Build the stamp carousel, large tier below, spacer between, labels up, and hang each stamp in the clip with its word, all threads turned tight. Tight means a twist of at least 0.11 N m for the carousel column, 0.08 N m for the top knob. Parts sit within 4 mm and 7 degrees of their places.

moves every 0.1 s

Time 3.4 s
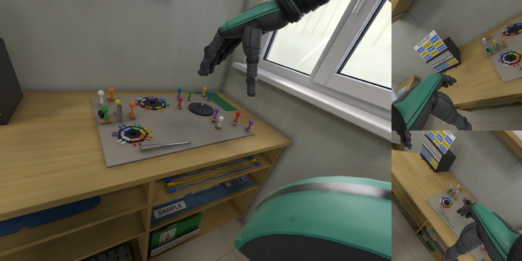C532 R521521336500600500427500568096t515488623i521606624m504606625r487607622l472604602e607510286 L439526299500600501573501432096t515512623i521394624m504394625r487393622l472396602e413502211 E452522

hold
B502498497
B507492489
R500500501 L500500501 B514484478
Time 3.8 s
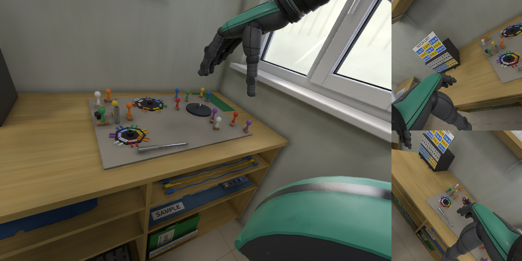C531 R521520336500600501427500568096t515488623i521606624m504606625r487607622l472604602e606510287 L439526299500600501573501432096t515512623i521394624m504394625r487393622l472396602e413502211 E452522

B521475466
B527468457
B532462449
B535458444
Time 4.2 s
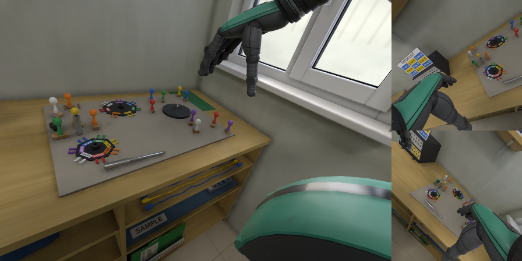C532 R521521336500600500427500568096t515488623i521606624m504606625r487607622l472604602e605510285 L439526299500600501573501432096t515512623i521394624m504394625r487393622l472396602e413502206 E452522

B536455440
B536455440
B536456441
B534459444
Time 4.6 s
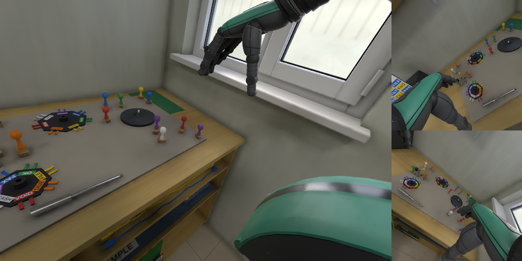C532 R521521336500600500427500568096t515488623i521606624m504606625r487607622l472604602e605510284 L439526299500600500573501432096t515512623i521394624m504394625r487393622l472396602e413502206 E452522

B531463450
B526469458
B520476467
B513484478
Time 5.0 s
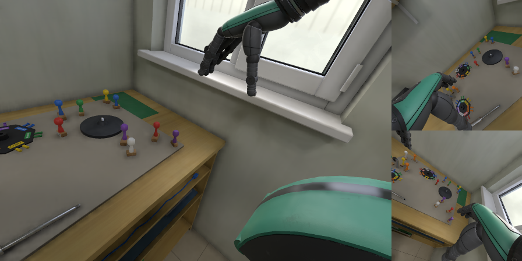C532 R521521336500600500427500568096t515488623i521606624m504606625r487607622l472604602e606510284 L439526299500600500573500432096t515512623i521394624m504394625r487393622l472396602e413502208 E452522

B507493490
hold
hold
hold
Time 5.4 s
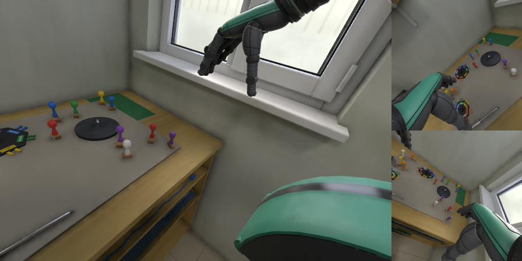C532 R521521336500600500427500568096t515488623i521606624m504606625r487607622l472604602e607510286 L439526299500600501573501432096t515512623i521394624m504394625r487393622l472396602e414502212 E452522

hold
hold
hold
hold
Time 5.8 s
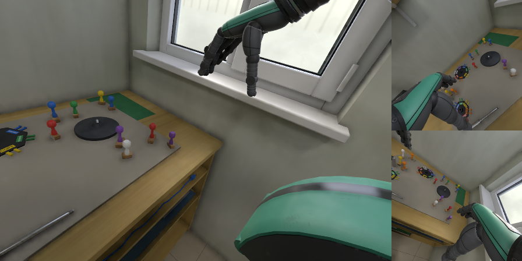C532 R521521336500600500427500568096t515488623i521606624m504606625r487607622l472604602e607510286 L439526299500600501573501432096t515512623i521394624m504394625r487393622l472396602e413502211 E452522

hold
E512501
E537505
E571509
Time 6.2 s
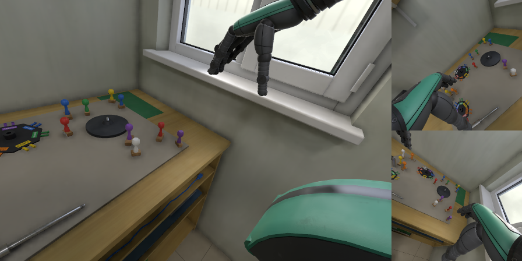C533 R529520334500600500432500574096t515488623i521606624m504606625r487607622l472604602e611509278 L444526304500600501568501427096t515512623i521394624m504394625r487393622l472396602e412501218 E456523

E604513
E629516
E643517
E643518
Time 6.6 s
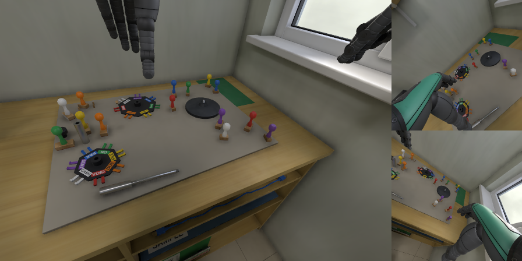C541 R578518306500600500478500598096t515488623i521606624m504606625r487607622l472604602e621506217 L490523322500600501522501403096t515512623i521394624m504394625r487393622l472396602e420498264 E486527

E631516
E606513
E571509
hold
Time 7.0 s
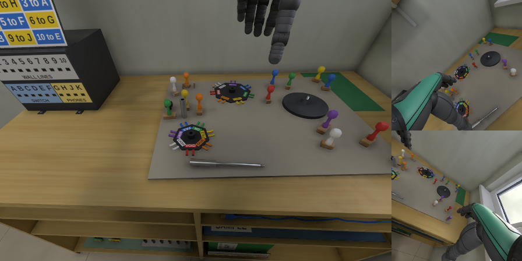C544 R604516268500600500520500598096t515488623i521606624m504606625r487607622l472604602e607505169 L530522318500600501481501402096t515512623i521394624m504394625r487393622l472396602e442497294 E511530

hold
hold
hold
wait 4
Li501500500r500511501l500502501
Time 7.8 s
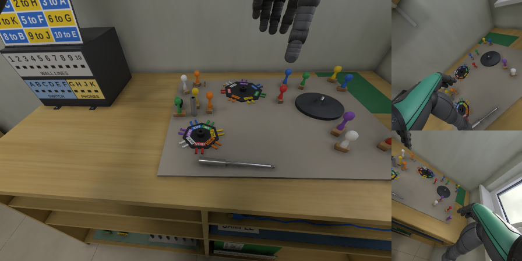C545 R605516265500600500523500597096t515488623i521606624m504606625r487607622l472604602e605505165 L533522318500600501478501403096t515512623i521394624m504394625r487393622l472396602e444497296 E513530

Li502500500m501500500r500542494l502524507
Li502500500m502500500r502563467l506554496
Lr503549448l507560468
Ll504536455
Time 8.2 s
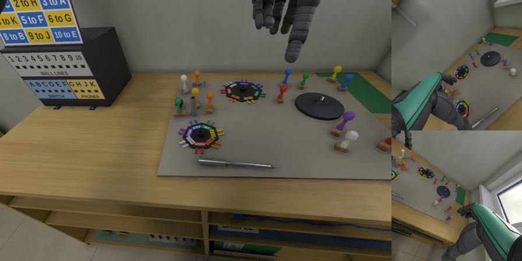C545 R605516265500600500523500597096t515488623i521606624m504606625r487607622l472604602e605505165 L533522318500600501478501403096t515512623i523394624m506394625r489458589l477452596e444497296 E513530

Ll501509466
Ll500499488
Lr500499495l501500495
Ll501499497
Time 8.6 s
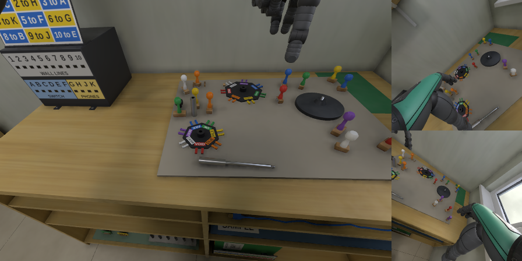C545 R605516265500600500523500597096t515488623i521606624m504606625r487607622l472604602e605505165 L533522318500600501478501403096t515512623i523394624m506394625r490461569l479462563e444497296 E513530

Ri501500500r500489501l500498501 Ll500499497
Ri502500500m501500500r500458494l502476507
Ri502500500m502500500r502437467l506446496
Rm502500500r503452448l507440467
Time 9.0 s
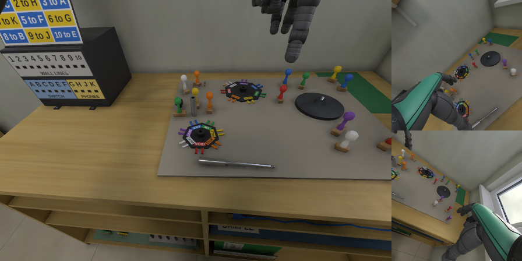C545 R605516265500600500523500597096t515488623i523605624m505606625r488560612l475574609e605505165 L533522318500600501478501403096t515512623i523394624m506394625r490460566l479461560e444497296 E513530

Rl505464455
Rl501491466
Rl500501485
Rr500500498l500501496 Li500502501
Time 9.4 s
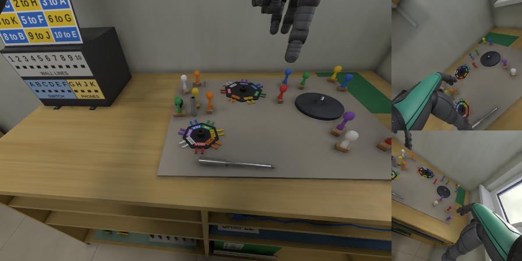C545 R605516265500600500523500597096t515488623i523606624m506606625r490540570l479538562e605505165 L533522318500600501478501403096t515512623i523394624m506394625r490460566l478461560e444497296 E513530

Rr500500496l500501498 L498505500t500494501i500509501m500506500
Rr500500498 L496512499t500489501i500514501m500512500
Rr500500498 L492525499500499500500t500488501i501512500m500512500
L487538499500498500500t500488500i501510500m500512500
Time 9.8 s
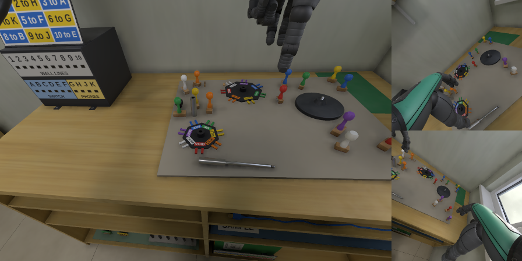C545 R605516265500600500523500597096t515488623i523606624m506606625r490540567l478539560e605505165 L531527317500600501478501402080t515502624i523408626m506405625r490460566l478461560e442500297 E513530

L484548500500498500500t500488500i500511500m500512500
Rr500500499 L483552499500498500500t500487500i500510500m500512500e480518506
L483553499499497500500t500495500i500504500m500505500
L482553499t500496500i500502500m500504500
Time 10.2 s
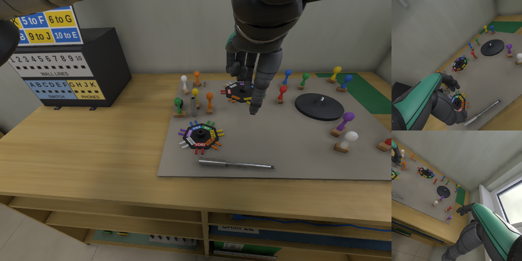C545 R605517265500600500523500597096t515488623i523606624m506606625r490540566l478539560e605505165 L524549318501600501481501402054t515488624i524420626m506418625r490460566l478461560e434508300 E513530

L482554499500498500500i500502500m500501500
L482554499500498500500t500494499i500505499m500504499r500500498l500500498e486522503
L483552499500497500500t500499500i500501500m500501500r499500500l501500500e488519502
L484549499i500499500r500500501e489518501
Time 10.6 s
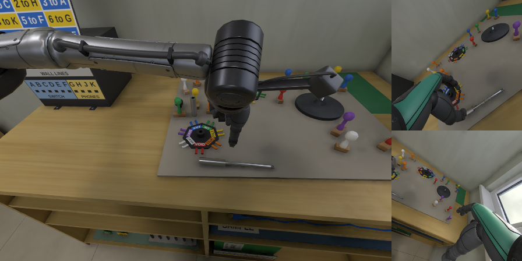C545 R605516265500600500523500597096t515488623i523606624m506606625r490540566l478539560e605505165 L517571317501600500485500401047t515484624i524423625m506421625r490460565l479461559e427517302 E513530

L487540499500498500500i500498500l500500501e492516501
L490529499e493514501
L494517499
hold
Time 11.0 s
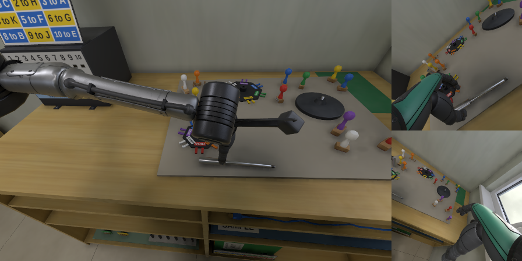C545 R605516265500600500523500597096t515488623i523606624m506606625r490540566l478539560e605505165 L513584317501600500486500401050t515486624i524421625m506420625r490460566l478461560e424523302 E513530

hold
hold
hold
hold
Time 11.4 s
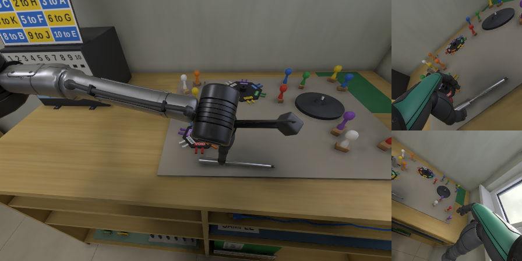C545 R605516265500600500523500597096t515488623i523606624m506606625r490540566l478539560e605505165 L513584317501600500486500401050t515486624i524421625m506420625r490460566l478461560e424523302 E513530

L500509499t500496500i500503500m501503500
L499518497500499500500t500495500i500505500m501505500
L499524497t500495500i500505500m500505500
L500523498t500496500i500505500m500505500
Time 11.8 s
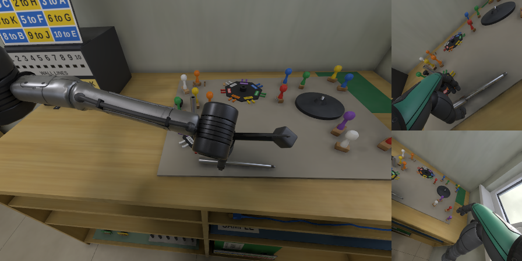C545 R605516265500600500523500597096t515488623i523606624m506606625r490540566l478539560e605505165 L512592316501600500487500401041t515481624i524426625m506425625r490460566l478461560e425526303 E513530

L500518498t500496500i500505500m500505500
L500510499t500496500i500504500m500505500e502501501
L500504500t500496500i500504500m500505500
Lt500495500i500504500m500505500
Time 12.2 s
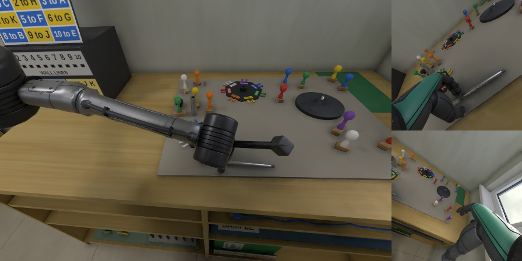C545 R605516265500600500523500597096t515488623i523606624m506606625r490540566l478539560e605505166 L513595316501600500487500401032t515479625i524432625m506431625r490460566l478461560e426528303 E513530

L499503500t500495500i500504500m500505500
Lt500494500i500504500m500505500
Lt500493500i500504500m500505500
Li500505500m500505500
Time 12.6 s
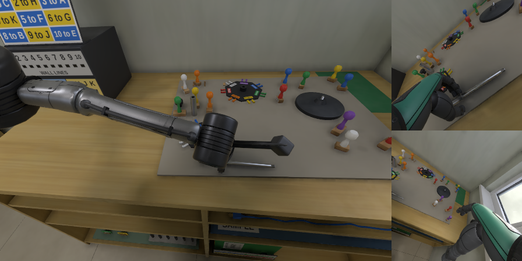C545 R605516265500600500523500597096t515488623i523606624m506606625r490540566l478539560e605505166 L513594316501600500487500401025t515476625i524437625m506437626r490460566l478461560e426528303 E513530

Lt500492499i500505500m500506500
Lt500491499i500505500m500506500
Lt500491499i500505500m500506500
Lt500490499i500505500m500506500
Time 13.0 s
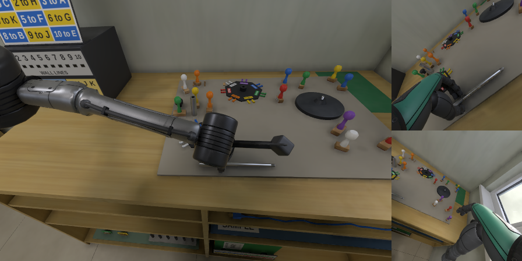C545 R605516265500600500523500597096t515488623i523606624m506606625r490540566l478539560e605505166 L513594315501600500487500401017t515475626i524443626m507444626r490460566l478461560e425528303 E513530

L499502502t500489499i500506500m500506500
L499501502t501492498i500501499m500502499
L499497501t502482495i498506497m499506496r500500498l500500499
L499493501t503470490i497511495m499511494r500500497l501500497
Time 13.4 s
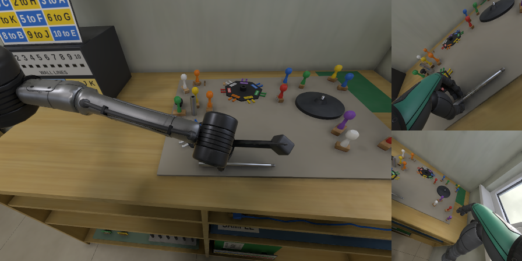C545 R605516264500600500523500597096t515488623i523606624m506606625r490540566l478539560e605505165 L512594315501600500487500401013t515472625i524444625m507445626r490460565l478461559e425527303 E513530

L500485501t504465486i496516493m498516491r500500497
L500479498r500500497l501499497
L498474491i497516493m496517491r500500497
L496473483r500500497l500500498
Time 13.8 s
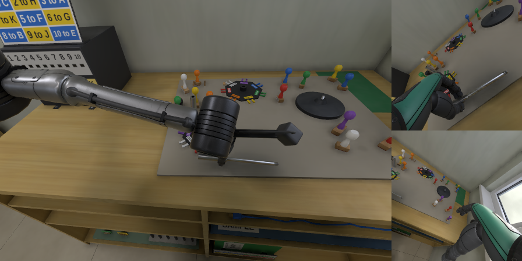C545 R605516264500600500523500597096t515488623i523606624m506606625r490540566l478539560e605505165 L512585313501600500487501401012t515471625i525445625m510445626r490460561l479460555e424524302 E513530

L494472476r500500497l500500498e497485496
L493473471e497484496
L495476474t504466486m495518490r500499497l500499498e500487497
L496483481e501492498
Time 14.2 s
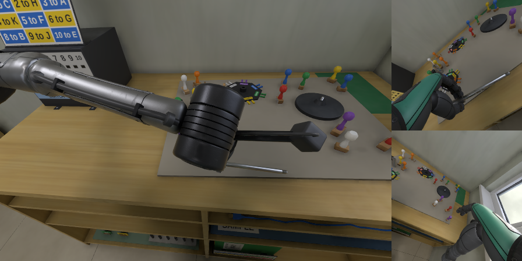C545 R605516265500600500523500597096t515488623i523606624m506606625r490540566l478539560e605505166 L509576303501600501487501401012t515471625i525445625m509445626r491460558l479459553e423519301 E513530

L498492490e501495499
L499497497r499499499l500499498
hold
hold
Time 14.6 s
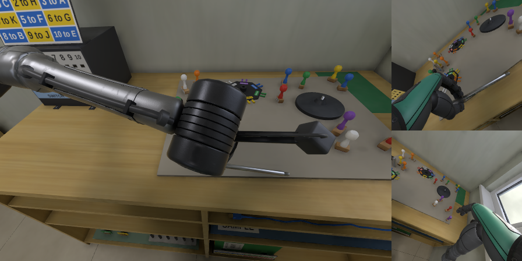C545 R605516265500600500523500597096t515488623i523606624m506606625r490540566l478539560e605505165 L509574301501600500487500401012t515471625i525445625m509445626r490459557l478458551e423518300 E513530

L504494503t504474491i496511496m496515492r500499499
L508487508t501491498i499504499m498505498r501500500
L513477516t500501500i501500500m500499500r500501500l500500501
L518469521i501499500
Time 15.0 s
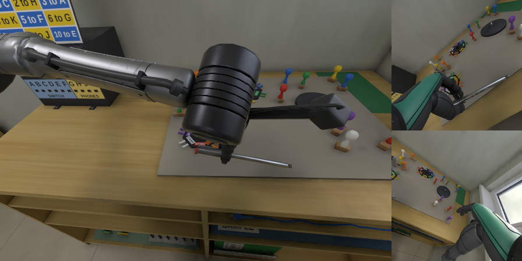C545 R605516265500600500523500597096t515488623i523606624m506606625r490540566l478539560e605505165 L513568306501600500487500401015t515474625i526444626m509443626r490459557l478458551e425516301 E513530

L522464524t500501500i500498500m501498500
L523462525t500502500i500495500m500496500r500500502l500501501e518483500
L523462527t500506499i499490499m499488499r500500504
L522461527t500509499i500486500m498485499r500502504l501502503
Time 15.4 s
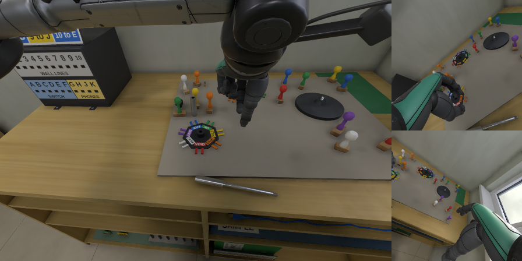C545 R605516265500600500523500597096t515488623i523606624m506606625r490540566l478539560e605505165 L523552317500600500487500401026t515477625i525437625m509435625r490459559l478459553e432510301 E513530

L521464525t500513499i499483500m498483499r500500505l501501503
L520467523t500512500i499485500m498486500r500500504l501502503
L516474518t500506500r500499503l501501505
L510482512t500501500i499496500r500500502
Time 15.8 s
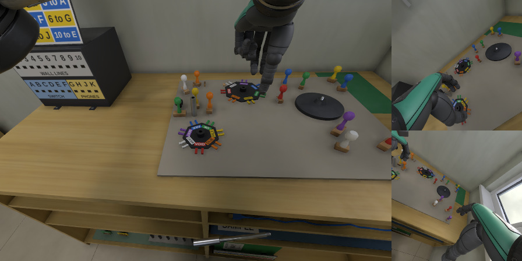C545 R605516265500600500523500597096t515488623i523606624m506606625r490540566l478539560e605505165 L530539325500600500487500401055t515489624i524420625m507419625r490460564l479461558e441506300 E513530

L504491505r500500502
L501497501
hold
hold
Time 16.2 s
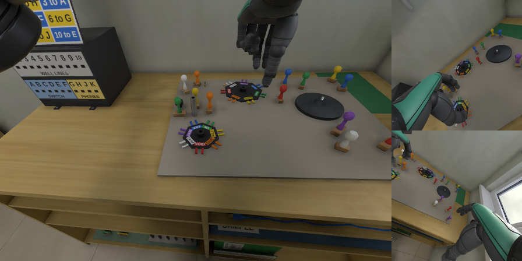C545 R605516265500600500523500597096t515488623i523606624m506606625r490540566l478539560e605505165 L531538326501600500487500401055t515488624i524419625m507419625r490460566l479461559e443505300 E513530

hold
hold
hold
hold
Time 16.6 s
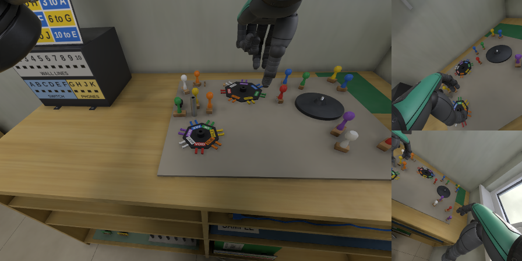C545 R605516265500600500523500597096t515488623i523606624m506606625r490540566l478539560e605505165 L531538326501600500487501401054t515488624i524419625m507419625r490460566l479461560e442505300 E513530

hold
hold
hold
B499500503
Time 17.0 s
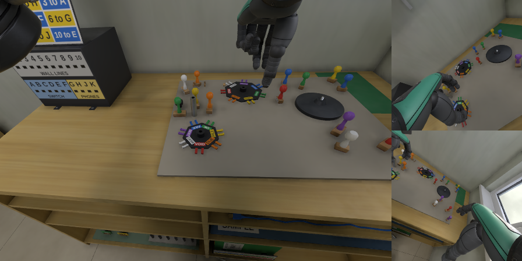C545 R605516265500600500523500597096t515488623i523606624m506606625r490540566l478539560e605505165 L531538326501600500487501401054t515488624i524419625m507419625r490460566l479461560e442505300 E513530

B496499511
B491498522
B486497533
B482496543
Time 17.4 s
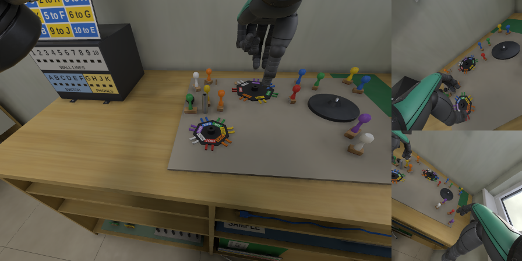C545 R605516265500600500523500597096t515488623i523606624m506606625r490540566l478539560e604505164 L531538326501600500487500401054t515488624i524419625m507419625r490460566l479461560e444505301 E513530

B479495552
B475494560
L500500500 B472493568
B470492574
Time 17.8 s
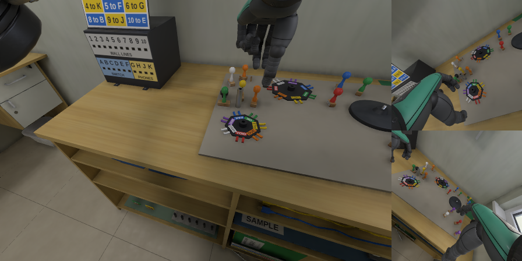C545 R605516265500600500523500597096t515488623i523606624m506606625r490540566l478539560e604505164 L531538326501600500487500401054t515488624i524419625m507419625r490460566l479461560e445505303 E513530

B469491578
B468491580
B467491582
B467491582
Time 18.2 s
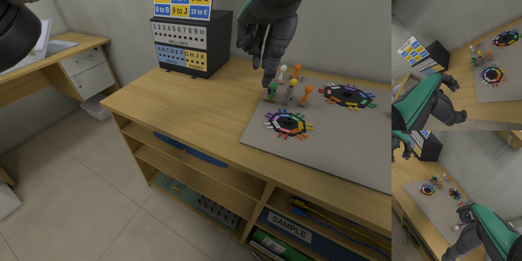C545 R605516265500600500523500597096t515488623i523606624m506606625r490540566l478539560e604505164 L531538326501600500487500401054t515488624i524419625m506419625r490460566l479461560e446505303 E513530

B468491580
B470492576
B472493570
B474494564
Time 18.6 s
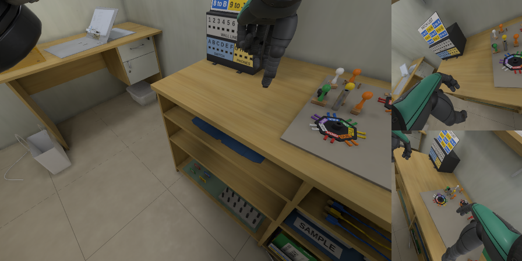C545 R605516265500600500523500597096t515488623i523606624m506606625r490540566l478539560e604505164 L531538326501600500487501401054t515488624i524419625m506419625r490460566l479461560e445505303 E513530

B477494557
B481495548
B485496538
B489498527
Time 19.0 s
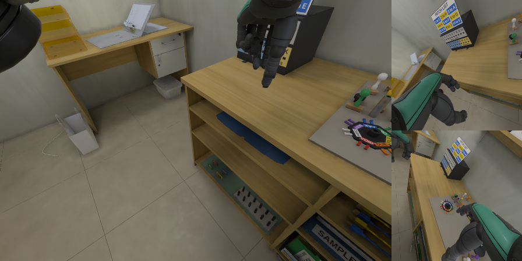C545 R605516265500600500523500597096t515488623i523606624m506606625r490540566l478539560e605505165 L531538326501600501487501401054t515488624i524419625m506419625r490460566l479461560e443505301 E513530

B493499517
hold
hold
hold
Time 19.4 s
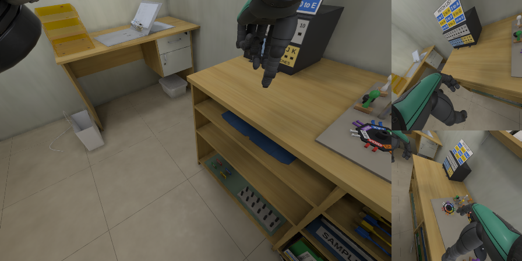C545 R605516265500600500523500597096t515488623i523606624m506606625r490540566l478539560e605505165 L531538326501600500487501401054t515488624i524419625m506419625r490460566l479461560e442505300 E513530

hold
hold
hold
R500503500e503506503 L500503500e501509504
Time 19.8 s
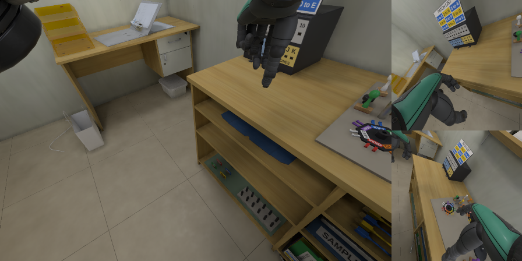C545 R605516265500600500523500597096t515488623i523606624m506606625r490540566l478539560e605505165 L531538326501600501487501401054t515488624i524419625m506419625r490460566l479461560e442505300 E513530

R500510502e508518507 L500511501e504526510
R501517503499500500500e511529511 L501520502499500500500e506541515
R501523503e510535512 L501525503e508548517
R501528502499500500500e507537510 L500529502499500501500e508550516
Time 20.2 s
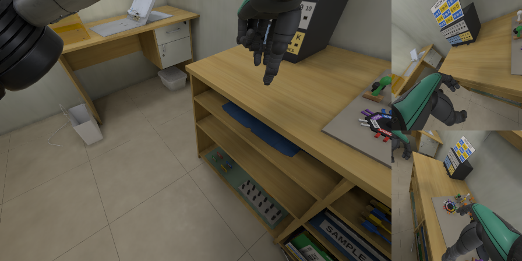C547 R604516262500600499522501597096t515488623i523606624m506606625r490540566l478539560e608507165 L530538323501600499488500401054t515488624i524419625m506419625r490460566l479461560e443511301 E513530

R500525501e505535508 L500526500e508545514
R500521500e503531508 L500522499e508539512
R500518499e502528508 L500518500500500500500e507534511
R500519500e502528508 L500519500e507534511
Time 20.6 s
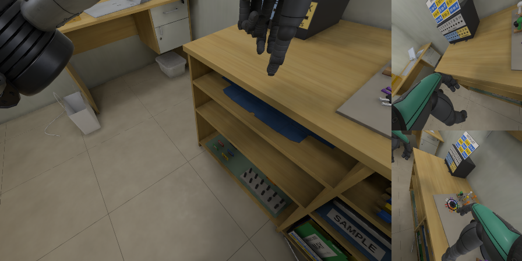C550 R603513257500600499522501598096t515488623i523606624m506606625r490540566l478539560e609508163 L528536318500600499488499401054t515488624i524419625m506419625r490460566l479461560e445516301 E513530

R500518500499500500500e501528508 L500518500e508533511
R500520500e501530509 L500520500e508533511
R500521500e502533509 L500521500e506529511
R500520499e502534509 L500520499e503522510
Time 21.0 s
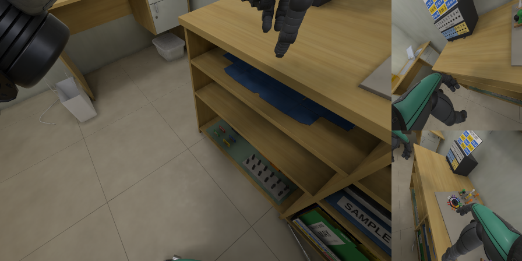C554 R602508251500600498521502598096t515488623i523606624m506606625r490540566l478539560e608506160 L527530311500600499489499401054t515488624i524419625m506419625r490460566l479461560e446516298 E513530

R500520498e502534509 L500519499e500517509
R499519498501500500500e503535510 L499517499e500514508
R499515497e504533511 L499513498501500500500e501512507
R499508496e504525512 L500506497e502509505
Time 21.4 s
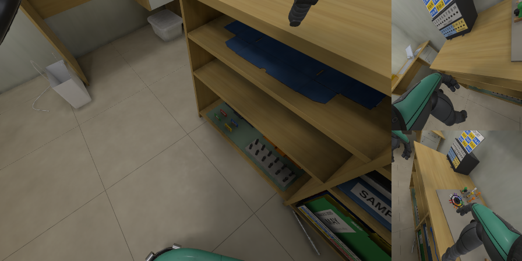C558 R600501245500600499521500598096t515488623i523606624m506606625r490540566l478539560e609507159 L525523305500600500490500401054t515488624i524419625m506419625r490460566l479461560e444509295 E513530

R499501497501500500500e504513508 L500499497e501502502
R500498498
hold
L499503500500500500500
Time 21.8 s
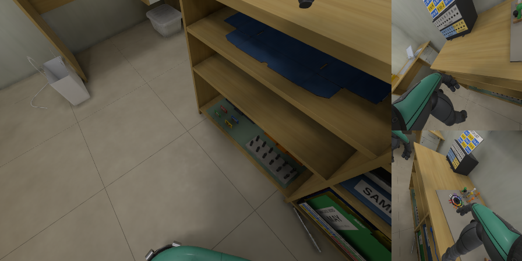C559 R600497243500600501521499598096t515488623i523606624m506606625r490540566l478539560e610507160 L524519302500600500490500401054t515488624i524419625m506419625r490460566l479461560e445505294 E513530

L500503501
Rt501500500i501501500
Rt520512503i501508497m500504500r500500502
Rt550542496i502519490m500514497r499502521l501498506
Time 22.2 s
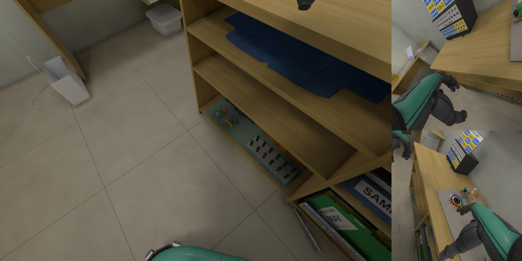C559 R600497243500600500520500598096t529495625i524610622m506609625r490540568l478539560e610507160 L524519302501600500490501401054t515488624i524419625m506419625r490460566l479461560e444505294 E513530

Rt557571477i502530479m499534488r495532550l497508530
Rt531586458i502529477m498533485r493584541l486546543
Rt494574457i501518483m498524485r493599505l479575522
Rt479544473r498563484l483570493
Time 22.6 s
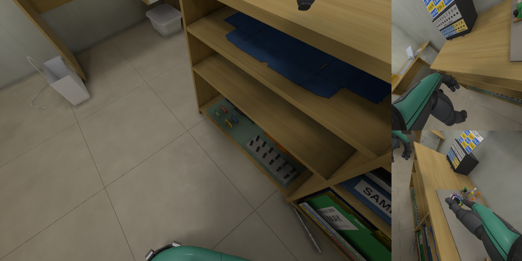C559 R600498243500600500520500598036t570592581i526639602m504647609r482631610l461599602e610507159 L524519302501600500490500401054t515488624i524419625m506419625r490460566l479461560e444505294 E513530

Rt482520488i501505494m500508492l496534485
Rt491507497i501504496r500508492l502509492
Rt495503500l501506494 B500500499
Ri500503496 B500500492
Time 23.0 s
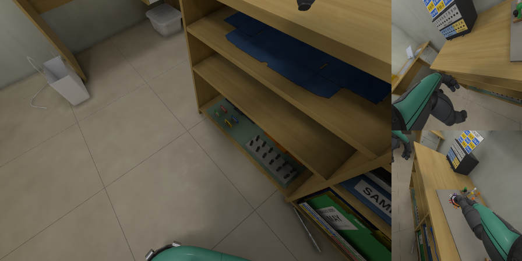C559 R600498243500600500520500598030t557603575i527643598m504653603r483644598l460622587e610507160 L524519302501600500490500401054t515488624i524419625m506419625r490460566l479461560e444505294 E513530

Rt499501500i500502497m500501499l500503497 B500500480
R500500499t501500499i500500499 B500500465
Rt499501499 B500500453
B500500442
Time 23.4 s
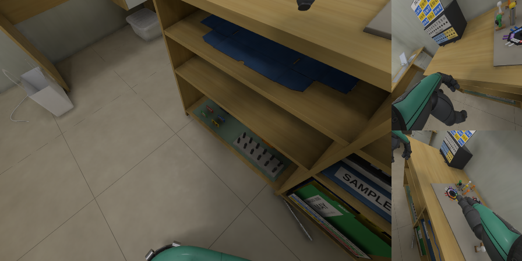C559 R600498243500600500520500598029t556604574i527643597m504654602r483644598l460623586e610507162 L524519302501600500490500401054t515488624i524419625m506419625r490460566l479461560e442506293 E513530

Rt499500500 B500500434
Rt501499500 B500500427
Rt501500500 B500500424
B500500423
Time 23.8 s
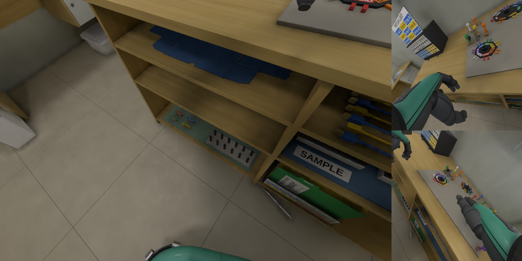C559 R600498243500600500520500598030t556604574i527643597m504654602r483644598l460623585e610507163 L524519302500600500490500401054t515488624i524419625m506419625r490460566l479461560e441506293 E513530

B500500425
B500500430
B500500437
B500500447
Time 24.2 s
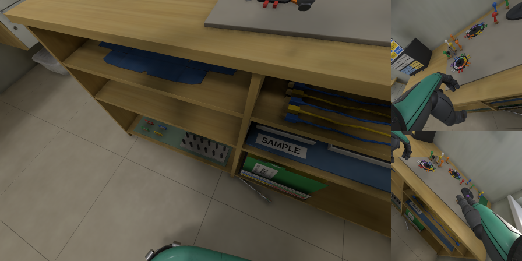C559 R600498243500600500520500598029t556604574i527643597m504654602r483644598l460623585e610507162 L524519302500600500490500401054t515488624i524419625m506419625r490460566l479461560e442506293 E513530

B500500458
B500500472
B500500486
hold
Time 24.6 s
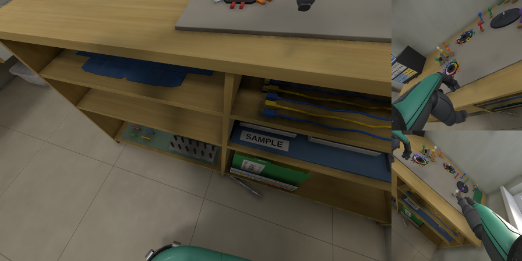C559 R600498243500600500521500598029t556604574i527643597m504654602r483644598l460623585e609507160 L524519302500600500490500401054t515488624i524419625m506419625r490460566l479461560e444506294 E513530

hold
hold
hold
Rt506497500l500499501
Rt503494503l502495506
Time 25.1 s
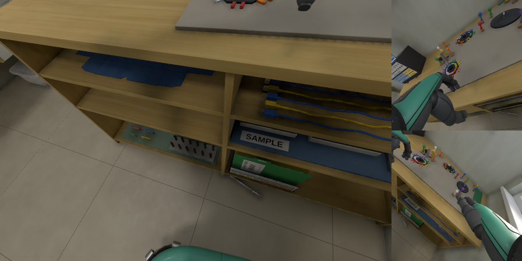C559 R600498243500600500520500598031t559603574i527643597m504654602r483644598l461622586e610507159 L524519302501600500490500401054t515488624i524419625m506419625r490460566l479461560e444506294 E513530

Rt503494503
Rt509490504
Rt505492501l501498502
Rt502493499
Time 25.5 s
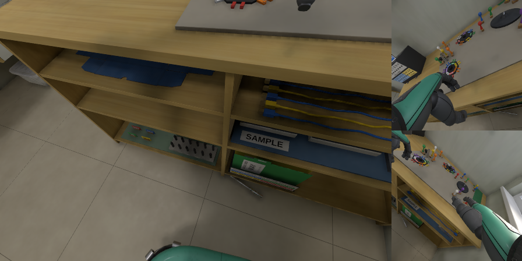C559 R600498243500600500520500598041t564593578i527643597m504654602r483644598l463617592e610507159 L524519302501600500490500401054t515488624i524419625m506419625r490460566l479461560e444506294 E513530

Rt501493498
Rt507490499
Rt507491501
Rt504494503
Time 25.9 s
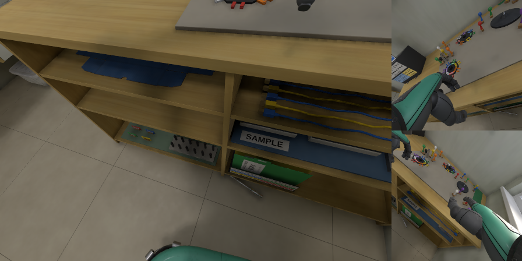C559 R600498243500600500520500598051t570582577i527643597m504654602r483644598l463617592e610507159 L524519302501600500490500401054t515488624i524419625m506419625r490460566l479461560e444506294 E513530

Rt500496505
Rt497497506
R499499500t495497507
R495498502501499502500t495497506
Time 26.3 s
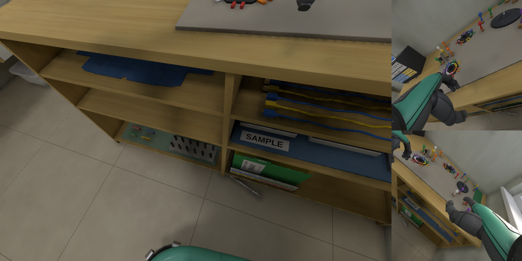C559 R600498243500600500520500598055t567578584i527643597m504654602r483644598l463617592e610507159 L524519302501600500490500401054t515488624i524419625m506419625r490460566l479461560e444506294 E513530

R489496506502499504500t495498505
R480494511504498507500t496498504
R473493515504497510500t497499503
R469497520502497513500t498499502
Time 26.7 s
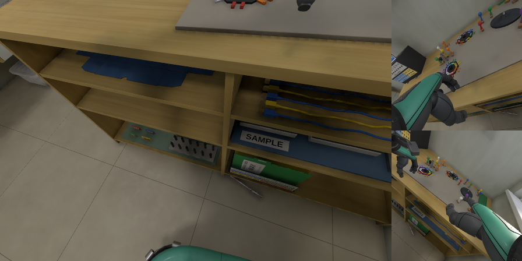C559 R590495248489599505517497598058t561576591i527643597m504654602r483644598l463617592e612506163 L524519302501600500490500401054t515488624i524419625m506419625r490460566l479461560e444506294 E513530

R467503523500498516500t498499502
R469512522496499517500
R473520520492499516500
R477529516488499514500
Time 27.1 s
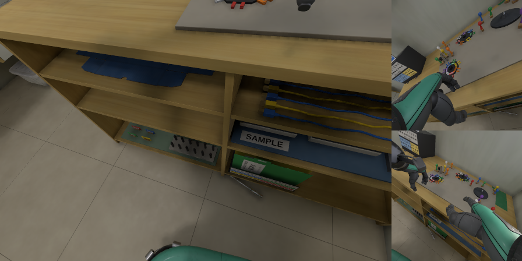C559 R577501257467594496515509599059t559575592i527643597m504654602r483644598l463617592e615504170 L524519302500600500490500401054t515488624i524419625m506419625r490460566l479461560e444506294 E513530

R481534511486500512500e504498511
R484538505484500509500t501500499e503498508
R486542500483499507500
R486543497482499506500
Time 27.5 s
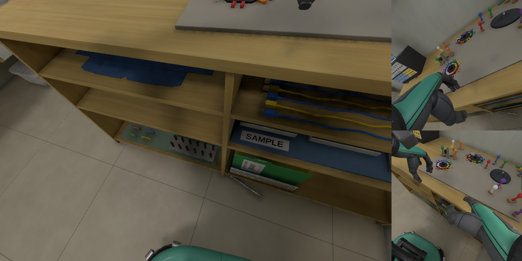C559 R570518258455586474511534593058t560575591i527643597m504654602r483644598l463617592e617503174 L524519302501600500490500401054t515488624i524419625m506419625r490460566l479461560e445505294 E513530

R487544497482499506500
R487545497482499506500
R487545496482499506500t499500501
R487545495481500505500
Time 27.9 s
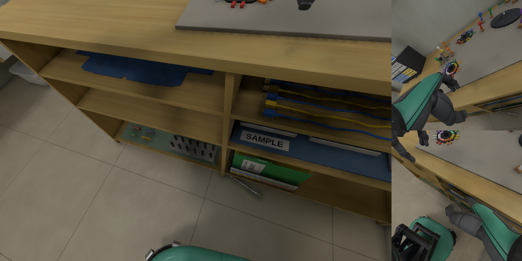C559 R564536256448571452506559581059t560575592i527643597m504654602r483644598l463617592e620505181 L524519302501600500490500401054t515488624i524419625m506419625r490460566l479461560e444505294 E513530

R488545494481499505500
R489543491482499504500e508513520
R490542486482500503500t501500499
R491540478481501501500
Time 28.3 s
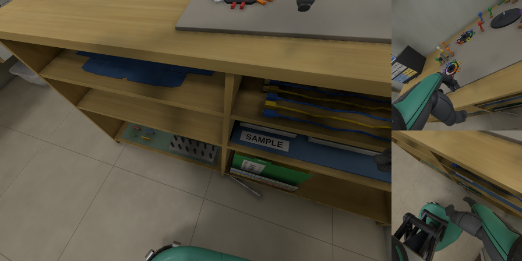C559 R559555251445552434501579561059t560575592i527643597m504654602r483644598l463617592e623511189 L524520302501600500490500401054t515488624i524419625m506419625r490460566l479461560e444506294 E513530

R492539472481501500500t501501499
R494537468481502499500
R495536465481502498500t500501499
R495536464481501498500
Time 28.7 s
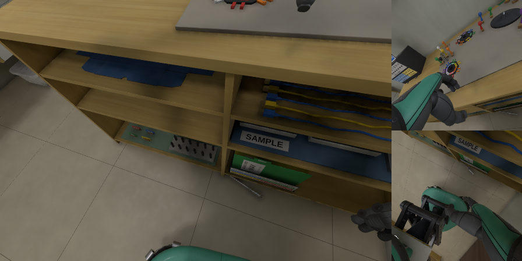C559 R557570236444532424504593536058t561576590i527643597m504654602r483644598l463617592e623511191 L524520302501600500490500401054t515488624i524419625m506419625r490460566l479461560e444506294 E513530

R496536464481501498500t499500499
R496536464481502498500t499500500
R495536463482502498500t500499502
R495537463482501498500t500499502
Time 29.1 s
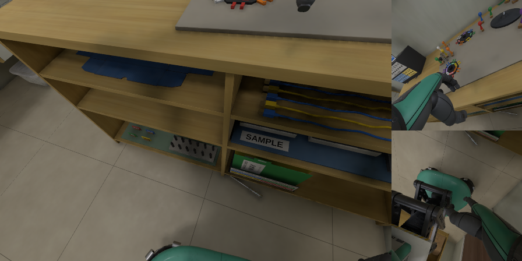C559 R555585221442510419506599509058t560575591i527643597m504654602r483644598l463617592e625516193 L524520302501600500490500401054t515488624i524419625m506419625r490460566l479461560e444506294 E513530

R495537463481501498500
R496537463481501498500
R496534465483501497500
R497521478489501498500
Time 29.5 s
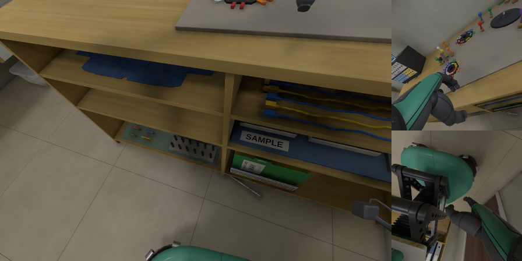C559 R553599206440490420508598482059t560575592i527643597m504654602r483644598l463617592e625531192 L524520302501600500490500401054t515488624i524419625m506419625r490460566l479461560e444506294 E513530

R499507492t501500499
hold
R500500500t500501499
R500502497500500499500t500501499
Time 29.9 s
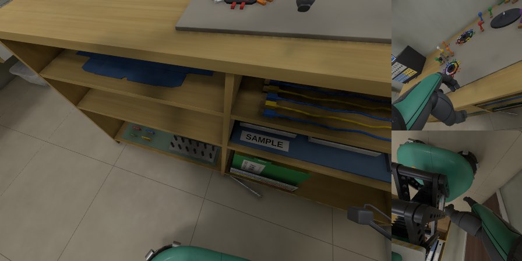C559 R553600205440490421509598481058t561575591i527643597m504654602r483644598l463617592e624534192 L524520302501600500490500401054t515488624i524419625m506419625r490460566l479461560e444506294 E513530

R499514484493501497500t499501499
R499528469487503495500t499500500
R500536460485504493500t500499502
R503536458485505491500t500499502
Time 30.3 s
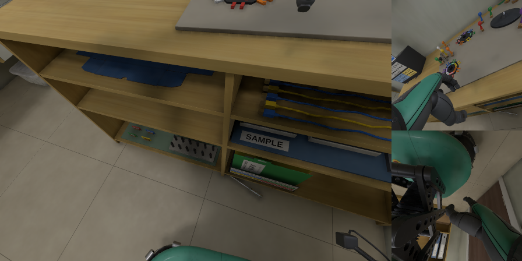C559 R553611192435480426515592463058t560575591i527643597m504654602r483644598l463617592e623540189 L524520302501600500490500401054t515488624i524419625m506419625r490460566l479461560e444506294 E513530

R509536461488505488500
R515537466490505486500
R522539472493505485500
R527540477495505484500t500500499
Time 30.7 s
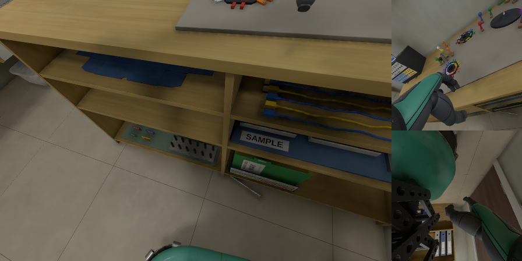C559 R560627179426484435528581449059t560575592i527643597m504654602r483644598l463617592e621544185 L524520302501600500490500401054t515488624i524419625m506419625r490460566l479461560e444506294 E513530

R530540480497505483500t501500499
R530541481499505484500
R529543481501504485500t501501499
R526544481502504486500t500501499
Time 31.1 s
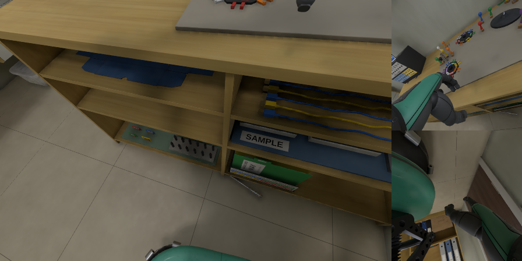C559 R572645171420500440541572445058t561575591i527643597m504654602r483644598l463617592e619548183 L524520302501600500490500401054t515488624i524419625m506419625r490460566l479461560e444506294 E513530

R522545485504504487500t499501499
R519547490507503489500t499500500
R515549498510503491500t499499502
R511549505513503492500
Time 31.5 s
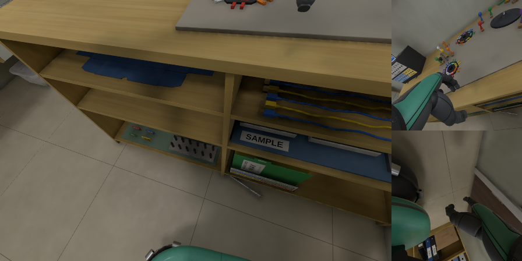C559 R579666168418517446548572450058t560575591i527643597m504654602r483644598l463617592e615557180 L524520302501600500490500401054t515488624i524419625m506419625r490460566l479461560e444506294 E513530

R508547514516503493500
R506546519517503494500
R505543524518502495500
R505540527519501495500t501500499e488518503
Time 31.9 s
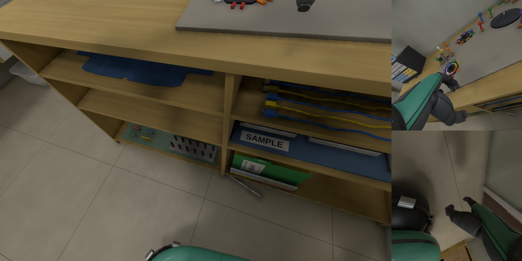C559 R582686177418535455552579467058t560575592i527643597m504654602r483644598l463617592e608567179 L524520302501600500490500401054t515488624i524419625m506419625r490460566l479461560e444506294 E513530

R505535529520500495500
R505532529520499495500
R504528532520499494500t501501499
R502526535519499494500t500501498
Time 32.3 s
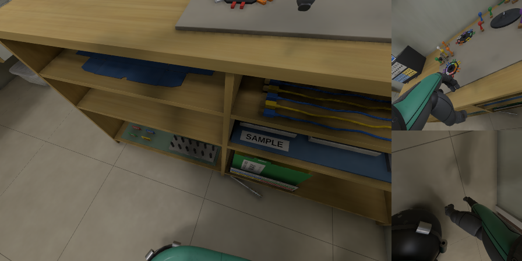C559 R584698188421550465557582488058t561575591i527643597m504654602r483644598l463617592e603573180 L524519302501600500490500401054t515488624i524419625m506419625r490460566l479461560e444506294 E513530

R498523538518498495500
R494520540517497497500t499500500
R490516538514497498500t499499502
R488513533511497499500
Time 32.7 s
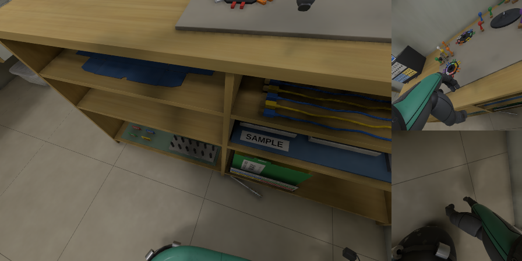C559 R581708206425561476560579511058t560576591i527643597m504654602r483644598l463617592e597580183 L524519302501600500490500401054t515488624i524419625m506419625r490460566l479461560e444506294 E513530

R489509525508498499500
R491505517505499500500
R495502508502499500500
Rt501500500
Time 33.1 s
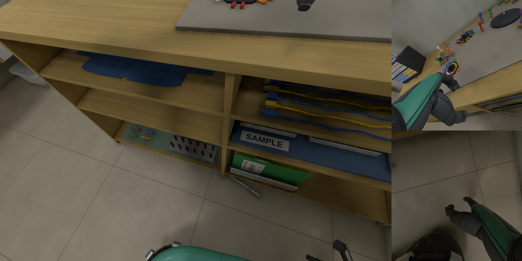C559 R578710213425562478560578518058t560575592i527643597m504654602r483644598l463617592e594583185 L524519302501600500490500401054t515488624i524419625m506419625r490460566l479461560e444506294 E513530

hold
Rt501500499
hold
Rt500501499
R498500499500499500500t499501499
R495502498501496499500t499500500
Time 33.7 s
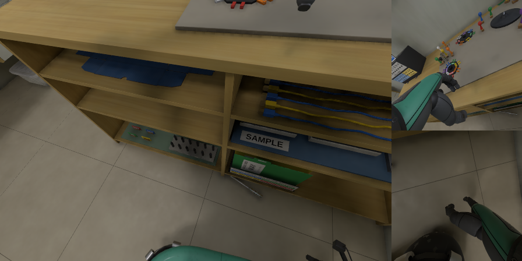C559 R578711212426563477560578518057t560576590i527643597m504654602r483644598l463617592e594583185 L524519302501600500490500401054t515488624i524419625m506419625r490460566l479461560e444506294 E513530

R489504496502492498500t499499501
R483506493502488497500t500499502
R478508490502486496500
R477510489502484496500
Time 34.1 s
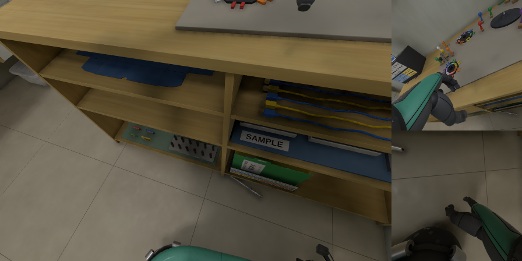C559 R572713209432566468559575529059t560575592i527643597m504654602r483644598l463617592e592584185 L524519302501600500490500401054t515488624i524419625m506419625r490460566l479461560e444506294 E513530

R476510489502483496500
R477509490502484496500t500500499
R480507491502487496500t501500499
R486505494502490497500
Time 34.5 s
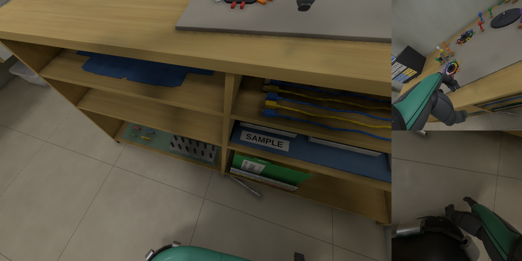C559 R562718204446571455555570545059t560575591i527643597m504654602r483644598l463617592e587587184 L524519302501600500490500401054t515488624i524419625m506419625r490460566l479461560e444506294 E513530

R492503497501494498500t500501499e497502502
hold
R500500500t499501499
hold
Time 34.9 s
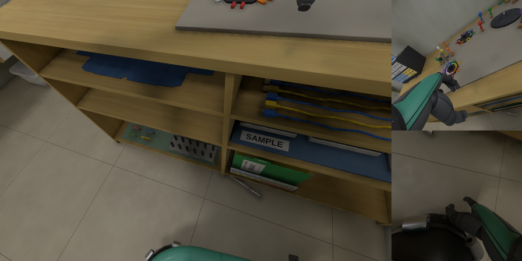C559 R561718204448572453554569548057t560576590i527643597m504654602r483644598l463617592e587588185 L524519302501600500490500401054t515488624i524419625m506419625r490460566l479461560e444506294 E513530

Rt500499502
Rt500499502
hold
B503502504
B509504511
Rt501500499 B517508520
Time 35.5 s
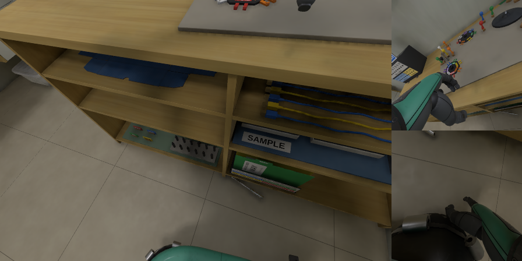C559 R561718204448572454554569548058t560575592i527643597m504654602r483644598l463617592e586588185 L524519302500600501489501401054t515488624i524419625m506419625r490460566l479461560e444506295 E513530

B523511527
B528514533
Rt500501499 B532516538
B535518542
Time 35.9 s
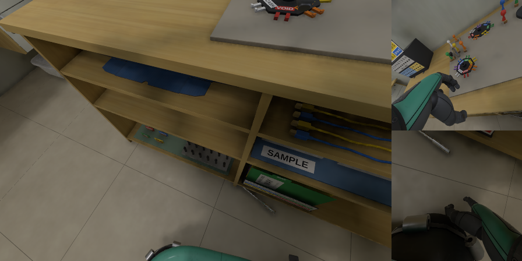C559 R561718204448572454554570548058t561575591i527643597m504654602r483644598l463617592e586588185 L524519302500600501490501401054t515488624i524419625m506419625r490460566l479461560e444506294 E513530

B536518544
Rt499500500 B536518544
Rt499499501 B534518542
B532517539
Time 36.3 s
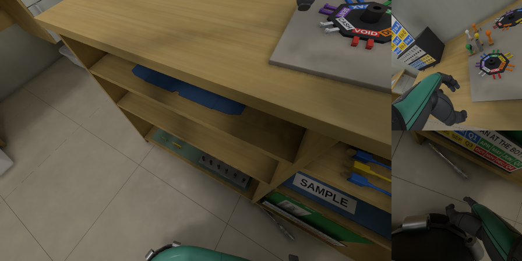C559 R561718204448572453554570548058t560576591i527643597m504654602r483644598l463617592e586588185 L524519302500600500490500401054t515488624i524419625m506419625r490460566l479461560e444505294 E513530

Rt500499501 B529514535
B524511529
B518509522
B511506514
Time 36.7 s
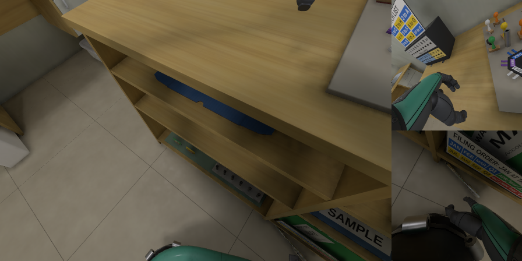C559 R561718203448572453554570547059t560575592i527643597m504654602r483644598l463617592e586588185 L524520302501600500490500401054t515488624i524419625m506419625r490460566l479461560e444505294 E513530

R500499500501500500500t501500500 B505502506
Rt501501499
Rt500501499
R500500500t500501499
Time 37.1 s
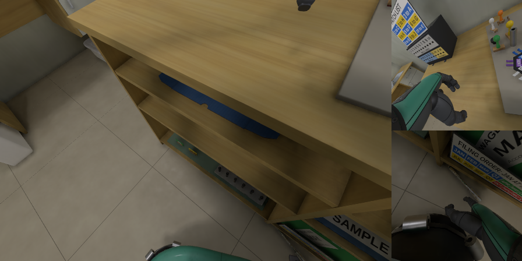C559 R561718204448572454554569548058t561576591i527643597m504654602r483644598l463617592e586588185 L524519302500600500489500401054t515488624i524419625m506419625r490460566l479461560e444506294 E513530

Rt500500499
Rt499500500
Rt499499501
hold
Rt500499501
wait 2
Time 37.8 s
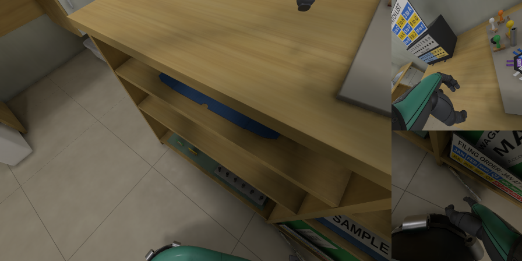C559 R561718204448572454554569548059t560575592i527643597m504654602r483644598l463617592e587588185 L524519302501600500490500401054t515488624i524419625m506419625r490460566l479461560e444506294 E513530

E492504
Rt501501499 E469517
E436536
Rt500501499 E402555
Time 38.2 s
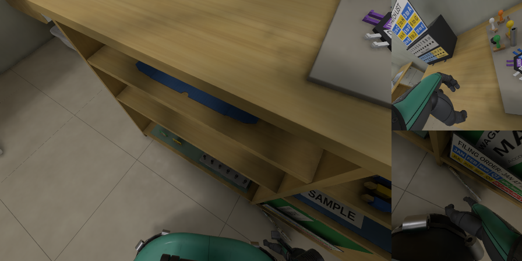C565 R563717213455572448547569555058t561575591i527643597m504654602r483644598l463617592e591586198 L514518306500600500503500400054t515488624i524419625m506419625r490460566l479461560e436504288 E504535

E378568
Rt499500499 E370573
Rt499500500 E378569
Rt500499502 E401556
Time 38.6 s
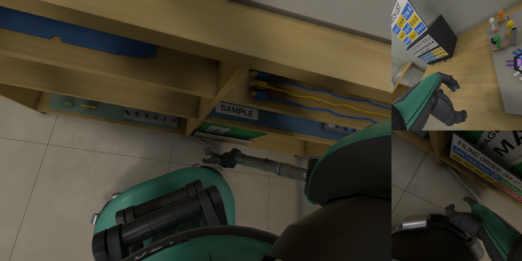C574 R561714248483572433518569570058t559576590i527643597m504654602r483644598l463617592e593583246 L476515309500600501547500412054t515488624i524419625m506419625r490460566l479461560e414501258 E474552

E437536
hold
hold
Rt500500499
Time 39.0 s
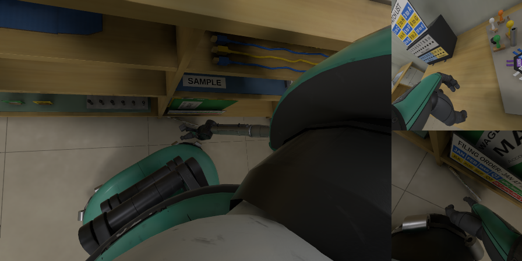C572 R558713258493572431508569572059t560575592i527643597m504654602r483644598l463617592e589583261 L464515307500600501559500419054t515488624i524419625m506419625r490460566l479461560e411501247 E465557

hold
Rt501501499
Rt501501499
Rm500495505
Rt500500499m500486513
Rt499500499m499486513
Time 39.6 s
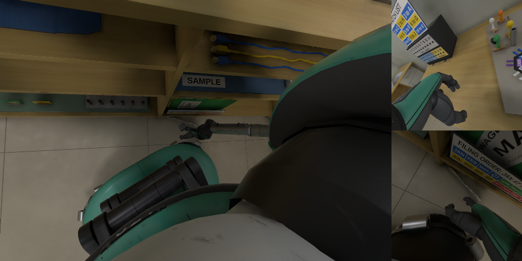C572 R558713258493572431508569572053t561576590i527643597m504644611r483644598l463617592e589583262 L464515307500600501559500419054t515488624i524419625m506419625r490460566l479461560e411501247 E465557

Rt499500500m499485511
Rt499499502m500484510
Rm500485508
Rm500487506
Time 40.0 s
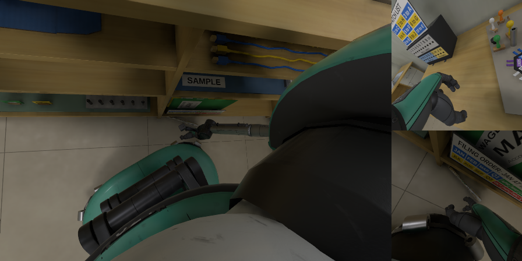C572 R558713258493572431508569572045t559575592i527643597m504626623r483644598l463617592e589583262 L464515307500600501559500419054t515488624i524419625m506419625r490460566l479461560e411501247 E465557

Rm500491503
Rm500493501
Rt501500499m500495500
Rm500495500
Rt501501499m500494500
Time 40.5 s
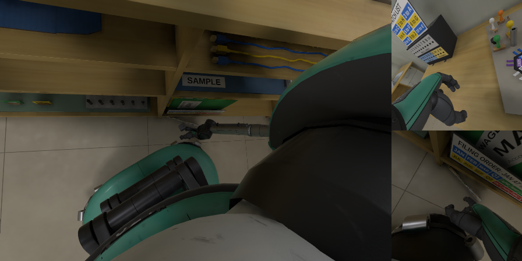C572 R558713258493572431508569572038t560575591i527643597m504613625r483644598l463617592e589583262 L464515307500600501559500419054t515488624i524419625m506419625r490460566l479461560e411501247 E465557

Rt500501499m500494500
Rt500501499m500493500
Rm500489501
Rt499500500m500490500
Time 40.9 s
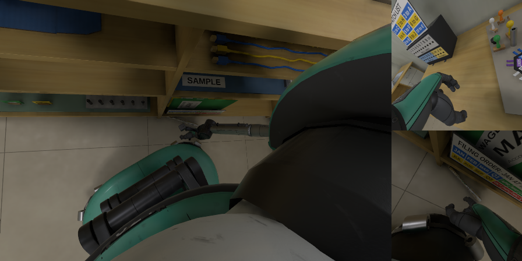C572 R558713258493572431508569572031t560576590i527643597m504601626r483644598l463617592e589583262 L464515307500600501559500419054t515488624i524419625m506419625r490460566l479461560e411501247 E465557

Rt500499502m500492500
Rt500499502
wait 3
Rt500500499
hold
hold
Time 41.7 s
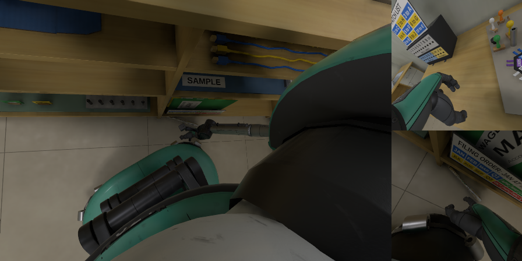C572 R558713258493572431508569572030t560575591i527643597m504596626r483644598l463617592e589583262 L464515307500600501559500419054t515488624i524419625m506419625r490460566l479461560e411501247 E465557

R499502503501500500500t500501499
R497504506502501499500
R494507510503502498500t500501499
R493510514504502497500
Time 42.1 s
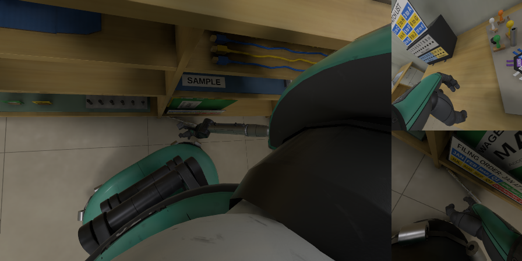C572 R556715261493574433509567573028t560576590i527643597m504596626r483644598l463617592e587584261 L464515307500600501559500419054t515488624i524419625m506419625r490460566l479461560e411501247 E465557

R492511517505502497500t500499502
R492511518505502497500
R496509517505502497500
R499506517504501498500
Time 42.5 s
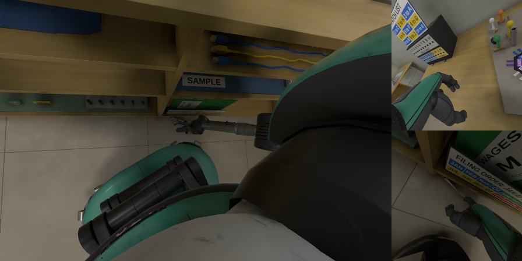C572 R554720269495579439515561578029t560575592i527643597m504596626r483644598l463617592e579588261 L464515307500600501559500419054t515488624i524419625m506419625r490460566l479461560e411501247 E465557

R502505515503500499500
R502505512503500500500t500500499
R502507508
R501508506t501500499
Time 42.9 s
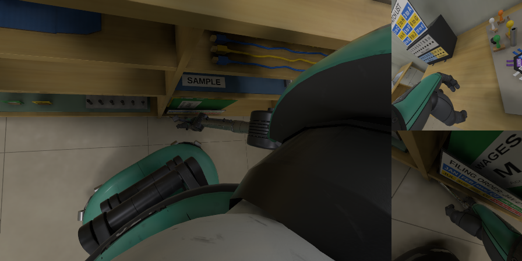C572 R554723274495581441515559579029t560575591i527643597m504596626r483644598l463617592e575589263 L464515307500600501559500419054t515488624i524419625m506419625r490460566l479461560e411501247 E465557

R500509503t501500499
R501509502t500501499
R500507501t499501499
R500504501t499500500
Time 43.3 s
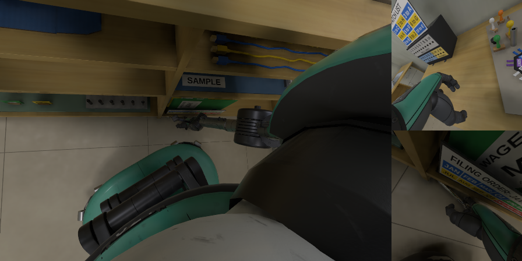C572 R555726275495581441515559579028t560576590i527643597m504596626r483644598l463617592e567591264 L464515307500600501559500419054t515488624i524419625m506419625r490460566l479461560e411501247 E465557

Rt500499502
Rt500499502
R501500500
hold
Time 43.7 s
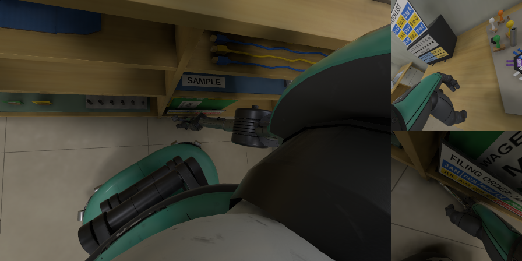C572 R555726275495581441515559579030t560575592i527643597m504596626r483644598l463617592e565591264 L464515307500600501559500419054t515488624i524419625m506419625r490460566l479461560e411501247 E465557

hold
R500500499t500500499
R499500498t501500499
R499499496499501500500
R498498495t501501499
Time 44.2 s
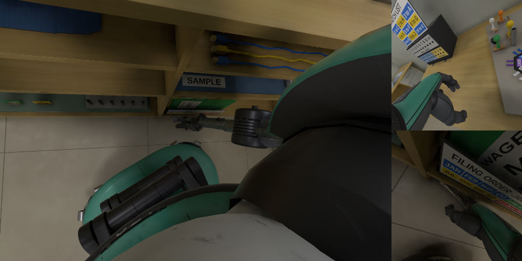C572 R554726274495581441515559579030t560575591i527643597m504596626r483644598l463617592e565591264 L464515307500600501559500419054t515488624i524419625m506419625r490460566l479461560e411501247 E465557

R498498494498501500500t500501499
R498498493498501500500
R497498491498501500500t499500500
R497498490498501501500t499499501
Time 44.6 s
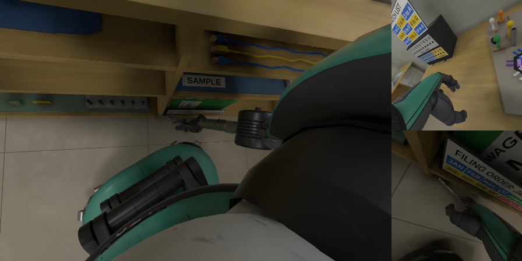C572 R554726271494579439517561577029t560576590i527643597m504596626r483644598l463617592e568591263 L464515307500600501559500419054t515488624i524419625m506419625r490460566l479461560e411501247 E465557

R496498490497502501500t499499502
R497497491497502501500
R496497492497502501500
R497498492497502500500
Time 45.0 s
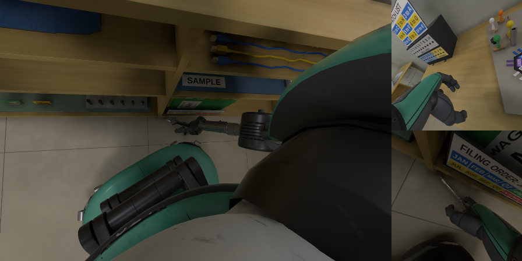C572 R552725267491576436518565574030t559575592i527643597m504596626r483644598l463617592e570591262 L464515307500600501559500419054t515488624i524419625m506419625r490460566l479461560e411501247 E465557

R497498492497502500500t501500499
R497498492497502501500
R497498492498502501500
R496498493498502501500t501501499
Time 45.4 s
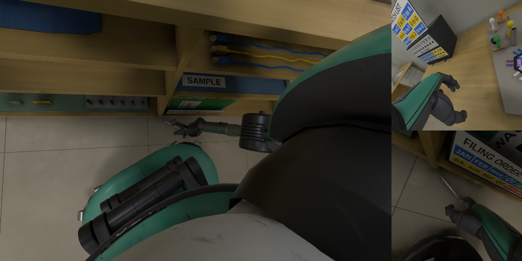C572 R550724263488574433519568571030t560575591i527643596m504596626r483644598l463617592e570591261 L464515307500600501559500419054t515488624i524419625m506419625r490460566l479461560e411501247 E465557

R497498493498502501500t500501499
R498498494498501500500
R498498495498501500500
R498498496t499499501
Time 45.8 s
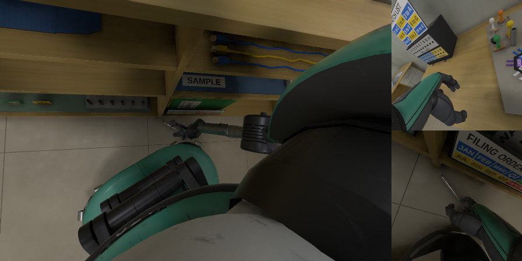C572 R549723261487572432520569569029t560576590i527643596m504596626r483644598l463617592e571591260 L464515307500600501559500419054t515488624i524419625m506419625r490460566l479461560e411501247 E465557

R499499497499501501500
R499499498
hold
hold
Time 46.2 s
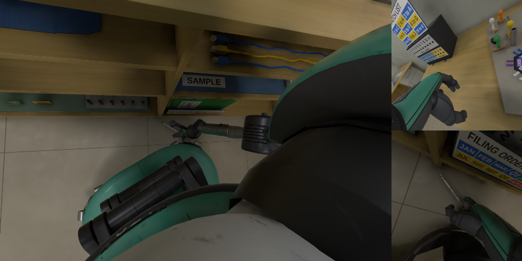C572 R549723260485571431521570568030t560575591i527643596m504596626r483644598l463617592e572591260 L464515307500600501559500419054t515488624i524419625m506419625r490460566l479461560e411501247 E465557

Rt501500500
hold
hold
R500497500t500501499
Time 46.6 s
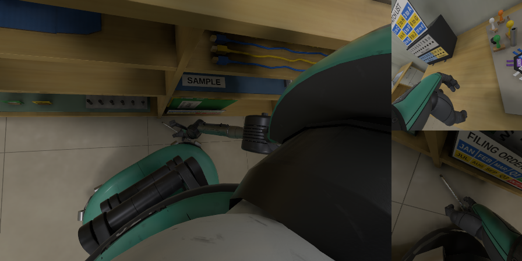C572 R549723260485571431521570568030t560575592i527643596m504596626r483644598l463617592e572591260 L464515307500600501559500419054t515488624i524419625m506419625r490460566l479461560e411501247 E465557

R500492500
R500487500t499501499
R500483500t499500500
R500485500t500499501e520492503
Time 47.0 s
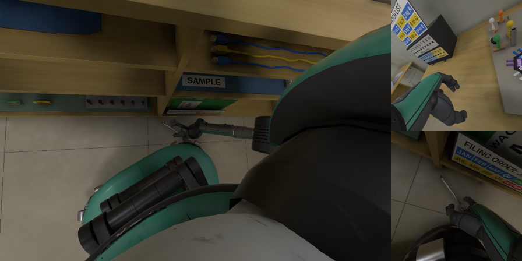C572 R549719260486571431521570568029t560576590i527643596m504596626r483644598l463617592e579588259 L464515307500600501559500419054t515488624i524419625m506419625r490460566l479461560e411501247 E465557

R501489499499500500500
Rt500499501
R500498499
hold
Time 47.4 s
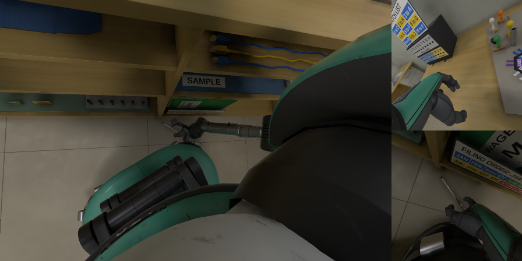C572 R549715260485571431521571568030t560575592i527643596m504596626r483644598l463617592e583587260 L464515307500600501559500419054t515488624i524419625m506419625r490460566l479461560e411501247 E465557

Rt501500500
Rt504500498i499495507m500509500r501494506
Rt513485506i498495506m500517497r502487512
Rt517477508i498494507m500517497r503486512
Rt514478507i498488511m501517495r502485510
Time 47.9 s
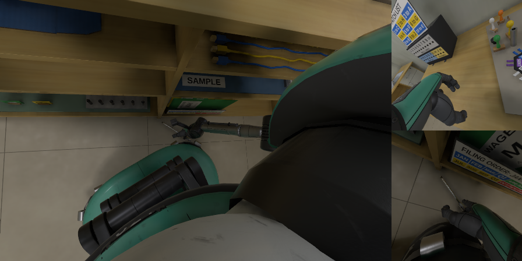C572 R549715260485571431521571568047t572562597i525637604m504611624r485633609l463617592e583587260 L464515307500600501559500419054t515488624i524419625m506419625r490460566l479461560e411501247 E465557

Rt506487505i498487510m501517494r501488507
Rt501494503i499490508m500516493
Rt499497502m500516491
Rt500498501m500512493
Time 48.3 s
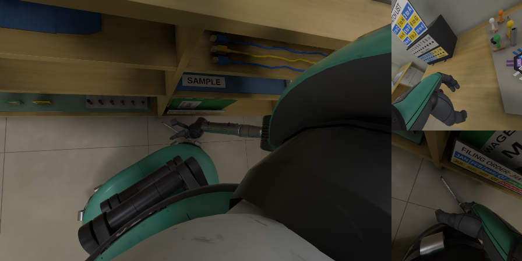C572 R549715260485571431521571568065t577549602i523625614m504633615r486621616l463617592e583587260 L464515307500600501559500419054t515488624i524419625m506419625r490460566l479461560e411501247 E465557

Rm500509495
Rt501499501m500506497
Rt501498501m500505498
Rt502498501m500505497
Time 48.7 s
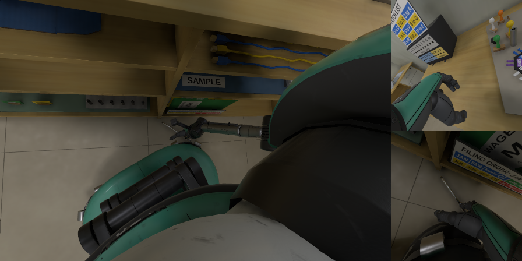C572 R549715260485571431521571568073t579546603i523624615m505645609r486621616l463617592e583587260 L464515307500600501559500419054t515488624i524419625m506419625r490460566l479461560e411501247 E465557

Rt502497501m500505497
Rm500505496 B500501500
Rt502497500m500505496 B499510500
Rt502497500m500505496 B498525500
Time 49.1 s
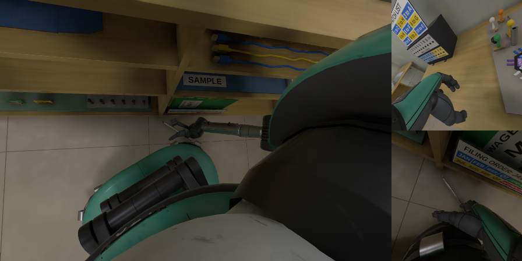C572 R548716259485570430521571567080t581543604i523624615m504652604r486621616l463617592e583586260 L464515307500600500559500419054t515488624i524419625m506419625r490460566l479461560e411501247 E465557

Rt502497500 B497540500
Rt501497500 B497548500
Rt501497500 B497545499
Rm500501499 B498533499
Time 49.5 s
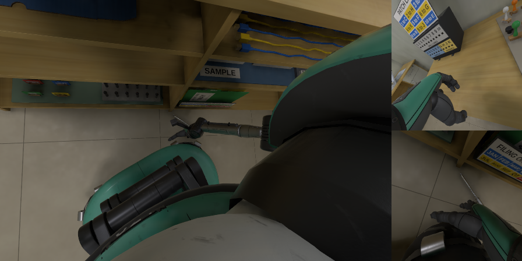C571 R550715260486571431521571568085t583539604i524624615m504654602r486621616l463617592e585587262 L464515307501600501559500420054t515488624i524419625m506419625r490460566l479461560e413501248 E465557

Rt501498501 B499515500
hold
Rm500501499
hold
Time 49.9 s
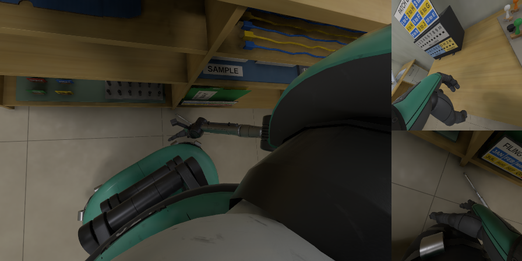C572 R548716259485570431521571567087t584538605i524624615m504655601r486621616l463617592e582587260 L464515307500600501559500419054t515488624i524419625m506419625r490460566l479461560e410501246 E465557

Rt499499501
hold
Rt498499501
hold
Rt499500501
Rt499501501
hold
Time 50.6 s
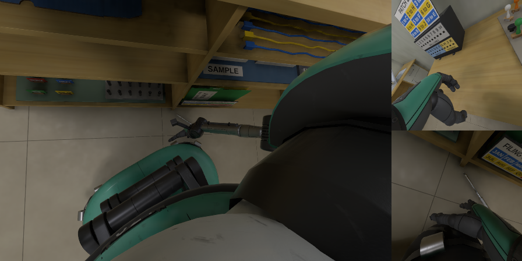C572 R549715260485571431521571568088t581537607i524624615m504655600r486621616l463617592e583587260 L464515307500600501559500419054t515488624i524419625m506419625r490460566l479461560e411501247 E465557

R501500501501501500500t499500500
R502501505503503499500t499499501
R504503509505506499500
R507505514509509498500
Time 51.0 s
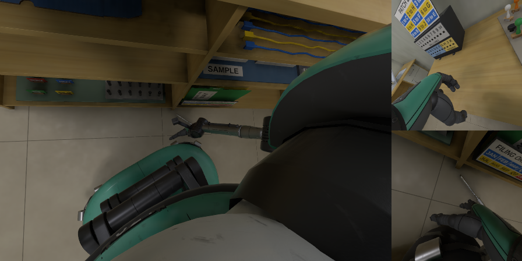C572 R550717262482574435526567570089t580536608i524624615m504655600r486621616l463617592e583587260 L464515307500600501559500419054t515488624i524419625m506419625r490460566l479461560e411501247 E465557

R509507519512512497500
R509508521512513497500t499499501
R508509519511512497500
R506510514509509497500t498500501
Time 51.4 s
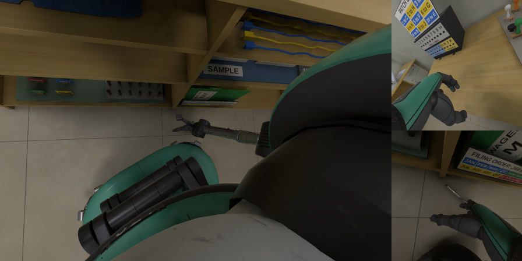C572 R553720271476584452541553574089t579535609i524624615m504655600r486621616l463617592e581588255 L464515307500600501559500419054t515488624i524419625m506419625r490460566l479461560e411501247 E465557

R504511508506506498500t498500501
R502511504504503499500
R501510501
R500508501
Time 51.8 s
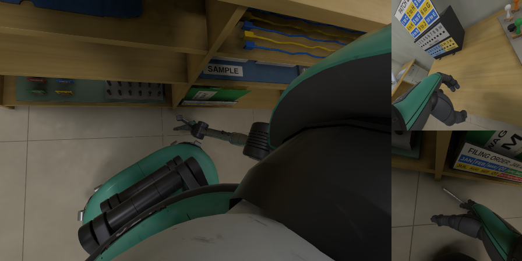C572 R554725273475587457544550575089t577536609i524624615m504655600r486621616l463617592e574590254 L464515307500600501559500419054t515488624i524419625m506419625r490460566l479461560e411501247 E465557

R500506500500500500500
R500504500
R499503500
hold
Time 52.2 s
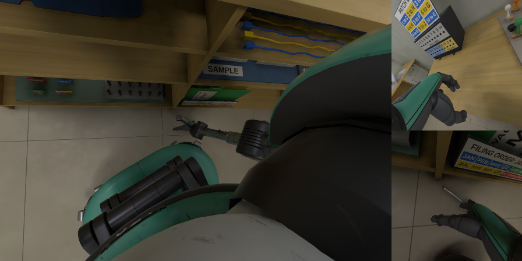C572 R554727273475587457544550575089t577536610i524624615m504655600r486621616l463617592e570592256 L464515307500600501559500419054t515488624i524419625m506419625r490460566l479461560e411501247 E465557

hold
hold
Rm500495506
hold
hold
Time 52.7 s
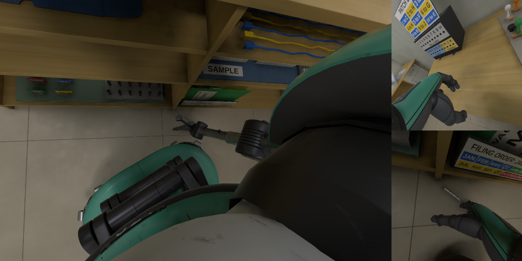C572 R554727273475587457544550575087t577536610i524624615m504651605r486621616l463617592e569592256 L464515307500600501559500419054t515488624i524419625m506419625r490460566l479461560e411501247 E465557

Rm500498502
hold
Rm500498501
Rm500497502
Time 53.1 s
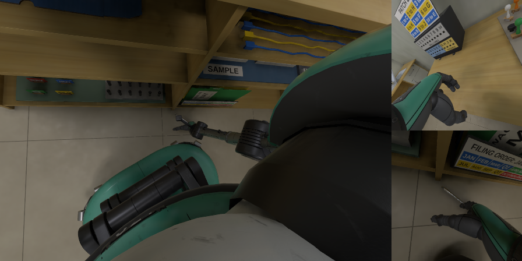C572 R554727273475587457544550575086t577536610i524624615m504648608r486621616l463617592e569592256 L464515307500600501559500419054t515488624i524419625m506419625r490460566l479461560e411501247 E465557

Rm500496503
Rm500494505
Rm499492506r500501501
Rm499491506r501501501
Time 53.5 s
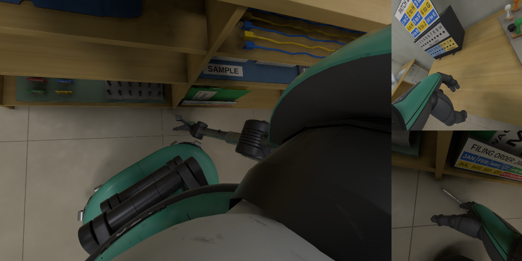C572 R554727273475587457544550575084t577536610i523623615m504645610r486619617l463617592e569592256 L464515307500600501559500419054t515488624i524419625m506419625r490460566l479461560e411501247 E465557

Ri500502498m499490507r501503500
Ri500506496m499488508r501506497
Ri499506495m499487509r501509494
Rm499485509r502506495
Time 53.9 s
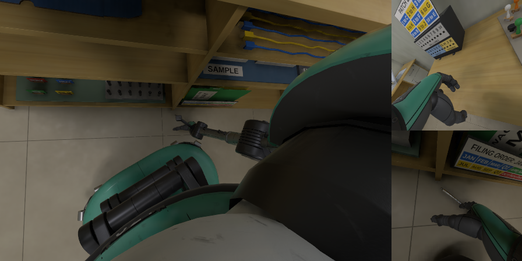C572 R554727273476587457544549575082t577536610i523622616m504642612r486618618l463617592e569592256 L464515307500600501559500419054t515488624i524419625m506419625r490460566l479461560e411501247 E465557

Ri498507494m499484510r502506495
Ri498508495m499485510r502507494
Ri497502499r502511493
Ri497497502m499486509r501514492
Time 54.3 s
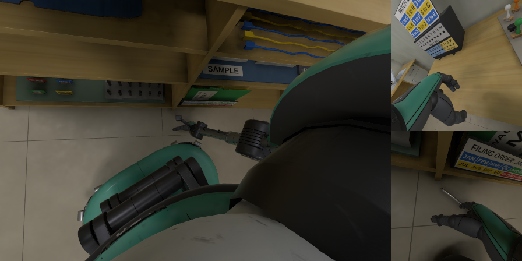C572 R554727273476587457544549575081t577536610i522621616m504642612r487618616l463617592e569592256 L464515307500600501559500419054t515488624i524419625m506419625r490460566l479461560e411501247 E465557

Ri498497502m500486510r501510495
Ri499495503r501508497
Ri502499501m498487509r500505499
Ri504504498m497488507r500504499
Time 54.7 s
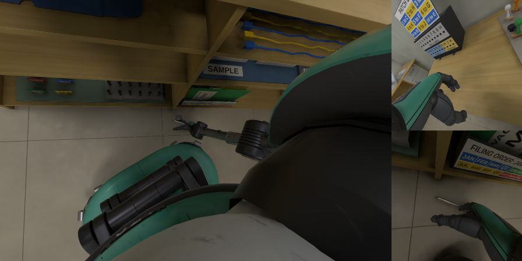C572 R554727273476587457545549575076t577536610i521614620m506639615r486618618l463617592e569592255 L464515307500600501559500419054t515488624i524419625m506419625r490460566l479461560e411501247 E465557

Ri507510494m496491505r500506498
Ri508515491m494494503r500509496
Ri508514491m494495502r499511494
R500500499i505513491m494494503r498512492
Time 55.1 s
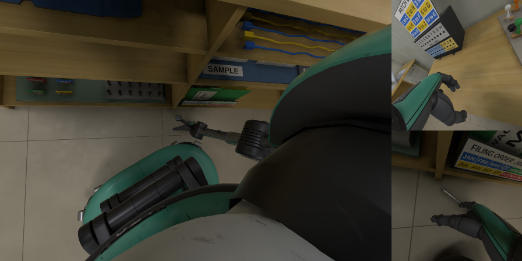C572 R554727273476587457544549575084t577536610i527624614m502644610r487620617l463617592e569592255 L464515307500600501559500419054t515488624i524419625m506419625r490460566l479461560e411501247 E465557

Ri500509493m497491506r497510493
Ri495503498m500487510r497509493
Ri492496503m503488510
Ri490494504m506488510r500508495
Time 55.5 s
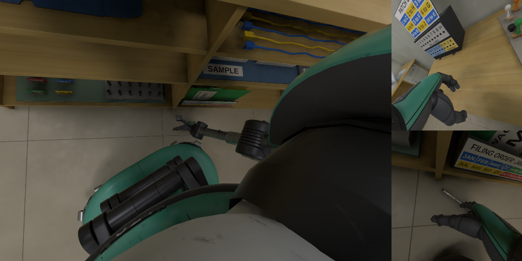C572 R554727273476587457544549575083t577536610i522622616m502644610r484621615l463617592e569592256 L464515307500600501559500419054t515488624i524419625m506419625r490460566l479461560e411501247 E465557

Ri491494503m509487510r502508496
Ri496498501m509485510r504504499
Ri503506497m506484510r505501501
Ri511513492m499486509r504499502
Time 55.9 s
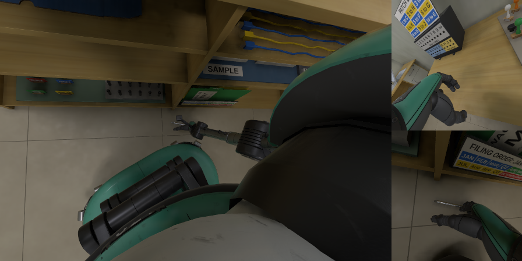C572 R554727273476587457545549575077t577536610i518615620m511640614r488622616l463617592e570592255 L464515307500600501559500419054t515488624i524419625m506419625r490460566l479461560e411501247 E465557

Ri512514492m493488508r503497502
Ri512511493m488488507r499499500
Ri511507495m488489506r494504496
Ri507506496m488489506r492506495
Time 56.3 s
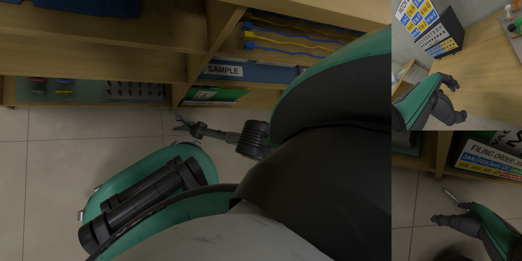C572 R554727273476587457544549575081t577536610i531622616m502640613r486614619l463617592e569592255 L464515307500600501559500419054t515488624i524419625m506419625r490460566l479461560e411501247 E465557

Ri500506495m490490506r493507495
Ri491507495m494490506r496513493
Ri489508494m501491507r501516492
Ri489507495m508491508r509515492
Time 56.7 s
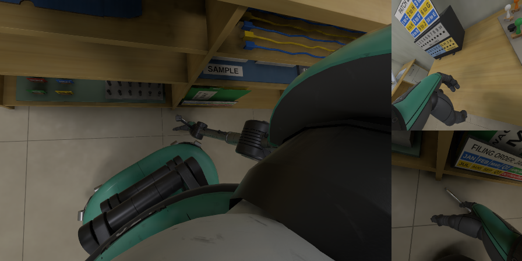C572 R554727273476587457544549575083t577536610i523625614m498643611r481618617l463617592e569592255 L464515307500600501559500419054t515488624i524419625m506419625r490460566l479461560e411501247 E465557

Ri489503497m513489509r510515491
Ri492499500m512485510r510514491
Ri497496503m512485510r511511493
Ri505494504m505485510r508506496
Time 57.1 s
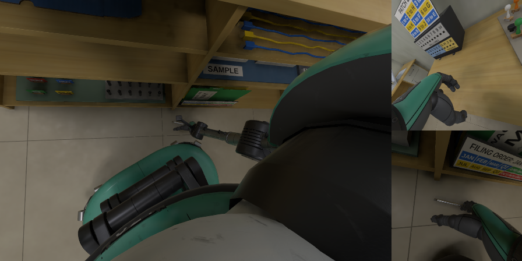C572 R554727273476587457545549575080t577536610i516619617m513642612r490625613l463617592e570592255 L464515307500600501559500419054t515488624i524419625m506419625r490460566l479461560e411501247 E465557

Ri510499502m496486509r502502500
Ri511506497m487489507r494497504
Ri512512493m487492505r489494505
Ri512514491m488492505r490494503
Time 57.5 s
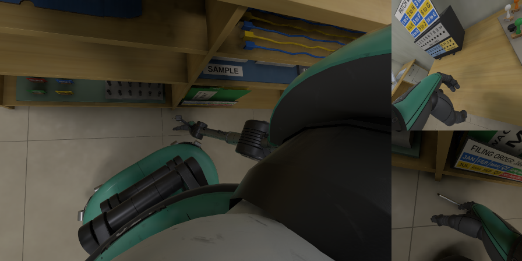C572 R554727273476587457544549575078t577536610i524617619m508640613r488619618l463617592e569592256 L464515307500600501559500419054t515488624i524419625m506419625r490460566l479461560e411501247 E465557

Ri510514491m488492504r489499499
Ri503512492m488492504r492505495
Ri494508495m493492505r498506495
Ri489504497m502492507r506510494
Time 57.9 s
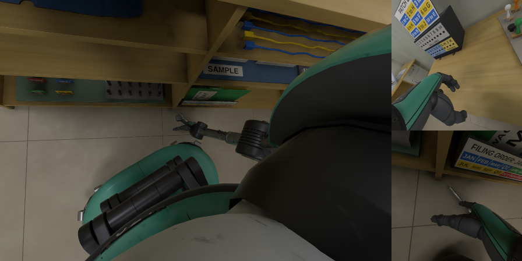C572 R554727273476587457544549575085t577536610i529628612m495642611r479614618l463617592e569592255 L464515307500600501559500419054t515488624i524419625m506419625r490460566l479461560e411501247 E465557

Ri489500500m511491508r509516492
Ri489496502m513490508r510516492
Ri490494503m512487509r510515491
Ri494496502m512485510r511513492
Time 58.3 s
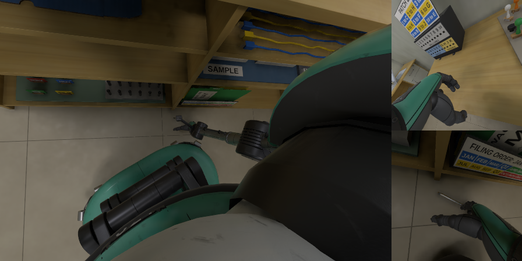C572 R554727273476587457545549575080t577536610i516619617m510642612r488623614l463617592e570592255 L464515307500600501559500419054t515488624i524419625m506419625r490460566l479461560e411501247 E465557

Ri502499501m505484510r509509494
Ri511506497m496485509r503504499
Ri512514492m487488508r495498503
Ri511511494m488489507r489494505
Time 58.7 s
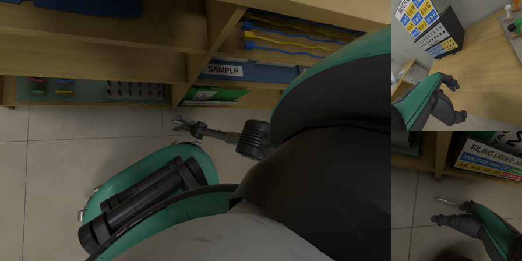C572 R554727273476587457544549575080t577536610i520619618m511641612r491621617l463617592e569592255 L464515307500600501559500419054t515488624i524419625m506419625r490460566l479461560e411501247 E465557

Ri511507496m488488508r489494503
Ri512506495m488487508r489499499
Ri509505496m488487508r491505495
Ri502506496m491489507r497507495
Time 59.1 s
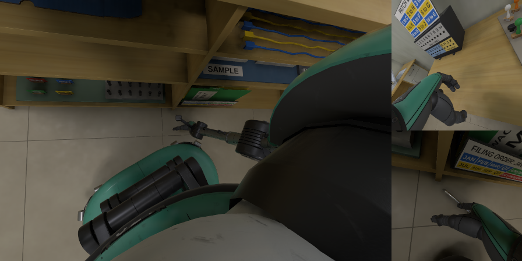C572 R554727273476587457544549575079t577536610i532620617m498639614r478614619l463617592e569592256 L464515307500600501559500419054t515488624i524419625m506419625r490460566l479461560e411501247 E465557

Ri492507495m497491506r505512493
Ri490507495m504492506r509517491
Ri489507495m510492506r510516491
R501499500i489506495m512491506r510515492
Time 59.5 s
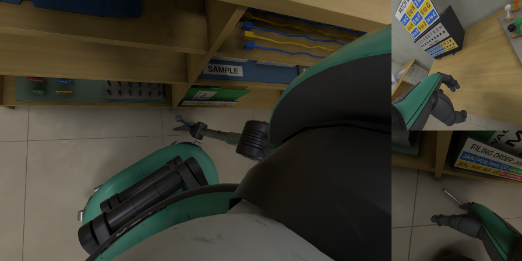C572 R554727273476587457545549575081t577536610i523622617m503642613r484617617l463617592e570592255 L464515307500600501559500419054t515488624i524419625m506419625r490460566l479461560e411501247 E465557

R500497501i490506495m512491505r511513492
R500496500i495506495m506490506r510508495
R500495500i503506496m497489508r504503499
R499494500i511507496m487488508r496497504
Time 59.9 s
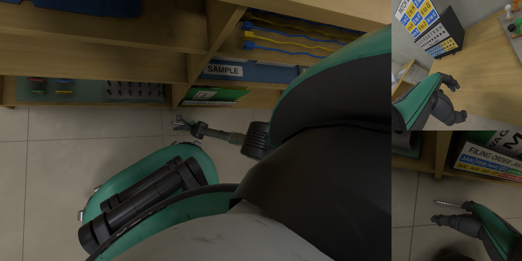C572 R554725273475587457544549575081t577536610i518625614m511638615r494626613l463617592e572591255 L464515307500600501559500419054t515488624i524419625m506419625r490460566l479461560e411501247 E465557

R500495499i512505497m488489507r489493506
R501495500i506500500m489501499r491493504
R500496500i500497502m498508495r496497501
R500497500i497497503m503509495r501501499
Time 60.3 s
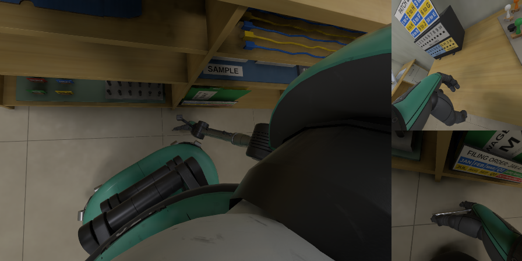C572 R554723273475587457544550575080t577536610i526626613m499635616r484619618l463617592e576590253 L464515307500600501559500419054t515488624i524419625m506419625r490460566l479461560e411501247 E465557

Rm505505497
hold
Rm501501499
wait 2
R500498500
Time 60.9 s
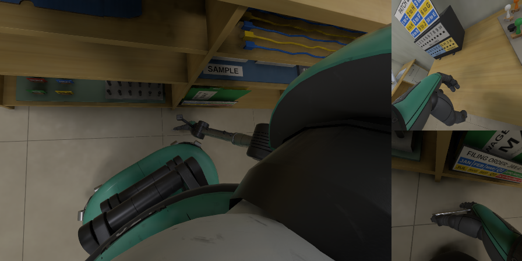C572 R554723273475587457544550575082t577536610i523624615m504641613r486621617l463617592e576590253 L464515307500600501559500419054t515488624i524419625m506419625r490460566l479461560e411501247 E465557

R500496500
R500494500
R500492499
R500492499
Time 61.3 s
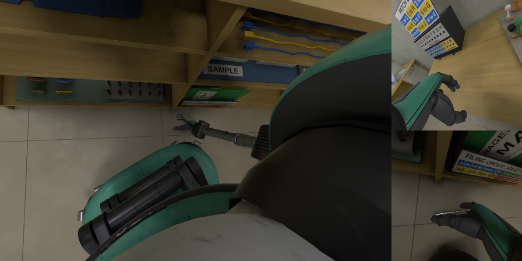C572 R554721273475587457544550575082t577536610i523624615m504641613r486621617l463617592e579589252 L464515307500600501559500419054t515488624i524419625m506419625r490460566l479461560e411501247 E465557

R500493500
Re506497503
R500498500
hold
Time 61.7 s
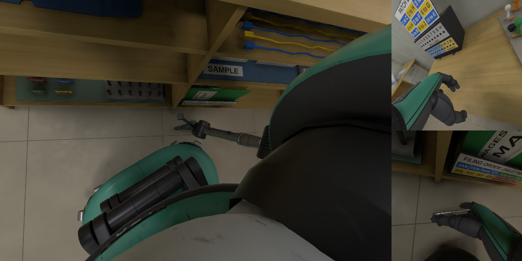C572 R554719273475587457544549575082t577536610i523624615m504641613r486621617l463617592e582587253 L464515307500600501559500419054t515488624i524419625m506419625r490460566l479461560e411501247 E465557

hold
R500500500m500505497
Rm500510491
Rm500510490
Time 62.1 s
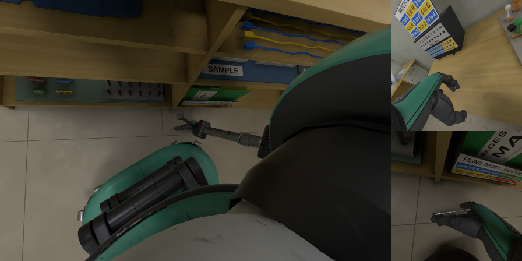C572 R554719273475587457544550575086t577536610i523624615m504648607r486621617l463617592e582587253 L464515307500600501559500419054t515488624i524419625m506419625r490460566l479461560e411501247 E465557

Rm500507493
hold
hold
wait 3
B496500500
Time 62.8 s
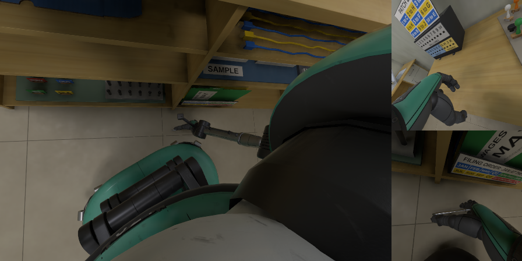C572 R554719273475587457544550575088t577536610i523624615m504653602r486621617l463617592e582587253 L464515307500600501559500419054t515488624i524419625m506419625r490460566l479461560e411501247 E465557

B484499500
B469498500
B463498500
B469498500
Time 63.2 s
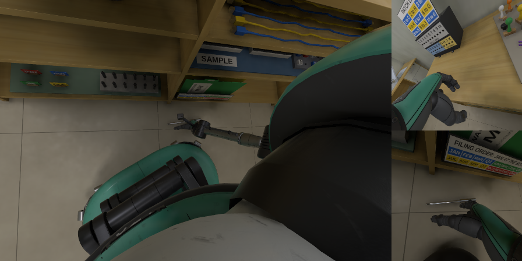C572 R553719274475587457544549575088t577536610i523624615m504653602r486621617l463617592e581588255 L464514307500600501559501419054t515488624i524419625m506419625r490460566l479461560e409501249 E465557

B485499500
hold
hold
hold
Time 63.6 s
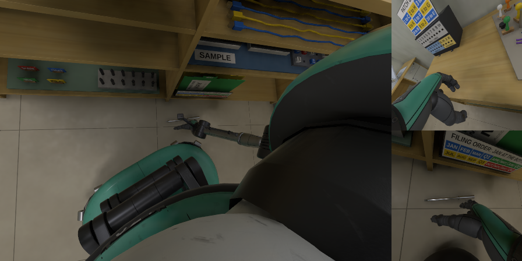C572 R554719272475587457544550575088t577536610i523624615m504653602r486621617l463617592e583587252 L464515307500600500559500419054t515488624i524419625m506419625r490460566l479461560e411501246 E465557

hold
hold
hold
hold
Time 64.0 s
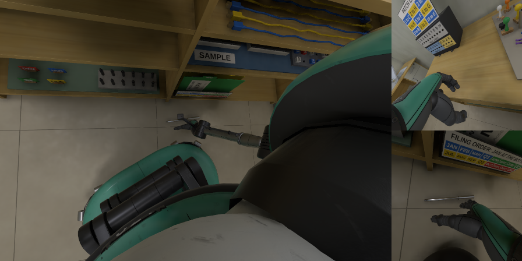C572 R554719273475587457544550575088t577536610i523624615m504653602r486621617l463617592e582587253 L464515307500600501559500419054t515488624i524419625m506419625r490460566l479461560e411501247 E465557

hold
hold
Ri501505496r500504497
hold
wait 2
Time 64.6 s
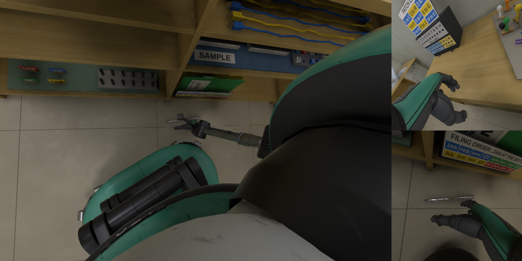C572 R554719273475587457544550575091t577536610i524629611m504653602r486625614l463617592e582587253 L464515307500600501559500419054t515488624i524419625m506419625r490460566l479461560e411501247 E465557

hold
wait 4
R500500500500497500500
R501501500500494499500
R502502501501489499500
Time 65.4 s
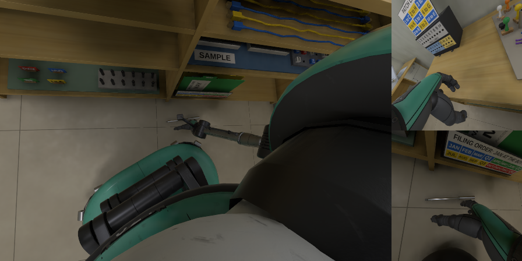C572 R554719273478587456541549577091t577536610i524629611m504653602r486625614l463617592e582588253 L464515307500600501559500419054t515488624i524419625m506419625r490460566l479461560e411501247 E465557

R502502501501485498500
R502502501501482498500
R502503501502481498500
R503503500502481498500
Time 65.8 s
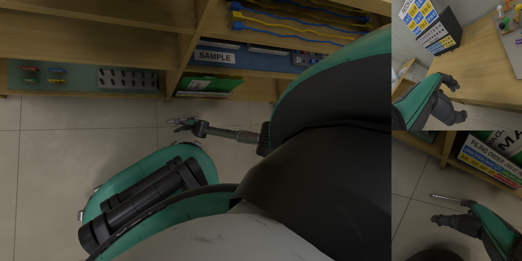C572 R556720273491588454523547585091t577536610i524629611m504653602r486625614l463617592e581588255 L464515307500600501559500419054t515488624i524419625m506419625r490460566l479461560e411501247 E465557

R503503500501481498500
R503503501501481498500
R503503500501482498500
R502503500501483498500
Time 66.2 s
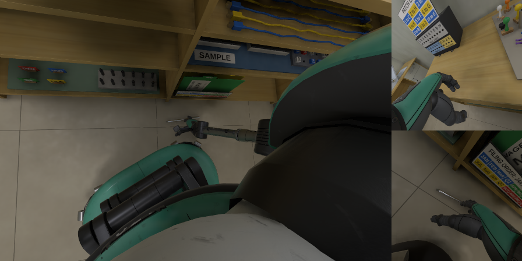C572 R558722273507589455500545589091t577536610i524629611m504653602r486625614l463617592e580588257 L464515307500600501559500419054t515488624i524419625m506419625r490460566l479461560e411501247 E465557

R501505500501486499500
R501507500501491499500
R501508500501495499500
R500508501
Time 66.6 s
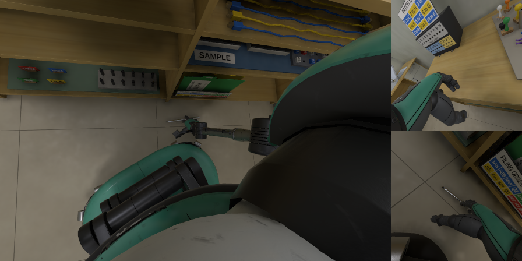C572 R558725274515589457487544589091t577536610i524629611m504653602r486625614l463617592e575590258 L464515307500600501559500419054t515488624i524419625m506419625r490460566l479461560e411501247 E465557

R500507499
R500506500
R501505500
R500505500
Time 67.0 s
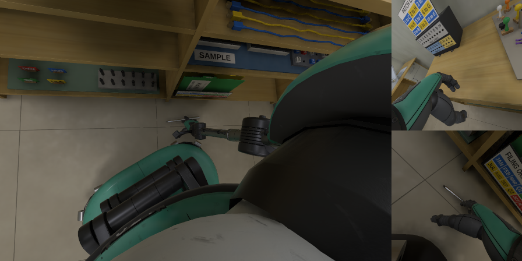C572 R559727274515589457487544589091t577536610i524629611m504653602r486625614l463617592e569591258 L464515307500600501559500419054t515488624i524419625m506419625r490460566l479461560e411501247 E465557

R500504500
R499503499
R500502500
hold
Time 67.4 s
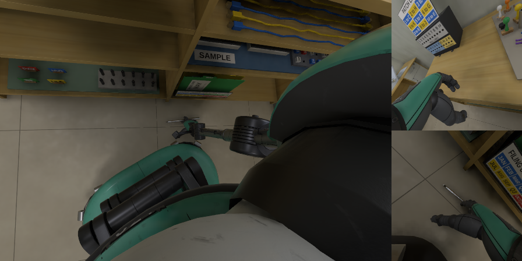C572 R558729274515589458487544589091t577536610i524629611m504653602r486625614l463617592e564592259 L464515307500600501559500419054t515488624i524419625m506419625r490460566l479461560e411501247 E465557

hold
hold
Rm500496504
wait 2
Ri500500501m500497503
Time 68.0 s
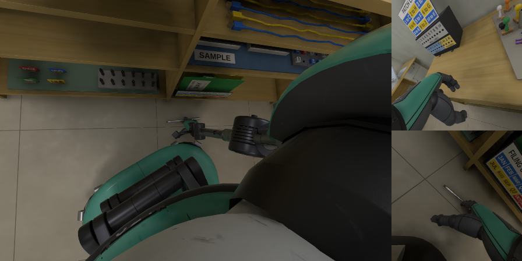C572 R558729274515589458487544589089t577536610i524629611m504651604r486624614l463617592e564592259 L464515307500600501559500419054t515488624i524419625m506419625r490460566l479461560e411501247 E465557

Ri499498502m501496504
Ri499497503m501495505r500501500
Ri499500500m501494505r499502500
Ri500502499m500495505
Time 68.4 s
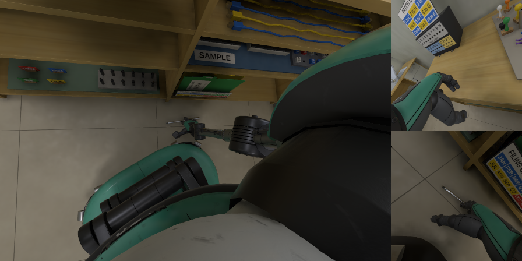C572 R558729274515589458487544589087t577536610i523626614m505649607r485624615l463617592e564592259 L464515307500600501559500419054t515488624i524419625m506419625r490460566l479461560e411501247 E465557

Ri501504497r499504498
Ri501506495m499497503r500505497
Ri502506495m499498502r500505496
Ri503507494m498498502r500505495
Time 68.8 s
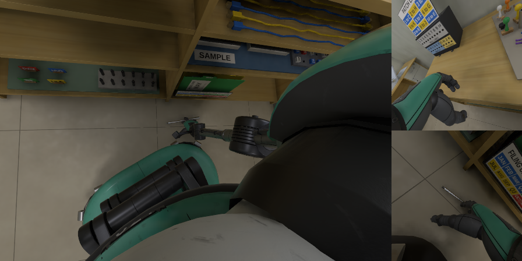C572 R559729274515589458487544589089t577536610i524628612m505650605r486626614l463617592e564592258 L464515307500600501559500419054t515488624i524419625m506419625r490460566l479461560e411501247 E465557

Ri503508494r500505494
Rm498495504r499504496
Ri502503498m499493506r499503498
Ri501500500m500491509r498500501
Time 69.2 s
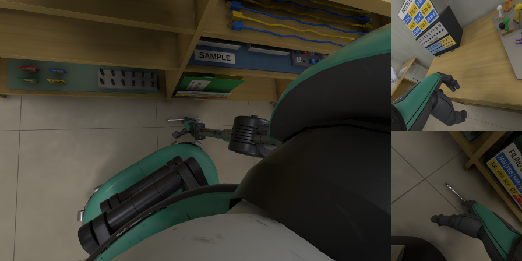C572 R558729274515589457487544589091t577536610i525632609m503652603r486626612l463617592e564592259 L464515307500600501559500419054t515488624i524419625m506419625r490460566l479461560e411501247 E465557

Ri500498502m501488511r499495505
Ri499497503m502488511r499494505
Ri499498502m503488511r499494505
Ri498501499m503491508r499500501
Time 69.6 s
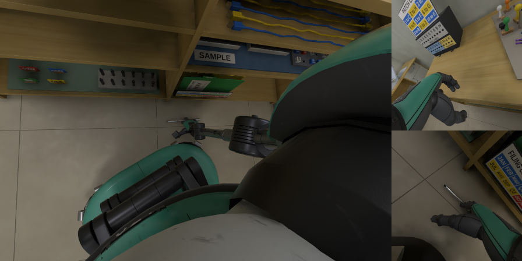C572 R558729274515589458487544589085t577536610i525626614m504646609r485619618l463617592e564592259 L464515307500600501559500419054t515488624i524419625m506419625r490460566l479461560e411501247 E465557

Ri497506495m504495505r500504497
Ri497506495m503500500r501507494
Ri497508493m503502497r502506495
Ri498510492m502503496r503509493
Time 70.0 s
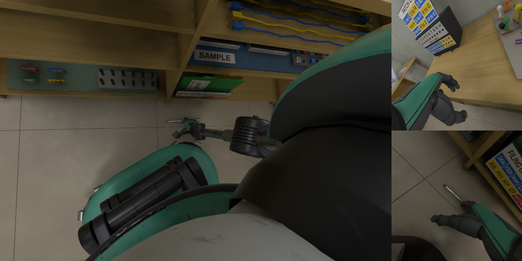C572 R559729274515589458487544589088t577536610i523628611m506649606r485623615l463617592e565592258 L464515307500600501559500419054t515488624i524419625m506419625r490460566l479461560e411501247 E465557

Rm501502497r503511492
Ri500504497m499500500r502510493
Ri502499501m498495506r500504498
Ri502497502m496491510r498497504
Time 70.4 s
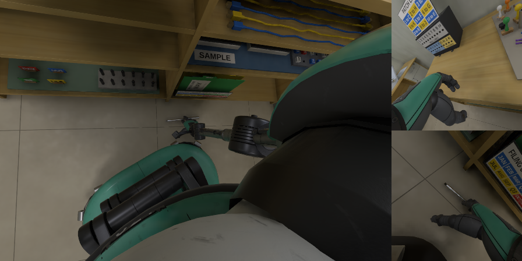C572 R558729274515589458487544589093t577536610i523633608m506654600r487630610l463617592e564592259 L464515307500600501559500419054t515488624i524419625m506419625r490460566l479461560e411501247 E465557

Rm495490510r497494506
Ri501500500m495489511r496493506
R501499499i501501500m496489510r498493504
R500498499m498490509r501499500
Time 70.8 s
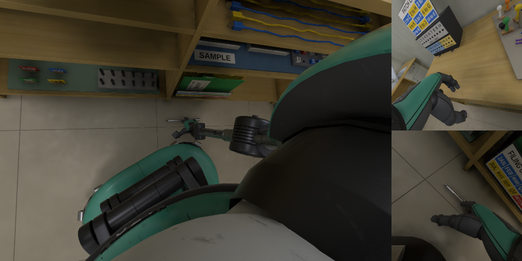C572 R558729274515589458487544589088t577536610i524629611m502649607r483623617l463617592e565592258 L464515307500600501559500419054t515488624i524419625m506419625r490460566l479461560e411501247 E465557

R500497499m501492507r503506495
R500495500m505496504r505506495
R500494500m508499501r505506494
R500493500m508501498r504509493
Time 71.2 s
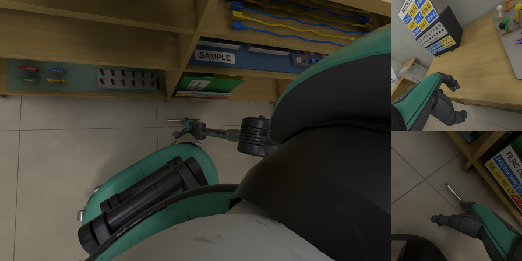C572 R559727274515589457487545589087t577536610i525628613m505647608r488622614l463617592e570591258 L464515307500600501559500419054t515488624i524419625m506419625r490460566l479461560e411501247 E465557

R499493501m506502496r500511493
R500494500m500504495r496505498
R500496500m496502498r496497503
R500497500m495500501r498494505
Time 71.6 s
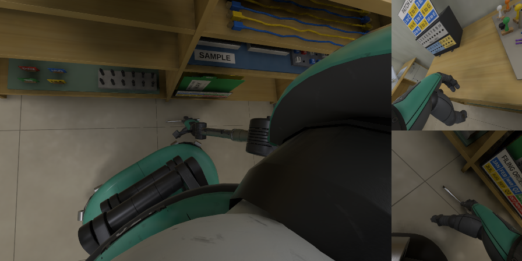C572 R558725274515589458487544589090t577536610i525630611m508650604r486630610l463617592e575590258 L464515307500600501559500419054t515488624i524419625m506419625r490460566l479461560e411501247 E465557

Rm496500501r499495504
Rm498500501
hold
hold
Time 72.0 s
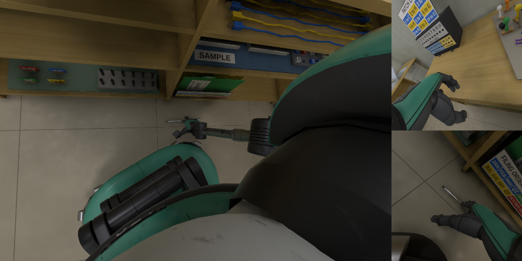C572 R558724274515589458487544589090t577536610i525630611m505650606r485625614l463617592e576590258 L464515307500600501559500419054t515488624i524419625m506419625r490460566l479461560e411501247 E465557

R500498500
R500496500
R500494500e510496504
R500493500
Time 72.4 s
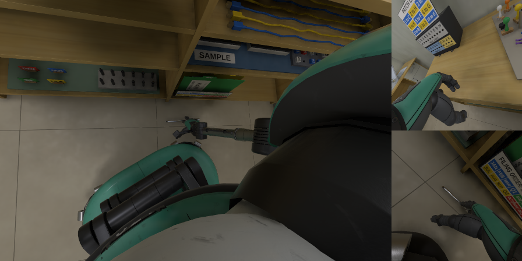C572 R558723274515589458487544589090t577536610i525630611m505650606r485625614l463617592e578589258 L464515307500600501559500419054t515488624i524419625m506419625r490460566l479461560e411501247 E465557

R501493500
R500495499
R500497500
R500499500
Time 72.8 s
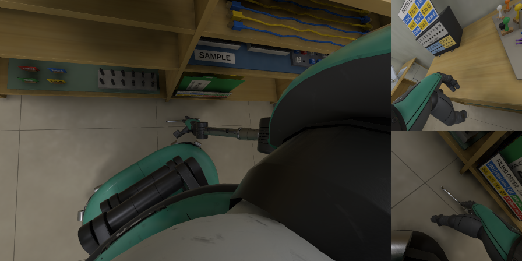C572 R559721274515589458487544589090t577536610i525630611m505650606r485625614l463617592e581587259 L464515307500600501559500419054t515488624i524419625m506419625r490460566l479461560e411501247 E465557

hold
hold
Ri500501499m499490509r502486506
Rm499485512r502484507
Rm499485512r502486505
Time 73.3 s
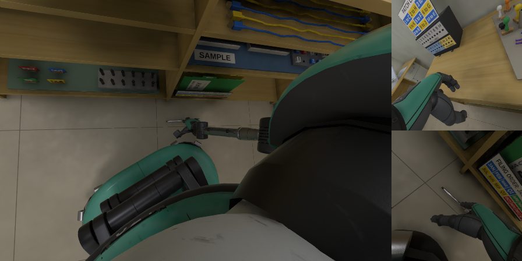C572 R558721274515589458487544589083t577536610i525629611m504638616r487611620l463617592e581587259 L464515307500600501559500419054t515488624i524419625m506419625r490460566l479461560e411501247 E465557

Rm500484510
Rm500487507r500497501
Rm500491504
Rm500494502
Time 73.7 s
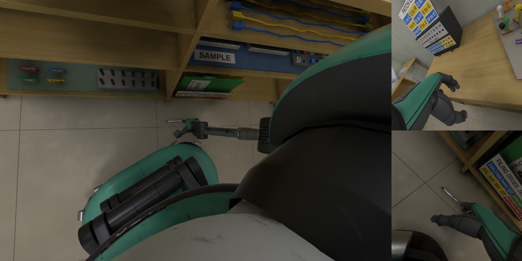C572 R558721274515589458487544589076t577536610i525629612m504623624r487607622l463617592e581587259 L464515307500600501559500419054t515488624i524419625m506419625r490460566l479461560e411501247 E465557

Rm500495501
Rm500495501
Rm500495500
Rm500495500
Rm500495500
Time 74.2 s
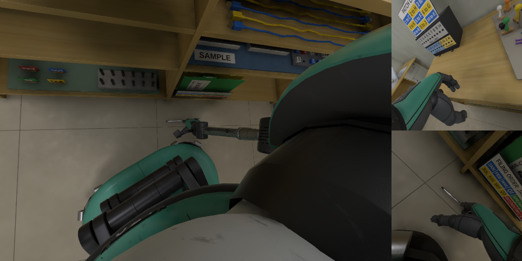C572 R558721274515589458487544589071t577536610i525629612m504614626r487607622l463617592e581587259 L464515307500600501559500419054t515488624i524419625m506419625r490460566l479461560e411501247 E465557

Rm500494500
Rm500494500 B505503500
Rm500495500 B513508500
B520512500
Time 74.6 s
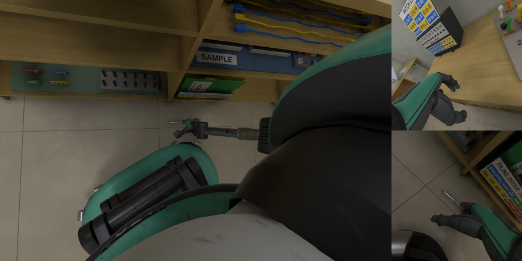C572 R558721274515589458487544589067t577536610i525629611m504607626r487607622l463617592e582588259 L464514307500600501559501419054t515488624i524419625m506419625r490460566l479461560e411501246 E465557

B520512500
B513508500
hold
hold
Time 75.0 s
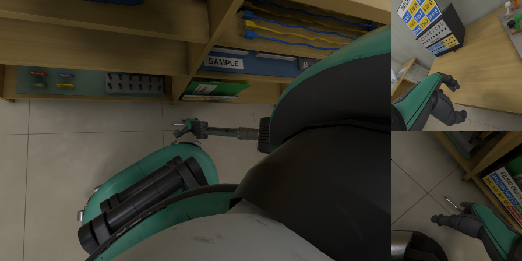C572 R559721274515589458487544589067t577536610i525629611m504606626r487607622l463617592e582587259 L464515307500600500559500419054t515488624i524419625m506419625r490460566l479461560e411501246 E465557

hold
hold
hold
hold
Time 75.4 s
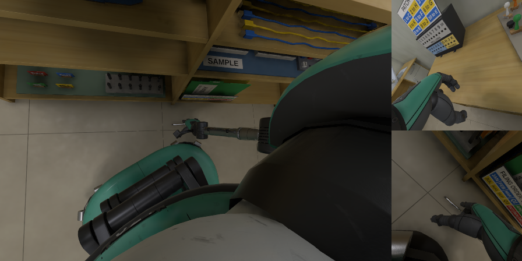C572 R558721274515589458487544589067t577536610i525629611m504606626r487607622l463617592e581587259 L464515307500600501559500419054t515488624i524419625m506419625r490460566l479461560e411501247 E465557

hold
hold
hold
R500500501500503500500
R500500501500506501500
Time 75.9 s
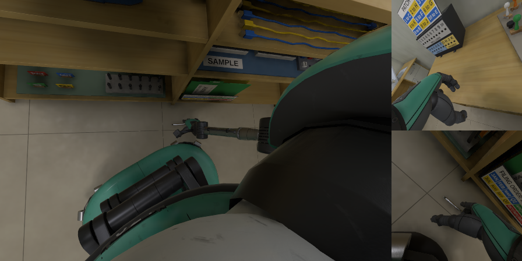C572 R558721274514589457489544589067t577536610i525630611m504606626r487607622l463617592e581588259 L464515307500600501559500419054t515488624i524419625m506419625r490460566l479461560e411501247 E465557

R501500502500511501500
R501501502500515502500
R501501503500518502500
R501501503500519502500
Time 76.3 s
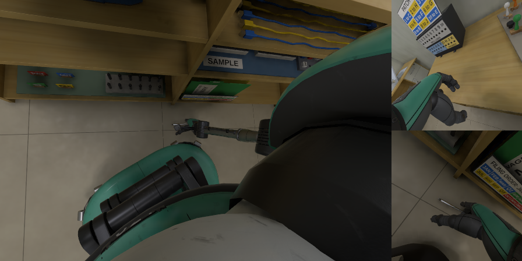C572 R558721275503589456505544590067t577536610i525630611m504606626r487607622l463617592e580588257 L464515307500600501559500419054t515488624i524419625m506419625r490460566l479461560e411501247 E465557

R501501504500519502500
R501501503500519502500
R501501503500519502500
R502501503501519501500
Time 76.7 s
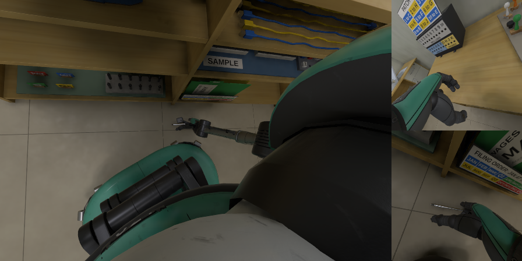C572 R558722276487589457531545584068t577536610i525630611m504606626r487607622l463617592e579589255 L464515307500600501559500419054t515488624i524419625m506419625r490460566l479461560e411501247 E465557

R501502502501517501500
R501504501500514501500
R501506501500509501500
R499508501500505501500
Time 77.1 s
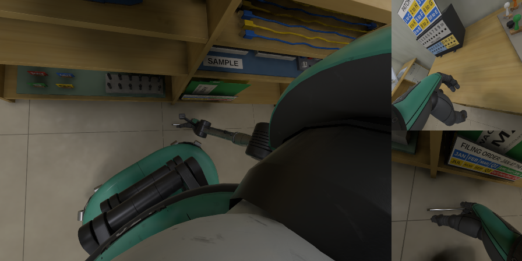C572 R558724277478589461545545577068t577536610i525630611m504606626r487607622l463617592e576590254 L464515307500600501559500419054t515488624i524419625m506419625r490460566l479461560e411501247 E465557

R500508501
R500507500
R500505500
R499505500
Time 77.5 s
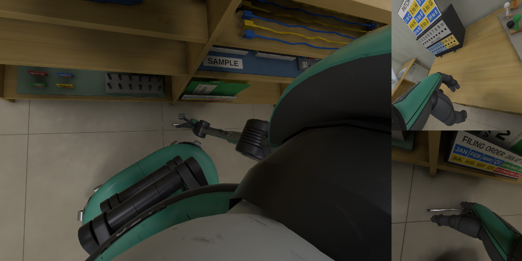C572 R558727277477589461545545577068t577536610i525630611m504606626r487607622l463617592e570592256 L464515307500600501559500419054t515488624i524419625m506419625r490460566l479461560e411501247 E465557

R501505500
R500504500
R500503500
Rm500502499
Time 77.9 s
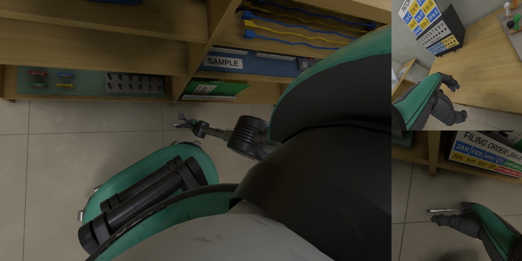C572 R558729277477589461546545577067t577536610i525630611m504605626r487607622l463617592e564592258 L464515307500600501559500419054t515488624i524419625m506419625r490460566l479461560e411501247 E465557

R500501500m501504498
Rm501506498
Rm500507498
Rm499508499
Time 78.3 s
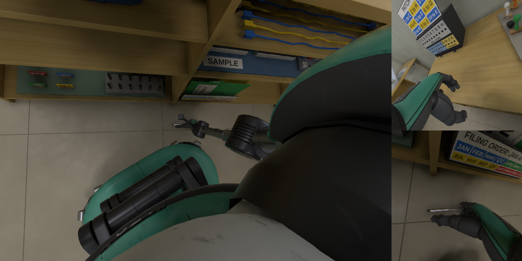C572 R558729277478589461545545577068t577536610i525630611m505607625r487607622l463617592e563593258 L464515307500600501559500419054t515488624i524419625m506419625r490460566l479461560e411501247 E465557

hold
Rm498506500
Ri498487508m498505500
Ri497489507m497505501
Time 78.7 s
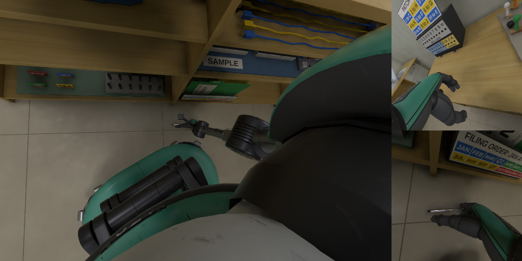C572 R558729277478590461545545577063t577536610i524622616m504606626r487607622l463617592e563593258 L464515307500600501559500419054t515488624i524419625m506419625r490460566l479461560e411501247 E465557

Ri497488507
Ri497485507m498507499
Ri496484506m499509497
Ri495484506m501511496
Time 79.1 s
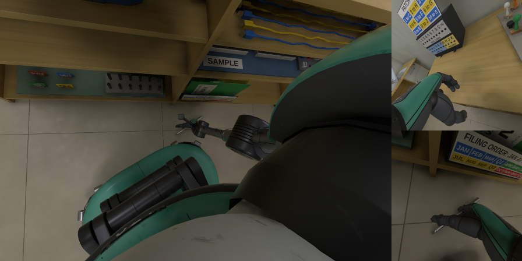C572 R558729277478590462545544577056t577536610i522609623m501604626r487607622l463617592e564593258 L464515307500600501559500419054t515488624i524419625m506419625r490460566l479461560e411501247 E465557

Ri495484505m504510495
Rm507511495
Ri496489503m509510496
Ri496497500m510506499
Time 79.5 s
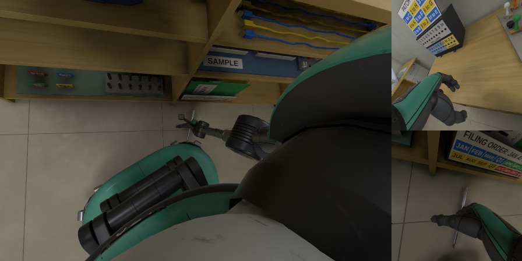C572 R558729277478589461546545577053t577536610i520596627m504611622r487607622l463617592e563593258 L464515307500600501559500419054t515488624i524419625m506419625r490460566l479461560e411501247 E465557

Ri497506498m509499503
Ri498512496m507493505
Ri500512497m504493505
Ri501512497m502492505
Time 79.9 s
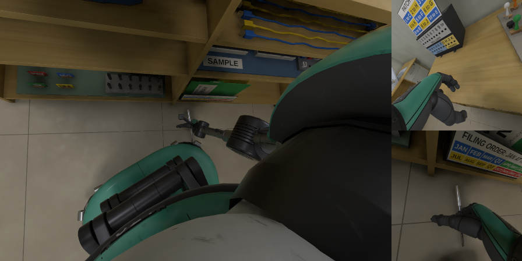C572 R559728278479590462547544577051t577536610i520593628m506609625r487607622l463617592e564593258 L464515307500600501559500419054t515488624i524419625m506419625r490460566l479461560e411501247 E465557

Ri502513497m501489504
Ri502517495m500488502
Rm499489501
Ri498517494m500492500
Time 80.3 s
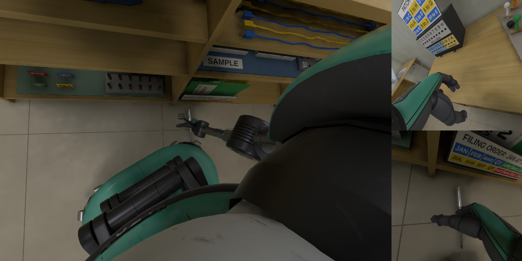C572 R559728278479590462546543577053t577536610i523599626m503608626r487607622l463617592e564593258 L464515307500600501559500419054t515488624i524419625m506419625r490460566l479461560e411501247 E465557

Ri495517494m501493500
R499499496i493516493m503493500
R499497497i491515493m504492500
R501495498i490510495m507489501
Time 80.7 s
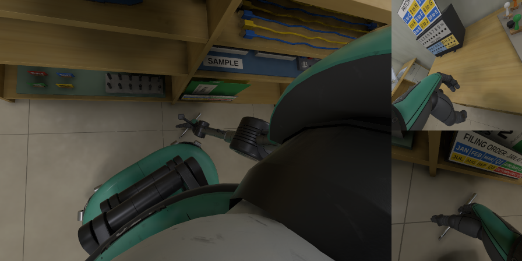C572 R558728277478590461545545577058t577536610i519614620m503603625r487607622l463617592e566592257 L464515307500600501559500419054t515488624i524419625m506419625r490460566l479461560e411501247 E465557

R500493499i492499500m508490501
R501492499i497492503m507498501
R499492500m501506500
R500493500m498509499
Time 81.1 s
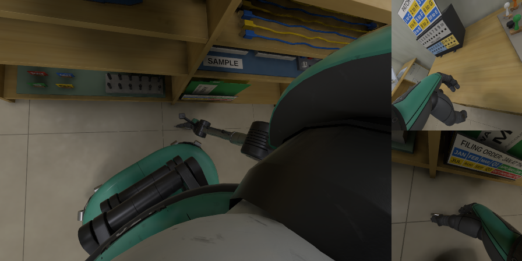C572 R558725277478589461546545577054t577536610i517610622m507599626r487607622l463617592e573591254 L464514307500600501559500419054t515488624i524419625m506419625r490460566l479461560e411501247 E465557

R500494499e511497500
R500496500m499503499
R500498500
R500499500m500501500
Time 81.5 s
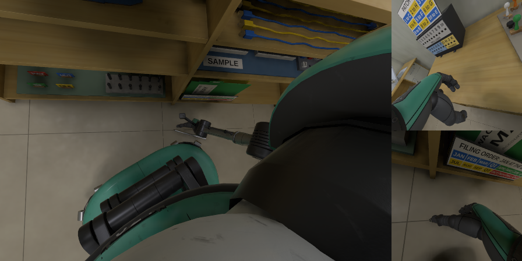C572 R558723277477589461546545577057t577536610i516609622m504605625r487607622l463617592e576590254 L464515307500600501559500419054t515488624i524419625m506419625r490460566l479461560e411501247 E465557

hold
hold
hold
hold
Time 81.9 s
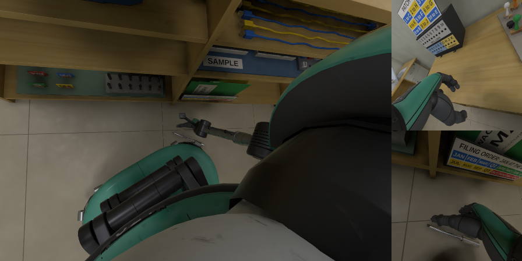C572 R558723277477589461545545577057t577536610i516609622m503606625r487607622l463617592e576590254 L464515307500600501559500419054t515488624i524419625m506419625r490460566l479461560e411501247 E465557

hold
hold
hold
hold
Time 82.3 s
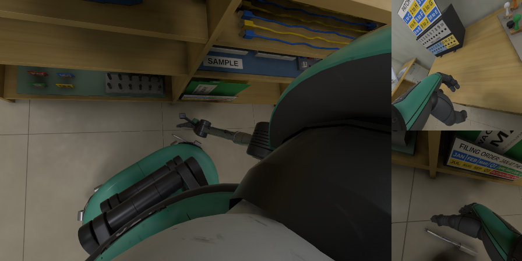C572 R558723277477589461545545577057t577536610i516609622m503606625r487607622l463617592e576590254 L464515307500600501559500419054t515488624i524419625m506419625r490460566l479461560e411501247 E465557

hold
hold
hold
hold
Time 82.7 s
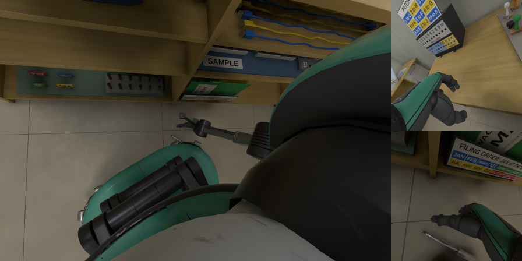C572 R558723277477589461545545577057t577536610i516609622m503606625r487607622l463617592e576590254 L464515307500600501559500419054t515488624i524419625m506419625r490460566l479461560e411501247 E465557

hold
hold
hold
hold
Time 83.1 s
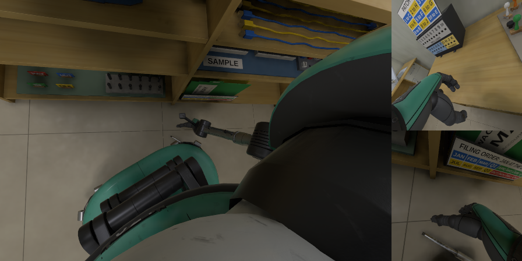C572 R558723277477589461545545577057t577536610i516609622m503606625r487607622l463617592e576590254 L464515307500600501559500419054t515488624i524419625m506419625r490460566l479461560e411501247 E465557

hold
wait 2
E501499
E513496
E537489
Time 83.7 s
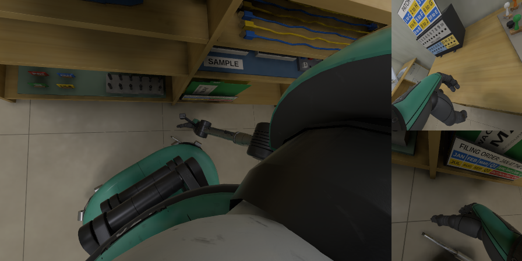C572 R558723277477589461546545577057t577536610i516609622m503606625r487607622l463617592e576590254 L464515307500600501559500419054t515488624i524419625m506419625r490460566l479461560e411501247 E465557

E567480
E599470
E626462
E647456
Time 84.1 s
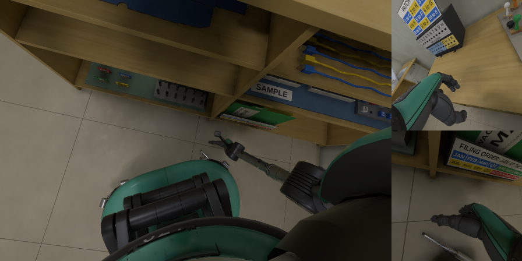C578 R570723254466589470568545558057t577536610i516609622m503606625r487607622l463617592e580589226 L490514312500600501530500405054t515488624i524419625m506419625r490460566l479461560e421501272 E486551

E660452
E665450
E661452
E648456
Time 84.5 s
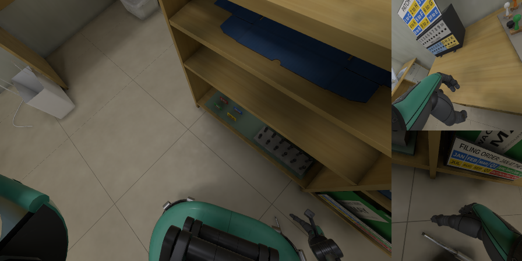C564 R572726206455589494589545510057t577536610i516609622m503606625r487607622l463617592e565593178 L538518299501600500472500404054t515488624i524419625m506419625r490460566l479461560e458504306 E525539

E627462
E599470
E566480
hold
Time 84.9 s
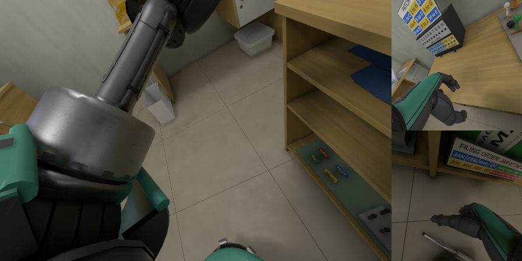C547 R555732177457589513585545473057t577536610i516609622m503606625r487607622l463617592e537598154 L563523276501600500435500424054t515488624i524419625m506419625r490460566l479461560e493509314 E550531

hold
hold
hold
hold
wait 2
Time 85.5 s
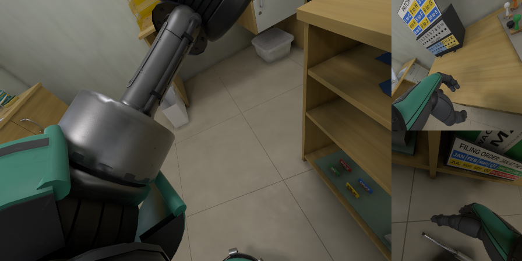C543 R550733172458589517582545466057t577536610i516609622m503606625r487607622l463617592e530599151 L567524270501600500429500430054t515488624i524419625m506419625r490460566l479461560e500510314 E555530

R501496500 L496499508497499499500e490497507
R501491501 L492498517494498498500e478495515
R502484501 L487496527490496497500e466496522
R503479502 L483496533488495496500e455495525
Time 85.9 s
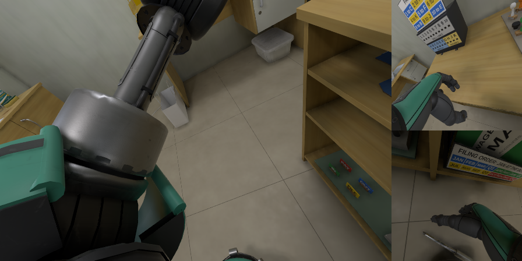C543 R550730173458589517582545466057t577536610i515609622m503606625r487607622l463617592e530597146 L564524274502600494430498429054t515488624i524419625m506419625r490460566l479461560e491509320 E555530

R503477502 L477499539487493496500e444495526
R503477503 L473502541487492496500e442504524
R503482502 L470510540488491499500e448513519
R501488501 L468519538489491503500
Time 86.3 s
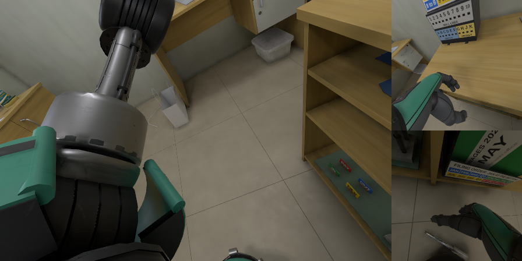C543 R552721174458589517583545466057t577536610i515609622m503606625r487607622l463617592e530593137 L554525292510596475439486422054t515488624i524419625m506419625r490460566l479461560e469511329 E555530

R500494500 L466523535490490505500
R500498501 L465526532491490507500
L467531527492491509500
L470537521492492511500
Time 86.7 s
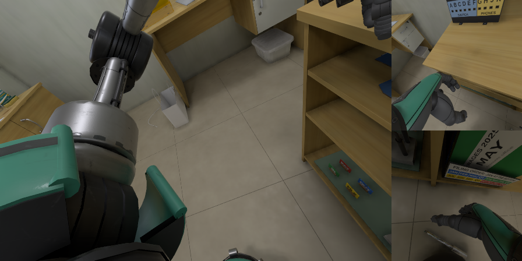C543 R552719174458589517582545466057t577536610i515609622m503606625r487607622l463617592e531592136 L540536305506592462452470418054t515488624i524419625m506419625r490460566l479461560e452519333 E555530

L471540517492492512500
L470541514492493513500e475510498
L468541513492493513500e474510497
L469541511491492512500
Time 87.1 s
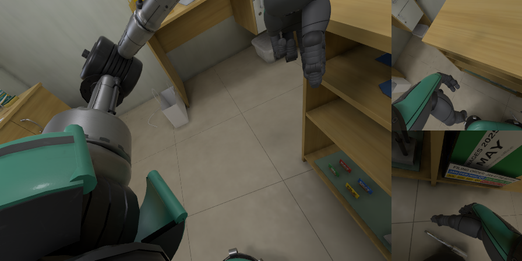C543 R552719174458589517582545466057t577536610i515609622m503606625r487607622l463617592e531592136 L527553311494587451468452418054t515488624i524419625m506419625r490460566l479461560e441525332 E555530

L473544512491490511500
L478546513491489509500
L483549514492489508500
L486550515493488507500
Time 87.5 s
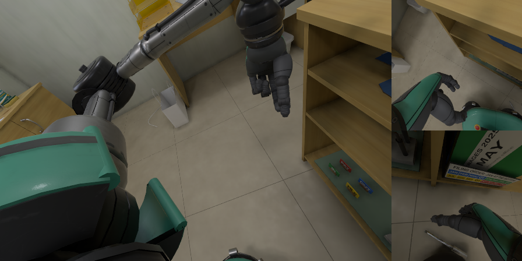C543 R552719174458589517582545466057t577536610i515609622m503606625r487607622l463617592e531592136 L517572316491579439488438422054t515488624i524419625m506419625r490460566l479461560e432530330 E555530

L487549517495488506500
L486549518497489505500
L486549517499490505500
L486548517500491504500
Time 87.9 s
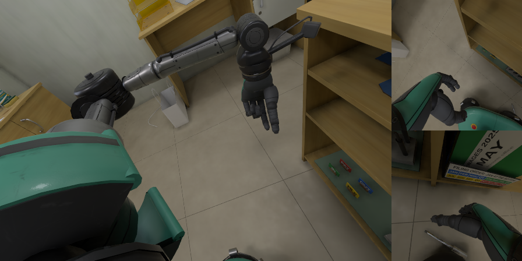C543 R552719174458589517582545466057t577536610i515609622m503606625r487607622l463617592e531592136 L512593323496574433505433426054t515488624i524419625m506419625r490460566l479461560e429535329 E555530

L488548517501491503500
L491545515501492502500
L495529509501495501500
hold
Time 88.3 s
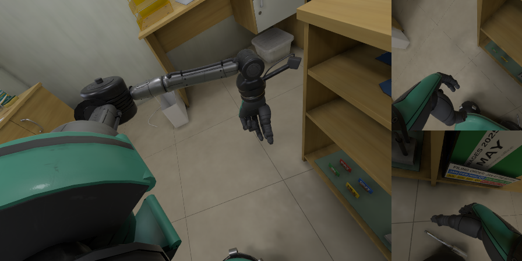C543 R552719174458589517582545466057t577536610i515609622m503606625r487607622l463617592e530592135 L508611329500574433515434427054t515488624i524419625m506419625r490460566l479461560e429538328 E555530

L500500500
hold
hold
hold
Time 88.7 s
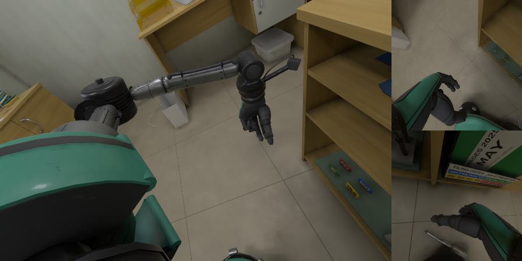C543 R552719174458589517582545466057t577536610i515609622m503606625r487607622l463617592e530592136 L508611329500575433515434426054t515488624i524419625m506419625r490460566l479461560e429538328 E555530

L498520505501497500500
L496541510502494500500
L496553510502494500500e509511502
L498552508502494499500e511511502
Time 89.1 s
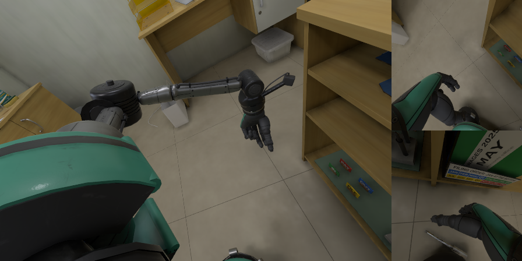C543 R552719174458589517582545466057t577536610i515609622m503606625r487607622l463617592e530592135 L507625332504575434520435427054t515488624i524419625m506419625r490460566l479461560e431541329 E555530

L503551503502494497500
L508551497502494495500
L511551491501495494500
L511550486501495494500
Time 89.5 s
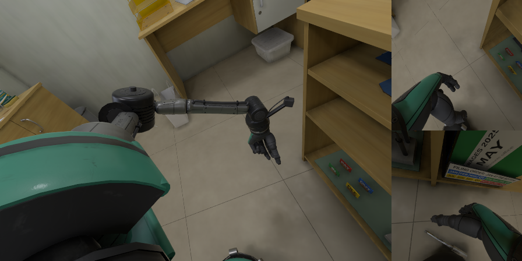C543 R552719174458589517582545466057t577536610i515609622m503606625r487607622l463617592e530592135 L511647332514576436522435428054t515488624i524419625m506419625r490460566l479461560e437549329 E555530

L511549482500495494500
L511547478499495494500e516523495
L510545474499494494500e516523493
L509543472499494494500e514524491
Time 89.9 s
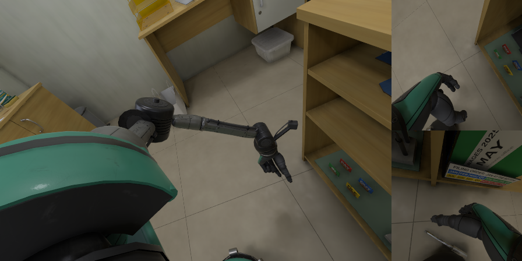C543 R552719174458589517582545466057t577536610i515609622m503606625r487607622l463617592e530592135 L516669321526572436522431431054t515488624i524419625m506419625r490460566l479461560e444559326 E555530

L506542469498494494500e512525489
L504541466497494495500
L503539463497493496500
L501537462497493496500
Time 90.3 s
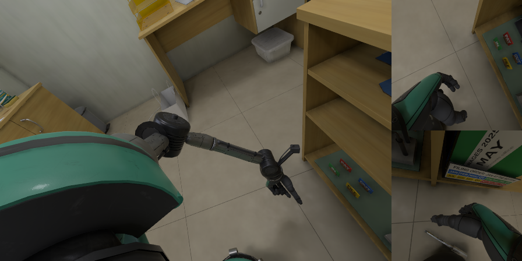C543 R552719174458589517582545466057t577536610i515609622m503606625r487607622l463617592e530592135 L519686306537567436523426436054t515488624i524419625m506419625r490460566l479461560e449570321 E555530

L499535460497493496500
L497533458497493497500
L496531457497493498500
L495529456496494498500
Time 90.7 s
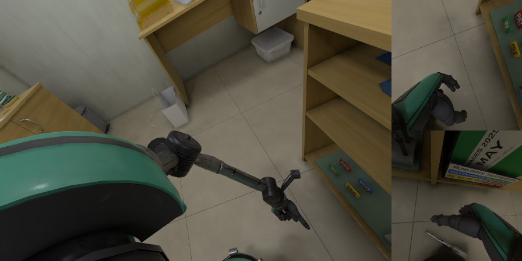C543 R552719174458589517582545466057t577536610i515609622m503606625r487607622l463617592e530592135 L518700289546562436525422443054t515488624i524419625m506419625r490460566l479461560e451581312 E555530

L494527454496494498500e504522475
L493524453496494498500e501521474
L492520456497494499500e498520473
L492517460497494500500
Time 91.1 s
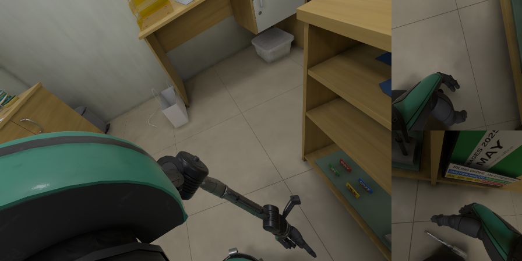C543 R552719174458589517582545466057t577536610i515609622m503606625r487607622l463617592e530592136 L515709270553557437528418450054t515488624i524419625m506419625r490460566l479461560e452590301 E555530

L494513468498496500500
L495509476498497500500
L497504487
hold
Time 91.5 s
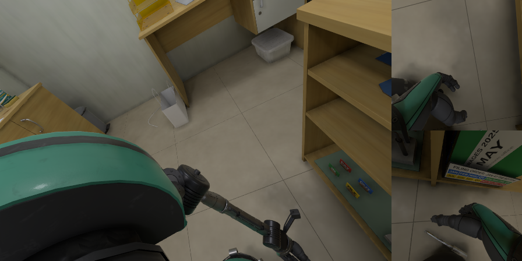C543 R552719174458589517582545466057t577536610i515609622m503606625r487607622l463617592e530592136 L513713261555555438530417453054t515488624i524419625m506419625r490460566l479461560e450595294 E555530

hold
L501500500
hold
hold
B500501500
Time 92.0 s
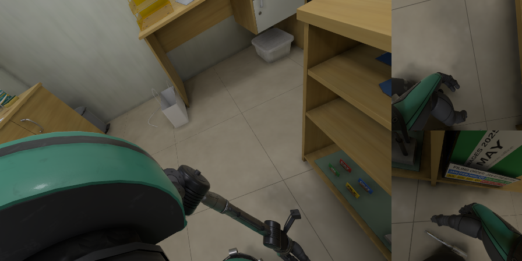C543 R552719174458589517582545466057t577536610i515609622m503606625r487607622l463617592e530592136 L514713261555555438530417453054t515488624i524419625m506419625r490460566l479461560e451595294 E555530

B496508500
B491518500
B488525500
B489523500
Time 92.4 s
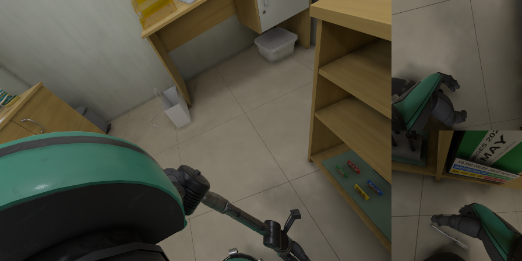C543 R553719174458589517583545466057t577536610i515609622m503606625r487607622l463617592e532592135 L514713261555555438530417453054t515488624i524419625m506419625r490460566l479461560e453595293 E555530

hold
B499502495
B501498487
B501499477
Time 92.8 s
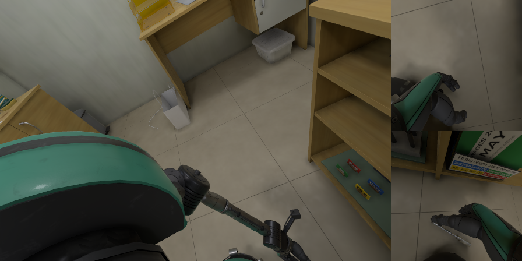C543 R552719174458589517582545466057t577536610i515609622m503606625r487607622l463617592e530592136 L513713261555555438530417453054t515488624i524419625m506419625r490460566l479461560e449595294 E555530

B500500468
B500501459
B500500451
B500500444
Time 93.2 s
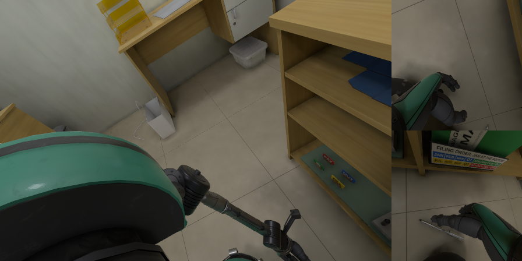C543 R552719174458589517582545466057t577536610i515609622m503606625r487607622l463617592e532592137 L514713261555555438530417453054t515488624i524419625m506419625r490460566l479461560e449595294 E555530

B500500437
B500500430
B500500425
B500500421
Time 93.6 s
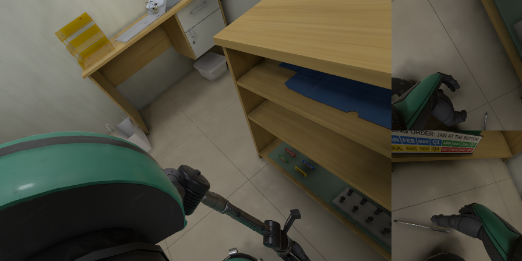C543 R552719174458589517582545466057t577536610i515609622m503606625r487607622l463617592e532592138 L514713261555555438530417453054t515488624i524419625m506419625r490460566l479461560e448595294 E555530

B500500418
B500500417
B500500416
B500500416
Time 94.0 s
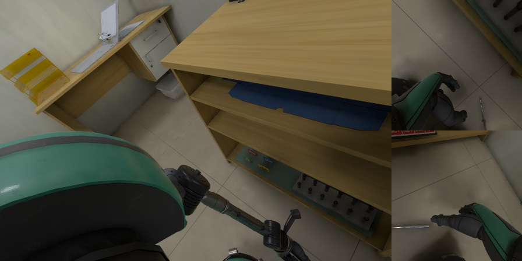C543 R552719174458589517582545466057t577536610i515609622m503606625r487607622l463617592e532592138 L514713261555555438530417453054t515488624i524419625m506419625r490460566l479461560e448595294 E555530

B500500417
B500500421
B500500424
B500500429
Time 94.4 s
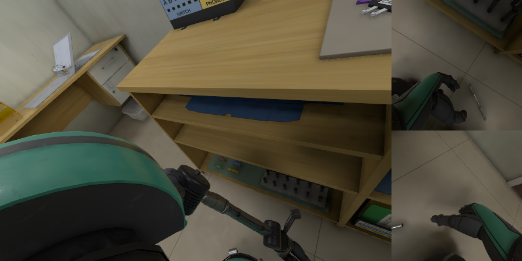C543 R552719174458589517582545466057t577536610i515609622m503606625r487607622l463617592e532592138 L514713261555555438530417453054t515488624i524419625m506419625r490460566l479461560e448595294 E555530

B500500434
B500500441
B500500449
B500500457
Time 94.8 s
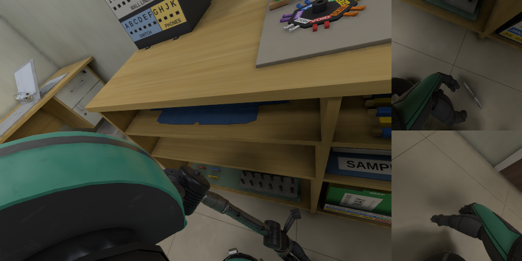C543 R552719174458589517582545466057t577536610i515609622m503606625r487607622l463617592e531592137 L514713261555555438530417453054t515488624i524419625m506419625r490460566l479461560e449595294 E555530

B500500465
B500500474
B500500484
hold
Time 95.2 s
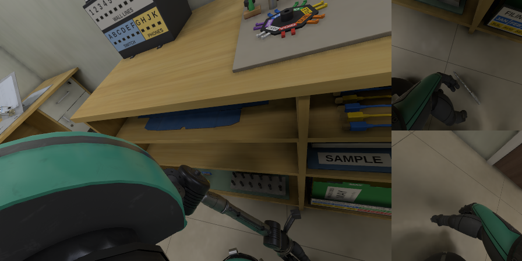C543 R552719174458589517582545466057t577536610i515609622m503606625r487607622l463617592e531592136 L514713261555555438530417453054t515488624i524419625m506419625r490460566l479461560e450595294 E555530

hold
hold
B500500499 E493503
E472511
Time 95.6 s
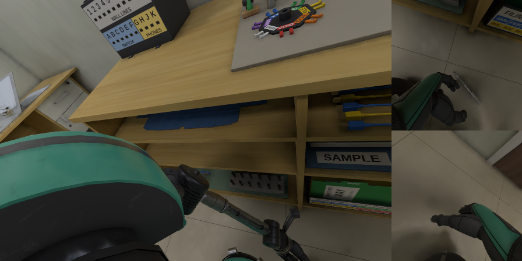C544 R553719175458589516583545467057t577536610i515609622m503606625r487607622l463617592e532592136 L513713262556555438531417453054t515488624i524419625m506419625r490460566l479461560e450595293 E554530

E440524
E405538
E376550
E359557
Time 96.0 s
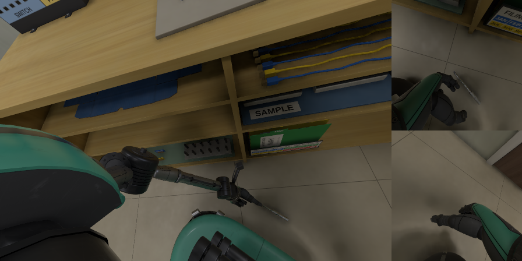C562 R570713201455589499589545500057t577536610i515609622m503606625r487607622l463617592e565586157 L501707267575555464546417468054t515488624i524419625m506419625r490460566l479461560e430589272 E532539

E354559
E363556
E384547
E417534
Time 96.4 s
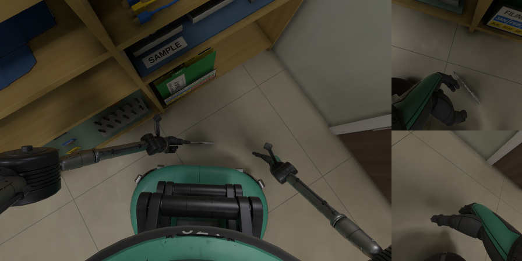C583 R574709242461589478578545543057t577536610i515609622m503606625r487607622l463617592e590582201 L481703266583555504556417494054t515488624i524419625m506419625r490460566l479461560e416585238 E500552

hold
hold
hold
hold
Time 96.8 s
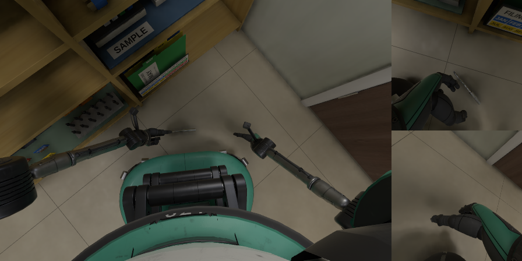C584 R572709250463589474574545550057t577536610i515609622m503606625r487607622l463617592e592581211 L478702265582555512556417499054t515488624i524419625m506419625r490460566l479461560e416584230 E493555

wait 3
Lt502499500i500498500
Lt523489500i501484499m500492502r500501504
Lt547465490i502464491m500473502r499495528l500502509
Lt551443473i502454482m499452493r494459552l494486536
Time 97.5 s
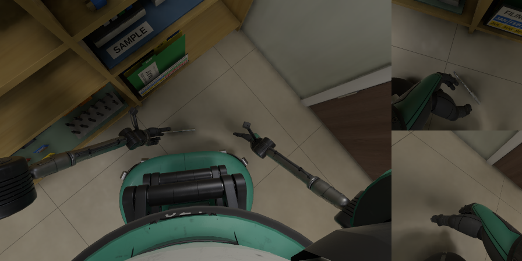C584 R572709250463589474574545550057t577536610i515609622m503606625r487607622l463617592e592581211 L478702265582555512556417499057t541475624i525400623m507407628r491461576l479462562e416584230 E493555

Lt526432458i502460477m498447481r491407533l483445541
Lt494441459i501476482r492405499l480420514
Lt485466475i500488489m499484488r499441477l487435488
Lt486485489i500494495m499491491l497473486
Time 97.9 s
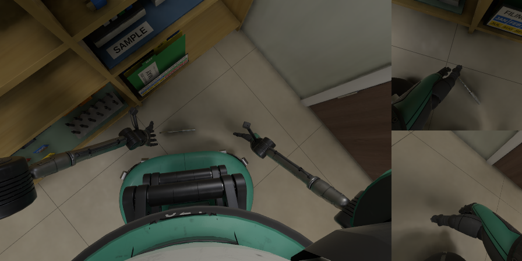C584 R572709250463589474574545550057t577536610i515609622m503606625r487607622l463617592e592581211 L478702265582555512556417499029t563401576i527359599m505354609r481361603l460387594e416584230 E493555

Lt493495498m500493493r501494495l501492493
Rt504527487i505520489m501540484r495537477l498503496 Lt496497499l500496496
Rt492556472i509531479m501543482 Lt498499501m500498498
Rt479558471i509526480m501531483l498504495 Li500500499r500500499
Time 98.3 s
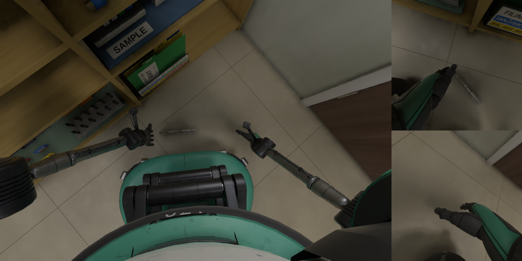C584 R572709250463589474574545550055t581564596i520628612m504640614r483637605l461619589e592581211 L478702265582555512556417499029t556396574i527356597m505347602r482355597l460378586e416584230 E493555

Rt478537481i506513488m500512490r499507492l499504496 Lt501501501i500501500r500501500
Rt486516490i503506493m500506493 Lt501500500
Rt493506496i502504496 Lt499500500
Rt494503498r500501500 Lt501500500i500499500
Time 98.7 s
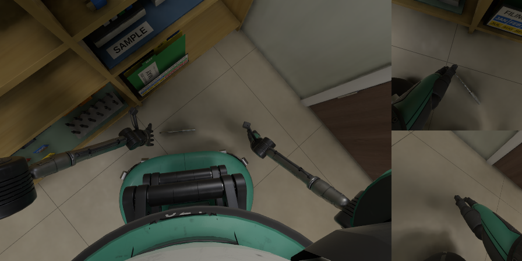C584 R572709250463589474574545550031t560601576i526642599m504652603r482644597l460623585e592581211 L478702265582555512556417499029t557396574i527357597m504347602r482356598l460378585e416584230 E493555

Rt496502500i500501499 Lt497499500r500499500
Rt498502499 Lt495498500
R498499501 Lt497499500
R493498505500502502500 Lt501500500
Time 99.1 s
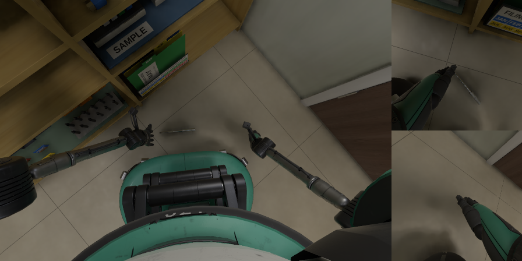C584 R572708250463589474574545550030t556604575i527643597m504653602r482645597l460623585e592581211 L478702265582555512556417499029t554395574i527356597m504347602r482354597l460378585e416584230 E493555

R486497510499503504500
R477496516499505506500t501499500
R470494521499507508500
R466493523498508510500t501500500
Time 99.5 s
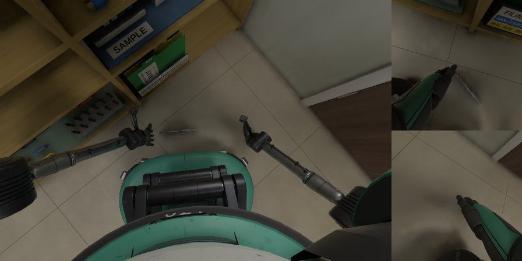C584 R562707256454586476573552544030t556604574i527643597m504653602r482645598l460623585e590583213 L478702265582555512556417499029t556396574i527356597m504347602r482355597l460378585e416584230 E493555

R464493525498508510500
R463494524498508510500t499501500
R464494524498508510500
R464494521498508510500
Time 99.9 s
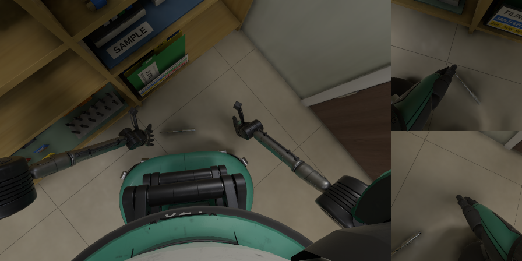C584 R547704266439577480569563534029t556604574i527643597m504653602r482645598l460623585e585586218 L478702265582555512556417499029t556396574i527356597m504347602r482355597l460378585e416584230 E493555

R465496516498508509500t501499500e487506511
R465498509498509510500t501499500
R465501503498509510500t499500500
R465502499499509510500t499500500
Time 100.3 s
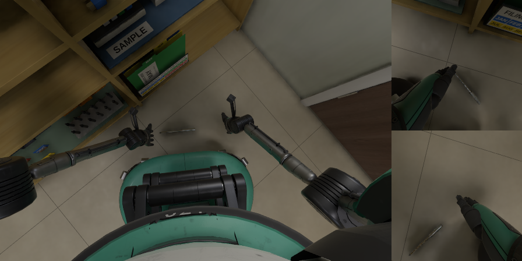C584 R531703271427567486563574524030t556603574i527643597m504653602r482645598l460623585e579589222 L478702265582555512556417499029t556396574i527356597m504347602r482355597l460378585e416584230 E493555

R466503497499508510500
R467503496498508509500
R471502497498507508500
R479502498499505506500
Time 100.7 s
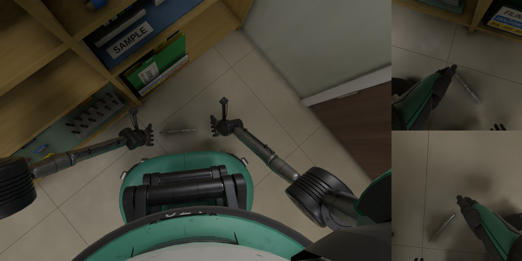C584 R517704270418556494555582515030t555604574i527643597m504653602r482645598l460623585e571591222 L478702265582555512556417499029t556396574i527356597m504347602r482355597l460378585e416584230 E493555

R487501498499503504500
hold
hold
R500500500
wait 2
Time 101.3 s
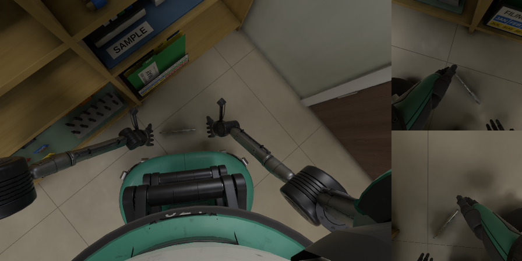C584 R513704270415553496552584513030t555604574i527643597m504653602r482645598l460623585e569591222 L478702265582555512556417499029t556396574i527356597m504347602r482355597l460378585e416584230 E493555

R496503499500500501500 L502505501501500500500
R492507498500500502500 L503509502
R490509498500500502500 L503512502502500500500
R490508500501500502500 L503512504
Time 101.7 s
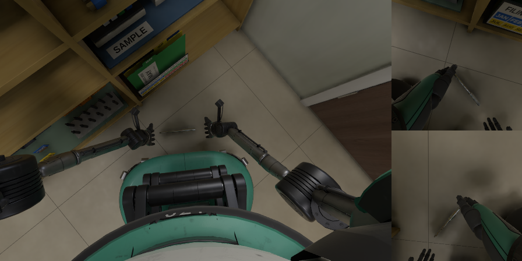C584 R511706269414551496550585513030t555604574i527643597m504653602r482645598l460623585e566592225 L479705266583555513556417498029t556396574i527356597m504347602r482355598l460378585e420586231 E493555

R489508499500500502500 L503512503502500500500
R490508499500500502500 L503511503
R490508499500499502500 L503512501501500500500
R491508499500499502500 L504512502502500500500
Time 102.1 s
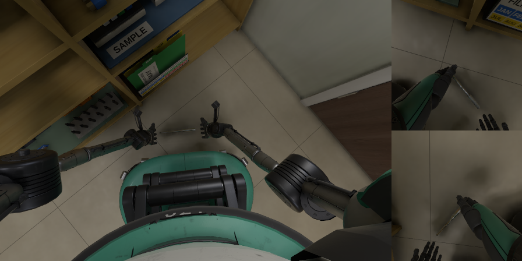C584 R507709269413549496548587513030t555604574i527643597m504653602r482645598l460623585e560592230 L480710267583554514555417496029t556396574i527356597m504347602r482355598l460378585e428587234 E493555

R492508499500500502500 L504510501e525501514
R493507498500500502500 L502508503502499501500e525500515
R495504500 L499506505e523499512
R496503500 L499504505501500501500e519499508
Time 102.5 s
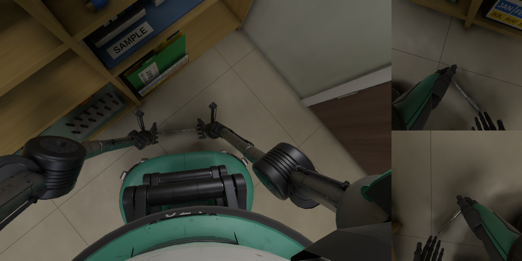C584 R503712269411546495545588513030t555604574i527643597m504653602r482645598l460623585e552592236 L481714268582554516556417494029t556396574i527356597m504347602r482355598l460378585e438588240 E493555

L500502503e511500504
hold
hold
hold
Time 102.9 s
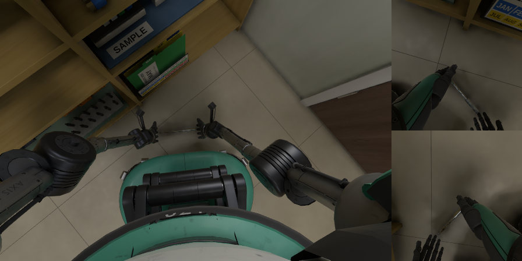C584 R503713269411546495545588514030t555604574i527643597m504653602r482645598l460623585e551592237 L481715269582554516556417494029t556396574i527356597m504347602r482355598l460378585e441588241 E493555

hold
hold
hold
L499500499
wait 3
R499500500 L501500499
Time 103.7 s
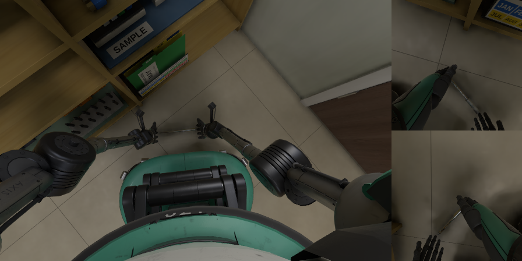C584 R503713269411546495545588514030t555604574i527643597m504653602r482645598l460623585e551592237 L481715269582555516556417494029t556396574i527356597m504347602r482355598l460378585e441588241 E493555

R497501500 L503501498
R496500500 L504501498
R496500500 L503501499
R497500500 L503500500
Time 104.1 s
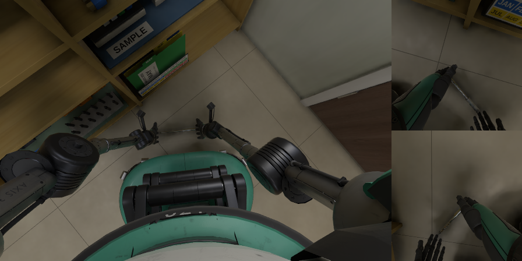C584 R502713269411546495545588514030t555604574i527643597m504653602r482645598l460623585e549591238 L482715268582555516556417494029t556396574i527356597m504347602r482355598l460378585e442588240 E493555

R497500501 L504500500m500500501
R498500499 L504500500m500500501
R497499499 L503499500
hold
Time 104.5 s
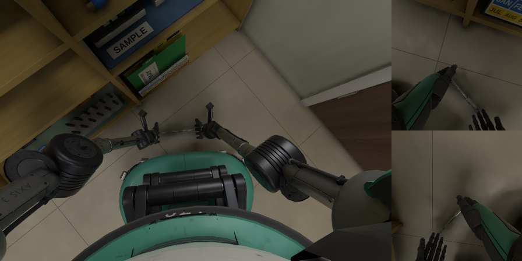C584 R500713269411546495545588514030t555604574i527643597m504653601r482645598l460623585e548591239 L483716268582555516557418494030t556396574i527356597m504346601r482355598l460378585e444588240 E493555

R500500500 Lm500502501
Rm500500501
Lm500501501
Rm500499502 Lm500501501
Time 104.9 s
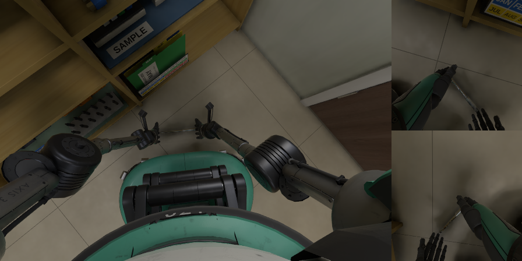C584 R500713269411546495545588514031t555604574i527643597m504655601r482645598l460623585e548591239 L483715268582555516556417494030t556396574i527356597m504346601r482355598l460378585e443588240 E493555

hold
Rm500499501 L501500500m500501501
R499499500m500499500 Lm500501502
R498499500m500500499 L502500500m500502502
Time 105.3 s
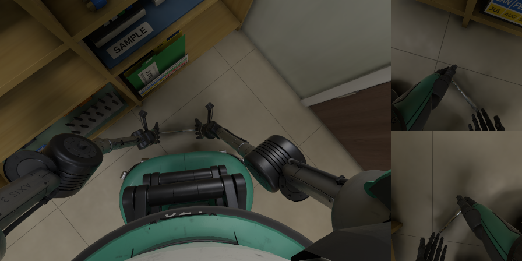C584 R500713269411546495545588514030t555604574i527643597m504654601r482645598l460623585e548591239 L484715268582555516556418494030t556396574i527356597m504346601r482355598l460378585e444588240 E493555

Rm500498502 L502499500m500501502
hold
R500499501e507501500
R500497501m500497504e511502498 L501497499m500501501
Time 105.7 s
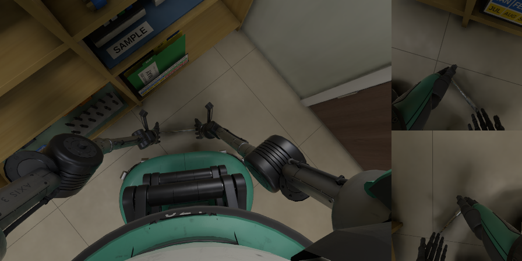C584 R500713269411546495545588514030t555604574i527643597m504655600r482645598l460623585e548591239 L484715268582555516557418494030t556396574i527356597m504345601r482355598l460378585e444588240 E493555

R499496500e512502495 L501496499m500502502e488500497
R499496500m500497504e510502494 L501496499e486501495
R499496500 L501496500m500501501e486502492
R499495500 L502495499500500499500m500502502e486502490
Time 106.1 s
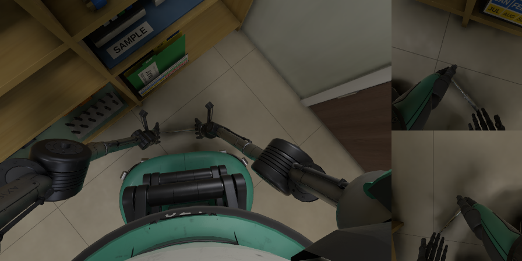C584 R500712269411546495545588513030t555604574i527643597m504654601r482645598l460623585e553592237 L484714268582555516556418494030t556396574i527356597m504345601r482355598l460378585e439589238 E493555

R499494501 L501494500e487502487
R500494501 L499494501m500503503e488502486
R500494500 L498495502m500501500e489501490
R500495500m500500499 L499495501m500499499
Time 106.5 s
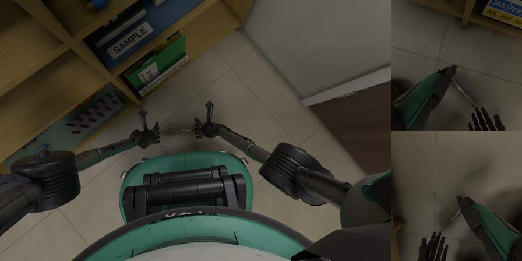C584 R500710269411546495545588514029t555604574i527643597m504652604r482645598l460623585e557592235 L484712269582554516556417494029t556396574i527356597m504348603r482355598l460378585e434589233 E493555

R500494501m500501498 L500494501
R501493501m500502498 L500494501
R500493501 L500494501
R500494502 L501494501
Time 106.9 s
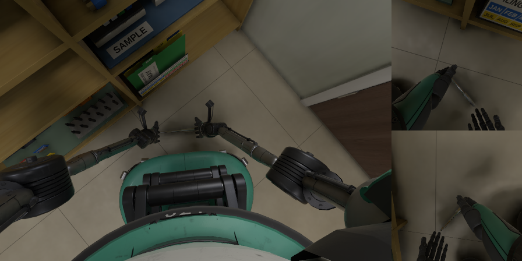C584 R500707270412546495545588514030t555604574i527643597m504654602r482645598l460623585e561592233 L484710269582554516556417494030t556396574i527356597m504347602r482355598l460378585e430589230 E493555

R500494502 L500494501
R500495501 L499495501
R500497500
hold
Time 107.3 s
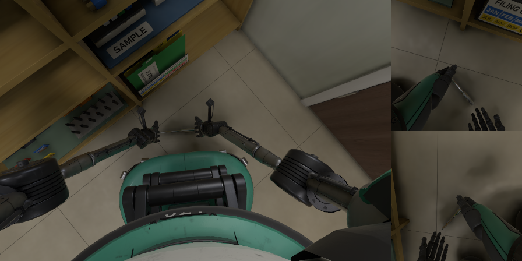C584 R500705270411546495545588514030t555604574i527643597m504654602r482645598l460623585e563592232 L484708270582554516556417494030t556396574i527356597m504347602r482355598l460378585e428589229 E493555

hold
L500499500
hold
hold
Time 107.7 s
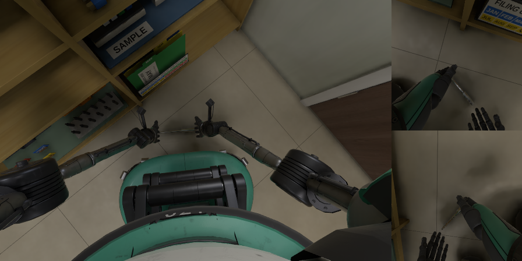C584 R500705270411546495545588514030t555604574i527643597m504654602r482645598l460623585e563592232 L484708270582554516556417494030t556396574i527356597m504347602r482355598l460378585e428589229 E493555

R503502499 L496501498499500501500
R507504497 L492503496498500501500
R508506496500500501500 L489505495
R508508496 L490507496
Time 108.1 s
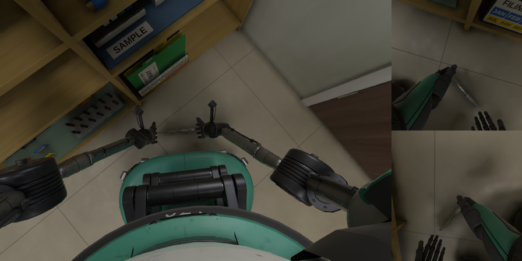C584 R502707269411545495544589514030t555604574i527643597m504654602r482645598l460623585e563592232 L480709268582555515556418495030t556396574i527356597m504347602r482355598l460378585e427589230 E493555

R503510498500500500500 L496509496
R500511499 L501509499
R498509500 L502508500
R499508500 L500507502
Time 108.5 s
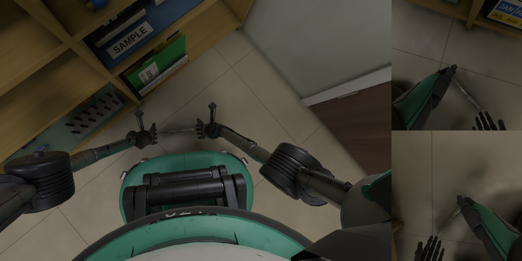C584 R503711268411545495544589514030t555604574i527643597m504654602r482645598l460623585e557592235 L480713267582555515556417495030t556396574i527356597m504347602r482355598l460378585e432589233 E493555

R500506501 L500506502
R500504500e487498509 L500504501e513501501
R501504499 L500504499
hold
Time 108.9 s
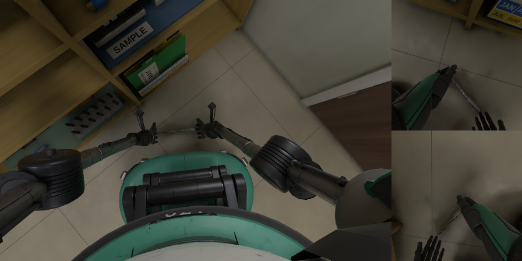C584 R502713269411545495544589514030t555604574i527643597m504654602r482645598l460623585e551591239 L480715268582555515557418495030t556396574i527356597m504347602r482355598l460378585e437590234 E493555

R500502498 L500502498
hold
hold
L500500500
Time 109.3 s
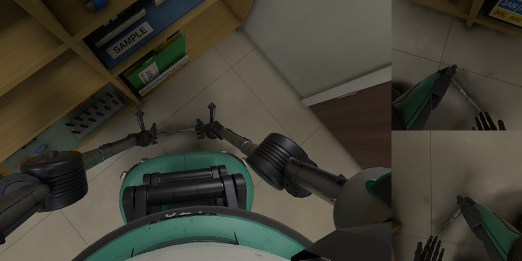C584 R502713269411545495544589514030t555604574i527643597m504654602r482645598l460623585e549591240 L480715268582555515557418495030t556396574i527356597m504347602r482355598l460378585e438590233 E493555

hold
hold
R499499501 L500500502
R498499502 L501501503
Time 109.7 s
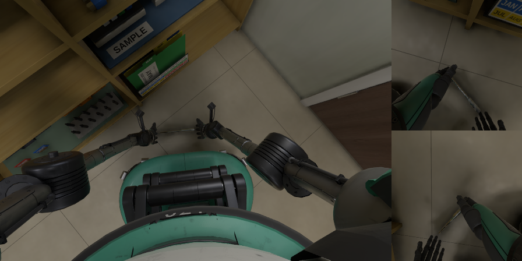C584 R502713269411545495544589514030t555604574i527643597m504654602r482645598l460623585e549591241 L480715268582555515557418495030t556396574i527356597m504347602r482355598l460378585e439590233 E493555

R497499501 L502501503
R496499501
R497501500 L504499500m502499499
L506498497
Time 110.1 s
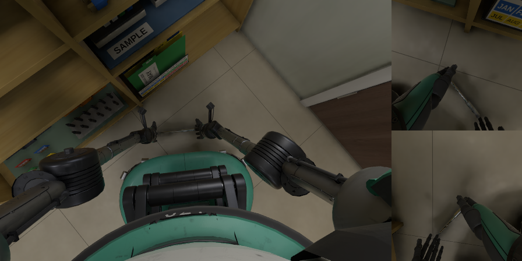C584 R501713270411545495544589514030t555604574i527643597m504654602r482645598l460623585e547591242 L480717272578561515562421497028t556396574i527356597m497351606r482355598l460378585e446590235 E493555

R498502501 L508497494m508496495
R500501500e501500499 L500501500500500500500m511495495
Lm511500501
Lm510502503
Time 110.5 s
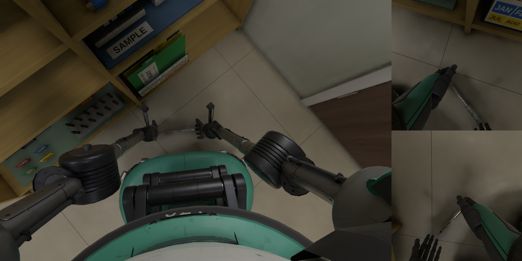C584 R501713269411545495544589514030t555604574i527643597m504654602r482645598l460623585e547591241 L479718272574566515567425499030t556396574i527356597m507346601r482355598l460377585e455589236 E493555

Lm500501501
L501497498502501494500
L502496499m497501502
L503495500e469501500
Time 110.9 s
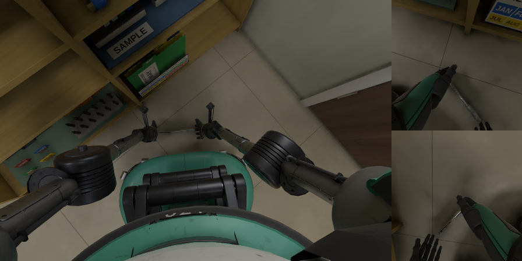C584 R501713269411545495544589514030t555604574i527643597m504654602r482645598l460623585e547590242 L479718272575564515565424498030t556396574i527356597m506346601r482355598l460377585e452589236 E493555

L503494499m498502502e464500503
L502492497m499502502e463497506
L502491496e467496508
Re504501496 L500491496501500497500e473496505
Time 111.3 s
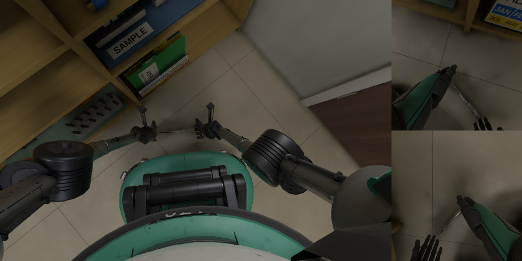C584 R501713269411545495544589514030t555604574i527643597m504654602r482645598l460623585e546590243 L480716271578561515562422497029t556396574i527356597m504347603r482355598l460377585e442589238 E493555

Re505501495 L500492496502500496500m501500499e478497502
Re506502495 L500492496502501494500e481497502
L500491496502501493500e482496504
L499491496502501493500m500499500e485495505
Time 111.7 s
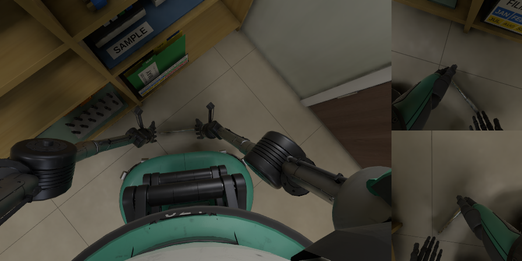C584 R501713269411545495545589513030t555604574i527643597m504654602r482645598l460623585e548590241 L479712270583554516556417494029t556396574i527356597m505347602r482355598l460377585e434587239 E493555

L499491495502501494500e488495505
L498493495502501494500
L499494496502501495500
hold
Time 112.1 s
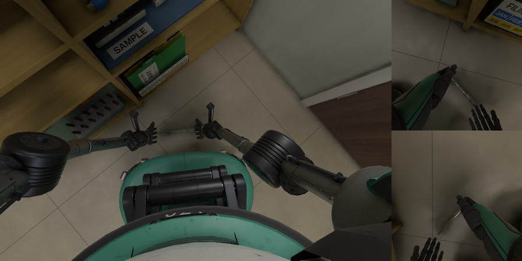C584 R501713269411545495544589514030t555604574i527643597m504654602r482645598l460623585e547590242 L479710268587547516549413491030t556396574i527356597m504346602r482355598l460377585e430586241 E493555

L500499499
hold
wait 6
L500496497499500500500
L500492498
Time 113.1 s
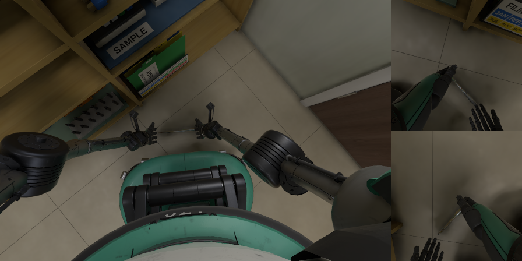C584 R501713269411545495544589514030t555604574i527643597m504654602r482645598l460623585e547590242 L479709267587548516549413492030t556396574i527356597m504346602r482355598l460377585e428586241 E493555

L500487499499500500500
R500499500 L499484501499500501500
L497483502499500501500
L497484503
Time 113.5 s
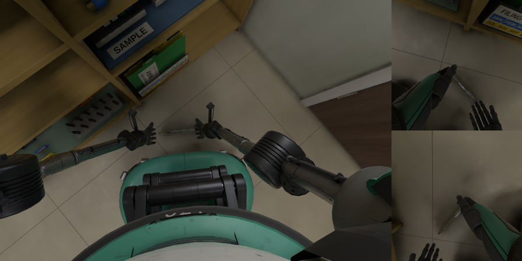C584 R501713269411545495544589514030t555604574i527643597m504654602r482645598l460623585e548591242 L478703268586549515550414493030t556396574i527356597m504346602r482355598l460377585e418585231 E493555

L499486502500500500500
L500489500
L500493500
L500497500499499500500
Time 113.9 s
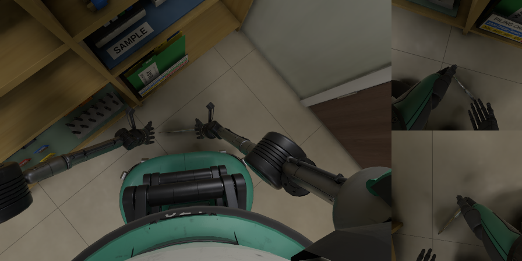C584 R501713269411545495544589514030t555604574i527643597m504654602r482645598l460623585e548591241 L478699268586549514551414494030t556396574i527356597m504346602r482355598l460377585e414584228 E493555

hold
L501500500500500500500
hold
Le503503491
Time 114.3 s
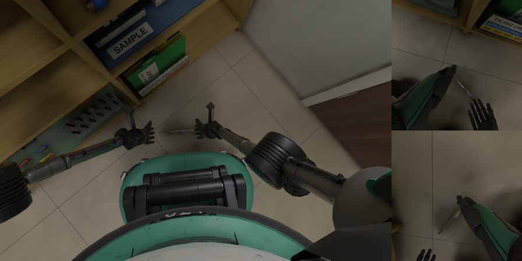C584 R501713269411545495544589514030t555604574i527643597m504654602r482645598l460623585e548591241 L478699268586550515551414494030t556396574i527356597m504346602r482355598l460377585e414584228 E493555

Le505505483
L501500499e507506480
Le508506480
Le510506480
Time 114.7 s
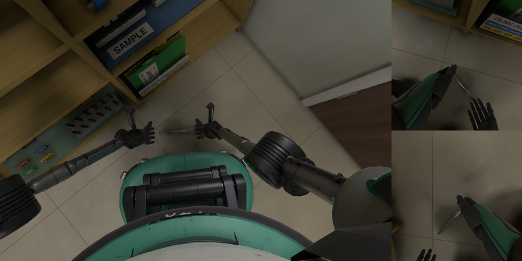C584 R501713269411545495544589514030t555604574i527643597m504654602r482645598l460623585e548591241 L478699268586550515551414494030t556396574i527356597m504346602r482355598l460377585e416586220 E493555

Le512506480
Le514505480
Re500500500 L501500499500500499500e516506480
Le517505481
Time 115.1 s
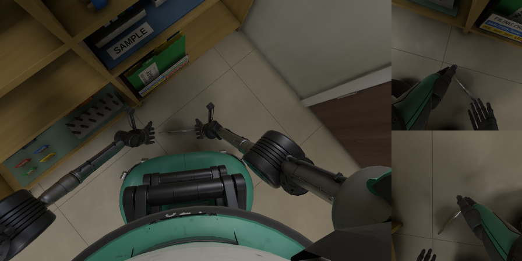C584 R501713269411545495544589514030t555604574i527643597m504654602r482645598l460623585e547590242 L478699268586549515550414494030t556396574i527356597m504346602r482355598l460377585e422588212 E493555

Le519505482
Le521504483
Le520503487
hold
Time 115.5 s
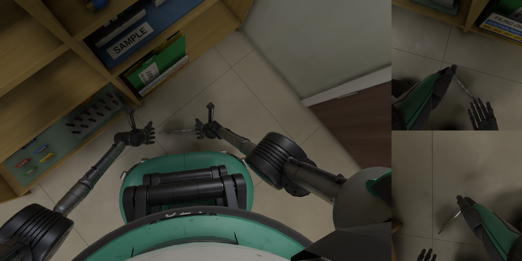C584 R501713269411545495544589514030t555604574i527643597m504654602r482645598l460623585e548591241 L478699268586549515550414494030t556396574i527356597m504346602r482355598l460377585e430590205 E493555

hold
hold
L501503500500500501500
L501508500
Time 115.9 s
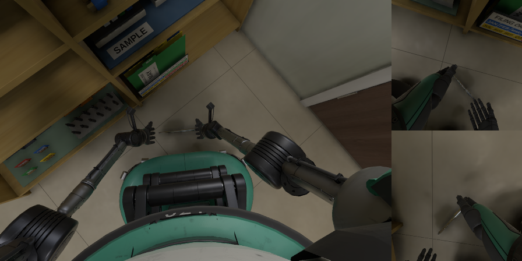C584 R501713269411545495544589514030t555604574i527643597m504654602r482645598l460623585e548591242 L478700268586550515551414494030t556396574i527356597m504346602r482355598l460377585e431590205 E493555

L502512500500500501500
L501513501500500502500
L502514500500499502500
L501514501501499502500
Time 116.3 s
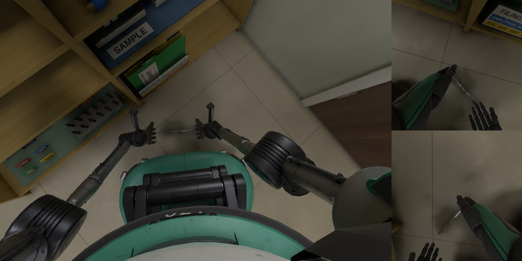C584 R501713269411545495544589514030t555604574i527643597m504654602r482645598l460623585e548591242 L478705268585551515552415494030t556396574i527356597m504346602r482355598l460377585e435592210 E493555

L502515500501500502500
L501514501500500502500
L502513500
L501511500500499502500
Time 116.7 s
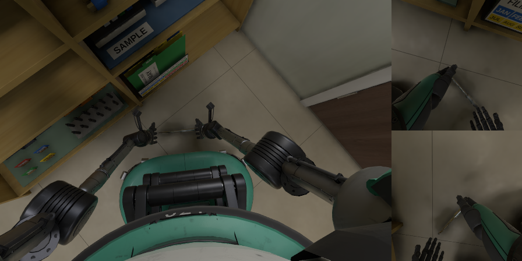C584 R501713269411545495544589514030t555604574i527643597m504654602r482645598l460623585e548590242 L479712269583553516554416494030t556396574i527356597m504346602r482355598l460377585e440592217 E493555

L500508500
L500505500
L500504500
L500503500
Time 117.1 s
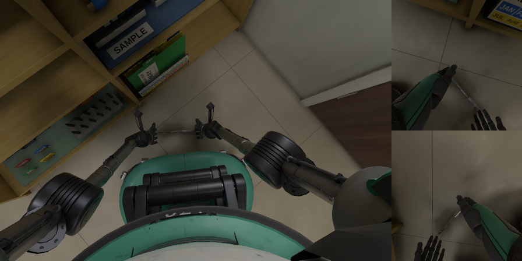C584 R501713269411545495544589514030t555604574i527643597m504654602r482645598l460623585e548591242 L479714269583554516555417494030t556396574i527356597m504346602r482355598l460377585e443592221 E493555

L500502501
L500502500
L500501500
hold
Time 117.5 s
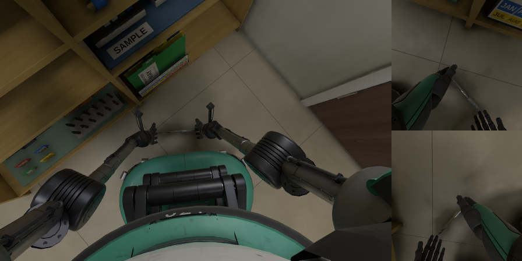C584 R501713269411545495544589514030t555604574i527643597m504654602r482645598l460623585e548591242 L479715269583554516555417494030t556396574i527356597m504346602r482355598l460377585e444592223 E493555

hold
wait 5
L501500501
R499500500 L502501502
R498500500 L503501502
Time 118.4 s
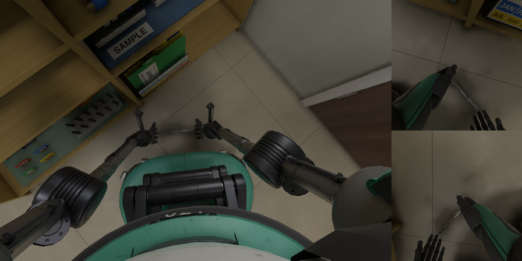C584 R501713269411545495544589514030t555604574i527643597m504654602r482645598l460623585e547590242 L480715269583554516555417494030t556396574i527356597m504346602r482355598l460377585e445592224 E493555

L503501501
R499500501 L502500500
L503500501
L503500500
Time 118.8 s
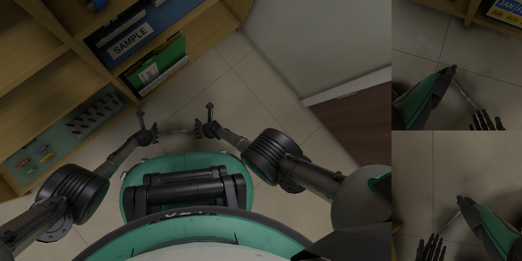C584 R500713269411546495545588514030t555604574i527643597m504654602r482645598l460623585e546590243 L481715270583554516555417494030t556396574i527356597m504346602r482355598l460377585e446592225 E493555

L503499501
L503499500m500499498
L503500500
L504500500m500501500
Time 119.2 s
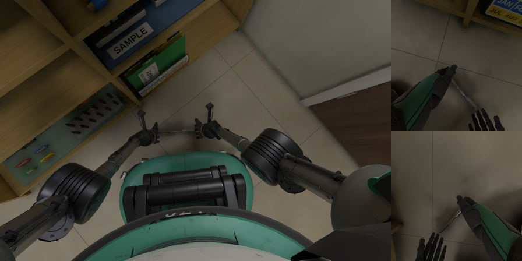C584 R500713269411545495545588514030t555604574i527643597m504654602r482645598l460623585e546590243 L482715270583554516555417494030t556396574i527356597m504345600r482355598l460377585e447592226 E493555

L504499501m500502502
L503499500m500501502
Rm500501499 L503499500m500501502
L503500500m500502503
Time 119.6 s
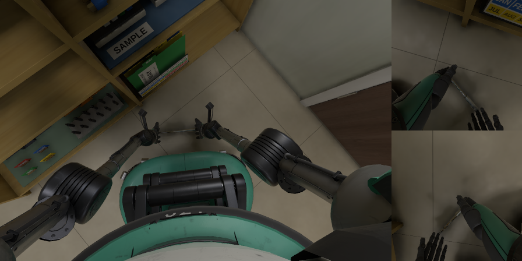C584 R500713269411546495545588514031t555604574i527643597m504655601r482645598l460623585e546590243 L483715270583554516556417494031t556396574i527356597m504345600r482355598l460377585e447592226 E493555

Rm500501499 L503500500m500503503
Rm500499501 L503499500
Lm500504504
Rm501499501
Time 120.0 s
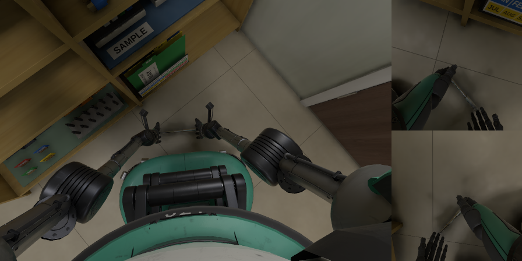C584 R500713269411546495545588514031t555604574i527643597m504656598r482645598l460623585e545590243 L484715270582554516556417494030t556396574i527356597m504346600r482355598l460377585e448592226 E493555

Rm501498502
Rm501497503 Lm500504505
Rm500495505
R499499500m500495505
Rm500496504e504501497 L502499501
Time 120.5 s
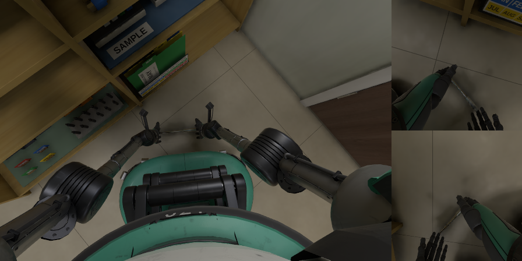C584 R501713269411546495545588514031t555604574i527643597m505655599r482645598l460623585e545590243 L484715270582554516556417494030t556396574i527356597m504346601r482355598l460377585e448592226 E493555

Rm500493507 L503499501
Rm500493508 L504499501m500504505
Rm500492509 L504499500
Rm500492509 L505499500m500505506
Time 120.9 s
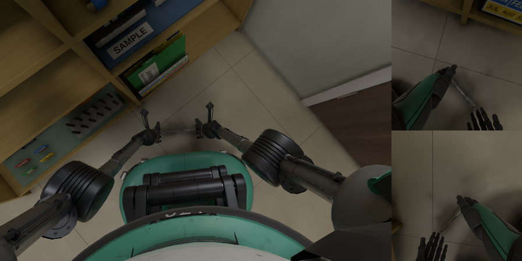C584 R501713269411546495545588514030t555604574i527643597m505654600r482645598l460623585e546590243 L485715270582555516556417494031t556396574i527356597m504345600r482355598l460377585e449592227 E493555

Rm500495506 L505499500m500505506
R498498499m500494506 L505498500m500505506
Rm500494506 L505498500
Lm500506507
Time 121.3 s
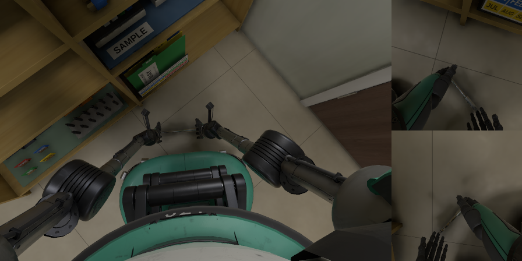C584 R501714269412546495545588514030t555604574i527643597m504654600r482645598l460623585e547590242 L485716270582555516557418494031t556396574i527356597m505344599r482355598l460377585e449591228 E493555

Rm500494507 L504497500
Rm500494508 Lm500507508
R497497500 L503497500m500508509
R497496501 L503496500m500508509
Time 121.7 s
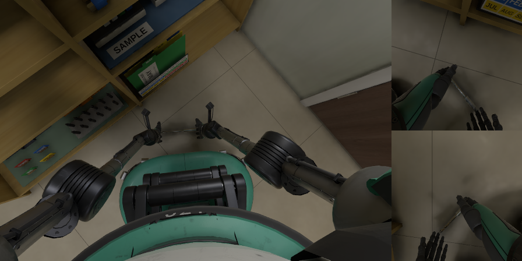C584 R501713269412547495546588514031t555604574i527643597m504655600r482645598l460623585e548591241 L486715270582555516557418494031t556396574i527356597m504344599r482355598l460377585e449592227 E493555

Lm500509510
R498496500m500491509 L503496500m500510510
R497495499m500491509 L503496501
R497495499 L504495501m500511511
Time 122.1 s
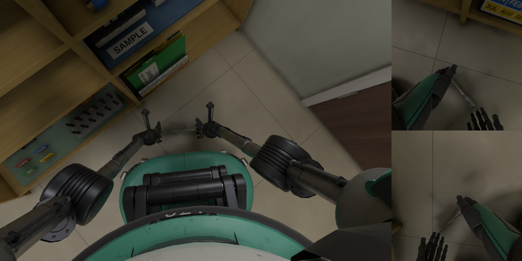C584 R501713270412547495546588514031t555604574i527643597m504655600r482645598l460623585e552591239 L486715270582555516557418494030t556396574i527356597m505346600r482355598l460377585e448592225 E493555

R496495500m500492509 L503495500
R497495500m500492509 L502496499m499509508
Re509500500 L503496500
R498495499 L503495501m500509508
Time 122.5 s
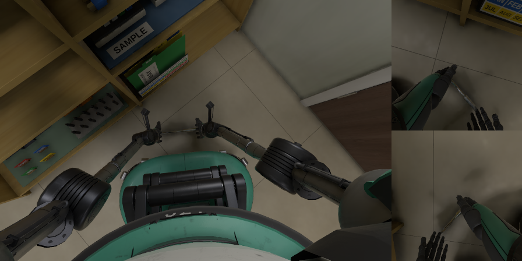C584 R501712269412547495546588514030t555604574i527643597m504654601r482645598l460623585e555592239 L486714270582555516556418494029t556396574i527356597m504348603r482355598l460377585e447592223 E493555

R497495500 L503495501m500507508
hold
hold
Rm500492508
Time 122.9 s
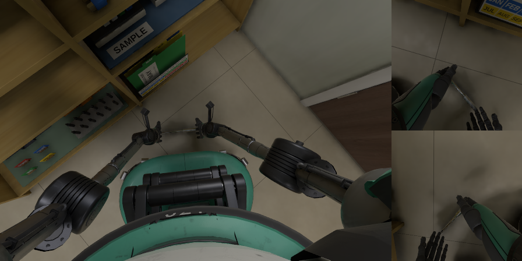C584 R501711270412547495546588514030t555604574i527643597m504653602r482645598l460623585e556592239 L486713270582555516556418494029t556396574i527356597m504347602r482355598l460377585e446592221 E493555

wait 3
Rm500493507 Lm501509508
hold
Lm501508508
R497497500m500493507 Lm500509509
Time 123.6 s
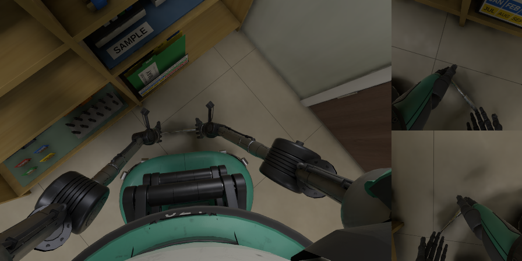C584 R501711270412547495546588514030t555604574i527643597m504653602r482645598l460623585e557592239 L486713270582555516556418494029t556396574i527356597m505347602r482355598l460377585e446592221 E493555

Lm500509509
Lm500508509
hold
Rm500494507 Lm500508508
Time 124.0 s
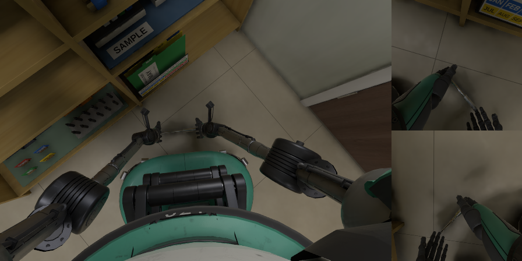C584 R501711270412547495546588514030t555604574i527643597m504653602r482645598l460623585e557592238 L486713270582555516556418494030t556396574i527356597m504347602r482355598l460377585e446592221 E493555

Lm500508507
hold
Lm500507507
Lm500508509
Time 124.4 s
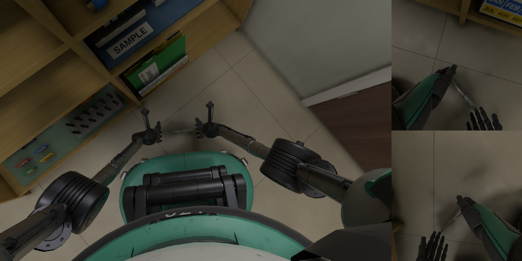C584 R501711270412547495546588514030t555604574i527643597m504654602r482645598l460623585e557592238 L486713270582555516556417494029t556396574i527356597m504347602r482355598l460377585e446592221 E493555

hold
Rm501493507 Lm500508508
hold
Rm500493506
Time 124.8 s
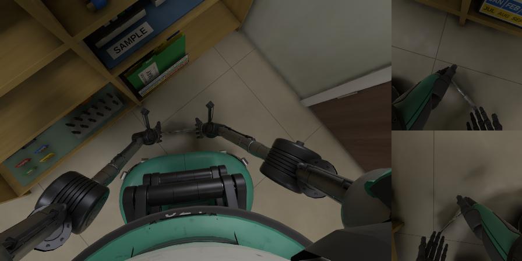C584 R501711270412547495546588514030t555604574i527643597m505653602r482645598l460623585e557592238 L486713270582555516556417494029t556396574i527356597m504347602r482355598l460377585e446592221 E493555

Lm501508508
hold
Rm500492508
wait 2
Lm500507507
hold
Rm500492508
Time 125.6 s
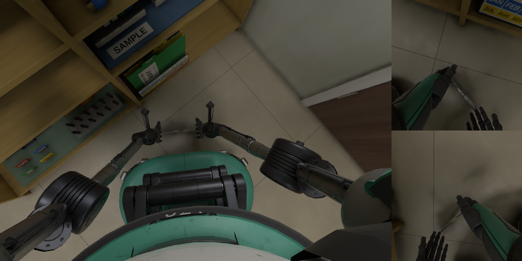C584 R501711270412547495546588514030t555604574i527643597m504653602r482645598l460623585e557592238 L486713270582555516556418494030t556396574i527356597m505347602r482355598l460377585e446592221 E493555

Rm500492509 Lm499507508
hold
Rm500501499 Lm500499500
Rm500507493 Lm500495494
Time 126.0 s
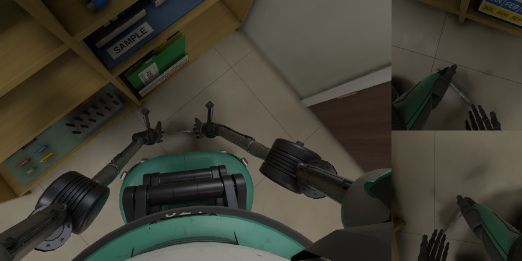C584 R500711270411546495545588514027t555604574i527643597m504647608r482645598l460623585e557592238 L487713270583554516555417494027t556396574i527356597m504351608r482355598l460377585e446592221 E493555

Rm500507493 Lm500496495
Lm500497495
hold
Rm500501499
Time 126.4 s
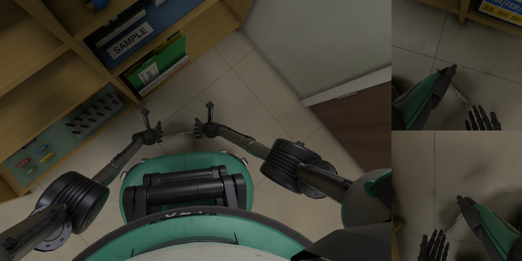C584 R500711270411546495545588514030t555604574i527643597m504653603r482645598l460623585e557592238 L486713270583554516555417494028t556396574i527356597m504350606r482355598l460377585e446592221 E493555

hold
hold
hold
L500497500
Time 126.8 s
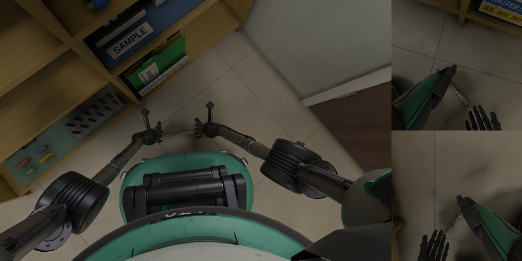C584 R500711270411546495545588514030t555604574i527643597m504654602r482645598l460623585e557592238 L486712270583554516555417494028t556396574i527356597m504350606r482355598l460377585e446592221 E493555

R500500500499500500500 L500495500
R501501499 L496495498
R501501499498500500500 L493496496499500500500
R500501498498500499500 L490498494
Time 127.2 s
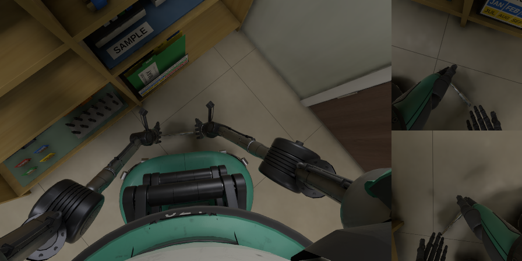C584 R501711269411546494545589512030t555604574i527643597m504654602r482645598l460623585e556592239 L484711269583554516556417495028t556396574i527356597m504350606r482355598l460377585e443593217 E493555

R500501499498500499500 L489499494499500501500
R500502498498500500500 L489502493498500501500
R500501498498500500500 L489503495
R500501498498500499500 L491505495
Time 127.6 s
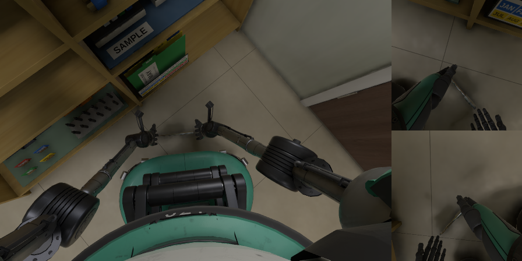C584 R500712268411546493545589509030t555604574i527643597m504654602r482645598l460623585e554591240 L480712267582555515556417496028t556396574i527356597m504350606r482355598l460377585e441592216 E493555

R502502498498500499500 L493505497
R501502498498500500500 L496505498499500500500
R500501499498500500500 L499505499
R500500499 L500504500
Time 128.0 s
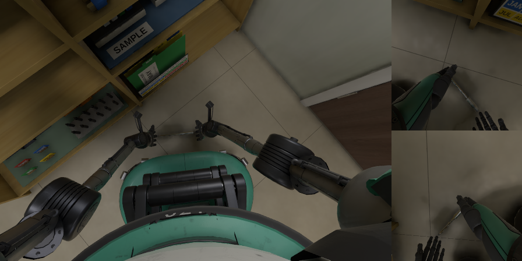C584 R501712268412546492546589507030t555604574i527643597m504654602r482645598l460623585e553591241 L478714266582555514556417497028t556396574i527356597m504350606r482355598l460377585e442592218 E493555

R500500499499500499500 L500502501
L500502500
hold
hold
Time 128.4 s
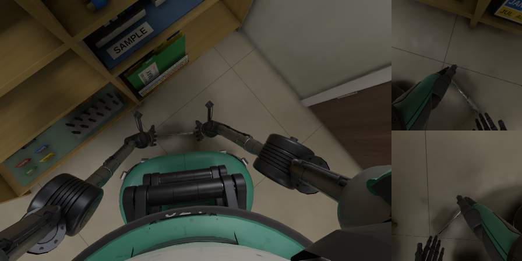C584 R501713267412547492547588506030t555604574i527643597m504654602r482645598l460623585e553591241 L478715266582555514556417497028t556396574i527356597m504350606r482355598l460377585e443592220 E493555

hold
hold
hold
hold
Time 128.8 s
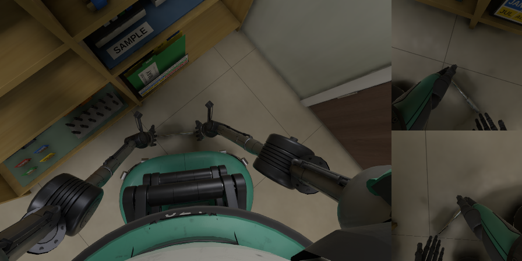C584 R501713267412547492547588506030t555604574i527643597m504654602r482645598l460623585e553591241 L478715266582555514556417497028t556396574i527356597m504350606r482355598l460377585e443592220 E493555

hold
hold
hold
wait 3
L499500499
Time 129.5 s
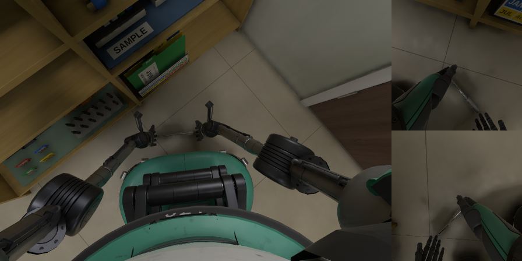C584 R501713267412547492547588506030t555604574i527643597m504654602r482645598l460623585e553591241 L478715266582555514556417497028t556396574i527356597m504350606r482355598l460377585e443592220 E493555

hold
R500500500 L498501498
R499500501 L499501498
L501501499
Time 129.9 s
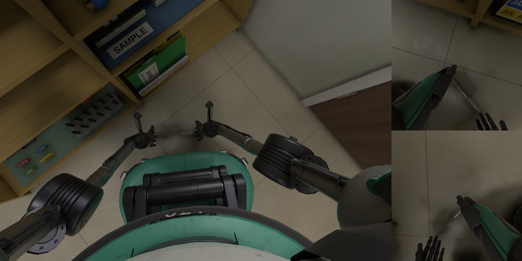C584 R501713267412547492547588506030t555604574i527643597m504654602r482645598l460623585e552591241 L478715265582555514556417497028t556396574i527356597m504350606r482355598l460377585e443592220 E493555

R499500500 L502500500
L503500501
L503500500
L503500500
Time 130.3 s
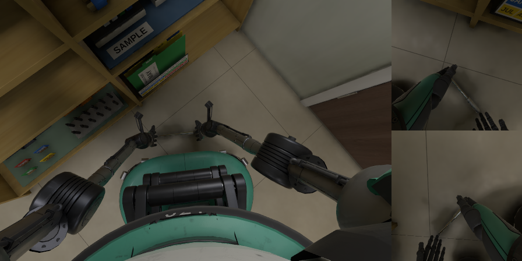C584 R501713267412547492547588506030t555604574i527643597m504654602r482645598l460623585e551591241 L479716265582555514556417497028t556396574i527356597m504349606r482355598l460377585e444592221 E493555

R500500500 L503500500m500497495
L503499500
L504499500m500497495
L503500500m500497495
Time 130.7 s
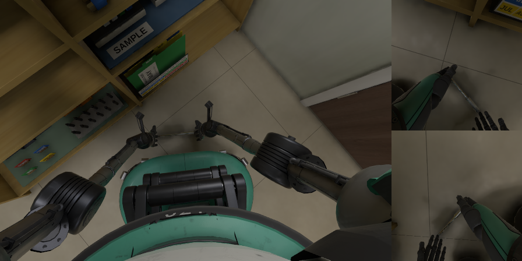C584 R501713267412547492547588506030t555604574i527643597m504654602r482645598l460623585e551591241 L480716265582556514557418497029t556396574i527356597m504348605r482355598l460377585e444592221 E493555

L503500501m500497494
L503499500m500497494
L504499500m500497494
L503500500m500498494
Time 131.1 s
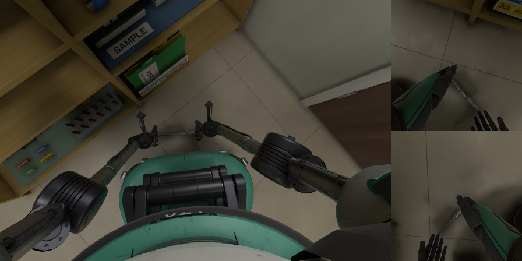C584 R501713267412547492547588506030t555604574i527643597m504654602r482645598l460623585e551591241 L481715266582556514556418497029t556396574i527356597m504347603r482355598l460377585e445592222 E493555

L503500500m500498494
L502500500m500500498
L502499500m500500501
Lm500499501
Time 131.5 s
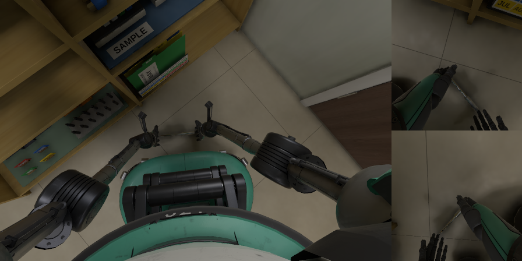C584 R501713267412547492547588506030t555604574i527643597m504654602r482645598l460623585e551591241 L482716266582555514556417497030t556396574i527356597m504345598r482355598l460377585e446592222 E493555

hold
Lm500502503
hold
hold
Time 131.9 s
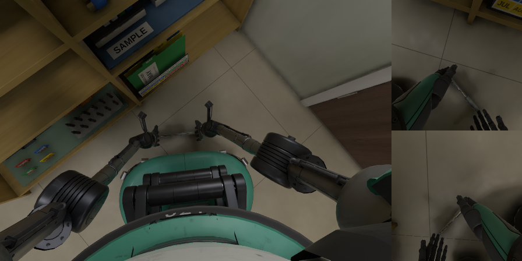C584 R501713267412547492547588506030t555604574i527643597m504654602r482645598l460623585e551591241 L482715266582555514556417497030t556396574i527356597m504345600r482355598l460377585e446592222 E493555

Lm500502502
Lm500502502
L501499500
L502499500m500501502
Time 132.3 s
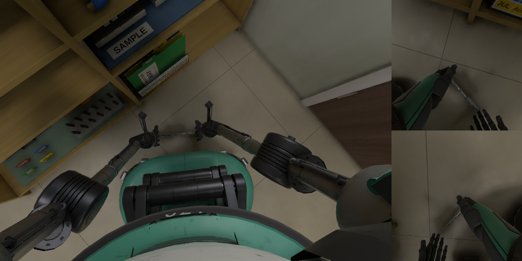C584 R501713267412547492547588506030t555604574i527643597m504654602r482645598l460623585e551591241 L483715266582556514556417497030t556396574i527356597m504347602r482355598l460377585e446592222 E493555

L503499500m500501502
L504499501
Rm500500499 L504499501m500501501
L503500500m500501500
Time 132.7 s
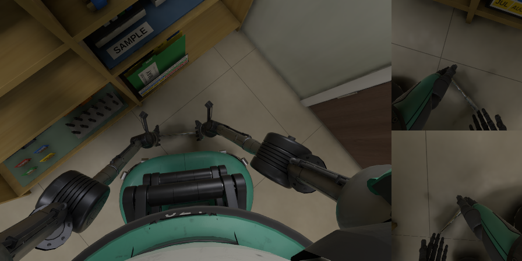C584 R501713267412547492547588506030t555604574i527643597m504654601r482645598l460623585e551591241 L484715266582556514557418497030t556396574i527356597m504346601r482355598l460377585e446592222 E493555

Rm500499501 L503500500m500501501
L503499500m500502503
Lm500503503
Rm500498503 L502499500m500503503
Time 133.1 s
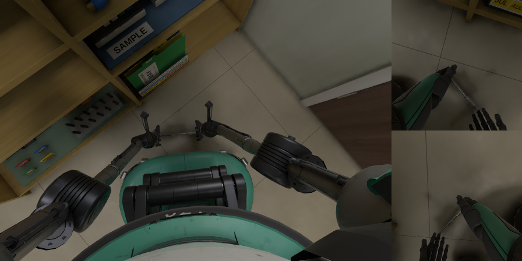C584 R501713267412547492547588506031t555604574i527643597m504655600r482645598l460623585e551591241 L484715266582556514557418497030t556396574i527356597m504346601r482355598l460377585e447592222 E493555

hold
Rm500497504 Lm500503504
Rm500496504
Rm500496504 Lm500504505
hold
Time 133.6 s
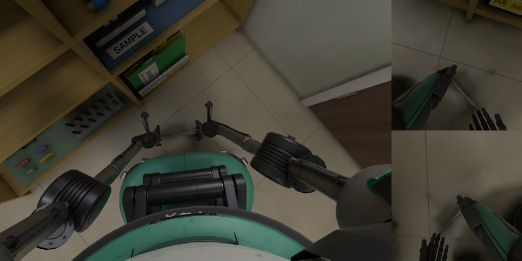C584 R501713267412548492547588506030t555604574i527643597m504655600r482645598l460623585e551591241 L485715266582556514557418497030t556396574i527356597m504345601r482355598l460377585e447592222 E493555

R499498500m500496504
R498497501
R498497501499500501500m500496505
R498496501
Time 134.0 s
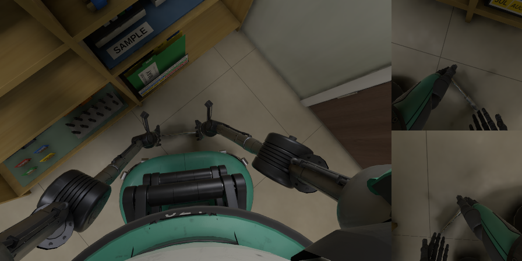C584 R500712268412547491547588505031t555604574i527643597m504655600r482645598l460623585e552591241 L485715266582556514557418497030t556396574i527356597m504345601r482355598l460377585e447592222 E493555

R499495502499500501500 L501499500
R499494502m500494507
R498493503499500501500 Lm500505505
R498492503498500501500
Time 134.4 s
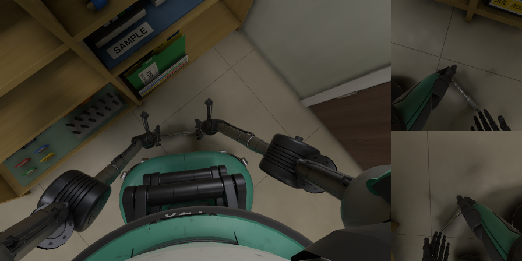C584 R500710269412547491547588504030t555604574i527643597m505655601r482645598l460623585e556591241 L484715266582556514557418497030t556396574i527356597m504346601r482355598l460377585e447592222 E493555

R497491504498500501500m500494506
R496490504498500501500m500494507 Lm501506506
R495489505497500501500
R495488506497500501500m499494507
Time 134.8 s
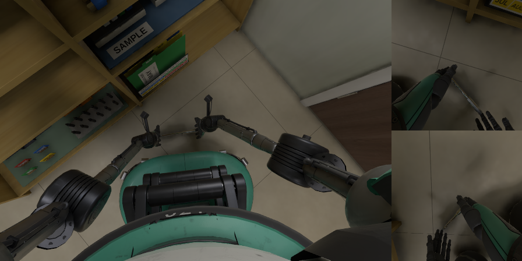C584 R500707271413547489548588501031t555604574i527643597m505655601r482645598l460623585e561591241 L484716266582556514557418497030t556396574i527356597m505346601r482355598l460377585e447592222 E493555

R495488505498500501500m499494506 Lm500506507
R495487504498500501500m499493507
R494487503498500501500
R494487503498500501500
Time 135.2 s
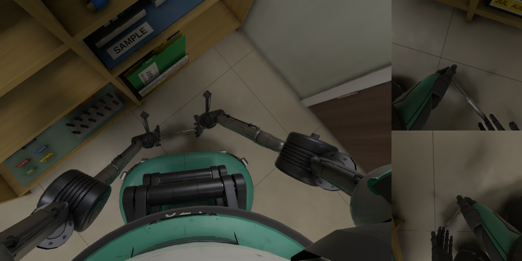C584 R498702273413548488548587499030t555604574i527643597m504653602r482645598l460623585e565590242 L484716266581556514557418497030t556396574i527356597m504346601r482355598l460377585e447592222 E493555

R494487502
R494487501499500501500
R494489500e508498503
R495490500499500502500
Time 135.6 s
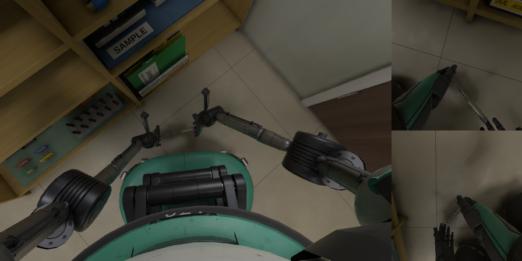C584 R497698274413548487549587498029t555604574i527643597m504653603r482645598l460623585e569590243 L484716266581556514557418497030t556396574i527356597m504346601r482355598l460377585e447592222 E493555

R495491500
R496493500m500496505
R496496500 Lm500507507
hold
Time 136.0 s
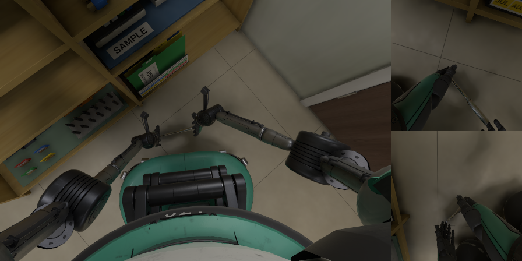C584 R496696274413548487548588498030t555604574i527643597m505654602r482645598l460623585e570589243 L484716266581556514557418497030t556396574i527356597m504346602r482355598l460377585e447592222 E493555

R498498499m500496504
Rm499495505
Rm499496504
Rm499495505 Lm501506507
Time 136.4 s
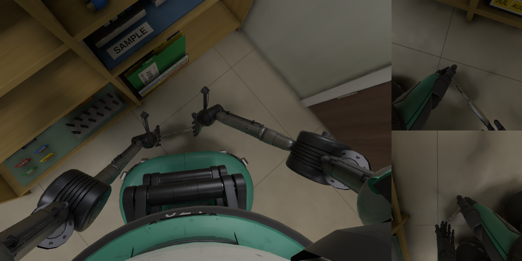C584 R496696274413548487548588498030t555604574i527643597m504654601r482645598l460623585e571589243 L484716266581556514557418497029t556396574i527356597m504347603r482355598l460377585e447592222 E493555

Lm501506507
Lm501506506
Lm501506506
R496497500
R495494500499501501500 Lm501505505
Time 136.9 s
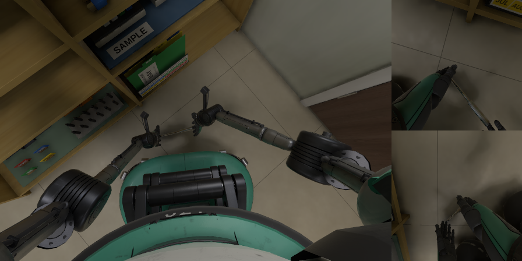C584 R495695274413548487549587498030t555604574i527643597m504654601r482645598l460623585e571589243 L484716266581556514557418497029t556396574i527356597m504348603r482355598l460377585e447592222 E493555

R493491500
R492489499
R491487499m499495506 Lm501504505
R490486499499500502500
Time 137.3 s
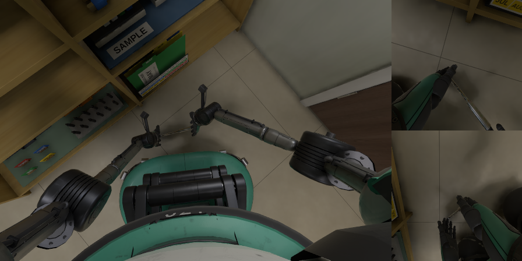C584 R493691274413548487549587497030t555604574i527643597m504654602r482645598l460623585e573589243 L484716266581556514557418497030t556396574i527356597m504347602r482355598l460377585e447592222 E493555

R488485499
R487485499m500494506 Lm502504504
R487485498
R487486498
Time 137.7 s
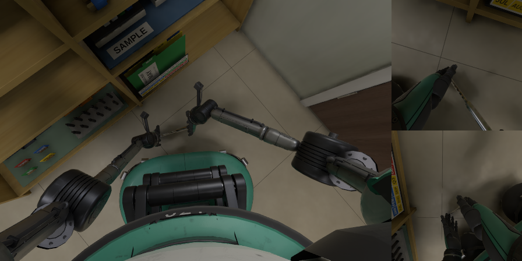C584 R488685274413548487549587497029t555604574i527643597m504652603r482645598l460623585e574589243 L484716266581556514557418498030t556396574i527356597m505346601r482355598l460377585e447592222 E493555

R487487498 Lm501505505
R487488498
R488490498m500496504
R489491498m500497504
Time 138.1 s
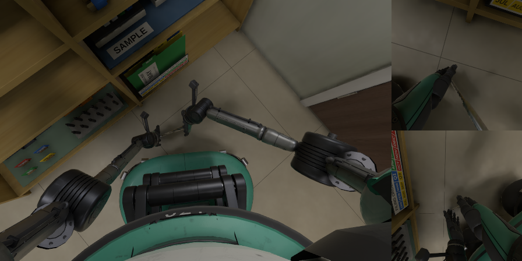C584 R484680274413548487549587497029t555604574i527643597m504652603r482645598l460623585e573589242 L484716266581556514557418497030t556396574i527356597m505347602r482355598l460377585e447592222 E493555

R490493498 Lm500505506
R492495499
Rm499497503
hold
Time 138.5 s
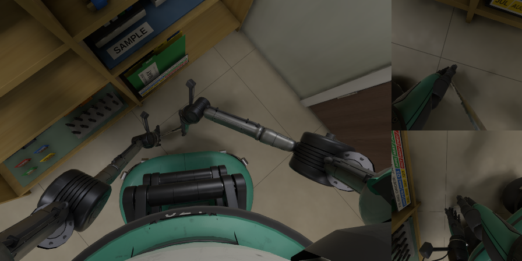C584 R481678273413548487549587497030t555604574i527643597m504653603r482645598l460623585e572589242 L484716266581556514557418497030t556396574i527356597m505346602r482355598l460377585e447592222 E493555

Lm500505505
R499500499
Re501499503
R497499500499500502500
R496497502499500503500
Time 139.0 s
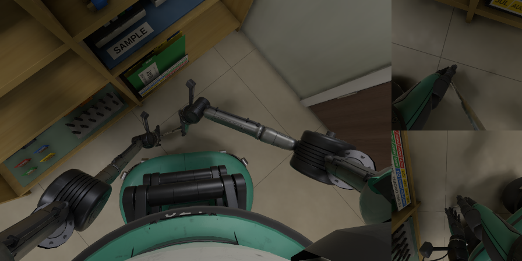C584 R481678273413548486549587496030t555604574i527643597m504653602r482645598l460623585e573589243 L484716266581556514557418497030t556396574i527356597m505347602r482355598l460377585e447592223 E493555

R494495503m500496504
R493495503500501504500
R492495503500501505500
R493495503500501505500
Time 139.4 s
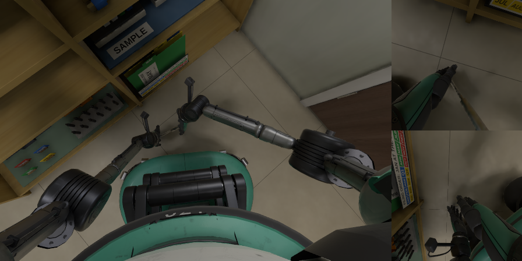C584 R479676275412545486546589496030t555604574i527643597m504654601r482645598l460623585e572589244 L484716266581556514557418497030t556396574i527356597m505346602r482355598l460377585e447592223 E493555

R492495504499500505500
R491495504499500505500m500495505
R491496503500501505500
R491496502500501505500m500495506
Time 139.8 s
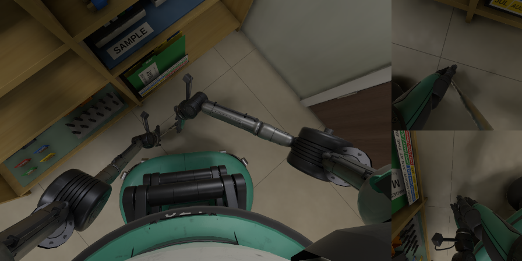C584 R477674277410542486543590495030t555604574i527643597m505654601r482645598l460623585e571589245 L484716266581556514557418497030t556396574i527356597m505346601r482355598l460377585e447592223 E493555

R492497502499501505500 Lm499506506
R492498502499501505500
R493499501499501505500m499494506
Rm498494506
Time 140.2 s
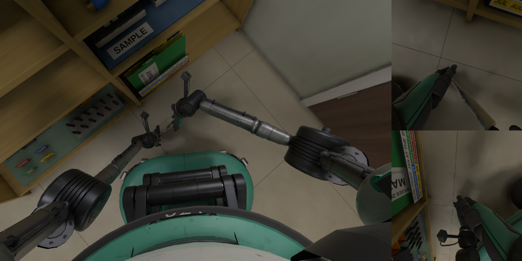C584 R474672278409540487540591495030t555604574i527643597m506654601r482645598l460623585e570589246 L484716266581556514557418497030t556396574i527356597m504346601r482355598l460377585e447592223 E493555

R497501498499500504500m497494506 Lm500506507
hold
hold
Rm496495505
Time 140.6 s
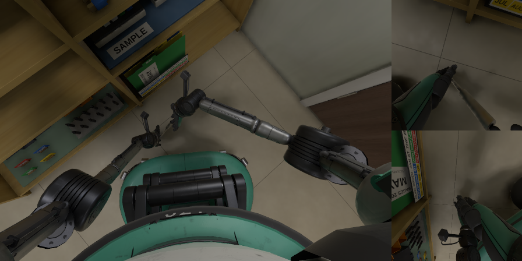C584 R473672279409539486540592495029t555604574i527643597m506652603r482645598l460623585e569589246 L484716266581556514557418497030t556396574i527356597m505346602r482355598l460377585e447592223 E493555

L502499500
L501499500
hold
L500498500m499506507
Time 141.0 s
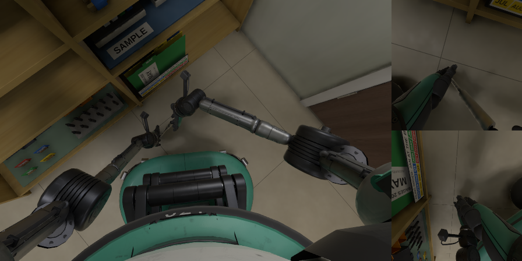C584 R473672279409539486540592495029t555604574i527643597m504652603r482645598l460623585e569589246 L484716266581556514557418497029t556396574i527356597m505347602r482355598l460377585e447592223 E493555

L499498500
Rm498496504 L499498500m499505505
L499498500m500507507
Rm499497504 Lm500506506
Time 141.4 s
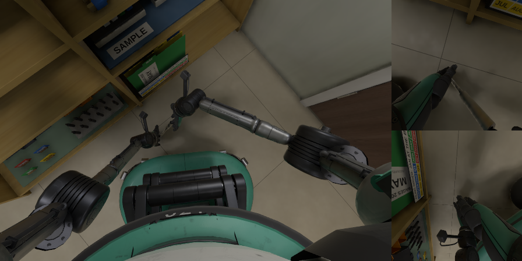C584 R473672279409539486540592495029t555604574i527643597m504652603r482645598l460623585e569589246 L483715266582556514557418497028t556396574i527356597m504349605r482355598l460377585e446592222 E493555

L499499499m500505504
Rm499498503
Lm500503502
L501499500m500501501
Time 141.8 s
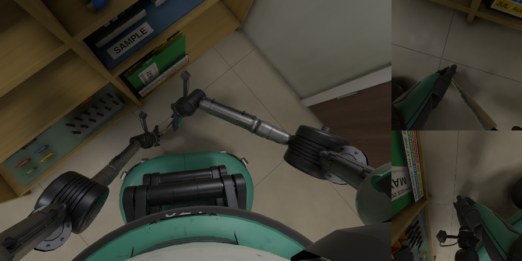C584 R473672279409539486540592495031t555604574i527643597m504655601r482645598l460623585e569589246 L483715266582556514557418497028t556396574i527356597m504350605r482355598l460377585e446592222 E493555

Lm500500501
L500499500m500500501
Rm499495505 L498499499m500501501
L493498499
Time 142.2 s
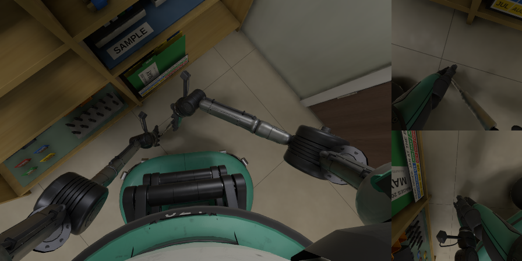C584 R473672279409538486539592495030t555604574i527643597m504653602r482645598l460623585e569589246 L482715266582556514557418497028t556396574i527356597m504349605r482355598l460377585e445592221 E493555

L488496499m500500499
Rm499498502 L483495498501501500500m500499499e482500488
L478493496m500497497e478498485
Rm501502497 L477491497503504501500e478497485
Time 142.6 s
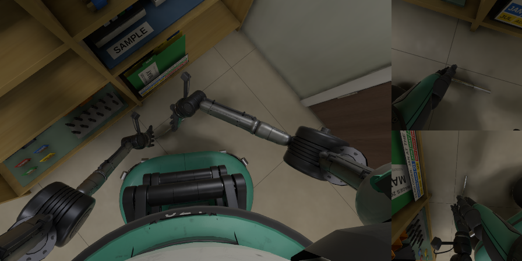C584 R473672278408536486537593495028t555604574i527643597m503650605r482645598l460623585e569589245 L475713265582556514557418496029t556396574i527356597m504347603r482355598l460377585e439592216 E493555

Rm501503497 L479491497505508502500e480497486
L483492498507511502500
L487492499509513503500
L489491502510515503500
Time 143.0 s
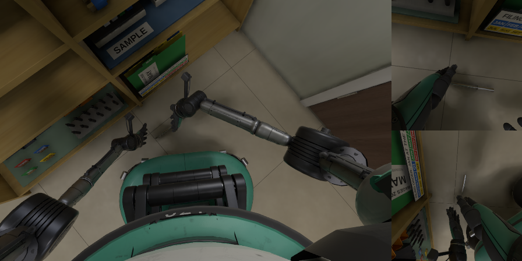C584 R473672278408536486537593494030t555604574i527643597m504653602r482645598l460623585e569589245 L468709264581558506558422477029t556396574i527356597m504347602r482355598l460377585e431591211 E493555

L490491501510516503500
L489492501511515503500
L490492500511515503500
L490492501510515504500
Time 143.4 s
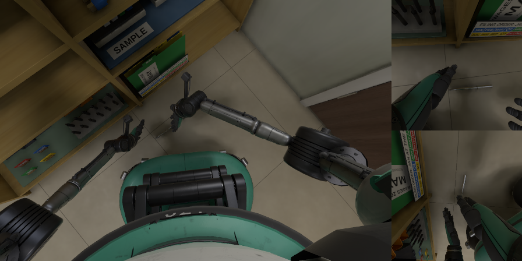C584 R473672278408536486537593494030t555604574i527643597m504653602r482645598l460623585e569589245 L464706264579562499554429455029t556396574i527356597m504347602r482355598l460377585e424589209 E493555

L490491501510515504500
L490491500510515503500
L490492501510515503500
L491493502508513503500
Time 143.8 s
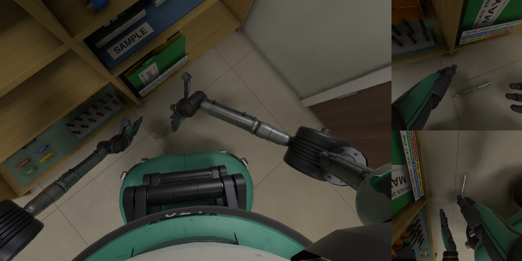C584 R473672278408536486537593494030t555604574i527643597m504653602r482645598l460623585e569589245 L459703264573567490545442432029t556396574i527356597m504347602r482355598l460377585e417586209 E493555

L494495501506509502500
L497497499503505501500
hold
L500499500
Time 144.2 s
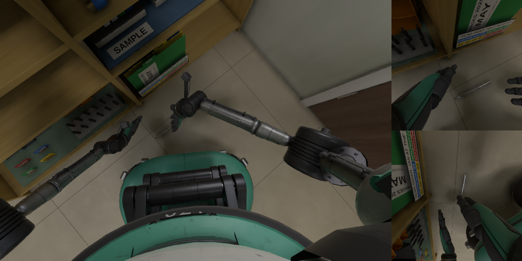C584 R473672278408536486537593494030t555604574i527643597m504653602r482645598l460623585e569589245 L458702264571569488541445427029t556396574i527356597m504347602r482355598l460377585e414585210 E493555

L500499500500500500500
hold
hold
Lt502501501r500498498
Lt517517510i500507508m501505505r500503503l500501501
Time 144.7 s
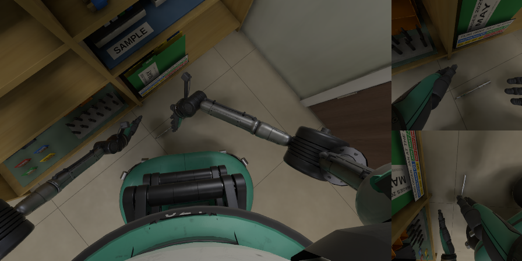C584 R473672278408536486537593494030t555604574i527643597m504653602r482645598l460623585e569589245 L458702264571569488541445427031t558397575i527357597m504347602r482354597l460378585e414585210 E493555

Lt522545528i498521519m501519515r502544524l501514511
Lt502572542i498531523m502531520r505588509l509556516
Lt460587540m501538516r507593464l517578488
Lt445568523i499518509r506554445l515560462
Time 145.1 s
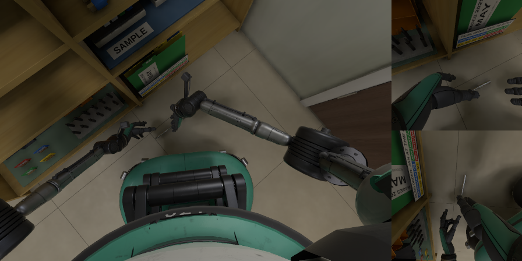C584 R473672278408536486537593494030t555604574i527643597m504653602r482645598l460623585e569589245 L458702264571569488541445427071t563469619i525385621m506380623r488446604l466439599e414585210 E493555

Lt455539505m500514502l513523462
Lt478520497l504502482
Lt490510497r500500497l501500495
L501500501501501500500t496497499i500505501m501505500l501500498
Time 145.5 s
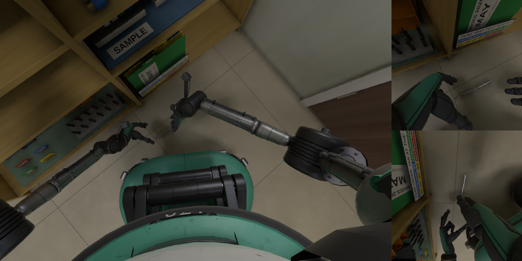C584 R473672278408536486537593494030t555604574i527643597m504653602r482645598l460623585e569589245 L458702264571569488541445427096t516511624i524395625m506394625r490460566l479461561e414585210 E493555

L502500502502503500500t498488501i500510501m500511500
L504499504504506501500t499487500i500513500m500513500l500500499
L507498507507510503500t499488500i500511500m500512500e496499513
L510498510509513503500t500488500i500511500m500512500e496498519
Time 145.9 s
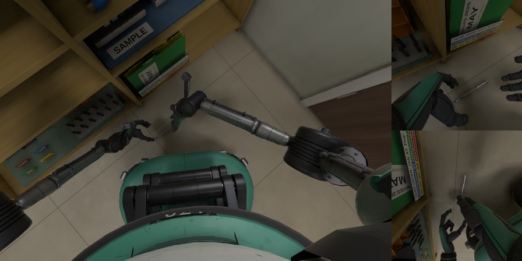C584 R473672278408536486537593494030t555604574i527643597m504653602r482645598l460623585e569589245 L460702267568572486534452419069t515494624i524410625m506410625r490460566l478461560e413584213 E493555

L511498511509514503500t500488500i500512500m500512500e495497526
L510498511509514504500t500495500i500510500m500511500e496496529
L509498511510515504500t500497500i500505500m500505500e498496527
L509499509509514503500t500499500i500501500m500501500e502498522
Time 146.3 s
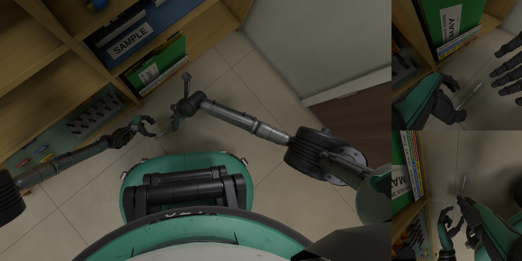C584 R473672278408536486537593494030t555604574i527643597m504653602r482645598l460623585e569589245 L463701270562577483520464409050t515486624i524421625m506421625r490460566l478461560e411583224 E493555

L512499508508512502500t501489499i499505499m500504499r500500498l501500498e505500516
L512501507506508502500t500498500i500501500m500502500r500499500l501500500e507502510
L512503504503504501500t500492499i500505499m500505499r500500499l500500499e510504506
L511504502501502501500t500504500i500499500m500499500r500500501l500500501e511504503
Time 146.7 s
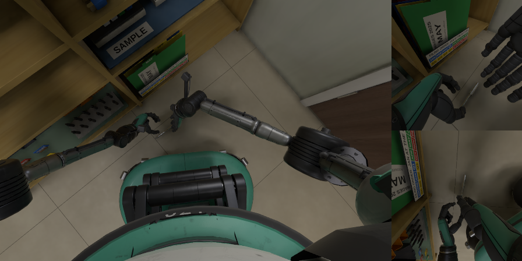C584 R473672278408536486537593494030t555604574i527643597m504653602r482645598l460623585e569589245 L469702273557580482509473404039t515479624i524425625m506425624r490460565l479461559e414584229 E493555

L511504501e511504503
L509504500m500498501e510504502
L507504501e508504502
L504502501e505502501
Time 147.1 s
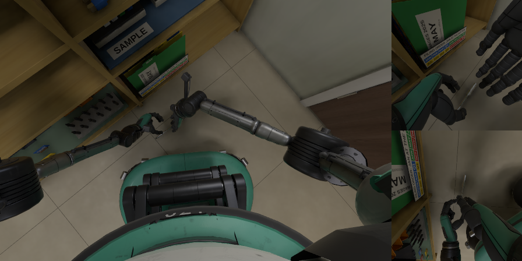C584 R473672278408536486537593494030t555604574i527643597m504653602r482645598l460623585e569589245 L472704274557580482508473404046t515484624i523423625m506423625r490460566l479461560e418585230 E493555

L502501500e502501500
hold
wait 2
R506502500 L499499499498498499500
R514505499501500499500 L498498498496495498500
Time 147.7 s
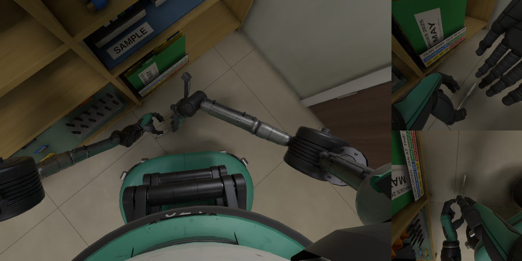C584 R474672278408536486537593494030t555604574i527643597m504653602r482645598l460623585e570589245 L472704273557580482509472405046t515484624i523423625m506423625r490460566l479461560e419585230 E493555

R523510499501500497500 L497497496494491498500
R529513498501500497500 L497497495493489497500e501506467
R535516498501500496500 L494496494491487496500e507507460
R539517497501500496500 L492496494490485496500e510506462
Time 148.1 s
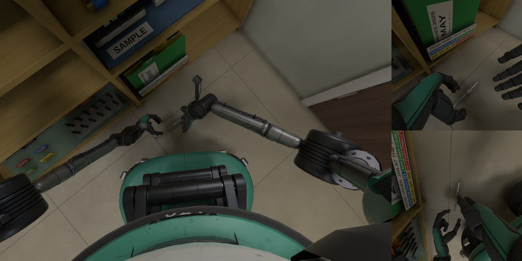C584 R485678277409540487541591496030t555604574i527643597m504653602r482645598l460623585e576588243 L471702272564575483521461410046t515484624i523423625m506423625r490460566l479461560e419587219 E493555

R538520497502500496500 L490496493490484497500e510503467
R535524494502500496500 L490496494490483497500e508502475
R530525493503500497500 L491495494489483497500
R527528490503500497500 L492496493489484496500
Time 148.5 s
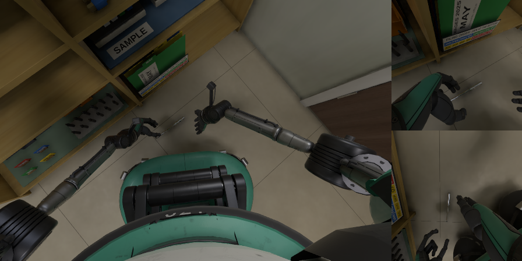C584 R500687275412545488546589499030t555604574i527643597m504653602r482645598l460623585e581587241 L467701269571570487539447425046t515484624i523423625m506423625r490460566l479461560e422588207 E493555

R525528490503500497500 L495497494489484496500
R523526491503500497500e497502498 L498498495489484496500
R518521492503500497500 L503498497490484496500
R513515494502500498500 L507500497490484496500
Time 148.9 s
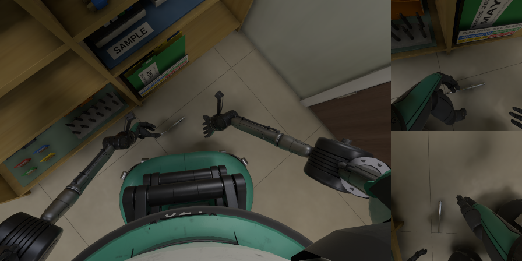C584 R510698271413549490549587503030t555604574i527643597m504653602r482645598l460623585e580588239 L466700267577563494551433445046t515484624i523423625m506423625r490460566l479461560e426589202 E493555

R507508497 L509501498489484497500
R503503499 L509501498489484497500
L509501498489484496500
R500500500 L509501498489484496500
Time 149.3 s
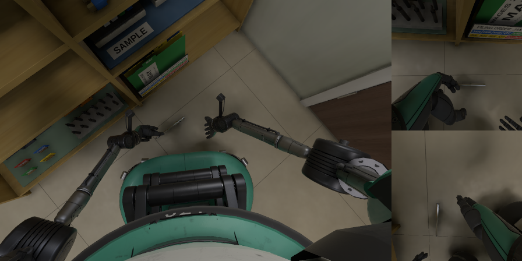C584 R512701271414549490549587503030t555604574i527643597m504653602r482645598l460623585e579588239 L469700266580559502556425466046t515484624i523423625m506423625r490460566l479461560e432590200 E493555

L509500498490485496500e510502500
L508500498490485497500e504501502
L507501498492488497500e501501503
L505500500494492498500
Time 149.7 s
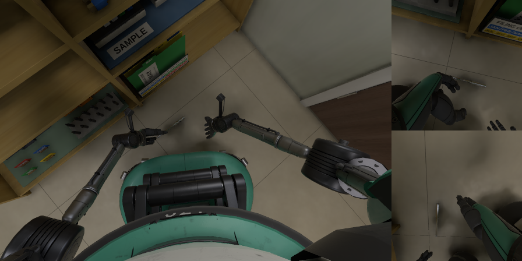C584 R512701271414550490550587503030t555604574i527643597m504653602r482645598l460623585e579588239 L473700266582555512556418493046t515484624i523423625m506423625r490460566l479461560e435590201 E493555

L503500499497496499500
hold
hold
L500500500500500500500
hold
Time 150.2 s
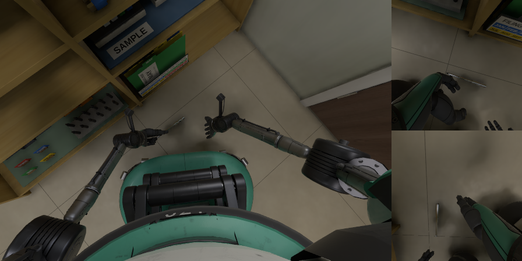C584 R512701271414550490550587503030t555604574i527643597m504653602r482645598l460623585e579588239 L474700266582555514556417497046t515484624i523423625m506423625r490460566l479461560e436591201 E493555

Lt508496501i501493501m500498500
Lt533480497i501480499m500485503r500503508l500500502
Lt550458484i503452486m500460500r497485541l499498521
Lt543441466i502446475m499444488r493437552l490471542
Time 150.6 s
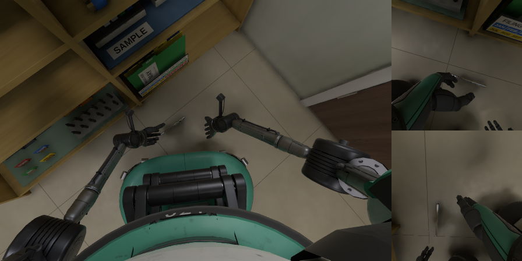C584 R512701271414550490550587503030t555604574i527643597m504653602r482645598l460623585e579588239 L474700266582555514556417497051t561455616i526386619m506392628r489456597l478461575e436591201 E493555

Lt511436456i502460475m498445475r493404524l481427529
Lt489453465m498467479r496420492l483425503
Lt485475482i500494493r499461482l491454486
Lt491491495m500495495r500487490l499486490
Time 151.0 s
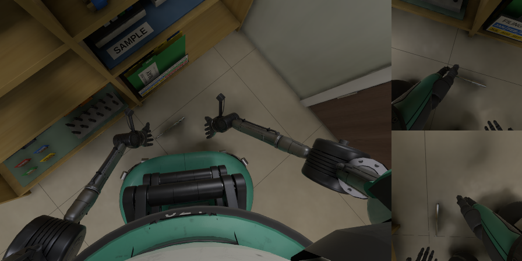C584 R512701271414550490550587503030t555604574i527643597m504653602r482645598l460623585e579588239 L474700266582555514556417497030t559398575i527358597m504348604r483362604l461383591e436591201 E493555

Lt495497500i500499499m500498497r500493494l499493493
Lt497499500r500495495 B501498505
Lr500496496 B502493516
Lt497499500 B505486530
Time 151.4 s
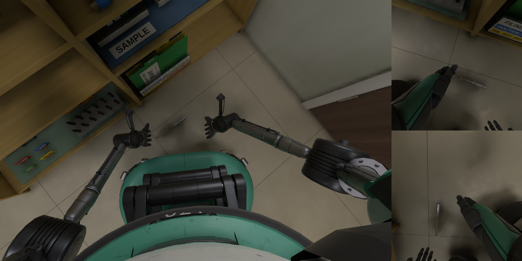C584 R512701271414550490550587503030t555604574i527643597m504653602r482645598l460623585e579588239 L474700266582555514556417497030t557397575i527357597m504347602r483356598l460377586e436591201 E493555

Lt498499500 B508479544
B510473556
Lt501500500 B512469565
B513467571
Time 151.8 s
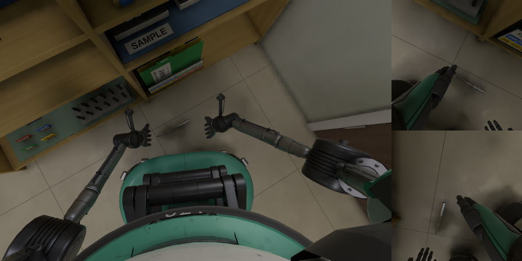C584 R512701271414550490550587503030t555604574i527643597m504653602r482645598l460623585e579588236 L474700266582555514556417497029t555396575i527357597m504347602r483355597l460377585e434591202 E493555

Lt501500500 B514466575
Lt499500500 B514466576
B514466574
Lt497499500 B513468568
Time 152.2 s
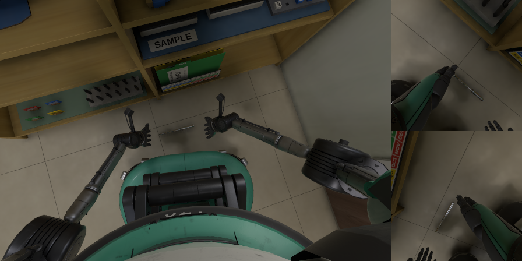C584 R512701271414550490550587503030t555604574i527643597m504653602r482645598l460623585e579588236 L474700266582555514556417497030t555396575i527357597m504347602r483355597l460377585e434591202 E493555

Lt501500500 B511472560
Lt501500500 B509478549
Lt502501500 B506484536
B503490522
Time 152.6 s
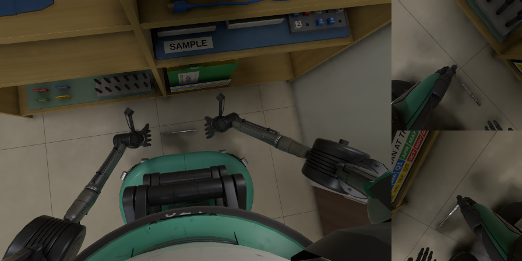C584 R512701270414550490550587503030t555604574i527643597m504653602r482645598l460623585e579588238 L474700266582555514556417497030t556396575i527357597m504347602r483355597l460377585e435590201 E493555

Lt499500500
hold
hold
hold
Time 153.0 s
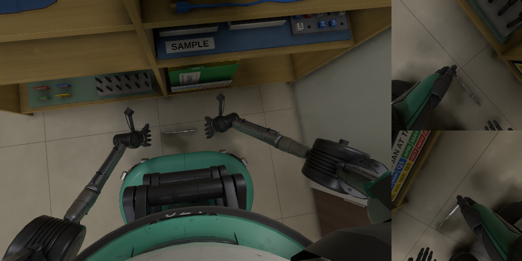C584 R512701271414550490550587503030t555604574i527643597m504653602r482645598l460623585e579588239 L474700266582555514556417497030t555396575i527357597m504347602r483355597l460377585e436591201 E493555

R497504500501500500500 L503505501t501500500e499501507
R494509499502500500500 L506511502e499502515
R491511499503500501500 L507514503e503503518
R491511499503500501500 L508514504501500500500
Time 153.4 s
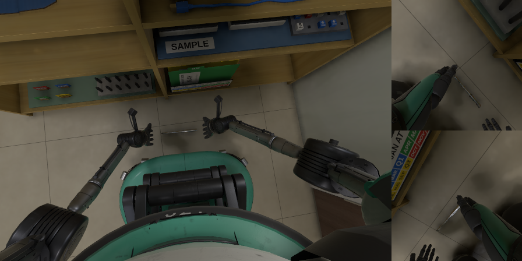C584 R509704270413549491549587506030t555604574i527643597m504653602r482645598l460623585e575589239 L476705267582555514556417497030t556396575i527357597m504347602r483355597l460377585e436591206 E493555

R490511499503500500500 L509513504
R491511499503500500500 L510513503
R492512499503500500500 L509514503
R493512499503500500500 L507514503
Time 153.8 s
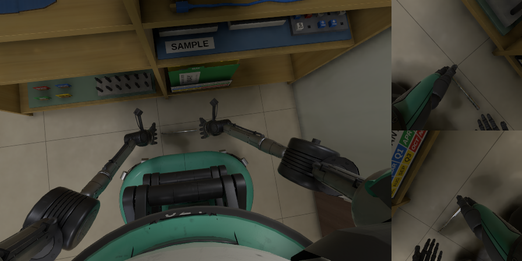C584 R505709270413549493548587510030t555604574i527643597m504653602r482645598l460623585e566591239 L481711268583554514555417496030t556396575i527357597m504347602r483355597l460377585e441592214 E493555

R494510500 L506511503501500500500
R496508500 L504509501
R498506500501500500500 L502506500
R499504499 L500504500
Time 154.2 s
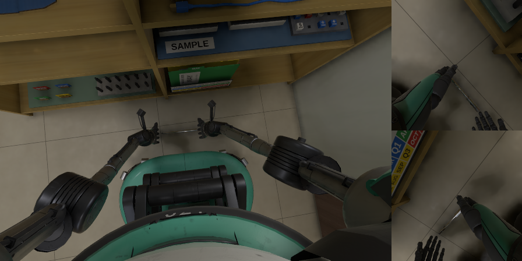C584 R504712270413548494548587511030t555604574i527643597m504653602r482645598l460623585e558591240 L482714269583554515555417495030t556396575i527357597m504347602r483355597l460377585e446592221 E493555

R500503500 L499503500
R500502500 L500502500
hold
hold
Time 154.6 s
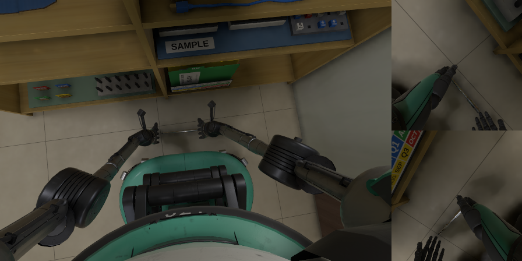C584 R504713270413549494548587511030t555604574i527643597m504653602r482645598l460623585e556591240 L482715269583554515555417495030t556396575i527357597m504347602r483355597l460377585e447592224 E493555

L500500500
hold
R500500500
hold
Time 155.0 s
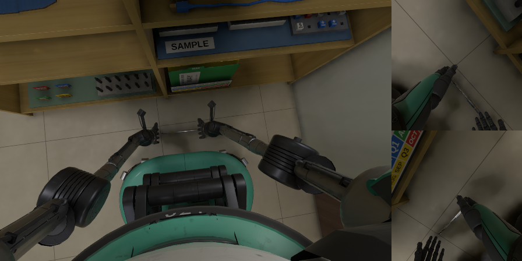C584 R504713270413549494548587511030t555604574i527643597m504653602r482645598l460623585e556591241 L482715269583554515556417496030t556396575i527357597m504347602r483355597l460377585e447592224 E493555

hold
R499499500 L501500500
R498499500 L503500501
R497499499 L504500501
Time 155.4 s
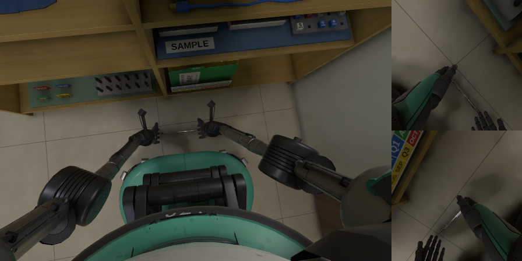C584 R503713270413549494548587511030t555604574i527643597m504653602r482645598l460623585e556591241 L483715269583554515555417495030t556396575i527357597m504347602r483355597l460377585e447592225 E493555

R497499499 L504500500
R498499500 L504500499
R498500500 L504500500
R498500500 L503500500
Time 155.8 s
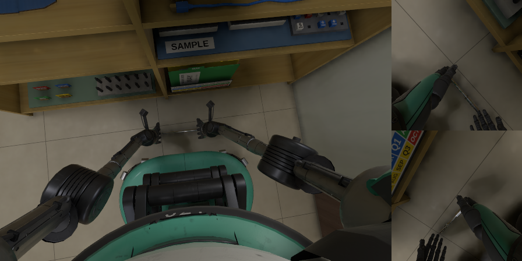C584 R502713269413549494548587511030t555604574i527643597m504654602r482645598l460623585e555591241 L484715269583554515556417495030t556396575i527357597m504347602r483355597l460377585e448592225 E493555

R498500500 L502500501
R497499500 L502500500m500501501
L503499501m500501502
R498499500m500499500
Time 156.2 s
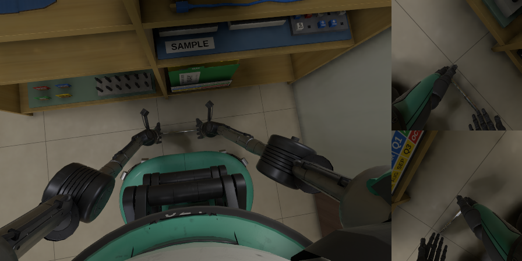C584 R502713270413549494548587511031t555604574i527643597m504655601r482645598l460623585e554591241 L485715269582555515556417495030t556396575i527357597m504345600r483355597l460377585e449592226 E493555

R498499501499501500500
R498497501m501498502
R499496501498500500500m501498502
R499495501m501496505
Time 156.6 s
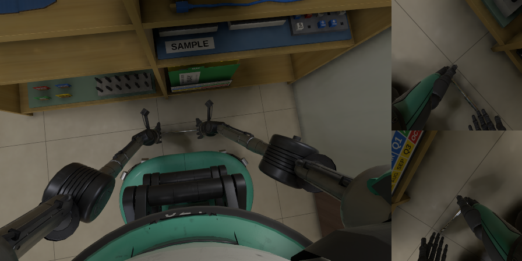C584 R501712270413549494549587509031t555604574i527643597m505655599r482645598l460623585e556591241 L485715269582555515556417495030t556396575i527357597m504346601r483355597l460377585e449592226 E493555

R498493503498500501500m500498503
R499492503497500501500
R498492503497500500500m499497503
R499491504497500500500m499499501
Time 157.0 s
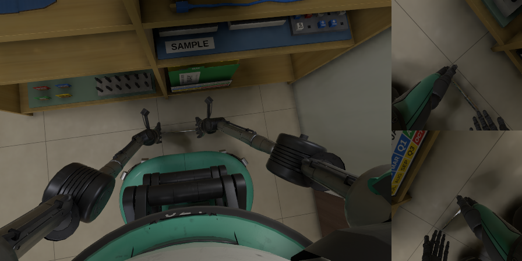C584 R500709271413549492549587506029t555604574i527643597m504652603r482645598l460623585e560591242 L485715269582555515556417495030t556396575i527357597m504347602r483355597l460377585e449592226 E493555

R498489504497499500500m500501500
R498488505496499500500
R496487505496500500500e512497507
R496486504496500500500m500501498
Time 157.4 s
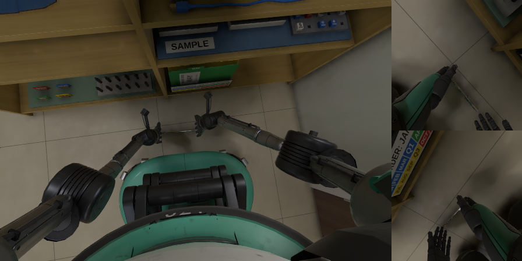C584 R499704273413549489549587501030t555604574i527643597m505654602r482645598l460623585e565590243 L485715269583555515556417495029t556396575i527357597m504347603r483355597l460377585e449592226 E493555

R495485503497500500500 Lm500500499
R495484502498500500500
R495485502498500500500m500501498 Lm500499499
R494486501m500502497
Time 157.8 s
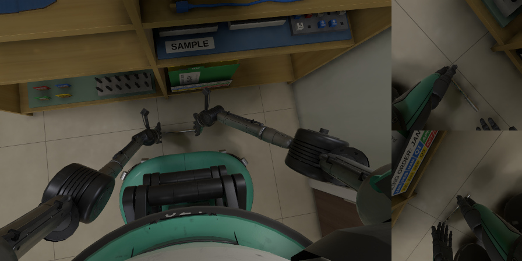C584 R497698274414549488550587498029t555604574i527643597m505651605r482645598l460623585e570589245 L485715269583554515556417495030t556396575i527357597m504346602r483355597l460377585e449592226 E493555

R494487500
R495489499m500503497
R496492500
R497495500m500503496
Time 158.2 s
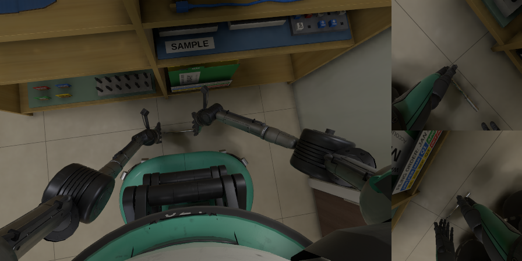C584 R495694274414549488550587498030t555604574i527643597m505653602r482645598l460623585e572588244 L485715269583554515556417495030t556396575i527357597m504346602r483355597l460377585e449592226 E493555

Rm500502497
Rm500500499
Rm500499501 L500500500
hold
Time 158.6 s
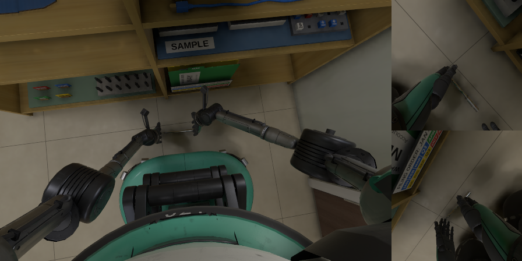C584 R495694274414549488549587498030t555604574i527643597m505654601r482645598l460623585e573588244 L485715269583554515556417496030t556396575i527357597m504346602r483355597l460377585e449592226 E493555

hold
R503503499501499500500
R507507497502500500500
R510510495503500500500
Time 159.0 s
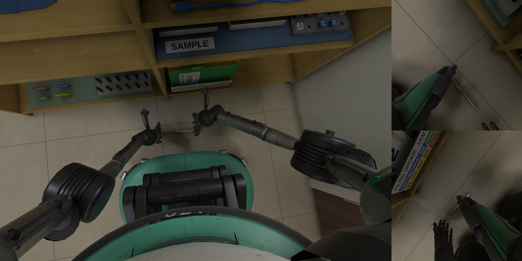C584 R497695273414549488549587500030t555604574i527643597m505653602r482645598l460623585e573589244 L485715269583554515556417496030t556396575i527357597m504346602r483355597l460377585e449592226 E493555

R512512495505500500500
R513515495505500500500
R513517494505500500500
R511520495505500501500
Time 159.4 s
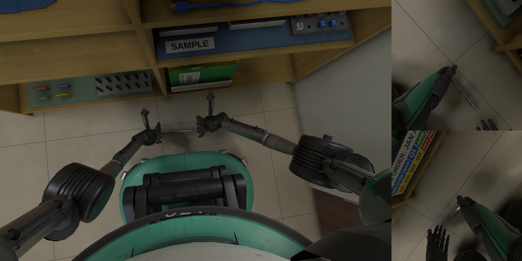C584 R502702271413549491549587507030t555604574i527643597m505653602r482645598l460623585e572589241 L485715269583554515556417495030t556396575i527357597m504346602r483355597l460377585e449592226 E493555

R511522495505500501500
R510521496504501500500
R508518498503501499500
R504513499
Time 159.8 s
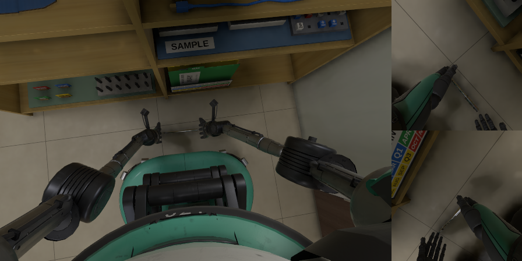C584 R506710270413549494548587511030t555604574i527643597m505653602r482645598l460623585e565591240 L485715269583554515556417495030t556396575i527357597m504346602r483355597l460377585e449592226 E493555

R501509500
R500507500
R500505501
R500504500
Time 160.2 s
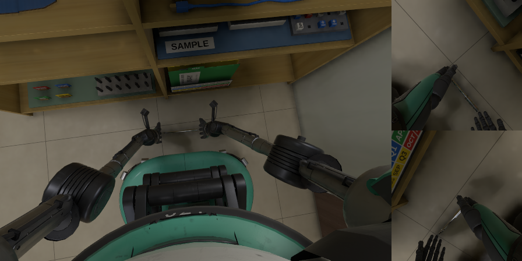C584 R506713270413549494548587511030t555604574i527643597m505653602r482645598l460623585e558591241 L485715269583554515556417495030t556396575i527357597m504346602r483355597l460377585e449592226 E493555

R500503500
hold
hold
hold
R499500500
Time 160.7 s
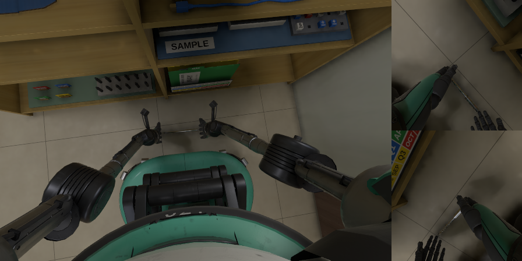C584 R506713270413549494548587511030t555604574i527643597m505653602r482645598l460623585e556591241 L485715269583554515556417495030t556396575i527357597m504346602r483355597l460377585e449592226 E493555

R497500500
R496499500 L501500500
R496499499
R496500499
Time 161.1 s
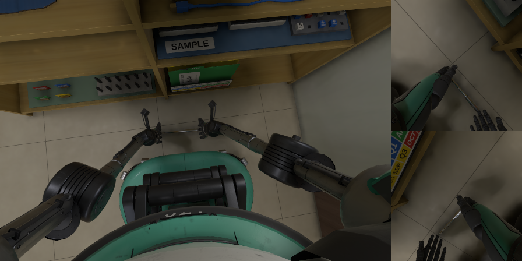C584 R504713270413549494548587511030t555604574i527643597m505653602r482645598l460623585e555591241 L486715269583554515556417495030t556396575i527357597m504346602r483355597l460377585e449592227 E493555

R496500499 L501499500
R496499500
R497499500
R497500500 L501500500
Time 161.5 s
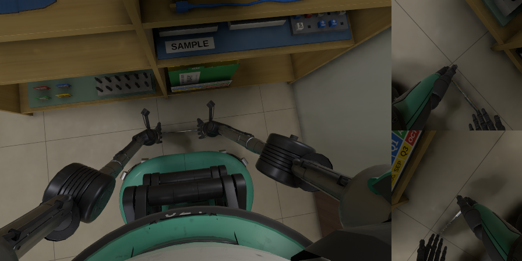C584 R503713270413549494548587511030t555604574i527643597m505654601r482645598l460623585e554591241 L486715269583554515556417495030t556396575i527357597m504346601r483355597l460377585e449592226 E493555

R497500499
Lm500501501
R498499499m500498502 L501499500
Lm500502502
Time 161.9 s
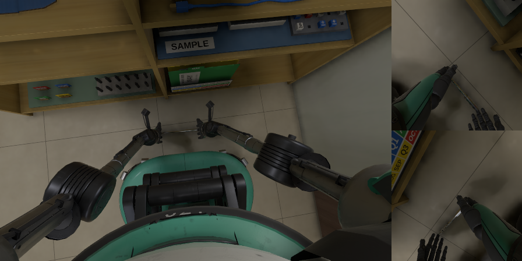C584 R502713270413549494549587511031t555604574i527643597m505655600r482645598l460623585e553591242 L486715269582555515556417496030t556396575i527357597m504345601r483355597l460377585e450592226 E493555

R499499500
Rm499497503 Lm500503503
hold
Rm500497504 Lm500503504
R499499500m500497504
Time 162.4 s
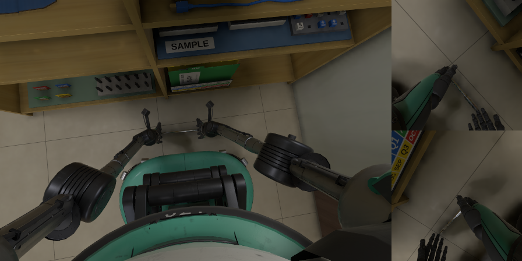C584 R502713270413549494549587511030t555604574i527643597m504655600r482645598l460623585e553591242 L486715269582555515556417495030t556396575i527357597m504345600r483355597l460377585e450592226 E493555

R498499500 Lm500504504
Rm500496504 Lm500504504
Rm500496505 Lm500504504
Lm500504505
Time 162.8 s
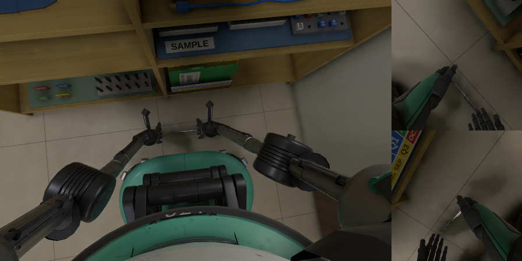C584 R502713270413550494549587511030t555604574i527643597m504655601r482645598l460623585e552591242 L486715269582555515556417496030t556396575i527357597m504346601r483355597l460377585e450592226 E493555

R498497499 L502499500
R498496500m501496504
R498496501499500501500m501496504
R498495502m501495505 Lm500505506
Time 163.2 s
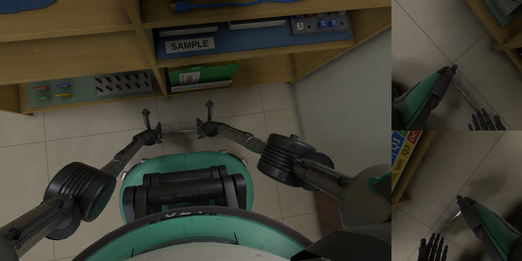C584 R502713270413550494549587510031t555604574i527643597m505655600r482645598l460623585e554591242 L486715269582555515556417496030t556396575i527357597m504346601r483355597l460377585e450592227 E493555

R498493502498500501500m500495506
R498493502m500494507e513498506
R497492503498500500500e512498507
R497490504497500500500
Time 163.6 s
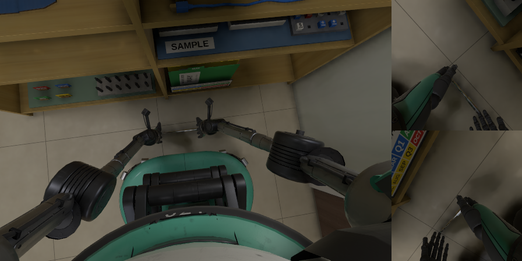C584 R502710271414550493550586508030t555604574i527643597m505655601r482645598l460623585e559590244 L486715269582555515556418495030t556396575i527357597m504346601r483355597l460377585e450592227 E493555

R496489503496500501500m500493507
R496489504496500501500 Lm500504505
R495488504496500501500
R495487504497499501500 Lm500506506
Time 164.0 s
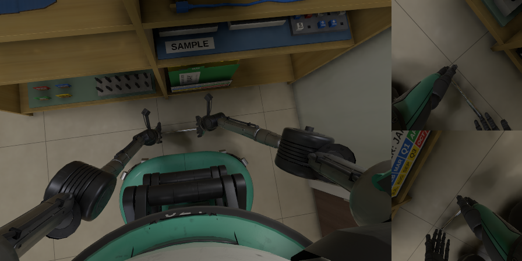C584 R501706273414550490550586503030t555604574i527643597m505653602r482645598l460623585e564590246 L486716269582555515556418495031t556396575i527357597m504345600r483355597l460377585e450592227 E493555

R495487503497499501500m499494506 Lm500508508
R494486503497500501500 Lm500507506
R493485503497500501500m499494507
R493485503498500502500 Lm500506506
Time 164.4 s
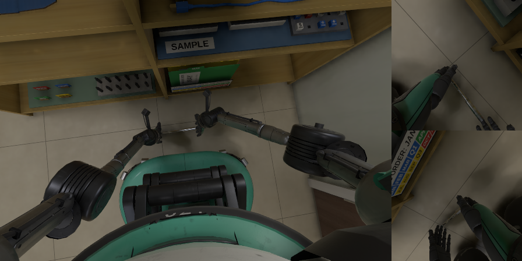C584 R499701274415551488551586500030t555604574i527643597m504653603r482645598l460623585e568589247 L486716269582555515557418495030t556396575i527357597m504346601r483355597l460377585e450592227 E493555

R493486502m500495506 Lm500507507
R493486501499500501500
R492485500499500501500m500495505
R493487500m500496504e508497504
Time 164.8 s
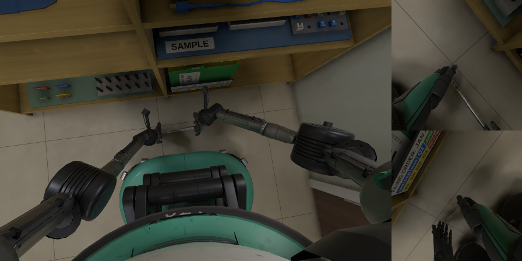C584 R497696275415551487551586499029t555604574i527643597m504653603r482645598l460623585e572588248 L486716269582555515557418495030t556396575i527357597m504347601r483355597l460377585e450592227 E493555

R494490499
R495494499
R497497500m501495505 Lm500506507
hold
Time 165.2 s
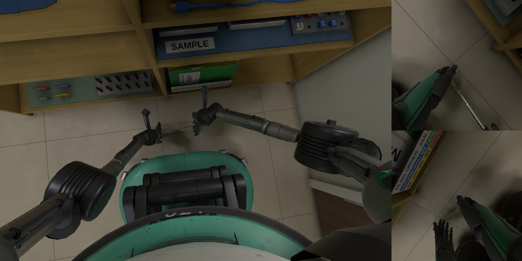C584 R496694274415550487551586499030t555604574i527643597m505653602r482645598l460623585e573587249 L486716269582555515556418495030t556396575i527357597m504346601r483355597l460377585e450592227 E493555

Lm500507508
Rm500496505
R498498500 Lm501506508
R497497500 L502498499
R496495501m499496504 L502498499501500497500m500506507
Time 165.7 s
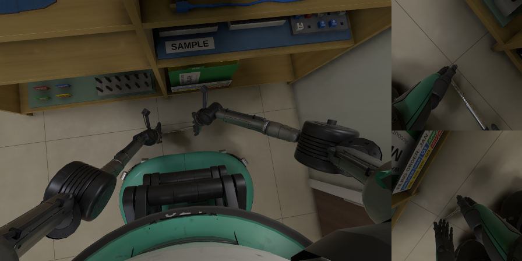C584 R496694274415550487551586499030t555604574i527643597m505654602r482645598l460623585e574587249 L486716269582556515557418496030t556396575i527357597m504346602r483355597l460377585e450592227 E493555

R494492500 L501497499m500510510
R492489500m499496504 L502497499501500496500m500510510
R490486499m500495505 L502497498501501496500m501504504
R487485498m500494507 L503496499501501496500m500502501
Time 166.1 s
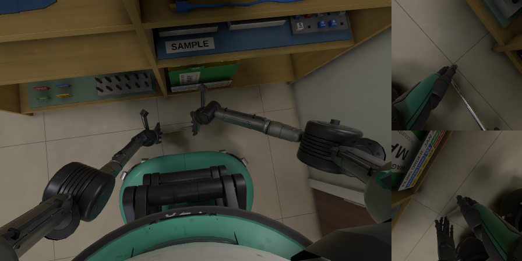C584 R493690275415551487551586499031t555604574i527643597m504655600r482645598l460623585e575586249 L485715269583554515555417494028t556396575i527357597m505351607r483355597l460377585e449592227 E493555

R486484498 L503496499501500496500m500501500
R485484498m500493508 L503496499501500496500m500501500
R484484498500500501500 L503497499501500496500m500501499
R483485498m500493507 L502497499501501496500
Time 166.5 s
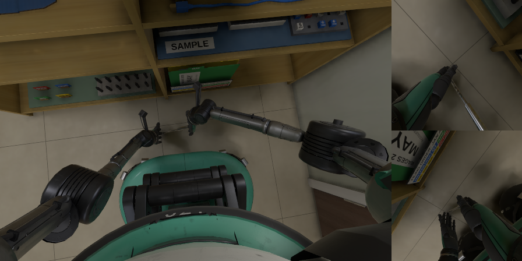C584 R488683274415552487552585499030t555604574i527643597m504654602r482645598l460623585e576586249 L485715269584552516553416493029t556396575i527357597m505348604r483355597l460377585e449592226 E493555

R483486498 L501497499501501496500m500503500
R483487497m500494506e497500502 L500497499501500497500m500504502
R482488497e496500503 L500498499501500497500m500501500
R483489498 L500498498501500497500m500499499
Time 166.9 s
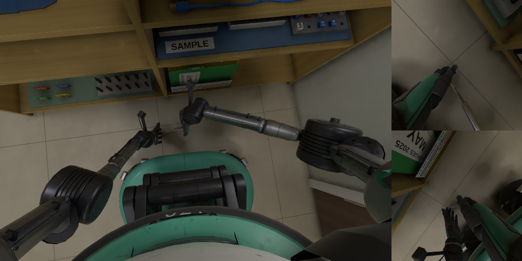C584 R482678273416552487553585499030t555604574i527643597m504653602r482645598l460623585e574586250 L484714268586549516550414492029t556396575i527357597m505349602r483355597l460377585e448592225 E493555

R484491498501500502500 L500498499501500497500m499501503
R486493498 L499498499501500498500m499499499
R488495498m500495505 L499498499501501498500m499500501
R491496498 L499499498501501498500m500503504
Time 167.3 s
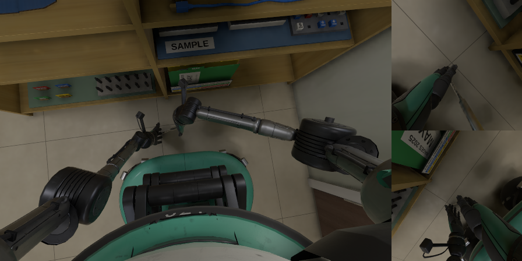C584 R477675273416553488553585500029t555604574i527643597m504653603r482645598l460623585e572587250 L484713268587546516548413490030t556396575i527357597m504346600r483355597l460377585e448592225 E493555

Lm500501502
Lm500503504
Lm500503504
L501499500m500505505
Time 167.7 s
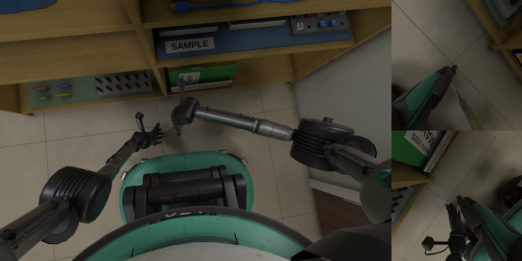C584 R476674273416553488553585500029t555604574i527643597m504652603r482645598l460623585e571587250 L484713268588546516547413490030t556396575i527357597m504347602r483355597l460377585e448592225 E493555

Lm500504504
hold
R498501499m500496504
R496500499
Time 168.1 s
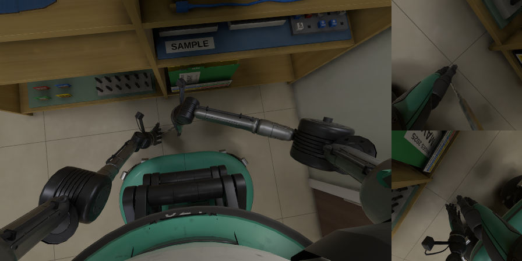C584 R476674273416553488553585500029t555604574i527643597m504652603r482645598l460623585e571587250 L484714268587546516548413490029t556396575i527357597m504348602r483355597l460377585e448592225 E493555

R493499498 Lm499503504
R490497498m500496505
R488497498
R486496498m500496505 Lm500503503
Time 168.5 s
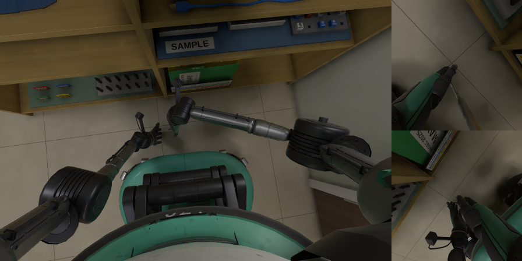C584 R472672272416553488553585500030t555604574i527643597m504654602r482645598l460623585e569587250 L484714268587546516548413490030t556396575i527357597m504347602r483355597l460377585e448592225 E493555

R484496497m500496505
R483496497500501502500 L501499499
R483497497m500497503 L500499499
R484497497m500496504e489500502 L500498500
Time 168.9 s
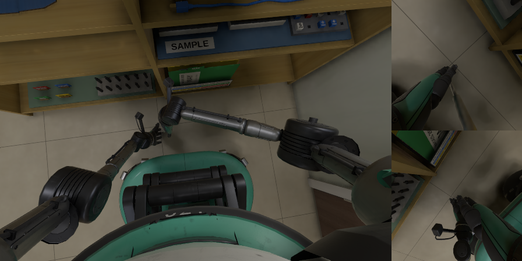C584 R466670272416553488554584500030t555604574i527643597m504654602r482645598l460623585e564588250 L483714268587546516548413490030t556396575i527357597m504347602r483355597l460377585e448592225 E493555

R484498497e489500503 L500498500
R486499498 L499498500m500502503
R487500498 L498499499
R490501498500500502500 L497499500
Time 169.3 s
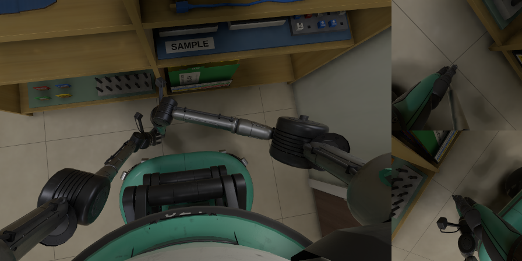C584 R460669271416553488554584500029t555604574i527643597m504651605r482645598l460623585e560588251 L483713268588545516547412490030t556396575i527357597m505347603r483355597l460377585e447592224 E493555

R493502498 L497499500m500502502
R496503499 L496499500
R497503499 L495498500
Rm500501499 L494498499m500501501
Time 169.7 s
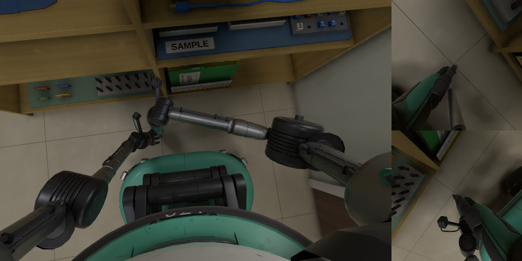C584 R458668271416553488554584500028t555604574i527643597m505649607r482645598l460623585e557588251 L481713268588545516547412490029t556396575i527357597m504348604r483355597l460377585e446592223 E493555

L494498499m500499499
Rm500502498 L494498499m500498498
Rm500502497 L494498500
Rm500503497
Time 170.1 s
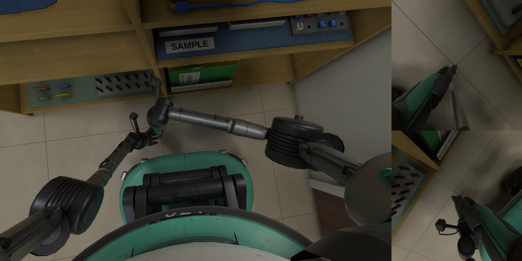C584 R457668271416553488554584500028t555604574i527643597m505650605r482645598l460623585e557588251 L479712268588545516547412490030t556396575i527357597m504347602r483355597l460377585e443592220 E493555

Rm500504496
Rm499504496
Rm499502497
hold
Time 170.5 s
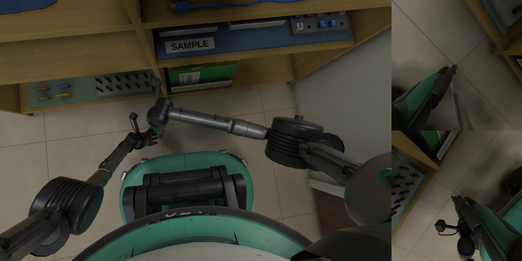C584 R458669271416554488554584500031t555604574i527643597m504656599r482645598l460623585e557588251 L479712267588545516547412490030t556396575i527357597m504347602r483355597l460377585e443592220 E493555

hold
Rm500498502 L499500500
Rm500498502 L495498499
L490494499
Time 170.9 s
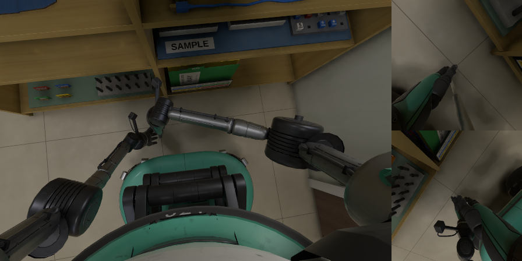C584 R458669271416554488554584500031t555604574i527643597m504655599r482645598l460623585e557588251 L477711267588545516547412490030t556396575i527357597m504347602r483355597l460377585e443592219 E493555

L483489498
Rm500499502 L478486497501501500500
Rm500498502 L477486497504504501500
L479488498507507502500
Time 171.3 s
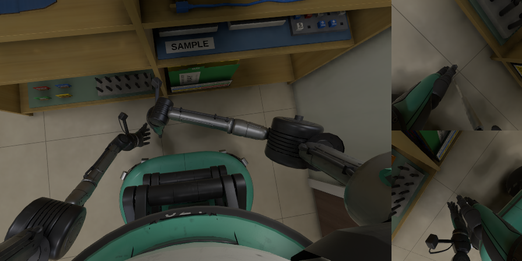C584 R458669271416554488554584500030t555604574i527643597m505654600r482645598l460623585e557588251 L469706266588546514548413485030t556396575i527357597m504347602r483355597l460377585e435592210 E493555

Rm499497503 L483491498510509503500
Rm499498503 L486493498512511503500e487496490
L488494497513512503500
Rm500498503 L489494498513512503500
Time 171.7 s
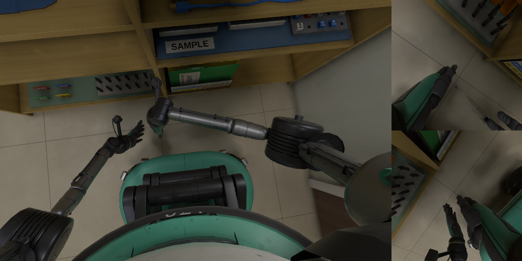C584 R457668271416554488554584500029t555604574i527643597m504652603r482645598l460623585e557588251 L463703265587548508548420463030t556396575i527357597m504347602r483355597l460377585e430590205 E493555

Rm500499502 L489495497513512504500
Rm500501500 L488494498513512504500
L488494497513512504500
Rm500503497 L488494498513512503500
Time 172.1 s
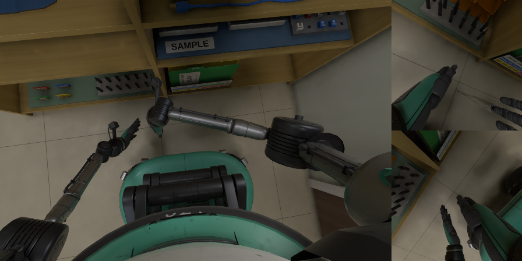C584 R457668271416553488554584500030t555604574i527643597m504654602r482645598l460623585e557588251 L458701264585552503544432441030t556396575i527357597m504347602r483355597l460377585e428589201 E493555

Rm500500499 L489494498513513503500
Rm500499501 L489494497513513504500
Rm500500499 L489494497513512504500
Rm500501498 L490494498513512504500
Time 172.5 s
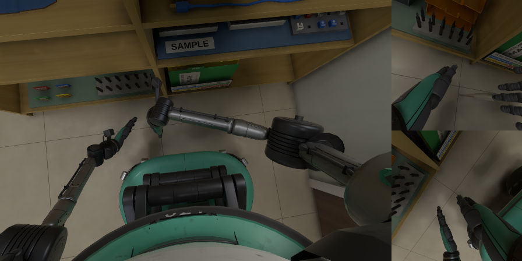C584 R457668271416553488554584500029t555604574i527643597m504651605r482645598l460623585e557588251 L453699263582557498535448422030t556396575i527357597m504347602r483355597l460377585e428589199 E493555

Rm500502497 L490495497513512504500
L491495497512511503500
Rm500503495 L493496498509508502500
Rm500504495 L495498499505506502500
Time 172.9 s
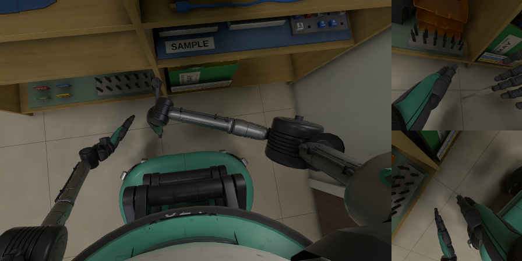C584 R457668271416553488553585500028t555604574i527643597m504650606r482645598l460623585e557588251 L449697262579561496525462411030t556396575i527357597m504347602r483355597l460377585e429589199 E493555

Rm500504494 L497499499502503501500
Rm500504494
Rm500504493
Rm499504492
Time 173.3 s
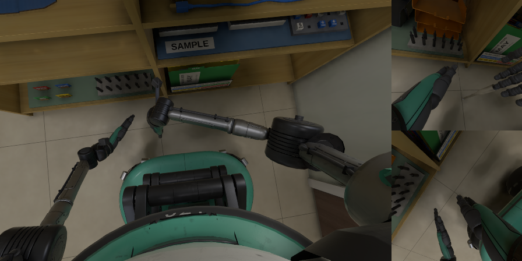C584 R457668271416553488553584500030t555604574i527643597m505653602r482645598l460623585e557588251 L448697261578562495524463410030t556396575i527357597m504347602r483355597l460377585e428589199 E493555

Rm499505491
Rm499504492 Li500500501
Rm500501495 Lt513511506i499506507m500504503r500504504
Rm500499499 Lt522538524i499514514m501513511r501532521l501512510
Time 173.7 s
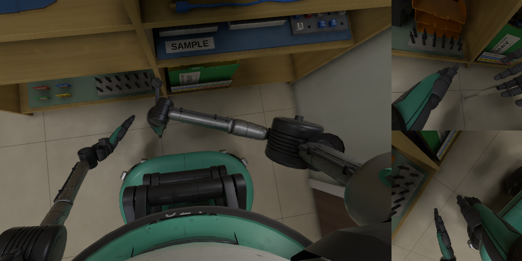C584 R458669271416553488554584500033t555604574i527643597m504659591r482645598l460623585e557588251 L448697261578562495524463410031t559399576i527358599m504348603r483356598l460377585e428589199 E493555

Rm500498502 Lt509568540i498529522m502528518r504581514l508549519
Rm500498504 Lt470587543i498529519m502538518r507595473l517577494
Rm500498505 Lt441579525r506564450l515564465
Rm500497506 Lt454547508i499510505m500517504l518527461
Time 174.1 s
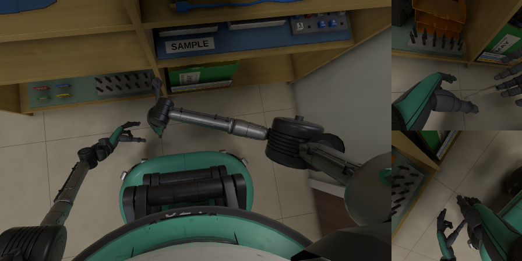C584 R458669271416553488553585500032t555604574i527643597m504658593r482645598l460623585e557588251 L448697261578562495524463410094t532499626i524391623m507389625r490460576l477460573e428589199 E493555

Rm500497506 Lt474522498l506504479
Lt489508498r500500494l501500493
Rm500497505 Lr500499496l501499496
L501500501501501500500t497493501i500506501m500506500l500500498
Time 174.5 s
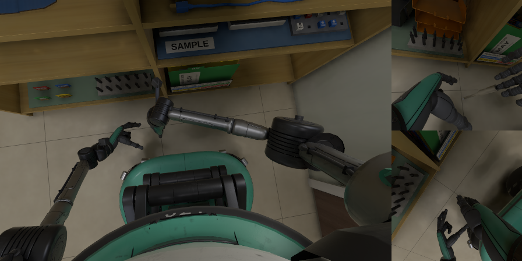C584 R458669271416554488554584500031t555604574i527643597m504657597r482645598l460623585e557588251 L448697261578562495524463410096t515512623i524396625m506394626r490460567l479461560e428589199 E493555

Rm500497504 L503499502503502501500t499487502i500511501m500512500
Rm500497504 L507498504505504501500t500486501i500509500m500511500
Rm500496505 L511497506507507502500i500505499m500511500
Rm500496505 L513496508508508503500i500507499m500512500
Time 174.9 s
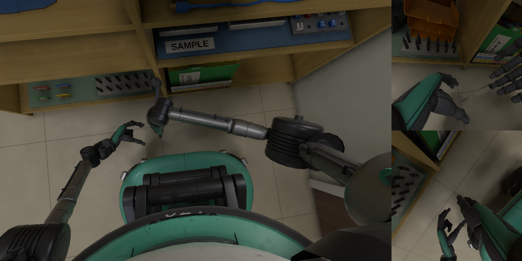C584 R458668271416554488554584500030t555604574i527643597m504654601r482645598l460623585e557588251 L452696263577564494517471406072t515496627i523408626m506409626r490460566l478461560e430589200 E493555

Rm500496505 L514496509509509503500i500509500m500512500
Rm500497504 L515496509510510503500t500498498i500510500m500511500
L515496509511510503500t500492500i500504500m500505500
L515496508510509503500t500490500i500503500m500503500
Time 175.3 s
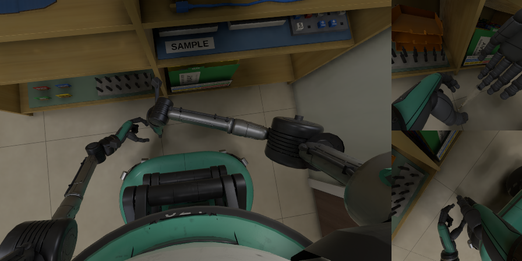C584 R457668271416553488554584500028t555604574i527643597m505650606r482645598l460623585e557588251 L458695267573569494505486401057t515491625i523418626m506420626r490460566l478461560e433590201 E493555

Rm500501499 L514497508509508502500t500498500m500503499
Rm500502498 L514498507507507502500t500490499i500508499m500508498r500500498l500499498
Rm500502497 L513500505505505501500t500497500i500503500m501500500r500500499l501500500
Rm499503497 L511502503t500491499i500504499m500502500l501500500
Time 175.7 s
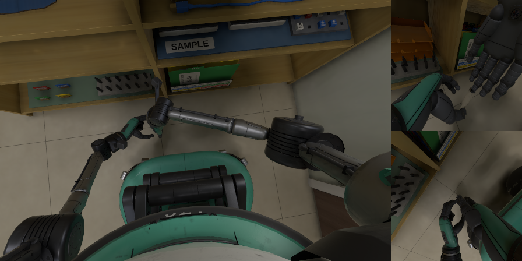C584 R457668271416553488554584500029t555604574i527643597m505651605r482645598l460623585e557588251 L463694270570571494496495400045t515483624i523423626m507424625r490460565l479461559e435591203 E493555

Rm499501499 L509503502501501500500t500502500i500498500m500496501r500500501
Rm499501498 L508503501
Rm500498501 L506502501
Rm500501499 L503502500t500501500
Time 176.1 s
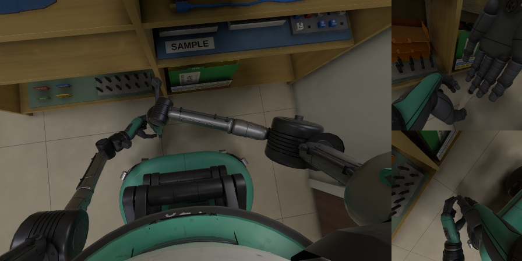C584 R457668271416554488554584500029t555604574i527643597m504652603r482645598l460623585e557588251 L466696270570571494496495400048t515485624i523422625m507422625r490460566l479461559e437591205 E493555

Rm500501499
hold
hold
L502502500t500495500i500505500m500505500
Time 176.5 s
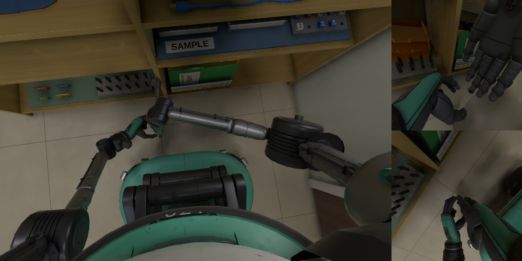C584 R458668271416554488554584500030t555604574i527643597m505654601r482645598l460623585e557588251 L466696270570571494496495400048t515484624i523422625m507422625r490460566l479461559e438592206 E493555

L505504499
Rm499499501 L507506499t500495500i500505500m500505500
L508508499t500493499i500503499m500503499r500500499
Rm499499502 L508508500t500499500i500501500m500501500r500500501
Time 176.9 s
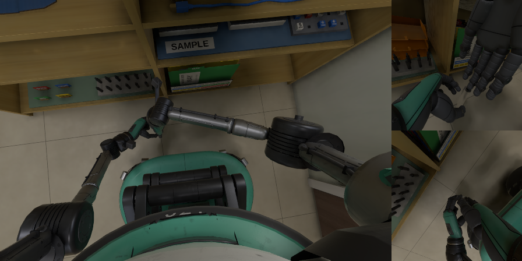C584 R458668271416554488554584500030t555604574i527643597m504654601r482645598l460623585e557588251 L469698270570571494496495400035t515478624i523428625m506428625r490460566l479461559e439592209 E493555

L507507499t500495499i500503500m500504499r500500499
Rm500498502 L507506499t500502500i500499500m500500501r500500501
L505505499i500499500m500499500
L503503500
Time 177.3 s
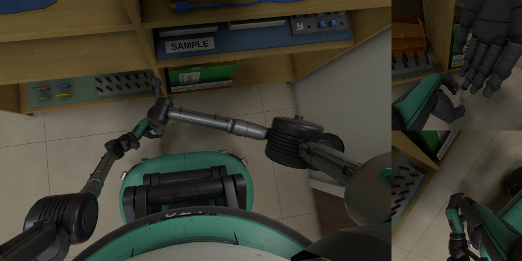C584 R458668271416554488554584500030t555604574i527643597m504653602r482645598l460623585e557588251 L472701269570571494496495400034t515477624i523428625m507429625r490460566l479461559e441593213 E493555

L502502500m500499500
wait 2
Lr500500499
hold
L500500500t500498500i500502500m500503500
Lt500496500i500504500m500505500
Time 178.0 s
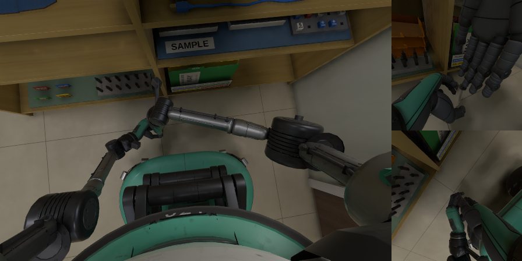C584 R457668271416553488554584500029t555604574i527643597m504652603r482645598l460623585e557588251 L472701269570571494496495400035t515478624i523428625m507428625r490460566l479461559e442593214 E493555

Rm500501500 Li500504500m500505500
Lt500497500i500504500m500505500
Rm500500499 Lt500497500i500504500m500505500
Rm500497503 Li500504500m500505500
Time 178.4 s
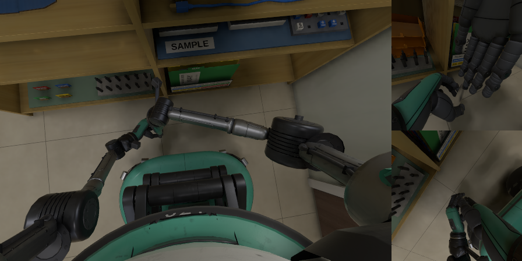C584 R457668271416553488554584500030t555604574i527643597m504654602r482645598l460623585e557588251 L472701269570571494496495400025t515474624i523434625m507435625r490460566l479461559e442593214 E493555

Rm500499500 Lt500497500i500504500m500505500
Rm500502497 Lt500497500i500504500m500505500
Rm500504494 Lt500497500i500504500m500505500
Rm500504494 Lt500497500i500504500m500505500
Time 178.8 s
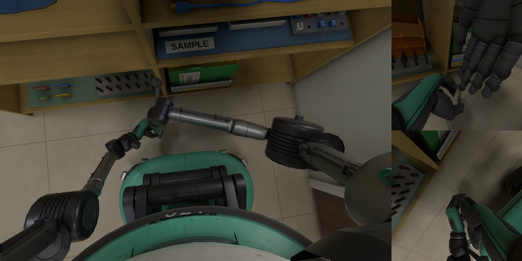C584 R457668271416553488553585500028t555604574i527643597m504650606r482645598l460623585e557588251 L472701269570571494496495400017t515471624i523438625m507440626r490460566l479461559e442593214 E493555

Rm501504494 Lt500497500i500504500m500500499
Rm501504493 Lt500501500i500505500
Rm501504493 Li500505500
Rm500504493 Li500505500
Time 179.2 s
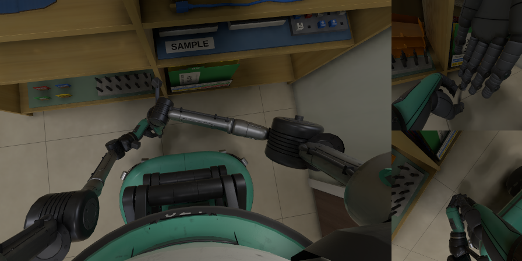C584 R457668271416553488553585500029t555604574i527643597m504652604r482645598l460623585e557588251 L472701269570571494496495400013t516470624i524444625m507440625r490460566l479461559e442593214 E493555

Rm500503493 Li500505500
Rm501504492 Lt500494499i499502499m499503499
Lt501486497i498505497m499506498r500500497l500500498
Rm501502495 Lt501484495i498507496m499507497
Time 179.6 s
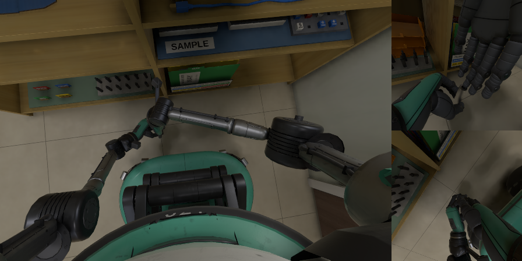C584 R457668271416553488553585500030t555604574i527643597m505654599r482645598l460623585e557588251 L473701269570571494496495400010t516469624i523446625m506440625r490460565l479461559e442593214 E493555

Rm501503495 Lt501483494i498509496m500509496r500500497l501500497
Rm500503496 Lt501482493i498510496m500511495r500500497
Rm500503497 Lt501480493i498510496r500500497l501500498
Rm500503498 Lt502478492i498512495m499513494r500500497l500500498
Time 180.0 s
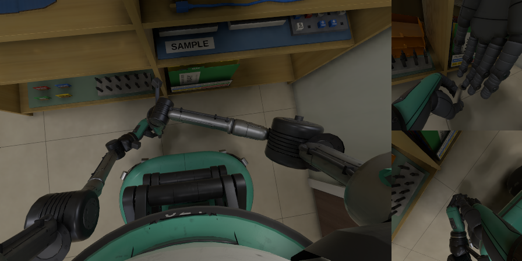C584 R457668271416552488553585500030t555604574i527643597m505653598r482645598l460623585e557588251 L473701269570571494496495400008t516467623i523447625m507441625r490460561l479461555e442593214 E493555

Lt502475490i497513494m499514493r500500497l500500498
R503503500m500503499 Lt502474489l500500498
R504501500 Lm498514493r500499498l500499498
R505499500m500502498
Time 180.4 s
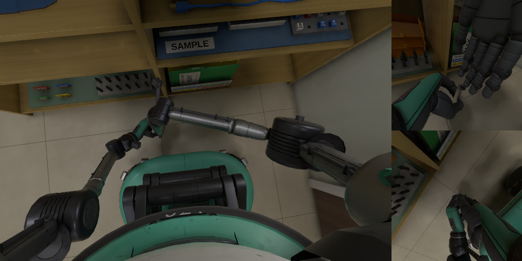C584 R458668271416553488553585500031t555604574i527643597m505656598r482645598l460623585e558588251 L472701270570571494496495400007t515466623i522448624m506441624r491460558l479460553e442592214 E493555

R508495501m500501500
R511490502m500498503 Li499511495r499499499l500499499
R520488503m500498504
R527486504
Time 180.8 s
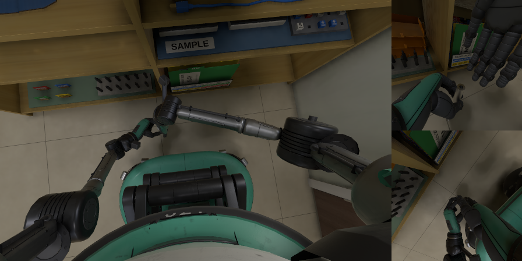C584 R464664272415552488553585500031t555604574i527643597m505655601r482645598l460623585e564588251 L472701269570571494496495400006t515466623i524449624m505441624r490459557l478459552e442592214 E493555

R535485506e537492504 Li497509496m500515493r500499499l500499499
R538484507m500500499e539489504
R540484508m500501498e539487502 L500498500
R540484507m499500500e538486499 L500496499
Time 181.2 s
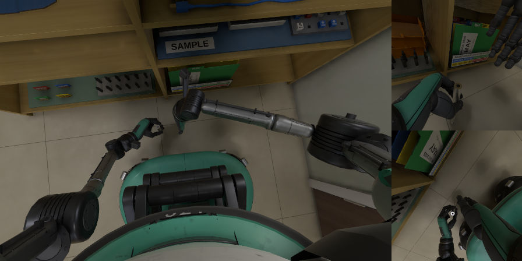C584 R480657275415552488553585500030t555604574i527643597m505654601r482645598l460623585e580584252 L472701269570571494496495400000t516460621i522451623m504445623r490458556l478458551e442592213 E493555

R539485507e536484499 L500492500
R535486505e532484499 L500489500t503481491i498512495m501505498r500499500
R527489505m500499501 L500488500t503482492m501504499
R518493503 L500487499t500507504i502497501m501493505r500502510l501503509
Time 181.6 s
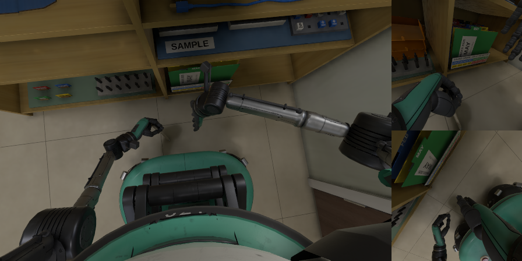C584 R494652277415552488552585500030t555604574i527643597m504653602r482645598l460623585e593577251 L472696269570571494496495400000t515457621i521449624m506451621r490458557l478458551e441592206 E493555

R508497501 L500486500t500503504i503500502m501492505
L501486500t500501503i502501501e492496483
L500491500t500497501m500498501
R500500500 Lt501490497i498506498m500506498r500500499l500500499
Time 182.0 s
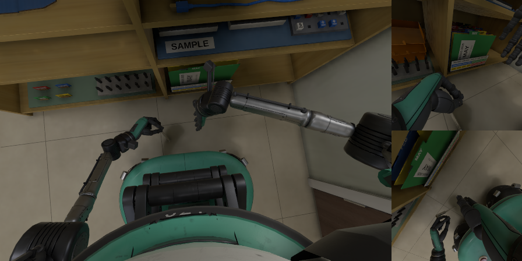C584 R495652277415552488552585500030t555604574i527643597m504653602r482645598l460623585e595576251 L472692269570571494496495400000t515460625i523451625m506444625r490460566l479461560e438591200 E493555

Lt501488495i499504498m499508497r500500497l501500497
Lt501496498i500500499m500504499
Lt501497499m500501500r500500497l501500497
Lr500500497
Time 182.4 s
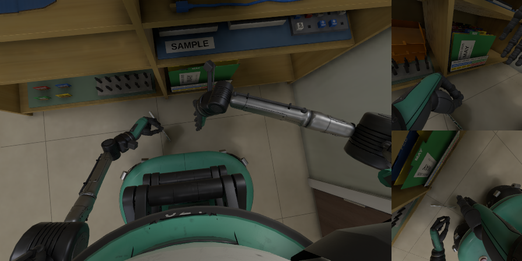C584 R495652277415552488552585500030t555604574i527643597m504653602r482645598l460623585e595576251 L472692269570571494496495400000t514459624i523452625m506448624r490460562l479461556e438591199 E493555

Lr500499498l500499499
Ll500499499
hold
hold
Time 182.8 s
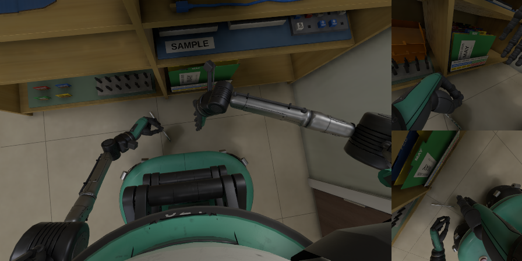C584 R495652277415552488552585500030t555604574i527643597m504653602r482645598l460623585e595576251 L472692269570571494496495400000t514459624i523452625m506448625r490459561l479460555e438591200 E493555

hold
L500499500 B500501501
B498507506
Lt501496499i501499500 B495518516
B491530528
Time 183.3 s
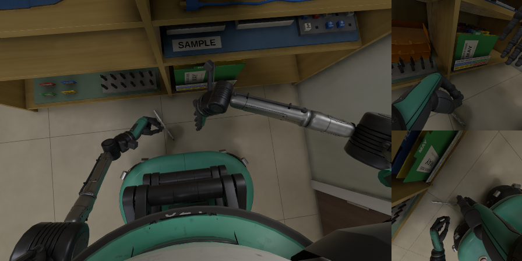C584 R494652277415551488552585499030t555604574i527643597m504653602r482645598l460623585e597576250 L472692269570571494496495400000t514459624i523452625m506448625r490459561l479460555e439590200 E493555

B487541539
B484549546
Lm500501500 B482554550
B482554551
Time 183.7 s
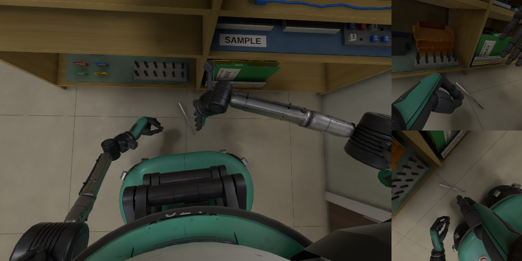C584 R495652277415552488552585500030t555604574i527643597m504653602r482645598l460623585e599576250 L472692269570571494496495400000t514459624i524452625m506448625r490459561l479460555e441590202 E493555

B483551549
Li500498500 B485546544
Ll500500501 B488537535
B492526525
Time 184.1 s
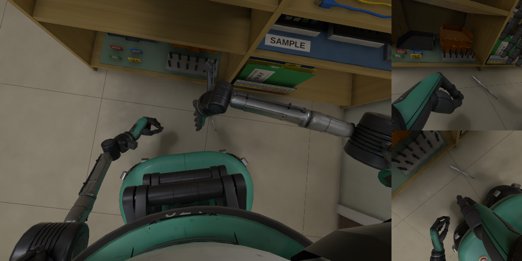C584 R495652277416552488553585500030t555604574i527643597m504653602r482645598l460623585e598576251 L473692269571571494496495400000t514459624i523452625m506449625r490459561l479460555e440591201 E493555

Lt501495498 B496513513
hold
Ll500500499
hold
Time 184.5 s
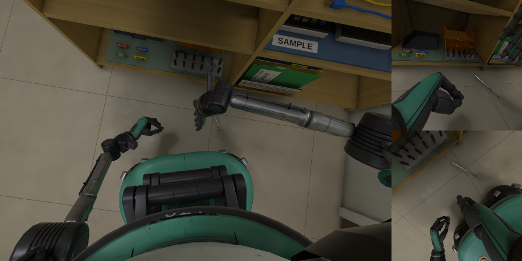C584 R495652277415552488552585500030t555604574i527643597m504653602r482645598l460623585e595576251 L472692269570571494496495400000t514459624i523452625m506449625r490459561l479460555e438590199 E493555

L500500500t501496499
hold
hold
hold
Re498505490
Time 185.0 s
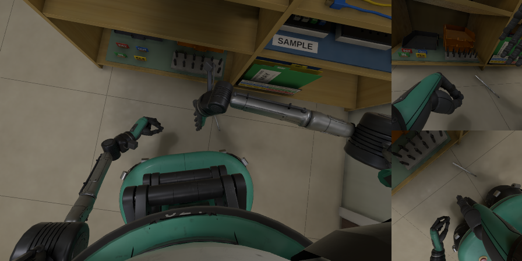C584 R495652277415552488552585500030t555604574i527643597m504653602r482645598l460623585e595576251 L472692269570571494496495400000t514459624i523452625m506449625r490459561l478460555e438591199 E493555

Re494512477
R500500500e491517467
Re487517464
Re484516463
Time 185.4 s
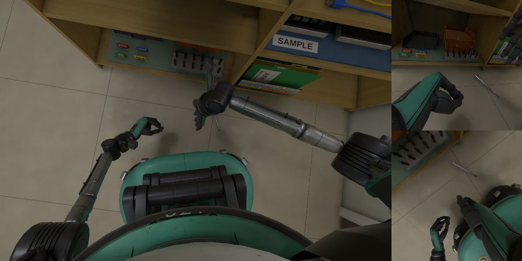C584 R495652277415552488552585500030t555604574i527643597m504653602r482645598l460623585e591582239 L472692269570571494496495400000t514459624i523452625m506449625r490459561l478460555e438591199 E493555

R501499501e481514463
Re477514463
R500500501501501500500e473512463
R500501500e469510464
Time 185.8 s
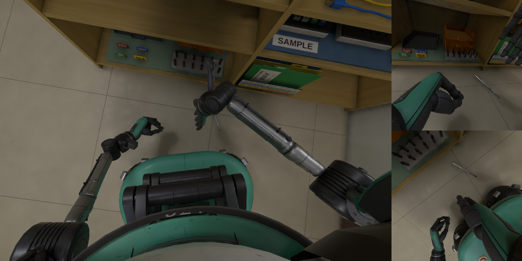C584 R495651277415552487552585499030t555604574i527643597m504653602r482645598l460623585e582588224 L472692269570571494496495400000t514459624i523452625m506449625r490459561l478460555e438591199 E493555

Re466507465
R501500500e462505468
Re470502477
R500500500
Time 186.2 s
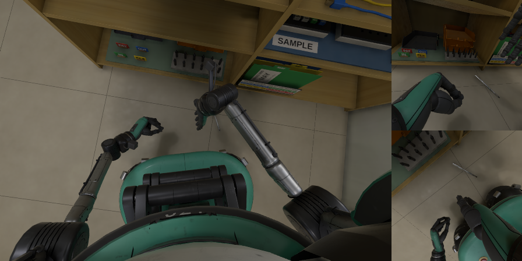C584 R495652277415551488552586500030t555604574i527643597m504653602r482645598l460623585e568590211 L472692269570571494496495400000t514459624i523452625m506449625r490459561l478460555e438591199 E493555

hold
R500500500500500499500
hold
E499499
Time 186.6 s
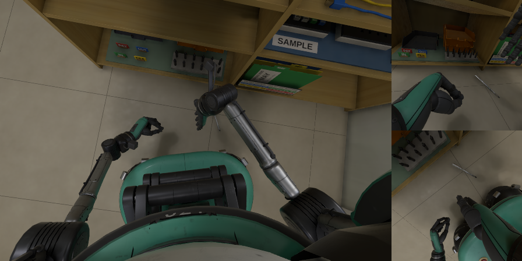C584 R495652277415552488552585499030t555604574i527643597m504653602r482645598l460623585e567590211 L472692269570571494496495400000t514459624i523452625m506449625r490459561l478460555e438591200 E493555

E492491
Li501498500 E481481
E477477
hold
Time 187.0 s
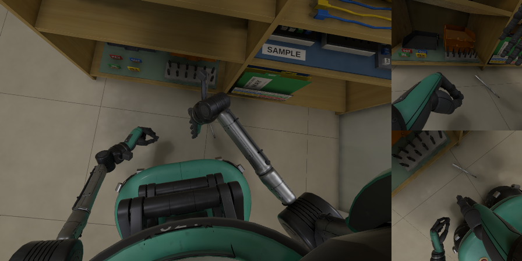C580 R493652275416552484552585502030t555604574i527643597m504653602r482645598l460623585e568591213 L471693267570571497501495400000t514459624i524452625m506449625r490459561l478460555e440591195 E490552

hold
hold
hold
hold
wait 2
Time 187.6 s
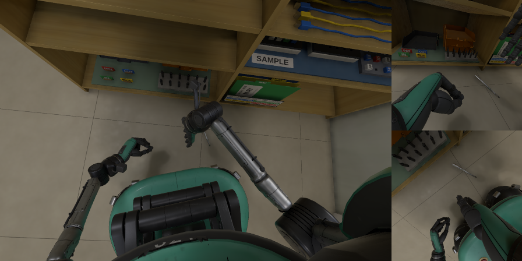C578 R491653275417552482552585503030t555604574i527643597m504653602r482645598l460623585e569591214 L470693265570571499504495400000t514459624i524452625m506449625r490459561l478460555e441592193 E488550

R507506500502499499500e509499502
R515513499504497499500e515498502
R523521499505495498500e518496500
R529526499506494497500e518495499
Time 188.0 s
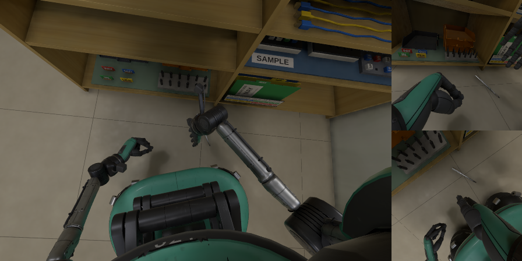C578 R499659274419555480554584511030t555604574i527643597m504653602r482645598l460623585e574590215 L469693265570571499504495400000t514459624i524452625m506449625r490459561l478460555e441592193 E488550

R534531500507494496500e519494499
R537534499508493495500e519494499
R539535499508493495500e518494500
R539535499509493495500e517494501
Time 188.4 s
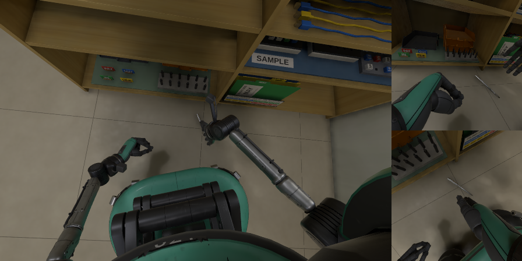C578 R512672274424561479557579524030t555604574i527643597m504653602r482645598l460623585e582588215 L470693265570571499504495400000t514459624i524452625m506449625r490459561l478460555e441591193 E488550

R539535499509492495500e514494502
R537536498508493496500e510496503
R527541499506495497500
R516546500503497497500
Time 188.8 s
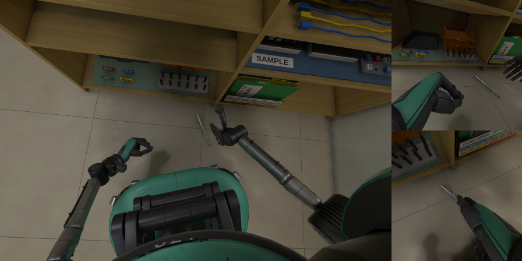C578 R527688273429567478557573538030t555604574i527643597m504653602r482645598l460623585e585587217 L469693265570571499504495400000t514459624i524452625m506449625r490459561l478460555e441592193 E488550

R506545501502499498500
R502542500
R500535499
R500526500
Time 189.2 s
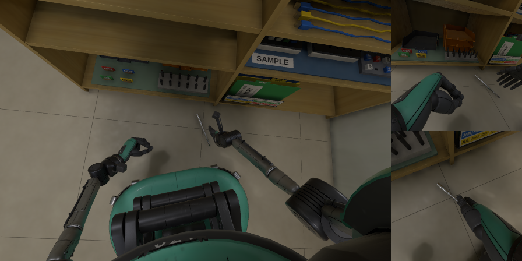C578 R529707274430568479557571540030t555604574i527643597m504653602r482645598l460623585e576591225 L470693265570571499504495400000t514459624i524452625m506449625r490459561l478460555e441592193 E488550

R500514500
hold
R500500499
hold
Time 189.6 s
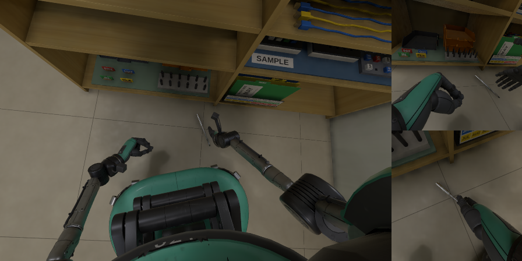C578 R529710274430569479558571540030t555604574i527643597m504653602r482645598l460623585e573592227 L469693265570571499504495400000t514459624i524452625m506449625r490459561l478460555e441592193 E488550

hold
hold
R501507499499500500500 Li500499500
R501514498
R500516499499500500500
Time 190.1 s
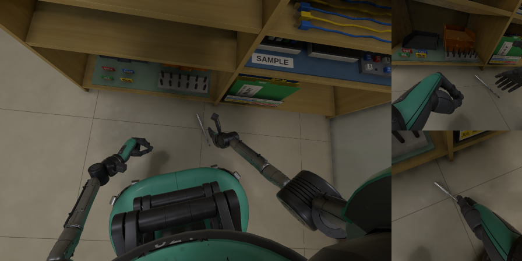C578 R529712273430568478558571539030t555604574i527643597m504653602r482645598l460623585e571592230 L469693265570571499504495400000t514459624i523452625m506449625r490459561l478460555e441592193 E488550

R500515500
R500514501
R500512500
R500508500
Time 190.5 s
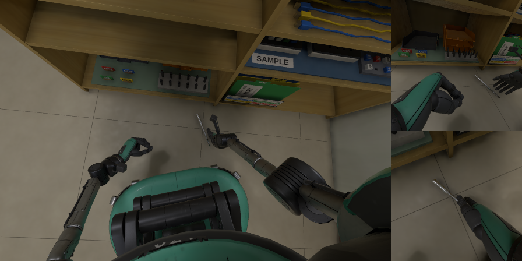C578 R529718273430568478558572539030t555604574i527643597m504653602r482645598l460623585e564593237 L470693265570571499504495400000t514459624i523452625m506449625r490459561l478460555e441592193 E488550

R500505500
R498503500
R496501499
R495499498500500501500
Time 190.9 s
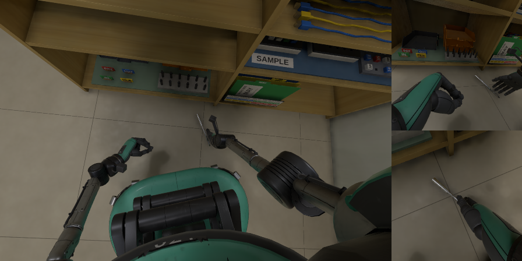C578 R529720273430568478558572539030t555604574i527643597m504653602r482645598l460623585e561593240 L470693265570571499504495400000t514459624i523452625m506449625r490459561l478460555e441592193 E488550

R494499498499500501500
R495499498499500501500
R495499499 Li501498500
R496499498500500501500
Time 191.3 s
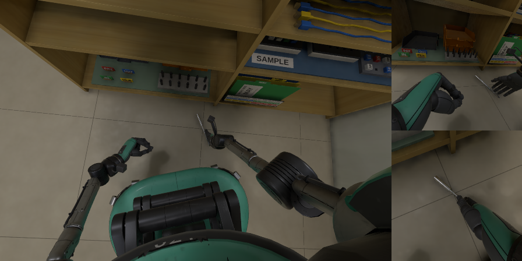C578 R526719272429567477557573538030t555604574i527643597m504653602r482645598l460623585e560593239 L470693265570571499504495400000t514459624i523452625m506449625r490459561l478460555e441592193 E488550

R495499499
R495499498499500501500
R495499499
R495499498499500501500
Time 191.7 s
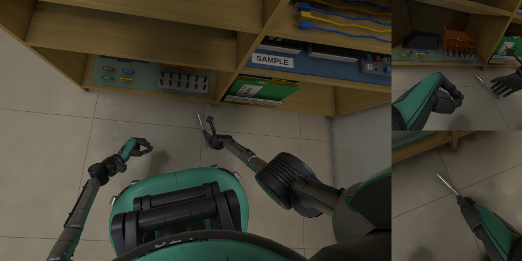C578 R524719271429566477556574538030t555604574i527643597m504653602r482645598l460623585e559593239 L470693265570571499504495400000t514459624i524452625m506449625r490459561l478460555e441592193 E488550

R495499498499499501500
R495498498499499502500 Li500498500
R494498498
R494499497499500501500
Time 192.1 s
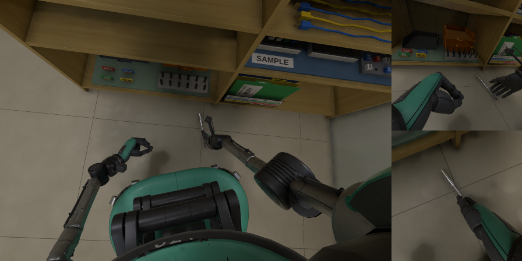C578 R522719271428564475554575537030t555604574i527643597m504653602r482645598l460623585e559593239 L470693265570571499504495400000t514459624i523452625m506449625r490459561l478460555e441592193 E488550

R494499497499500501500
R494499497499500501500
R494499497499500501500
R494499497499500501500
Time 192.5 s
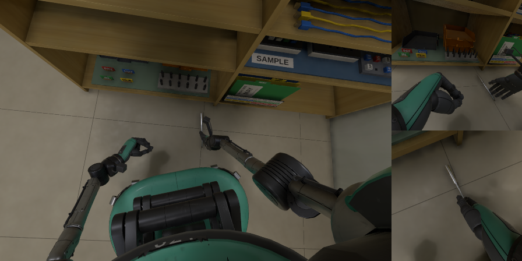C578 R519718269427563474553577536030t555604574i527643597m504654602r482645598l460623585e558593239 L470693265570571499504495400000t514459624i523452625m506449625r490459561l478460555e441592193 E488550

R494498497499500501500
R494498497498500501500
R495499497498499501500
R495499497 Li501498500
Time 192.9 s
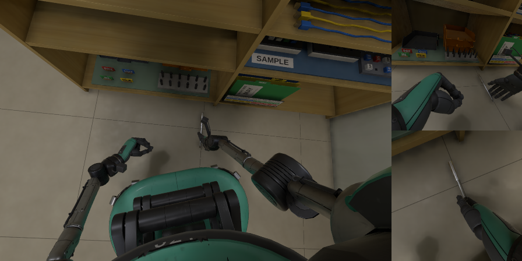C578 R517718268426561472552578535030t555604574i527643597m504654602r482645598l460623585e557593239 L470693265570571499504495400000t514459624i523452625m506449625r490459561l478460555e441592193 E488550

R495499497499500501500
R496499498
R497499498499500501500
R497499498
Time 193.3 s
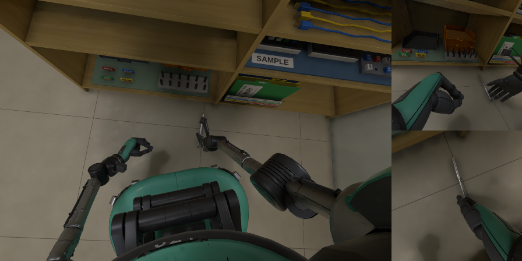C578 R515718267426561472551579534030t555604574i527643597m504654602r482645598l460623585e556593239 L470693265570571499504495400000t514459624i524452625m506449625r490459561l478460555e441592193 E488550

hold
hold
hold
R498499502499504501500
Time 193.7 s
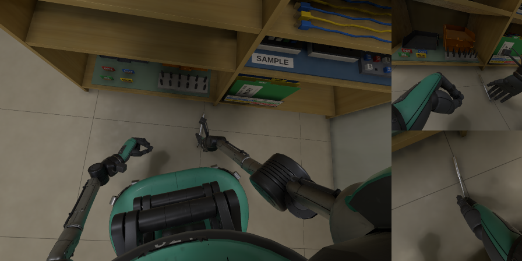C578 R515717267425560471551579534030t555604574i527643597m504653602r482645598l460623585e556593238 L470693265570571499504495400000t514459624i524452625m506449625r490459561l478460555e441592193 E488550

R496498504499508502500
R494498505499509502500
R493499504498509502500
R492498505498509502500
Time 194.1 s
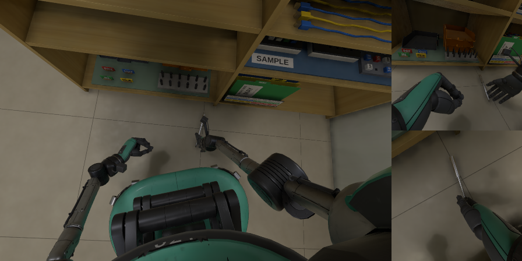C578 R512717269420557480552582524030t555604574i527643597m504654602r482645598l460623585e555593239 L470693265570571499504495400000t514459624i524452625m506449625r490459561l478460555e441592193 E488550

R493498505499510502500
R493498505499509502500
R492499504499509503500
R492498505500508503500
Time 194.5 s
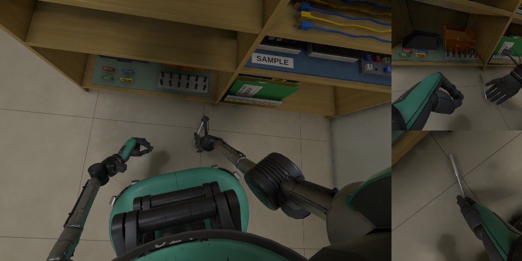C578 R508716271416554491552584516030t555604574i527643597m504654602r482645598l460623585e553593239 L470693265570571499504495400000t514459624i524452625m506449625r490459561l478460555e441592193 E488550

R493498504500507502500
R495499504499506502500
R496499504499506501500
R498498503499505501500
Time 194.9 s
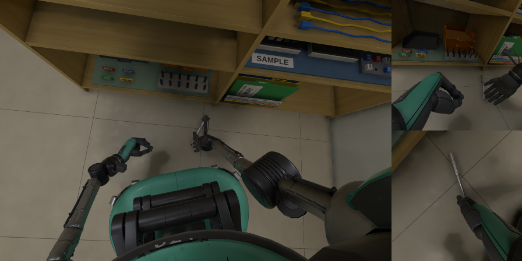C578 R506715273415552498552585511030t555604574i527643597m504653602r482645598l460623585e551593240 L470693265570571499504495400000t514459624i524452625m506449625r490459561l478460555e441591193 E488550

R502496502499505500500
R505491503498507500500
R507486503497508500500e526503475
R508482504498509500500e525501475
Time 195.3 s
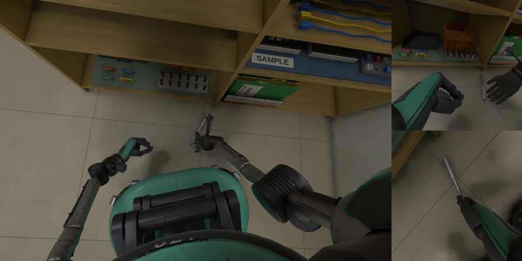C578 R509711275415553505553585503030t555604574i527643597m504653602r482645598l460623585e557593232 L470693265570571499504495400000t514459624i524452625m506449625r490459561l478460555e441591193 E488550

R506482504498509500500e519499478
R503488503499506500500
R501496501
hold
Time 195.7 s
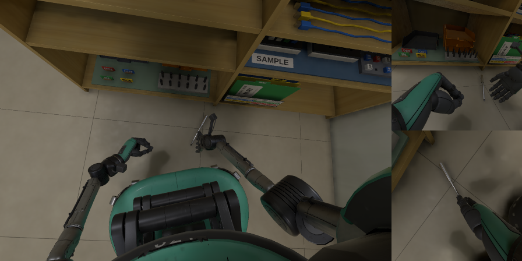C578 R510708276416553510553585498030t555604574i527643597m504653602r482645598l460623585e562593226 L470693265570571499504495400000t514459624i524452625m506449625r490459561l478460555e441592193 E488550

hold
hold
B506505500
B515514500
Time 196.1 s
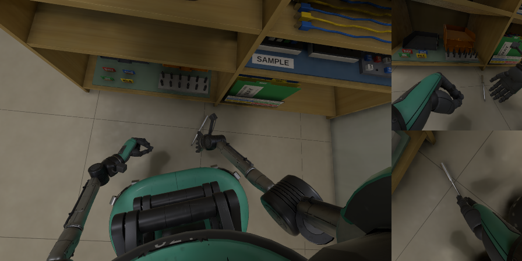C578 R509708277416553510553585499030t555604574i527643597m504653602r482645598l460623585e562594226 L469693266570571499504496400000t514459624i524452625m506449625r490459561l478460555e441592193 E488550

B525523500
B530528500
B529527500
B522520500
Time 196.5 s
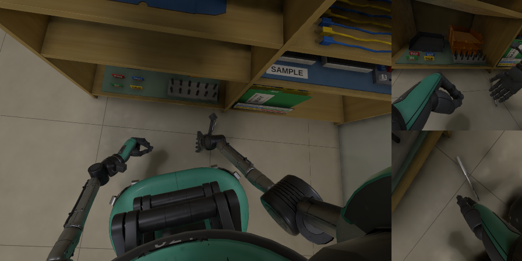C578 R510708276416553510553585498030t555604574i527643597m504653602r482645598l460623585e563593226 L470693265571571499504495400000t514459624i524452625m506449625r490459561l478460555e441591193 E488550

B511510500
hold
hold
hold
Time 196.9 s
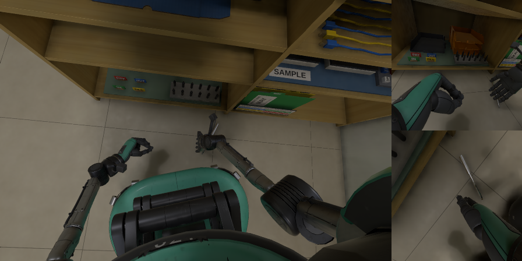C578 R509708276416553510553585499030t555604574i527643597m504653602r482645598l460623585e562593227 L469693265570571499504495400000t514459624i524452625m506449625r490459561l478460555e440592193 E488550

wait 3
Li500499500
hold
hold
R516502499496506497500
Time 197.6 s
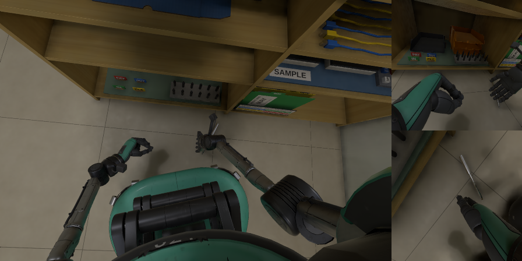C578 R510708276416553510553585498030t555604574i527643597m504653602r482645598l460623585e562593227 L470693265570571499504495400000t514459624i523452625m506449625r490459561l478460555e441592193 E488550

R532504497493511494500
R535506493492509493500
R526507492492503494500
R519509493494500495500
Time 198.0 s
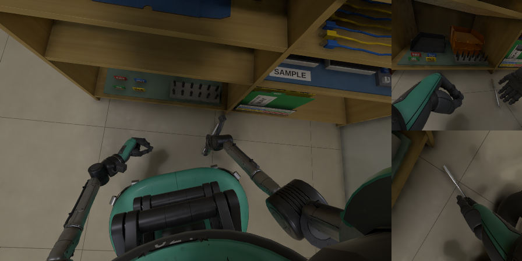C578 R522710274422561513559579484030t555604574i527643597m504653602r482645598l460623585e565593225 L469693265570571499504495400000t514459624i523452625m506449625r490459561l478460555e441592193 E488550

R514511496496500497500
R508513498498500498500
R503513500
R500512500
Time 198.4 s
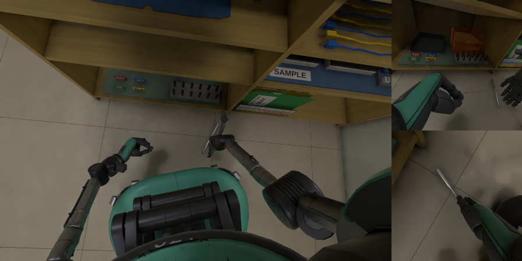C578 R526715273424564510562576481030t555604574i527643597m504653602r482645598l460623585e563593230 L470693265570571499504495400000t514459624i523452625m506449625r490459561l478460555e441592193 E488550

R498509500501500500500 Li501498500
R497506500
R495503501501500501500
R494501502
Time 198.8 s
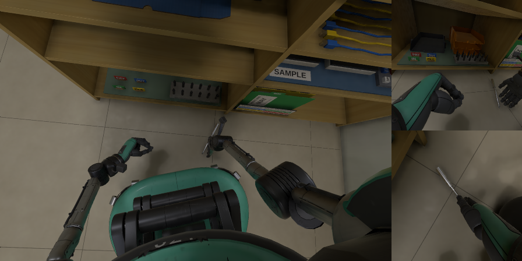C578 R525718273423563511561577482030t555604574i527643597m504653602r482645598l460623585e559593235 L470693265570571499504495400000t514459624i524452625m506449625r490459561l478460555e441592193 E488550

R494500501501500501500
R494499502502500501500
R494498502502500502500
R493498502
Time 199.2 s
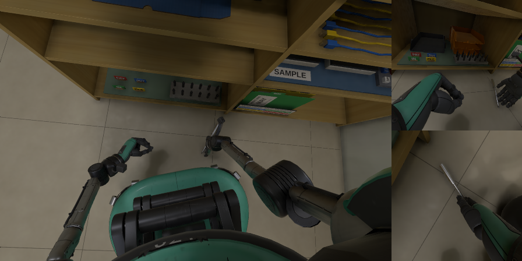C578 R522718274422562512560579483030t555604574i527643597m504653602r482645598l460623585e558593235 L469693265570571499504495400000t514459624i524452625m506449625r490459561l478460555e441592193 E488550

R493498503502500502500
R492498504503500502500
R492498504503500502500
R492498505503500502500m501500500
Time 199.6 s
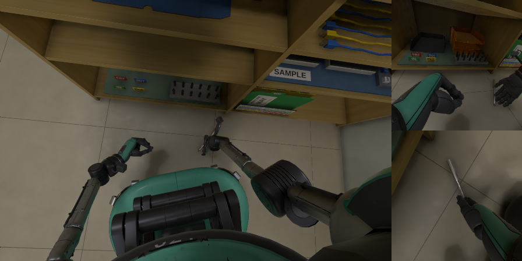C578 R519717275421559514557581486030t555604574i527643597m504653602r482645598l460623585e556593235 L469693265570571499504495400000t514459624i524452625m506449625r490459561l478460555e441592193 E488550

R494498505504500502500
R494498505504500502500
R494498505504500501500
R495498506504500501500
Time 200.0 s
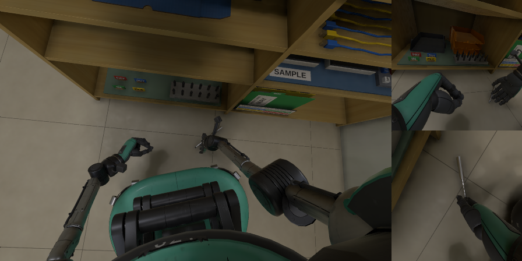C578 R517717277419556517555583490030t555604574i527643597m505654602r482645598l460623585e555593236 L470693265570571499504495400000t514459624i524452625m506449625r490459561l478460555e441592193 E488550

R495498506504500502500
R495498506504500502500
R496498506504500501500 Li500498500
R497499506504500501500
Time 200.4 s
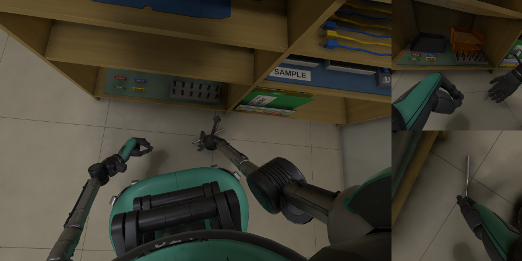C578 R514716280418553520554584495030t555604574i527643597m505654602r482645598l460623585e554593237 L470693265570571499504495400000t514459624i524452625m506449625r490459561l478460555e441592193 E488550

R498499506504500501500
R499499505503500501500
R499499503502500500500
R499499502502500500500
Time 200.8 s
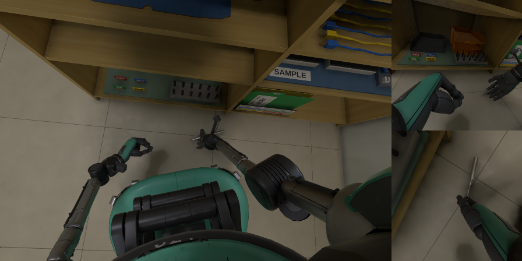C578 R514715282417551523553585499030t555604574i527643597m505654602r482645598l460623585e553593238 L470693265570571499504495400000t514459624i523452625m506449625r490459561l478460555e441592193 E488550

R499499502
R500498500 Li501498500
R500494499499500500500
R502489496498500500500e520502477
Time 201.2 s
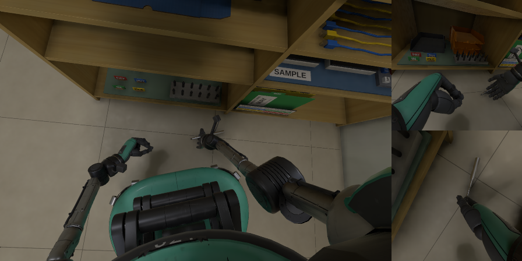C578 R513715283417551523552585500030t555604574i527643597m505654602r482645598l460623585e554593236 L470693265570571499504495400000t514459624i523452625m506449625r490459561l478460555e441592193 E488550

R502484496498500500500e523501473
R502481495498500500500
R502482498498500500500
R501489499
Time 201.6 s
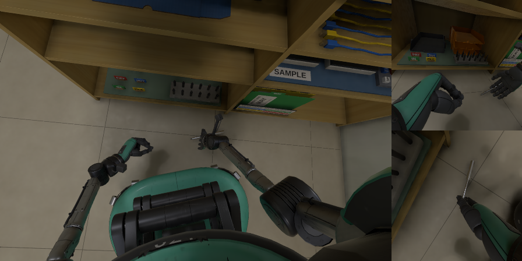C578 R514708281418553521553584497030t555604574i527643597m505654602r482645598l460623585e562593225 L470693265570571499504495400000t514459624i524452625m506449625r490459561l478460555e441592193 E488550

R500496500
hold
hold
R502500499501497499500
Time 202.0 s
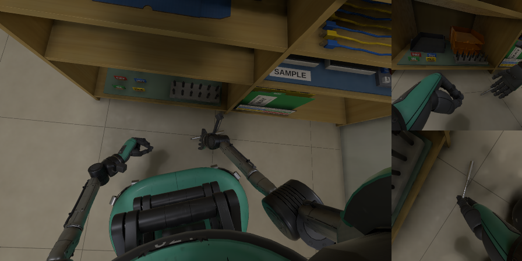C578 R514707281418553521553585497030t555604574i527643597m505654602r482645598l460623585e563593224 L470693265570571499504495400000t514459624i524452625m506449625r490459561l478460555e441592193 E488550

R505500498501493498500
R507501497501489498500
R508501497501486497500
R510502496501483497500
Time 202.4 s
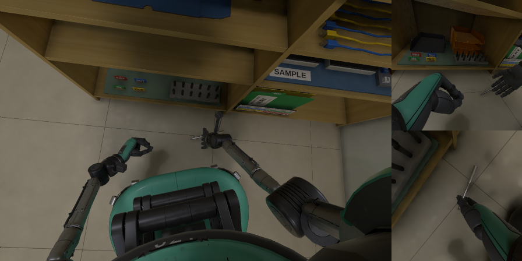C578 R517707279417555510556583506030t555604574i527643597m505654602r482645598l460623585e566593226 L470693265570571499504495400000t514459624i524452625m506449625r490459561l478460555e441592193 E488550

R511501496502481497500
R512502496502480496500
R510501496502480496500
R511502495502481496500
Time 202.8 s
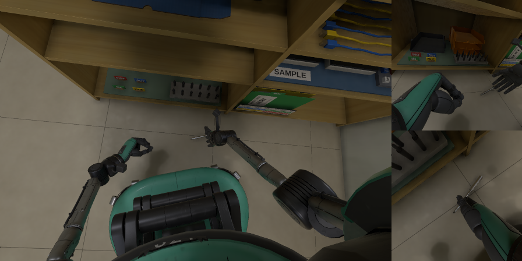C578 R521708277420559491556580522030t555604574i527643597m505654602r482645598l460623585e570592230 L469693265570571499504495400000t514459624i524452625m506449625r490459561l478460555e441592193 E488550

R511502495502481496500
R511501495501480496500
R510501495501480496500
R510502495502481496500
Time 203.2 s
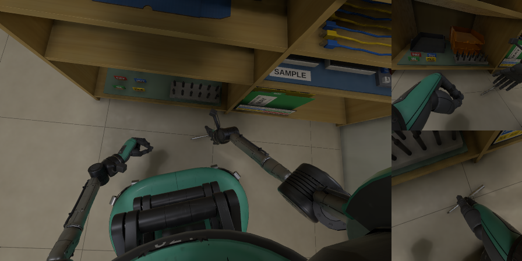C578 R527709274430564468551576541030t555604574i527643597m505654602r482645598l460623585e572592233 L470693265570571499504495400000t514459624i524452625m506449625r490459561l478460555e441592193 E488550

R510502495502481497500
R511502494502481496500
R510502495502481496500
R508501495502480496500
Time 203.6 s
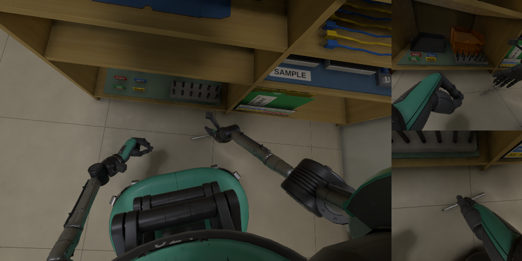C578 R532710271445569452541572556030t555604574i527643597m505654602r482645598l460623585e574591236 L469693265570571499504495400000t514459624i524452625m506449625r490459561l478460555e441592193 E488550

R509501494502480496500
R510502494502481496500
R510502494501481496500
R509502494501481497500e504498508
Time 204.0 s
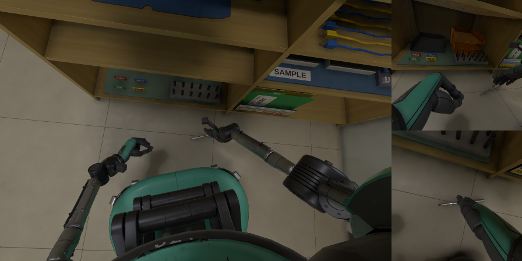C578 R537711268465573441528568567030t555604574i527643597m505654602r482645598l460623585e575591238 L469693265570571499504495400000t514459624i524452625m506449625r490459561l478460555e441592193 E488550

R509502494502481497500e504498507
R510502494502481496500
R509501493502481496500
R509502492502481496500
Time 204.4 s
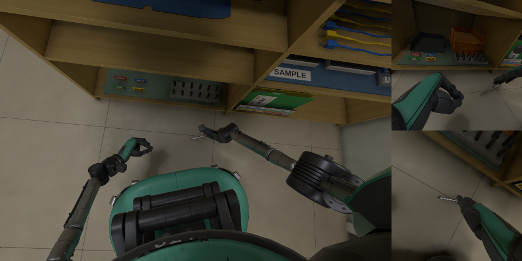C578 R541712266483575436513566574030t555604574i527643597m505654602r482645598l460623585e577590240 L469693265570571499504495400000t514459624i524452625m506449625r490459561l478460555e441592193 E488550

R509502493502480496500
R509502493502480496500
R509502493502481496500
R509502493501483497500
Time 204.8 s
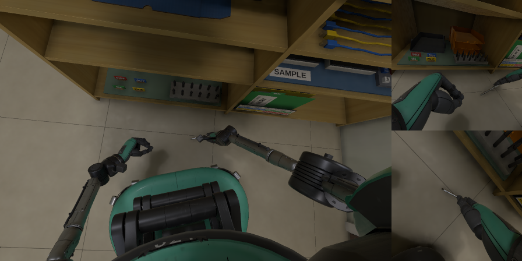C578 R547713262509577437493563577030t555604574i527643597m505654602r482645598l460623585e577590240 L470693265570571499504495400000t514459624i524452625m506449625r490459561l478460555e441592193 E488550

R508502494501484497500
R507501495501487498500
R504501496501491498500
R502500497501495499500
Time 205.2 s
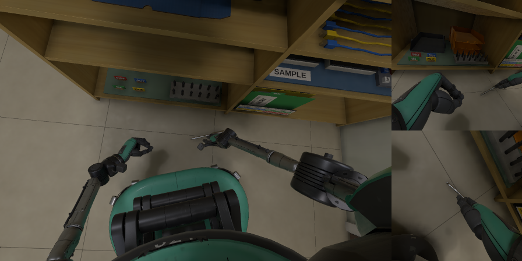C578 R550714261523577441481563575030t555604574i527643597m505654602r482645598l460623585e578589240 L470693265570571499504495400000t514459624i524452625m506449625r490459561l478460555e441592193 E488550

R500500499
hold
hold
hold
B506500500
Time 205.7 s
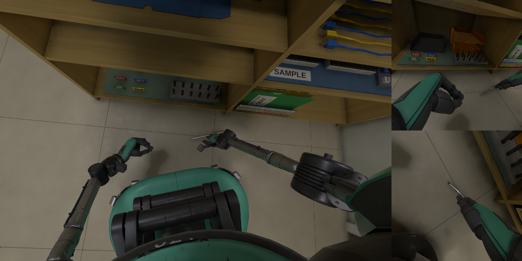C578 R550714260524578442479563575030t555604574i527643597m505654602r482645598l460623585e578589240 L470693265570571499504495400000t514459624i524452625m506449625r490459561l478460555e441592193 E488550

B515500500
B522500500
B522500500
B516500500
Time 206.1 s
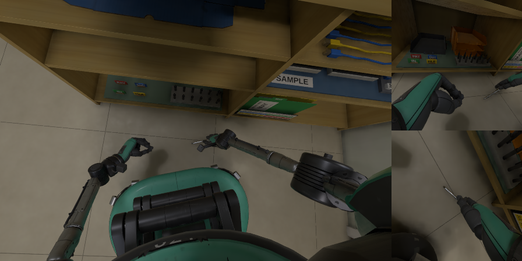C578 R550714260524578442479563575030t555604574i527643597m505654602r482645598l460623585e578589240 L470693265571571499504495400000t514459624i524452625m506449625r490459561l478460555e441591193 E488550

hold
hold
hold
hold
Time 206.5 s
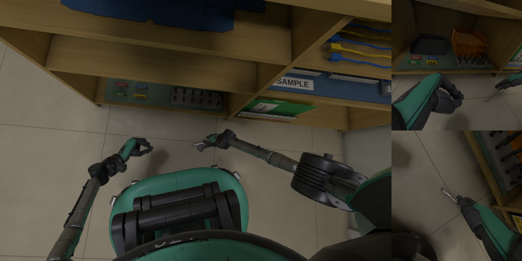C578 R550714261524578442479563575030t555604574i527643597m505654602r482645598l460623585e578589240 L469693266570571499504495400000t514459624i524452625m506449625r490459561l478460555e441592193 E488550

hold
hold
R502503501498500499500 Li500499500
R504507502496501499500
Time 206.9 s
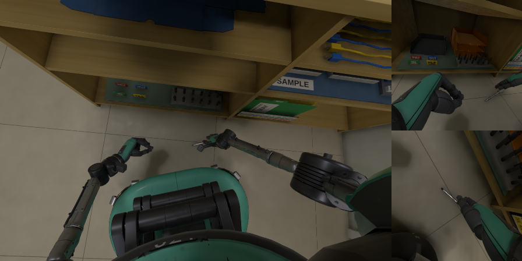C578 R551715261525577441480564575030t555604574i527643597m505654602r482645598l460623585e577590241 L469693265570571499504495400000t514459624i524452625m506449625r490459561l478460555e441592193 E488550

R502511502
R501513501
R500512500
R500510499
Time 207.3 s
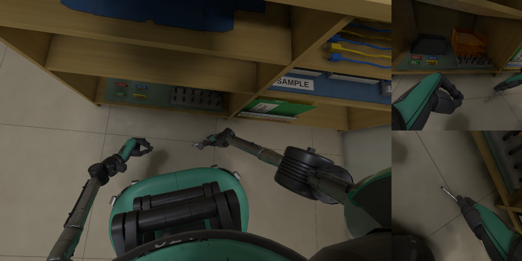C578 R551719261524575439481566573030t555604574i527643597m505654602r482645598l460623585e568591244 L470693265570571499504495400000t514459624i523452625m506449625r490459561l478460555e441592193 E488550

R500507498499501500500
R500504497498502500500
R500501498498502499500
R500499497497502499500
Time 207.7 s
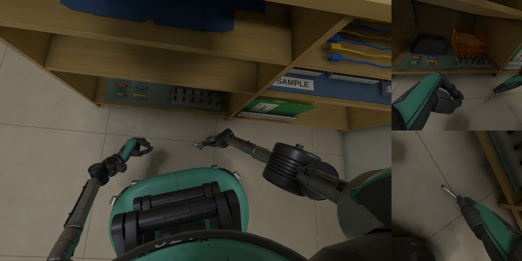C578 R551721260523574437482567572030t555604574i527643597m505654602r482645598l460623585e562591246 L470693265570571499504495400000t514459624i523452625m506449625r490459561l478460555e441592193 E488550

R500498497497502500500
R500498497497502500500 Li501498500
R500498496497502500500
R500497496497503500500
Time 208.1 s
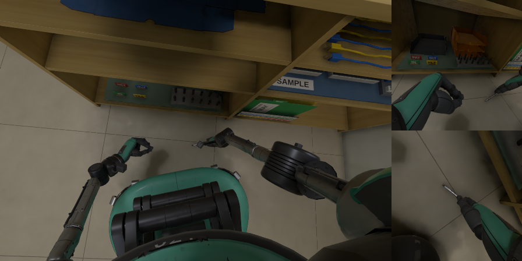C578 R551721258521571433485571569030t555604574i527643597m505654602r482645597l460623585e562591246 L469693265570571499504495400000t514459624i524452625m506449625r490459561l478460555e441592193 E488550

R500497496497503499500
R500498496497503499500
R499498496496503499500m499500500
R499497496496503500500
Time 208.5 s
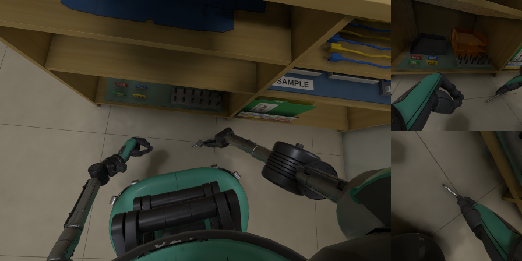C578 R551720257519567429489574567030t555604574i527643597m505654601r482645597l460623585e562591246 L470693265570571499504495400000t514459624i524452625m506449625r490459561l478460555e441592193 E488550

R499497495496503500500
R500497494496504499500r501500500
R499498494496504499500
R500498493495504499500m500499501r500500499
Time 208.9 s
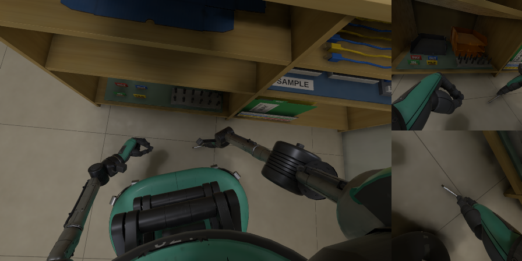C578 R550718255516564425493577564031t555604574i527643597m504655600r482646597l460623585e562591246 L470693265570571499504495400000t514459624i524452625m506449625r490459561l478460555e441592193 E488550

R499498493495504499500
R499497492495504499500m500497503
R500497492494503499500m500496505r500499501
R500497492494503500500m500495505r501500500
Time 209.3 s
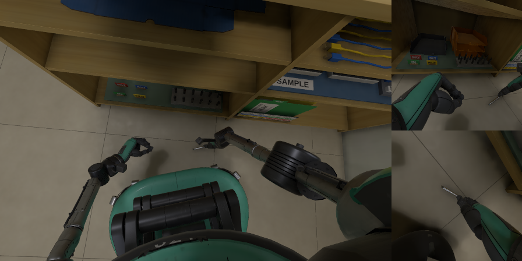C578 R549718253513562422496579562032t555604574i527643597m504657598r482645596l460623585e562591247 L470693265570571499504495400000t514459624i524452625m506449625r490459561l478460555e441592193 E488550

R500498491493503500500m500495506
R500498490493503499500
R500498489492503499500m500493508
R501497489492503500500m500492509
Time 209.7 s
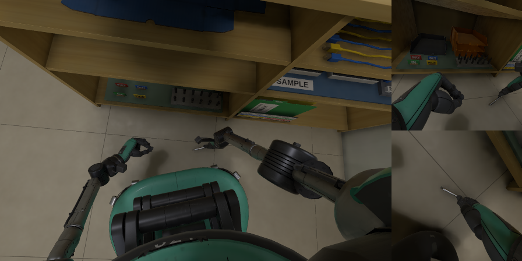C578 R548718253510560421500580561032t555604574i527643597m504657597r481646596l460623585e560591248 L470693266571571499504495400000t514459624i524452625m506449625r490459561l478460555e441592194 E488550

R502496488491503500500m500491510r502500500
R503495487489502501500m501491510r502500501
R503495487489502501500m500490511r502498503
Rm501490512r503498502
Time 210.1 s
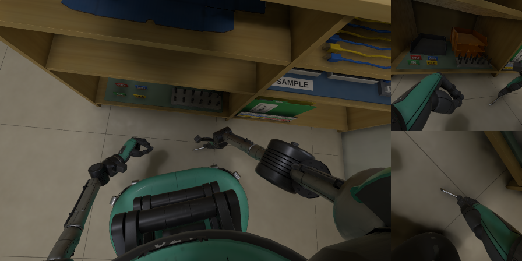C578 R547718253508561421503579561032t555604574i527643597m504657597r481647595l460623585e559591248 L470693266571571499504495400000t514459624i524452625m506449625r490459561l478460555e441592194 E488550

R504495486488501501500m501489513r504497504
R505494486r504498503
R506492485488500501500r503498504
R507489486490498502500m501488513r503496506
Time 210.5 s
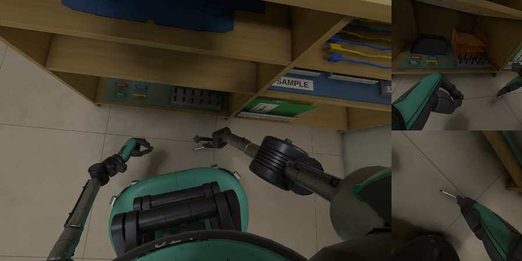C578 R547719254509562422504578562031t555604574i527643597m504656598r481648594l460623585e557591248 L470693266571571499504495400000t514459624i524452625m506449625r490459561l478460555e441592194 E488550

R508484489491497503500m501488513r504495506
R506480497493497503500m500489512r504497504
R503477504496498502500m500501499r500499500
R501478503498498501500m499506494r498501498
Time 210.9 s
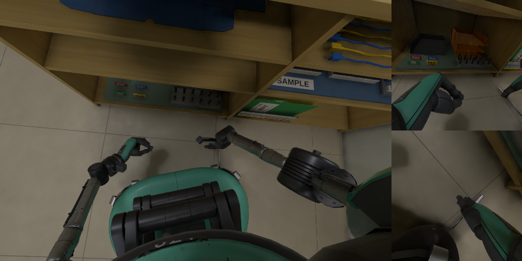C578 R549713251511559420499581559026t555604574i527643597m505645611r485644600l460623585e573590242 L470693265570571499504495400000t514459624i524452625m506449625r490459561l478460555e441591193 E488550

R501486501499499501500m499508492r498500500
R501495499499499501500m500505494r498503496
Rm500502497 Li500498500
Rr499500500
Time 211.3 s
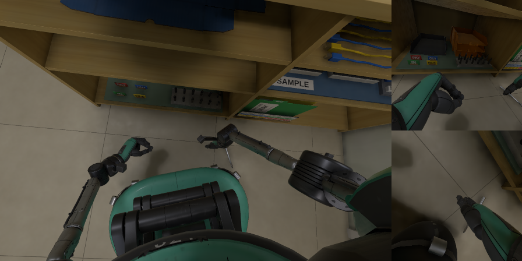C578 R549708252512558420497581558029t555604574i527643597m504651605r483642601l460623585e577590241 L469693265570571499504495400000t514459624i524452625m506449625r490459561l478460555e441592193 E488550

Rm500499500r500499500
Rm500499500r500503496
Rm500504495
hold
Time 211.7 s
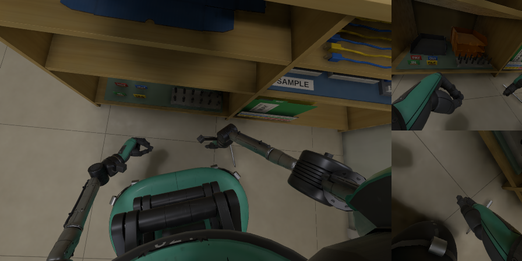C578 R549708252511558419497581558027t555604574i527643597m504648609r483641602l460623585e577590241 L469693265570571499504495400000t514459624i523452625m506449625r490459561l478460555e441592193 E488550

hold
hold
Rm500499500 Li501498500
Rm500503496
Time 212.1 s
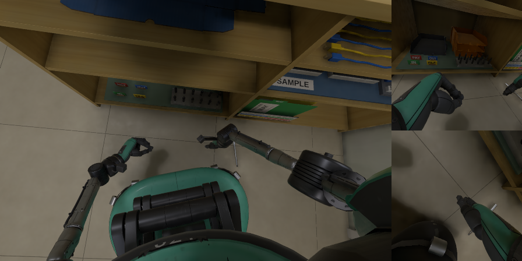C578 R549708252511558419497581558028t555604574i527643597m504650607r483642602l460623585e577590241 L469693265570571499504495400000t514459624i523452625m506449625r490459561l478460555e441592193 E488550

hold
hold
hold
hold
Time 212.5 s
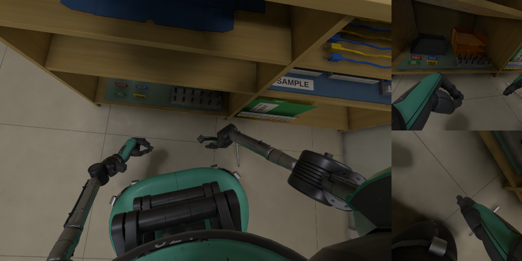C578 R549708252511558419497581558028t555604574i527643597m504650606r483642602l460623585e577590241 L469693265570571499504495400000t514459624i524452625m506449625r490459561l478460555e441592193 E488550

hold
Rm500499500
Rm500503496
hold
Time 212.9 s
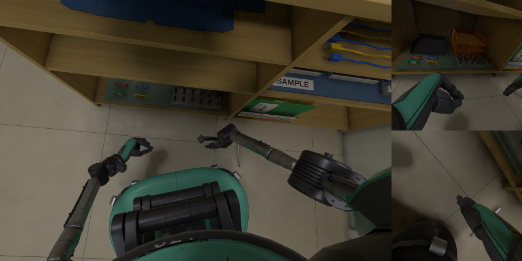C578 R549708252511558419497581558027t555604574i527643597m504648608r483642602l460623585e577590241 L470693265570571499504495400000t514459624i524452625m506449625r490459561l478460555e441592193 E488550

hold
hold
hold
R502500501500504500500
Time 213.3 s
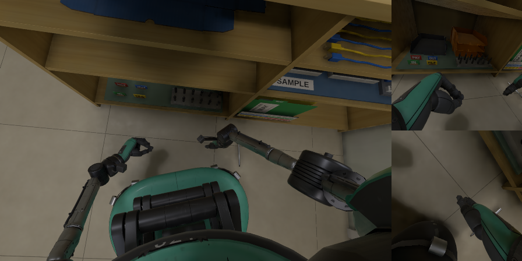C578 R549708252511558419497581558028t555604574i527643597m504650606r483642601l460623585e577590241 L470693265570571499504495400000t514459624i524452625m506449625r490459561l478460555e441592193 E488550

R505499503501508500500
R509499504501511500500
R510499505501514500500
R511499505501516500500e511496499
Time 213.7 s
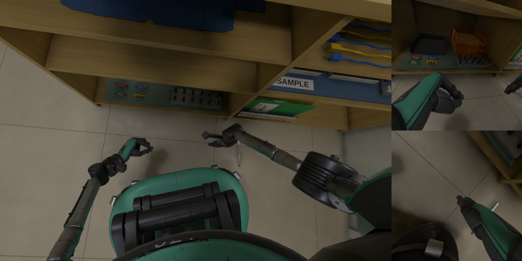C578 R551708253502559419504581559028t555604574i527643597m504650606r483642601l460623585e580589240 L469693265570571499504495400000t514459624i524452625m506449625r490459561l478460555e441592193 E488550

R513499505501518500500
R513499506501519500500
R514499505501519500500
R513499505502519500500
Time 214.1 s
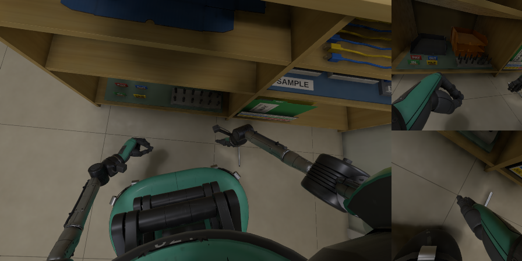C578 R556708255478560423522580556028t555604574i527643597m504650606r483642601l460623585e585587238 L469693265570571499504495400000t514459624i524452625m506449625r490459561l478460555e441592193 E488550

R513499506502519500500
R513500505501519500500
R514499505501519500500
R514499504501519500500
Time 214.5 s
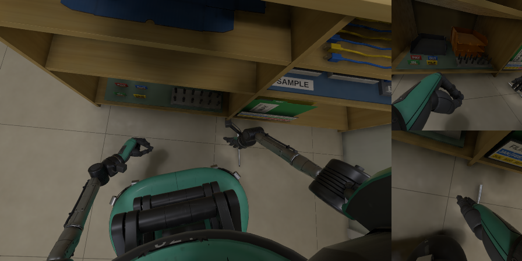C578 R560708258460562432535579551028t555604574i527643597m504650606r483642601l460623585e588586235 L469693265570571499504495400000t514459624i524452625m506449625r490459561l478460555e441592193 E488550

R513499505501519500500
R511500502501518500500
R510501500501518499500
R510501499500519499500
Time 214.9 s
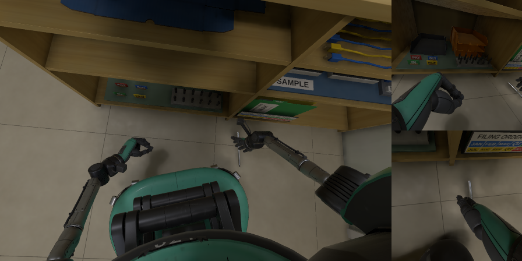C578 R565708260442563448549577540028t555604574i527643597m504650606r483642601l460623585e591585231 L469693265570571499504495400000t514459624i524452625m506449625r490459561l478460555e441592193 E488550

R510501499499519500500
R509501499499519500500
R508501498500519499500
R508501498500519499500
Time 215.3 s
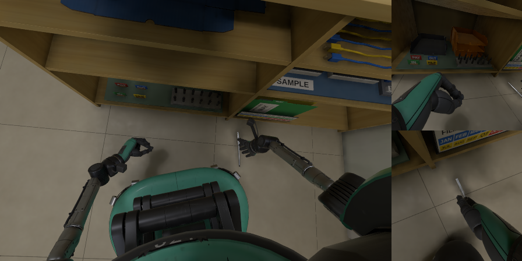C578 R569708260431563466559577524028t555604574i527643597m504650606r483642601l460623585e592585227 L469693265570571499504495400000t514459624i524452625m506449625r490459561l478460555e441592193 E488550

R509501498500519499500
R508502499500519500500
R508502498500518500500
R508501498499518499500r500499500e503498493
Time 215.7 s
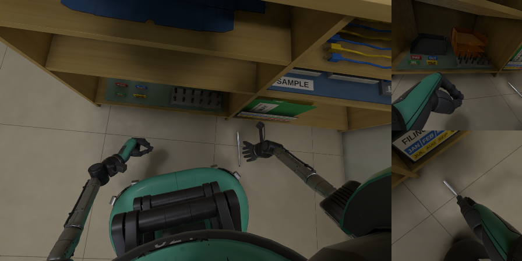C578 R572709260424564486564577507028t555604574i527643597m504650606r483642601l460623585e592584224 L469693265570571499504495400000t514459624i524452625m506449625r490459561l478460555e441592193 E488550

R508501498499518499500r500503496e503498493
R507501499500518500500e501499493
R506501498500516500500
R505500499500513499500
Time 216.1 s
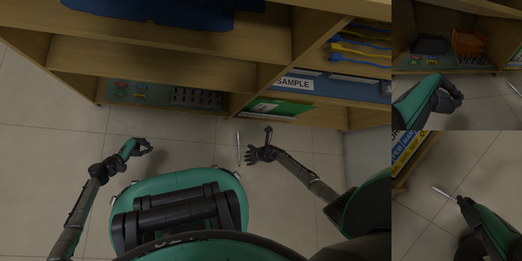C578 R574709260424564503564576492028t555604574i527643597m504650606r483642602l460623585e592584221 L470693265570571499504495400000t514459624i524452625m506449625r490459561l478460555e441591193 E488550

R504500499500509500500
R502500499500505500500
hold
hold
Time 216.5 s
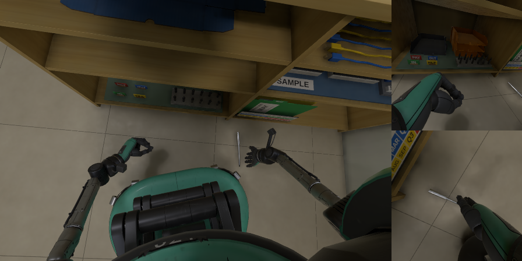C578 R576710260425565512563576484028t555604574i527643597m504650606r483642601l460623585e592584219 L469693265570571499504495400000t514459624i524452625m506449625r490459561l478460555e441592193 E488550

R500500500m500499500
Rm500503496 E498500
E481501
E454504
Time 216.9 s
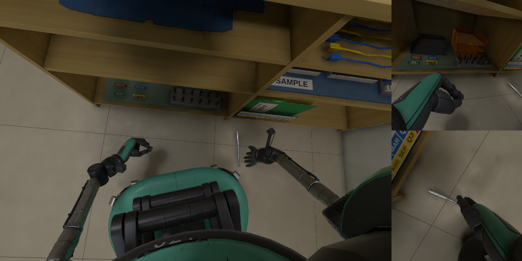C578 R575710261425565510563576485028t555604574i527643597m504649607r483642601l460623585e592584220 L469693265570571500505495400000t514459624i524452625m506448625r490459561l478460555e441592192 E487550

E426506
E415508
E427506
hold
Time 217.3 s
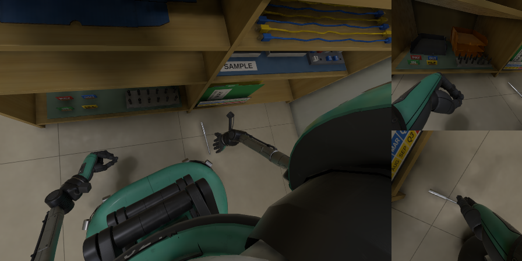C571 R563710281425565489565576503028t555604574i527643597m504650606r483642601l460623585e591584247 L460694255568571519532495405000t514459624i524452625m506448625r490459561l478460555e453592178 E469552

hold
hold
hold
hold
hold
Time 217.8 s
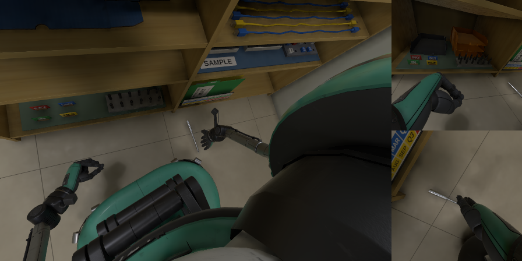C569 R560711285426565484565576508028t555604574i527643597m504650606r483642601l460623585e590585253 L459694253566571524539495408000t514459624i524452625m506448625r490459561l478460555e457593175 E465552

hold
R501506499
R502511499r500499500
R501514499r499503496 Li500499500
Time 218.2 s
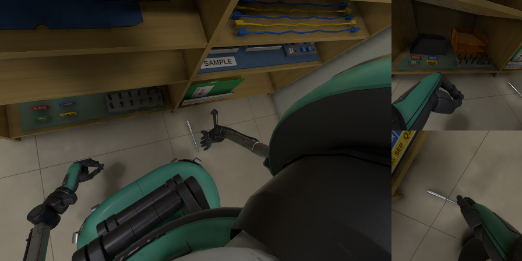C569 R560714285425565484564576508028t555604574i527643597m504650606r483640603l460623585e587586254 L459694253566571524539495408000t514459624i524452625m506448625r490459561l478460555e457593175 E465552

R501514500
R500513500
R499511499
R498508498r500503496
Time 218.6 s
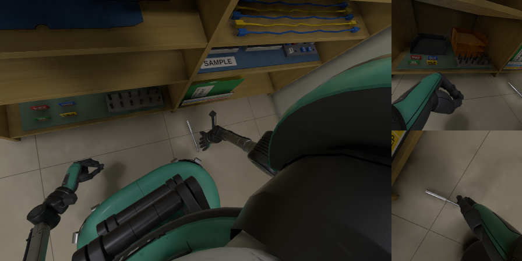C569 R560719284425564484564576508028t555604574i527643597m504650606r482642601l460623585e578590257 L459694253566571524539495408000t514459624i523452625m506448625r490459561l478460555e457593175 E465552

R496505497
R496502497499500500500
R495500497
R496500497499500500500
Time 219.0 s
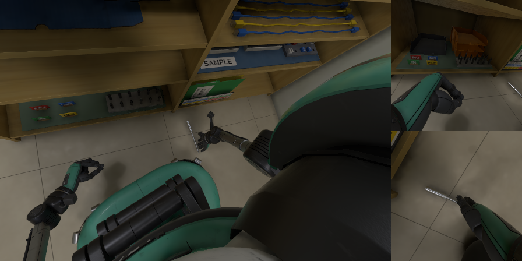C569 R558720283425564483564577507028t555604574i527643597m504650606r483642601l460623585e575591258 L459694253566571524539495408000t514459624i523452625m506448625r490459561l478460555e457593175 E465552

R496500497499500501500
R495499499499502501500
R494499500498504501500 Li501498500
R494499502498508500500
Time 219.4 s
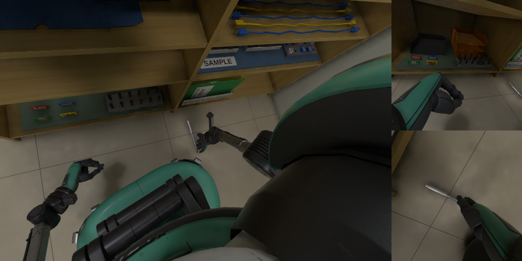C569 R556719283424563485563577502028t555604574i527643597m504650606r483642601l460623585e575591258 L459694253566571524539495408000t514459624i524452625m506448625r490459561l478460555e457593175 E465552

R493499504498511500500m500503497
R493500504498512500500m500503496
R492500506498513501500m500503496
R492500507498514501500
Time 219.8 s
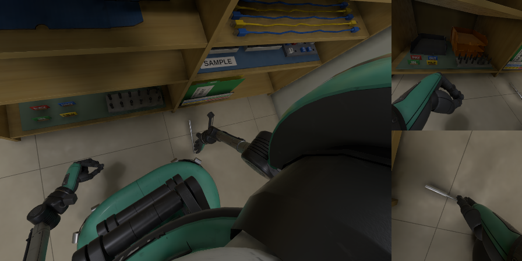C569 R553719286422563497562577489029t555604574i527643597m504651605r483642601l460623585e574591257 L459694253566571524539495408000t514459624i524453625m506448625r490459561l478460555e457593175 E465552

R492500507497514500500
R492500507497514500500m500502498
R493500507498514500500m500503496
R494501508498514500500m500503496
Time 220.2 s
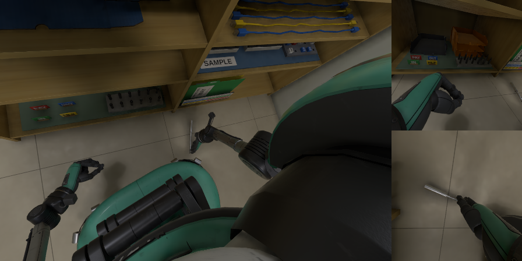C569 R550720289423563510559577475029t555604574i527643597m504652604r483642601l460623585e572592258 L459694253566571524539495408000t514459624i524453625m506448625r490459561l478460555e457593175 E465552

R494501509497514500500
R494501509497514500500m500502497
R494501508498514499500
R494500508499513499500m500502496
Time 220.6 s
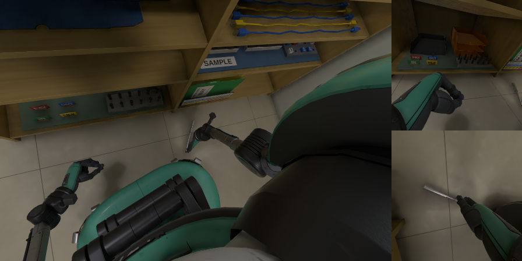C569 R547720293427564524552575459029t555604574i527643597m505651605r483642601l460623585e570592259 L459694253566571524539495408000t514459624i524453625m506448625r490459561l478460555e457593175 E465552

R494500508500513499500m500503495
R495500508501514498500m500501498
R495500508501514498500m500499500
R495500507501512499500m500504495
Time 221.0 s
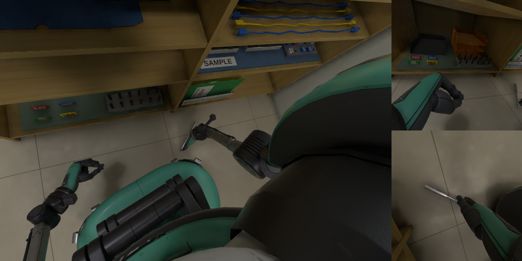C569 R546721297434566537546574451028t555604574i527643597m504649607r483642601l460623585e569592258 L459694253566571524539495408000t514459624i524453625m506448625r490459561l478460555e457593175 E465552

R494499507501511499500m500505494
R494499507501509499500m500504496
R495499507501508500500m500503496
R495499507502508500500
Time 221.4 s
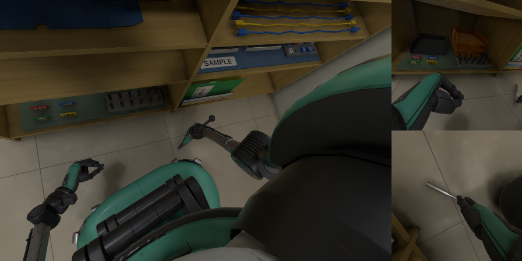C569 R544720301441566548539574446030t555604574i527643597m504654602r483642601l460623585e568593258 L459694253566571524539495408000t514459624i524453625m506448625r490459561l478460555e457593175 E465552

R495499507502508499500m500501499
R495499508501507499500m500499501
R495499508501507500500
R496499508501507500500
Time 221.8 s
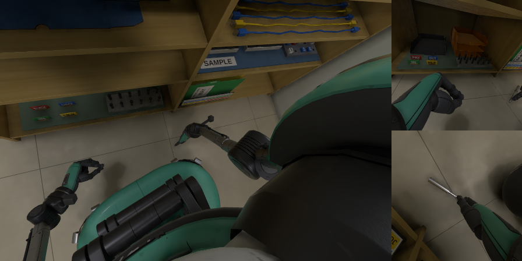C569 R542720304447565555534575443030t555604574i527643597m505653602r483642601l460623585e566593258 L459694253566571524539495408000t514459624i524453625m506448625r490459561l478460555e457593175 E465552

R497500507501507500500e497500505
R498499508501506499500e497500505
R499499507501506499500e497500503
R498499506501506500500
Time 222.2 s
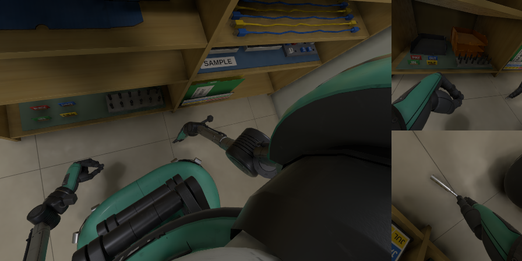C569 R541720308453565561529576442030t555604574i527643597m504653602r483642601l460623585e564593259 L459694253566571524539495408000t514459624i524452625m506448625r490459561l478460555e457593175 E465552

R499500505501505500500
R499500505500504500500
R499499505500503500500
R499499504501502500500
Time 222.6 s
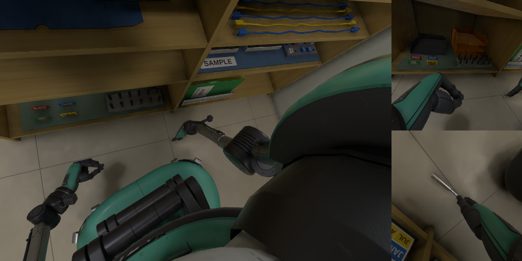C569 R541720310457564563526576440030t555604574i527643597m504654602r483642601l460623585e563593260 L459694253566571524539495408000t514459624i524452625m506448625r490459561l478460555e457593175 E465552

R500499502501502500500
R500500501
hold
hold
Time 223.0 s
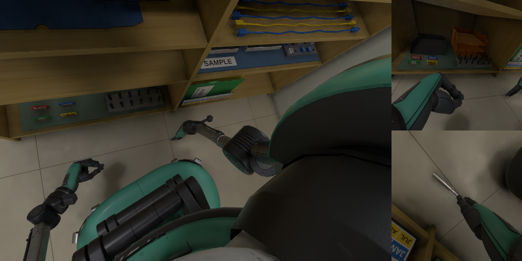C569 R541720310458564564525576441030t555604574i527643597m504653602r483642601l460623585e562593261 L459694253566571524539495408000t514459624i524452625m506448625r490459561l478460555e457593175 E465552

hold
R498500502500499500500
R496500504
R496499505500500500500r500499500
R499499503500502500500r500503496
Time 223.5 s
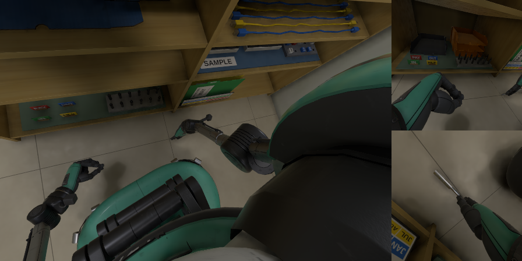C569 R540720311457564564526576441030t555604574i527643597m504653602r483641602l460623585e561593262 L459694253566571524539495408000t514459624i524452625m506448625r490459561l478460555e457593175 E465552

R500499503
R500500502500501500500
R500500502500502500500 Li500498500
R500500502
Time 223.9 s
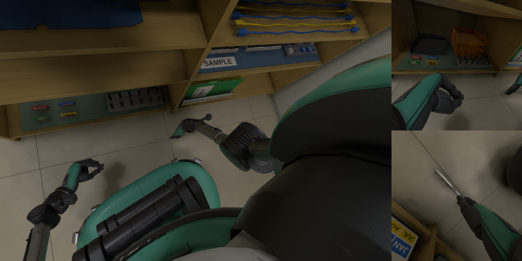C569 R540720312459564565524576440030t555604574i527643597m504653602r483642601l460623585e560593263 L459694253566571524539495408000t514459624i524452625m506448625r490459561l478460555e457593175 E465552

R500499502501501500500
R500499501501501500500
R500500500500501500500
hold
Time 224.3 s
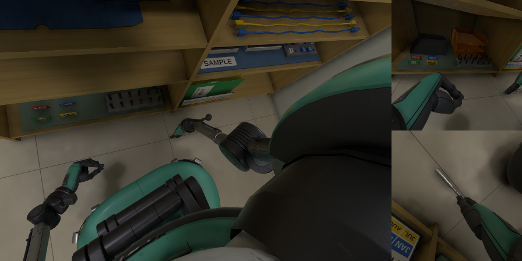C569 R540720313460564566523577440030t555604574i527643597m504653602r483642601l460623585e559593263 L459694253566571524539495408000t514459624i523452625m506448625r490459561l478460555e457593175 E465552

R500499498500498500500
R500496495499496500500
R501491493499495500500
R501486493499494500500e522500474
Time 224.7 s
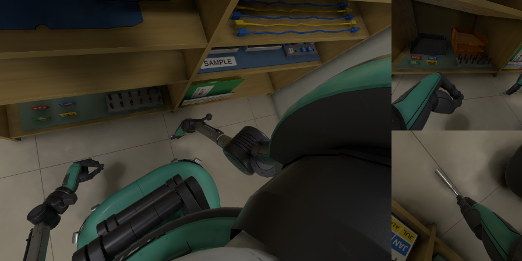C569 R540719312458564564525576440030t555604574i527643597m504653602r483642601l460623585e564593259 L459694253566571524539495408000t514459624i523452625m506448625r490459561l478460555e457593175 E465552

R501479493499494501500e523498468 Li501498500
R502475494500494501500e521497468
R500481493501491501500e514496476
R496490491501488501500e506498486
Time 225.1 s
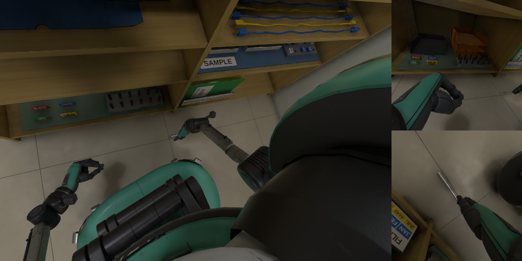C569 R540710308451565558531575442030t555604574i527643597m504653602r483642601l460623585e572592247 L458694253566571524539495408000t514459624i524452625m506448625r490459561l478460555e457593175 E465552

R492495490501485501500
R492495488501483502500
R492495487502482502500r500499500
R491494487502481502500r499503496
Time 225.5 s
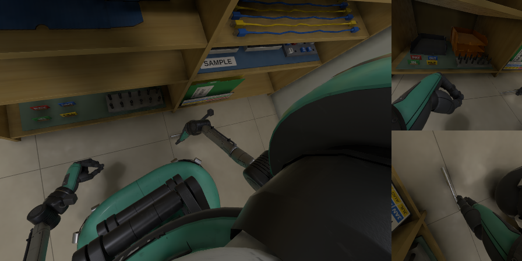C569 R536708303437563546542577452030t555604574i527643597m504653602r483641602l460623585e575591245 L459694253566571524539495408000t514459624i524452625m506448625r490459561l478460555e457593175 E465552

R490494487501481502500
R491494488501481502500
R491495488501482501500
R491495488501482501500r500503496
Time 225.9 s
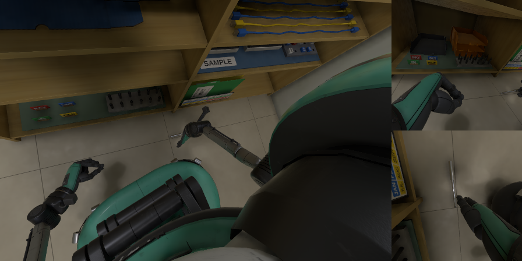C569 R532705297426561528552579467030t555604574i527643597m504653602r482642601l460623585e580590246 L459694253566571524539495408000t514459624i524452625m506448625r490459561l478460555e457593175 E465552

R490495487501481502500
R490494488501481502500
R490494488501482502500
R491494488501482502500
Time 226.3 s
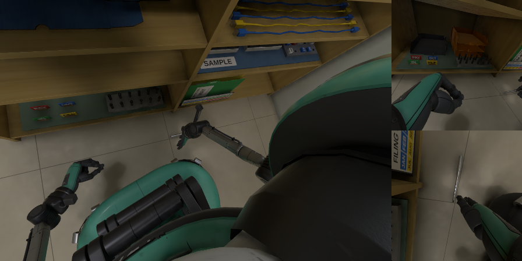C569 R527703291419559508557580482030t555604574i527643597m504653602r483642601l460623585e582588248 L459694253566571524539495408000t514459624i524452625m506448625r490459561l478460555e457593175 E465552

R490495488501481502500e506497510
R490495488501481501500
R490494488501481501500
R489494488500482502500
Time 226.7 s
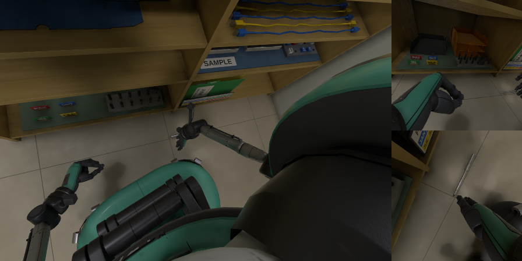C569 R523701285419557486558582499030t555604574i527643597m504653602r483642601l460623585e584588251 L459694253566571524539495408000t514459624i524452625m506448625r490459561l478460555e457593175 E465552

R489494488501482502500
R489494488501481502500
R489494488501481502500
R489495488501482501500
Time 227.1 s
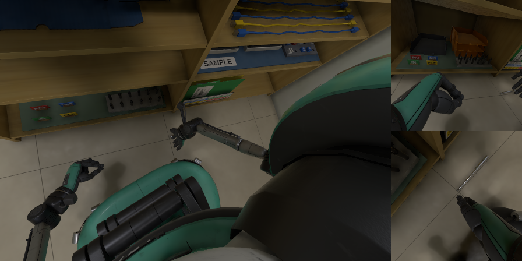C569 R519699279424555465553583515030t555604574i527643597m504653602r483642601l460623585e584587254 L459694253566571524539495408000t514459624i524452625m506448625r490459561l478460555e457593175 E465552

R489495487501482501500
R488494487501482502500
R489494489501483502500
R492496491500486501500
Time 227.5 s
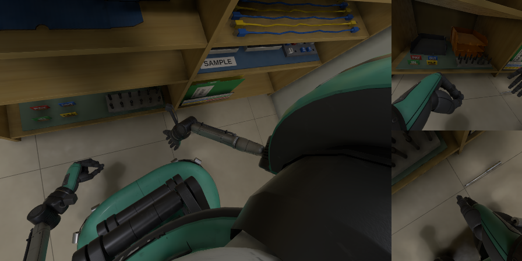C569 R515697274433554450547584528030t555604574i527643597m504653602r483642601l460623585e583588256 L459694253566571524539495408000t514459624i524452625m506448625r490459561l478460555e457593175 E465552

R496498495500492501500
R498499498
R500499500500500500500
hold
hold
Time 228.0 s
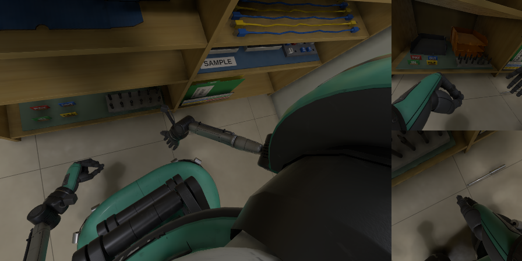C569 R514696272438554443543584532030t555604574i527643597m504653602r483642601l460623585e583588257 L459694253566571524539495408000t514459624i524452625m506448625r490459561l478460555e457593175 E465552

R500500500 Lt500499499
Lt512493498i504483504m500496502r500500501
Lt534480490i508453502m501473507r500502516l501501503
Lt545466477i508427489m501434501r497481550l499498528
Lt534458464i504425471m498418484r493430554l490466549
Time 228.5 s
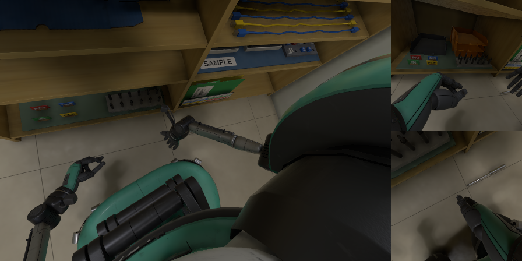C569 R514696272438554443543584532030t555604574i527643597m504653602r483642601l460623585e583588257 L459694253566571524539495408014t548441615i531407628m507416633r490461585l479463564e457593175 E465552

Lt508456459i500452473m497432471r493401519l480421528
Lt497471472i496479483r496423488l483426503
Lt492486487i495494494
Lt495494495i496497496m500496495r500490491l499490492
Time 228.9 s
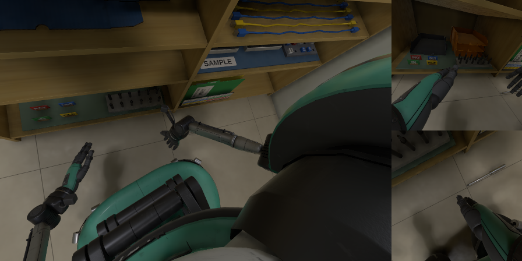C569 R514696272438554443543584532030t555604574i527643597m504653602r483642601l460623585e583588257 L458694253566571524539495408030t558398575i529359600m505348604r483362604l461384592e457593175 E465552

R498500499 Lt497498500i498496495r500494493l499494494
R491499497501500501500 L501500500498498499500i500497496l499495494
R482498494502499502500 L502500500495495497500
R472497490502499503500 L503500499492493495500r500499500
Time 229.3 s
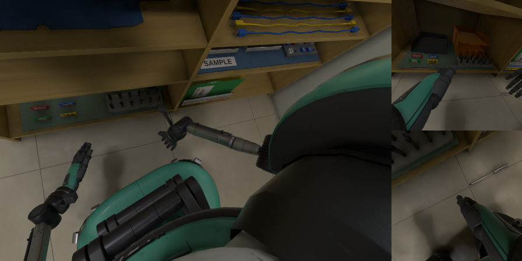C569 R510696270437554443542584534030t555604574i527643597m504653602r483642601l460623585e581589256 L459694253567570524542491409029t556396575i527359600m505346602r483356597l460378586e457593174 E465552

R466497487503499504500e486506496 L503500499491492494500t501500500e494498490
R462497485503498505500 L504500500489490494500
R463497487504498505500 L504500500488489493500t501500500
R468497489503499504500 L505499500488489493500t499500500
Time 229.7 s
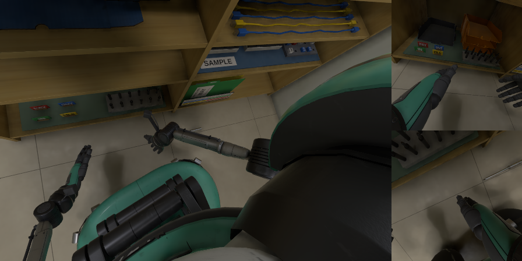C569 R497695266436552444536585538030t555604574i527643597m504653602r483642601l460623585e575591254 L460694253570568523551476417029t557397575i527359600m505346602r483355598l460377585e454591170 E465552

R477498491502499503500 L504500499487488492500t500500499
R488499495 L504500499487488492500t499500500
R496499498 L504499500488488492500
L505499500488488492500
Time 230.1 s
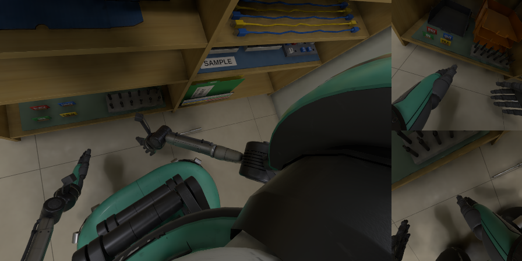C569 R489694263435551445533585540030t555604574i527643597m504653602r483642601l460623585e571592252 L462694252573564523559456432029t556397574i527359600m505346602r483355598l460377585e451590168 E465552

L506500500487488492500
L505500500487488493500e511501502
L504500500487488493500e510501502
L504500499487488493500e507501503
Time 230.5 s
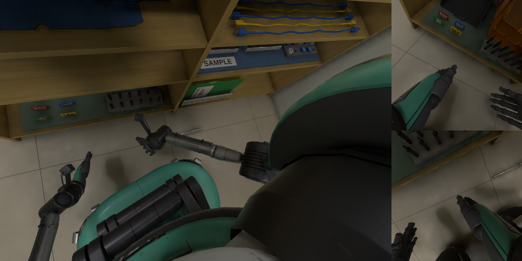C569 R488694263434551445533585540030t555604574i527643597m504653602r483642601l460623585e571592252 L465694252576560525564437455029t556397575i527359600m505346602r483355598l460377585e456591169 E465552

L505500499487488492500e504501504
Rr500499500 L504500499488489492500e500501504
Rr500503496 L504500499488489493500e498502504
L505500499487488493500e496502504
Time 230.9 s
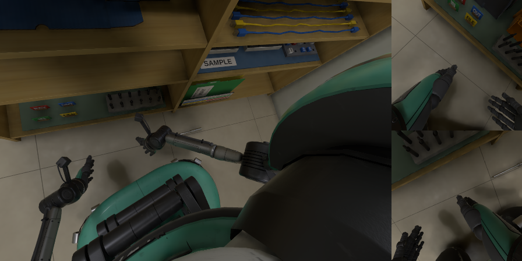C569 R488694263434551445533585540030t555604574i527643597m504653602r483640603l460623585e571592252 L467694252579555527561424479029t556397575i527359600m505346602r483355598l460377585e457591170 E465552

L504500500487488493500e495502505
L504500500489489493500e497502506
L504500499490491493500e496501506
L503499500492493495500e495501505
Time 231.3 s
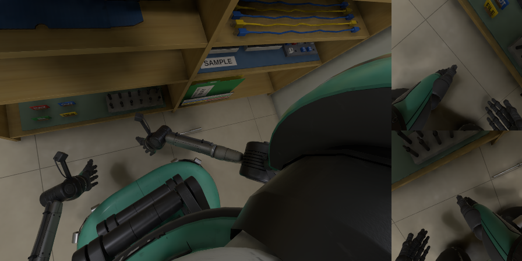C569 R489694263435551445533585540030t555604574i527643597m504653602r483642601l460623585e571592252 L469694252580552531554416502029t556397575i527359600m505346602r483355598l460377585e455592173 E465552

L502500500494495497500
L502500499496497498500
hold
hold
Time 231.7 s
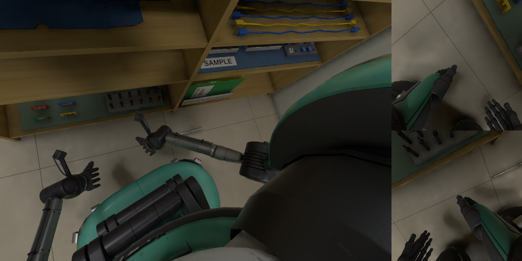C569 R488694263434551445533585540030t555604574i527643597m504653602r483642601l460623585e571592252 L469694252580551532551415510029t556397575i527359600m505346602r483355598l460377585e455592173 E465552

hold
B500497499
B500489495
B499477490
B499464484
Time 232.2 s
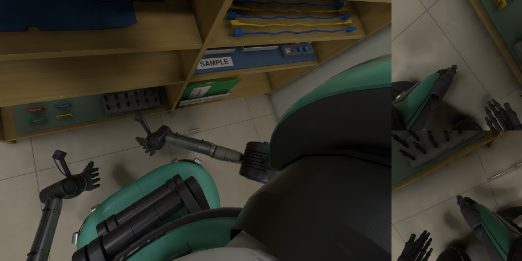C569 R489694263435552445533585540030t555604574i527643597m504653602r483642601l460623585e574592253 L470694252580551532551414510029t556397575i527359600m505346602r483355598l460377585e457592175 E465552

B499453480
B499445476
B498439474
B497435472
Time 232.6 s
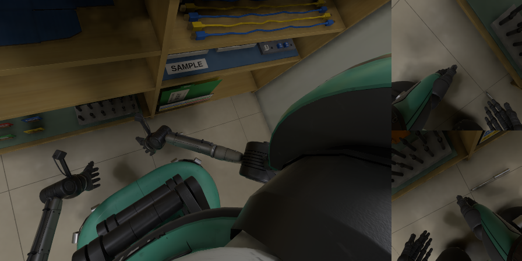C569 R489694263435551445533585540030t555604574i527643597m504653602r483642601l460623585e572592252 L470694252580551532551415510029t556397575i527359600m505346602r483355598l460377585e455592174 E465552

B497433471
B498435471
B498439473
Rr500499500 B498445476
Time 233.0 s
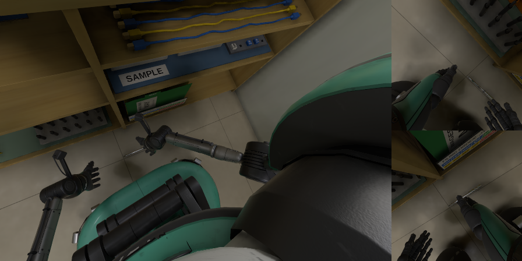C569 R488694262434551445533586540030t555604574i527643597m504653602r483642601l460623585e571592252 L469694251580551532551415510029t556397575i527359600m505346602r483355598l460377585e455592173 E465552

Rr499503496 B499453479
B499463484
B500475489
B500488495
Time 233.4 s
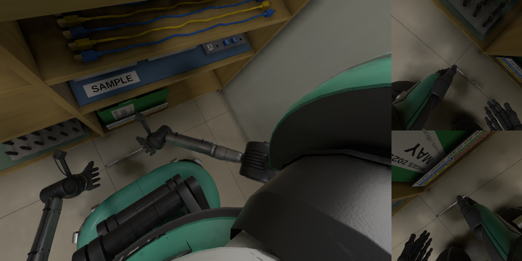C569 R488694262434551445533586540030t555604574i527643597m504653602r482642601l460623585e571592252 L469694251580552532551415510029t556397575i527359600m505346602r483355598l460377585e454592173 E465552

Rr500503496
hold
hold
hold
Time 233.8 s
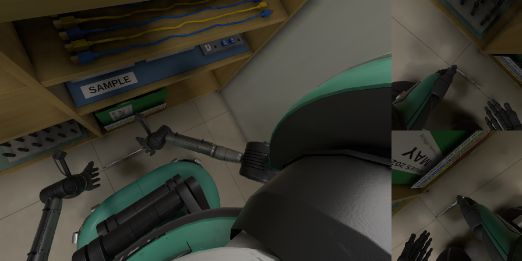C569 R489694263435551445533585540030t555604574i527643597m504653602r483642601l460623585e571592252 L469694252580551532551415510029t556397575i527359600m505346602r483355598l460377585e455592174 E465552

hold
E511501
E537502
E571504
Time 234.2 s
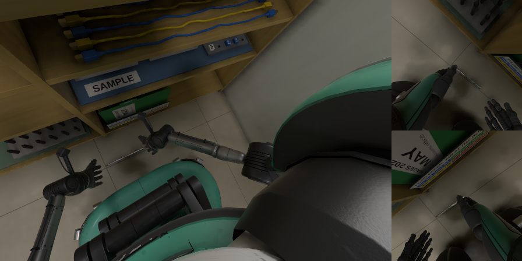C571 R490694263432551447534585539030t555604574i527643597m504653602r483642601l460623585e572592249 L470693253581551529551415508029t556397575i527359600m505346602r483355598l460377585e453592175 E468552

E602505
E619506
E618506
E598505
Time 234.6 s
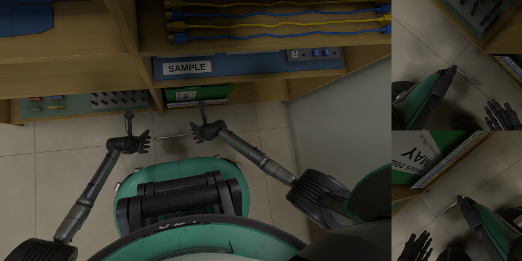C581 R502692265418551473546585525030t555604574i527643597m504653602r483642601l460623585e575591224 L480692262586551500551415490029t556397575i527359600m505346602r483355598l460377585e437591195 E490553

E563503
hold
hold
hold
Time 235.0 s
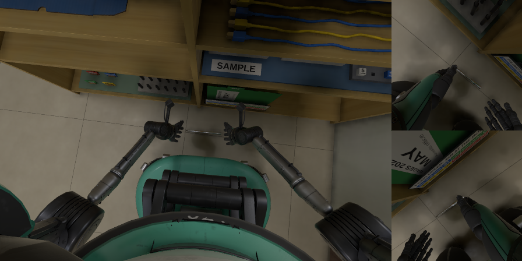C584 R511692264414551494550585513030t555604574i527643597m504653602r483642601l460623585e572590207 L489692266583551479547415478029t556397575i527359600m505346602r483355598l460377585e431590212 E506554

hold
hold
hold
R501510502501502500500 L500510502501498500500e501501508
R501520504502503500500 L500521504502497501500e502503517
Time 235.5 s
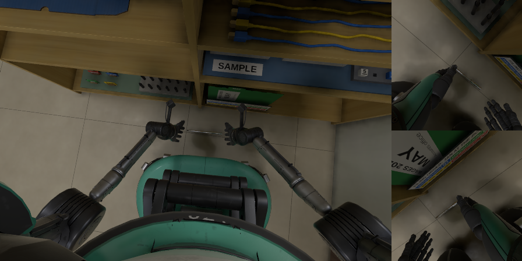C583 R511695265414551496550585513030t555604574i527643597m504653602r483642601l460623585e571591208 L489695267583552481547415478029t556397575i527359600m505346602r483355598l460377585e431591213 E506554

R502524505502504500500 L499526506503496501500e504504522
R502524504502504500500 L498526506503496501500e507504522
R502524505502504500500 L499526507503495501500e513503522
R502524504502504500500 L499525506503496501500
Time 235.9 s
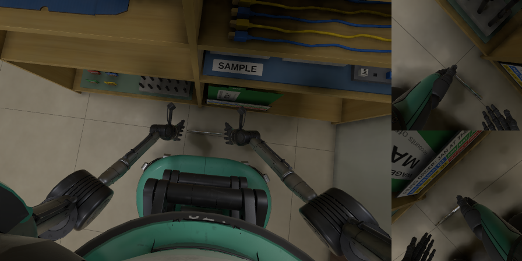C583 R512705267414550502550585513030t555604574i527643597m504653602r483642601l460623585e564592214 L489706270584553488549416477029t556397575i527358600m505346602r483355598l460377585e434592222 E506554

R501521503502503500500 L500521504502497501500
R501517502501502499500 L500517502501498501500
R500512502 L500512502501498501500
R500509501500501500500 L500509501
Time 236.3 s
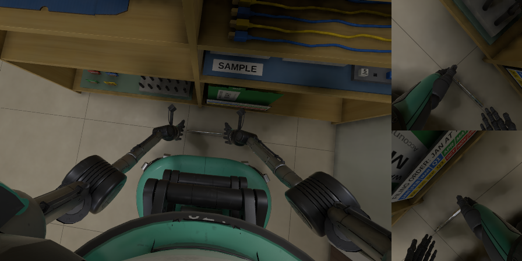C583 R512711268414551505551585513030t555604574i527643597m504653602r483642601l460623585e557592222 L489713271584554491551417477029t556397575i527358600m505346602r483355598l460377585e442593230 E506554

R500506500500501500500 L500506500
R500504500 L500503500
L500502500
hold
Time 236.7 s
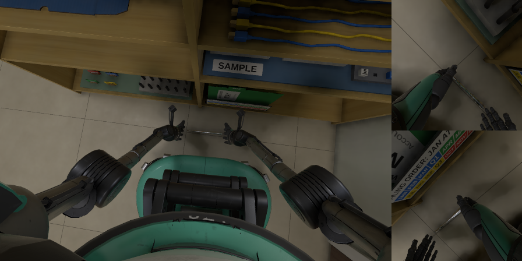C583 R512713268414550505551585512030t555604574i527643597m504653602r483642601l460623585e554592225 L489714271584554491551417477029t556397575i527358599m505346602r483355598l460377585e444592234 E506554

hold
hold
R500500499 L502501502
R499502498 L505502503
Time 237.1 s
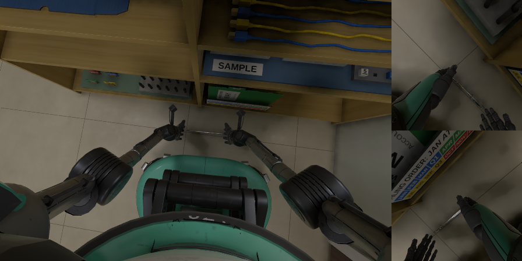C583 R512713268414550505551585513030t555604574i527643597m504653602r483642601l460623585e554592226 L489714272584554491551417477029t556397575i527358599m505346602r483355598l460377585e445592235 E506554

R498502498 L506502503
R498502499 L506502501
L504501500
R499500500 L503501501
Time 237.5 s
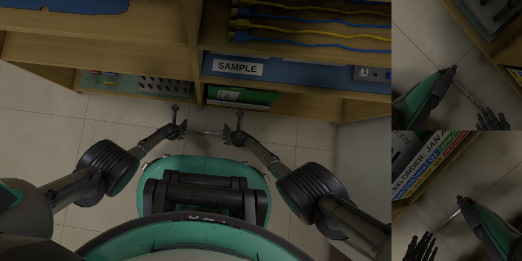C583 R511714267414550505551585512030t555604574i527643597m504653602r483642601l460623585e552592227 L491715272584554491551417477029t556397575i527358599m505346602r483355598l460377585e450591239 E506554

hold
hold
hold
R500500500 L500499499
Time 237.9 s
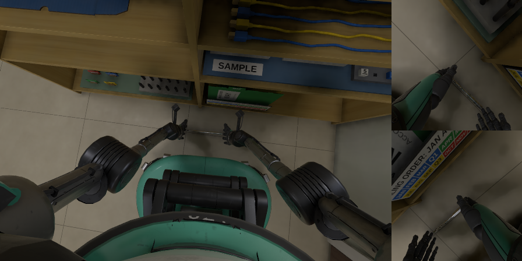C583 R511714267414550505551585512030t555604574i527643597m504653602r483642601l460623585e552592227 L492715272584554491551417477029t556397575i527358599m505346602r483355598l460377585e451591241 E506554

Rr500499500 Lm499500500
Rr500503496 Li500498497
hold
R499500500 L500500500
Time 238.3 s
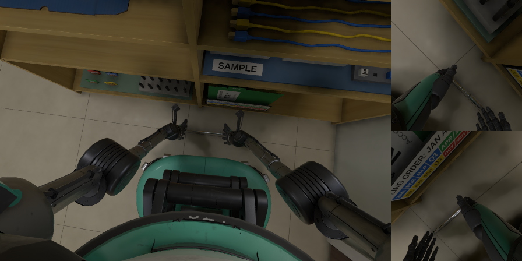C583 R511714267414550505551585512030t555604574i527643597m504653602r483642602l460623585e552592227 L492715272584554491551417477029t556397575i527359600m504346602r483355598l460377585e450591240 E506554

R498501500 L501500499
R498501501 L502500499
R497500501 L502499499
R497500500 L502499499
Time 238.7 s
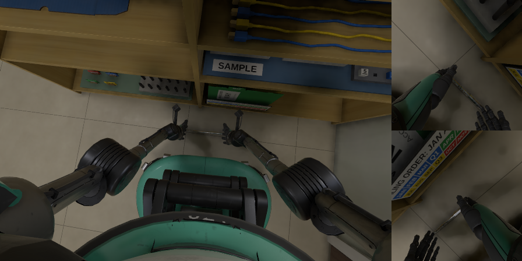C583 R510714267414550505551585512030t555604574i527643597m504653602r483642601l460623585e550591229 L492715272584554491551417477029t556397575i527359600m504346602r483355598l460377585e451591240 E506554

R497500500 L501500499500500499500
L501500500
R498499500
R497500500 Lm501500500
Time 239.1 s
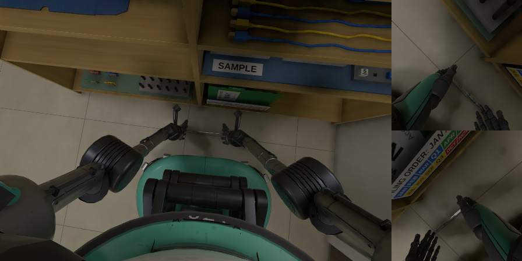C583 R509714268414550505551585512030t555604574i527643597m504654601r483642601l460623585e550591230 L493716272584554492551417477029t556397575i527359600m503347602r483355598l460377585e452591242 E506554

R498500500 L501499499m502500500
hold
hold
Lm503499499
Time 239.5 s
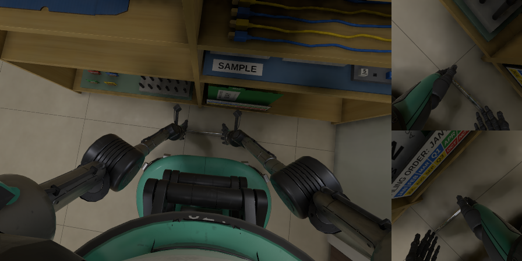C583 R509714268414550505551585512030t555604574i527643597m504654601r483642601l460623585e549591230 L492716272582556492553418477028t556397575i527359600m503348603r483355598l460377585e453590242 E506554

hold
Rm500498502 Lm503498498
Lm504497497
R499500501 Lm504497496
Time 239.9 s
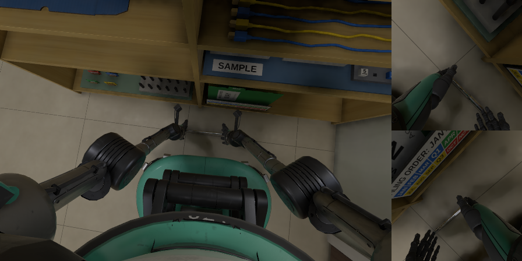C583 R509714268414551505551585512030t555604574i527643597m504654601r483642601l460623585e549591231 L492716273582557492554419477028t556397575i527359600m503349604r483355598l460377585e453590243 E506554

Rr500499500 Lm504497497
Rr500503496 Lm504497496
Lm505496495
Rm501498503r499505494
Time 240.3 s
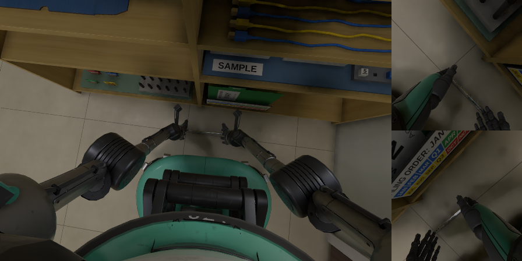C583 R509714268414551505551585512030t555604574i527643597m504654601r483641602l460623585e549591231 L493716272582557492554419478028t556397575i527359600m504349605r483355598l460377585e453590243 E506554

Rm501497503 L501496499m504495494
R499499500m500497504
Rm500497504r500499500 Lm504496494
Rr500503496 Lm504496494
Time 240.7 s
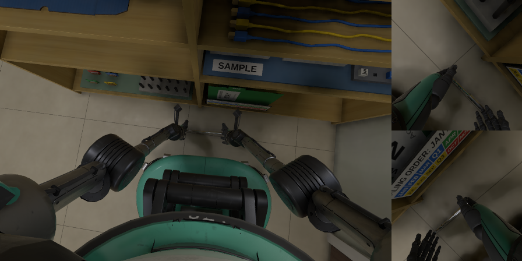C583 R509714268414551505551585512031t555604574i527643597m504655601r483641602l460623585e549591231 L493716272583556492553418478029t556397575i527359600m504347603r483355598l460377585e453590242 E506554

Rm500498503
Rm500498502 Lm503496494
Rm500497503 L500496500m503498495
Rm500496503r500499500 Lm501498494
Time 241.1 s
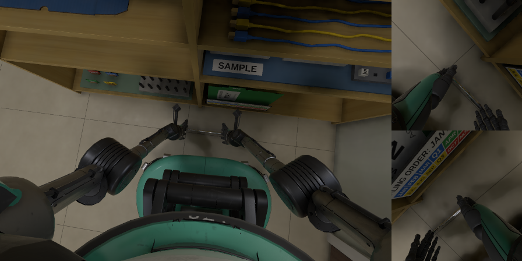C584 R509714268414551505551585512029t555604574i527643597m504652604r483642601l460623585e549591231 L493715272584554491551417477030t556397575i527359600m508344599r483355598l460377585e451591240 E506554

R499499499m501498501r500503496 L500497497m500498495
R499499498499500501500m501499500 L500498497499500499500m499498495
R499499497m501500498 L500499495498500499500m498501498
R500499497498499500500m500501497 L500499496498500499500m498502502
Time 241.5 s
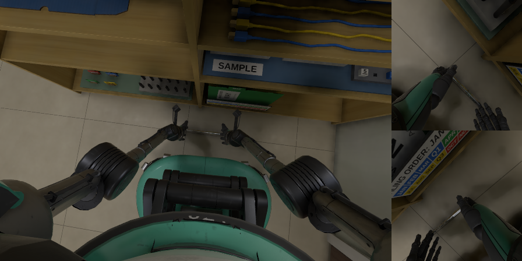C583 R508714267414551505551585511028t555604574i527643597m505649608r483642601l460623585e549591230 L493715271584553491550416478031t556397575i527359600m506342593r483355598l460377585e449592237 E506554

R500499496m500502496 L499499495498501499500m498502503
R500498497498500500500m500503494 L499499495498501499500m498503505
R500499495497500500500m500504493r500499500 L499499494498500500500m499503505
R500500495m500503495r499503496 L499499495498500500500m500502505
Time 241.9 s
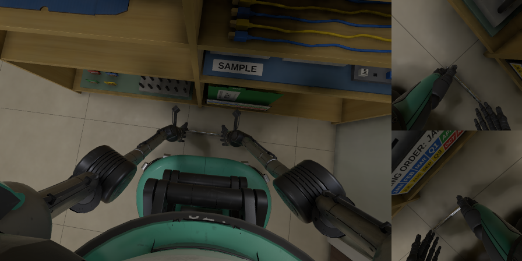C583 R508714265414551502551586509029t555604574i527643597m505652603r483640603l460623585e551592228 L492715268584552489550415481030t556397575i527359600m504345599r483355598l460377585e448592236 E506554

R500500497499500501500m500502498 L499500496498500500500m500504506
R500500498499499501500m500501500 L499500498498500500500m500502503
R499499499 L500500498m500500501
Rr500503496
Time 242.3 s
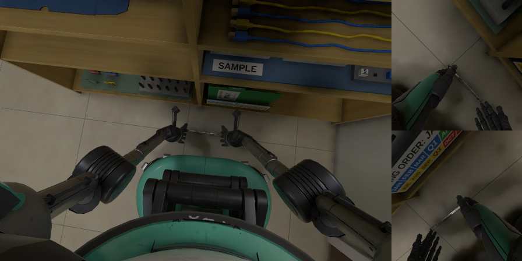C583 R508714264414550501550586508030t555604574i527643597m505653602r482642601l460623585e551591228 L492715267584552487550415483029t556397575i527359600m505346602r483355598l460377585e447592236 E506554

hold
L500499500
hold
hold
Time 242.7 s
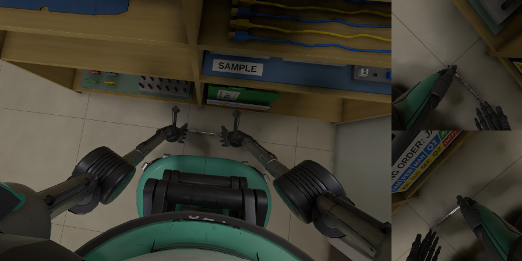C583 R508714264414550501550586508030t555604574i527643597m505653602r483642601l460623585e551592228 L492714267584552487550415482029t556397575i527359600m505346602r483355598l460377585e447592235 E506554

R501499500 L499498499
R501497501 L499496499
R503494501500500499500 L498493499500500501500
R503490500e523502484 L497490501
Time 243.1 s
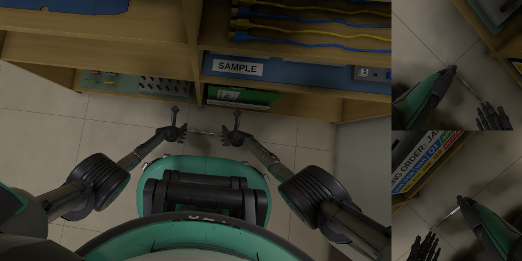C584 R509712265414551501551586508030t555604574i527643597m505653602r483642601l460623585e554592225 L491712267584553487551416482029t556397575i527358600m505346602r483355598l460377585e444593232 E506554

R504487498 L495487501
R505486499 L494487502501500500500e479499486
R504490500 L495491501e485499492
hold
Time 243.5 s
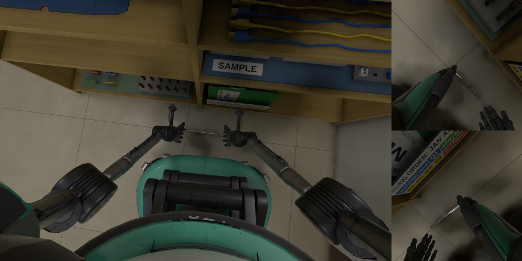C583 R510708265414551501551585508030t555604574i527643597m505653602r483642601l460623585e563592219 L489708268584553488551416482029t556397575i527358600m505346602r483355598l460377585e436592226 E506554

hold
hold
hold
R498500502502501500500 L498501505503500499500
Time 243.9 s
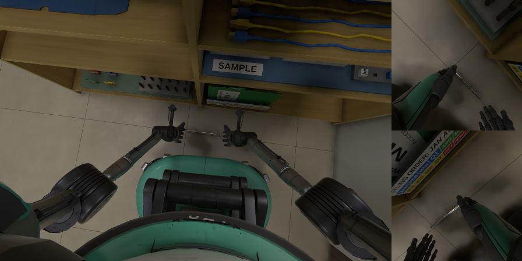C583 R510708265414551501551586508030t555604574i527643597m505653602r483642601l460623585e563592219 L489708268584553488550416481029t556397575i527358599m505346602r483355598l460377585e436592226 E506554

R496501504 L495502510506500499500
R496501504502501501500 L494502511506500499500
R496502504502501501500 L495503509505500499500
R497506502 L498507506503499499500
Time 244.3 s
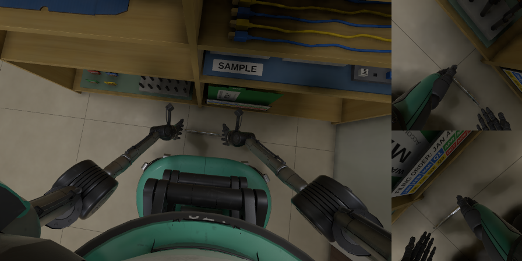C583 R509709266414550504550586510030t555604574i527643597m505653602r483642601l460623585e561592220 L487710272585552492549417475029t556397575i527358599m505346602r483355598l460377585e437592228 E506554

R497510501 L500511502
R499511500 L501511500
R499509500 L501509500
R499506500 L501506500
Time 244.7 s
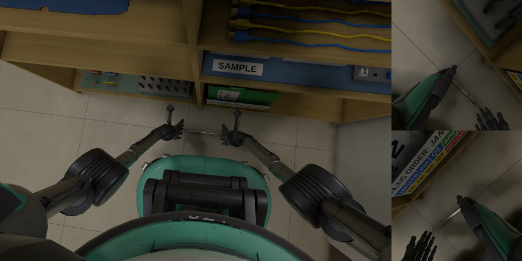C583 R508713266413550504550586510030t555604574i527643597m505653602r483642601l460623585e554592226 L488714273585552493549416475029t556397575i527358599m505346602r483355598l460377585e443592234 E506554

L501504499
R500501500
R500501500
hold
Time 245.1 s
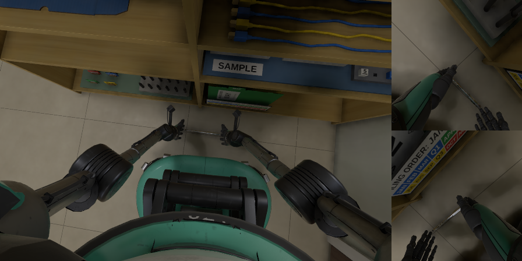C583 R508713266414550504550586510030t555604574i527643597m505653602r483642601l460623585e552592228 L488715272585552493549417475029t556397575i527358599m505346602r483355598l460377585e446592237 E506554

hold
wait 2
L499500501
R501500500
hold
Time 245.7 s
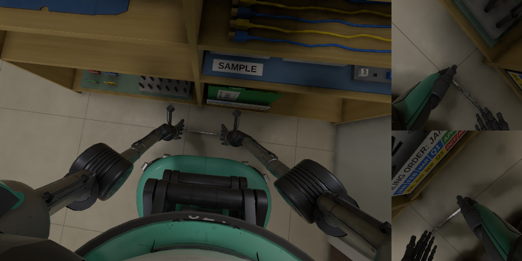C583 R508713266414550504550586510030t555604574i527643597m505653602r483642601l460623585e552592228 L488715273585552493549417475029t556397575i527358599m505346602r483355598l460377585e446592237 E506554

hold
hold
R499499500 L501500499
R499499501501500500500 L502500499
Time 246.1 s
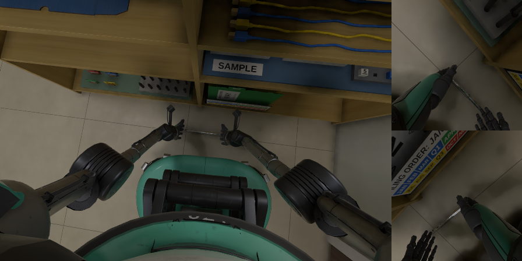C583 R508713267414550504550586510030t555604574i527643597m505653602r483642601l460623585e552592228 L488715272585552493549417475029t556397575i527358599m505346602r483355598l460377585e446592237 E506554

R499500500 L502499500500500499500
R498500500 L502499500
hold
R498499501r500499500 L502500500
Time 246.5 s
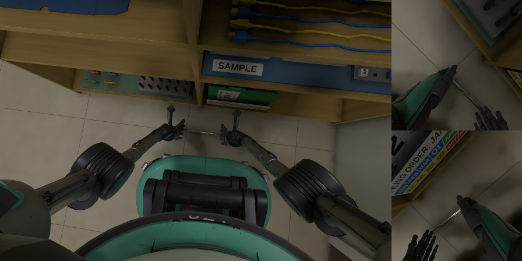C583 R507713267414550505550586511030t555604574i527643597m505653602r483642601l460623585e551591229 L489715272585551493548416475030t556397575i527358599m505346602r483355598l460377585e446592237 E506554

Rr500503496
L502499500
R499500500
R498500500 L501499499500501499500
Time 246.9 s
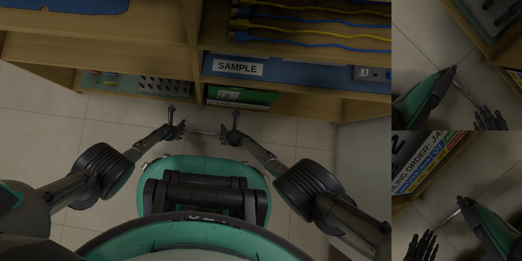C583 R507713267414550505550586511030t555604574i527643597m505653602r483642601l460623585e551591229 L489714272585551493548416475030t556397575i527358599m505346602r483355598l460377585e447592237 E506554

Li500498497
L501500500m500499499
R499499500 Lm500499499
hold
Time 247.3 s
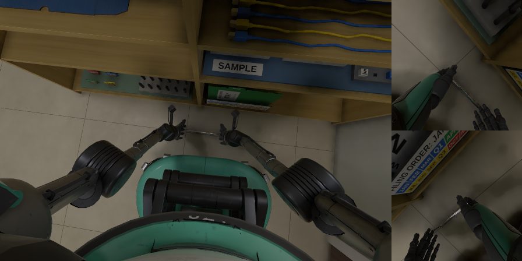C583 R506713267414550505550586511030t555604574i527643597m505654601r483642601l460623585e550591229 L489715272586551492548416475030t556397575i526359600m504345600r483355598l460377585e448592239 E506554

Lm500501501
Rm500499501 Lm500501500
hold
Lm500502501
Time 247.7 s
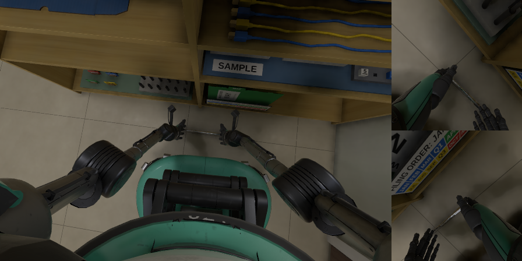C583 R506713267414550505550586511030t555604574i527643597m505654601r483642601l460623585e551591229 L489715272586551492548416475030t556397575i526359600m504345600r483355598l460377585e448591239 E506554

Rm500499502 Lm500502502
R499499500500500501500
L501499500m500502502
Rm499499501 Lm500502503
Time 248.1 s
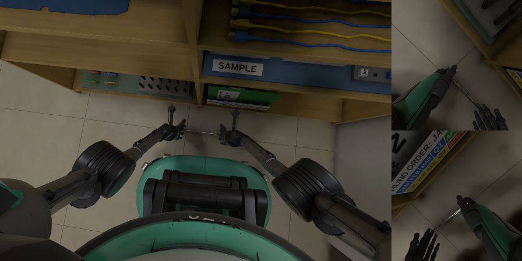C583 R506713267413550505550586511030t555604574i527643597m504654601r483642601l460623585e550591229 L489715272586551492548416475029t556397575i526359600m504346600r483355598l460377585e447592238 E506554

Rm499498502
hold
hold
R499499500
R498499500m501498502
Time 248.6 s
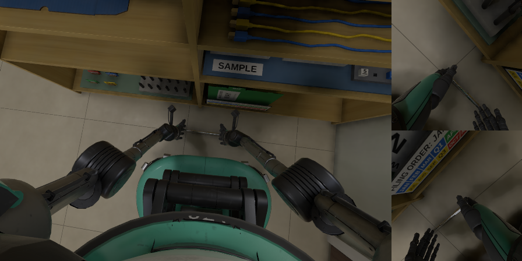C583 R506713267413550505550586511030t555604574i527643597m503654601r483642601l460623585e550591229 L489715272586551492548416475029t556397575i526359600m504346601r483355598l460377585e447592238 E506554

Rr500499500 Lm499503503
R498499500m501498503r499503496
Lm500503504
Rm501497504
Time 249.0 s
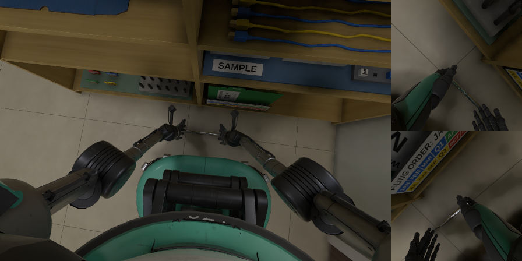C583 R506713267413550505550586511031t555604574i527643597m504655600r483641602l460623585e550591229 L489715272586551492548416475029t556397575i526359600m504346601r483355598l460377585e447592238 E506554

R499499500m501496504
Rm501496504r500503496
hold
hold
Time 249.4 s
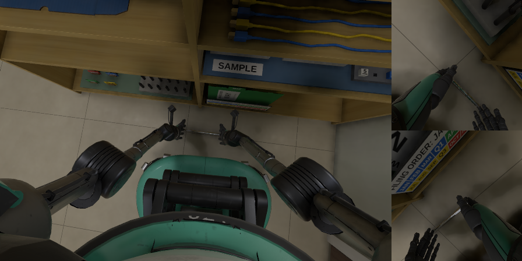C583 R506713267414550505550586511030t555604574i527643597m504654601r483642601l460623585e550591229 L489715272585551492548416475030t556397575i526359600m504346601r483355598l460377585e447592238 E506554

R499498500
R498497500m501496504
R498496500
R498495501m501496505 Lm501504504
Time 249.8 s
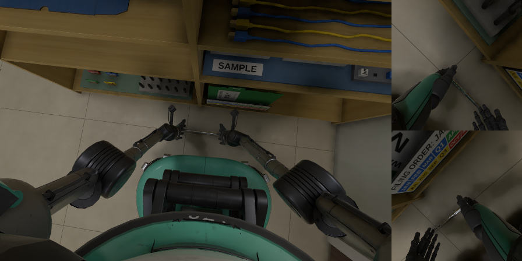C583 R506713267414550505550586511030t555604574i527643597m504654600r483642601l460623585e551592228 L489715272585551492548416475030t556397575i526359600m504346601r483355598l460377585e447592238 E506554

R498494501
R498494500m501495506 Lm500505505
R498493500499500501500
R498492500
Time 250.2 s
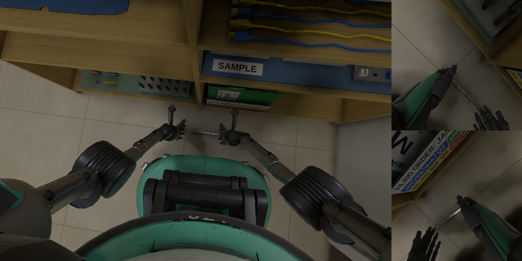C583 R505711267414550504551586510031t555604574i527643597m504655601r483642601l460623585e555592225 L489715272585551492548416475029t556397575i526358600m504346601r483355598l460377585e447592238 E506554

R497490501m501494506
R497489501499499502500 Lm500504505
R496489501m501494506e512500495
R496488501 Lm501505506
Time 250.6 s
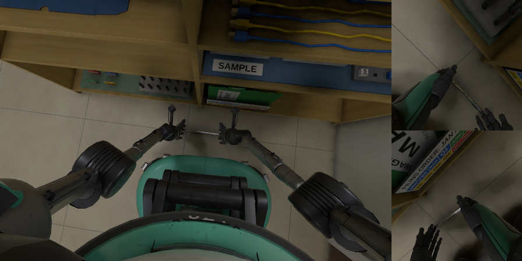C583 R505707268413550503550586509030t555604574i527643597m504654601r483642601l460623585e559592222 L489715272585551492548416475030t556397575i526358600m504345601r483355598l460377585e447592238 E506554

R495487501499499501500m501494507 L501499499
R495487500499498501500
R495487500499498501500 Lm500506506
R495487500499498501500
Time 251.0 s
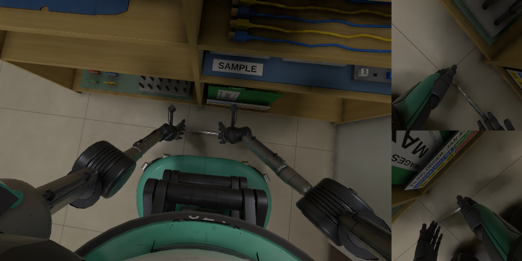C583 R504702268414551500551586509030t555604574i527643597m504653602r483642601l460623585e563592219 L489715272585552492548416475029t556397575i526358599m505346601r483355598l460377585e447592238 E506554

R494487501 Lm500506507
R494487501500498502500
R494488500499498502500
R494488500
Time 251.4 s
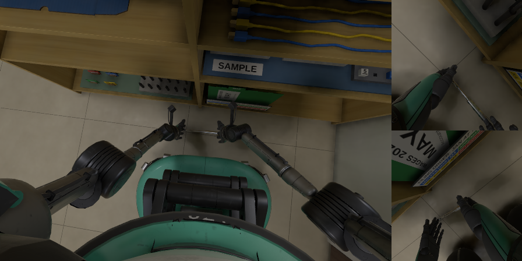C583 R502698268414551498550586509030t555604574i527643597m504653602r483642601l460623585e566592217 L489715272585552492549416475030t556397575i526358599m505346601r483355598l460377585e447592238 E506554

R494489500500498502500m501495505
R494490500
R494492500500499501500
R495494500500499501500
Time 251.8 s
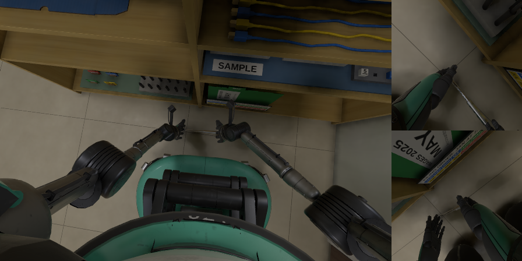C583 R500694268414551496550586509029t555604574i527643597m504652603r483642601l460623585e567592215 L489715272585552492549416474030t556397575i526358599m505346601r483355598l460377585e447592238 E506554

R497496500m501496504
R498498500 Lm500507506
Rm501497503
hold
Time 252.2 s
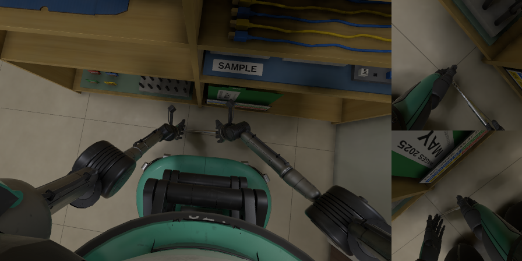C583 R500693268414550496550586510030t555604574i527643597m504653602r483642601l460623585e567592215 L489715272585552492549416475029t556397575i526358599m504347601r483355598l460377585e447592238 E506554

Lm500507507
hold
R498498500
R497497500
R495495500500499501500
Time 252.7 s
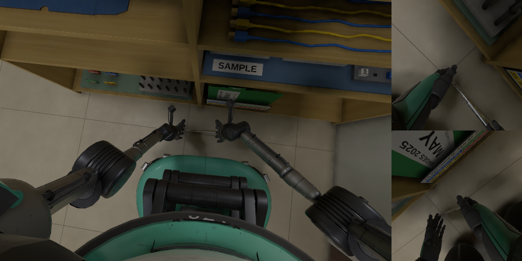C583 R500693268414550496550586510030t555604574i527643597m504653602r483642601l460623585e567592215 L489715272585552492549416474029t556397575i526358599m504347602r483355598l460377585e447592238 E506554

R494492500 Lm500507508
R493490500500499501500
R492489500499499501500m501496505
R491488501499498501500e503499503 Lm500505506
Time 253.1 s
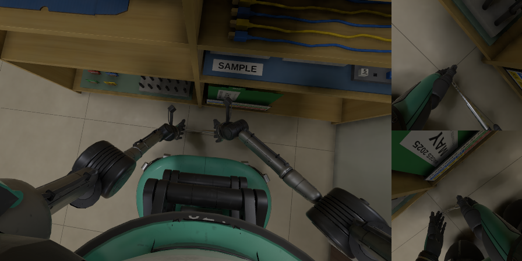C583 R498689268414551494550586510030t555604574i527643597m504653602r483642601l460623585e568592214 L489715272585552492549416474029t556397575i526358599m504347603r483355598l460377585e447592238 E506554

R489487501
R489487501500498502500m501496504
R487486500500498502500 Lm500505505
R487486501500498501500m501497504
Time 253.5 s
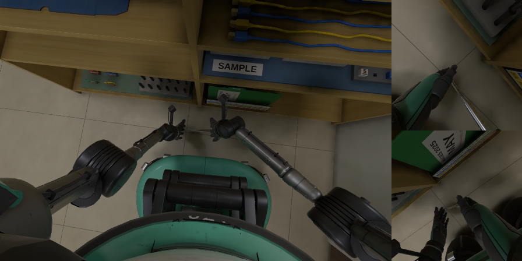C583 R494684269414550492550586510030t555604574i527643597m504653603r483642601l460623585e568592214 L489715272585552492549416474029t556397575i526358599m504346602r483355598l460377585e448591239 E506554

R486487500500498501500m501497503
R486487501m501497503 Lm501505506
R485488500501498501500m501498502
R484488500501498501500m501498502 Lm501506506
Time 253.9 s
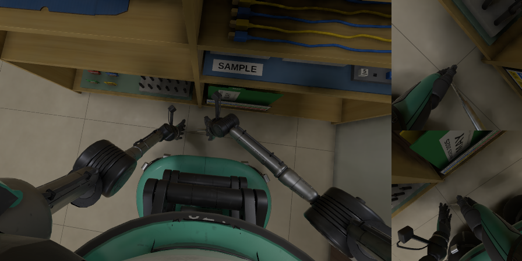C583 R487678269415551490550586512030t555604574i527643597m505653602r483642601l460623585e567592214 L489715272585552492549416474030t556397575i527358599m504346602r483355598l460377585e448591239 E506554

R484489500500498501500r500499500
R484490501500498501500r500503496
R484491501501498501500
R484491501501498501500
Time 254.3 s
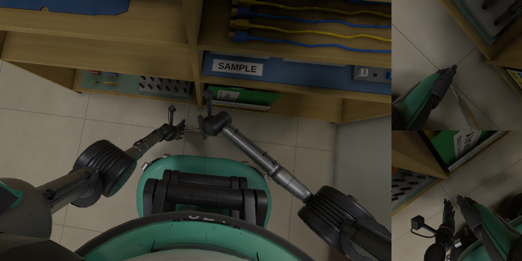C583 R481674269415551488550586514030t555604574i527643597m505653602r483642602l460623585e564592215 L489715272585552492549416474029t556397575i527358599m504347602r483355598l460377585e448591239 E506554

R484492501 L501498499
R484493501500498502500 L500497499499500497500
R485494500e495501506 Lm500505505
R487496500 L500497500500500497500
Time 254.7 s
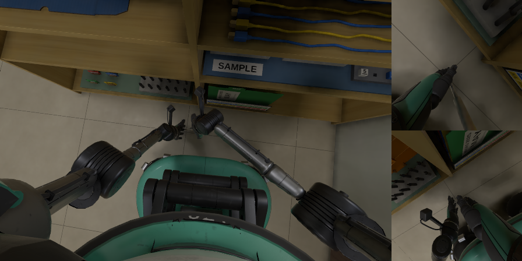C583 R475671270415552487550585515030t555604574i527643597m505653602r483642601l460623585e560593216 L489714272586550492547415475029t556397575i527358599m505347602r483355598l460377585e447592238 E506554

R487496501500499501500m500497503
R487497501 L500497500500500497500
R488498501e496500506 Lm500505506
R490498500500500502500m500498503e499499508 Le499499501
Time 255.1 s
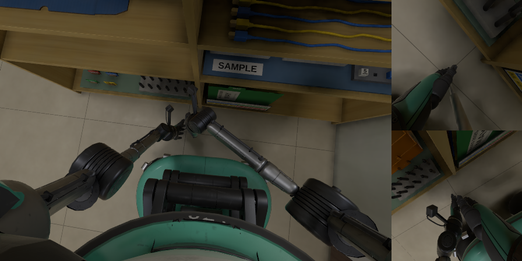C584 R470669270416552486550585516029t555604574i527643597m505652603r483642601l460623585e558593218 L488714272587548492545415475030t556397575i527358599m504346601r483355598l460377585e446592237 E506554

R490499500e499499509 L500498499500501498500m500505506
R490499500m500499502e499499508
R491500500e499499508 L500498500499500498500i500499498
R493500501m499497503e499499508
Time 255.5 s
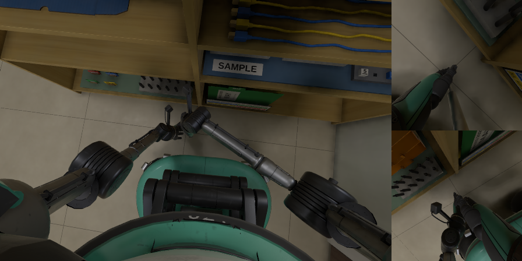C583 R467669271416552487550585516030t555604574i527643597m505653603r483642601l460623585e557593222 L488713272588547491544414475029t556397575i526359600m504346602r483355598l460377585e446592238 E506554

R493500500m499495506e500499508 Li500498497m500505505
R494501500m500496504e500500507 L501499499500500499500
R495501500m501498502 Li500497497
R497502500m501501498 Lm500506507
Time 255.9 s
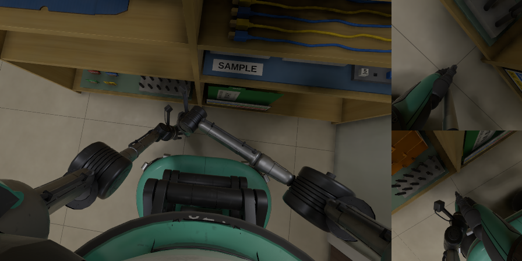C584 R464668271416552487550585516028t555604574i527643597m504649607r483642601l460623585e556592225 L488713272588547491544414475030t556397575i526357598m504346601r483355598l460377585e445592238 E506554

R497502500m501501498r500499500 Li501497496
R498502500m500502498r499503496 L502499500m500507507
Rm500503496 Li500500499m500506506
Rm501504495 Li500501501m500507507
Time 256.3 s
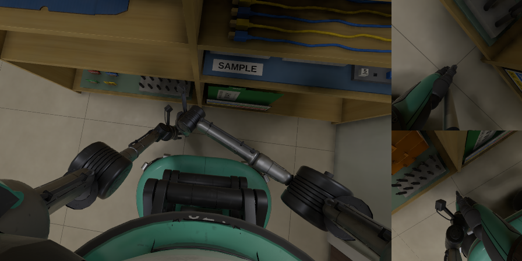C583 R463668271416552487550585516029t555604574i527643597m504652604r483641602l460623585e555592225 L488713272588547491544414475031t556397575i527356596m504346601r483355598l460377585e445592238 E506554

Rm501503496
Rm501501499r500503496
Rm501500500
Rm501500500
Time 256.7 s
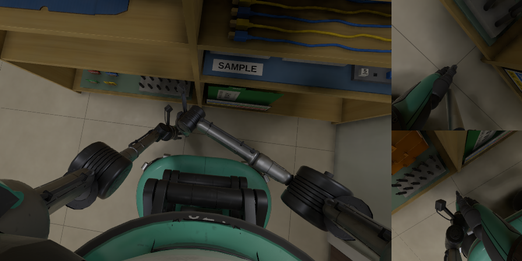C583 R463668271416552487550585516031t555604574i527643597m504656598r483642601l460623585e555592225 L488713272588547491544414475030t556397575i527357597m504346601r483355598l460377585e445592238 E506554

L501499500m500507508
L500499500
Rm501497504 L499499500
Rm500496505 L498498500
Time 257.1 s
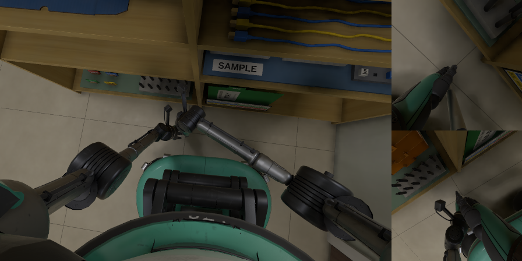C583 R463668271416552487550585516031t555604574i527643597m505656599r483642601l460623585e555592225 L487713272588547491544414475030t556397575i527357597m504347603r483355598l460377585e445592238 E506554

L497498500
L495497500500500500500
Rm501498503 L492495501m501505505
L485492501500500501500m501505504
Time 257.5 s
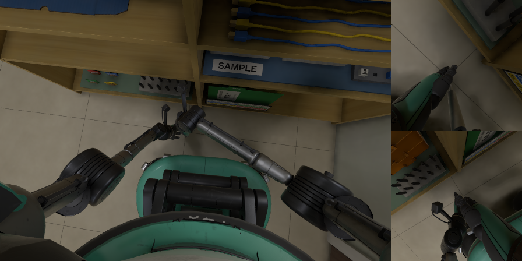C583 R463668271416552487550585516030t555604574i527643597m504653603r483642601l460623585e555592225 L485712273588547491544414475027t556397575i527357597m505353609r483355598l460377585e441592234 E506554

L479489501499500501500m500498497
L474488500498499502500m500494493
L472487500498498502500m499494494
L467486500498497503500
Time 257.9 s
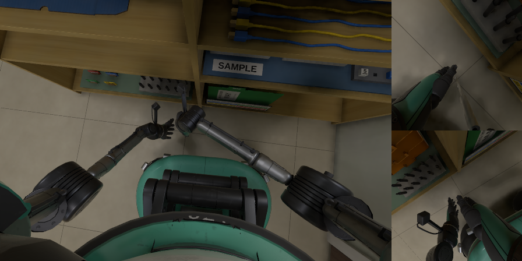C583 R463668271416552487550585516029t555604574i527643597m505652604r483642601l460623585e555592225 L473707273586550492547415478029t556397575i527357597m504348603r483355598l460377585e428591227 E506554

Rm500500499 L465485501498497503500m500498499
L477490500498498502500
Rm500501498 L492496500499499500500
hold
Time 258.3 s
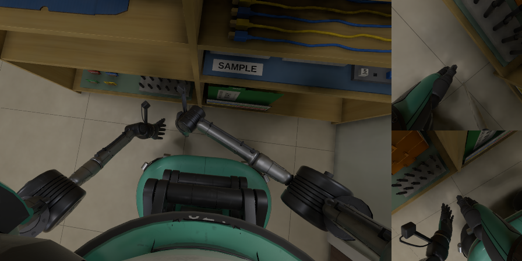C583 R463668271415552487550585516029t555604574i527643597m505652603r483642601l460623585e555592225 L465703273585552493550416481030t556397575i527357597m504346602r483355598l460377585e420589223 E506554

Rm500502499
hold
hold
Rm500501499
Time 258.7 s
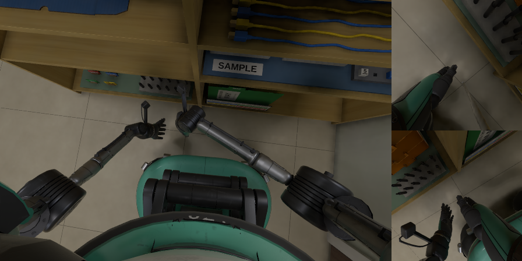C583 R463668271416552487550585516031t555604574i527643597m504655601r483642601l460623585e555592225 L465703273585552493550415481030t556397575i527357597m505346602r483355598l460377585e420589223 E506554

Rm500499500 L500499500
Rm500499501 L488495500499499501500
Rm500499501 L472489500498497502500
Rm500498502 L462484500497496503500
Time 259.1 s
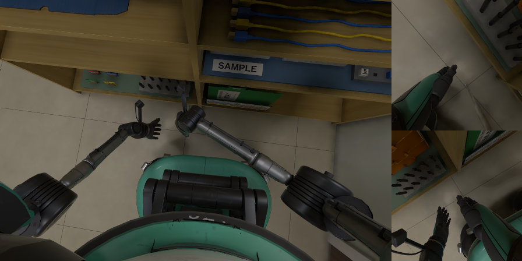C583 R463668271416552487550585516031t555604574i527643597m504655600r483642601l460623585e555592225 L458701273584553494552416484030t556397575i527357597m505346602r483355598l460377585e417587221 E506554

L461483500497497504500
Rm501497503 L464485500497497503500
L469487500498497502500
Rm501498502 L480491500499498502500
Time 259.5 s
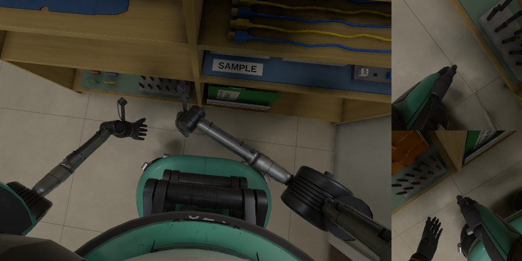C583 R463668271416552487550585516029t555604574i527643597m504652603r483642601l460623585e555592225 L444695273582557496557418489030t556397575i527357597m505346602r483355598l460377585e407582218 E506554

L491496500499500501500
Rm500499501
Rm500499501
hold
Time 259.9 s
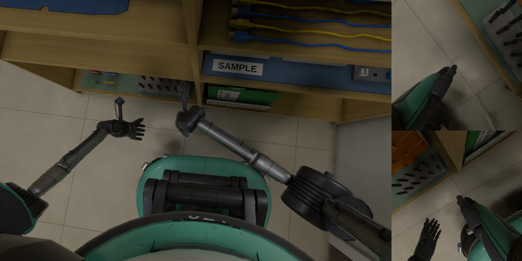C583 R463668271415552487550585516028t555604574i527643597m504650605r483642601l460623585e555592225 L443694273582557496557418490030t556397575i527357597m505346602r483355598l460377585e405581218 E506554

Rm500501500
Rm500502499
Rm500503497 Lt503501501i499501502m500501500
Rm500503497 Lt518518511i496509510m499523517r500509508l500501502
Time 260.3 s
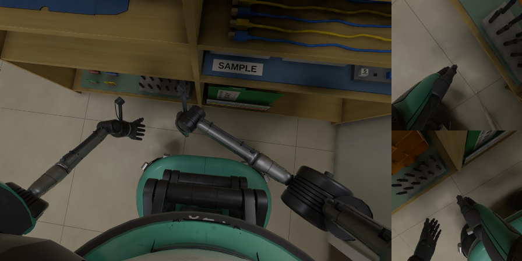C583 R463668271415552487550585516029t555604574i527643597m504652604r483642601l460623585e555592225 L443694273582557496557418489030t558398576i526357598m505349604r483356598l460377585e405581218 E506554

Rm500503496 Lt521546529i492522519m499572520r502546523l502518514
Rm500502497 Lt500573543i491531522m501599486r505589504l511561515
Rm500502498 Lt458587538i493522513m502577457r506587464l518579484
Rm501500500 Lt445569520i496515507m503533458r505551449l513556461
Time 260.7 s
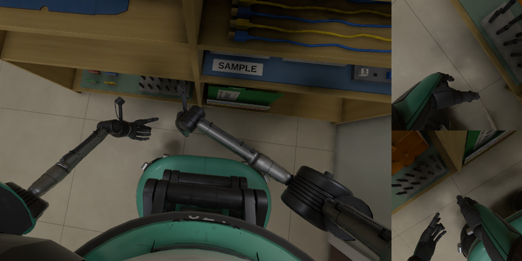C583 R463668271416552487550585516032t555604574i527643597m504657598r483642601l460623585e555592225 L443694273582557496557418489048t549484625i516388621m505454588r489455589l471455587e406581218 E506554

Lt456540503i498508503l511519463
Rm501499501 Lt481517497i500505502m500502493r501502490l504502486
Rm500498503 Lt493508498m500500495r500500495l501500494
Rm500497503 Lt496504499
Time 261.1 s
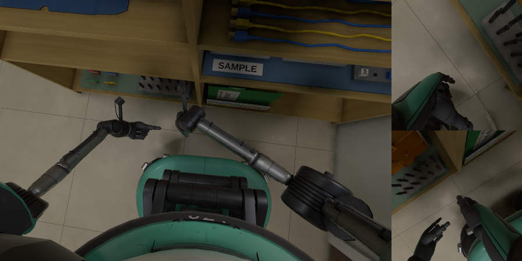C583 R463668271416552487550585516031t555604574i527643597m504656599r483642601l460623585e555592225 L443694273582557496557418489072t518512623i515394623m506457575r490460568l479461561e405581218 E506554

Rm500497503 L500500500501500500500t497492501i500510502
Rm500498502r500499500 L500500500503502500500t498485501i500515502
Rm500499502r500503496 L501500501505506500500t499487501i499516501
Rm500498502 L502499501508509500500t500491500i500512500
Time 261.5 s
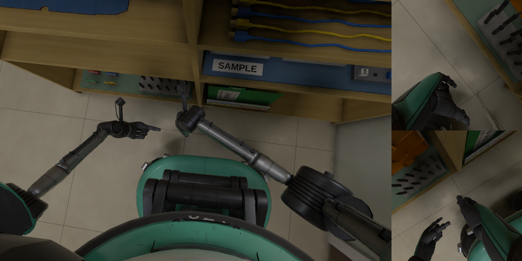C583 R463668271416552487550585516030t555604574i527643597m504653602r483641603l460623585e555592225 L443694273581558494556419482049t515498627i515411625m506456574r490460566l479461560e405581217 E506554

Rm501498502 L502499502510511500500i500512500
L502500501512513500500t500497498i500505500
L503500502513514500500t500492500i500505500
L503499502513514499500i500501500
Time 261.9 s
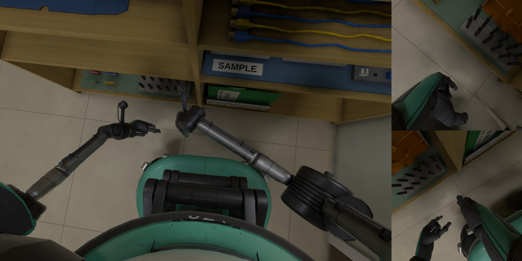C583 R463668271416552487550585516029t555604574i527643597m505651604r483642601l460623585e555592225 L444694274580559489550425458038t515491624i515420625m506456574r490460566l479461560e405581217 E506554

Rm500501499 L503499502513514499500t500492500i501509499m500500499r500499499l500500499
L502499502514515500500t500499500i500502500m500500501r500499500l501500500
Rm500502498 L503499502514515500500t500497500m500500501
L503499502514514500500t500496500i500503500m500500501
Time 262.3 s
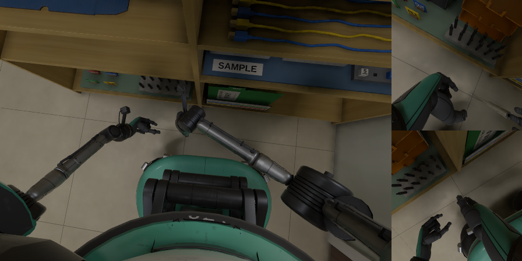C583 R463668271416552487550585516030t555604574i527643597m504653602r483642601l460623585e555592225 L445694275577562484539435434032t515486625i515423625m506456575r490459566l479461559e405580216 E506554

Rm500502498 L503499502514514500500t500485498i501515497m500500497r500500497l500500498
L504499501514515500500t500498500i500501500m500500499r500501500l499500500
L504499502513515500500i499493501r500500501l500500501
L504499502513515499500m500500502
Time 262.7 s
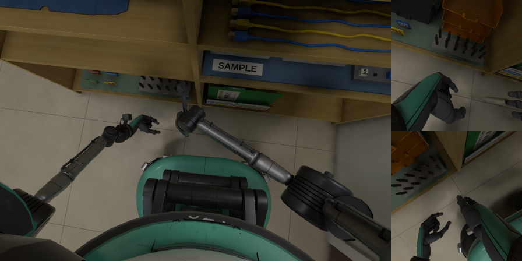C583 R463668271416552487550585516031t555604574i527643597m504655600r483642601l460623585e555592225 L446694275574565482525448418025t515481624i515427625m506456573r490460566l478461559e408582214 E506554

L503500502514515500500m500500501
L503499501514515500500t500501500
L503499501514515500500
Rm500499501 L504499502514515500500
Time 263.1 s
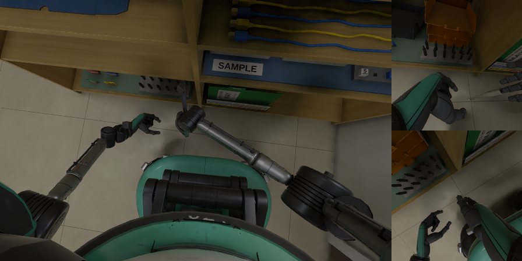C583 R463668271416552487550585516031t555604574i527643597m504655600r483642601l460623585e555592225 L447694276569569479504468405029t515483625i515423626m506456574r490460566l479461560e414585214 E506554

Rm500498502 L508500502514515500500
L520501502514515500500
Rm501498502r500499500 L532501501513514500500
Rr500503496 L536501501512513500500
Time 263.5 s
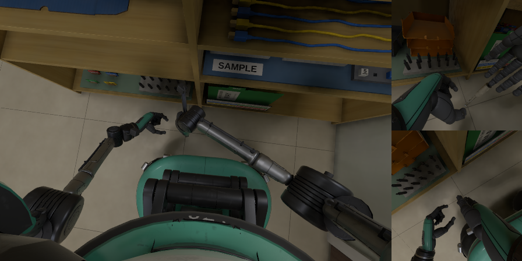C583 R463668271416552487550585516030t555604574i527643597m504653602r483640603l460623585e555592225 L457694277565573479484487402029t515483624i515423626m506456574r490460566l479461560e421588216 E506554

L532502501511512500500
Rr499505494 L526502501509510500500
Rm500500501 L519501501507507500500
L509500500
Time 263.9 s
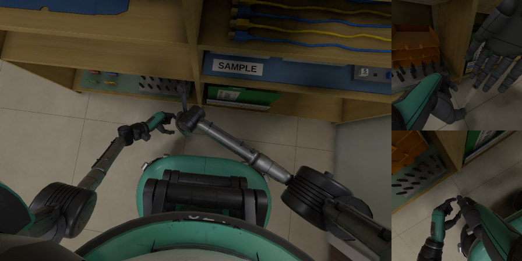C583 R463668271416552487550585516030t555604574i527643597m504653603r483642601l460623585e555592225 L466695277562576480472498404029t515483624i515423626m506456574r490460566l479461560e427590218 E506554

Rm501500500r500499500 L503500501501501499500
Rm500498502r500503496 L500500500
hold
Rm500500499
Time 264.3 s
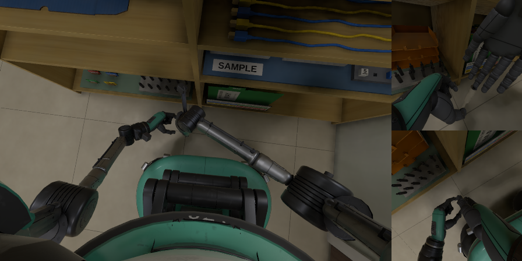C583 R463668271416552487550585516029t555604574i527643597m504652604r483642601l460623585e555592225 L467695277563575480471499404029t515483624i515423626m506456574r490460566l479461560e427590218 E506554

hold
Rm501502497r500499500
Rr500503496 L503502500
L508506499
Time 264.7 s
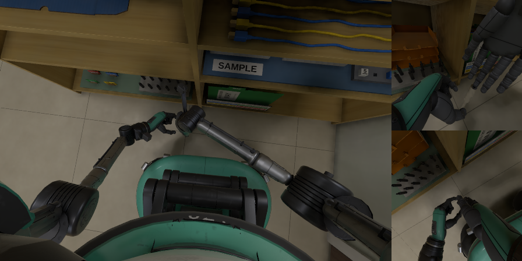C583 R463668271415552487550585516030t555604574i527643597m505653601r483641603l460623585e555592225 L468695277563575480471499404029t515483624i515423626m506456574r490460566l479461560e428591218 E506554

L512508499
Rm500501500 L513509499
L512508499
Rm500499501 L511508499
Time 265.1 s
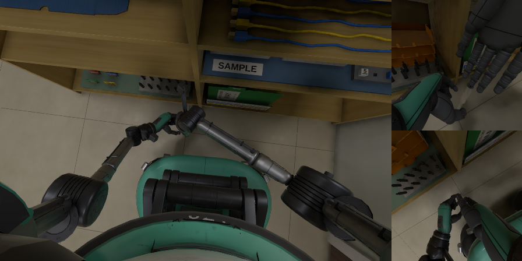C583 R463668271416552487550585516031t555604574i527643597m505655600r483642601l460623585e555592225 L473699276563575480471499404029t515483624i515423626m506456574r490460566l479461560e432592222 E506554

Rm500499501r500499500 L509507499
Rm500499501r499503496 L508505499
Rm500499502 L505503499
L503502500
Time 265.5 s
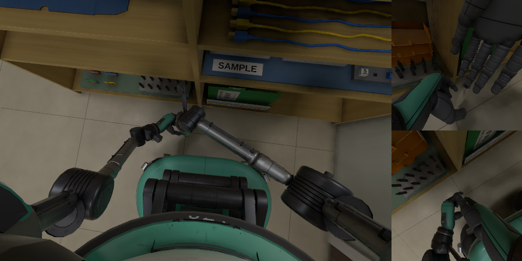C583 R463668271416552487550585516031t555604574i527643597m504655601r482642602l460623585e555592225 L476701276563575480471499404029t515483624i515423626m506456574r490460566l479461560e435592225 E506554

Rm500499501
Rm500498502r500503496
hold
hold
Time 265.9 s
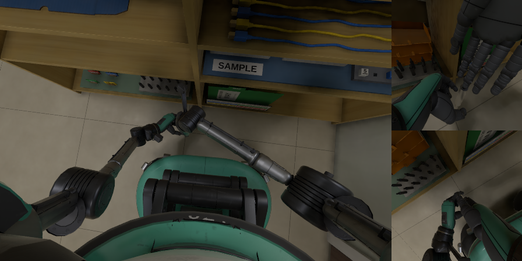C583 R463668271415551487549585516028t555604574i527643597m504650606r483642601l460623585e555592225 L476701276563575480471499404029t515483624i515423626m506456574r490460566l479461560e436592226 E506554

Rm500502497
Lt500498500i500502500
Rm500503495 L500500499t500495500i500505500
Rm500504494 L499500498t500495500i500505500
Rm501504494 Lt500495500i500506500
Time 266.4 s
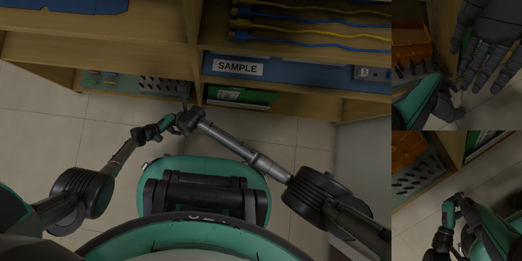C583 R463668271415551487549586516028t555604574i527643597m504650607r483642601l460623585e555592225 L476701276563575480471499404023t515479625i515427626m506457574r490460566l479461560e436592226 E506554

Rm501504493 Lt500496500i500506500
Rm501505492 Lt500496500i500506500
Rm500504492 Lt500496500i500506500
Rm500504493 Lt499495500i500506500
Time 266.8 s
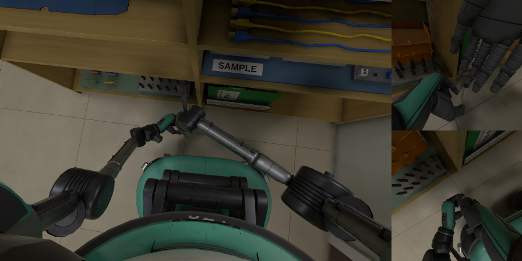C583 R463668271415552487550585516030t555604574i527643597m505654600r483642601l460623585e555592225 L476701276563575480471499404016t515475625i515433626m506457574r490460566l479461560e436592226 E506554

Rm500501497 Lt500495500i501506500
Rm500500501 Lt500495500i501506500
Rm501499502 Lt500495500i500501500
Rm501499503 Lt500495500
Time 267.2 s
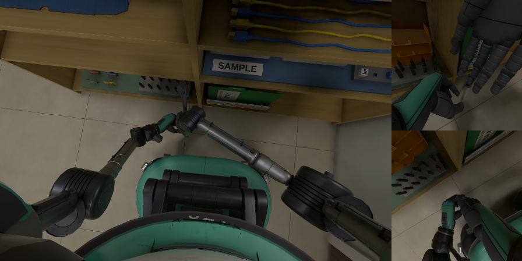C583 R463668271415551487549585516032t555604574i527643597m503657595r483642601l460623585e555592225 L476701276563575480471499404007t515469625i516438626m506457574r490460566l479461560e436592226 E506554

Rm502498503 Lt500495500i500500499
Rm502498504 Lt500495500
Rm502498504
Rm501497504 Lt500494498i501509498m500500499r500500499l500500499
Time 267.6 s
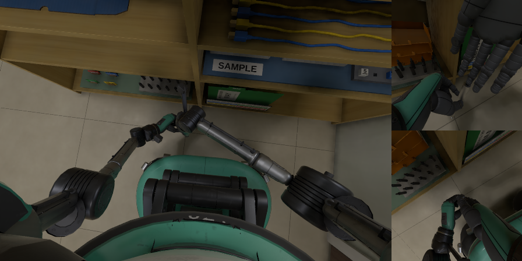C583 R463668271416552487550585516032t555604574i527643597m504657597r483642601l460623585e555592225 L476701276563575480471499404003t515464625i515436626m506456574r490460566l479461560e436592226 E506554

Rm501497504 Lt501487495i502518495m500500497r500500497l500500497
Rm501498502 Lt502483493i503521493m500500498r500500498l501500498
Lt501492498i501508498r500500499l501500500
Rm503496505 Lt501503501i500495500m500500502r500500502l500500502
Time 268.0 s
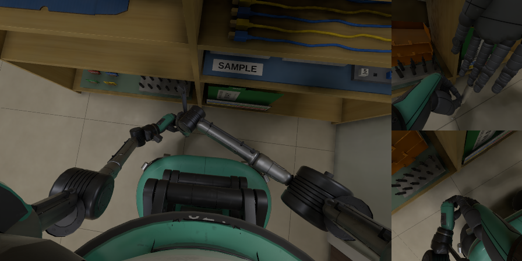C583 R463668271416552487550585516031t555604574i527643597m504656597r483642601l460623585e555592225 L475701276563575480471499404000t515457622i517447624m506456572r490460564l479461558e436592226 E506554

Rm502495506 Lt500513502i498486502
Rm501495506 Lt500516501i499484501
hold
Rm499497503 Li500497500
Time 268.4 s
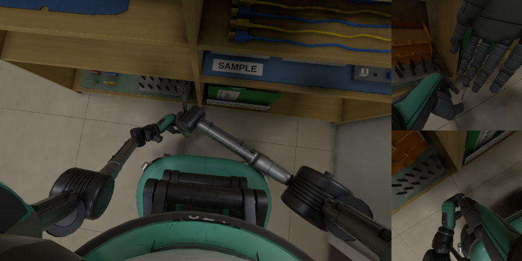C583 R463668271415552487550585516029t555604574i527643597m507651604r483642601l460623585e555592225 L476701276563575480471499404015t515473624i515430625m506456574r490460566l478461560e436592225 E506554

Rm498498502 Li500502500
hold
Rm498500500
Rm498501499
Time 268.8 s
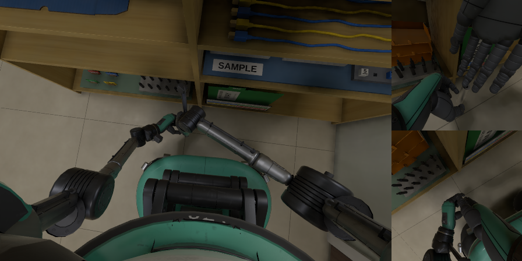C583 R463668271415551487549585516028t555604574i527643597m505649606r483642601l460623585e555592225 L476701276563575480471499404016t515474624i515431625m506456574r490460566l478461560e436592225 E506554

Rm498502499 L501500500
Rm499503498 L502500500
Rm499503497 L504500500
Rm499504496 L504501500
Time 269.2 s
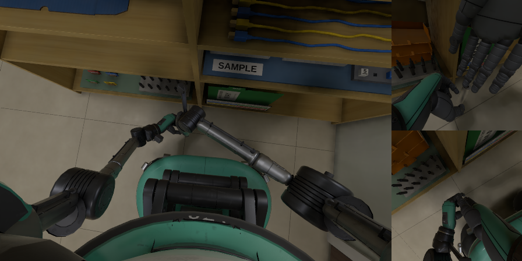C583 R463668271415552487549585516029t555604574i527643597m504651604r483642601l460623585e555592225 L476701276563575480471499404016t515474624i515431625m506456574r490460566l478461560e436592226 E506554

Rm499504496 L503501500
Rm500503497 L502500501
Rm500501499
hold
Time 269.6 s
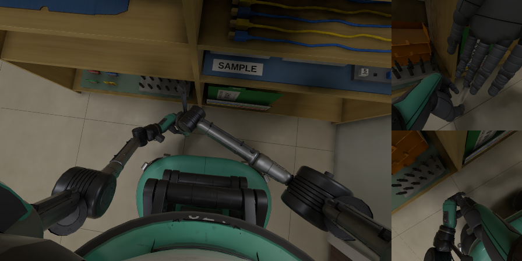C583 R463668271415552487550585516031t555604574i527643597m504656599r483642601l460623585e555592225 L478701276563575480471499404016t515474624i515431625m506456574r490460566l478461560e437592226 E506554

hold
Rr500499500
Rr500503496 L500500499
Rm500499501 L502500499
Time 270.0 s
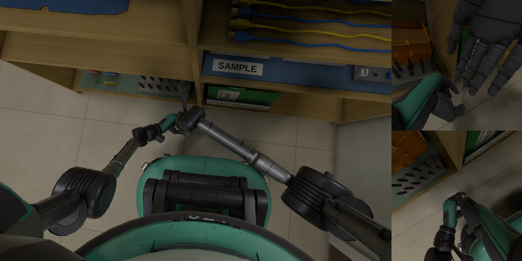C583 R463668271415552487549585516032t555604574i527643597m504657598r483640603l460623585e555592225 L478701276563575480471499404016t515474624i515431625m506456574r490460566l478461560e437592226 E506554

L504501498
Rm501498502 L504501498
Rm501498501 L503501499
Rm500500499 L502500500
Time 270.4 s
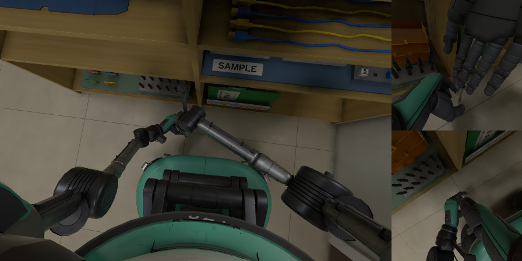C583 R463668271415551487549585516029t555604574i527643597m505651605r483642601l460623585e555592225 L479702275563575480471499404016t515474624i515431625m506456574r490460566l478461560e438593226 E506554

Rm500501497
Rm499502496
Rm499502495
Rm499504494 L499500500
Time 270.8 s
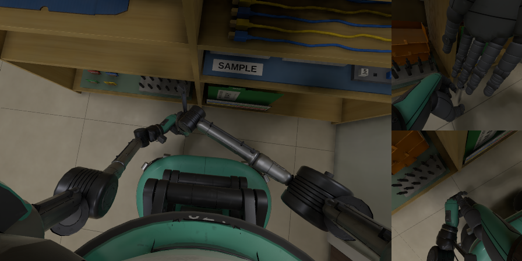C583 R463668271415551487549585516029t555604574i527643597m505652603r483642601l460623585e555592225 L479702275563575480471499404016t515474624i515431625m506456574r490460566l478461560e438593226 E506554

Rm499503494 L497499500
Rm499503494 L495499501
Rm499501497
hold
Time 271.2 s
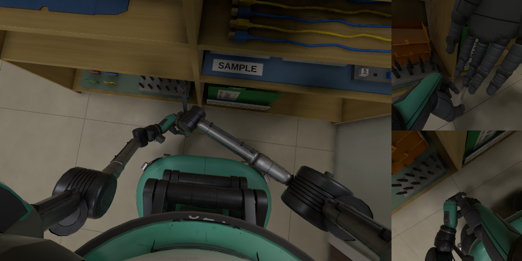C583 R463668271415551487549585516031t555604574i527643597m504656596r483642601l460623585e555592225 L478702275563575480471499404016t515474624i515431625m506456574r490460566l478461560e437592226 E506554

Rm500499502
hold
Rm500499503 L501500500
Rm499498503 L504500500
Rm499498503 L506500500
Rm499498503
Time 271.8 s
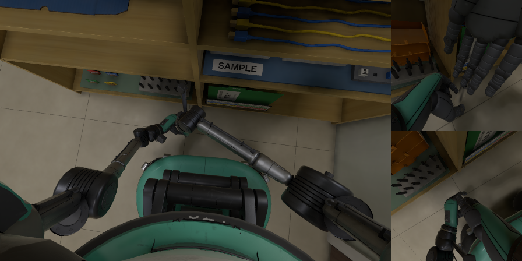C583 R463668271415552487549585516031t555604574i527643597m504655599r483642601l460623585e555592225 L479702275563575480471499404016t515474624i515431625m506456574r490460566l478461560e438593226 E506554

Rm500499503 L502500500
Rm500499503
Rr500499500
Rm499499501r499503496 Li500499500
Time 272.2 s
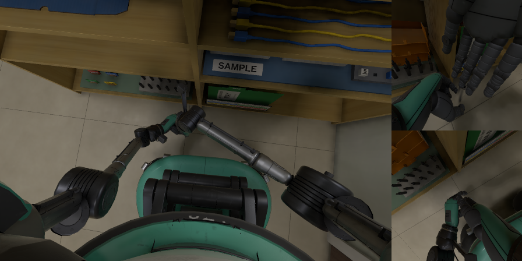C583 R463668271416552487550585516031t555604574i527643597m505655601r483641602l460623585e555592225 L480702275563575480471499404016t515474624i515431625m506456574r490460566l478461560e438593226 E506554

Rm499499501 Lt500496500i500504500
hold
Lt500496500
Rm500499501r500503496 Lt500496500i500504500
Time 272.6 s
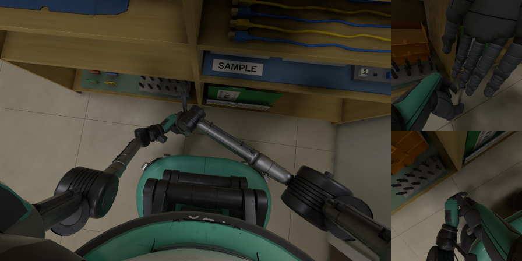C583 R463668271416552487550585516031t555604574i527643597m504655601r482642601l460623585e555592225 L480702275563575480471499404011t515471624i516434625m506456574r490460566l478461560e438593226 E506554

Li500504500
Rm499498501 L500500500t500502500i500504500
Rm499497502 Li500505500
Rm498497503 L500500500t500502500i500505500
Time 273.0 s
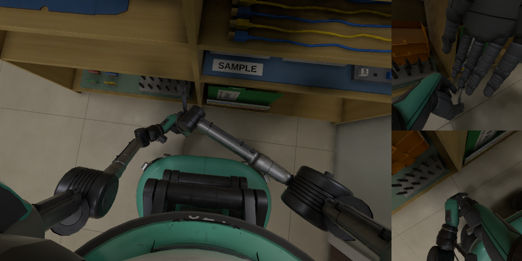C583 R463668271415552487550585517030t555604574i527643597m505653602r483642601l460623585e555592225 L480702275563575480471499404008t515471624i516440625m506456574r490460566l478461560e438593226 E506554

Rm499497503 Li500505500
Li501505500
Rm499498502 Li501505500
Li501505500
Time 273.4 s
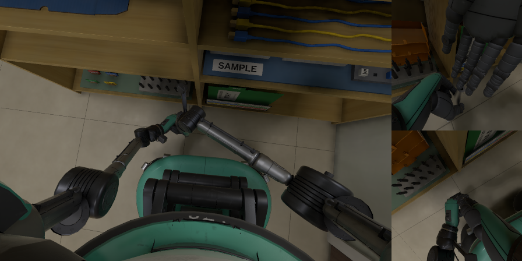C583 R463668271415551487549585516028t555604574i527643597m504649605r483642601l460623585e555592225 L480702275563575480471499404006t515472624i517446626m506456574r490460566l478461560e438593226 E506554

Rm500501500 Lt501493499i501505498r500500499
Rm500502498 Lt500496500i500502500r500501500
Lt500498500r500501500
Rm499503497 Lt500494498i501507497m500500499r500500499l500500499
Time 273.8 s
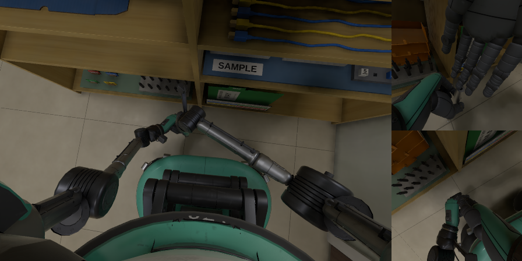C583 R463668271415551487549586517028t555604574i527643597m505649605r483642601l460623585e555592225 L480702275563575480471499404002t515469624i517448626m506456574r490460566l478461560e438593226 E506554

Lt501487496i503515494m500500497r500500497l501500497
Rm499503497 Lt501484494i503517492
Rm499504496 Lt501485495m500500497r500500497l501499497
Rm499505495 Lt501483494i500515493m500500497r500500497
Lm500500497r500500497l500500498
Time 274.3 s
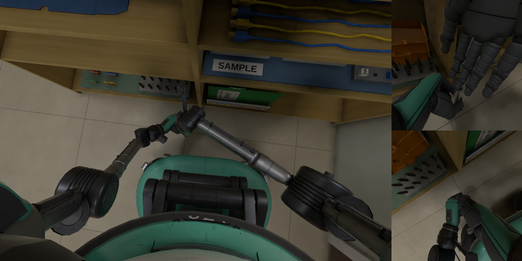C584 R463668271415551487549586517028t555604574i527643597m505649606r483642601l460623585e555592225 L480702275563575480471499404000t516467623i518454623m506456570r490460562l479460556e438593226 E506554

Rm499506493 Lm500500497r500500497l500500498
Rm499507492 Li502515493m500500497l500500498
Rm499508491 Lm500500497r500499497l500499498
Rm499507491
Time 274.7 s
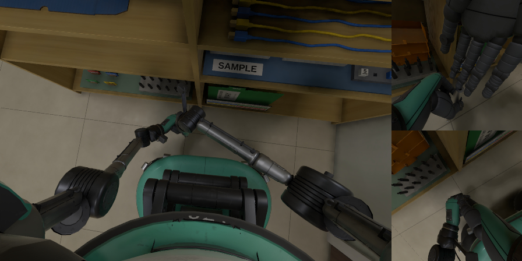C583 R463667271415551487549586517029t555604574i527643597m505653603r483642601l460623585e555592225 L480702275563575480471499404000t515467623i517453624m506456566r490460559l479460553e438593226 E506554

Lm500499497l500499498
Rm499503496 Lr500499499
R503502500m498506492
R502501500m498507491
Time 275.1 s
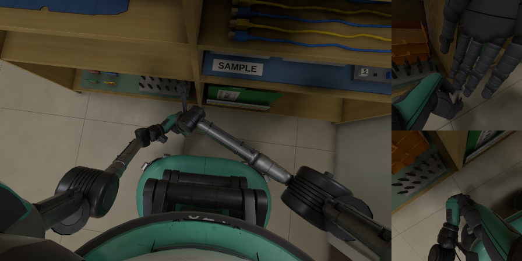C583 R463668271415551487548586516029t555604574i527643597m505652604r483642601l460623585e555592225 L480702275563575480471499404000t515467623i517453624m506455563r490459557l478459551e438593226 E506554

R501500500 Lr499498499
R501499500m499503495 Lt502482494i503516492
R500498500m500501497
R500497500m501497503
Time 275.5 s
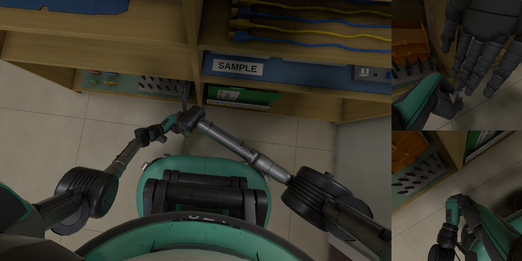C584 R463667271415551486549586516031t555604574i527643597m503656598r483642601l460623585e555592225 L480702275563575480471499404000t515466623i518455623m506455563r490457556l478459551e438593226 E506554

R500496500m501498503 Li502514494
R500496500m501498502
R501496500
R503496500
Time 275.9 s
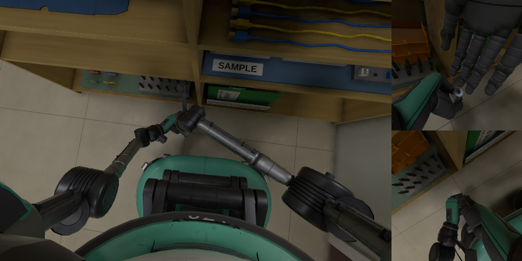C584 R463666271415551486549586516030t555604574i527643597m504653603r483642601l460623585e556592225 L480702275563575480471499404000t514466623i518454624m506455563r490457556l478459551e438592226 E506554

hold
R501498499
hold
hold
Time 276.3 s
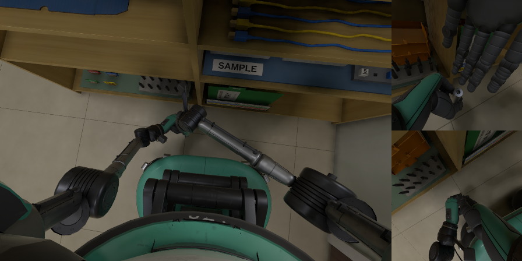C584 R463665271415551487549586516030t555604574i527643597m504653602r483642601l460623585e557592224 L480702275563575480471499404000t514466623i518454624m506455563r490457556l478459551e438593226 E506554

hold
Lt504483495
hold
R502500500 L500499501
R505500501 L501499502
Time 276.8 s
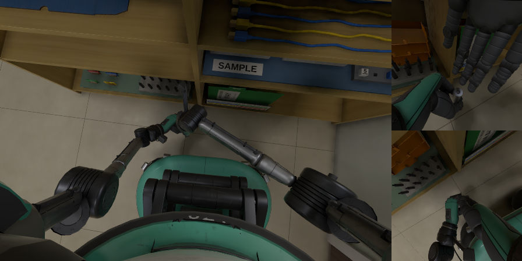C584 R464665271415551486549586516030t555604574i527643597m504653602r483642601l460623585e557592224 L480702275563575480471499404000t515466623i518454624m506455563r490457556l478459551e438593226 E506554

R508500501 L502500503
R509500500 L502500504
R510499500 L502500504t505483494i502515493
R511499500r500499500 L502500504
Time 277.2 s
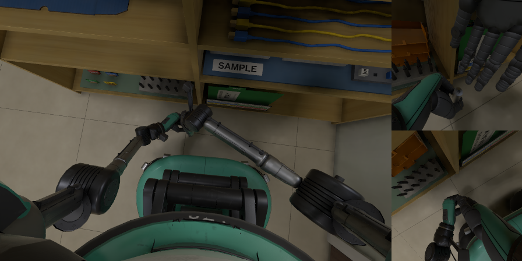C584 R467665271415551487549586516030t555604574i527643597m504653602r483642601l460623585e560592223 L481702277563575480471499404000t515466623i518454624m506455563r490457556l478459551e439593228 E506554

R511500500r500503496 L502499504
R508500501 L501499504
R506500501 L501500502
R504500500
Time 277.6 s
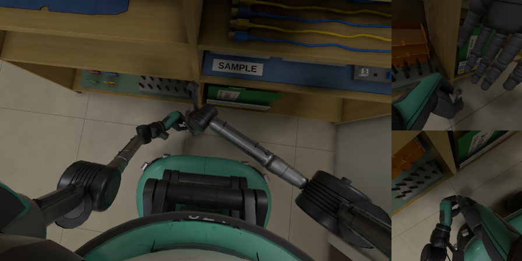C584 R471665272415551486549586516030t555604574i527643597m504653602r483642601l460623585e562592223 L481702278563575480471499404000t516466623i518454624m506455563r490457556l478459551e439592229 E506554

L500500500
hold
hold
R500501501 L500500500
R501503502 L501499501
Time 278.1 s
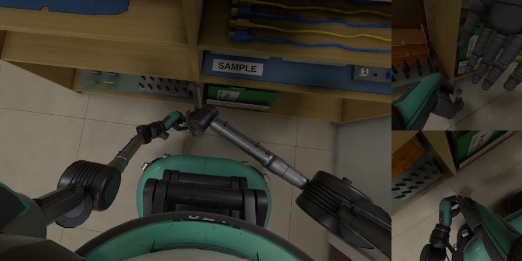C584 R472665272415551486548586516030t555604574i527643597m504653602r483642601l460623585e563592223 L481702278563575480471499404000t516466623i518454624m506455563r490457556l478459551e439593230 E506554

R501506503 L501499502
R501509503 L501500502
R500510503 L501500502
R500511502e497499506 L501499502
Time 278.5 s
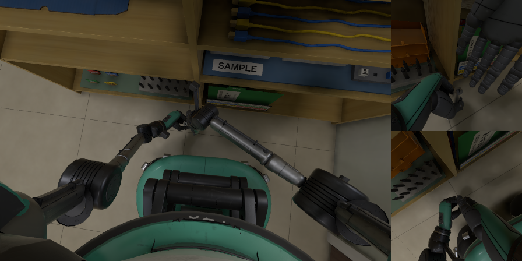C584 R472669273415550486548586516030t555604574i527643597m504653602r483642601l460623585e561592224 L482702279563575480471499404000t517466623i518454624m506455563r490457556l478459551e440592230 E506554

R500511501 L501499502t502483494i503514493
R500509501 L501499503
R500506500 L501500502
R500504500 Lt503481494i503515493
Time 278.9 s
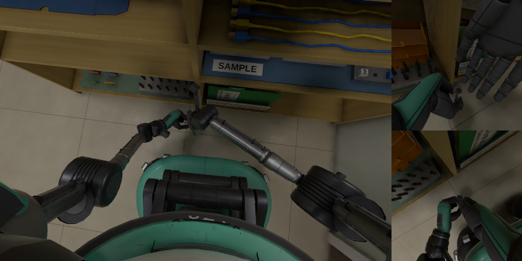C583 R472673273415550486548586516030t555604574i527643597m504653602r483642601l460623585e560592225 L482702280563575480471499404000t516465623i518454624m506455563r490457556l478459551e440592232 E506554

hold
Li503516492
Lt502482494i503517492
hold
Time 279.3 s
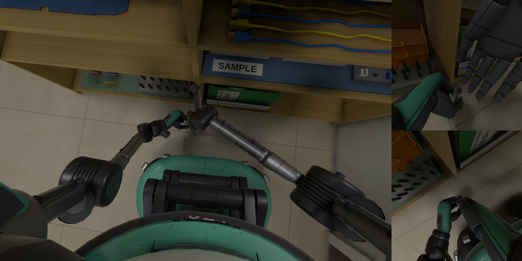C583 R472673273415551486548586516030t555604574i527643597m504653602r483642601l460623585e560592225 L482702280563575480471499404000t516465623i518454624m506455563r490457556l478459551e440592232 E506554

Lt502486495i502513494
Rr500499500 Lt501495499i501505498
Rr499503496 Lt500501500i499500500
Lt500501500i499499500
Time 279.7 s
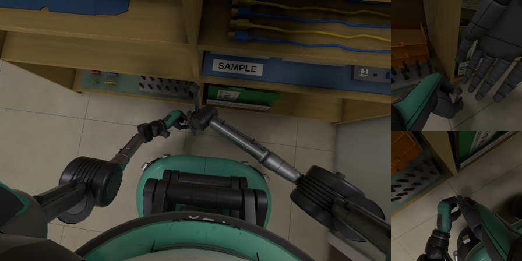C583 R472673273415551486548586516030t555604574i527643597m504653602r483641603l460623585e560592225 L482702280563575480471499404000t516467624i517452625m506455563r490457556l478459551e440592232 E506554

Lt500501500i499499500
Lt500501500i500499500
Rr500503496 Lt500504500i499492500m500500502r500501501l500501501
Lt500505500i498484500m500501506r500503503l500501504
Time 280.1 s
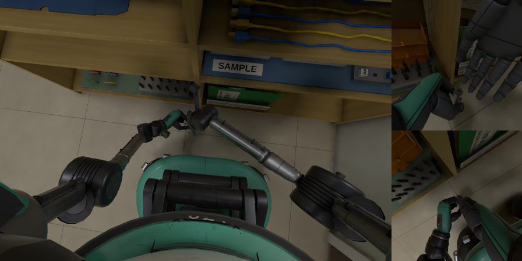C583 R472673273415551486548586516030t555604574i527643597m504653602r482642601l460623585e560592225 L482702280563575480471499404004t516471624i517449625m506455564r490458557l478459552e440592232 E506554

Lr500502506l500501503
Lt500501500i499492501m500500503r500500505l501501505
Lt500499500m500500502r500500503l501501504
Lt500498500i500501501m500500502r500500502l501501504
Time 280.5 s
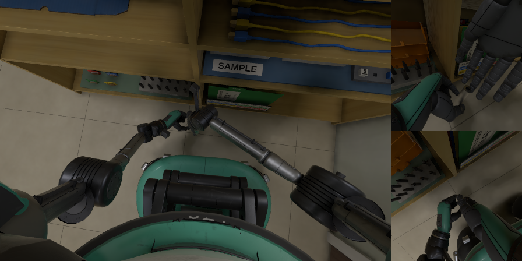C583 R472673273415551486549586516030t555604574i527643597m504654602r483642601l460623585e560592225 L482702280563575480471499404011t516473624i516438626m507456570r490460563l478461558e440592232 E506554

Lr500500502
Lm500500502r500500502
Lm500500502r500500502
Lt499499500m500500502r500500502
Lm500500502
hold
Lm500500502
Lt500499501
hold
Lt500499500
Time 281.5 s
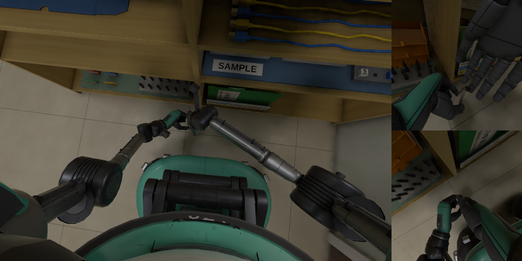C583 R472673273415551486549586516030t555604574i527643597m504654602r483642601l460623585e560592225 L482702280563575480471499404010t515472625i516439626m507456575r490460566l479461559e440592232 E506554

hold
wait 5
Lt500494500i500506500
hold
Lt500499500
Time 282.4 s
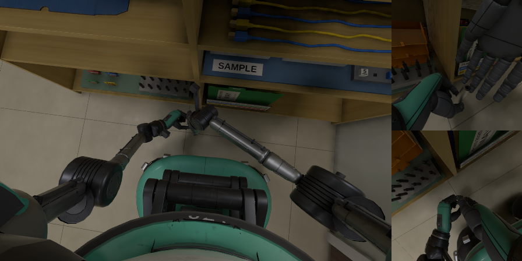C583 R472673273415551486549586516030t555604574i527643597m504654601r483642601l460623585e560592225 L482702280563575480471499404007t515470625i516441627m507456575r490460566l479461559e440592232 E506554

Lt501492497i502508497m500500499r500500499
Lt502483495i503515494m500500497r500500497l500500498
Lt503477492i504519491l501500497
Lm500500497r500500497
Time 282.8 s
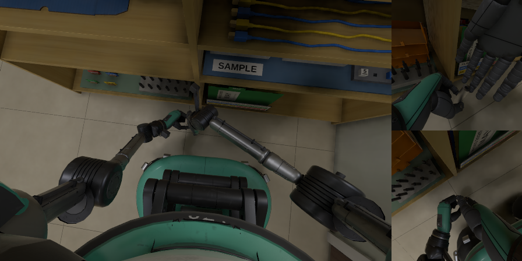C583 R472673273415551486549586516030t555604574i527643597m504653602r483642601l460623585e560592225 L482702280563575480471499404004t515469624i518442626m507456572r490460564l479461557e440592232 E506554

Lt502479493i502520492m500500497r500500497l501499497
Lt503480493m500500497r500500497
Lt505481493i498520491m500500497r500500497l500500498
L500499500t502494498i496504498m500500497r500499497l500500498
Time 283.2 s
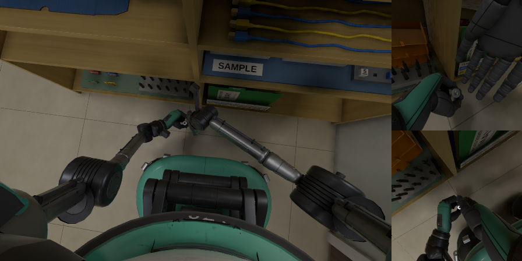C583 R472673273415551486548586516030t555604574i527643597m504653602r483642601l460623585e560592225 L482702280563575480471499404000t514458621i524454622m507456568r490460560l479460554e440592232 E506554

Lm500500497l500499498
Lt502498500i495501500m500500497r500499498l500499498
Lt503496499i499506498m500500497r500499498
Lt504493498i501508496m500499498l500499499
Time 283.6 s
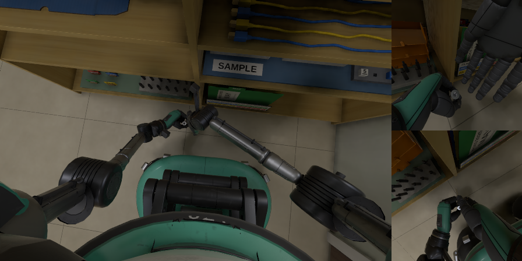C583 R472673273415551486548586516030t555604574i527643597m504653602r483642601l460623585e560592225 L482702280563575480471499404000t512460622i518451623m507456564r490458557l478459552e440592232 E506554

Lr500499499l500499499
Lt503494499i500505498m500499499
Lt503496499i500503499r499499499
hold
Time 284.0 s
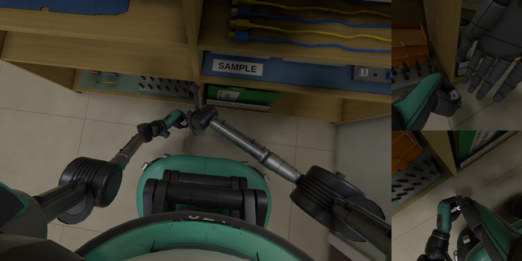C583 R472673273415551486548586516030t555604574i527643597m504653602r483642601l460623585e560592225 L482702280563575480471499404000t512460623i518451623m507455563r490458556l478458551e440592231 E506554

Lt503496499m498501502
hold
Lm499502502
Lm500502502
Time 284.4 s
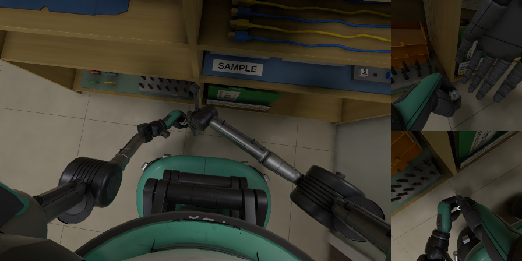C583 R472673273415551486548586516030t555604574i527643597m504653602r483642601l460623585e560592225 L482702280563575480471499404000t512461623i518451623m505456565r490457556l478458551e440592231 E506554

Lm501502502
hold
hold
Rr500499500
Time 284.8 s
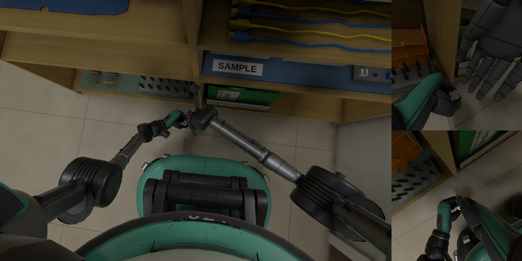C583 R472673273415551486548586516030t555604574i527643597m504653602r483642601l460623585e560592225 L482702280563575480471499404000t512461623i518451623m506458566r490457556l478458551e440592231 E506554

Rr500503496
hold
hold
R503498500 L500499500
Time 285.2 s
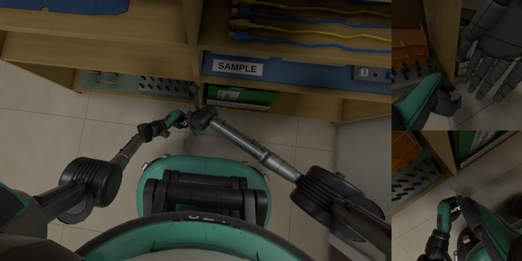C583 R472673273415551486548586516030t555604574i527643597m504653602r483642602l460623585e560592225 L482702280563575480471499404000t512461623i518451623m506458566r490457556l478458551e440592231 E506554

R506496500
R509495499 L500498499
R511493499 L500497499
R514492499 L500496499
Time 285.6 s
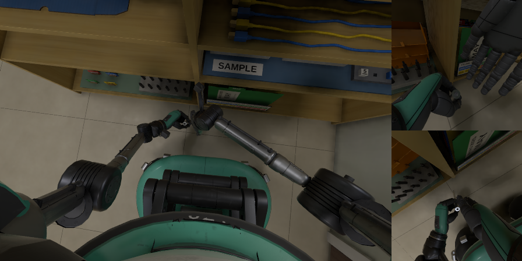C583 R476671273415551487549586516030t555604574i527643597m504653602r483642601l460623585e563592224 L482701280563575480471499404000t512461623i518451623m506458566r490457556l478458551e440593230 E506554

R514491499 L500495499
R514492498 L500496498
R512493498 L500496499m500502501
R510494499 L500497499m499502501
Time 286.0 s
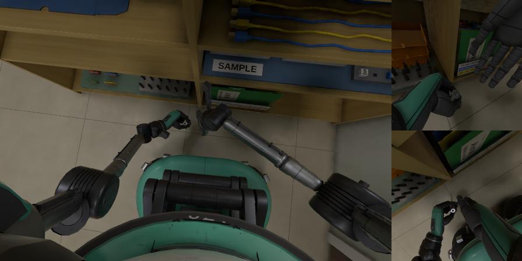C583 R482668272415551486549586516030t555604574i527643597m504653602r483642601l460623585e569591222 L482700279563575480471499404000t512461623i518451623m506459567r490457556l478458551e438593226 E506554

R508496499 Lm499502501
L500498500m499502501
Lm500502501
Lm501502501
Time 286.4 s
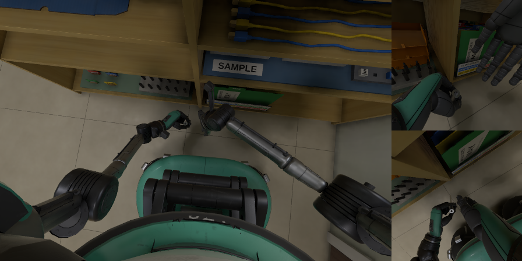C583 R483667272415551486549586516030t555604574i527643597m504653602r483642601l460623585e571591221 L482699279563575480471499404000t512461623i518451623m505461568r490457556l478458551e438593225 E506554

R500499500
Lm500500505
hold
Lm499499505
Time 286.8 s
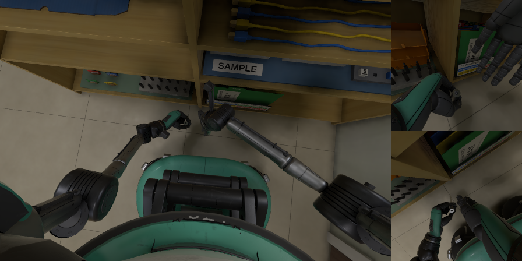C583 R483667272415551486548586516030t555604574i527643597m504653602r483642601l460623585e571591221 L482699279563575480471499404000t512461623i518450623m505462571r490457556l478458551e438593225 E506554

Rr500499500 Lm500499505
Rr500503496 Lm500499505
L500500500m500499505
Lm501499505
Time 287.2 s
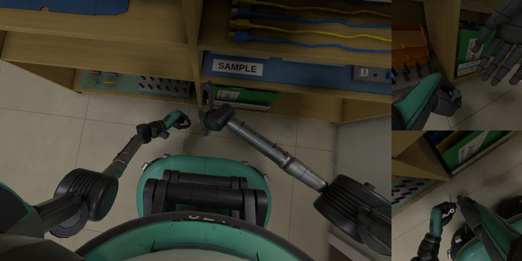C583 R483667272415551486548586516030t555604574i527643597m504653602r483642602l460623585e571591221 L482699279563575480471499404000t513460623i518450624m505462573r490457556l478458551e438593225 E506554

Lm501499505
Lm501498505
L500500500m500498505
Lm499498505
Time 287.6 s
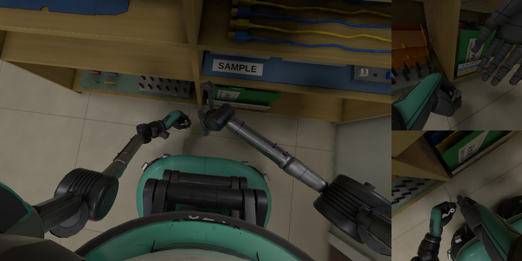C583 R483667272415551486548586516030t555604574i527643597m504653602r483642601l460623585e571591221 L482699279563575480471499404000t513460623i518449624m506462574r490457556l478458551e438593225 E506554

Lm499498505
Lm499498505
Lm499498505
Lm500498505
Lm501498505
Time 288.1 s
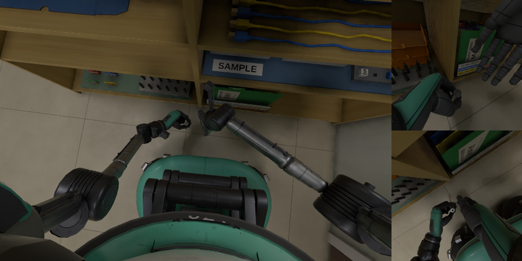C583 R483667272415551486548586516030t555604574i527643597m504653602r483642601l460623585e571591221 L482699279563575480471499404000t513460623i518449624m504461575r490457556l478458551e438593225 E506554

L500499500
L500498500m501498506
L500497499e494500498
L500497499e494499497
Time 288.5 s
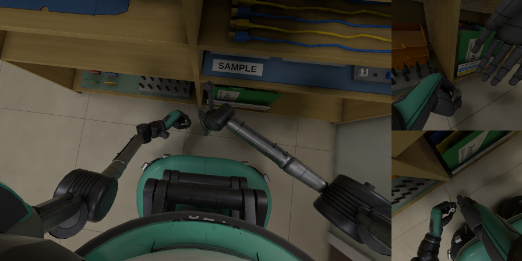C583 R483667272415551486548586516030t555604574i527643597m504653602r483642601l460623585e571591221 L482699279563575480471499404000t513460623i518448624m506461576r490457556l478458551e437592224 E506554

L499497499e496500496
R500500500 L500497500m500498505
L500497500m499498505
Lt501497499
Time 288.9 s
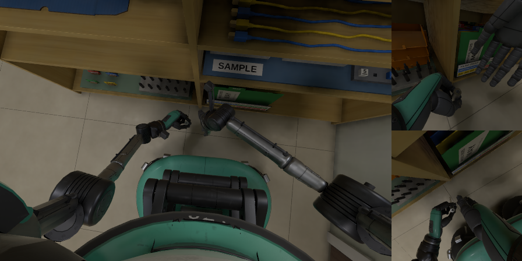C583 R483667272415551486548586516030t555604574i527643597m504653602r483642601l460623585e571591221 L482698279563575480471499404000t514460623i518448624m506461576r490457556l478458551e436592223 E506554

L500498499
Rr500499500
Rr499503496
hold
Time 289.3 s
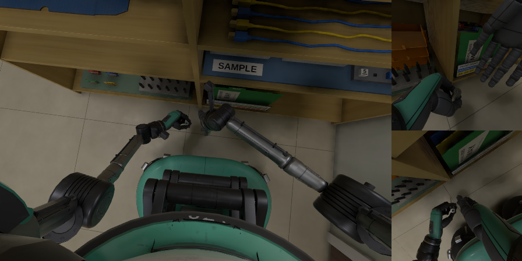C583 R483667272415551486548586516030t555604574i527643597m504653602r483640603l460623585e571591221 L482698279563575480471499404000t514460623i518448624m505461577r490457556l478458551e436592222 E506554

hold
hold
L500498500
Rr500503496
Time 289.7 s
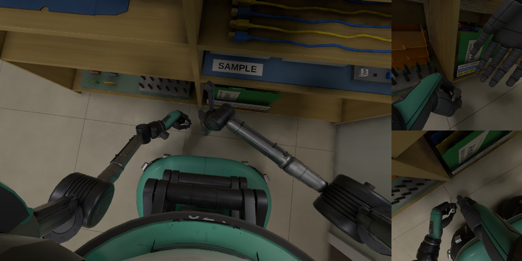C583 R483667272415551486548586516030t555604574i527643597m504653602r482642601l460623585e571591221 L482698279563575480471499404000t514460623i518448624m505461577r490457556l478458551e435592222 E506554

L499497500
L500497500
L500496499
L500497499
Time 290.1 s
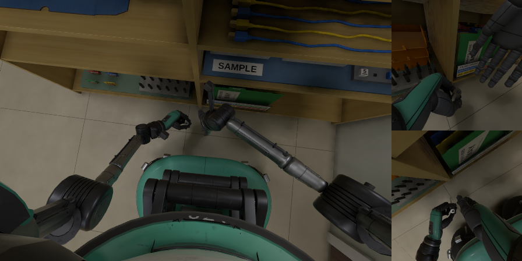C583 R483667272415551486548586516030t555604574i527643597m504653602r483642601l460623585e571591221 L482697278563575480471499404000t514460623i518448624m505461577r490457556l478458551e435592221 E506554

L499497500
L500498499
L500498499
hold
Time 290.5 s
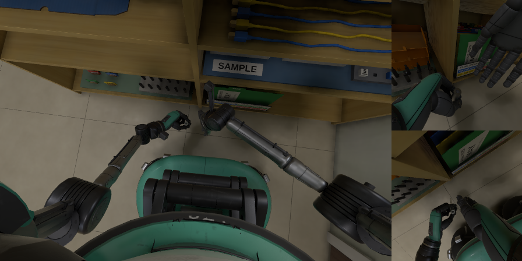C583 R483667272415551486548586516030t555604574i527643597m504653602r483642601l460623585e571591221 L482696278563575480471499404000t514460623i518448624m505461577r490457556l478458551e434592219 E506554

hold
hold
R501498500 L500497500
R503496499 L500495501
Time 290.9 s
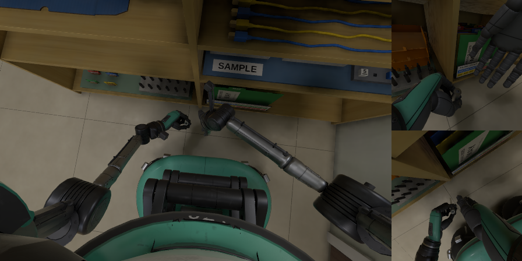C583 R483667272415551486548586516030t555604574i527643597m504653602r483642601l460623585e571591221 L482695278563575480471499404000t514460623i518448624m505461577r490457556l478458551e434592219 E506554

R506493499 L499493500
R507490498e511497499 L499491500
R510488498e514496499 L498488500
R511486497 L499486500
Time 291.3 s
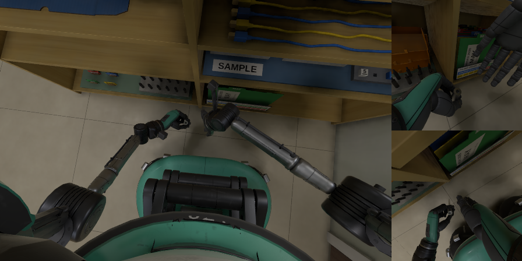C583 R486663272415551487549586516030t555604574i527643597m504653602r483642601l460623585e575590220 L482692278563575480471499404000t514461623i518448624m505461577r490457556l478458551e431591216 E506554

R512486497 L499486499
R511486498 L499485500
R512486498 L499485501
R511486498 L499485500
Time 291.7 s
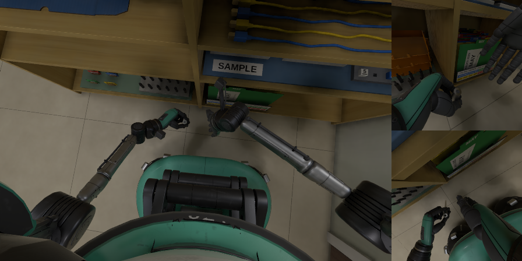C583 R491657271415551487549586516030t555604574i527643597m504653602r483642601l460623585e581588218 L481686278563575480471499404000t514461623i518448624m505461577r490457556l478458551e426589211 E506554

R510487498 L499487500
R509489498 L499489500
R506492498 L499492500
R504494499 L499494500
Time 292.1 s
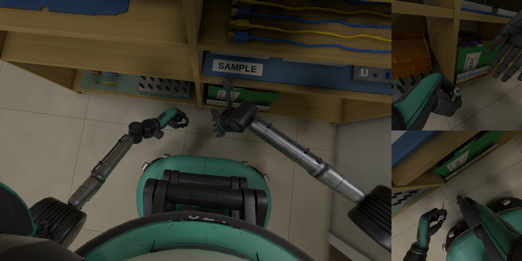C583 R495653270415551487549586516030t555604574i527643597m504653602r483642601l460623585e585586216 L481682278563575480471499404000t514461623i518448624m505461577r490457556l478458551e422588209 E506554

L500496500
hold
hold
hold
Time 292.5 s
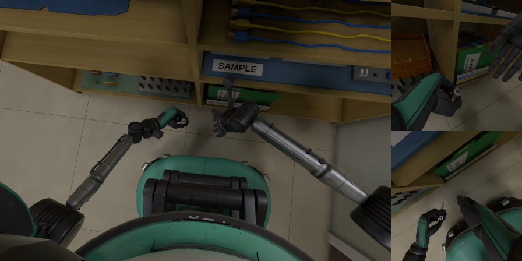C583 R495652270415551487549586516030t555604574i527643597m504653602r483642601l460623585e586586216 L481681278563575480471499404000t514461623i518448624m505461577r490457556l478458551e422587209 E506554

B499500503
B497500512
B494500526
B491499540
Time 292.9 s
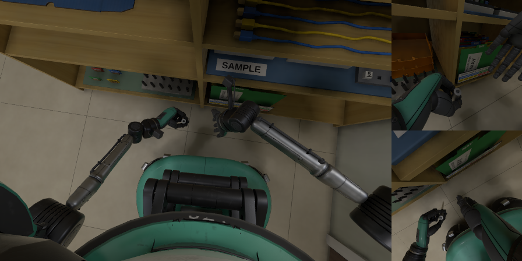C583 R495652270415550486548586516030t555604574i527643597m504653602r483642601l460623585e586586216 L481681278563575480471499404000t514461623i518448624m505461577r490457556l478458551e422587209 E506554

B488498552
B486498562
Rr500499500 B485498570
Rr500503496 B484497575
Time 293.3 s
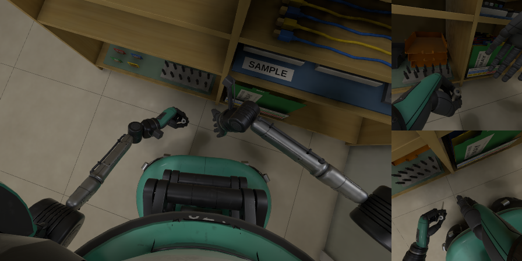C583 R495652270415550486548586516030t555604574i527643597m504653602r483642601l460623585e585586218 L481681278563575480471499404000t514461623i518448624m505461577r490457556l478458551e421587206 E506554

B483497577
B482497577
B483498574
B485498569
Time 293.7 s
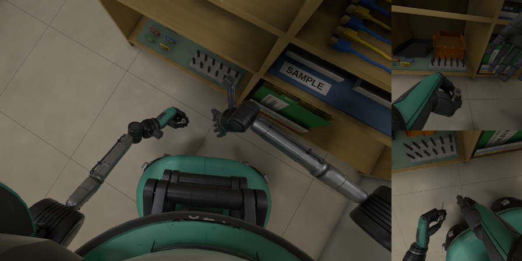C583 R495652270415551486549586516030t555604574i527643597m504653602r483642601l460623585e586586216 L481681278563575480471499404000t514461623i518448624m505461577r490457556l478458551e422587209 E506554

B487498561
B489498551
B491499539
B494499525
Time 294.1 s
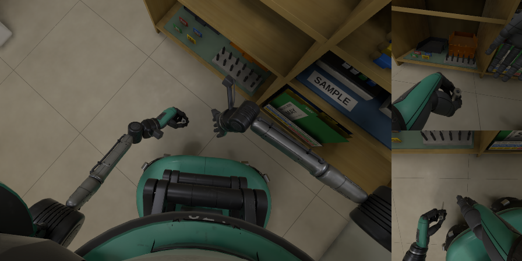C583 R495652270415551487549586516030t555604574i527643597m504653602r483642601l460623585e585586217 L481681278563575480471499404000t514461623i518448624m505461577r490457556l478458551e421587208 E506554

B497500511
hold
hold
hold
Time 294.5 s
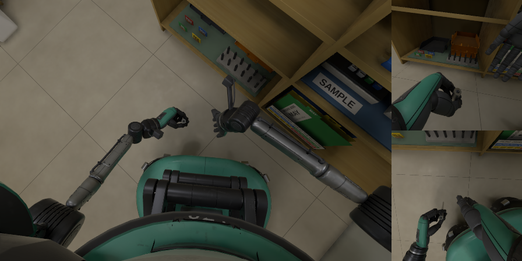C583 R495652270415551487549586516030t555604574i527643597m504653602r483642601l460623585e586586216 L481681278563575480471499404000t514461623i518448624m505461577r490457556l478458551e422587209 E506554

hold
R500498500501500500500 L500498500
R500497501502500500500 L500496501
R500494502503500500500 L499493502
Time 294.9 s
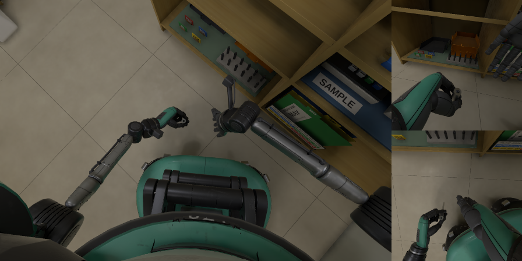C583 R495651270415551487548586517030t555604574i527643597m504653602r483642601l460623585e586586216 L481680279563575480471499404000t514461623i518448624m505461577r490457556l478458551e421587209 E506554

R500491504505501499500 L499491503500500499500
R500487505507501499500 L499488505
R499485506508501499500 L499484507500500499500
R499482507510501499500r500499500 L498481507500500498500
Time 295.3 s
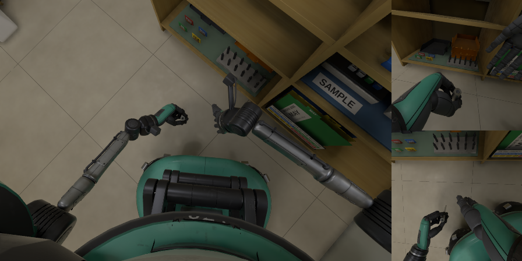C583 R495646273416553494550583526030t555604574i527643597m504653602r483642601l460623585e587585215 L481674281564574480471499404000t514461623i518448624m505461577r490457556l478458551e418586208 E506554

R499480508511502499500r499503496 L498479508500500498500
R499479509512502499500 L498475510500500498500
R499479509512502499500 L498472511500500498500
R499480508512501499500e504498496 L497469512500500497500
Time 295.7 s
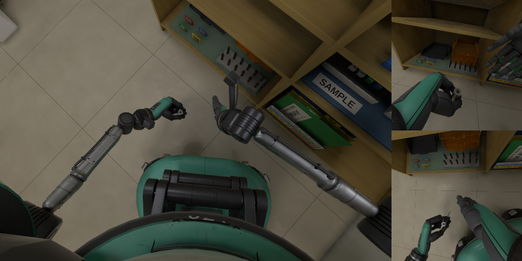C583 R495637277417555505552576538030t555604574i527643597m504653602r482642601l460623585e588585212 L480664285566572480471500404000t514461623i518448624m505461577r490457556l478458551e412583208 E506554

R500480508512501499500r500503496e504498497 L497466513500500497500
R499479509512502499500e502499496 L498465514500500497500
R499479509512502499500 L498465514500500497500
R499479508512502499500 L497465514500500497500
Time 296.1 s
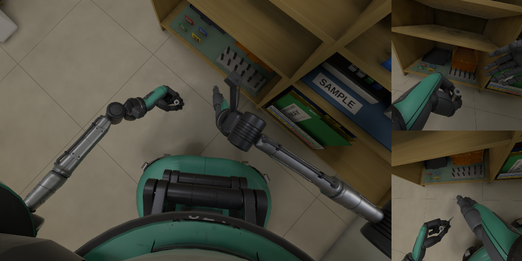C583 R495629281418555516554567550030t555604574i527643597m504653602r483642601l460623585e589584210 L479649290569569480471501404000t514461623i518448624m505461577r490457556l478458551e405580210 E506554

R500480508512502499500 L497465514500500497500
R499480509512501499500 L498465514499500497500
R499480509512501499500 L498465514499500496500
R499480508512502499500e499500498 L497465514500500496500
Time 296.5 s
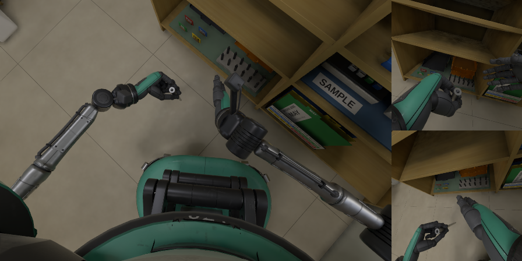C583 R495621285419553526556558559030t555604574i527643597m504653602r483642601l460623585e588584208 L478636295572566479471501404000t514461623i518448624m505461577r490457556l478458551e400576212 E506554

R499480508512502499500 L497465514500500497500
R499480509512502498500 L498465514500500497500
R499480509512502499500 L497465514500500497500
R499479509512502499500 L497465513500500497500
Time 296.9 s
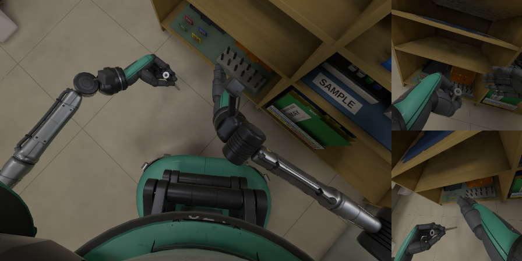C583 R494613289421549537559546567030t555604574i527643597m504653602r483642601l460623585e587585207 L477622301575563479471502404000t514461623i518448624m505461577r490457556l478458551e396573215 E506554

R500480508512501499500 L498464513500500497500e489492511
R500480508512501499500 L498465513500500497500
R500481509512502499500e498501501 L497465514500500497500
R499480509512502499500 L497465514500500497500
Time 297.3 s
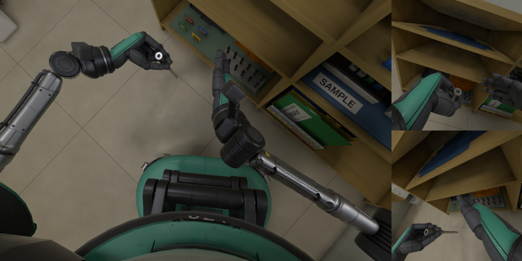C584 R494603294423542547561531573030t555604574i527643597m504653602r483642601l460623585e586585206 L476605307578559479471504404000t514461623i518448624m505461577r490457556l478458551e392570219 E506554

R499480509512502499500 L497464514500500497500
R499480509512501499500 L497465514499500497500
R499480509512501499500 L498465514500500497500
R499480509512502499500e497501503 L498465513500500497500
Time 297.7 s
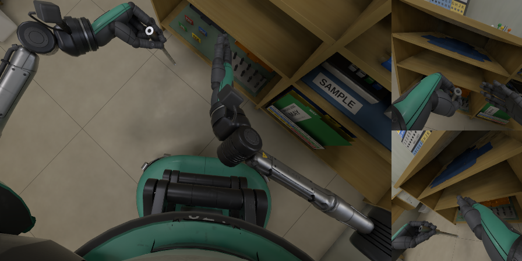C583 R494594298424535555563517576030t555604574i527643597m504653602r483642601l460623585e584586207 L475591313580556479471504404000t514461623i518448624m505461577r490457556l478458551e389568225 E506554

R499481509512502499500e497502504 L497465513500500497500
R500480509512502499500e497502504 L497465514500500497500
R500481509512502498500 L498466514500500497500
R499480509512501499500 L498467513500500497500
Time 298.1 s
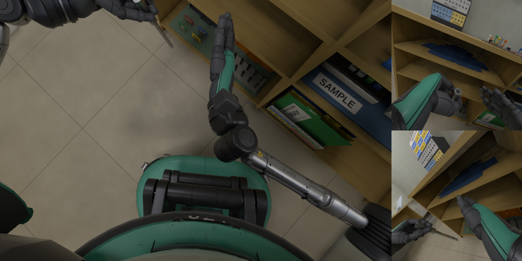C583 R493586302427526562565501576030t555604574i527643597m504653602r483642601l460623585e583587208 L474576318582553478471505404000t514461623i518448624m505461577r490457556l478458551e388566231 E506554

R499481509512501499500 L497470511500500497500
R500481509512502499500 L498473510
R499480509512502499500 L498476509500500498500
R499482508511501499500e498501509 L499480507500500498500
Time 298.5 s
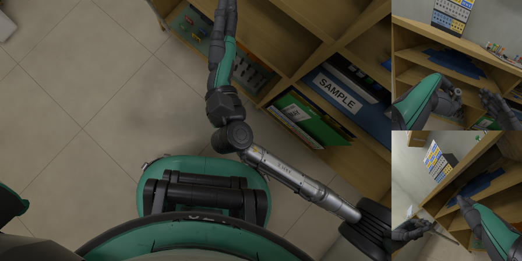C583 R493577306428516568566487574030t555604574i527643597m504653602r483642601l460623585e581588210 L473565322584550478471506404000t514461623i518448624m505461577r490457556l478458551e388564236 E506554

R500485507510501499500e499501510 L499483506500500498500
R500488506508501499500e499501507 L499486505
R500490505506501500500 L499489504500500499500
R500492503504501500500 L499492503
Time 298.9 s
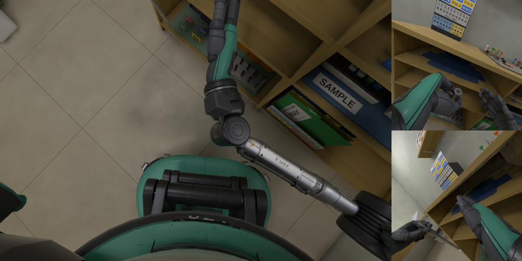C583 R493572309429510570567479571030t555604574i527643597m504653602r483642601l460623585e580588213 L473560324585548478471506404000t514461623i518448624m505461577r490457556l478458551e388563239 E506554

R500495502502500500500 L500495501
R500498501501500500500 L500498500
L500499500
hold
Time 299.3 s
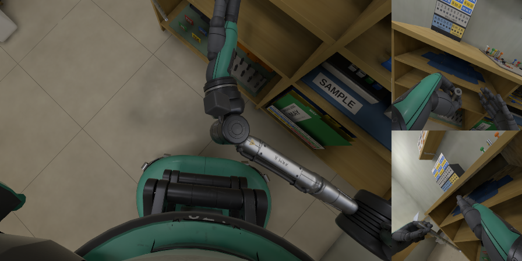C583 R493572309429509570567478571030t555604574i527643597m504653602r483642601l460623585e580588214 L473559325585548478471506404000t514461623i518448624m505461577r490457556l478458551e388563240 E506554

hold
hold
hold
hold
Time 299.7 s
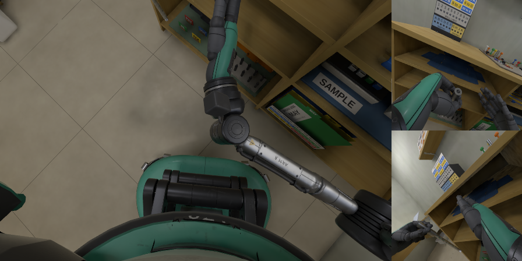C583 R493572309429509570567478571030t555604574i527643597m504653602r483642601l460623585e580588214 L473559325585548478471506404000t514461623i518448624m505461577r490457556l478458551e388563240 E506554

L501499499
R501500499
hold
hold
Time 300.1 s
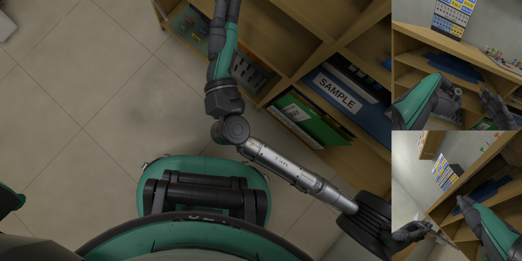C583 R493572309429509570567478571030t555604574i527643597m504653602r483642601l460623585e580588214 L473559325585548478471506404000t514461623i518448624m505461577r490457556l478458551e388563240 E506554

R500499500
Rt503499501i500499502
Rt518483510i499491510m501493506r500495504l500499501
Rt521454529i499482517m501479516r502453519l502479515
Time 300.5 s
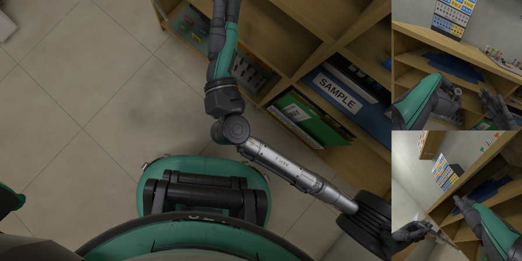C583 R493572309429509570567478571032t562599578i526641600m504651604r483640603l460623586e580588214 L473559325585548478471506404000t514461623i518448624m505461577r490457556l478458551e388563240 E506554

Rt500427542i498473520m502468519r505411499l511437514
Rt458412539i498474516m501466515r507413459l517422483
Rt444431521r505454446l513445458
Rt455461504i499490504m500487502l510482466
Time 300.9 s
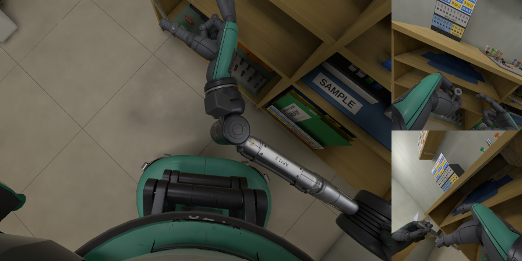C583 R493572309429509570567478571096t529499626i524609623m506611625r490541572l477539568e580588214 L473559325585548478471506404000t514461623i518448624m505461577r490457556l478458551e388563240 E506554

Rt480483497m500494501l504499487
Rt492492497i500498501r500500497l501500495
Rl501500498
Rl501500498
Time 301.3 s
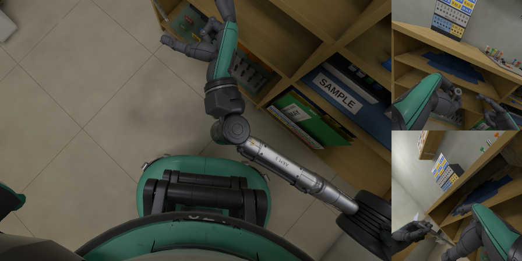C583 R493572309429509570567478571096t516488623i524606624m506607625r490540566l479538561e580588214 L473559325585548478471506404000t514461623i518448624m505461577r490457556l478458551e388563240 E506554

Rl500501499
hold
Rl500500499
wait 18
E502495
E507474
E515442
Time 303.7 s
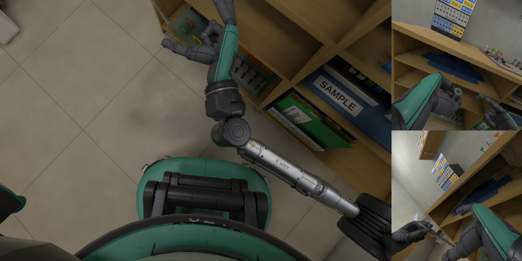C582 R494572309430509571568478570096t515488623i524606624m506607625r490541566l478539560e580588213 L474560324585548477471506405000t514461623i518448624m505461577r490457556l478458551e388563240 E506553

E524409
E530385
E532378
E529389
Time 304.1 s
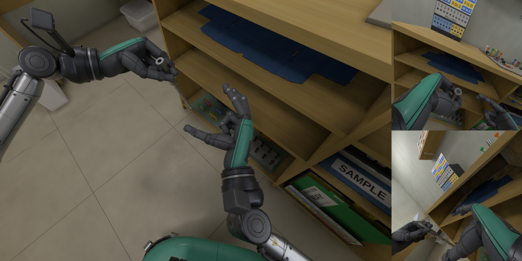C558 R501578301437509577574478563096t515488623i524606624m506607625r490541566l478539560e578594198 L482566319582548469462506408000t514461623i518448624m505461577r490457556l478458551e389569243 E513528

E522418
hold
hold
hold
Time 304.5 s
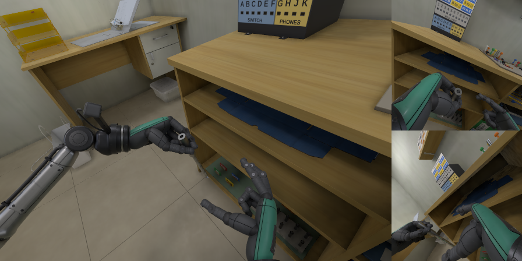C541 R505583298442509581578478559096t515488623i524606624m506607625r490541566l478539560e575600189 L488571316580548464456506410000t514461623i518448624m505461577r490457556l478458551e389575247 E517512

hold
hold
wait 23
R498500501t500512502i500491501m500494500
R497500503t500518502i500485501m500489500
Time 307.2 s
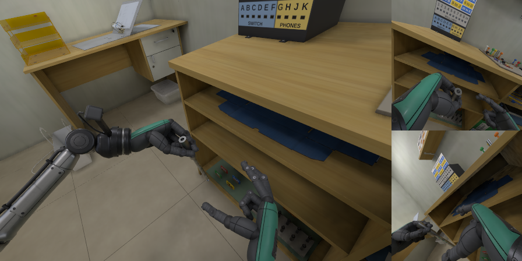C541 R505584298442509581578478558096t515490623i524603625m506605625r490541566l478539560e574600189 L488571316580548464456506411000t514461623i518448624m505461577r490457556l478458551e389575247 E517512

R494500507t500517501i500486500m501489500
R492501509501500501500t500513500i500488500m501488500
R491502510t500512500i500488500m500488500
R491502511t499514500i500487500m500488500
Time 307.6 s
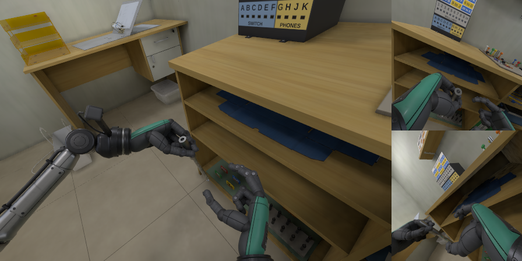C541 R502584301442508581578478558061t515511624i524584625m507589625r490541566l478539560e571602192 L488571316580548464456506411000t514461623i518448624m505461577r490457556l478458551e389575247 E517512

R491502512501499501500t500512500i500488500m500488500
R490502511t500509500i500490500m500488500
R490501511t500502500i500495500m500488500
R491501511500500501500t500502500i500497500m500494500e492501513
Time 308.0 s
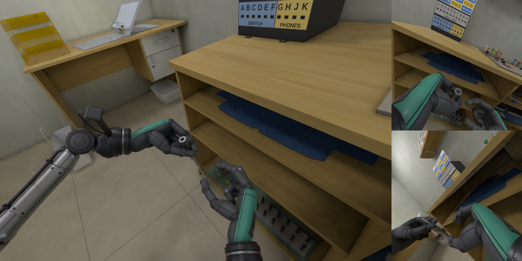C541 R498585306441506581578478559034t515523624i524571625m506573626r490540566l478539560e566603196 L488571316580548464456506411000t514461623i518448624m505461577r490457556l478458551e389575247 E517512

R491502511501500501500
R491502511t501513497i499493499m500495498r500500498l501500498
R491501510t500502500i500499500m500498500r500499500l501500500
R492501509500500501500t500498500i500501500r500500501l500500501
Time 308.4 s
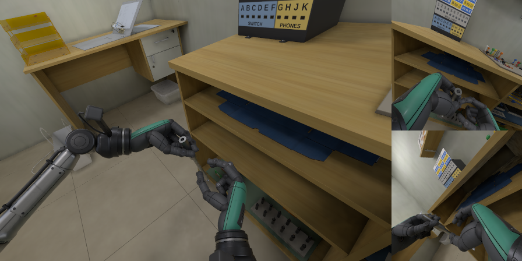C541 R494586311441505581578479558022t516530623i523566625m506568625r490540565l479539559e563603201 L488571316580548464456506411000t514461623i518448624m505461577r490457556l478458551e389575247 E517512

R494501508l500500501
R495500507m500501500
R495500506
R495500506
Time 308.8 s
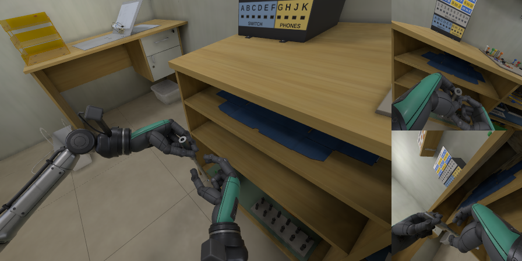C541 R491587314441504581578479558029t515525624i523569625m506569625r490540566l479539560e560603204 L488571316580548464456506411000t514461623i518448624m505461577r490457556l478458551e389575247 E517512

R496499506
R496499506
R496500505
R496500505
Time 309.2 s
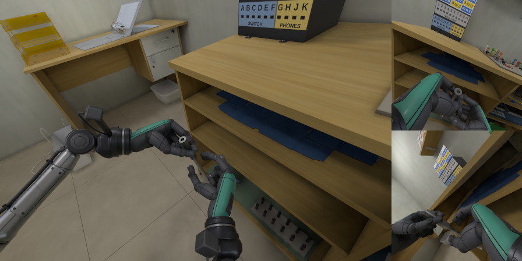C541 R490587317441504581578479558030t515525624i523569625m506569625r490540566l479539560e558603206 L488571316580548464456506411000t514461623i518448624m505461577r490457556l478458551e389575247 E517512

R497500503
R498500502
hold
hold
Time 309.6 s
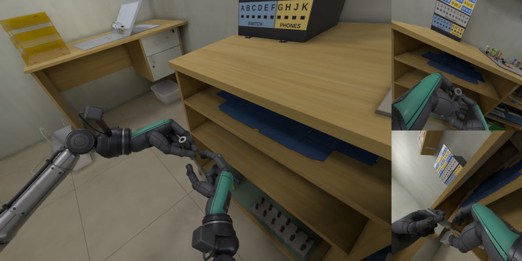C541 R489587318441504581578479558030t515525624i523569625m506569625r490540566l479539560e557603207 L488571316580548464456506411000t514461623i518448624m505461577r490457556l478458551e389575247 E517512

hold
Rt500504500i500496500m500495500
hold
Ri500496500m500495500
Rt500503500i500496500m500495500
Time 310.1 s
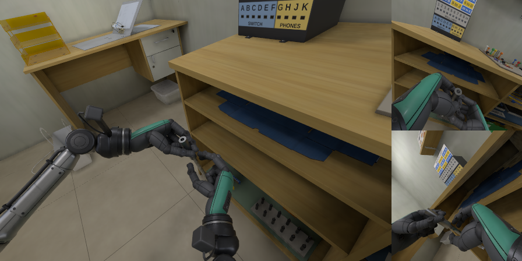C541 R489587318441504581578479558021t515528624i523564625m506564625r490540566l479539560e557603207 L488571316580548464456506411000t514461623i518448624m505461577r490457556l478458551e389575247 E517512

Ri500496500m500495500
Rt500503500i500496500m500495500
Rt500503500i500496500m500495500
Rt500503500i500496500m500495500
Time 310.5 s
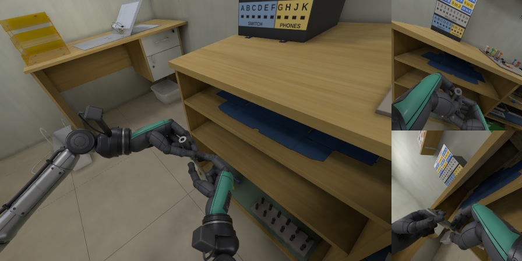C541 R489587318441504581578479558011t516532624i523559625m506557626r490540566l479539560e557603207 L488571316580548464456506411000t514461623i518448624m505461577r490457556l478458551e389575247 E517512

Rt499503500i500495500m500494499
Rt499503500i500495500m500494499
Rt500499500i500495500m500499500
Ri500495500
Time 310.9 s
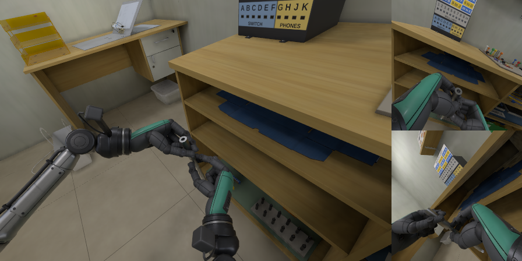C541 R489587318441504581578479558008t515531624i524554626m507554626r490540566l479539560e557603207 L488571316580548464456506411000t514461623i517448624m505461578r490457556l478458551e389575247 E517512

Rt500507498i499498499m499496498r500500499
Rt501515496i499496498m499493497r500500497l501500498
Rt501520494i498494497m499492496l501500497
Ri498493497r500500497
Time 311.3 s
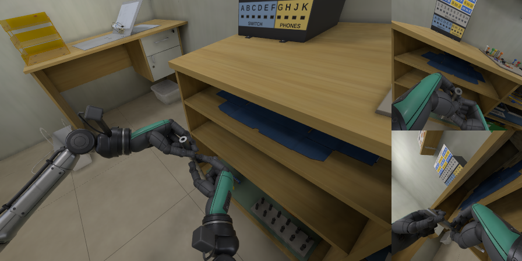C541 R489587318441504581578479558005t515534624i523554626m506553625r490540564l479539557e557603207 L488571316580548464456506411000t514461623i517448624m505461578r490457556l478458551e389575247 E517512

Ri498492496m499491495r500500497l501500497
Rr500500497
Ri499492497m500491496r500500497l500500498
Rr500501497l500500498
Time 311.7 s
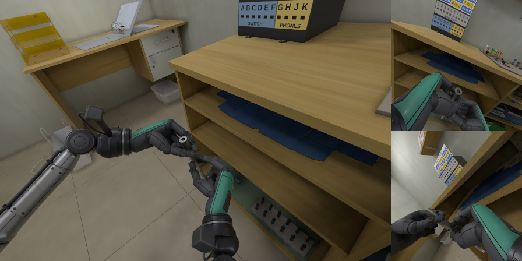C541 R489587318441504581578479558005t515534624i523554625m506553625r490540560l479539554e557603207 L488571316580548464456506411000t514461623i517448624m505461578r490457556l478458551e389575247 E517512

hold
Rr500501497l500501498
hold
hold
Rr500501499l500501499
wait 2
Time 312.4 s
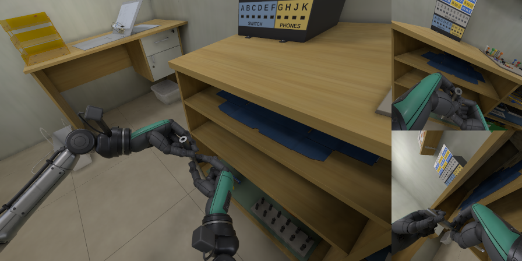C541 R489587318441504581578479558005t515534624i524554625m507553625r490542556l478541551e557603207 L488571316580548464456506411000t514461623i517448624m505461578r490457556l478458551e389575247 E517512

Rr499501499l500501499
hold
hold
Lm501501495
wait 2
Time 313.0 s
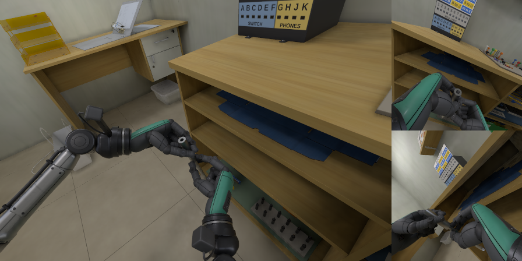C541 R489587318441504581578479558005t515534624i524554625m507553626r490543556l478542551e557603207 L488571316580548464456506411000t514462623i518449624m506461574r490457556l478458551e389575247 E517512

Li501504498m500501498
R500499500 Li501505498
Lm500500499
hold
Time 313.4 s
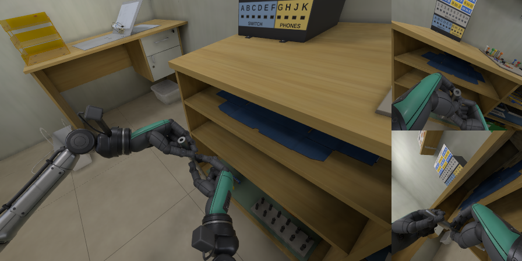C541 R489587318441505581578479558005t515534624i524554625m507553626r490543556l478542551e557603207 L488571316580548464456506411000t514462623i518450623m506462572r490457556l478458551e389575247 E517512

hold
hold
Lt499513501i499496500
Lt499514502i498496500
Lt499515501
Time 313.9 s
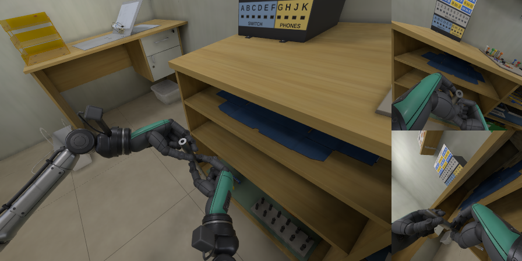C541 R489587318441504581578479558005t514534624i524554625m507553626r490543556l478542551e556603207 L488571316580548464456506411004t513473624i517447623m506462572r490457556l478458551e389575247 E517512

Lt498514500i499496500
Lt499511500i500496500
Lt499507500
Li501495501
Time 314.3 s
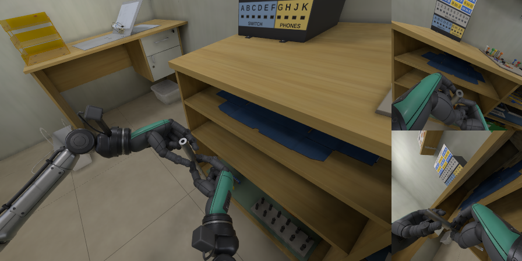C541 R489587318441504581578479558004t514534624i524554625m507553626r490543556l478542551e557603207 L488571316580548464456506411018t511485624i517443623m506462572r490457556l478458551e389575247 E517512

Li501495501
Lt500499500i501495501
Lt500499500i502495501
Li502495501
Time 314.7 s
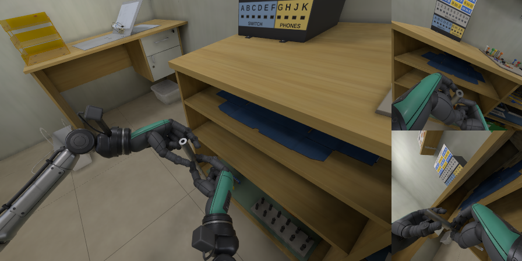C541 R489587318441504581578479558004t514534624i524554625m507553626r490543556l478542551e557603207 L488571316580548464456506411021t511485624i519437625m506462572r490457556l478458551e389575247 E517512

Li502495501
Rt503517494m499490494 Li501495500
Li501495500
Li501495500
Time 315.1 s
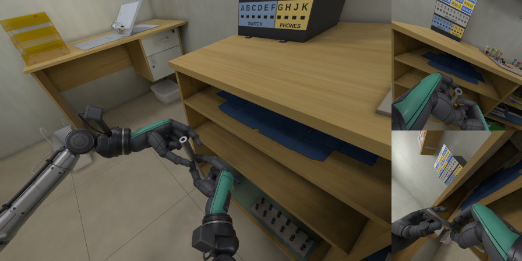C541 R489587318441504581578479558004t515534624i524554625m507553625r490543556l478542551e557603207 L488571316580548464456506411024t511485624i521430625m506462572r490457556l478458551e389575247 E517512

Li501494500
Li500494500
Li500496500
Rm499491496
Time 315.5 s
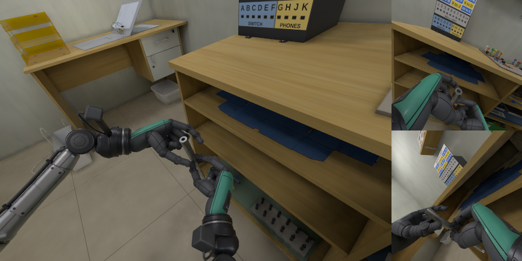C541 R489587318441504581578479558004t515534624i524554625m507553625r490543556l478542551e557603207 L488571316580548464456506411027t511485624i521424625m506462572r490457556l478458551e389575247 E517512

hold
hold
Ri498493497l501499502
hold
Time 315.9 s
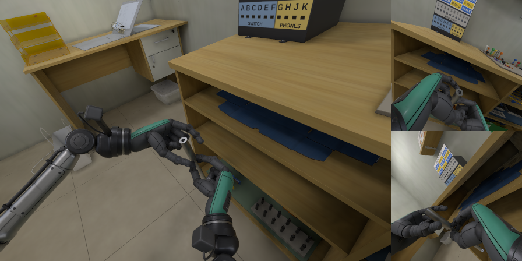C541 R489587318441504581578479558004t515534624i523554625m507553625r490543556l478541551e557603207 L488571316580548464456506411027t511485624i521424625m506462572r490457556l478458551e389575247 E517512

hold
Rl501499501
hold
Rl501499501
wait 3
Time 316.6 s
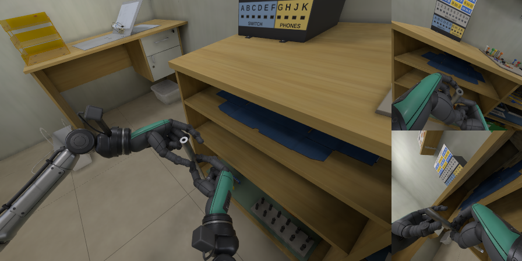C541 R489587318441504581578479558004t515534624i523554625m507553625r490543556l479540553e557603207 L488571316580548464456506411027t511485624i521424625m506462572r490457556l478458551e389575247 E517512

L498499501
L495499502
L490499504
L487500506
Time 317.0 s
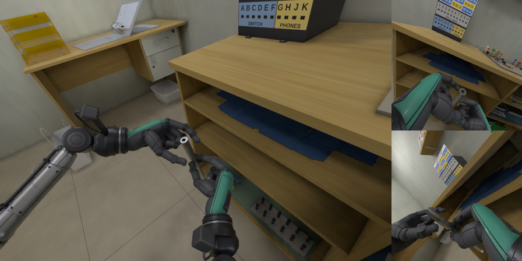C541 R489587318441504581578479558004t515534624i523554625m507553625r490543556l479540553e556603207 L485571318580548464456506411027t511485624i521424625m506462572r490457556l478458551e389575247 E517512

L485500508
L484499508
L483499508
L484499507
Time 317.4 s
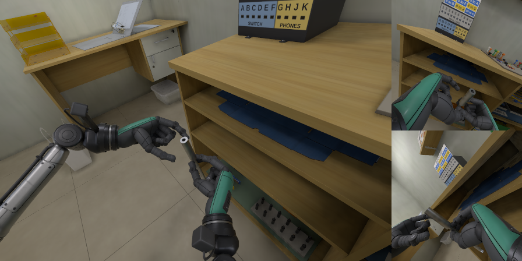C541 R489587318441504581578479558004t515534624i523554625m507553625r490543556l479540553e557603207 L479571321580548464456506411027t511485624i521424625m506462572r490457556l478458551e388575246 E517512

L485499508
L486499507
L489499505
L493500503
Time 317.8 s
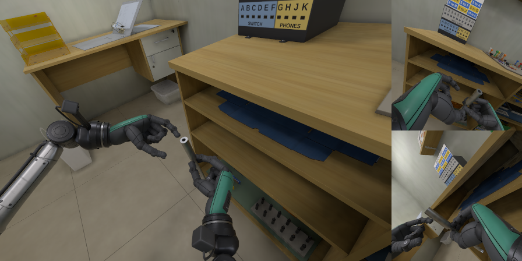C541 R489587318441504581578479558004t515534624i523554625m507553625r490543556l479540553e557603207 L473571324580548464456506411027t511485624i521424625m506462572r490457556l478458551e388574246 E517512

L497500502
L499499501
hold
L500499499
R500498500 L500498499
R500492500501500500500e502493502 L500492499e501496499
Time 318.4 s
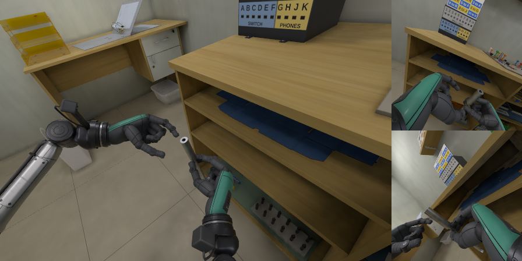C541 R489587318441504581578479558004t515534624i523554625m507553625r490543556l479540553e556603207 L472571324580548464456506411027t511485624i521424625m506462572r490457556l478458551e388574246 E517512

R500482499e502482501 L500483499501500500500e505491498
R500473499501500500500e501472499 L500474499e508484497
R500470498e499468498 L500470498501500500500e509480497
R500472499500500499500e499468498 L500472499e508478497
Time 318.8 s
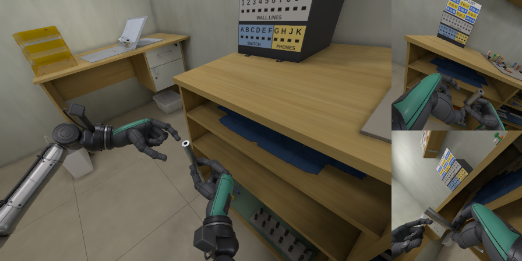C538 R491587323442503581579478557004t515534624i523554625m507553625r490543556l479540553e558605212 L474572329580549464455508411027t511485624i521424625m506462572r490457556l478458551e392579252 E517512

R500476500e499469497 L500476500e507478497
R500480500e499470497 L500480500e507478496
R499482500e499470498 L500482500e507478496
R499482499e499470498 L500482500e508479496
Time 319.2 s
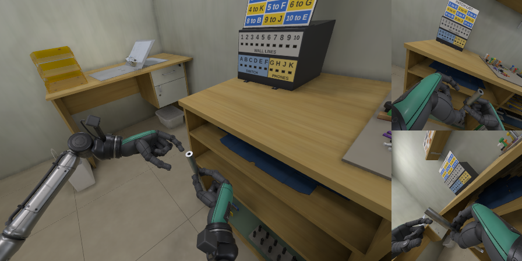C534 R493593330442504582579477557004t515534624i523554625m507553625r490543556l479540553e559607218 L477578337579548463454508411027t511485624i521424625m506462572r490457556l478458551e397585259 E517512

R500482500499500501500e498470497 L500483500e508479496
R500487500e498470497 L500488500499500500500e509480495
R500495500e499477498 L500496500e509487495
R500502499499500500500 L500502500499500501500e506496497
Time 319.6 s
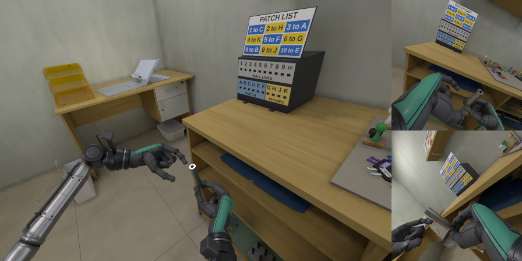C530 R496601337443503582580478556004t515534624i523554625m507553625r490543556l479540553e560608223 L479585343579548462454507412027t511485624i521424625m506462572r490457556l478458551e403590264 E517512

R500503500
hold
hold
hold
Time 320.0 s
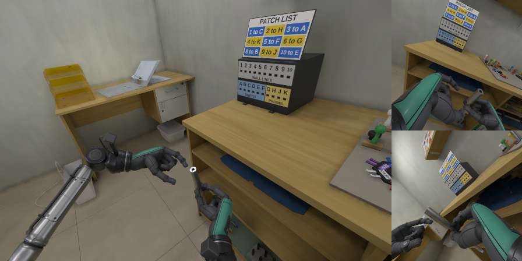C530 R496602337443504582580479557004t515534624i523554625m507553625r490543556l479540553e560608223 L480587343579548462454506412027t511485624i521424625m506462572r490457556l478458551e404590264 E517512

L498496498
L496494498501499501500
R500498500499499500500 L493489497502499503500
R501497499 L490484495502500505500
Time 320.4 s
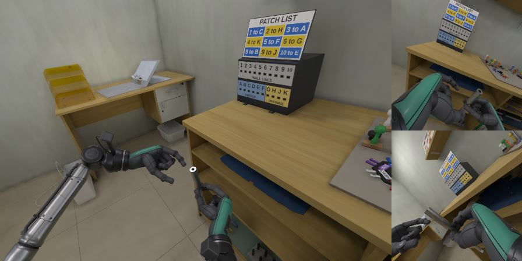C530 R496602337442505582579479557004t515534624i523554625m507553625r490543556l479540553e560608223 L478585343578550463454506411027t511485624i521424625m506462572r490457556l478458551e402589263 E517512

R502495499498498499500 L485479493503500507500
R503493499497496498500 L483475492503499509500
R504489499495495497500 L481473492504499509500
R506486499494494497500 L481473491504500509500
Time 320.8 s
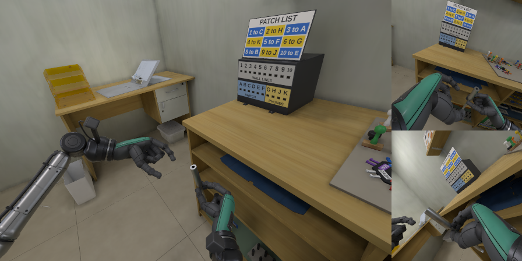C530 R497600337439510579576480562004t515534624i523554625m507553625r490543556l479540553e563608222 L471576340572561467455505411027t511485624i521424625m506462572r490457556l478458551e395583263 E517512

R506483498493492496500 L481474491504500509500
R508480498492491495500 L481474491504499509500
R509477498492490495500 L481474492503499509500
R509476498492490494500 L482474492503500509500
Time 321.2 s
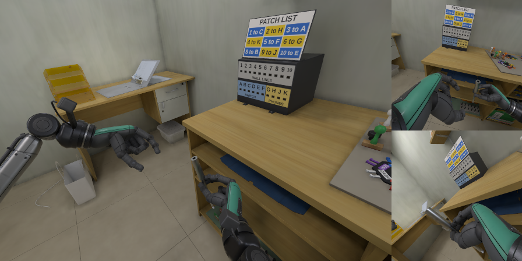C530 R500593336431523569567483573004t515534624i523554625m507553625r490543556l479540553e574604226 L462566337564572471455504411027t511485624i521424625m506462572r490457556l478458551e389575263 E517512

R508476497492489494500 L482474492504500509500
R508476497492489493500e536470522 L481474491504500509500
R509476497493490493500e534467521 L481474491503500509500
R509475497493490493500 L481474491503500510500
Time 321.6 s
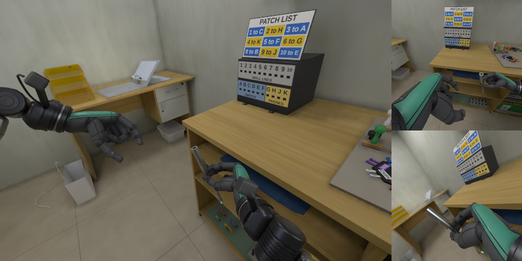C530 R503585335425535557555486582004t516534624i523554625m507553625r490543556l479540553e588592234 L455557334555580475455503411027t511485624i521424625m506462572r490457556l478458551e384567263 E517512

R509475498493489493500 L482474491504499510500
R509474497493489492500 L482475491504500509500
R510474497493489492500 L484479492503500507500
R510474497494489491500 L487482494502500506500
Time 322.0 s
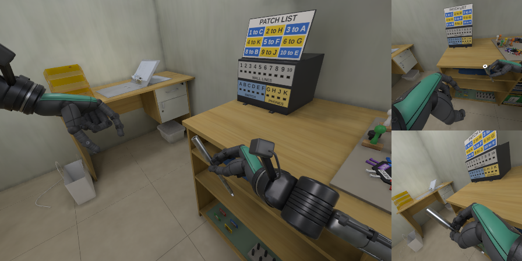C530 R507574333423550539540490591004t516534624i523554625m507553625r490543556l479540553e598577240 L446546330543588481456502410027t511485624i521424625m506462572r490457556l478458551e381559262 E517512

R510473498494489491500 L492488496501500505500
R509472497495489491500 L495492498501500503500
R510472497495489491500e511464508
R510473497495489491500e508466507 L499499499
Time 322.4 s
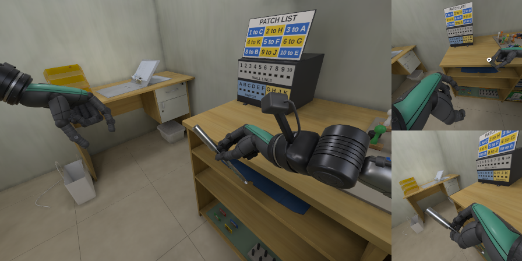C530 R511564332425561525526492596005t516534624i523554625m507553625r490543556l479540553e604562244 L443543329539590482456501410027t511485624i521424625m506462572r490457556l478458551e380555262 E517512

R510472498496489491500e505470507
R509472497496489491500e501474508
R509471497497489491500e499476508 L500499500
R509471497497489491500
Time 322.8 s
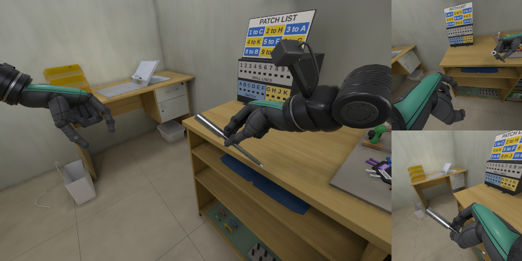C530 R515553330431572509509496599005t516534624i523554625m507553625r490543556l479540553e605550247 L443543329539590482456501410027t511485624i521424625m506462572r490457556l478458551e380556262 E517512

R508474497498490491500
R507478497499492492500
R506482497499493494500
R505486498499495495500
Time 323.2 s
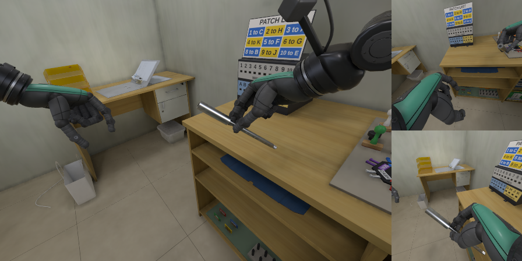C530 R519543328440580497494499600005t516534624i523554625m507553625r490543556l479540553e603543251 L443543329539590482456501410027t511485624i521424625m506462572r490457556l478458551e380556262 E517512

R503491499499497497500
R502493499500498498500
hold
hold
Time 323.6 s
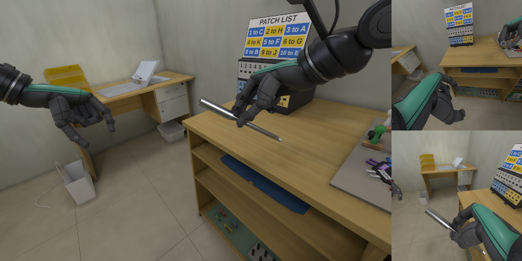C530 R520540328443582495491500600005t516534624i523554625m507553625r490543556l479540553e603541252 L443543329539590482456501410027t511485624i521424625m506462572r490457556l478458551e380556262 E517512

hold
Lt500501500i500499501m500500501
Lt501507501i501491502m500499512
Lt502516501i501485502m499489534r500501502l500500501
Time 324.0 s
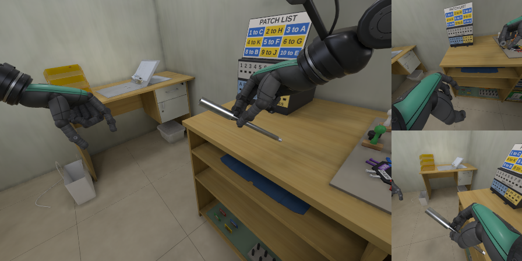C530 R520540328443582495491500600005t516534624i523554625m507553625r490543556l479540553e603541252 L443543329539590482456501410035t512489625i522417627m506462581r490457556l478458551e380556262 E517512

Lt503519500i502477499m500454548r500501504l501502503
Lt503518498i502480497m500442538r500501505l500501504
Lt502513498m501455516l501502506
Lt501507498m501480501r501503504
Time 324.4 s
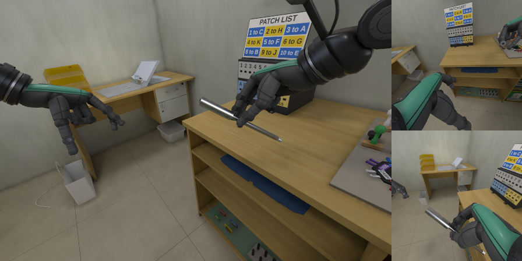C530 R520540328443582495491500600005t516534624i523554625m507553625r490543556l479540553e603541252 L443543329539590482456501410096t515510623i524395624m506404626r490459561l478461557e380556262 E517512

Lm501487498r501502504l501501504
Lm500490499r500501503
Lm500494500
Lr500499501 B501499499
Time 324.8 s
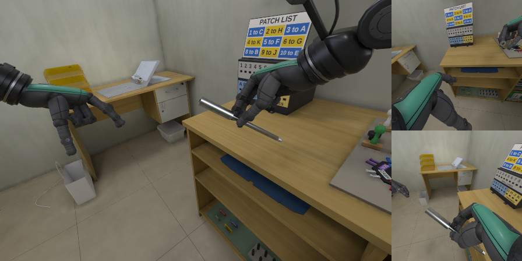C530 R520540328443582495491500600005t516534624i523554625m507553625r490543556l479540553e603541252 L443543329539590482456501410096t515512623i524394624m506394625r490461565l479461560e380556262 E517512

Lr500499501 B503496492
B508489480
B514480466
B520472453
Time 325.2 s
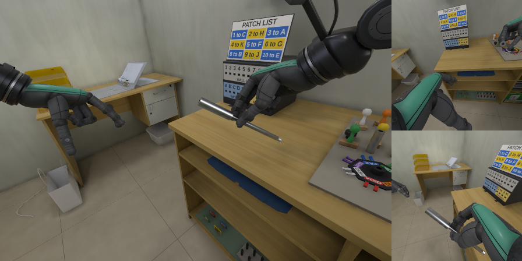C530 R520540328444582495491500600005t516534624i523554625m507553625r490543556l479540553e601542253 L443543329539590482456501410096t515512623i524394624m506394625r490460566l479461560e378556260 E517512

B523466442
B526462434
B528458428
B529456424
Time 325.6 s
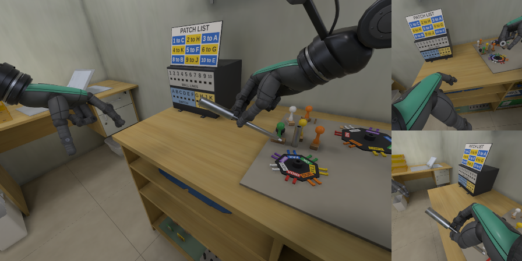C530 R520540328443582495491500600005t516534624i523554625m507553625r490543556l479540553e599541254 L443543329539590482456501410096t515512623i524394624m506394625r490460566l479461560e376556258 E517512

B529455422
B529456424
B528459429
B525463436
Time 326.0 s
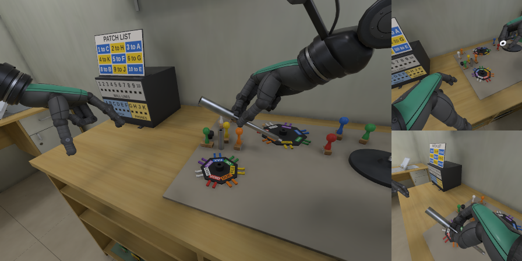C530 R520540328443582495491500600005t516534624i523554625m507553625r490543556l479540553e598541253 L443543329539590482456501410096t515512623i524394624m506394625r490460566l479461560e376555258 E517512

B521469445
B517475456
B512483469
B507491483
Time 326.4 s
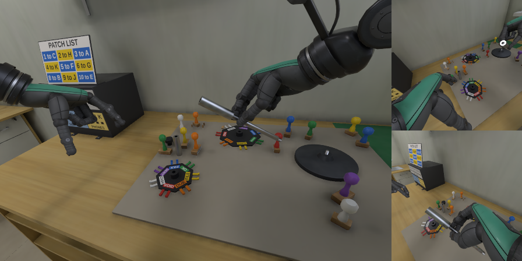C530 R520540328443582495491500600005t516534624i523554625m507553625r490543556l479540553e601541252 L443542329538591482456501410096t515512623i524394624m506394625r490460566l479461560e378555261 E517512

hold
hold
hold
hold
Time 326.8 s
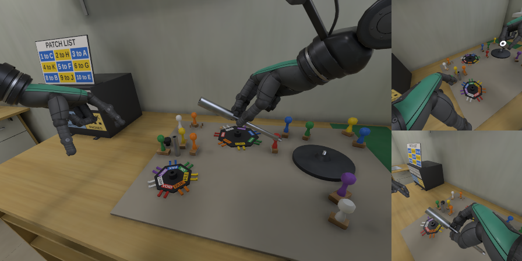C530 R520540328443582495491500600005t516534624i523554625m507553625r490543556l479540553e603542252 L443543329539590482456501410096t515512623i524394624m506394625r490460566l479461560e381556262 E517512

hold
hold
hold
hold
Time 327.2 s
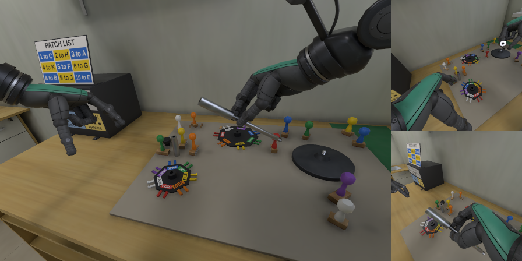C530 R520540328443582495491500600005t516534624i523554625m507553625r490543556l479540553e603541252 L443543329539590482456501410096t515512623i524394624m506394625r490460566l479461560e380556262 E517512

hold
E499500
E485507
E459519
E430532
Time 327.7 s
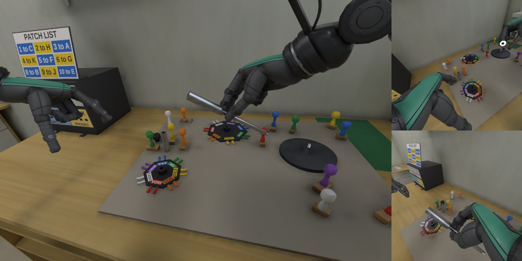C533 R512539329444582490483500598005t516534624i523554625m507553625r490543556l479540553e600540260 L435542324540590485464501407096t515512623i524394624m506394625r490460566l479461560e378554252 E512514

E414539
E419537
E445525
hold
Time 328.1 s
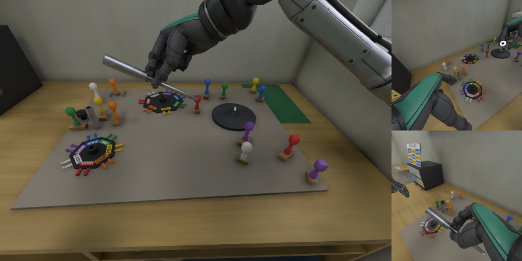C541 R481536329449582474455500589005t516534624i523554625m507553625r490543556l479540553e586537289 L409538302543590498492501400096t515512623i524394624m506394625r490460566l479461560e375551217 E494522

hold
hold
hold
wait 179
R501502501500501499500
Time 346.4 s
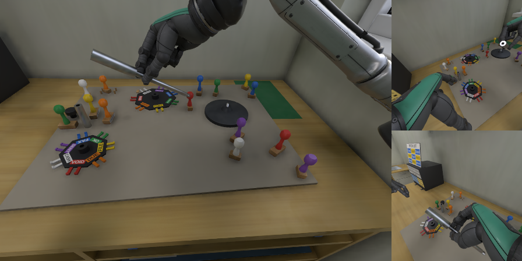C542 R479536329450582473453500588005t516534624i523554625m507553625r490543556l479540553e585537291 L408538300543590498494501400096t515512623i524394624m506394625r490460566l479461560e375551214 E493523

R503506503501503497500
R506510505501505495500
R507514507502507493500
R509519509502510491500
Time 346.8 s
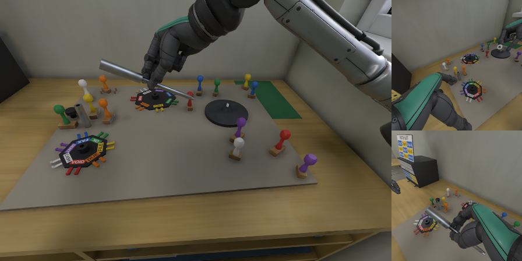C542 R481540331454586478459502591005t516534624i523554625m507552625r490543556l479540553e585537290 L408538300543590498494501400096t515512623i524394624m506394625r490460566l479461560e375551214 E493523

R510522511503511490500
R511524512503511490500
R511524512503511489500
R510524511502512489500
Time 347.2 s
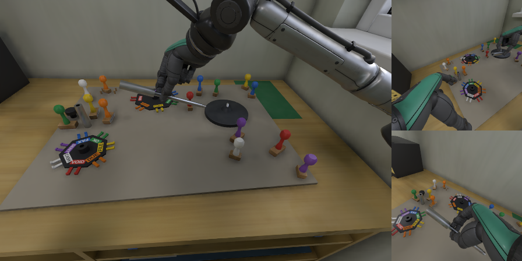C542 R486551337464593488475503597005t516534624i523554625m507552625r490543556l479540553e585536290 L408538300543590498494501400096t515512623i524394624m506394625r490460566l479461560e375551214 E493523

R510523511502512489500
R510523511503512489500
R510523511503511489500e493497503
R508522510502510490500e492497503
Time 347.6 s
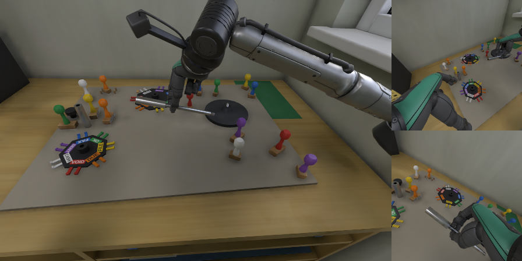C542 R491561342478598496492502600005t516534624i523554625m507552625r490543556l479540553e582535291 L408538300543590498494501400096t515512623i524394624m506394625r490460566l479461560e375551214 E493523

R505521508502509492500e490500503
R501519505502507494500e490502503
R499518503501506495500
R496516501500504496500
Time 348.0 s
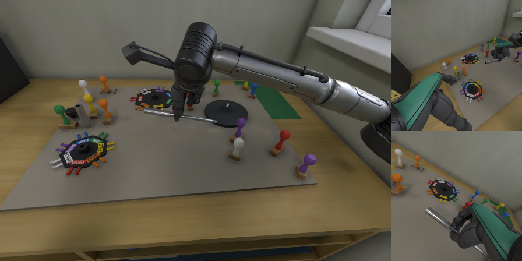C542 R492570345488599500503500600005t516534624i523554625m507552625r490543556l479540553e578536293 L408538301543590498494501400096t515512623i524394624m506394625r490460566l479461560e375551215 E493523

R495514500500503497500
R494514499500503497500
R494514499500503497500
R494513498500502498500
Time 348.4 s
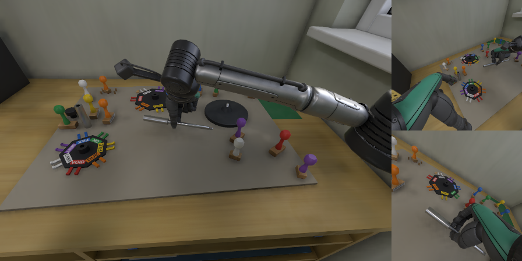C542 R490577345492600501508500600005t516534624i523554625m507552625r490543556l479540553e573538294 L408538300543590498494501400096t515512623i524394624m506394625r490460566l479461560e375551214 E493523

R496511499500502498500
R497507499
R498504499500501499500
hold
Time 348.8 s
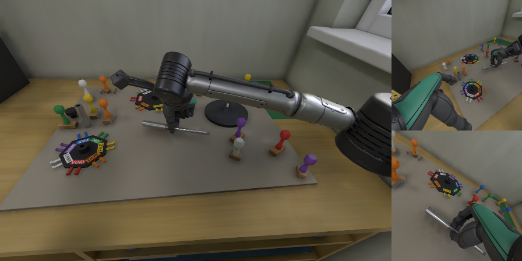C542 R489580345495600501510500600005t516534624i523554625m507552625r490543556l479540553e571540295 L408538300543590498494501400096t515512623i524394624m506394625r490460566l479461560e375551214 E493523

hold
hold
hold
hold
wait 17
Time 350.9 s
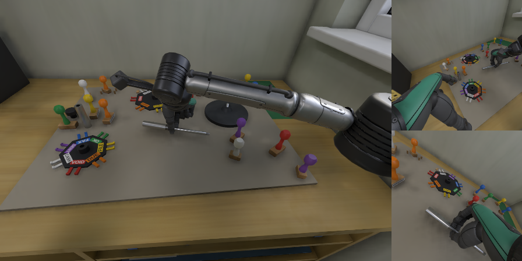C542 R489581345495600501510500599005t516534624i523554625m507552625r490543556l479540553e571539295 L408538300543590498494501400096t515512623i524394624m506394625r490460566l479461560e375551214 E493523

R500501500
R500503500
R500505499
R500505499
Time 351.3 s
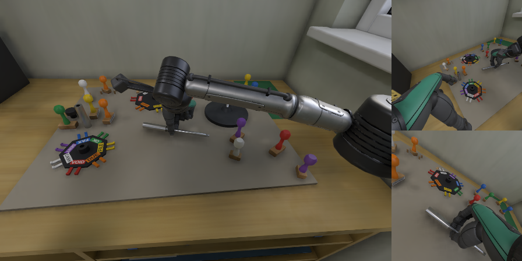C542 R489582345495600501510500599005t516534624i523554625m507552625r490543556l479540553e571540295 L408538300543590498494501400096t515512623i524394624m506394625r490460566l479461560e375551214 E493523

R500504500
R500503500
R500503499
R500502499
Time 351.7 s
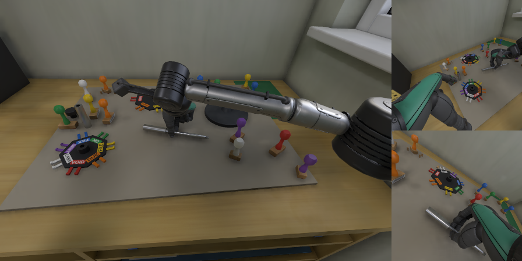C542 R488584345495600501510500599005t516534624i523554625m507552625r490543556l479540553e571541294 L408538300543590498494501400096t515512623i524394624m506394625r490460566l479461560e375551214 E493523

R500501500
hold
hold
Rl500499501
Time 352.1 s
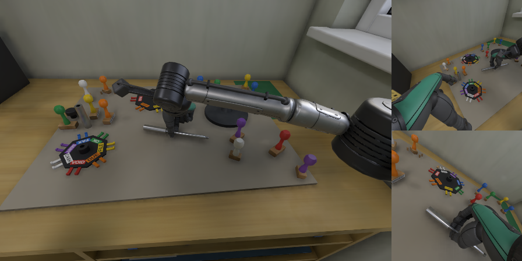C542 R488584345495600501510500599004t516534624i523554625m507552625r490543556l479540553e571541295 L408538300543590499494501400096t515512623i524394624m506394625r490460566l479461560e375551215 E493523

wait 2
Rm499495498l501499501
R501501499t500509497i499496498m500497499
Rt500499500i500499500m500499500l500501500
Ri500501500m500501500l500501499
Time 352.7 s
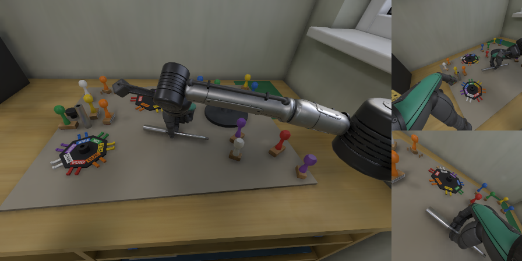C542 R489584345495600501510500599007t517531625i523555625m508552625r489543556l478539554e571541295 L408538301543590499494501400096t515512623i524394624m506394625r490460566l479461560e375551215 E493523

R500501500t500499500i500502500m500502500
Rt500499500i500503500m500503500
Rt500498500i500503500m500503500
Rt499492500i500509500m501514500r500499504l501500502
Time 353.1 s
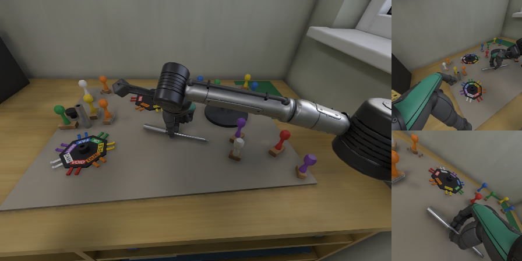C542 R488584345495600501510500599011t517531624i523558625m507555624r489543556l478539553e571541295 L408538300543590499494501400096t515512623i524394624m506394625r490460566l479461560e375551215 E493523

Rt499487499i500512500m501519500
Rt498487500i501513500m500518500r500498506l500501504
Rt499490500i501510500m498512501r500500504l501500503
Rt499500500m497507501r500500504l501500503
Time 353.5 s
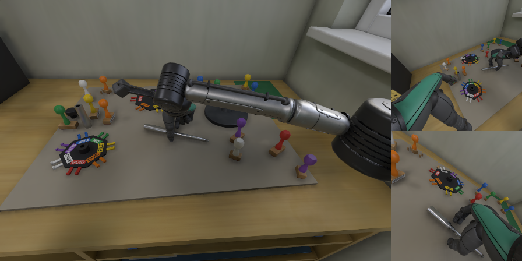C542 R488584345495600501510500599041t515517624i524572625m507574624r490541562l478539557e571542295 L408538301543590499494501400096t515512623i524394624m506394625r490460566l479461560e375551215 E493523

Rt500506500i500500501m499500501r500499504l501500503
Ri500497500m500498501
Ri500496500m500497501
Rm500496501
hold
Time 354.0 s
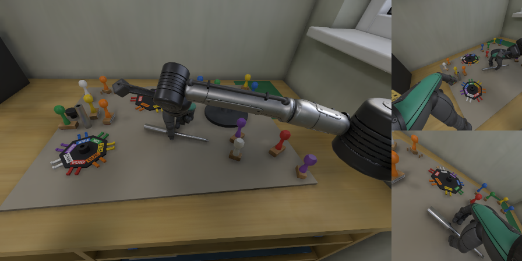C542 R489584345495600501510499599032t515524624i524569625m506573625r490540566l479539560e571541295 L408538300543590499494501400096t515512623i524394624m506394625r490460566l479461560e375551215 E493523

Rt500505499i500497499m500498499r500500499l500500499
Rt501512498i499494499m500495499r500500497l500500497
Rt501516496i499492498m500493498l501500497
Ri499494499m500492498r500500497l501501497
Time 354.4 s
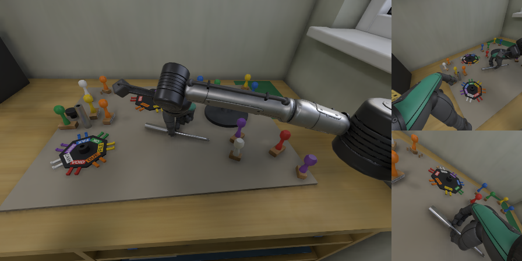C542 R489584345495600501510499599017t516534622i523564624m506569624r490540563l479539557e571541294 L408538300543590498494501400096t515512623i524394624m506394625r490460566l479461560e375551215 E493523

Rt499490502i501506501m500500501r500500502l500500502
Rt499485504i501508502m500504503r500500502l500500502
Rt499486503i501508502m500505503
Rt500495501i500505501m500505502r500500502l500500501
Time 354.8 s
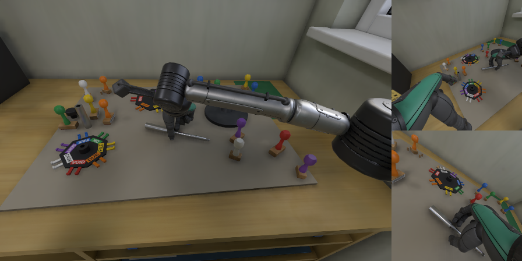C542 R489584345495600501510500599030t515524624i524570626m506567625r490540565l479539559e571541295 L408538301543590499494501400096t515512623i524394624m506394625r490460566l479461560e375551215 E493523

Ri500501500m500505502
Rt500501500m500506502
Ri500499500
Rm500507502
Ri500499500
hold
Rm501507502
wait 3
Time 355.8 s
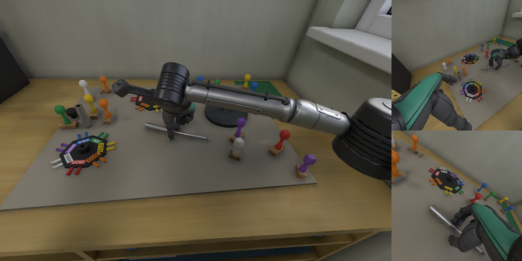C542 R488584345495600501510500599030t515524624i524570626m506569625r490540566l478539559e571541295 L408538301543590499494501400096t515512623i524394624m506394625r490460566l479461560e375551215 E493523

hold
Rm500506502
hold
Rm500506502
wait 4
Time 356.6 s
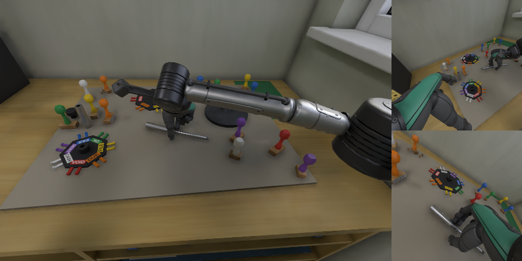C542 R488584345495600501510499599031t515524624i524570626m506570625r490540566l478539559e571541295 L408538301543590499494501400096t515512623i524394624m506394625r490460566l479461560e375551215 E493523

hold
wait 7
Rm501504502
hold
hold
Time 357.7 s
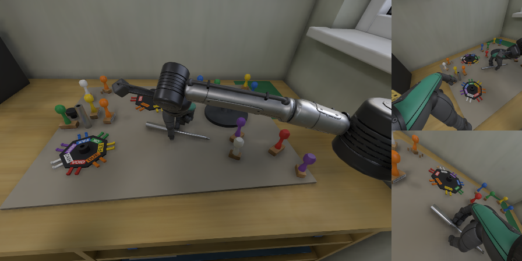C542 R489584345495600501510499599031t515524624i524570626m507570626r490540566l478539559e571541295 L408538301543590499494501400096t515512623i524394624m506394625r490460566l479461560e375551215 E493523

hold
Rm500503502
hold
hold
hold
Rm500503501
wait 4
Rm500502501
hold
hold
R500501500m500502500
R500500501
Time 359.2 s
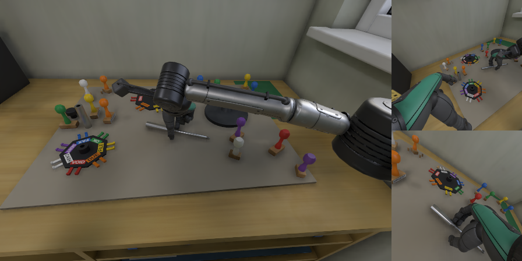C542 R488584345495600501510499599031t515524624i524570626m506570626r490540566l478539559e571541295 L408538300543590499494501400096t515512623i524394624m506394625r490460566l479461560e375551215 E493523

R500498501
R501495501e500494501
R501492501m500499500
R500489500
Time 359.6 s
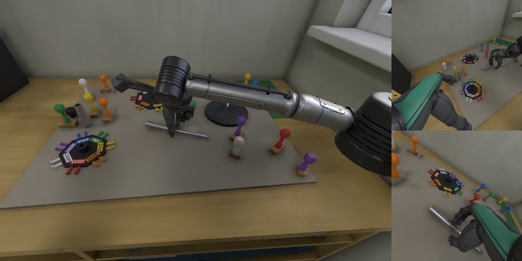C542 R489582345495600501510500599031t515524624i524570626m507571626r490540566l478539559e571539295 L408538300543590498494501400096t515512623i524394624m506394625r490460566l479461560e375551214 E493523

R500485500m500498500
R500481500
R500477500
R500475500
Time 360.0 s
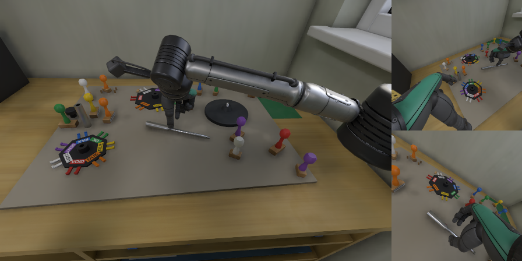C542 R489573345495600501510500599030t515524624i524570626m506570626r490540566l478539559e570537295 L408538300543590499494501400096t515512623i524394624m506394625r490460566l479461560e375551214 E493523

R500476500
R500480500
R500484500
R500490499
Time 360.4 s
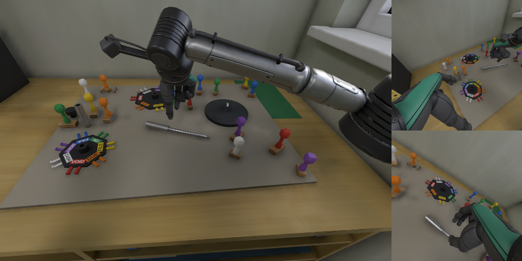C542 R489565345495600501510500599030t515524624i524570626m506569626r490540566l478539559e570533295 L408538300543590499494501400096t515512623i524394624m506394625r490460566l479461560e375551214 E493523

R500495500
hold
hold
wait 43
R507497503t500497500i500502500m500503500e505495499 L506503503500500501500t500491502i500506501m500503500
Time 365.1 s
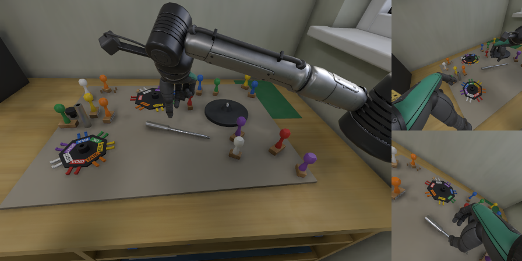C542 R489565345495600501510500599030t515524624i524570626m506569626r490540566l478539559e569533295 L408538300543590498494501400096t515512623i524394624m506394625r490460566l479461560e375551214 E493523

R515495507t500492500i500508500m500508500 L514506508500501502500t500486502i500512501m500509500
R527491513t500489500i500511500m500511500 L525509515500502504500t500484501i500514501m500512500
R535490518t500491500 L531513520501502505500t500489500i500512500m500512500e498481509
R542487522 L536517523501502506500t500490500i500511500m500512500e503502526
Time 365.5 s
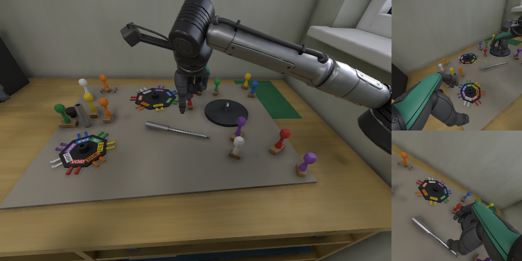C542 R498562350495600501510500599051t515514625i524580626m507580626r490540566l478539559e577531293 L416542306538593497492501400072t515495625i524410626m506406625r490460566l479461560e374545216 E493523

R544486523 L541518526501503506500i500511500m500512500e510520544
R545486524 L543519528501503507500t500494500i500504500m500510500
R546485524 L544518528501503507500i500503500m500505500
R546485523 L543518526502503507500t500497500i500502500m500503500
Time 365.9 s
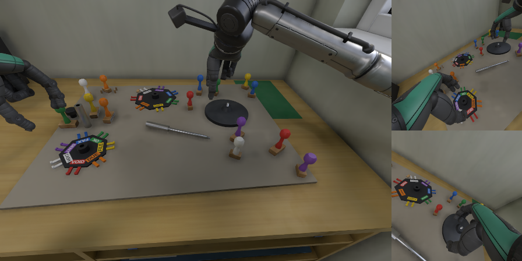C542 R518556360495600500510500599054t515512625i524581626m507581626r490540566l478539559e587530289 L434550317528596497487500401054t515487625i524419626m506419625r490460566l479461560e380553235 E493523

R546485523e517494491 L542518526502503507500
R545485524 L542518526502503507500t499500500
R546486524 L542519526501503507500t500499500
R546487524 L542520526501503507500
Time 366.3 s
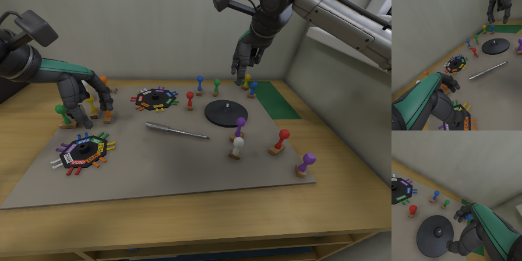C542 R537550370494600500510501599054t515512625i524581626m507581626r490540566l478539559e593529286 L451558328518598497483500402051t515486625i524421626m506420625r490460566l479461560e390557252 E493523

R546485524 L542519526502503507500
R545485524 L541519526502503507500
R545485523 L541519526502503506500
R543486522e497490501 L540518525502502506500
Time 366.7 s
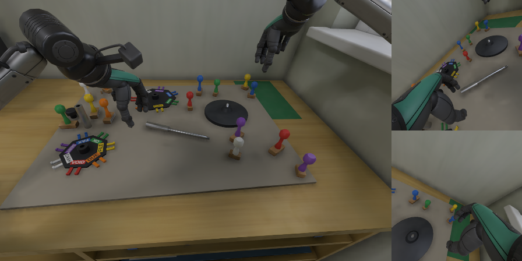C542 R556545380494600499510501600054t515512625i524581626m507581626r490540566l478539559e594527285 L468566340508600498478500402050t515485625i524421626m506420625r490460566l479461560e404559265 E493523

R541487521e494487503 L537517523502502506500
R532489516 L528513518502502505500
R521492511 L518509513
R510496505 L509505506501501501500
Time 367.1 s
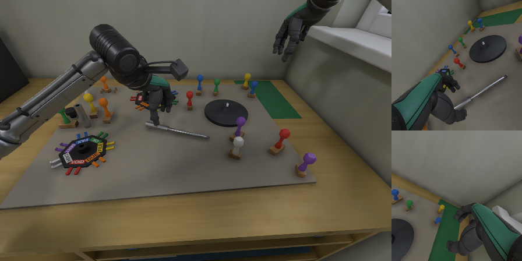C542 R570540386494600499510501600054t515512625i524581626m507581626r490540566l478539559e591523286 L481572347501600500475500403050t515485625i524421626m506420625r490460566l479461560e415558272 E493523

hold
L500500500
hold
L499501500t500498500i500502500m500502500
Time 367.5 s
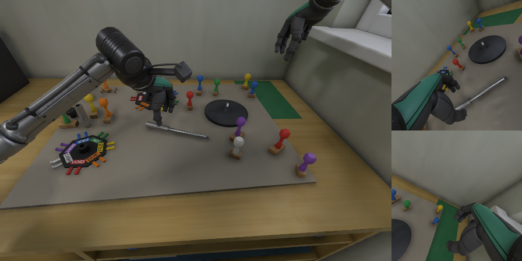C542 R571540387494600500510501599054t515512625i524581626m507581626r490540566l478539559e591523286 L482572348500600501475501403050t515485625i524421626m506421625r490460566l479461560e416558273 E493523

L500508499t500495500i500505500m500505500
L500516499i500505500m500505500
L500522500500499499500t500495500i500506500m500505500
R500499500 L500523500t500495500i500506500m500505500e496508494
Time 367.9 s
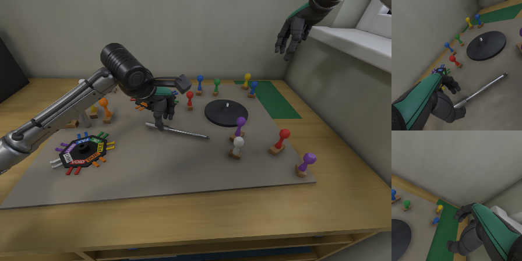C542 R571540387494600500510501599054t515512625i524581626m507581626r490540566l478539559e591523286 L482579348501600501476501403038t515480625i524428626m506427625r490460566l479461560e415561271 E493523

L500518500500500500500i500506500m500505500
L499510500t500495500i500506500m500505500
L500505500t500495500i500506500m500505500
Lt500494500i500506500m500505500
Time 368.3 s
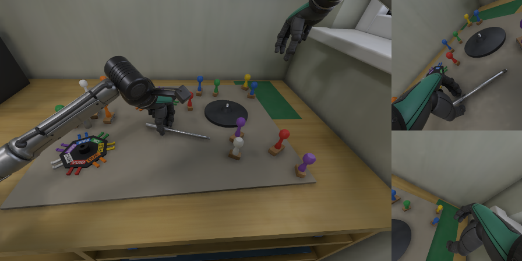C541 R571540387494600500510501599054t515512625i524581626m507581626r490540566l478539559e591523287 L482583348501600501475501403027t515476625i524435626m506433625r490460566l479461560e414563270 E493523

Lt500493500i500506500m500505500
Lt500492500i500506500m500505500
Lt500491499i500507500m500505500
Lt500489499i500502500m500505500
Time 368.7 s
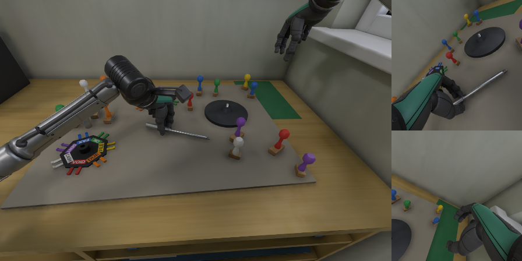C541 R571540387494600500510501599054t515512625i524581626m507581626r490540566l478539559e591523287 L482583348501600500475501403018t515473626i524442626m506440626r490460566l479461560e414562270 E493523

Lt500489499i500500499m500505500
Lt500494499m500505500
Lt500489497i499505499m500502499
Lt502477493i498511497m500507496r500500498l500499498
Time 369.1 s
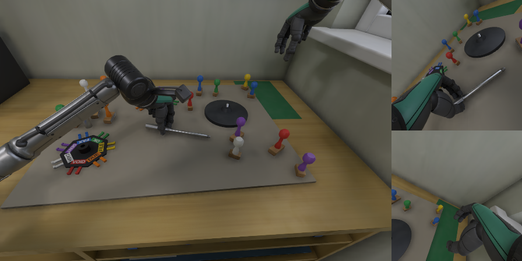C542 R571540387494600500510501599054t515512625i524581626m507581626r490540566l478539559e591523287 L482583348501600500475501403014t515472626i524442626m506443626r490460566l479461560e414562270 E493523

L499502500t503466487i497516495m499512493r500500497l501500497
L499500500t504463484i497517493m499514492r500500497l501500497
L499496501r500500497l501500497
L500491501r500500497
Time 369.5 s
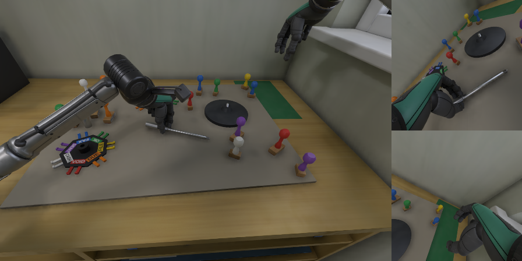C542 R571540387494600500510501599054t515512625i524581626m507581626r490540566l478539559e591523286 L481582348501600500475501403012t515469625i525443626m506443625r490460562l479461556e414562270 E493523

L500483499t504465485m500515492r500500497l500500498
L499477496r500500497l500500498
L495472488
L491472479r500499498l500499498
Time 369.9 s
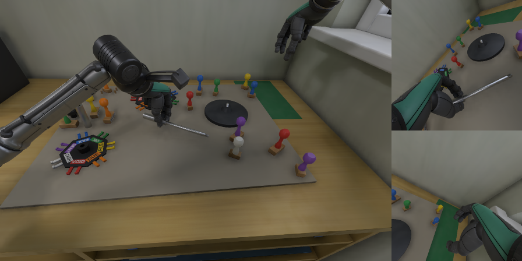C542 R571540387494600500510501599054t515512625i524581626m507581626r490540566l478539559e591523286 L480573345501600501475501403012t515469625i525444626m510442625r491460559l479461553e413559271 E493523

L487472471
L485471467
L485471465t505465485r499499499l500499499
L485471464e480490490
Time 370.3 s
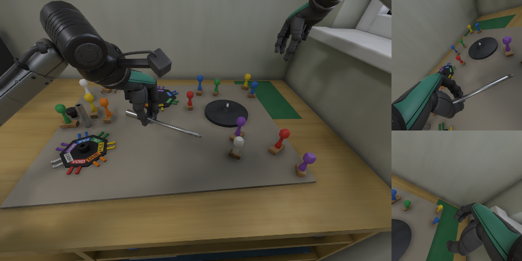C542 R571540387494600500510501599054t515512625i524581626m507581626r490540566l478539559e591523286 L475563333501600501475502403012t515469625i525444626m510442625r490459557l479459552e406557267 E493523

L484471464
L484472465t506465485m495516491r500499499l500499499
L487477470
L491482478
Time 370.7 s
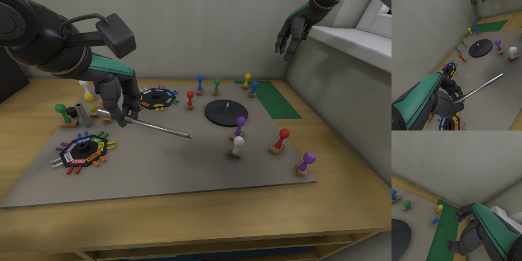C542 R571540387494600500510501599054t515512625i524581626m507581626r490540566l478539559e591523287 L468551318501600501475502403012t515470625i525443626m502443624r490458556l478458551e399553263 E493523

L495490488m502514493r500499499
hold
L500499499
hold
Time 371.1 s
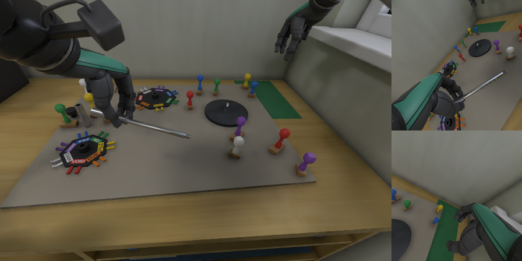C542 R571540387494600500510501599054t515512625i524581626m507581626r490540566l478539559e591523286 L467550316501600501475501403012t516470625i525443626m505443625r490457555l478458551e398552262 E493523

R500499499t500502500i500498500m500498500 L501499500
R498497498501499501500 L504498503500500498500i495518492
R495494497501496503500i500499500 L508497507499500494500
R491490494501492506500 L514496514498499489500
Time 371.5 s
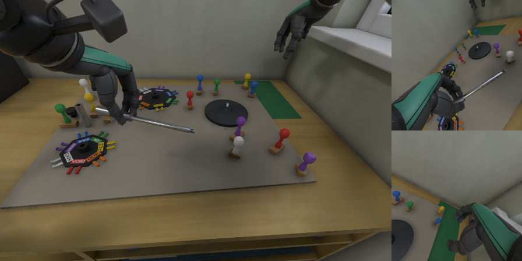C542 R569538386492600501506500600050t515514625i524579626m507579626r490540566l478539559e592523286 L470549318506600500475501403012t516470625i524443626m505443625r490457555l478458551e399553263 E493523

R487487492502489509500 L520495519497499485500
R484484491502487511500 L524494523496499482500
R483483490502486512500 L526494524496499481500
R483482490501486512500 L526494525496499481500
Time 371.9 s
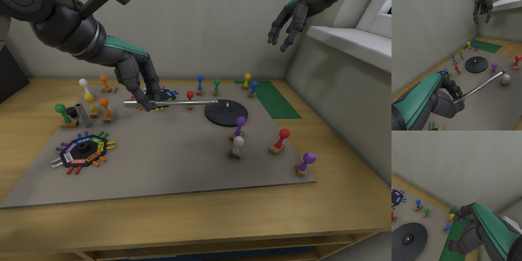C542 R562532383476597500487496599050t515514625i524579626m507579626r490540566l478539559e594524285 L481547328531595494477501403012t516470625i524443626m505443625r490457555l478458551e406556267 E493523

R483483490501486511500 L526494525497499481500
R483484491500486511500 L526494525497499480500t503465485
R485486491499487511500 L526495525496498480500
R488488493499490509500 L526495525496498480500
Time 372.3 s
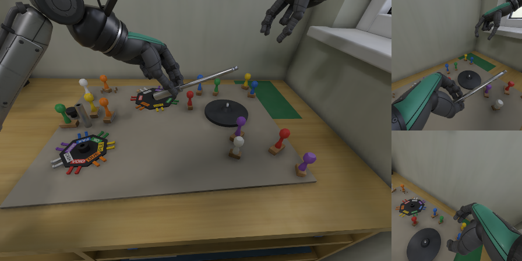C542 R555525379462592494469493595050t515514625i524579626m507579626r490540566l478539559e592524286 L493544338556582489479501402012t515470625i524443626m505443625r490457555l478458551e414560271 E493523

R492492495500493505500 L527495525497499481500
R496495497500496503500 L527495525498499481500
L527495525497499480500
L527496524497499480500e520506504
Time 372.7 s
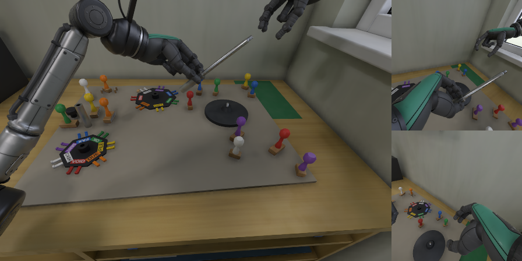C542 R553524378458591492465492593050t515514625i524579626m507579626r490540566l478539559e590523287 L505542349577562485480502402012t515470625i524443626m505443625r490457555l478458551e424564274 E493523

R500500500 L527496524497498480500e515500505
L527495524497498480500e512496505
L528495525497499480500e517497506
L528495525498499480500e526500506
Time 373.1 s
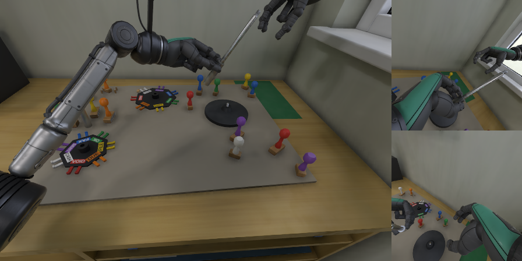C542 R553524378459591492465492593050t515514625i524579626m507579626r490540566l478539559e590523287 L516539358590541484481502402012t515469625i524443626m505443625r490457555l478458551e431563276 E493523

L528496525498498481500
L527496524497498481500
L526496521497499482500e530493505
L520497516498499486500e522490504
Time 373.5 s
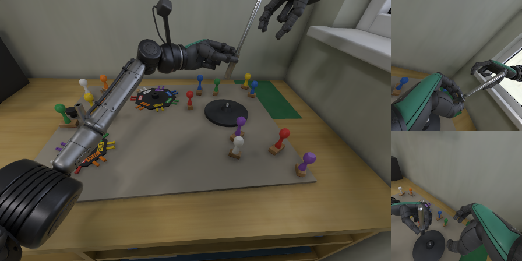C542 R553524378459591492465492593050t515514625i524579626m507579626r490540566l478539559e590523287 L529537369598512483483503402012t515469625i524443626m505443625r490457555l478458551e445562278 E493523

L513497512499499491500e515491503
L506497506500499495500e508495502
hold
L500498500
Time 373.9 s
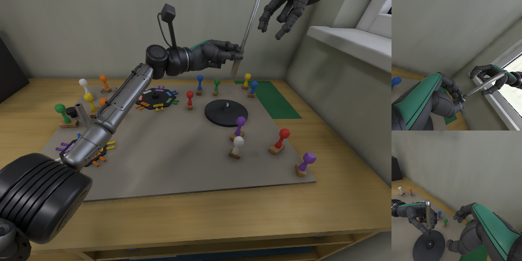C542 R553524378458591492465492593050t515514625i524579626m507579626r490540566l478539559e590523287 L531536371599506484484503401012t515469625i524443626m505443625r490457555l478458551e449559279 E493523

hold
Rt500502500i500497500m500497500
R495500497500500499500t500505500i500495500m500494500
R488501494i500494500m500494500
R480502491501500498500t500505500i500494500m500494500
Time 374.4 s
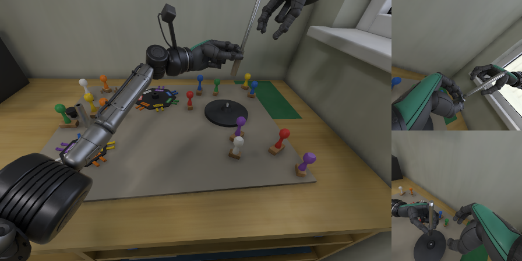C542 R551524377459591492465492593043t515517625i524576626m507575626r490540566l478539559e591524287 L531537371599506484484503401012t515469625i524443626m505443625r490457555l478458551e449559279 E493523

R474503488501500497500t500504500i500494500m500494500
R472503487501500497500t500504500i500494500m500494500
R475504488t500505500i500494500m500494500e506503497
R480503491t500505500i500494500m500494500 Lt503465485m500514493
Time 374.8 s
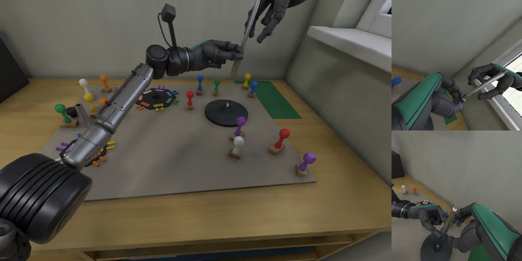C542 R540526373463593494465492593029t515523625i524567626m506566626r490540566l478539559e593526286 L531536371599506484484503401012t515469625i524443626m505443625r490457555l478458551e449559279 E493523

R485503493500500500500t500505500i500494500m500494500
R489501495t500505500i500494500m500494500
R493501496t500505500i500494500m500494500
R496500497t500505500i500493500m500494500
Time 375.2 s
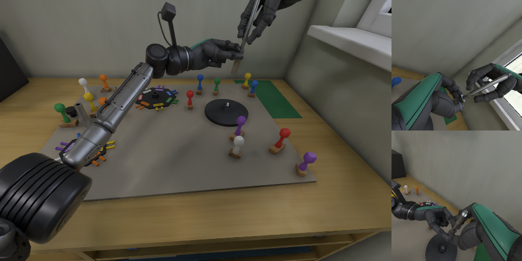C542 R535527370463593494465492593015t515529625i524559626m506559626r490540566l478539559e594527285 L531536371599506484484503401012t514469625i524443626m507442625r490457555l478458551e449559279 E493523

Rt500506499i500493499m500493499
Rt500506499i500493499m500494499
Rt500505500
Rt500503499i499499499
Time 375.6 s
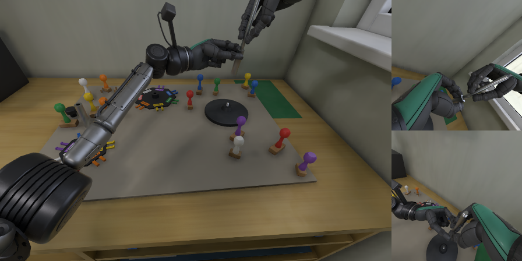C542 R535527370463593494465492593004t515533625i524552626m507553626r490540566l478539559e594527285 L531536371599506484484503401012t513469625i524444626m507442625r490457555l478458551e449559279 E493523

Rt501509497i498497498m499495497r500501498l501500498
Rt501512496i498496498m499494496r500500497
Rr500500497l501500497 Lt506465485
Ri499495499m499493497r500500497
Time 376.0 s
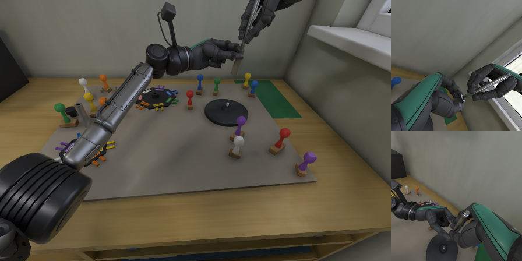C542 R535527370463593494465492593003t515535624i523552625m506553625r490540564l479539557e594527285 L531536371599506484484503401012t514469625i524443626m507442625r490457555l478458551e449559279 E493523

Rr500500497l501500498
Ri499495498r500500497l501501498
hold
Rm500492496r500501497l500500498 Lt505471489i497514494m498512494
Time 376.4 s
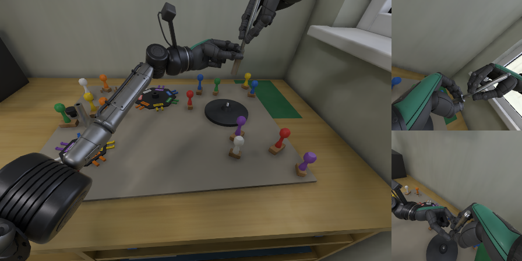C542 R535527370463593494465492593002t514535624i523551625m505553626r490540560l479540554e594527285 L531536371599506484484503401012t514469625i524443626m507442625r490457555l478458551e449559279 E493523

L500499500500501500500t502489497i499506498m499505498
Rr500501497l500500498 L500499500500503500500t500501500i500499500m501500500
Lt500501500m501499500
Lt500501500i500498500m501498500
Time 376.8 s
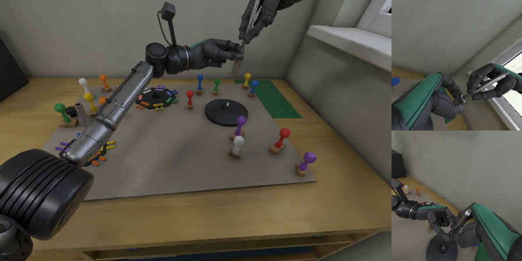C542 R535527370463593494465492593002t515535624i523551625m506553626r490541557l479540552e594527285 L531536371598506481481503402016t514473626i524442626m507441625r490457555l478458551e450558280 E493523

Rr500501499l500501499 Li500498500m500497500
Lt501503499i500494500m500495500r500500501l500500501
L498499500t501507499i500489500m500490500r500501504l500502504e495497501
Rr499501499l500501499 L495499500t502512499i500485500m499486500r500503505l500501503e492496501
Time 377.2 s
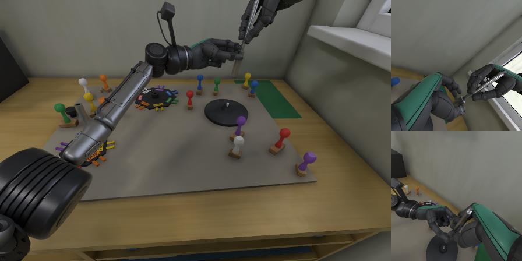C542 R535527370463593494465492593002t515535624i523552625m506552626r490542556l478541551e594527285 L531536371598506482481503402030t514478625i524433626m507433625r490458558l478459553e449557280 E493523

L487496501t501512499i500485500m499485500r500502506l500501504e488495501
L480494502t500506500r500501503l500500503e485494502
R499503500500500499500 L476491503501500503500m500496500r500500502l501502505e483491502
R498509500500500498500 L475490503501500506500r500500502e484489503
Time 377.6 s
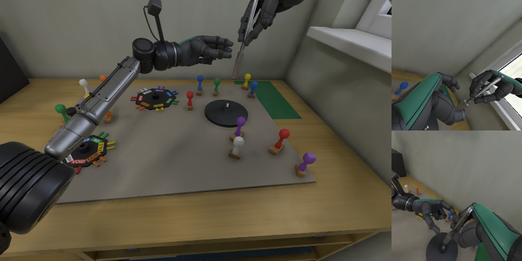C542 R534529371464593494465493593002t515535624i523552625m506552625r490542556l478542551e594528286 L523534373598509482481503402051t515486625i524421626m506421625r490460563l478461558e444555281 E493523

R497517501499500496500 L478489503502500510500r500500502
R496524502498500495500 L483490503502500514500r500500502
R494528502498500494500 L486490502502500516500r500500502
R494529502498500494500 L487490502502500517500
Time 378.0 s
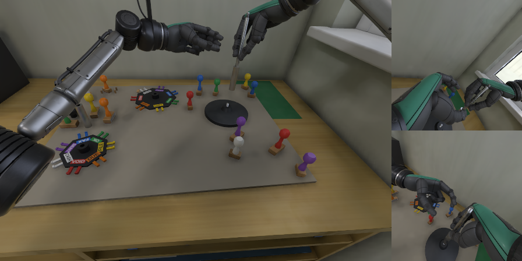C542 R533539371471595491465498593002t515535624i523552625m506552625r490542556l478542551e593530286 L515531374594528482481502402051t515486625i524421626m506421625r490460565l479461559e439547282 E493523

R495526501498500495500 L489491501502500517500
R496522500499500497500 L490491501502500516500
R499515500500500498500 L492494501502500512500
R500508500 L495495500502500508500
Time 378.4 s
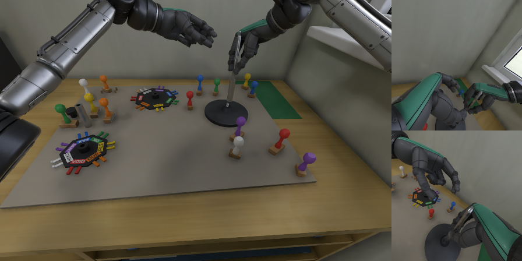C542 R532548372475596490464500593002t515535624i523552625m506552625r490542556l478542551e592533287 L511529375587547484481501402051t515486625i524421626m506421625r490460566l479461559e439537283 E493523

L498497500501500505500
R500500499
L500499499
Rt500510497r500501500
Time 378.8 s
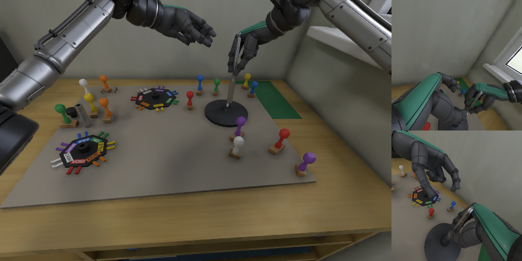C542 R532549372475596490464500593002t515535624i523552625m506552625r490542556l478542551e593534286 L511529375585550484481501402051t515486625i524421626m506421625r490460566l479461559e439535283 E493523

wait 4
R500498499
hold
hold
hold
Rt500510497l501499502
hold
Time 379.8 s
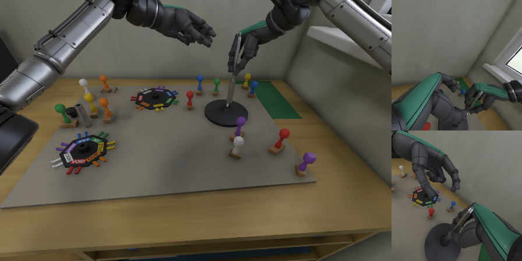C542 R532548372475596490464500593002t515535624i523552625m506552626r490543556l478542551e593534286 L511529375585550484481501402051t515486625i524421626m506421625r490460566l479461559e439536283 E493523

hold
Rl501499501
hold
Rl501499501
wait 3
R500499500
R500500500501500500500
R500501500503500501500
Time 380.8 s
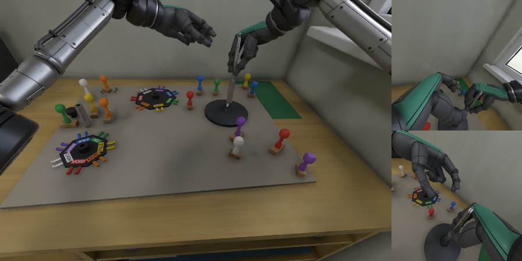C542 R532549372475596490464500593002t515535624i523552625m506552626r490543556l479540553e593534286 L511529375585550484481501402051t515486625i524421626m506421625r490460566l479461559e439536283 E493523

R500502500504500501500
R501503500504500501500
R500503500503500501500
R500502500502500501500
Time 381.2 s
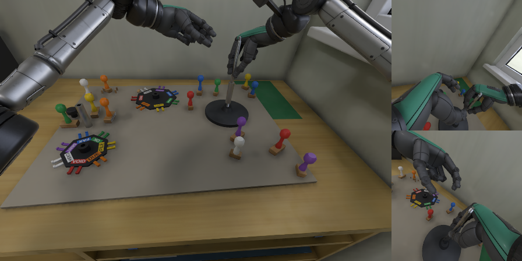C542 R532550372474596496464494593002t515535624i523552625m506552626r490543556l479540553e596536285 L511529375585550484481501402051t515486625i524421626m506421625r490460566l479461559e439536283 E493523

R502501500
R503502500
R503503500
R503503499
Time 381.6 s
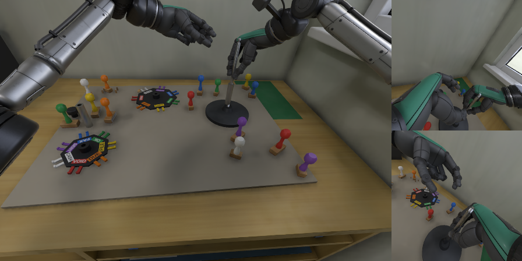C542 R532551373474596496464494593002t515535624i523552625m506552626r490543556l479540553e596537285 L511529375585549484481501402051t515486625i524421626m506421625r490460566l479461559e440536283 E493523

hold
hold
hold
R505499500
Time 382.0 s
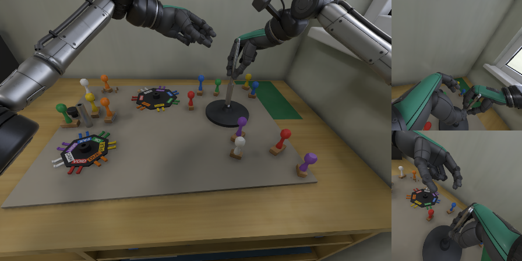C542 R532551372474596496464494593002t515535624i523552625m506552625r490543556l479540553e597537285 L511529375585549484481501402051t515486625i524421626m506421625r490460566l479461559e440536283 E493523

R505498500
R505496500
R506495501
R507496501
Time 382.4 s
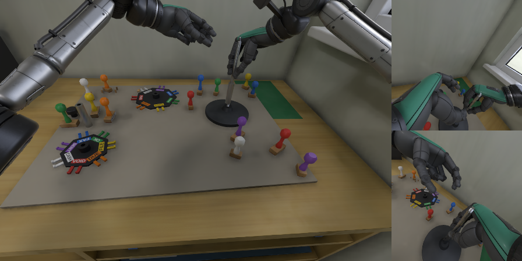C542 R532551373474596496464494593002t515535624i523552625m506552626r490543556l479540553e596536285 L511528375585549484481501402051t515486625i524421626m506421625r490460566l479461559e440536283 E493523

R507499500
R506500500
R505501500
R504500499
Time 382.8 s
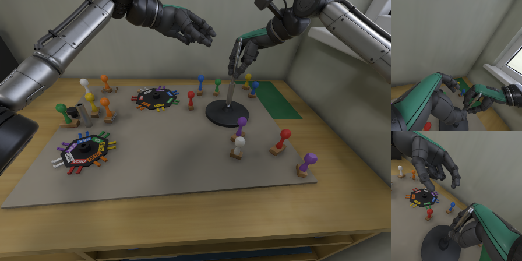C542 R533551373474596496464494593002t515535624i523552625m506552626r490543556l479540553e597537285 L511529375585549484481501402051t515486625i524421626m506421625r490460566l479461559e440536283 E493523

hold
R504499500
hold
R505499501
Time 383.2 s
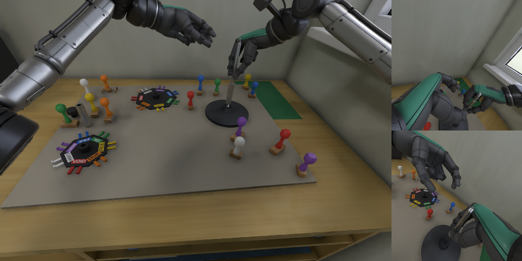C542 R532551373474596496464494593002t515535624i523552625m506552626r490543556l479540553e596537285 L511529375585549484481501402051t515486625i524421626m506421625r490460566l479461559e440536283 E493523

R506500501
hold
R506499499
R506499498
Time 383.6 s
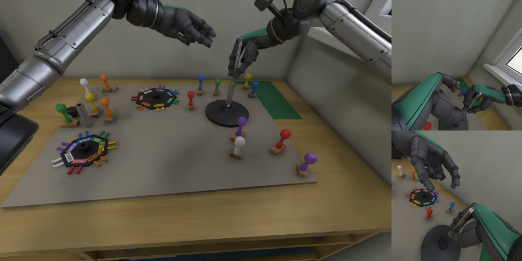C542 R533551373474596496464494593002t515535624i523552625m506552626r490543556l479540553e597537285 L511529375585549484481501402051t515486625i524421626m506421625r490460566l479461559e440536283 E493523

R505499498
R505499497
R504500498
hold
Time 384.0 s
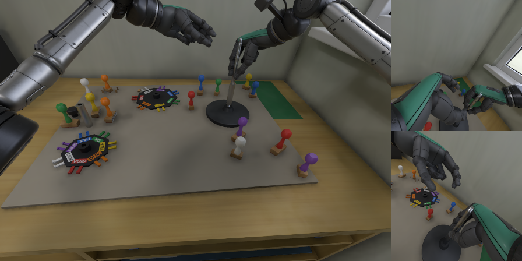C542 R533551372474596496464494593002t515535624i523552625m506552626r490543556l479540553e597537284 L511529375586549484481501402051t515486625i524421626m506421625r490460566l479461559e440536283 E493523

R504500500
hold
R506500501
hold
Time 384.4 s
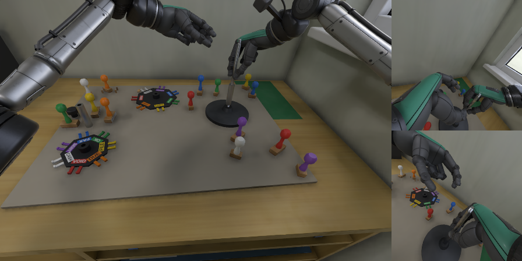C542 R533552373474596496464494593002t515535624i523552625m506552626r490543556l479540553e597537285 L511529375585549484481501402051t515486625i524421626m506421625r490460566l479461559e440536283 E493523

R506499500
hold
hold
R506500500
R506501500e503497498
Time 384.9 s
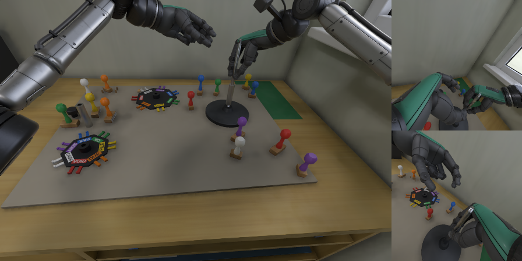C542 R533552373474596496464494593002t515535624i523552625m506552626r490543556l479540553e597537285 L511529375585549484481501402051t515486625i524421626m506421625r490460566l479461559e440536283 E493523

R505502500
R503499499500500501500 L504499499
Rl500499501
hold
R504499500i499498499l500499501
Rl501499501
E499500
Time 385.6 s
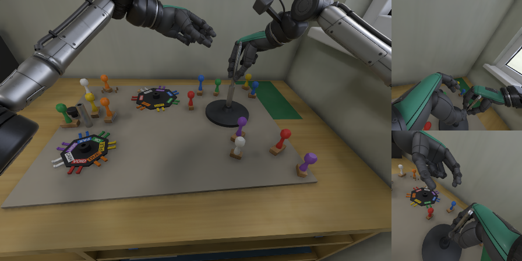C542 R532553373474596496464495593002t514534624i522550624m506551625r490543556l479538554e597537285 L511529375585549484481501402051t515486625i524421626m506421625r490460566l479461559e440536283 E493523

E487500
E461500
E427499
E394498
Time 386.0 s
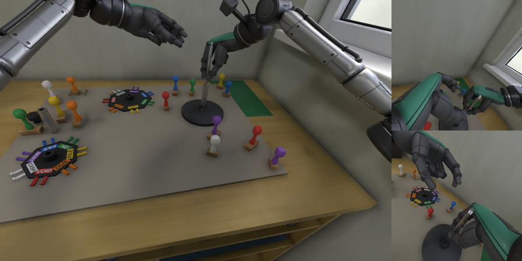C541 R515553375475596492453495588002t514534624i522550624m506551625r490543556l479538554e589537296 L493529375587549494493501400051t515486625i524421626m506421625r490460566l479461559e433536276 E486523

E371498
E361497
E367498
E387498
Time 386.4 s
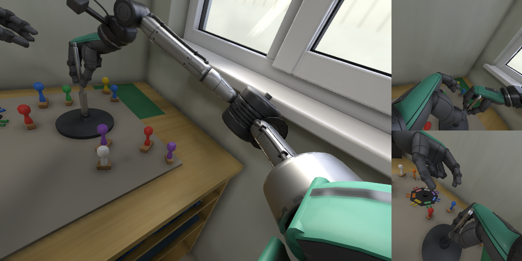C533 R428556357484596479411495546002t514534624i522550624m506551625r490543556l479538554e534540334 L410532344575549545551501414051t515486625i524421626m506421625r490460566l479461559e418539229 E450522

E419499
hold
hold
hold
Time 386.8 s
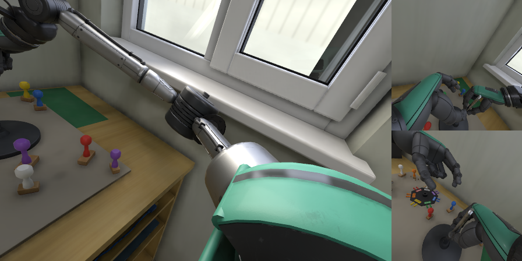C530 R402557338488596476403495525002t514534624i522550624m506551625r490543556l479538554e511541339 L387533322563549560568501427051t515486625i524421626m506421625r490460566l479461559e420540211 E438522

hold
hold
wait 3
Re496511498
Re492518495
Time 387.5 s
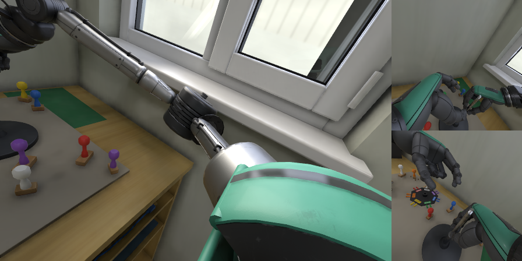C530 R401557338488596476403494525002t514534624i522551624m506551625r490543556l479538554e510543338 L387533322563549560568501427051t515486625i524421626m506421625r490460566l479461559e419540210 E438522

Re490520494
Re490518493
R501499503t499510497i499494498e489519492
Rm500495497e489517491
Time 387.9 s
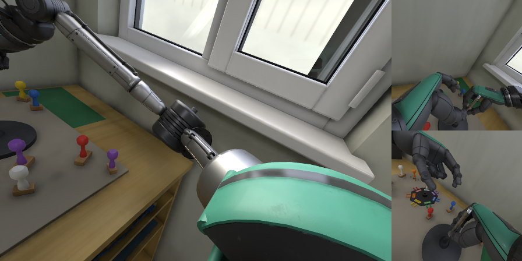C530 R401557337488596476403494525002t515535624i523552625m506551625r490543556l479538554e505551335 L387533322563550560568501427051t515486625i524421626m506421625r490460566l479461559e419540210 E438522

hold
Rm500496498
hold
hold
E506500
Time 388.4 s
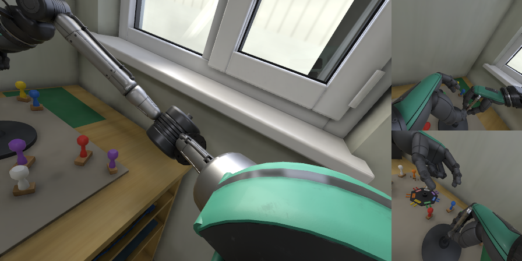C530 R401557338488596476403494525002t515535624i523552625m506551625r490543556l479538554e504554333 L387533322563550560568501427051t515486625i524421626m506421625r490460566l479461559e419540210 E438522

E527500
E559501
E594501
E621502
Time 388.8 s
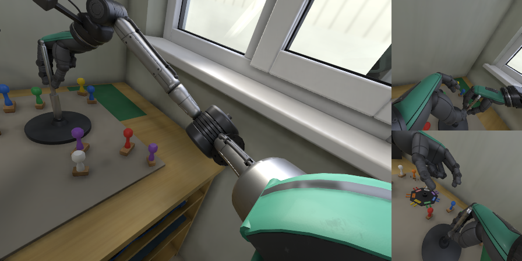C534 R433555359482596479413494549002t515535624i523552625m506551625r490543556l479538554e530552329 L415531348576550542547501412051t515486625i524421626m506421625r490460566l479461559e417538231 E453522

E637502
E637502
E623502
E595502
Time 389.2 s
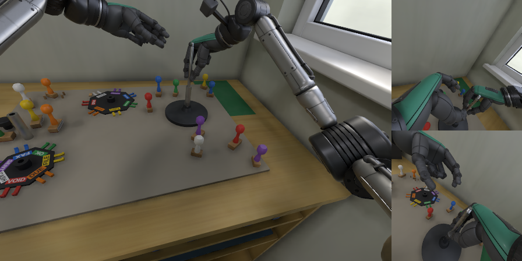C541 R511553375474596492451494587002t515535624i523552625m506551625r490543556l479538554e579550299 L490529375587550496495501400051t515486625i524421626m506421625r490460566l479461559e431536274 E485523

E559501
hold
hold
hold
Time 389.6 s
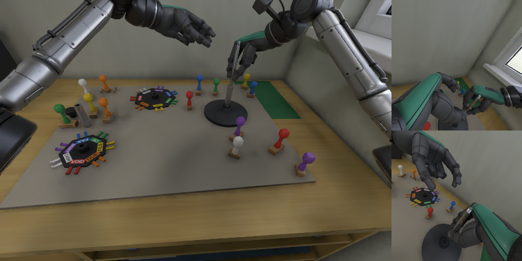C542 R532553372473596495464494593002t515535624i523552625m506551625r490543556l479538554e588550287 L511529375585550484481501402051t515486625i524421626m506421625r490460566l479461559e439536283 E493523

hold
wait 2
R502499501501502500500t499508498i499496499m500497499
R502499501501503500500t500503499i500499499m500499499
Rt500499500i500501500m500501500
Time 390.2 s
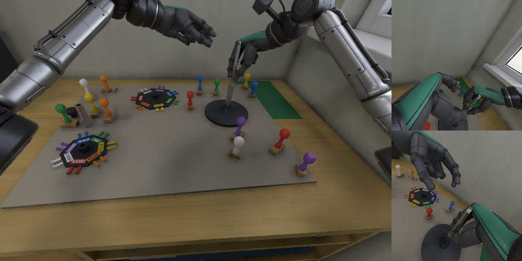C542 R532553373473596497466494594003t515534625i524553625m506550624r490543556l479538554e589550287 L511529375585550484481501402051t515486625i524421626m506421625r490460566l479461559e439536283 E493523

R502499501500501500500t500499500i500501500m500502500
R502498501t500498500i500501500m500503501
R503497500i500502499m500503500
R507494502t500495500i500507500m500508500r500499501l500500501
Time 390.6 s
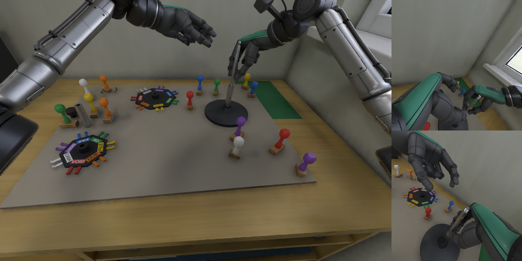C542 R533552373473596497467494594009t515532625i524556625m506554625r490543556l479538554e589549287 L511529375585550484481501402051t515486625i524421626m506421625r490460566l479461559e439536283 E493523

R514491505t500490500i501515500m500514500r500500503l500500502
R523490508499501500500t500486500i499518500m500518501r500498505
R529490511499502500500t500484500i499517500m500519501r500499503l501501503
R529486513498505501500t500488500i499512500m500514500r500497504l501501503
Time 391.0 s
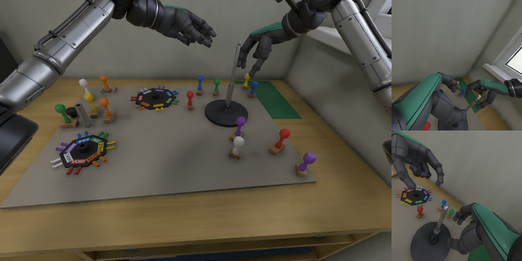C542 R543548377473596496469495595046t515515625i523577625m506576626r490541561l479538557e589546287 L511529375585550484481501402051t515486625i524421626m506421625r490460566l479461559e439536283 E493523

R525482514497509502500t500494500r500498504
R520477513496512502500t500499500
R516477511496513502500m500501500r500500502l500500501
R511481508497511502500
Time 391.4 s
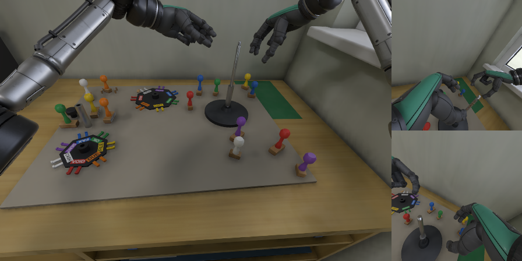C542 R551539382468595495485500599054t515512625i523581625m506581625r490539565l479539559e587538289 L511529375585550484481501402051t515486625i524421626m506421625r490460566l479461559e439536283 E493523

R507487506498507502500r500501501
R503493503r500501501
R501497501500501500500
hold
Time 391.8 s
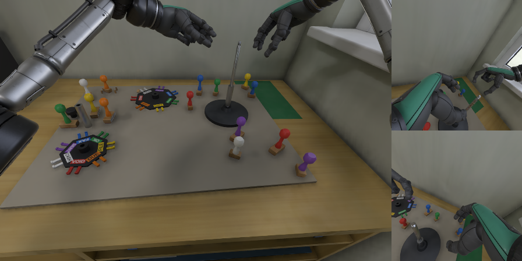C542 R552537383467594496489501599054t515512625i523581625m506581625r490540566l479539559e585535290 L511529375585550484481501402051t515486625i524421626m506421625r490460566l479461559e439536283 E493523

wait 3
R500500500
R499501500
hold
hold
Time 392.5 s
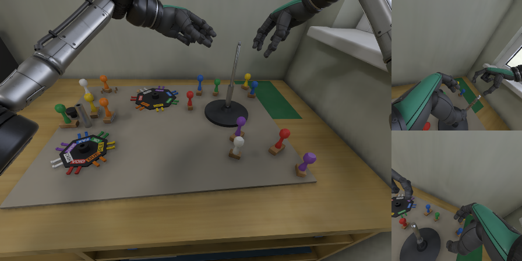C542 R552537383467594496489501599054t515512625i523581625m506581625r490540566l479539559e585535290 L511529375585550484481501402051t515486625i524421626m506421625r490460566l479461559e439536283 E493523

hold
B502500504
B508498513
B515496526
B521495536
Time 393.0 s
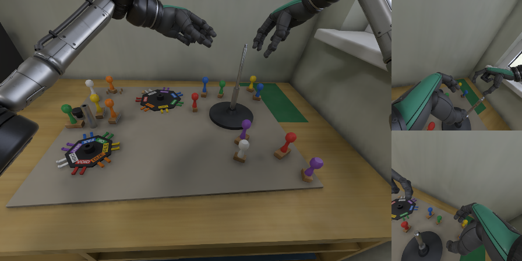C541 R552537383467594496489500599054t515512625i523581625m506581625r490540566l479539559e585536291 L511528375585550484481501402051t515486625i524421626m506421625r490460566l479461559e439536284 E493523

B523495539
L499500501 B521496535
B515497525
R501497497 B507498511
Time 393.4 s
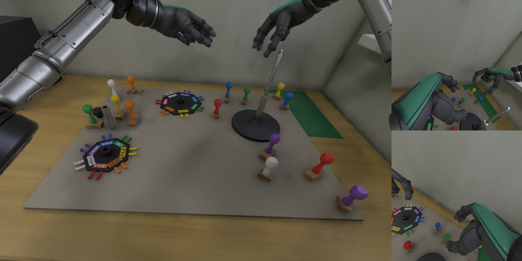C542 R552537383467594495489501599054t515512625i523581625m506581625r490540566l479539559e585535289 L511529375585550484481501402051t515486625i524421626m506421625r490460566l479461559e439535283 E493523

hold
hold
hold
hold
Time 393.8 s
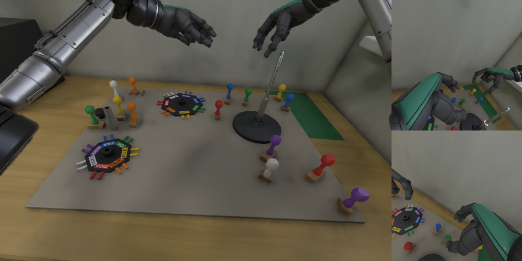C541 R552537383467594496489501599054t515512625i523581625m506581625r490540566l479539559e585535291 L511528375585550484481501402051t515486625i524421626m506421625r490460566l479461559e439536284 E493523

hold
hold
hold
L500499499 E498500
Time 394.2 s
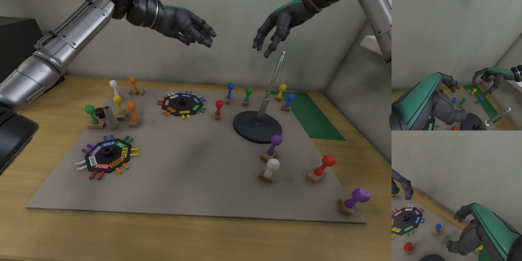C542 R552537383467594496489501599054t515512625i523581625m506581625r490540566l479539559e585535290 L511529375585550484481501402051t515486625i524421626m506421625r490460566l479461559e439536283 E493523

E482495
E458488
E436482
E434481
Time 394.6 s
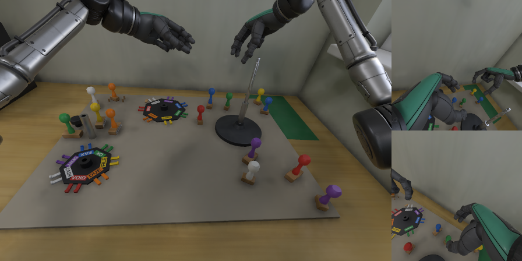C540 R538538387468594493481501598054t515512625i523581625m506581625r490540566l479539559e579536297 L498529375586550491489501401051t515486625i524421626m506421625r490460566l479461559e434536277 E488521

E452486
hold
hold
hold
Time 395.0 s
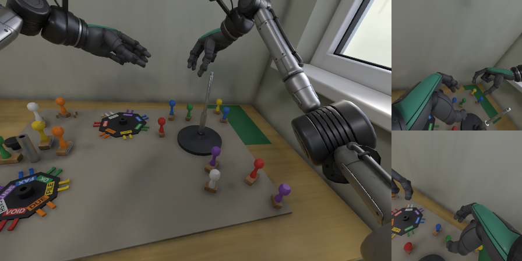C535 R507539391470594487462501593054t515512625i523581625m506581625r490540566l479539559e564538311 L469531371586550508509501400051t515486625i524421626m506421625r490460566l479461559e426538263 E476518

hold
hold
hold
R503502500500502499500 L494500495500500502500
R507505501501505498500 L487500488500499504500
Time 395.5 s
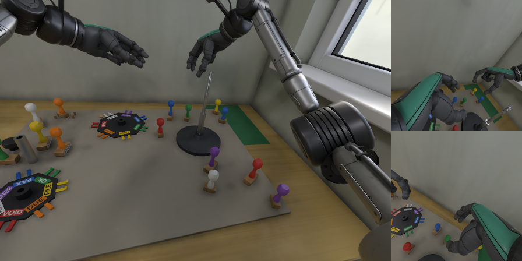C535 R507540391470595487464501593054t515512625i523581625m506581625r490540566l479539559e564538311 L467531370585551509509501400051t515486625i524421626m506421625r490460566l479461559e424538262 E476518

R512508501501510497500 L477500479499499506500
R516511502501514495500 L469500472499499508500
R520513503501516494500 L463499467499499510500
R521514503502516494500 L461500465498498511500
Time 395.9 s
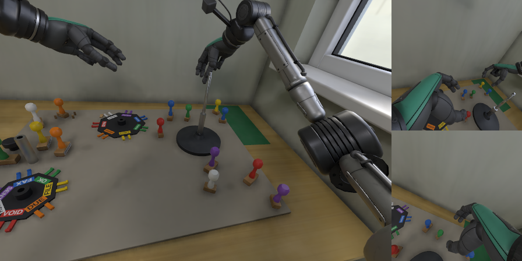C535 R515545393475597495483501599054t515512625i523581625m506581625r490540566l479539559e570541310 L454532358578562510512502401051t515486625i524421626m506421625r490460566l479461559e411542255 E476518

R522514503501516494500 L461500464498498512500e466499472
R522515503500517494500 L461500464498499512500e469497471
R521515503500517493500 L460500464498499511500e473497472
R520515504500517493500 L460500465498499511500e476497472
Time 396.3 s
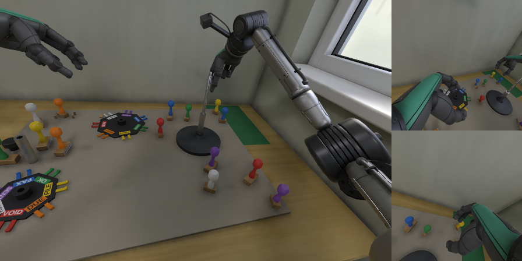C535 R524552394484599501508500600054t515512625i523581625m506581625r490540566l479539559e574544308 L437533344567574511515501401051t515486625i524421626m506421625r490460566l479461559e398542243 E476518

R520514504499517493500 L460500465498499511500e478496471
R521515504499517494500 L461500465498499511500
R522514504499517494500 L461500465498499511500
R521515504498516494500 L461500465498499512500
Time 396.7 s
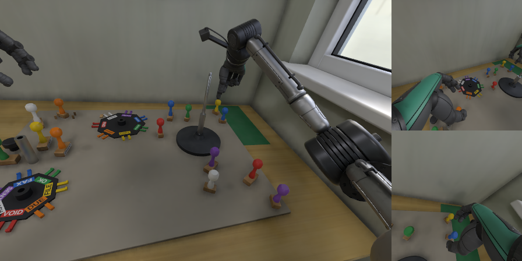C535 R533558396493600502532500595054t515512625i523581625m506581625r490540566l479539559e575545308 L419534329554584511517502402051t515486625i524421626m506421625r490460566l479461559e389541230 E476518

R520514504497516494500 L461500465497499512500
R518513504497515494500 L461501465497498511500
R514510503498511496500 L461501465497498511500
R509506502499507497500 L461501466497499511500e490493469
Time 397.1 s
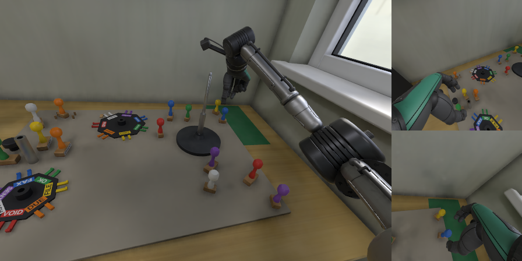C535 R540563397500600499550501587054t515512625i523581625m506581625r490540566l479539559e572545309 L402535314538592509520501402051t515486625i524421626m506421625r490460566l479461559e384540218 E476518

R505503501500504498500 L463500467498499511500e492493471
L466500470498499510500
L474500476498499507500
L483501484498499505500
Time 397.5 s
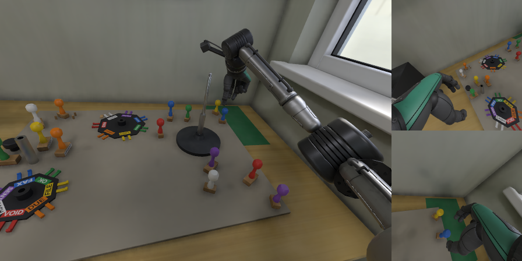C535 R541564398501600500552500586054t515512625i523581625m506581625r490540566l479539559e572545309 L389535303527596507522501402051t515486625i524421626m506421625r490460566l479461559e381538207 E476518

L492501493
L498500498
hold
hold
R500508499t500506500i500495500m500494500
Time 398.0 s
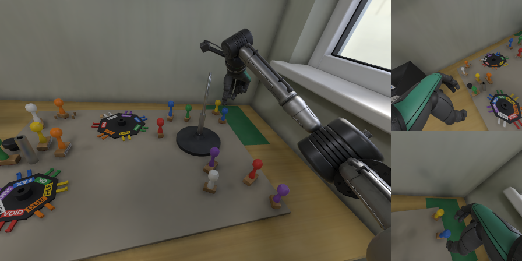C535 R541564398501600500552500586054t515512625i523581625m506581625r490540566l479539559e572545309 L388536302525597507522501402051t515486625i524421626m506421625r490460566l479461559e381538205 E476518

R500517499t500511500i500489500m500489500
R500524499t500512500i500488500m500488500
R500523499t500511500i500488500m500488500
R500518499t500511500i500488500m500488500
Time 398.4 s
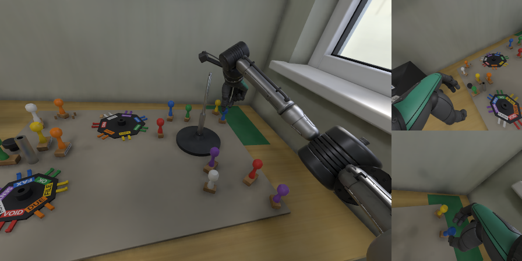C535 R541572397501600500552500586028t515525625i523568626m506567625r490540566l479539559e573549308 L388536302525597507522501402051t515486625i524421626m506421625r490460566l479461559e381538205 E476518

R500510500t500511500m500495500
Rt500502500i500496500m500494500
Rt501504498i500498499m500498499
Rt501510496i499495498m500496498r500500498l500501498
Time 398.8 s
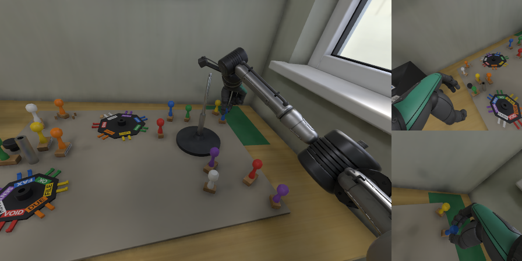C535 R541575398501600500552500586018t515528625i524562626m506561626r490540566l479539559e574550308 L388536302525597507522501402051t515486625i524421626m506421625r490460566l479461559e381538206 E476518

Rt502515495i499494498m500495497r500500497l501500497
Rt501514496i499494498r500500497l501501497
R500500499r500500497l501501497
Rt501512497r500500497
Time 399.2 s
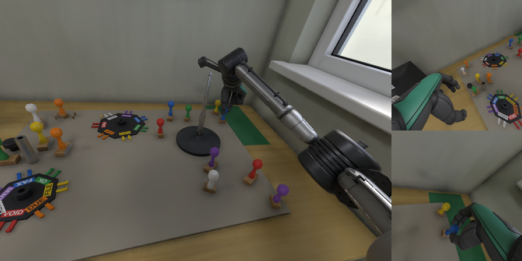C535 R541575398501600500551500586017t515530624i524562626m506561625r490540562l479540556e574550308 L388536302525597507522501402051t515486625i524421626m506421625r490460566l479461559e381538205 E476518

Rr500500497l500500498
R500496500
R499490500r500501497l500500498
R496480499500499500500
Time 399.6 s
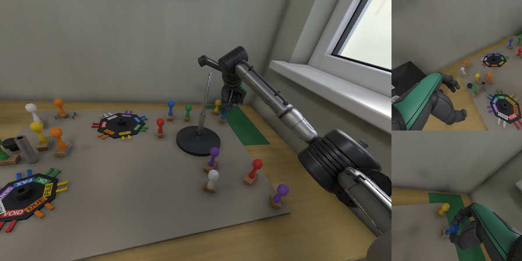C535 R541573397501600500552500586017t515530624i524562625m506561625r490541559l479540553e573550308 L388536302525597507522501402051t515486625i524421626m506421625r490460566l479461559e381538205 E476518

R492471497500497500500e497486503
R486464494500495500500r500501498l500501499
R481459492500493500500
R475456490500491500500
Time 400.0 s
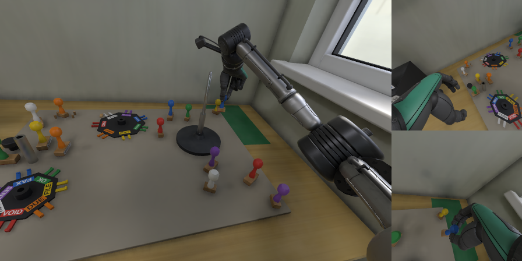C535 R535559395501600500546500589017t515530624i524562625m506561625r490542556l478541552e571543309 L388535302525597507522501402051t515486625i524421626m506421625r490460566l479461559e381538205 E476518

R473456489500491500500r499501499l500501499
R469462488500491500500
R465471485500490500500
R459481482500490500500
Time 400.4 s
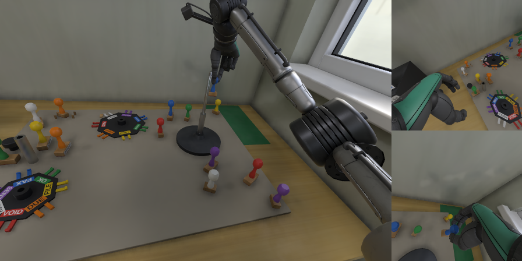C535 R524545391501600500535500594017t515530624i524562625m506561625r490543556l478542551e563537311 L388535302525597507522501402051t515486625i524421626m506421625r490460566l479461559e381538205 E476518

R455488479500489500500e483494501
R453492477500489500500e483495501
R454494476500490500500
R456501473499491500500
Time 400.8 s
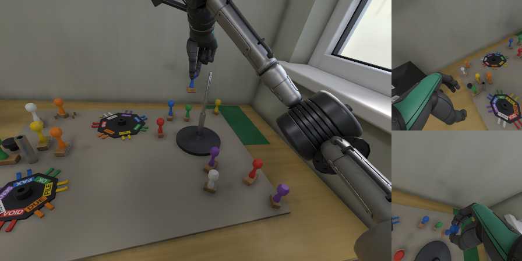C535 R503540381501600500518500598017t515530624i524562625m506561625r490543556l478542551e556535311 L388535302525597507522501402051t515486625i524421626m506421625r490460566l479461559e381538206 E476518

R458504471500492501500
R461509467500493501500
R463511464500493500500
R464513464499493500500e488509499
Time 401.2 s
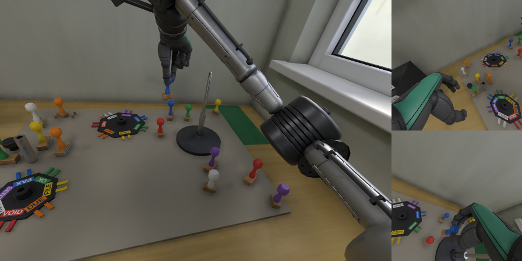C535 R486543368501600500507499600017t515530624i524562625m506561625r490543556l478542551e550539311 L388535302525597507522501402051t515486625i524421626m506421625r490460566l479461559e381538205 E476518

R465514464499493500500e488508498
R467518466499494500500
R469523467500495500500
R471530469500496500500
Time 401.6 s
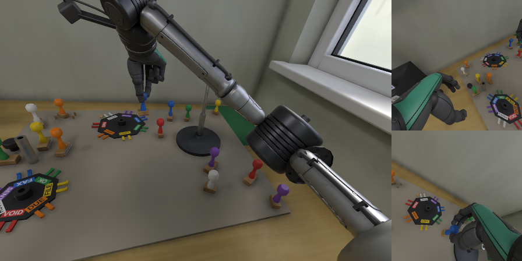C535 R472551354501600500499500600017t515530624i524562625m506561625r490543556l478542551e544544310 L388536302525597507522501402051t515486625i524421626m506421625r490460566l479461559e381538206 E476518

R473533471500497500500
R475534472499497500500
R477533474
R482528480500498501500
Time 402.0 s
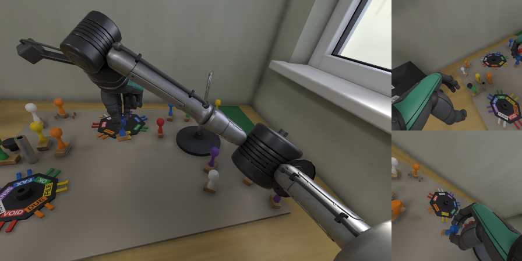C535 R461565342501600500494500600017t515530624i524562625m506561625r490543556l478542551e539552308 L388536302525597507522501402051t515486625i524421626m506421625r490460566l479461559e381538205 E476518

R488523486e498510498
R495517493
R499513498
R500509500
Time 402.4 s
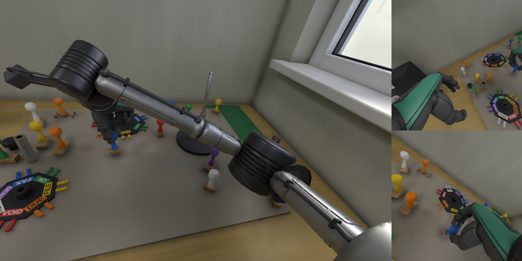C535 R457573338501600500493500600017t515530624i524562625m506561625r490543556l478542551e539555307 L388535302525597507522501402051t515486625i524421626m506421625r490460566l479461559e381538205 E476518

R500506500
hold
hold
hold
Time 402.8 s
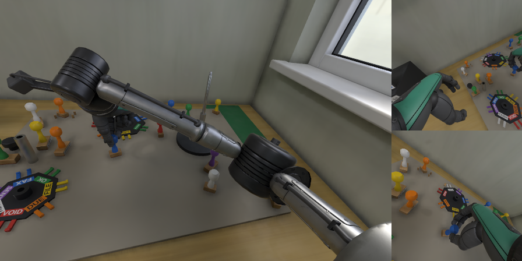C535 R457575338501600500493500600017t515530624i524562625m506561625r490543556l478542551e539556307 L388535302525597507522501402051t515486625i524421626m506421625r490460566l479461559e381538205 E476518

Re503493502
Re507481506
R500500499e509472508
Re509469507
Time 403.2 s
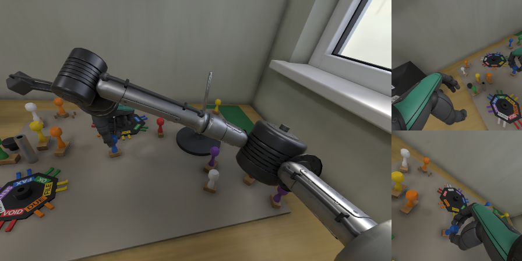C535 R457575338501600501493499600017t515530624i524562625m506561625r490543556l478542551e541549309 L388535302525597507522501402051t515486625i524421626m506421625r490460566l479461559e381538205 E476518

R500500499499499500500e508468505
Re507467503
R501500500e505471502
Re502483501
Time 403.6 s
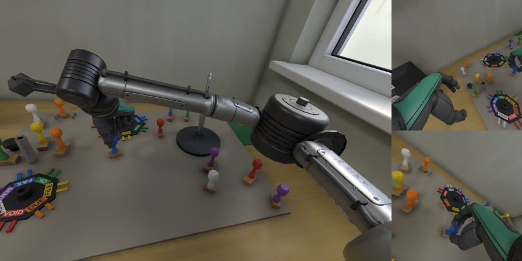C535 R457575339500600500493500600017t515530624i524562625m506561625r490543556l478542551e544537311 L388536302525597507522501402051t515486625i524421626m506421625r490460566l479461559e381538205 E476518

hold
hold
R500500500500502500500t502510497m500496498
R501500500500503500500t501504499i500498499m500498499
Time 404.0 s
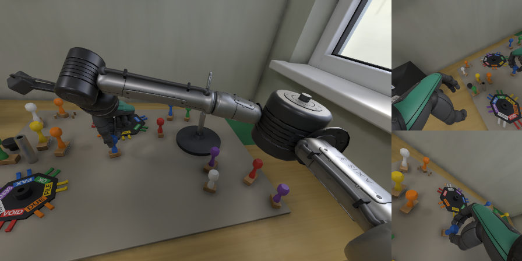C535 R457575338500600500494500600017t516529624i524562625m506561625r490543556l478542551e544535311 L388535302525597507522501402051t515486625i524421626m506421625r490460566l479461559e381538205 E476518

Rt500499500i500501500m500501500
R500499500500501500500
R500498500t500499500i500502500m500502500
R500495500t500498500i500503500m500503500
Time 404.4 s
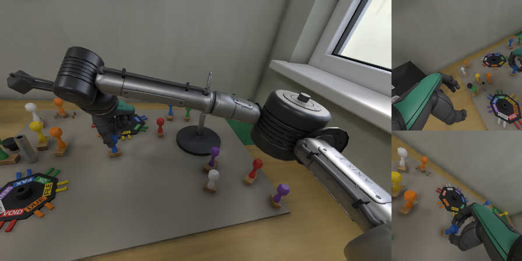C535 R458574338501600500496500600021t515527624i524564625m506563625r490543556l478542551e544535310 L388535302525597507522501402051t515486625i524421626m506421625r490460566l479461559e381538205 E476518

R501487501t500495500i500506500m500506500r500500501l500500501
R503479505500501500500t500490500i500510500m500511500r500500503l501498503
R508476515500502500500t500487500i500514500m500515500r501497505l501497504
R514476526500503501500i500511500m500512500r500498506l500499504
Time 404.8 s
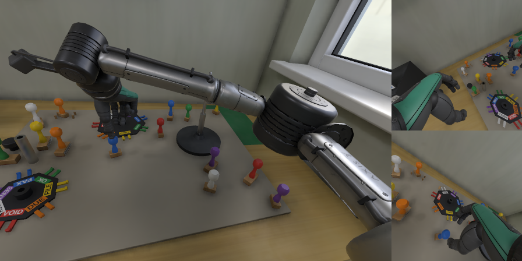C535 R460566343500600500498500600046t515516625i524577625m506577625r490541560l478539554e544532310 L388535302525597507522501402051t515486625i524421626m506421625r490460566l479461559e381538206 E476518

R520480537500504502500r500499503l500499503e514491501
R524484543500505503500r500500502e515493501
R525486546501506503500r500500502l501500502e513495501
R527488546501506503500l501500502e512497501
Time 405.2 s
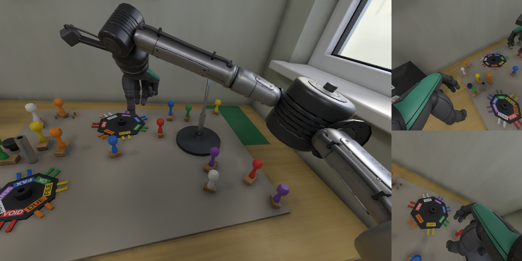C535 R469559361496600500505500600053t515513624i524581625m507581625r490540563l478539557e550529311 L388535302525597507522501402051t515486625i524421626m506421625r490460566l479461559e381538205 E476518

R529491545501506503500r500500502e512499501
R533492543501506503500r500500502l500500502e515499500
R537496540501506503500r500500502e517500500
R539498538501505503500
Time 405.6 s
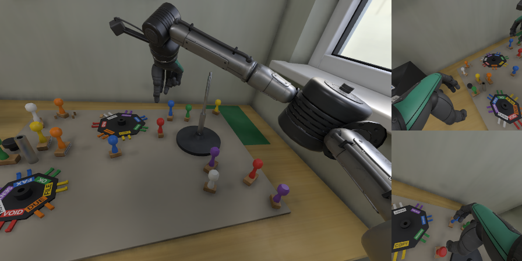C535 R484557378492600501514500599053t515512624i524581625m507581625r490540566l478539560e555529311 L388535302525597507522501402051t515486625i524421626m506421625r490460566l479461559e381538205 E476518

R540500537501505503500
R540500537501506503500
R540500536501506503500
R541501535501506502500
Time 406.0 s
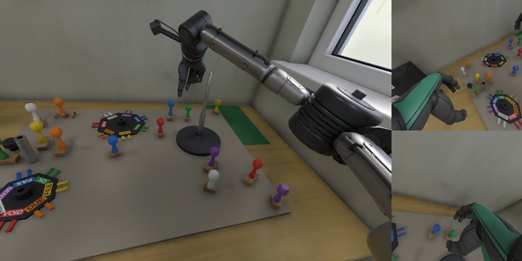C535 R501557394488599502521500598053t515512624i524581625m507581625r490540566l478539560e561530311 L388535302525597507522501402051t515486625i524421626m506421625r490460566l479461559e381538205 E476518

R544503532501506502500e511500499
R546505528501506503500e516500498
R548506525501506503500
R549508523501506503500
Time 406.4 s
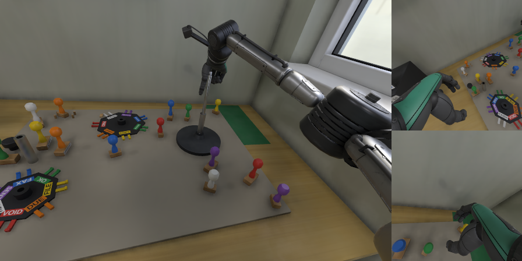C535 R518559404485599504529501596053t515512624i524581625m507581625r490540566l478539560e566531310 L388535302525597507522501402051t515486625i524421626m506421625r490460566l479461559e381538205 E476518

R547509521502505502500
R543508519502505502500
R533506515501504502500
R522504510
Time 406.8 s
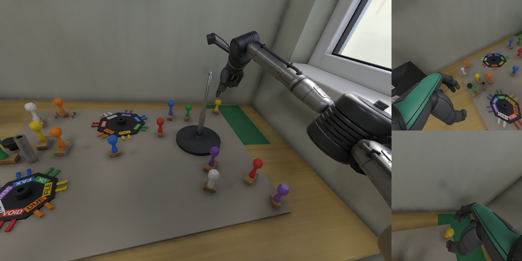C535 R536563412482598507535500594053t515512624i524581625m507581625r490540566l478539560e571533309 L388535302525597507522501402051t515486625i524421626m506421625r490460566l479461559e381538205 E476518

R510502504501501500500
R504500501
R500499500500501500500
hold
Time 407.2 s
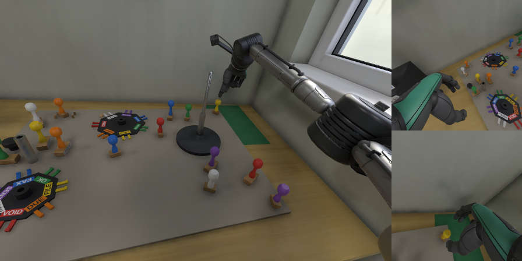C535 R538563413482598507536500593053t515512624i524581625m507581625r490540566l478539560e571533309 L388535302525597507522501402051t515486625i524421626m506421625r490460566l479461559e381538205 E476518

hold
R499509500t500503500i500497500m500497500
R497518500t500509500i500491500m500492500
R497524500t500512500i500488500m500488500
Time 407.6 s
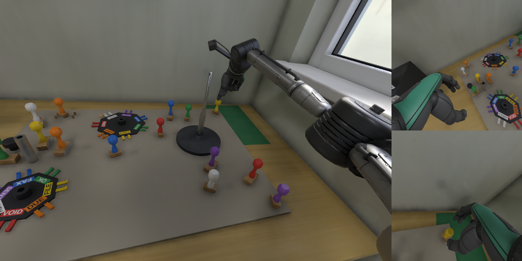C535 R537568413482598507536500593042t515518625i524574626m506575625r490540566l478539560e571535310 L388535302525597507522501402051t515486625i524421626m506421625r490460566l479461559e381538205 E476518

R497523501t500511500i500488500m500488500
R498518501t500511500i499487500m500488500e500504500
R498510500t500511500i499489500m500488500
Rt500510500i500494500m500495500
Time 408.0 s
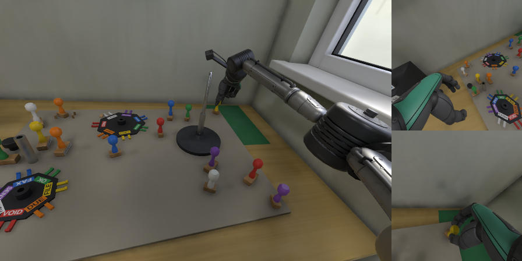C535 R536574414482598507536500593018t515528625i524561626m507562626r490540566l478539560e571537310 L388535302525597507522501402051t515486625i524421626m506421625r490460566l479461559e381538205 E476518

Rt500502499i500499499m500500499
Rt500507497i499497498m499498498r500500498l501500498
Rt501512495i499494497m499494497r500500497
Rt501513496r500500497l501500497
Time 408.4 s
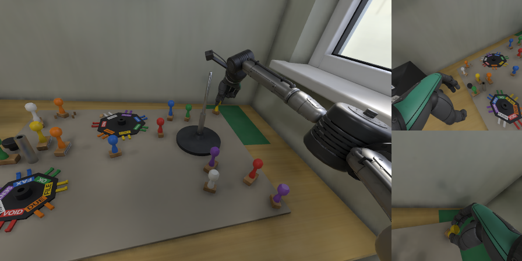C535 R536575414482598507536500593017t515530624i524561625m506563625r490540564l479539558e571537309 L388535302525597507522501402051t515486625i524421626m506421625r490460566l479461559e381538205 E476518

Rt500508498i499496499m500496499r500500497
Rt500507498r500500497l501500497
Rr500500497
R500496500m500496498r500500497l500500498
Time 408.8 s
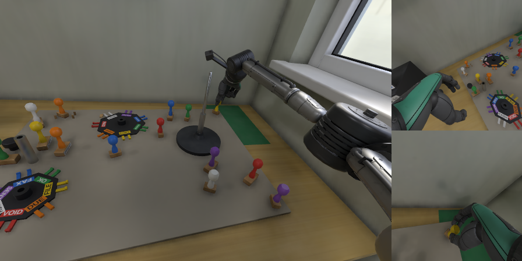C535 R536575414482598507536500593017t515530624i524561625m506563625r490540560l479539555e571537310 L388535302525597507522501402051t515486625i524421626m506421625r490460566l479461559e381538205 E476518

R500490499r500501497l500500498
R497478497500499500500
R494468495r500501498l500501498
R488459491500499500500
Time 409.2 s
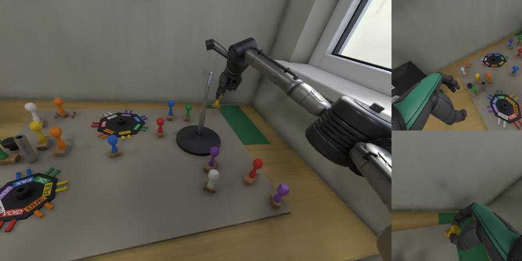C535 R535565412482598507536500593017t515529624i524561625m506563625r490541557l479540552e571534310 L388535302525597507522501402051t515486625i524421626m506421625r490460566l479461559e381538205 E476518

R485454487500498500500
R483451484500498500500r499501499l500501499
R482451484500498500500
R478453483500497500500e491477498
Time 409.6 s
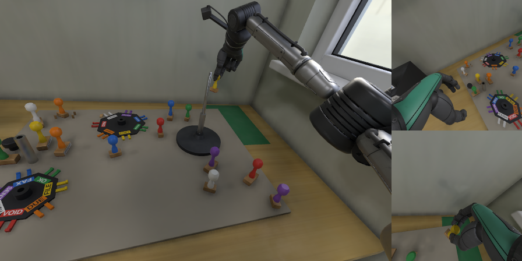C535 R527545406481598507533500594017t515529624i524561625m506563625r490542556l478541551e569527309 L388535302525597507522501402051t515486625i524421626m506421625r490460566l479461559e381538205 E476518

R476458481500497500500r500502499l500501499
R470468477500498500500
R464478473500497500500
R459486470499497500500
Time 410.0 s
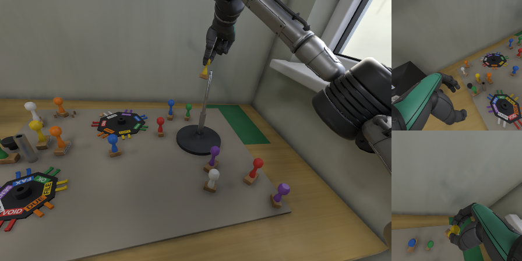C535 R514532396481598506529499596017t515529624i524561625m506563625r490543556l478542550e566520309 L388535302525597507522501402051t515486625i524421626m506421625r490460566l479461559e381538205 E476518

R457491468499497500500
R458496466500497500500
R462501463500497500500t501510498i499495499m500495499e497499500
R469506459499497500500t501510497m500495498e504501499
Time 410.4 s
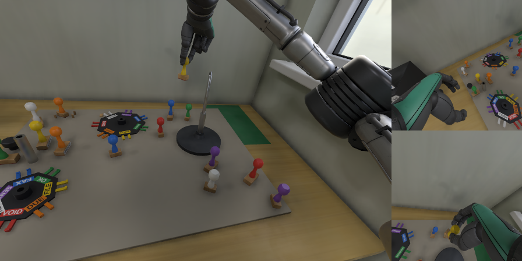C535 R496531381481598506525499597017t515530624i524561626m506563625r490543556l478542550e563520309 L388535302525597507522501402051t515486625i524421626m506421625r490460566l479461559e381538205 E476518

R475510455499497500500t501511497i499494498m500494498e507504500
R479516453499498500500e508509501
R481519454500498501500e508509501
R483525458499498500500t501511497e507511501
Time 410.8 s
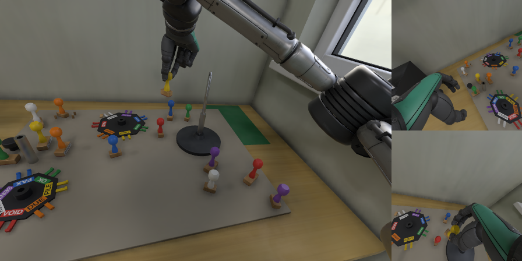C535 R487539362480598506522499597017t515530624i524560625m506562625r490543556l478542550e566523309 L388535302525597507522501402051t515486625i524421626m506421625r490460566l479461559e381538205 E476518

R485531462499498500500e506512501
R487540468
R488545473499499500500 L500499500
R489548476t501509498i499495499m500495498
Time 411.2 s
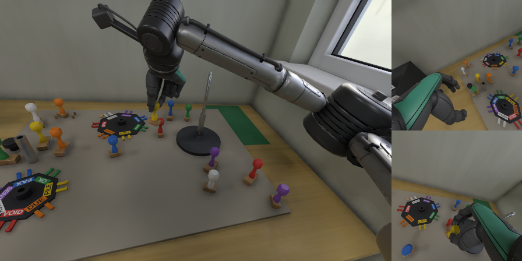C535 R481556350481598505521499598017t515530624i524560625m506562625r490543556l478542550e567529310 L388535302525597507522501402051t515486625i524421626m506421625r490460566l479461559e381538205 E476518

R490545478500499500500t501507498i499496499m500496498
R492538482e500513501
R494530486499499500500
R497521493t500509498
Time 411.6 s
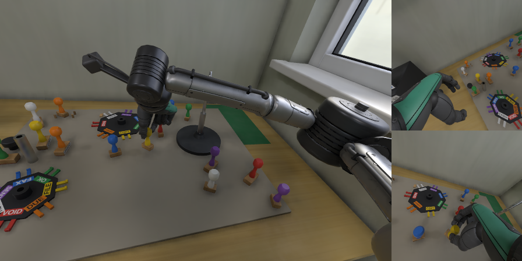C535 R478571343481598504520499598017t515529624i523561625m506562625r490543556l478542550e567535310 L388535302525597507522501402051t515486625i524421626m506421625r490460566l479461559e381538205 E476518

R499515497
R500510499
R501506500
hold
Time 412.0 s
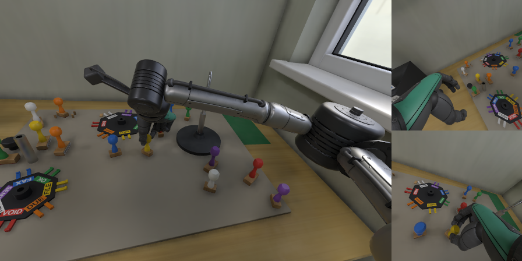C535 R478574342481598504520500598017t515529624i523560625m506562625r490543556l478542550e567538310 L388535302525597507522501402051t515486625i524421626m506421625r490460566l479461559e381538205 E476518

hold
R500500500
hold
Rt501506499i500497499m500497499
R500500499500502500500t500502500i500499500m500499500
R500500499500503500500t500499500i500501500m500501500
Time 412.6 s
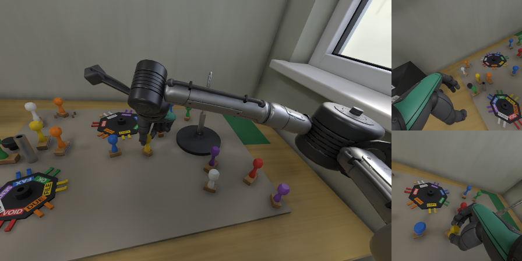C535 R478574342481598504520500598018t515529624i524560625m506562625r490543556l478542550e567538310 L388535302525597507522501402051t515486625i524421626m506421625r490460566l479461559e381538205 E476518

Ri500502500m500501500
R500499500t500498500i500502500m500502500
R501498500t500498500i500503500m500503500
R501494500t500495500i500507500m500506500r500499501l500499501
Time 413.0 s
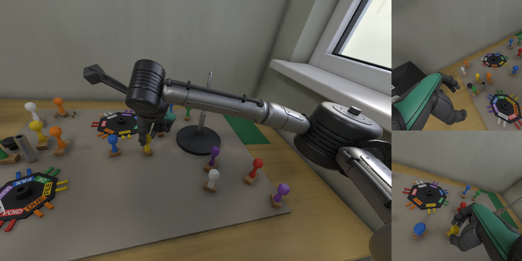C535 R478574342481598505522500598023t515527624i524563626m506565625r490543556l478542550e567538310 L388535302525597507522501402051t515486625i524421626m506421625r490460566l479461559e381538205 E476518

R502486499t500490500i500513500m500511500r500499502l501497503
R503476499501498500500t500486500i500516500m500514500r500498506l500499504
R504464498500495499500t500490500r500499504l500499503e503484499
R504455496500493499500r500499506l501499505e504479498
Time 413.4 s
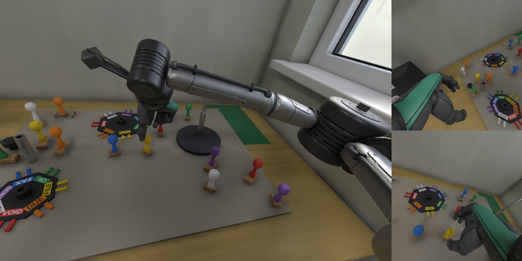C535 R479567342481598505520499598048t514515624i524578626m506578625r490541560l478540554e568534310 L388535302525597507522501402051t515486625i524421626m506421625r490460566l479461559e381538205 E476518

R503449495500490498500r500499505l501499504e502479498
R503447494500487497500r500499503l501500504e502477497
R502446494499486497500r500500502
R502445495500486498500r500500501
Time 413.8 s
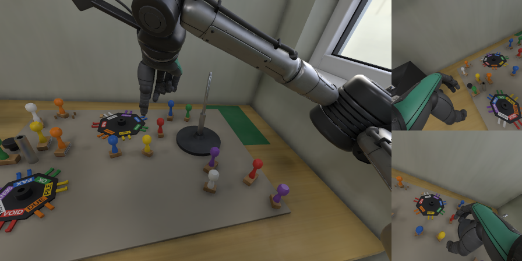C535 R480543340484599501502500600054t514512624i524581626m506581625r490540565l479539559e568525309 L388535302525597507522501402051t515486625i524421626m506421625r490460566l479461559e381538205 E476518

R502447494500486497500
R502447494500486497500
R502446494500486497500
R502446494501486498500e491475493 Le500500500
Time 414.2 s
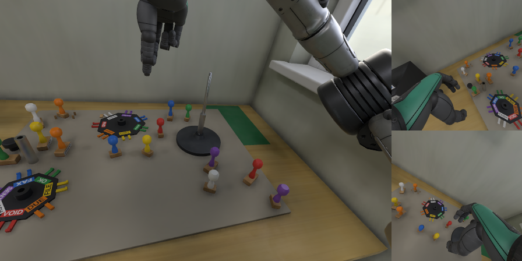C535 R481521337488599497482500598054t514512624i524581626m506581625r490540566l479539560e565516308 L388535302525597507522501402051t515486625i524421626m506421625r490460566l479461559e381538205 E476518

R502446494501486498500e490473492
R502447493501486498500e488474491
R502447493501486498500e484473490
R501447494501486497500e482473487
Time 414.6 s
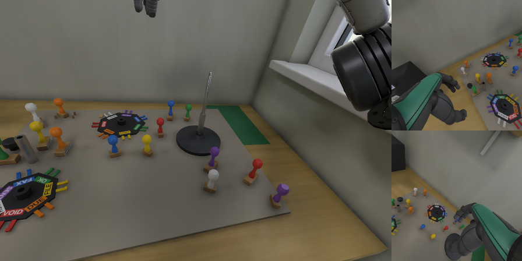C535 R482498334492600496462501592054t514512624i524581626m506581625r490540566l479539560e560505304 L388535302525597507522501402051t515486625i524421626m506421625r490460566l479461559e381538205 E476518

R501448494502487498500
R502453494502488498500
R502464495501490499500
R501476497501494499500
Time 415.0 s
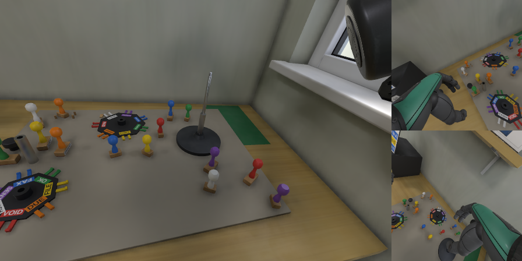C535 R483479332496600497446501584054t514512624i524581626m506581625r490540566l479539560e552494298 L388535302525597507522501402051t515486625i524421626m506421625r490460566l479461559e381538206 E476518

R500489499501497499500
R500496500
hold
hold
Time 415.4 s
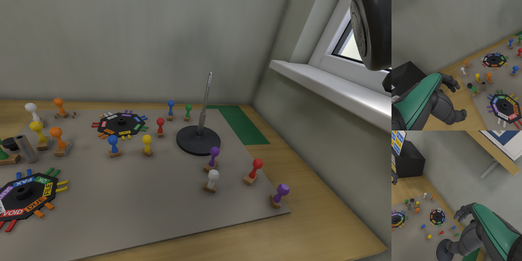C535 R483476332497600497444501583054t514512624i524581626m506581625r490540566l479539560e550492296 L388535302525597507522501402051t515486625i524421626m506421625r490460566l479461559e381538205 E476518

hold
B499501494
B498502482
B498503468
B497505457
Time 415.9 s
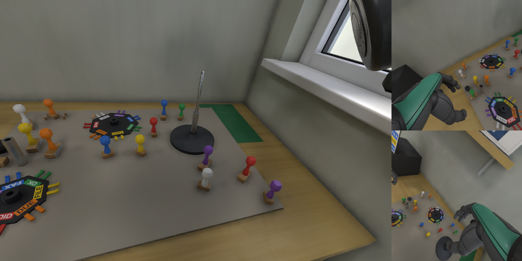C535 R483476332497600497444501583054t514512624i524581626m506581625r490540566l479539560e550492296 L388535302525596507522501402051t515486625i524421626m506421625r490460566l479461559e381538206 E476518

B496506446
B494507437
B494508429
B494509425
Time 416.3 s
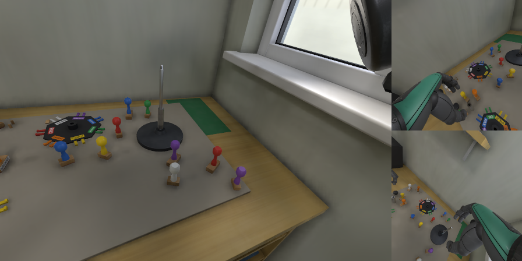C535 R483476332497600497444501583054t514512624i524581626m506581625r490540566l479539560e553492294 L388535302525597507522501402051t515486625i524421626m506421625r490460566l479461559e381538208 E476518

B494509422
B494509422
B494509423
B494508427
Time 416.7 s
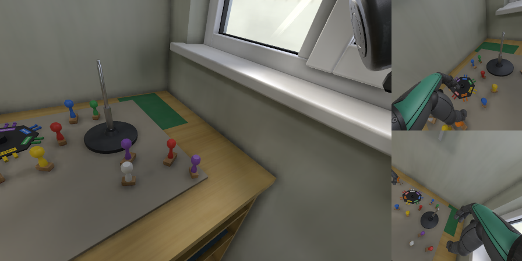C535 R483476332497600497444501583054t514512624i524581626m506581625r490540566l479539560e550492296 L388535302525597507522501402051t515486625i524421626m506421625r490460566l479461559e381538205 E476518

B495507434
B496506443
B496505453
B497504465
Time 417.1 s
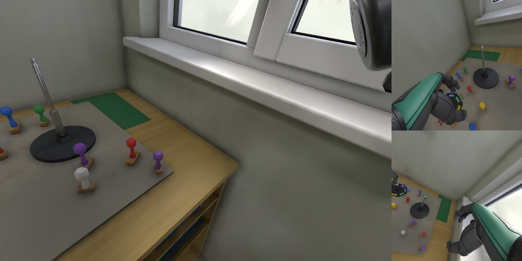C535 R483476332497600497444500583054t514512624i524581626m506581625r490540566l479539560e550492296 L388535302525597506522501402051t515486625i524421626m506421625r490460566l479461559e381538205 E476518

B498503478
hold
hold
hold
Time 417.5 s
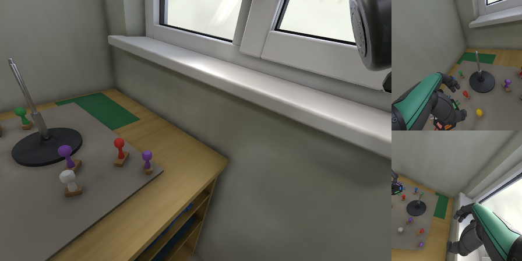C535 R483476332497600497444500583054t514512624i524581626m506581625r490540566l479539560e550492296 L388535302525597507522501402051t515486625i524421626m506421625r490460566l479461559e381538205 E476518

hold
hold
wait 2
E502500
E518499
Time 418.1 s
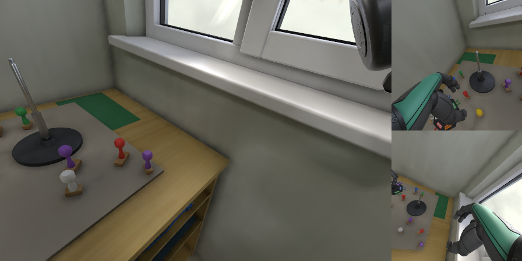C535 R483476332497600497444501583054t514512624i524581626m506581625r490540566l479539560e550492296 L388535302525597507522501402051t515486625i524421626m506421625r490460566l479461559e381538205 E476518

E547498
E581497
E611496
E627495
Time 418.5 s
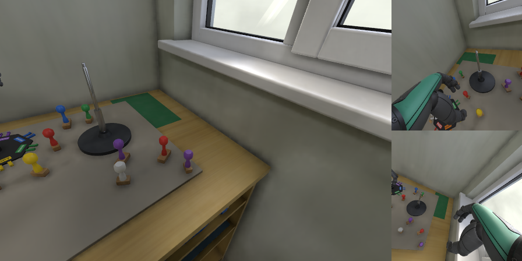C536 R511476333496600498467501594054t514512624i524581626m506581625r490540566l479539560e567492281 L411535328526597500496501400051t515486625i524421626m506421625r490460566l479461559e379537237 E491517

E627495
E610495
E578496
hold
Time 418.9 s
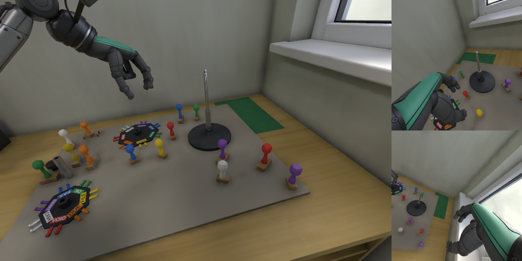C534 R557477317496600500512501599054t514512624i524581626m506581625r490540566l479539560e584493246 L466536357523597488452501412051t515486625i524421626m506421625r490460566l479461559e397538289 E519516

hold
hold
hold
hold
hold
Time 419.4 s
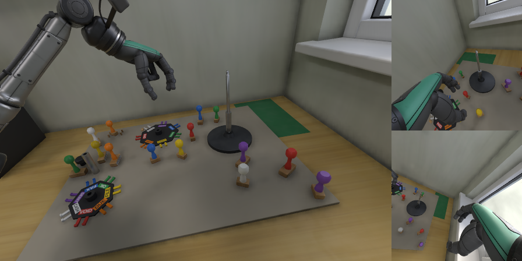C533 R563477313496600500518501598054t514512624i524581626m506581625r490540566l479539560e585493240 L474536359523597487447501415051t515486625i524421626m506421625r490460566l479461559e401539295 E523516

hold
L507502497t500501500i500498500m500498500
L515505494500501499500
L527509489499501499500
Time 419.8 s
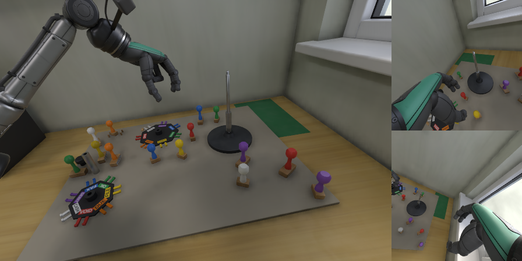C533 R563477313496600500518501598054t514512624i524581626m506581625r490540566l479539560e585493240 L478538358523596487446501416053t515487625i524419626m507419625r490460566l479461559e402539296 E523516

L536512485499501499500t500501500
L543514482499502498500
L546515481499502498500
L546516482499502498500
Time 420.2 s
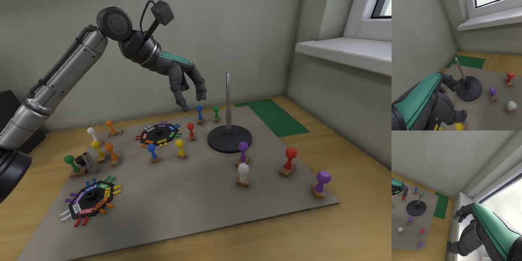C533 R563477313496600500518501598054t514512624i524581626m506581625r490540566l479539560e585493240 L496544350525596484444501417054t515487625i524419626m507419625r490460566l479461559e407542299 E523516

L546515481499502498500e518505510
L546516481498502498500e520504510
L546515481499502498500
L546515481499502498500
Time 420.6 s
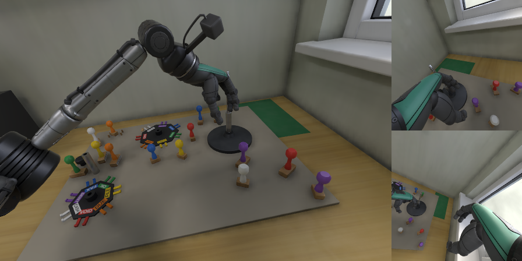C533 R563477313496600500518500598054t514512624i524581626m506581625r490540566l479539560e585493240 L516550342527595482441501419054t515487625i524419626m507419625r490460566l479461559e416544304 E523516

L546516481499502498500
L546516482498502497500
L545516482498502497500
L544515482499502498500e529505506
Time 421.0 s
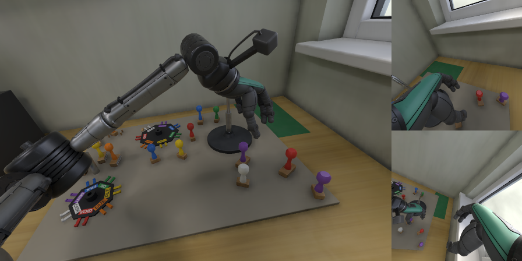C533 R563477313496600500518501598054t514512624i524581626m506581625r490540566l479539560e585493240 L533556335529593479439501421054t515487625i524419626m507419625r490460566l479461559e428548307 E523516

L541513483e528503505
L531510487500501499500e522503503
L520507491499501499500
L509503496
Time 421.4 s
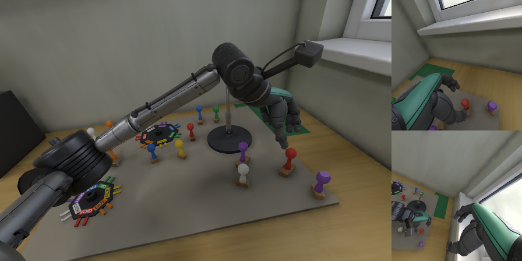C533 R563477313496600500518501598054t514512624i524581626m506581625r490540566l479539560e585493240 L547561329530593477438500422054t515487625i524419626m507419625r490460566l479461559e438549309 E523516

L503500499500500499500
L500499500
hold
L499501500t500497500i500503500m500503500
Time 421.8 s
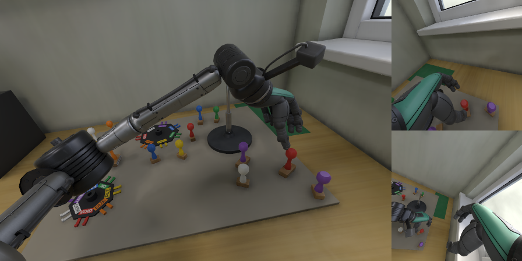C533 R563477313496600500518501598054t514512624i524581626m506581625r490540566l479539560e585493240 L547561329530592477438501422054t515487625i524419626m507419625r490460566l479461559e438550309 E523516

L501509499t500492500i500508500m500509500
L502517498t500488500i500512500m500512500
L504523497t500489500i500513500m500512500
L504523498t500489500i500514500m500512500
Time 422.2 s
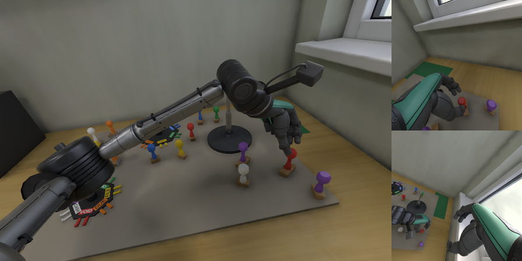C533 R563477313496600500518501598054t514512624i524581626m506581625r490540566l479539560e585493240 L549569329530592477438501422027t515475625i524433626m507433626r490460566l479461559e438553308 E523516

L503517498t500489500i500508500m500511500
L502509498t500490500i500508500m500506500
L501504498t501498499i499504499m500501499
Lt501493497i499506498m500502498r500500499l500499499
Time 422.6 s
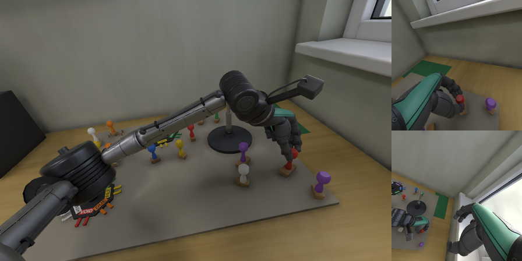C533 R563477313496600500518500598054t514512624i524581626m506581625r490540566l479539560e585493240 L549572328531592477438501422018t515472625i524439626m507439625r490460566l479461559e438555308 E523516

L500502500t502487496i498507497m499504498r500500497l501500497
Lt502485495i498508497m499505498l501500497
Lt502486496r500500497l501499497
Lr500500497l501500497
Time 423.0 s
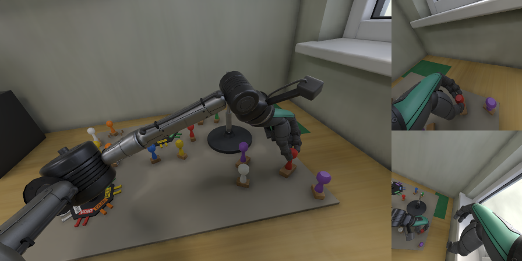C533 R563477313496600500518501598054t514512624i524581626m506581625r490540566l479539560e585493240 L549572328530592477438501422017t515471624i524439626m506440625r490460562l479460556e438555308 E523516

Lr500500497l500500498
L500500500r500500497l500500498
L499496500
L498490500r500499498l500499498
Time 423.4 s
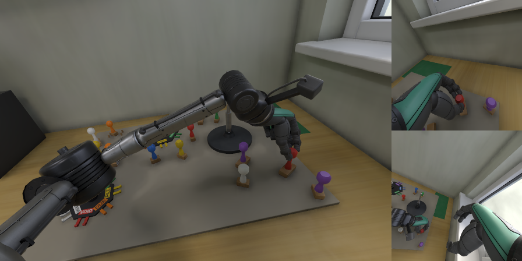C533 R563477313496600500518501598054t514512624i524581626m506581625r490540566l479539560e585493240 L549572328530592477438501422017t515471624i524439626m506440625r491460559l479460553e438555308 E523516

L492478500
L485468501e491484502
L477460502t501487496r499499498l500499499
L472458503
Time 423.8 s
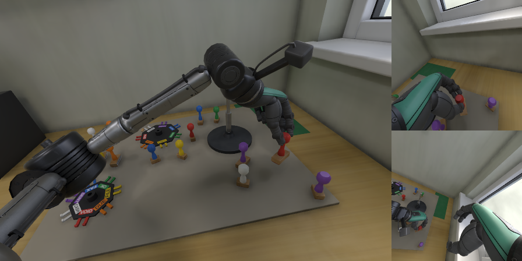C533 R563477313496600500518500598054t514512624i524581626m506581625r490540566l479539560e585493240 L543560329530592477438501422017t514471624i524439626m506440625r490459557l479459552e434550309 E523516

L467461503
L462468504r500498499l500499499
L456480505
L452491505
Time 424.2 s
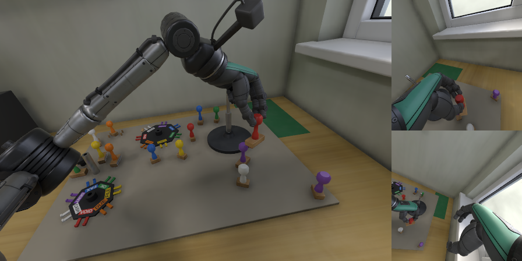C533 R563477313496600500518501598054t514512624i524581626m506581625r490540566l479539560e585493240 L525547331531593477438501422017t514471624i524439626m506440625r490457556l478458551e424546307 E523516

L452504504
L456516504e457504480
L461529504
L466538504
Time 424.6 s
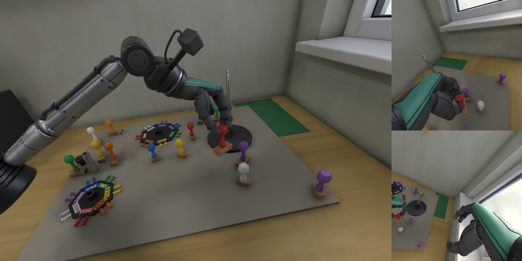C533 R563477313496600500518501598054t514512624i524581626m506581625r490540566l479539560e585493240 L507555332530593477438501422017t514471624i524439626m506440625r490457556l478458551e406547298 E523516

L471539503
L476537502
L483530501
L490522501
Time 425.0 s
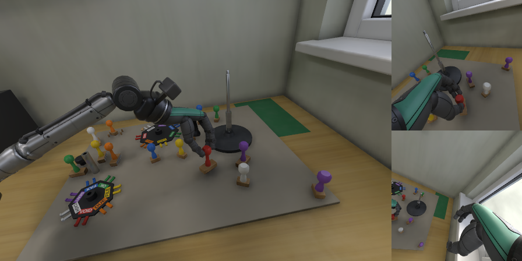C533 R563477313496600500518500598054t514512624i524581626m506581625r490540566l479539560e585493240 L498569333531592477438501422017t514471624i524439626m506440625r490457556l478458551e395549289 E523516

L496514501
L499507500
L500503499
hold
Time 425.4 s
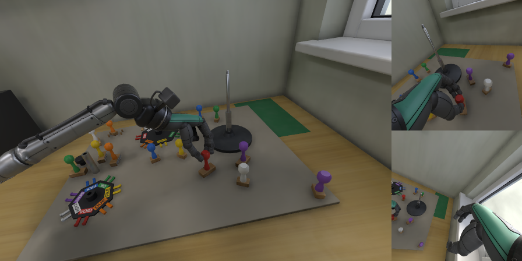C533 R563477313496600500518500598054t514512624i524581626m506581625r490540566l479539560e585493240 L498572334530592477438501422017t514471624i523439626m506440625r490457556l478458551e394549288 E523516

hold
hold
L500500500500498500500t501493499i500504499m500502500
L500500500500497500500t500499500i500500501m500500501
Lt500501500i500499500m500499500
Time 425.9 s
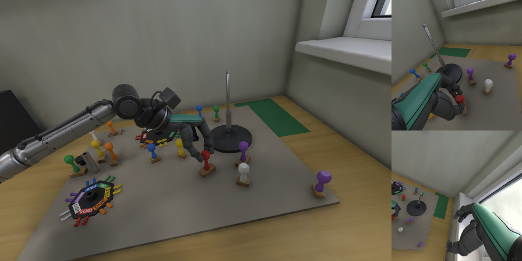C533 R563477313496600500518501598054t514512624i524581626m506581625r490540566l479539560e585493240 L497572334531592478440501420019t514472624i524438627m506439626r490457556l478458551e393549288 E523516

L500500500t500501499i499498499m500498499
L500498500t500502499i500498499m500498499
L499495501t500503500i500497500m500497500
L498488504500499500500t501508500i500490500m500491500r500501504l500502503
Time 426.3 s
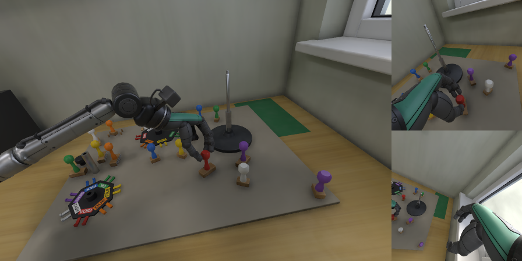C533 R563477313496600500518501598054t514512624i524581626m506581625r490540566l479539560e585493240 L497571334531592478440501420025t514475624i524435626m506436625r490457556l478458551e393549288 E523516

L497482509500498501500t501512501i500486500m500486501l500501503
L499481519501495501500t501512501i500486500m500485501r500502507l501502506
L502484531502492502500t500507500l501501504
L507491541502489503500t500503500r500499503l500500503e524500520
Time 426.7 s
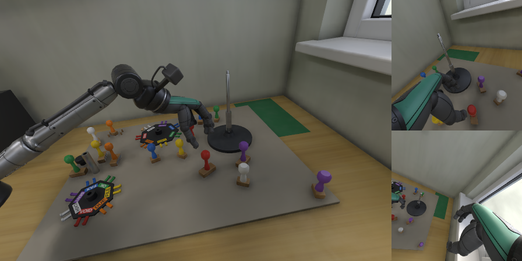C533 R563477313496600500518500598054t514512624i524581626m506581625r490540566l479539560e585493240 L497564344531593482447501415053t515487624i524420626m506420626r490459563l479460557e398549292 E523516

L510496548502486503500r500500502l500500502
L512498551502484503500r500500502
L512499552502484504500
L512499552502484504500r500501501l500500501
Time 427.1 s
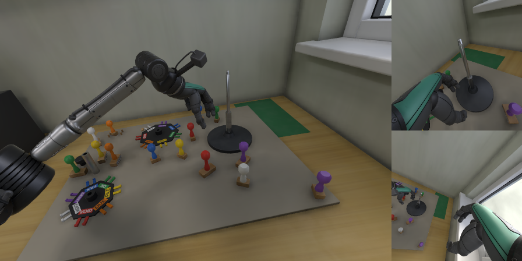C533 R563477313496600500518500598054t514512624i524581626m506581625r490540566l479539560e585493240 L502563363530595489464500407054t515488625i524419626m506419626r490459565l478460558e412549301 E523516

L512499552502484504500
L512499552502484504500m501500500
L512499551502484504500l501501501e546485515
L512499550502485504500
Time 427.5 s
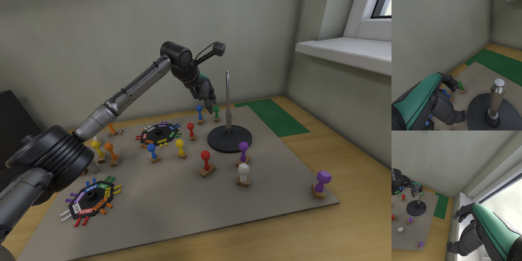C533 R563477313496600500518500598054t514512624i524581626m506581625r490540566l479539560e585493240 L507563388525597497488500401054t515488625i524419626m507419626r490460566l479461560e430546308 E523516

L511499546502486504500
L509500535501489503500
L506499524501492502500
L502499512
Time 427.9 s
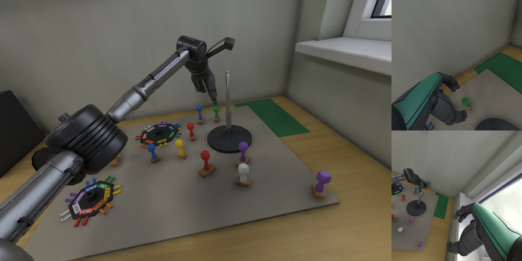C533 R563477313496600500518501598054t514512624i524581626m506581625r490540566l479539560e585493240 L511563401522598500502499400054t515488625i524419626m507419626r490460566l479461560e449539310 E523516

L500500504
hold
hold
L501508500t500497500i500503500m500504500
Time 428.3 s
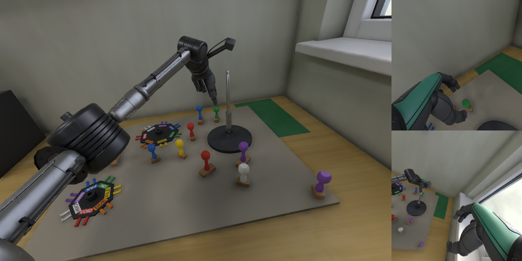C533 R563477313496600500518501598054t514512624i524581626m506581625r490540566l479539560e585493240 L511563401522598501502500400054t515488625i524419626m507419626r490460566l479461560e450538310 E523516

L502517500t500492500i500508500m500509500
L502524500t500488500i500512500m500513500
L502523500t500489500i500513500m500513500
L502518500t500489500i500513500m500513500
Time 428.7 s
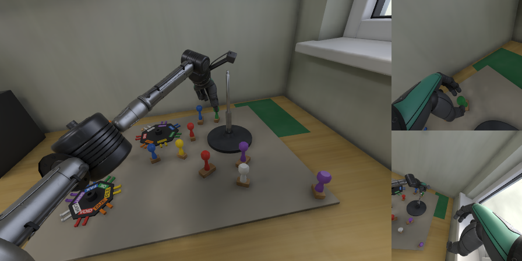C533 R563477313496600500518501598054t514512624i524581626m506581625r490540566l479539560e585493240 L512572402522598501502500400027t515476625i524433626m507434626r490460566l479461560e450543310 E523516

L501510499t500489500i500509500m500506500
L501504499t500490499i500507499m500506499
Lt501497499i500503499m499503499
Lt501493497i499505498m499505497r500499498l500499498
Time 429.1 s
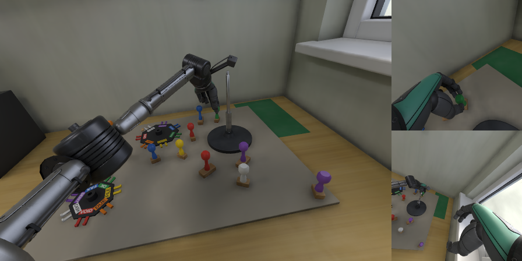C533 R563477313496600500518500598054t514512624i524581626m506581625r490540566l479539560e585493240 L512574402522598501502500400018t515472625i524439626m506439626r490460566l479461560e450544310 E523516

Lt502488496i498506498m499507497r500500497l501500497
Lt502487496m500505498r500500497l501500497
Lt501486496i499507498m500506498r500500497l501500497
Lr500500497
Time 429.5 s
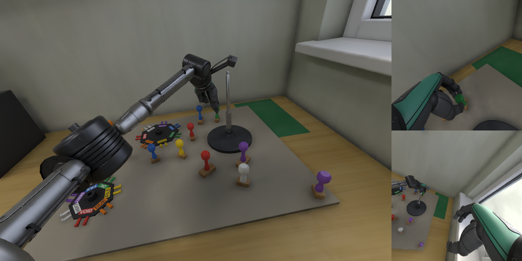C533 R563477313496600500518501598054t514512624i524581626m506581625r490540566l479539560e585493240 L512574402522598501502500400017t515471624i524439626m506440625r490460562l479461556e450544310 E523516

L500499500i499508498r500500497l500500498
L499495499r500500497l500500498
L498489498
L494478495r500499498l500499498
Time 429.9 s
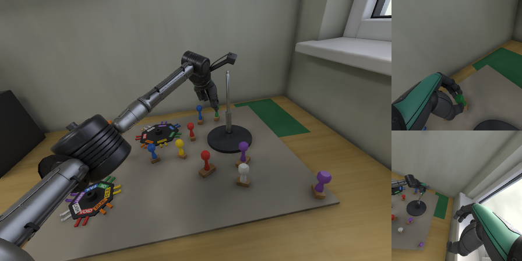C533 R563477313496600500518501598054t514512624i524581626m506581625r490540566l479539560e585493240 L511571401522598501502500400017t515471624i524439626m506440625r491460559l479461553e449543310 E523516

L490469490e484489501
L485461485e477487501
L481458481i498508497r499499499l500499499e474488499
L478461478500500500500
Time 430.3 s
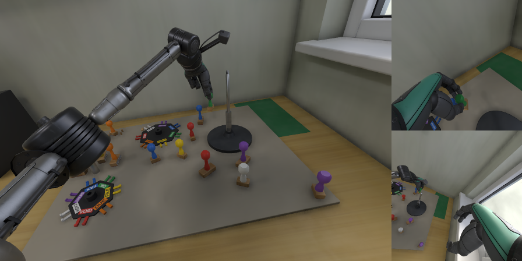C533 R563477313496600500518501598054t514512624i524581626m506581625r490540566l479539560e585493240 L505555394522598502503501400017t515471624i524439626m506440625r490459557l479459552e441539310 E523516

L475467475
L470479470r500499499l500499499
L466489467
L463496464
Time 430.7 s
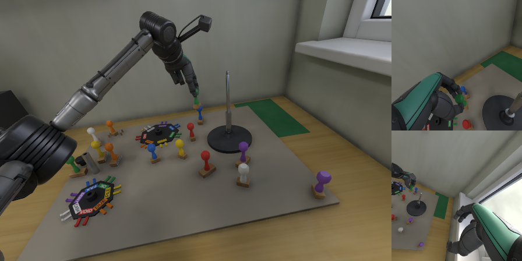C533 R563477313496600500518501598054t514512624i524581626m506581625r490540566l479539560e585493240 L492548382522597502503502400017t515471624i524439626m506440625r490458556l478458551e425539307 E523516

L463499463e453504482
L466505466
L471513471
L481526480
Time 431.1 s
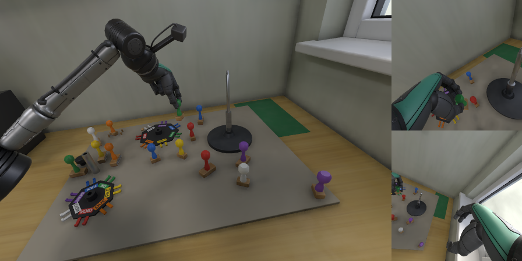C533 R563477313496600500518501598054t514512624i524581626m506581625r490540566l479539560e585493240 L479551369522597502503502400017t515471624i524439626m506441625r490458556l478458551e407542299 E523516

L489538489
L496544495
L498542499
L499533500
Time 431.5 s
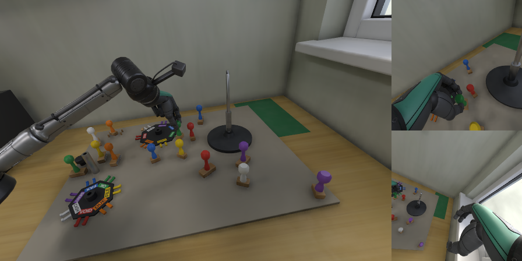C533 R563477313496600500518501598054t514512624i524581626m506581625r490540566l479539560e585493240 L477569367522598501502501400017t515471624i524439626m506440625r490458556l478458551e400546294 E523516

L500523499
L500513499
L500507500
L500503500
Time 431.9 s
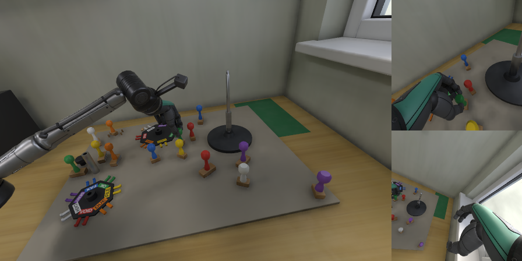C533 R563477313496600500518501598054t514512624i524581626m506581625r490540566l479539560e585493240 L477574367522598501502501400017t515471624i524439626m506441625r490458556l478458551e399548293 E523516

L500501500
hold
hold
L500499500500498500500t500493499i499504499m500503499
L500499500500497500500t500501500i500501500m500501500
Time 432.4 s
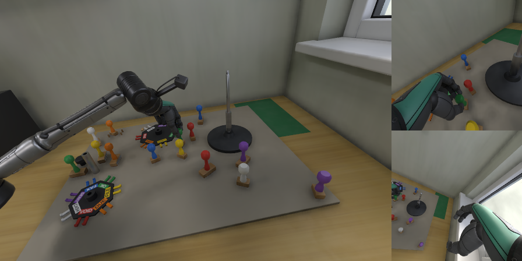C533 R563477313496600500518501598054t514512624i524581626m506581625r490540566l479539560e585493240 L477574367522597501503501400017t515472624i524439626m506440625r490458556l478458551e399548293 E523516

Li500499500m500499500
L500499499t500501500i500498500m500498500
L500497499t500501500i500497500m500497500
L499494499t500502500i500497500m500497500
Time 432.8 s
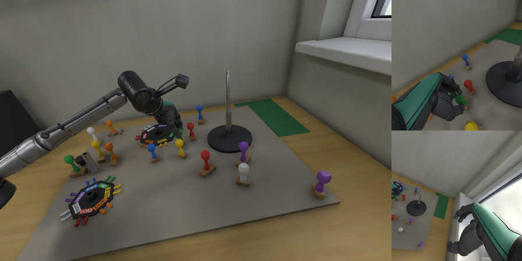C533 R563477313496600500518501598054t514512624i524581626m506581625r490540566l479539560e585493240 L477574367522598502505501400022t514474625i524436626m506438625r490458556l478458551e399548293 E523516

L500488499500501500500t500507500i500491500m500490500r500500503l500501503e500493501
L502481497500502500500t500512500i500487500m500485500r500501504
L510479491500506500500t501513500i500486500m500484500r500503504l501502505
L521482484500511499500t501508500r500501505l500501503
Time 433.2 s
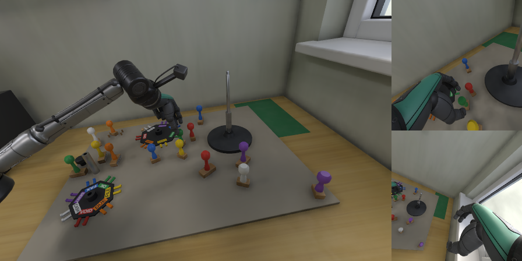C533 R563477313496600500518500598054t514512624i524581626m506581625r490540566l479539560e585493240 L478568365522598501501501400047t515485625i524423626m506423626r490459560l478459554e400546294 E523516

L532488478500515498500t500503500r500500504l500500503
L540493474500517497500r500499503l500500502
L543496472499519497500r500500502
L543496472499519497500r500500502l500500501
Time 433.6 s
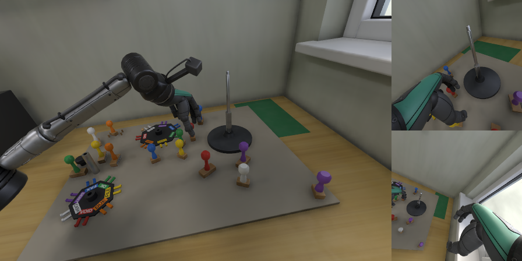C533 R563477313496600500518501598054t514512624i524581626m506581625r490540566l479539560e585493240 L494564355525597495477501403054t515488625i524419626m506419625r490460564l478460558e404547297 E523516

L543497472499519497500l500500501e516503510
L543498472499519497500e518502511
L543499472499519497500
L543500472499519497500l501501501
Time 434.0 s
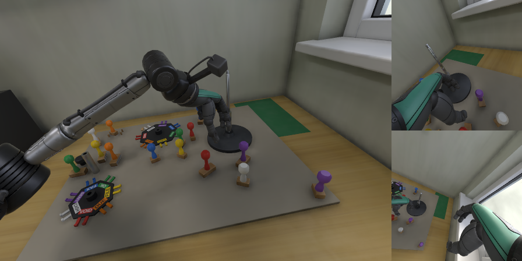C533 R563477313496600500518501598054t514512624i524581626m506581625r490540566l479539560e585493240 L512563342526596487451501413054t515488625i524419626m506419625r490460566l478460559e412548301 E523516

L544500473498519497500
L544500473498519498500
L543500473498519498500
L543499472498519498500e533502509
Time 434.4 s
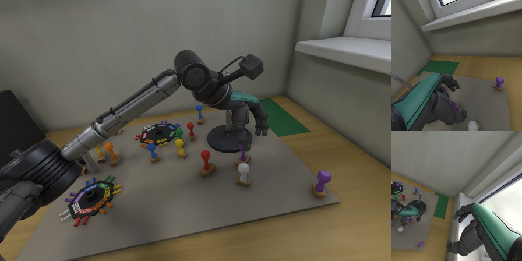C533 R563477313496600500518501598054t514512624i524581626m506581625r490540566l479539560e585493240 L530563331523595478429501429054t515488625i524419626m506419625r490460566l479461559e424551306 E523516

L544499472498518498500e535501507
L544499472498518498500e537502506
L542500473498518498500e538503504
L538500476498516498500e536502502
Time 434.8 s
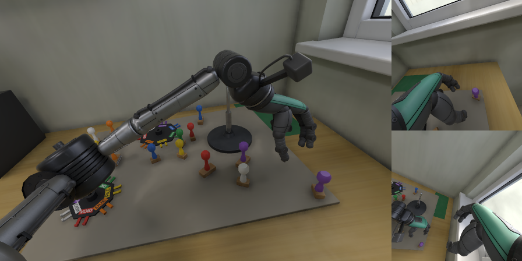C533 R563477313496600500518501598054t514512624i524581626m506581625r490540566l479539560e585493240 L548563319518593469413500451054t515488625i524419626m506419625r490460566l479461559e441552309 E523516

L529499482499512498500
L519500487499508499500
L509500494500504499500
L503499498
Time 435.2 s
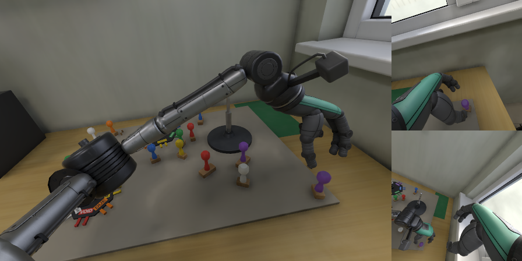C533 R563477313496600500518500598054t514512624i524581626m506581625r490540566l479539560e585493240 L557563313514593466407501463054t515488625i524419626m506419625r490460566l479461559e450552309 E523516

hold
hold
L500509498t500497500i500503500m500503500
L501518496t500492500i500508500m500509500
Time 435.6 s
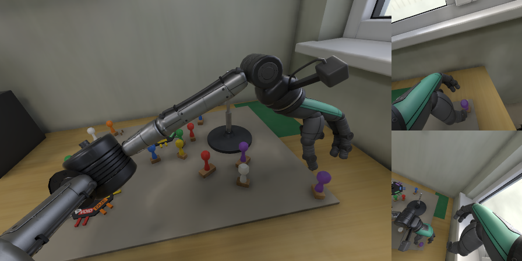C533 R563477313496600500518500598054t514512624i524581626m506581625r490540566l479539560e585493240 L557566312515593466407501463051t515486625i524421626m506420626r490460566l479461559e449553309 E523516

L501524495t500488500i500513500m500512500
L501523495t500489500i500513500m500512500
L501517496t500489500i500514500m500513500
L501510497t500489500i500507500m500512500
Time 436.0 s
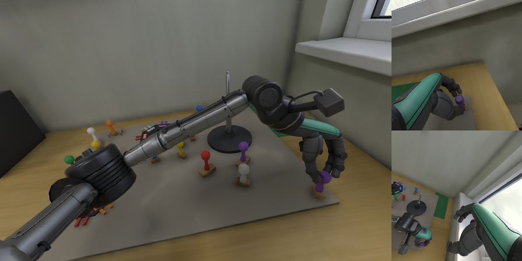C533 R563477313496600500518501598054t514512624i524581626m506581625r490540566l479539560e585493240 L558574311515593466407502463021t515473625i524438626m506437626r490460566l479461559e448558307 E523516

Lt500490499i500507499m500506499
Lt500498499m500501499
Lt501493497i499507498m500503498r500500499l500500499
Lt502488496i498508497m500505497r500500497l500500497
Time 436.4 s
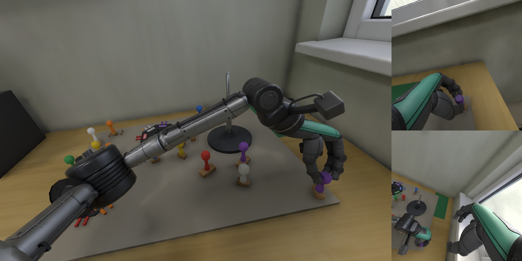C533 R563477313496600500518501598054t514512624i524581626m506581625r490540566l479539560e585493240 L558574310515593466407502463018t514472625i525440626m506439625r490460566l479461559e448558307 E523516

Lt502486496m500505498l501500497
Lr500500497
Lr500500497l501499498
Ll500500498
L498497500r500500497l500500498
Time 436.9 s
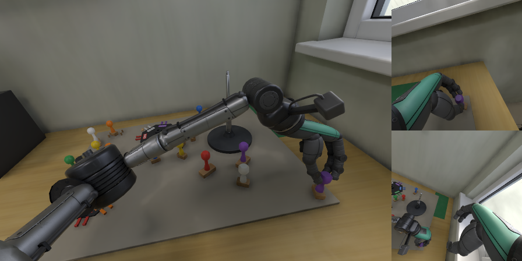C533 R563477313496600500518501598054t514512624i524581626m506581625r490540566l479539560e585493240 L558575310515593466407502463017t515471624i524439626m506439625r490460561l479460555e448558307 E523516

L495493499l500500498
L486490499r500499497l500499498
L474490498
L461494497e464499498
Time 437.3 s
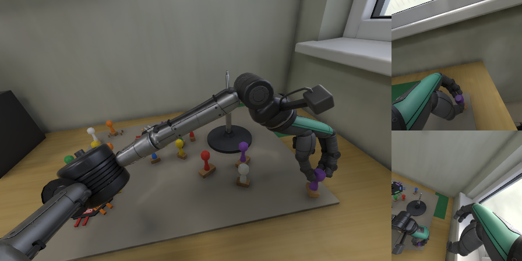C533 R563477313496600500518501598054t514512624i524581626m506581625r490540566l479539560e585493240 L552571310515593466407502463017t515471624i524439626m506439625r490459558l479460553e443558308 E523516

L451497496i498508498r499499498l500499499e454500495
L447499495e450500491
L446500495499501501500e449500486
L445500495r500498499l500499499e449497482
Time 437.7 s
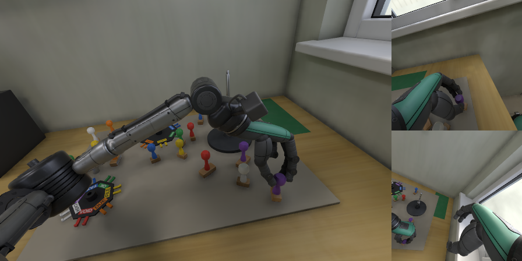C533 R563477313496600500518501598054t514512624i524581626m506581625r490540566l479539560e585493240 L531571308515593466407502463017t515471624i524439626m506439625r490458556l478459552e423557304 E523516

L446501495e449494478
L450502495
L456503496
L469506498
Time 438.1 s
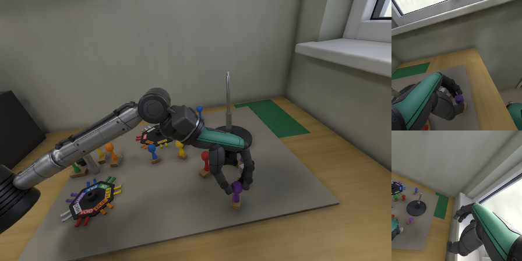C533 R563477313496600500518500598054t514512624i524581626m506581625r490540566l479539560e586493240 L511572307515593466407501463017t515471624i524439626m506439625r490457556l478458551e403555294 E523516

L482507499
L493507499
L498505500
hold
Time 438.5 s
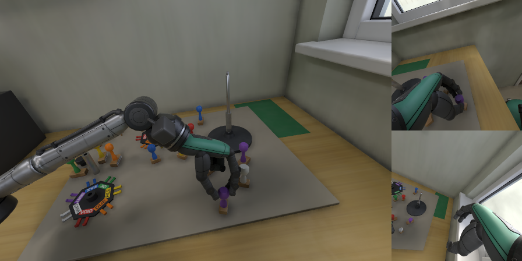C533 R563478313496600500518501598054t514512624i524581626m506581625r490540566l479539560e585493240 L506575306515593466407501463017t515471624i524439626m506439625r490457556l478458551e398554291 E523516

hold
hold
L500500500500498500500t501494499i500504499m500502499
L500500500500497500500t501500500i500501500m500501500
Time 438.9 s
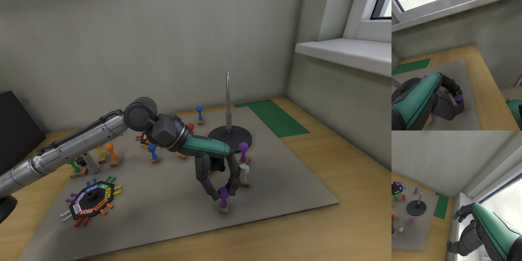C533 R563478313496600500518501598054t514512624i524581626m506581625r490540566l479539560e585493240 L506575307515593466408501462018t515472624i524439626m506439625r490457556l478458551e398554291 E523516

Lt500501500i500499500m500499500
Lt500501500i499498500m500498500
L500498500t500501500i499497500m500497500
L499494502t500502500i500497500m500497500
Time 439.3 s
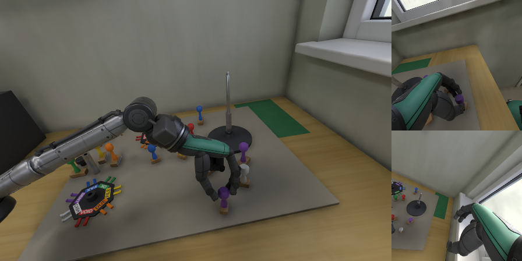C533 R563478313496600500518501598054t514512624i524581626m506581625r490540566l479539560e585493240 L506575307515593466408501461023t515474625i523436626m506437625r490457556l478458551e398554290 E523516

L497486506501499500500t500508500i500490499m500491500r500502504l501502502
L493480512501498500500t500513500i500486499m500486500r500501503l500501503
L487478522502496501500t500512500i500486499m500486500r500502507l501502506
L480478531503494502500t500506500i500492500r500500504l500501504
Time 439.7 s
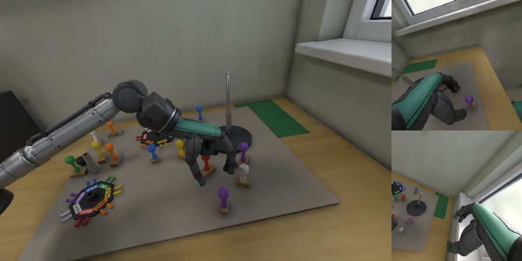C533 R563477313496600500518500598054t514512624i524581626m506581625r490540566l479539560e585493240 L502567314516594469410501457050t515486625i524421625m506422625r490459561l479460556e397552291 E523516

L474481539505491503500r500500504
L471485544506489503500r500500502l500500502
L470490546506489503500r500500502
L469492546505489504500
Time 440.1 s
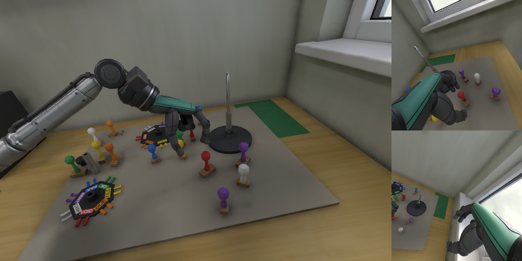C533 R563477313496600500518500598054t514512624i524581626m506581625r490540566l479539560e585493240 L490561333516596478417501444053t515487625i524419626m506420625r490459564l478460558e395548289 E523516

L469495547505488504500r500501501l501500501
L470498547506488504500r500501501e500495501
L470500547506489505500r500501501e501495502
L469500547505489505500l500501501
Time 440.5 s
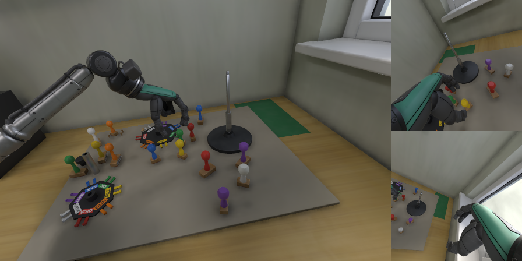C533 R563477313496600500518501598054t514512624i524581626m506581625r490540566l479539560e585493240 L478560351514598487426501432053t515487625i523419626m506420625r490460565l479460559e395546290 E523516

L470503546505489505500
L471508546505489505500
L472515545505488505500
L473520544505488506500
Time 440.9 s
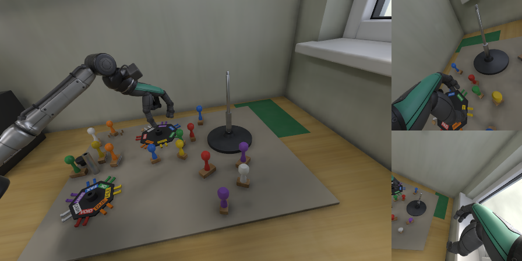C533 R563477313496600500518500598054t514512624i524581626m506581625r490540566l479539560e585493240 L464565373508600495440501420053t515487625i523419626m506420625r490460566l479461560e398547292 E523516

L474522541504489506500
L476521538504490505500
L482516529503492504500
L489511519502495503500
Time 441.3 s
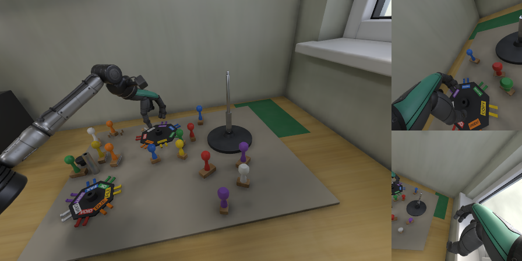C533 R563477313496600500518501598054t514512624i524581626m506581625r490540566l479539560e585493240 L455572387502600499451500413053t515487625i523419626m506420625r490460566l479461560e402548295 E523516

L495505510
hold
hold
hold
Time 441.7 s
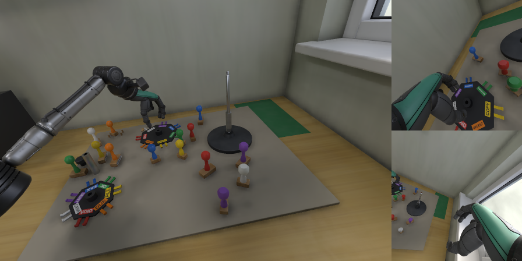C533 R563477313496600500518500598054t514512624i524581626m506581625r490540566l479539560e585493240 L454573389501600500452501412053t515487625i523419626m506420625r490460566l479461560e404549296 E523516

L500509499t500497500i500503500m500503500
L501518498t500495500i500505500m500505500
L501524498t500495500i500505500m500505500
L501524499t500496500i500505500m500505500e495504495
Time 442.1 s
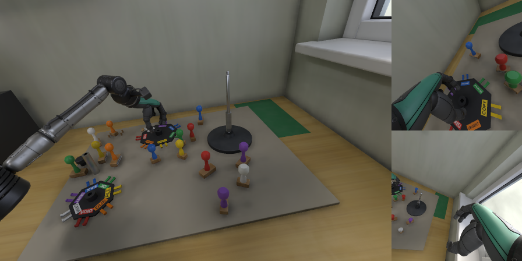C533 R563477313496600500518501598054t514512624i524581626m506581625r490540566l479539560e585493240 L454581389501600500452501412043t515482625i523425626m506425625r490460566l479461560e403551295 E523516

L500518499t500496500i500505500m500505500
L500510500t500496500i500506500m500505500
Lt500495500i500505500m500505500
Lt500495500i500506500m500505500
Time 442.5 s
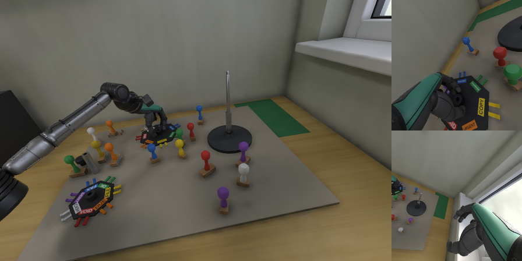C533 R563477313496600500518501598054t514512624i524581626m506581625r490540566l479539560e585493240 L454585389501600500452501412033t515478625i523431626m506430625r490460566l479461560e402551294 E523516

Lt500495500i500506500m500505500
Lt500495500i500506500m500505500
Lt500494500i500506500m500505500
Lt500499500i500506500m500505500
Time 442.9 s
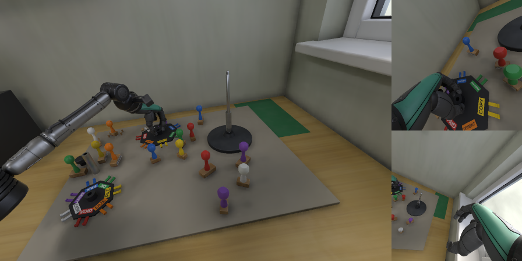C533 R563477313496600500518501598054t514512624i524581626m506581625r490540566l479539560e585493240 L454585389501600500452501412020t515473625i524438626m506437626r490460566l479461560e402551294 E523516

Lt500498500i500502500m500501500
Lt500491497i499503498m500503498r500500499l500499499
Lt501484495i499506497m500505497r500500497l501500498
Lt501480494i499508497m500507497l501500497
Lt501483495i499509497m499508497r500500497l501499497
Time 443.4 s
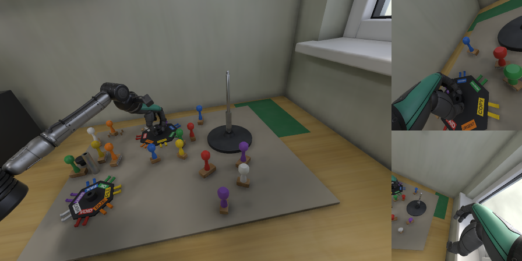C533 R563477313496600500518501598054t514512624i524581626m506581625r490540566l479539560e585493240 L454585389501600500452501412017t515470624i524439625m507437625r490460563l479461557e402551294 E523516

L500495499r500500497l501500497
L501489499r500500497l500500498
L503478499t502483495r500500497l500500498
L505467498
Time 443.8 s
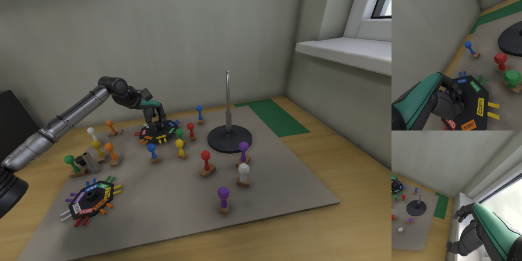C533 R563477313496600500518501598054t514512624i524581626m506581625r490540566l479539560e585493240 L455579388501600501452501412017t515470624i524440625m506438625r490460559l479461554e402550295 E523516

L508457497r500499497l500499498
L510450497
L511448497
L511448497r499499499l500499499
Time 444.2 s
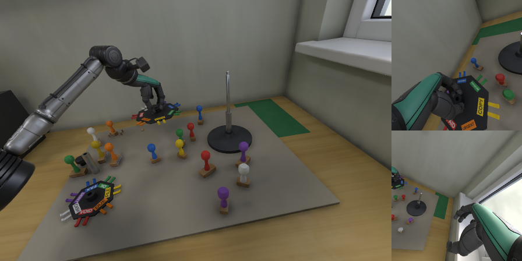C533 R563477313496600500518501598054t514512624i524581626m506581625r490540566l479539560e585493240 L459559387501600501452501412017t515470624i524440625m506438625r490459557l479460552e406545299 E523516

L511448496e516480511
L511447496e517476510
L512447496r500499499l500499499
L513448496
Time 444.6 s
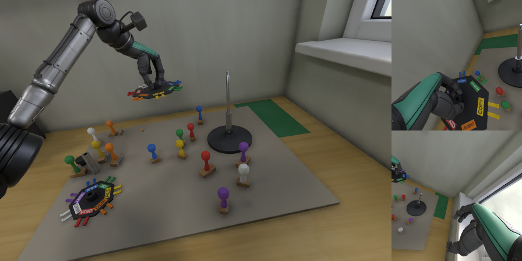C533 R563477313496600500518500598054t514512624i524581626m506581625r490540566l479539560e585493240 L464537385501600500452501412017t515470624i524440625m506438625r490458556l478458551e414536303 E523516

L516453495
L521460494
L530473491
L539485488
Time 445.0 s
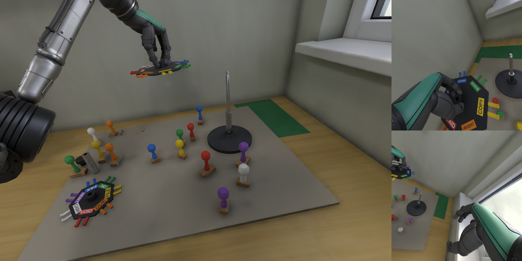C533 R563477313496600500518501598054t514512624i524581626m506581625r490540566l479539560e585493240 L474522382501600500452501412017t515470624i524440625m506438625r490458556l478458551e424527306 E523516

L546494486
L550498486e519497503
L550500485
L548500485
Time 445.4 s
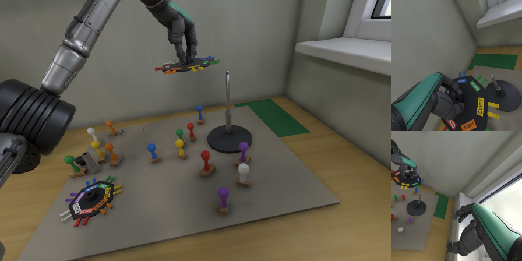C533 R563477313496600500518501598054t514512624i524581626m506581625r490540566l479539560e585493240 L492522377501600501452501412017t515470624i524440625m506438625r490458556l478458551e433525308 E523516

L545501486
L543502487
L540502488
L536501489
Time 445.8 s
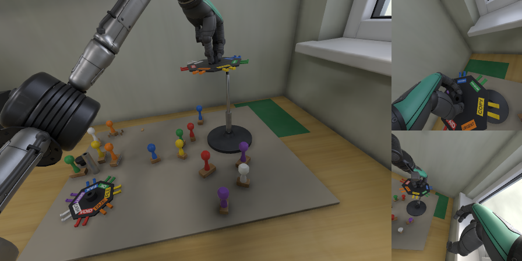C533 R563477313496600500518501598054t514512624i524581626m506581625r490540566l479539560e585493240 L510523371501600500452501412017t515470624i524440625m506438625r490458556l478458551e443525309 E523516

L528501491
L519500494
L509500497
L502499499
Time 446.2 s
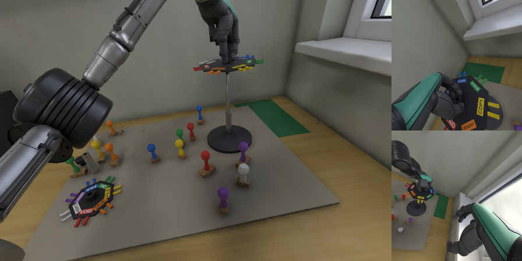C533 R563477313496600500518501598054t514512624i524581626m506581625r490540566l479539560e585493240 L519523369501600500452501412017t515470624i524440625m506438625r490458556l478458551e449524309 E523516

hold
hold
L500502499501500500500t502485496r500499500
L500505499t502488497i498507498m501506498
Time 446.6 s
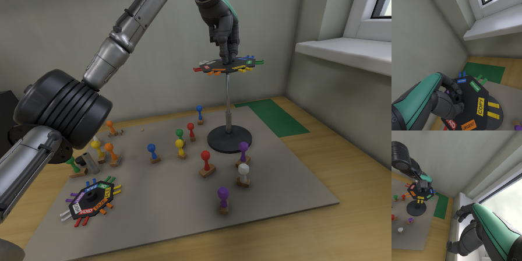C533 R563477313496600500518501598054t514512624i524581626m506581625r490540566l479539560e585493240 L519524369501600501452501412017t515471624i524440625m506438625r490457556l478458551e448524309 E523516

L499508499t502490497i498506498m501505498
L499509499t501491498i499505499
L499509499t501492498i499505499m500504499e494504501
L500509499i499504499e495503501
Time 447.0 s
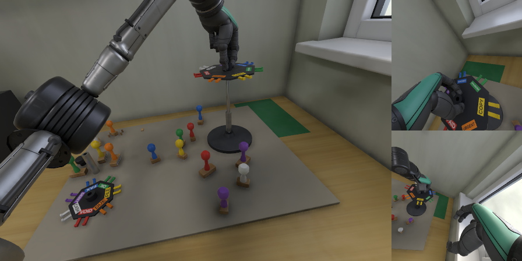C533 R563477313496600500518501598054t514512624i524581626m506581625r490540566l479539560e585493240 L519527369501600501452501412018t516471624i524439626m507438625r490457556l478458551e446527309 E523516

L500511499t500492498l501501501
L500514500t500493498m499503498r500500501
L499518500
L499522500499500499500t501493499r500501501l500500501
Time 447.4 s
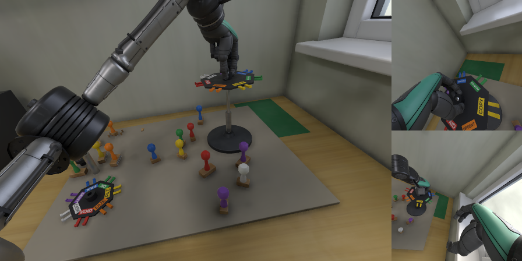C533 R563477313496600500518501598054t514512624i524581626m506581625r490540566l479539560e585493240 L519535368501600501452502412018t515472624i523439626m506438625r490457557l478459552e444530310 E523516

L499522500497500495500i500503499m500503499
L498519501495500491500r500500501
L497515501493500487500
L496514501492500485500r500500501
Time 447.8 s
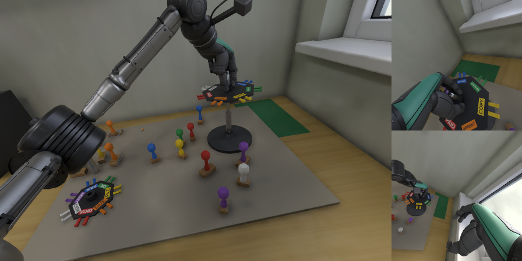C533 R563477313496600500518501598054t514512624i524581626m506581625r490540566l479539560e585493240 L519542369515599493452501412018t516472625i524439626m506438625r490458558l478459552e439538310 E523516

L497515501493500486500t500494498l501501501
L497517501494500488500
L498521501496500493500
L499525500498500497500e490512497
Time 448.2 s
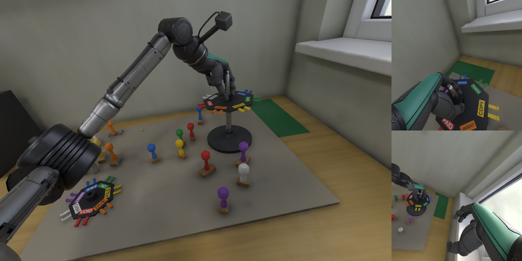C533 R563477313496600500518500598054t514512624i524581626m506581625r490540566l479539560e585493240 L519549369529595486452502412019t516472624i524439626m506438624r490458559l479460553e434546309 E523516

L499525500
L499521500
L500514500
L500508500
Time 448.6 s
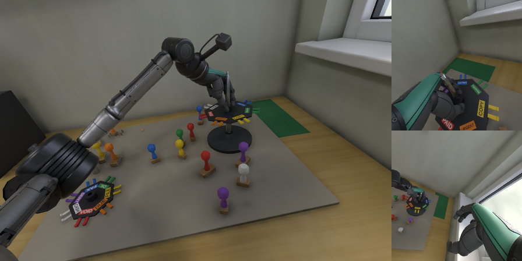C533 R563477313496600500518501598054t514512624i524581626m506581625r490540566l479539560e585493240 L519558369529595486452502412019t516472624i524439626m506438624r490458559l479460553e431550308 E523516

hold
hold
L499501500
hold
Lt499495499i499503499m500501500
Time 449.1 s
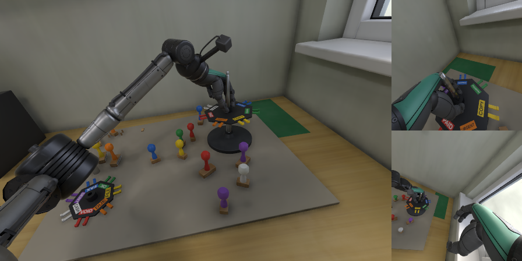C533 R563477313496600500518500598054t514512624i524581626m506581625r490540566l479539560e585493240 L519558369529595486452502412019t516472624i524439626m506438624r490458559l479460553e431550308 E523516

L500501500500501500500t500498500i500501500
L500501500500503500500t500501500i500499500m500499500
Lt500501500i500499500
Lt500502500i500498500m500497501
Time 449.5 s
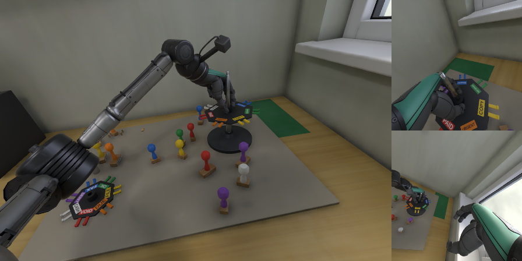C533 R563477313496600500518501598054t514512624i524581626m506581625r490540566l479539560e585493240 L519558369529595486450502414021t516474625i524438626m506438624r490458559l479460553e431550308 E523516

L499499500t500503500i500497500m500497501
L497498501t499506500i500493500m500492501r500500501l500500501
L490495505t499510500i500487500m500485501r500502503l500501503
L483493508i500488500m500483500r500502504l500501504
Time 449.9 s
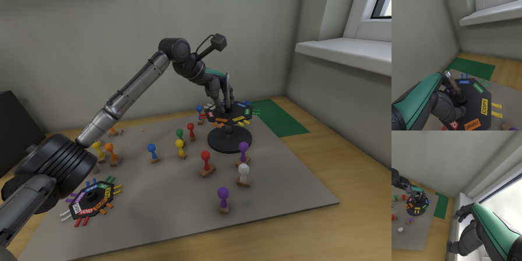C533 R563477313496600500518501598054t514512624i524581626m506581625r490540566l479539560e585493240 L517558370529595485450502414035t515480625i524430626m506429625r490459560l479460555e430550308 E523516

L473493510500498500500m500490500l500501504
L464494510500496500500m500499500r500500502l500500502
L456496503500492501500r500500502l500500502
L453499494500488501500r500500502
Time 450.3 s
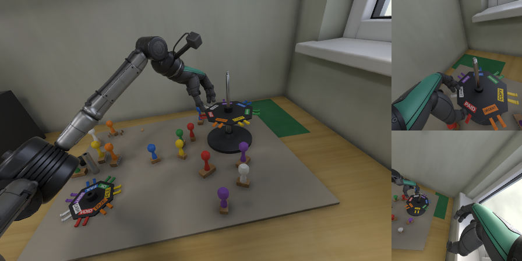C533 R563477313496600500518501598054t514512624i524581626m506581625r490540566l479539560e585493240 L500556373529595488457502410048t515485625i524422626m506421625r490460564l478461559e422549306 E523516

L451500487500484501500m500501500r500500502e455499481
L450499483500482502500
L450499482500482502500
L451499482500482502500
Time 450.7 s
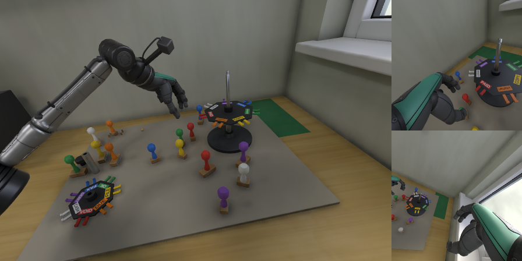C533 R563477313496600500518501598054t514512624i524581626m506581625r490540566l479539560e585493240 L479556367530595496482502402048t515485625i524422626m506422625r490460566l478461559e403548296 E523516

L451500482500482502500
L451499482499482502500
L450500482499482502500
L450499482499481502500
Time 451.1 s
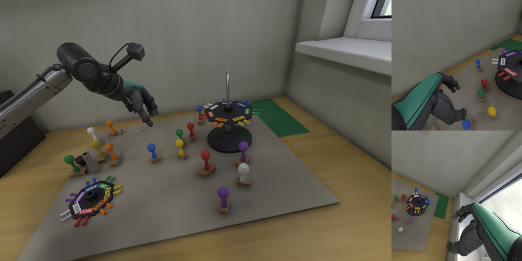C533 R563477313496600500518501598054t514512624i524581626m506581625r490540566l479539560e585493240 L458556360528596504508502400048t515485625i524422626m506422625r490460566l478461559e388543283 E523516

L451500482499482502500
L451500483499482502500
L451502483499482502500
L451504482499482502500
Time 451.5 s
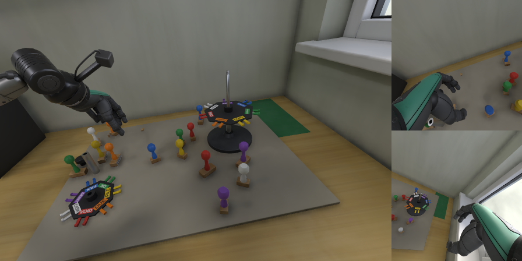C533 R563477313496600500518501598054t514512624i524581626m506581625r490540566l479539560e585493240 L440556354524597509531501405048t515485625i524422626m506422625r490460566l478461559e378532266 E523516

L452507483499482502500e490477462
L452509483498482502500e493483465
L454509484498482502500
L458509485499483502500
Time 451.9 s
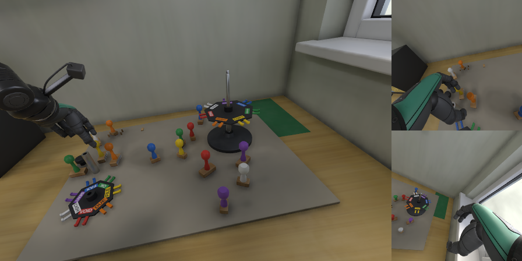C533 R563477313496600500518501598054t514512624i524581626m506581625r490540566l479539560e585493240 L418560346519597514558500418048t515485625i524422626m506422625r490460566l478461559e375523250 E523516

L468506489499487501500
L478504492499492501500
L489502496
hold
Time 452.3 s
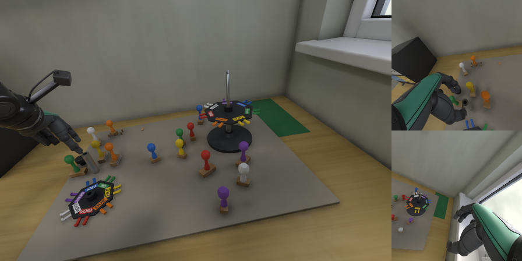C533 R563477313496600500518501598054t514512624i524581626m506581625r490540566l479539560e585493240 L410562343516598515566500425048t515485625i524422626m506422625r490460566l478461559e374519243 E523516

hold
hold
L501509500t500495500i500506500m500505500
L502518501
L503523501t500495500i500506500m500505500
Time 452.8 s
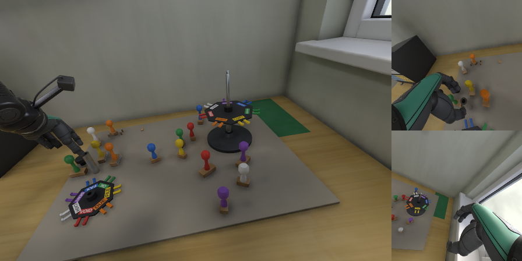C533 R563477313496600500518500598054t514512624i524581626m506581625r490540566l479539560e585493240 L410566344516598514566500425040t515481625i524427626m506426625r490460566l478461559e374519244 E523516

L503523502t500495500i500506500m500505500
L502518501t500495500i500506500m500505500
L501510501t500495500i500506500m500505500
L501504500t500495500i500507500m500505501
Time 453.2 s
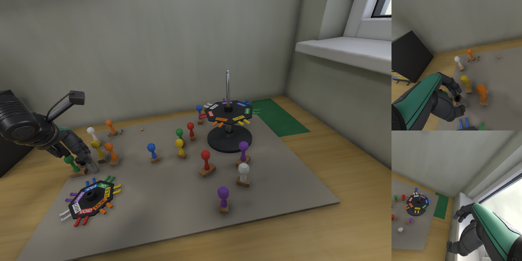C533 R563477313496600500518501598054t514512624i524581626m506581625r490540566l479539560e585493240 L411573344516598514566500425028t515476625i524434626m506432625r490460566l478461559e375520245 E523516

Lt500495500i500507500m500505501
Lt500495500i500507500m500505500
L500499500t500495499i500507499m500506499
Lt500495499i500507499m500506499
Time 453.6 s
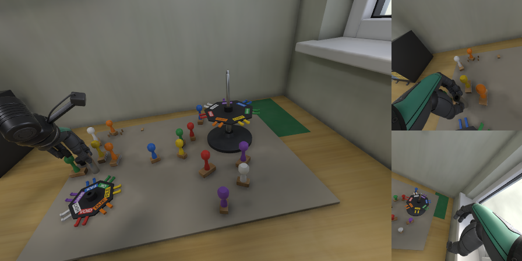C533 R563477313496600500518501598054t514512624i524581626m506581625r490540566l479539560e585493240 L411574344516598514566500425015t515470625i524442626m506438626r490460566l478461559e375520245 E523516

Lt500499500i499501500m500505500
Lt500496499i499502499m500501499
Lt501489497i498505498m500503498r500500498l501500498
L500499500t501486496i499506498m500504498r500500497
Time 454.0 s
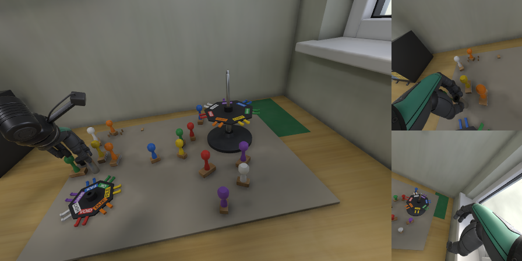C533 R563477313496600500518501598054t514512624i524581626m506581625r490540566l479539560e585493240 L411574344516598514566500425012t515469624i524444626m506440625r490460565l478461559e375520245 E523516

L501496500m500505498r500500497l501499497
L504491499i499507497m500506497r500500497
L514484498500501500500i498508497r500500497l501500498
L525478497500502500500t501487496m499507497r500500497l500500498
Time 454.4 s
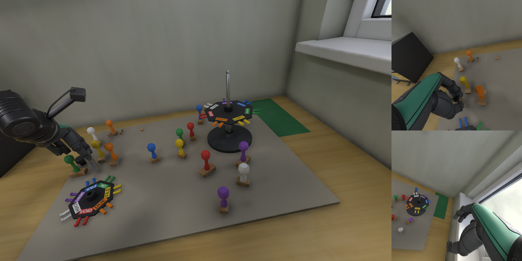C533 R563477313496600500518501598054t514512624i524581626m506581625r490540566l479539560e585493240 L414570344516598514565500424011t515468624i524445625m507440625r490460561l479460556e375520246 E523516

L536475496500503500500i498507498r500500497l500500498
L545473495500504500500t502485496l500500498
L549473495500505500500t502484495i498508497m500508497r500499498l500499498
L550473495500505500500t502483495i498509497l500499498
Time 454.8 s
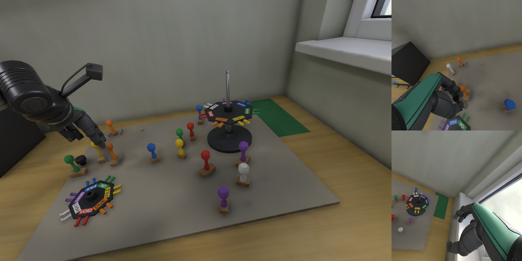C533 R563477313496600500518500598054t514512624i524581626m506581625r490540566l479539560e585493240 L431559342517598514561501421011t515468624i524445626m506440625r491460558l479460553e376526257 E523516

L550473498500505500500r499499498
L549473502500504499500r499499499l500499499e531540564
L545475506499504499500e539533560
L543476508499504500500e540513550
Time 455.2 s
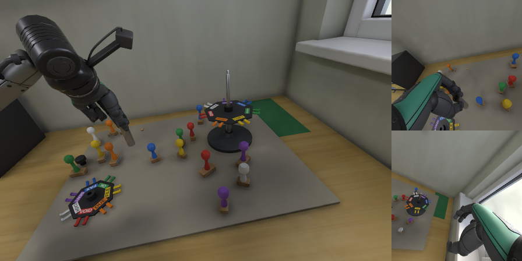C533 R563477313496600500518501598054t514512624i524581626m506581625r490540566l479539560e585493240 L451548342518598513556500417011t515468624i524445626m506440625r490459557l478458551e388541282 E523516

L543476508500504500500i498509496r500498499e536491538
L545473509501505500500e532476530
L546473510500505500500e534469526
L547473512500505500500e538470524
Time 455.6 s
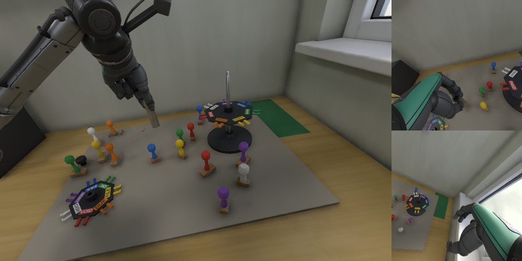C533 R563477313496600500518500598054t514512624i524581626m506581625r490540566l479539560e585493240 L470538346518598511551500414010t515468624i524445625m506440625r490457556l478458551e403534297 E523516

L548471514501505500500e539470520
L547472515501505499500e537467514
L546472519501504499500e537463509
L543472523500504499500e538462503
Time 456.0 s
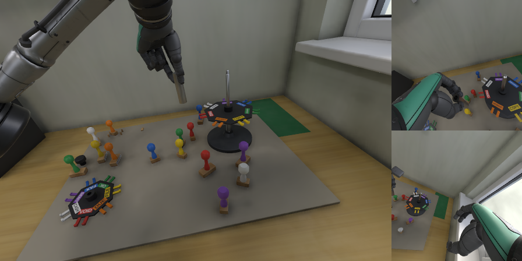C533 R563477313496600500518501598054t514512624i524581626m506581625r490540566l479539560e585493240 L489526353518598510545500411010t515468624i524445625m506440625r490457556l478458551e419520303 E523516

L542472526500505499500e541464501
L542472527501505499500
L542475526502505499500
L541482523501504499500
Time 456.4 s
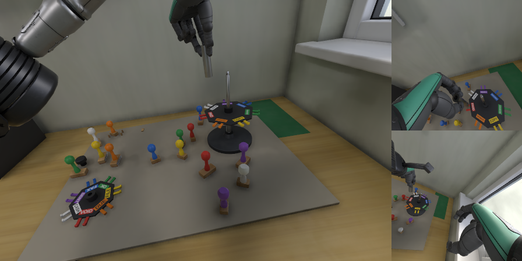C533 R563477313496600500518500598054t514512624i524581626m506581625r490540566l479539560e585493240 L507515363519598508539500408010t515468624i524445625m506440625r490457556l478458551e439508304 E523516

L534489518
L524496511501501499500
L513499506501501499500
L505500503
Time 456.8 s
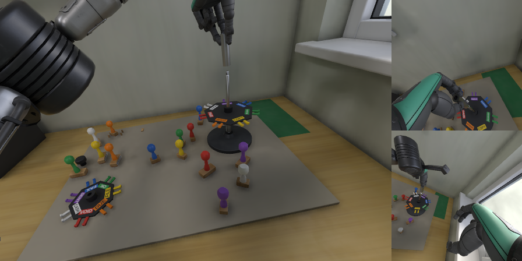C533 R563477313496600500519501598054t514512624i524581626m506581625r490540566l479539560e585493240 L518512368519598508537500407010t515468624i524445625m506440625r490457556l478458551e452506303 E523516

hold
hold
L500500499
hold
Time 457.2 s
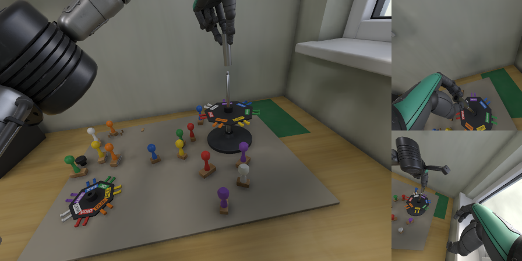C533 R563477313496600500518501598054t514512624i524581626m506581625r490540566l479539560e585493240 L519512369520598508536501407010t515468624i524445625m506440625r490457556l478458551e453506303 E523516

hold
L500501500500500501500
L501504500499500503500
L502507500499500504500
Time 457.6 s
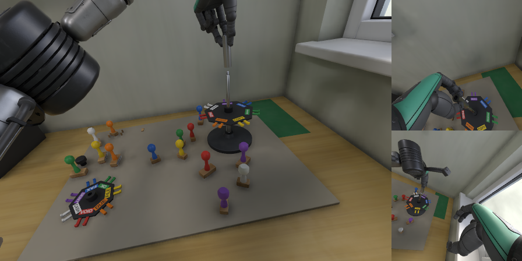C533 R563477313496600500518501598054t514512624i524581626m506581625r490540566l479539560e585493240 L519513369517598508536501407010t515468624i524445625m506440625r490457556l478458551e454506303 E523516

L502508499499500504500
L501509499
L500511500500500501500
L500513500
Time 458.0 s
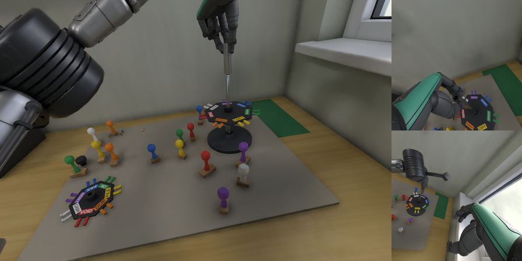C533 R563477313496600500518501598054t514512624i524581626m506581625r490540566l479539560e585493240 L519518369514599507536501407010t515468624i524445625m506440625r490457556l478458551e454508303 E523516

L500516500
L500523499e488508504
L500530499
L499533500
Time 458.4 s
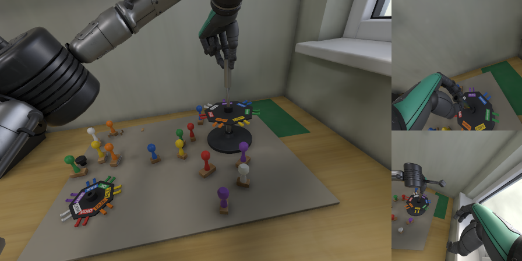C533 R563477313496600500518501598054t514512624i524581626m506581625r490540566l479539560e585493240 L519528369514599507536502407010t515468624i524445625m506440625r490457556l478458551e450511305 E523516

L500533500
L500531500
L500527499
L500518499
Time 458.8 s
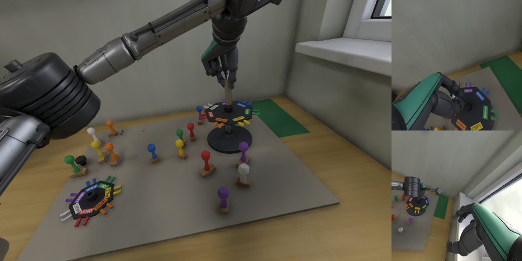C533 R563477313496600500518501598054t514512624i524581626m506581625r490540566l479539560e585493240 L519541369514599507536501407010t515468624i524445625m506440625r490457556l478458551e446518308 E523516

L500509500
L500503500
hold
hold
L500500500
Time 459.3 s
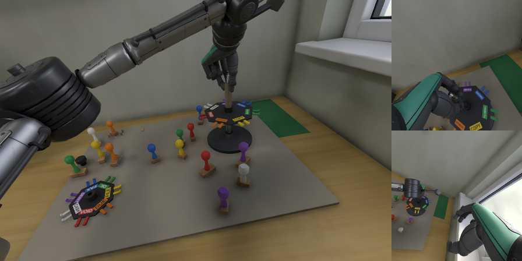C533 R563477313496600500518501598054t514512624i524581626m506581625r490540566l479539560e585493240 L519542369515599507536501407010t515468624i524445625m506440625r490457556l478458551e446519308 E523516

Lt502487496i498506498m500507497
L500500500500502500500t501496499i499502499m500502499
L500500500500503500500t500501500i500499500m500499500
Lt500501500m500499500
Lt500501500i500498500m500498500
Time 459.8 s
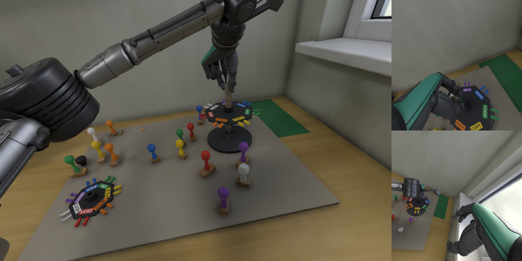C533 R563477313496600500518501598054t514512624i524581626m506581625r490540566l479539560e585493240 L519542369515599507534501406014t515470625i524444626m506439625r490457556l478458551e445519308 E523516

L499498499t500502500i500498500m500497500
L497496498t500505500i500493500m500495500r500501501l500501501
L489492495t500510500i500486500m500490500r500501502l500500503
L481489492t500514500i500482500m500486500r500502506l501502505e480493497
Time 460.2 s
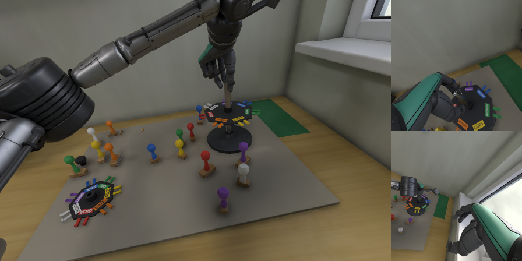C533 R563477313496600500518501598054t514512624i524581626m506581625r490540566l479539560e585493240 L516541368515599507534502406032t515478625i524432626m506430625r490458558l478459553e443519308 E523516

L469491487500502500500t500512500i500484500m500487500r500501504l500501503
L460496482500506501500t500507500r500503504
L454505479499511502500r500502503l500500502
L453512477499515502500r500501503
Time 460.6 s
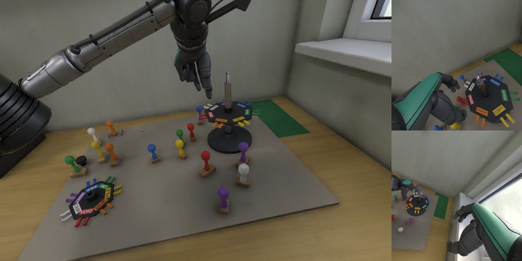C533 R563477313496600500518501598054t514512624i524581626m506581625r490540566l479539560e585493240 L500541360514599506523502403052t515487625i524420625m506420625r490461563l478460557e425520305 E523516

L452517476499517502500
L452519475499519502500r500499501l500500502
L452520475498520503500r500499501
L452520475499520503500r500499501l501500501
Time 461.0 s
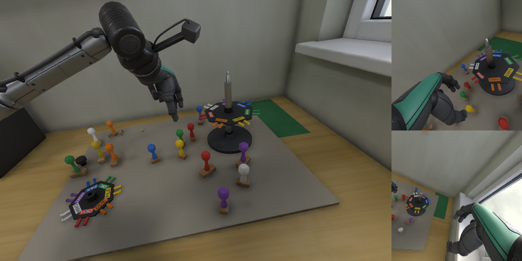C533 R563477313496600500518501598054t514512624i524581626m506581625r490540566l479539560e585493240 L480549350511599502496502400053t515487625i524420625m506420625r490460565l478460559e401528294 E523516

L452519475500519503500r500500501l501501501
L452520475500519503500r500500501
L452520475499519503500
L453520475499519502500
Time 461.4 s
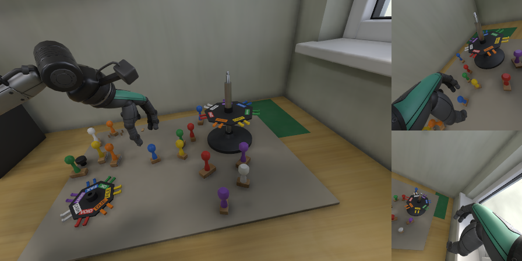C533 R563477313496600500518501598054t514512624i524581626m506581625r490540566l479539560e585493240 L462556341507600500472502404053t515487625i524420625m506420625r490460566l479461560e382535274 E523516

L453519475500520502500e473514442
L452519475501520502500e480515441
L452520475501519502500e487516444
L452520475501519503500e492512446
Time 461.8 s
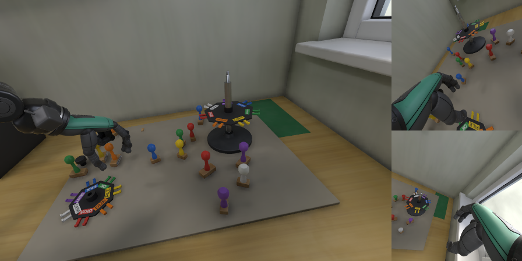C533 R563477313496600500518500598054t514512624i524581626m506581625r490540566l479539560e585493240 L439566329504600500444502417053t515487625i524420625m506420625r490460566l479461560e373540249 E523516

L454519476501519503500e497512454
L458517478501518502500
L468513483500514502500
L478509489500509502500
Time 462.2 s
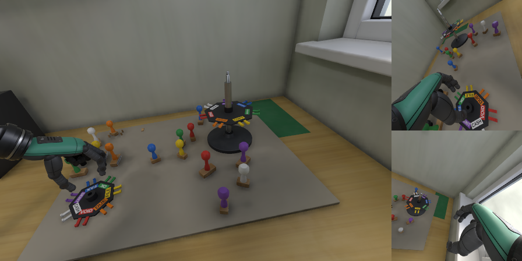C533 R563477313496600500518501598054t514512624i524581626m506581625r490540566l479539560e585493240 L424573321501600501427501432053t515487625i524420625m506420625r490460566l479461560e373545232 E523516

L489504495500504501500
hold
L500500499
hold
L500501500t500497500i500503500m500503500
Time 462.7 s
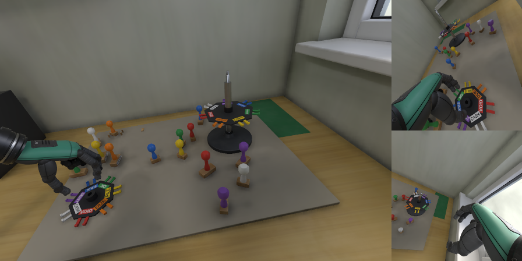C533 R563477313496600500518501598054t514512624i524581626m506581625r490540566l479539560e585493240 L422573320500600501425501433052t515487625i524420625m506420625r490460566l479461560e373545230 E523516

L500509500t500495500i500505500m500505500
L501518499t500495500i500505500m500505500
L501524499t500495500i500505500m500505500
L500524499t500496500i500506500m500505500
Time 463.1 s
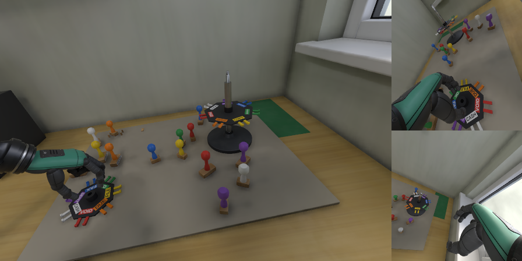C533 R563477313496600500518501598054t514512624i524581626m506581625r490540566l479539560e585493240 L422581320500600501425501434040t515481625i524427626m506427625r490460566l479461560e373545228 E523516

L500518499t500495500i500506500m500505500
L500510499t500495500i500506500m500505500
L500504500t500495500i500506500m500505500
Lt500495500i500506500m500505500e500503499
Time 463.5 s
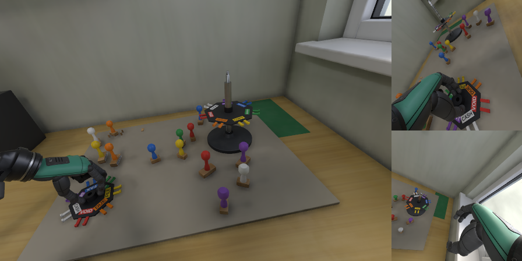C533 R563477313496600500518501598054t514512624i524581626m506581625r490540566l479539560e585493240 L422585320500600501425501433027t515475625i524435626m506433625r490460566l479461560e373545227 E523516

Lt500495500i500506500m500505500
Lt500494500i500506500m500505500
Lt500500499i500506500m500505500
Lt500501499i499501499
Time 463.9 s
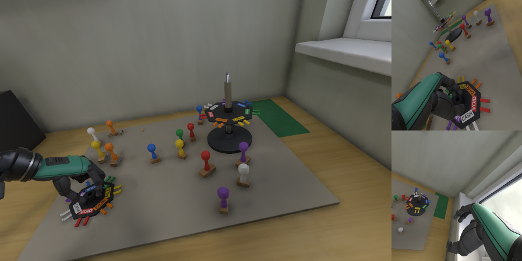C533 R563477313496600500518501598054t514512624i524581626m506581625r490540566l479539560e585493240 L422585320500600501425501433021t515475625i525440626m506438626r490460566l479461560e373545227 E523516

Lt501491498i499504498m500503498r500500499l500500499
Lt502482496i499506498m500504498r500500497l500500497
Lt502480495i499507498m500505497l501500497
Lt501486497m499505498r500500497
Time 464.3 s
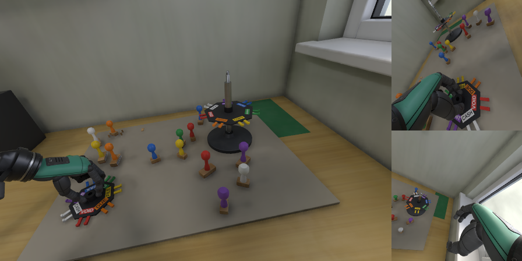C533 R563477313496600500518501598054t514512624i524581626m506581625r490540566l479539560e585493240 L422585320500600501425501433018t515471624i525439626m507438625r490460563l479461557e373545227 E523516

L500499500r500500497l501499497
L501496500r500500497
L503491501r500500497l500500498
L510484505500499500500i498508497r500500497l500500498
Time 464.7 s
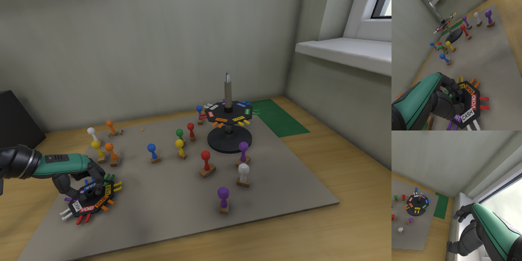C533 R563477313496600500518501598054t514512624i524581626m506581625r490540566l479539560e585493240 L422584320500600501425501433018t515471625i525439626m506438625r490460560l479460554e373545228 E523516

L518478509500498500500
L527473514500497500500t501486496m500506497r500499498l500499498
L534470517500495500500t501485495i498509497
L539469519500495500500t501483495m500507497e502492545
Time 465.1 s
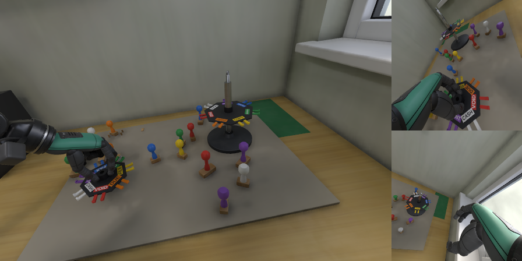C533 R563477313496600500518500598054t514512624i524581626m506581625r490540566l479539560e585493240 L435571326500600501429501429017t515471624i524439625m506439625r491459557l479459552e372542239 E523516

L540469520500495500500t501482495i498510497r499499499l500499499e504494547
L539469520500495500500
L539469520501494500500r500499499
L539469520501495500500m500508497r500498499
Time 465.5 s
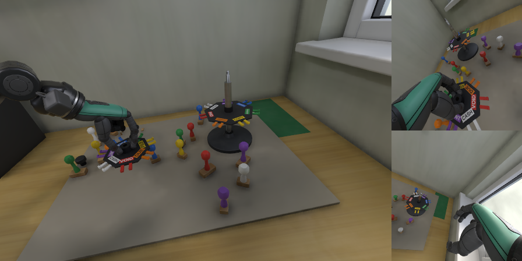C533 R563477313496600500518500598054t514512624i524581626m506581625r490540566l479539560e585493240 L452558335500600501435501424017t515471624i524439626m506438625r490458556l478458551e376538260 E523516

L539469520500495500500
L539469520500495499500
L539469519501495499500
L539469519501495500500
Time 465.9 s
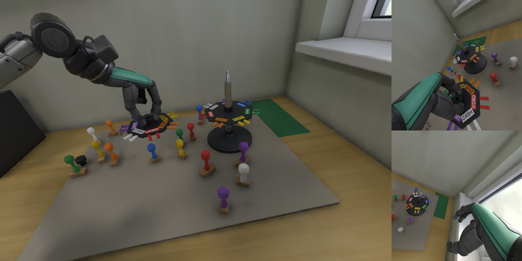C533 R563477313496600500518501598054t514512624i524581626m506581625r490540566l479539560e585493240 L468545343501600501440501420017t515471624i524439626m506438625r490457556l478458551e385532279 E523516

L539469519501495500500
L539469520500495500500e536478534
L539469520500495500500
L539469519501494500500
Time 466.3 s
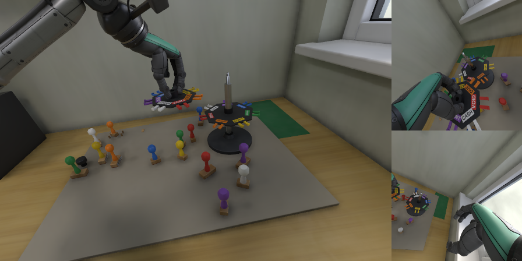C533 R563478313496600500519500598054t514512624i524581626m506581625r490540566l479539560e586494240 L485533352500600500446500416017t515471624i524439626m506438625r490457556l478458551e401524294 E523516

L539471519501495500500
L539474520501496500500
L539481520501497500500
L539489519501498500500e541484510
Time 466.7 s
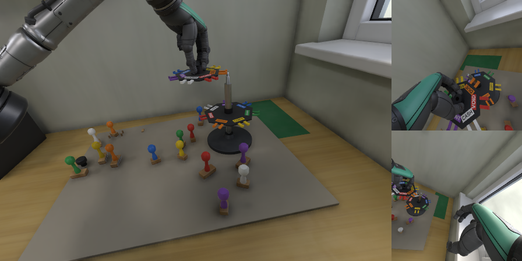C533 R563478313496600500519501598054t514512624i524581626m506581625r490540566l479539560e586494240 L501524360500600500451500413017t515471624i524439626m506438625r490457556l478458551e420516303 E523516

L538496519
L537501519501499499500
L534503518
L526503514
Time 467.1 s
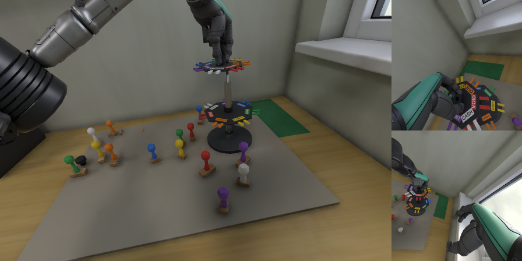C533 R563477313496600500518501598054t514512624i524581626m506581625r490540566l479539560e585493240 L515523366501600500452500412017t515471624i524439626m506438625r490457556l478458551e437512305 E523516

L516501509
L507500504
hold
hold
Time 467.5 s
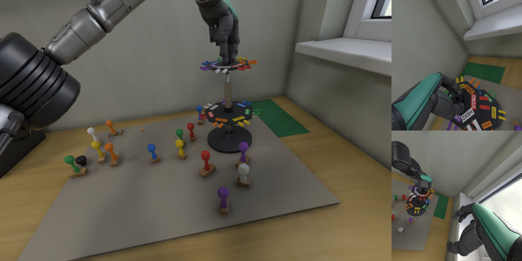C533 R563477313496600500518501598054t514512624i524581626m506581625r490540566l479539560e585493240 L519523369501600501452501412017t515471624i524439626m506438625r490457556l478458551e442512306 E523516

hold
L500502500
L500505499500500499500
L499507499
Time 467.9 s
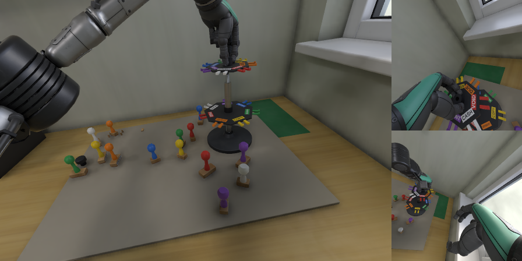C533 R563477313496600500518501598054t514512624i524581626m506581625r490540566l479539560e585493240 L519524369501600501452501412017t515471624i524439626m506438625r490457556l478458551e441512306 E523516

L499508499499500498500
L499509499
L500509499
L500509500
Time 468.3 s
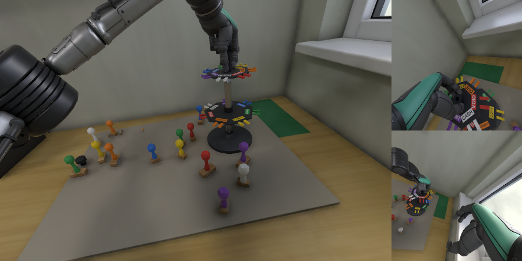C533 R563477313496600500518501598054t514512624i524581626m506581625r490540566l479539560e585493240 L519529368503600500452502412017t515471624i524439626m506438625r490457556l478458551e439515306 E523516

L500510500
L499512500
L500514500
L500511500
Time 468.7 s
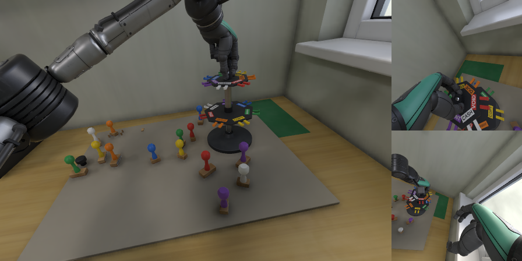C533 R563477313496600500518501598054t514512624i524581626m506581625r490540566l479539560e585493240 L519534369503600500452501412017t515471625i524439626m506439625r490457556l478458551e437517307 E523516

L500506500
L500502500
hold
hold
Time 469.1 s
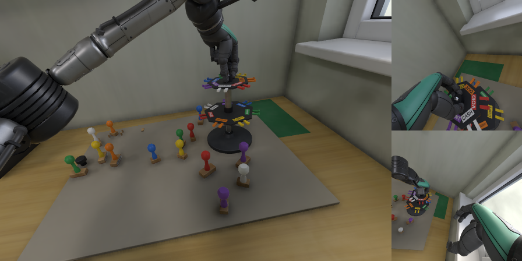C533 R563477313496600500518500598054t514512624i524581626m506581625r490540566l479539560e585493241 L519535369503600500452502412017t515471625i524439626m506439625r490457556l478458551e437518307 E523516

Lt500483495
Lt500487497i499508498m500505498
L500501500500502500500t500495499i500503499m500502499e498497499
L500501500500503500500t501500500i500499500m500499500
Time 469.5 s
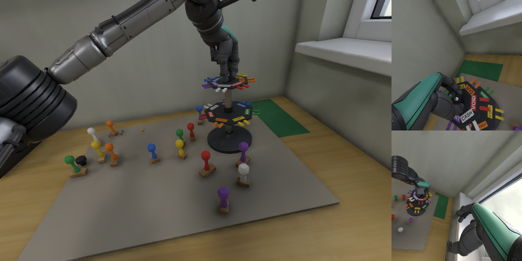C533 R563477313496600500518501598054t514512624i524581626m506581625r490540566l479539560e585493240 L519535369503600500451502413018t514472625i525440626m505438625r490457556l478458551e437518307 E523516

Lt501501500i499498500m500499500
L500500500t500502500i499498500m500498500
L499499500t500502500i500498500m500498500
L497496501t500505500i500493500m500494500r500501501l500501501
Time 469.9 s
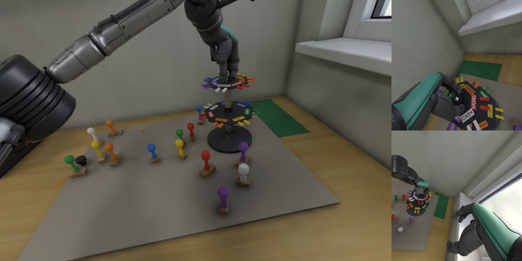C533 R563477313496600500518501598054t514512624i524581626m506581625r490540566l479539560e585493240 L519535369503600500450501413024t514474625i524436626m505436625r490457556l478458551e436517307 E523516

L491491505t500511499i500488499m500489500r500501502l501502503
L483487508t501514499i500485499m500485500r500502506l500502505
L471488512t500511500i500487500m501487500r500501504
L462492514500501500500t500506500l500500502
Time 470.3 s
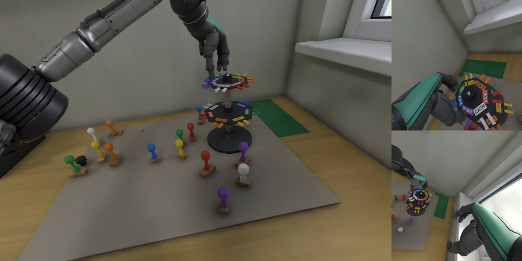C533 R563477313496600500518500598054t514512624i524581626m506581625r490540566l479539560e585493240 L510531373503600500450502414054t515489624i524419625m506419625r490459561l478461556e434517306 E523516

L454501513t500502500r500500502l501500502
L449509511500502501500
L447515509r500500502e463511491
L447518508500502500500r500500502l500500502e462512488
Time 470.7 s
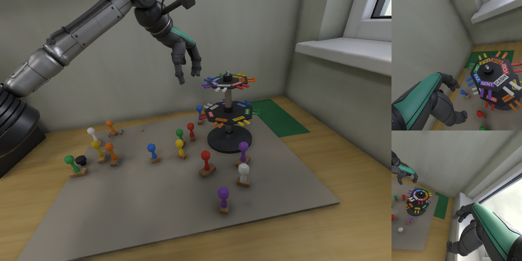C533 R563477313496600500518501598054t514512624i524581626m506581625r490540566l479539560e585493240 L489535377502600500448501415057t515489624i524418626m506418625r490459563l479461558e421521304 E523516

L446519506500502500500r500500502e464512487
L446519504500502500500r500500502
L447519499500502501500
L447520495500502501500r500501501
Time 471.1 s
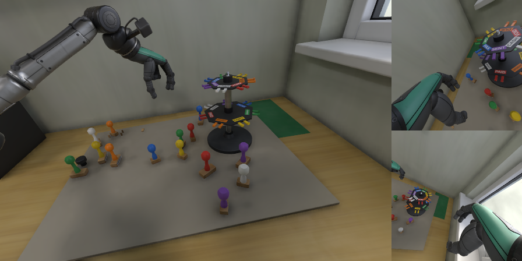C533 R563477313496600500518501598054t514512624i524581626m506581625r490540566l479539560e585493240 L467543379502600501445501416057t515490624i524418626m506418625r490459565l478461559e406527298 E523516

L447519493500502501500
L447520492500502500500
L447519491500502500500
L447519490500502500500
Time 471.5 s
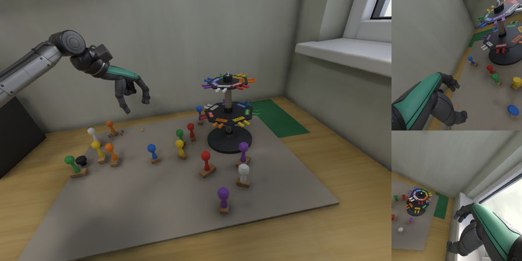C533 R563477313496600500518501598054t514512624i524581626m506581625r490540566l479539560e585493240 L447551376502600501443502418057t515490624i524418626m506418625r490460566l478461559e393532288 E523516

L448519489
L448520488499502501500
L450520484
L451519480500502500500
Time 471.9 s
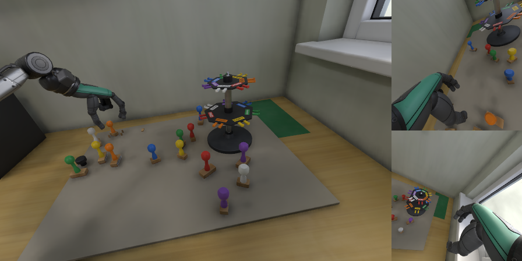C533 R563477313496600500518501598054t514512624i524581626m506581625r490540566l479539560e585493240 L425559371501600501441501419057t515490624i524418626m506418625r490460566l478461559e383535276 E523516

L451519476500502500500
L452518475500502500500
L455518476500502501500e487505470
L458517478e490506474
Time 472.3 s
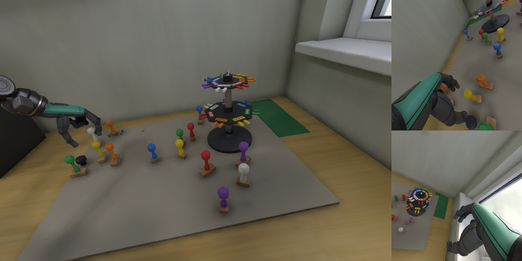C533 R563477313496600500518501598054t514512624i524581626m506581625r490540566l479539560e585493240 L403568360500600501439501421057t515490624i524418626m506418625r490460566l478461559e376536262 E523516

L468513483499501500500
L479507489
L490504494
L496501498
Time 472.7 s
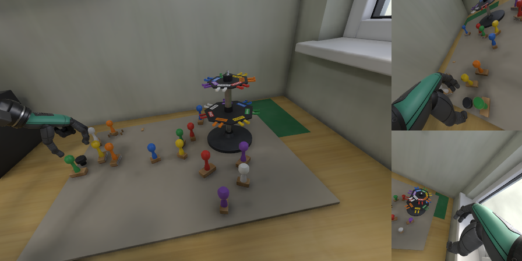C533 R563477313496600500518500598054t514512624i524581626m506581625r490540566l479539560e585493240 L395571356501600501438501422057t515490624i524418626m506418625r490460566l478461559e374537256 E523516

L500500500
hold
L501501500t500496500i500503500m500503500
L500509499t500494500i500505500m500505500
L500518499i500505500m500505500
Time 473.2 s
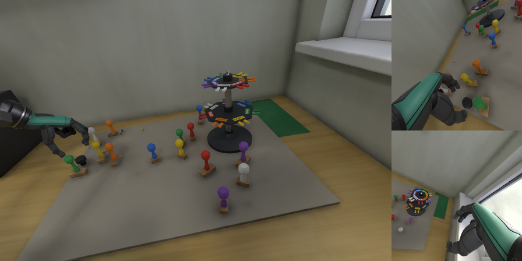C533 R563477313496600500518500598054t514512624i524581626m506581625r490540566l479539560e585493240 L395573356501600500438501421051t515486624i524420626m506420625r490460566l478461559e374537256 E523516

L500523499t500495500i500505500m500505500
L500523499t500496500i500505500m500505500
L500517499t500496500i500506500m500505500
L500510499t500497500i500506500m500505500
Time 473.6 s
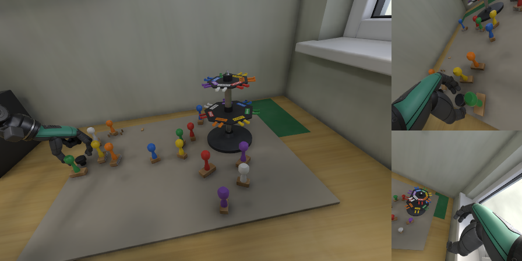C533 R563477313496600500518501598054t514512624i524581626m506581625r490540566l479539560e585493240 L395582355501600500438501421039t515481624i524427626m506427625r490460566l478461559e374537255 E523516

L500504500t500497500i500506500m500505500
Lt500496500i500506500m500505500
Lt500496500i500506500m500505500
Lt500496500i500506500m500505500
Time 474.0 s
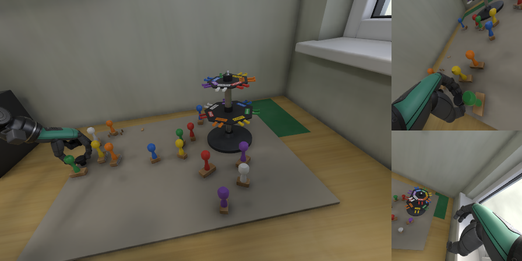C533 R563477313496600500518501598054t514512624i524581626m506581625r490540566l479539560e585493240 L395583356501600500438501421029t515477624i524434626m506432625r490460566l478461559e374537255 E523516

Lt500499500m500505500
Lt500501500i500500499m500505500
Lt500493499i499504499m500502499
Lt501485497i499507498m500503498r500500497l501500498
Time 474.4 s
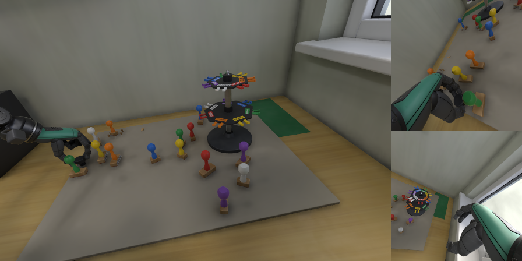C533 R563477313496600500518501598054t514512624i524581626m506581625r490540566l479539560e585493240 L395583356501600500438501421026t515478625i524437625m506437626r490460566l478461559e374537255 E523516

L500499500
L500497501m500505498r500500497l501500497
L500494504i498507498r500500497
L499491513500499500500t502487497r500500497l500500498
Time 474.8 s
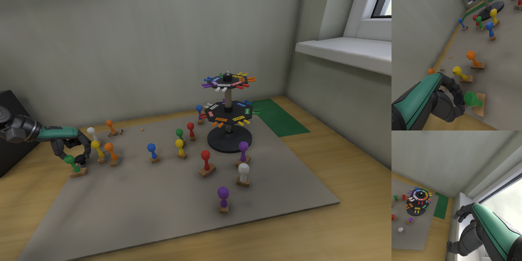C533 R563477313496600500518501598054t514512624i524581626m506581625r490540566l479539560e585493240 L395582356501600500438501421024t515476624i524437626m507436625r490460562l479461556e374537255 E523516

L500490523500497500500r500500497l500500498
L506489530500495500500t502486497i499508498r500500497l500499498
L516488532501493501500l500499498
L529483526501493501500t502485496i499509497m499506497r500499498l500499498
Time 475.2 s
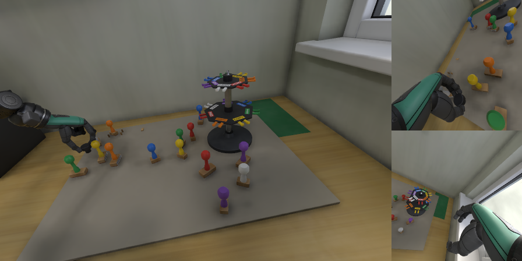C533 R563477313496600500518501598054t514512624i524581626m506581625r490540566l479539560e585493240 L398577368501600501443501418024t515476624i524437626m507436625r490460559l479460553e378537266 E523516

L539479517500493500500t502483496i498510497m499507497l500499498
L545476512500493500500
L548475511501493500500r499499499l500499499
L549475511501493500500
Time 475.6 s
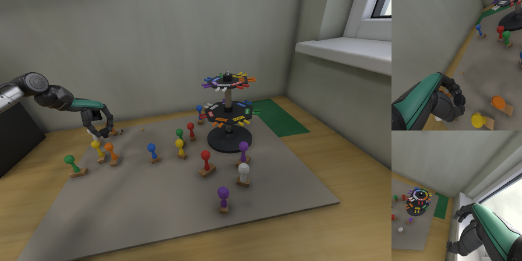C533 R563477313496600500518500598054t514512624i524581626m506581625r490540566l479539560e585493240 L413570373501600500451501413024t515476624i524437626m506436625r491459557l478459552e382536273 E523516

L549475511500493500500
L548476511500493500500r500498499e516492524
L548476511500492500500e519489524
L548474510501492500500
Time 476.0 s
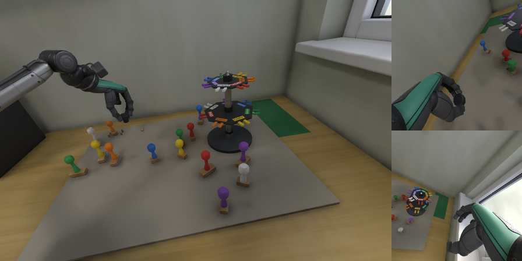C533 R563477313496600500518501598054t514512624i524581626m506581625r490540566l479539560e585493240 L433559378501600501460501408024t515476624i524437626m506436625r490458556l478458551e389533283 E523516

L548476510500493500500
L548476511500493500500
L548475511500493500500
L548474511501493500500
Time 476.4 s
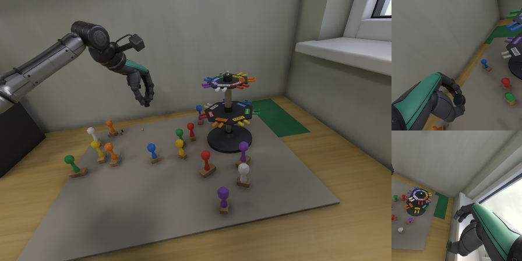C533 R563477313496600500518501598054t514512624i524581626m506581625r490540566l479539560e585493240 L456548383501600501472501404024t515475624i524437626m506436625r490457556l478458551e401528295 E523516

L548475510501493500500
L548476505500493500500e538482518
L547477500500493500500e537481514
L546477492500493500500e532482509
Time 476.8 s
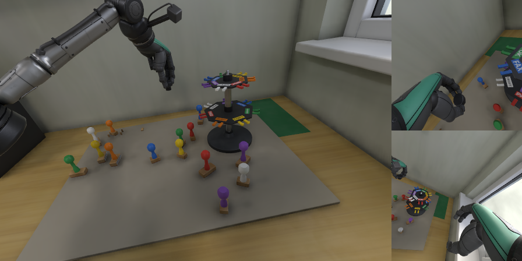C533 R563477313496600500518501598054t514512624i524581626m506581625r490540566l479539560e585493240 L476538385501600501482501402024t515475624i524437626m506436625r490457556l478458551e417521303 E523516

L546477484501493500500
L545479480501493500500
L546478479500493500500
L546478478500493500500
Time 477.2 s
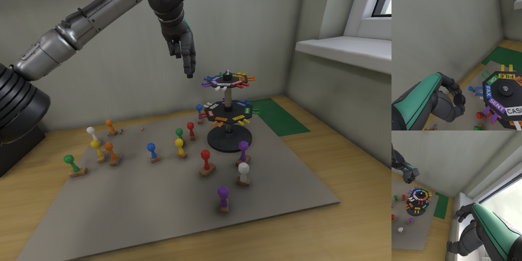C533 R563477313496600500518501598054t514512624i524581626m506581625r490540566l479539560e585493240 L495528377501600501492501400024t515475624i524437626m506436625r490457556l478458551e430514305 E523516

L546479479500493500500
L543483482500494500500e538482497
L539488486500495500500
L530494492
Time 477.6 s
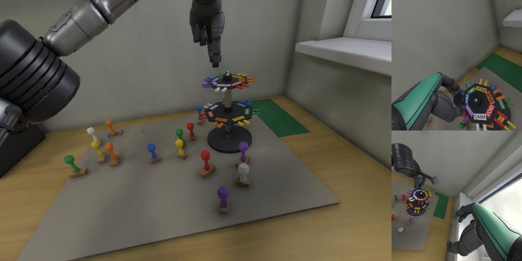C533 R563477313496600500518500598054t514512624i524581626m506581625r490540566l479539560e585493240 L513521370501600501501501400024t515475624i524437626m506436625r490457556l478458551e446508304 E523516

L520500497
L509501500
L502500500500500500500
hold
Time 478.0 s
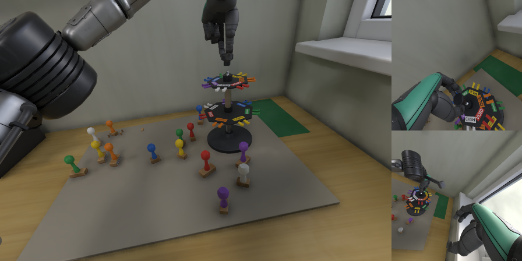C533 R563477313496600500518501598054t514512624i524581626m506581625r490540566l479539560e585493240 L519522369501600501502501400024t515475624i524437626m506436625r490457556l478458551e451508304 E523516

hold
L500502500499500499500
L500505500498500498500
L499508500
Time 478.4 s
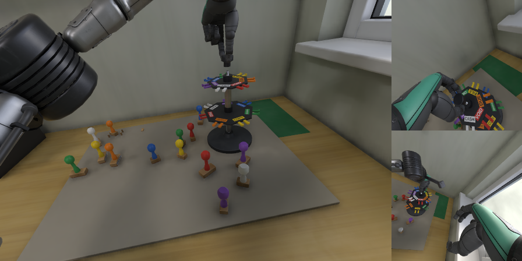C533 R563477313496600500518500598054t514512624i524581626m506581625r490540566l479539560e585493240 L519523369502600500502500400024t515475624i524437626m506436625r490457556l478458551e451509304 E523516

L499508499499500499500i499511496m500506498
L499507499499500499500
L500506499
L500504500
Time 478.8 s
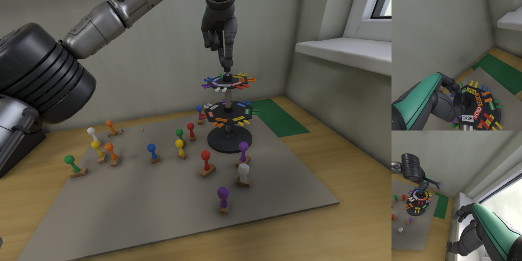C533 R563477313496600500518501598054t514512624i524581626m506581625r490540566l479539560e585493240 L519526369503600498502498400024t515476624i525438625m506436625r490457556l478458551e449510305 E523516

L500503500
hold
L500501500500501500500
L500501500500507500500
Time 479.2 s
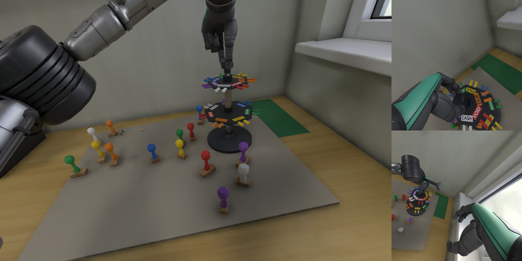C533 R563477313496600500518500598054t514512624i524581626m506581625r490540566l479539560e585493240 L519526369503600499502499400024t515476624i525438625m506437625r490457556l478458551e449511305 E523516

L500501500500517500500
L501501500500534499500
L501501500501548499500e477512504
L501501499501555498500
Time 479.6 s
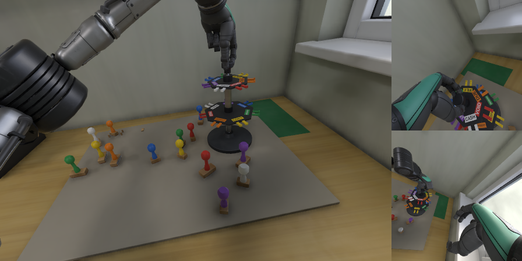C533 R563477313496600500518500598054t514512624i524581626m506581625r490540566l479539560e585493240 L519526369503600498459499409024t515476624i525438625m506437625r490457556l478458551e442514307 E523516

L501501499501553498500
L501500500501535498500
L500500500501514499500
hold
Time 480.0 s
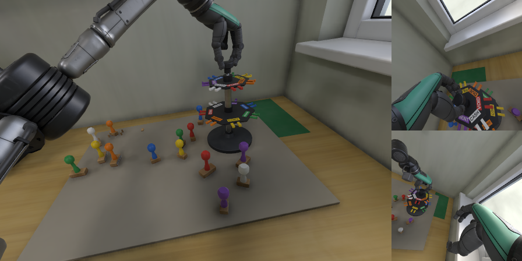C533 R563477313496600500518501598054t514512624i524581626m506581625r490540566l479539560e585493240 L519526369503600498420501440024t515476624i525438625m506437625r490457556l478458551e442518308 E523516

hold
hold
hold
L500500500500499500500t501491498i499505498m500502499
L500500500500497500500t499500500i500501500m500501500
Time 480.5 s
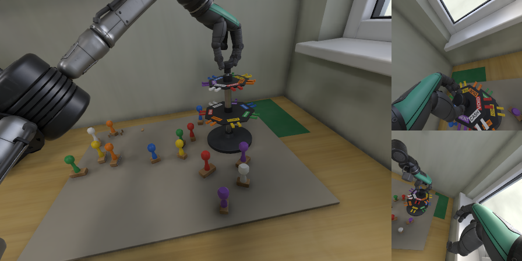C533 R563477313496600500518500598054t514512624i524581626m506581625r490540566l479539560e585493240 L519526369503600498421501439024t515476624i525438625m506436625r490457556l478458551e442518308 E523516

Lt500501500i500499500m500499500
L500500500500497500500t500501500i500498500m500498500
L500501500500492500500t501502500i500498500m500498500
L500500500500484500500t501502500i500497500m500497500
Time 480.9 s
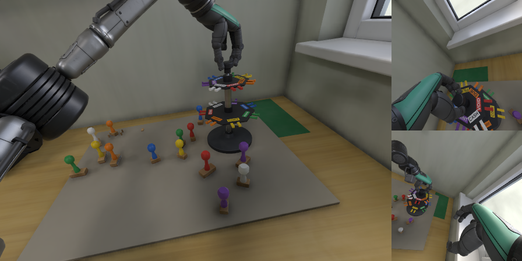C533 R563477313496600500518501598054t514512624i524581626m506581625r490540566l479539560e585493240 L519527369503600498427501432029t515479625i525435625m506434625r490457556l478458551e441518307 E523516

L500499500499473501500t501504500i500492500m500493500r500501502l501502502
L500499500499465501500t500503500i499493500m500494500r500502506l501503503
L500499499499461501500t500500499r500501505l500502505e508487497
L500500499500460501500t500497500r500501503
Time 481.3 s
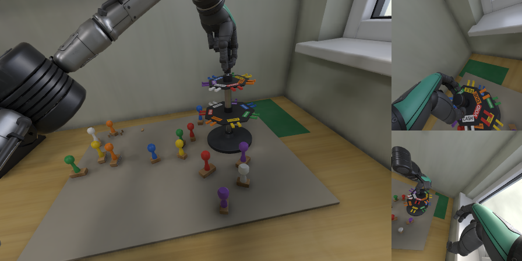C533 R563477313496600500518501598054t514512624i524581626m506581625r490540566l479539560e585493240 L519527369503600498468499405038t515481624i524428625m506428625r490459561l478461555e442515307 E523516

L500499500500460501500r500500502l501501503
L499500500499463502500r500500502l501500502e526488494
L499498499501476502500r500500502
L499498499502491503500r500500502l500500501
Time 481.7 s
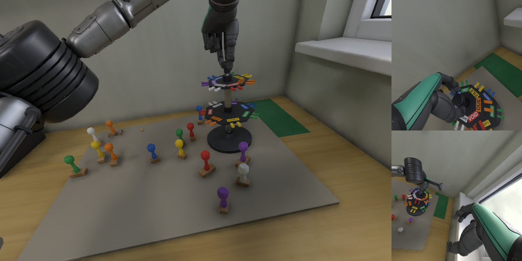C533 R563477313496600500518501598054t514512624i524581626m506581625r490540566l479539560e585493240 L519527369502600499510499400036t515479624i524428625m506428625r490459564l479461558e451510305 E523516

L499498504r500500502l500500502
L497499509501500501500
L493500509r500501501
L488501508500500500500
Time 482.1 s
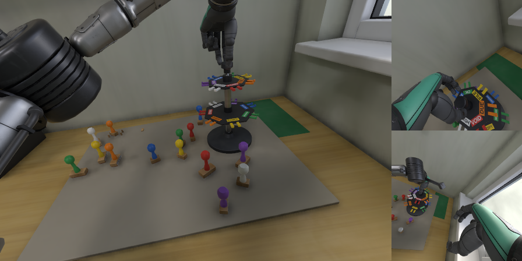C533 R563477313496600500518500598054t514512624i524581626m506581625r490540566l479539560e585493241 L518526371500600501511501401042t516485625i524428625m506428625r490459566l479461560e452509305 E523516

L487501512t499493499
L491501516t499490499
L499501517t502488499
L508501515t504489499
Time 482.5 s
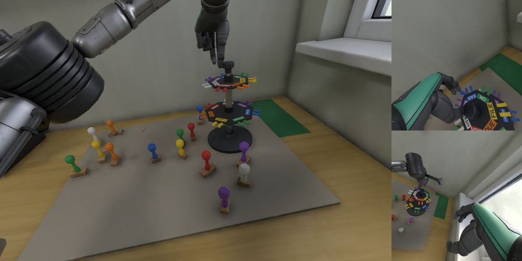C533 R563477313496600500518501598054t514512624i524581626m506581625r490540566l479539560e586493240 L515526377501600500511500401035t512478624i524428625m506428625r490460566l479461560e453510304 E523516

L514500509t505493499
L517500502
L516500495t505501500
L513500490t503505501
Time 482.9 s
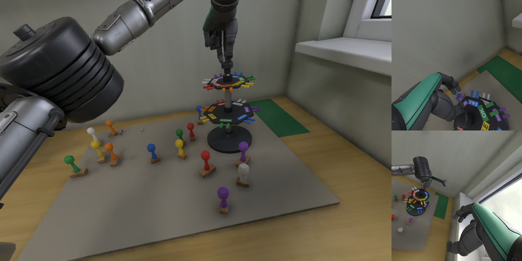C533 R563477313496600500518501598054t514512624i524581626m506581625r490540566l479539560e585493240 L520526378500600501511501401027t517470623i524428625m506428625r490460566l479461560e460510303 E523516

L507500486t502507502
L501500484t499509502
L493500485t497510502e481497503
L487499489t495509501
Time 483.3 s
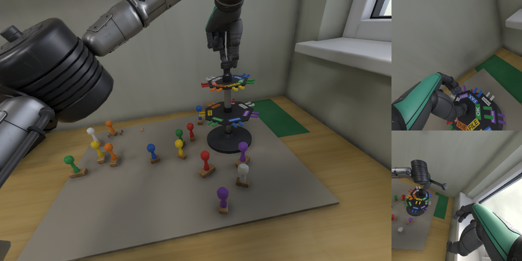C533 R563477313496600500518501598054t514512624i524581626m506581625r490540566l479539560e585493240 L521527372501600501511501401036t521478625i524428625m506428625r490460566l479461560e456510304 E523516

L482499496t493507500
L481501503t492502500
L485501511t493497499
L491501515t496493499
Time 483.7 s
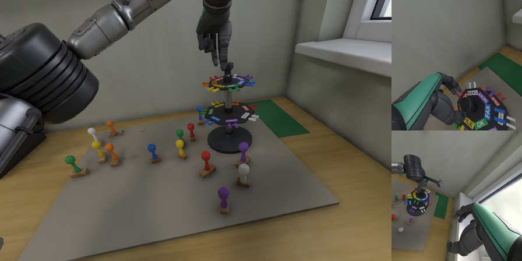C533 R563477313496600500518500598054t514512624i524581626m506581625r490540566l479539560e585494241 L515527373501600501511501401045t513487625i524428625m506428625r490460566l479461560e451510305 E523516

L500501516t499491499
L507500514t502491500
L513500509t505492500
L516500503t507495500
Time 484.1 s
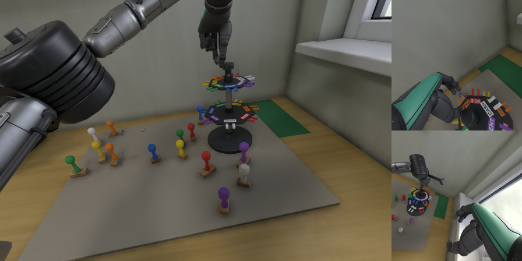C533 R563477313496600500518501598054t514512624i524581626m506581625r490540566l479539560e586493240 L517527379501600500511500401031t509474623i524428625m506428625r490460566l479461560e457510304 E523516

L517500496t508499500
L515500490t507503501
L508500485t505507502
L501500483t501509502
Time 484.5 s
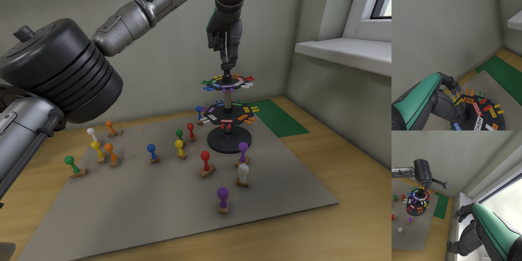C533 R563478313496600500518501598054t514512624i524581626m506581625r490540566l479539560e585493240 L522527375500600501511501401030t520473624i524428625m506428625r490460566l479461560e460510303 E523516

L492500485t498509502
L487500489t496509501
L483500496t493506500e481498502
L482500504t492502499
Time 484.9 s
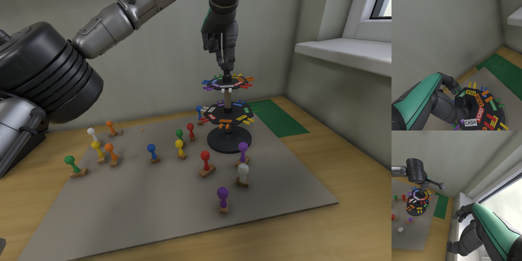C533 R563477313496600500518500598054t514512624i524581626m506581625r490540566l479539560e585493241 L518527372501600501511501401044t519486625i524428625m506428625r490460566l479461560e452510305 E523516

L485500511t492497499
L490501514t495493499
L495501510t499490499
Lt502490500
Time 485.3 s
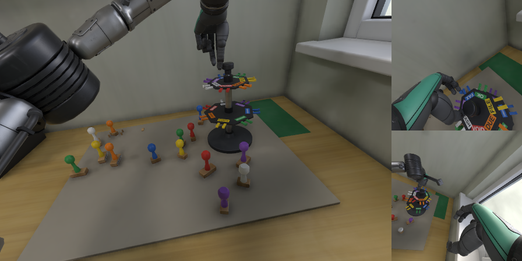C533 R563477313496600500518501598054t514512624i524581626m506581625r490540566l479539560e585493240 L514527376501600501511501401039t511481624i524428625m506428625r490460566l479461560e451510305 E523516

Lt503492500
L501499500t503497500
Lt503499500
Lt504499500
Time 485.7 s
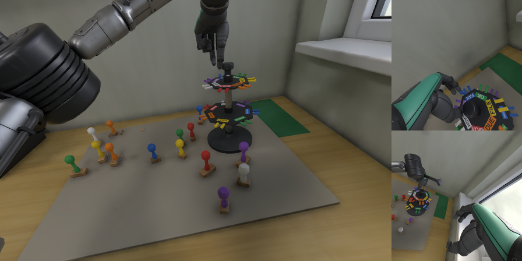C533 R563477313496600500518500598054t514512624i524581626m506581625r490540566l479539560e585493240 L514527376501600501511501401035t512478624i524428625m506428625r490460566l479461560e451510305 E523516

Lt505499500
L504500505t505500500
L509500510t506500500
L514500509
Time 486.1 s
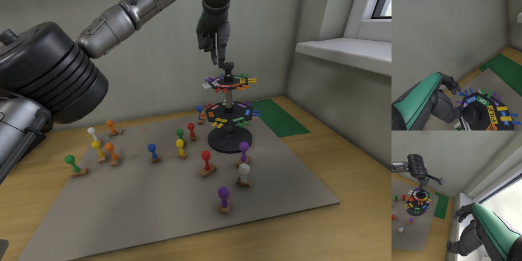C533 R563477313496600500518500598054t514512624i524581626m506581625r490540566l479539560e586493240 L516527379501600501511500401033t512475623i524428625m506428625r490460566l479461560e455510304 E523516

L518500503t507501501
L517500495t506504501
L513500489t504507502
L507500485t501508502
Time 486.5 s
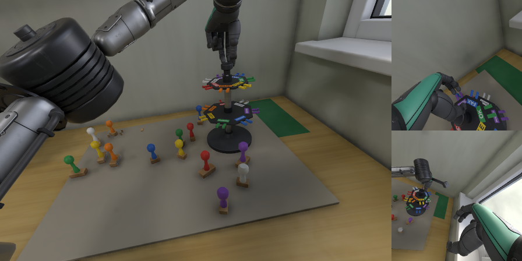C533 R563477313496600500518501598054t514512624i524581626m506581625r490540566l479539560e585493240 L522527377500600501511501401033t520476624i524428625m506428625r490460566l479461560e460510303 E523516

L500499484t498508501
L492499486t497505500
L487499490t496504500
L484500496t494502500
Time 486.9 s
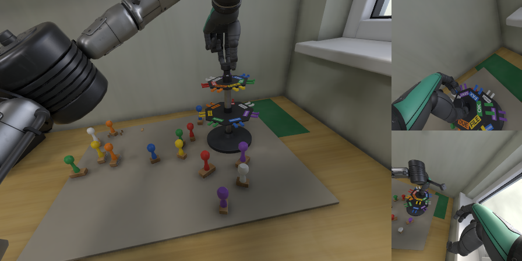C533 R563477313496600500518501598054t514512624i524581626m506581625r490540566l479539560e585493240 L519527372501600501511501401041t520484625i524428625m506428625r490460566l479461560e454510305 E523516

L483500503t493499500
L486500511t493496499e494499500
L491500516t495492499e502498499
L499500517t499490499e511498498
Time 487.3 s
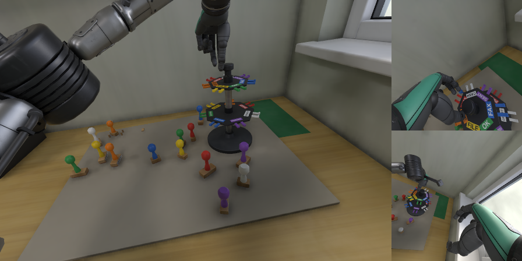C533 R563477313496600500518500598054t514512624i524581626m506581625r490540566l479539560e585493240 L514527376501600501511501401042t510485625i524428625m506428625r490460566l479461560e451510305 E523516

L507501515t502489499
L513500509t504491499
L517500504t506494500
L517500496t507499500
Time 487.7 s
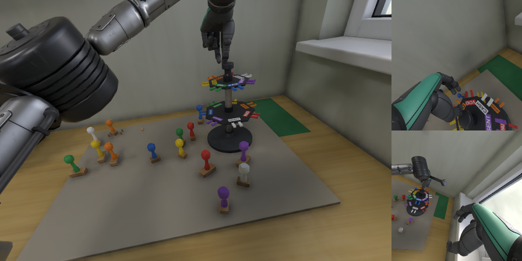C533 R563477313496600500518501598054t514512624i524581626m506581625r490540566l479539560e585493240 L519527379500600501511500401029t512472623i524428625m506428625r490460566l479461560e458510303 E523516

L514500490t506503501
L508500485t504506501
L501500483t502509502
L493500485t499510502
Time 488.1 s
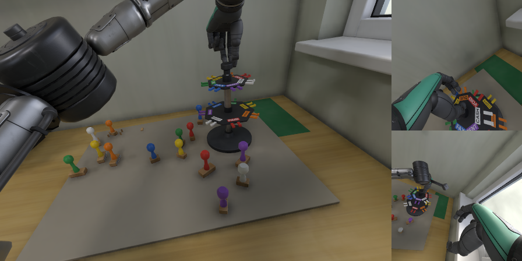C533 R563477313496600500518501598054t514512624i524581626m506581625r490540566l479539560e585493240 L521527373501600501511501401031t521474624i524428625m506428625r490460566l479461560e458510303 E523516

L486499489t496509501
L483500497t493507501
L482500504t492503500
L485501511t493497500
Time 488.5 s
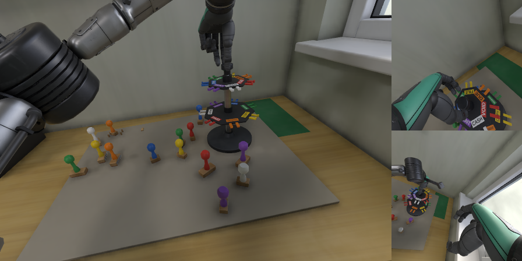C533 R563477313496600500518500598054t514512624i524581626m506581625r490540566l479539560e585493241 L517527372501600501511501401045t517488625i524428625m506428625r490460566l479461560e451510305 E523516

L491501515t495493499
L499501517t498490499
L507501515t502490499
L513500510t504491500
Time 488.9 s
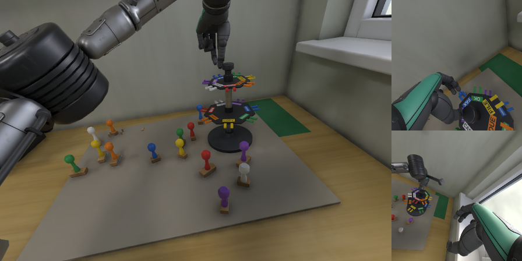C533 R563477313496600500518501598054t514512624i524581626m506581625r490540566l479539560e585493240 L516527378501600500511500401036t509478624i524428625m506428625r490460566l479461560e454511304 E523516

L517500503t506494500
L517500496t507498500
L514500490t507502501
L508500485t505506501
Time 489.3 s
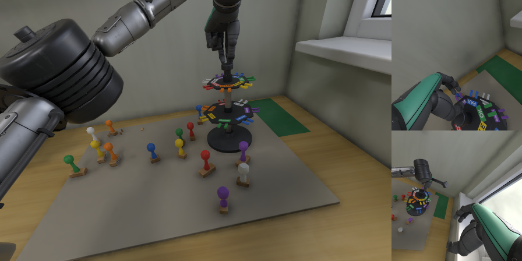C533 R563477313496600500518501598054t514512624i524581626m506581625r490540566l479539560e585493240 L521527377500600501511501401027t517470623i524428625m506428625r490460566l479461560e460510303 E523516

L501500483t502509502e486496501
L493500485t499511502
L487499489t496510501
L483500496t493507500
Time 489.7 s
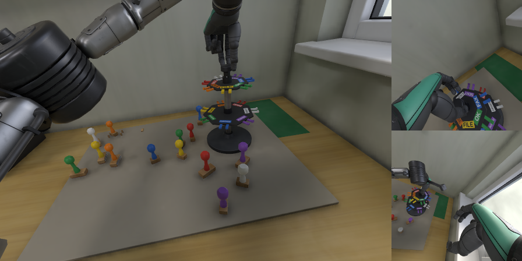C533 R563477313496600500518500598054t514512624i524581626m506581625r490540566l479539560e585493241 L519528372501600501511501401040t521483625i524428625m506428625r490460566l479461560e453510305 E523516

L482501504t492503500
L485501511t492498500
L491501515t495493500
L499501516t498490499
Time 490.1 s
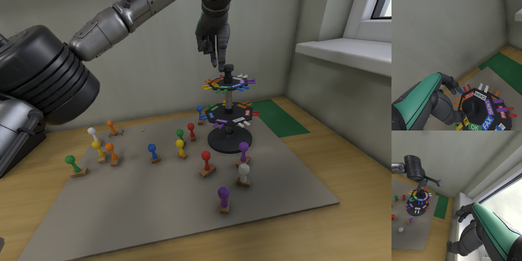C533 R563477313496600500518500598054t514512624i524581626m506581625r490540566l479539560e586493240 L514528376501600501511500401043t510486625i524428625m506428625r490460566l479461560e451511305 E523516

L507501515t502490499
L513500509t504491499
L517500503t506494500
L517500496t507498501
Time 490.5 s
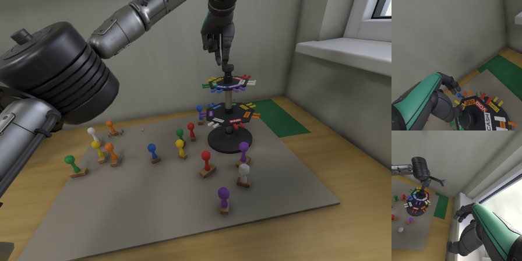C533 R563477313496600500518501598054t514512624i524581626m506581625r490540566l479539560e585493240 L519528379501600501511500401029t511472623i524428625m506428625r490460566l479461560e458511304 E523516

L514500491t507502501
L508500492t505506501
L504500495t502509501
Lt500509501
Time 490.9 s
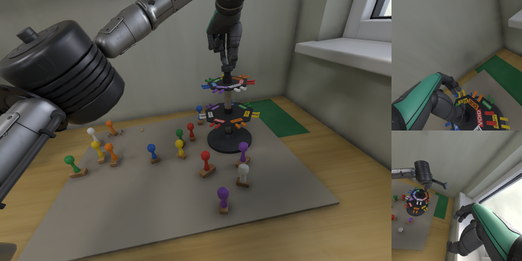C533 R563477313496600500518501598054t514512624i524581626m506581625r490540566l479539560e585493240 L522528377500600501511501401032t519475624i524428625m506428625r490460566l479461560e460511303 E523516

Lt498508501
Lt497506501
L499499497t497505501
L498500491t496504501
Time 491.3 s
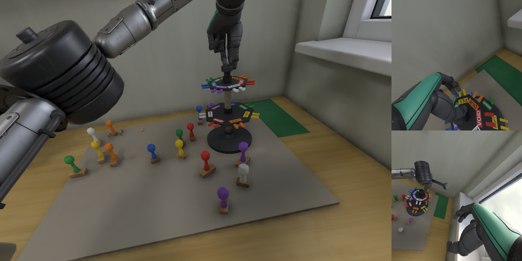C533 R563477313496600500518501598054t514512624i524581626m506581625r490540566l479539560e585493240 L522528376501600501511501401036t519479625i524428625m506428625r490460566l479461560e460511303 E523516

L496500486t495504500
L490500487
L485500491t493504500
L482500498t493501500
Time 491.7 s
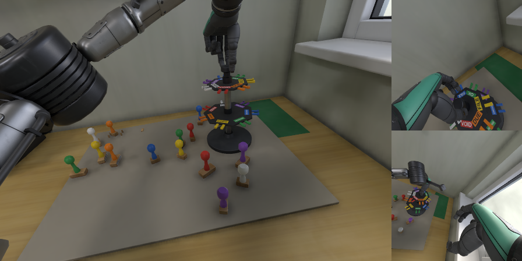C533 R563477313496600500518500598054t514512624i524581626m506581625r490540566l479539560e585493241 L520528372501600501511501401042t518485625i524428625m506428625r490460566l479461560e453511305 E523516

L483500505t493497499e486499500
L487501512t495494499
L493500515t498492499
L501499516t502491499
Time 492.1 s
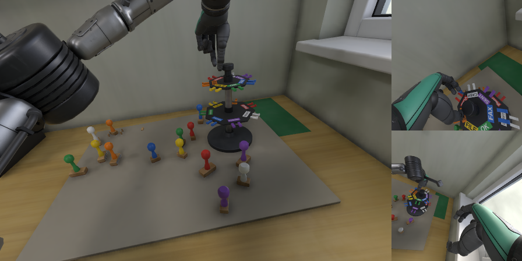C533 R563477313496600500518501598054t514512624i524581626m506581625r490540566l479539560e585493240 L514528375501600501511501401041t509484624i524428625m506428625r490460566l479461560e451510305 E523516

L508500513t504492500
L513500507t506493500
L517500502t507496500
L517500495t507500500
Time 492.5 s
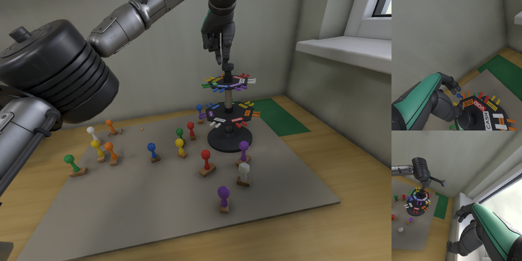C533 R562477313496600500518501598054t514512624i524581626m506581625r490540566l479539560e585493240 L519528379501600500511500401028t513471623i524428625m506428625r490460566l479461560e458510304 E523516

L513500488t506504501
L506499484t505507502
L499499483t502510502
L491499486t498510502
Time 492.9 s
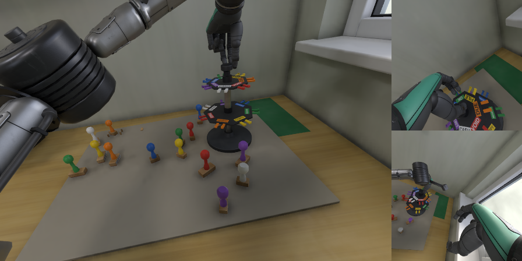C533 R563477313496600500518501598054t514512624i524581626m506581625r490540566l479539560e585493240 L521528373501600501511501401032t522475624i524428625m506428625r490460566l479461560e457510304 E523516

L488499488t496508501
L491500488t493507500
L495500489t491504500
Lt494501500
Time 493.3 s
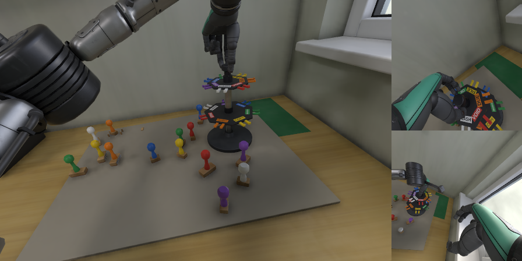C533 R563477313496600500518501598054t514512624i524581626m506581625r490540566l479539560e585493240 L519528369501600501511501401040t515483625i524428625m506428625r490460566l479461560e451511305 E523516

Lt498497500
Lt500496500
Lt501497500
hold
Lt501497500i500501500m500501500
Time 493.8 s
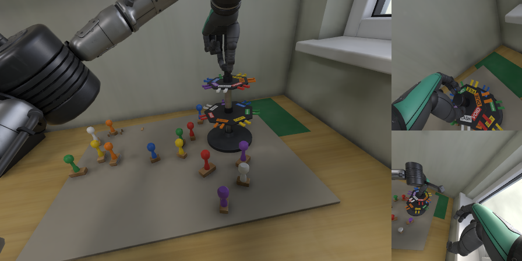C533 R563477313496600500518501598054t514512624i524581626m506581625r490540566l479539560e585493240 L519528369501600501511501401037t515479625i524428625m506428625r490460566l479461560e451511305 E523516

L500499499t501493500i500505500m500505500
L501499498
Lt500499499i500505500m500505500e500497499
L501500499t500500499i500505500m500505500
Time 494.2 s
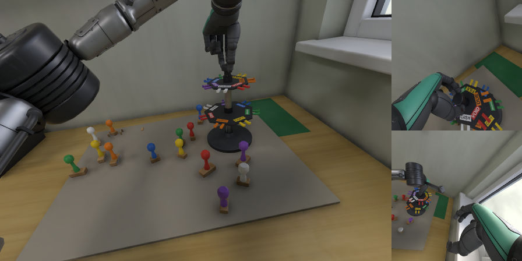C533 R563477313496600500518501598054t514512624i524581626m506581625r490540566l479539560e585493240 L519528368500600501511501401027t515476625i524434625m506433626r490460566l479461560e451510305 E523516

Li500505500m500502500
L500501500i500506500m500499500
Lt501491498i499504498m500505498l500499499
Lt502479495i498508497m500511496r500500498l500499498
Lt503474492i498511496m499513495r500500497l501500497
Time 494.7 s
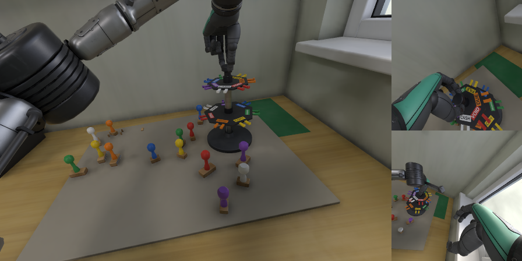C533 R563477313496600500518501598054t514512624i524581626m506581625r490540566l479539560e585493240 L519528369501600501511501401023t515474624i524437625m506435625r490460565l478461558e451510305 E523516

Lt502479494i498510497m499510496r500500497l501499497
L500500500500506500500t502479494m500511496r500500497
L500500500500515500500t503476492i498512496m500512495r500500497l500500498
L500500500500520500500t503475492m500513495r500500497l500500498
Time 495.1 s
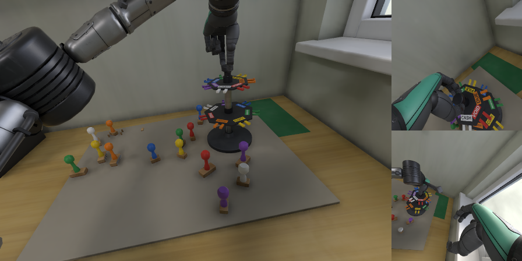C533 R563477313496600500518500598054t514512624i524581626m506581625r490540566l479539560e585493240 L519528369500600501497501400023t516473624i524436625m506435625r490460561l479460555e448511305 E523516

L500500500500521499500t502472490i498514495m500513494r500500497l500500498
L501500500500516499500t501471489m500514494r500499497l500499498
Lt500471489m499513494l500499498
Ll500499498
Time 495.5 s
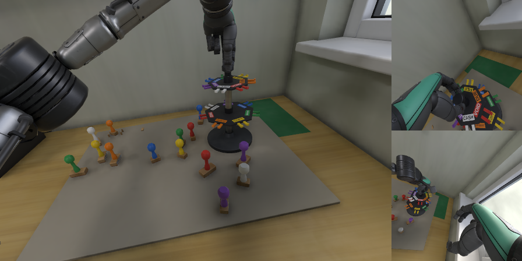C533 R563477313496600500518500598054t514512624i524581626m506581625r490540566l479539560e585493240 L519528369501600501480501402022t517473624i524437625m506436625r490459558l478459552e444513306 E523516

Lr499499499
hold
L501500500500508500500
L501500500500520500500t499472490r500499499e490503501
L501500500500519500500
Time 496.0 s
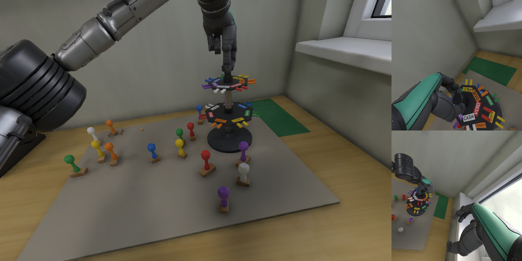C533 R563477313496600500518500598054t514512624i524581626m506581625r490540566l479539560e585493240 L519528368501600500467501405022t517473624i523437625m505436625r490458557l478459551e442514306 E523516

L500500500500510500500
hold
Lt498472489r500499499
hold
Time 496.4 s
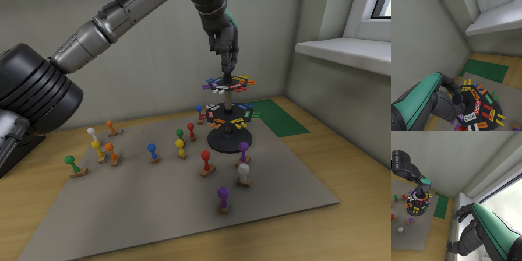C533 R563477313496600500518500598054t514512624i524581626m506581625r490540566l479539560e585493240 L519529369501600500459500409022t517473624i523437625m505436625r490458556l478459551e441515307 E523516

L501500500500507500500
L501500500501517500500
L501499500501517499500t497472489
hold
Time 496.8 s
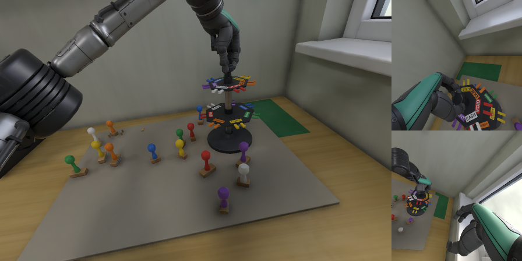C533 R563477313496600500518500598054t514512624i524581626m506581625r490540566l479539560e585493240 L520529368501600501445501416022t517473624i523437625m505436625r490457556l478459551e440516307 E523516

hold
L501500500500510500500
L501500500500518500500t496472489
L501499500500514500500
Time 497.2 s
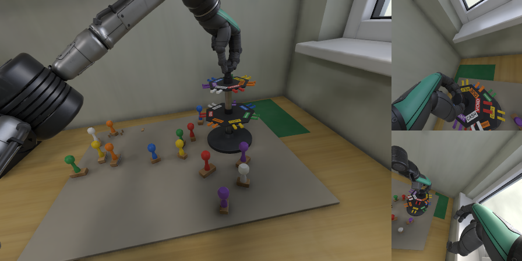C533 R563477313496600500518500598054t514512624i524581626m506581625r490540566l479539560e585493240 L519529368501600501434501425022t517473624i523437625m505436625r490457556l478459551e440518307 E523516

L501499500500506500500
hold
hold
L501500500500510500500t495472489m501513495
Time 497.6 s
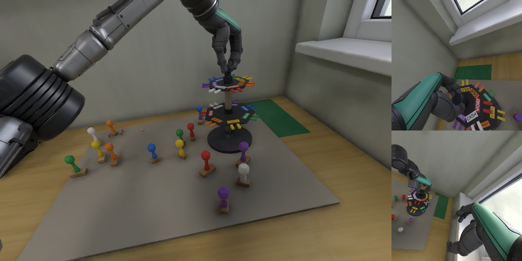C533 R563477313496600500518500598054t514512624i524581626m506581625r490540566l479539560e585493240 L519529368501600501431501428022t516473624i523437625m505436625r490457556l478459551e440518307 E523516

L501500500500518500500
L501499500500514500500
hold
Lt491471489m501511495
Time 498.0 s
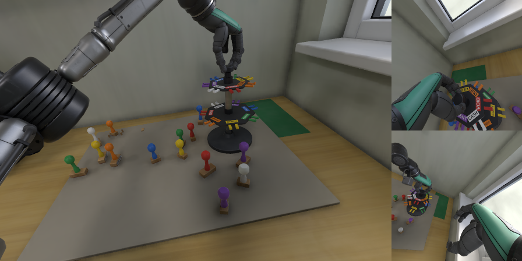C533 R563477313496600500518501598054t514512624i524581626m506581625r490540566l479539560e585493240 L519529368500600500420501440022t519473624i523437625m505437625r490457556l478459551e441519308 E523516

hold
L501500499500503499500
L501500499500507499500
L502500499500511500500t489471488m500511495
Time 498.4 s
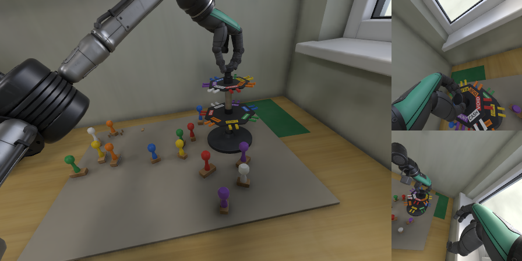C533 R563477313496600500518500598054t514512624i524581626m506581625r490540566l479539560e585493240 L519529368501600501418501442022t519473624i523437625m506437625r490457556l478459551e441519308 E523516

L502500499500510500500
hold
L500500501i499510497m500512495
hold
Lt496479493i499508497m500509496
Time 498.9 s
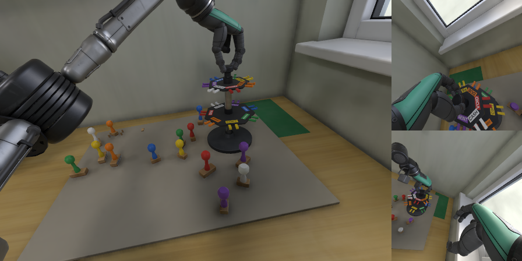C533 R563477313496600500518500598054t514512624i524581626m506581625r490540566l479539560e585493241 L520529368501600500414501449021t518473624i524439625m506436625r490457556l478459551e442520308 E523516

L500500501500502500500t496493498i499503499m500503499
L500500501500504501500t500501500i500499500m500499500
Lt499501500i500499500
Lt499501500i500498500m500498500
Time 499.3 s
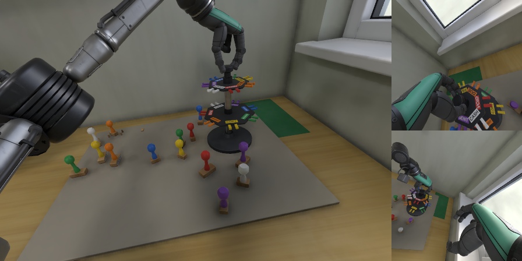C533 R563477313496600500518500598054t514512624i524581626m506581625r490540566l479539560e585493240 L520529368500600500412501452025t519476624i524438625m506435625r490457556l478459551e443519308 E523516

L499497500t498501500i500497500m500497500
L499494501t498504499i500493500m500494500r500501501l500501501
L499487504500499499500t497510500i500487501m500489501r500501502l501502503
L497484508499498499500t498511500i500485501m500487500r500502506l501502505
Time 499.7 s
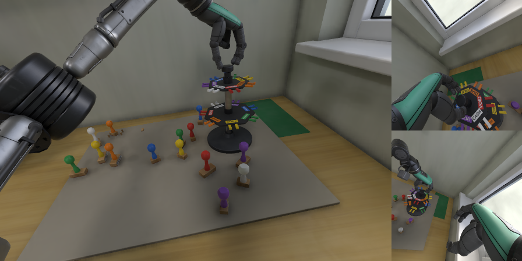C533 R563477313496600500518501598054t514512624i524581626m506581625r490540566l479539560e585493240 L519525369501600500413501451042t517483624i524427625m506426625r490458558l479460553e444518308 E523516

L488488512498496499500r500501504e506489497
L478496514497493498500t499503500e494495499
L465507511497491497500m501499500r500500502l500500502e471507501
L456515504496490497500
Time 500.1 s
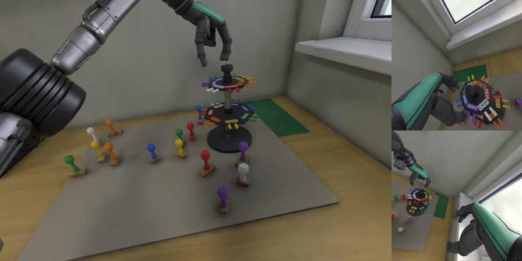C533 R563477313496600500518501598054t514512624i524581626m506581625r490540566l479539560e585493240 L509525374504600496418501443054t516488624i524419626m506419625r490459562l479461557e441516307 E523516

L450519499496490497500r500500502l500500502
L450519496496490497500r500500502
L450519495496490497500r500500502l500500502
L450520496496490497500r500500502
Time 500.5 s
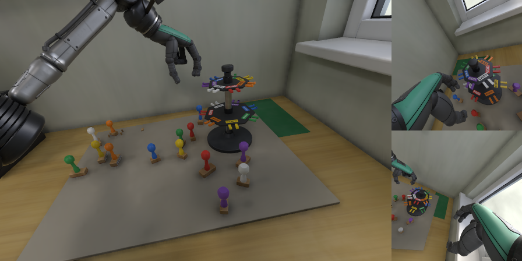C533 R563477313496600500518501598054t514512624i524581626m506581625r490540566l479539560e585493240 L488533373510599492428502431054t515488624i524419626m507419625r490459564l478461559e420525305 E523516

L449520496496491496500e457514482
L449519496496491496500e460511480
L450519496496490497500
L450521496496490497500r500501501
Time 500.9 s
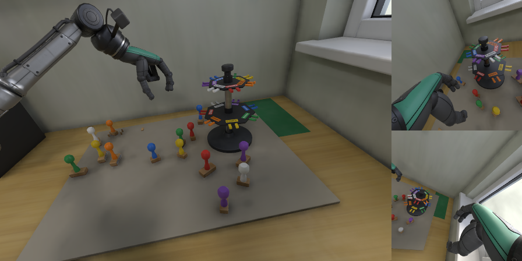C533 R563477313496600500518501598054t514512624i524581626m506581625r490540566l479539560e585493240 L467542371517598488438501421054t515488624i524419626m507419625r490459565l478461560e403530296 E523516

L450519495497490496500
L450519493497490496500
L452518489497490496500
L453519485497491496500
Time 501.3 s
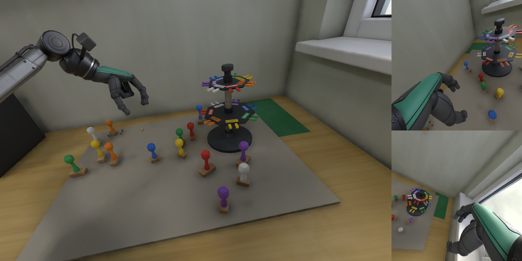C533 R563477313496600500518501598054t514512624i524581626m506581625r490540566l479539560e585493240 L447550368525596487451501413054t515488624i524419626m507419625r490460566l478461560e389535284 E523516

L454519480497491495500
L455519476497490495500
L457518476498490496500
L461516478498492496500
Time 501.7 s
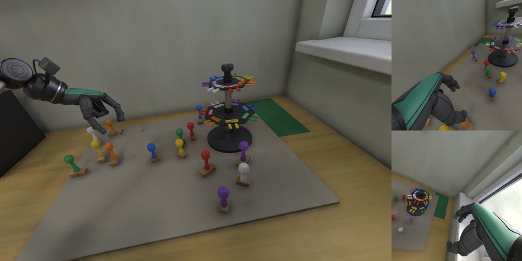C533 R563477313496600500518501598054t514512624i524581626m506581625r490540566l479539560e585493240 L428558359533594488463501407054t515488624i524419626m507419625r490460566l478461560e378535267 E523516

L470512483498494497500
L480508489499496498500
L491504495499498499500
L497501498
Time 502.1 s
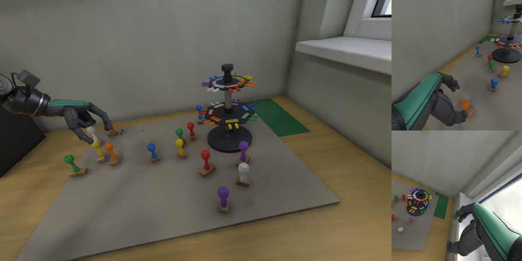C533 R563477313496600500518501598054t514512624i524581626m506581625r490540566l479539560e585493240 L421561355536593489468501405054t515488624i524419626m507419625r490460566l478461560e375534257 E523516

hold
hold
L502509499t500494500i500506500m500505500
L504518499t500488500i500511500m500511500
L505523499t500488500i500512500m500512500
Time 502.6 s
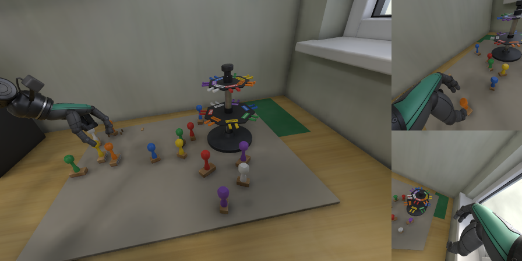C533 R563477313496600500518500598054t514512624i524581626m506581625r490540566l479539560e585493240 L422564354536593488468501405048t515485624i524423626m507422625r490460566l478461560e375534257 E523516

L505523499t500490500i500513500m500512500
L504517498t500491500i500513500m500512500
L502510499t500491500i500506499m500510500
L501504499t500491500i500503499m500505500
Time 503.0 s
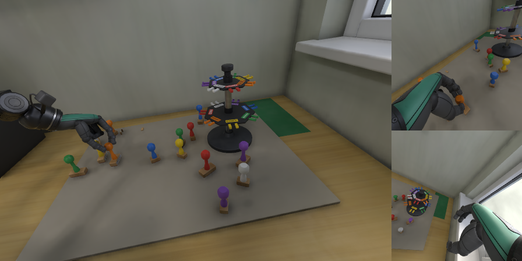C533 R563477313496600500518501598054t514512624i524581626m506581625r490540566l479539560e585493240 L424572354536592489468501405019t515472625i524439626m507439626r490460566l478461560e374534256 E523516

Lt500499499i499504499m499501499
Lt500494498i499507499m499503498r500499498l501500498
Lt501489496i498509498m499505497r500500497
Lr500500497l501499497
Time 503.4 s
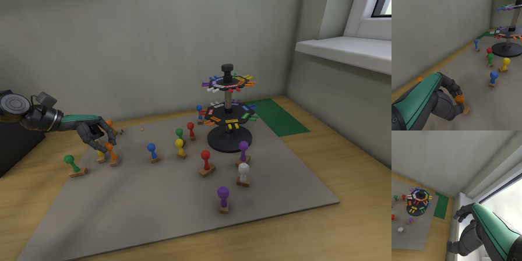C533 R563477313496600500518501598054t514512624i524581626m506581625r490540566l479539560e585493240 L424572354536592488468501405017t515472624i524440626m506440625r490460564l479461558e374534256 E523516

Lt501487496i499509497m500506498r500500497
L500499500r500500497l501500498
L501495500500499500500t501487497r500500497l500500498
L503489500r500500497l500500498
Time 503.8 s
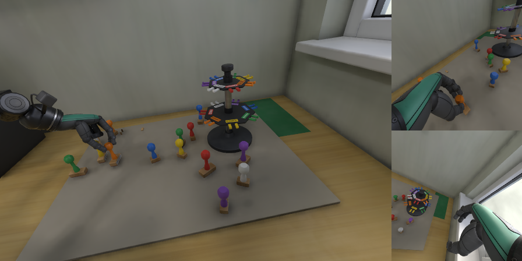C533 R563477313496600500518501598054t514512624i524581626m506581625r490540566l479539560e585493240 L424571354536593489469500405017t515472624i525440626m506440625r490460561l479460555e375534256 E523516

L510479499500496500500
L518470498500492500500r500499497l500499498e500502502
L527464498500488500500
L533460498501486500500
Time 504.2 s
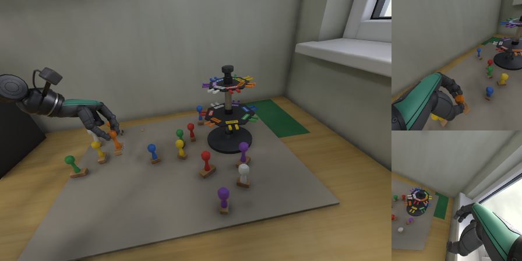C533 R563477313496600500518500598054t514512624i524581626m506581625r490540566l479539560e585493240 L433559354537592493481501402017t515472624i525440626m506440625r491459558l479459553e375535257 E523516

L537462497500485500500r499499499l500499498
L540464498500484500500
L543473498500484500500
L547483497500484500500t502486496r500499499
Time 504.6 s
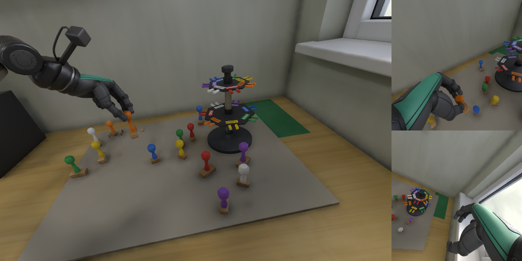C533 R563477313496600500518501598054t514512624i524581626m506581625r490540566l479539560e585493240 L450546353538593502504501400017t515472624i525440626m506440625r490458557l478458551e378534266 E523516

L551492497500484500500
L554498497500484500500
L554505497500484499500
L553510497500484499500e534501541
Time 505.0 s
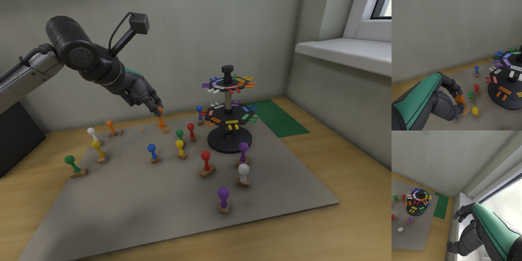C533 R563477313496600500519501598054t514512624i524581626m506581625r490540566l479539560e585493240 L472546352537592511527501404017t515472624i525440626m506440625r490458556l478458551e388536283 E523516

L551517497499484500500e537501539
L548522497500484500500
L544524498500486500500
L538521500500488500500
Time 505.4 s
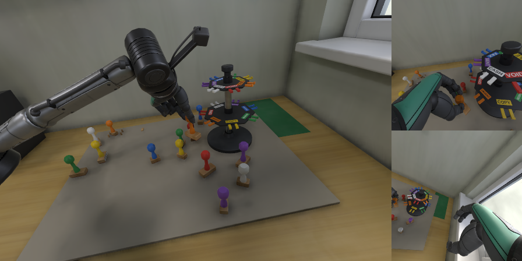C533 R563477313496600500518501598054t514512624i524581626m506581625r490540566l479539560e585493240 L489554351534592518545500411017t515472624i525440626m506440625r490458556l478458551e405536298 E523516

L527515502500492500500
L516508502500496500500
L507503501
hold
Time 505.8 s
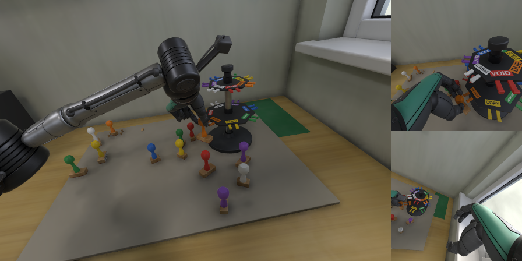C533 R563477313496600500518501598054t514512624i524581626m506581625r490540566l479539560e585493240 L498558352532592520552500414017t515472624i525440626m506440625r490458556l478458551e414538303 E523516

hold
hold
L502499502
L504500504i497509497m500505498r500499500
L507500507
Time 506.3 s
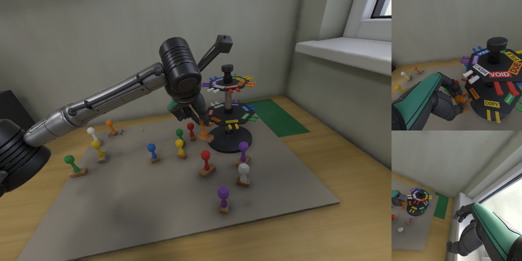C533 R563477313496600500518501598054t514512624i524581626m506581625r490540566l479539560e585493240 L498558353533592520552500414017t515472624i524440626m506440625r490457556l478458551e415538304 E523516

L509501508
L510501509
L509502508e508497503
L505502508500502499500
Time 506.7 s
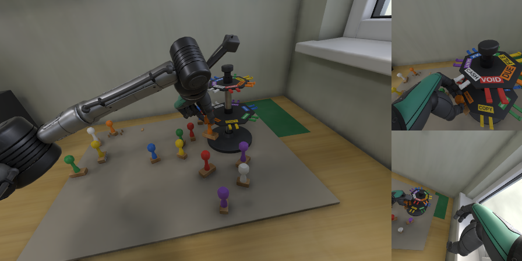C533 R563477313496600500518501598054t514512624i524581626m506581625r490540566l479539560e585493240 L502559356533592520551500414017t515472624i523440626m506440625r490457556l478458551e419538305 E523516

L501501508501506499500
L496501511500510500500
L494499514500514500500
L493499517500516500500
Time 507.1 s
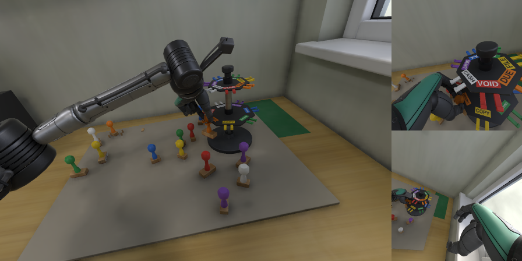C533 R563477313496600500518500598054t514512624i524581626m506581625r490540566l479539560e585493240 L502560361535592515540500408017t515472624i523440626m506440625r490457556l478458551e416538304 E523516

L495499517500517500500
L497499518501517499500
L499499518501517499500
L500499517501517499500
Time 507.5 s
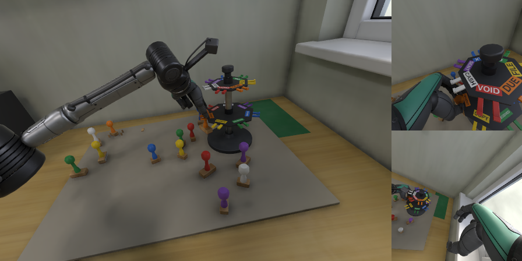C533 R563477313496600500518500598054t514512624i524581626m506581625r490540566l479539560e585493240 L500559368538592506516501401017t515472624i523440626m506440625r490457556l478458551e412540302 E523516

L501499516500517499500
L502499515500516500500
L503499513501515500500
L503499509501512500500
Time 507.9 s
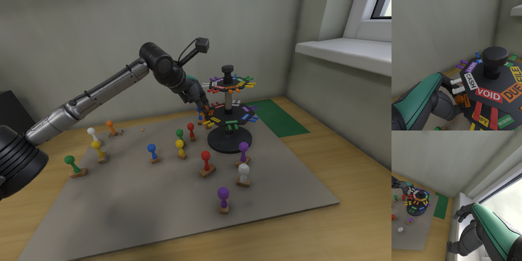C533 R563477313496600500518500598054t514512624i524581626m506581625r490540566l479539560e585493240 L501559374538592498492501400017t515472624i523440626m506440625r490457556l478458551e413540303 E523516

L502499506500507499500
L502499503500503499500
L501500501
hold
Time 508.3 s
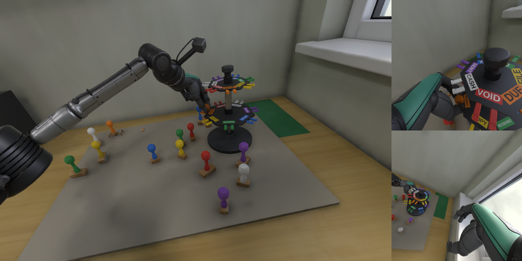C533 R563477313496600500518501598054t514512624i524581626m506581625r490540566l479539560e585493240 L501559376539592495485501401017t515472624i523440626m506440625r490457556l478458551e414541303 E523516

hold
L500499499500499501500t502490497i499507498m500503499
L500499499500497501500t501496500i500502500m500501500e499495500
L500497499t500501500i500499500m500499500
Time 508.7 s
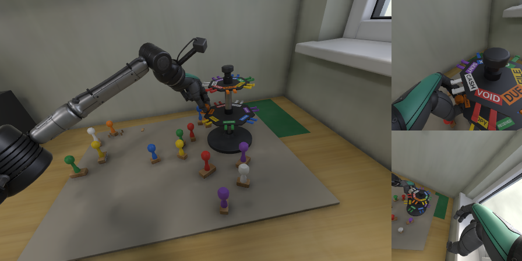C533 R563477313496600500518501598054t514512624i524581626m506581625r490540566l479539560e585493240 L501559376538592496487501401018t515472624i524440626m506440625r490457556l478458551e414540303 E523516

L498495500t500501500i500499500m500499500
L493488500t500502500i500498500m500498500
L487483499500499500500t500502500i500498500m500498500
L476483496500496500500t500505500i499493500m500493500r500501501l500501501
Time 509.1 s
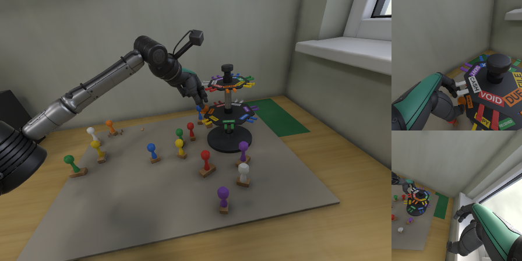C533 R563477313496600500518501598054t514512624i524581626m506581625r490540566l479539560e585493240 L499555376538592496488501401022t514475624i524438626m506438625r490457556l478458551e413538303 E523516

L465489494500493500500t500509500i500487499m500488500r500500503
L454496491500491500500t501513500i500484499m500484500r500500504l500501504
L448502489499490500500i500488499m500488500r500501503
L446506488499489500500t500504500m500493500r500503504l501501506
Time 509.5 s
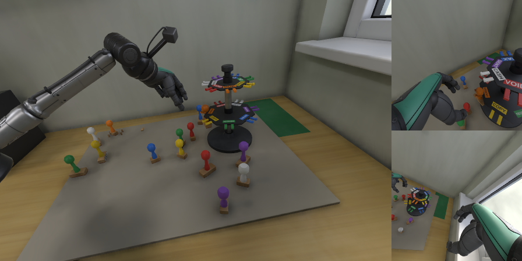C533 R563477313496600500518501598054t514512624i524581626m506581625r490540566l479539560e585493240 L481552373538592501500501400051t515487625i523421625m506421625r490458560l478460554e400538295 E523516

L446506488500488500500i500498500r500502504
L446506487500488500500r500502503l501501504
L447505487499489500500r500500502
L447506488499489501500r500500502l500500501
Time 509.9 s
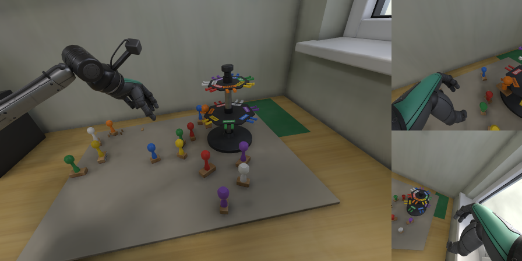C533 R563477313496600500518501598054t514512624i524581626m506581625r490540566l479539560e585493240 L458555368538592507518501402054t515488625i523419625m506419625r490460564l479461559e387537281 E523516

L446506488500489501500
L446506488500489500500
L446506488499489500500
L447506488499489500500
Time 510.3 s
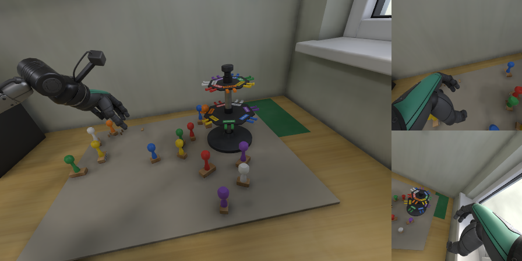C533 R563477313496600500518501598054t514512624i524581626m506581625r490540566l479539560e585493240 L435558363536592513533501406054t515488625i523419625m506419625r490460566l479461560e378534265 E523516

L447506488500489500500e488496465
L449505488500489500500e491498468
L453505489500490501500e493498471
L464505492499492501500
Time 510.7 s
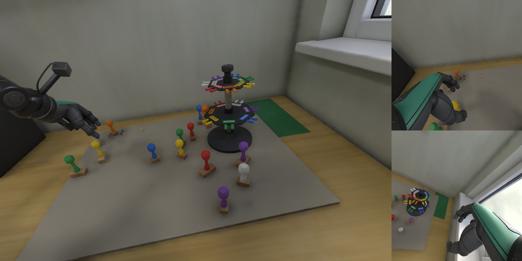C533 R563477313496600500518501598054t514512624i524581626m506581625r490540566l479539560e585493240 L414561359534592519548501412054t515488625i523419625m506419625r490460566l479461560e374533251 E523516

L476502495500495500500
L488501497500497500500
hold
hold
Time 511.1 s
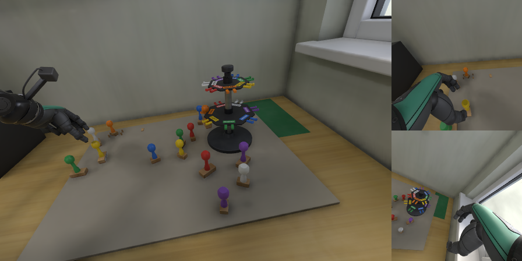C533 R563477313496600500518501598054t514512624i524581626m506581625r490540566l479539560e585493240 L407562358533592521552500415054t515488625i523419625m506419625r490460566l479461560e373532248 E523516

hold
hold
L502509501t500497500i500503500m500503500
L504518502t500492500i500508500m500508500
L506523502t500488500i500512500m500512500
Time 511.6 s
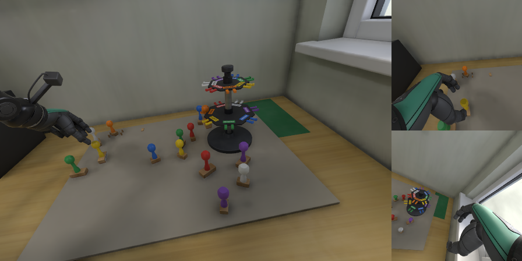C533 R563477313496600500518500598054t514512624i524581626m506581625r490540566l479539560e585493240 L408565358533592520552500415047t515484625i523422625m506422625r490460566l479461560e373532248 E523516

L505522503t500489500i500512500m500512500
L504517502t500489500i500512500m500512500
L502510501t500489500i500512500m500512500
Lt500490500i500505500m500505500
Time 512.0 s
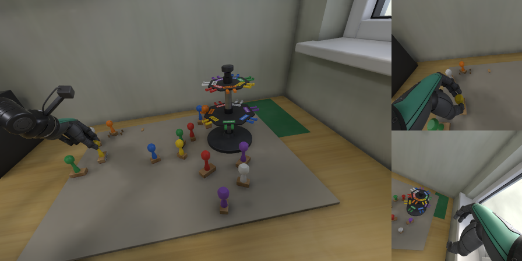C533 R563477313496600500518501598054t514512624i524581626m506581625r490540566l479539560e585493240 L410573359533592520552500415019t515472625i524438626m506438626r490460566l479461560e373532249 E523516

L500501500t500498499i500501499m500500499
Lt501493497i499502498m500502498r500499499l500500499
Lt501489496i499506498m500505498r500500497l501500497
Lt501487496m500506498
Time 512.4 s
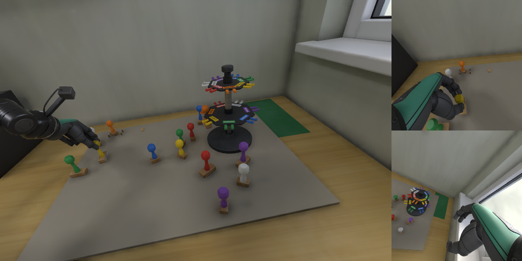C533 R563477313496600500518501598054t514512624i524581626m506581625r490540566l479539560e585493240 L410573359533592520552500415018t515471624i523438625m506438625r490460564l479461558e373532249 E523516

Lt501487496i499507498r500500497l501499497
L500499500r500500497
L501496500m499506498r500500497l500500498
L504490500r500500497l500500498
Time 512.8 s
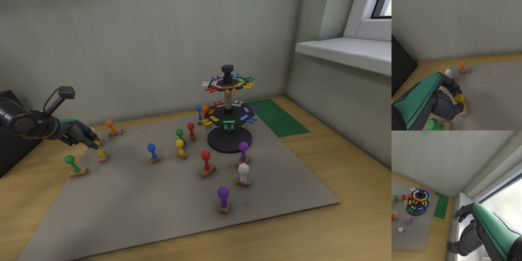C533 R563477313496600500518501598054t514512624i524581626m506581625r490540566l479539560e585493240 L410573359533592520552500415017t515470624i524438625m507438625r490460561l479460555e373532249 E523516

L512482499
L521476498r500499497l500499498
L532472498
L539471498
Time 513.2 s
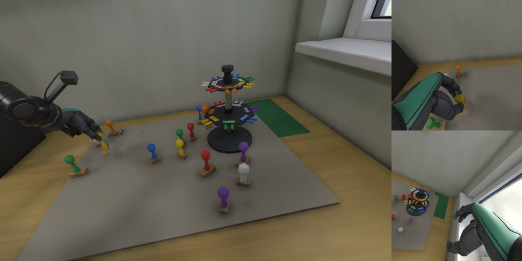C533 R563477313496600500518500598054t514512624i524581626m506581625r490540566l479539560e585493240 L418563359533592521552501415017t515470624i524438625m506439625r491459557l479459553e374533253 E523516

L545473498r499499499l500499498
L546476498
L548482497
L550488497r500498499
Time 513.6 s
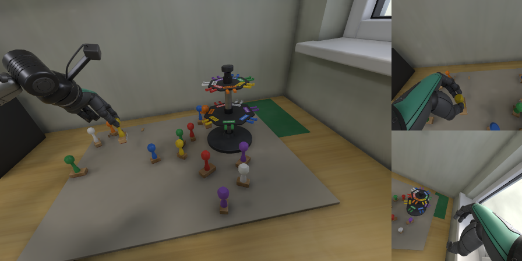C533 R563477313496600500518501598054t514512624i524581626m506581625r490540566l479539560e585493240 L435554358532592521552501415017t515470624i524438625m506439625r490458556l478458551e378534266 E523516

L552495497
L553498498
L553500498e526503538
L553500497
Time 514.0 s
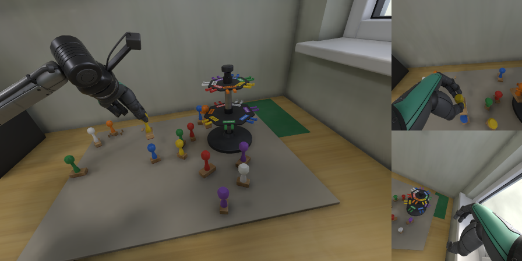C533 R563477313496600500518500598054t514512624i524581626m506581625r490540566l479539560e585493240 L457552356533592521552500415017t515470624i524438625m506439625r490457556l478458551e388537282 E523516

L553499497
L553500497
L551502497
L548504497e537501526
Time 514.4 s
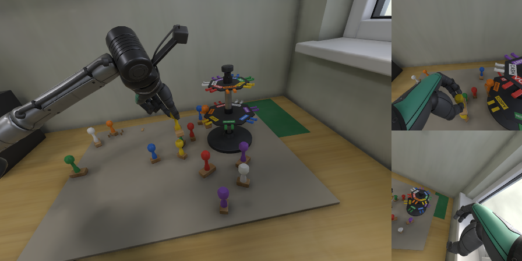C533 R563477313496600500518500598054t514512624i524581626m506581625r490540566l479539560e585493240 L481552355533592520552500415017t515470624i524438625m506439625r490457556l478458551e403538297 E523516

L539509499e530500519
L529513500
L517513502
L509509502
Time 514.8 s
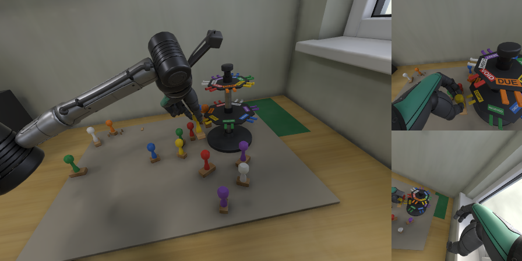C533 R563477313496600500518501598054t514512624i524581626m506581625r490540566l479539560e585493240 L494556355533592520552500415017t515470624i524438625m506439625r490457556l478458551e412538303 E523516

L503504501
hold
hold
L502500501
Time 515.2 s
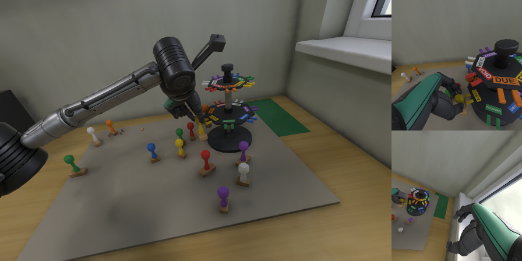C533 R563477313496600500518501598054t514512624i524581626m506581625r490540566l479539560e585493240 L495558355533592520552500415017t515470624i524438625m506439625r490457556l478458551e413539303 E523516

L505501502
L509502504
L512502506
L512502508500501500500
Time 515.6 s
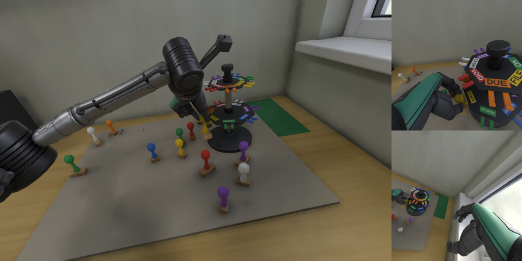C533 R563477313496600500518501598054t514512624i524581626m506581625r490540566l479539560e585493240 L499559357533592520552500415017t515470624i524438625m506439625r490457556l478458551e417539304 E523516

L510502508500503500500
L505501510500506500500
L500501512500510500500
L497500516500514500500
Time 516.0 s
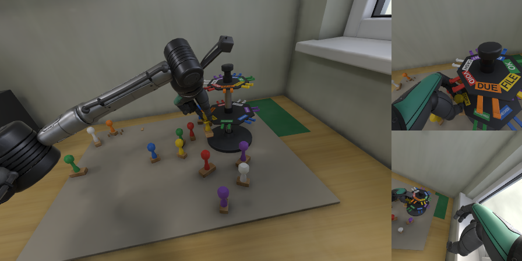C533 R563477313496600500518500598054t514512624i524581626m506581625r490540566l479539560e585493240 L501559361534593517545500411017t514470624i523438625m506439625r490457556l478458551e418540305 E523516

L496500518500517499500
L498499519501519499500
L499500519501519499500e492499496
L501499517501519499500e496498498
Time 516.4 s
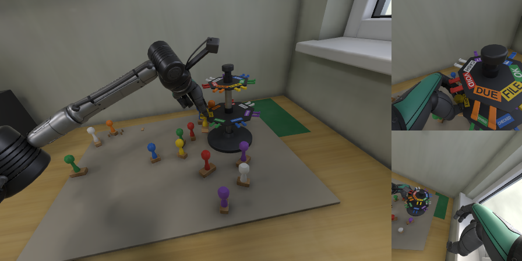C533 R563477313496600500518500598054t514512624i524581626m506581625r490540566l479539560e585493240 L500560370538592507516500401017t513470624i523438625m506438625r490457556l478458551e414541303 E523516

L502499516500518499500e499499499
L503500515500518500500
L504499514501518500500
L504500512501518499500
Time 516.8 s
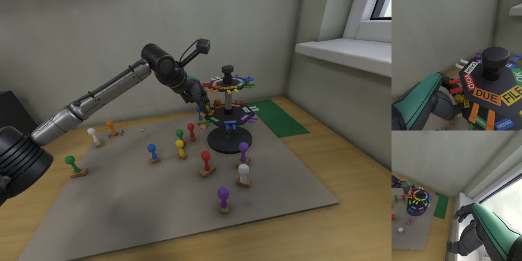C533 R563478313496600500518500598054t514512624i524581626m506581625r490540566l479539560e585493240 L502560376538592497490501401017t513470624i523438625m506438625r490457556l478458551e414541303 E523516

L504500510501516499500
L504499507501512500500
L502499504500508500500
hold
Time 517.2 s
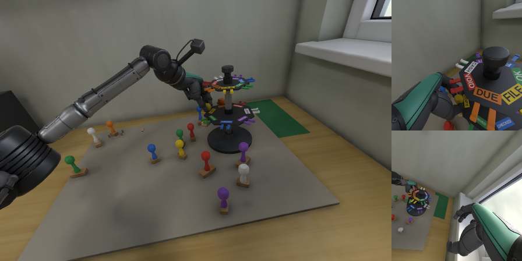C533 R563477313496600500518501598054t514512624i524581626m506581625r490540566l479539560e585493240 L503560378537592491473501404017t513470624i523438625m506438625r490457556l478458551e417542305 E523516

L501500500500501500500t504488497m500507497
hold
hold
L500499499500499500500t502491498i499505499m500505498
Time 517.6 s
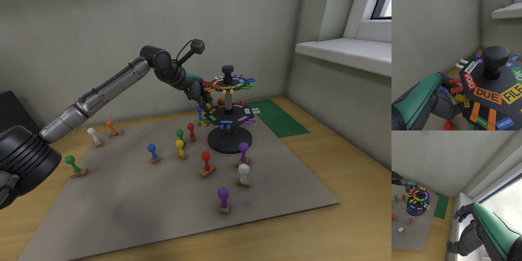C533 R563477313496600500518501598054t514512624i524581626m506581625r490540566l479539560e585493240 L503560378537592491473501404018t514471624i523438625m506438625r490457556l478458551e417542305 E523516

L500499499500497500500t501497499i500502499m500502499
L500497500t500501500i500499500m500499500
L498495500t500501500m500498500
L494489500t500501500i500498500m500498500
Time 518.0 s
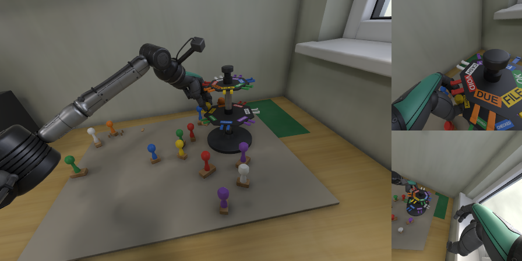C533 R563478313496600500518501598054t514512624i524581626m506581625r490540566l479539560e585493240 L502558378537592492476501403021t514472624i524437625m506436625r490457556l478458551e417542305 E523516

L489484499500499500500t500502500i500497500m500497500
L479483496500497500500t500505500i500494500m500493500r500501501l500501501
L469486491500495500500t501510500i500489500m500489500r500501502
L458494487500494500500t501514500i500485500m500486500r500502506l500501504
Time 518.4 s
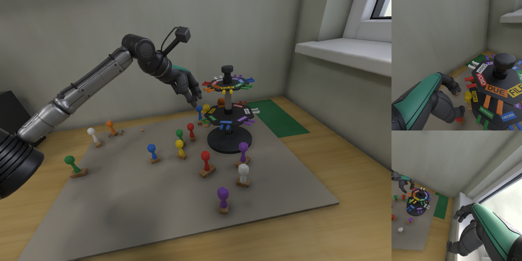C533 R563478313496600500518501598054t514512624i524581626m506581625r490540566l479539560e585493240 L492552376538592494481501402038t514480624i524427625m506427625r490458557l478459552e411540302 E523516

L452501484500493500500t501510500r500501504
L450504482499492500500r500501507l501501506
L450504481499492500500
L450505481499492501500r500501503l501501504
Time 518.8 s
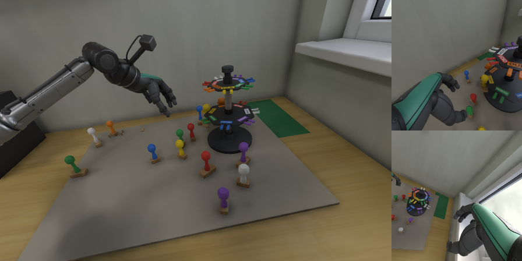C533 R563477313496600500518501598054t514512624i524581626m506581625r490540566l479539560e585493240 L471554369539592498492501400054t515488624i524419625m506419625r490460565l479461558e395540290 E523516

L450505482499491501500r500500501
L450504482500491500500r500500501l500500501
L450504482500492500500
L450505482499492500500
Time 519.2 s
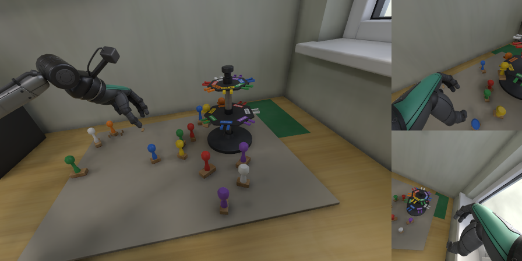C533 R563477313496600500518501598054t514512624i524581626m506581625r490540566l479539560e585493240 L450556362538592503505501400054t515488624i524419625m506419625r490460566l479461560e382536274 E523516

L451504482499492500500e480491459
L451505481499492500500
L450504482500492500500
L450504482500492501500
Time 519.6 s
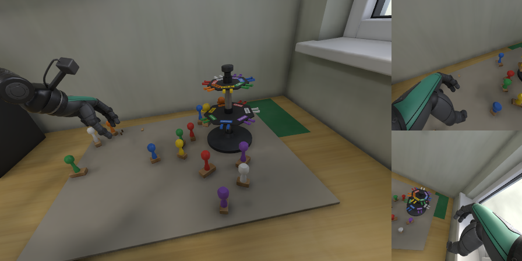C533 R563477313496600500518501598054t514512624i524581626m506581625r490540566l479539560e585493240 L429558354538592507517501402054t515488624i524419625m506419625r490460566l479461560e374532255 E523516

L451504482500492501500
L450505482499492500500
L450505482499492500500e498497465
L452504483500492500500e499501467
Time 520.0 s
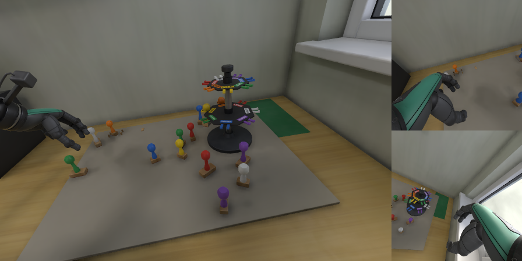C533 R563477313496600500518501598054t514512624i524581626m506581625r490540566l479539560e585493240 L408561347537592511529500404054t515488624i524419625m506419625r490460566l479461560e372529239 E523516

L457503484500492500500
L467502488500494500500
L478502492500496501500
L489501496
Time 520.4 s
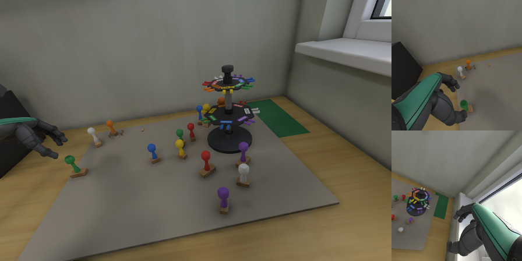C533 R563477313496600500518500598054t514512624i524581626m506581625r490540566l479539560e585493240 L396562343535592515536501407054t515488624i524419625m506419625r490460566l479461560e373529230 E523516

hold
hold
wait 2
L502509500t500497500i500503500m500503500
L504518500t500491500i500508500m500508500
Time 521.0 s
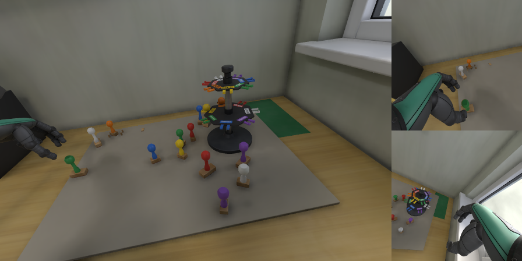C533 R563477313496600500518500598054t514512624i524581626m506581625r490540566l479539560e585493240 L395563343535593514536501407053t515487624i524419625m506420625r490460566l479461560e373529229 E523516

L505523501t500488500i500512500m500512500
L505522501t500489500i500512500m500512500
L505516501t500490500i500512500m500512500
L503510501t500491500i500512500m500512500
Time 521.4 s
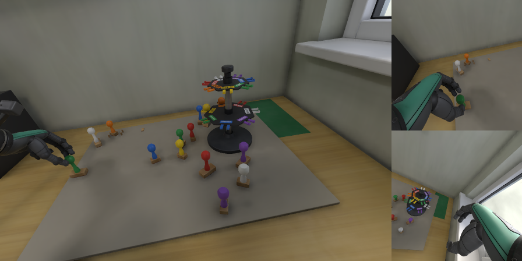C533 R563477313496600500518501598054t514512624i524581626m506581625r490540566l479539560e585493240 L398572343535593514536501407025t515474624i524434625m506435626r490460566l479461560e373529229 E523516

Lt500490500i500505500m500505500
Lt500500499i500501499m500501499
Lt500495498i499502499m500502498r500500499l500500499
Lt501490496i499506498m500505497r500500497l501500497
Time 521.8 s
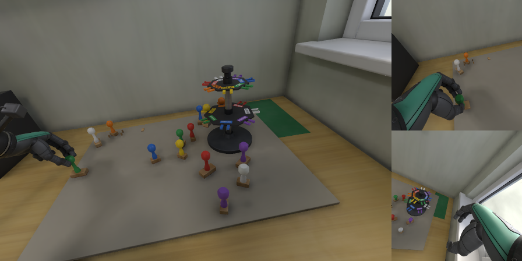C533 R563477313496600500518500598054t514512624i524581626m506581625r490540566l479539560e585493240 L398573344535592514536501407019t515472624i524438625m506438625r490460566l479461559e373529230 E523516

Lt501487496i499506498m500506497
Lt501488497i499506498m500506498r500500497l501499497
Lt501488497i499507498r500500497
L501495500r500500497l500500498
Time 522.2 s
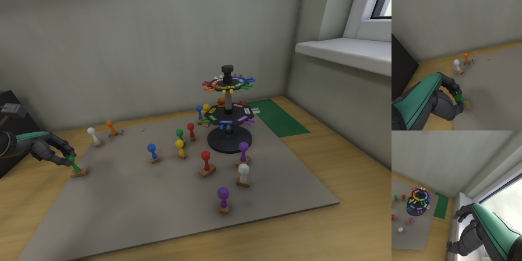C533 R563477313496600500518501598054t514512624i524581626m506581625r490540566l479539560e585493240 L398573344535593514536501407017t515471624i524439625m506439625r490460562l479460556e373529230 E523516

L504490500r500500497l500500498
L512484502
L521478503r500499497l500499498
L532475505e499502516
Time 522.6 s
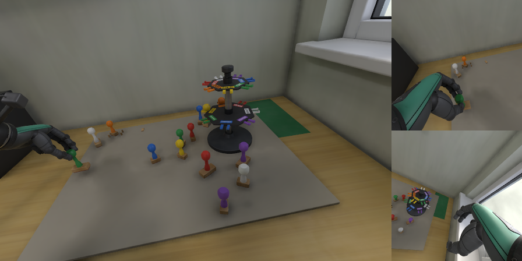C533 R563477313496600500518500598054t514512624i524581626m506581625r490540566l479539560e585493240 L403567344535592515536501407017t515471624i524439625m506439625r490460559l479460553e373528231 E523516

L541474506e499503523
L545474507r499499499l500499498e500503529
L546475507
L548480508
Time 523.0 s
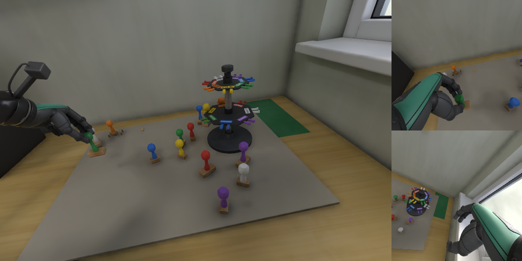C533 R563477313496600500518501598054t514512624i524581626m506581625r490540566l479539560e585493240 L421556347535593514536501407017t515471624i524439625m506439625r490458557l478459551e373529242 E523516

L549486508r500499499
L551493508
L552497508
L552499508
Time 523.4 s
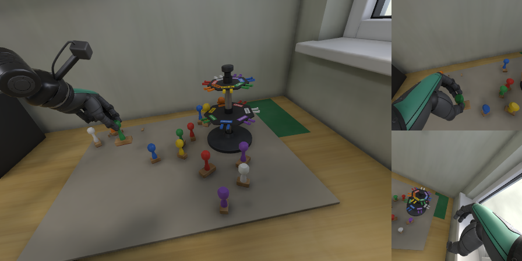C533 R563477313496600500518500598054t514512624i524581626m506581625r490540566l479539560e585493240 L442552350535593514536501407017t515471624i524439625m506439625r490458556l478458551e376532260 E523516

L552500508500500499500
L552500509
L553500509
L553500508e535510545
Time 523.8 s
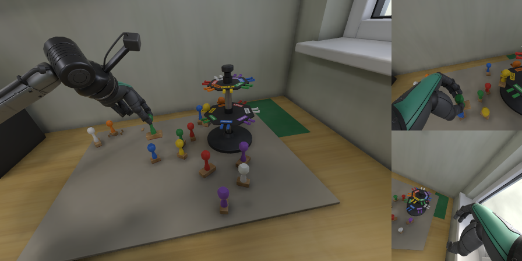C533 R563477313496600500518500598054t514512624i524581626m506581625r490540566l479539560e585493240 L464552354536592514536500407017t515471624i524439625m506439625r490458556l478458551e387538281 E523516

L552500508e538507541
L550500508e539505536
L547505507e539506531
L539509506e531505522
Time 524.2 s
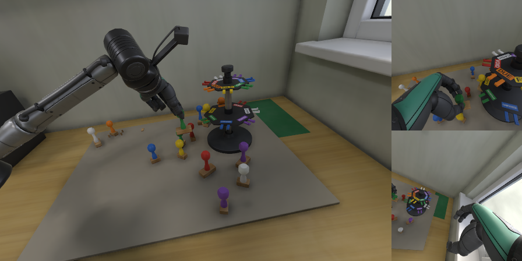C533 R563477313496600500518500598054t514512624i524581626m506581625r490540566l479539560e585493240 L485553357536592514536500407017t515471624i524439625m506439625r490458556l478458551e403541297 E523516

L529514505
L517512504
L509509502
hold
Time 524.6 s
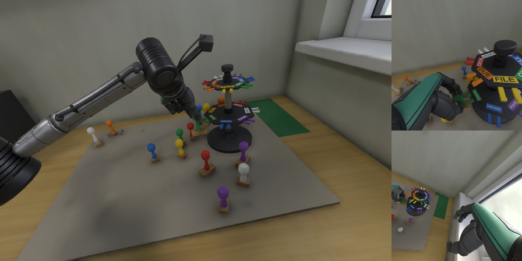C533 R563477313496600500518501598054t514512624i524581626m506581625r490540566l479539560e585493240 L493557358536592514536500407017t515471624i524439625m506439625r490458556l478458551e409543301 E523516

hold
hold
L502500501
L505501502
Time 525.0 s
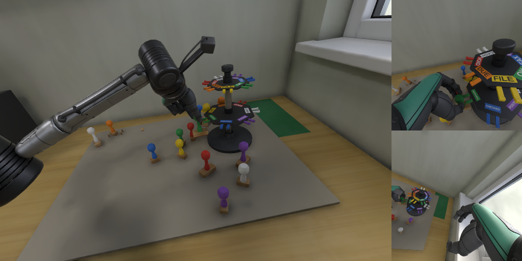C533 R563477313496600500518501598054t514512624i524581626m506581625r490540566l479539560e585493240 L494558359536592514536500407017t515471624i524439625m506439625r490458556l478458551e410543301 E523516

L510501504
L513501505
L512501506500501500500
L510502507500502500500
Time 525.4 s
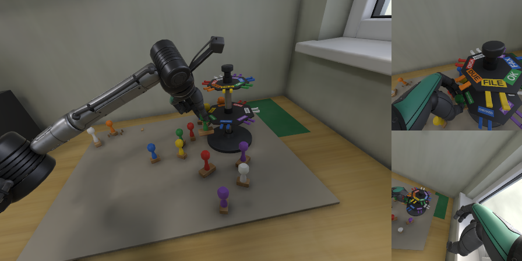C533 R563477313496600500518501598054t514512624i524581626m506581625r490540566l479539560e585493240 L499559361536592514535500407017t515471624i524439625m506439625r490458556l478458551e414544303 E523516

L505501509500506500500t502488497i498507498
L501501512501511500500
L499500516500515500500
L499499518500517499500
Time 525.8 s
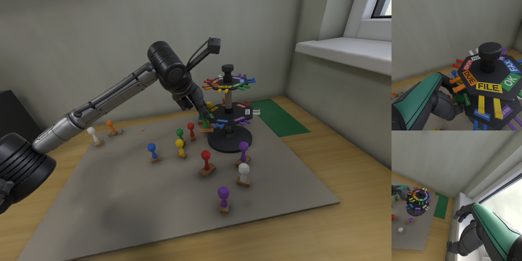C533 R563477313496600500518500598054t514512624i524581626m506581625r490540566l479539560e585493240 L500559367537593507519500402017t515471624i524439625m506439625r490458556l478458551e414545303 E523516

L500499519500518499500
L502499518501519499500
L504499517501519500500e503498502
L505499516501518500500
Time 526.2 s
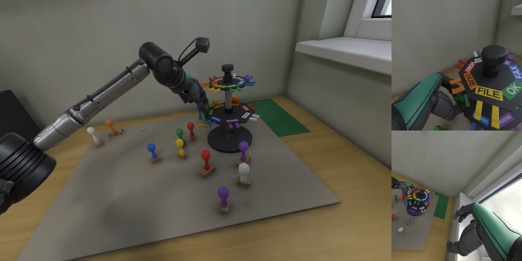C533 R563477313496600500518500598054t514512624i524581626m506581625r490540566l479539560e585493240 L501559373538592499495500400017t515471624i524439625m506439625r490458556l478458551e414544303 E523516

L505499514501518499500
L506499512500518499500
L506500510500518500500
L506499509501516500500
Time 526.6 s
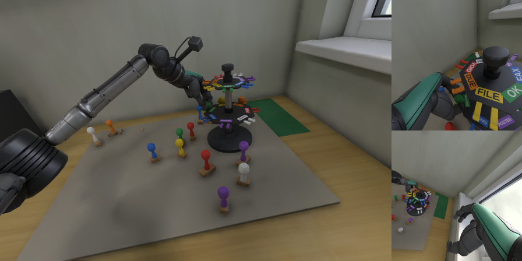C533 R563477313496600500518501598054t514512624i524581626m506581625r490540566l479539560e585493240 L503559379536592488466501406017t515471624i524439625m506439625r490458556l478458551e419544305 E523516

L505500506501512500500
L503500503500508500500
L501500501500504500500
L501499500
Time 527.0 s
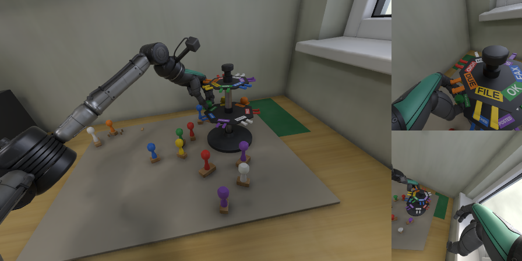C533 R563477313496600500518501598054t514512624i524581626m506581625r490540566l479539560e585493240 L504559380535593485457501410017t515471624i524439625m506439625r490458556l478458551e423544306 E523516

hold
hold
hold
L500500499500499500500t502492498i499504499m500503499
L500499499500497500500t500499500i500501500m500501500
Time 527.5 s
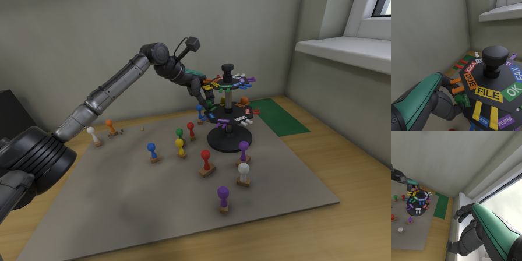C533 R563477313496600500518501598054t514512624i524581626m506581625r490540566l479539560e585493240 L504559380535593485458501409017t515471624i524439625m506439625r490458556l478458551e422544306 E523516

L500497500t500501500i500499500m500499500
L499495500t500501500i500499500m500498500
L495489501t500502500i500498500m500498500
L488483503500498500500t500502500i500497500m500497500
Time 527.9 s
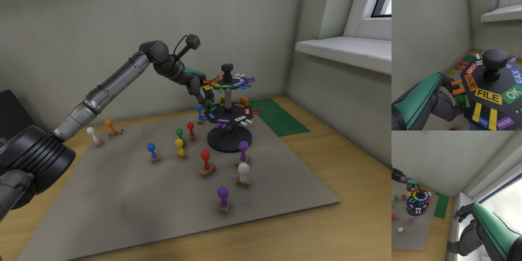C533 R563477313496600500518501598054t514512624i524581626m506581625r490540566l479539560e585493240 L503557380535593486459501409022t515473624i524437626m506437625r490458556l478458551e422544306 E523516

L478483505500495501500t500507500i500491500m500491500r500501502l500501502
L467488506500492502500t500512500i500487500m500486500r500501504l500501503
L457495506500489502500t500513500i500486500m500485500r500503505l501502506e476496490
L451502506501487502500t500508500r500501506l500500504e470497486
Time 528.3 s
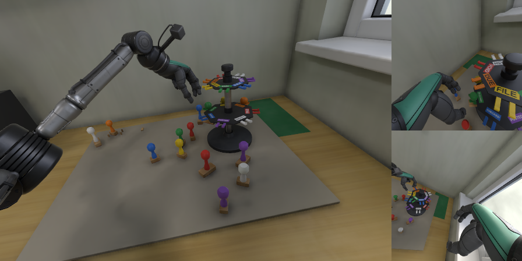C533 R563477313496600500518501598054t514512624i524581626m506581625r490540566l479539560e585493240 L490552383535593490470501405047t515485624i524423626m506423625r490459560l478460554e416541304 E523516

L448506506501486503500l500500502e470498485
L448507506500485503500r500499503l500500502
L448506507500485503500r500500502
L448505507500485503500i500499500r500500502
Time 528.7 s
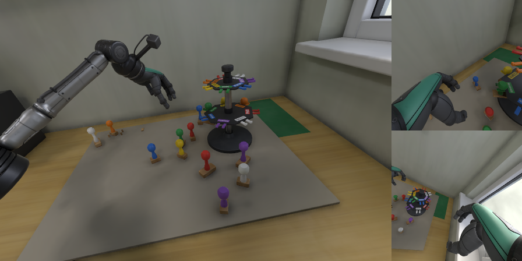C533 R563477313496600500518501598054t514512624i524581626m506581625r490540566l479539560e585493240 L468555387533594498491501400054t515488624i524419626m506419625r490460565l478460558e405541298 E523516

L448505506500486503500l500500501
L449506506500486503500
L449506507500485503500
L449506507500485503500l501501501
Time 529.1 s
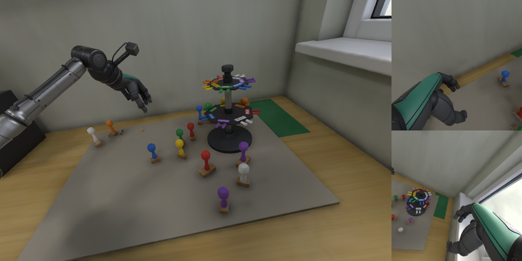C533 R563477313496600500518500598054t514512624i524581626m506581625r490540566l479539560e585493240 L447557390529596504512501401055t515488624i524419626m506419625r490460566l478460559e397541292 E523516

L448506507499485503500
L448506507499485503500e490495490
L448506506499486503500
L449505506499486503500
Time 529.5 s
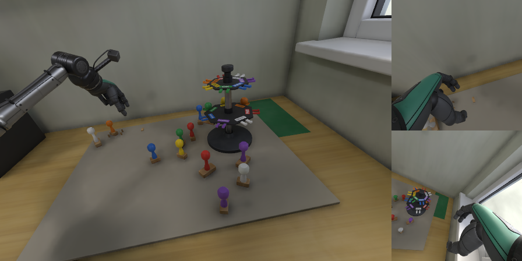C533 R563477313496600500518501598054t514512624i524581626m506581625r490540566l479539560e585493240 L425560393524597509533500406055t515488624i524419626m506419625r490460566l479461559e393540288 E523516

L451505507499486503500
L455505507499487502500
L466504505500490502500
L477503503500493502500
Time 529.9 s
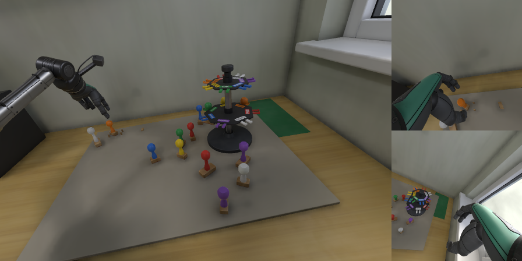C533 R563477313496600500518501598054t514512624i524581626m506581625r490540566l479539560e585493240 L406563396520597511549500413055t515488624i524419626m506419625r490460566l479461559e393540288 E523516

L489501501500496501500
hold
L500499500
hold
L500501499t500497500i500503500m500503500
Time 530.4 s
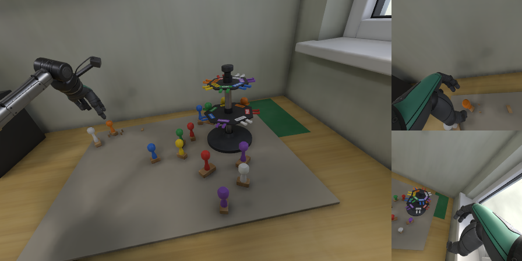C533 R563477313496600500518501598054t514512624i524581626m506581625r490540566l479539560e585493240 L403563397518598512552500415055t515488624i524419626m506419625r490460566l479461559e393540288 E523516

L502508499t500491500i500508500m500508500
L502517500t500488500i500512500m500512500
L503523501t500489500i500513500m500512500
L503523501t500490500i500514500m500512500
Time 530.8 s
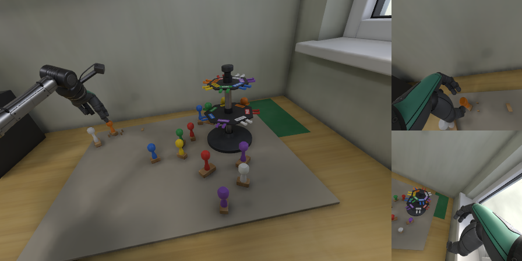C533 R563477313496600500518501598054t514512624i524581626m506581625r490540566l479539560e585493240 L404569397518598512552500415031t515477624i524431626m506430625r490460566l479461559e392541287 E523516

L502517501t500490500i500512500m500512500
L501510500t500490500m500505500
Lt501500500i499503499m500502500
Lt501495498i499505498m500501499r500500499
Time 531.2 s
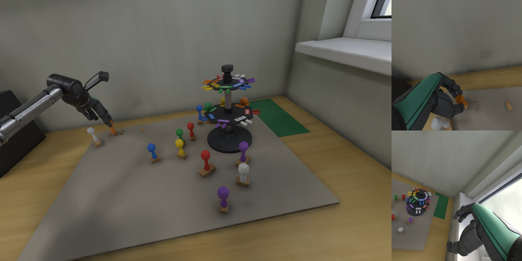C533 R563477313496600500518500598054t514512624i524581626m506581625r490540566l479539560e585493240 L404574397519598512552501415018t514472625i525439627m506439626r490460566l479461559e392542287 E523516

L500502500t502490496i498507497m500504497r500500497l500500498
Lt502485495i499508497m500505497l501500497
Lt501486496r500500497
Lr500500497l501499497
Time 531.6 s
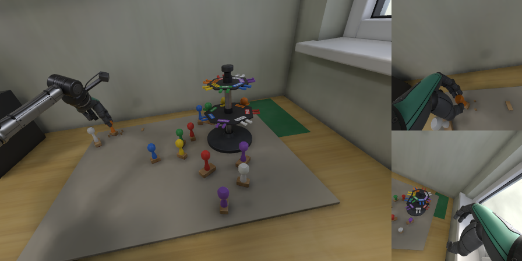C533 R563477313496600500518501598054t514512624i524581626m506581625r490540566l479539560e585493240 L404574397519598512552500415017t515471624i525440626m507440624r490460563l479461557e392542287 E523516

Lr500500497
L502496500t502487497i498508498r500500497l500500498
L505491499m499504499r500500497l500500498
L515484498
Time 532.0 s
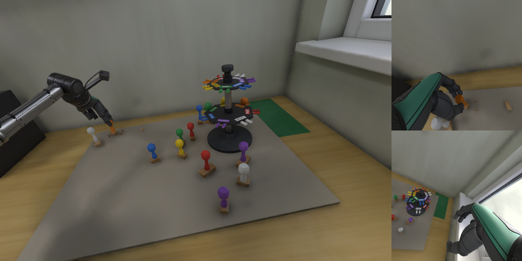C533 R563477313496600500518501598054t514512624i524581626m506581625r490540566l479539560e585493240 L405573397518598512552500415017t515471624i524440626m506439625r490460559l479460554e392542287 E523516

L525480496r500499498l500499498
L538478494
L546478492e508495508
L552479491i498509497m500505498r499499499l500499499e511495511
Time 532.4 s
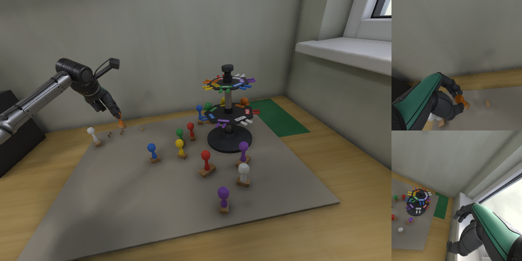C533 R563477313496600500518501598054t514512624i524581626m506581625r490540566l479539560e585493240 L420564394518598512552501415017t515471624i524439626m506439625r490459558l479460552e394541290 E523516

L552479491e515496514
L552480491e518497516
L552479492r500499499e521495517
L552480491
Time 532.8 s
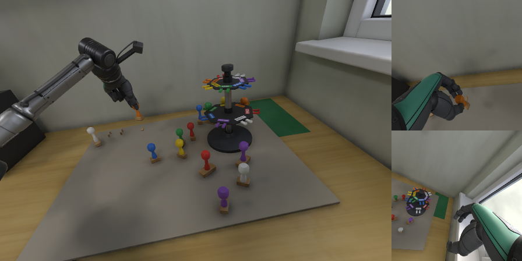C533 R563477313496600500518501598054t514512624i524581626m506581625r490540566l479539560e585493240 L439557391518598512552501415017t515471624i524440626m506440625r490458557l478459551e401539296 E523516

L552479491
L552479491
L552479492
L552479492
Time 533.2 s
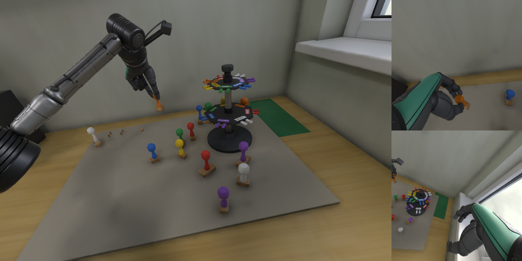C533 R563477313496600500518501598054t514512624i524581626m506581625r490540566l479539560e585493240 L463547387518598512552501415017t515471624i524440626m506440625r490458556l478459551e414537303 E523516

L552480491e534487513
L552480491
L551479491
L548482491
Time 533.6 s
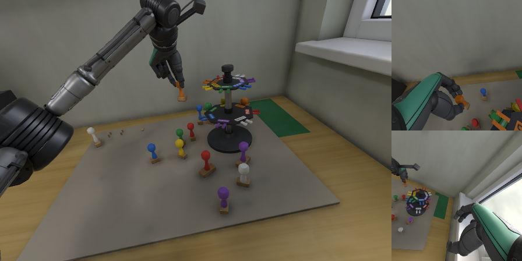C533 R563477313496600500518501598054t514512624i524581626m506581625r490540566l479539560e585493240 L483540383518598512552500415017t515471624i524440626m506440625r490458556l478459551e429531308 E523516

L542485491
L530490493
L518493495
L508497497
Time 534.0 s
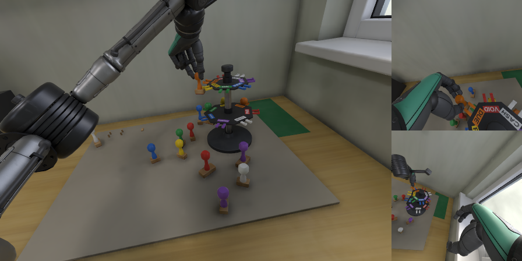C533 R563477313496600500518501598054t514512624i524581626m506581625r490540566l479539560e585493240 L499534380518598512552500415017t515471624i524440626m506440625r490458556l478459551e440528310 E523516

hold
hold
hold
L503500498
L506500496
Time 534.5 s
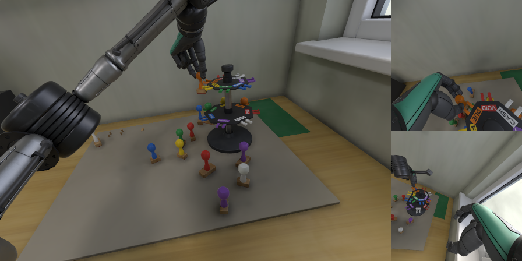C533 R563477313496600500518501598054t514512624i524581626m506581625r490540566l479539560e585493240 L499534380519598512552500415017t515471624i524440626m506440625r490458556l478459551e441528310 E523516

L510500494
L512500493
L512501493
L510502494e502498499
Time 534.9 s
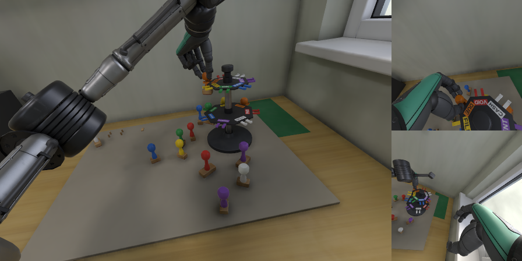C533 R563477313496600500518501598054t514512624i524581626m506581625r490540566l479539560e585493240 L504534377519598512552500415017t515471624i524440626m506440625r490458556l478459551e444528310 E523516

L505503496
L502502498
hold
hold
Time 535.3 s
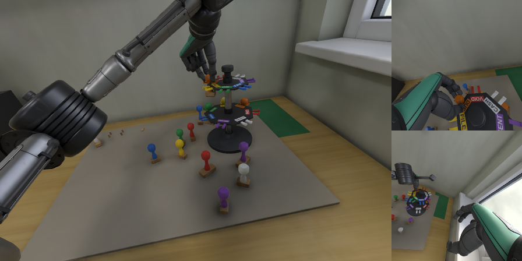C533 R563477313496600500518501598054t514512624i524581626m506581625r490540566l479539560e585493240 L506536376519598512552500415017t515471624i524440626m506440625r490458556l478459551e444528310 E523516

hold
L500499500500499500500t501494498i499505498m500502499
L500498499500497500500t500501500i500501500m500501500
L499497499i500499500m500499500
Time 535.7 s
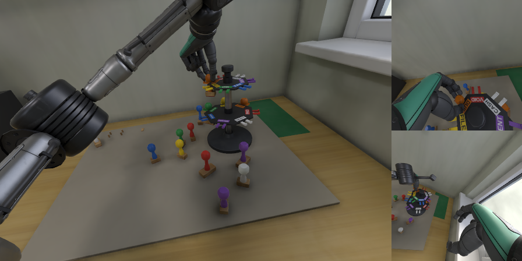C533 R563477313496600500518501598054t514512624i524581626m506581625r490540566l479539560e585493240 L506535376518598512554500416019t514473624i524439626m506440625r490458556l478459551e445527310 E523516

L499495499t500501500i500498500m500498500
L497490499t500501500i500497500m500497500
L493486499500501499500t500502500i500497500m500497500
L485490500501503499500t500507500i500489500m500491500r500501502l500500502
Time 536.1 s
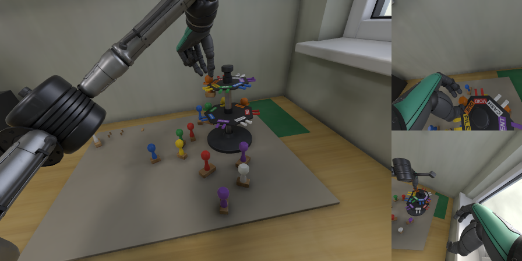C533 R563477313496600500518501598054t514512624i524581626m506581625r490540566l479539560e585493240 L504531376519597512553500415024t514475624i524435626m506436625r490458556l478459551e444526309 E523516

L477499503501505498500t501512500i499485499m500486500r500502506l500501503
L470513509502508497500t501513500i499485499m500485500l501502506
L467526514502510496500t500508500
L470534519502510495500t500503500r500500502l500500503
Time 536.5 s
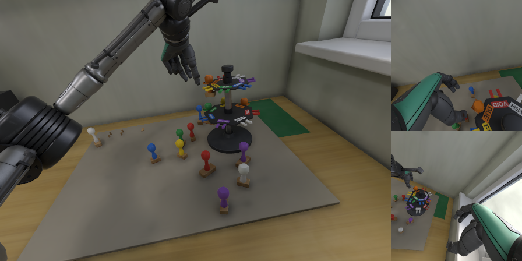C533 R563477313496600500518501598054t514512624i524581626m506581625r490540566l479539560e585493240 L492538380525596512543500410054t515488624i523419625m506420625r490460562l479461557e431532309 E523516

L478536524502510495500r500500502l500500502
L488536529502511496500r500500502l500500502e483516495
L496535532502511496500r500500502
L504532533502510495500r500500502
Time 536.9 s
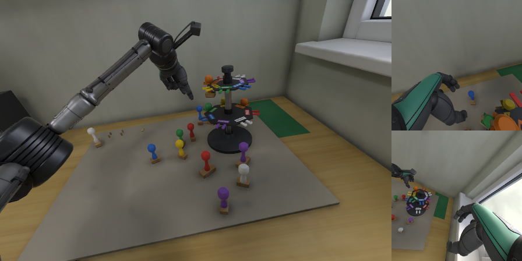C533 R563477313496600500518500598054t514512624i524581626m506581625r490540566l479539560e585493240 L488553393532594510528500404054t515488624i523418625m506419625r490460565l478461559e423540307 E523516

L511528532501509495500
L512521525501506497500
L509513516501504498500
L505505508
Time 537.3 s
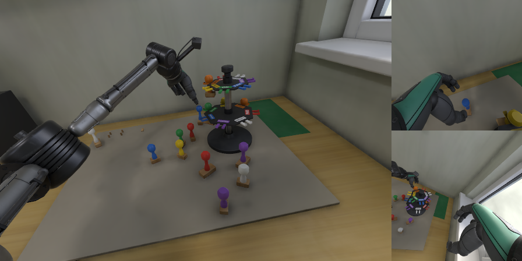C533 R563477313496600500519501598054t514512624i524581626m506581625r490540566l479539560e585493240 L492561402537593507520500402054t515488624i523418625m506419625r490460566l478460559e429543308 E523516

hold
L500500500501500500500
hold
hold
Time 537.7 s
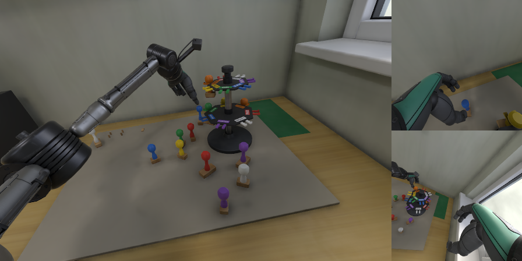C533 R563477313496600500518501598054t514512624i524581626m506581625r490540566l479539560e585493240 L492561402537592508520501402054t515488624i523418625m506419625r490460566l478460559e430543308 E523516

L502508500t500497500i500503500m500503500
L504517500t500491500i500508500m500508500
L505523500t500488500i500512500m500512500
L505522500t500489500i500512500m500512500
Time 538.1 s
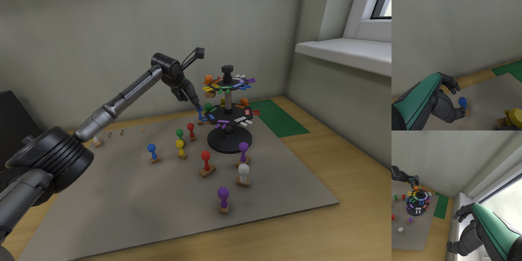C533 R563477313496600500518501598054t514512624i524581626m506581625r490540566l479539560e585493240 L494569403537592508520501402035t515478625i523428625m506429625r490460566l478460559e430546308 E523516

L504516500t500490500i500511500m500512500
L503509500t500490500i500511500m500512500
Lt500490500i500505500m500505500
Lt500499500i500501500m500500499
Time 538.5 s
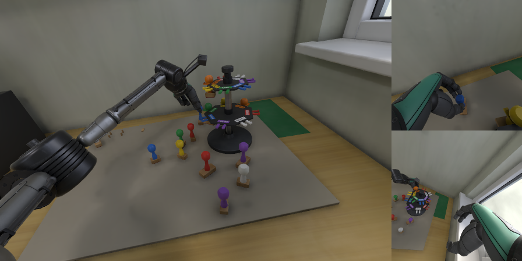C533 R563477313496600500518500598054t514512624i524581626m506581625r490540566l479539560e585493241 L495572403537592508520501402019t515471626i524437626m506439626r490460566l478460559e430548308 E523516

Lt501494498i500501499m500501499r500500499
Lt501490496i499505498m500505498r500500497l500500498
Lt501487496i499506498m500506498l501500497
L500500500r500500497
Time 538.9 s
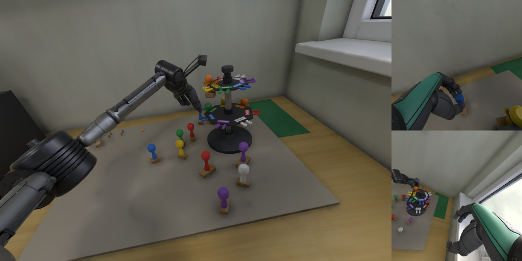C533 R563477313496600500518501598054t514512624i524581626m506581625r490540566l479539560e585493240 L495572403537592508520501402017t515470624i524437625m506439625r490460563l479460557e430548308 E523516

L500499500t501487496i499507498m500507497r500500497l501499498
L499495499r500500497l501500498
L498490498m500506498r500500497l500500498
L493480493e489491499
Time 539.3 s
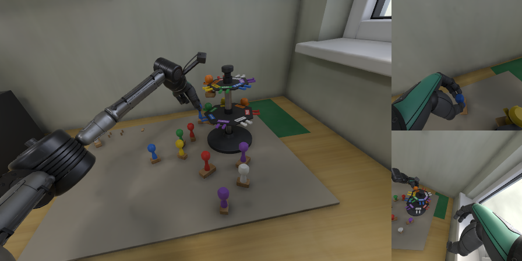C533 R563477313496600500518501598054t514512624i524581626m506581625r490540566l479539560e585493240 L494570402537592508520501402017t515470624i524437625m507439625r490460560l479460554e430548308 E523516

L486472487r500499497l500500498
L479466481
L476465476l500499498
L479470469
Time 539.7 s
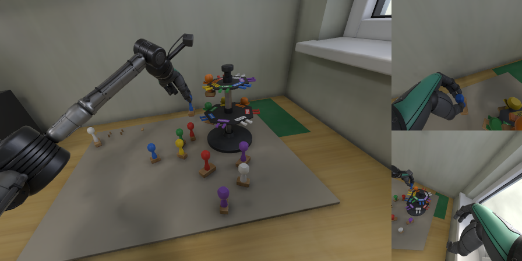C533 R563477313496600500518501598054t514512624i524581626m506581625r490540566l479539560e585493240 L486556393537592509520501402017t515470624i524437625m507439625r490459557l478459552e420543306 E523516

L485477462m499507497r500499499l500499499
L494488455
L500495450e473499485
L505502450r499499499l500499499e477499486
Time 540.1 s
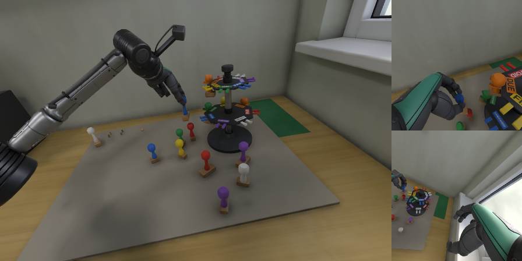C533 R563477313496600500518501598054t514512624i524581626m506581625r490540566l479539560e585493240 L483552375537592509520502402017t515470624i524437625m506439625r490458557l478459552e408543300 E523516

L509505455e483500489
L516512467
L521515480
L520513491
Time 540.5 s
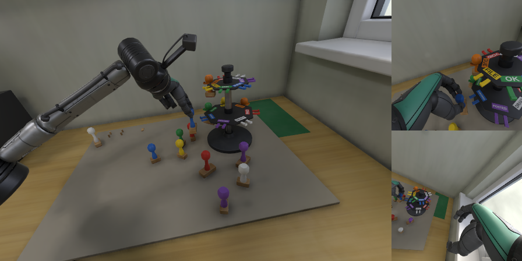C533 R563477313496600500518501598054t514512624i524581626m506581625r490540566l479539560e585493240 L489556363537592509520501402017t515470624i524437625m506439625r490458556l478458551e405544298 E523516

L514508497
L507503499
hold
L500499500
hold
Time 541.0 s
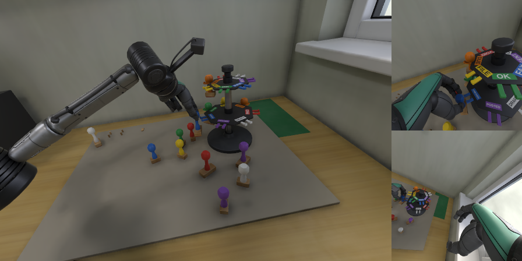C533 R563477313496600500518500598054t514512624i524581626m506581625r490540566l479539560e585493240 L493558362537592508520501402017t515470624i524437625m506439625r490458556l478458551e407545299 E523516

L501499500
L502500500
L505500501
L508500502
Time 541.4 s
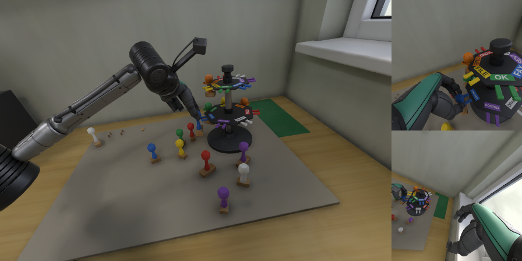C533 R563477313496600500518501598054t514512624i524581626m506581625r490540566l479539560e585493240 L494558363537592508520501402017t515470624i524437625m506439625r490458556l478458551e408545300 E523516

L511500502
L512501503
L512502503
L508502504500502500500
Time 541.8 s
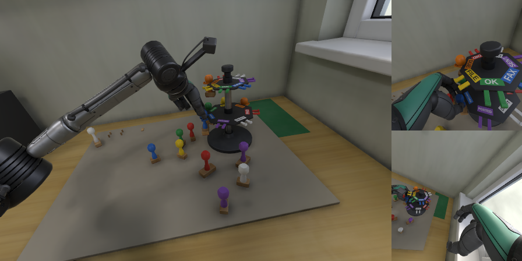C533 R563477313496600500518501598054t514512624i524581626m506581625r490540566l479539560e585493240 L499559364537592508519501402017t515470624i524437625m506439625r490458556l478458551e412546302 E523516

L505501506500505499500
L502500509500508499500
L500500511500510500500
L500500510501509500500
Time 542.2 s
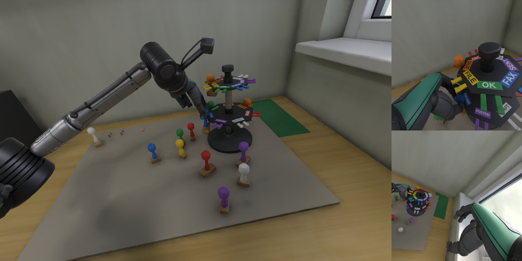C533 R563477313496600500518500598054t514512624i524581626m506581625r490540566l479539560e585493240 L500559368538592503508500400017t515470624i524438625m506440625r490458556l478458551e413546302 E523516

L500499507501506500500
L500499503
L501499501500501499500
hold
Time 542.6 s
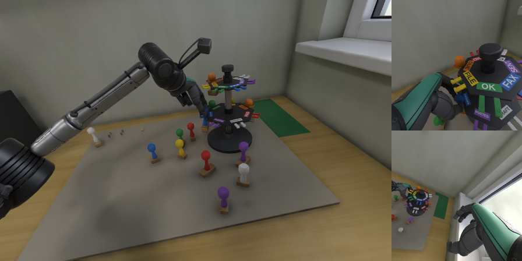C533 R563477313496600500518501598054t514512624i524581626m506581625r490540566l479539560e585493240 L500559369539592502504501400017t515470624i524438625m506440625r490458556l478458551e413547302 E523516

L500499499500500500500
hold
hold
L500500500500499500500t501491498i499505499m500504499
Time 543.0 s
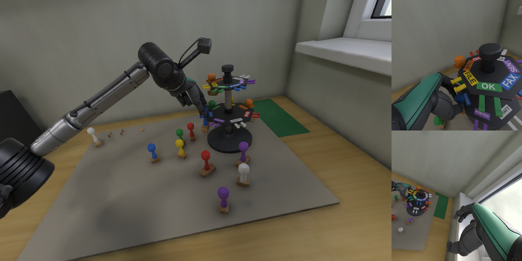C533 R563477313496600500518501598054t514512624i524581626m506581625r490540566l479539560e585493240 L500559369538592502504501400017t515470624i524438625m506440625r490458556l478458551e413546302 E523516

L500499500500497500500t500497500i500502500m500502500
L500497499t500501500i500499500m500499500
L499495499t500501500
L496489498500499500500t500501499i500498499m500498499
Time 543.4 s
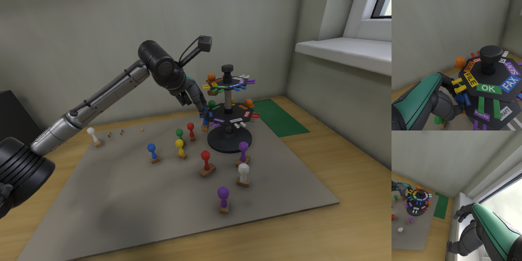C533 R563477313496600500518501598054t514512624i524581626m506581625r490540566l479539560e585493240 L499558369538592503506501400020t515473625i524436625m506438625r490458556l478458551e413546302 E523516

L493483494500498500500t500502500i500497500m500497500e496491499
L492484485500494499500t500505500i500494500m500493500r500501502l500501501
L492490476500489498500t500510500i500489500m500487500r501503503l500500503
L495498467500485497500t500514500i500486500m500484500r500501506l500501504
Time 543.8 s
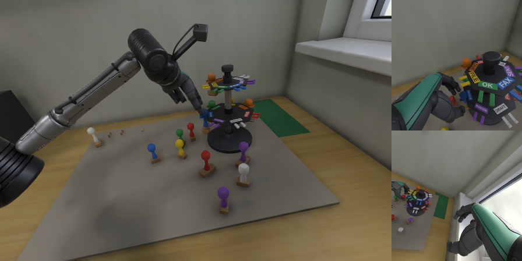C533 R563477313496600500518501598054t514512624i524581626m506581625r490540566l479539560e585493240 L496552362540591508518501402038t514480624i524427625m506427625r490460558l478458553e410544301 E523516

L500505462501483497500t501510500r500501504l501502506
L508510461500481498500r500500503
L516511464500481498500i500498500r500500502l500500502
L524511467501481497500r500500502l500500502e529503514
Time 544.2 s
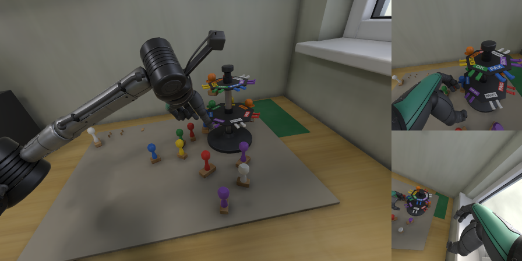C533 R563477313496600500518501598054t514512624i524581626m506581625r490540566l479539560e585493240 L499556348540590518540500408054t515488624i524419625m506419625r490460563l478460558e412545302 E523516

L528512468501481497500r500500502e538502516
L530511469501481498500r500500502e544498517
L531510471501482498500r500500502l501501501e543478515
L531508479501482498500e540460511
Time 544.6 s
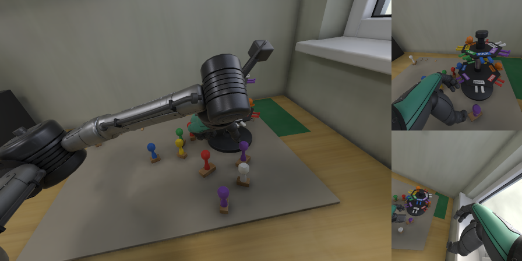C533 R563477313496600500518501598054t514512624i524581626m506581625r490540566l479539560e585493240 L512561335537587532566500425054t515488624i524419625m506419625r490460565l479461560e428542308 E523516

L527505489502483498500e538456506
L521503498501487499500e532469502
L514502504501492499500e521486501
L507500504500496499500e511495500
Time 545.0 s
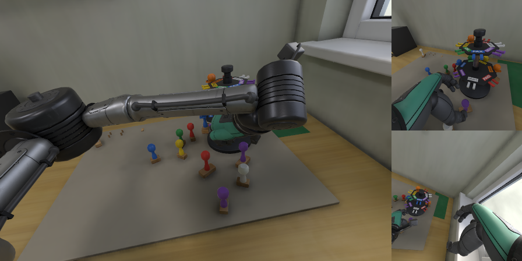C533 R563477313496600500518501598054t514512624i524581626m506581625r490540566l479539560e585493240 L520562335532586540578500437054t515488624i524419625m506419625r490460566l479461560e441529310 E523516

hold
hold
hold
L502509502t500497500i500503500m501502500e500498500
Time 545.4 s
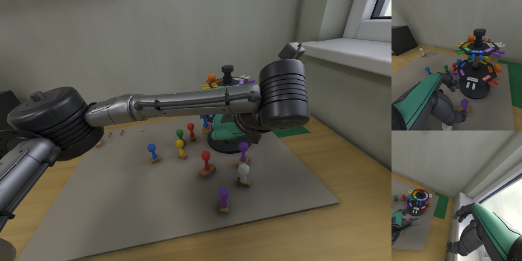C533 R563477313496600500518500598054t514512624i524581626m506581625r490540566l479539560e585493240 L521563335532586539578499437054t515488624i524419625m506419625r490460566l479461560e442529310 E523516

L503518504t500491500i500508500m501508500e501497500
L503522505t500488500i500512500m500512500e503500500
L503520505t500489500i500512500m500512500
L503515504t500490500i500512500m500512500
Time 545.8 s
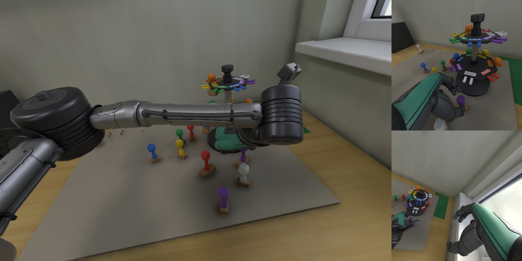C533 R563477313496600500518500598054t514512624i524581626m506581625r490540566l479539560e585493240 L522571337532586539578499437028t515475624i524433625m506432625r490460566l479461560e443530310 E523516

L502510502t500490500i500512500m500512500
Lt500490500i500505500m500505500
Lt500500499m500501500
L500500500t500495498i499503499m500501499l500500499
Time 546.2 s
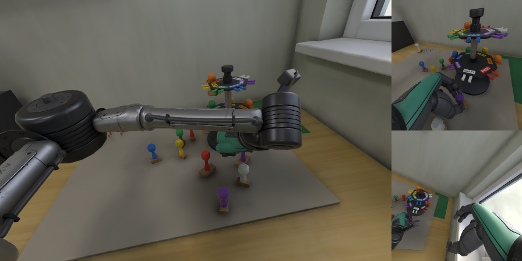C533 R563477313496600500518500598054t514512624i524581626m506581625r490540566l479539560e585493240 L523573337532586539578499437020t515472625i524438626m507438626r490460566l479461560e443531310 E523516

Lt500490497i498506498m500505498r500500497l500500497
Lt501486496i498507497m499506497l501500497
Lr500500497
L500499500t501486496i499508498m500506498r500500497l501499497
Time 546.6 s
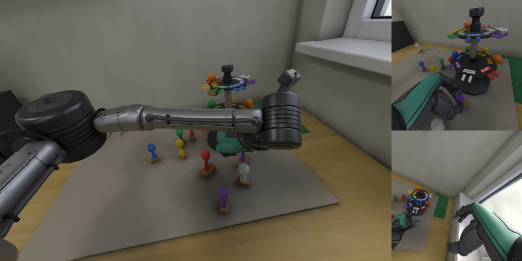C533 R563477313496600500518501598054t514512624i524581626m506581625r490540566l479539560e585493240 L523573337532586539578499437017t515471624i524438625m506439625r490460562l479461557e443531310 E523516

L499494500
L497488501r500500497l500500498
L491479503500502500500r500499497l500500498
L483472506500505500500
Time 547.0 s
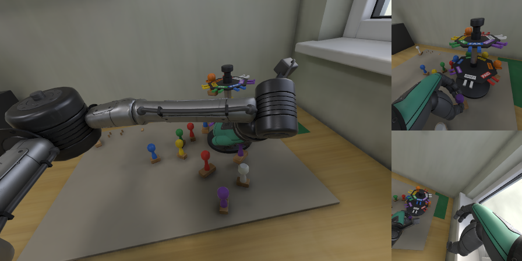C533 R563477313496600500518501598054t514512624i524581626m506581625r490540566l479539560e585493240 L520567338533586539577500436017t515471624i524439626m507439625r490460559l479460554e441529310 E523516

L472471510500507500500e463488494
L463476514500508500500r500499498l500499498e453490490
L461486516500508500500e451496487
L465494516500507500500
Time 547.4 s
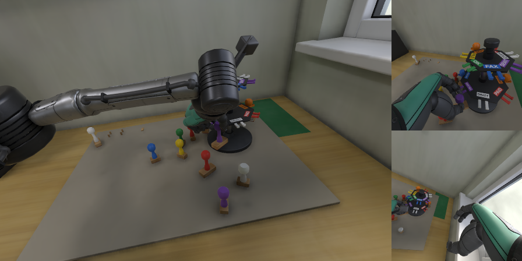C533 R563477313496600500518500598054t514512624i524581626m506581625r490540566l479539560e585493240 L506559344537586535569500427017t515471624i524439626m507439625r490459557l479459552e423526306 E523516

L477498513500505500500r499499499l500499499
L489500509500503500500
L497500505
hold
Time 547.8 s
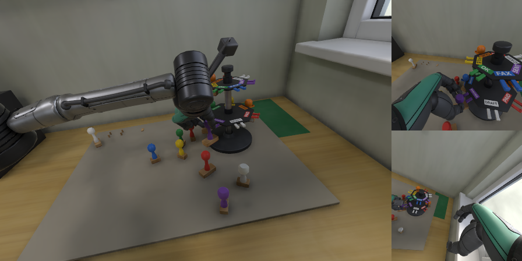C533 R563477313496600500518501598054t514512624i524581626m506581625r490540566l479539560e585493240 L501559348538586533566500425017t515471624i524439626m507439625r490458556l478459551e415527303 E523516

hold
hold
L502499502
L504500505
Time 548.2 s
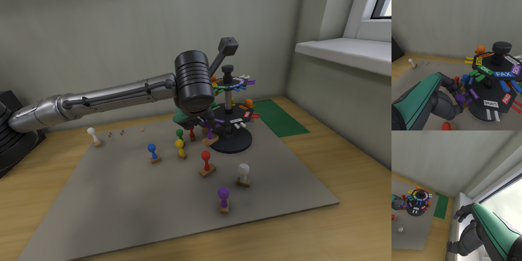C533 R563477313496600500518500598054t514512624i524581626m506581625r490540566l479539560e585493240 L502559348538586533566500425017t515471624i524439626m507439625r490458556l478459551e416527303 E523516

L507500508
L509501510
L508501511500501500500
L506502511500502500500
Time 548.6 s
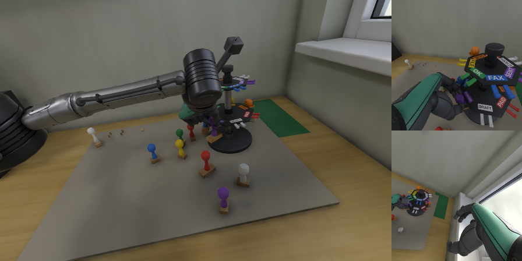C533 R563477313496600500518501598054t514512624i524581626m506581625r490540566l479539560e585493240 L505559353539586533565500424017t515471624i524439626m507439625r490458556l478459551e419527305 E523516

L501501511501506500500
L495501512501511500500
L490500514500515500500t502487497r500499500
L489499516500517500500
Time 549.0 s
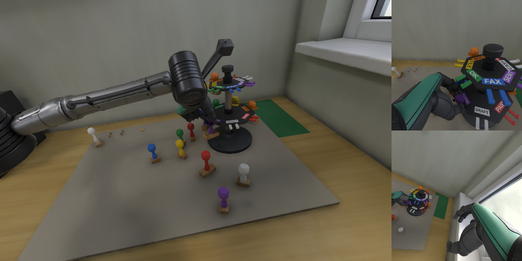C533 R563477313496600500518500598054t514512624i524581626m506581625r490540566l479539560e585493241 L503560358543586526552500414017t515471624i524439626m507439625r490458556l478458551e414529303 E523516

L491498518500518499500e478503489
L493498518500519499500e482502490
L495498517500519499500e486503492
L496499516501518500500e490503494
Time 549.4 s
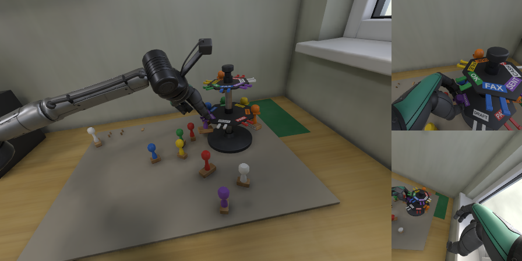C533 R563477313496600500518501598054t514512624i524581626m506581625r490540566l479539560e585493240 L500559365549586513527500404017t514472624i524439626m507440625r490457556l478459551e407530299 E523516

L497499515501518500500
L499499514501518499500
L500500513500518499500
L501500511500517500500
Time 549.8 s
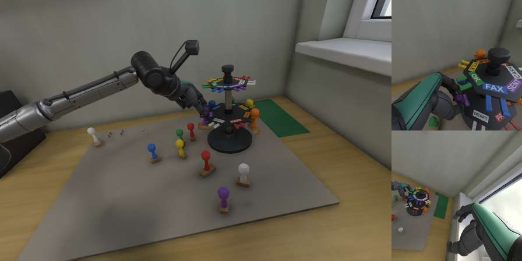C533 R563477313496600500518500598054t514512624i524581626m506581625r490540566l479539560e585493240 L500559370551586500501500400017t515472624i524439626m507440625r490457556l478459551e405532298 E523516

L501499508501513500500t503486496
L501499505501508500500
hold
hold
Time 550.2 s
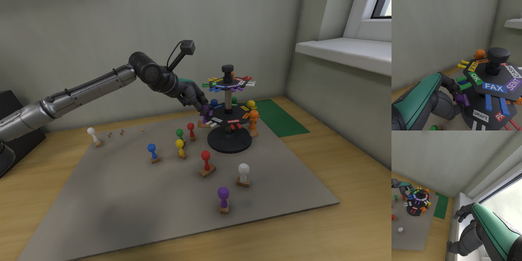C533 R563477313496600500518501598054t514512624i524581626m506581625r490540566l479539560e585493240 L500559372550586496491501400017t515471624i524439626m507440625r490457556l478459551e405533298 E523516

L500499499500500499500
hold
hold
L501500500500499501500t502490497i499506498m499504498
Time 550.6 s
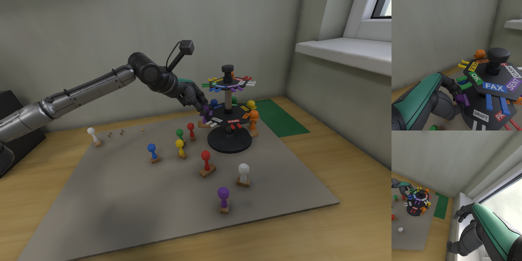C533 R563477313496600500518501598054t514512624i524581626m506581625r490540566l479539560e585493240 L500559372551586496491501400017t515471624i524439626m507440625r490457556l478459551e405533298 E523516

L500499499500497501500t501497499i500502499m500501499
L500498499t500501500i500499500m500499500
L498496500t500501500i500498500m501498500
L495491500t500501500i500498500m500498500
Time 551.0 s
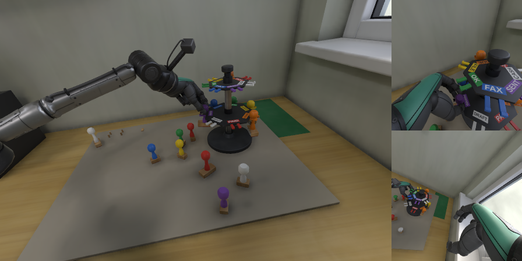C533 R563477313496600500518501598054t514512624i524581626m506581625r490540566l479539560e585493240 L500558372550586497493501400021t515473624i524437626m507438625r490457556l478459551e405532298 E523516

L491486500500500501500t500502500i500498500m500498500
L485487498500499504500t500505500i500493500m500494500r500501501l500501501
L479493496500498507500t500510500i499488500m500488500r500502504
L473503493500497510500t500514500i499485500m500484500l501502505
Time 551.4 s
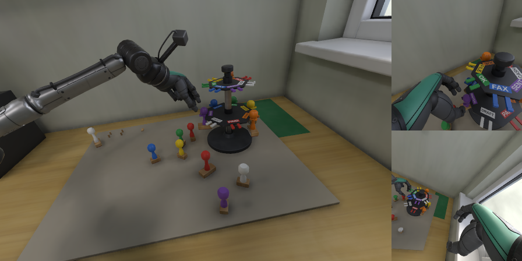C533 R563477313496600500518501598054t514512624i524581626m506581625r490540566l479539560e585493240 L492554371544590498495501400038t515481624i524427626m507428625r490459559l478460552e403531297 E523516

L469512492500496513500t500510500i500489500r500501507l501501504
L469516491500496515500t500505500e489497491
L472516491500496514500t500501500m500498500r500500504l500500502
L478512493500497511500r500500502
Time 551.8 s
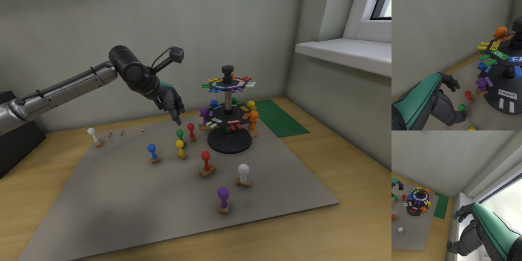C533 R563478313496600500518500598054t514512624i524581626m506581625r490540566l479539560e585493240 L479561368526596501501501400054t515488624i524419626m507419625r490460565l478461556e398531293 E523516

L486509496500498507500l500500502
L493504498500499504500r500500501
Ll501500502
hold
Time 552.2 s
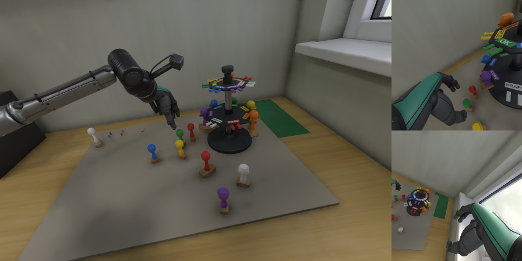C533 R563478313496600500518501598054t514512624i524581626m506581625r490540566l479539560e585493240 L476563367521598501502501400054t515488624i524419626m507419625r490460566l479461559e397531292 E523516

hold
L501509500t500494500i500506500m500505500l500500501
L502519500t500489500i500511500m500511500
L503525499t500488500i500513500m500512500
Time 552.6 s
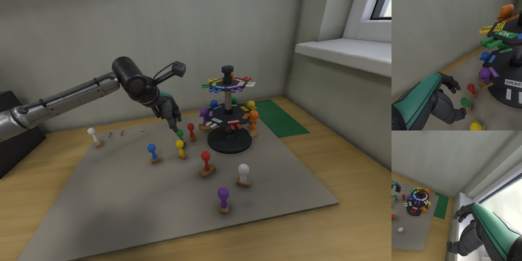C533 R563478313496600500518501598054t514512624i524581626m506581625r490540566l479539560e585493240 L477568367521598501502501400039t515481625i524427626m507427625r490460566l479461560e397532292 E523516

L504523499t500489500i500513500m500512500
L503517499t500490500i500513500m500512500
L502510500t500490500i500507499m500510500
Lt500496500i499505499m500505500
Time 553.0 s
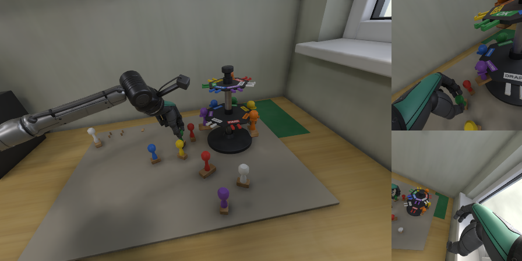C533 R563477313496600500518500598054t514512624i524581626m506581625r490540566l479539560e585494240 L478574367522598501502501400018t515472625i524439626m507439626r490460566l479461560e397534293 E523516

Lt501496498m499501499
Lt501491497i499505499m499503498r500500498l500500498
Lt501486496i499507498m499505497r500500497l501500497
Lr500500497
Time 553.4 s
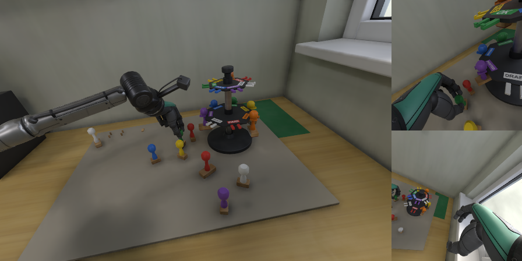C533 R563478313496600500518501598054t514512624i524581626m506581625r490540566l479539560e585494240 L478575367521598501502501400017t515471624i524440626m506439625r490460564l479461557e397534293 E523516

Lt501486496i499508498m500506498r500500497l501499497
Lr500500497
L500495500r500500497l500500498
L500489500r500500497l500500498
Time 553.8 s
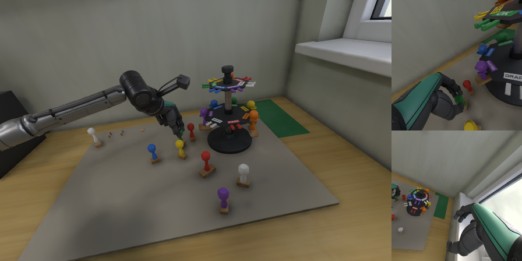C533 R563478313496600500518501598054t514512624i524581626m506581625r490540566l479539560e585493240 L478574367521598501502501400016t515471624i525440626m506439625r490460561l479460555e397534292 E523516

L502477500500499500500
L503466500500497500500i498508497r500499497l500499498
L505457501500496500500e509485506
L506451501500495500500e512481507
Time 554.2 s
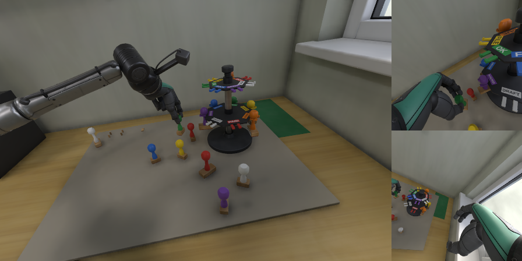C533 R563477313496600500518501598054t514512624i524581626m506581625r490540566l479539560e585493240 L479559367522598502507501400016t514471624i525441626m506439625r490459557l478459552e400530294 E523516

L507448501500495500500r500499499l500499499e516481509
L509449501500495500500e519481510
L513456502500495500500e522481511
L520463503500495500500r499499499
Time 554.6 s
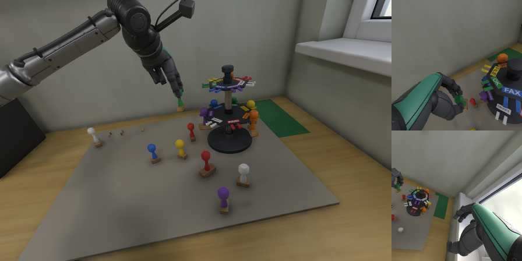C533 R563477313496600500518500598054t514512624i524581626m506581625r490540566l479539560e585493240 L484539368521598504514501401016t514471624i525441626m506439625r490458556l478458551e407522298 E523516

L528476504500495500500
L532488504500496501500
L526496504500497501500
L517499502
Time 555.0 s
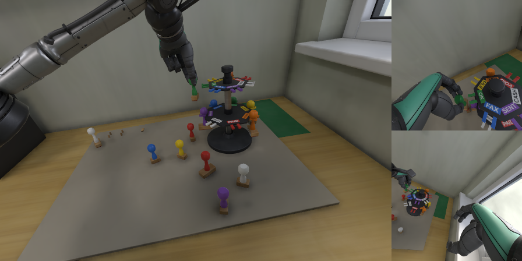C533 R563478313496600500519501598054t514512624i524581626m506581625r490540566l479539560e585493240 L495534370520598504520500402016t514471624i525441626m506439625r490458556l478458551e419518303 E523516

L508500501
hold
hold
L499500499
hold
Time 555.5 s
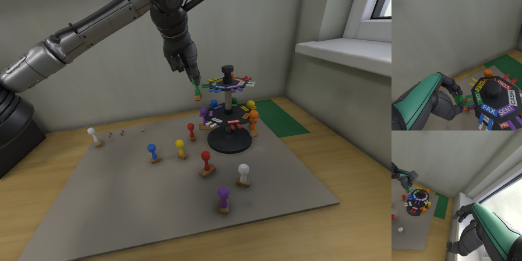C533 R563477313496600500518501598054t514512624i524581626m506581625r490540566l479539560e585493240 L497534370520598504520500402016t514471624i525441626m506439625r490458556l478458551e421517303 E523516

L500500500
L503500500
L507500500
L511500499
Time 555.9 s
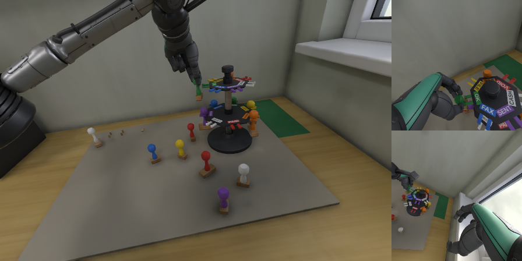C533 R563477313496600500518501598054t514512624i524581626m506581625r490540566l479539560e585493240 L498535370521598504520500402016t514471624i525441626m506439625r490458556l478458551e422517304 E523516

L514501499
L514502499
L512502499e508497502
L507502500e504497501
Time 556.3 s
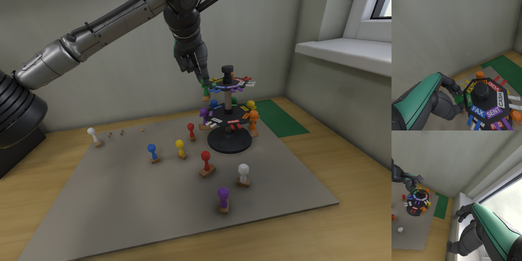C533 R563478313496600500518501598054t514512624i524581626m506581625r490540566l479539560e585493240 L503536369520598504519500402016t514471624i525441626m506439625r490458556l478458551e426517305 E523516

L504501500
hold
hold
hold
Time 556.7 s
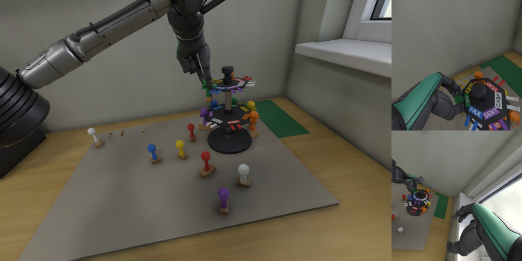C533 R563478313496600500519501598054t514512624i524581626m506581625r490540566l479539560e586494240 L505536370520598504520500402016t514471624i525441626m506439625r490458556l478458551e427517305 E523516

hold
L499499499500498499500t501493499i499504499m500503499
L499499499500497500500t500501500i500501500m500501500
L500497500500498500500i500499500m500499500
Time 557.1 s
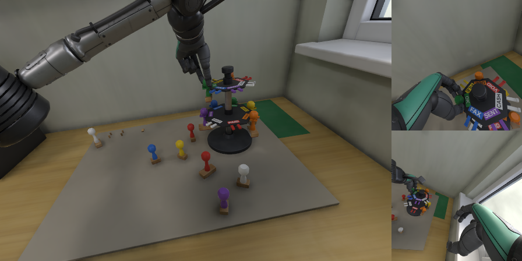C533 R563478313496600500519501598054t514512624i524581626m506581625r490540566l479539560e586494240 L504536370521598505522500402018t514472625i525440626m506438625r490458556l478458551e427517305 E523516

L499495500t500501500i500498500m500498500
L496490498t500501500i500497500m500497500
L492487496t500502500i500497500m500497500
L487495492500502500500t500508500i500489500m500492500r500500503l501502502
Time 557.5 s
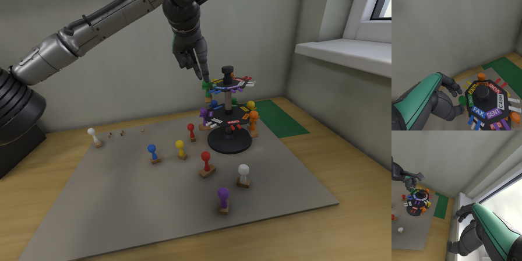C533 R563478313496600500518501598054t514512624i524581626m506581625r490540566l479539560e585494240 L502532369521598505522500402024t514475625i525436626m506435626r490458556l478458551e426515304 E523516

L481508487500504500500t501512500i499485500m500487500r500501504l500501502
L474525483500506500500t501513500i499484500m500486500r501503504l500502505
L470536481500507500500t501508500i499491499r500501505l500500504e456519486
L469542480500507500500t500503500l500500502e457520482
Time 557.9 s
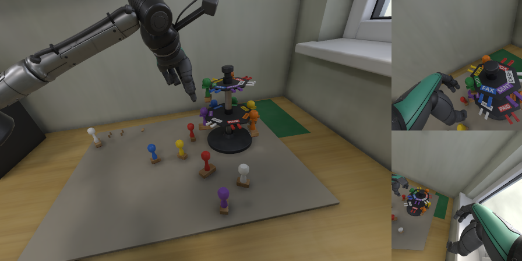C533 R563477313496600500518501598054t514512624i524581626m506581625r490540566l479539560e585493240 L491543361521598504514501401053t515488625i524420626m506420626r490460562l478460556e412521300 E523516

L470542479499507500500r500499503l501500502
L472540480499507500500r500500502l500500502
L474536481499506500500r500500502
L479528486500504500500l500500501
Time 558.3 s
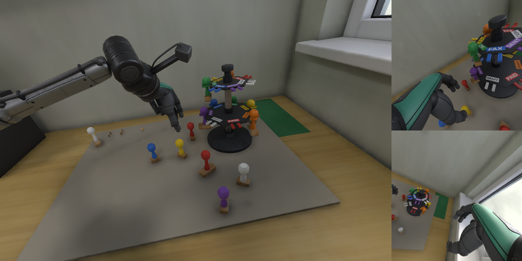C533 R563477313496600500518501598054t514512624i524581626m506581625r490540566l479539560e585493240 L480559353522598502504501400054t515488625i524419625m506419626r490459565l478460558e396529291 E523516

L486518491500503500500
L494509495
Lr500501501l501501501
L500500500
hold
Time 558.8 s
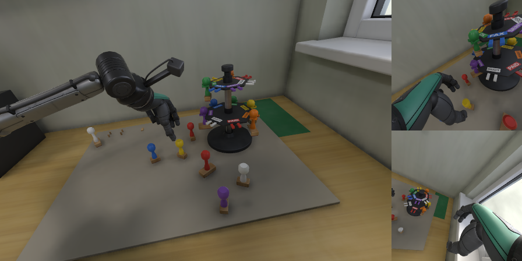C533 R563477313496600500518501598054t514512624i524581626m506581625r490540566l479539560e585493240 L477563352522598501503501400054t515488625i524419625m506419626r490460566l479461560e392532287 E523516

L500501500t500497500i500503500m500503500
L501508500t500492500i500508500m500509500
L503517500t500488500i500512500m500512500
L503523500t500489500i500512500m500513500
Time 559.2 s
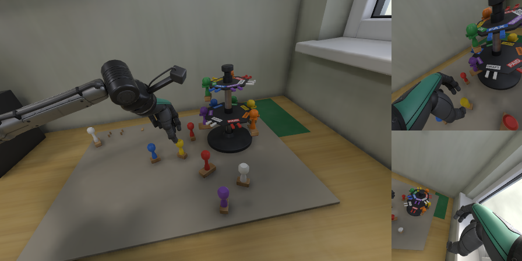C533 R563477313496600500518501598054t514512624i524581626m506581625r490540566l479539560e585493240 L478568352522598501503501400034t515479625i524429625m506430626r490460566l479461560e392533287 E523516

L503524500t500489500i500512500m500513500
L502518500t500489500i500512500m500511500
L502510500t500490500i500505500
Lt501498499i500501499m500501499
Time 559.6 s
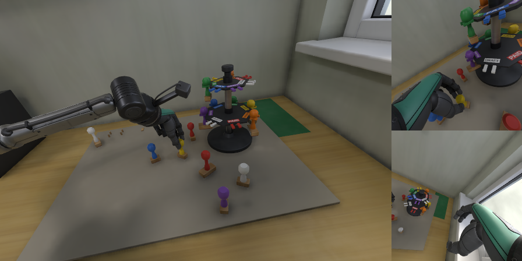C533 R563477313496600500518500598054t514512624i524581626m506581625r490540566l479539560e585493240 L479574352522598501503501400018t514471626i524438626m506440626r490460566l479461560e392534288 E523516

Lt502493497i499503498m500502498r500499498l500500499
Lt502488496i498506498m500505497r500500497l501500497
Lt501491497i499504499m500503498r500500497
Lm500503499r500500497l501499497
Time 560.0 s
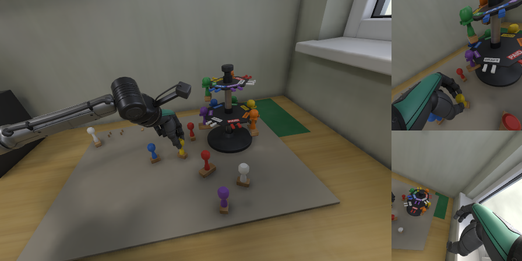C533 R563477313496600500518501598054t514512624i524581626m506581625r490540566l479539560e585493240 L479574352522598501503500400017t515471624i524437625m506440625r490460564l479461557e392534288 E523516

Li499505499r500500497
Lr500500497l500500498
L500495500r500500497l500500498
L500489502
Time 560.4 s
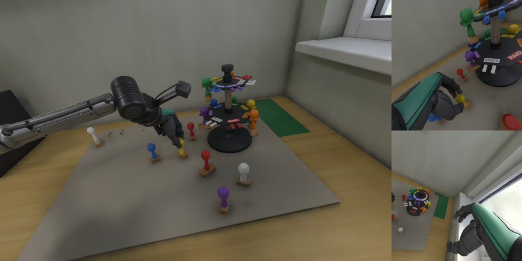C533 R563477313496600500518501598054t514512624i524581626m506581625r490540566l479539560e585493240 L479573352522598501503500400017t515471624i524437626m506440625r490460560l479460554e392534288 E523516

L499477506r500499497l500499498e504491503
L499466511
L498457517
L498453521r500499499l500499499
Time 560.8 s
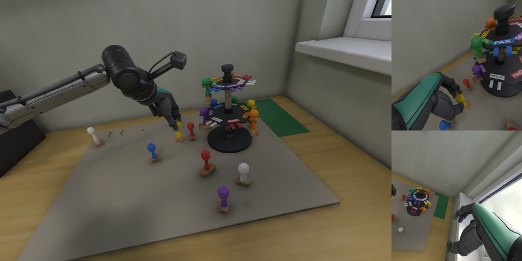C533 R563477313496600500518500598054t514512624i524581626m506581625r490540566l479539560e585493240 L478558358522598501503501400017t515471624i524437626m506440625r490459557l479459552e395530290 E523516

L497450524
L498451524e517481512
L502456526t500492498r499499499l500499499
L507463529
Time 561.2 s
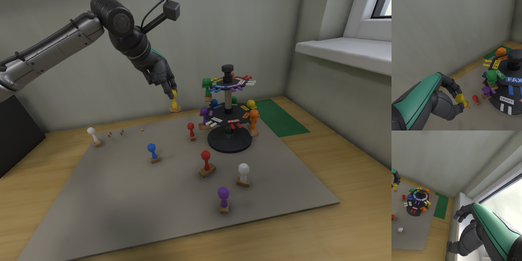C533 R563477313496600500518500598054t514512624i524581626m506581625r490540566l479539560e585493240 L479539368521598501502500400017t515471624i524437626m506440625r490458556l478458551e402524295 E523516

L516476534
L524487537t501491498i499506498r500499499
L534495535t501489497i499507497m500505498
L541498530
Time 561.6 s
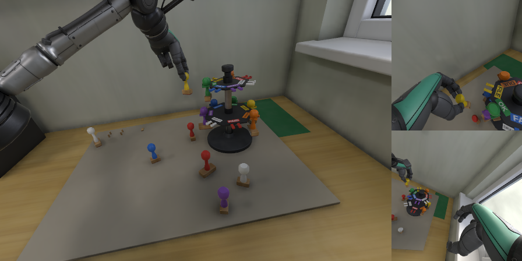C533 R563477313496600500518501598054t514512624i524581626m506581625r490540566l479539560e585493240 L488534381521598500502500400017t515471624i524438625m506440625r490457556l478458551e419519303 E523516

L543500520
L540501510e538493508
L530501503e524495503
L518499500
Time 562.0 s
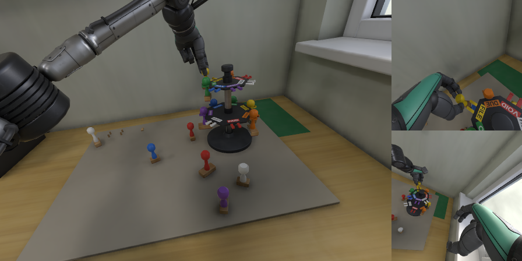C533 R563477313496600500518501598054t514512624i524581626m506581625r490540566l479539560e585493240 L504534387521598501503500400017t515471624i524438625m506440625r490457556l478458551e435516306 E523516

L507500499
hold
hold
hold
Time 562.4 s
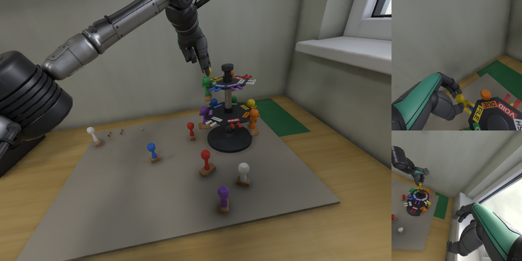C533 R563477313496600500518501598054t514512624i524581626m506581625r490540566l479539560e585493240 L505534386521598501503501400017t515471624i524438625m506440625r490457556l478458551e436516306 E523516

L501501497
L503502493
L505502489
L507501487
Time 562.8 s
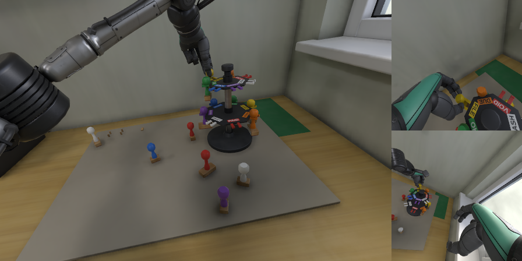C533 R563477313496600500518501598054t514512624i524581626m506581625r490540566l479539560e585493240 L507534383522598501503501400017t515471624i524438625m506440625r490457556l478458551e435516306 E523516

L508502488
L507502490
L504503494
L502502497
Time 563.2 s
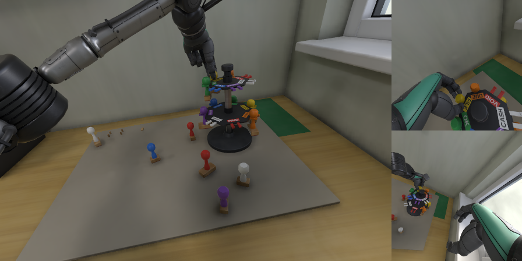C533 R563477313496600500518501598054t514512624i524581626m506581625r490540566l479539560e585493240 L509536380521598501503501400017t515471624i524438625m506440625r490457556l478458551e434517306 E523516

hold
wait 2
L500499500500499500500t501494499i499503499m500502499
L500499500500497500500t500501500i500501500m500501500
L499497499i500499500m500499500
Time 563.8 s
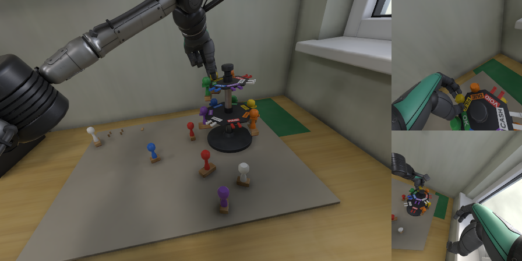C533 R563477313496600500518501598054t514512624i524581626m506581625r490540566l479539560e585493240 L510536380522598501505501400018t515472624i524437625m506440625r490457556l478458551e434517306 E523516

L498494499t500501500i500498500m500498500
L495488499t500501500i500498500m500497500
L489484500500499500500t500502500i500497500m500497500
L477486500500497499500t500508500i500492500m500489500r500501504l501502502
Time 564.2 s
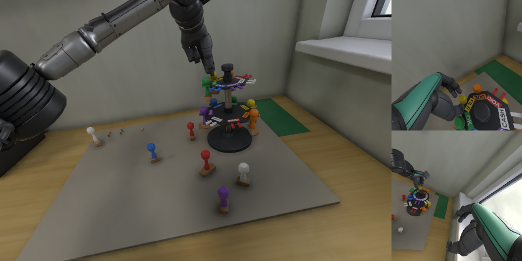C533 R563477313496600500518501598054t514512624i524581626m506581625r490540566l479539560e585493240 L507532380521598502506501400023t515473624i524435625m506437625r490457556l478458551e434515306 E523516

L465493499500494499500t500513500i500486500m500484500r500501503l500501502e474500494
L454504499500492498500t500512500i500487500m500485500r500502506l500501504e463504491
L447512499500492498500r500501504l500501503e457509489
L444517500500491498500l501502505e457514487
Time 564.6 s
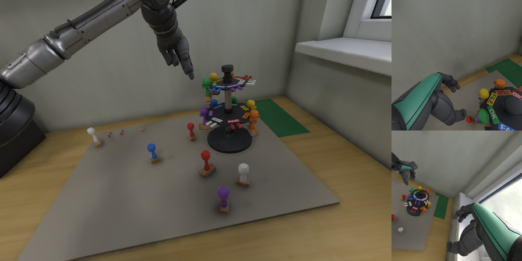C533 R563477313496600500518501598054t514512624i524581626m506581625r490540566l479539560e585493240 L490533380524597504516501401052t515486624i524420625m506420625r490459562l478460555e420517303 E523516

L444515500501491498500r500500502l501501504e459514484
L445516499500491498500r500500502l501501503e462514482
L445515499500491498500r500500502
L445515499500491498500r500500502l500500501
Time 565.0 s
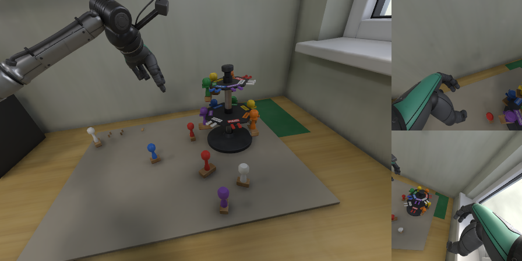C533 R563477313496600500518501598054t514512624i524581626m506581625r490540566l479539560e585493240 L466540380526596509529501404054t515488624i524419625m506419625r490459564l479461559e403523295 E523516

L445515499501491498500
L445516499501491498500
L445516499501491498500
L445515499500491498500
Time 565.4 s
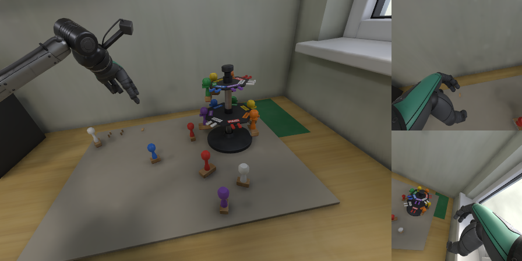C533 R563477313496600500518501598054t514512624i524581626m506581625r490540566l479539560e585493240 L443546380528595514541501409054t515488624i524419625m506419625r490459565l479461560e391530286 E523516

L445515500501491498500
L445516500501491498500
L445516499501491498500
L445515499501491499500
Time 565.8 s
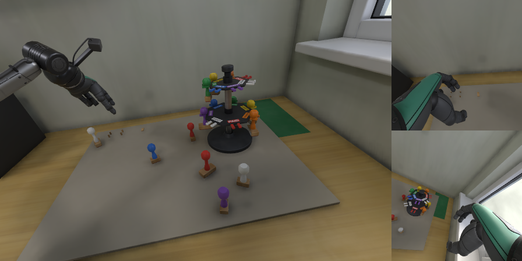C533 R563477313496600500518501598054t514512624i524581626m506581625r490540566l479539560e585493240 L420553381529594518553500415054t515488624i524419625m506419625r490459565l479461560e383534276 E523516

L445515499501491499500
L448515499501491498500
L452513499502492498500
L463510499501494499500
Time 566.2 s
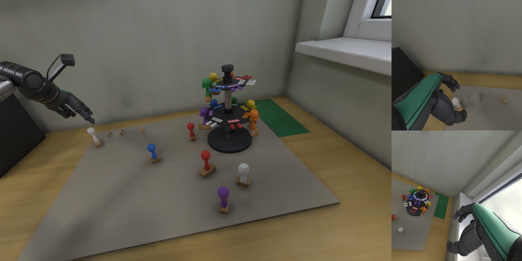C533 R563477313496600500518501598054t514512624i524581626m506581625r490540566l479539560e585493240 L398559381529593524563500422054t515488624i524419625m506419625r490459565l479461560e379536269 E523516

L475507499501495500500
L488503500
L496501500
hold
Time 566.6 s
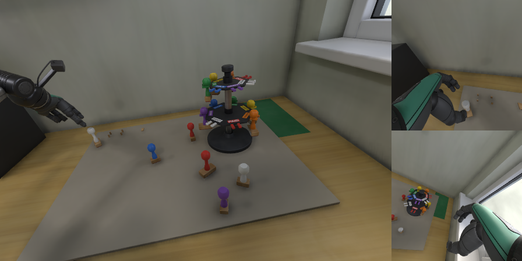C533 R563477313496600500518501598054t514512624i524581626m506581625r490540566l479539560e585493240 L391561381528592526566501425054t515488624i524419625m506419625r490459565l479461560e378537267 E523516

hold
L502508501t500494500i500506500m500506500
L504517502t500488500i500511500m500511500
L505523503t500488500i500512500m500512500
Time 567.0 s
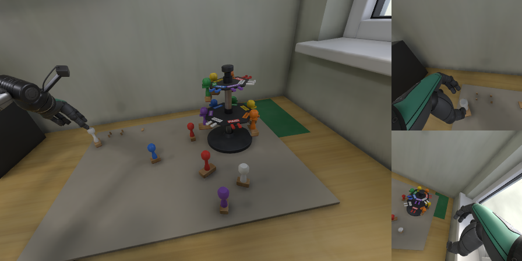C533 R563477313496600500518501598054t514512624i524581626m506581625r490540566l479539560e585493240 L392566382528592526566501425037t515480624i524428625m506427625r490459565l479461560e378537267 E523516

L505523503t500489500i500511500m500512500
L504517502t500490500i500511500m500512500
L502509501t500490500i500510500m500507500
L501503500t500497500i500502500m500506500
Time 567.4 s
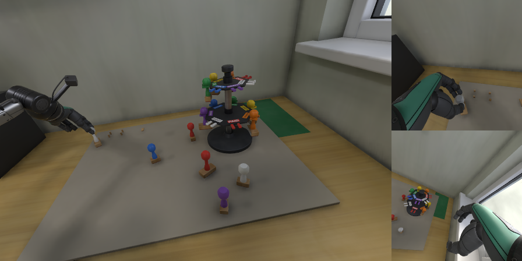C533 R563477313496600500518500598054t514512624i524581626m506581625r490540566l479539560e585493240 L394572383528592526566501425019t515472625i525438626m506438626r490459565l479461560e379537268 E523516

L500502500t501496498i499500499m500502499
Lt501491497i498503499m500504498r500500498l500499498
Lt501486496i499506498m499505497r500500497l501500497
Lt501487496r500500497l501499497
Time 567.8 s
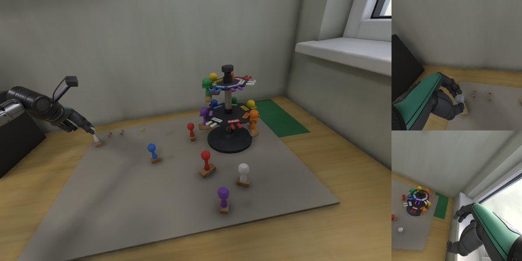C533 R563477313496600500518501598054t514512624i524581626m506581625r490540566l479539560e585493240 L394572383528592526566501425017t515471624i524438625m506439625r490459563l479461557e379537268 E523516

Lt501486496i499507498m500506498r500500497l501499498
L500500500r500500497l501500498
L502497500l500500498
L505493500r500499497l500500498
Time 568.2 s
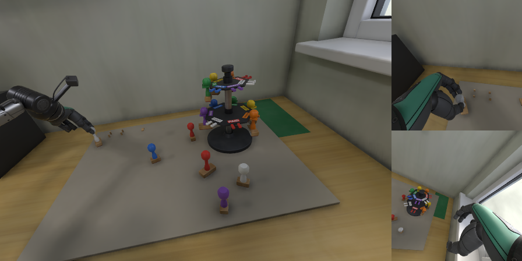C533 R563477313496600500518501598054t514512624i524581626m506581625r490540566l479539560e585493240 L394572383528592526566501425017t515470624i524438625m507439626r490459560l479460554e379537268 E523516

L516488500
L528487500r500499497l500499498
L541489501
L550492502
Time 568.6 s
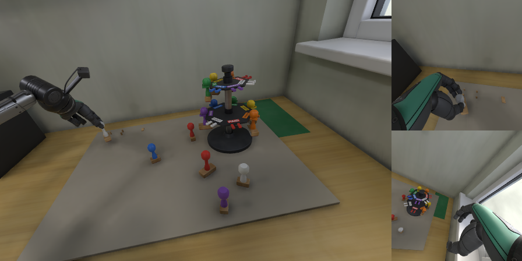C533 R563477313496600500518500598054t514512624i524581626m506581625r490540566l479539560e585493240 L407567383528592526566501425017t515470624i524438625m507439626r490458557l478459552e380537271 E523516

L555494501r499499499l500499499
L557495499
L556495495
L555494491
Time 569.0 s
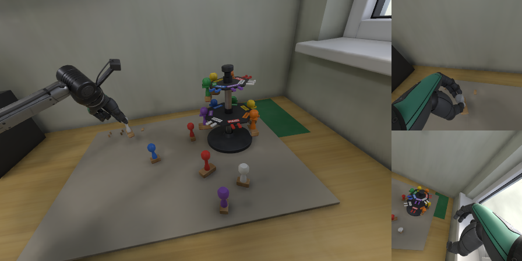C533 R563477313496600500518501598054t514512624i524581626m506581625r490540566l479539560e585493240 L431565381528592526566501425017t515470624i524438625m507439626r489457556l478458551e385536279 E523516

L554494487e513493518
L554494485e514493517
L554493483
L554495482
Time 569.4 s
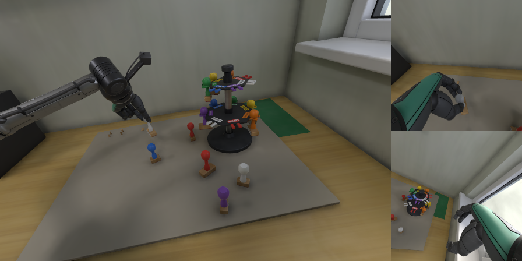C533 R563477313496600500518501598054t514512624i524581626m506581625r490540566l479539560e585493240 L451563376528592526566501425017t515470624i524438625m507439626r489457556l478458551e391534287 E523516

L552494481
L551495479
L550495475t500488497m499507497l500500499e522493518
L548494472e523493517
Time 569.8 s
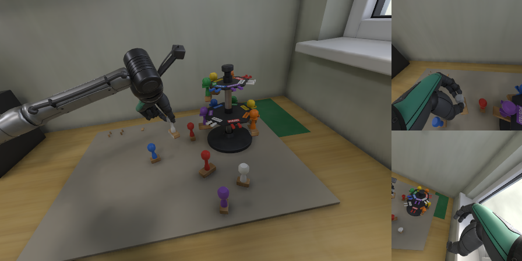C533 R563477313496600500518501598054t514512624i524581626m506581625r490540566l479539560e585493240 L472561366528592526566501425017t515470624i524438625m506439626r489457556l478458551e401532295 E523516

L546493469e524492516
L545495468
L542496471
L537496477
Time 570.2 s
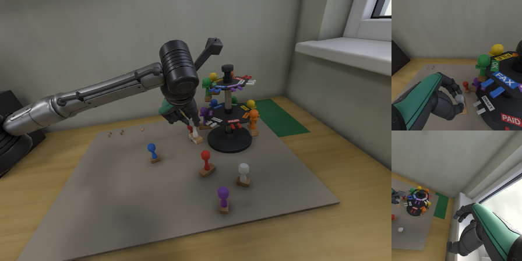C533 R563477313496600500518501598054t514512624i524581626m506581625r490540566l479539560e585493240 L491559354528592526566501425017t514471624i524438625m506439625r489457556l478458551e412530302 E523516

L526497487
L516498494
L507499498
hold
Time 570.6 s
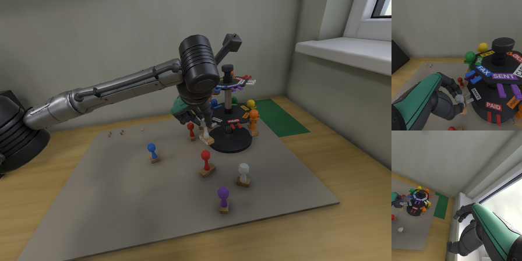C533 R563477313496600500518501598054t514512624i524581626m506581625r490540566l479539560e585493240 L499558350528592526566500425017t514471624i524438625m506439625r489457556l478458551e419529305 E523516

hold
L501500502
L504500505
L508500508e507496502
L510500510
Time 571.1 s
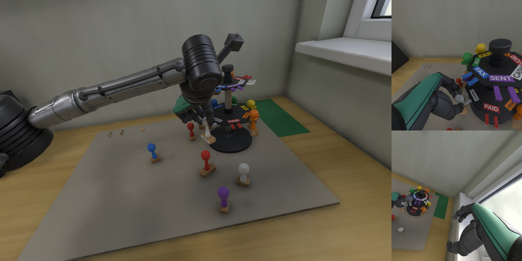C533 R563477313496600500518501598054t514512624i524581626m506581625r490540566l479539560e585493240 L501559352528592525566500425017t514471624i524438625m506439625r489457556l478458551e421529306 E523516

L510500510500501499500
L507502510500502499500
L503502510500506500500
L498501511500509500500
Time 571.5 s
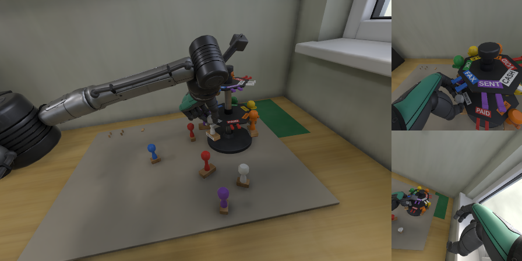C533 R563477313496600500518501598054t514512624i524581626m506581625r490540566l479539560e585493240 L504559356530592524564500424017t514471624i524438625m506439625r489457556l478458551e423529306 E523516

L493500514501513500500
L492499516501517500500
L493499518500519499500t502489497i499505498m500505498
L495499518500518499500t502491498i499504499m500504499
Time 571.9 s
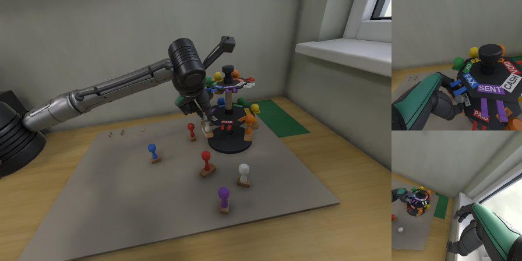C533 R563477313496600500518500598054t514512624i524581626m506581625r490540566l479539560e586493240 L501559363534592517544500410017t513471624i524439625m506439625r489457556l478458551e416531304 E523516

L497499517501517499500
L498499515501516500500t503490498
L499500511500512500500
L500500507500508499500e498498499
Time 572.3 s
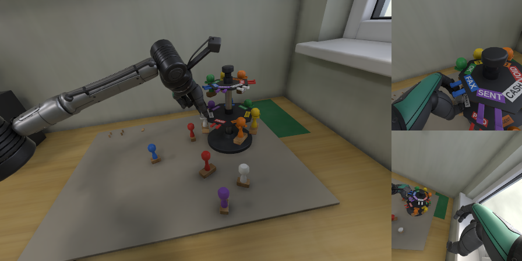C533 R563477313496600500518500598054t514512624i524581626m506581625r490540566l479539560e585493240 L500559369537593509523500403018t514471624i523438626m506439626r489457556l478458551e412532302 E523516

L500500504500504499500
Lt502489497i499506498
Lm500505498
Lt503489497
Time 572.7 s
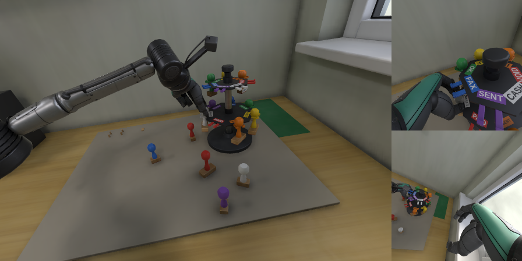C533 R563477313496600500518501598054t514512624i524581626m506581625r490540566l479539560e585493240 L500559369538592508519500402017t513471624i523438625m506439626r489457556l478458551e412531302 E523516

Lt502491498i500505498m500504498
L501499499500499500500t501497500i500502500m500501500
L501499499500497501500t500501500i500499500m500499500
L500497499t500501500i499498500m500499500
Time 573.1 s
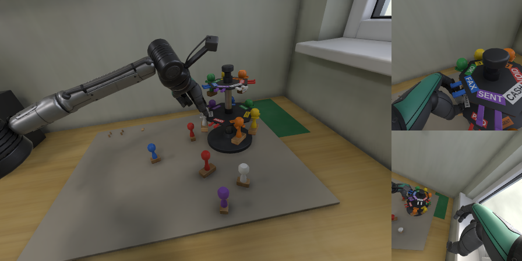C533 R563477313496600500518501598054t514512624i524581626m506581625r490540566l479539560e585493240 L500559369537592508521500402019t513472625i524437626m506438626r489457556l478458551e412531302 E523516

L498495499t500502500i499498500m500498500
L494489498t500502500i500498500m500497500
L488484496500502500500t500505500i500494500m500493500r500501501l500501501
L478486492500504502500t501510500i500489500m500488500r500501504
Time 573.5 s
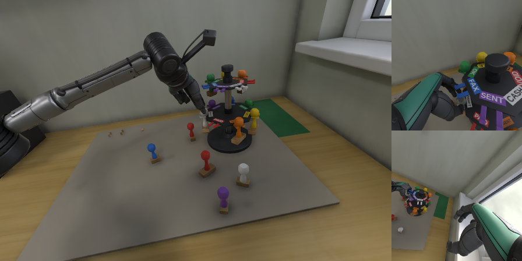C533 R563477313496600500518501598054t514512624i524581626m506581625r490540566l479539560e585493240 L498555368537593508521500402026t513475625i523434626m506434626r489458556l478458551e410530301 E523516

L468493487499507503500t501514500i500485500m500485500l501502505
L459503483499510504500t501510500r500501507l501501503
L454510480499512505500l501501506
L452513479499513506500t501501500r500501505
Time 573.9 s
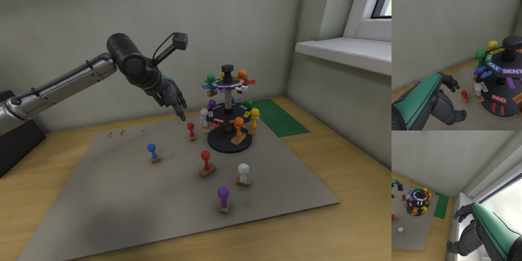C533 R563477313496600500518501598054t514512624i524581626m506581625r490540566l479539560e585493240 L482555362532595503508501400053t514488625i523419626m506419626r490459563l478460556e397532292 E523516

L453514479500513506500r500500502l501501504
L455513479500512506500
L458512481500511506500
L468509485499509504500
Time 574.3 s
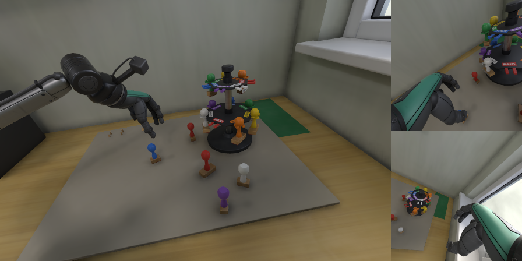C533 R563477313496600500518501598054t514512624i524581626m506581625r490540566l479539560e585493240 L462561353524597499491501400054t515488625i523419626m506419626r490459566l479461560e383535276 E523516

L479506490499506503500
L490503495
L497501499
L499500500500500500500
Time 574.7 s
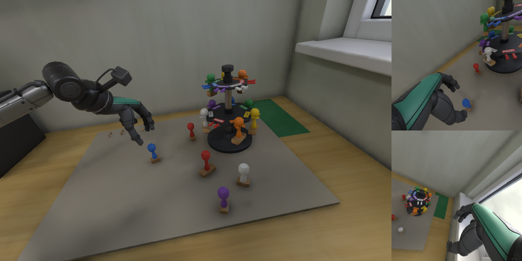C533 R563477313496600500518501598054t514512624i524581626m506581625r490540566l479539560e585493240 L456563351521598497485500401054t515488625i523419626m506419626r490459566l479461560e380536271 E523516

hold
hold
L502509500t500497500i500503500m501503500
L503518500t500492500i500508500m501509500
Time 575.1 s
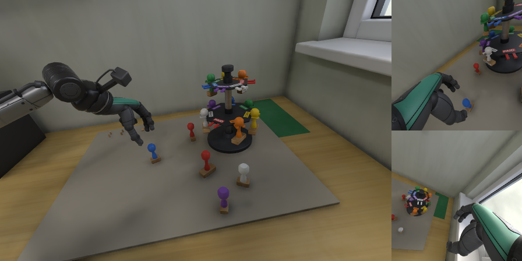C533 R563477313496600500518500598054t514512624i524581626m506581625r490540566l479539560e585493240 L457564351521598497485501401053t515487625i523420626m506420626r490459566l479461560e380536271 E523516

L503524499t500488500i500512500m500512500
L503523499t500489500i500512500m500513500
L502517499t500489500i500513500m500513500
L501510500t500489500i500512500m500511500
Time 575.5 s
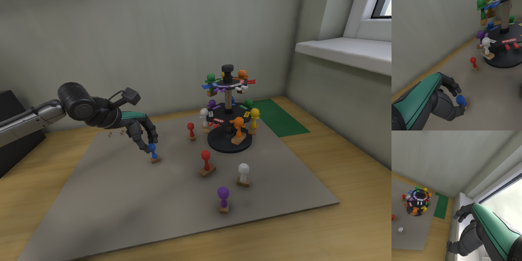C533 R563477313496600500518501598054t514512624i524581626m506581625r490540566l479539560e585493240 L458573351521598497485500401027t515475625i523433626m506434626r490459566l479461560e380537271 E523516

Lt500490500i500507500
Lt500497499i500501499m500502499
L500501500t501492496i499503498m500503497r500500499l500499499
Lt501487495i499506497m499506496r500500497l501500497
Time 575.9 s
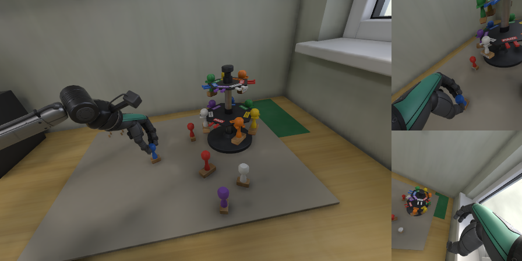C533 R563477313496600500518500598054t514512624i524581626m506581625r490540566l479539560e585493240 L458575351521598497485501401018t515472625i524438626m507439626r490459566l479461559e380537271 E523516

Lt501486496l501500497
Lr500500497l501499497
L500499499r500500497l501499497
L501495500
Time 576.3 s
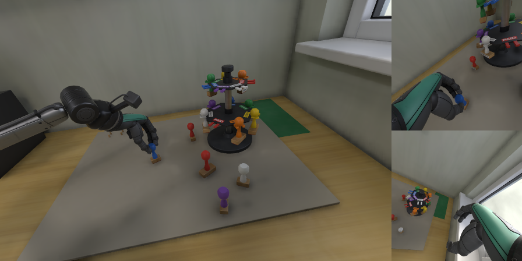C533 R563477313496600500518501598054t514512624i524581626m506581625r490540566l479539560e585493240 L458575351521598497485500401017t515471624i524439625m506439625r490459562l479460555e380537271 E523516

L502490501500499500500r500500497l500500498
L508483503500496500500
L515476505500492500500r500499497l500500498
L523471508500488500500
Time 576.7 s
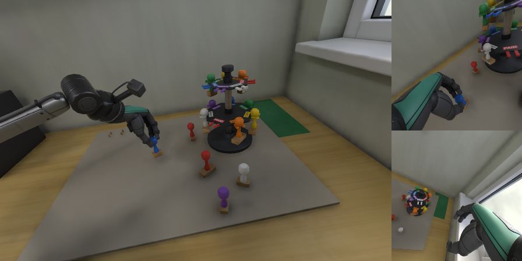C533 R563477313496600500518500598054t514512624i524581626m506581625r490540566l479539560e585493240 L461568352521598498491500400017t515471624i524439625m506439625r490459559l479460553e382536275 E523516

L529469510500484500500e523490534
L532468512500483500500r500499498l500499499
L532467512501483501500
L533468511500482501500
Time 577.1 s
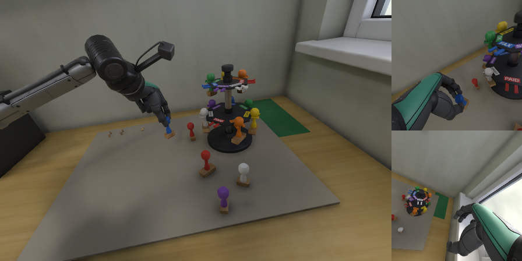C533 R563477313496600500518501598054t514512624i524581626m506581625r490540566l479539560e585493240 L473555357521598503515500401017t515471624i524439625m506439625r490458556l478459551e394531289 E523516

L533467511500482500500
L533468512500482500500
L532469512501483500500e547478523
L531471510501485500500e545478517
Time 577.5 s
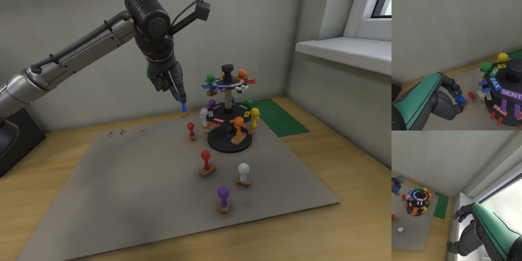C533 R563477313496600500518501598054t514512624i524581626m506581625r490540566l479539560e585493240 L487541362520598509540500408017t515471624i524439625m506439625r490458556l478459551e413523301 E523516

L528476508500487500500e541481512
L521484506500492500500
L513492504501496500500
L506497502501498500500
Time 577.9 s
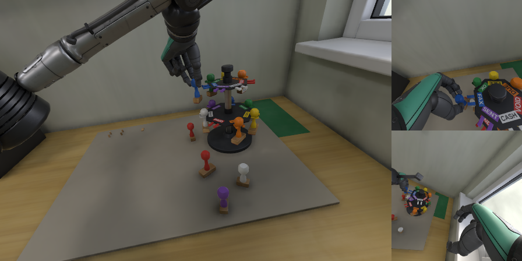C533 R563477313496600500519501598054t514512624i524581626m506581625r490540566l479539560e585493240 L496534365519598511552500414017t515471624i524439625m506439625r490458556l478459551e426518305 E523516

hold
hold
hold
L503500501
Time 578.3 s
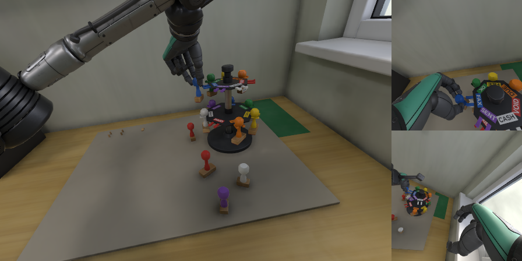C533 R563477313496600500518501598054t514512624i524581626m506581625r490540566l479539560e585493240 L497534365518598512552500415017t515471624i524439625m506439625r490458556l478459551e427518305 E523516

L507500502
L511500502
L513501502i498507498m501505498r500499500l500499500
L513501502
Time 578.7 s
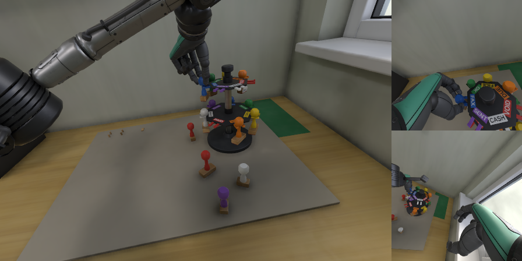C533 R563477313496600500518501598054t514512624i524581626m506581625r490540566l479539560e585493240 L502535366518598512552500415017t515471624i523439625m506439625r490458556l478459551e431517306 E523516

L511502501
L507502501
L504502500
L501501500
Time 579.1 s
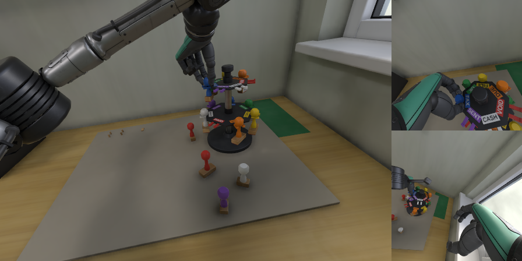C533 R563477313496600500518501598054t514512624i524581626m506581625r490540566l479539560e585493240 L504536366518598512552500415017t515471624i523438625m507439625r490457556l478458551e434518307 E523516

hold
hold
L500500500500498500500t500494498i500504499m500502499
L500501500500497500500t499500500i500501500m500501500
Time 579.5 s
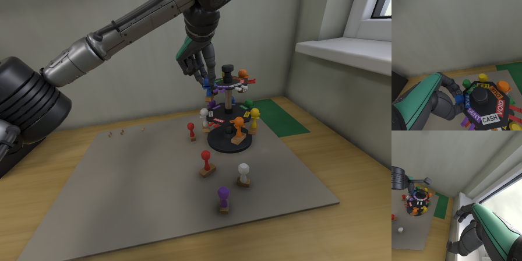C533 R563477313496600500518501598054t514512624i524581626m506581625r490540566l479539560e585493240 L504536366518598512554500416018t515471624i524438625m507439625r490457556l478458551e434518307 E523516

L500499499t500501500i500499500m500499500
L499495499t500501500i499498500m500498500
L498489496t501501500i500497500m500497500
L496487492500499499500t500502500i500497500m500497500
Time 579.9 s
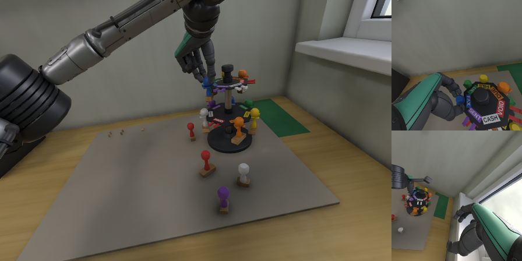C533 R563477313496600500518501598054t514512624i524581626m506581625r490540566l479539560e585493240 L504533365518598512554500416023t515473624i523436626m507436625r490457556l478458551e435517306 E523516

L493494483501498498500t500508500i500491500m500491500r500501502l501502502
L492507475502497497500t500513500i500487500m500486500r500502506l501502503e480502497
L491523467503496497500t500512500i500486500m500486500r500500505l500502506e471501494
L490534462503495496500r500501503e470505493
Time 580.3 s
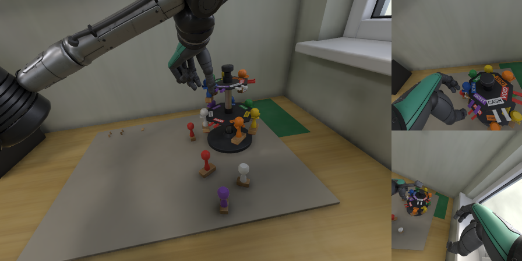C533 R563477313496600500518501598054t514512624i524581626m506581625r490540566l479539560e585493240 L500538354522596517559501419050t515486625i523421626m507421625r490458561l478461556e427517305 E523516

L490539459503495495500r500500502l500500503
L491540459502495495500r500500502l501500502
L491539460502496496500r500500502
L492536463502496497500m499499500r500500502l500500502
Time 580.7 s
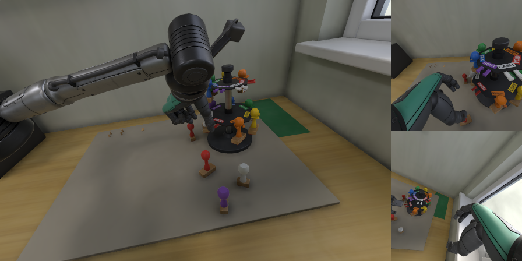C533 R563477313496600500518501598054t514512624i524581626m506581625r490540566l479539560e585493240 L497555338527593523564500423054t515488624i523419626m507419625r490459564l479461559e417523303 E523516

L494527472502497497500l500500501
L496518481501498498500r500501502
L497509490
L499503497
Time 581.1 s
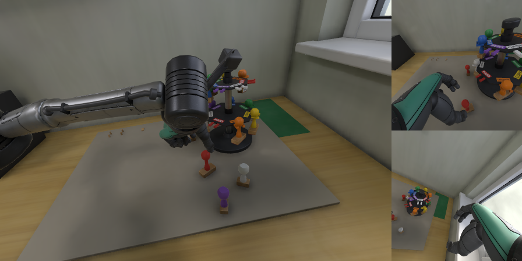C533 R563477313496600500518501598054t514512624i524581626m506581625r490540566l479539560e585493240 L495561331529592525566500425055t515488624i523419626m506418625r490460566l479461559e414527302 E523516

hold
hold
L502509501t500497500i500503500m500503500
L503518502t500491500i500508500m500508500e503502501
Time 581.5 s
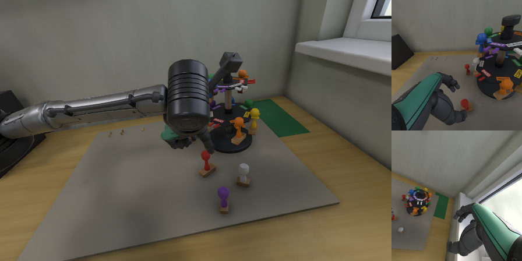C533 R563477313496600500518500598054t514512624i524581626m506581625r490540566l479539560e585493240 L495563332529592525566500425053t515487624i523419626m506419625r490460566l479461559e414528303 E523516

L504524503t500488500i500512500m500512500e503505502
L504523503t500489500i500512500m500512500
L503518502t500490500i500513500m500512500
L502509502t500490500i500512500m500512500
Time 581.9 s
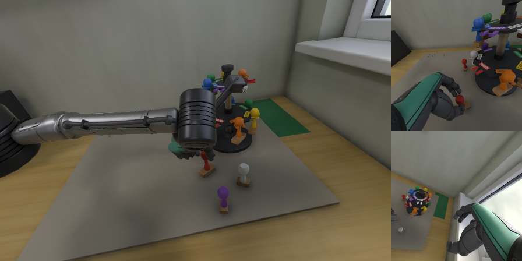C533 R563477313496600500518501598054t514512624i524581626m506581625r490540566l479539560e585493240 L497572333529592525566500425021t515473625i524437626m506436625r490460566l479461559e415530303 E523516

Lt500490500i500506500m500505500
L500501500t500499499m500501499
Lt501494497i499504498m500502498r500500499
Lt501490496i499507497m500505497r500500497l500500497
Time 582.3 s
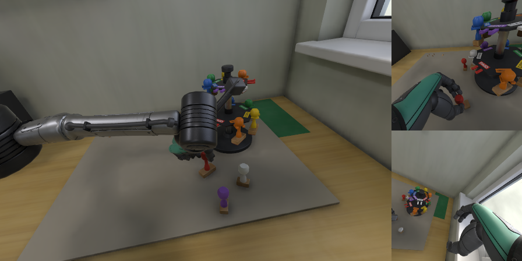C533 R563477313496600500518501598054t514512624i524581626m506581625r490540566l479539560e585493240 L497573333529592525566500425018t515472624i524439626m506438625r490460566l479461559e415531304 E523516

Lt501488497m500505498l501500497
Lt501491498i499504499m500503499r500500497
L500498500r500500497l501499498
L500495501500499500500l501500498
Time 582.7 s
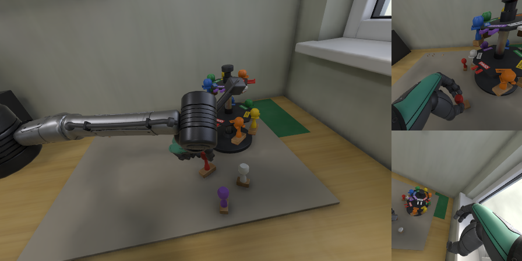C533 R563477313496600500518501598054t514512624i524581626m506581625r490540566l479539560e585493240 L497573333529592525566500425018t515471624i524439626m506438625r491460561l479460556e415531304 E523516

L501490503500498500500i499505498r500500497l500500498
L502482511500495500500l500500498
L504475519500493500500r499500497l500500498
L507473527500491500500e518485505
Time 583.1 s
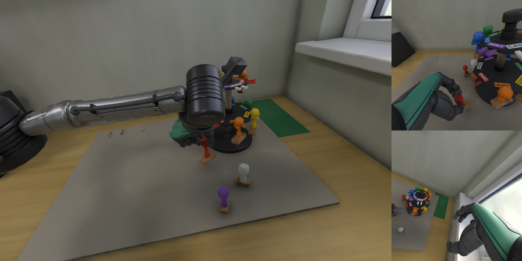C533 R563477313496600500518500598054t514512624i524581626m506581625r490540566l479539560e585493240 L498565339527593527572499430018t515471624i524439625m506438625r490460558l479460553e418529305 E523516

L508476530500490500500r500499498l500499498e521480504
L507483524501492500500e516482502
L505490515501495500500
L502496507r499499499l500499499
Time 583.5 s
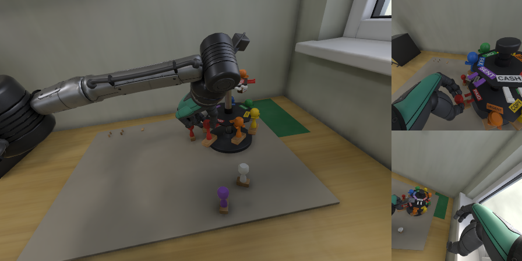C533 R563477313496600500518501598054t514512624i524581626m506581625r490540566l479539560e585493240 L501559348524593529578500438018t515471624i524439625m506438625r491459557l479459551e425522306 E523516

hold
hold
L500500499r500498499
hold
L502500501
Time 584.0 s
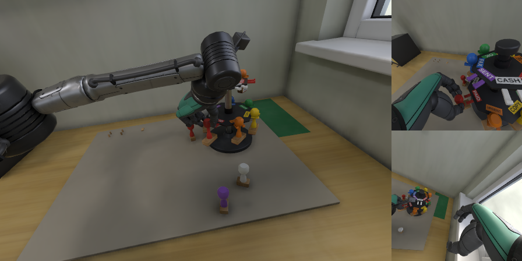C533 R563477313496600500518501598054t514512624i524581626m506581625r490540566l479539560e585493240 L501558348524592530578500438018t515471624i524439625m506438625r490457556l478459551e426522306 E523516

L505500504
L508501507
L509501509
L509501510500501500500
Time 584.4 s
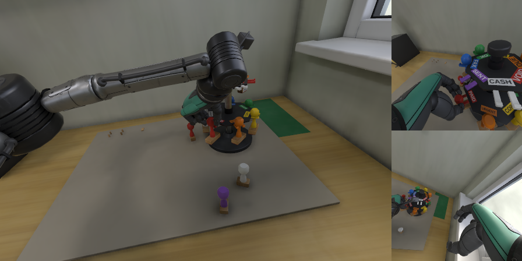C533 R563477313496600500518501598054t514512624i524581626m506581625r490540566l479539560e585493240 L504559351524593529578500438018t515471624i524439625m506438625r490457556l478459551e429522307 E523516

L506501511501502500500
L501501511501505500500
L496502511500509500500
L492501513500514499500
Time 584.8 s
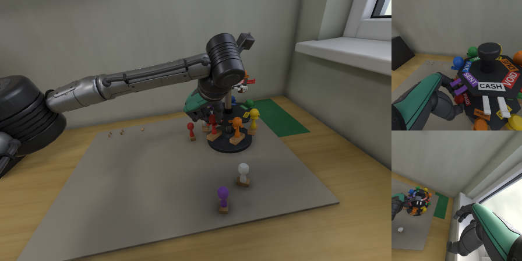C533 R563477313496600500518501598054t514512624i524581626m506581625r490540566l479539560e585493240 L505560356526593528573500432018t515471624i524439625m506438625r490457556l478459551e428523307 E523516

L490499515500517499500
L491499516500518500500
L493499517501518500500e480502493
L494499517501518499500e481503493
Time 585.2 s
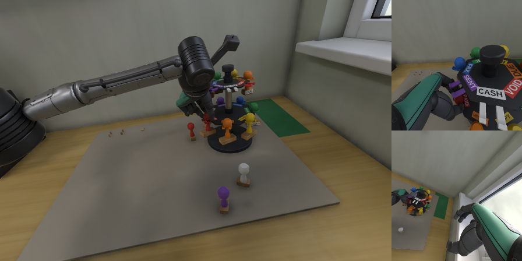C533 R563477313496600500518501598054t514512624i524581626m506581625r490540566l479539560e585493240 L502560362532593521554500416018t514471624i523439625m506438625r490457556l478459551e419525304 E523516

L495499516501518499500t502490498m500504499e483502493
L497500514500518499500e487505495
L499499513500518500500e490505496
L500500513500518500500e492506497
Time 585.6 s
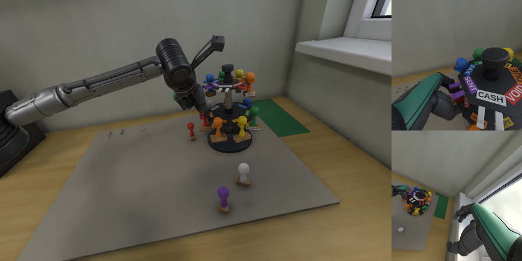C533 R563477313496600500518501598054t514512624i524581626m506581625r490540566l479539560e585493240 L500559368536592512530500405018t514471624i523439625m506438625r490457556l478459551e413526302 E523516

L501500513500518499500e495504498
L502500512500518499500
L502500512501518500500
L503500512501517500500
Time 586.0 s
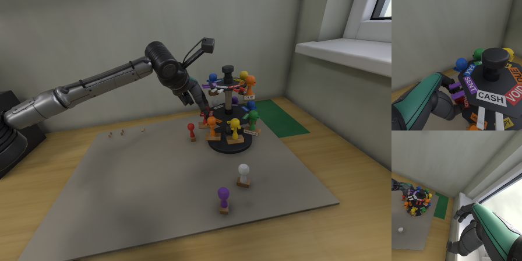C533 R563477313496600500518500598054t514512624i524581626m506581625r490540566l479539560e586493240 L501560373538592502504500400018t514471624i523439625m506438625r490457556l478459551e412529302 E523516

L504499511501515499500
L504500508500512499500t502489497i499506499m500506498
L503500505500508500500t502488497
L502500503500504500500t502487497
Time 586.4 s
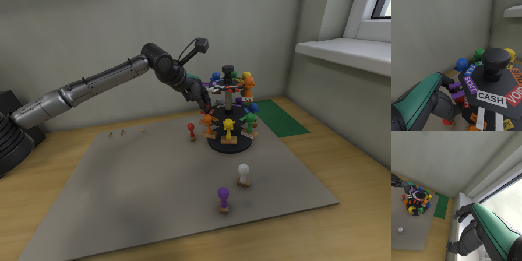C533 R563477313496600500518501598054t514512624i524581626m506581625r490540566l479539560e585493240 L502559377538592495486501401017t514471624i523439626m506438625r490457556l478459551e413530302 E523516

L501500501i499507498
hold
hold
L500500499500498500500t501494499i500503499m500503499
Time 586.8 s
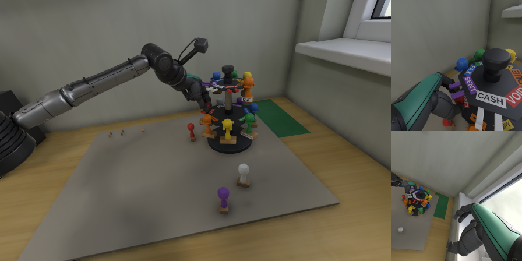C533 R563477313496600500518501598054t514512624i524581626m506581625r490540566l479539560e585493240 L502559377538592495485501401017t514471624i524439626m506438625r490457556l478459551e413530303 E523516

L500499499500497501500t501500500i500499500m500501500
L499498500t500501500m500499500
L499495500t500501500i499498500m500498500
L496489498500499500500t500502500i500498500m500497500
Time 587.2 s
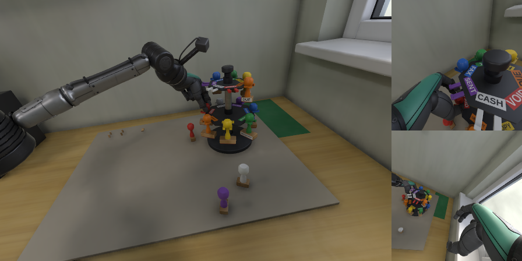C533 R563477313496600500518501598054t514512624i524581626m506581625r490540566l479539560e585493240 L502559377538593496487501401021t514473625i524438626m506436625r490457556l478459551e413530303 E523516

L492483495500498500500t500502500i500497500m500497500
L487483485500496502500t500508500i500490500m500492500r500501504l500500502
L485488474500493504500t501512500i500486500m500488500r500501503l500501503e484491490
L483496463500490506500t501513500i500485500m500486500r500502506l501502506e480492487
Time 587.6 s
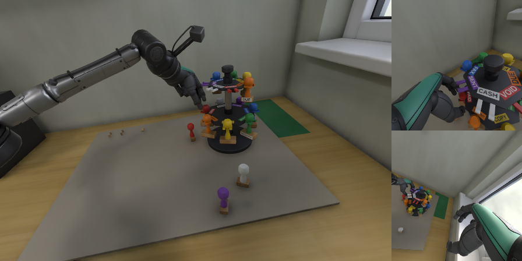C533 R563477313496600500518501598054t514512624i524581626m506581625r490540566l479539560e585493240 L497553371535594498493501400038t514480625i524428626m506428625r490458558l478459553e409527300 E523516

L483503455500488507500t500507500m500491500r500501504l500501503
L486507450499487508500t500503500r500500504
L491508448499487508500r500500503l500500502
L498508448498487508500
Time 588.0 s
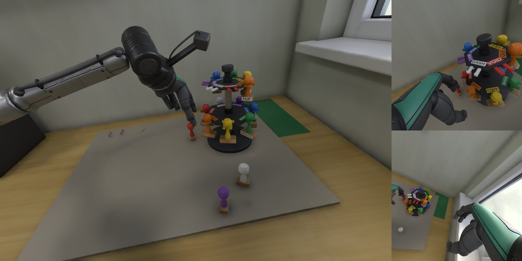C533 R563477313496600500518501598054t514512624i524581626m506581625r490540566l479539560e585493240 L491555351526597504512501401054t515488625i524418626m506419626r490459564l478460556e402526295 E523516

L503508447498487508500r500500502e510490505
L508508448497487509500r500500502l501500502e518487510
L511508448497487508500r500501501e526485514
L516508450497487508500e536485517
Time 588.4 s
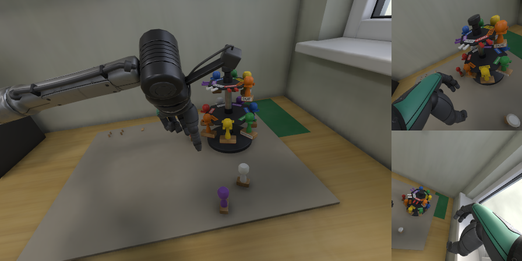C533 R563477313496600500518501598054t514512624i524581626m506581625r490540566l479539560e585493240 L493559330515599505530500405054t515488625i524418626m506419626r490459566l479460559e408522298 E523516

L521508452496487508500e546474514
L526508455496488507500e552464509
L526507460496488507500l500501500e553460502
L520504470497491505500e543466496
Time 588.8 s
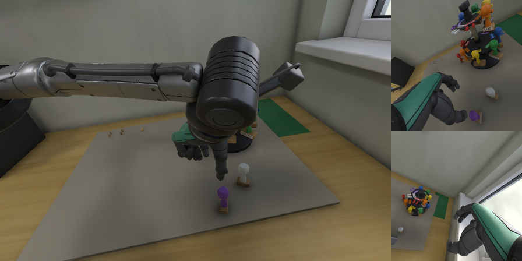C533 R563477313496600500518501598054t514512624i524581626m506581625r490540566l479539560e585493240 L502562311504600502547500412054t515488625i524418626m506419626r490460566l479461559e428509302 E523516

L513503479498494504500e529477495
L506501490e515488496
L502500497499499500500
hold
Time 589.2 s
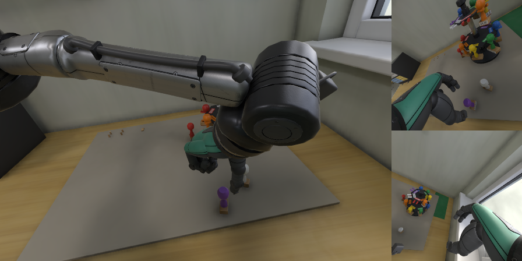C533 R563477313496600500518501598054t514512624i524581626m506581625r490540566l479539560e585493240 L505563306500600501552500415054t515488625i524418626m506419626r490460566l479461559e436502301 E523516

hold
L500509500t500497500i500503500m500503500e501496498
L500519499t500492500i500508500m500509500e505496498
L500524499t500488500i500512500m500512500e507499500
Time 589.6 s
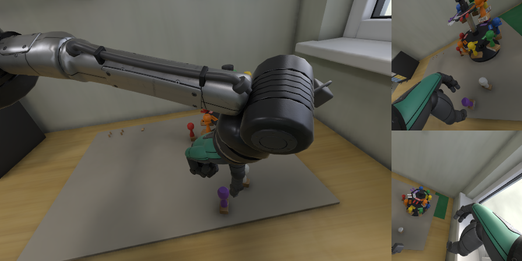C533 R563477313496600500518501598054t514512624i524581626m506581625r490540566l479539560e585493240 L505567306501600500552500415048t515485625i524422626m506423626r490460566l479461559e437501300 E523516

L500524499t500489500i500514500m500513500
L500518500t500489500i500515500m500513500
L500511500t500489499i500508499m500511499
Lt500490500i500507499m500506500
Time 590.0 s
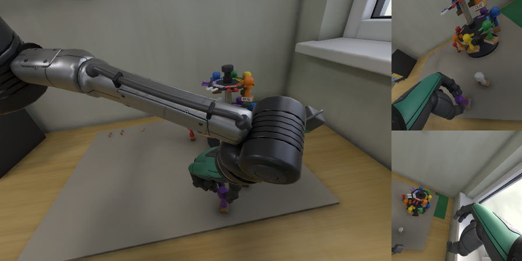C533 R563477313496600500518501598054t514512624i524581626m506581625r490540566l479539560e585493240 L505575306501600500552500415019t515472625i524438626m507438626r490460566l479461559e439503301 E523516

Lt500498499m500501499
Lt501493498i499506499m500504498r500499499l500499499
Lt501488496i498508498m499506497r500500497l501500497
Lt501486495l501499497
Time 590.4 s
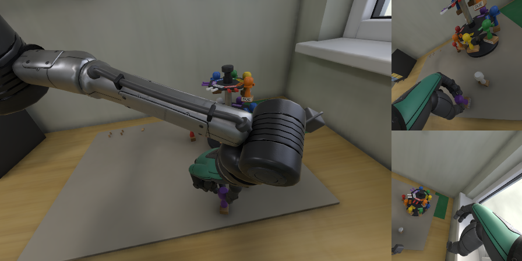C533 R563477313496600500518501598054t514512624i524581626m506581625r490540566l479539560e585493240 L505575306501600500552500415017t515471625i524440626m506439625r490460565l479461558e439503301 E523516

Lt501491497i499505498m500504498r500500497
Lr500500497l500500498
L499496501r500500497l500500498
L497491503r500500497l500500498
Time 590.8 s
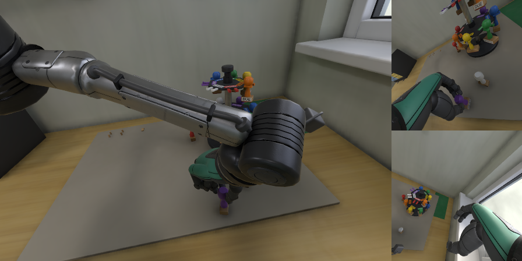C533 R563477313496600500518501598054t514512624i524581626m506581625r490540566l479539560e585493240 L505575306501600500552500415017t515472624i524440626m507439625r490460561l479460555e438503301 E523516

L492485510
L486480517r500499497l500499498
L479477527
L475477534e467500491
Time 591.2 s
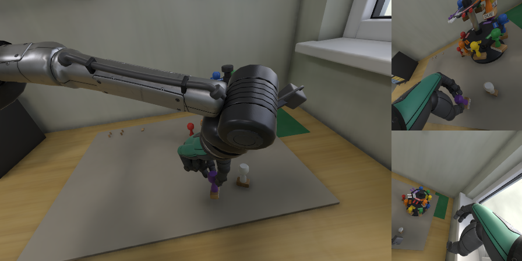C533 R563477313496600500518501598054t514512624i524581626m506581625r490540566l479539560e585493240 L501569311501600500552500414017t515472624i524440626m507439625r490459558l479460553e429503300 E523516

L474478538r499499499l500499499
L478477539t502490497l500499499
L483476542r500499499l500499499
L488475544t501489497i499506498m499505498r500498499
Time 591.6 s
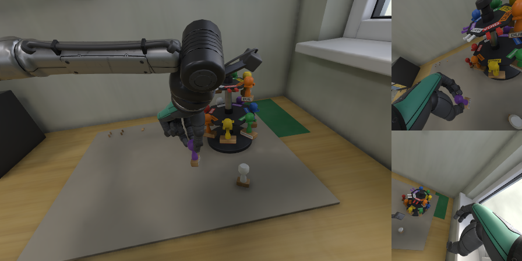C533 R563477313496600500518500598054t514512624i524581626m506581625r490540566l479539560e585493240 L491558330501600500552499415017t515471624i524440626m507439625r490458557l478458551e419504297 E523516

L491475545t501488497i499507498m499506498e500497498
L494475545e506495500
L498475545e513495503
L503476545m500505498e520495505
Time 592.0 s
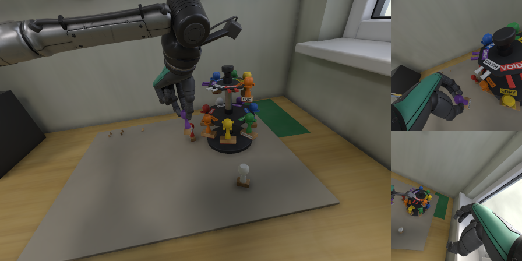C533 R563477313496600500518500598054t514512624i524581626m506581625r490540566l479539560e585493240 L488547349501600500552499415017t515471624i524440626m506439625r490457556l478458551e421503297 E523516

L509478545e527496507
L514479544e534496508
L517480539
L517483532
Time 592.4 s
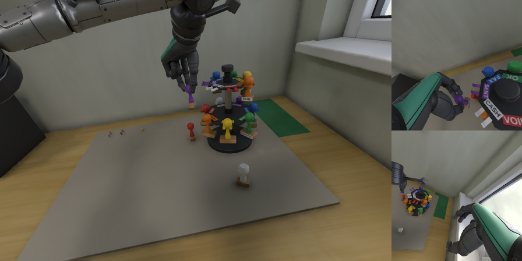C533 R563477313496600500518501598054t514512624i524581626m506581625r490540566l479539560e585493240 L492538367501600500552499415017t515471624i524440626m506439625r490457556l478458551e433501299 E523516

L515489521
L511494510501500500500
L506498503
hold
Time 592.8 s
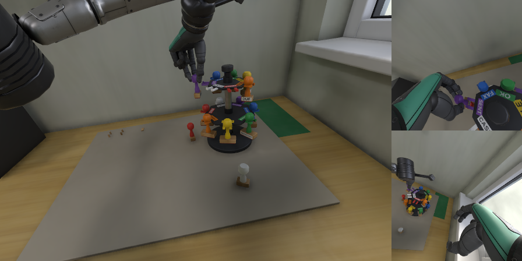C533 R563477313496600500518501598054t514512624i524581626m506581625r490540566l479539560e585493240 L497535373500600500552500415017t515471624i524440626m506439625r490457556l478458551e442502301 E523516

hold
L501499500
L501499500
hold
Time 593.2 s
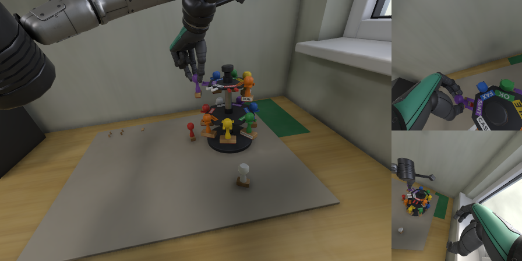C533 R563477313496600500518501598054t514512624i524581626m506581625r490540566l479539560e585493240 L497535373501600500552500415017t515471624i524440626m506439625r490457556l478458551e442502301 E523516

hold
L502499499
L506499498
L511499497
L514500497
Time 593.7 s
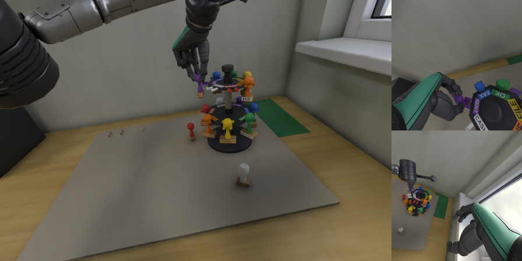C533 R563477313496600500518501598054t514512624i524581626m506581625r490540566l479539560e585493240 L499534373501600501552500415017t515471624i524440626m506439625r490457556l478458551e444502301 E523516

L515501497
L513502498500501500500
L510502501500504500500
L507502504500507500500
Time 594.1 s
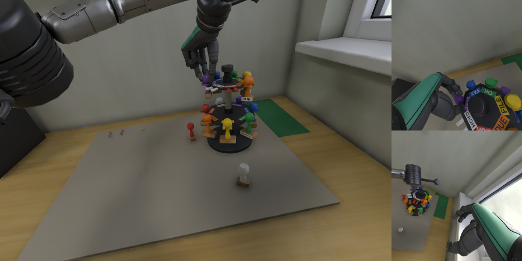C533 R563477313496600500518501598054t514512624i524581626m506581625r490540566l479539560e585493240 L505535372500600500550500413017t515471624i524440626m506439625r490457556l478458551e448502301 E523516

L506501508500512500500
L506500510501516499500t501488497i498508497e495500501
L507500511501518499500
L509500510500518500500
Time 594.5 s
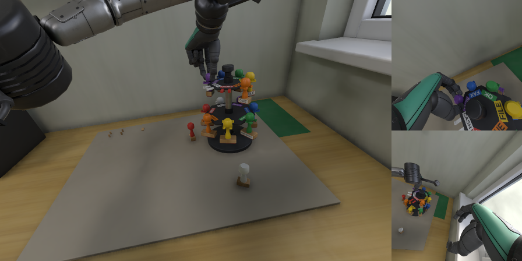C533 R563477313496600500518501598054t514512624i524581626m506581625r490540566l479539560e585493240 L507536376501600501531501405017t514471624i524441625m506439625r490457556l478458551e447503301 E523516

L510500510500518500500
L510500508500517499500
L508499505500513499500
L506499503500508500500
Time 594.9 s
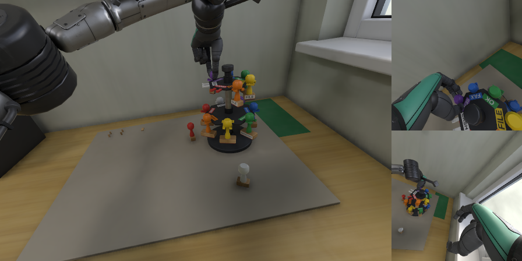C533 R563477313496600500518501598054t514512624i524581626m506581625r490540566l479539560e585493240 L511536380500600500508500400017t514471624i524441625m506439625r490457556l478458551e447505303 E523516

L503499501501504500500
hold
Lt504488497m500506497
hold
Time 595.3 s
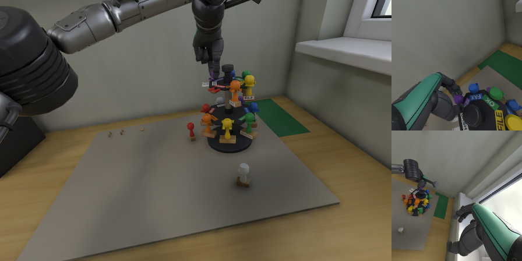C533 R563477313496600500518501598054t514512624i524581626m506581625r490540566l479539560e585493240 L512536380500600501505501400017t514471624i524441625m506439625r490457556l478458551e446506303 E523516

Lt502491498i499505498m500505498
L501501499499499500500t500497499i500502499m500501500
L501501499499497500500t499500500i500499500m500499501
L501499499t499501500m500498500
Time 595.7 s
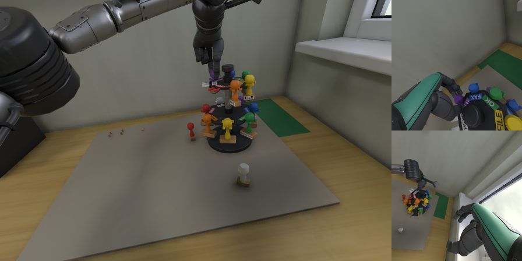C533 R563477313496600500518501598054t514512624i524581626m506581625r490540566l479539560e585493240 L512536380500600500507500400019t514472624i524439625m506438625r490457556l478458551e447506303 E523516

L500496499t500502500i500499500m500498500
L499488498t500503500i500498500m500498500
L497482495t500505500i500493500m500494500r500501501l500501501
L493480486500499499500t501510500i500486500m500489500r500500503l500500503e488489494
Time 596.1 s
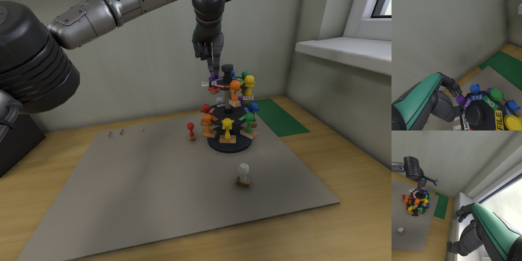C533 R563477313496600500518501598054t514512624i524581626m506581625r490540566l479539560e585493240 L511532379500600500507500400026t514475624i524436626m506434625r490457556l478458551e448504302 E523516

L488483476500499498500t501514500i500483500m500485500r500501504l500501504e474488493
L483489464501498497500t501510500r500503505l501503504e460489491
L481496456500498496500t500505500r500503504l501502505e455493490
L485499452500498496500t500501500r500502504
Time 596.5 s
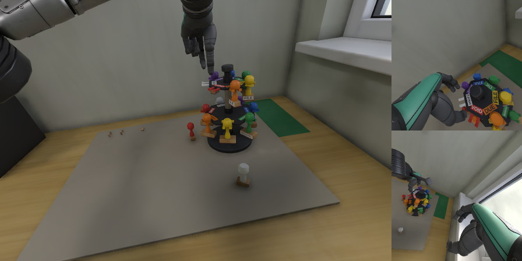C533 R563477313496600500518501598054t514512624i524581626m506581625r490540566l479539560e585493240 L506527368504600502509501400053t515487624i524420626m506420625r490460561l478461556e433500299 E523516

L492499450500498497500r500500502
L499500449499498497500r500500502l500500501
L504503449499498497500e483496491
L507511455499498497500r500499502e489497494
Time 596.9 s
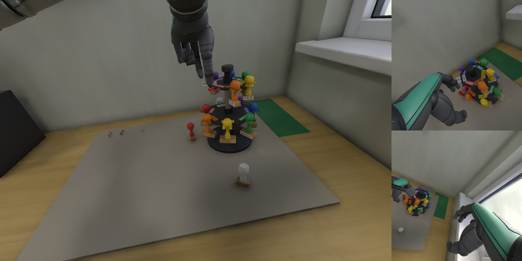C533 R563477313496600500518501598054t514512624i524581626m506581625r490540566l479539560e585493240 L504528345510599502513501401054t515488624i524419625m506419625r490461565l478461559e422499295 E523516

L510520461500498497500e494500498
L513532469500498496500e499504502
L515540475499498496500e503506505
L516544478499498497500
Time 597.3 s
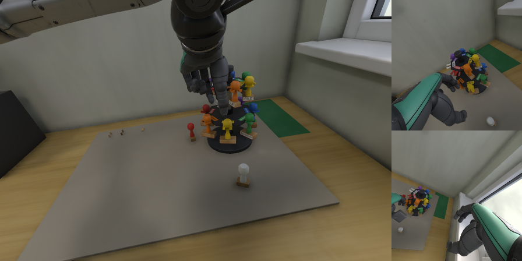C533 R563477313496600500518501598054t514512624i524581626m506581625r490540566l479539560e585493241 L509540332515599503516501401054t515488624i524419625m506419625r490460566l478461559e421500295 E523516

L516543479500498497500
L515543479500498496500
L514539481500498496500e513507508
L511530485e512502505
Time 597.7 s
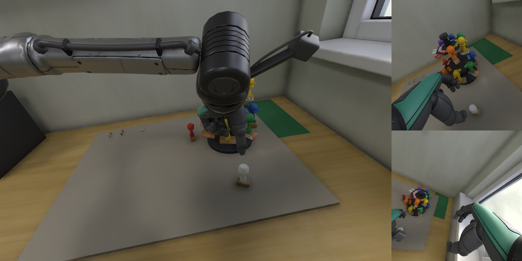C533 R563477313496600500518501598054t514512624i524581626m506581625r490540566l479539560e585493240 L516558323520598504519500402054t515488624i524419625m506419625r490460566l478461559e425504299 E523516

L507519490500499499500
L503509495
hold
hold
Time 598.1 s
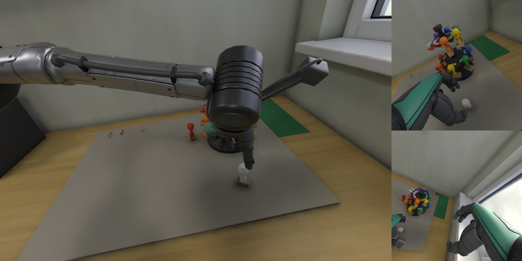C533 R563477313496600500518500598054t514512624i524581626m506581625r490540566l479539560e585493240 L518564320521598504520500402054t515488624i524419625m506419625r490460566l478461559e428504300 E523516

hold
L501509500t500497500i499503500m500503500
L502518501t500491500i499509500m500509500
L503524501t500488500i500512500m500512500
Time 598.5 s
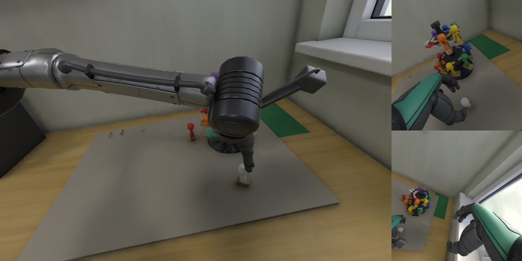C533 R563477313496600500518500598054t514512624i524581626m506581625r490540566l479539560e585493240 L518567321521598504520500402047t515485624i523423626m506423626r490460566l478461559e429506301 E523516

L503523501t500489500i500512500m500512500
L502517500t500490500i500513500m500513500
L501510500t500491500i500511500m500512500
Lt500490500m500506499
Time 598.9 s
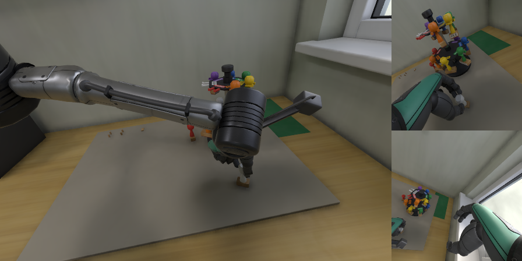C533 R563477313496600500518501598054t514512624i524581626m506581625r490540566l479539560e585493240 L519575321521598504520500402019t515472625i524438626m506439626r490460566l478461559e431508303 E523516

Lt501499499i500502499m500501499
Lt501494498i499503498m500502498r500500498l501500499
L500501500t502489496i498506497m500505497r500500497l501500497
Lt501487497m500505498r500500497
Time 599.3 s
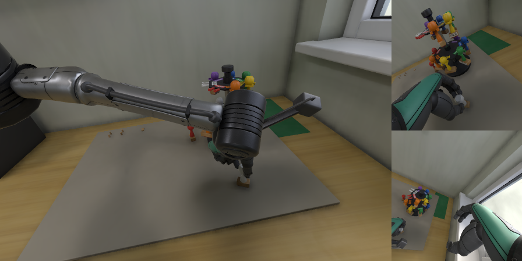C533 R563477313496600500518501598054t514512624i524581626m506581625r490540566l479539560e585493240 L519575321521598504520500402017t515472624i524439625m506440625r490460565l479461558e431509303 E523516

Li499507498m500506498r500500497l501500497
L499499500r500500497
L499496500r500500497l500500498
L497491502t501487496r500500497l500500498
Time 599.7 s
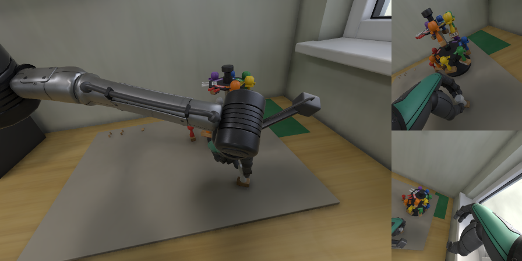C533 R563477313496600500518501598054t514512624i524581626m506581625r490540566l479539560e585493240 L519575321521598504520500402017t515471624i524439625m506440625r490460561l479461555e431509303 E523516

L489484506e486495494
L480478511r500499497l500499498e475494490
L471475516e466499488
L465474521e461504486
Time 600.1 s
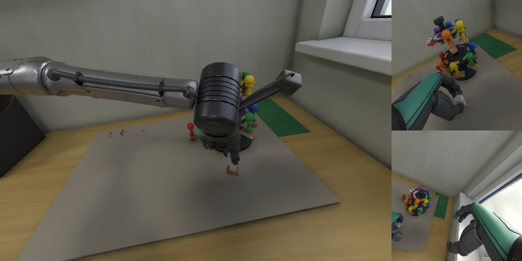C533 R563477313496600500518501598054t514512624i524581626m506581625r490540566l479539560e585493240 L511566325521598504520500402017t515471624i524439625m506440625r490459558l479460552e421507299 E523516

L465473526r499499499l500499499e463505485
L469473530e471505487
L474471535501500500500e480504490
L478471538r500499499l500499499
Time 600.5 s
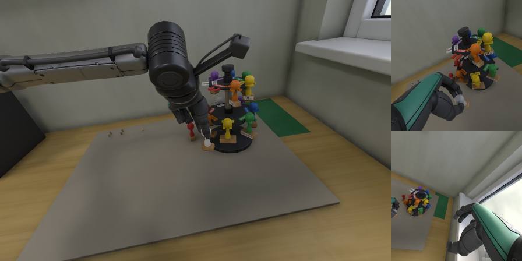C533 R563477313496600500518500598054t514512624i524581626m506581625r490540566l479539560e585493240 L498555338521598504519500402017t515471624i524439625m506440625r490458557l478459551e408509294 E523516

L483472540
L487472542
L494473543
L500474543e520490507
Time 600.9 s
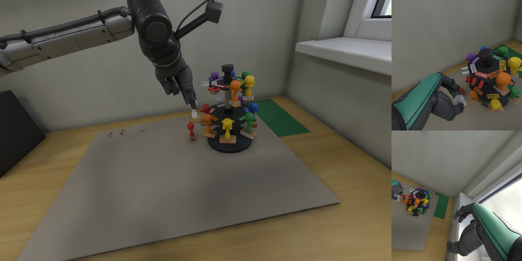C533 R563477313496600500518500598054t514512624i524581626m506581625r490540566l479539560e585493240 L493543355521598504519500402017t515471624i524439625m506440625r490458556l478458550e409509294 E523516

L506477539e524489508
L508480533e525490508
L509487522
L507493512
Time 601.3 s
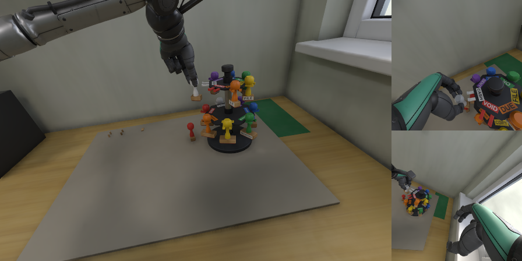C533 R563477313496600500518500598054t514512624i524581626m506581625r490540566l479539560e585493240 L495535369521598504519500402017t515471624i524439625m506440625r490458556l478458550e419505297 E523516

L504498504
L502499501
hold
hold
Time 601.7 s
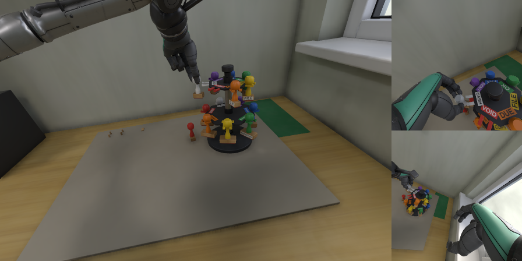C533 R563477313496600500518501598054t514512624i524581626m506581625r490540566l479539560e585493240 L497534371521598505520500402017t515471624i524439625m506440625r490458556l478458550e421505298 E523516

L503500499
L507499499
L511499498
L514500498
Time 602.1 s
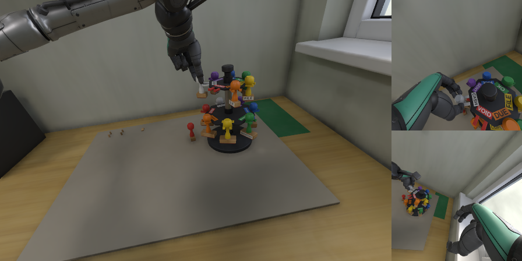C533 R563477313496600500518501598054t514512624i524581626m506581625r490540566l479539560e585493240 L500534370521598505520500402017t515471624i524439625m506440625r490458556l478458550e422504298 E523516

L514501498
L512501499
L508501499
L504502499
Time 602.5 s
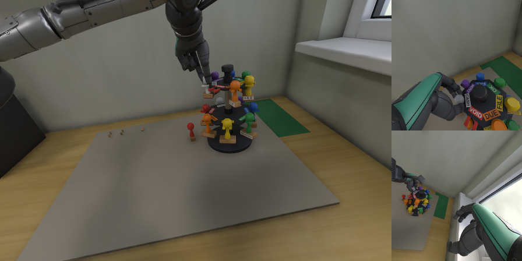C533 R563477313496600500518501598054t514512624i524581626m506581625r490540566l479539560e585493240 L504535370521598505520501402017t515471624i524439625m506440625r490458556l478458550e426504299 E523516

hold
hold
hold
L500501500500498500500t501491498i499506499m500504499r500499500
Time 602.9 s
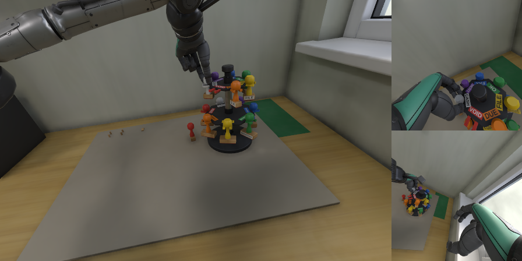C533 R563477313496600500518501598054t514512624i524581626m506581625r490540566l479539560e585493240 L504535370521598505520501402017t515471624i524439625m506440625r490458556l478458550e426504299 E523516

L500501500500497500500t500497500i500502500m500501500r500499500
L500500499t500501500i500499500m500499500r500501500
L499496499t500501500r500501500
L497490499t500501500i500498500m500498500
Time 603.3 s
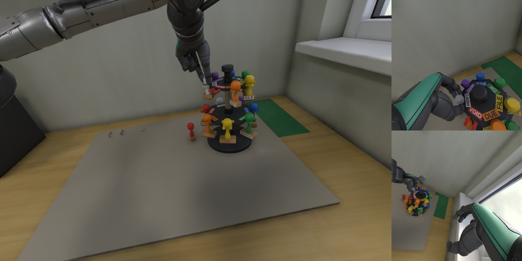C533 R563477313496600500518501598054t514512624i524581626m506581625r490540566l479539560e585493240 L504535370521598505522501403020t514473624i524438626m506438625r490458556l478458550e427504299 E523516

L495487500500499499500t500502500i500497500m500497500
L490493500500498498500t500505500i500493500m500493500r500500501l500501501
L485505501501497497500t501510500i500488500m500488500r500501502l500501503
L480522503501496496500t501514500i500484500m500484500r500501506l501503504e477509496
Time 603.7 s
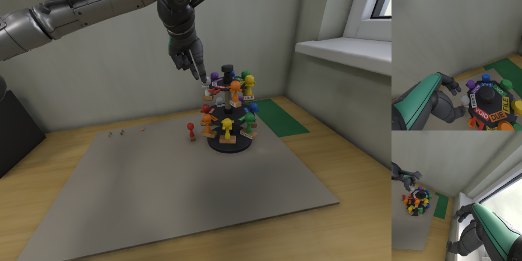C533 R563477313496600500518500598054t514512624i524581626m506581625r490540566l479539560e585493240 L500534370524597507525501403038t515481624i524428626m506428626r490459558l478459552e423505299 E523516

L477536504501496495500t500510500r500501504l501502505e473514496
L476543504502495494500t500504500l500501503
L476545503502495494500r500500502l500500502
L477543503502495494500l501501502
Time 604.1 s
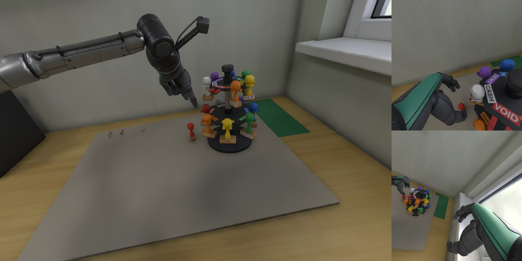C533 R563477313496600500518501598054t514512624i524581626m506581625r490540566l479539560e585493240 L490552372531594511532500405054t515488624i524419626m506419625r490459562l478461557e412512297 E523516

L479539503502495495500r500500502l501501502
L484530502501497496500r500500502l501500502
L490520501500498498500r500500502e491506496
L495509500500499499500r500500502
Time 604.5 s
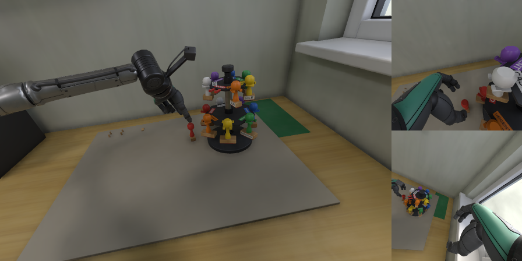C533 R563477313496600500518501598054t514512624i524581626m506581625r490540566l479539560e585493240 L484564373535593514536500407054t515487624i524419626m506419625r490459565l479461559e405519295 E523516

Ll500499501
hold
L500500500
L500501501t500497500i499503500m500503500
L502508501t500492500i499509500m500509500
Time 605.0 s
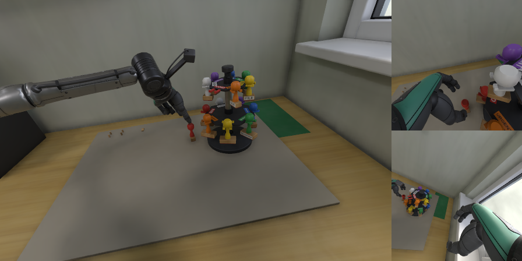C533 R563477313496600500518501598054t514512624i524581626m506581625r490540566l479539560e585493240 L484564374536592514536500407050t515486625i524421626m506421625r490459566l479461560e405519295 E523516

L503517501t500488500i500512500m500512500
L505523501t500489500i500513500m500512500
L505522502t500489500i500514500m500513500
L503517501t500489500i500507500m500511500
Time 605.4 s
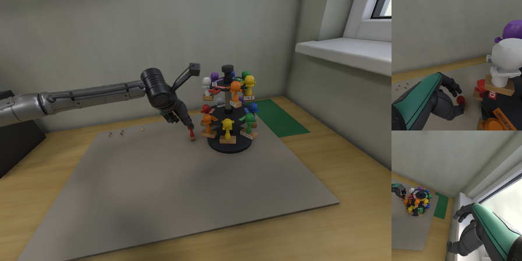C533 R563477313496600500518501598054t514512624i524581626m506581625r490540566l479539560e585493240 L486573374536592513536500407020t515472625i524437626m506437626r490459566l479461560e406521297 E523516

L502510500t500490500i500507500m500506500
L501504500t500498499i499504499m500501499
Lt501493497i499507498m500502498r500500499l500500498
Lt501488495i498508496m500505497r500500497
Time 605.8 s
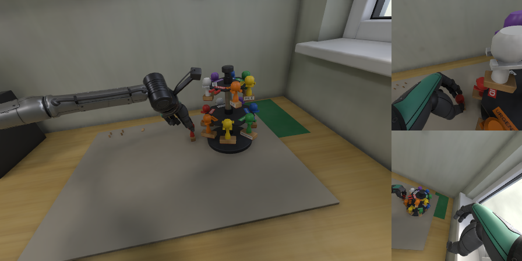C533 R563477313496600500518500598054t514512624i524581626m506581625r490540566l479539560e585493240 L486575375536592514536500407018t515472625i524439626m506440625r490459565l479461559e407522297 E523516

Lt501486496i499508497l501500497
Lr500500497
Lr500500497l501499498
L500499499t502487497r500500497l500500498
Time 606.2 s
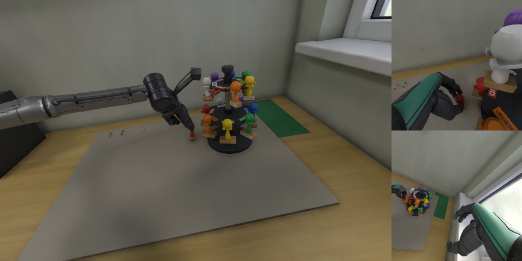C533 R563477313496600500518501598054t514512624i524581626m506581625r490540566l479539560e585493240 L486575375536592514536500407017t515471624i524439626m507440625r490459561l479460556e407522297 E523516

L500495498
L499490496500499500500r500500497l500500498
L496481488500497500500e495492494
L493472479500494500500m499504499r500499498l500499498
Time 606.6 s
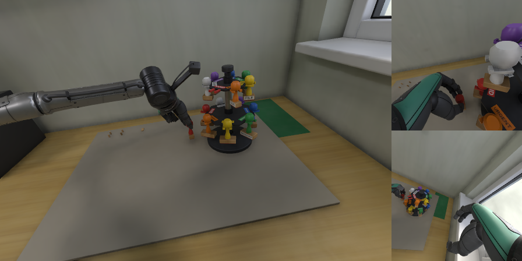C533 R563477313496600500518501598054t514512624i524581626m506581625r490540566l479539560e585493240 L486571372535592514538500407017t515471624i524439626m507440625r491460558l479460553e405521296 E523516

L493466470500492500500
L496462465500491500500
L503460465500490500500r499499499l500499499
L513458469500489500500e512478500
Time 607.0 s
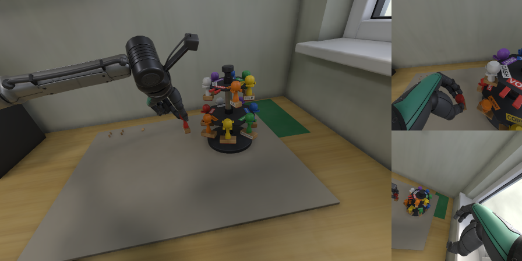C533 R563477313496600500518501598054t514512624i524581626m506581625r490540566l479539560e585493240 L484556359534592519550500413017t515471624i524439626m506440625r490459557l478459552e402517292 E523516

L524458476500489501500e526470505
L531459482499490501500t503488496r500499499l500500499e535469508
L535465490499491500500e541472509
L535472497500492500500
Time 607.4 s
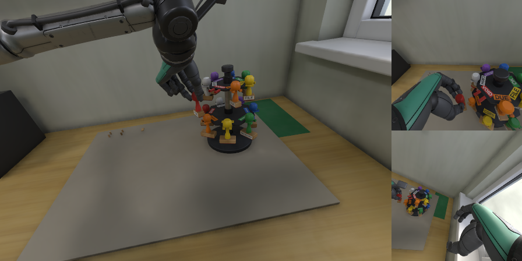C533 R563477313496600500518500598054t514512624i524581626m506581625r490540566l479539560e585493240 L497539351530592524563500422017t516471624i525439626m506440625r490457556l478458551e415505295 E523516

L526482501500495500500
L517490503500497500500
hold
hold
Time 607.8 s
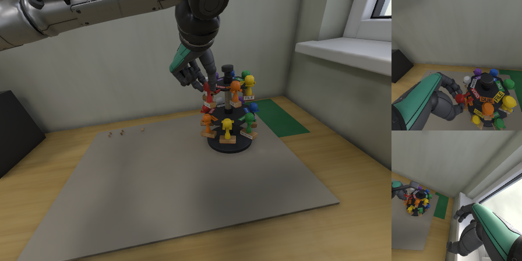C533 R563477313496600500518501598054t514512624i524581626m506581625r490540566l479539560e585493240 L503535352528593525566500425017t516471624i525439626m506440625r490457556l478459551e425500297 E523516

L500499500
hold
hold
L502500502
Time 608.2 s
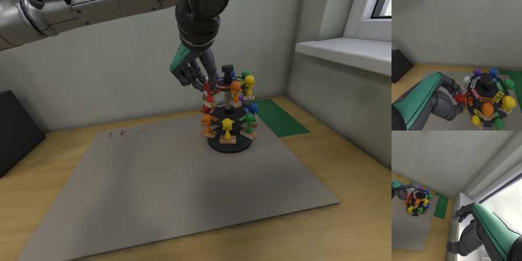C533 R563477313496600500518501598054t514512624i524581626m506581625r490540566l479539560e585493240 L503535352528592525566500425017t516471624i525439626m506440625r490457556l478459551e425500297 E523516

L504501504
L507501507
L509501510
L509502510
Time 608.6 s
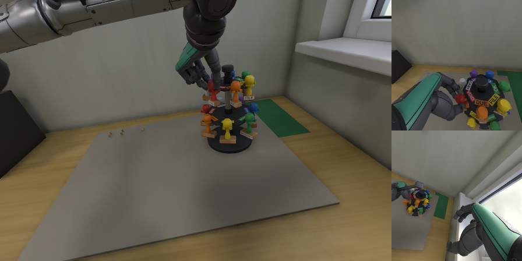C533 R563477313496600500518500598054t514512624i524581626m506581625r490540566l479539560e585493240 L507535356528593525566500425017t516471624i525439626m506440625r490457556l478459551e428501298 E523516

L508502508t501488497i498509497
L505502505
L503502502
hold
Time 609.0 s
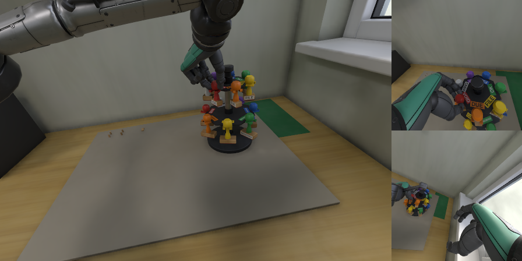C533 R563477313496600500518500598054t514512624i524581626m506581625r490540566l479539560e585493240 L509536358528592525566500425017t515471624i524439626m506440625r490457556l478459551e431501299 E523516

L500500500
hold
hold
L500499500500499500500t501494499i499504499m500501500
L500499499500497500500t501500500i500500501m500501500
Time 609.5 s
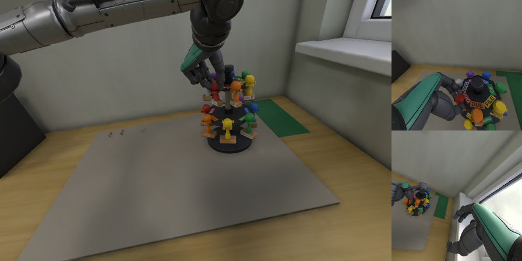C533 R563477313496600500518501598054t514512624i524581626m506581625r490540566l479539560e585493240 L509536358528592525566500425017t515471624i524439626m506440625r490457556l478459551e431501299 E523516

L500498499t500501500i500499500m500499500
L499496499t500501500i500499500m500498500
L496490497t500502500i500498499m500497500
L492485494t500502500i500497500m500497500e494493494
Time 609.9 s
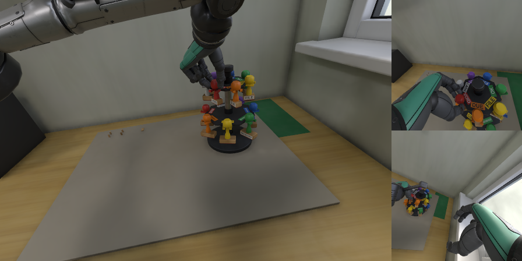C533 R563477313496600500518501598054t514512624i524581626m506581625r490540566l479539560e585493240 L508534357528592526568500427021t515473624i524437626m506438625r490457556l478459551e431501299 E523516

L485486489t500508500i500490500m500490500r500500503l500501503e486493492
L478491484t500513500i500486500m500485500r500501504
L470501479t500513500i499486499m500485500r500502507l501502506
L464511476t500507500
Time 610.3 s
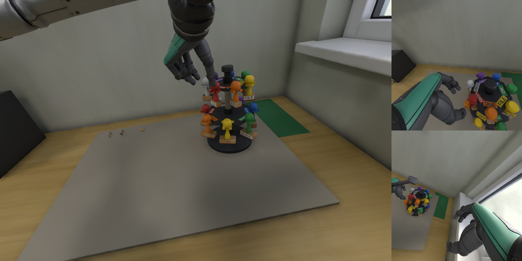C533 R563477313496600500518500598054t514512624i524581626m506581625r490540566l479539560e585493240 L499531351528592526568500427048t515485624i524423626m506423625r490459561l478460555e422500295 E523516

L462516474r500499503l500500503
L462517474r500500502l500500502e460515486
L464516474r500500502e462516484
L466514476e466518484
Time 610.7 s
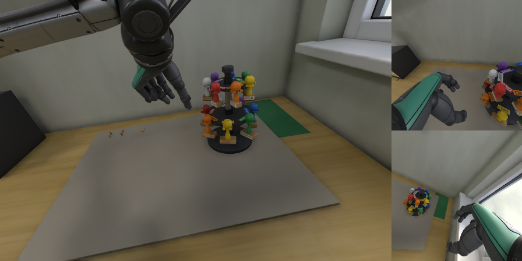C533 R563477313496600500518500598054t514512624i524581626m506581625r490540566l479539560e585493240 L484538341528592527568500427054t515488624i523419625m506419625r490459565l478461559e405507290 E523516

L474512482r500501501l501500501
L483508489
L491504494
hold
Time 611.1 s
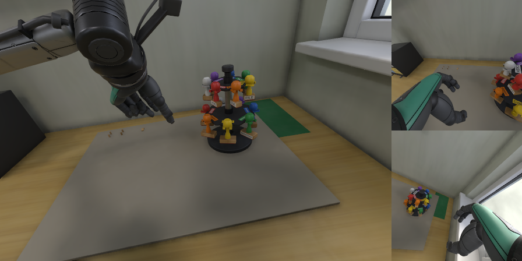C533 R563477313496600500518501598054t514512624i524581626m506581625r490540566l479539560e585493240 L475542335528592526568500427054t515488624i523419625m506419625r490460566l479461559e397512286 E523516

hold
hold
hold
hold
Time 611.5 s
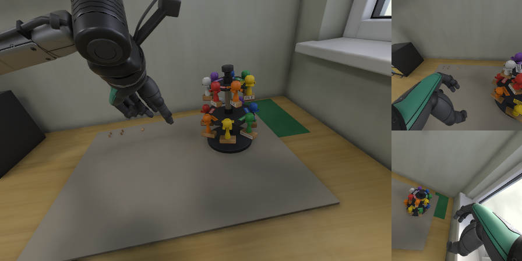C533 R563477313496600500518501598054t514512624i524581626m506581625r490540566l479539560e585493240 L475542335528592526568500427054t515488624i523419625m506419625r490460566l479461559e397512286 E523516

hold
hold
hold
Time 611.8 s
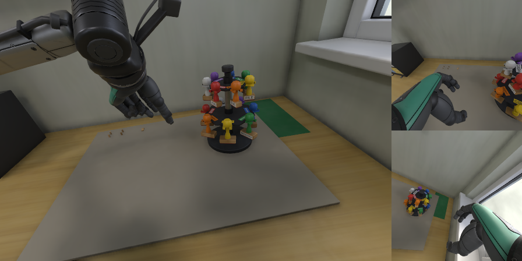C533 R563477313496600500518501598054t514512624i524581626m506581625r490540566l479539560e585493240 L475542335528592526568500427054t515488624i523419625m506419625r490460566l479461559e397512286 E523516

hold
L500499500
done
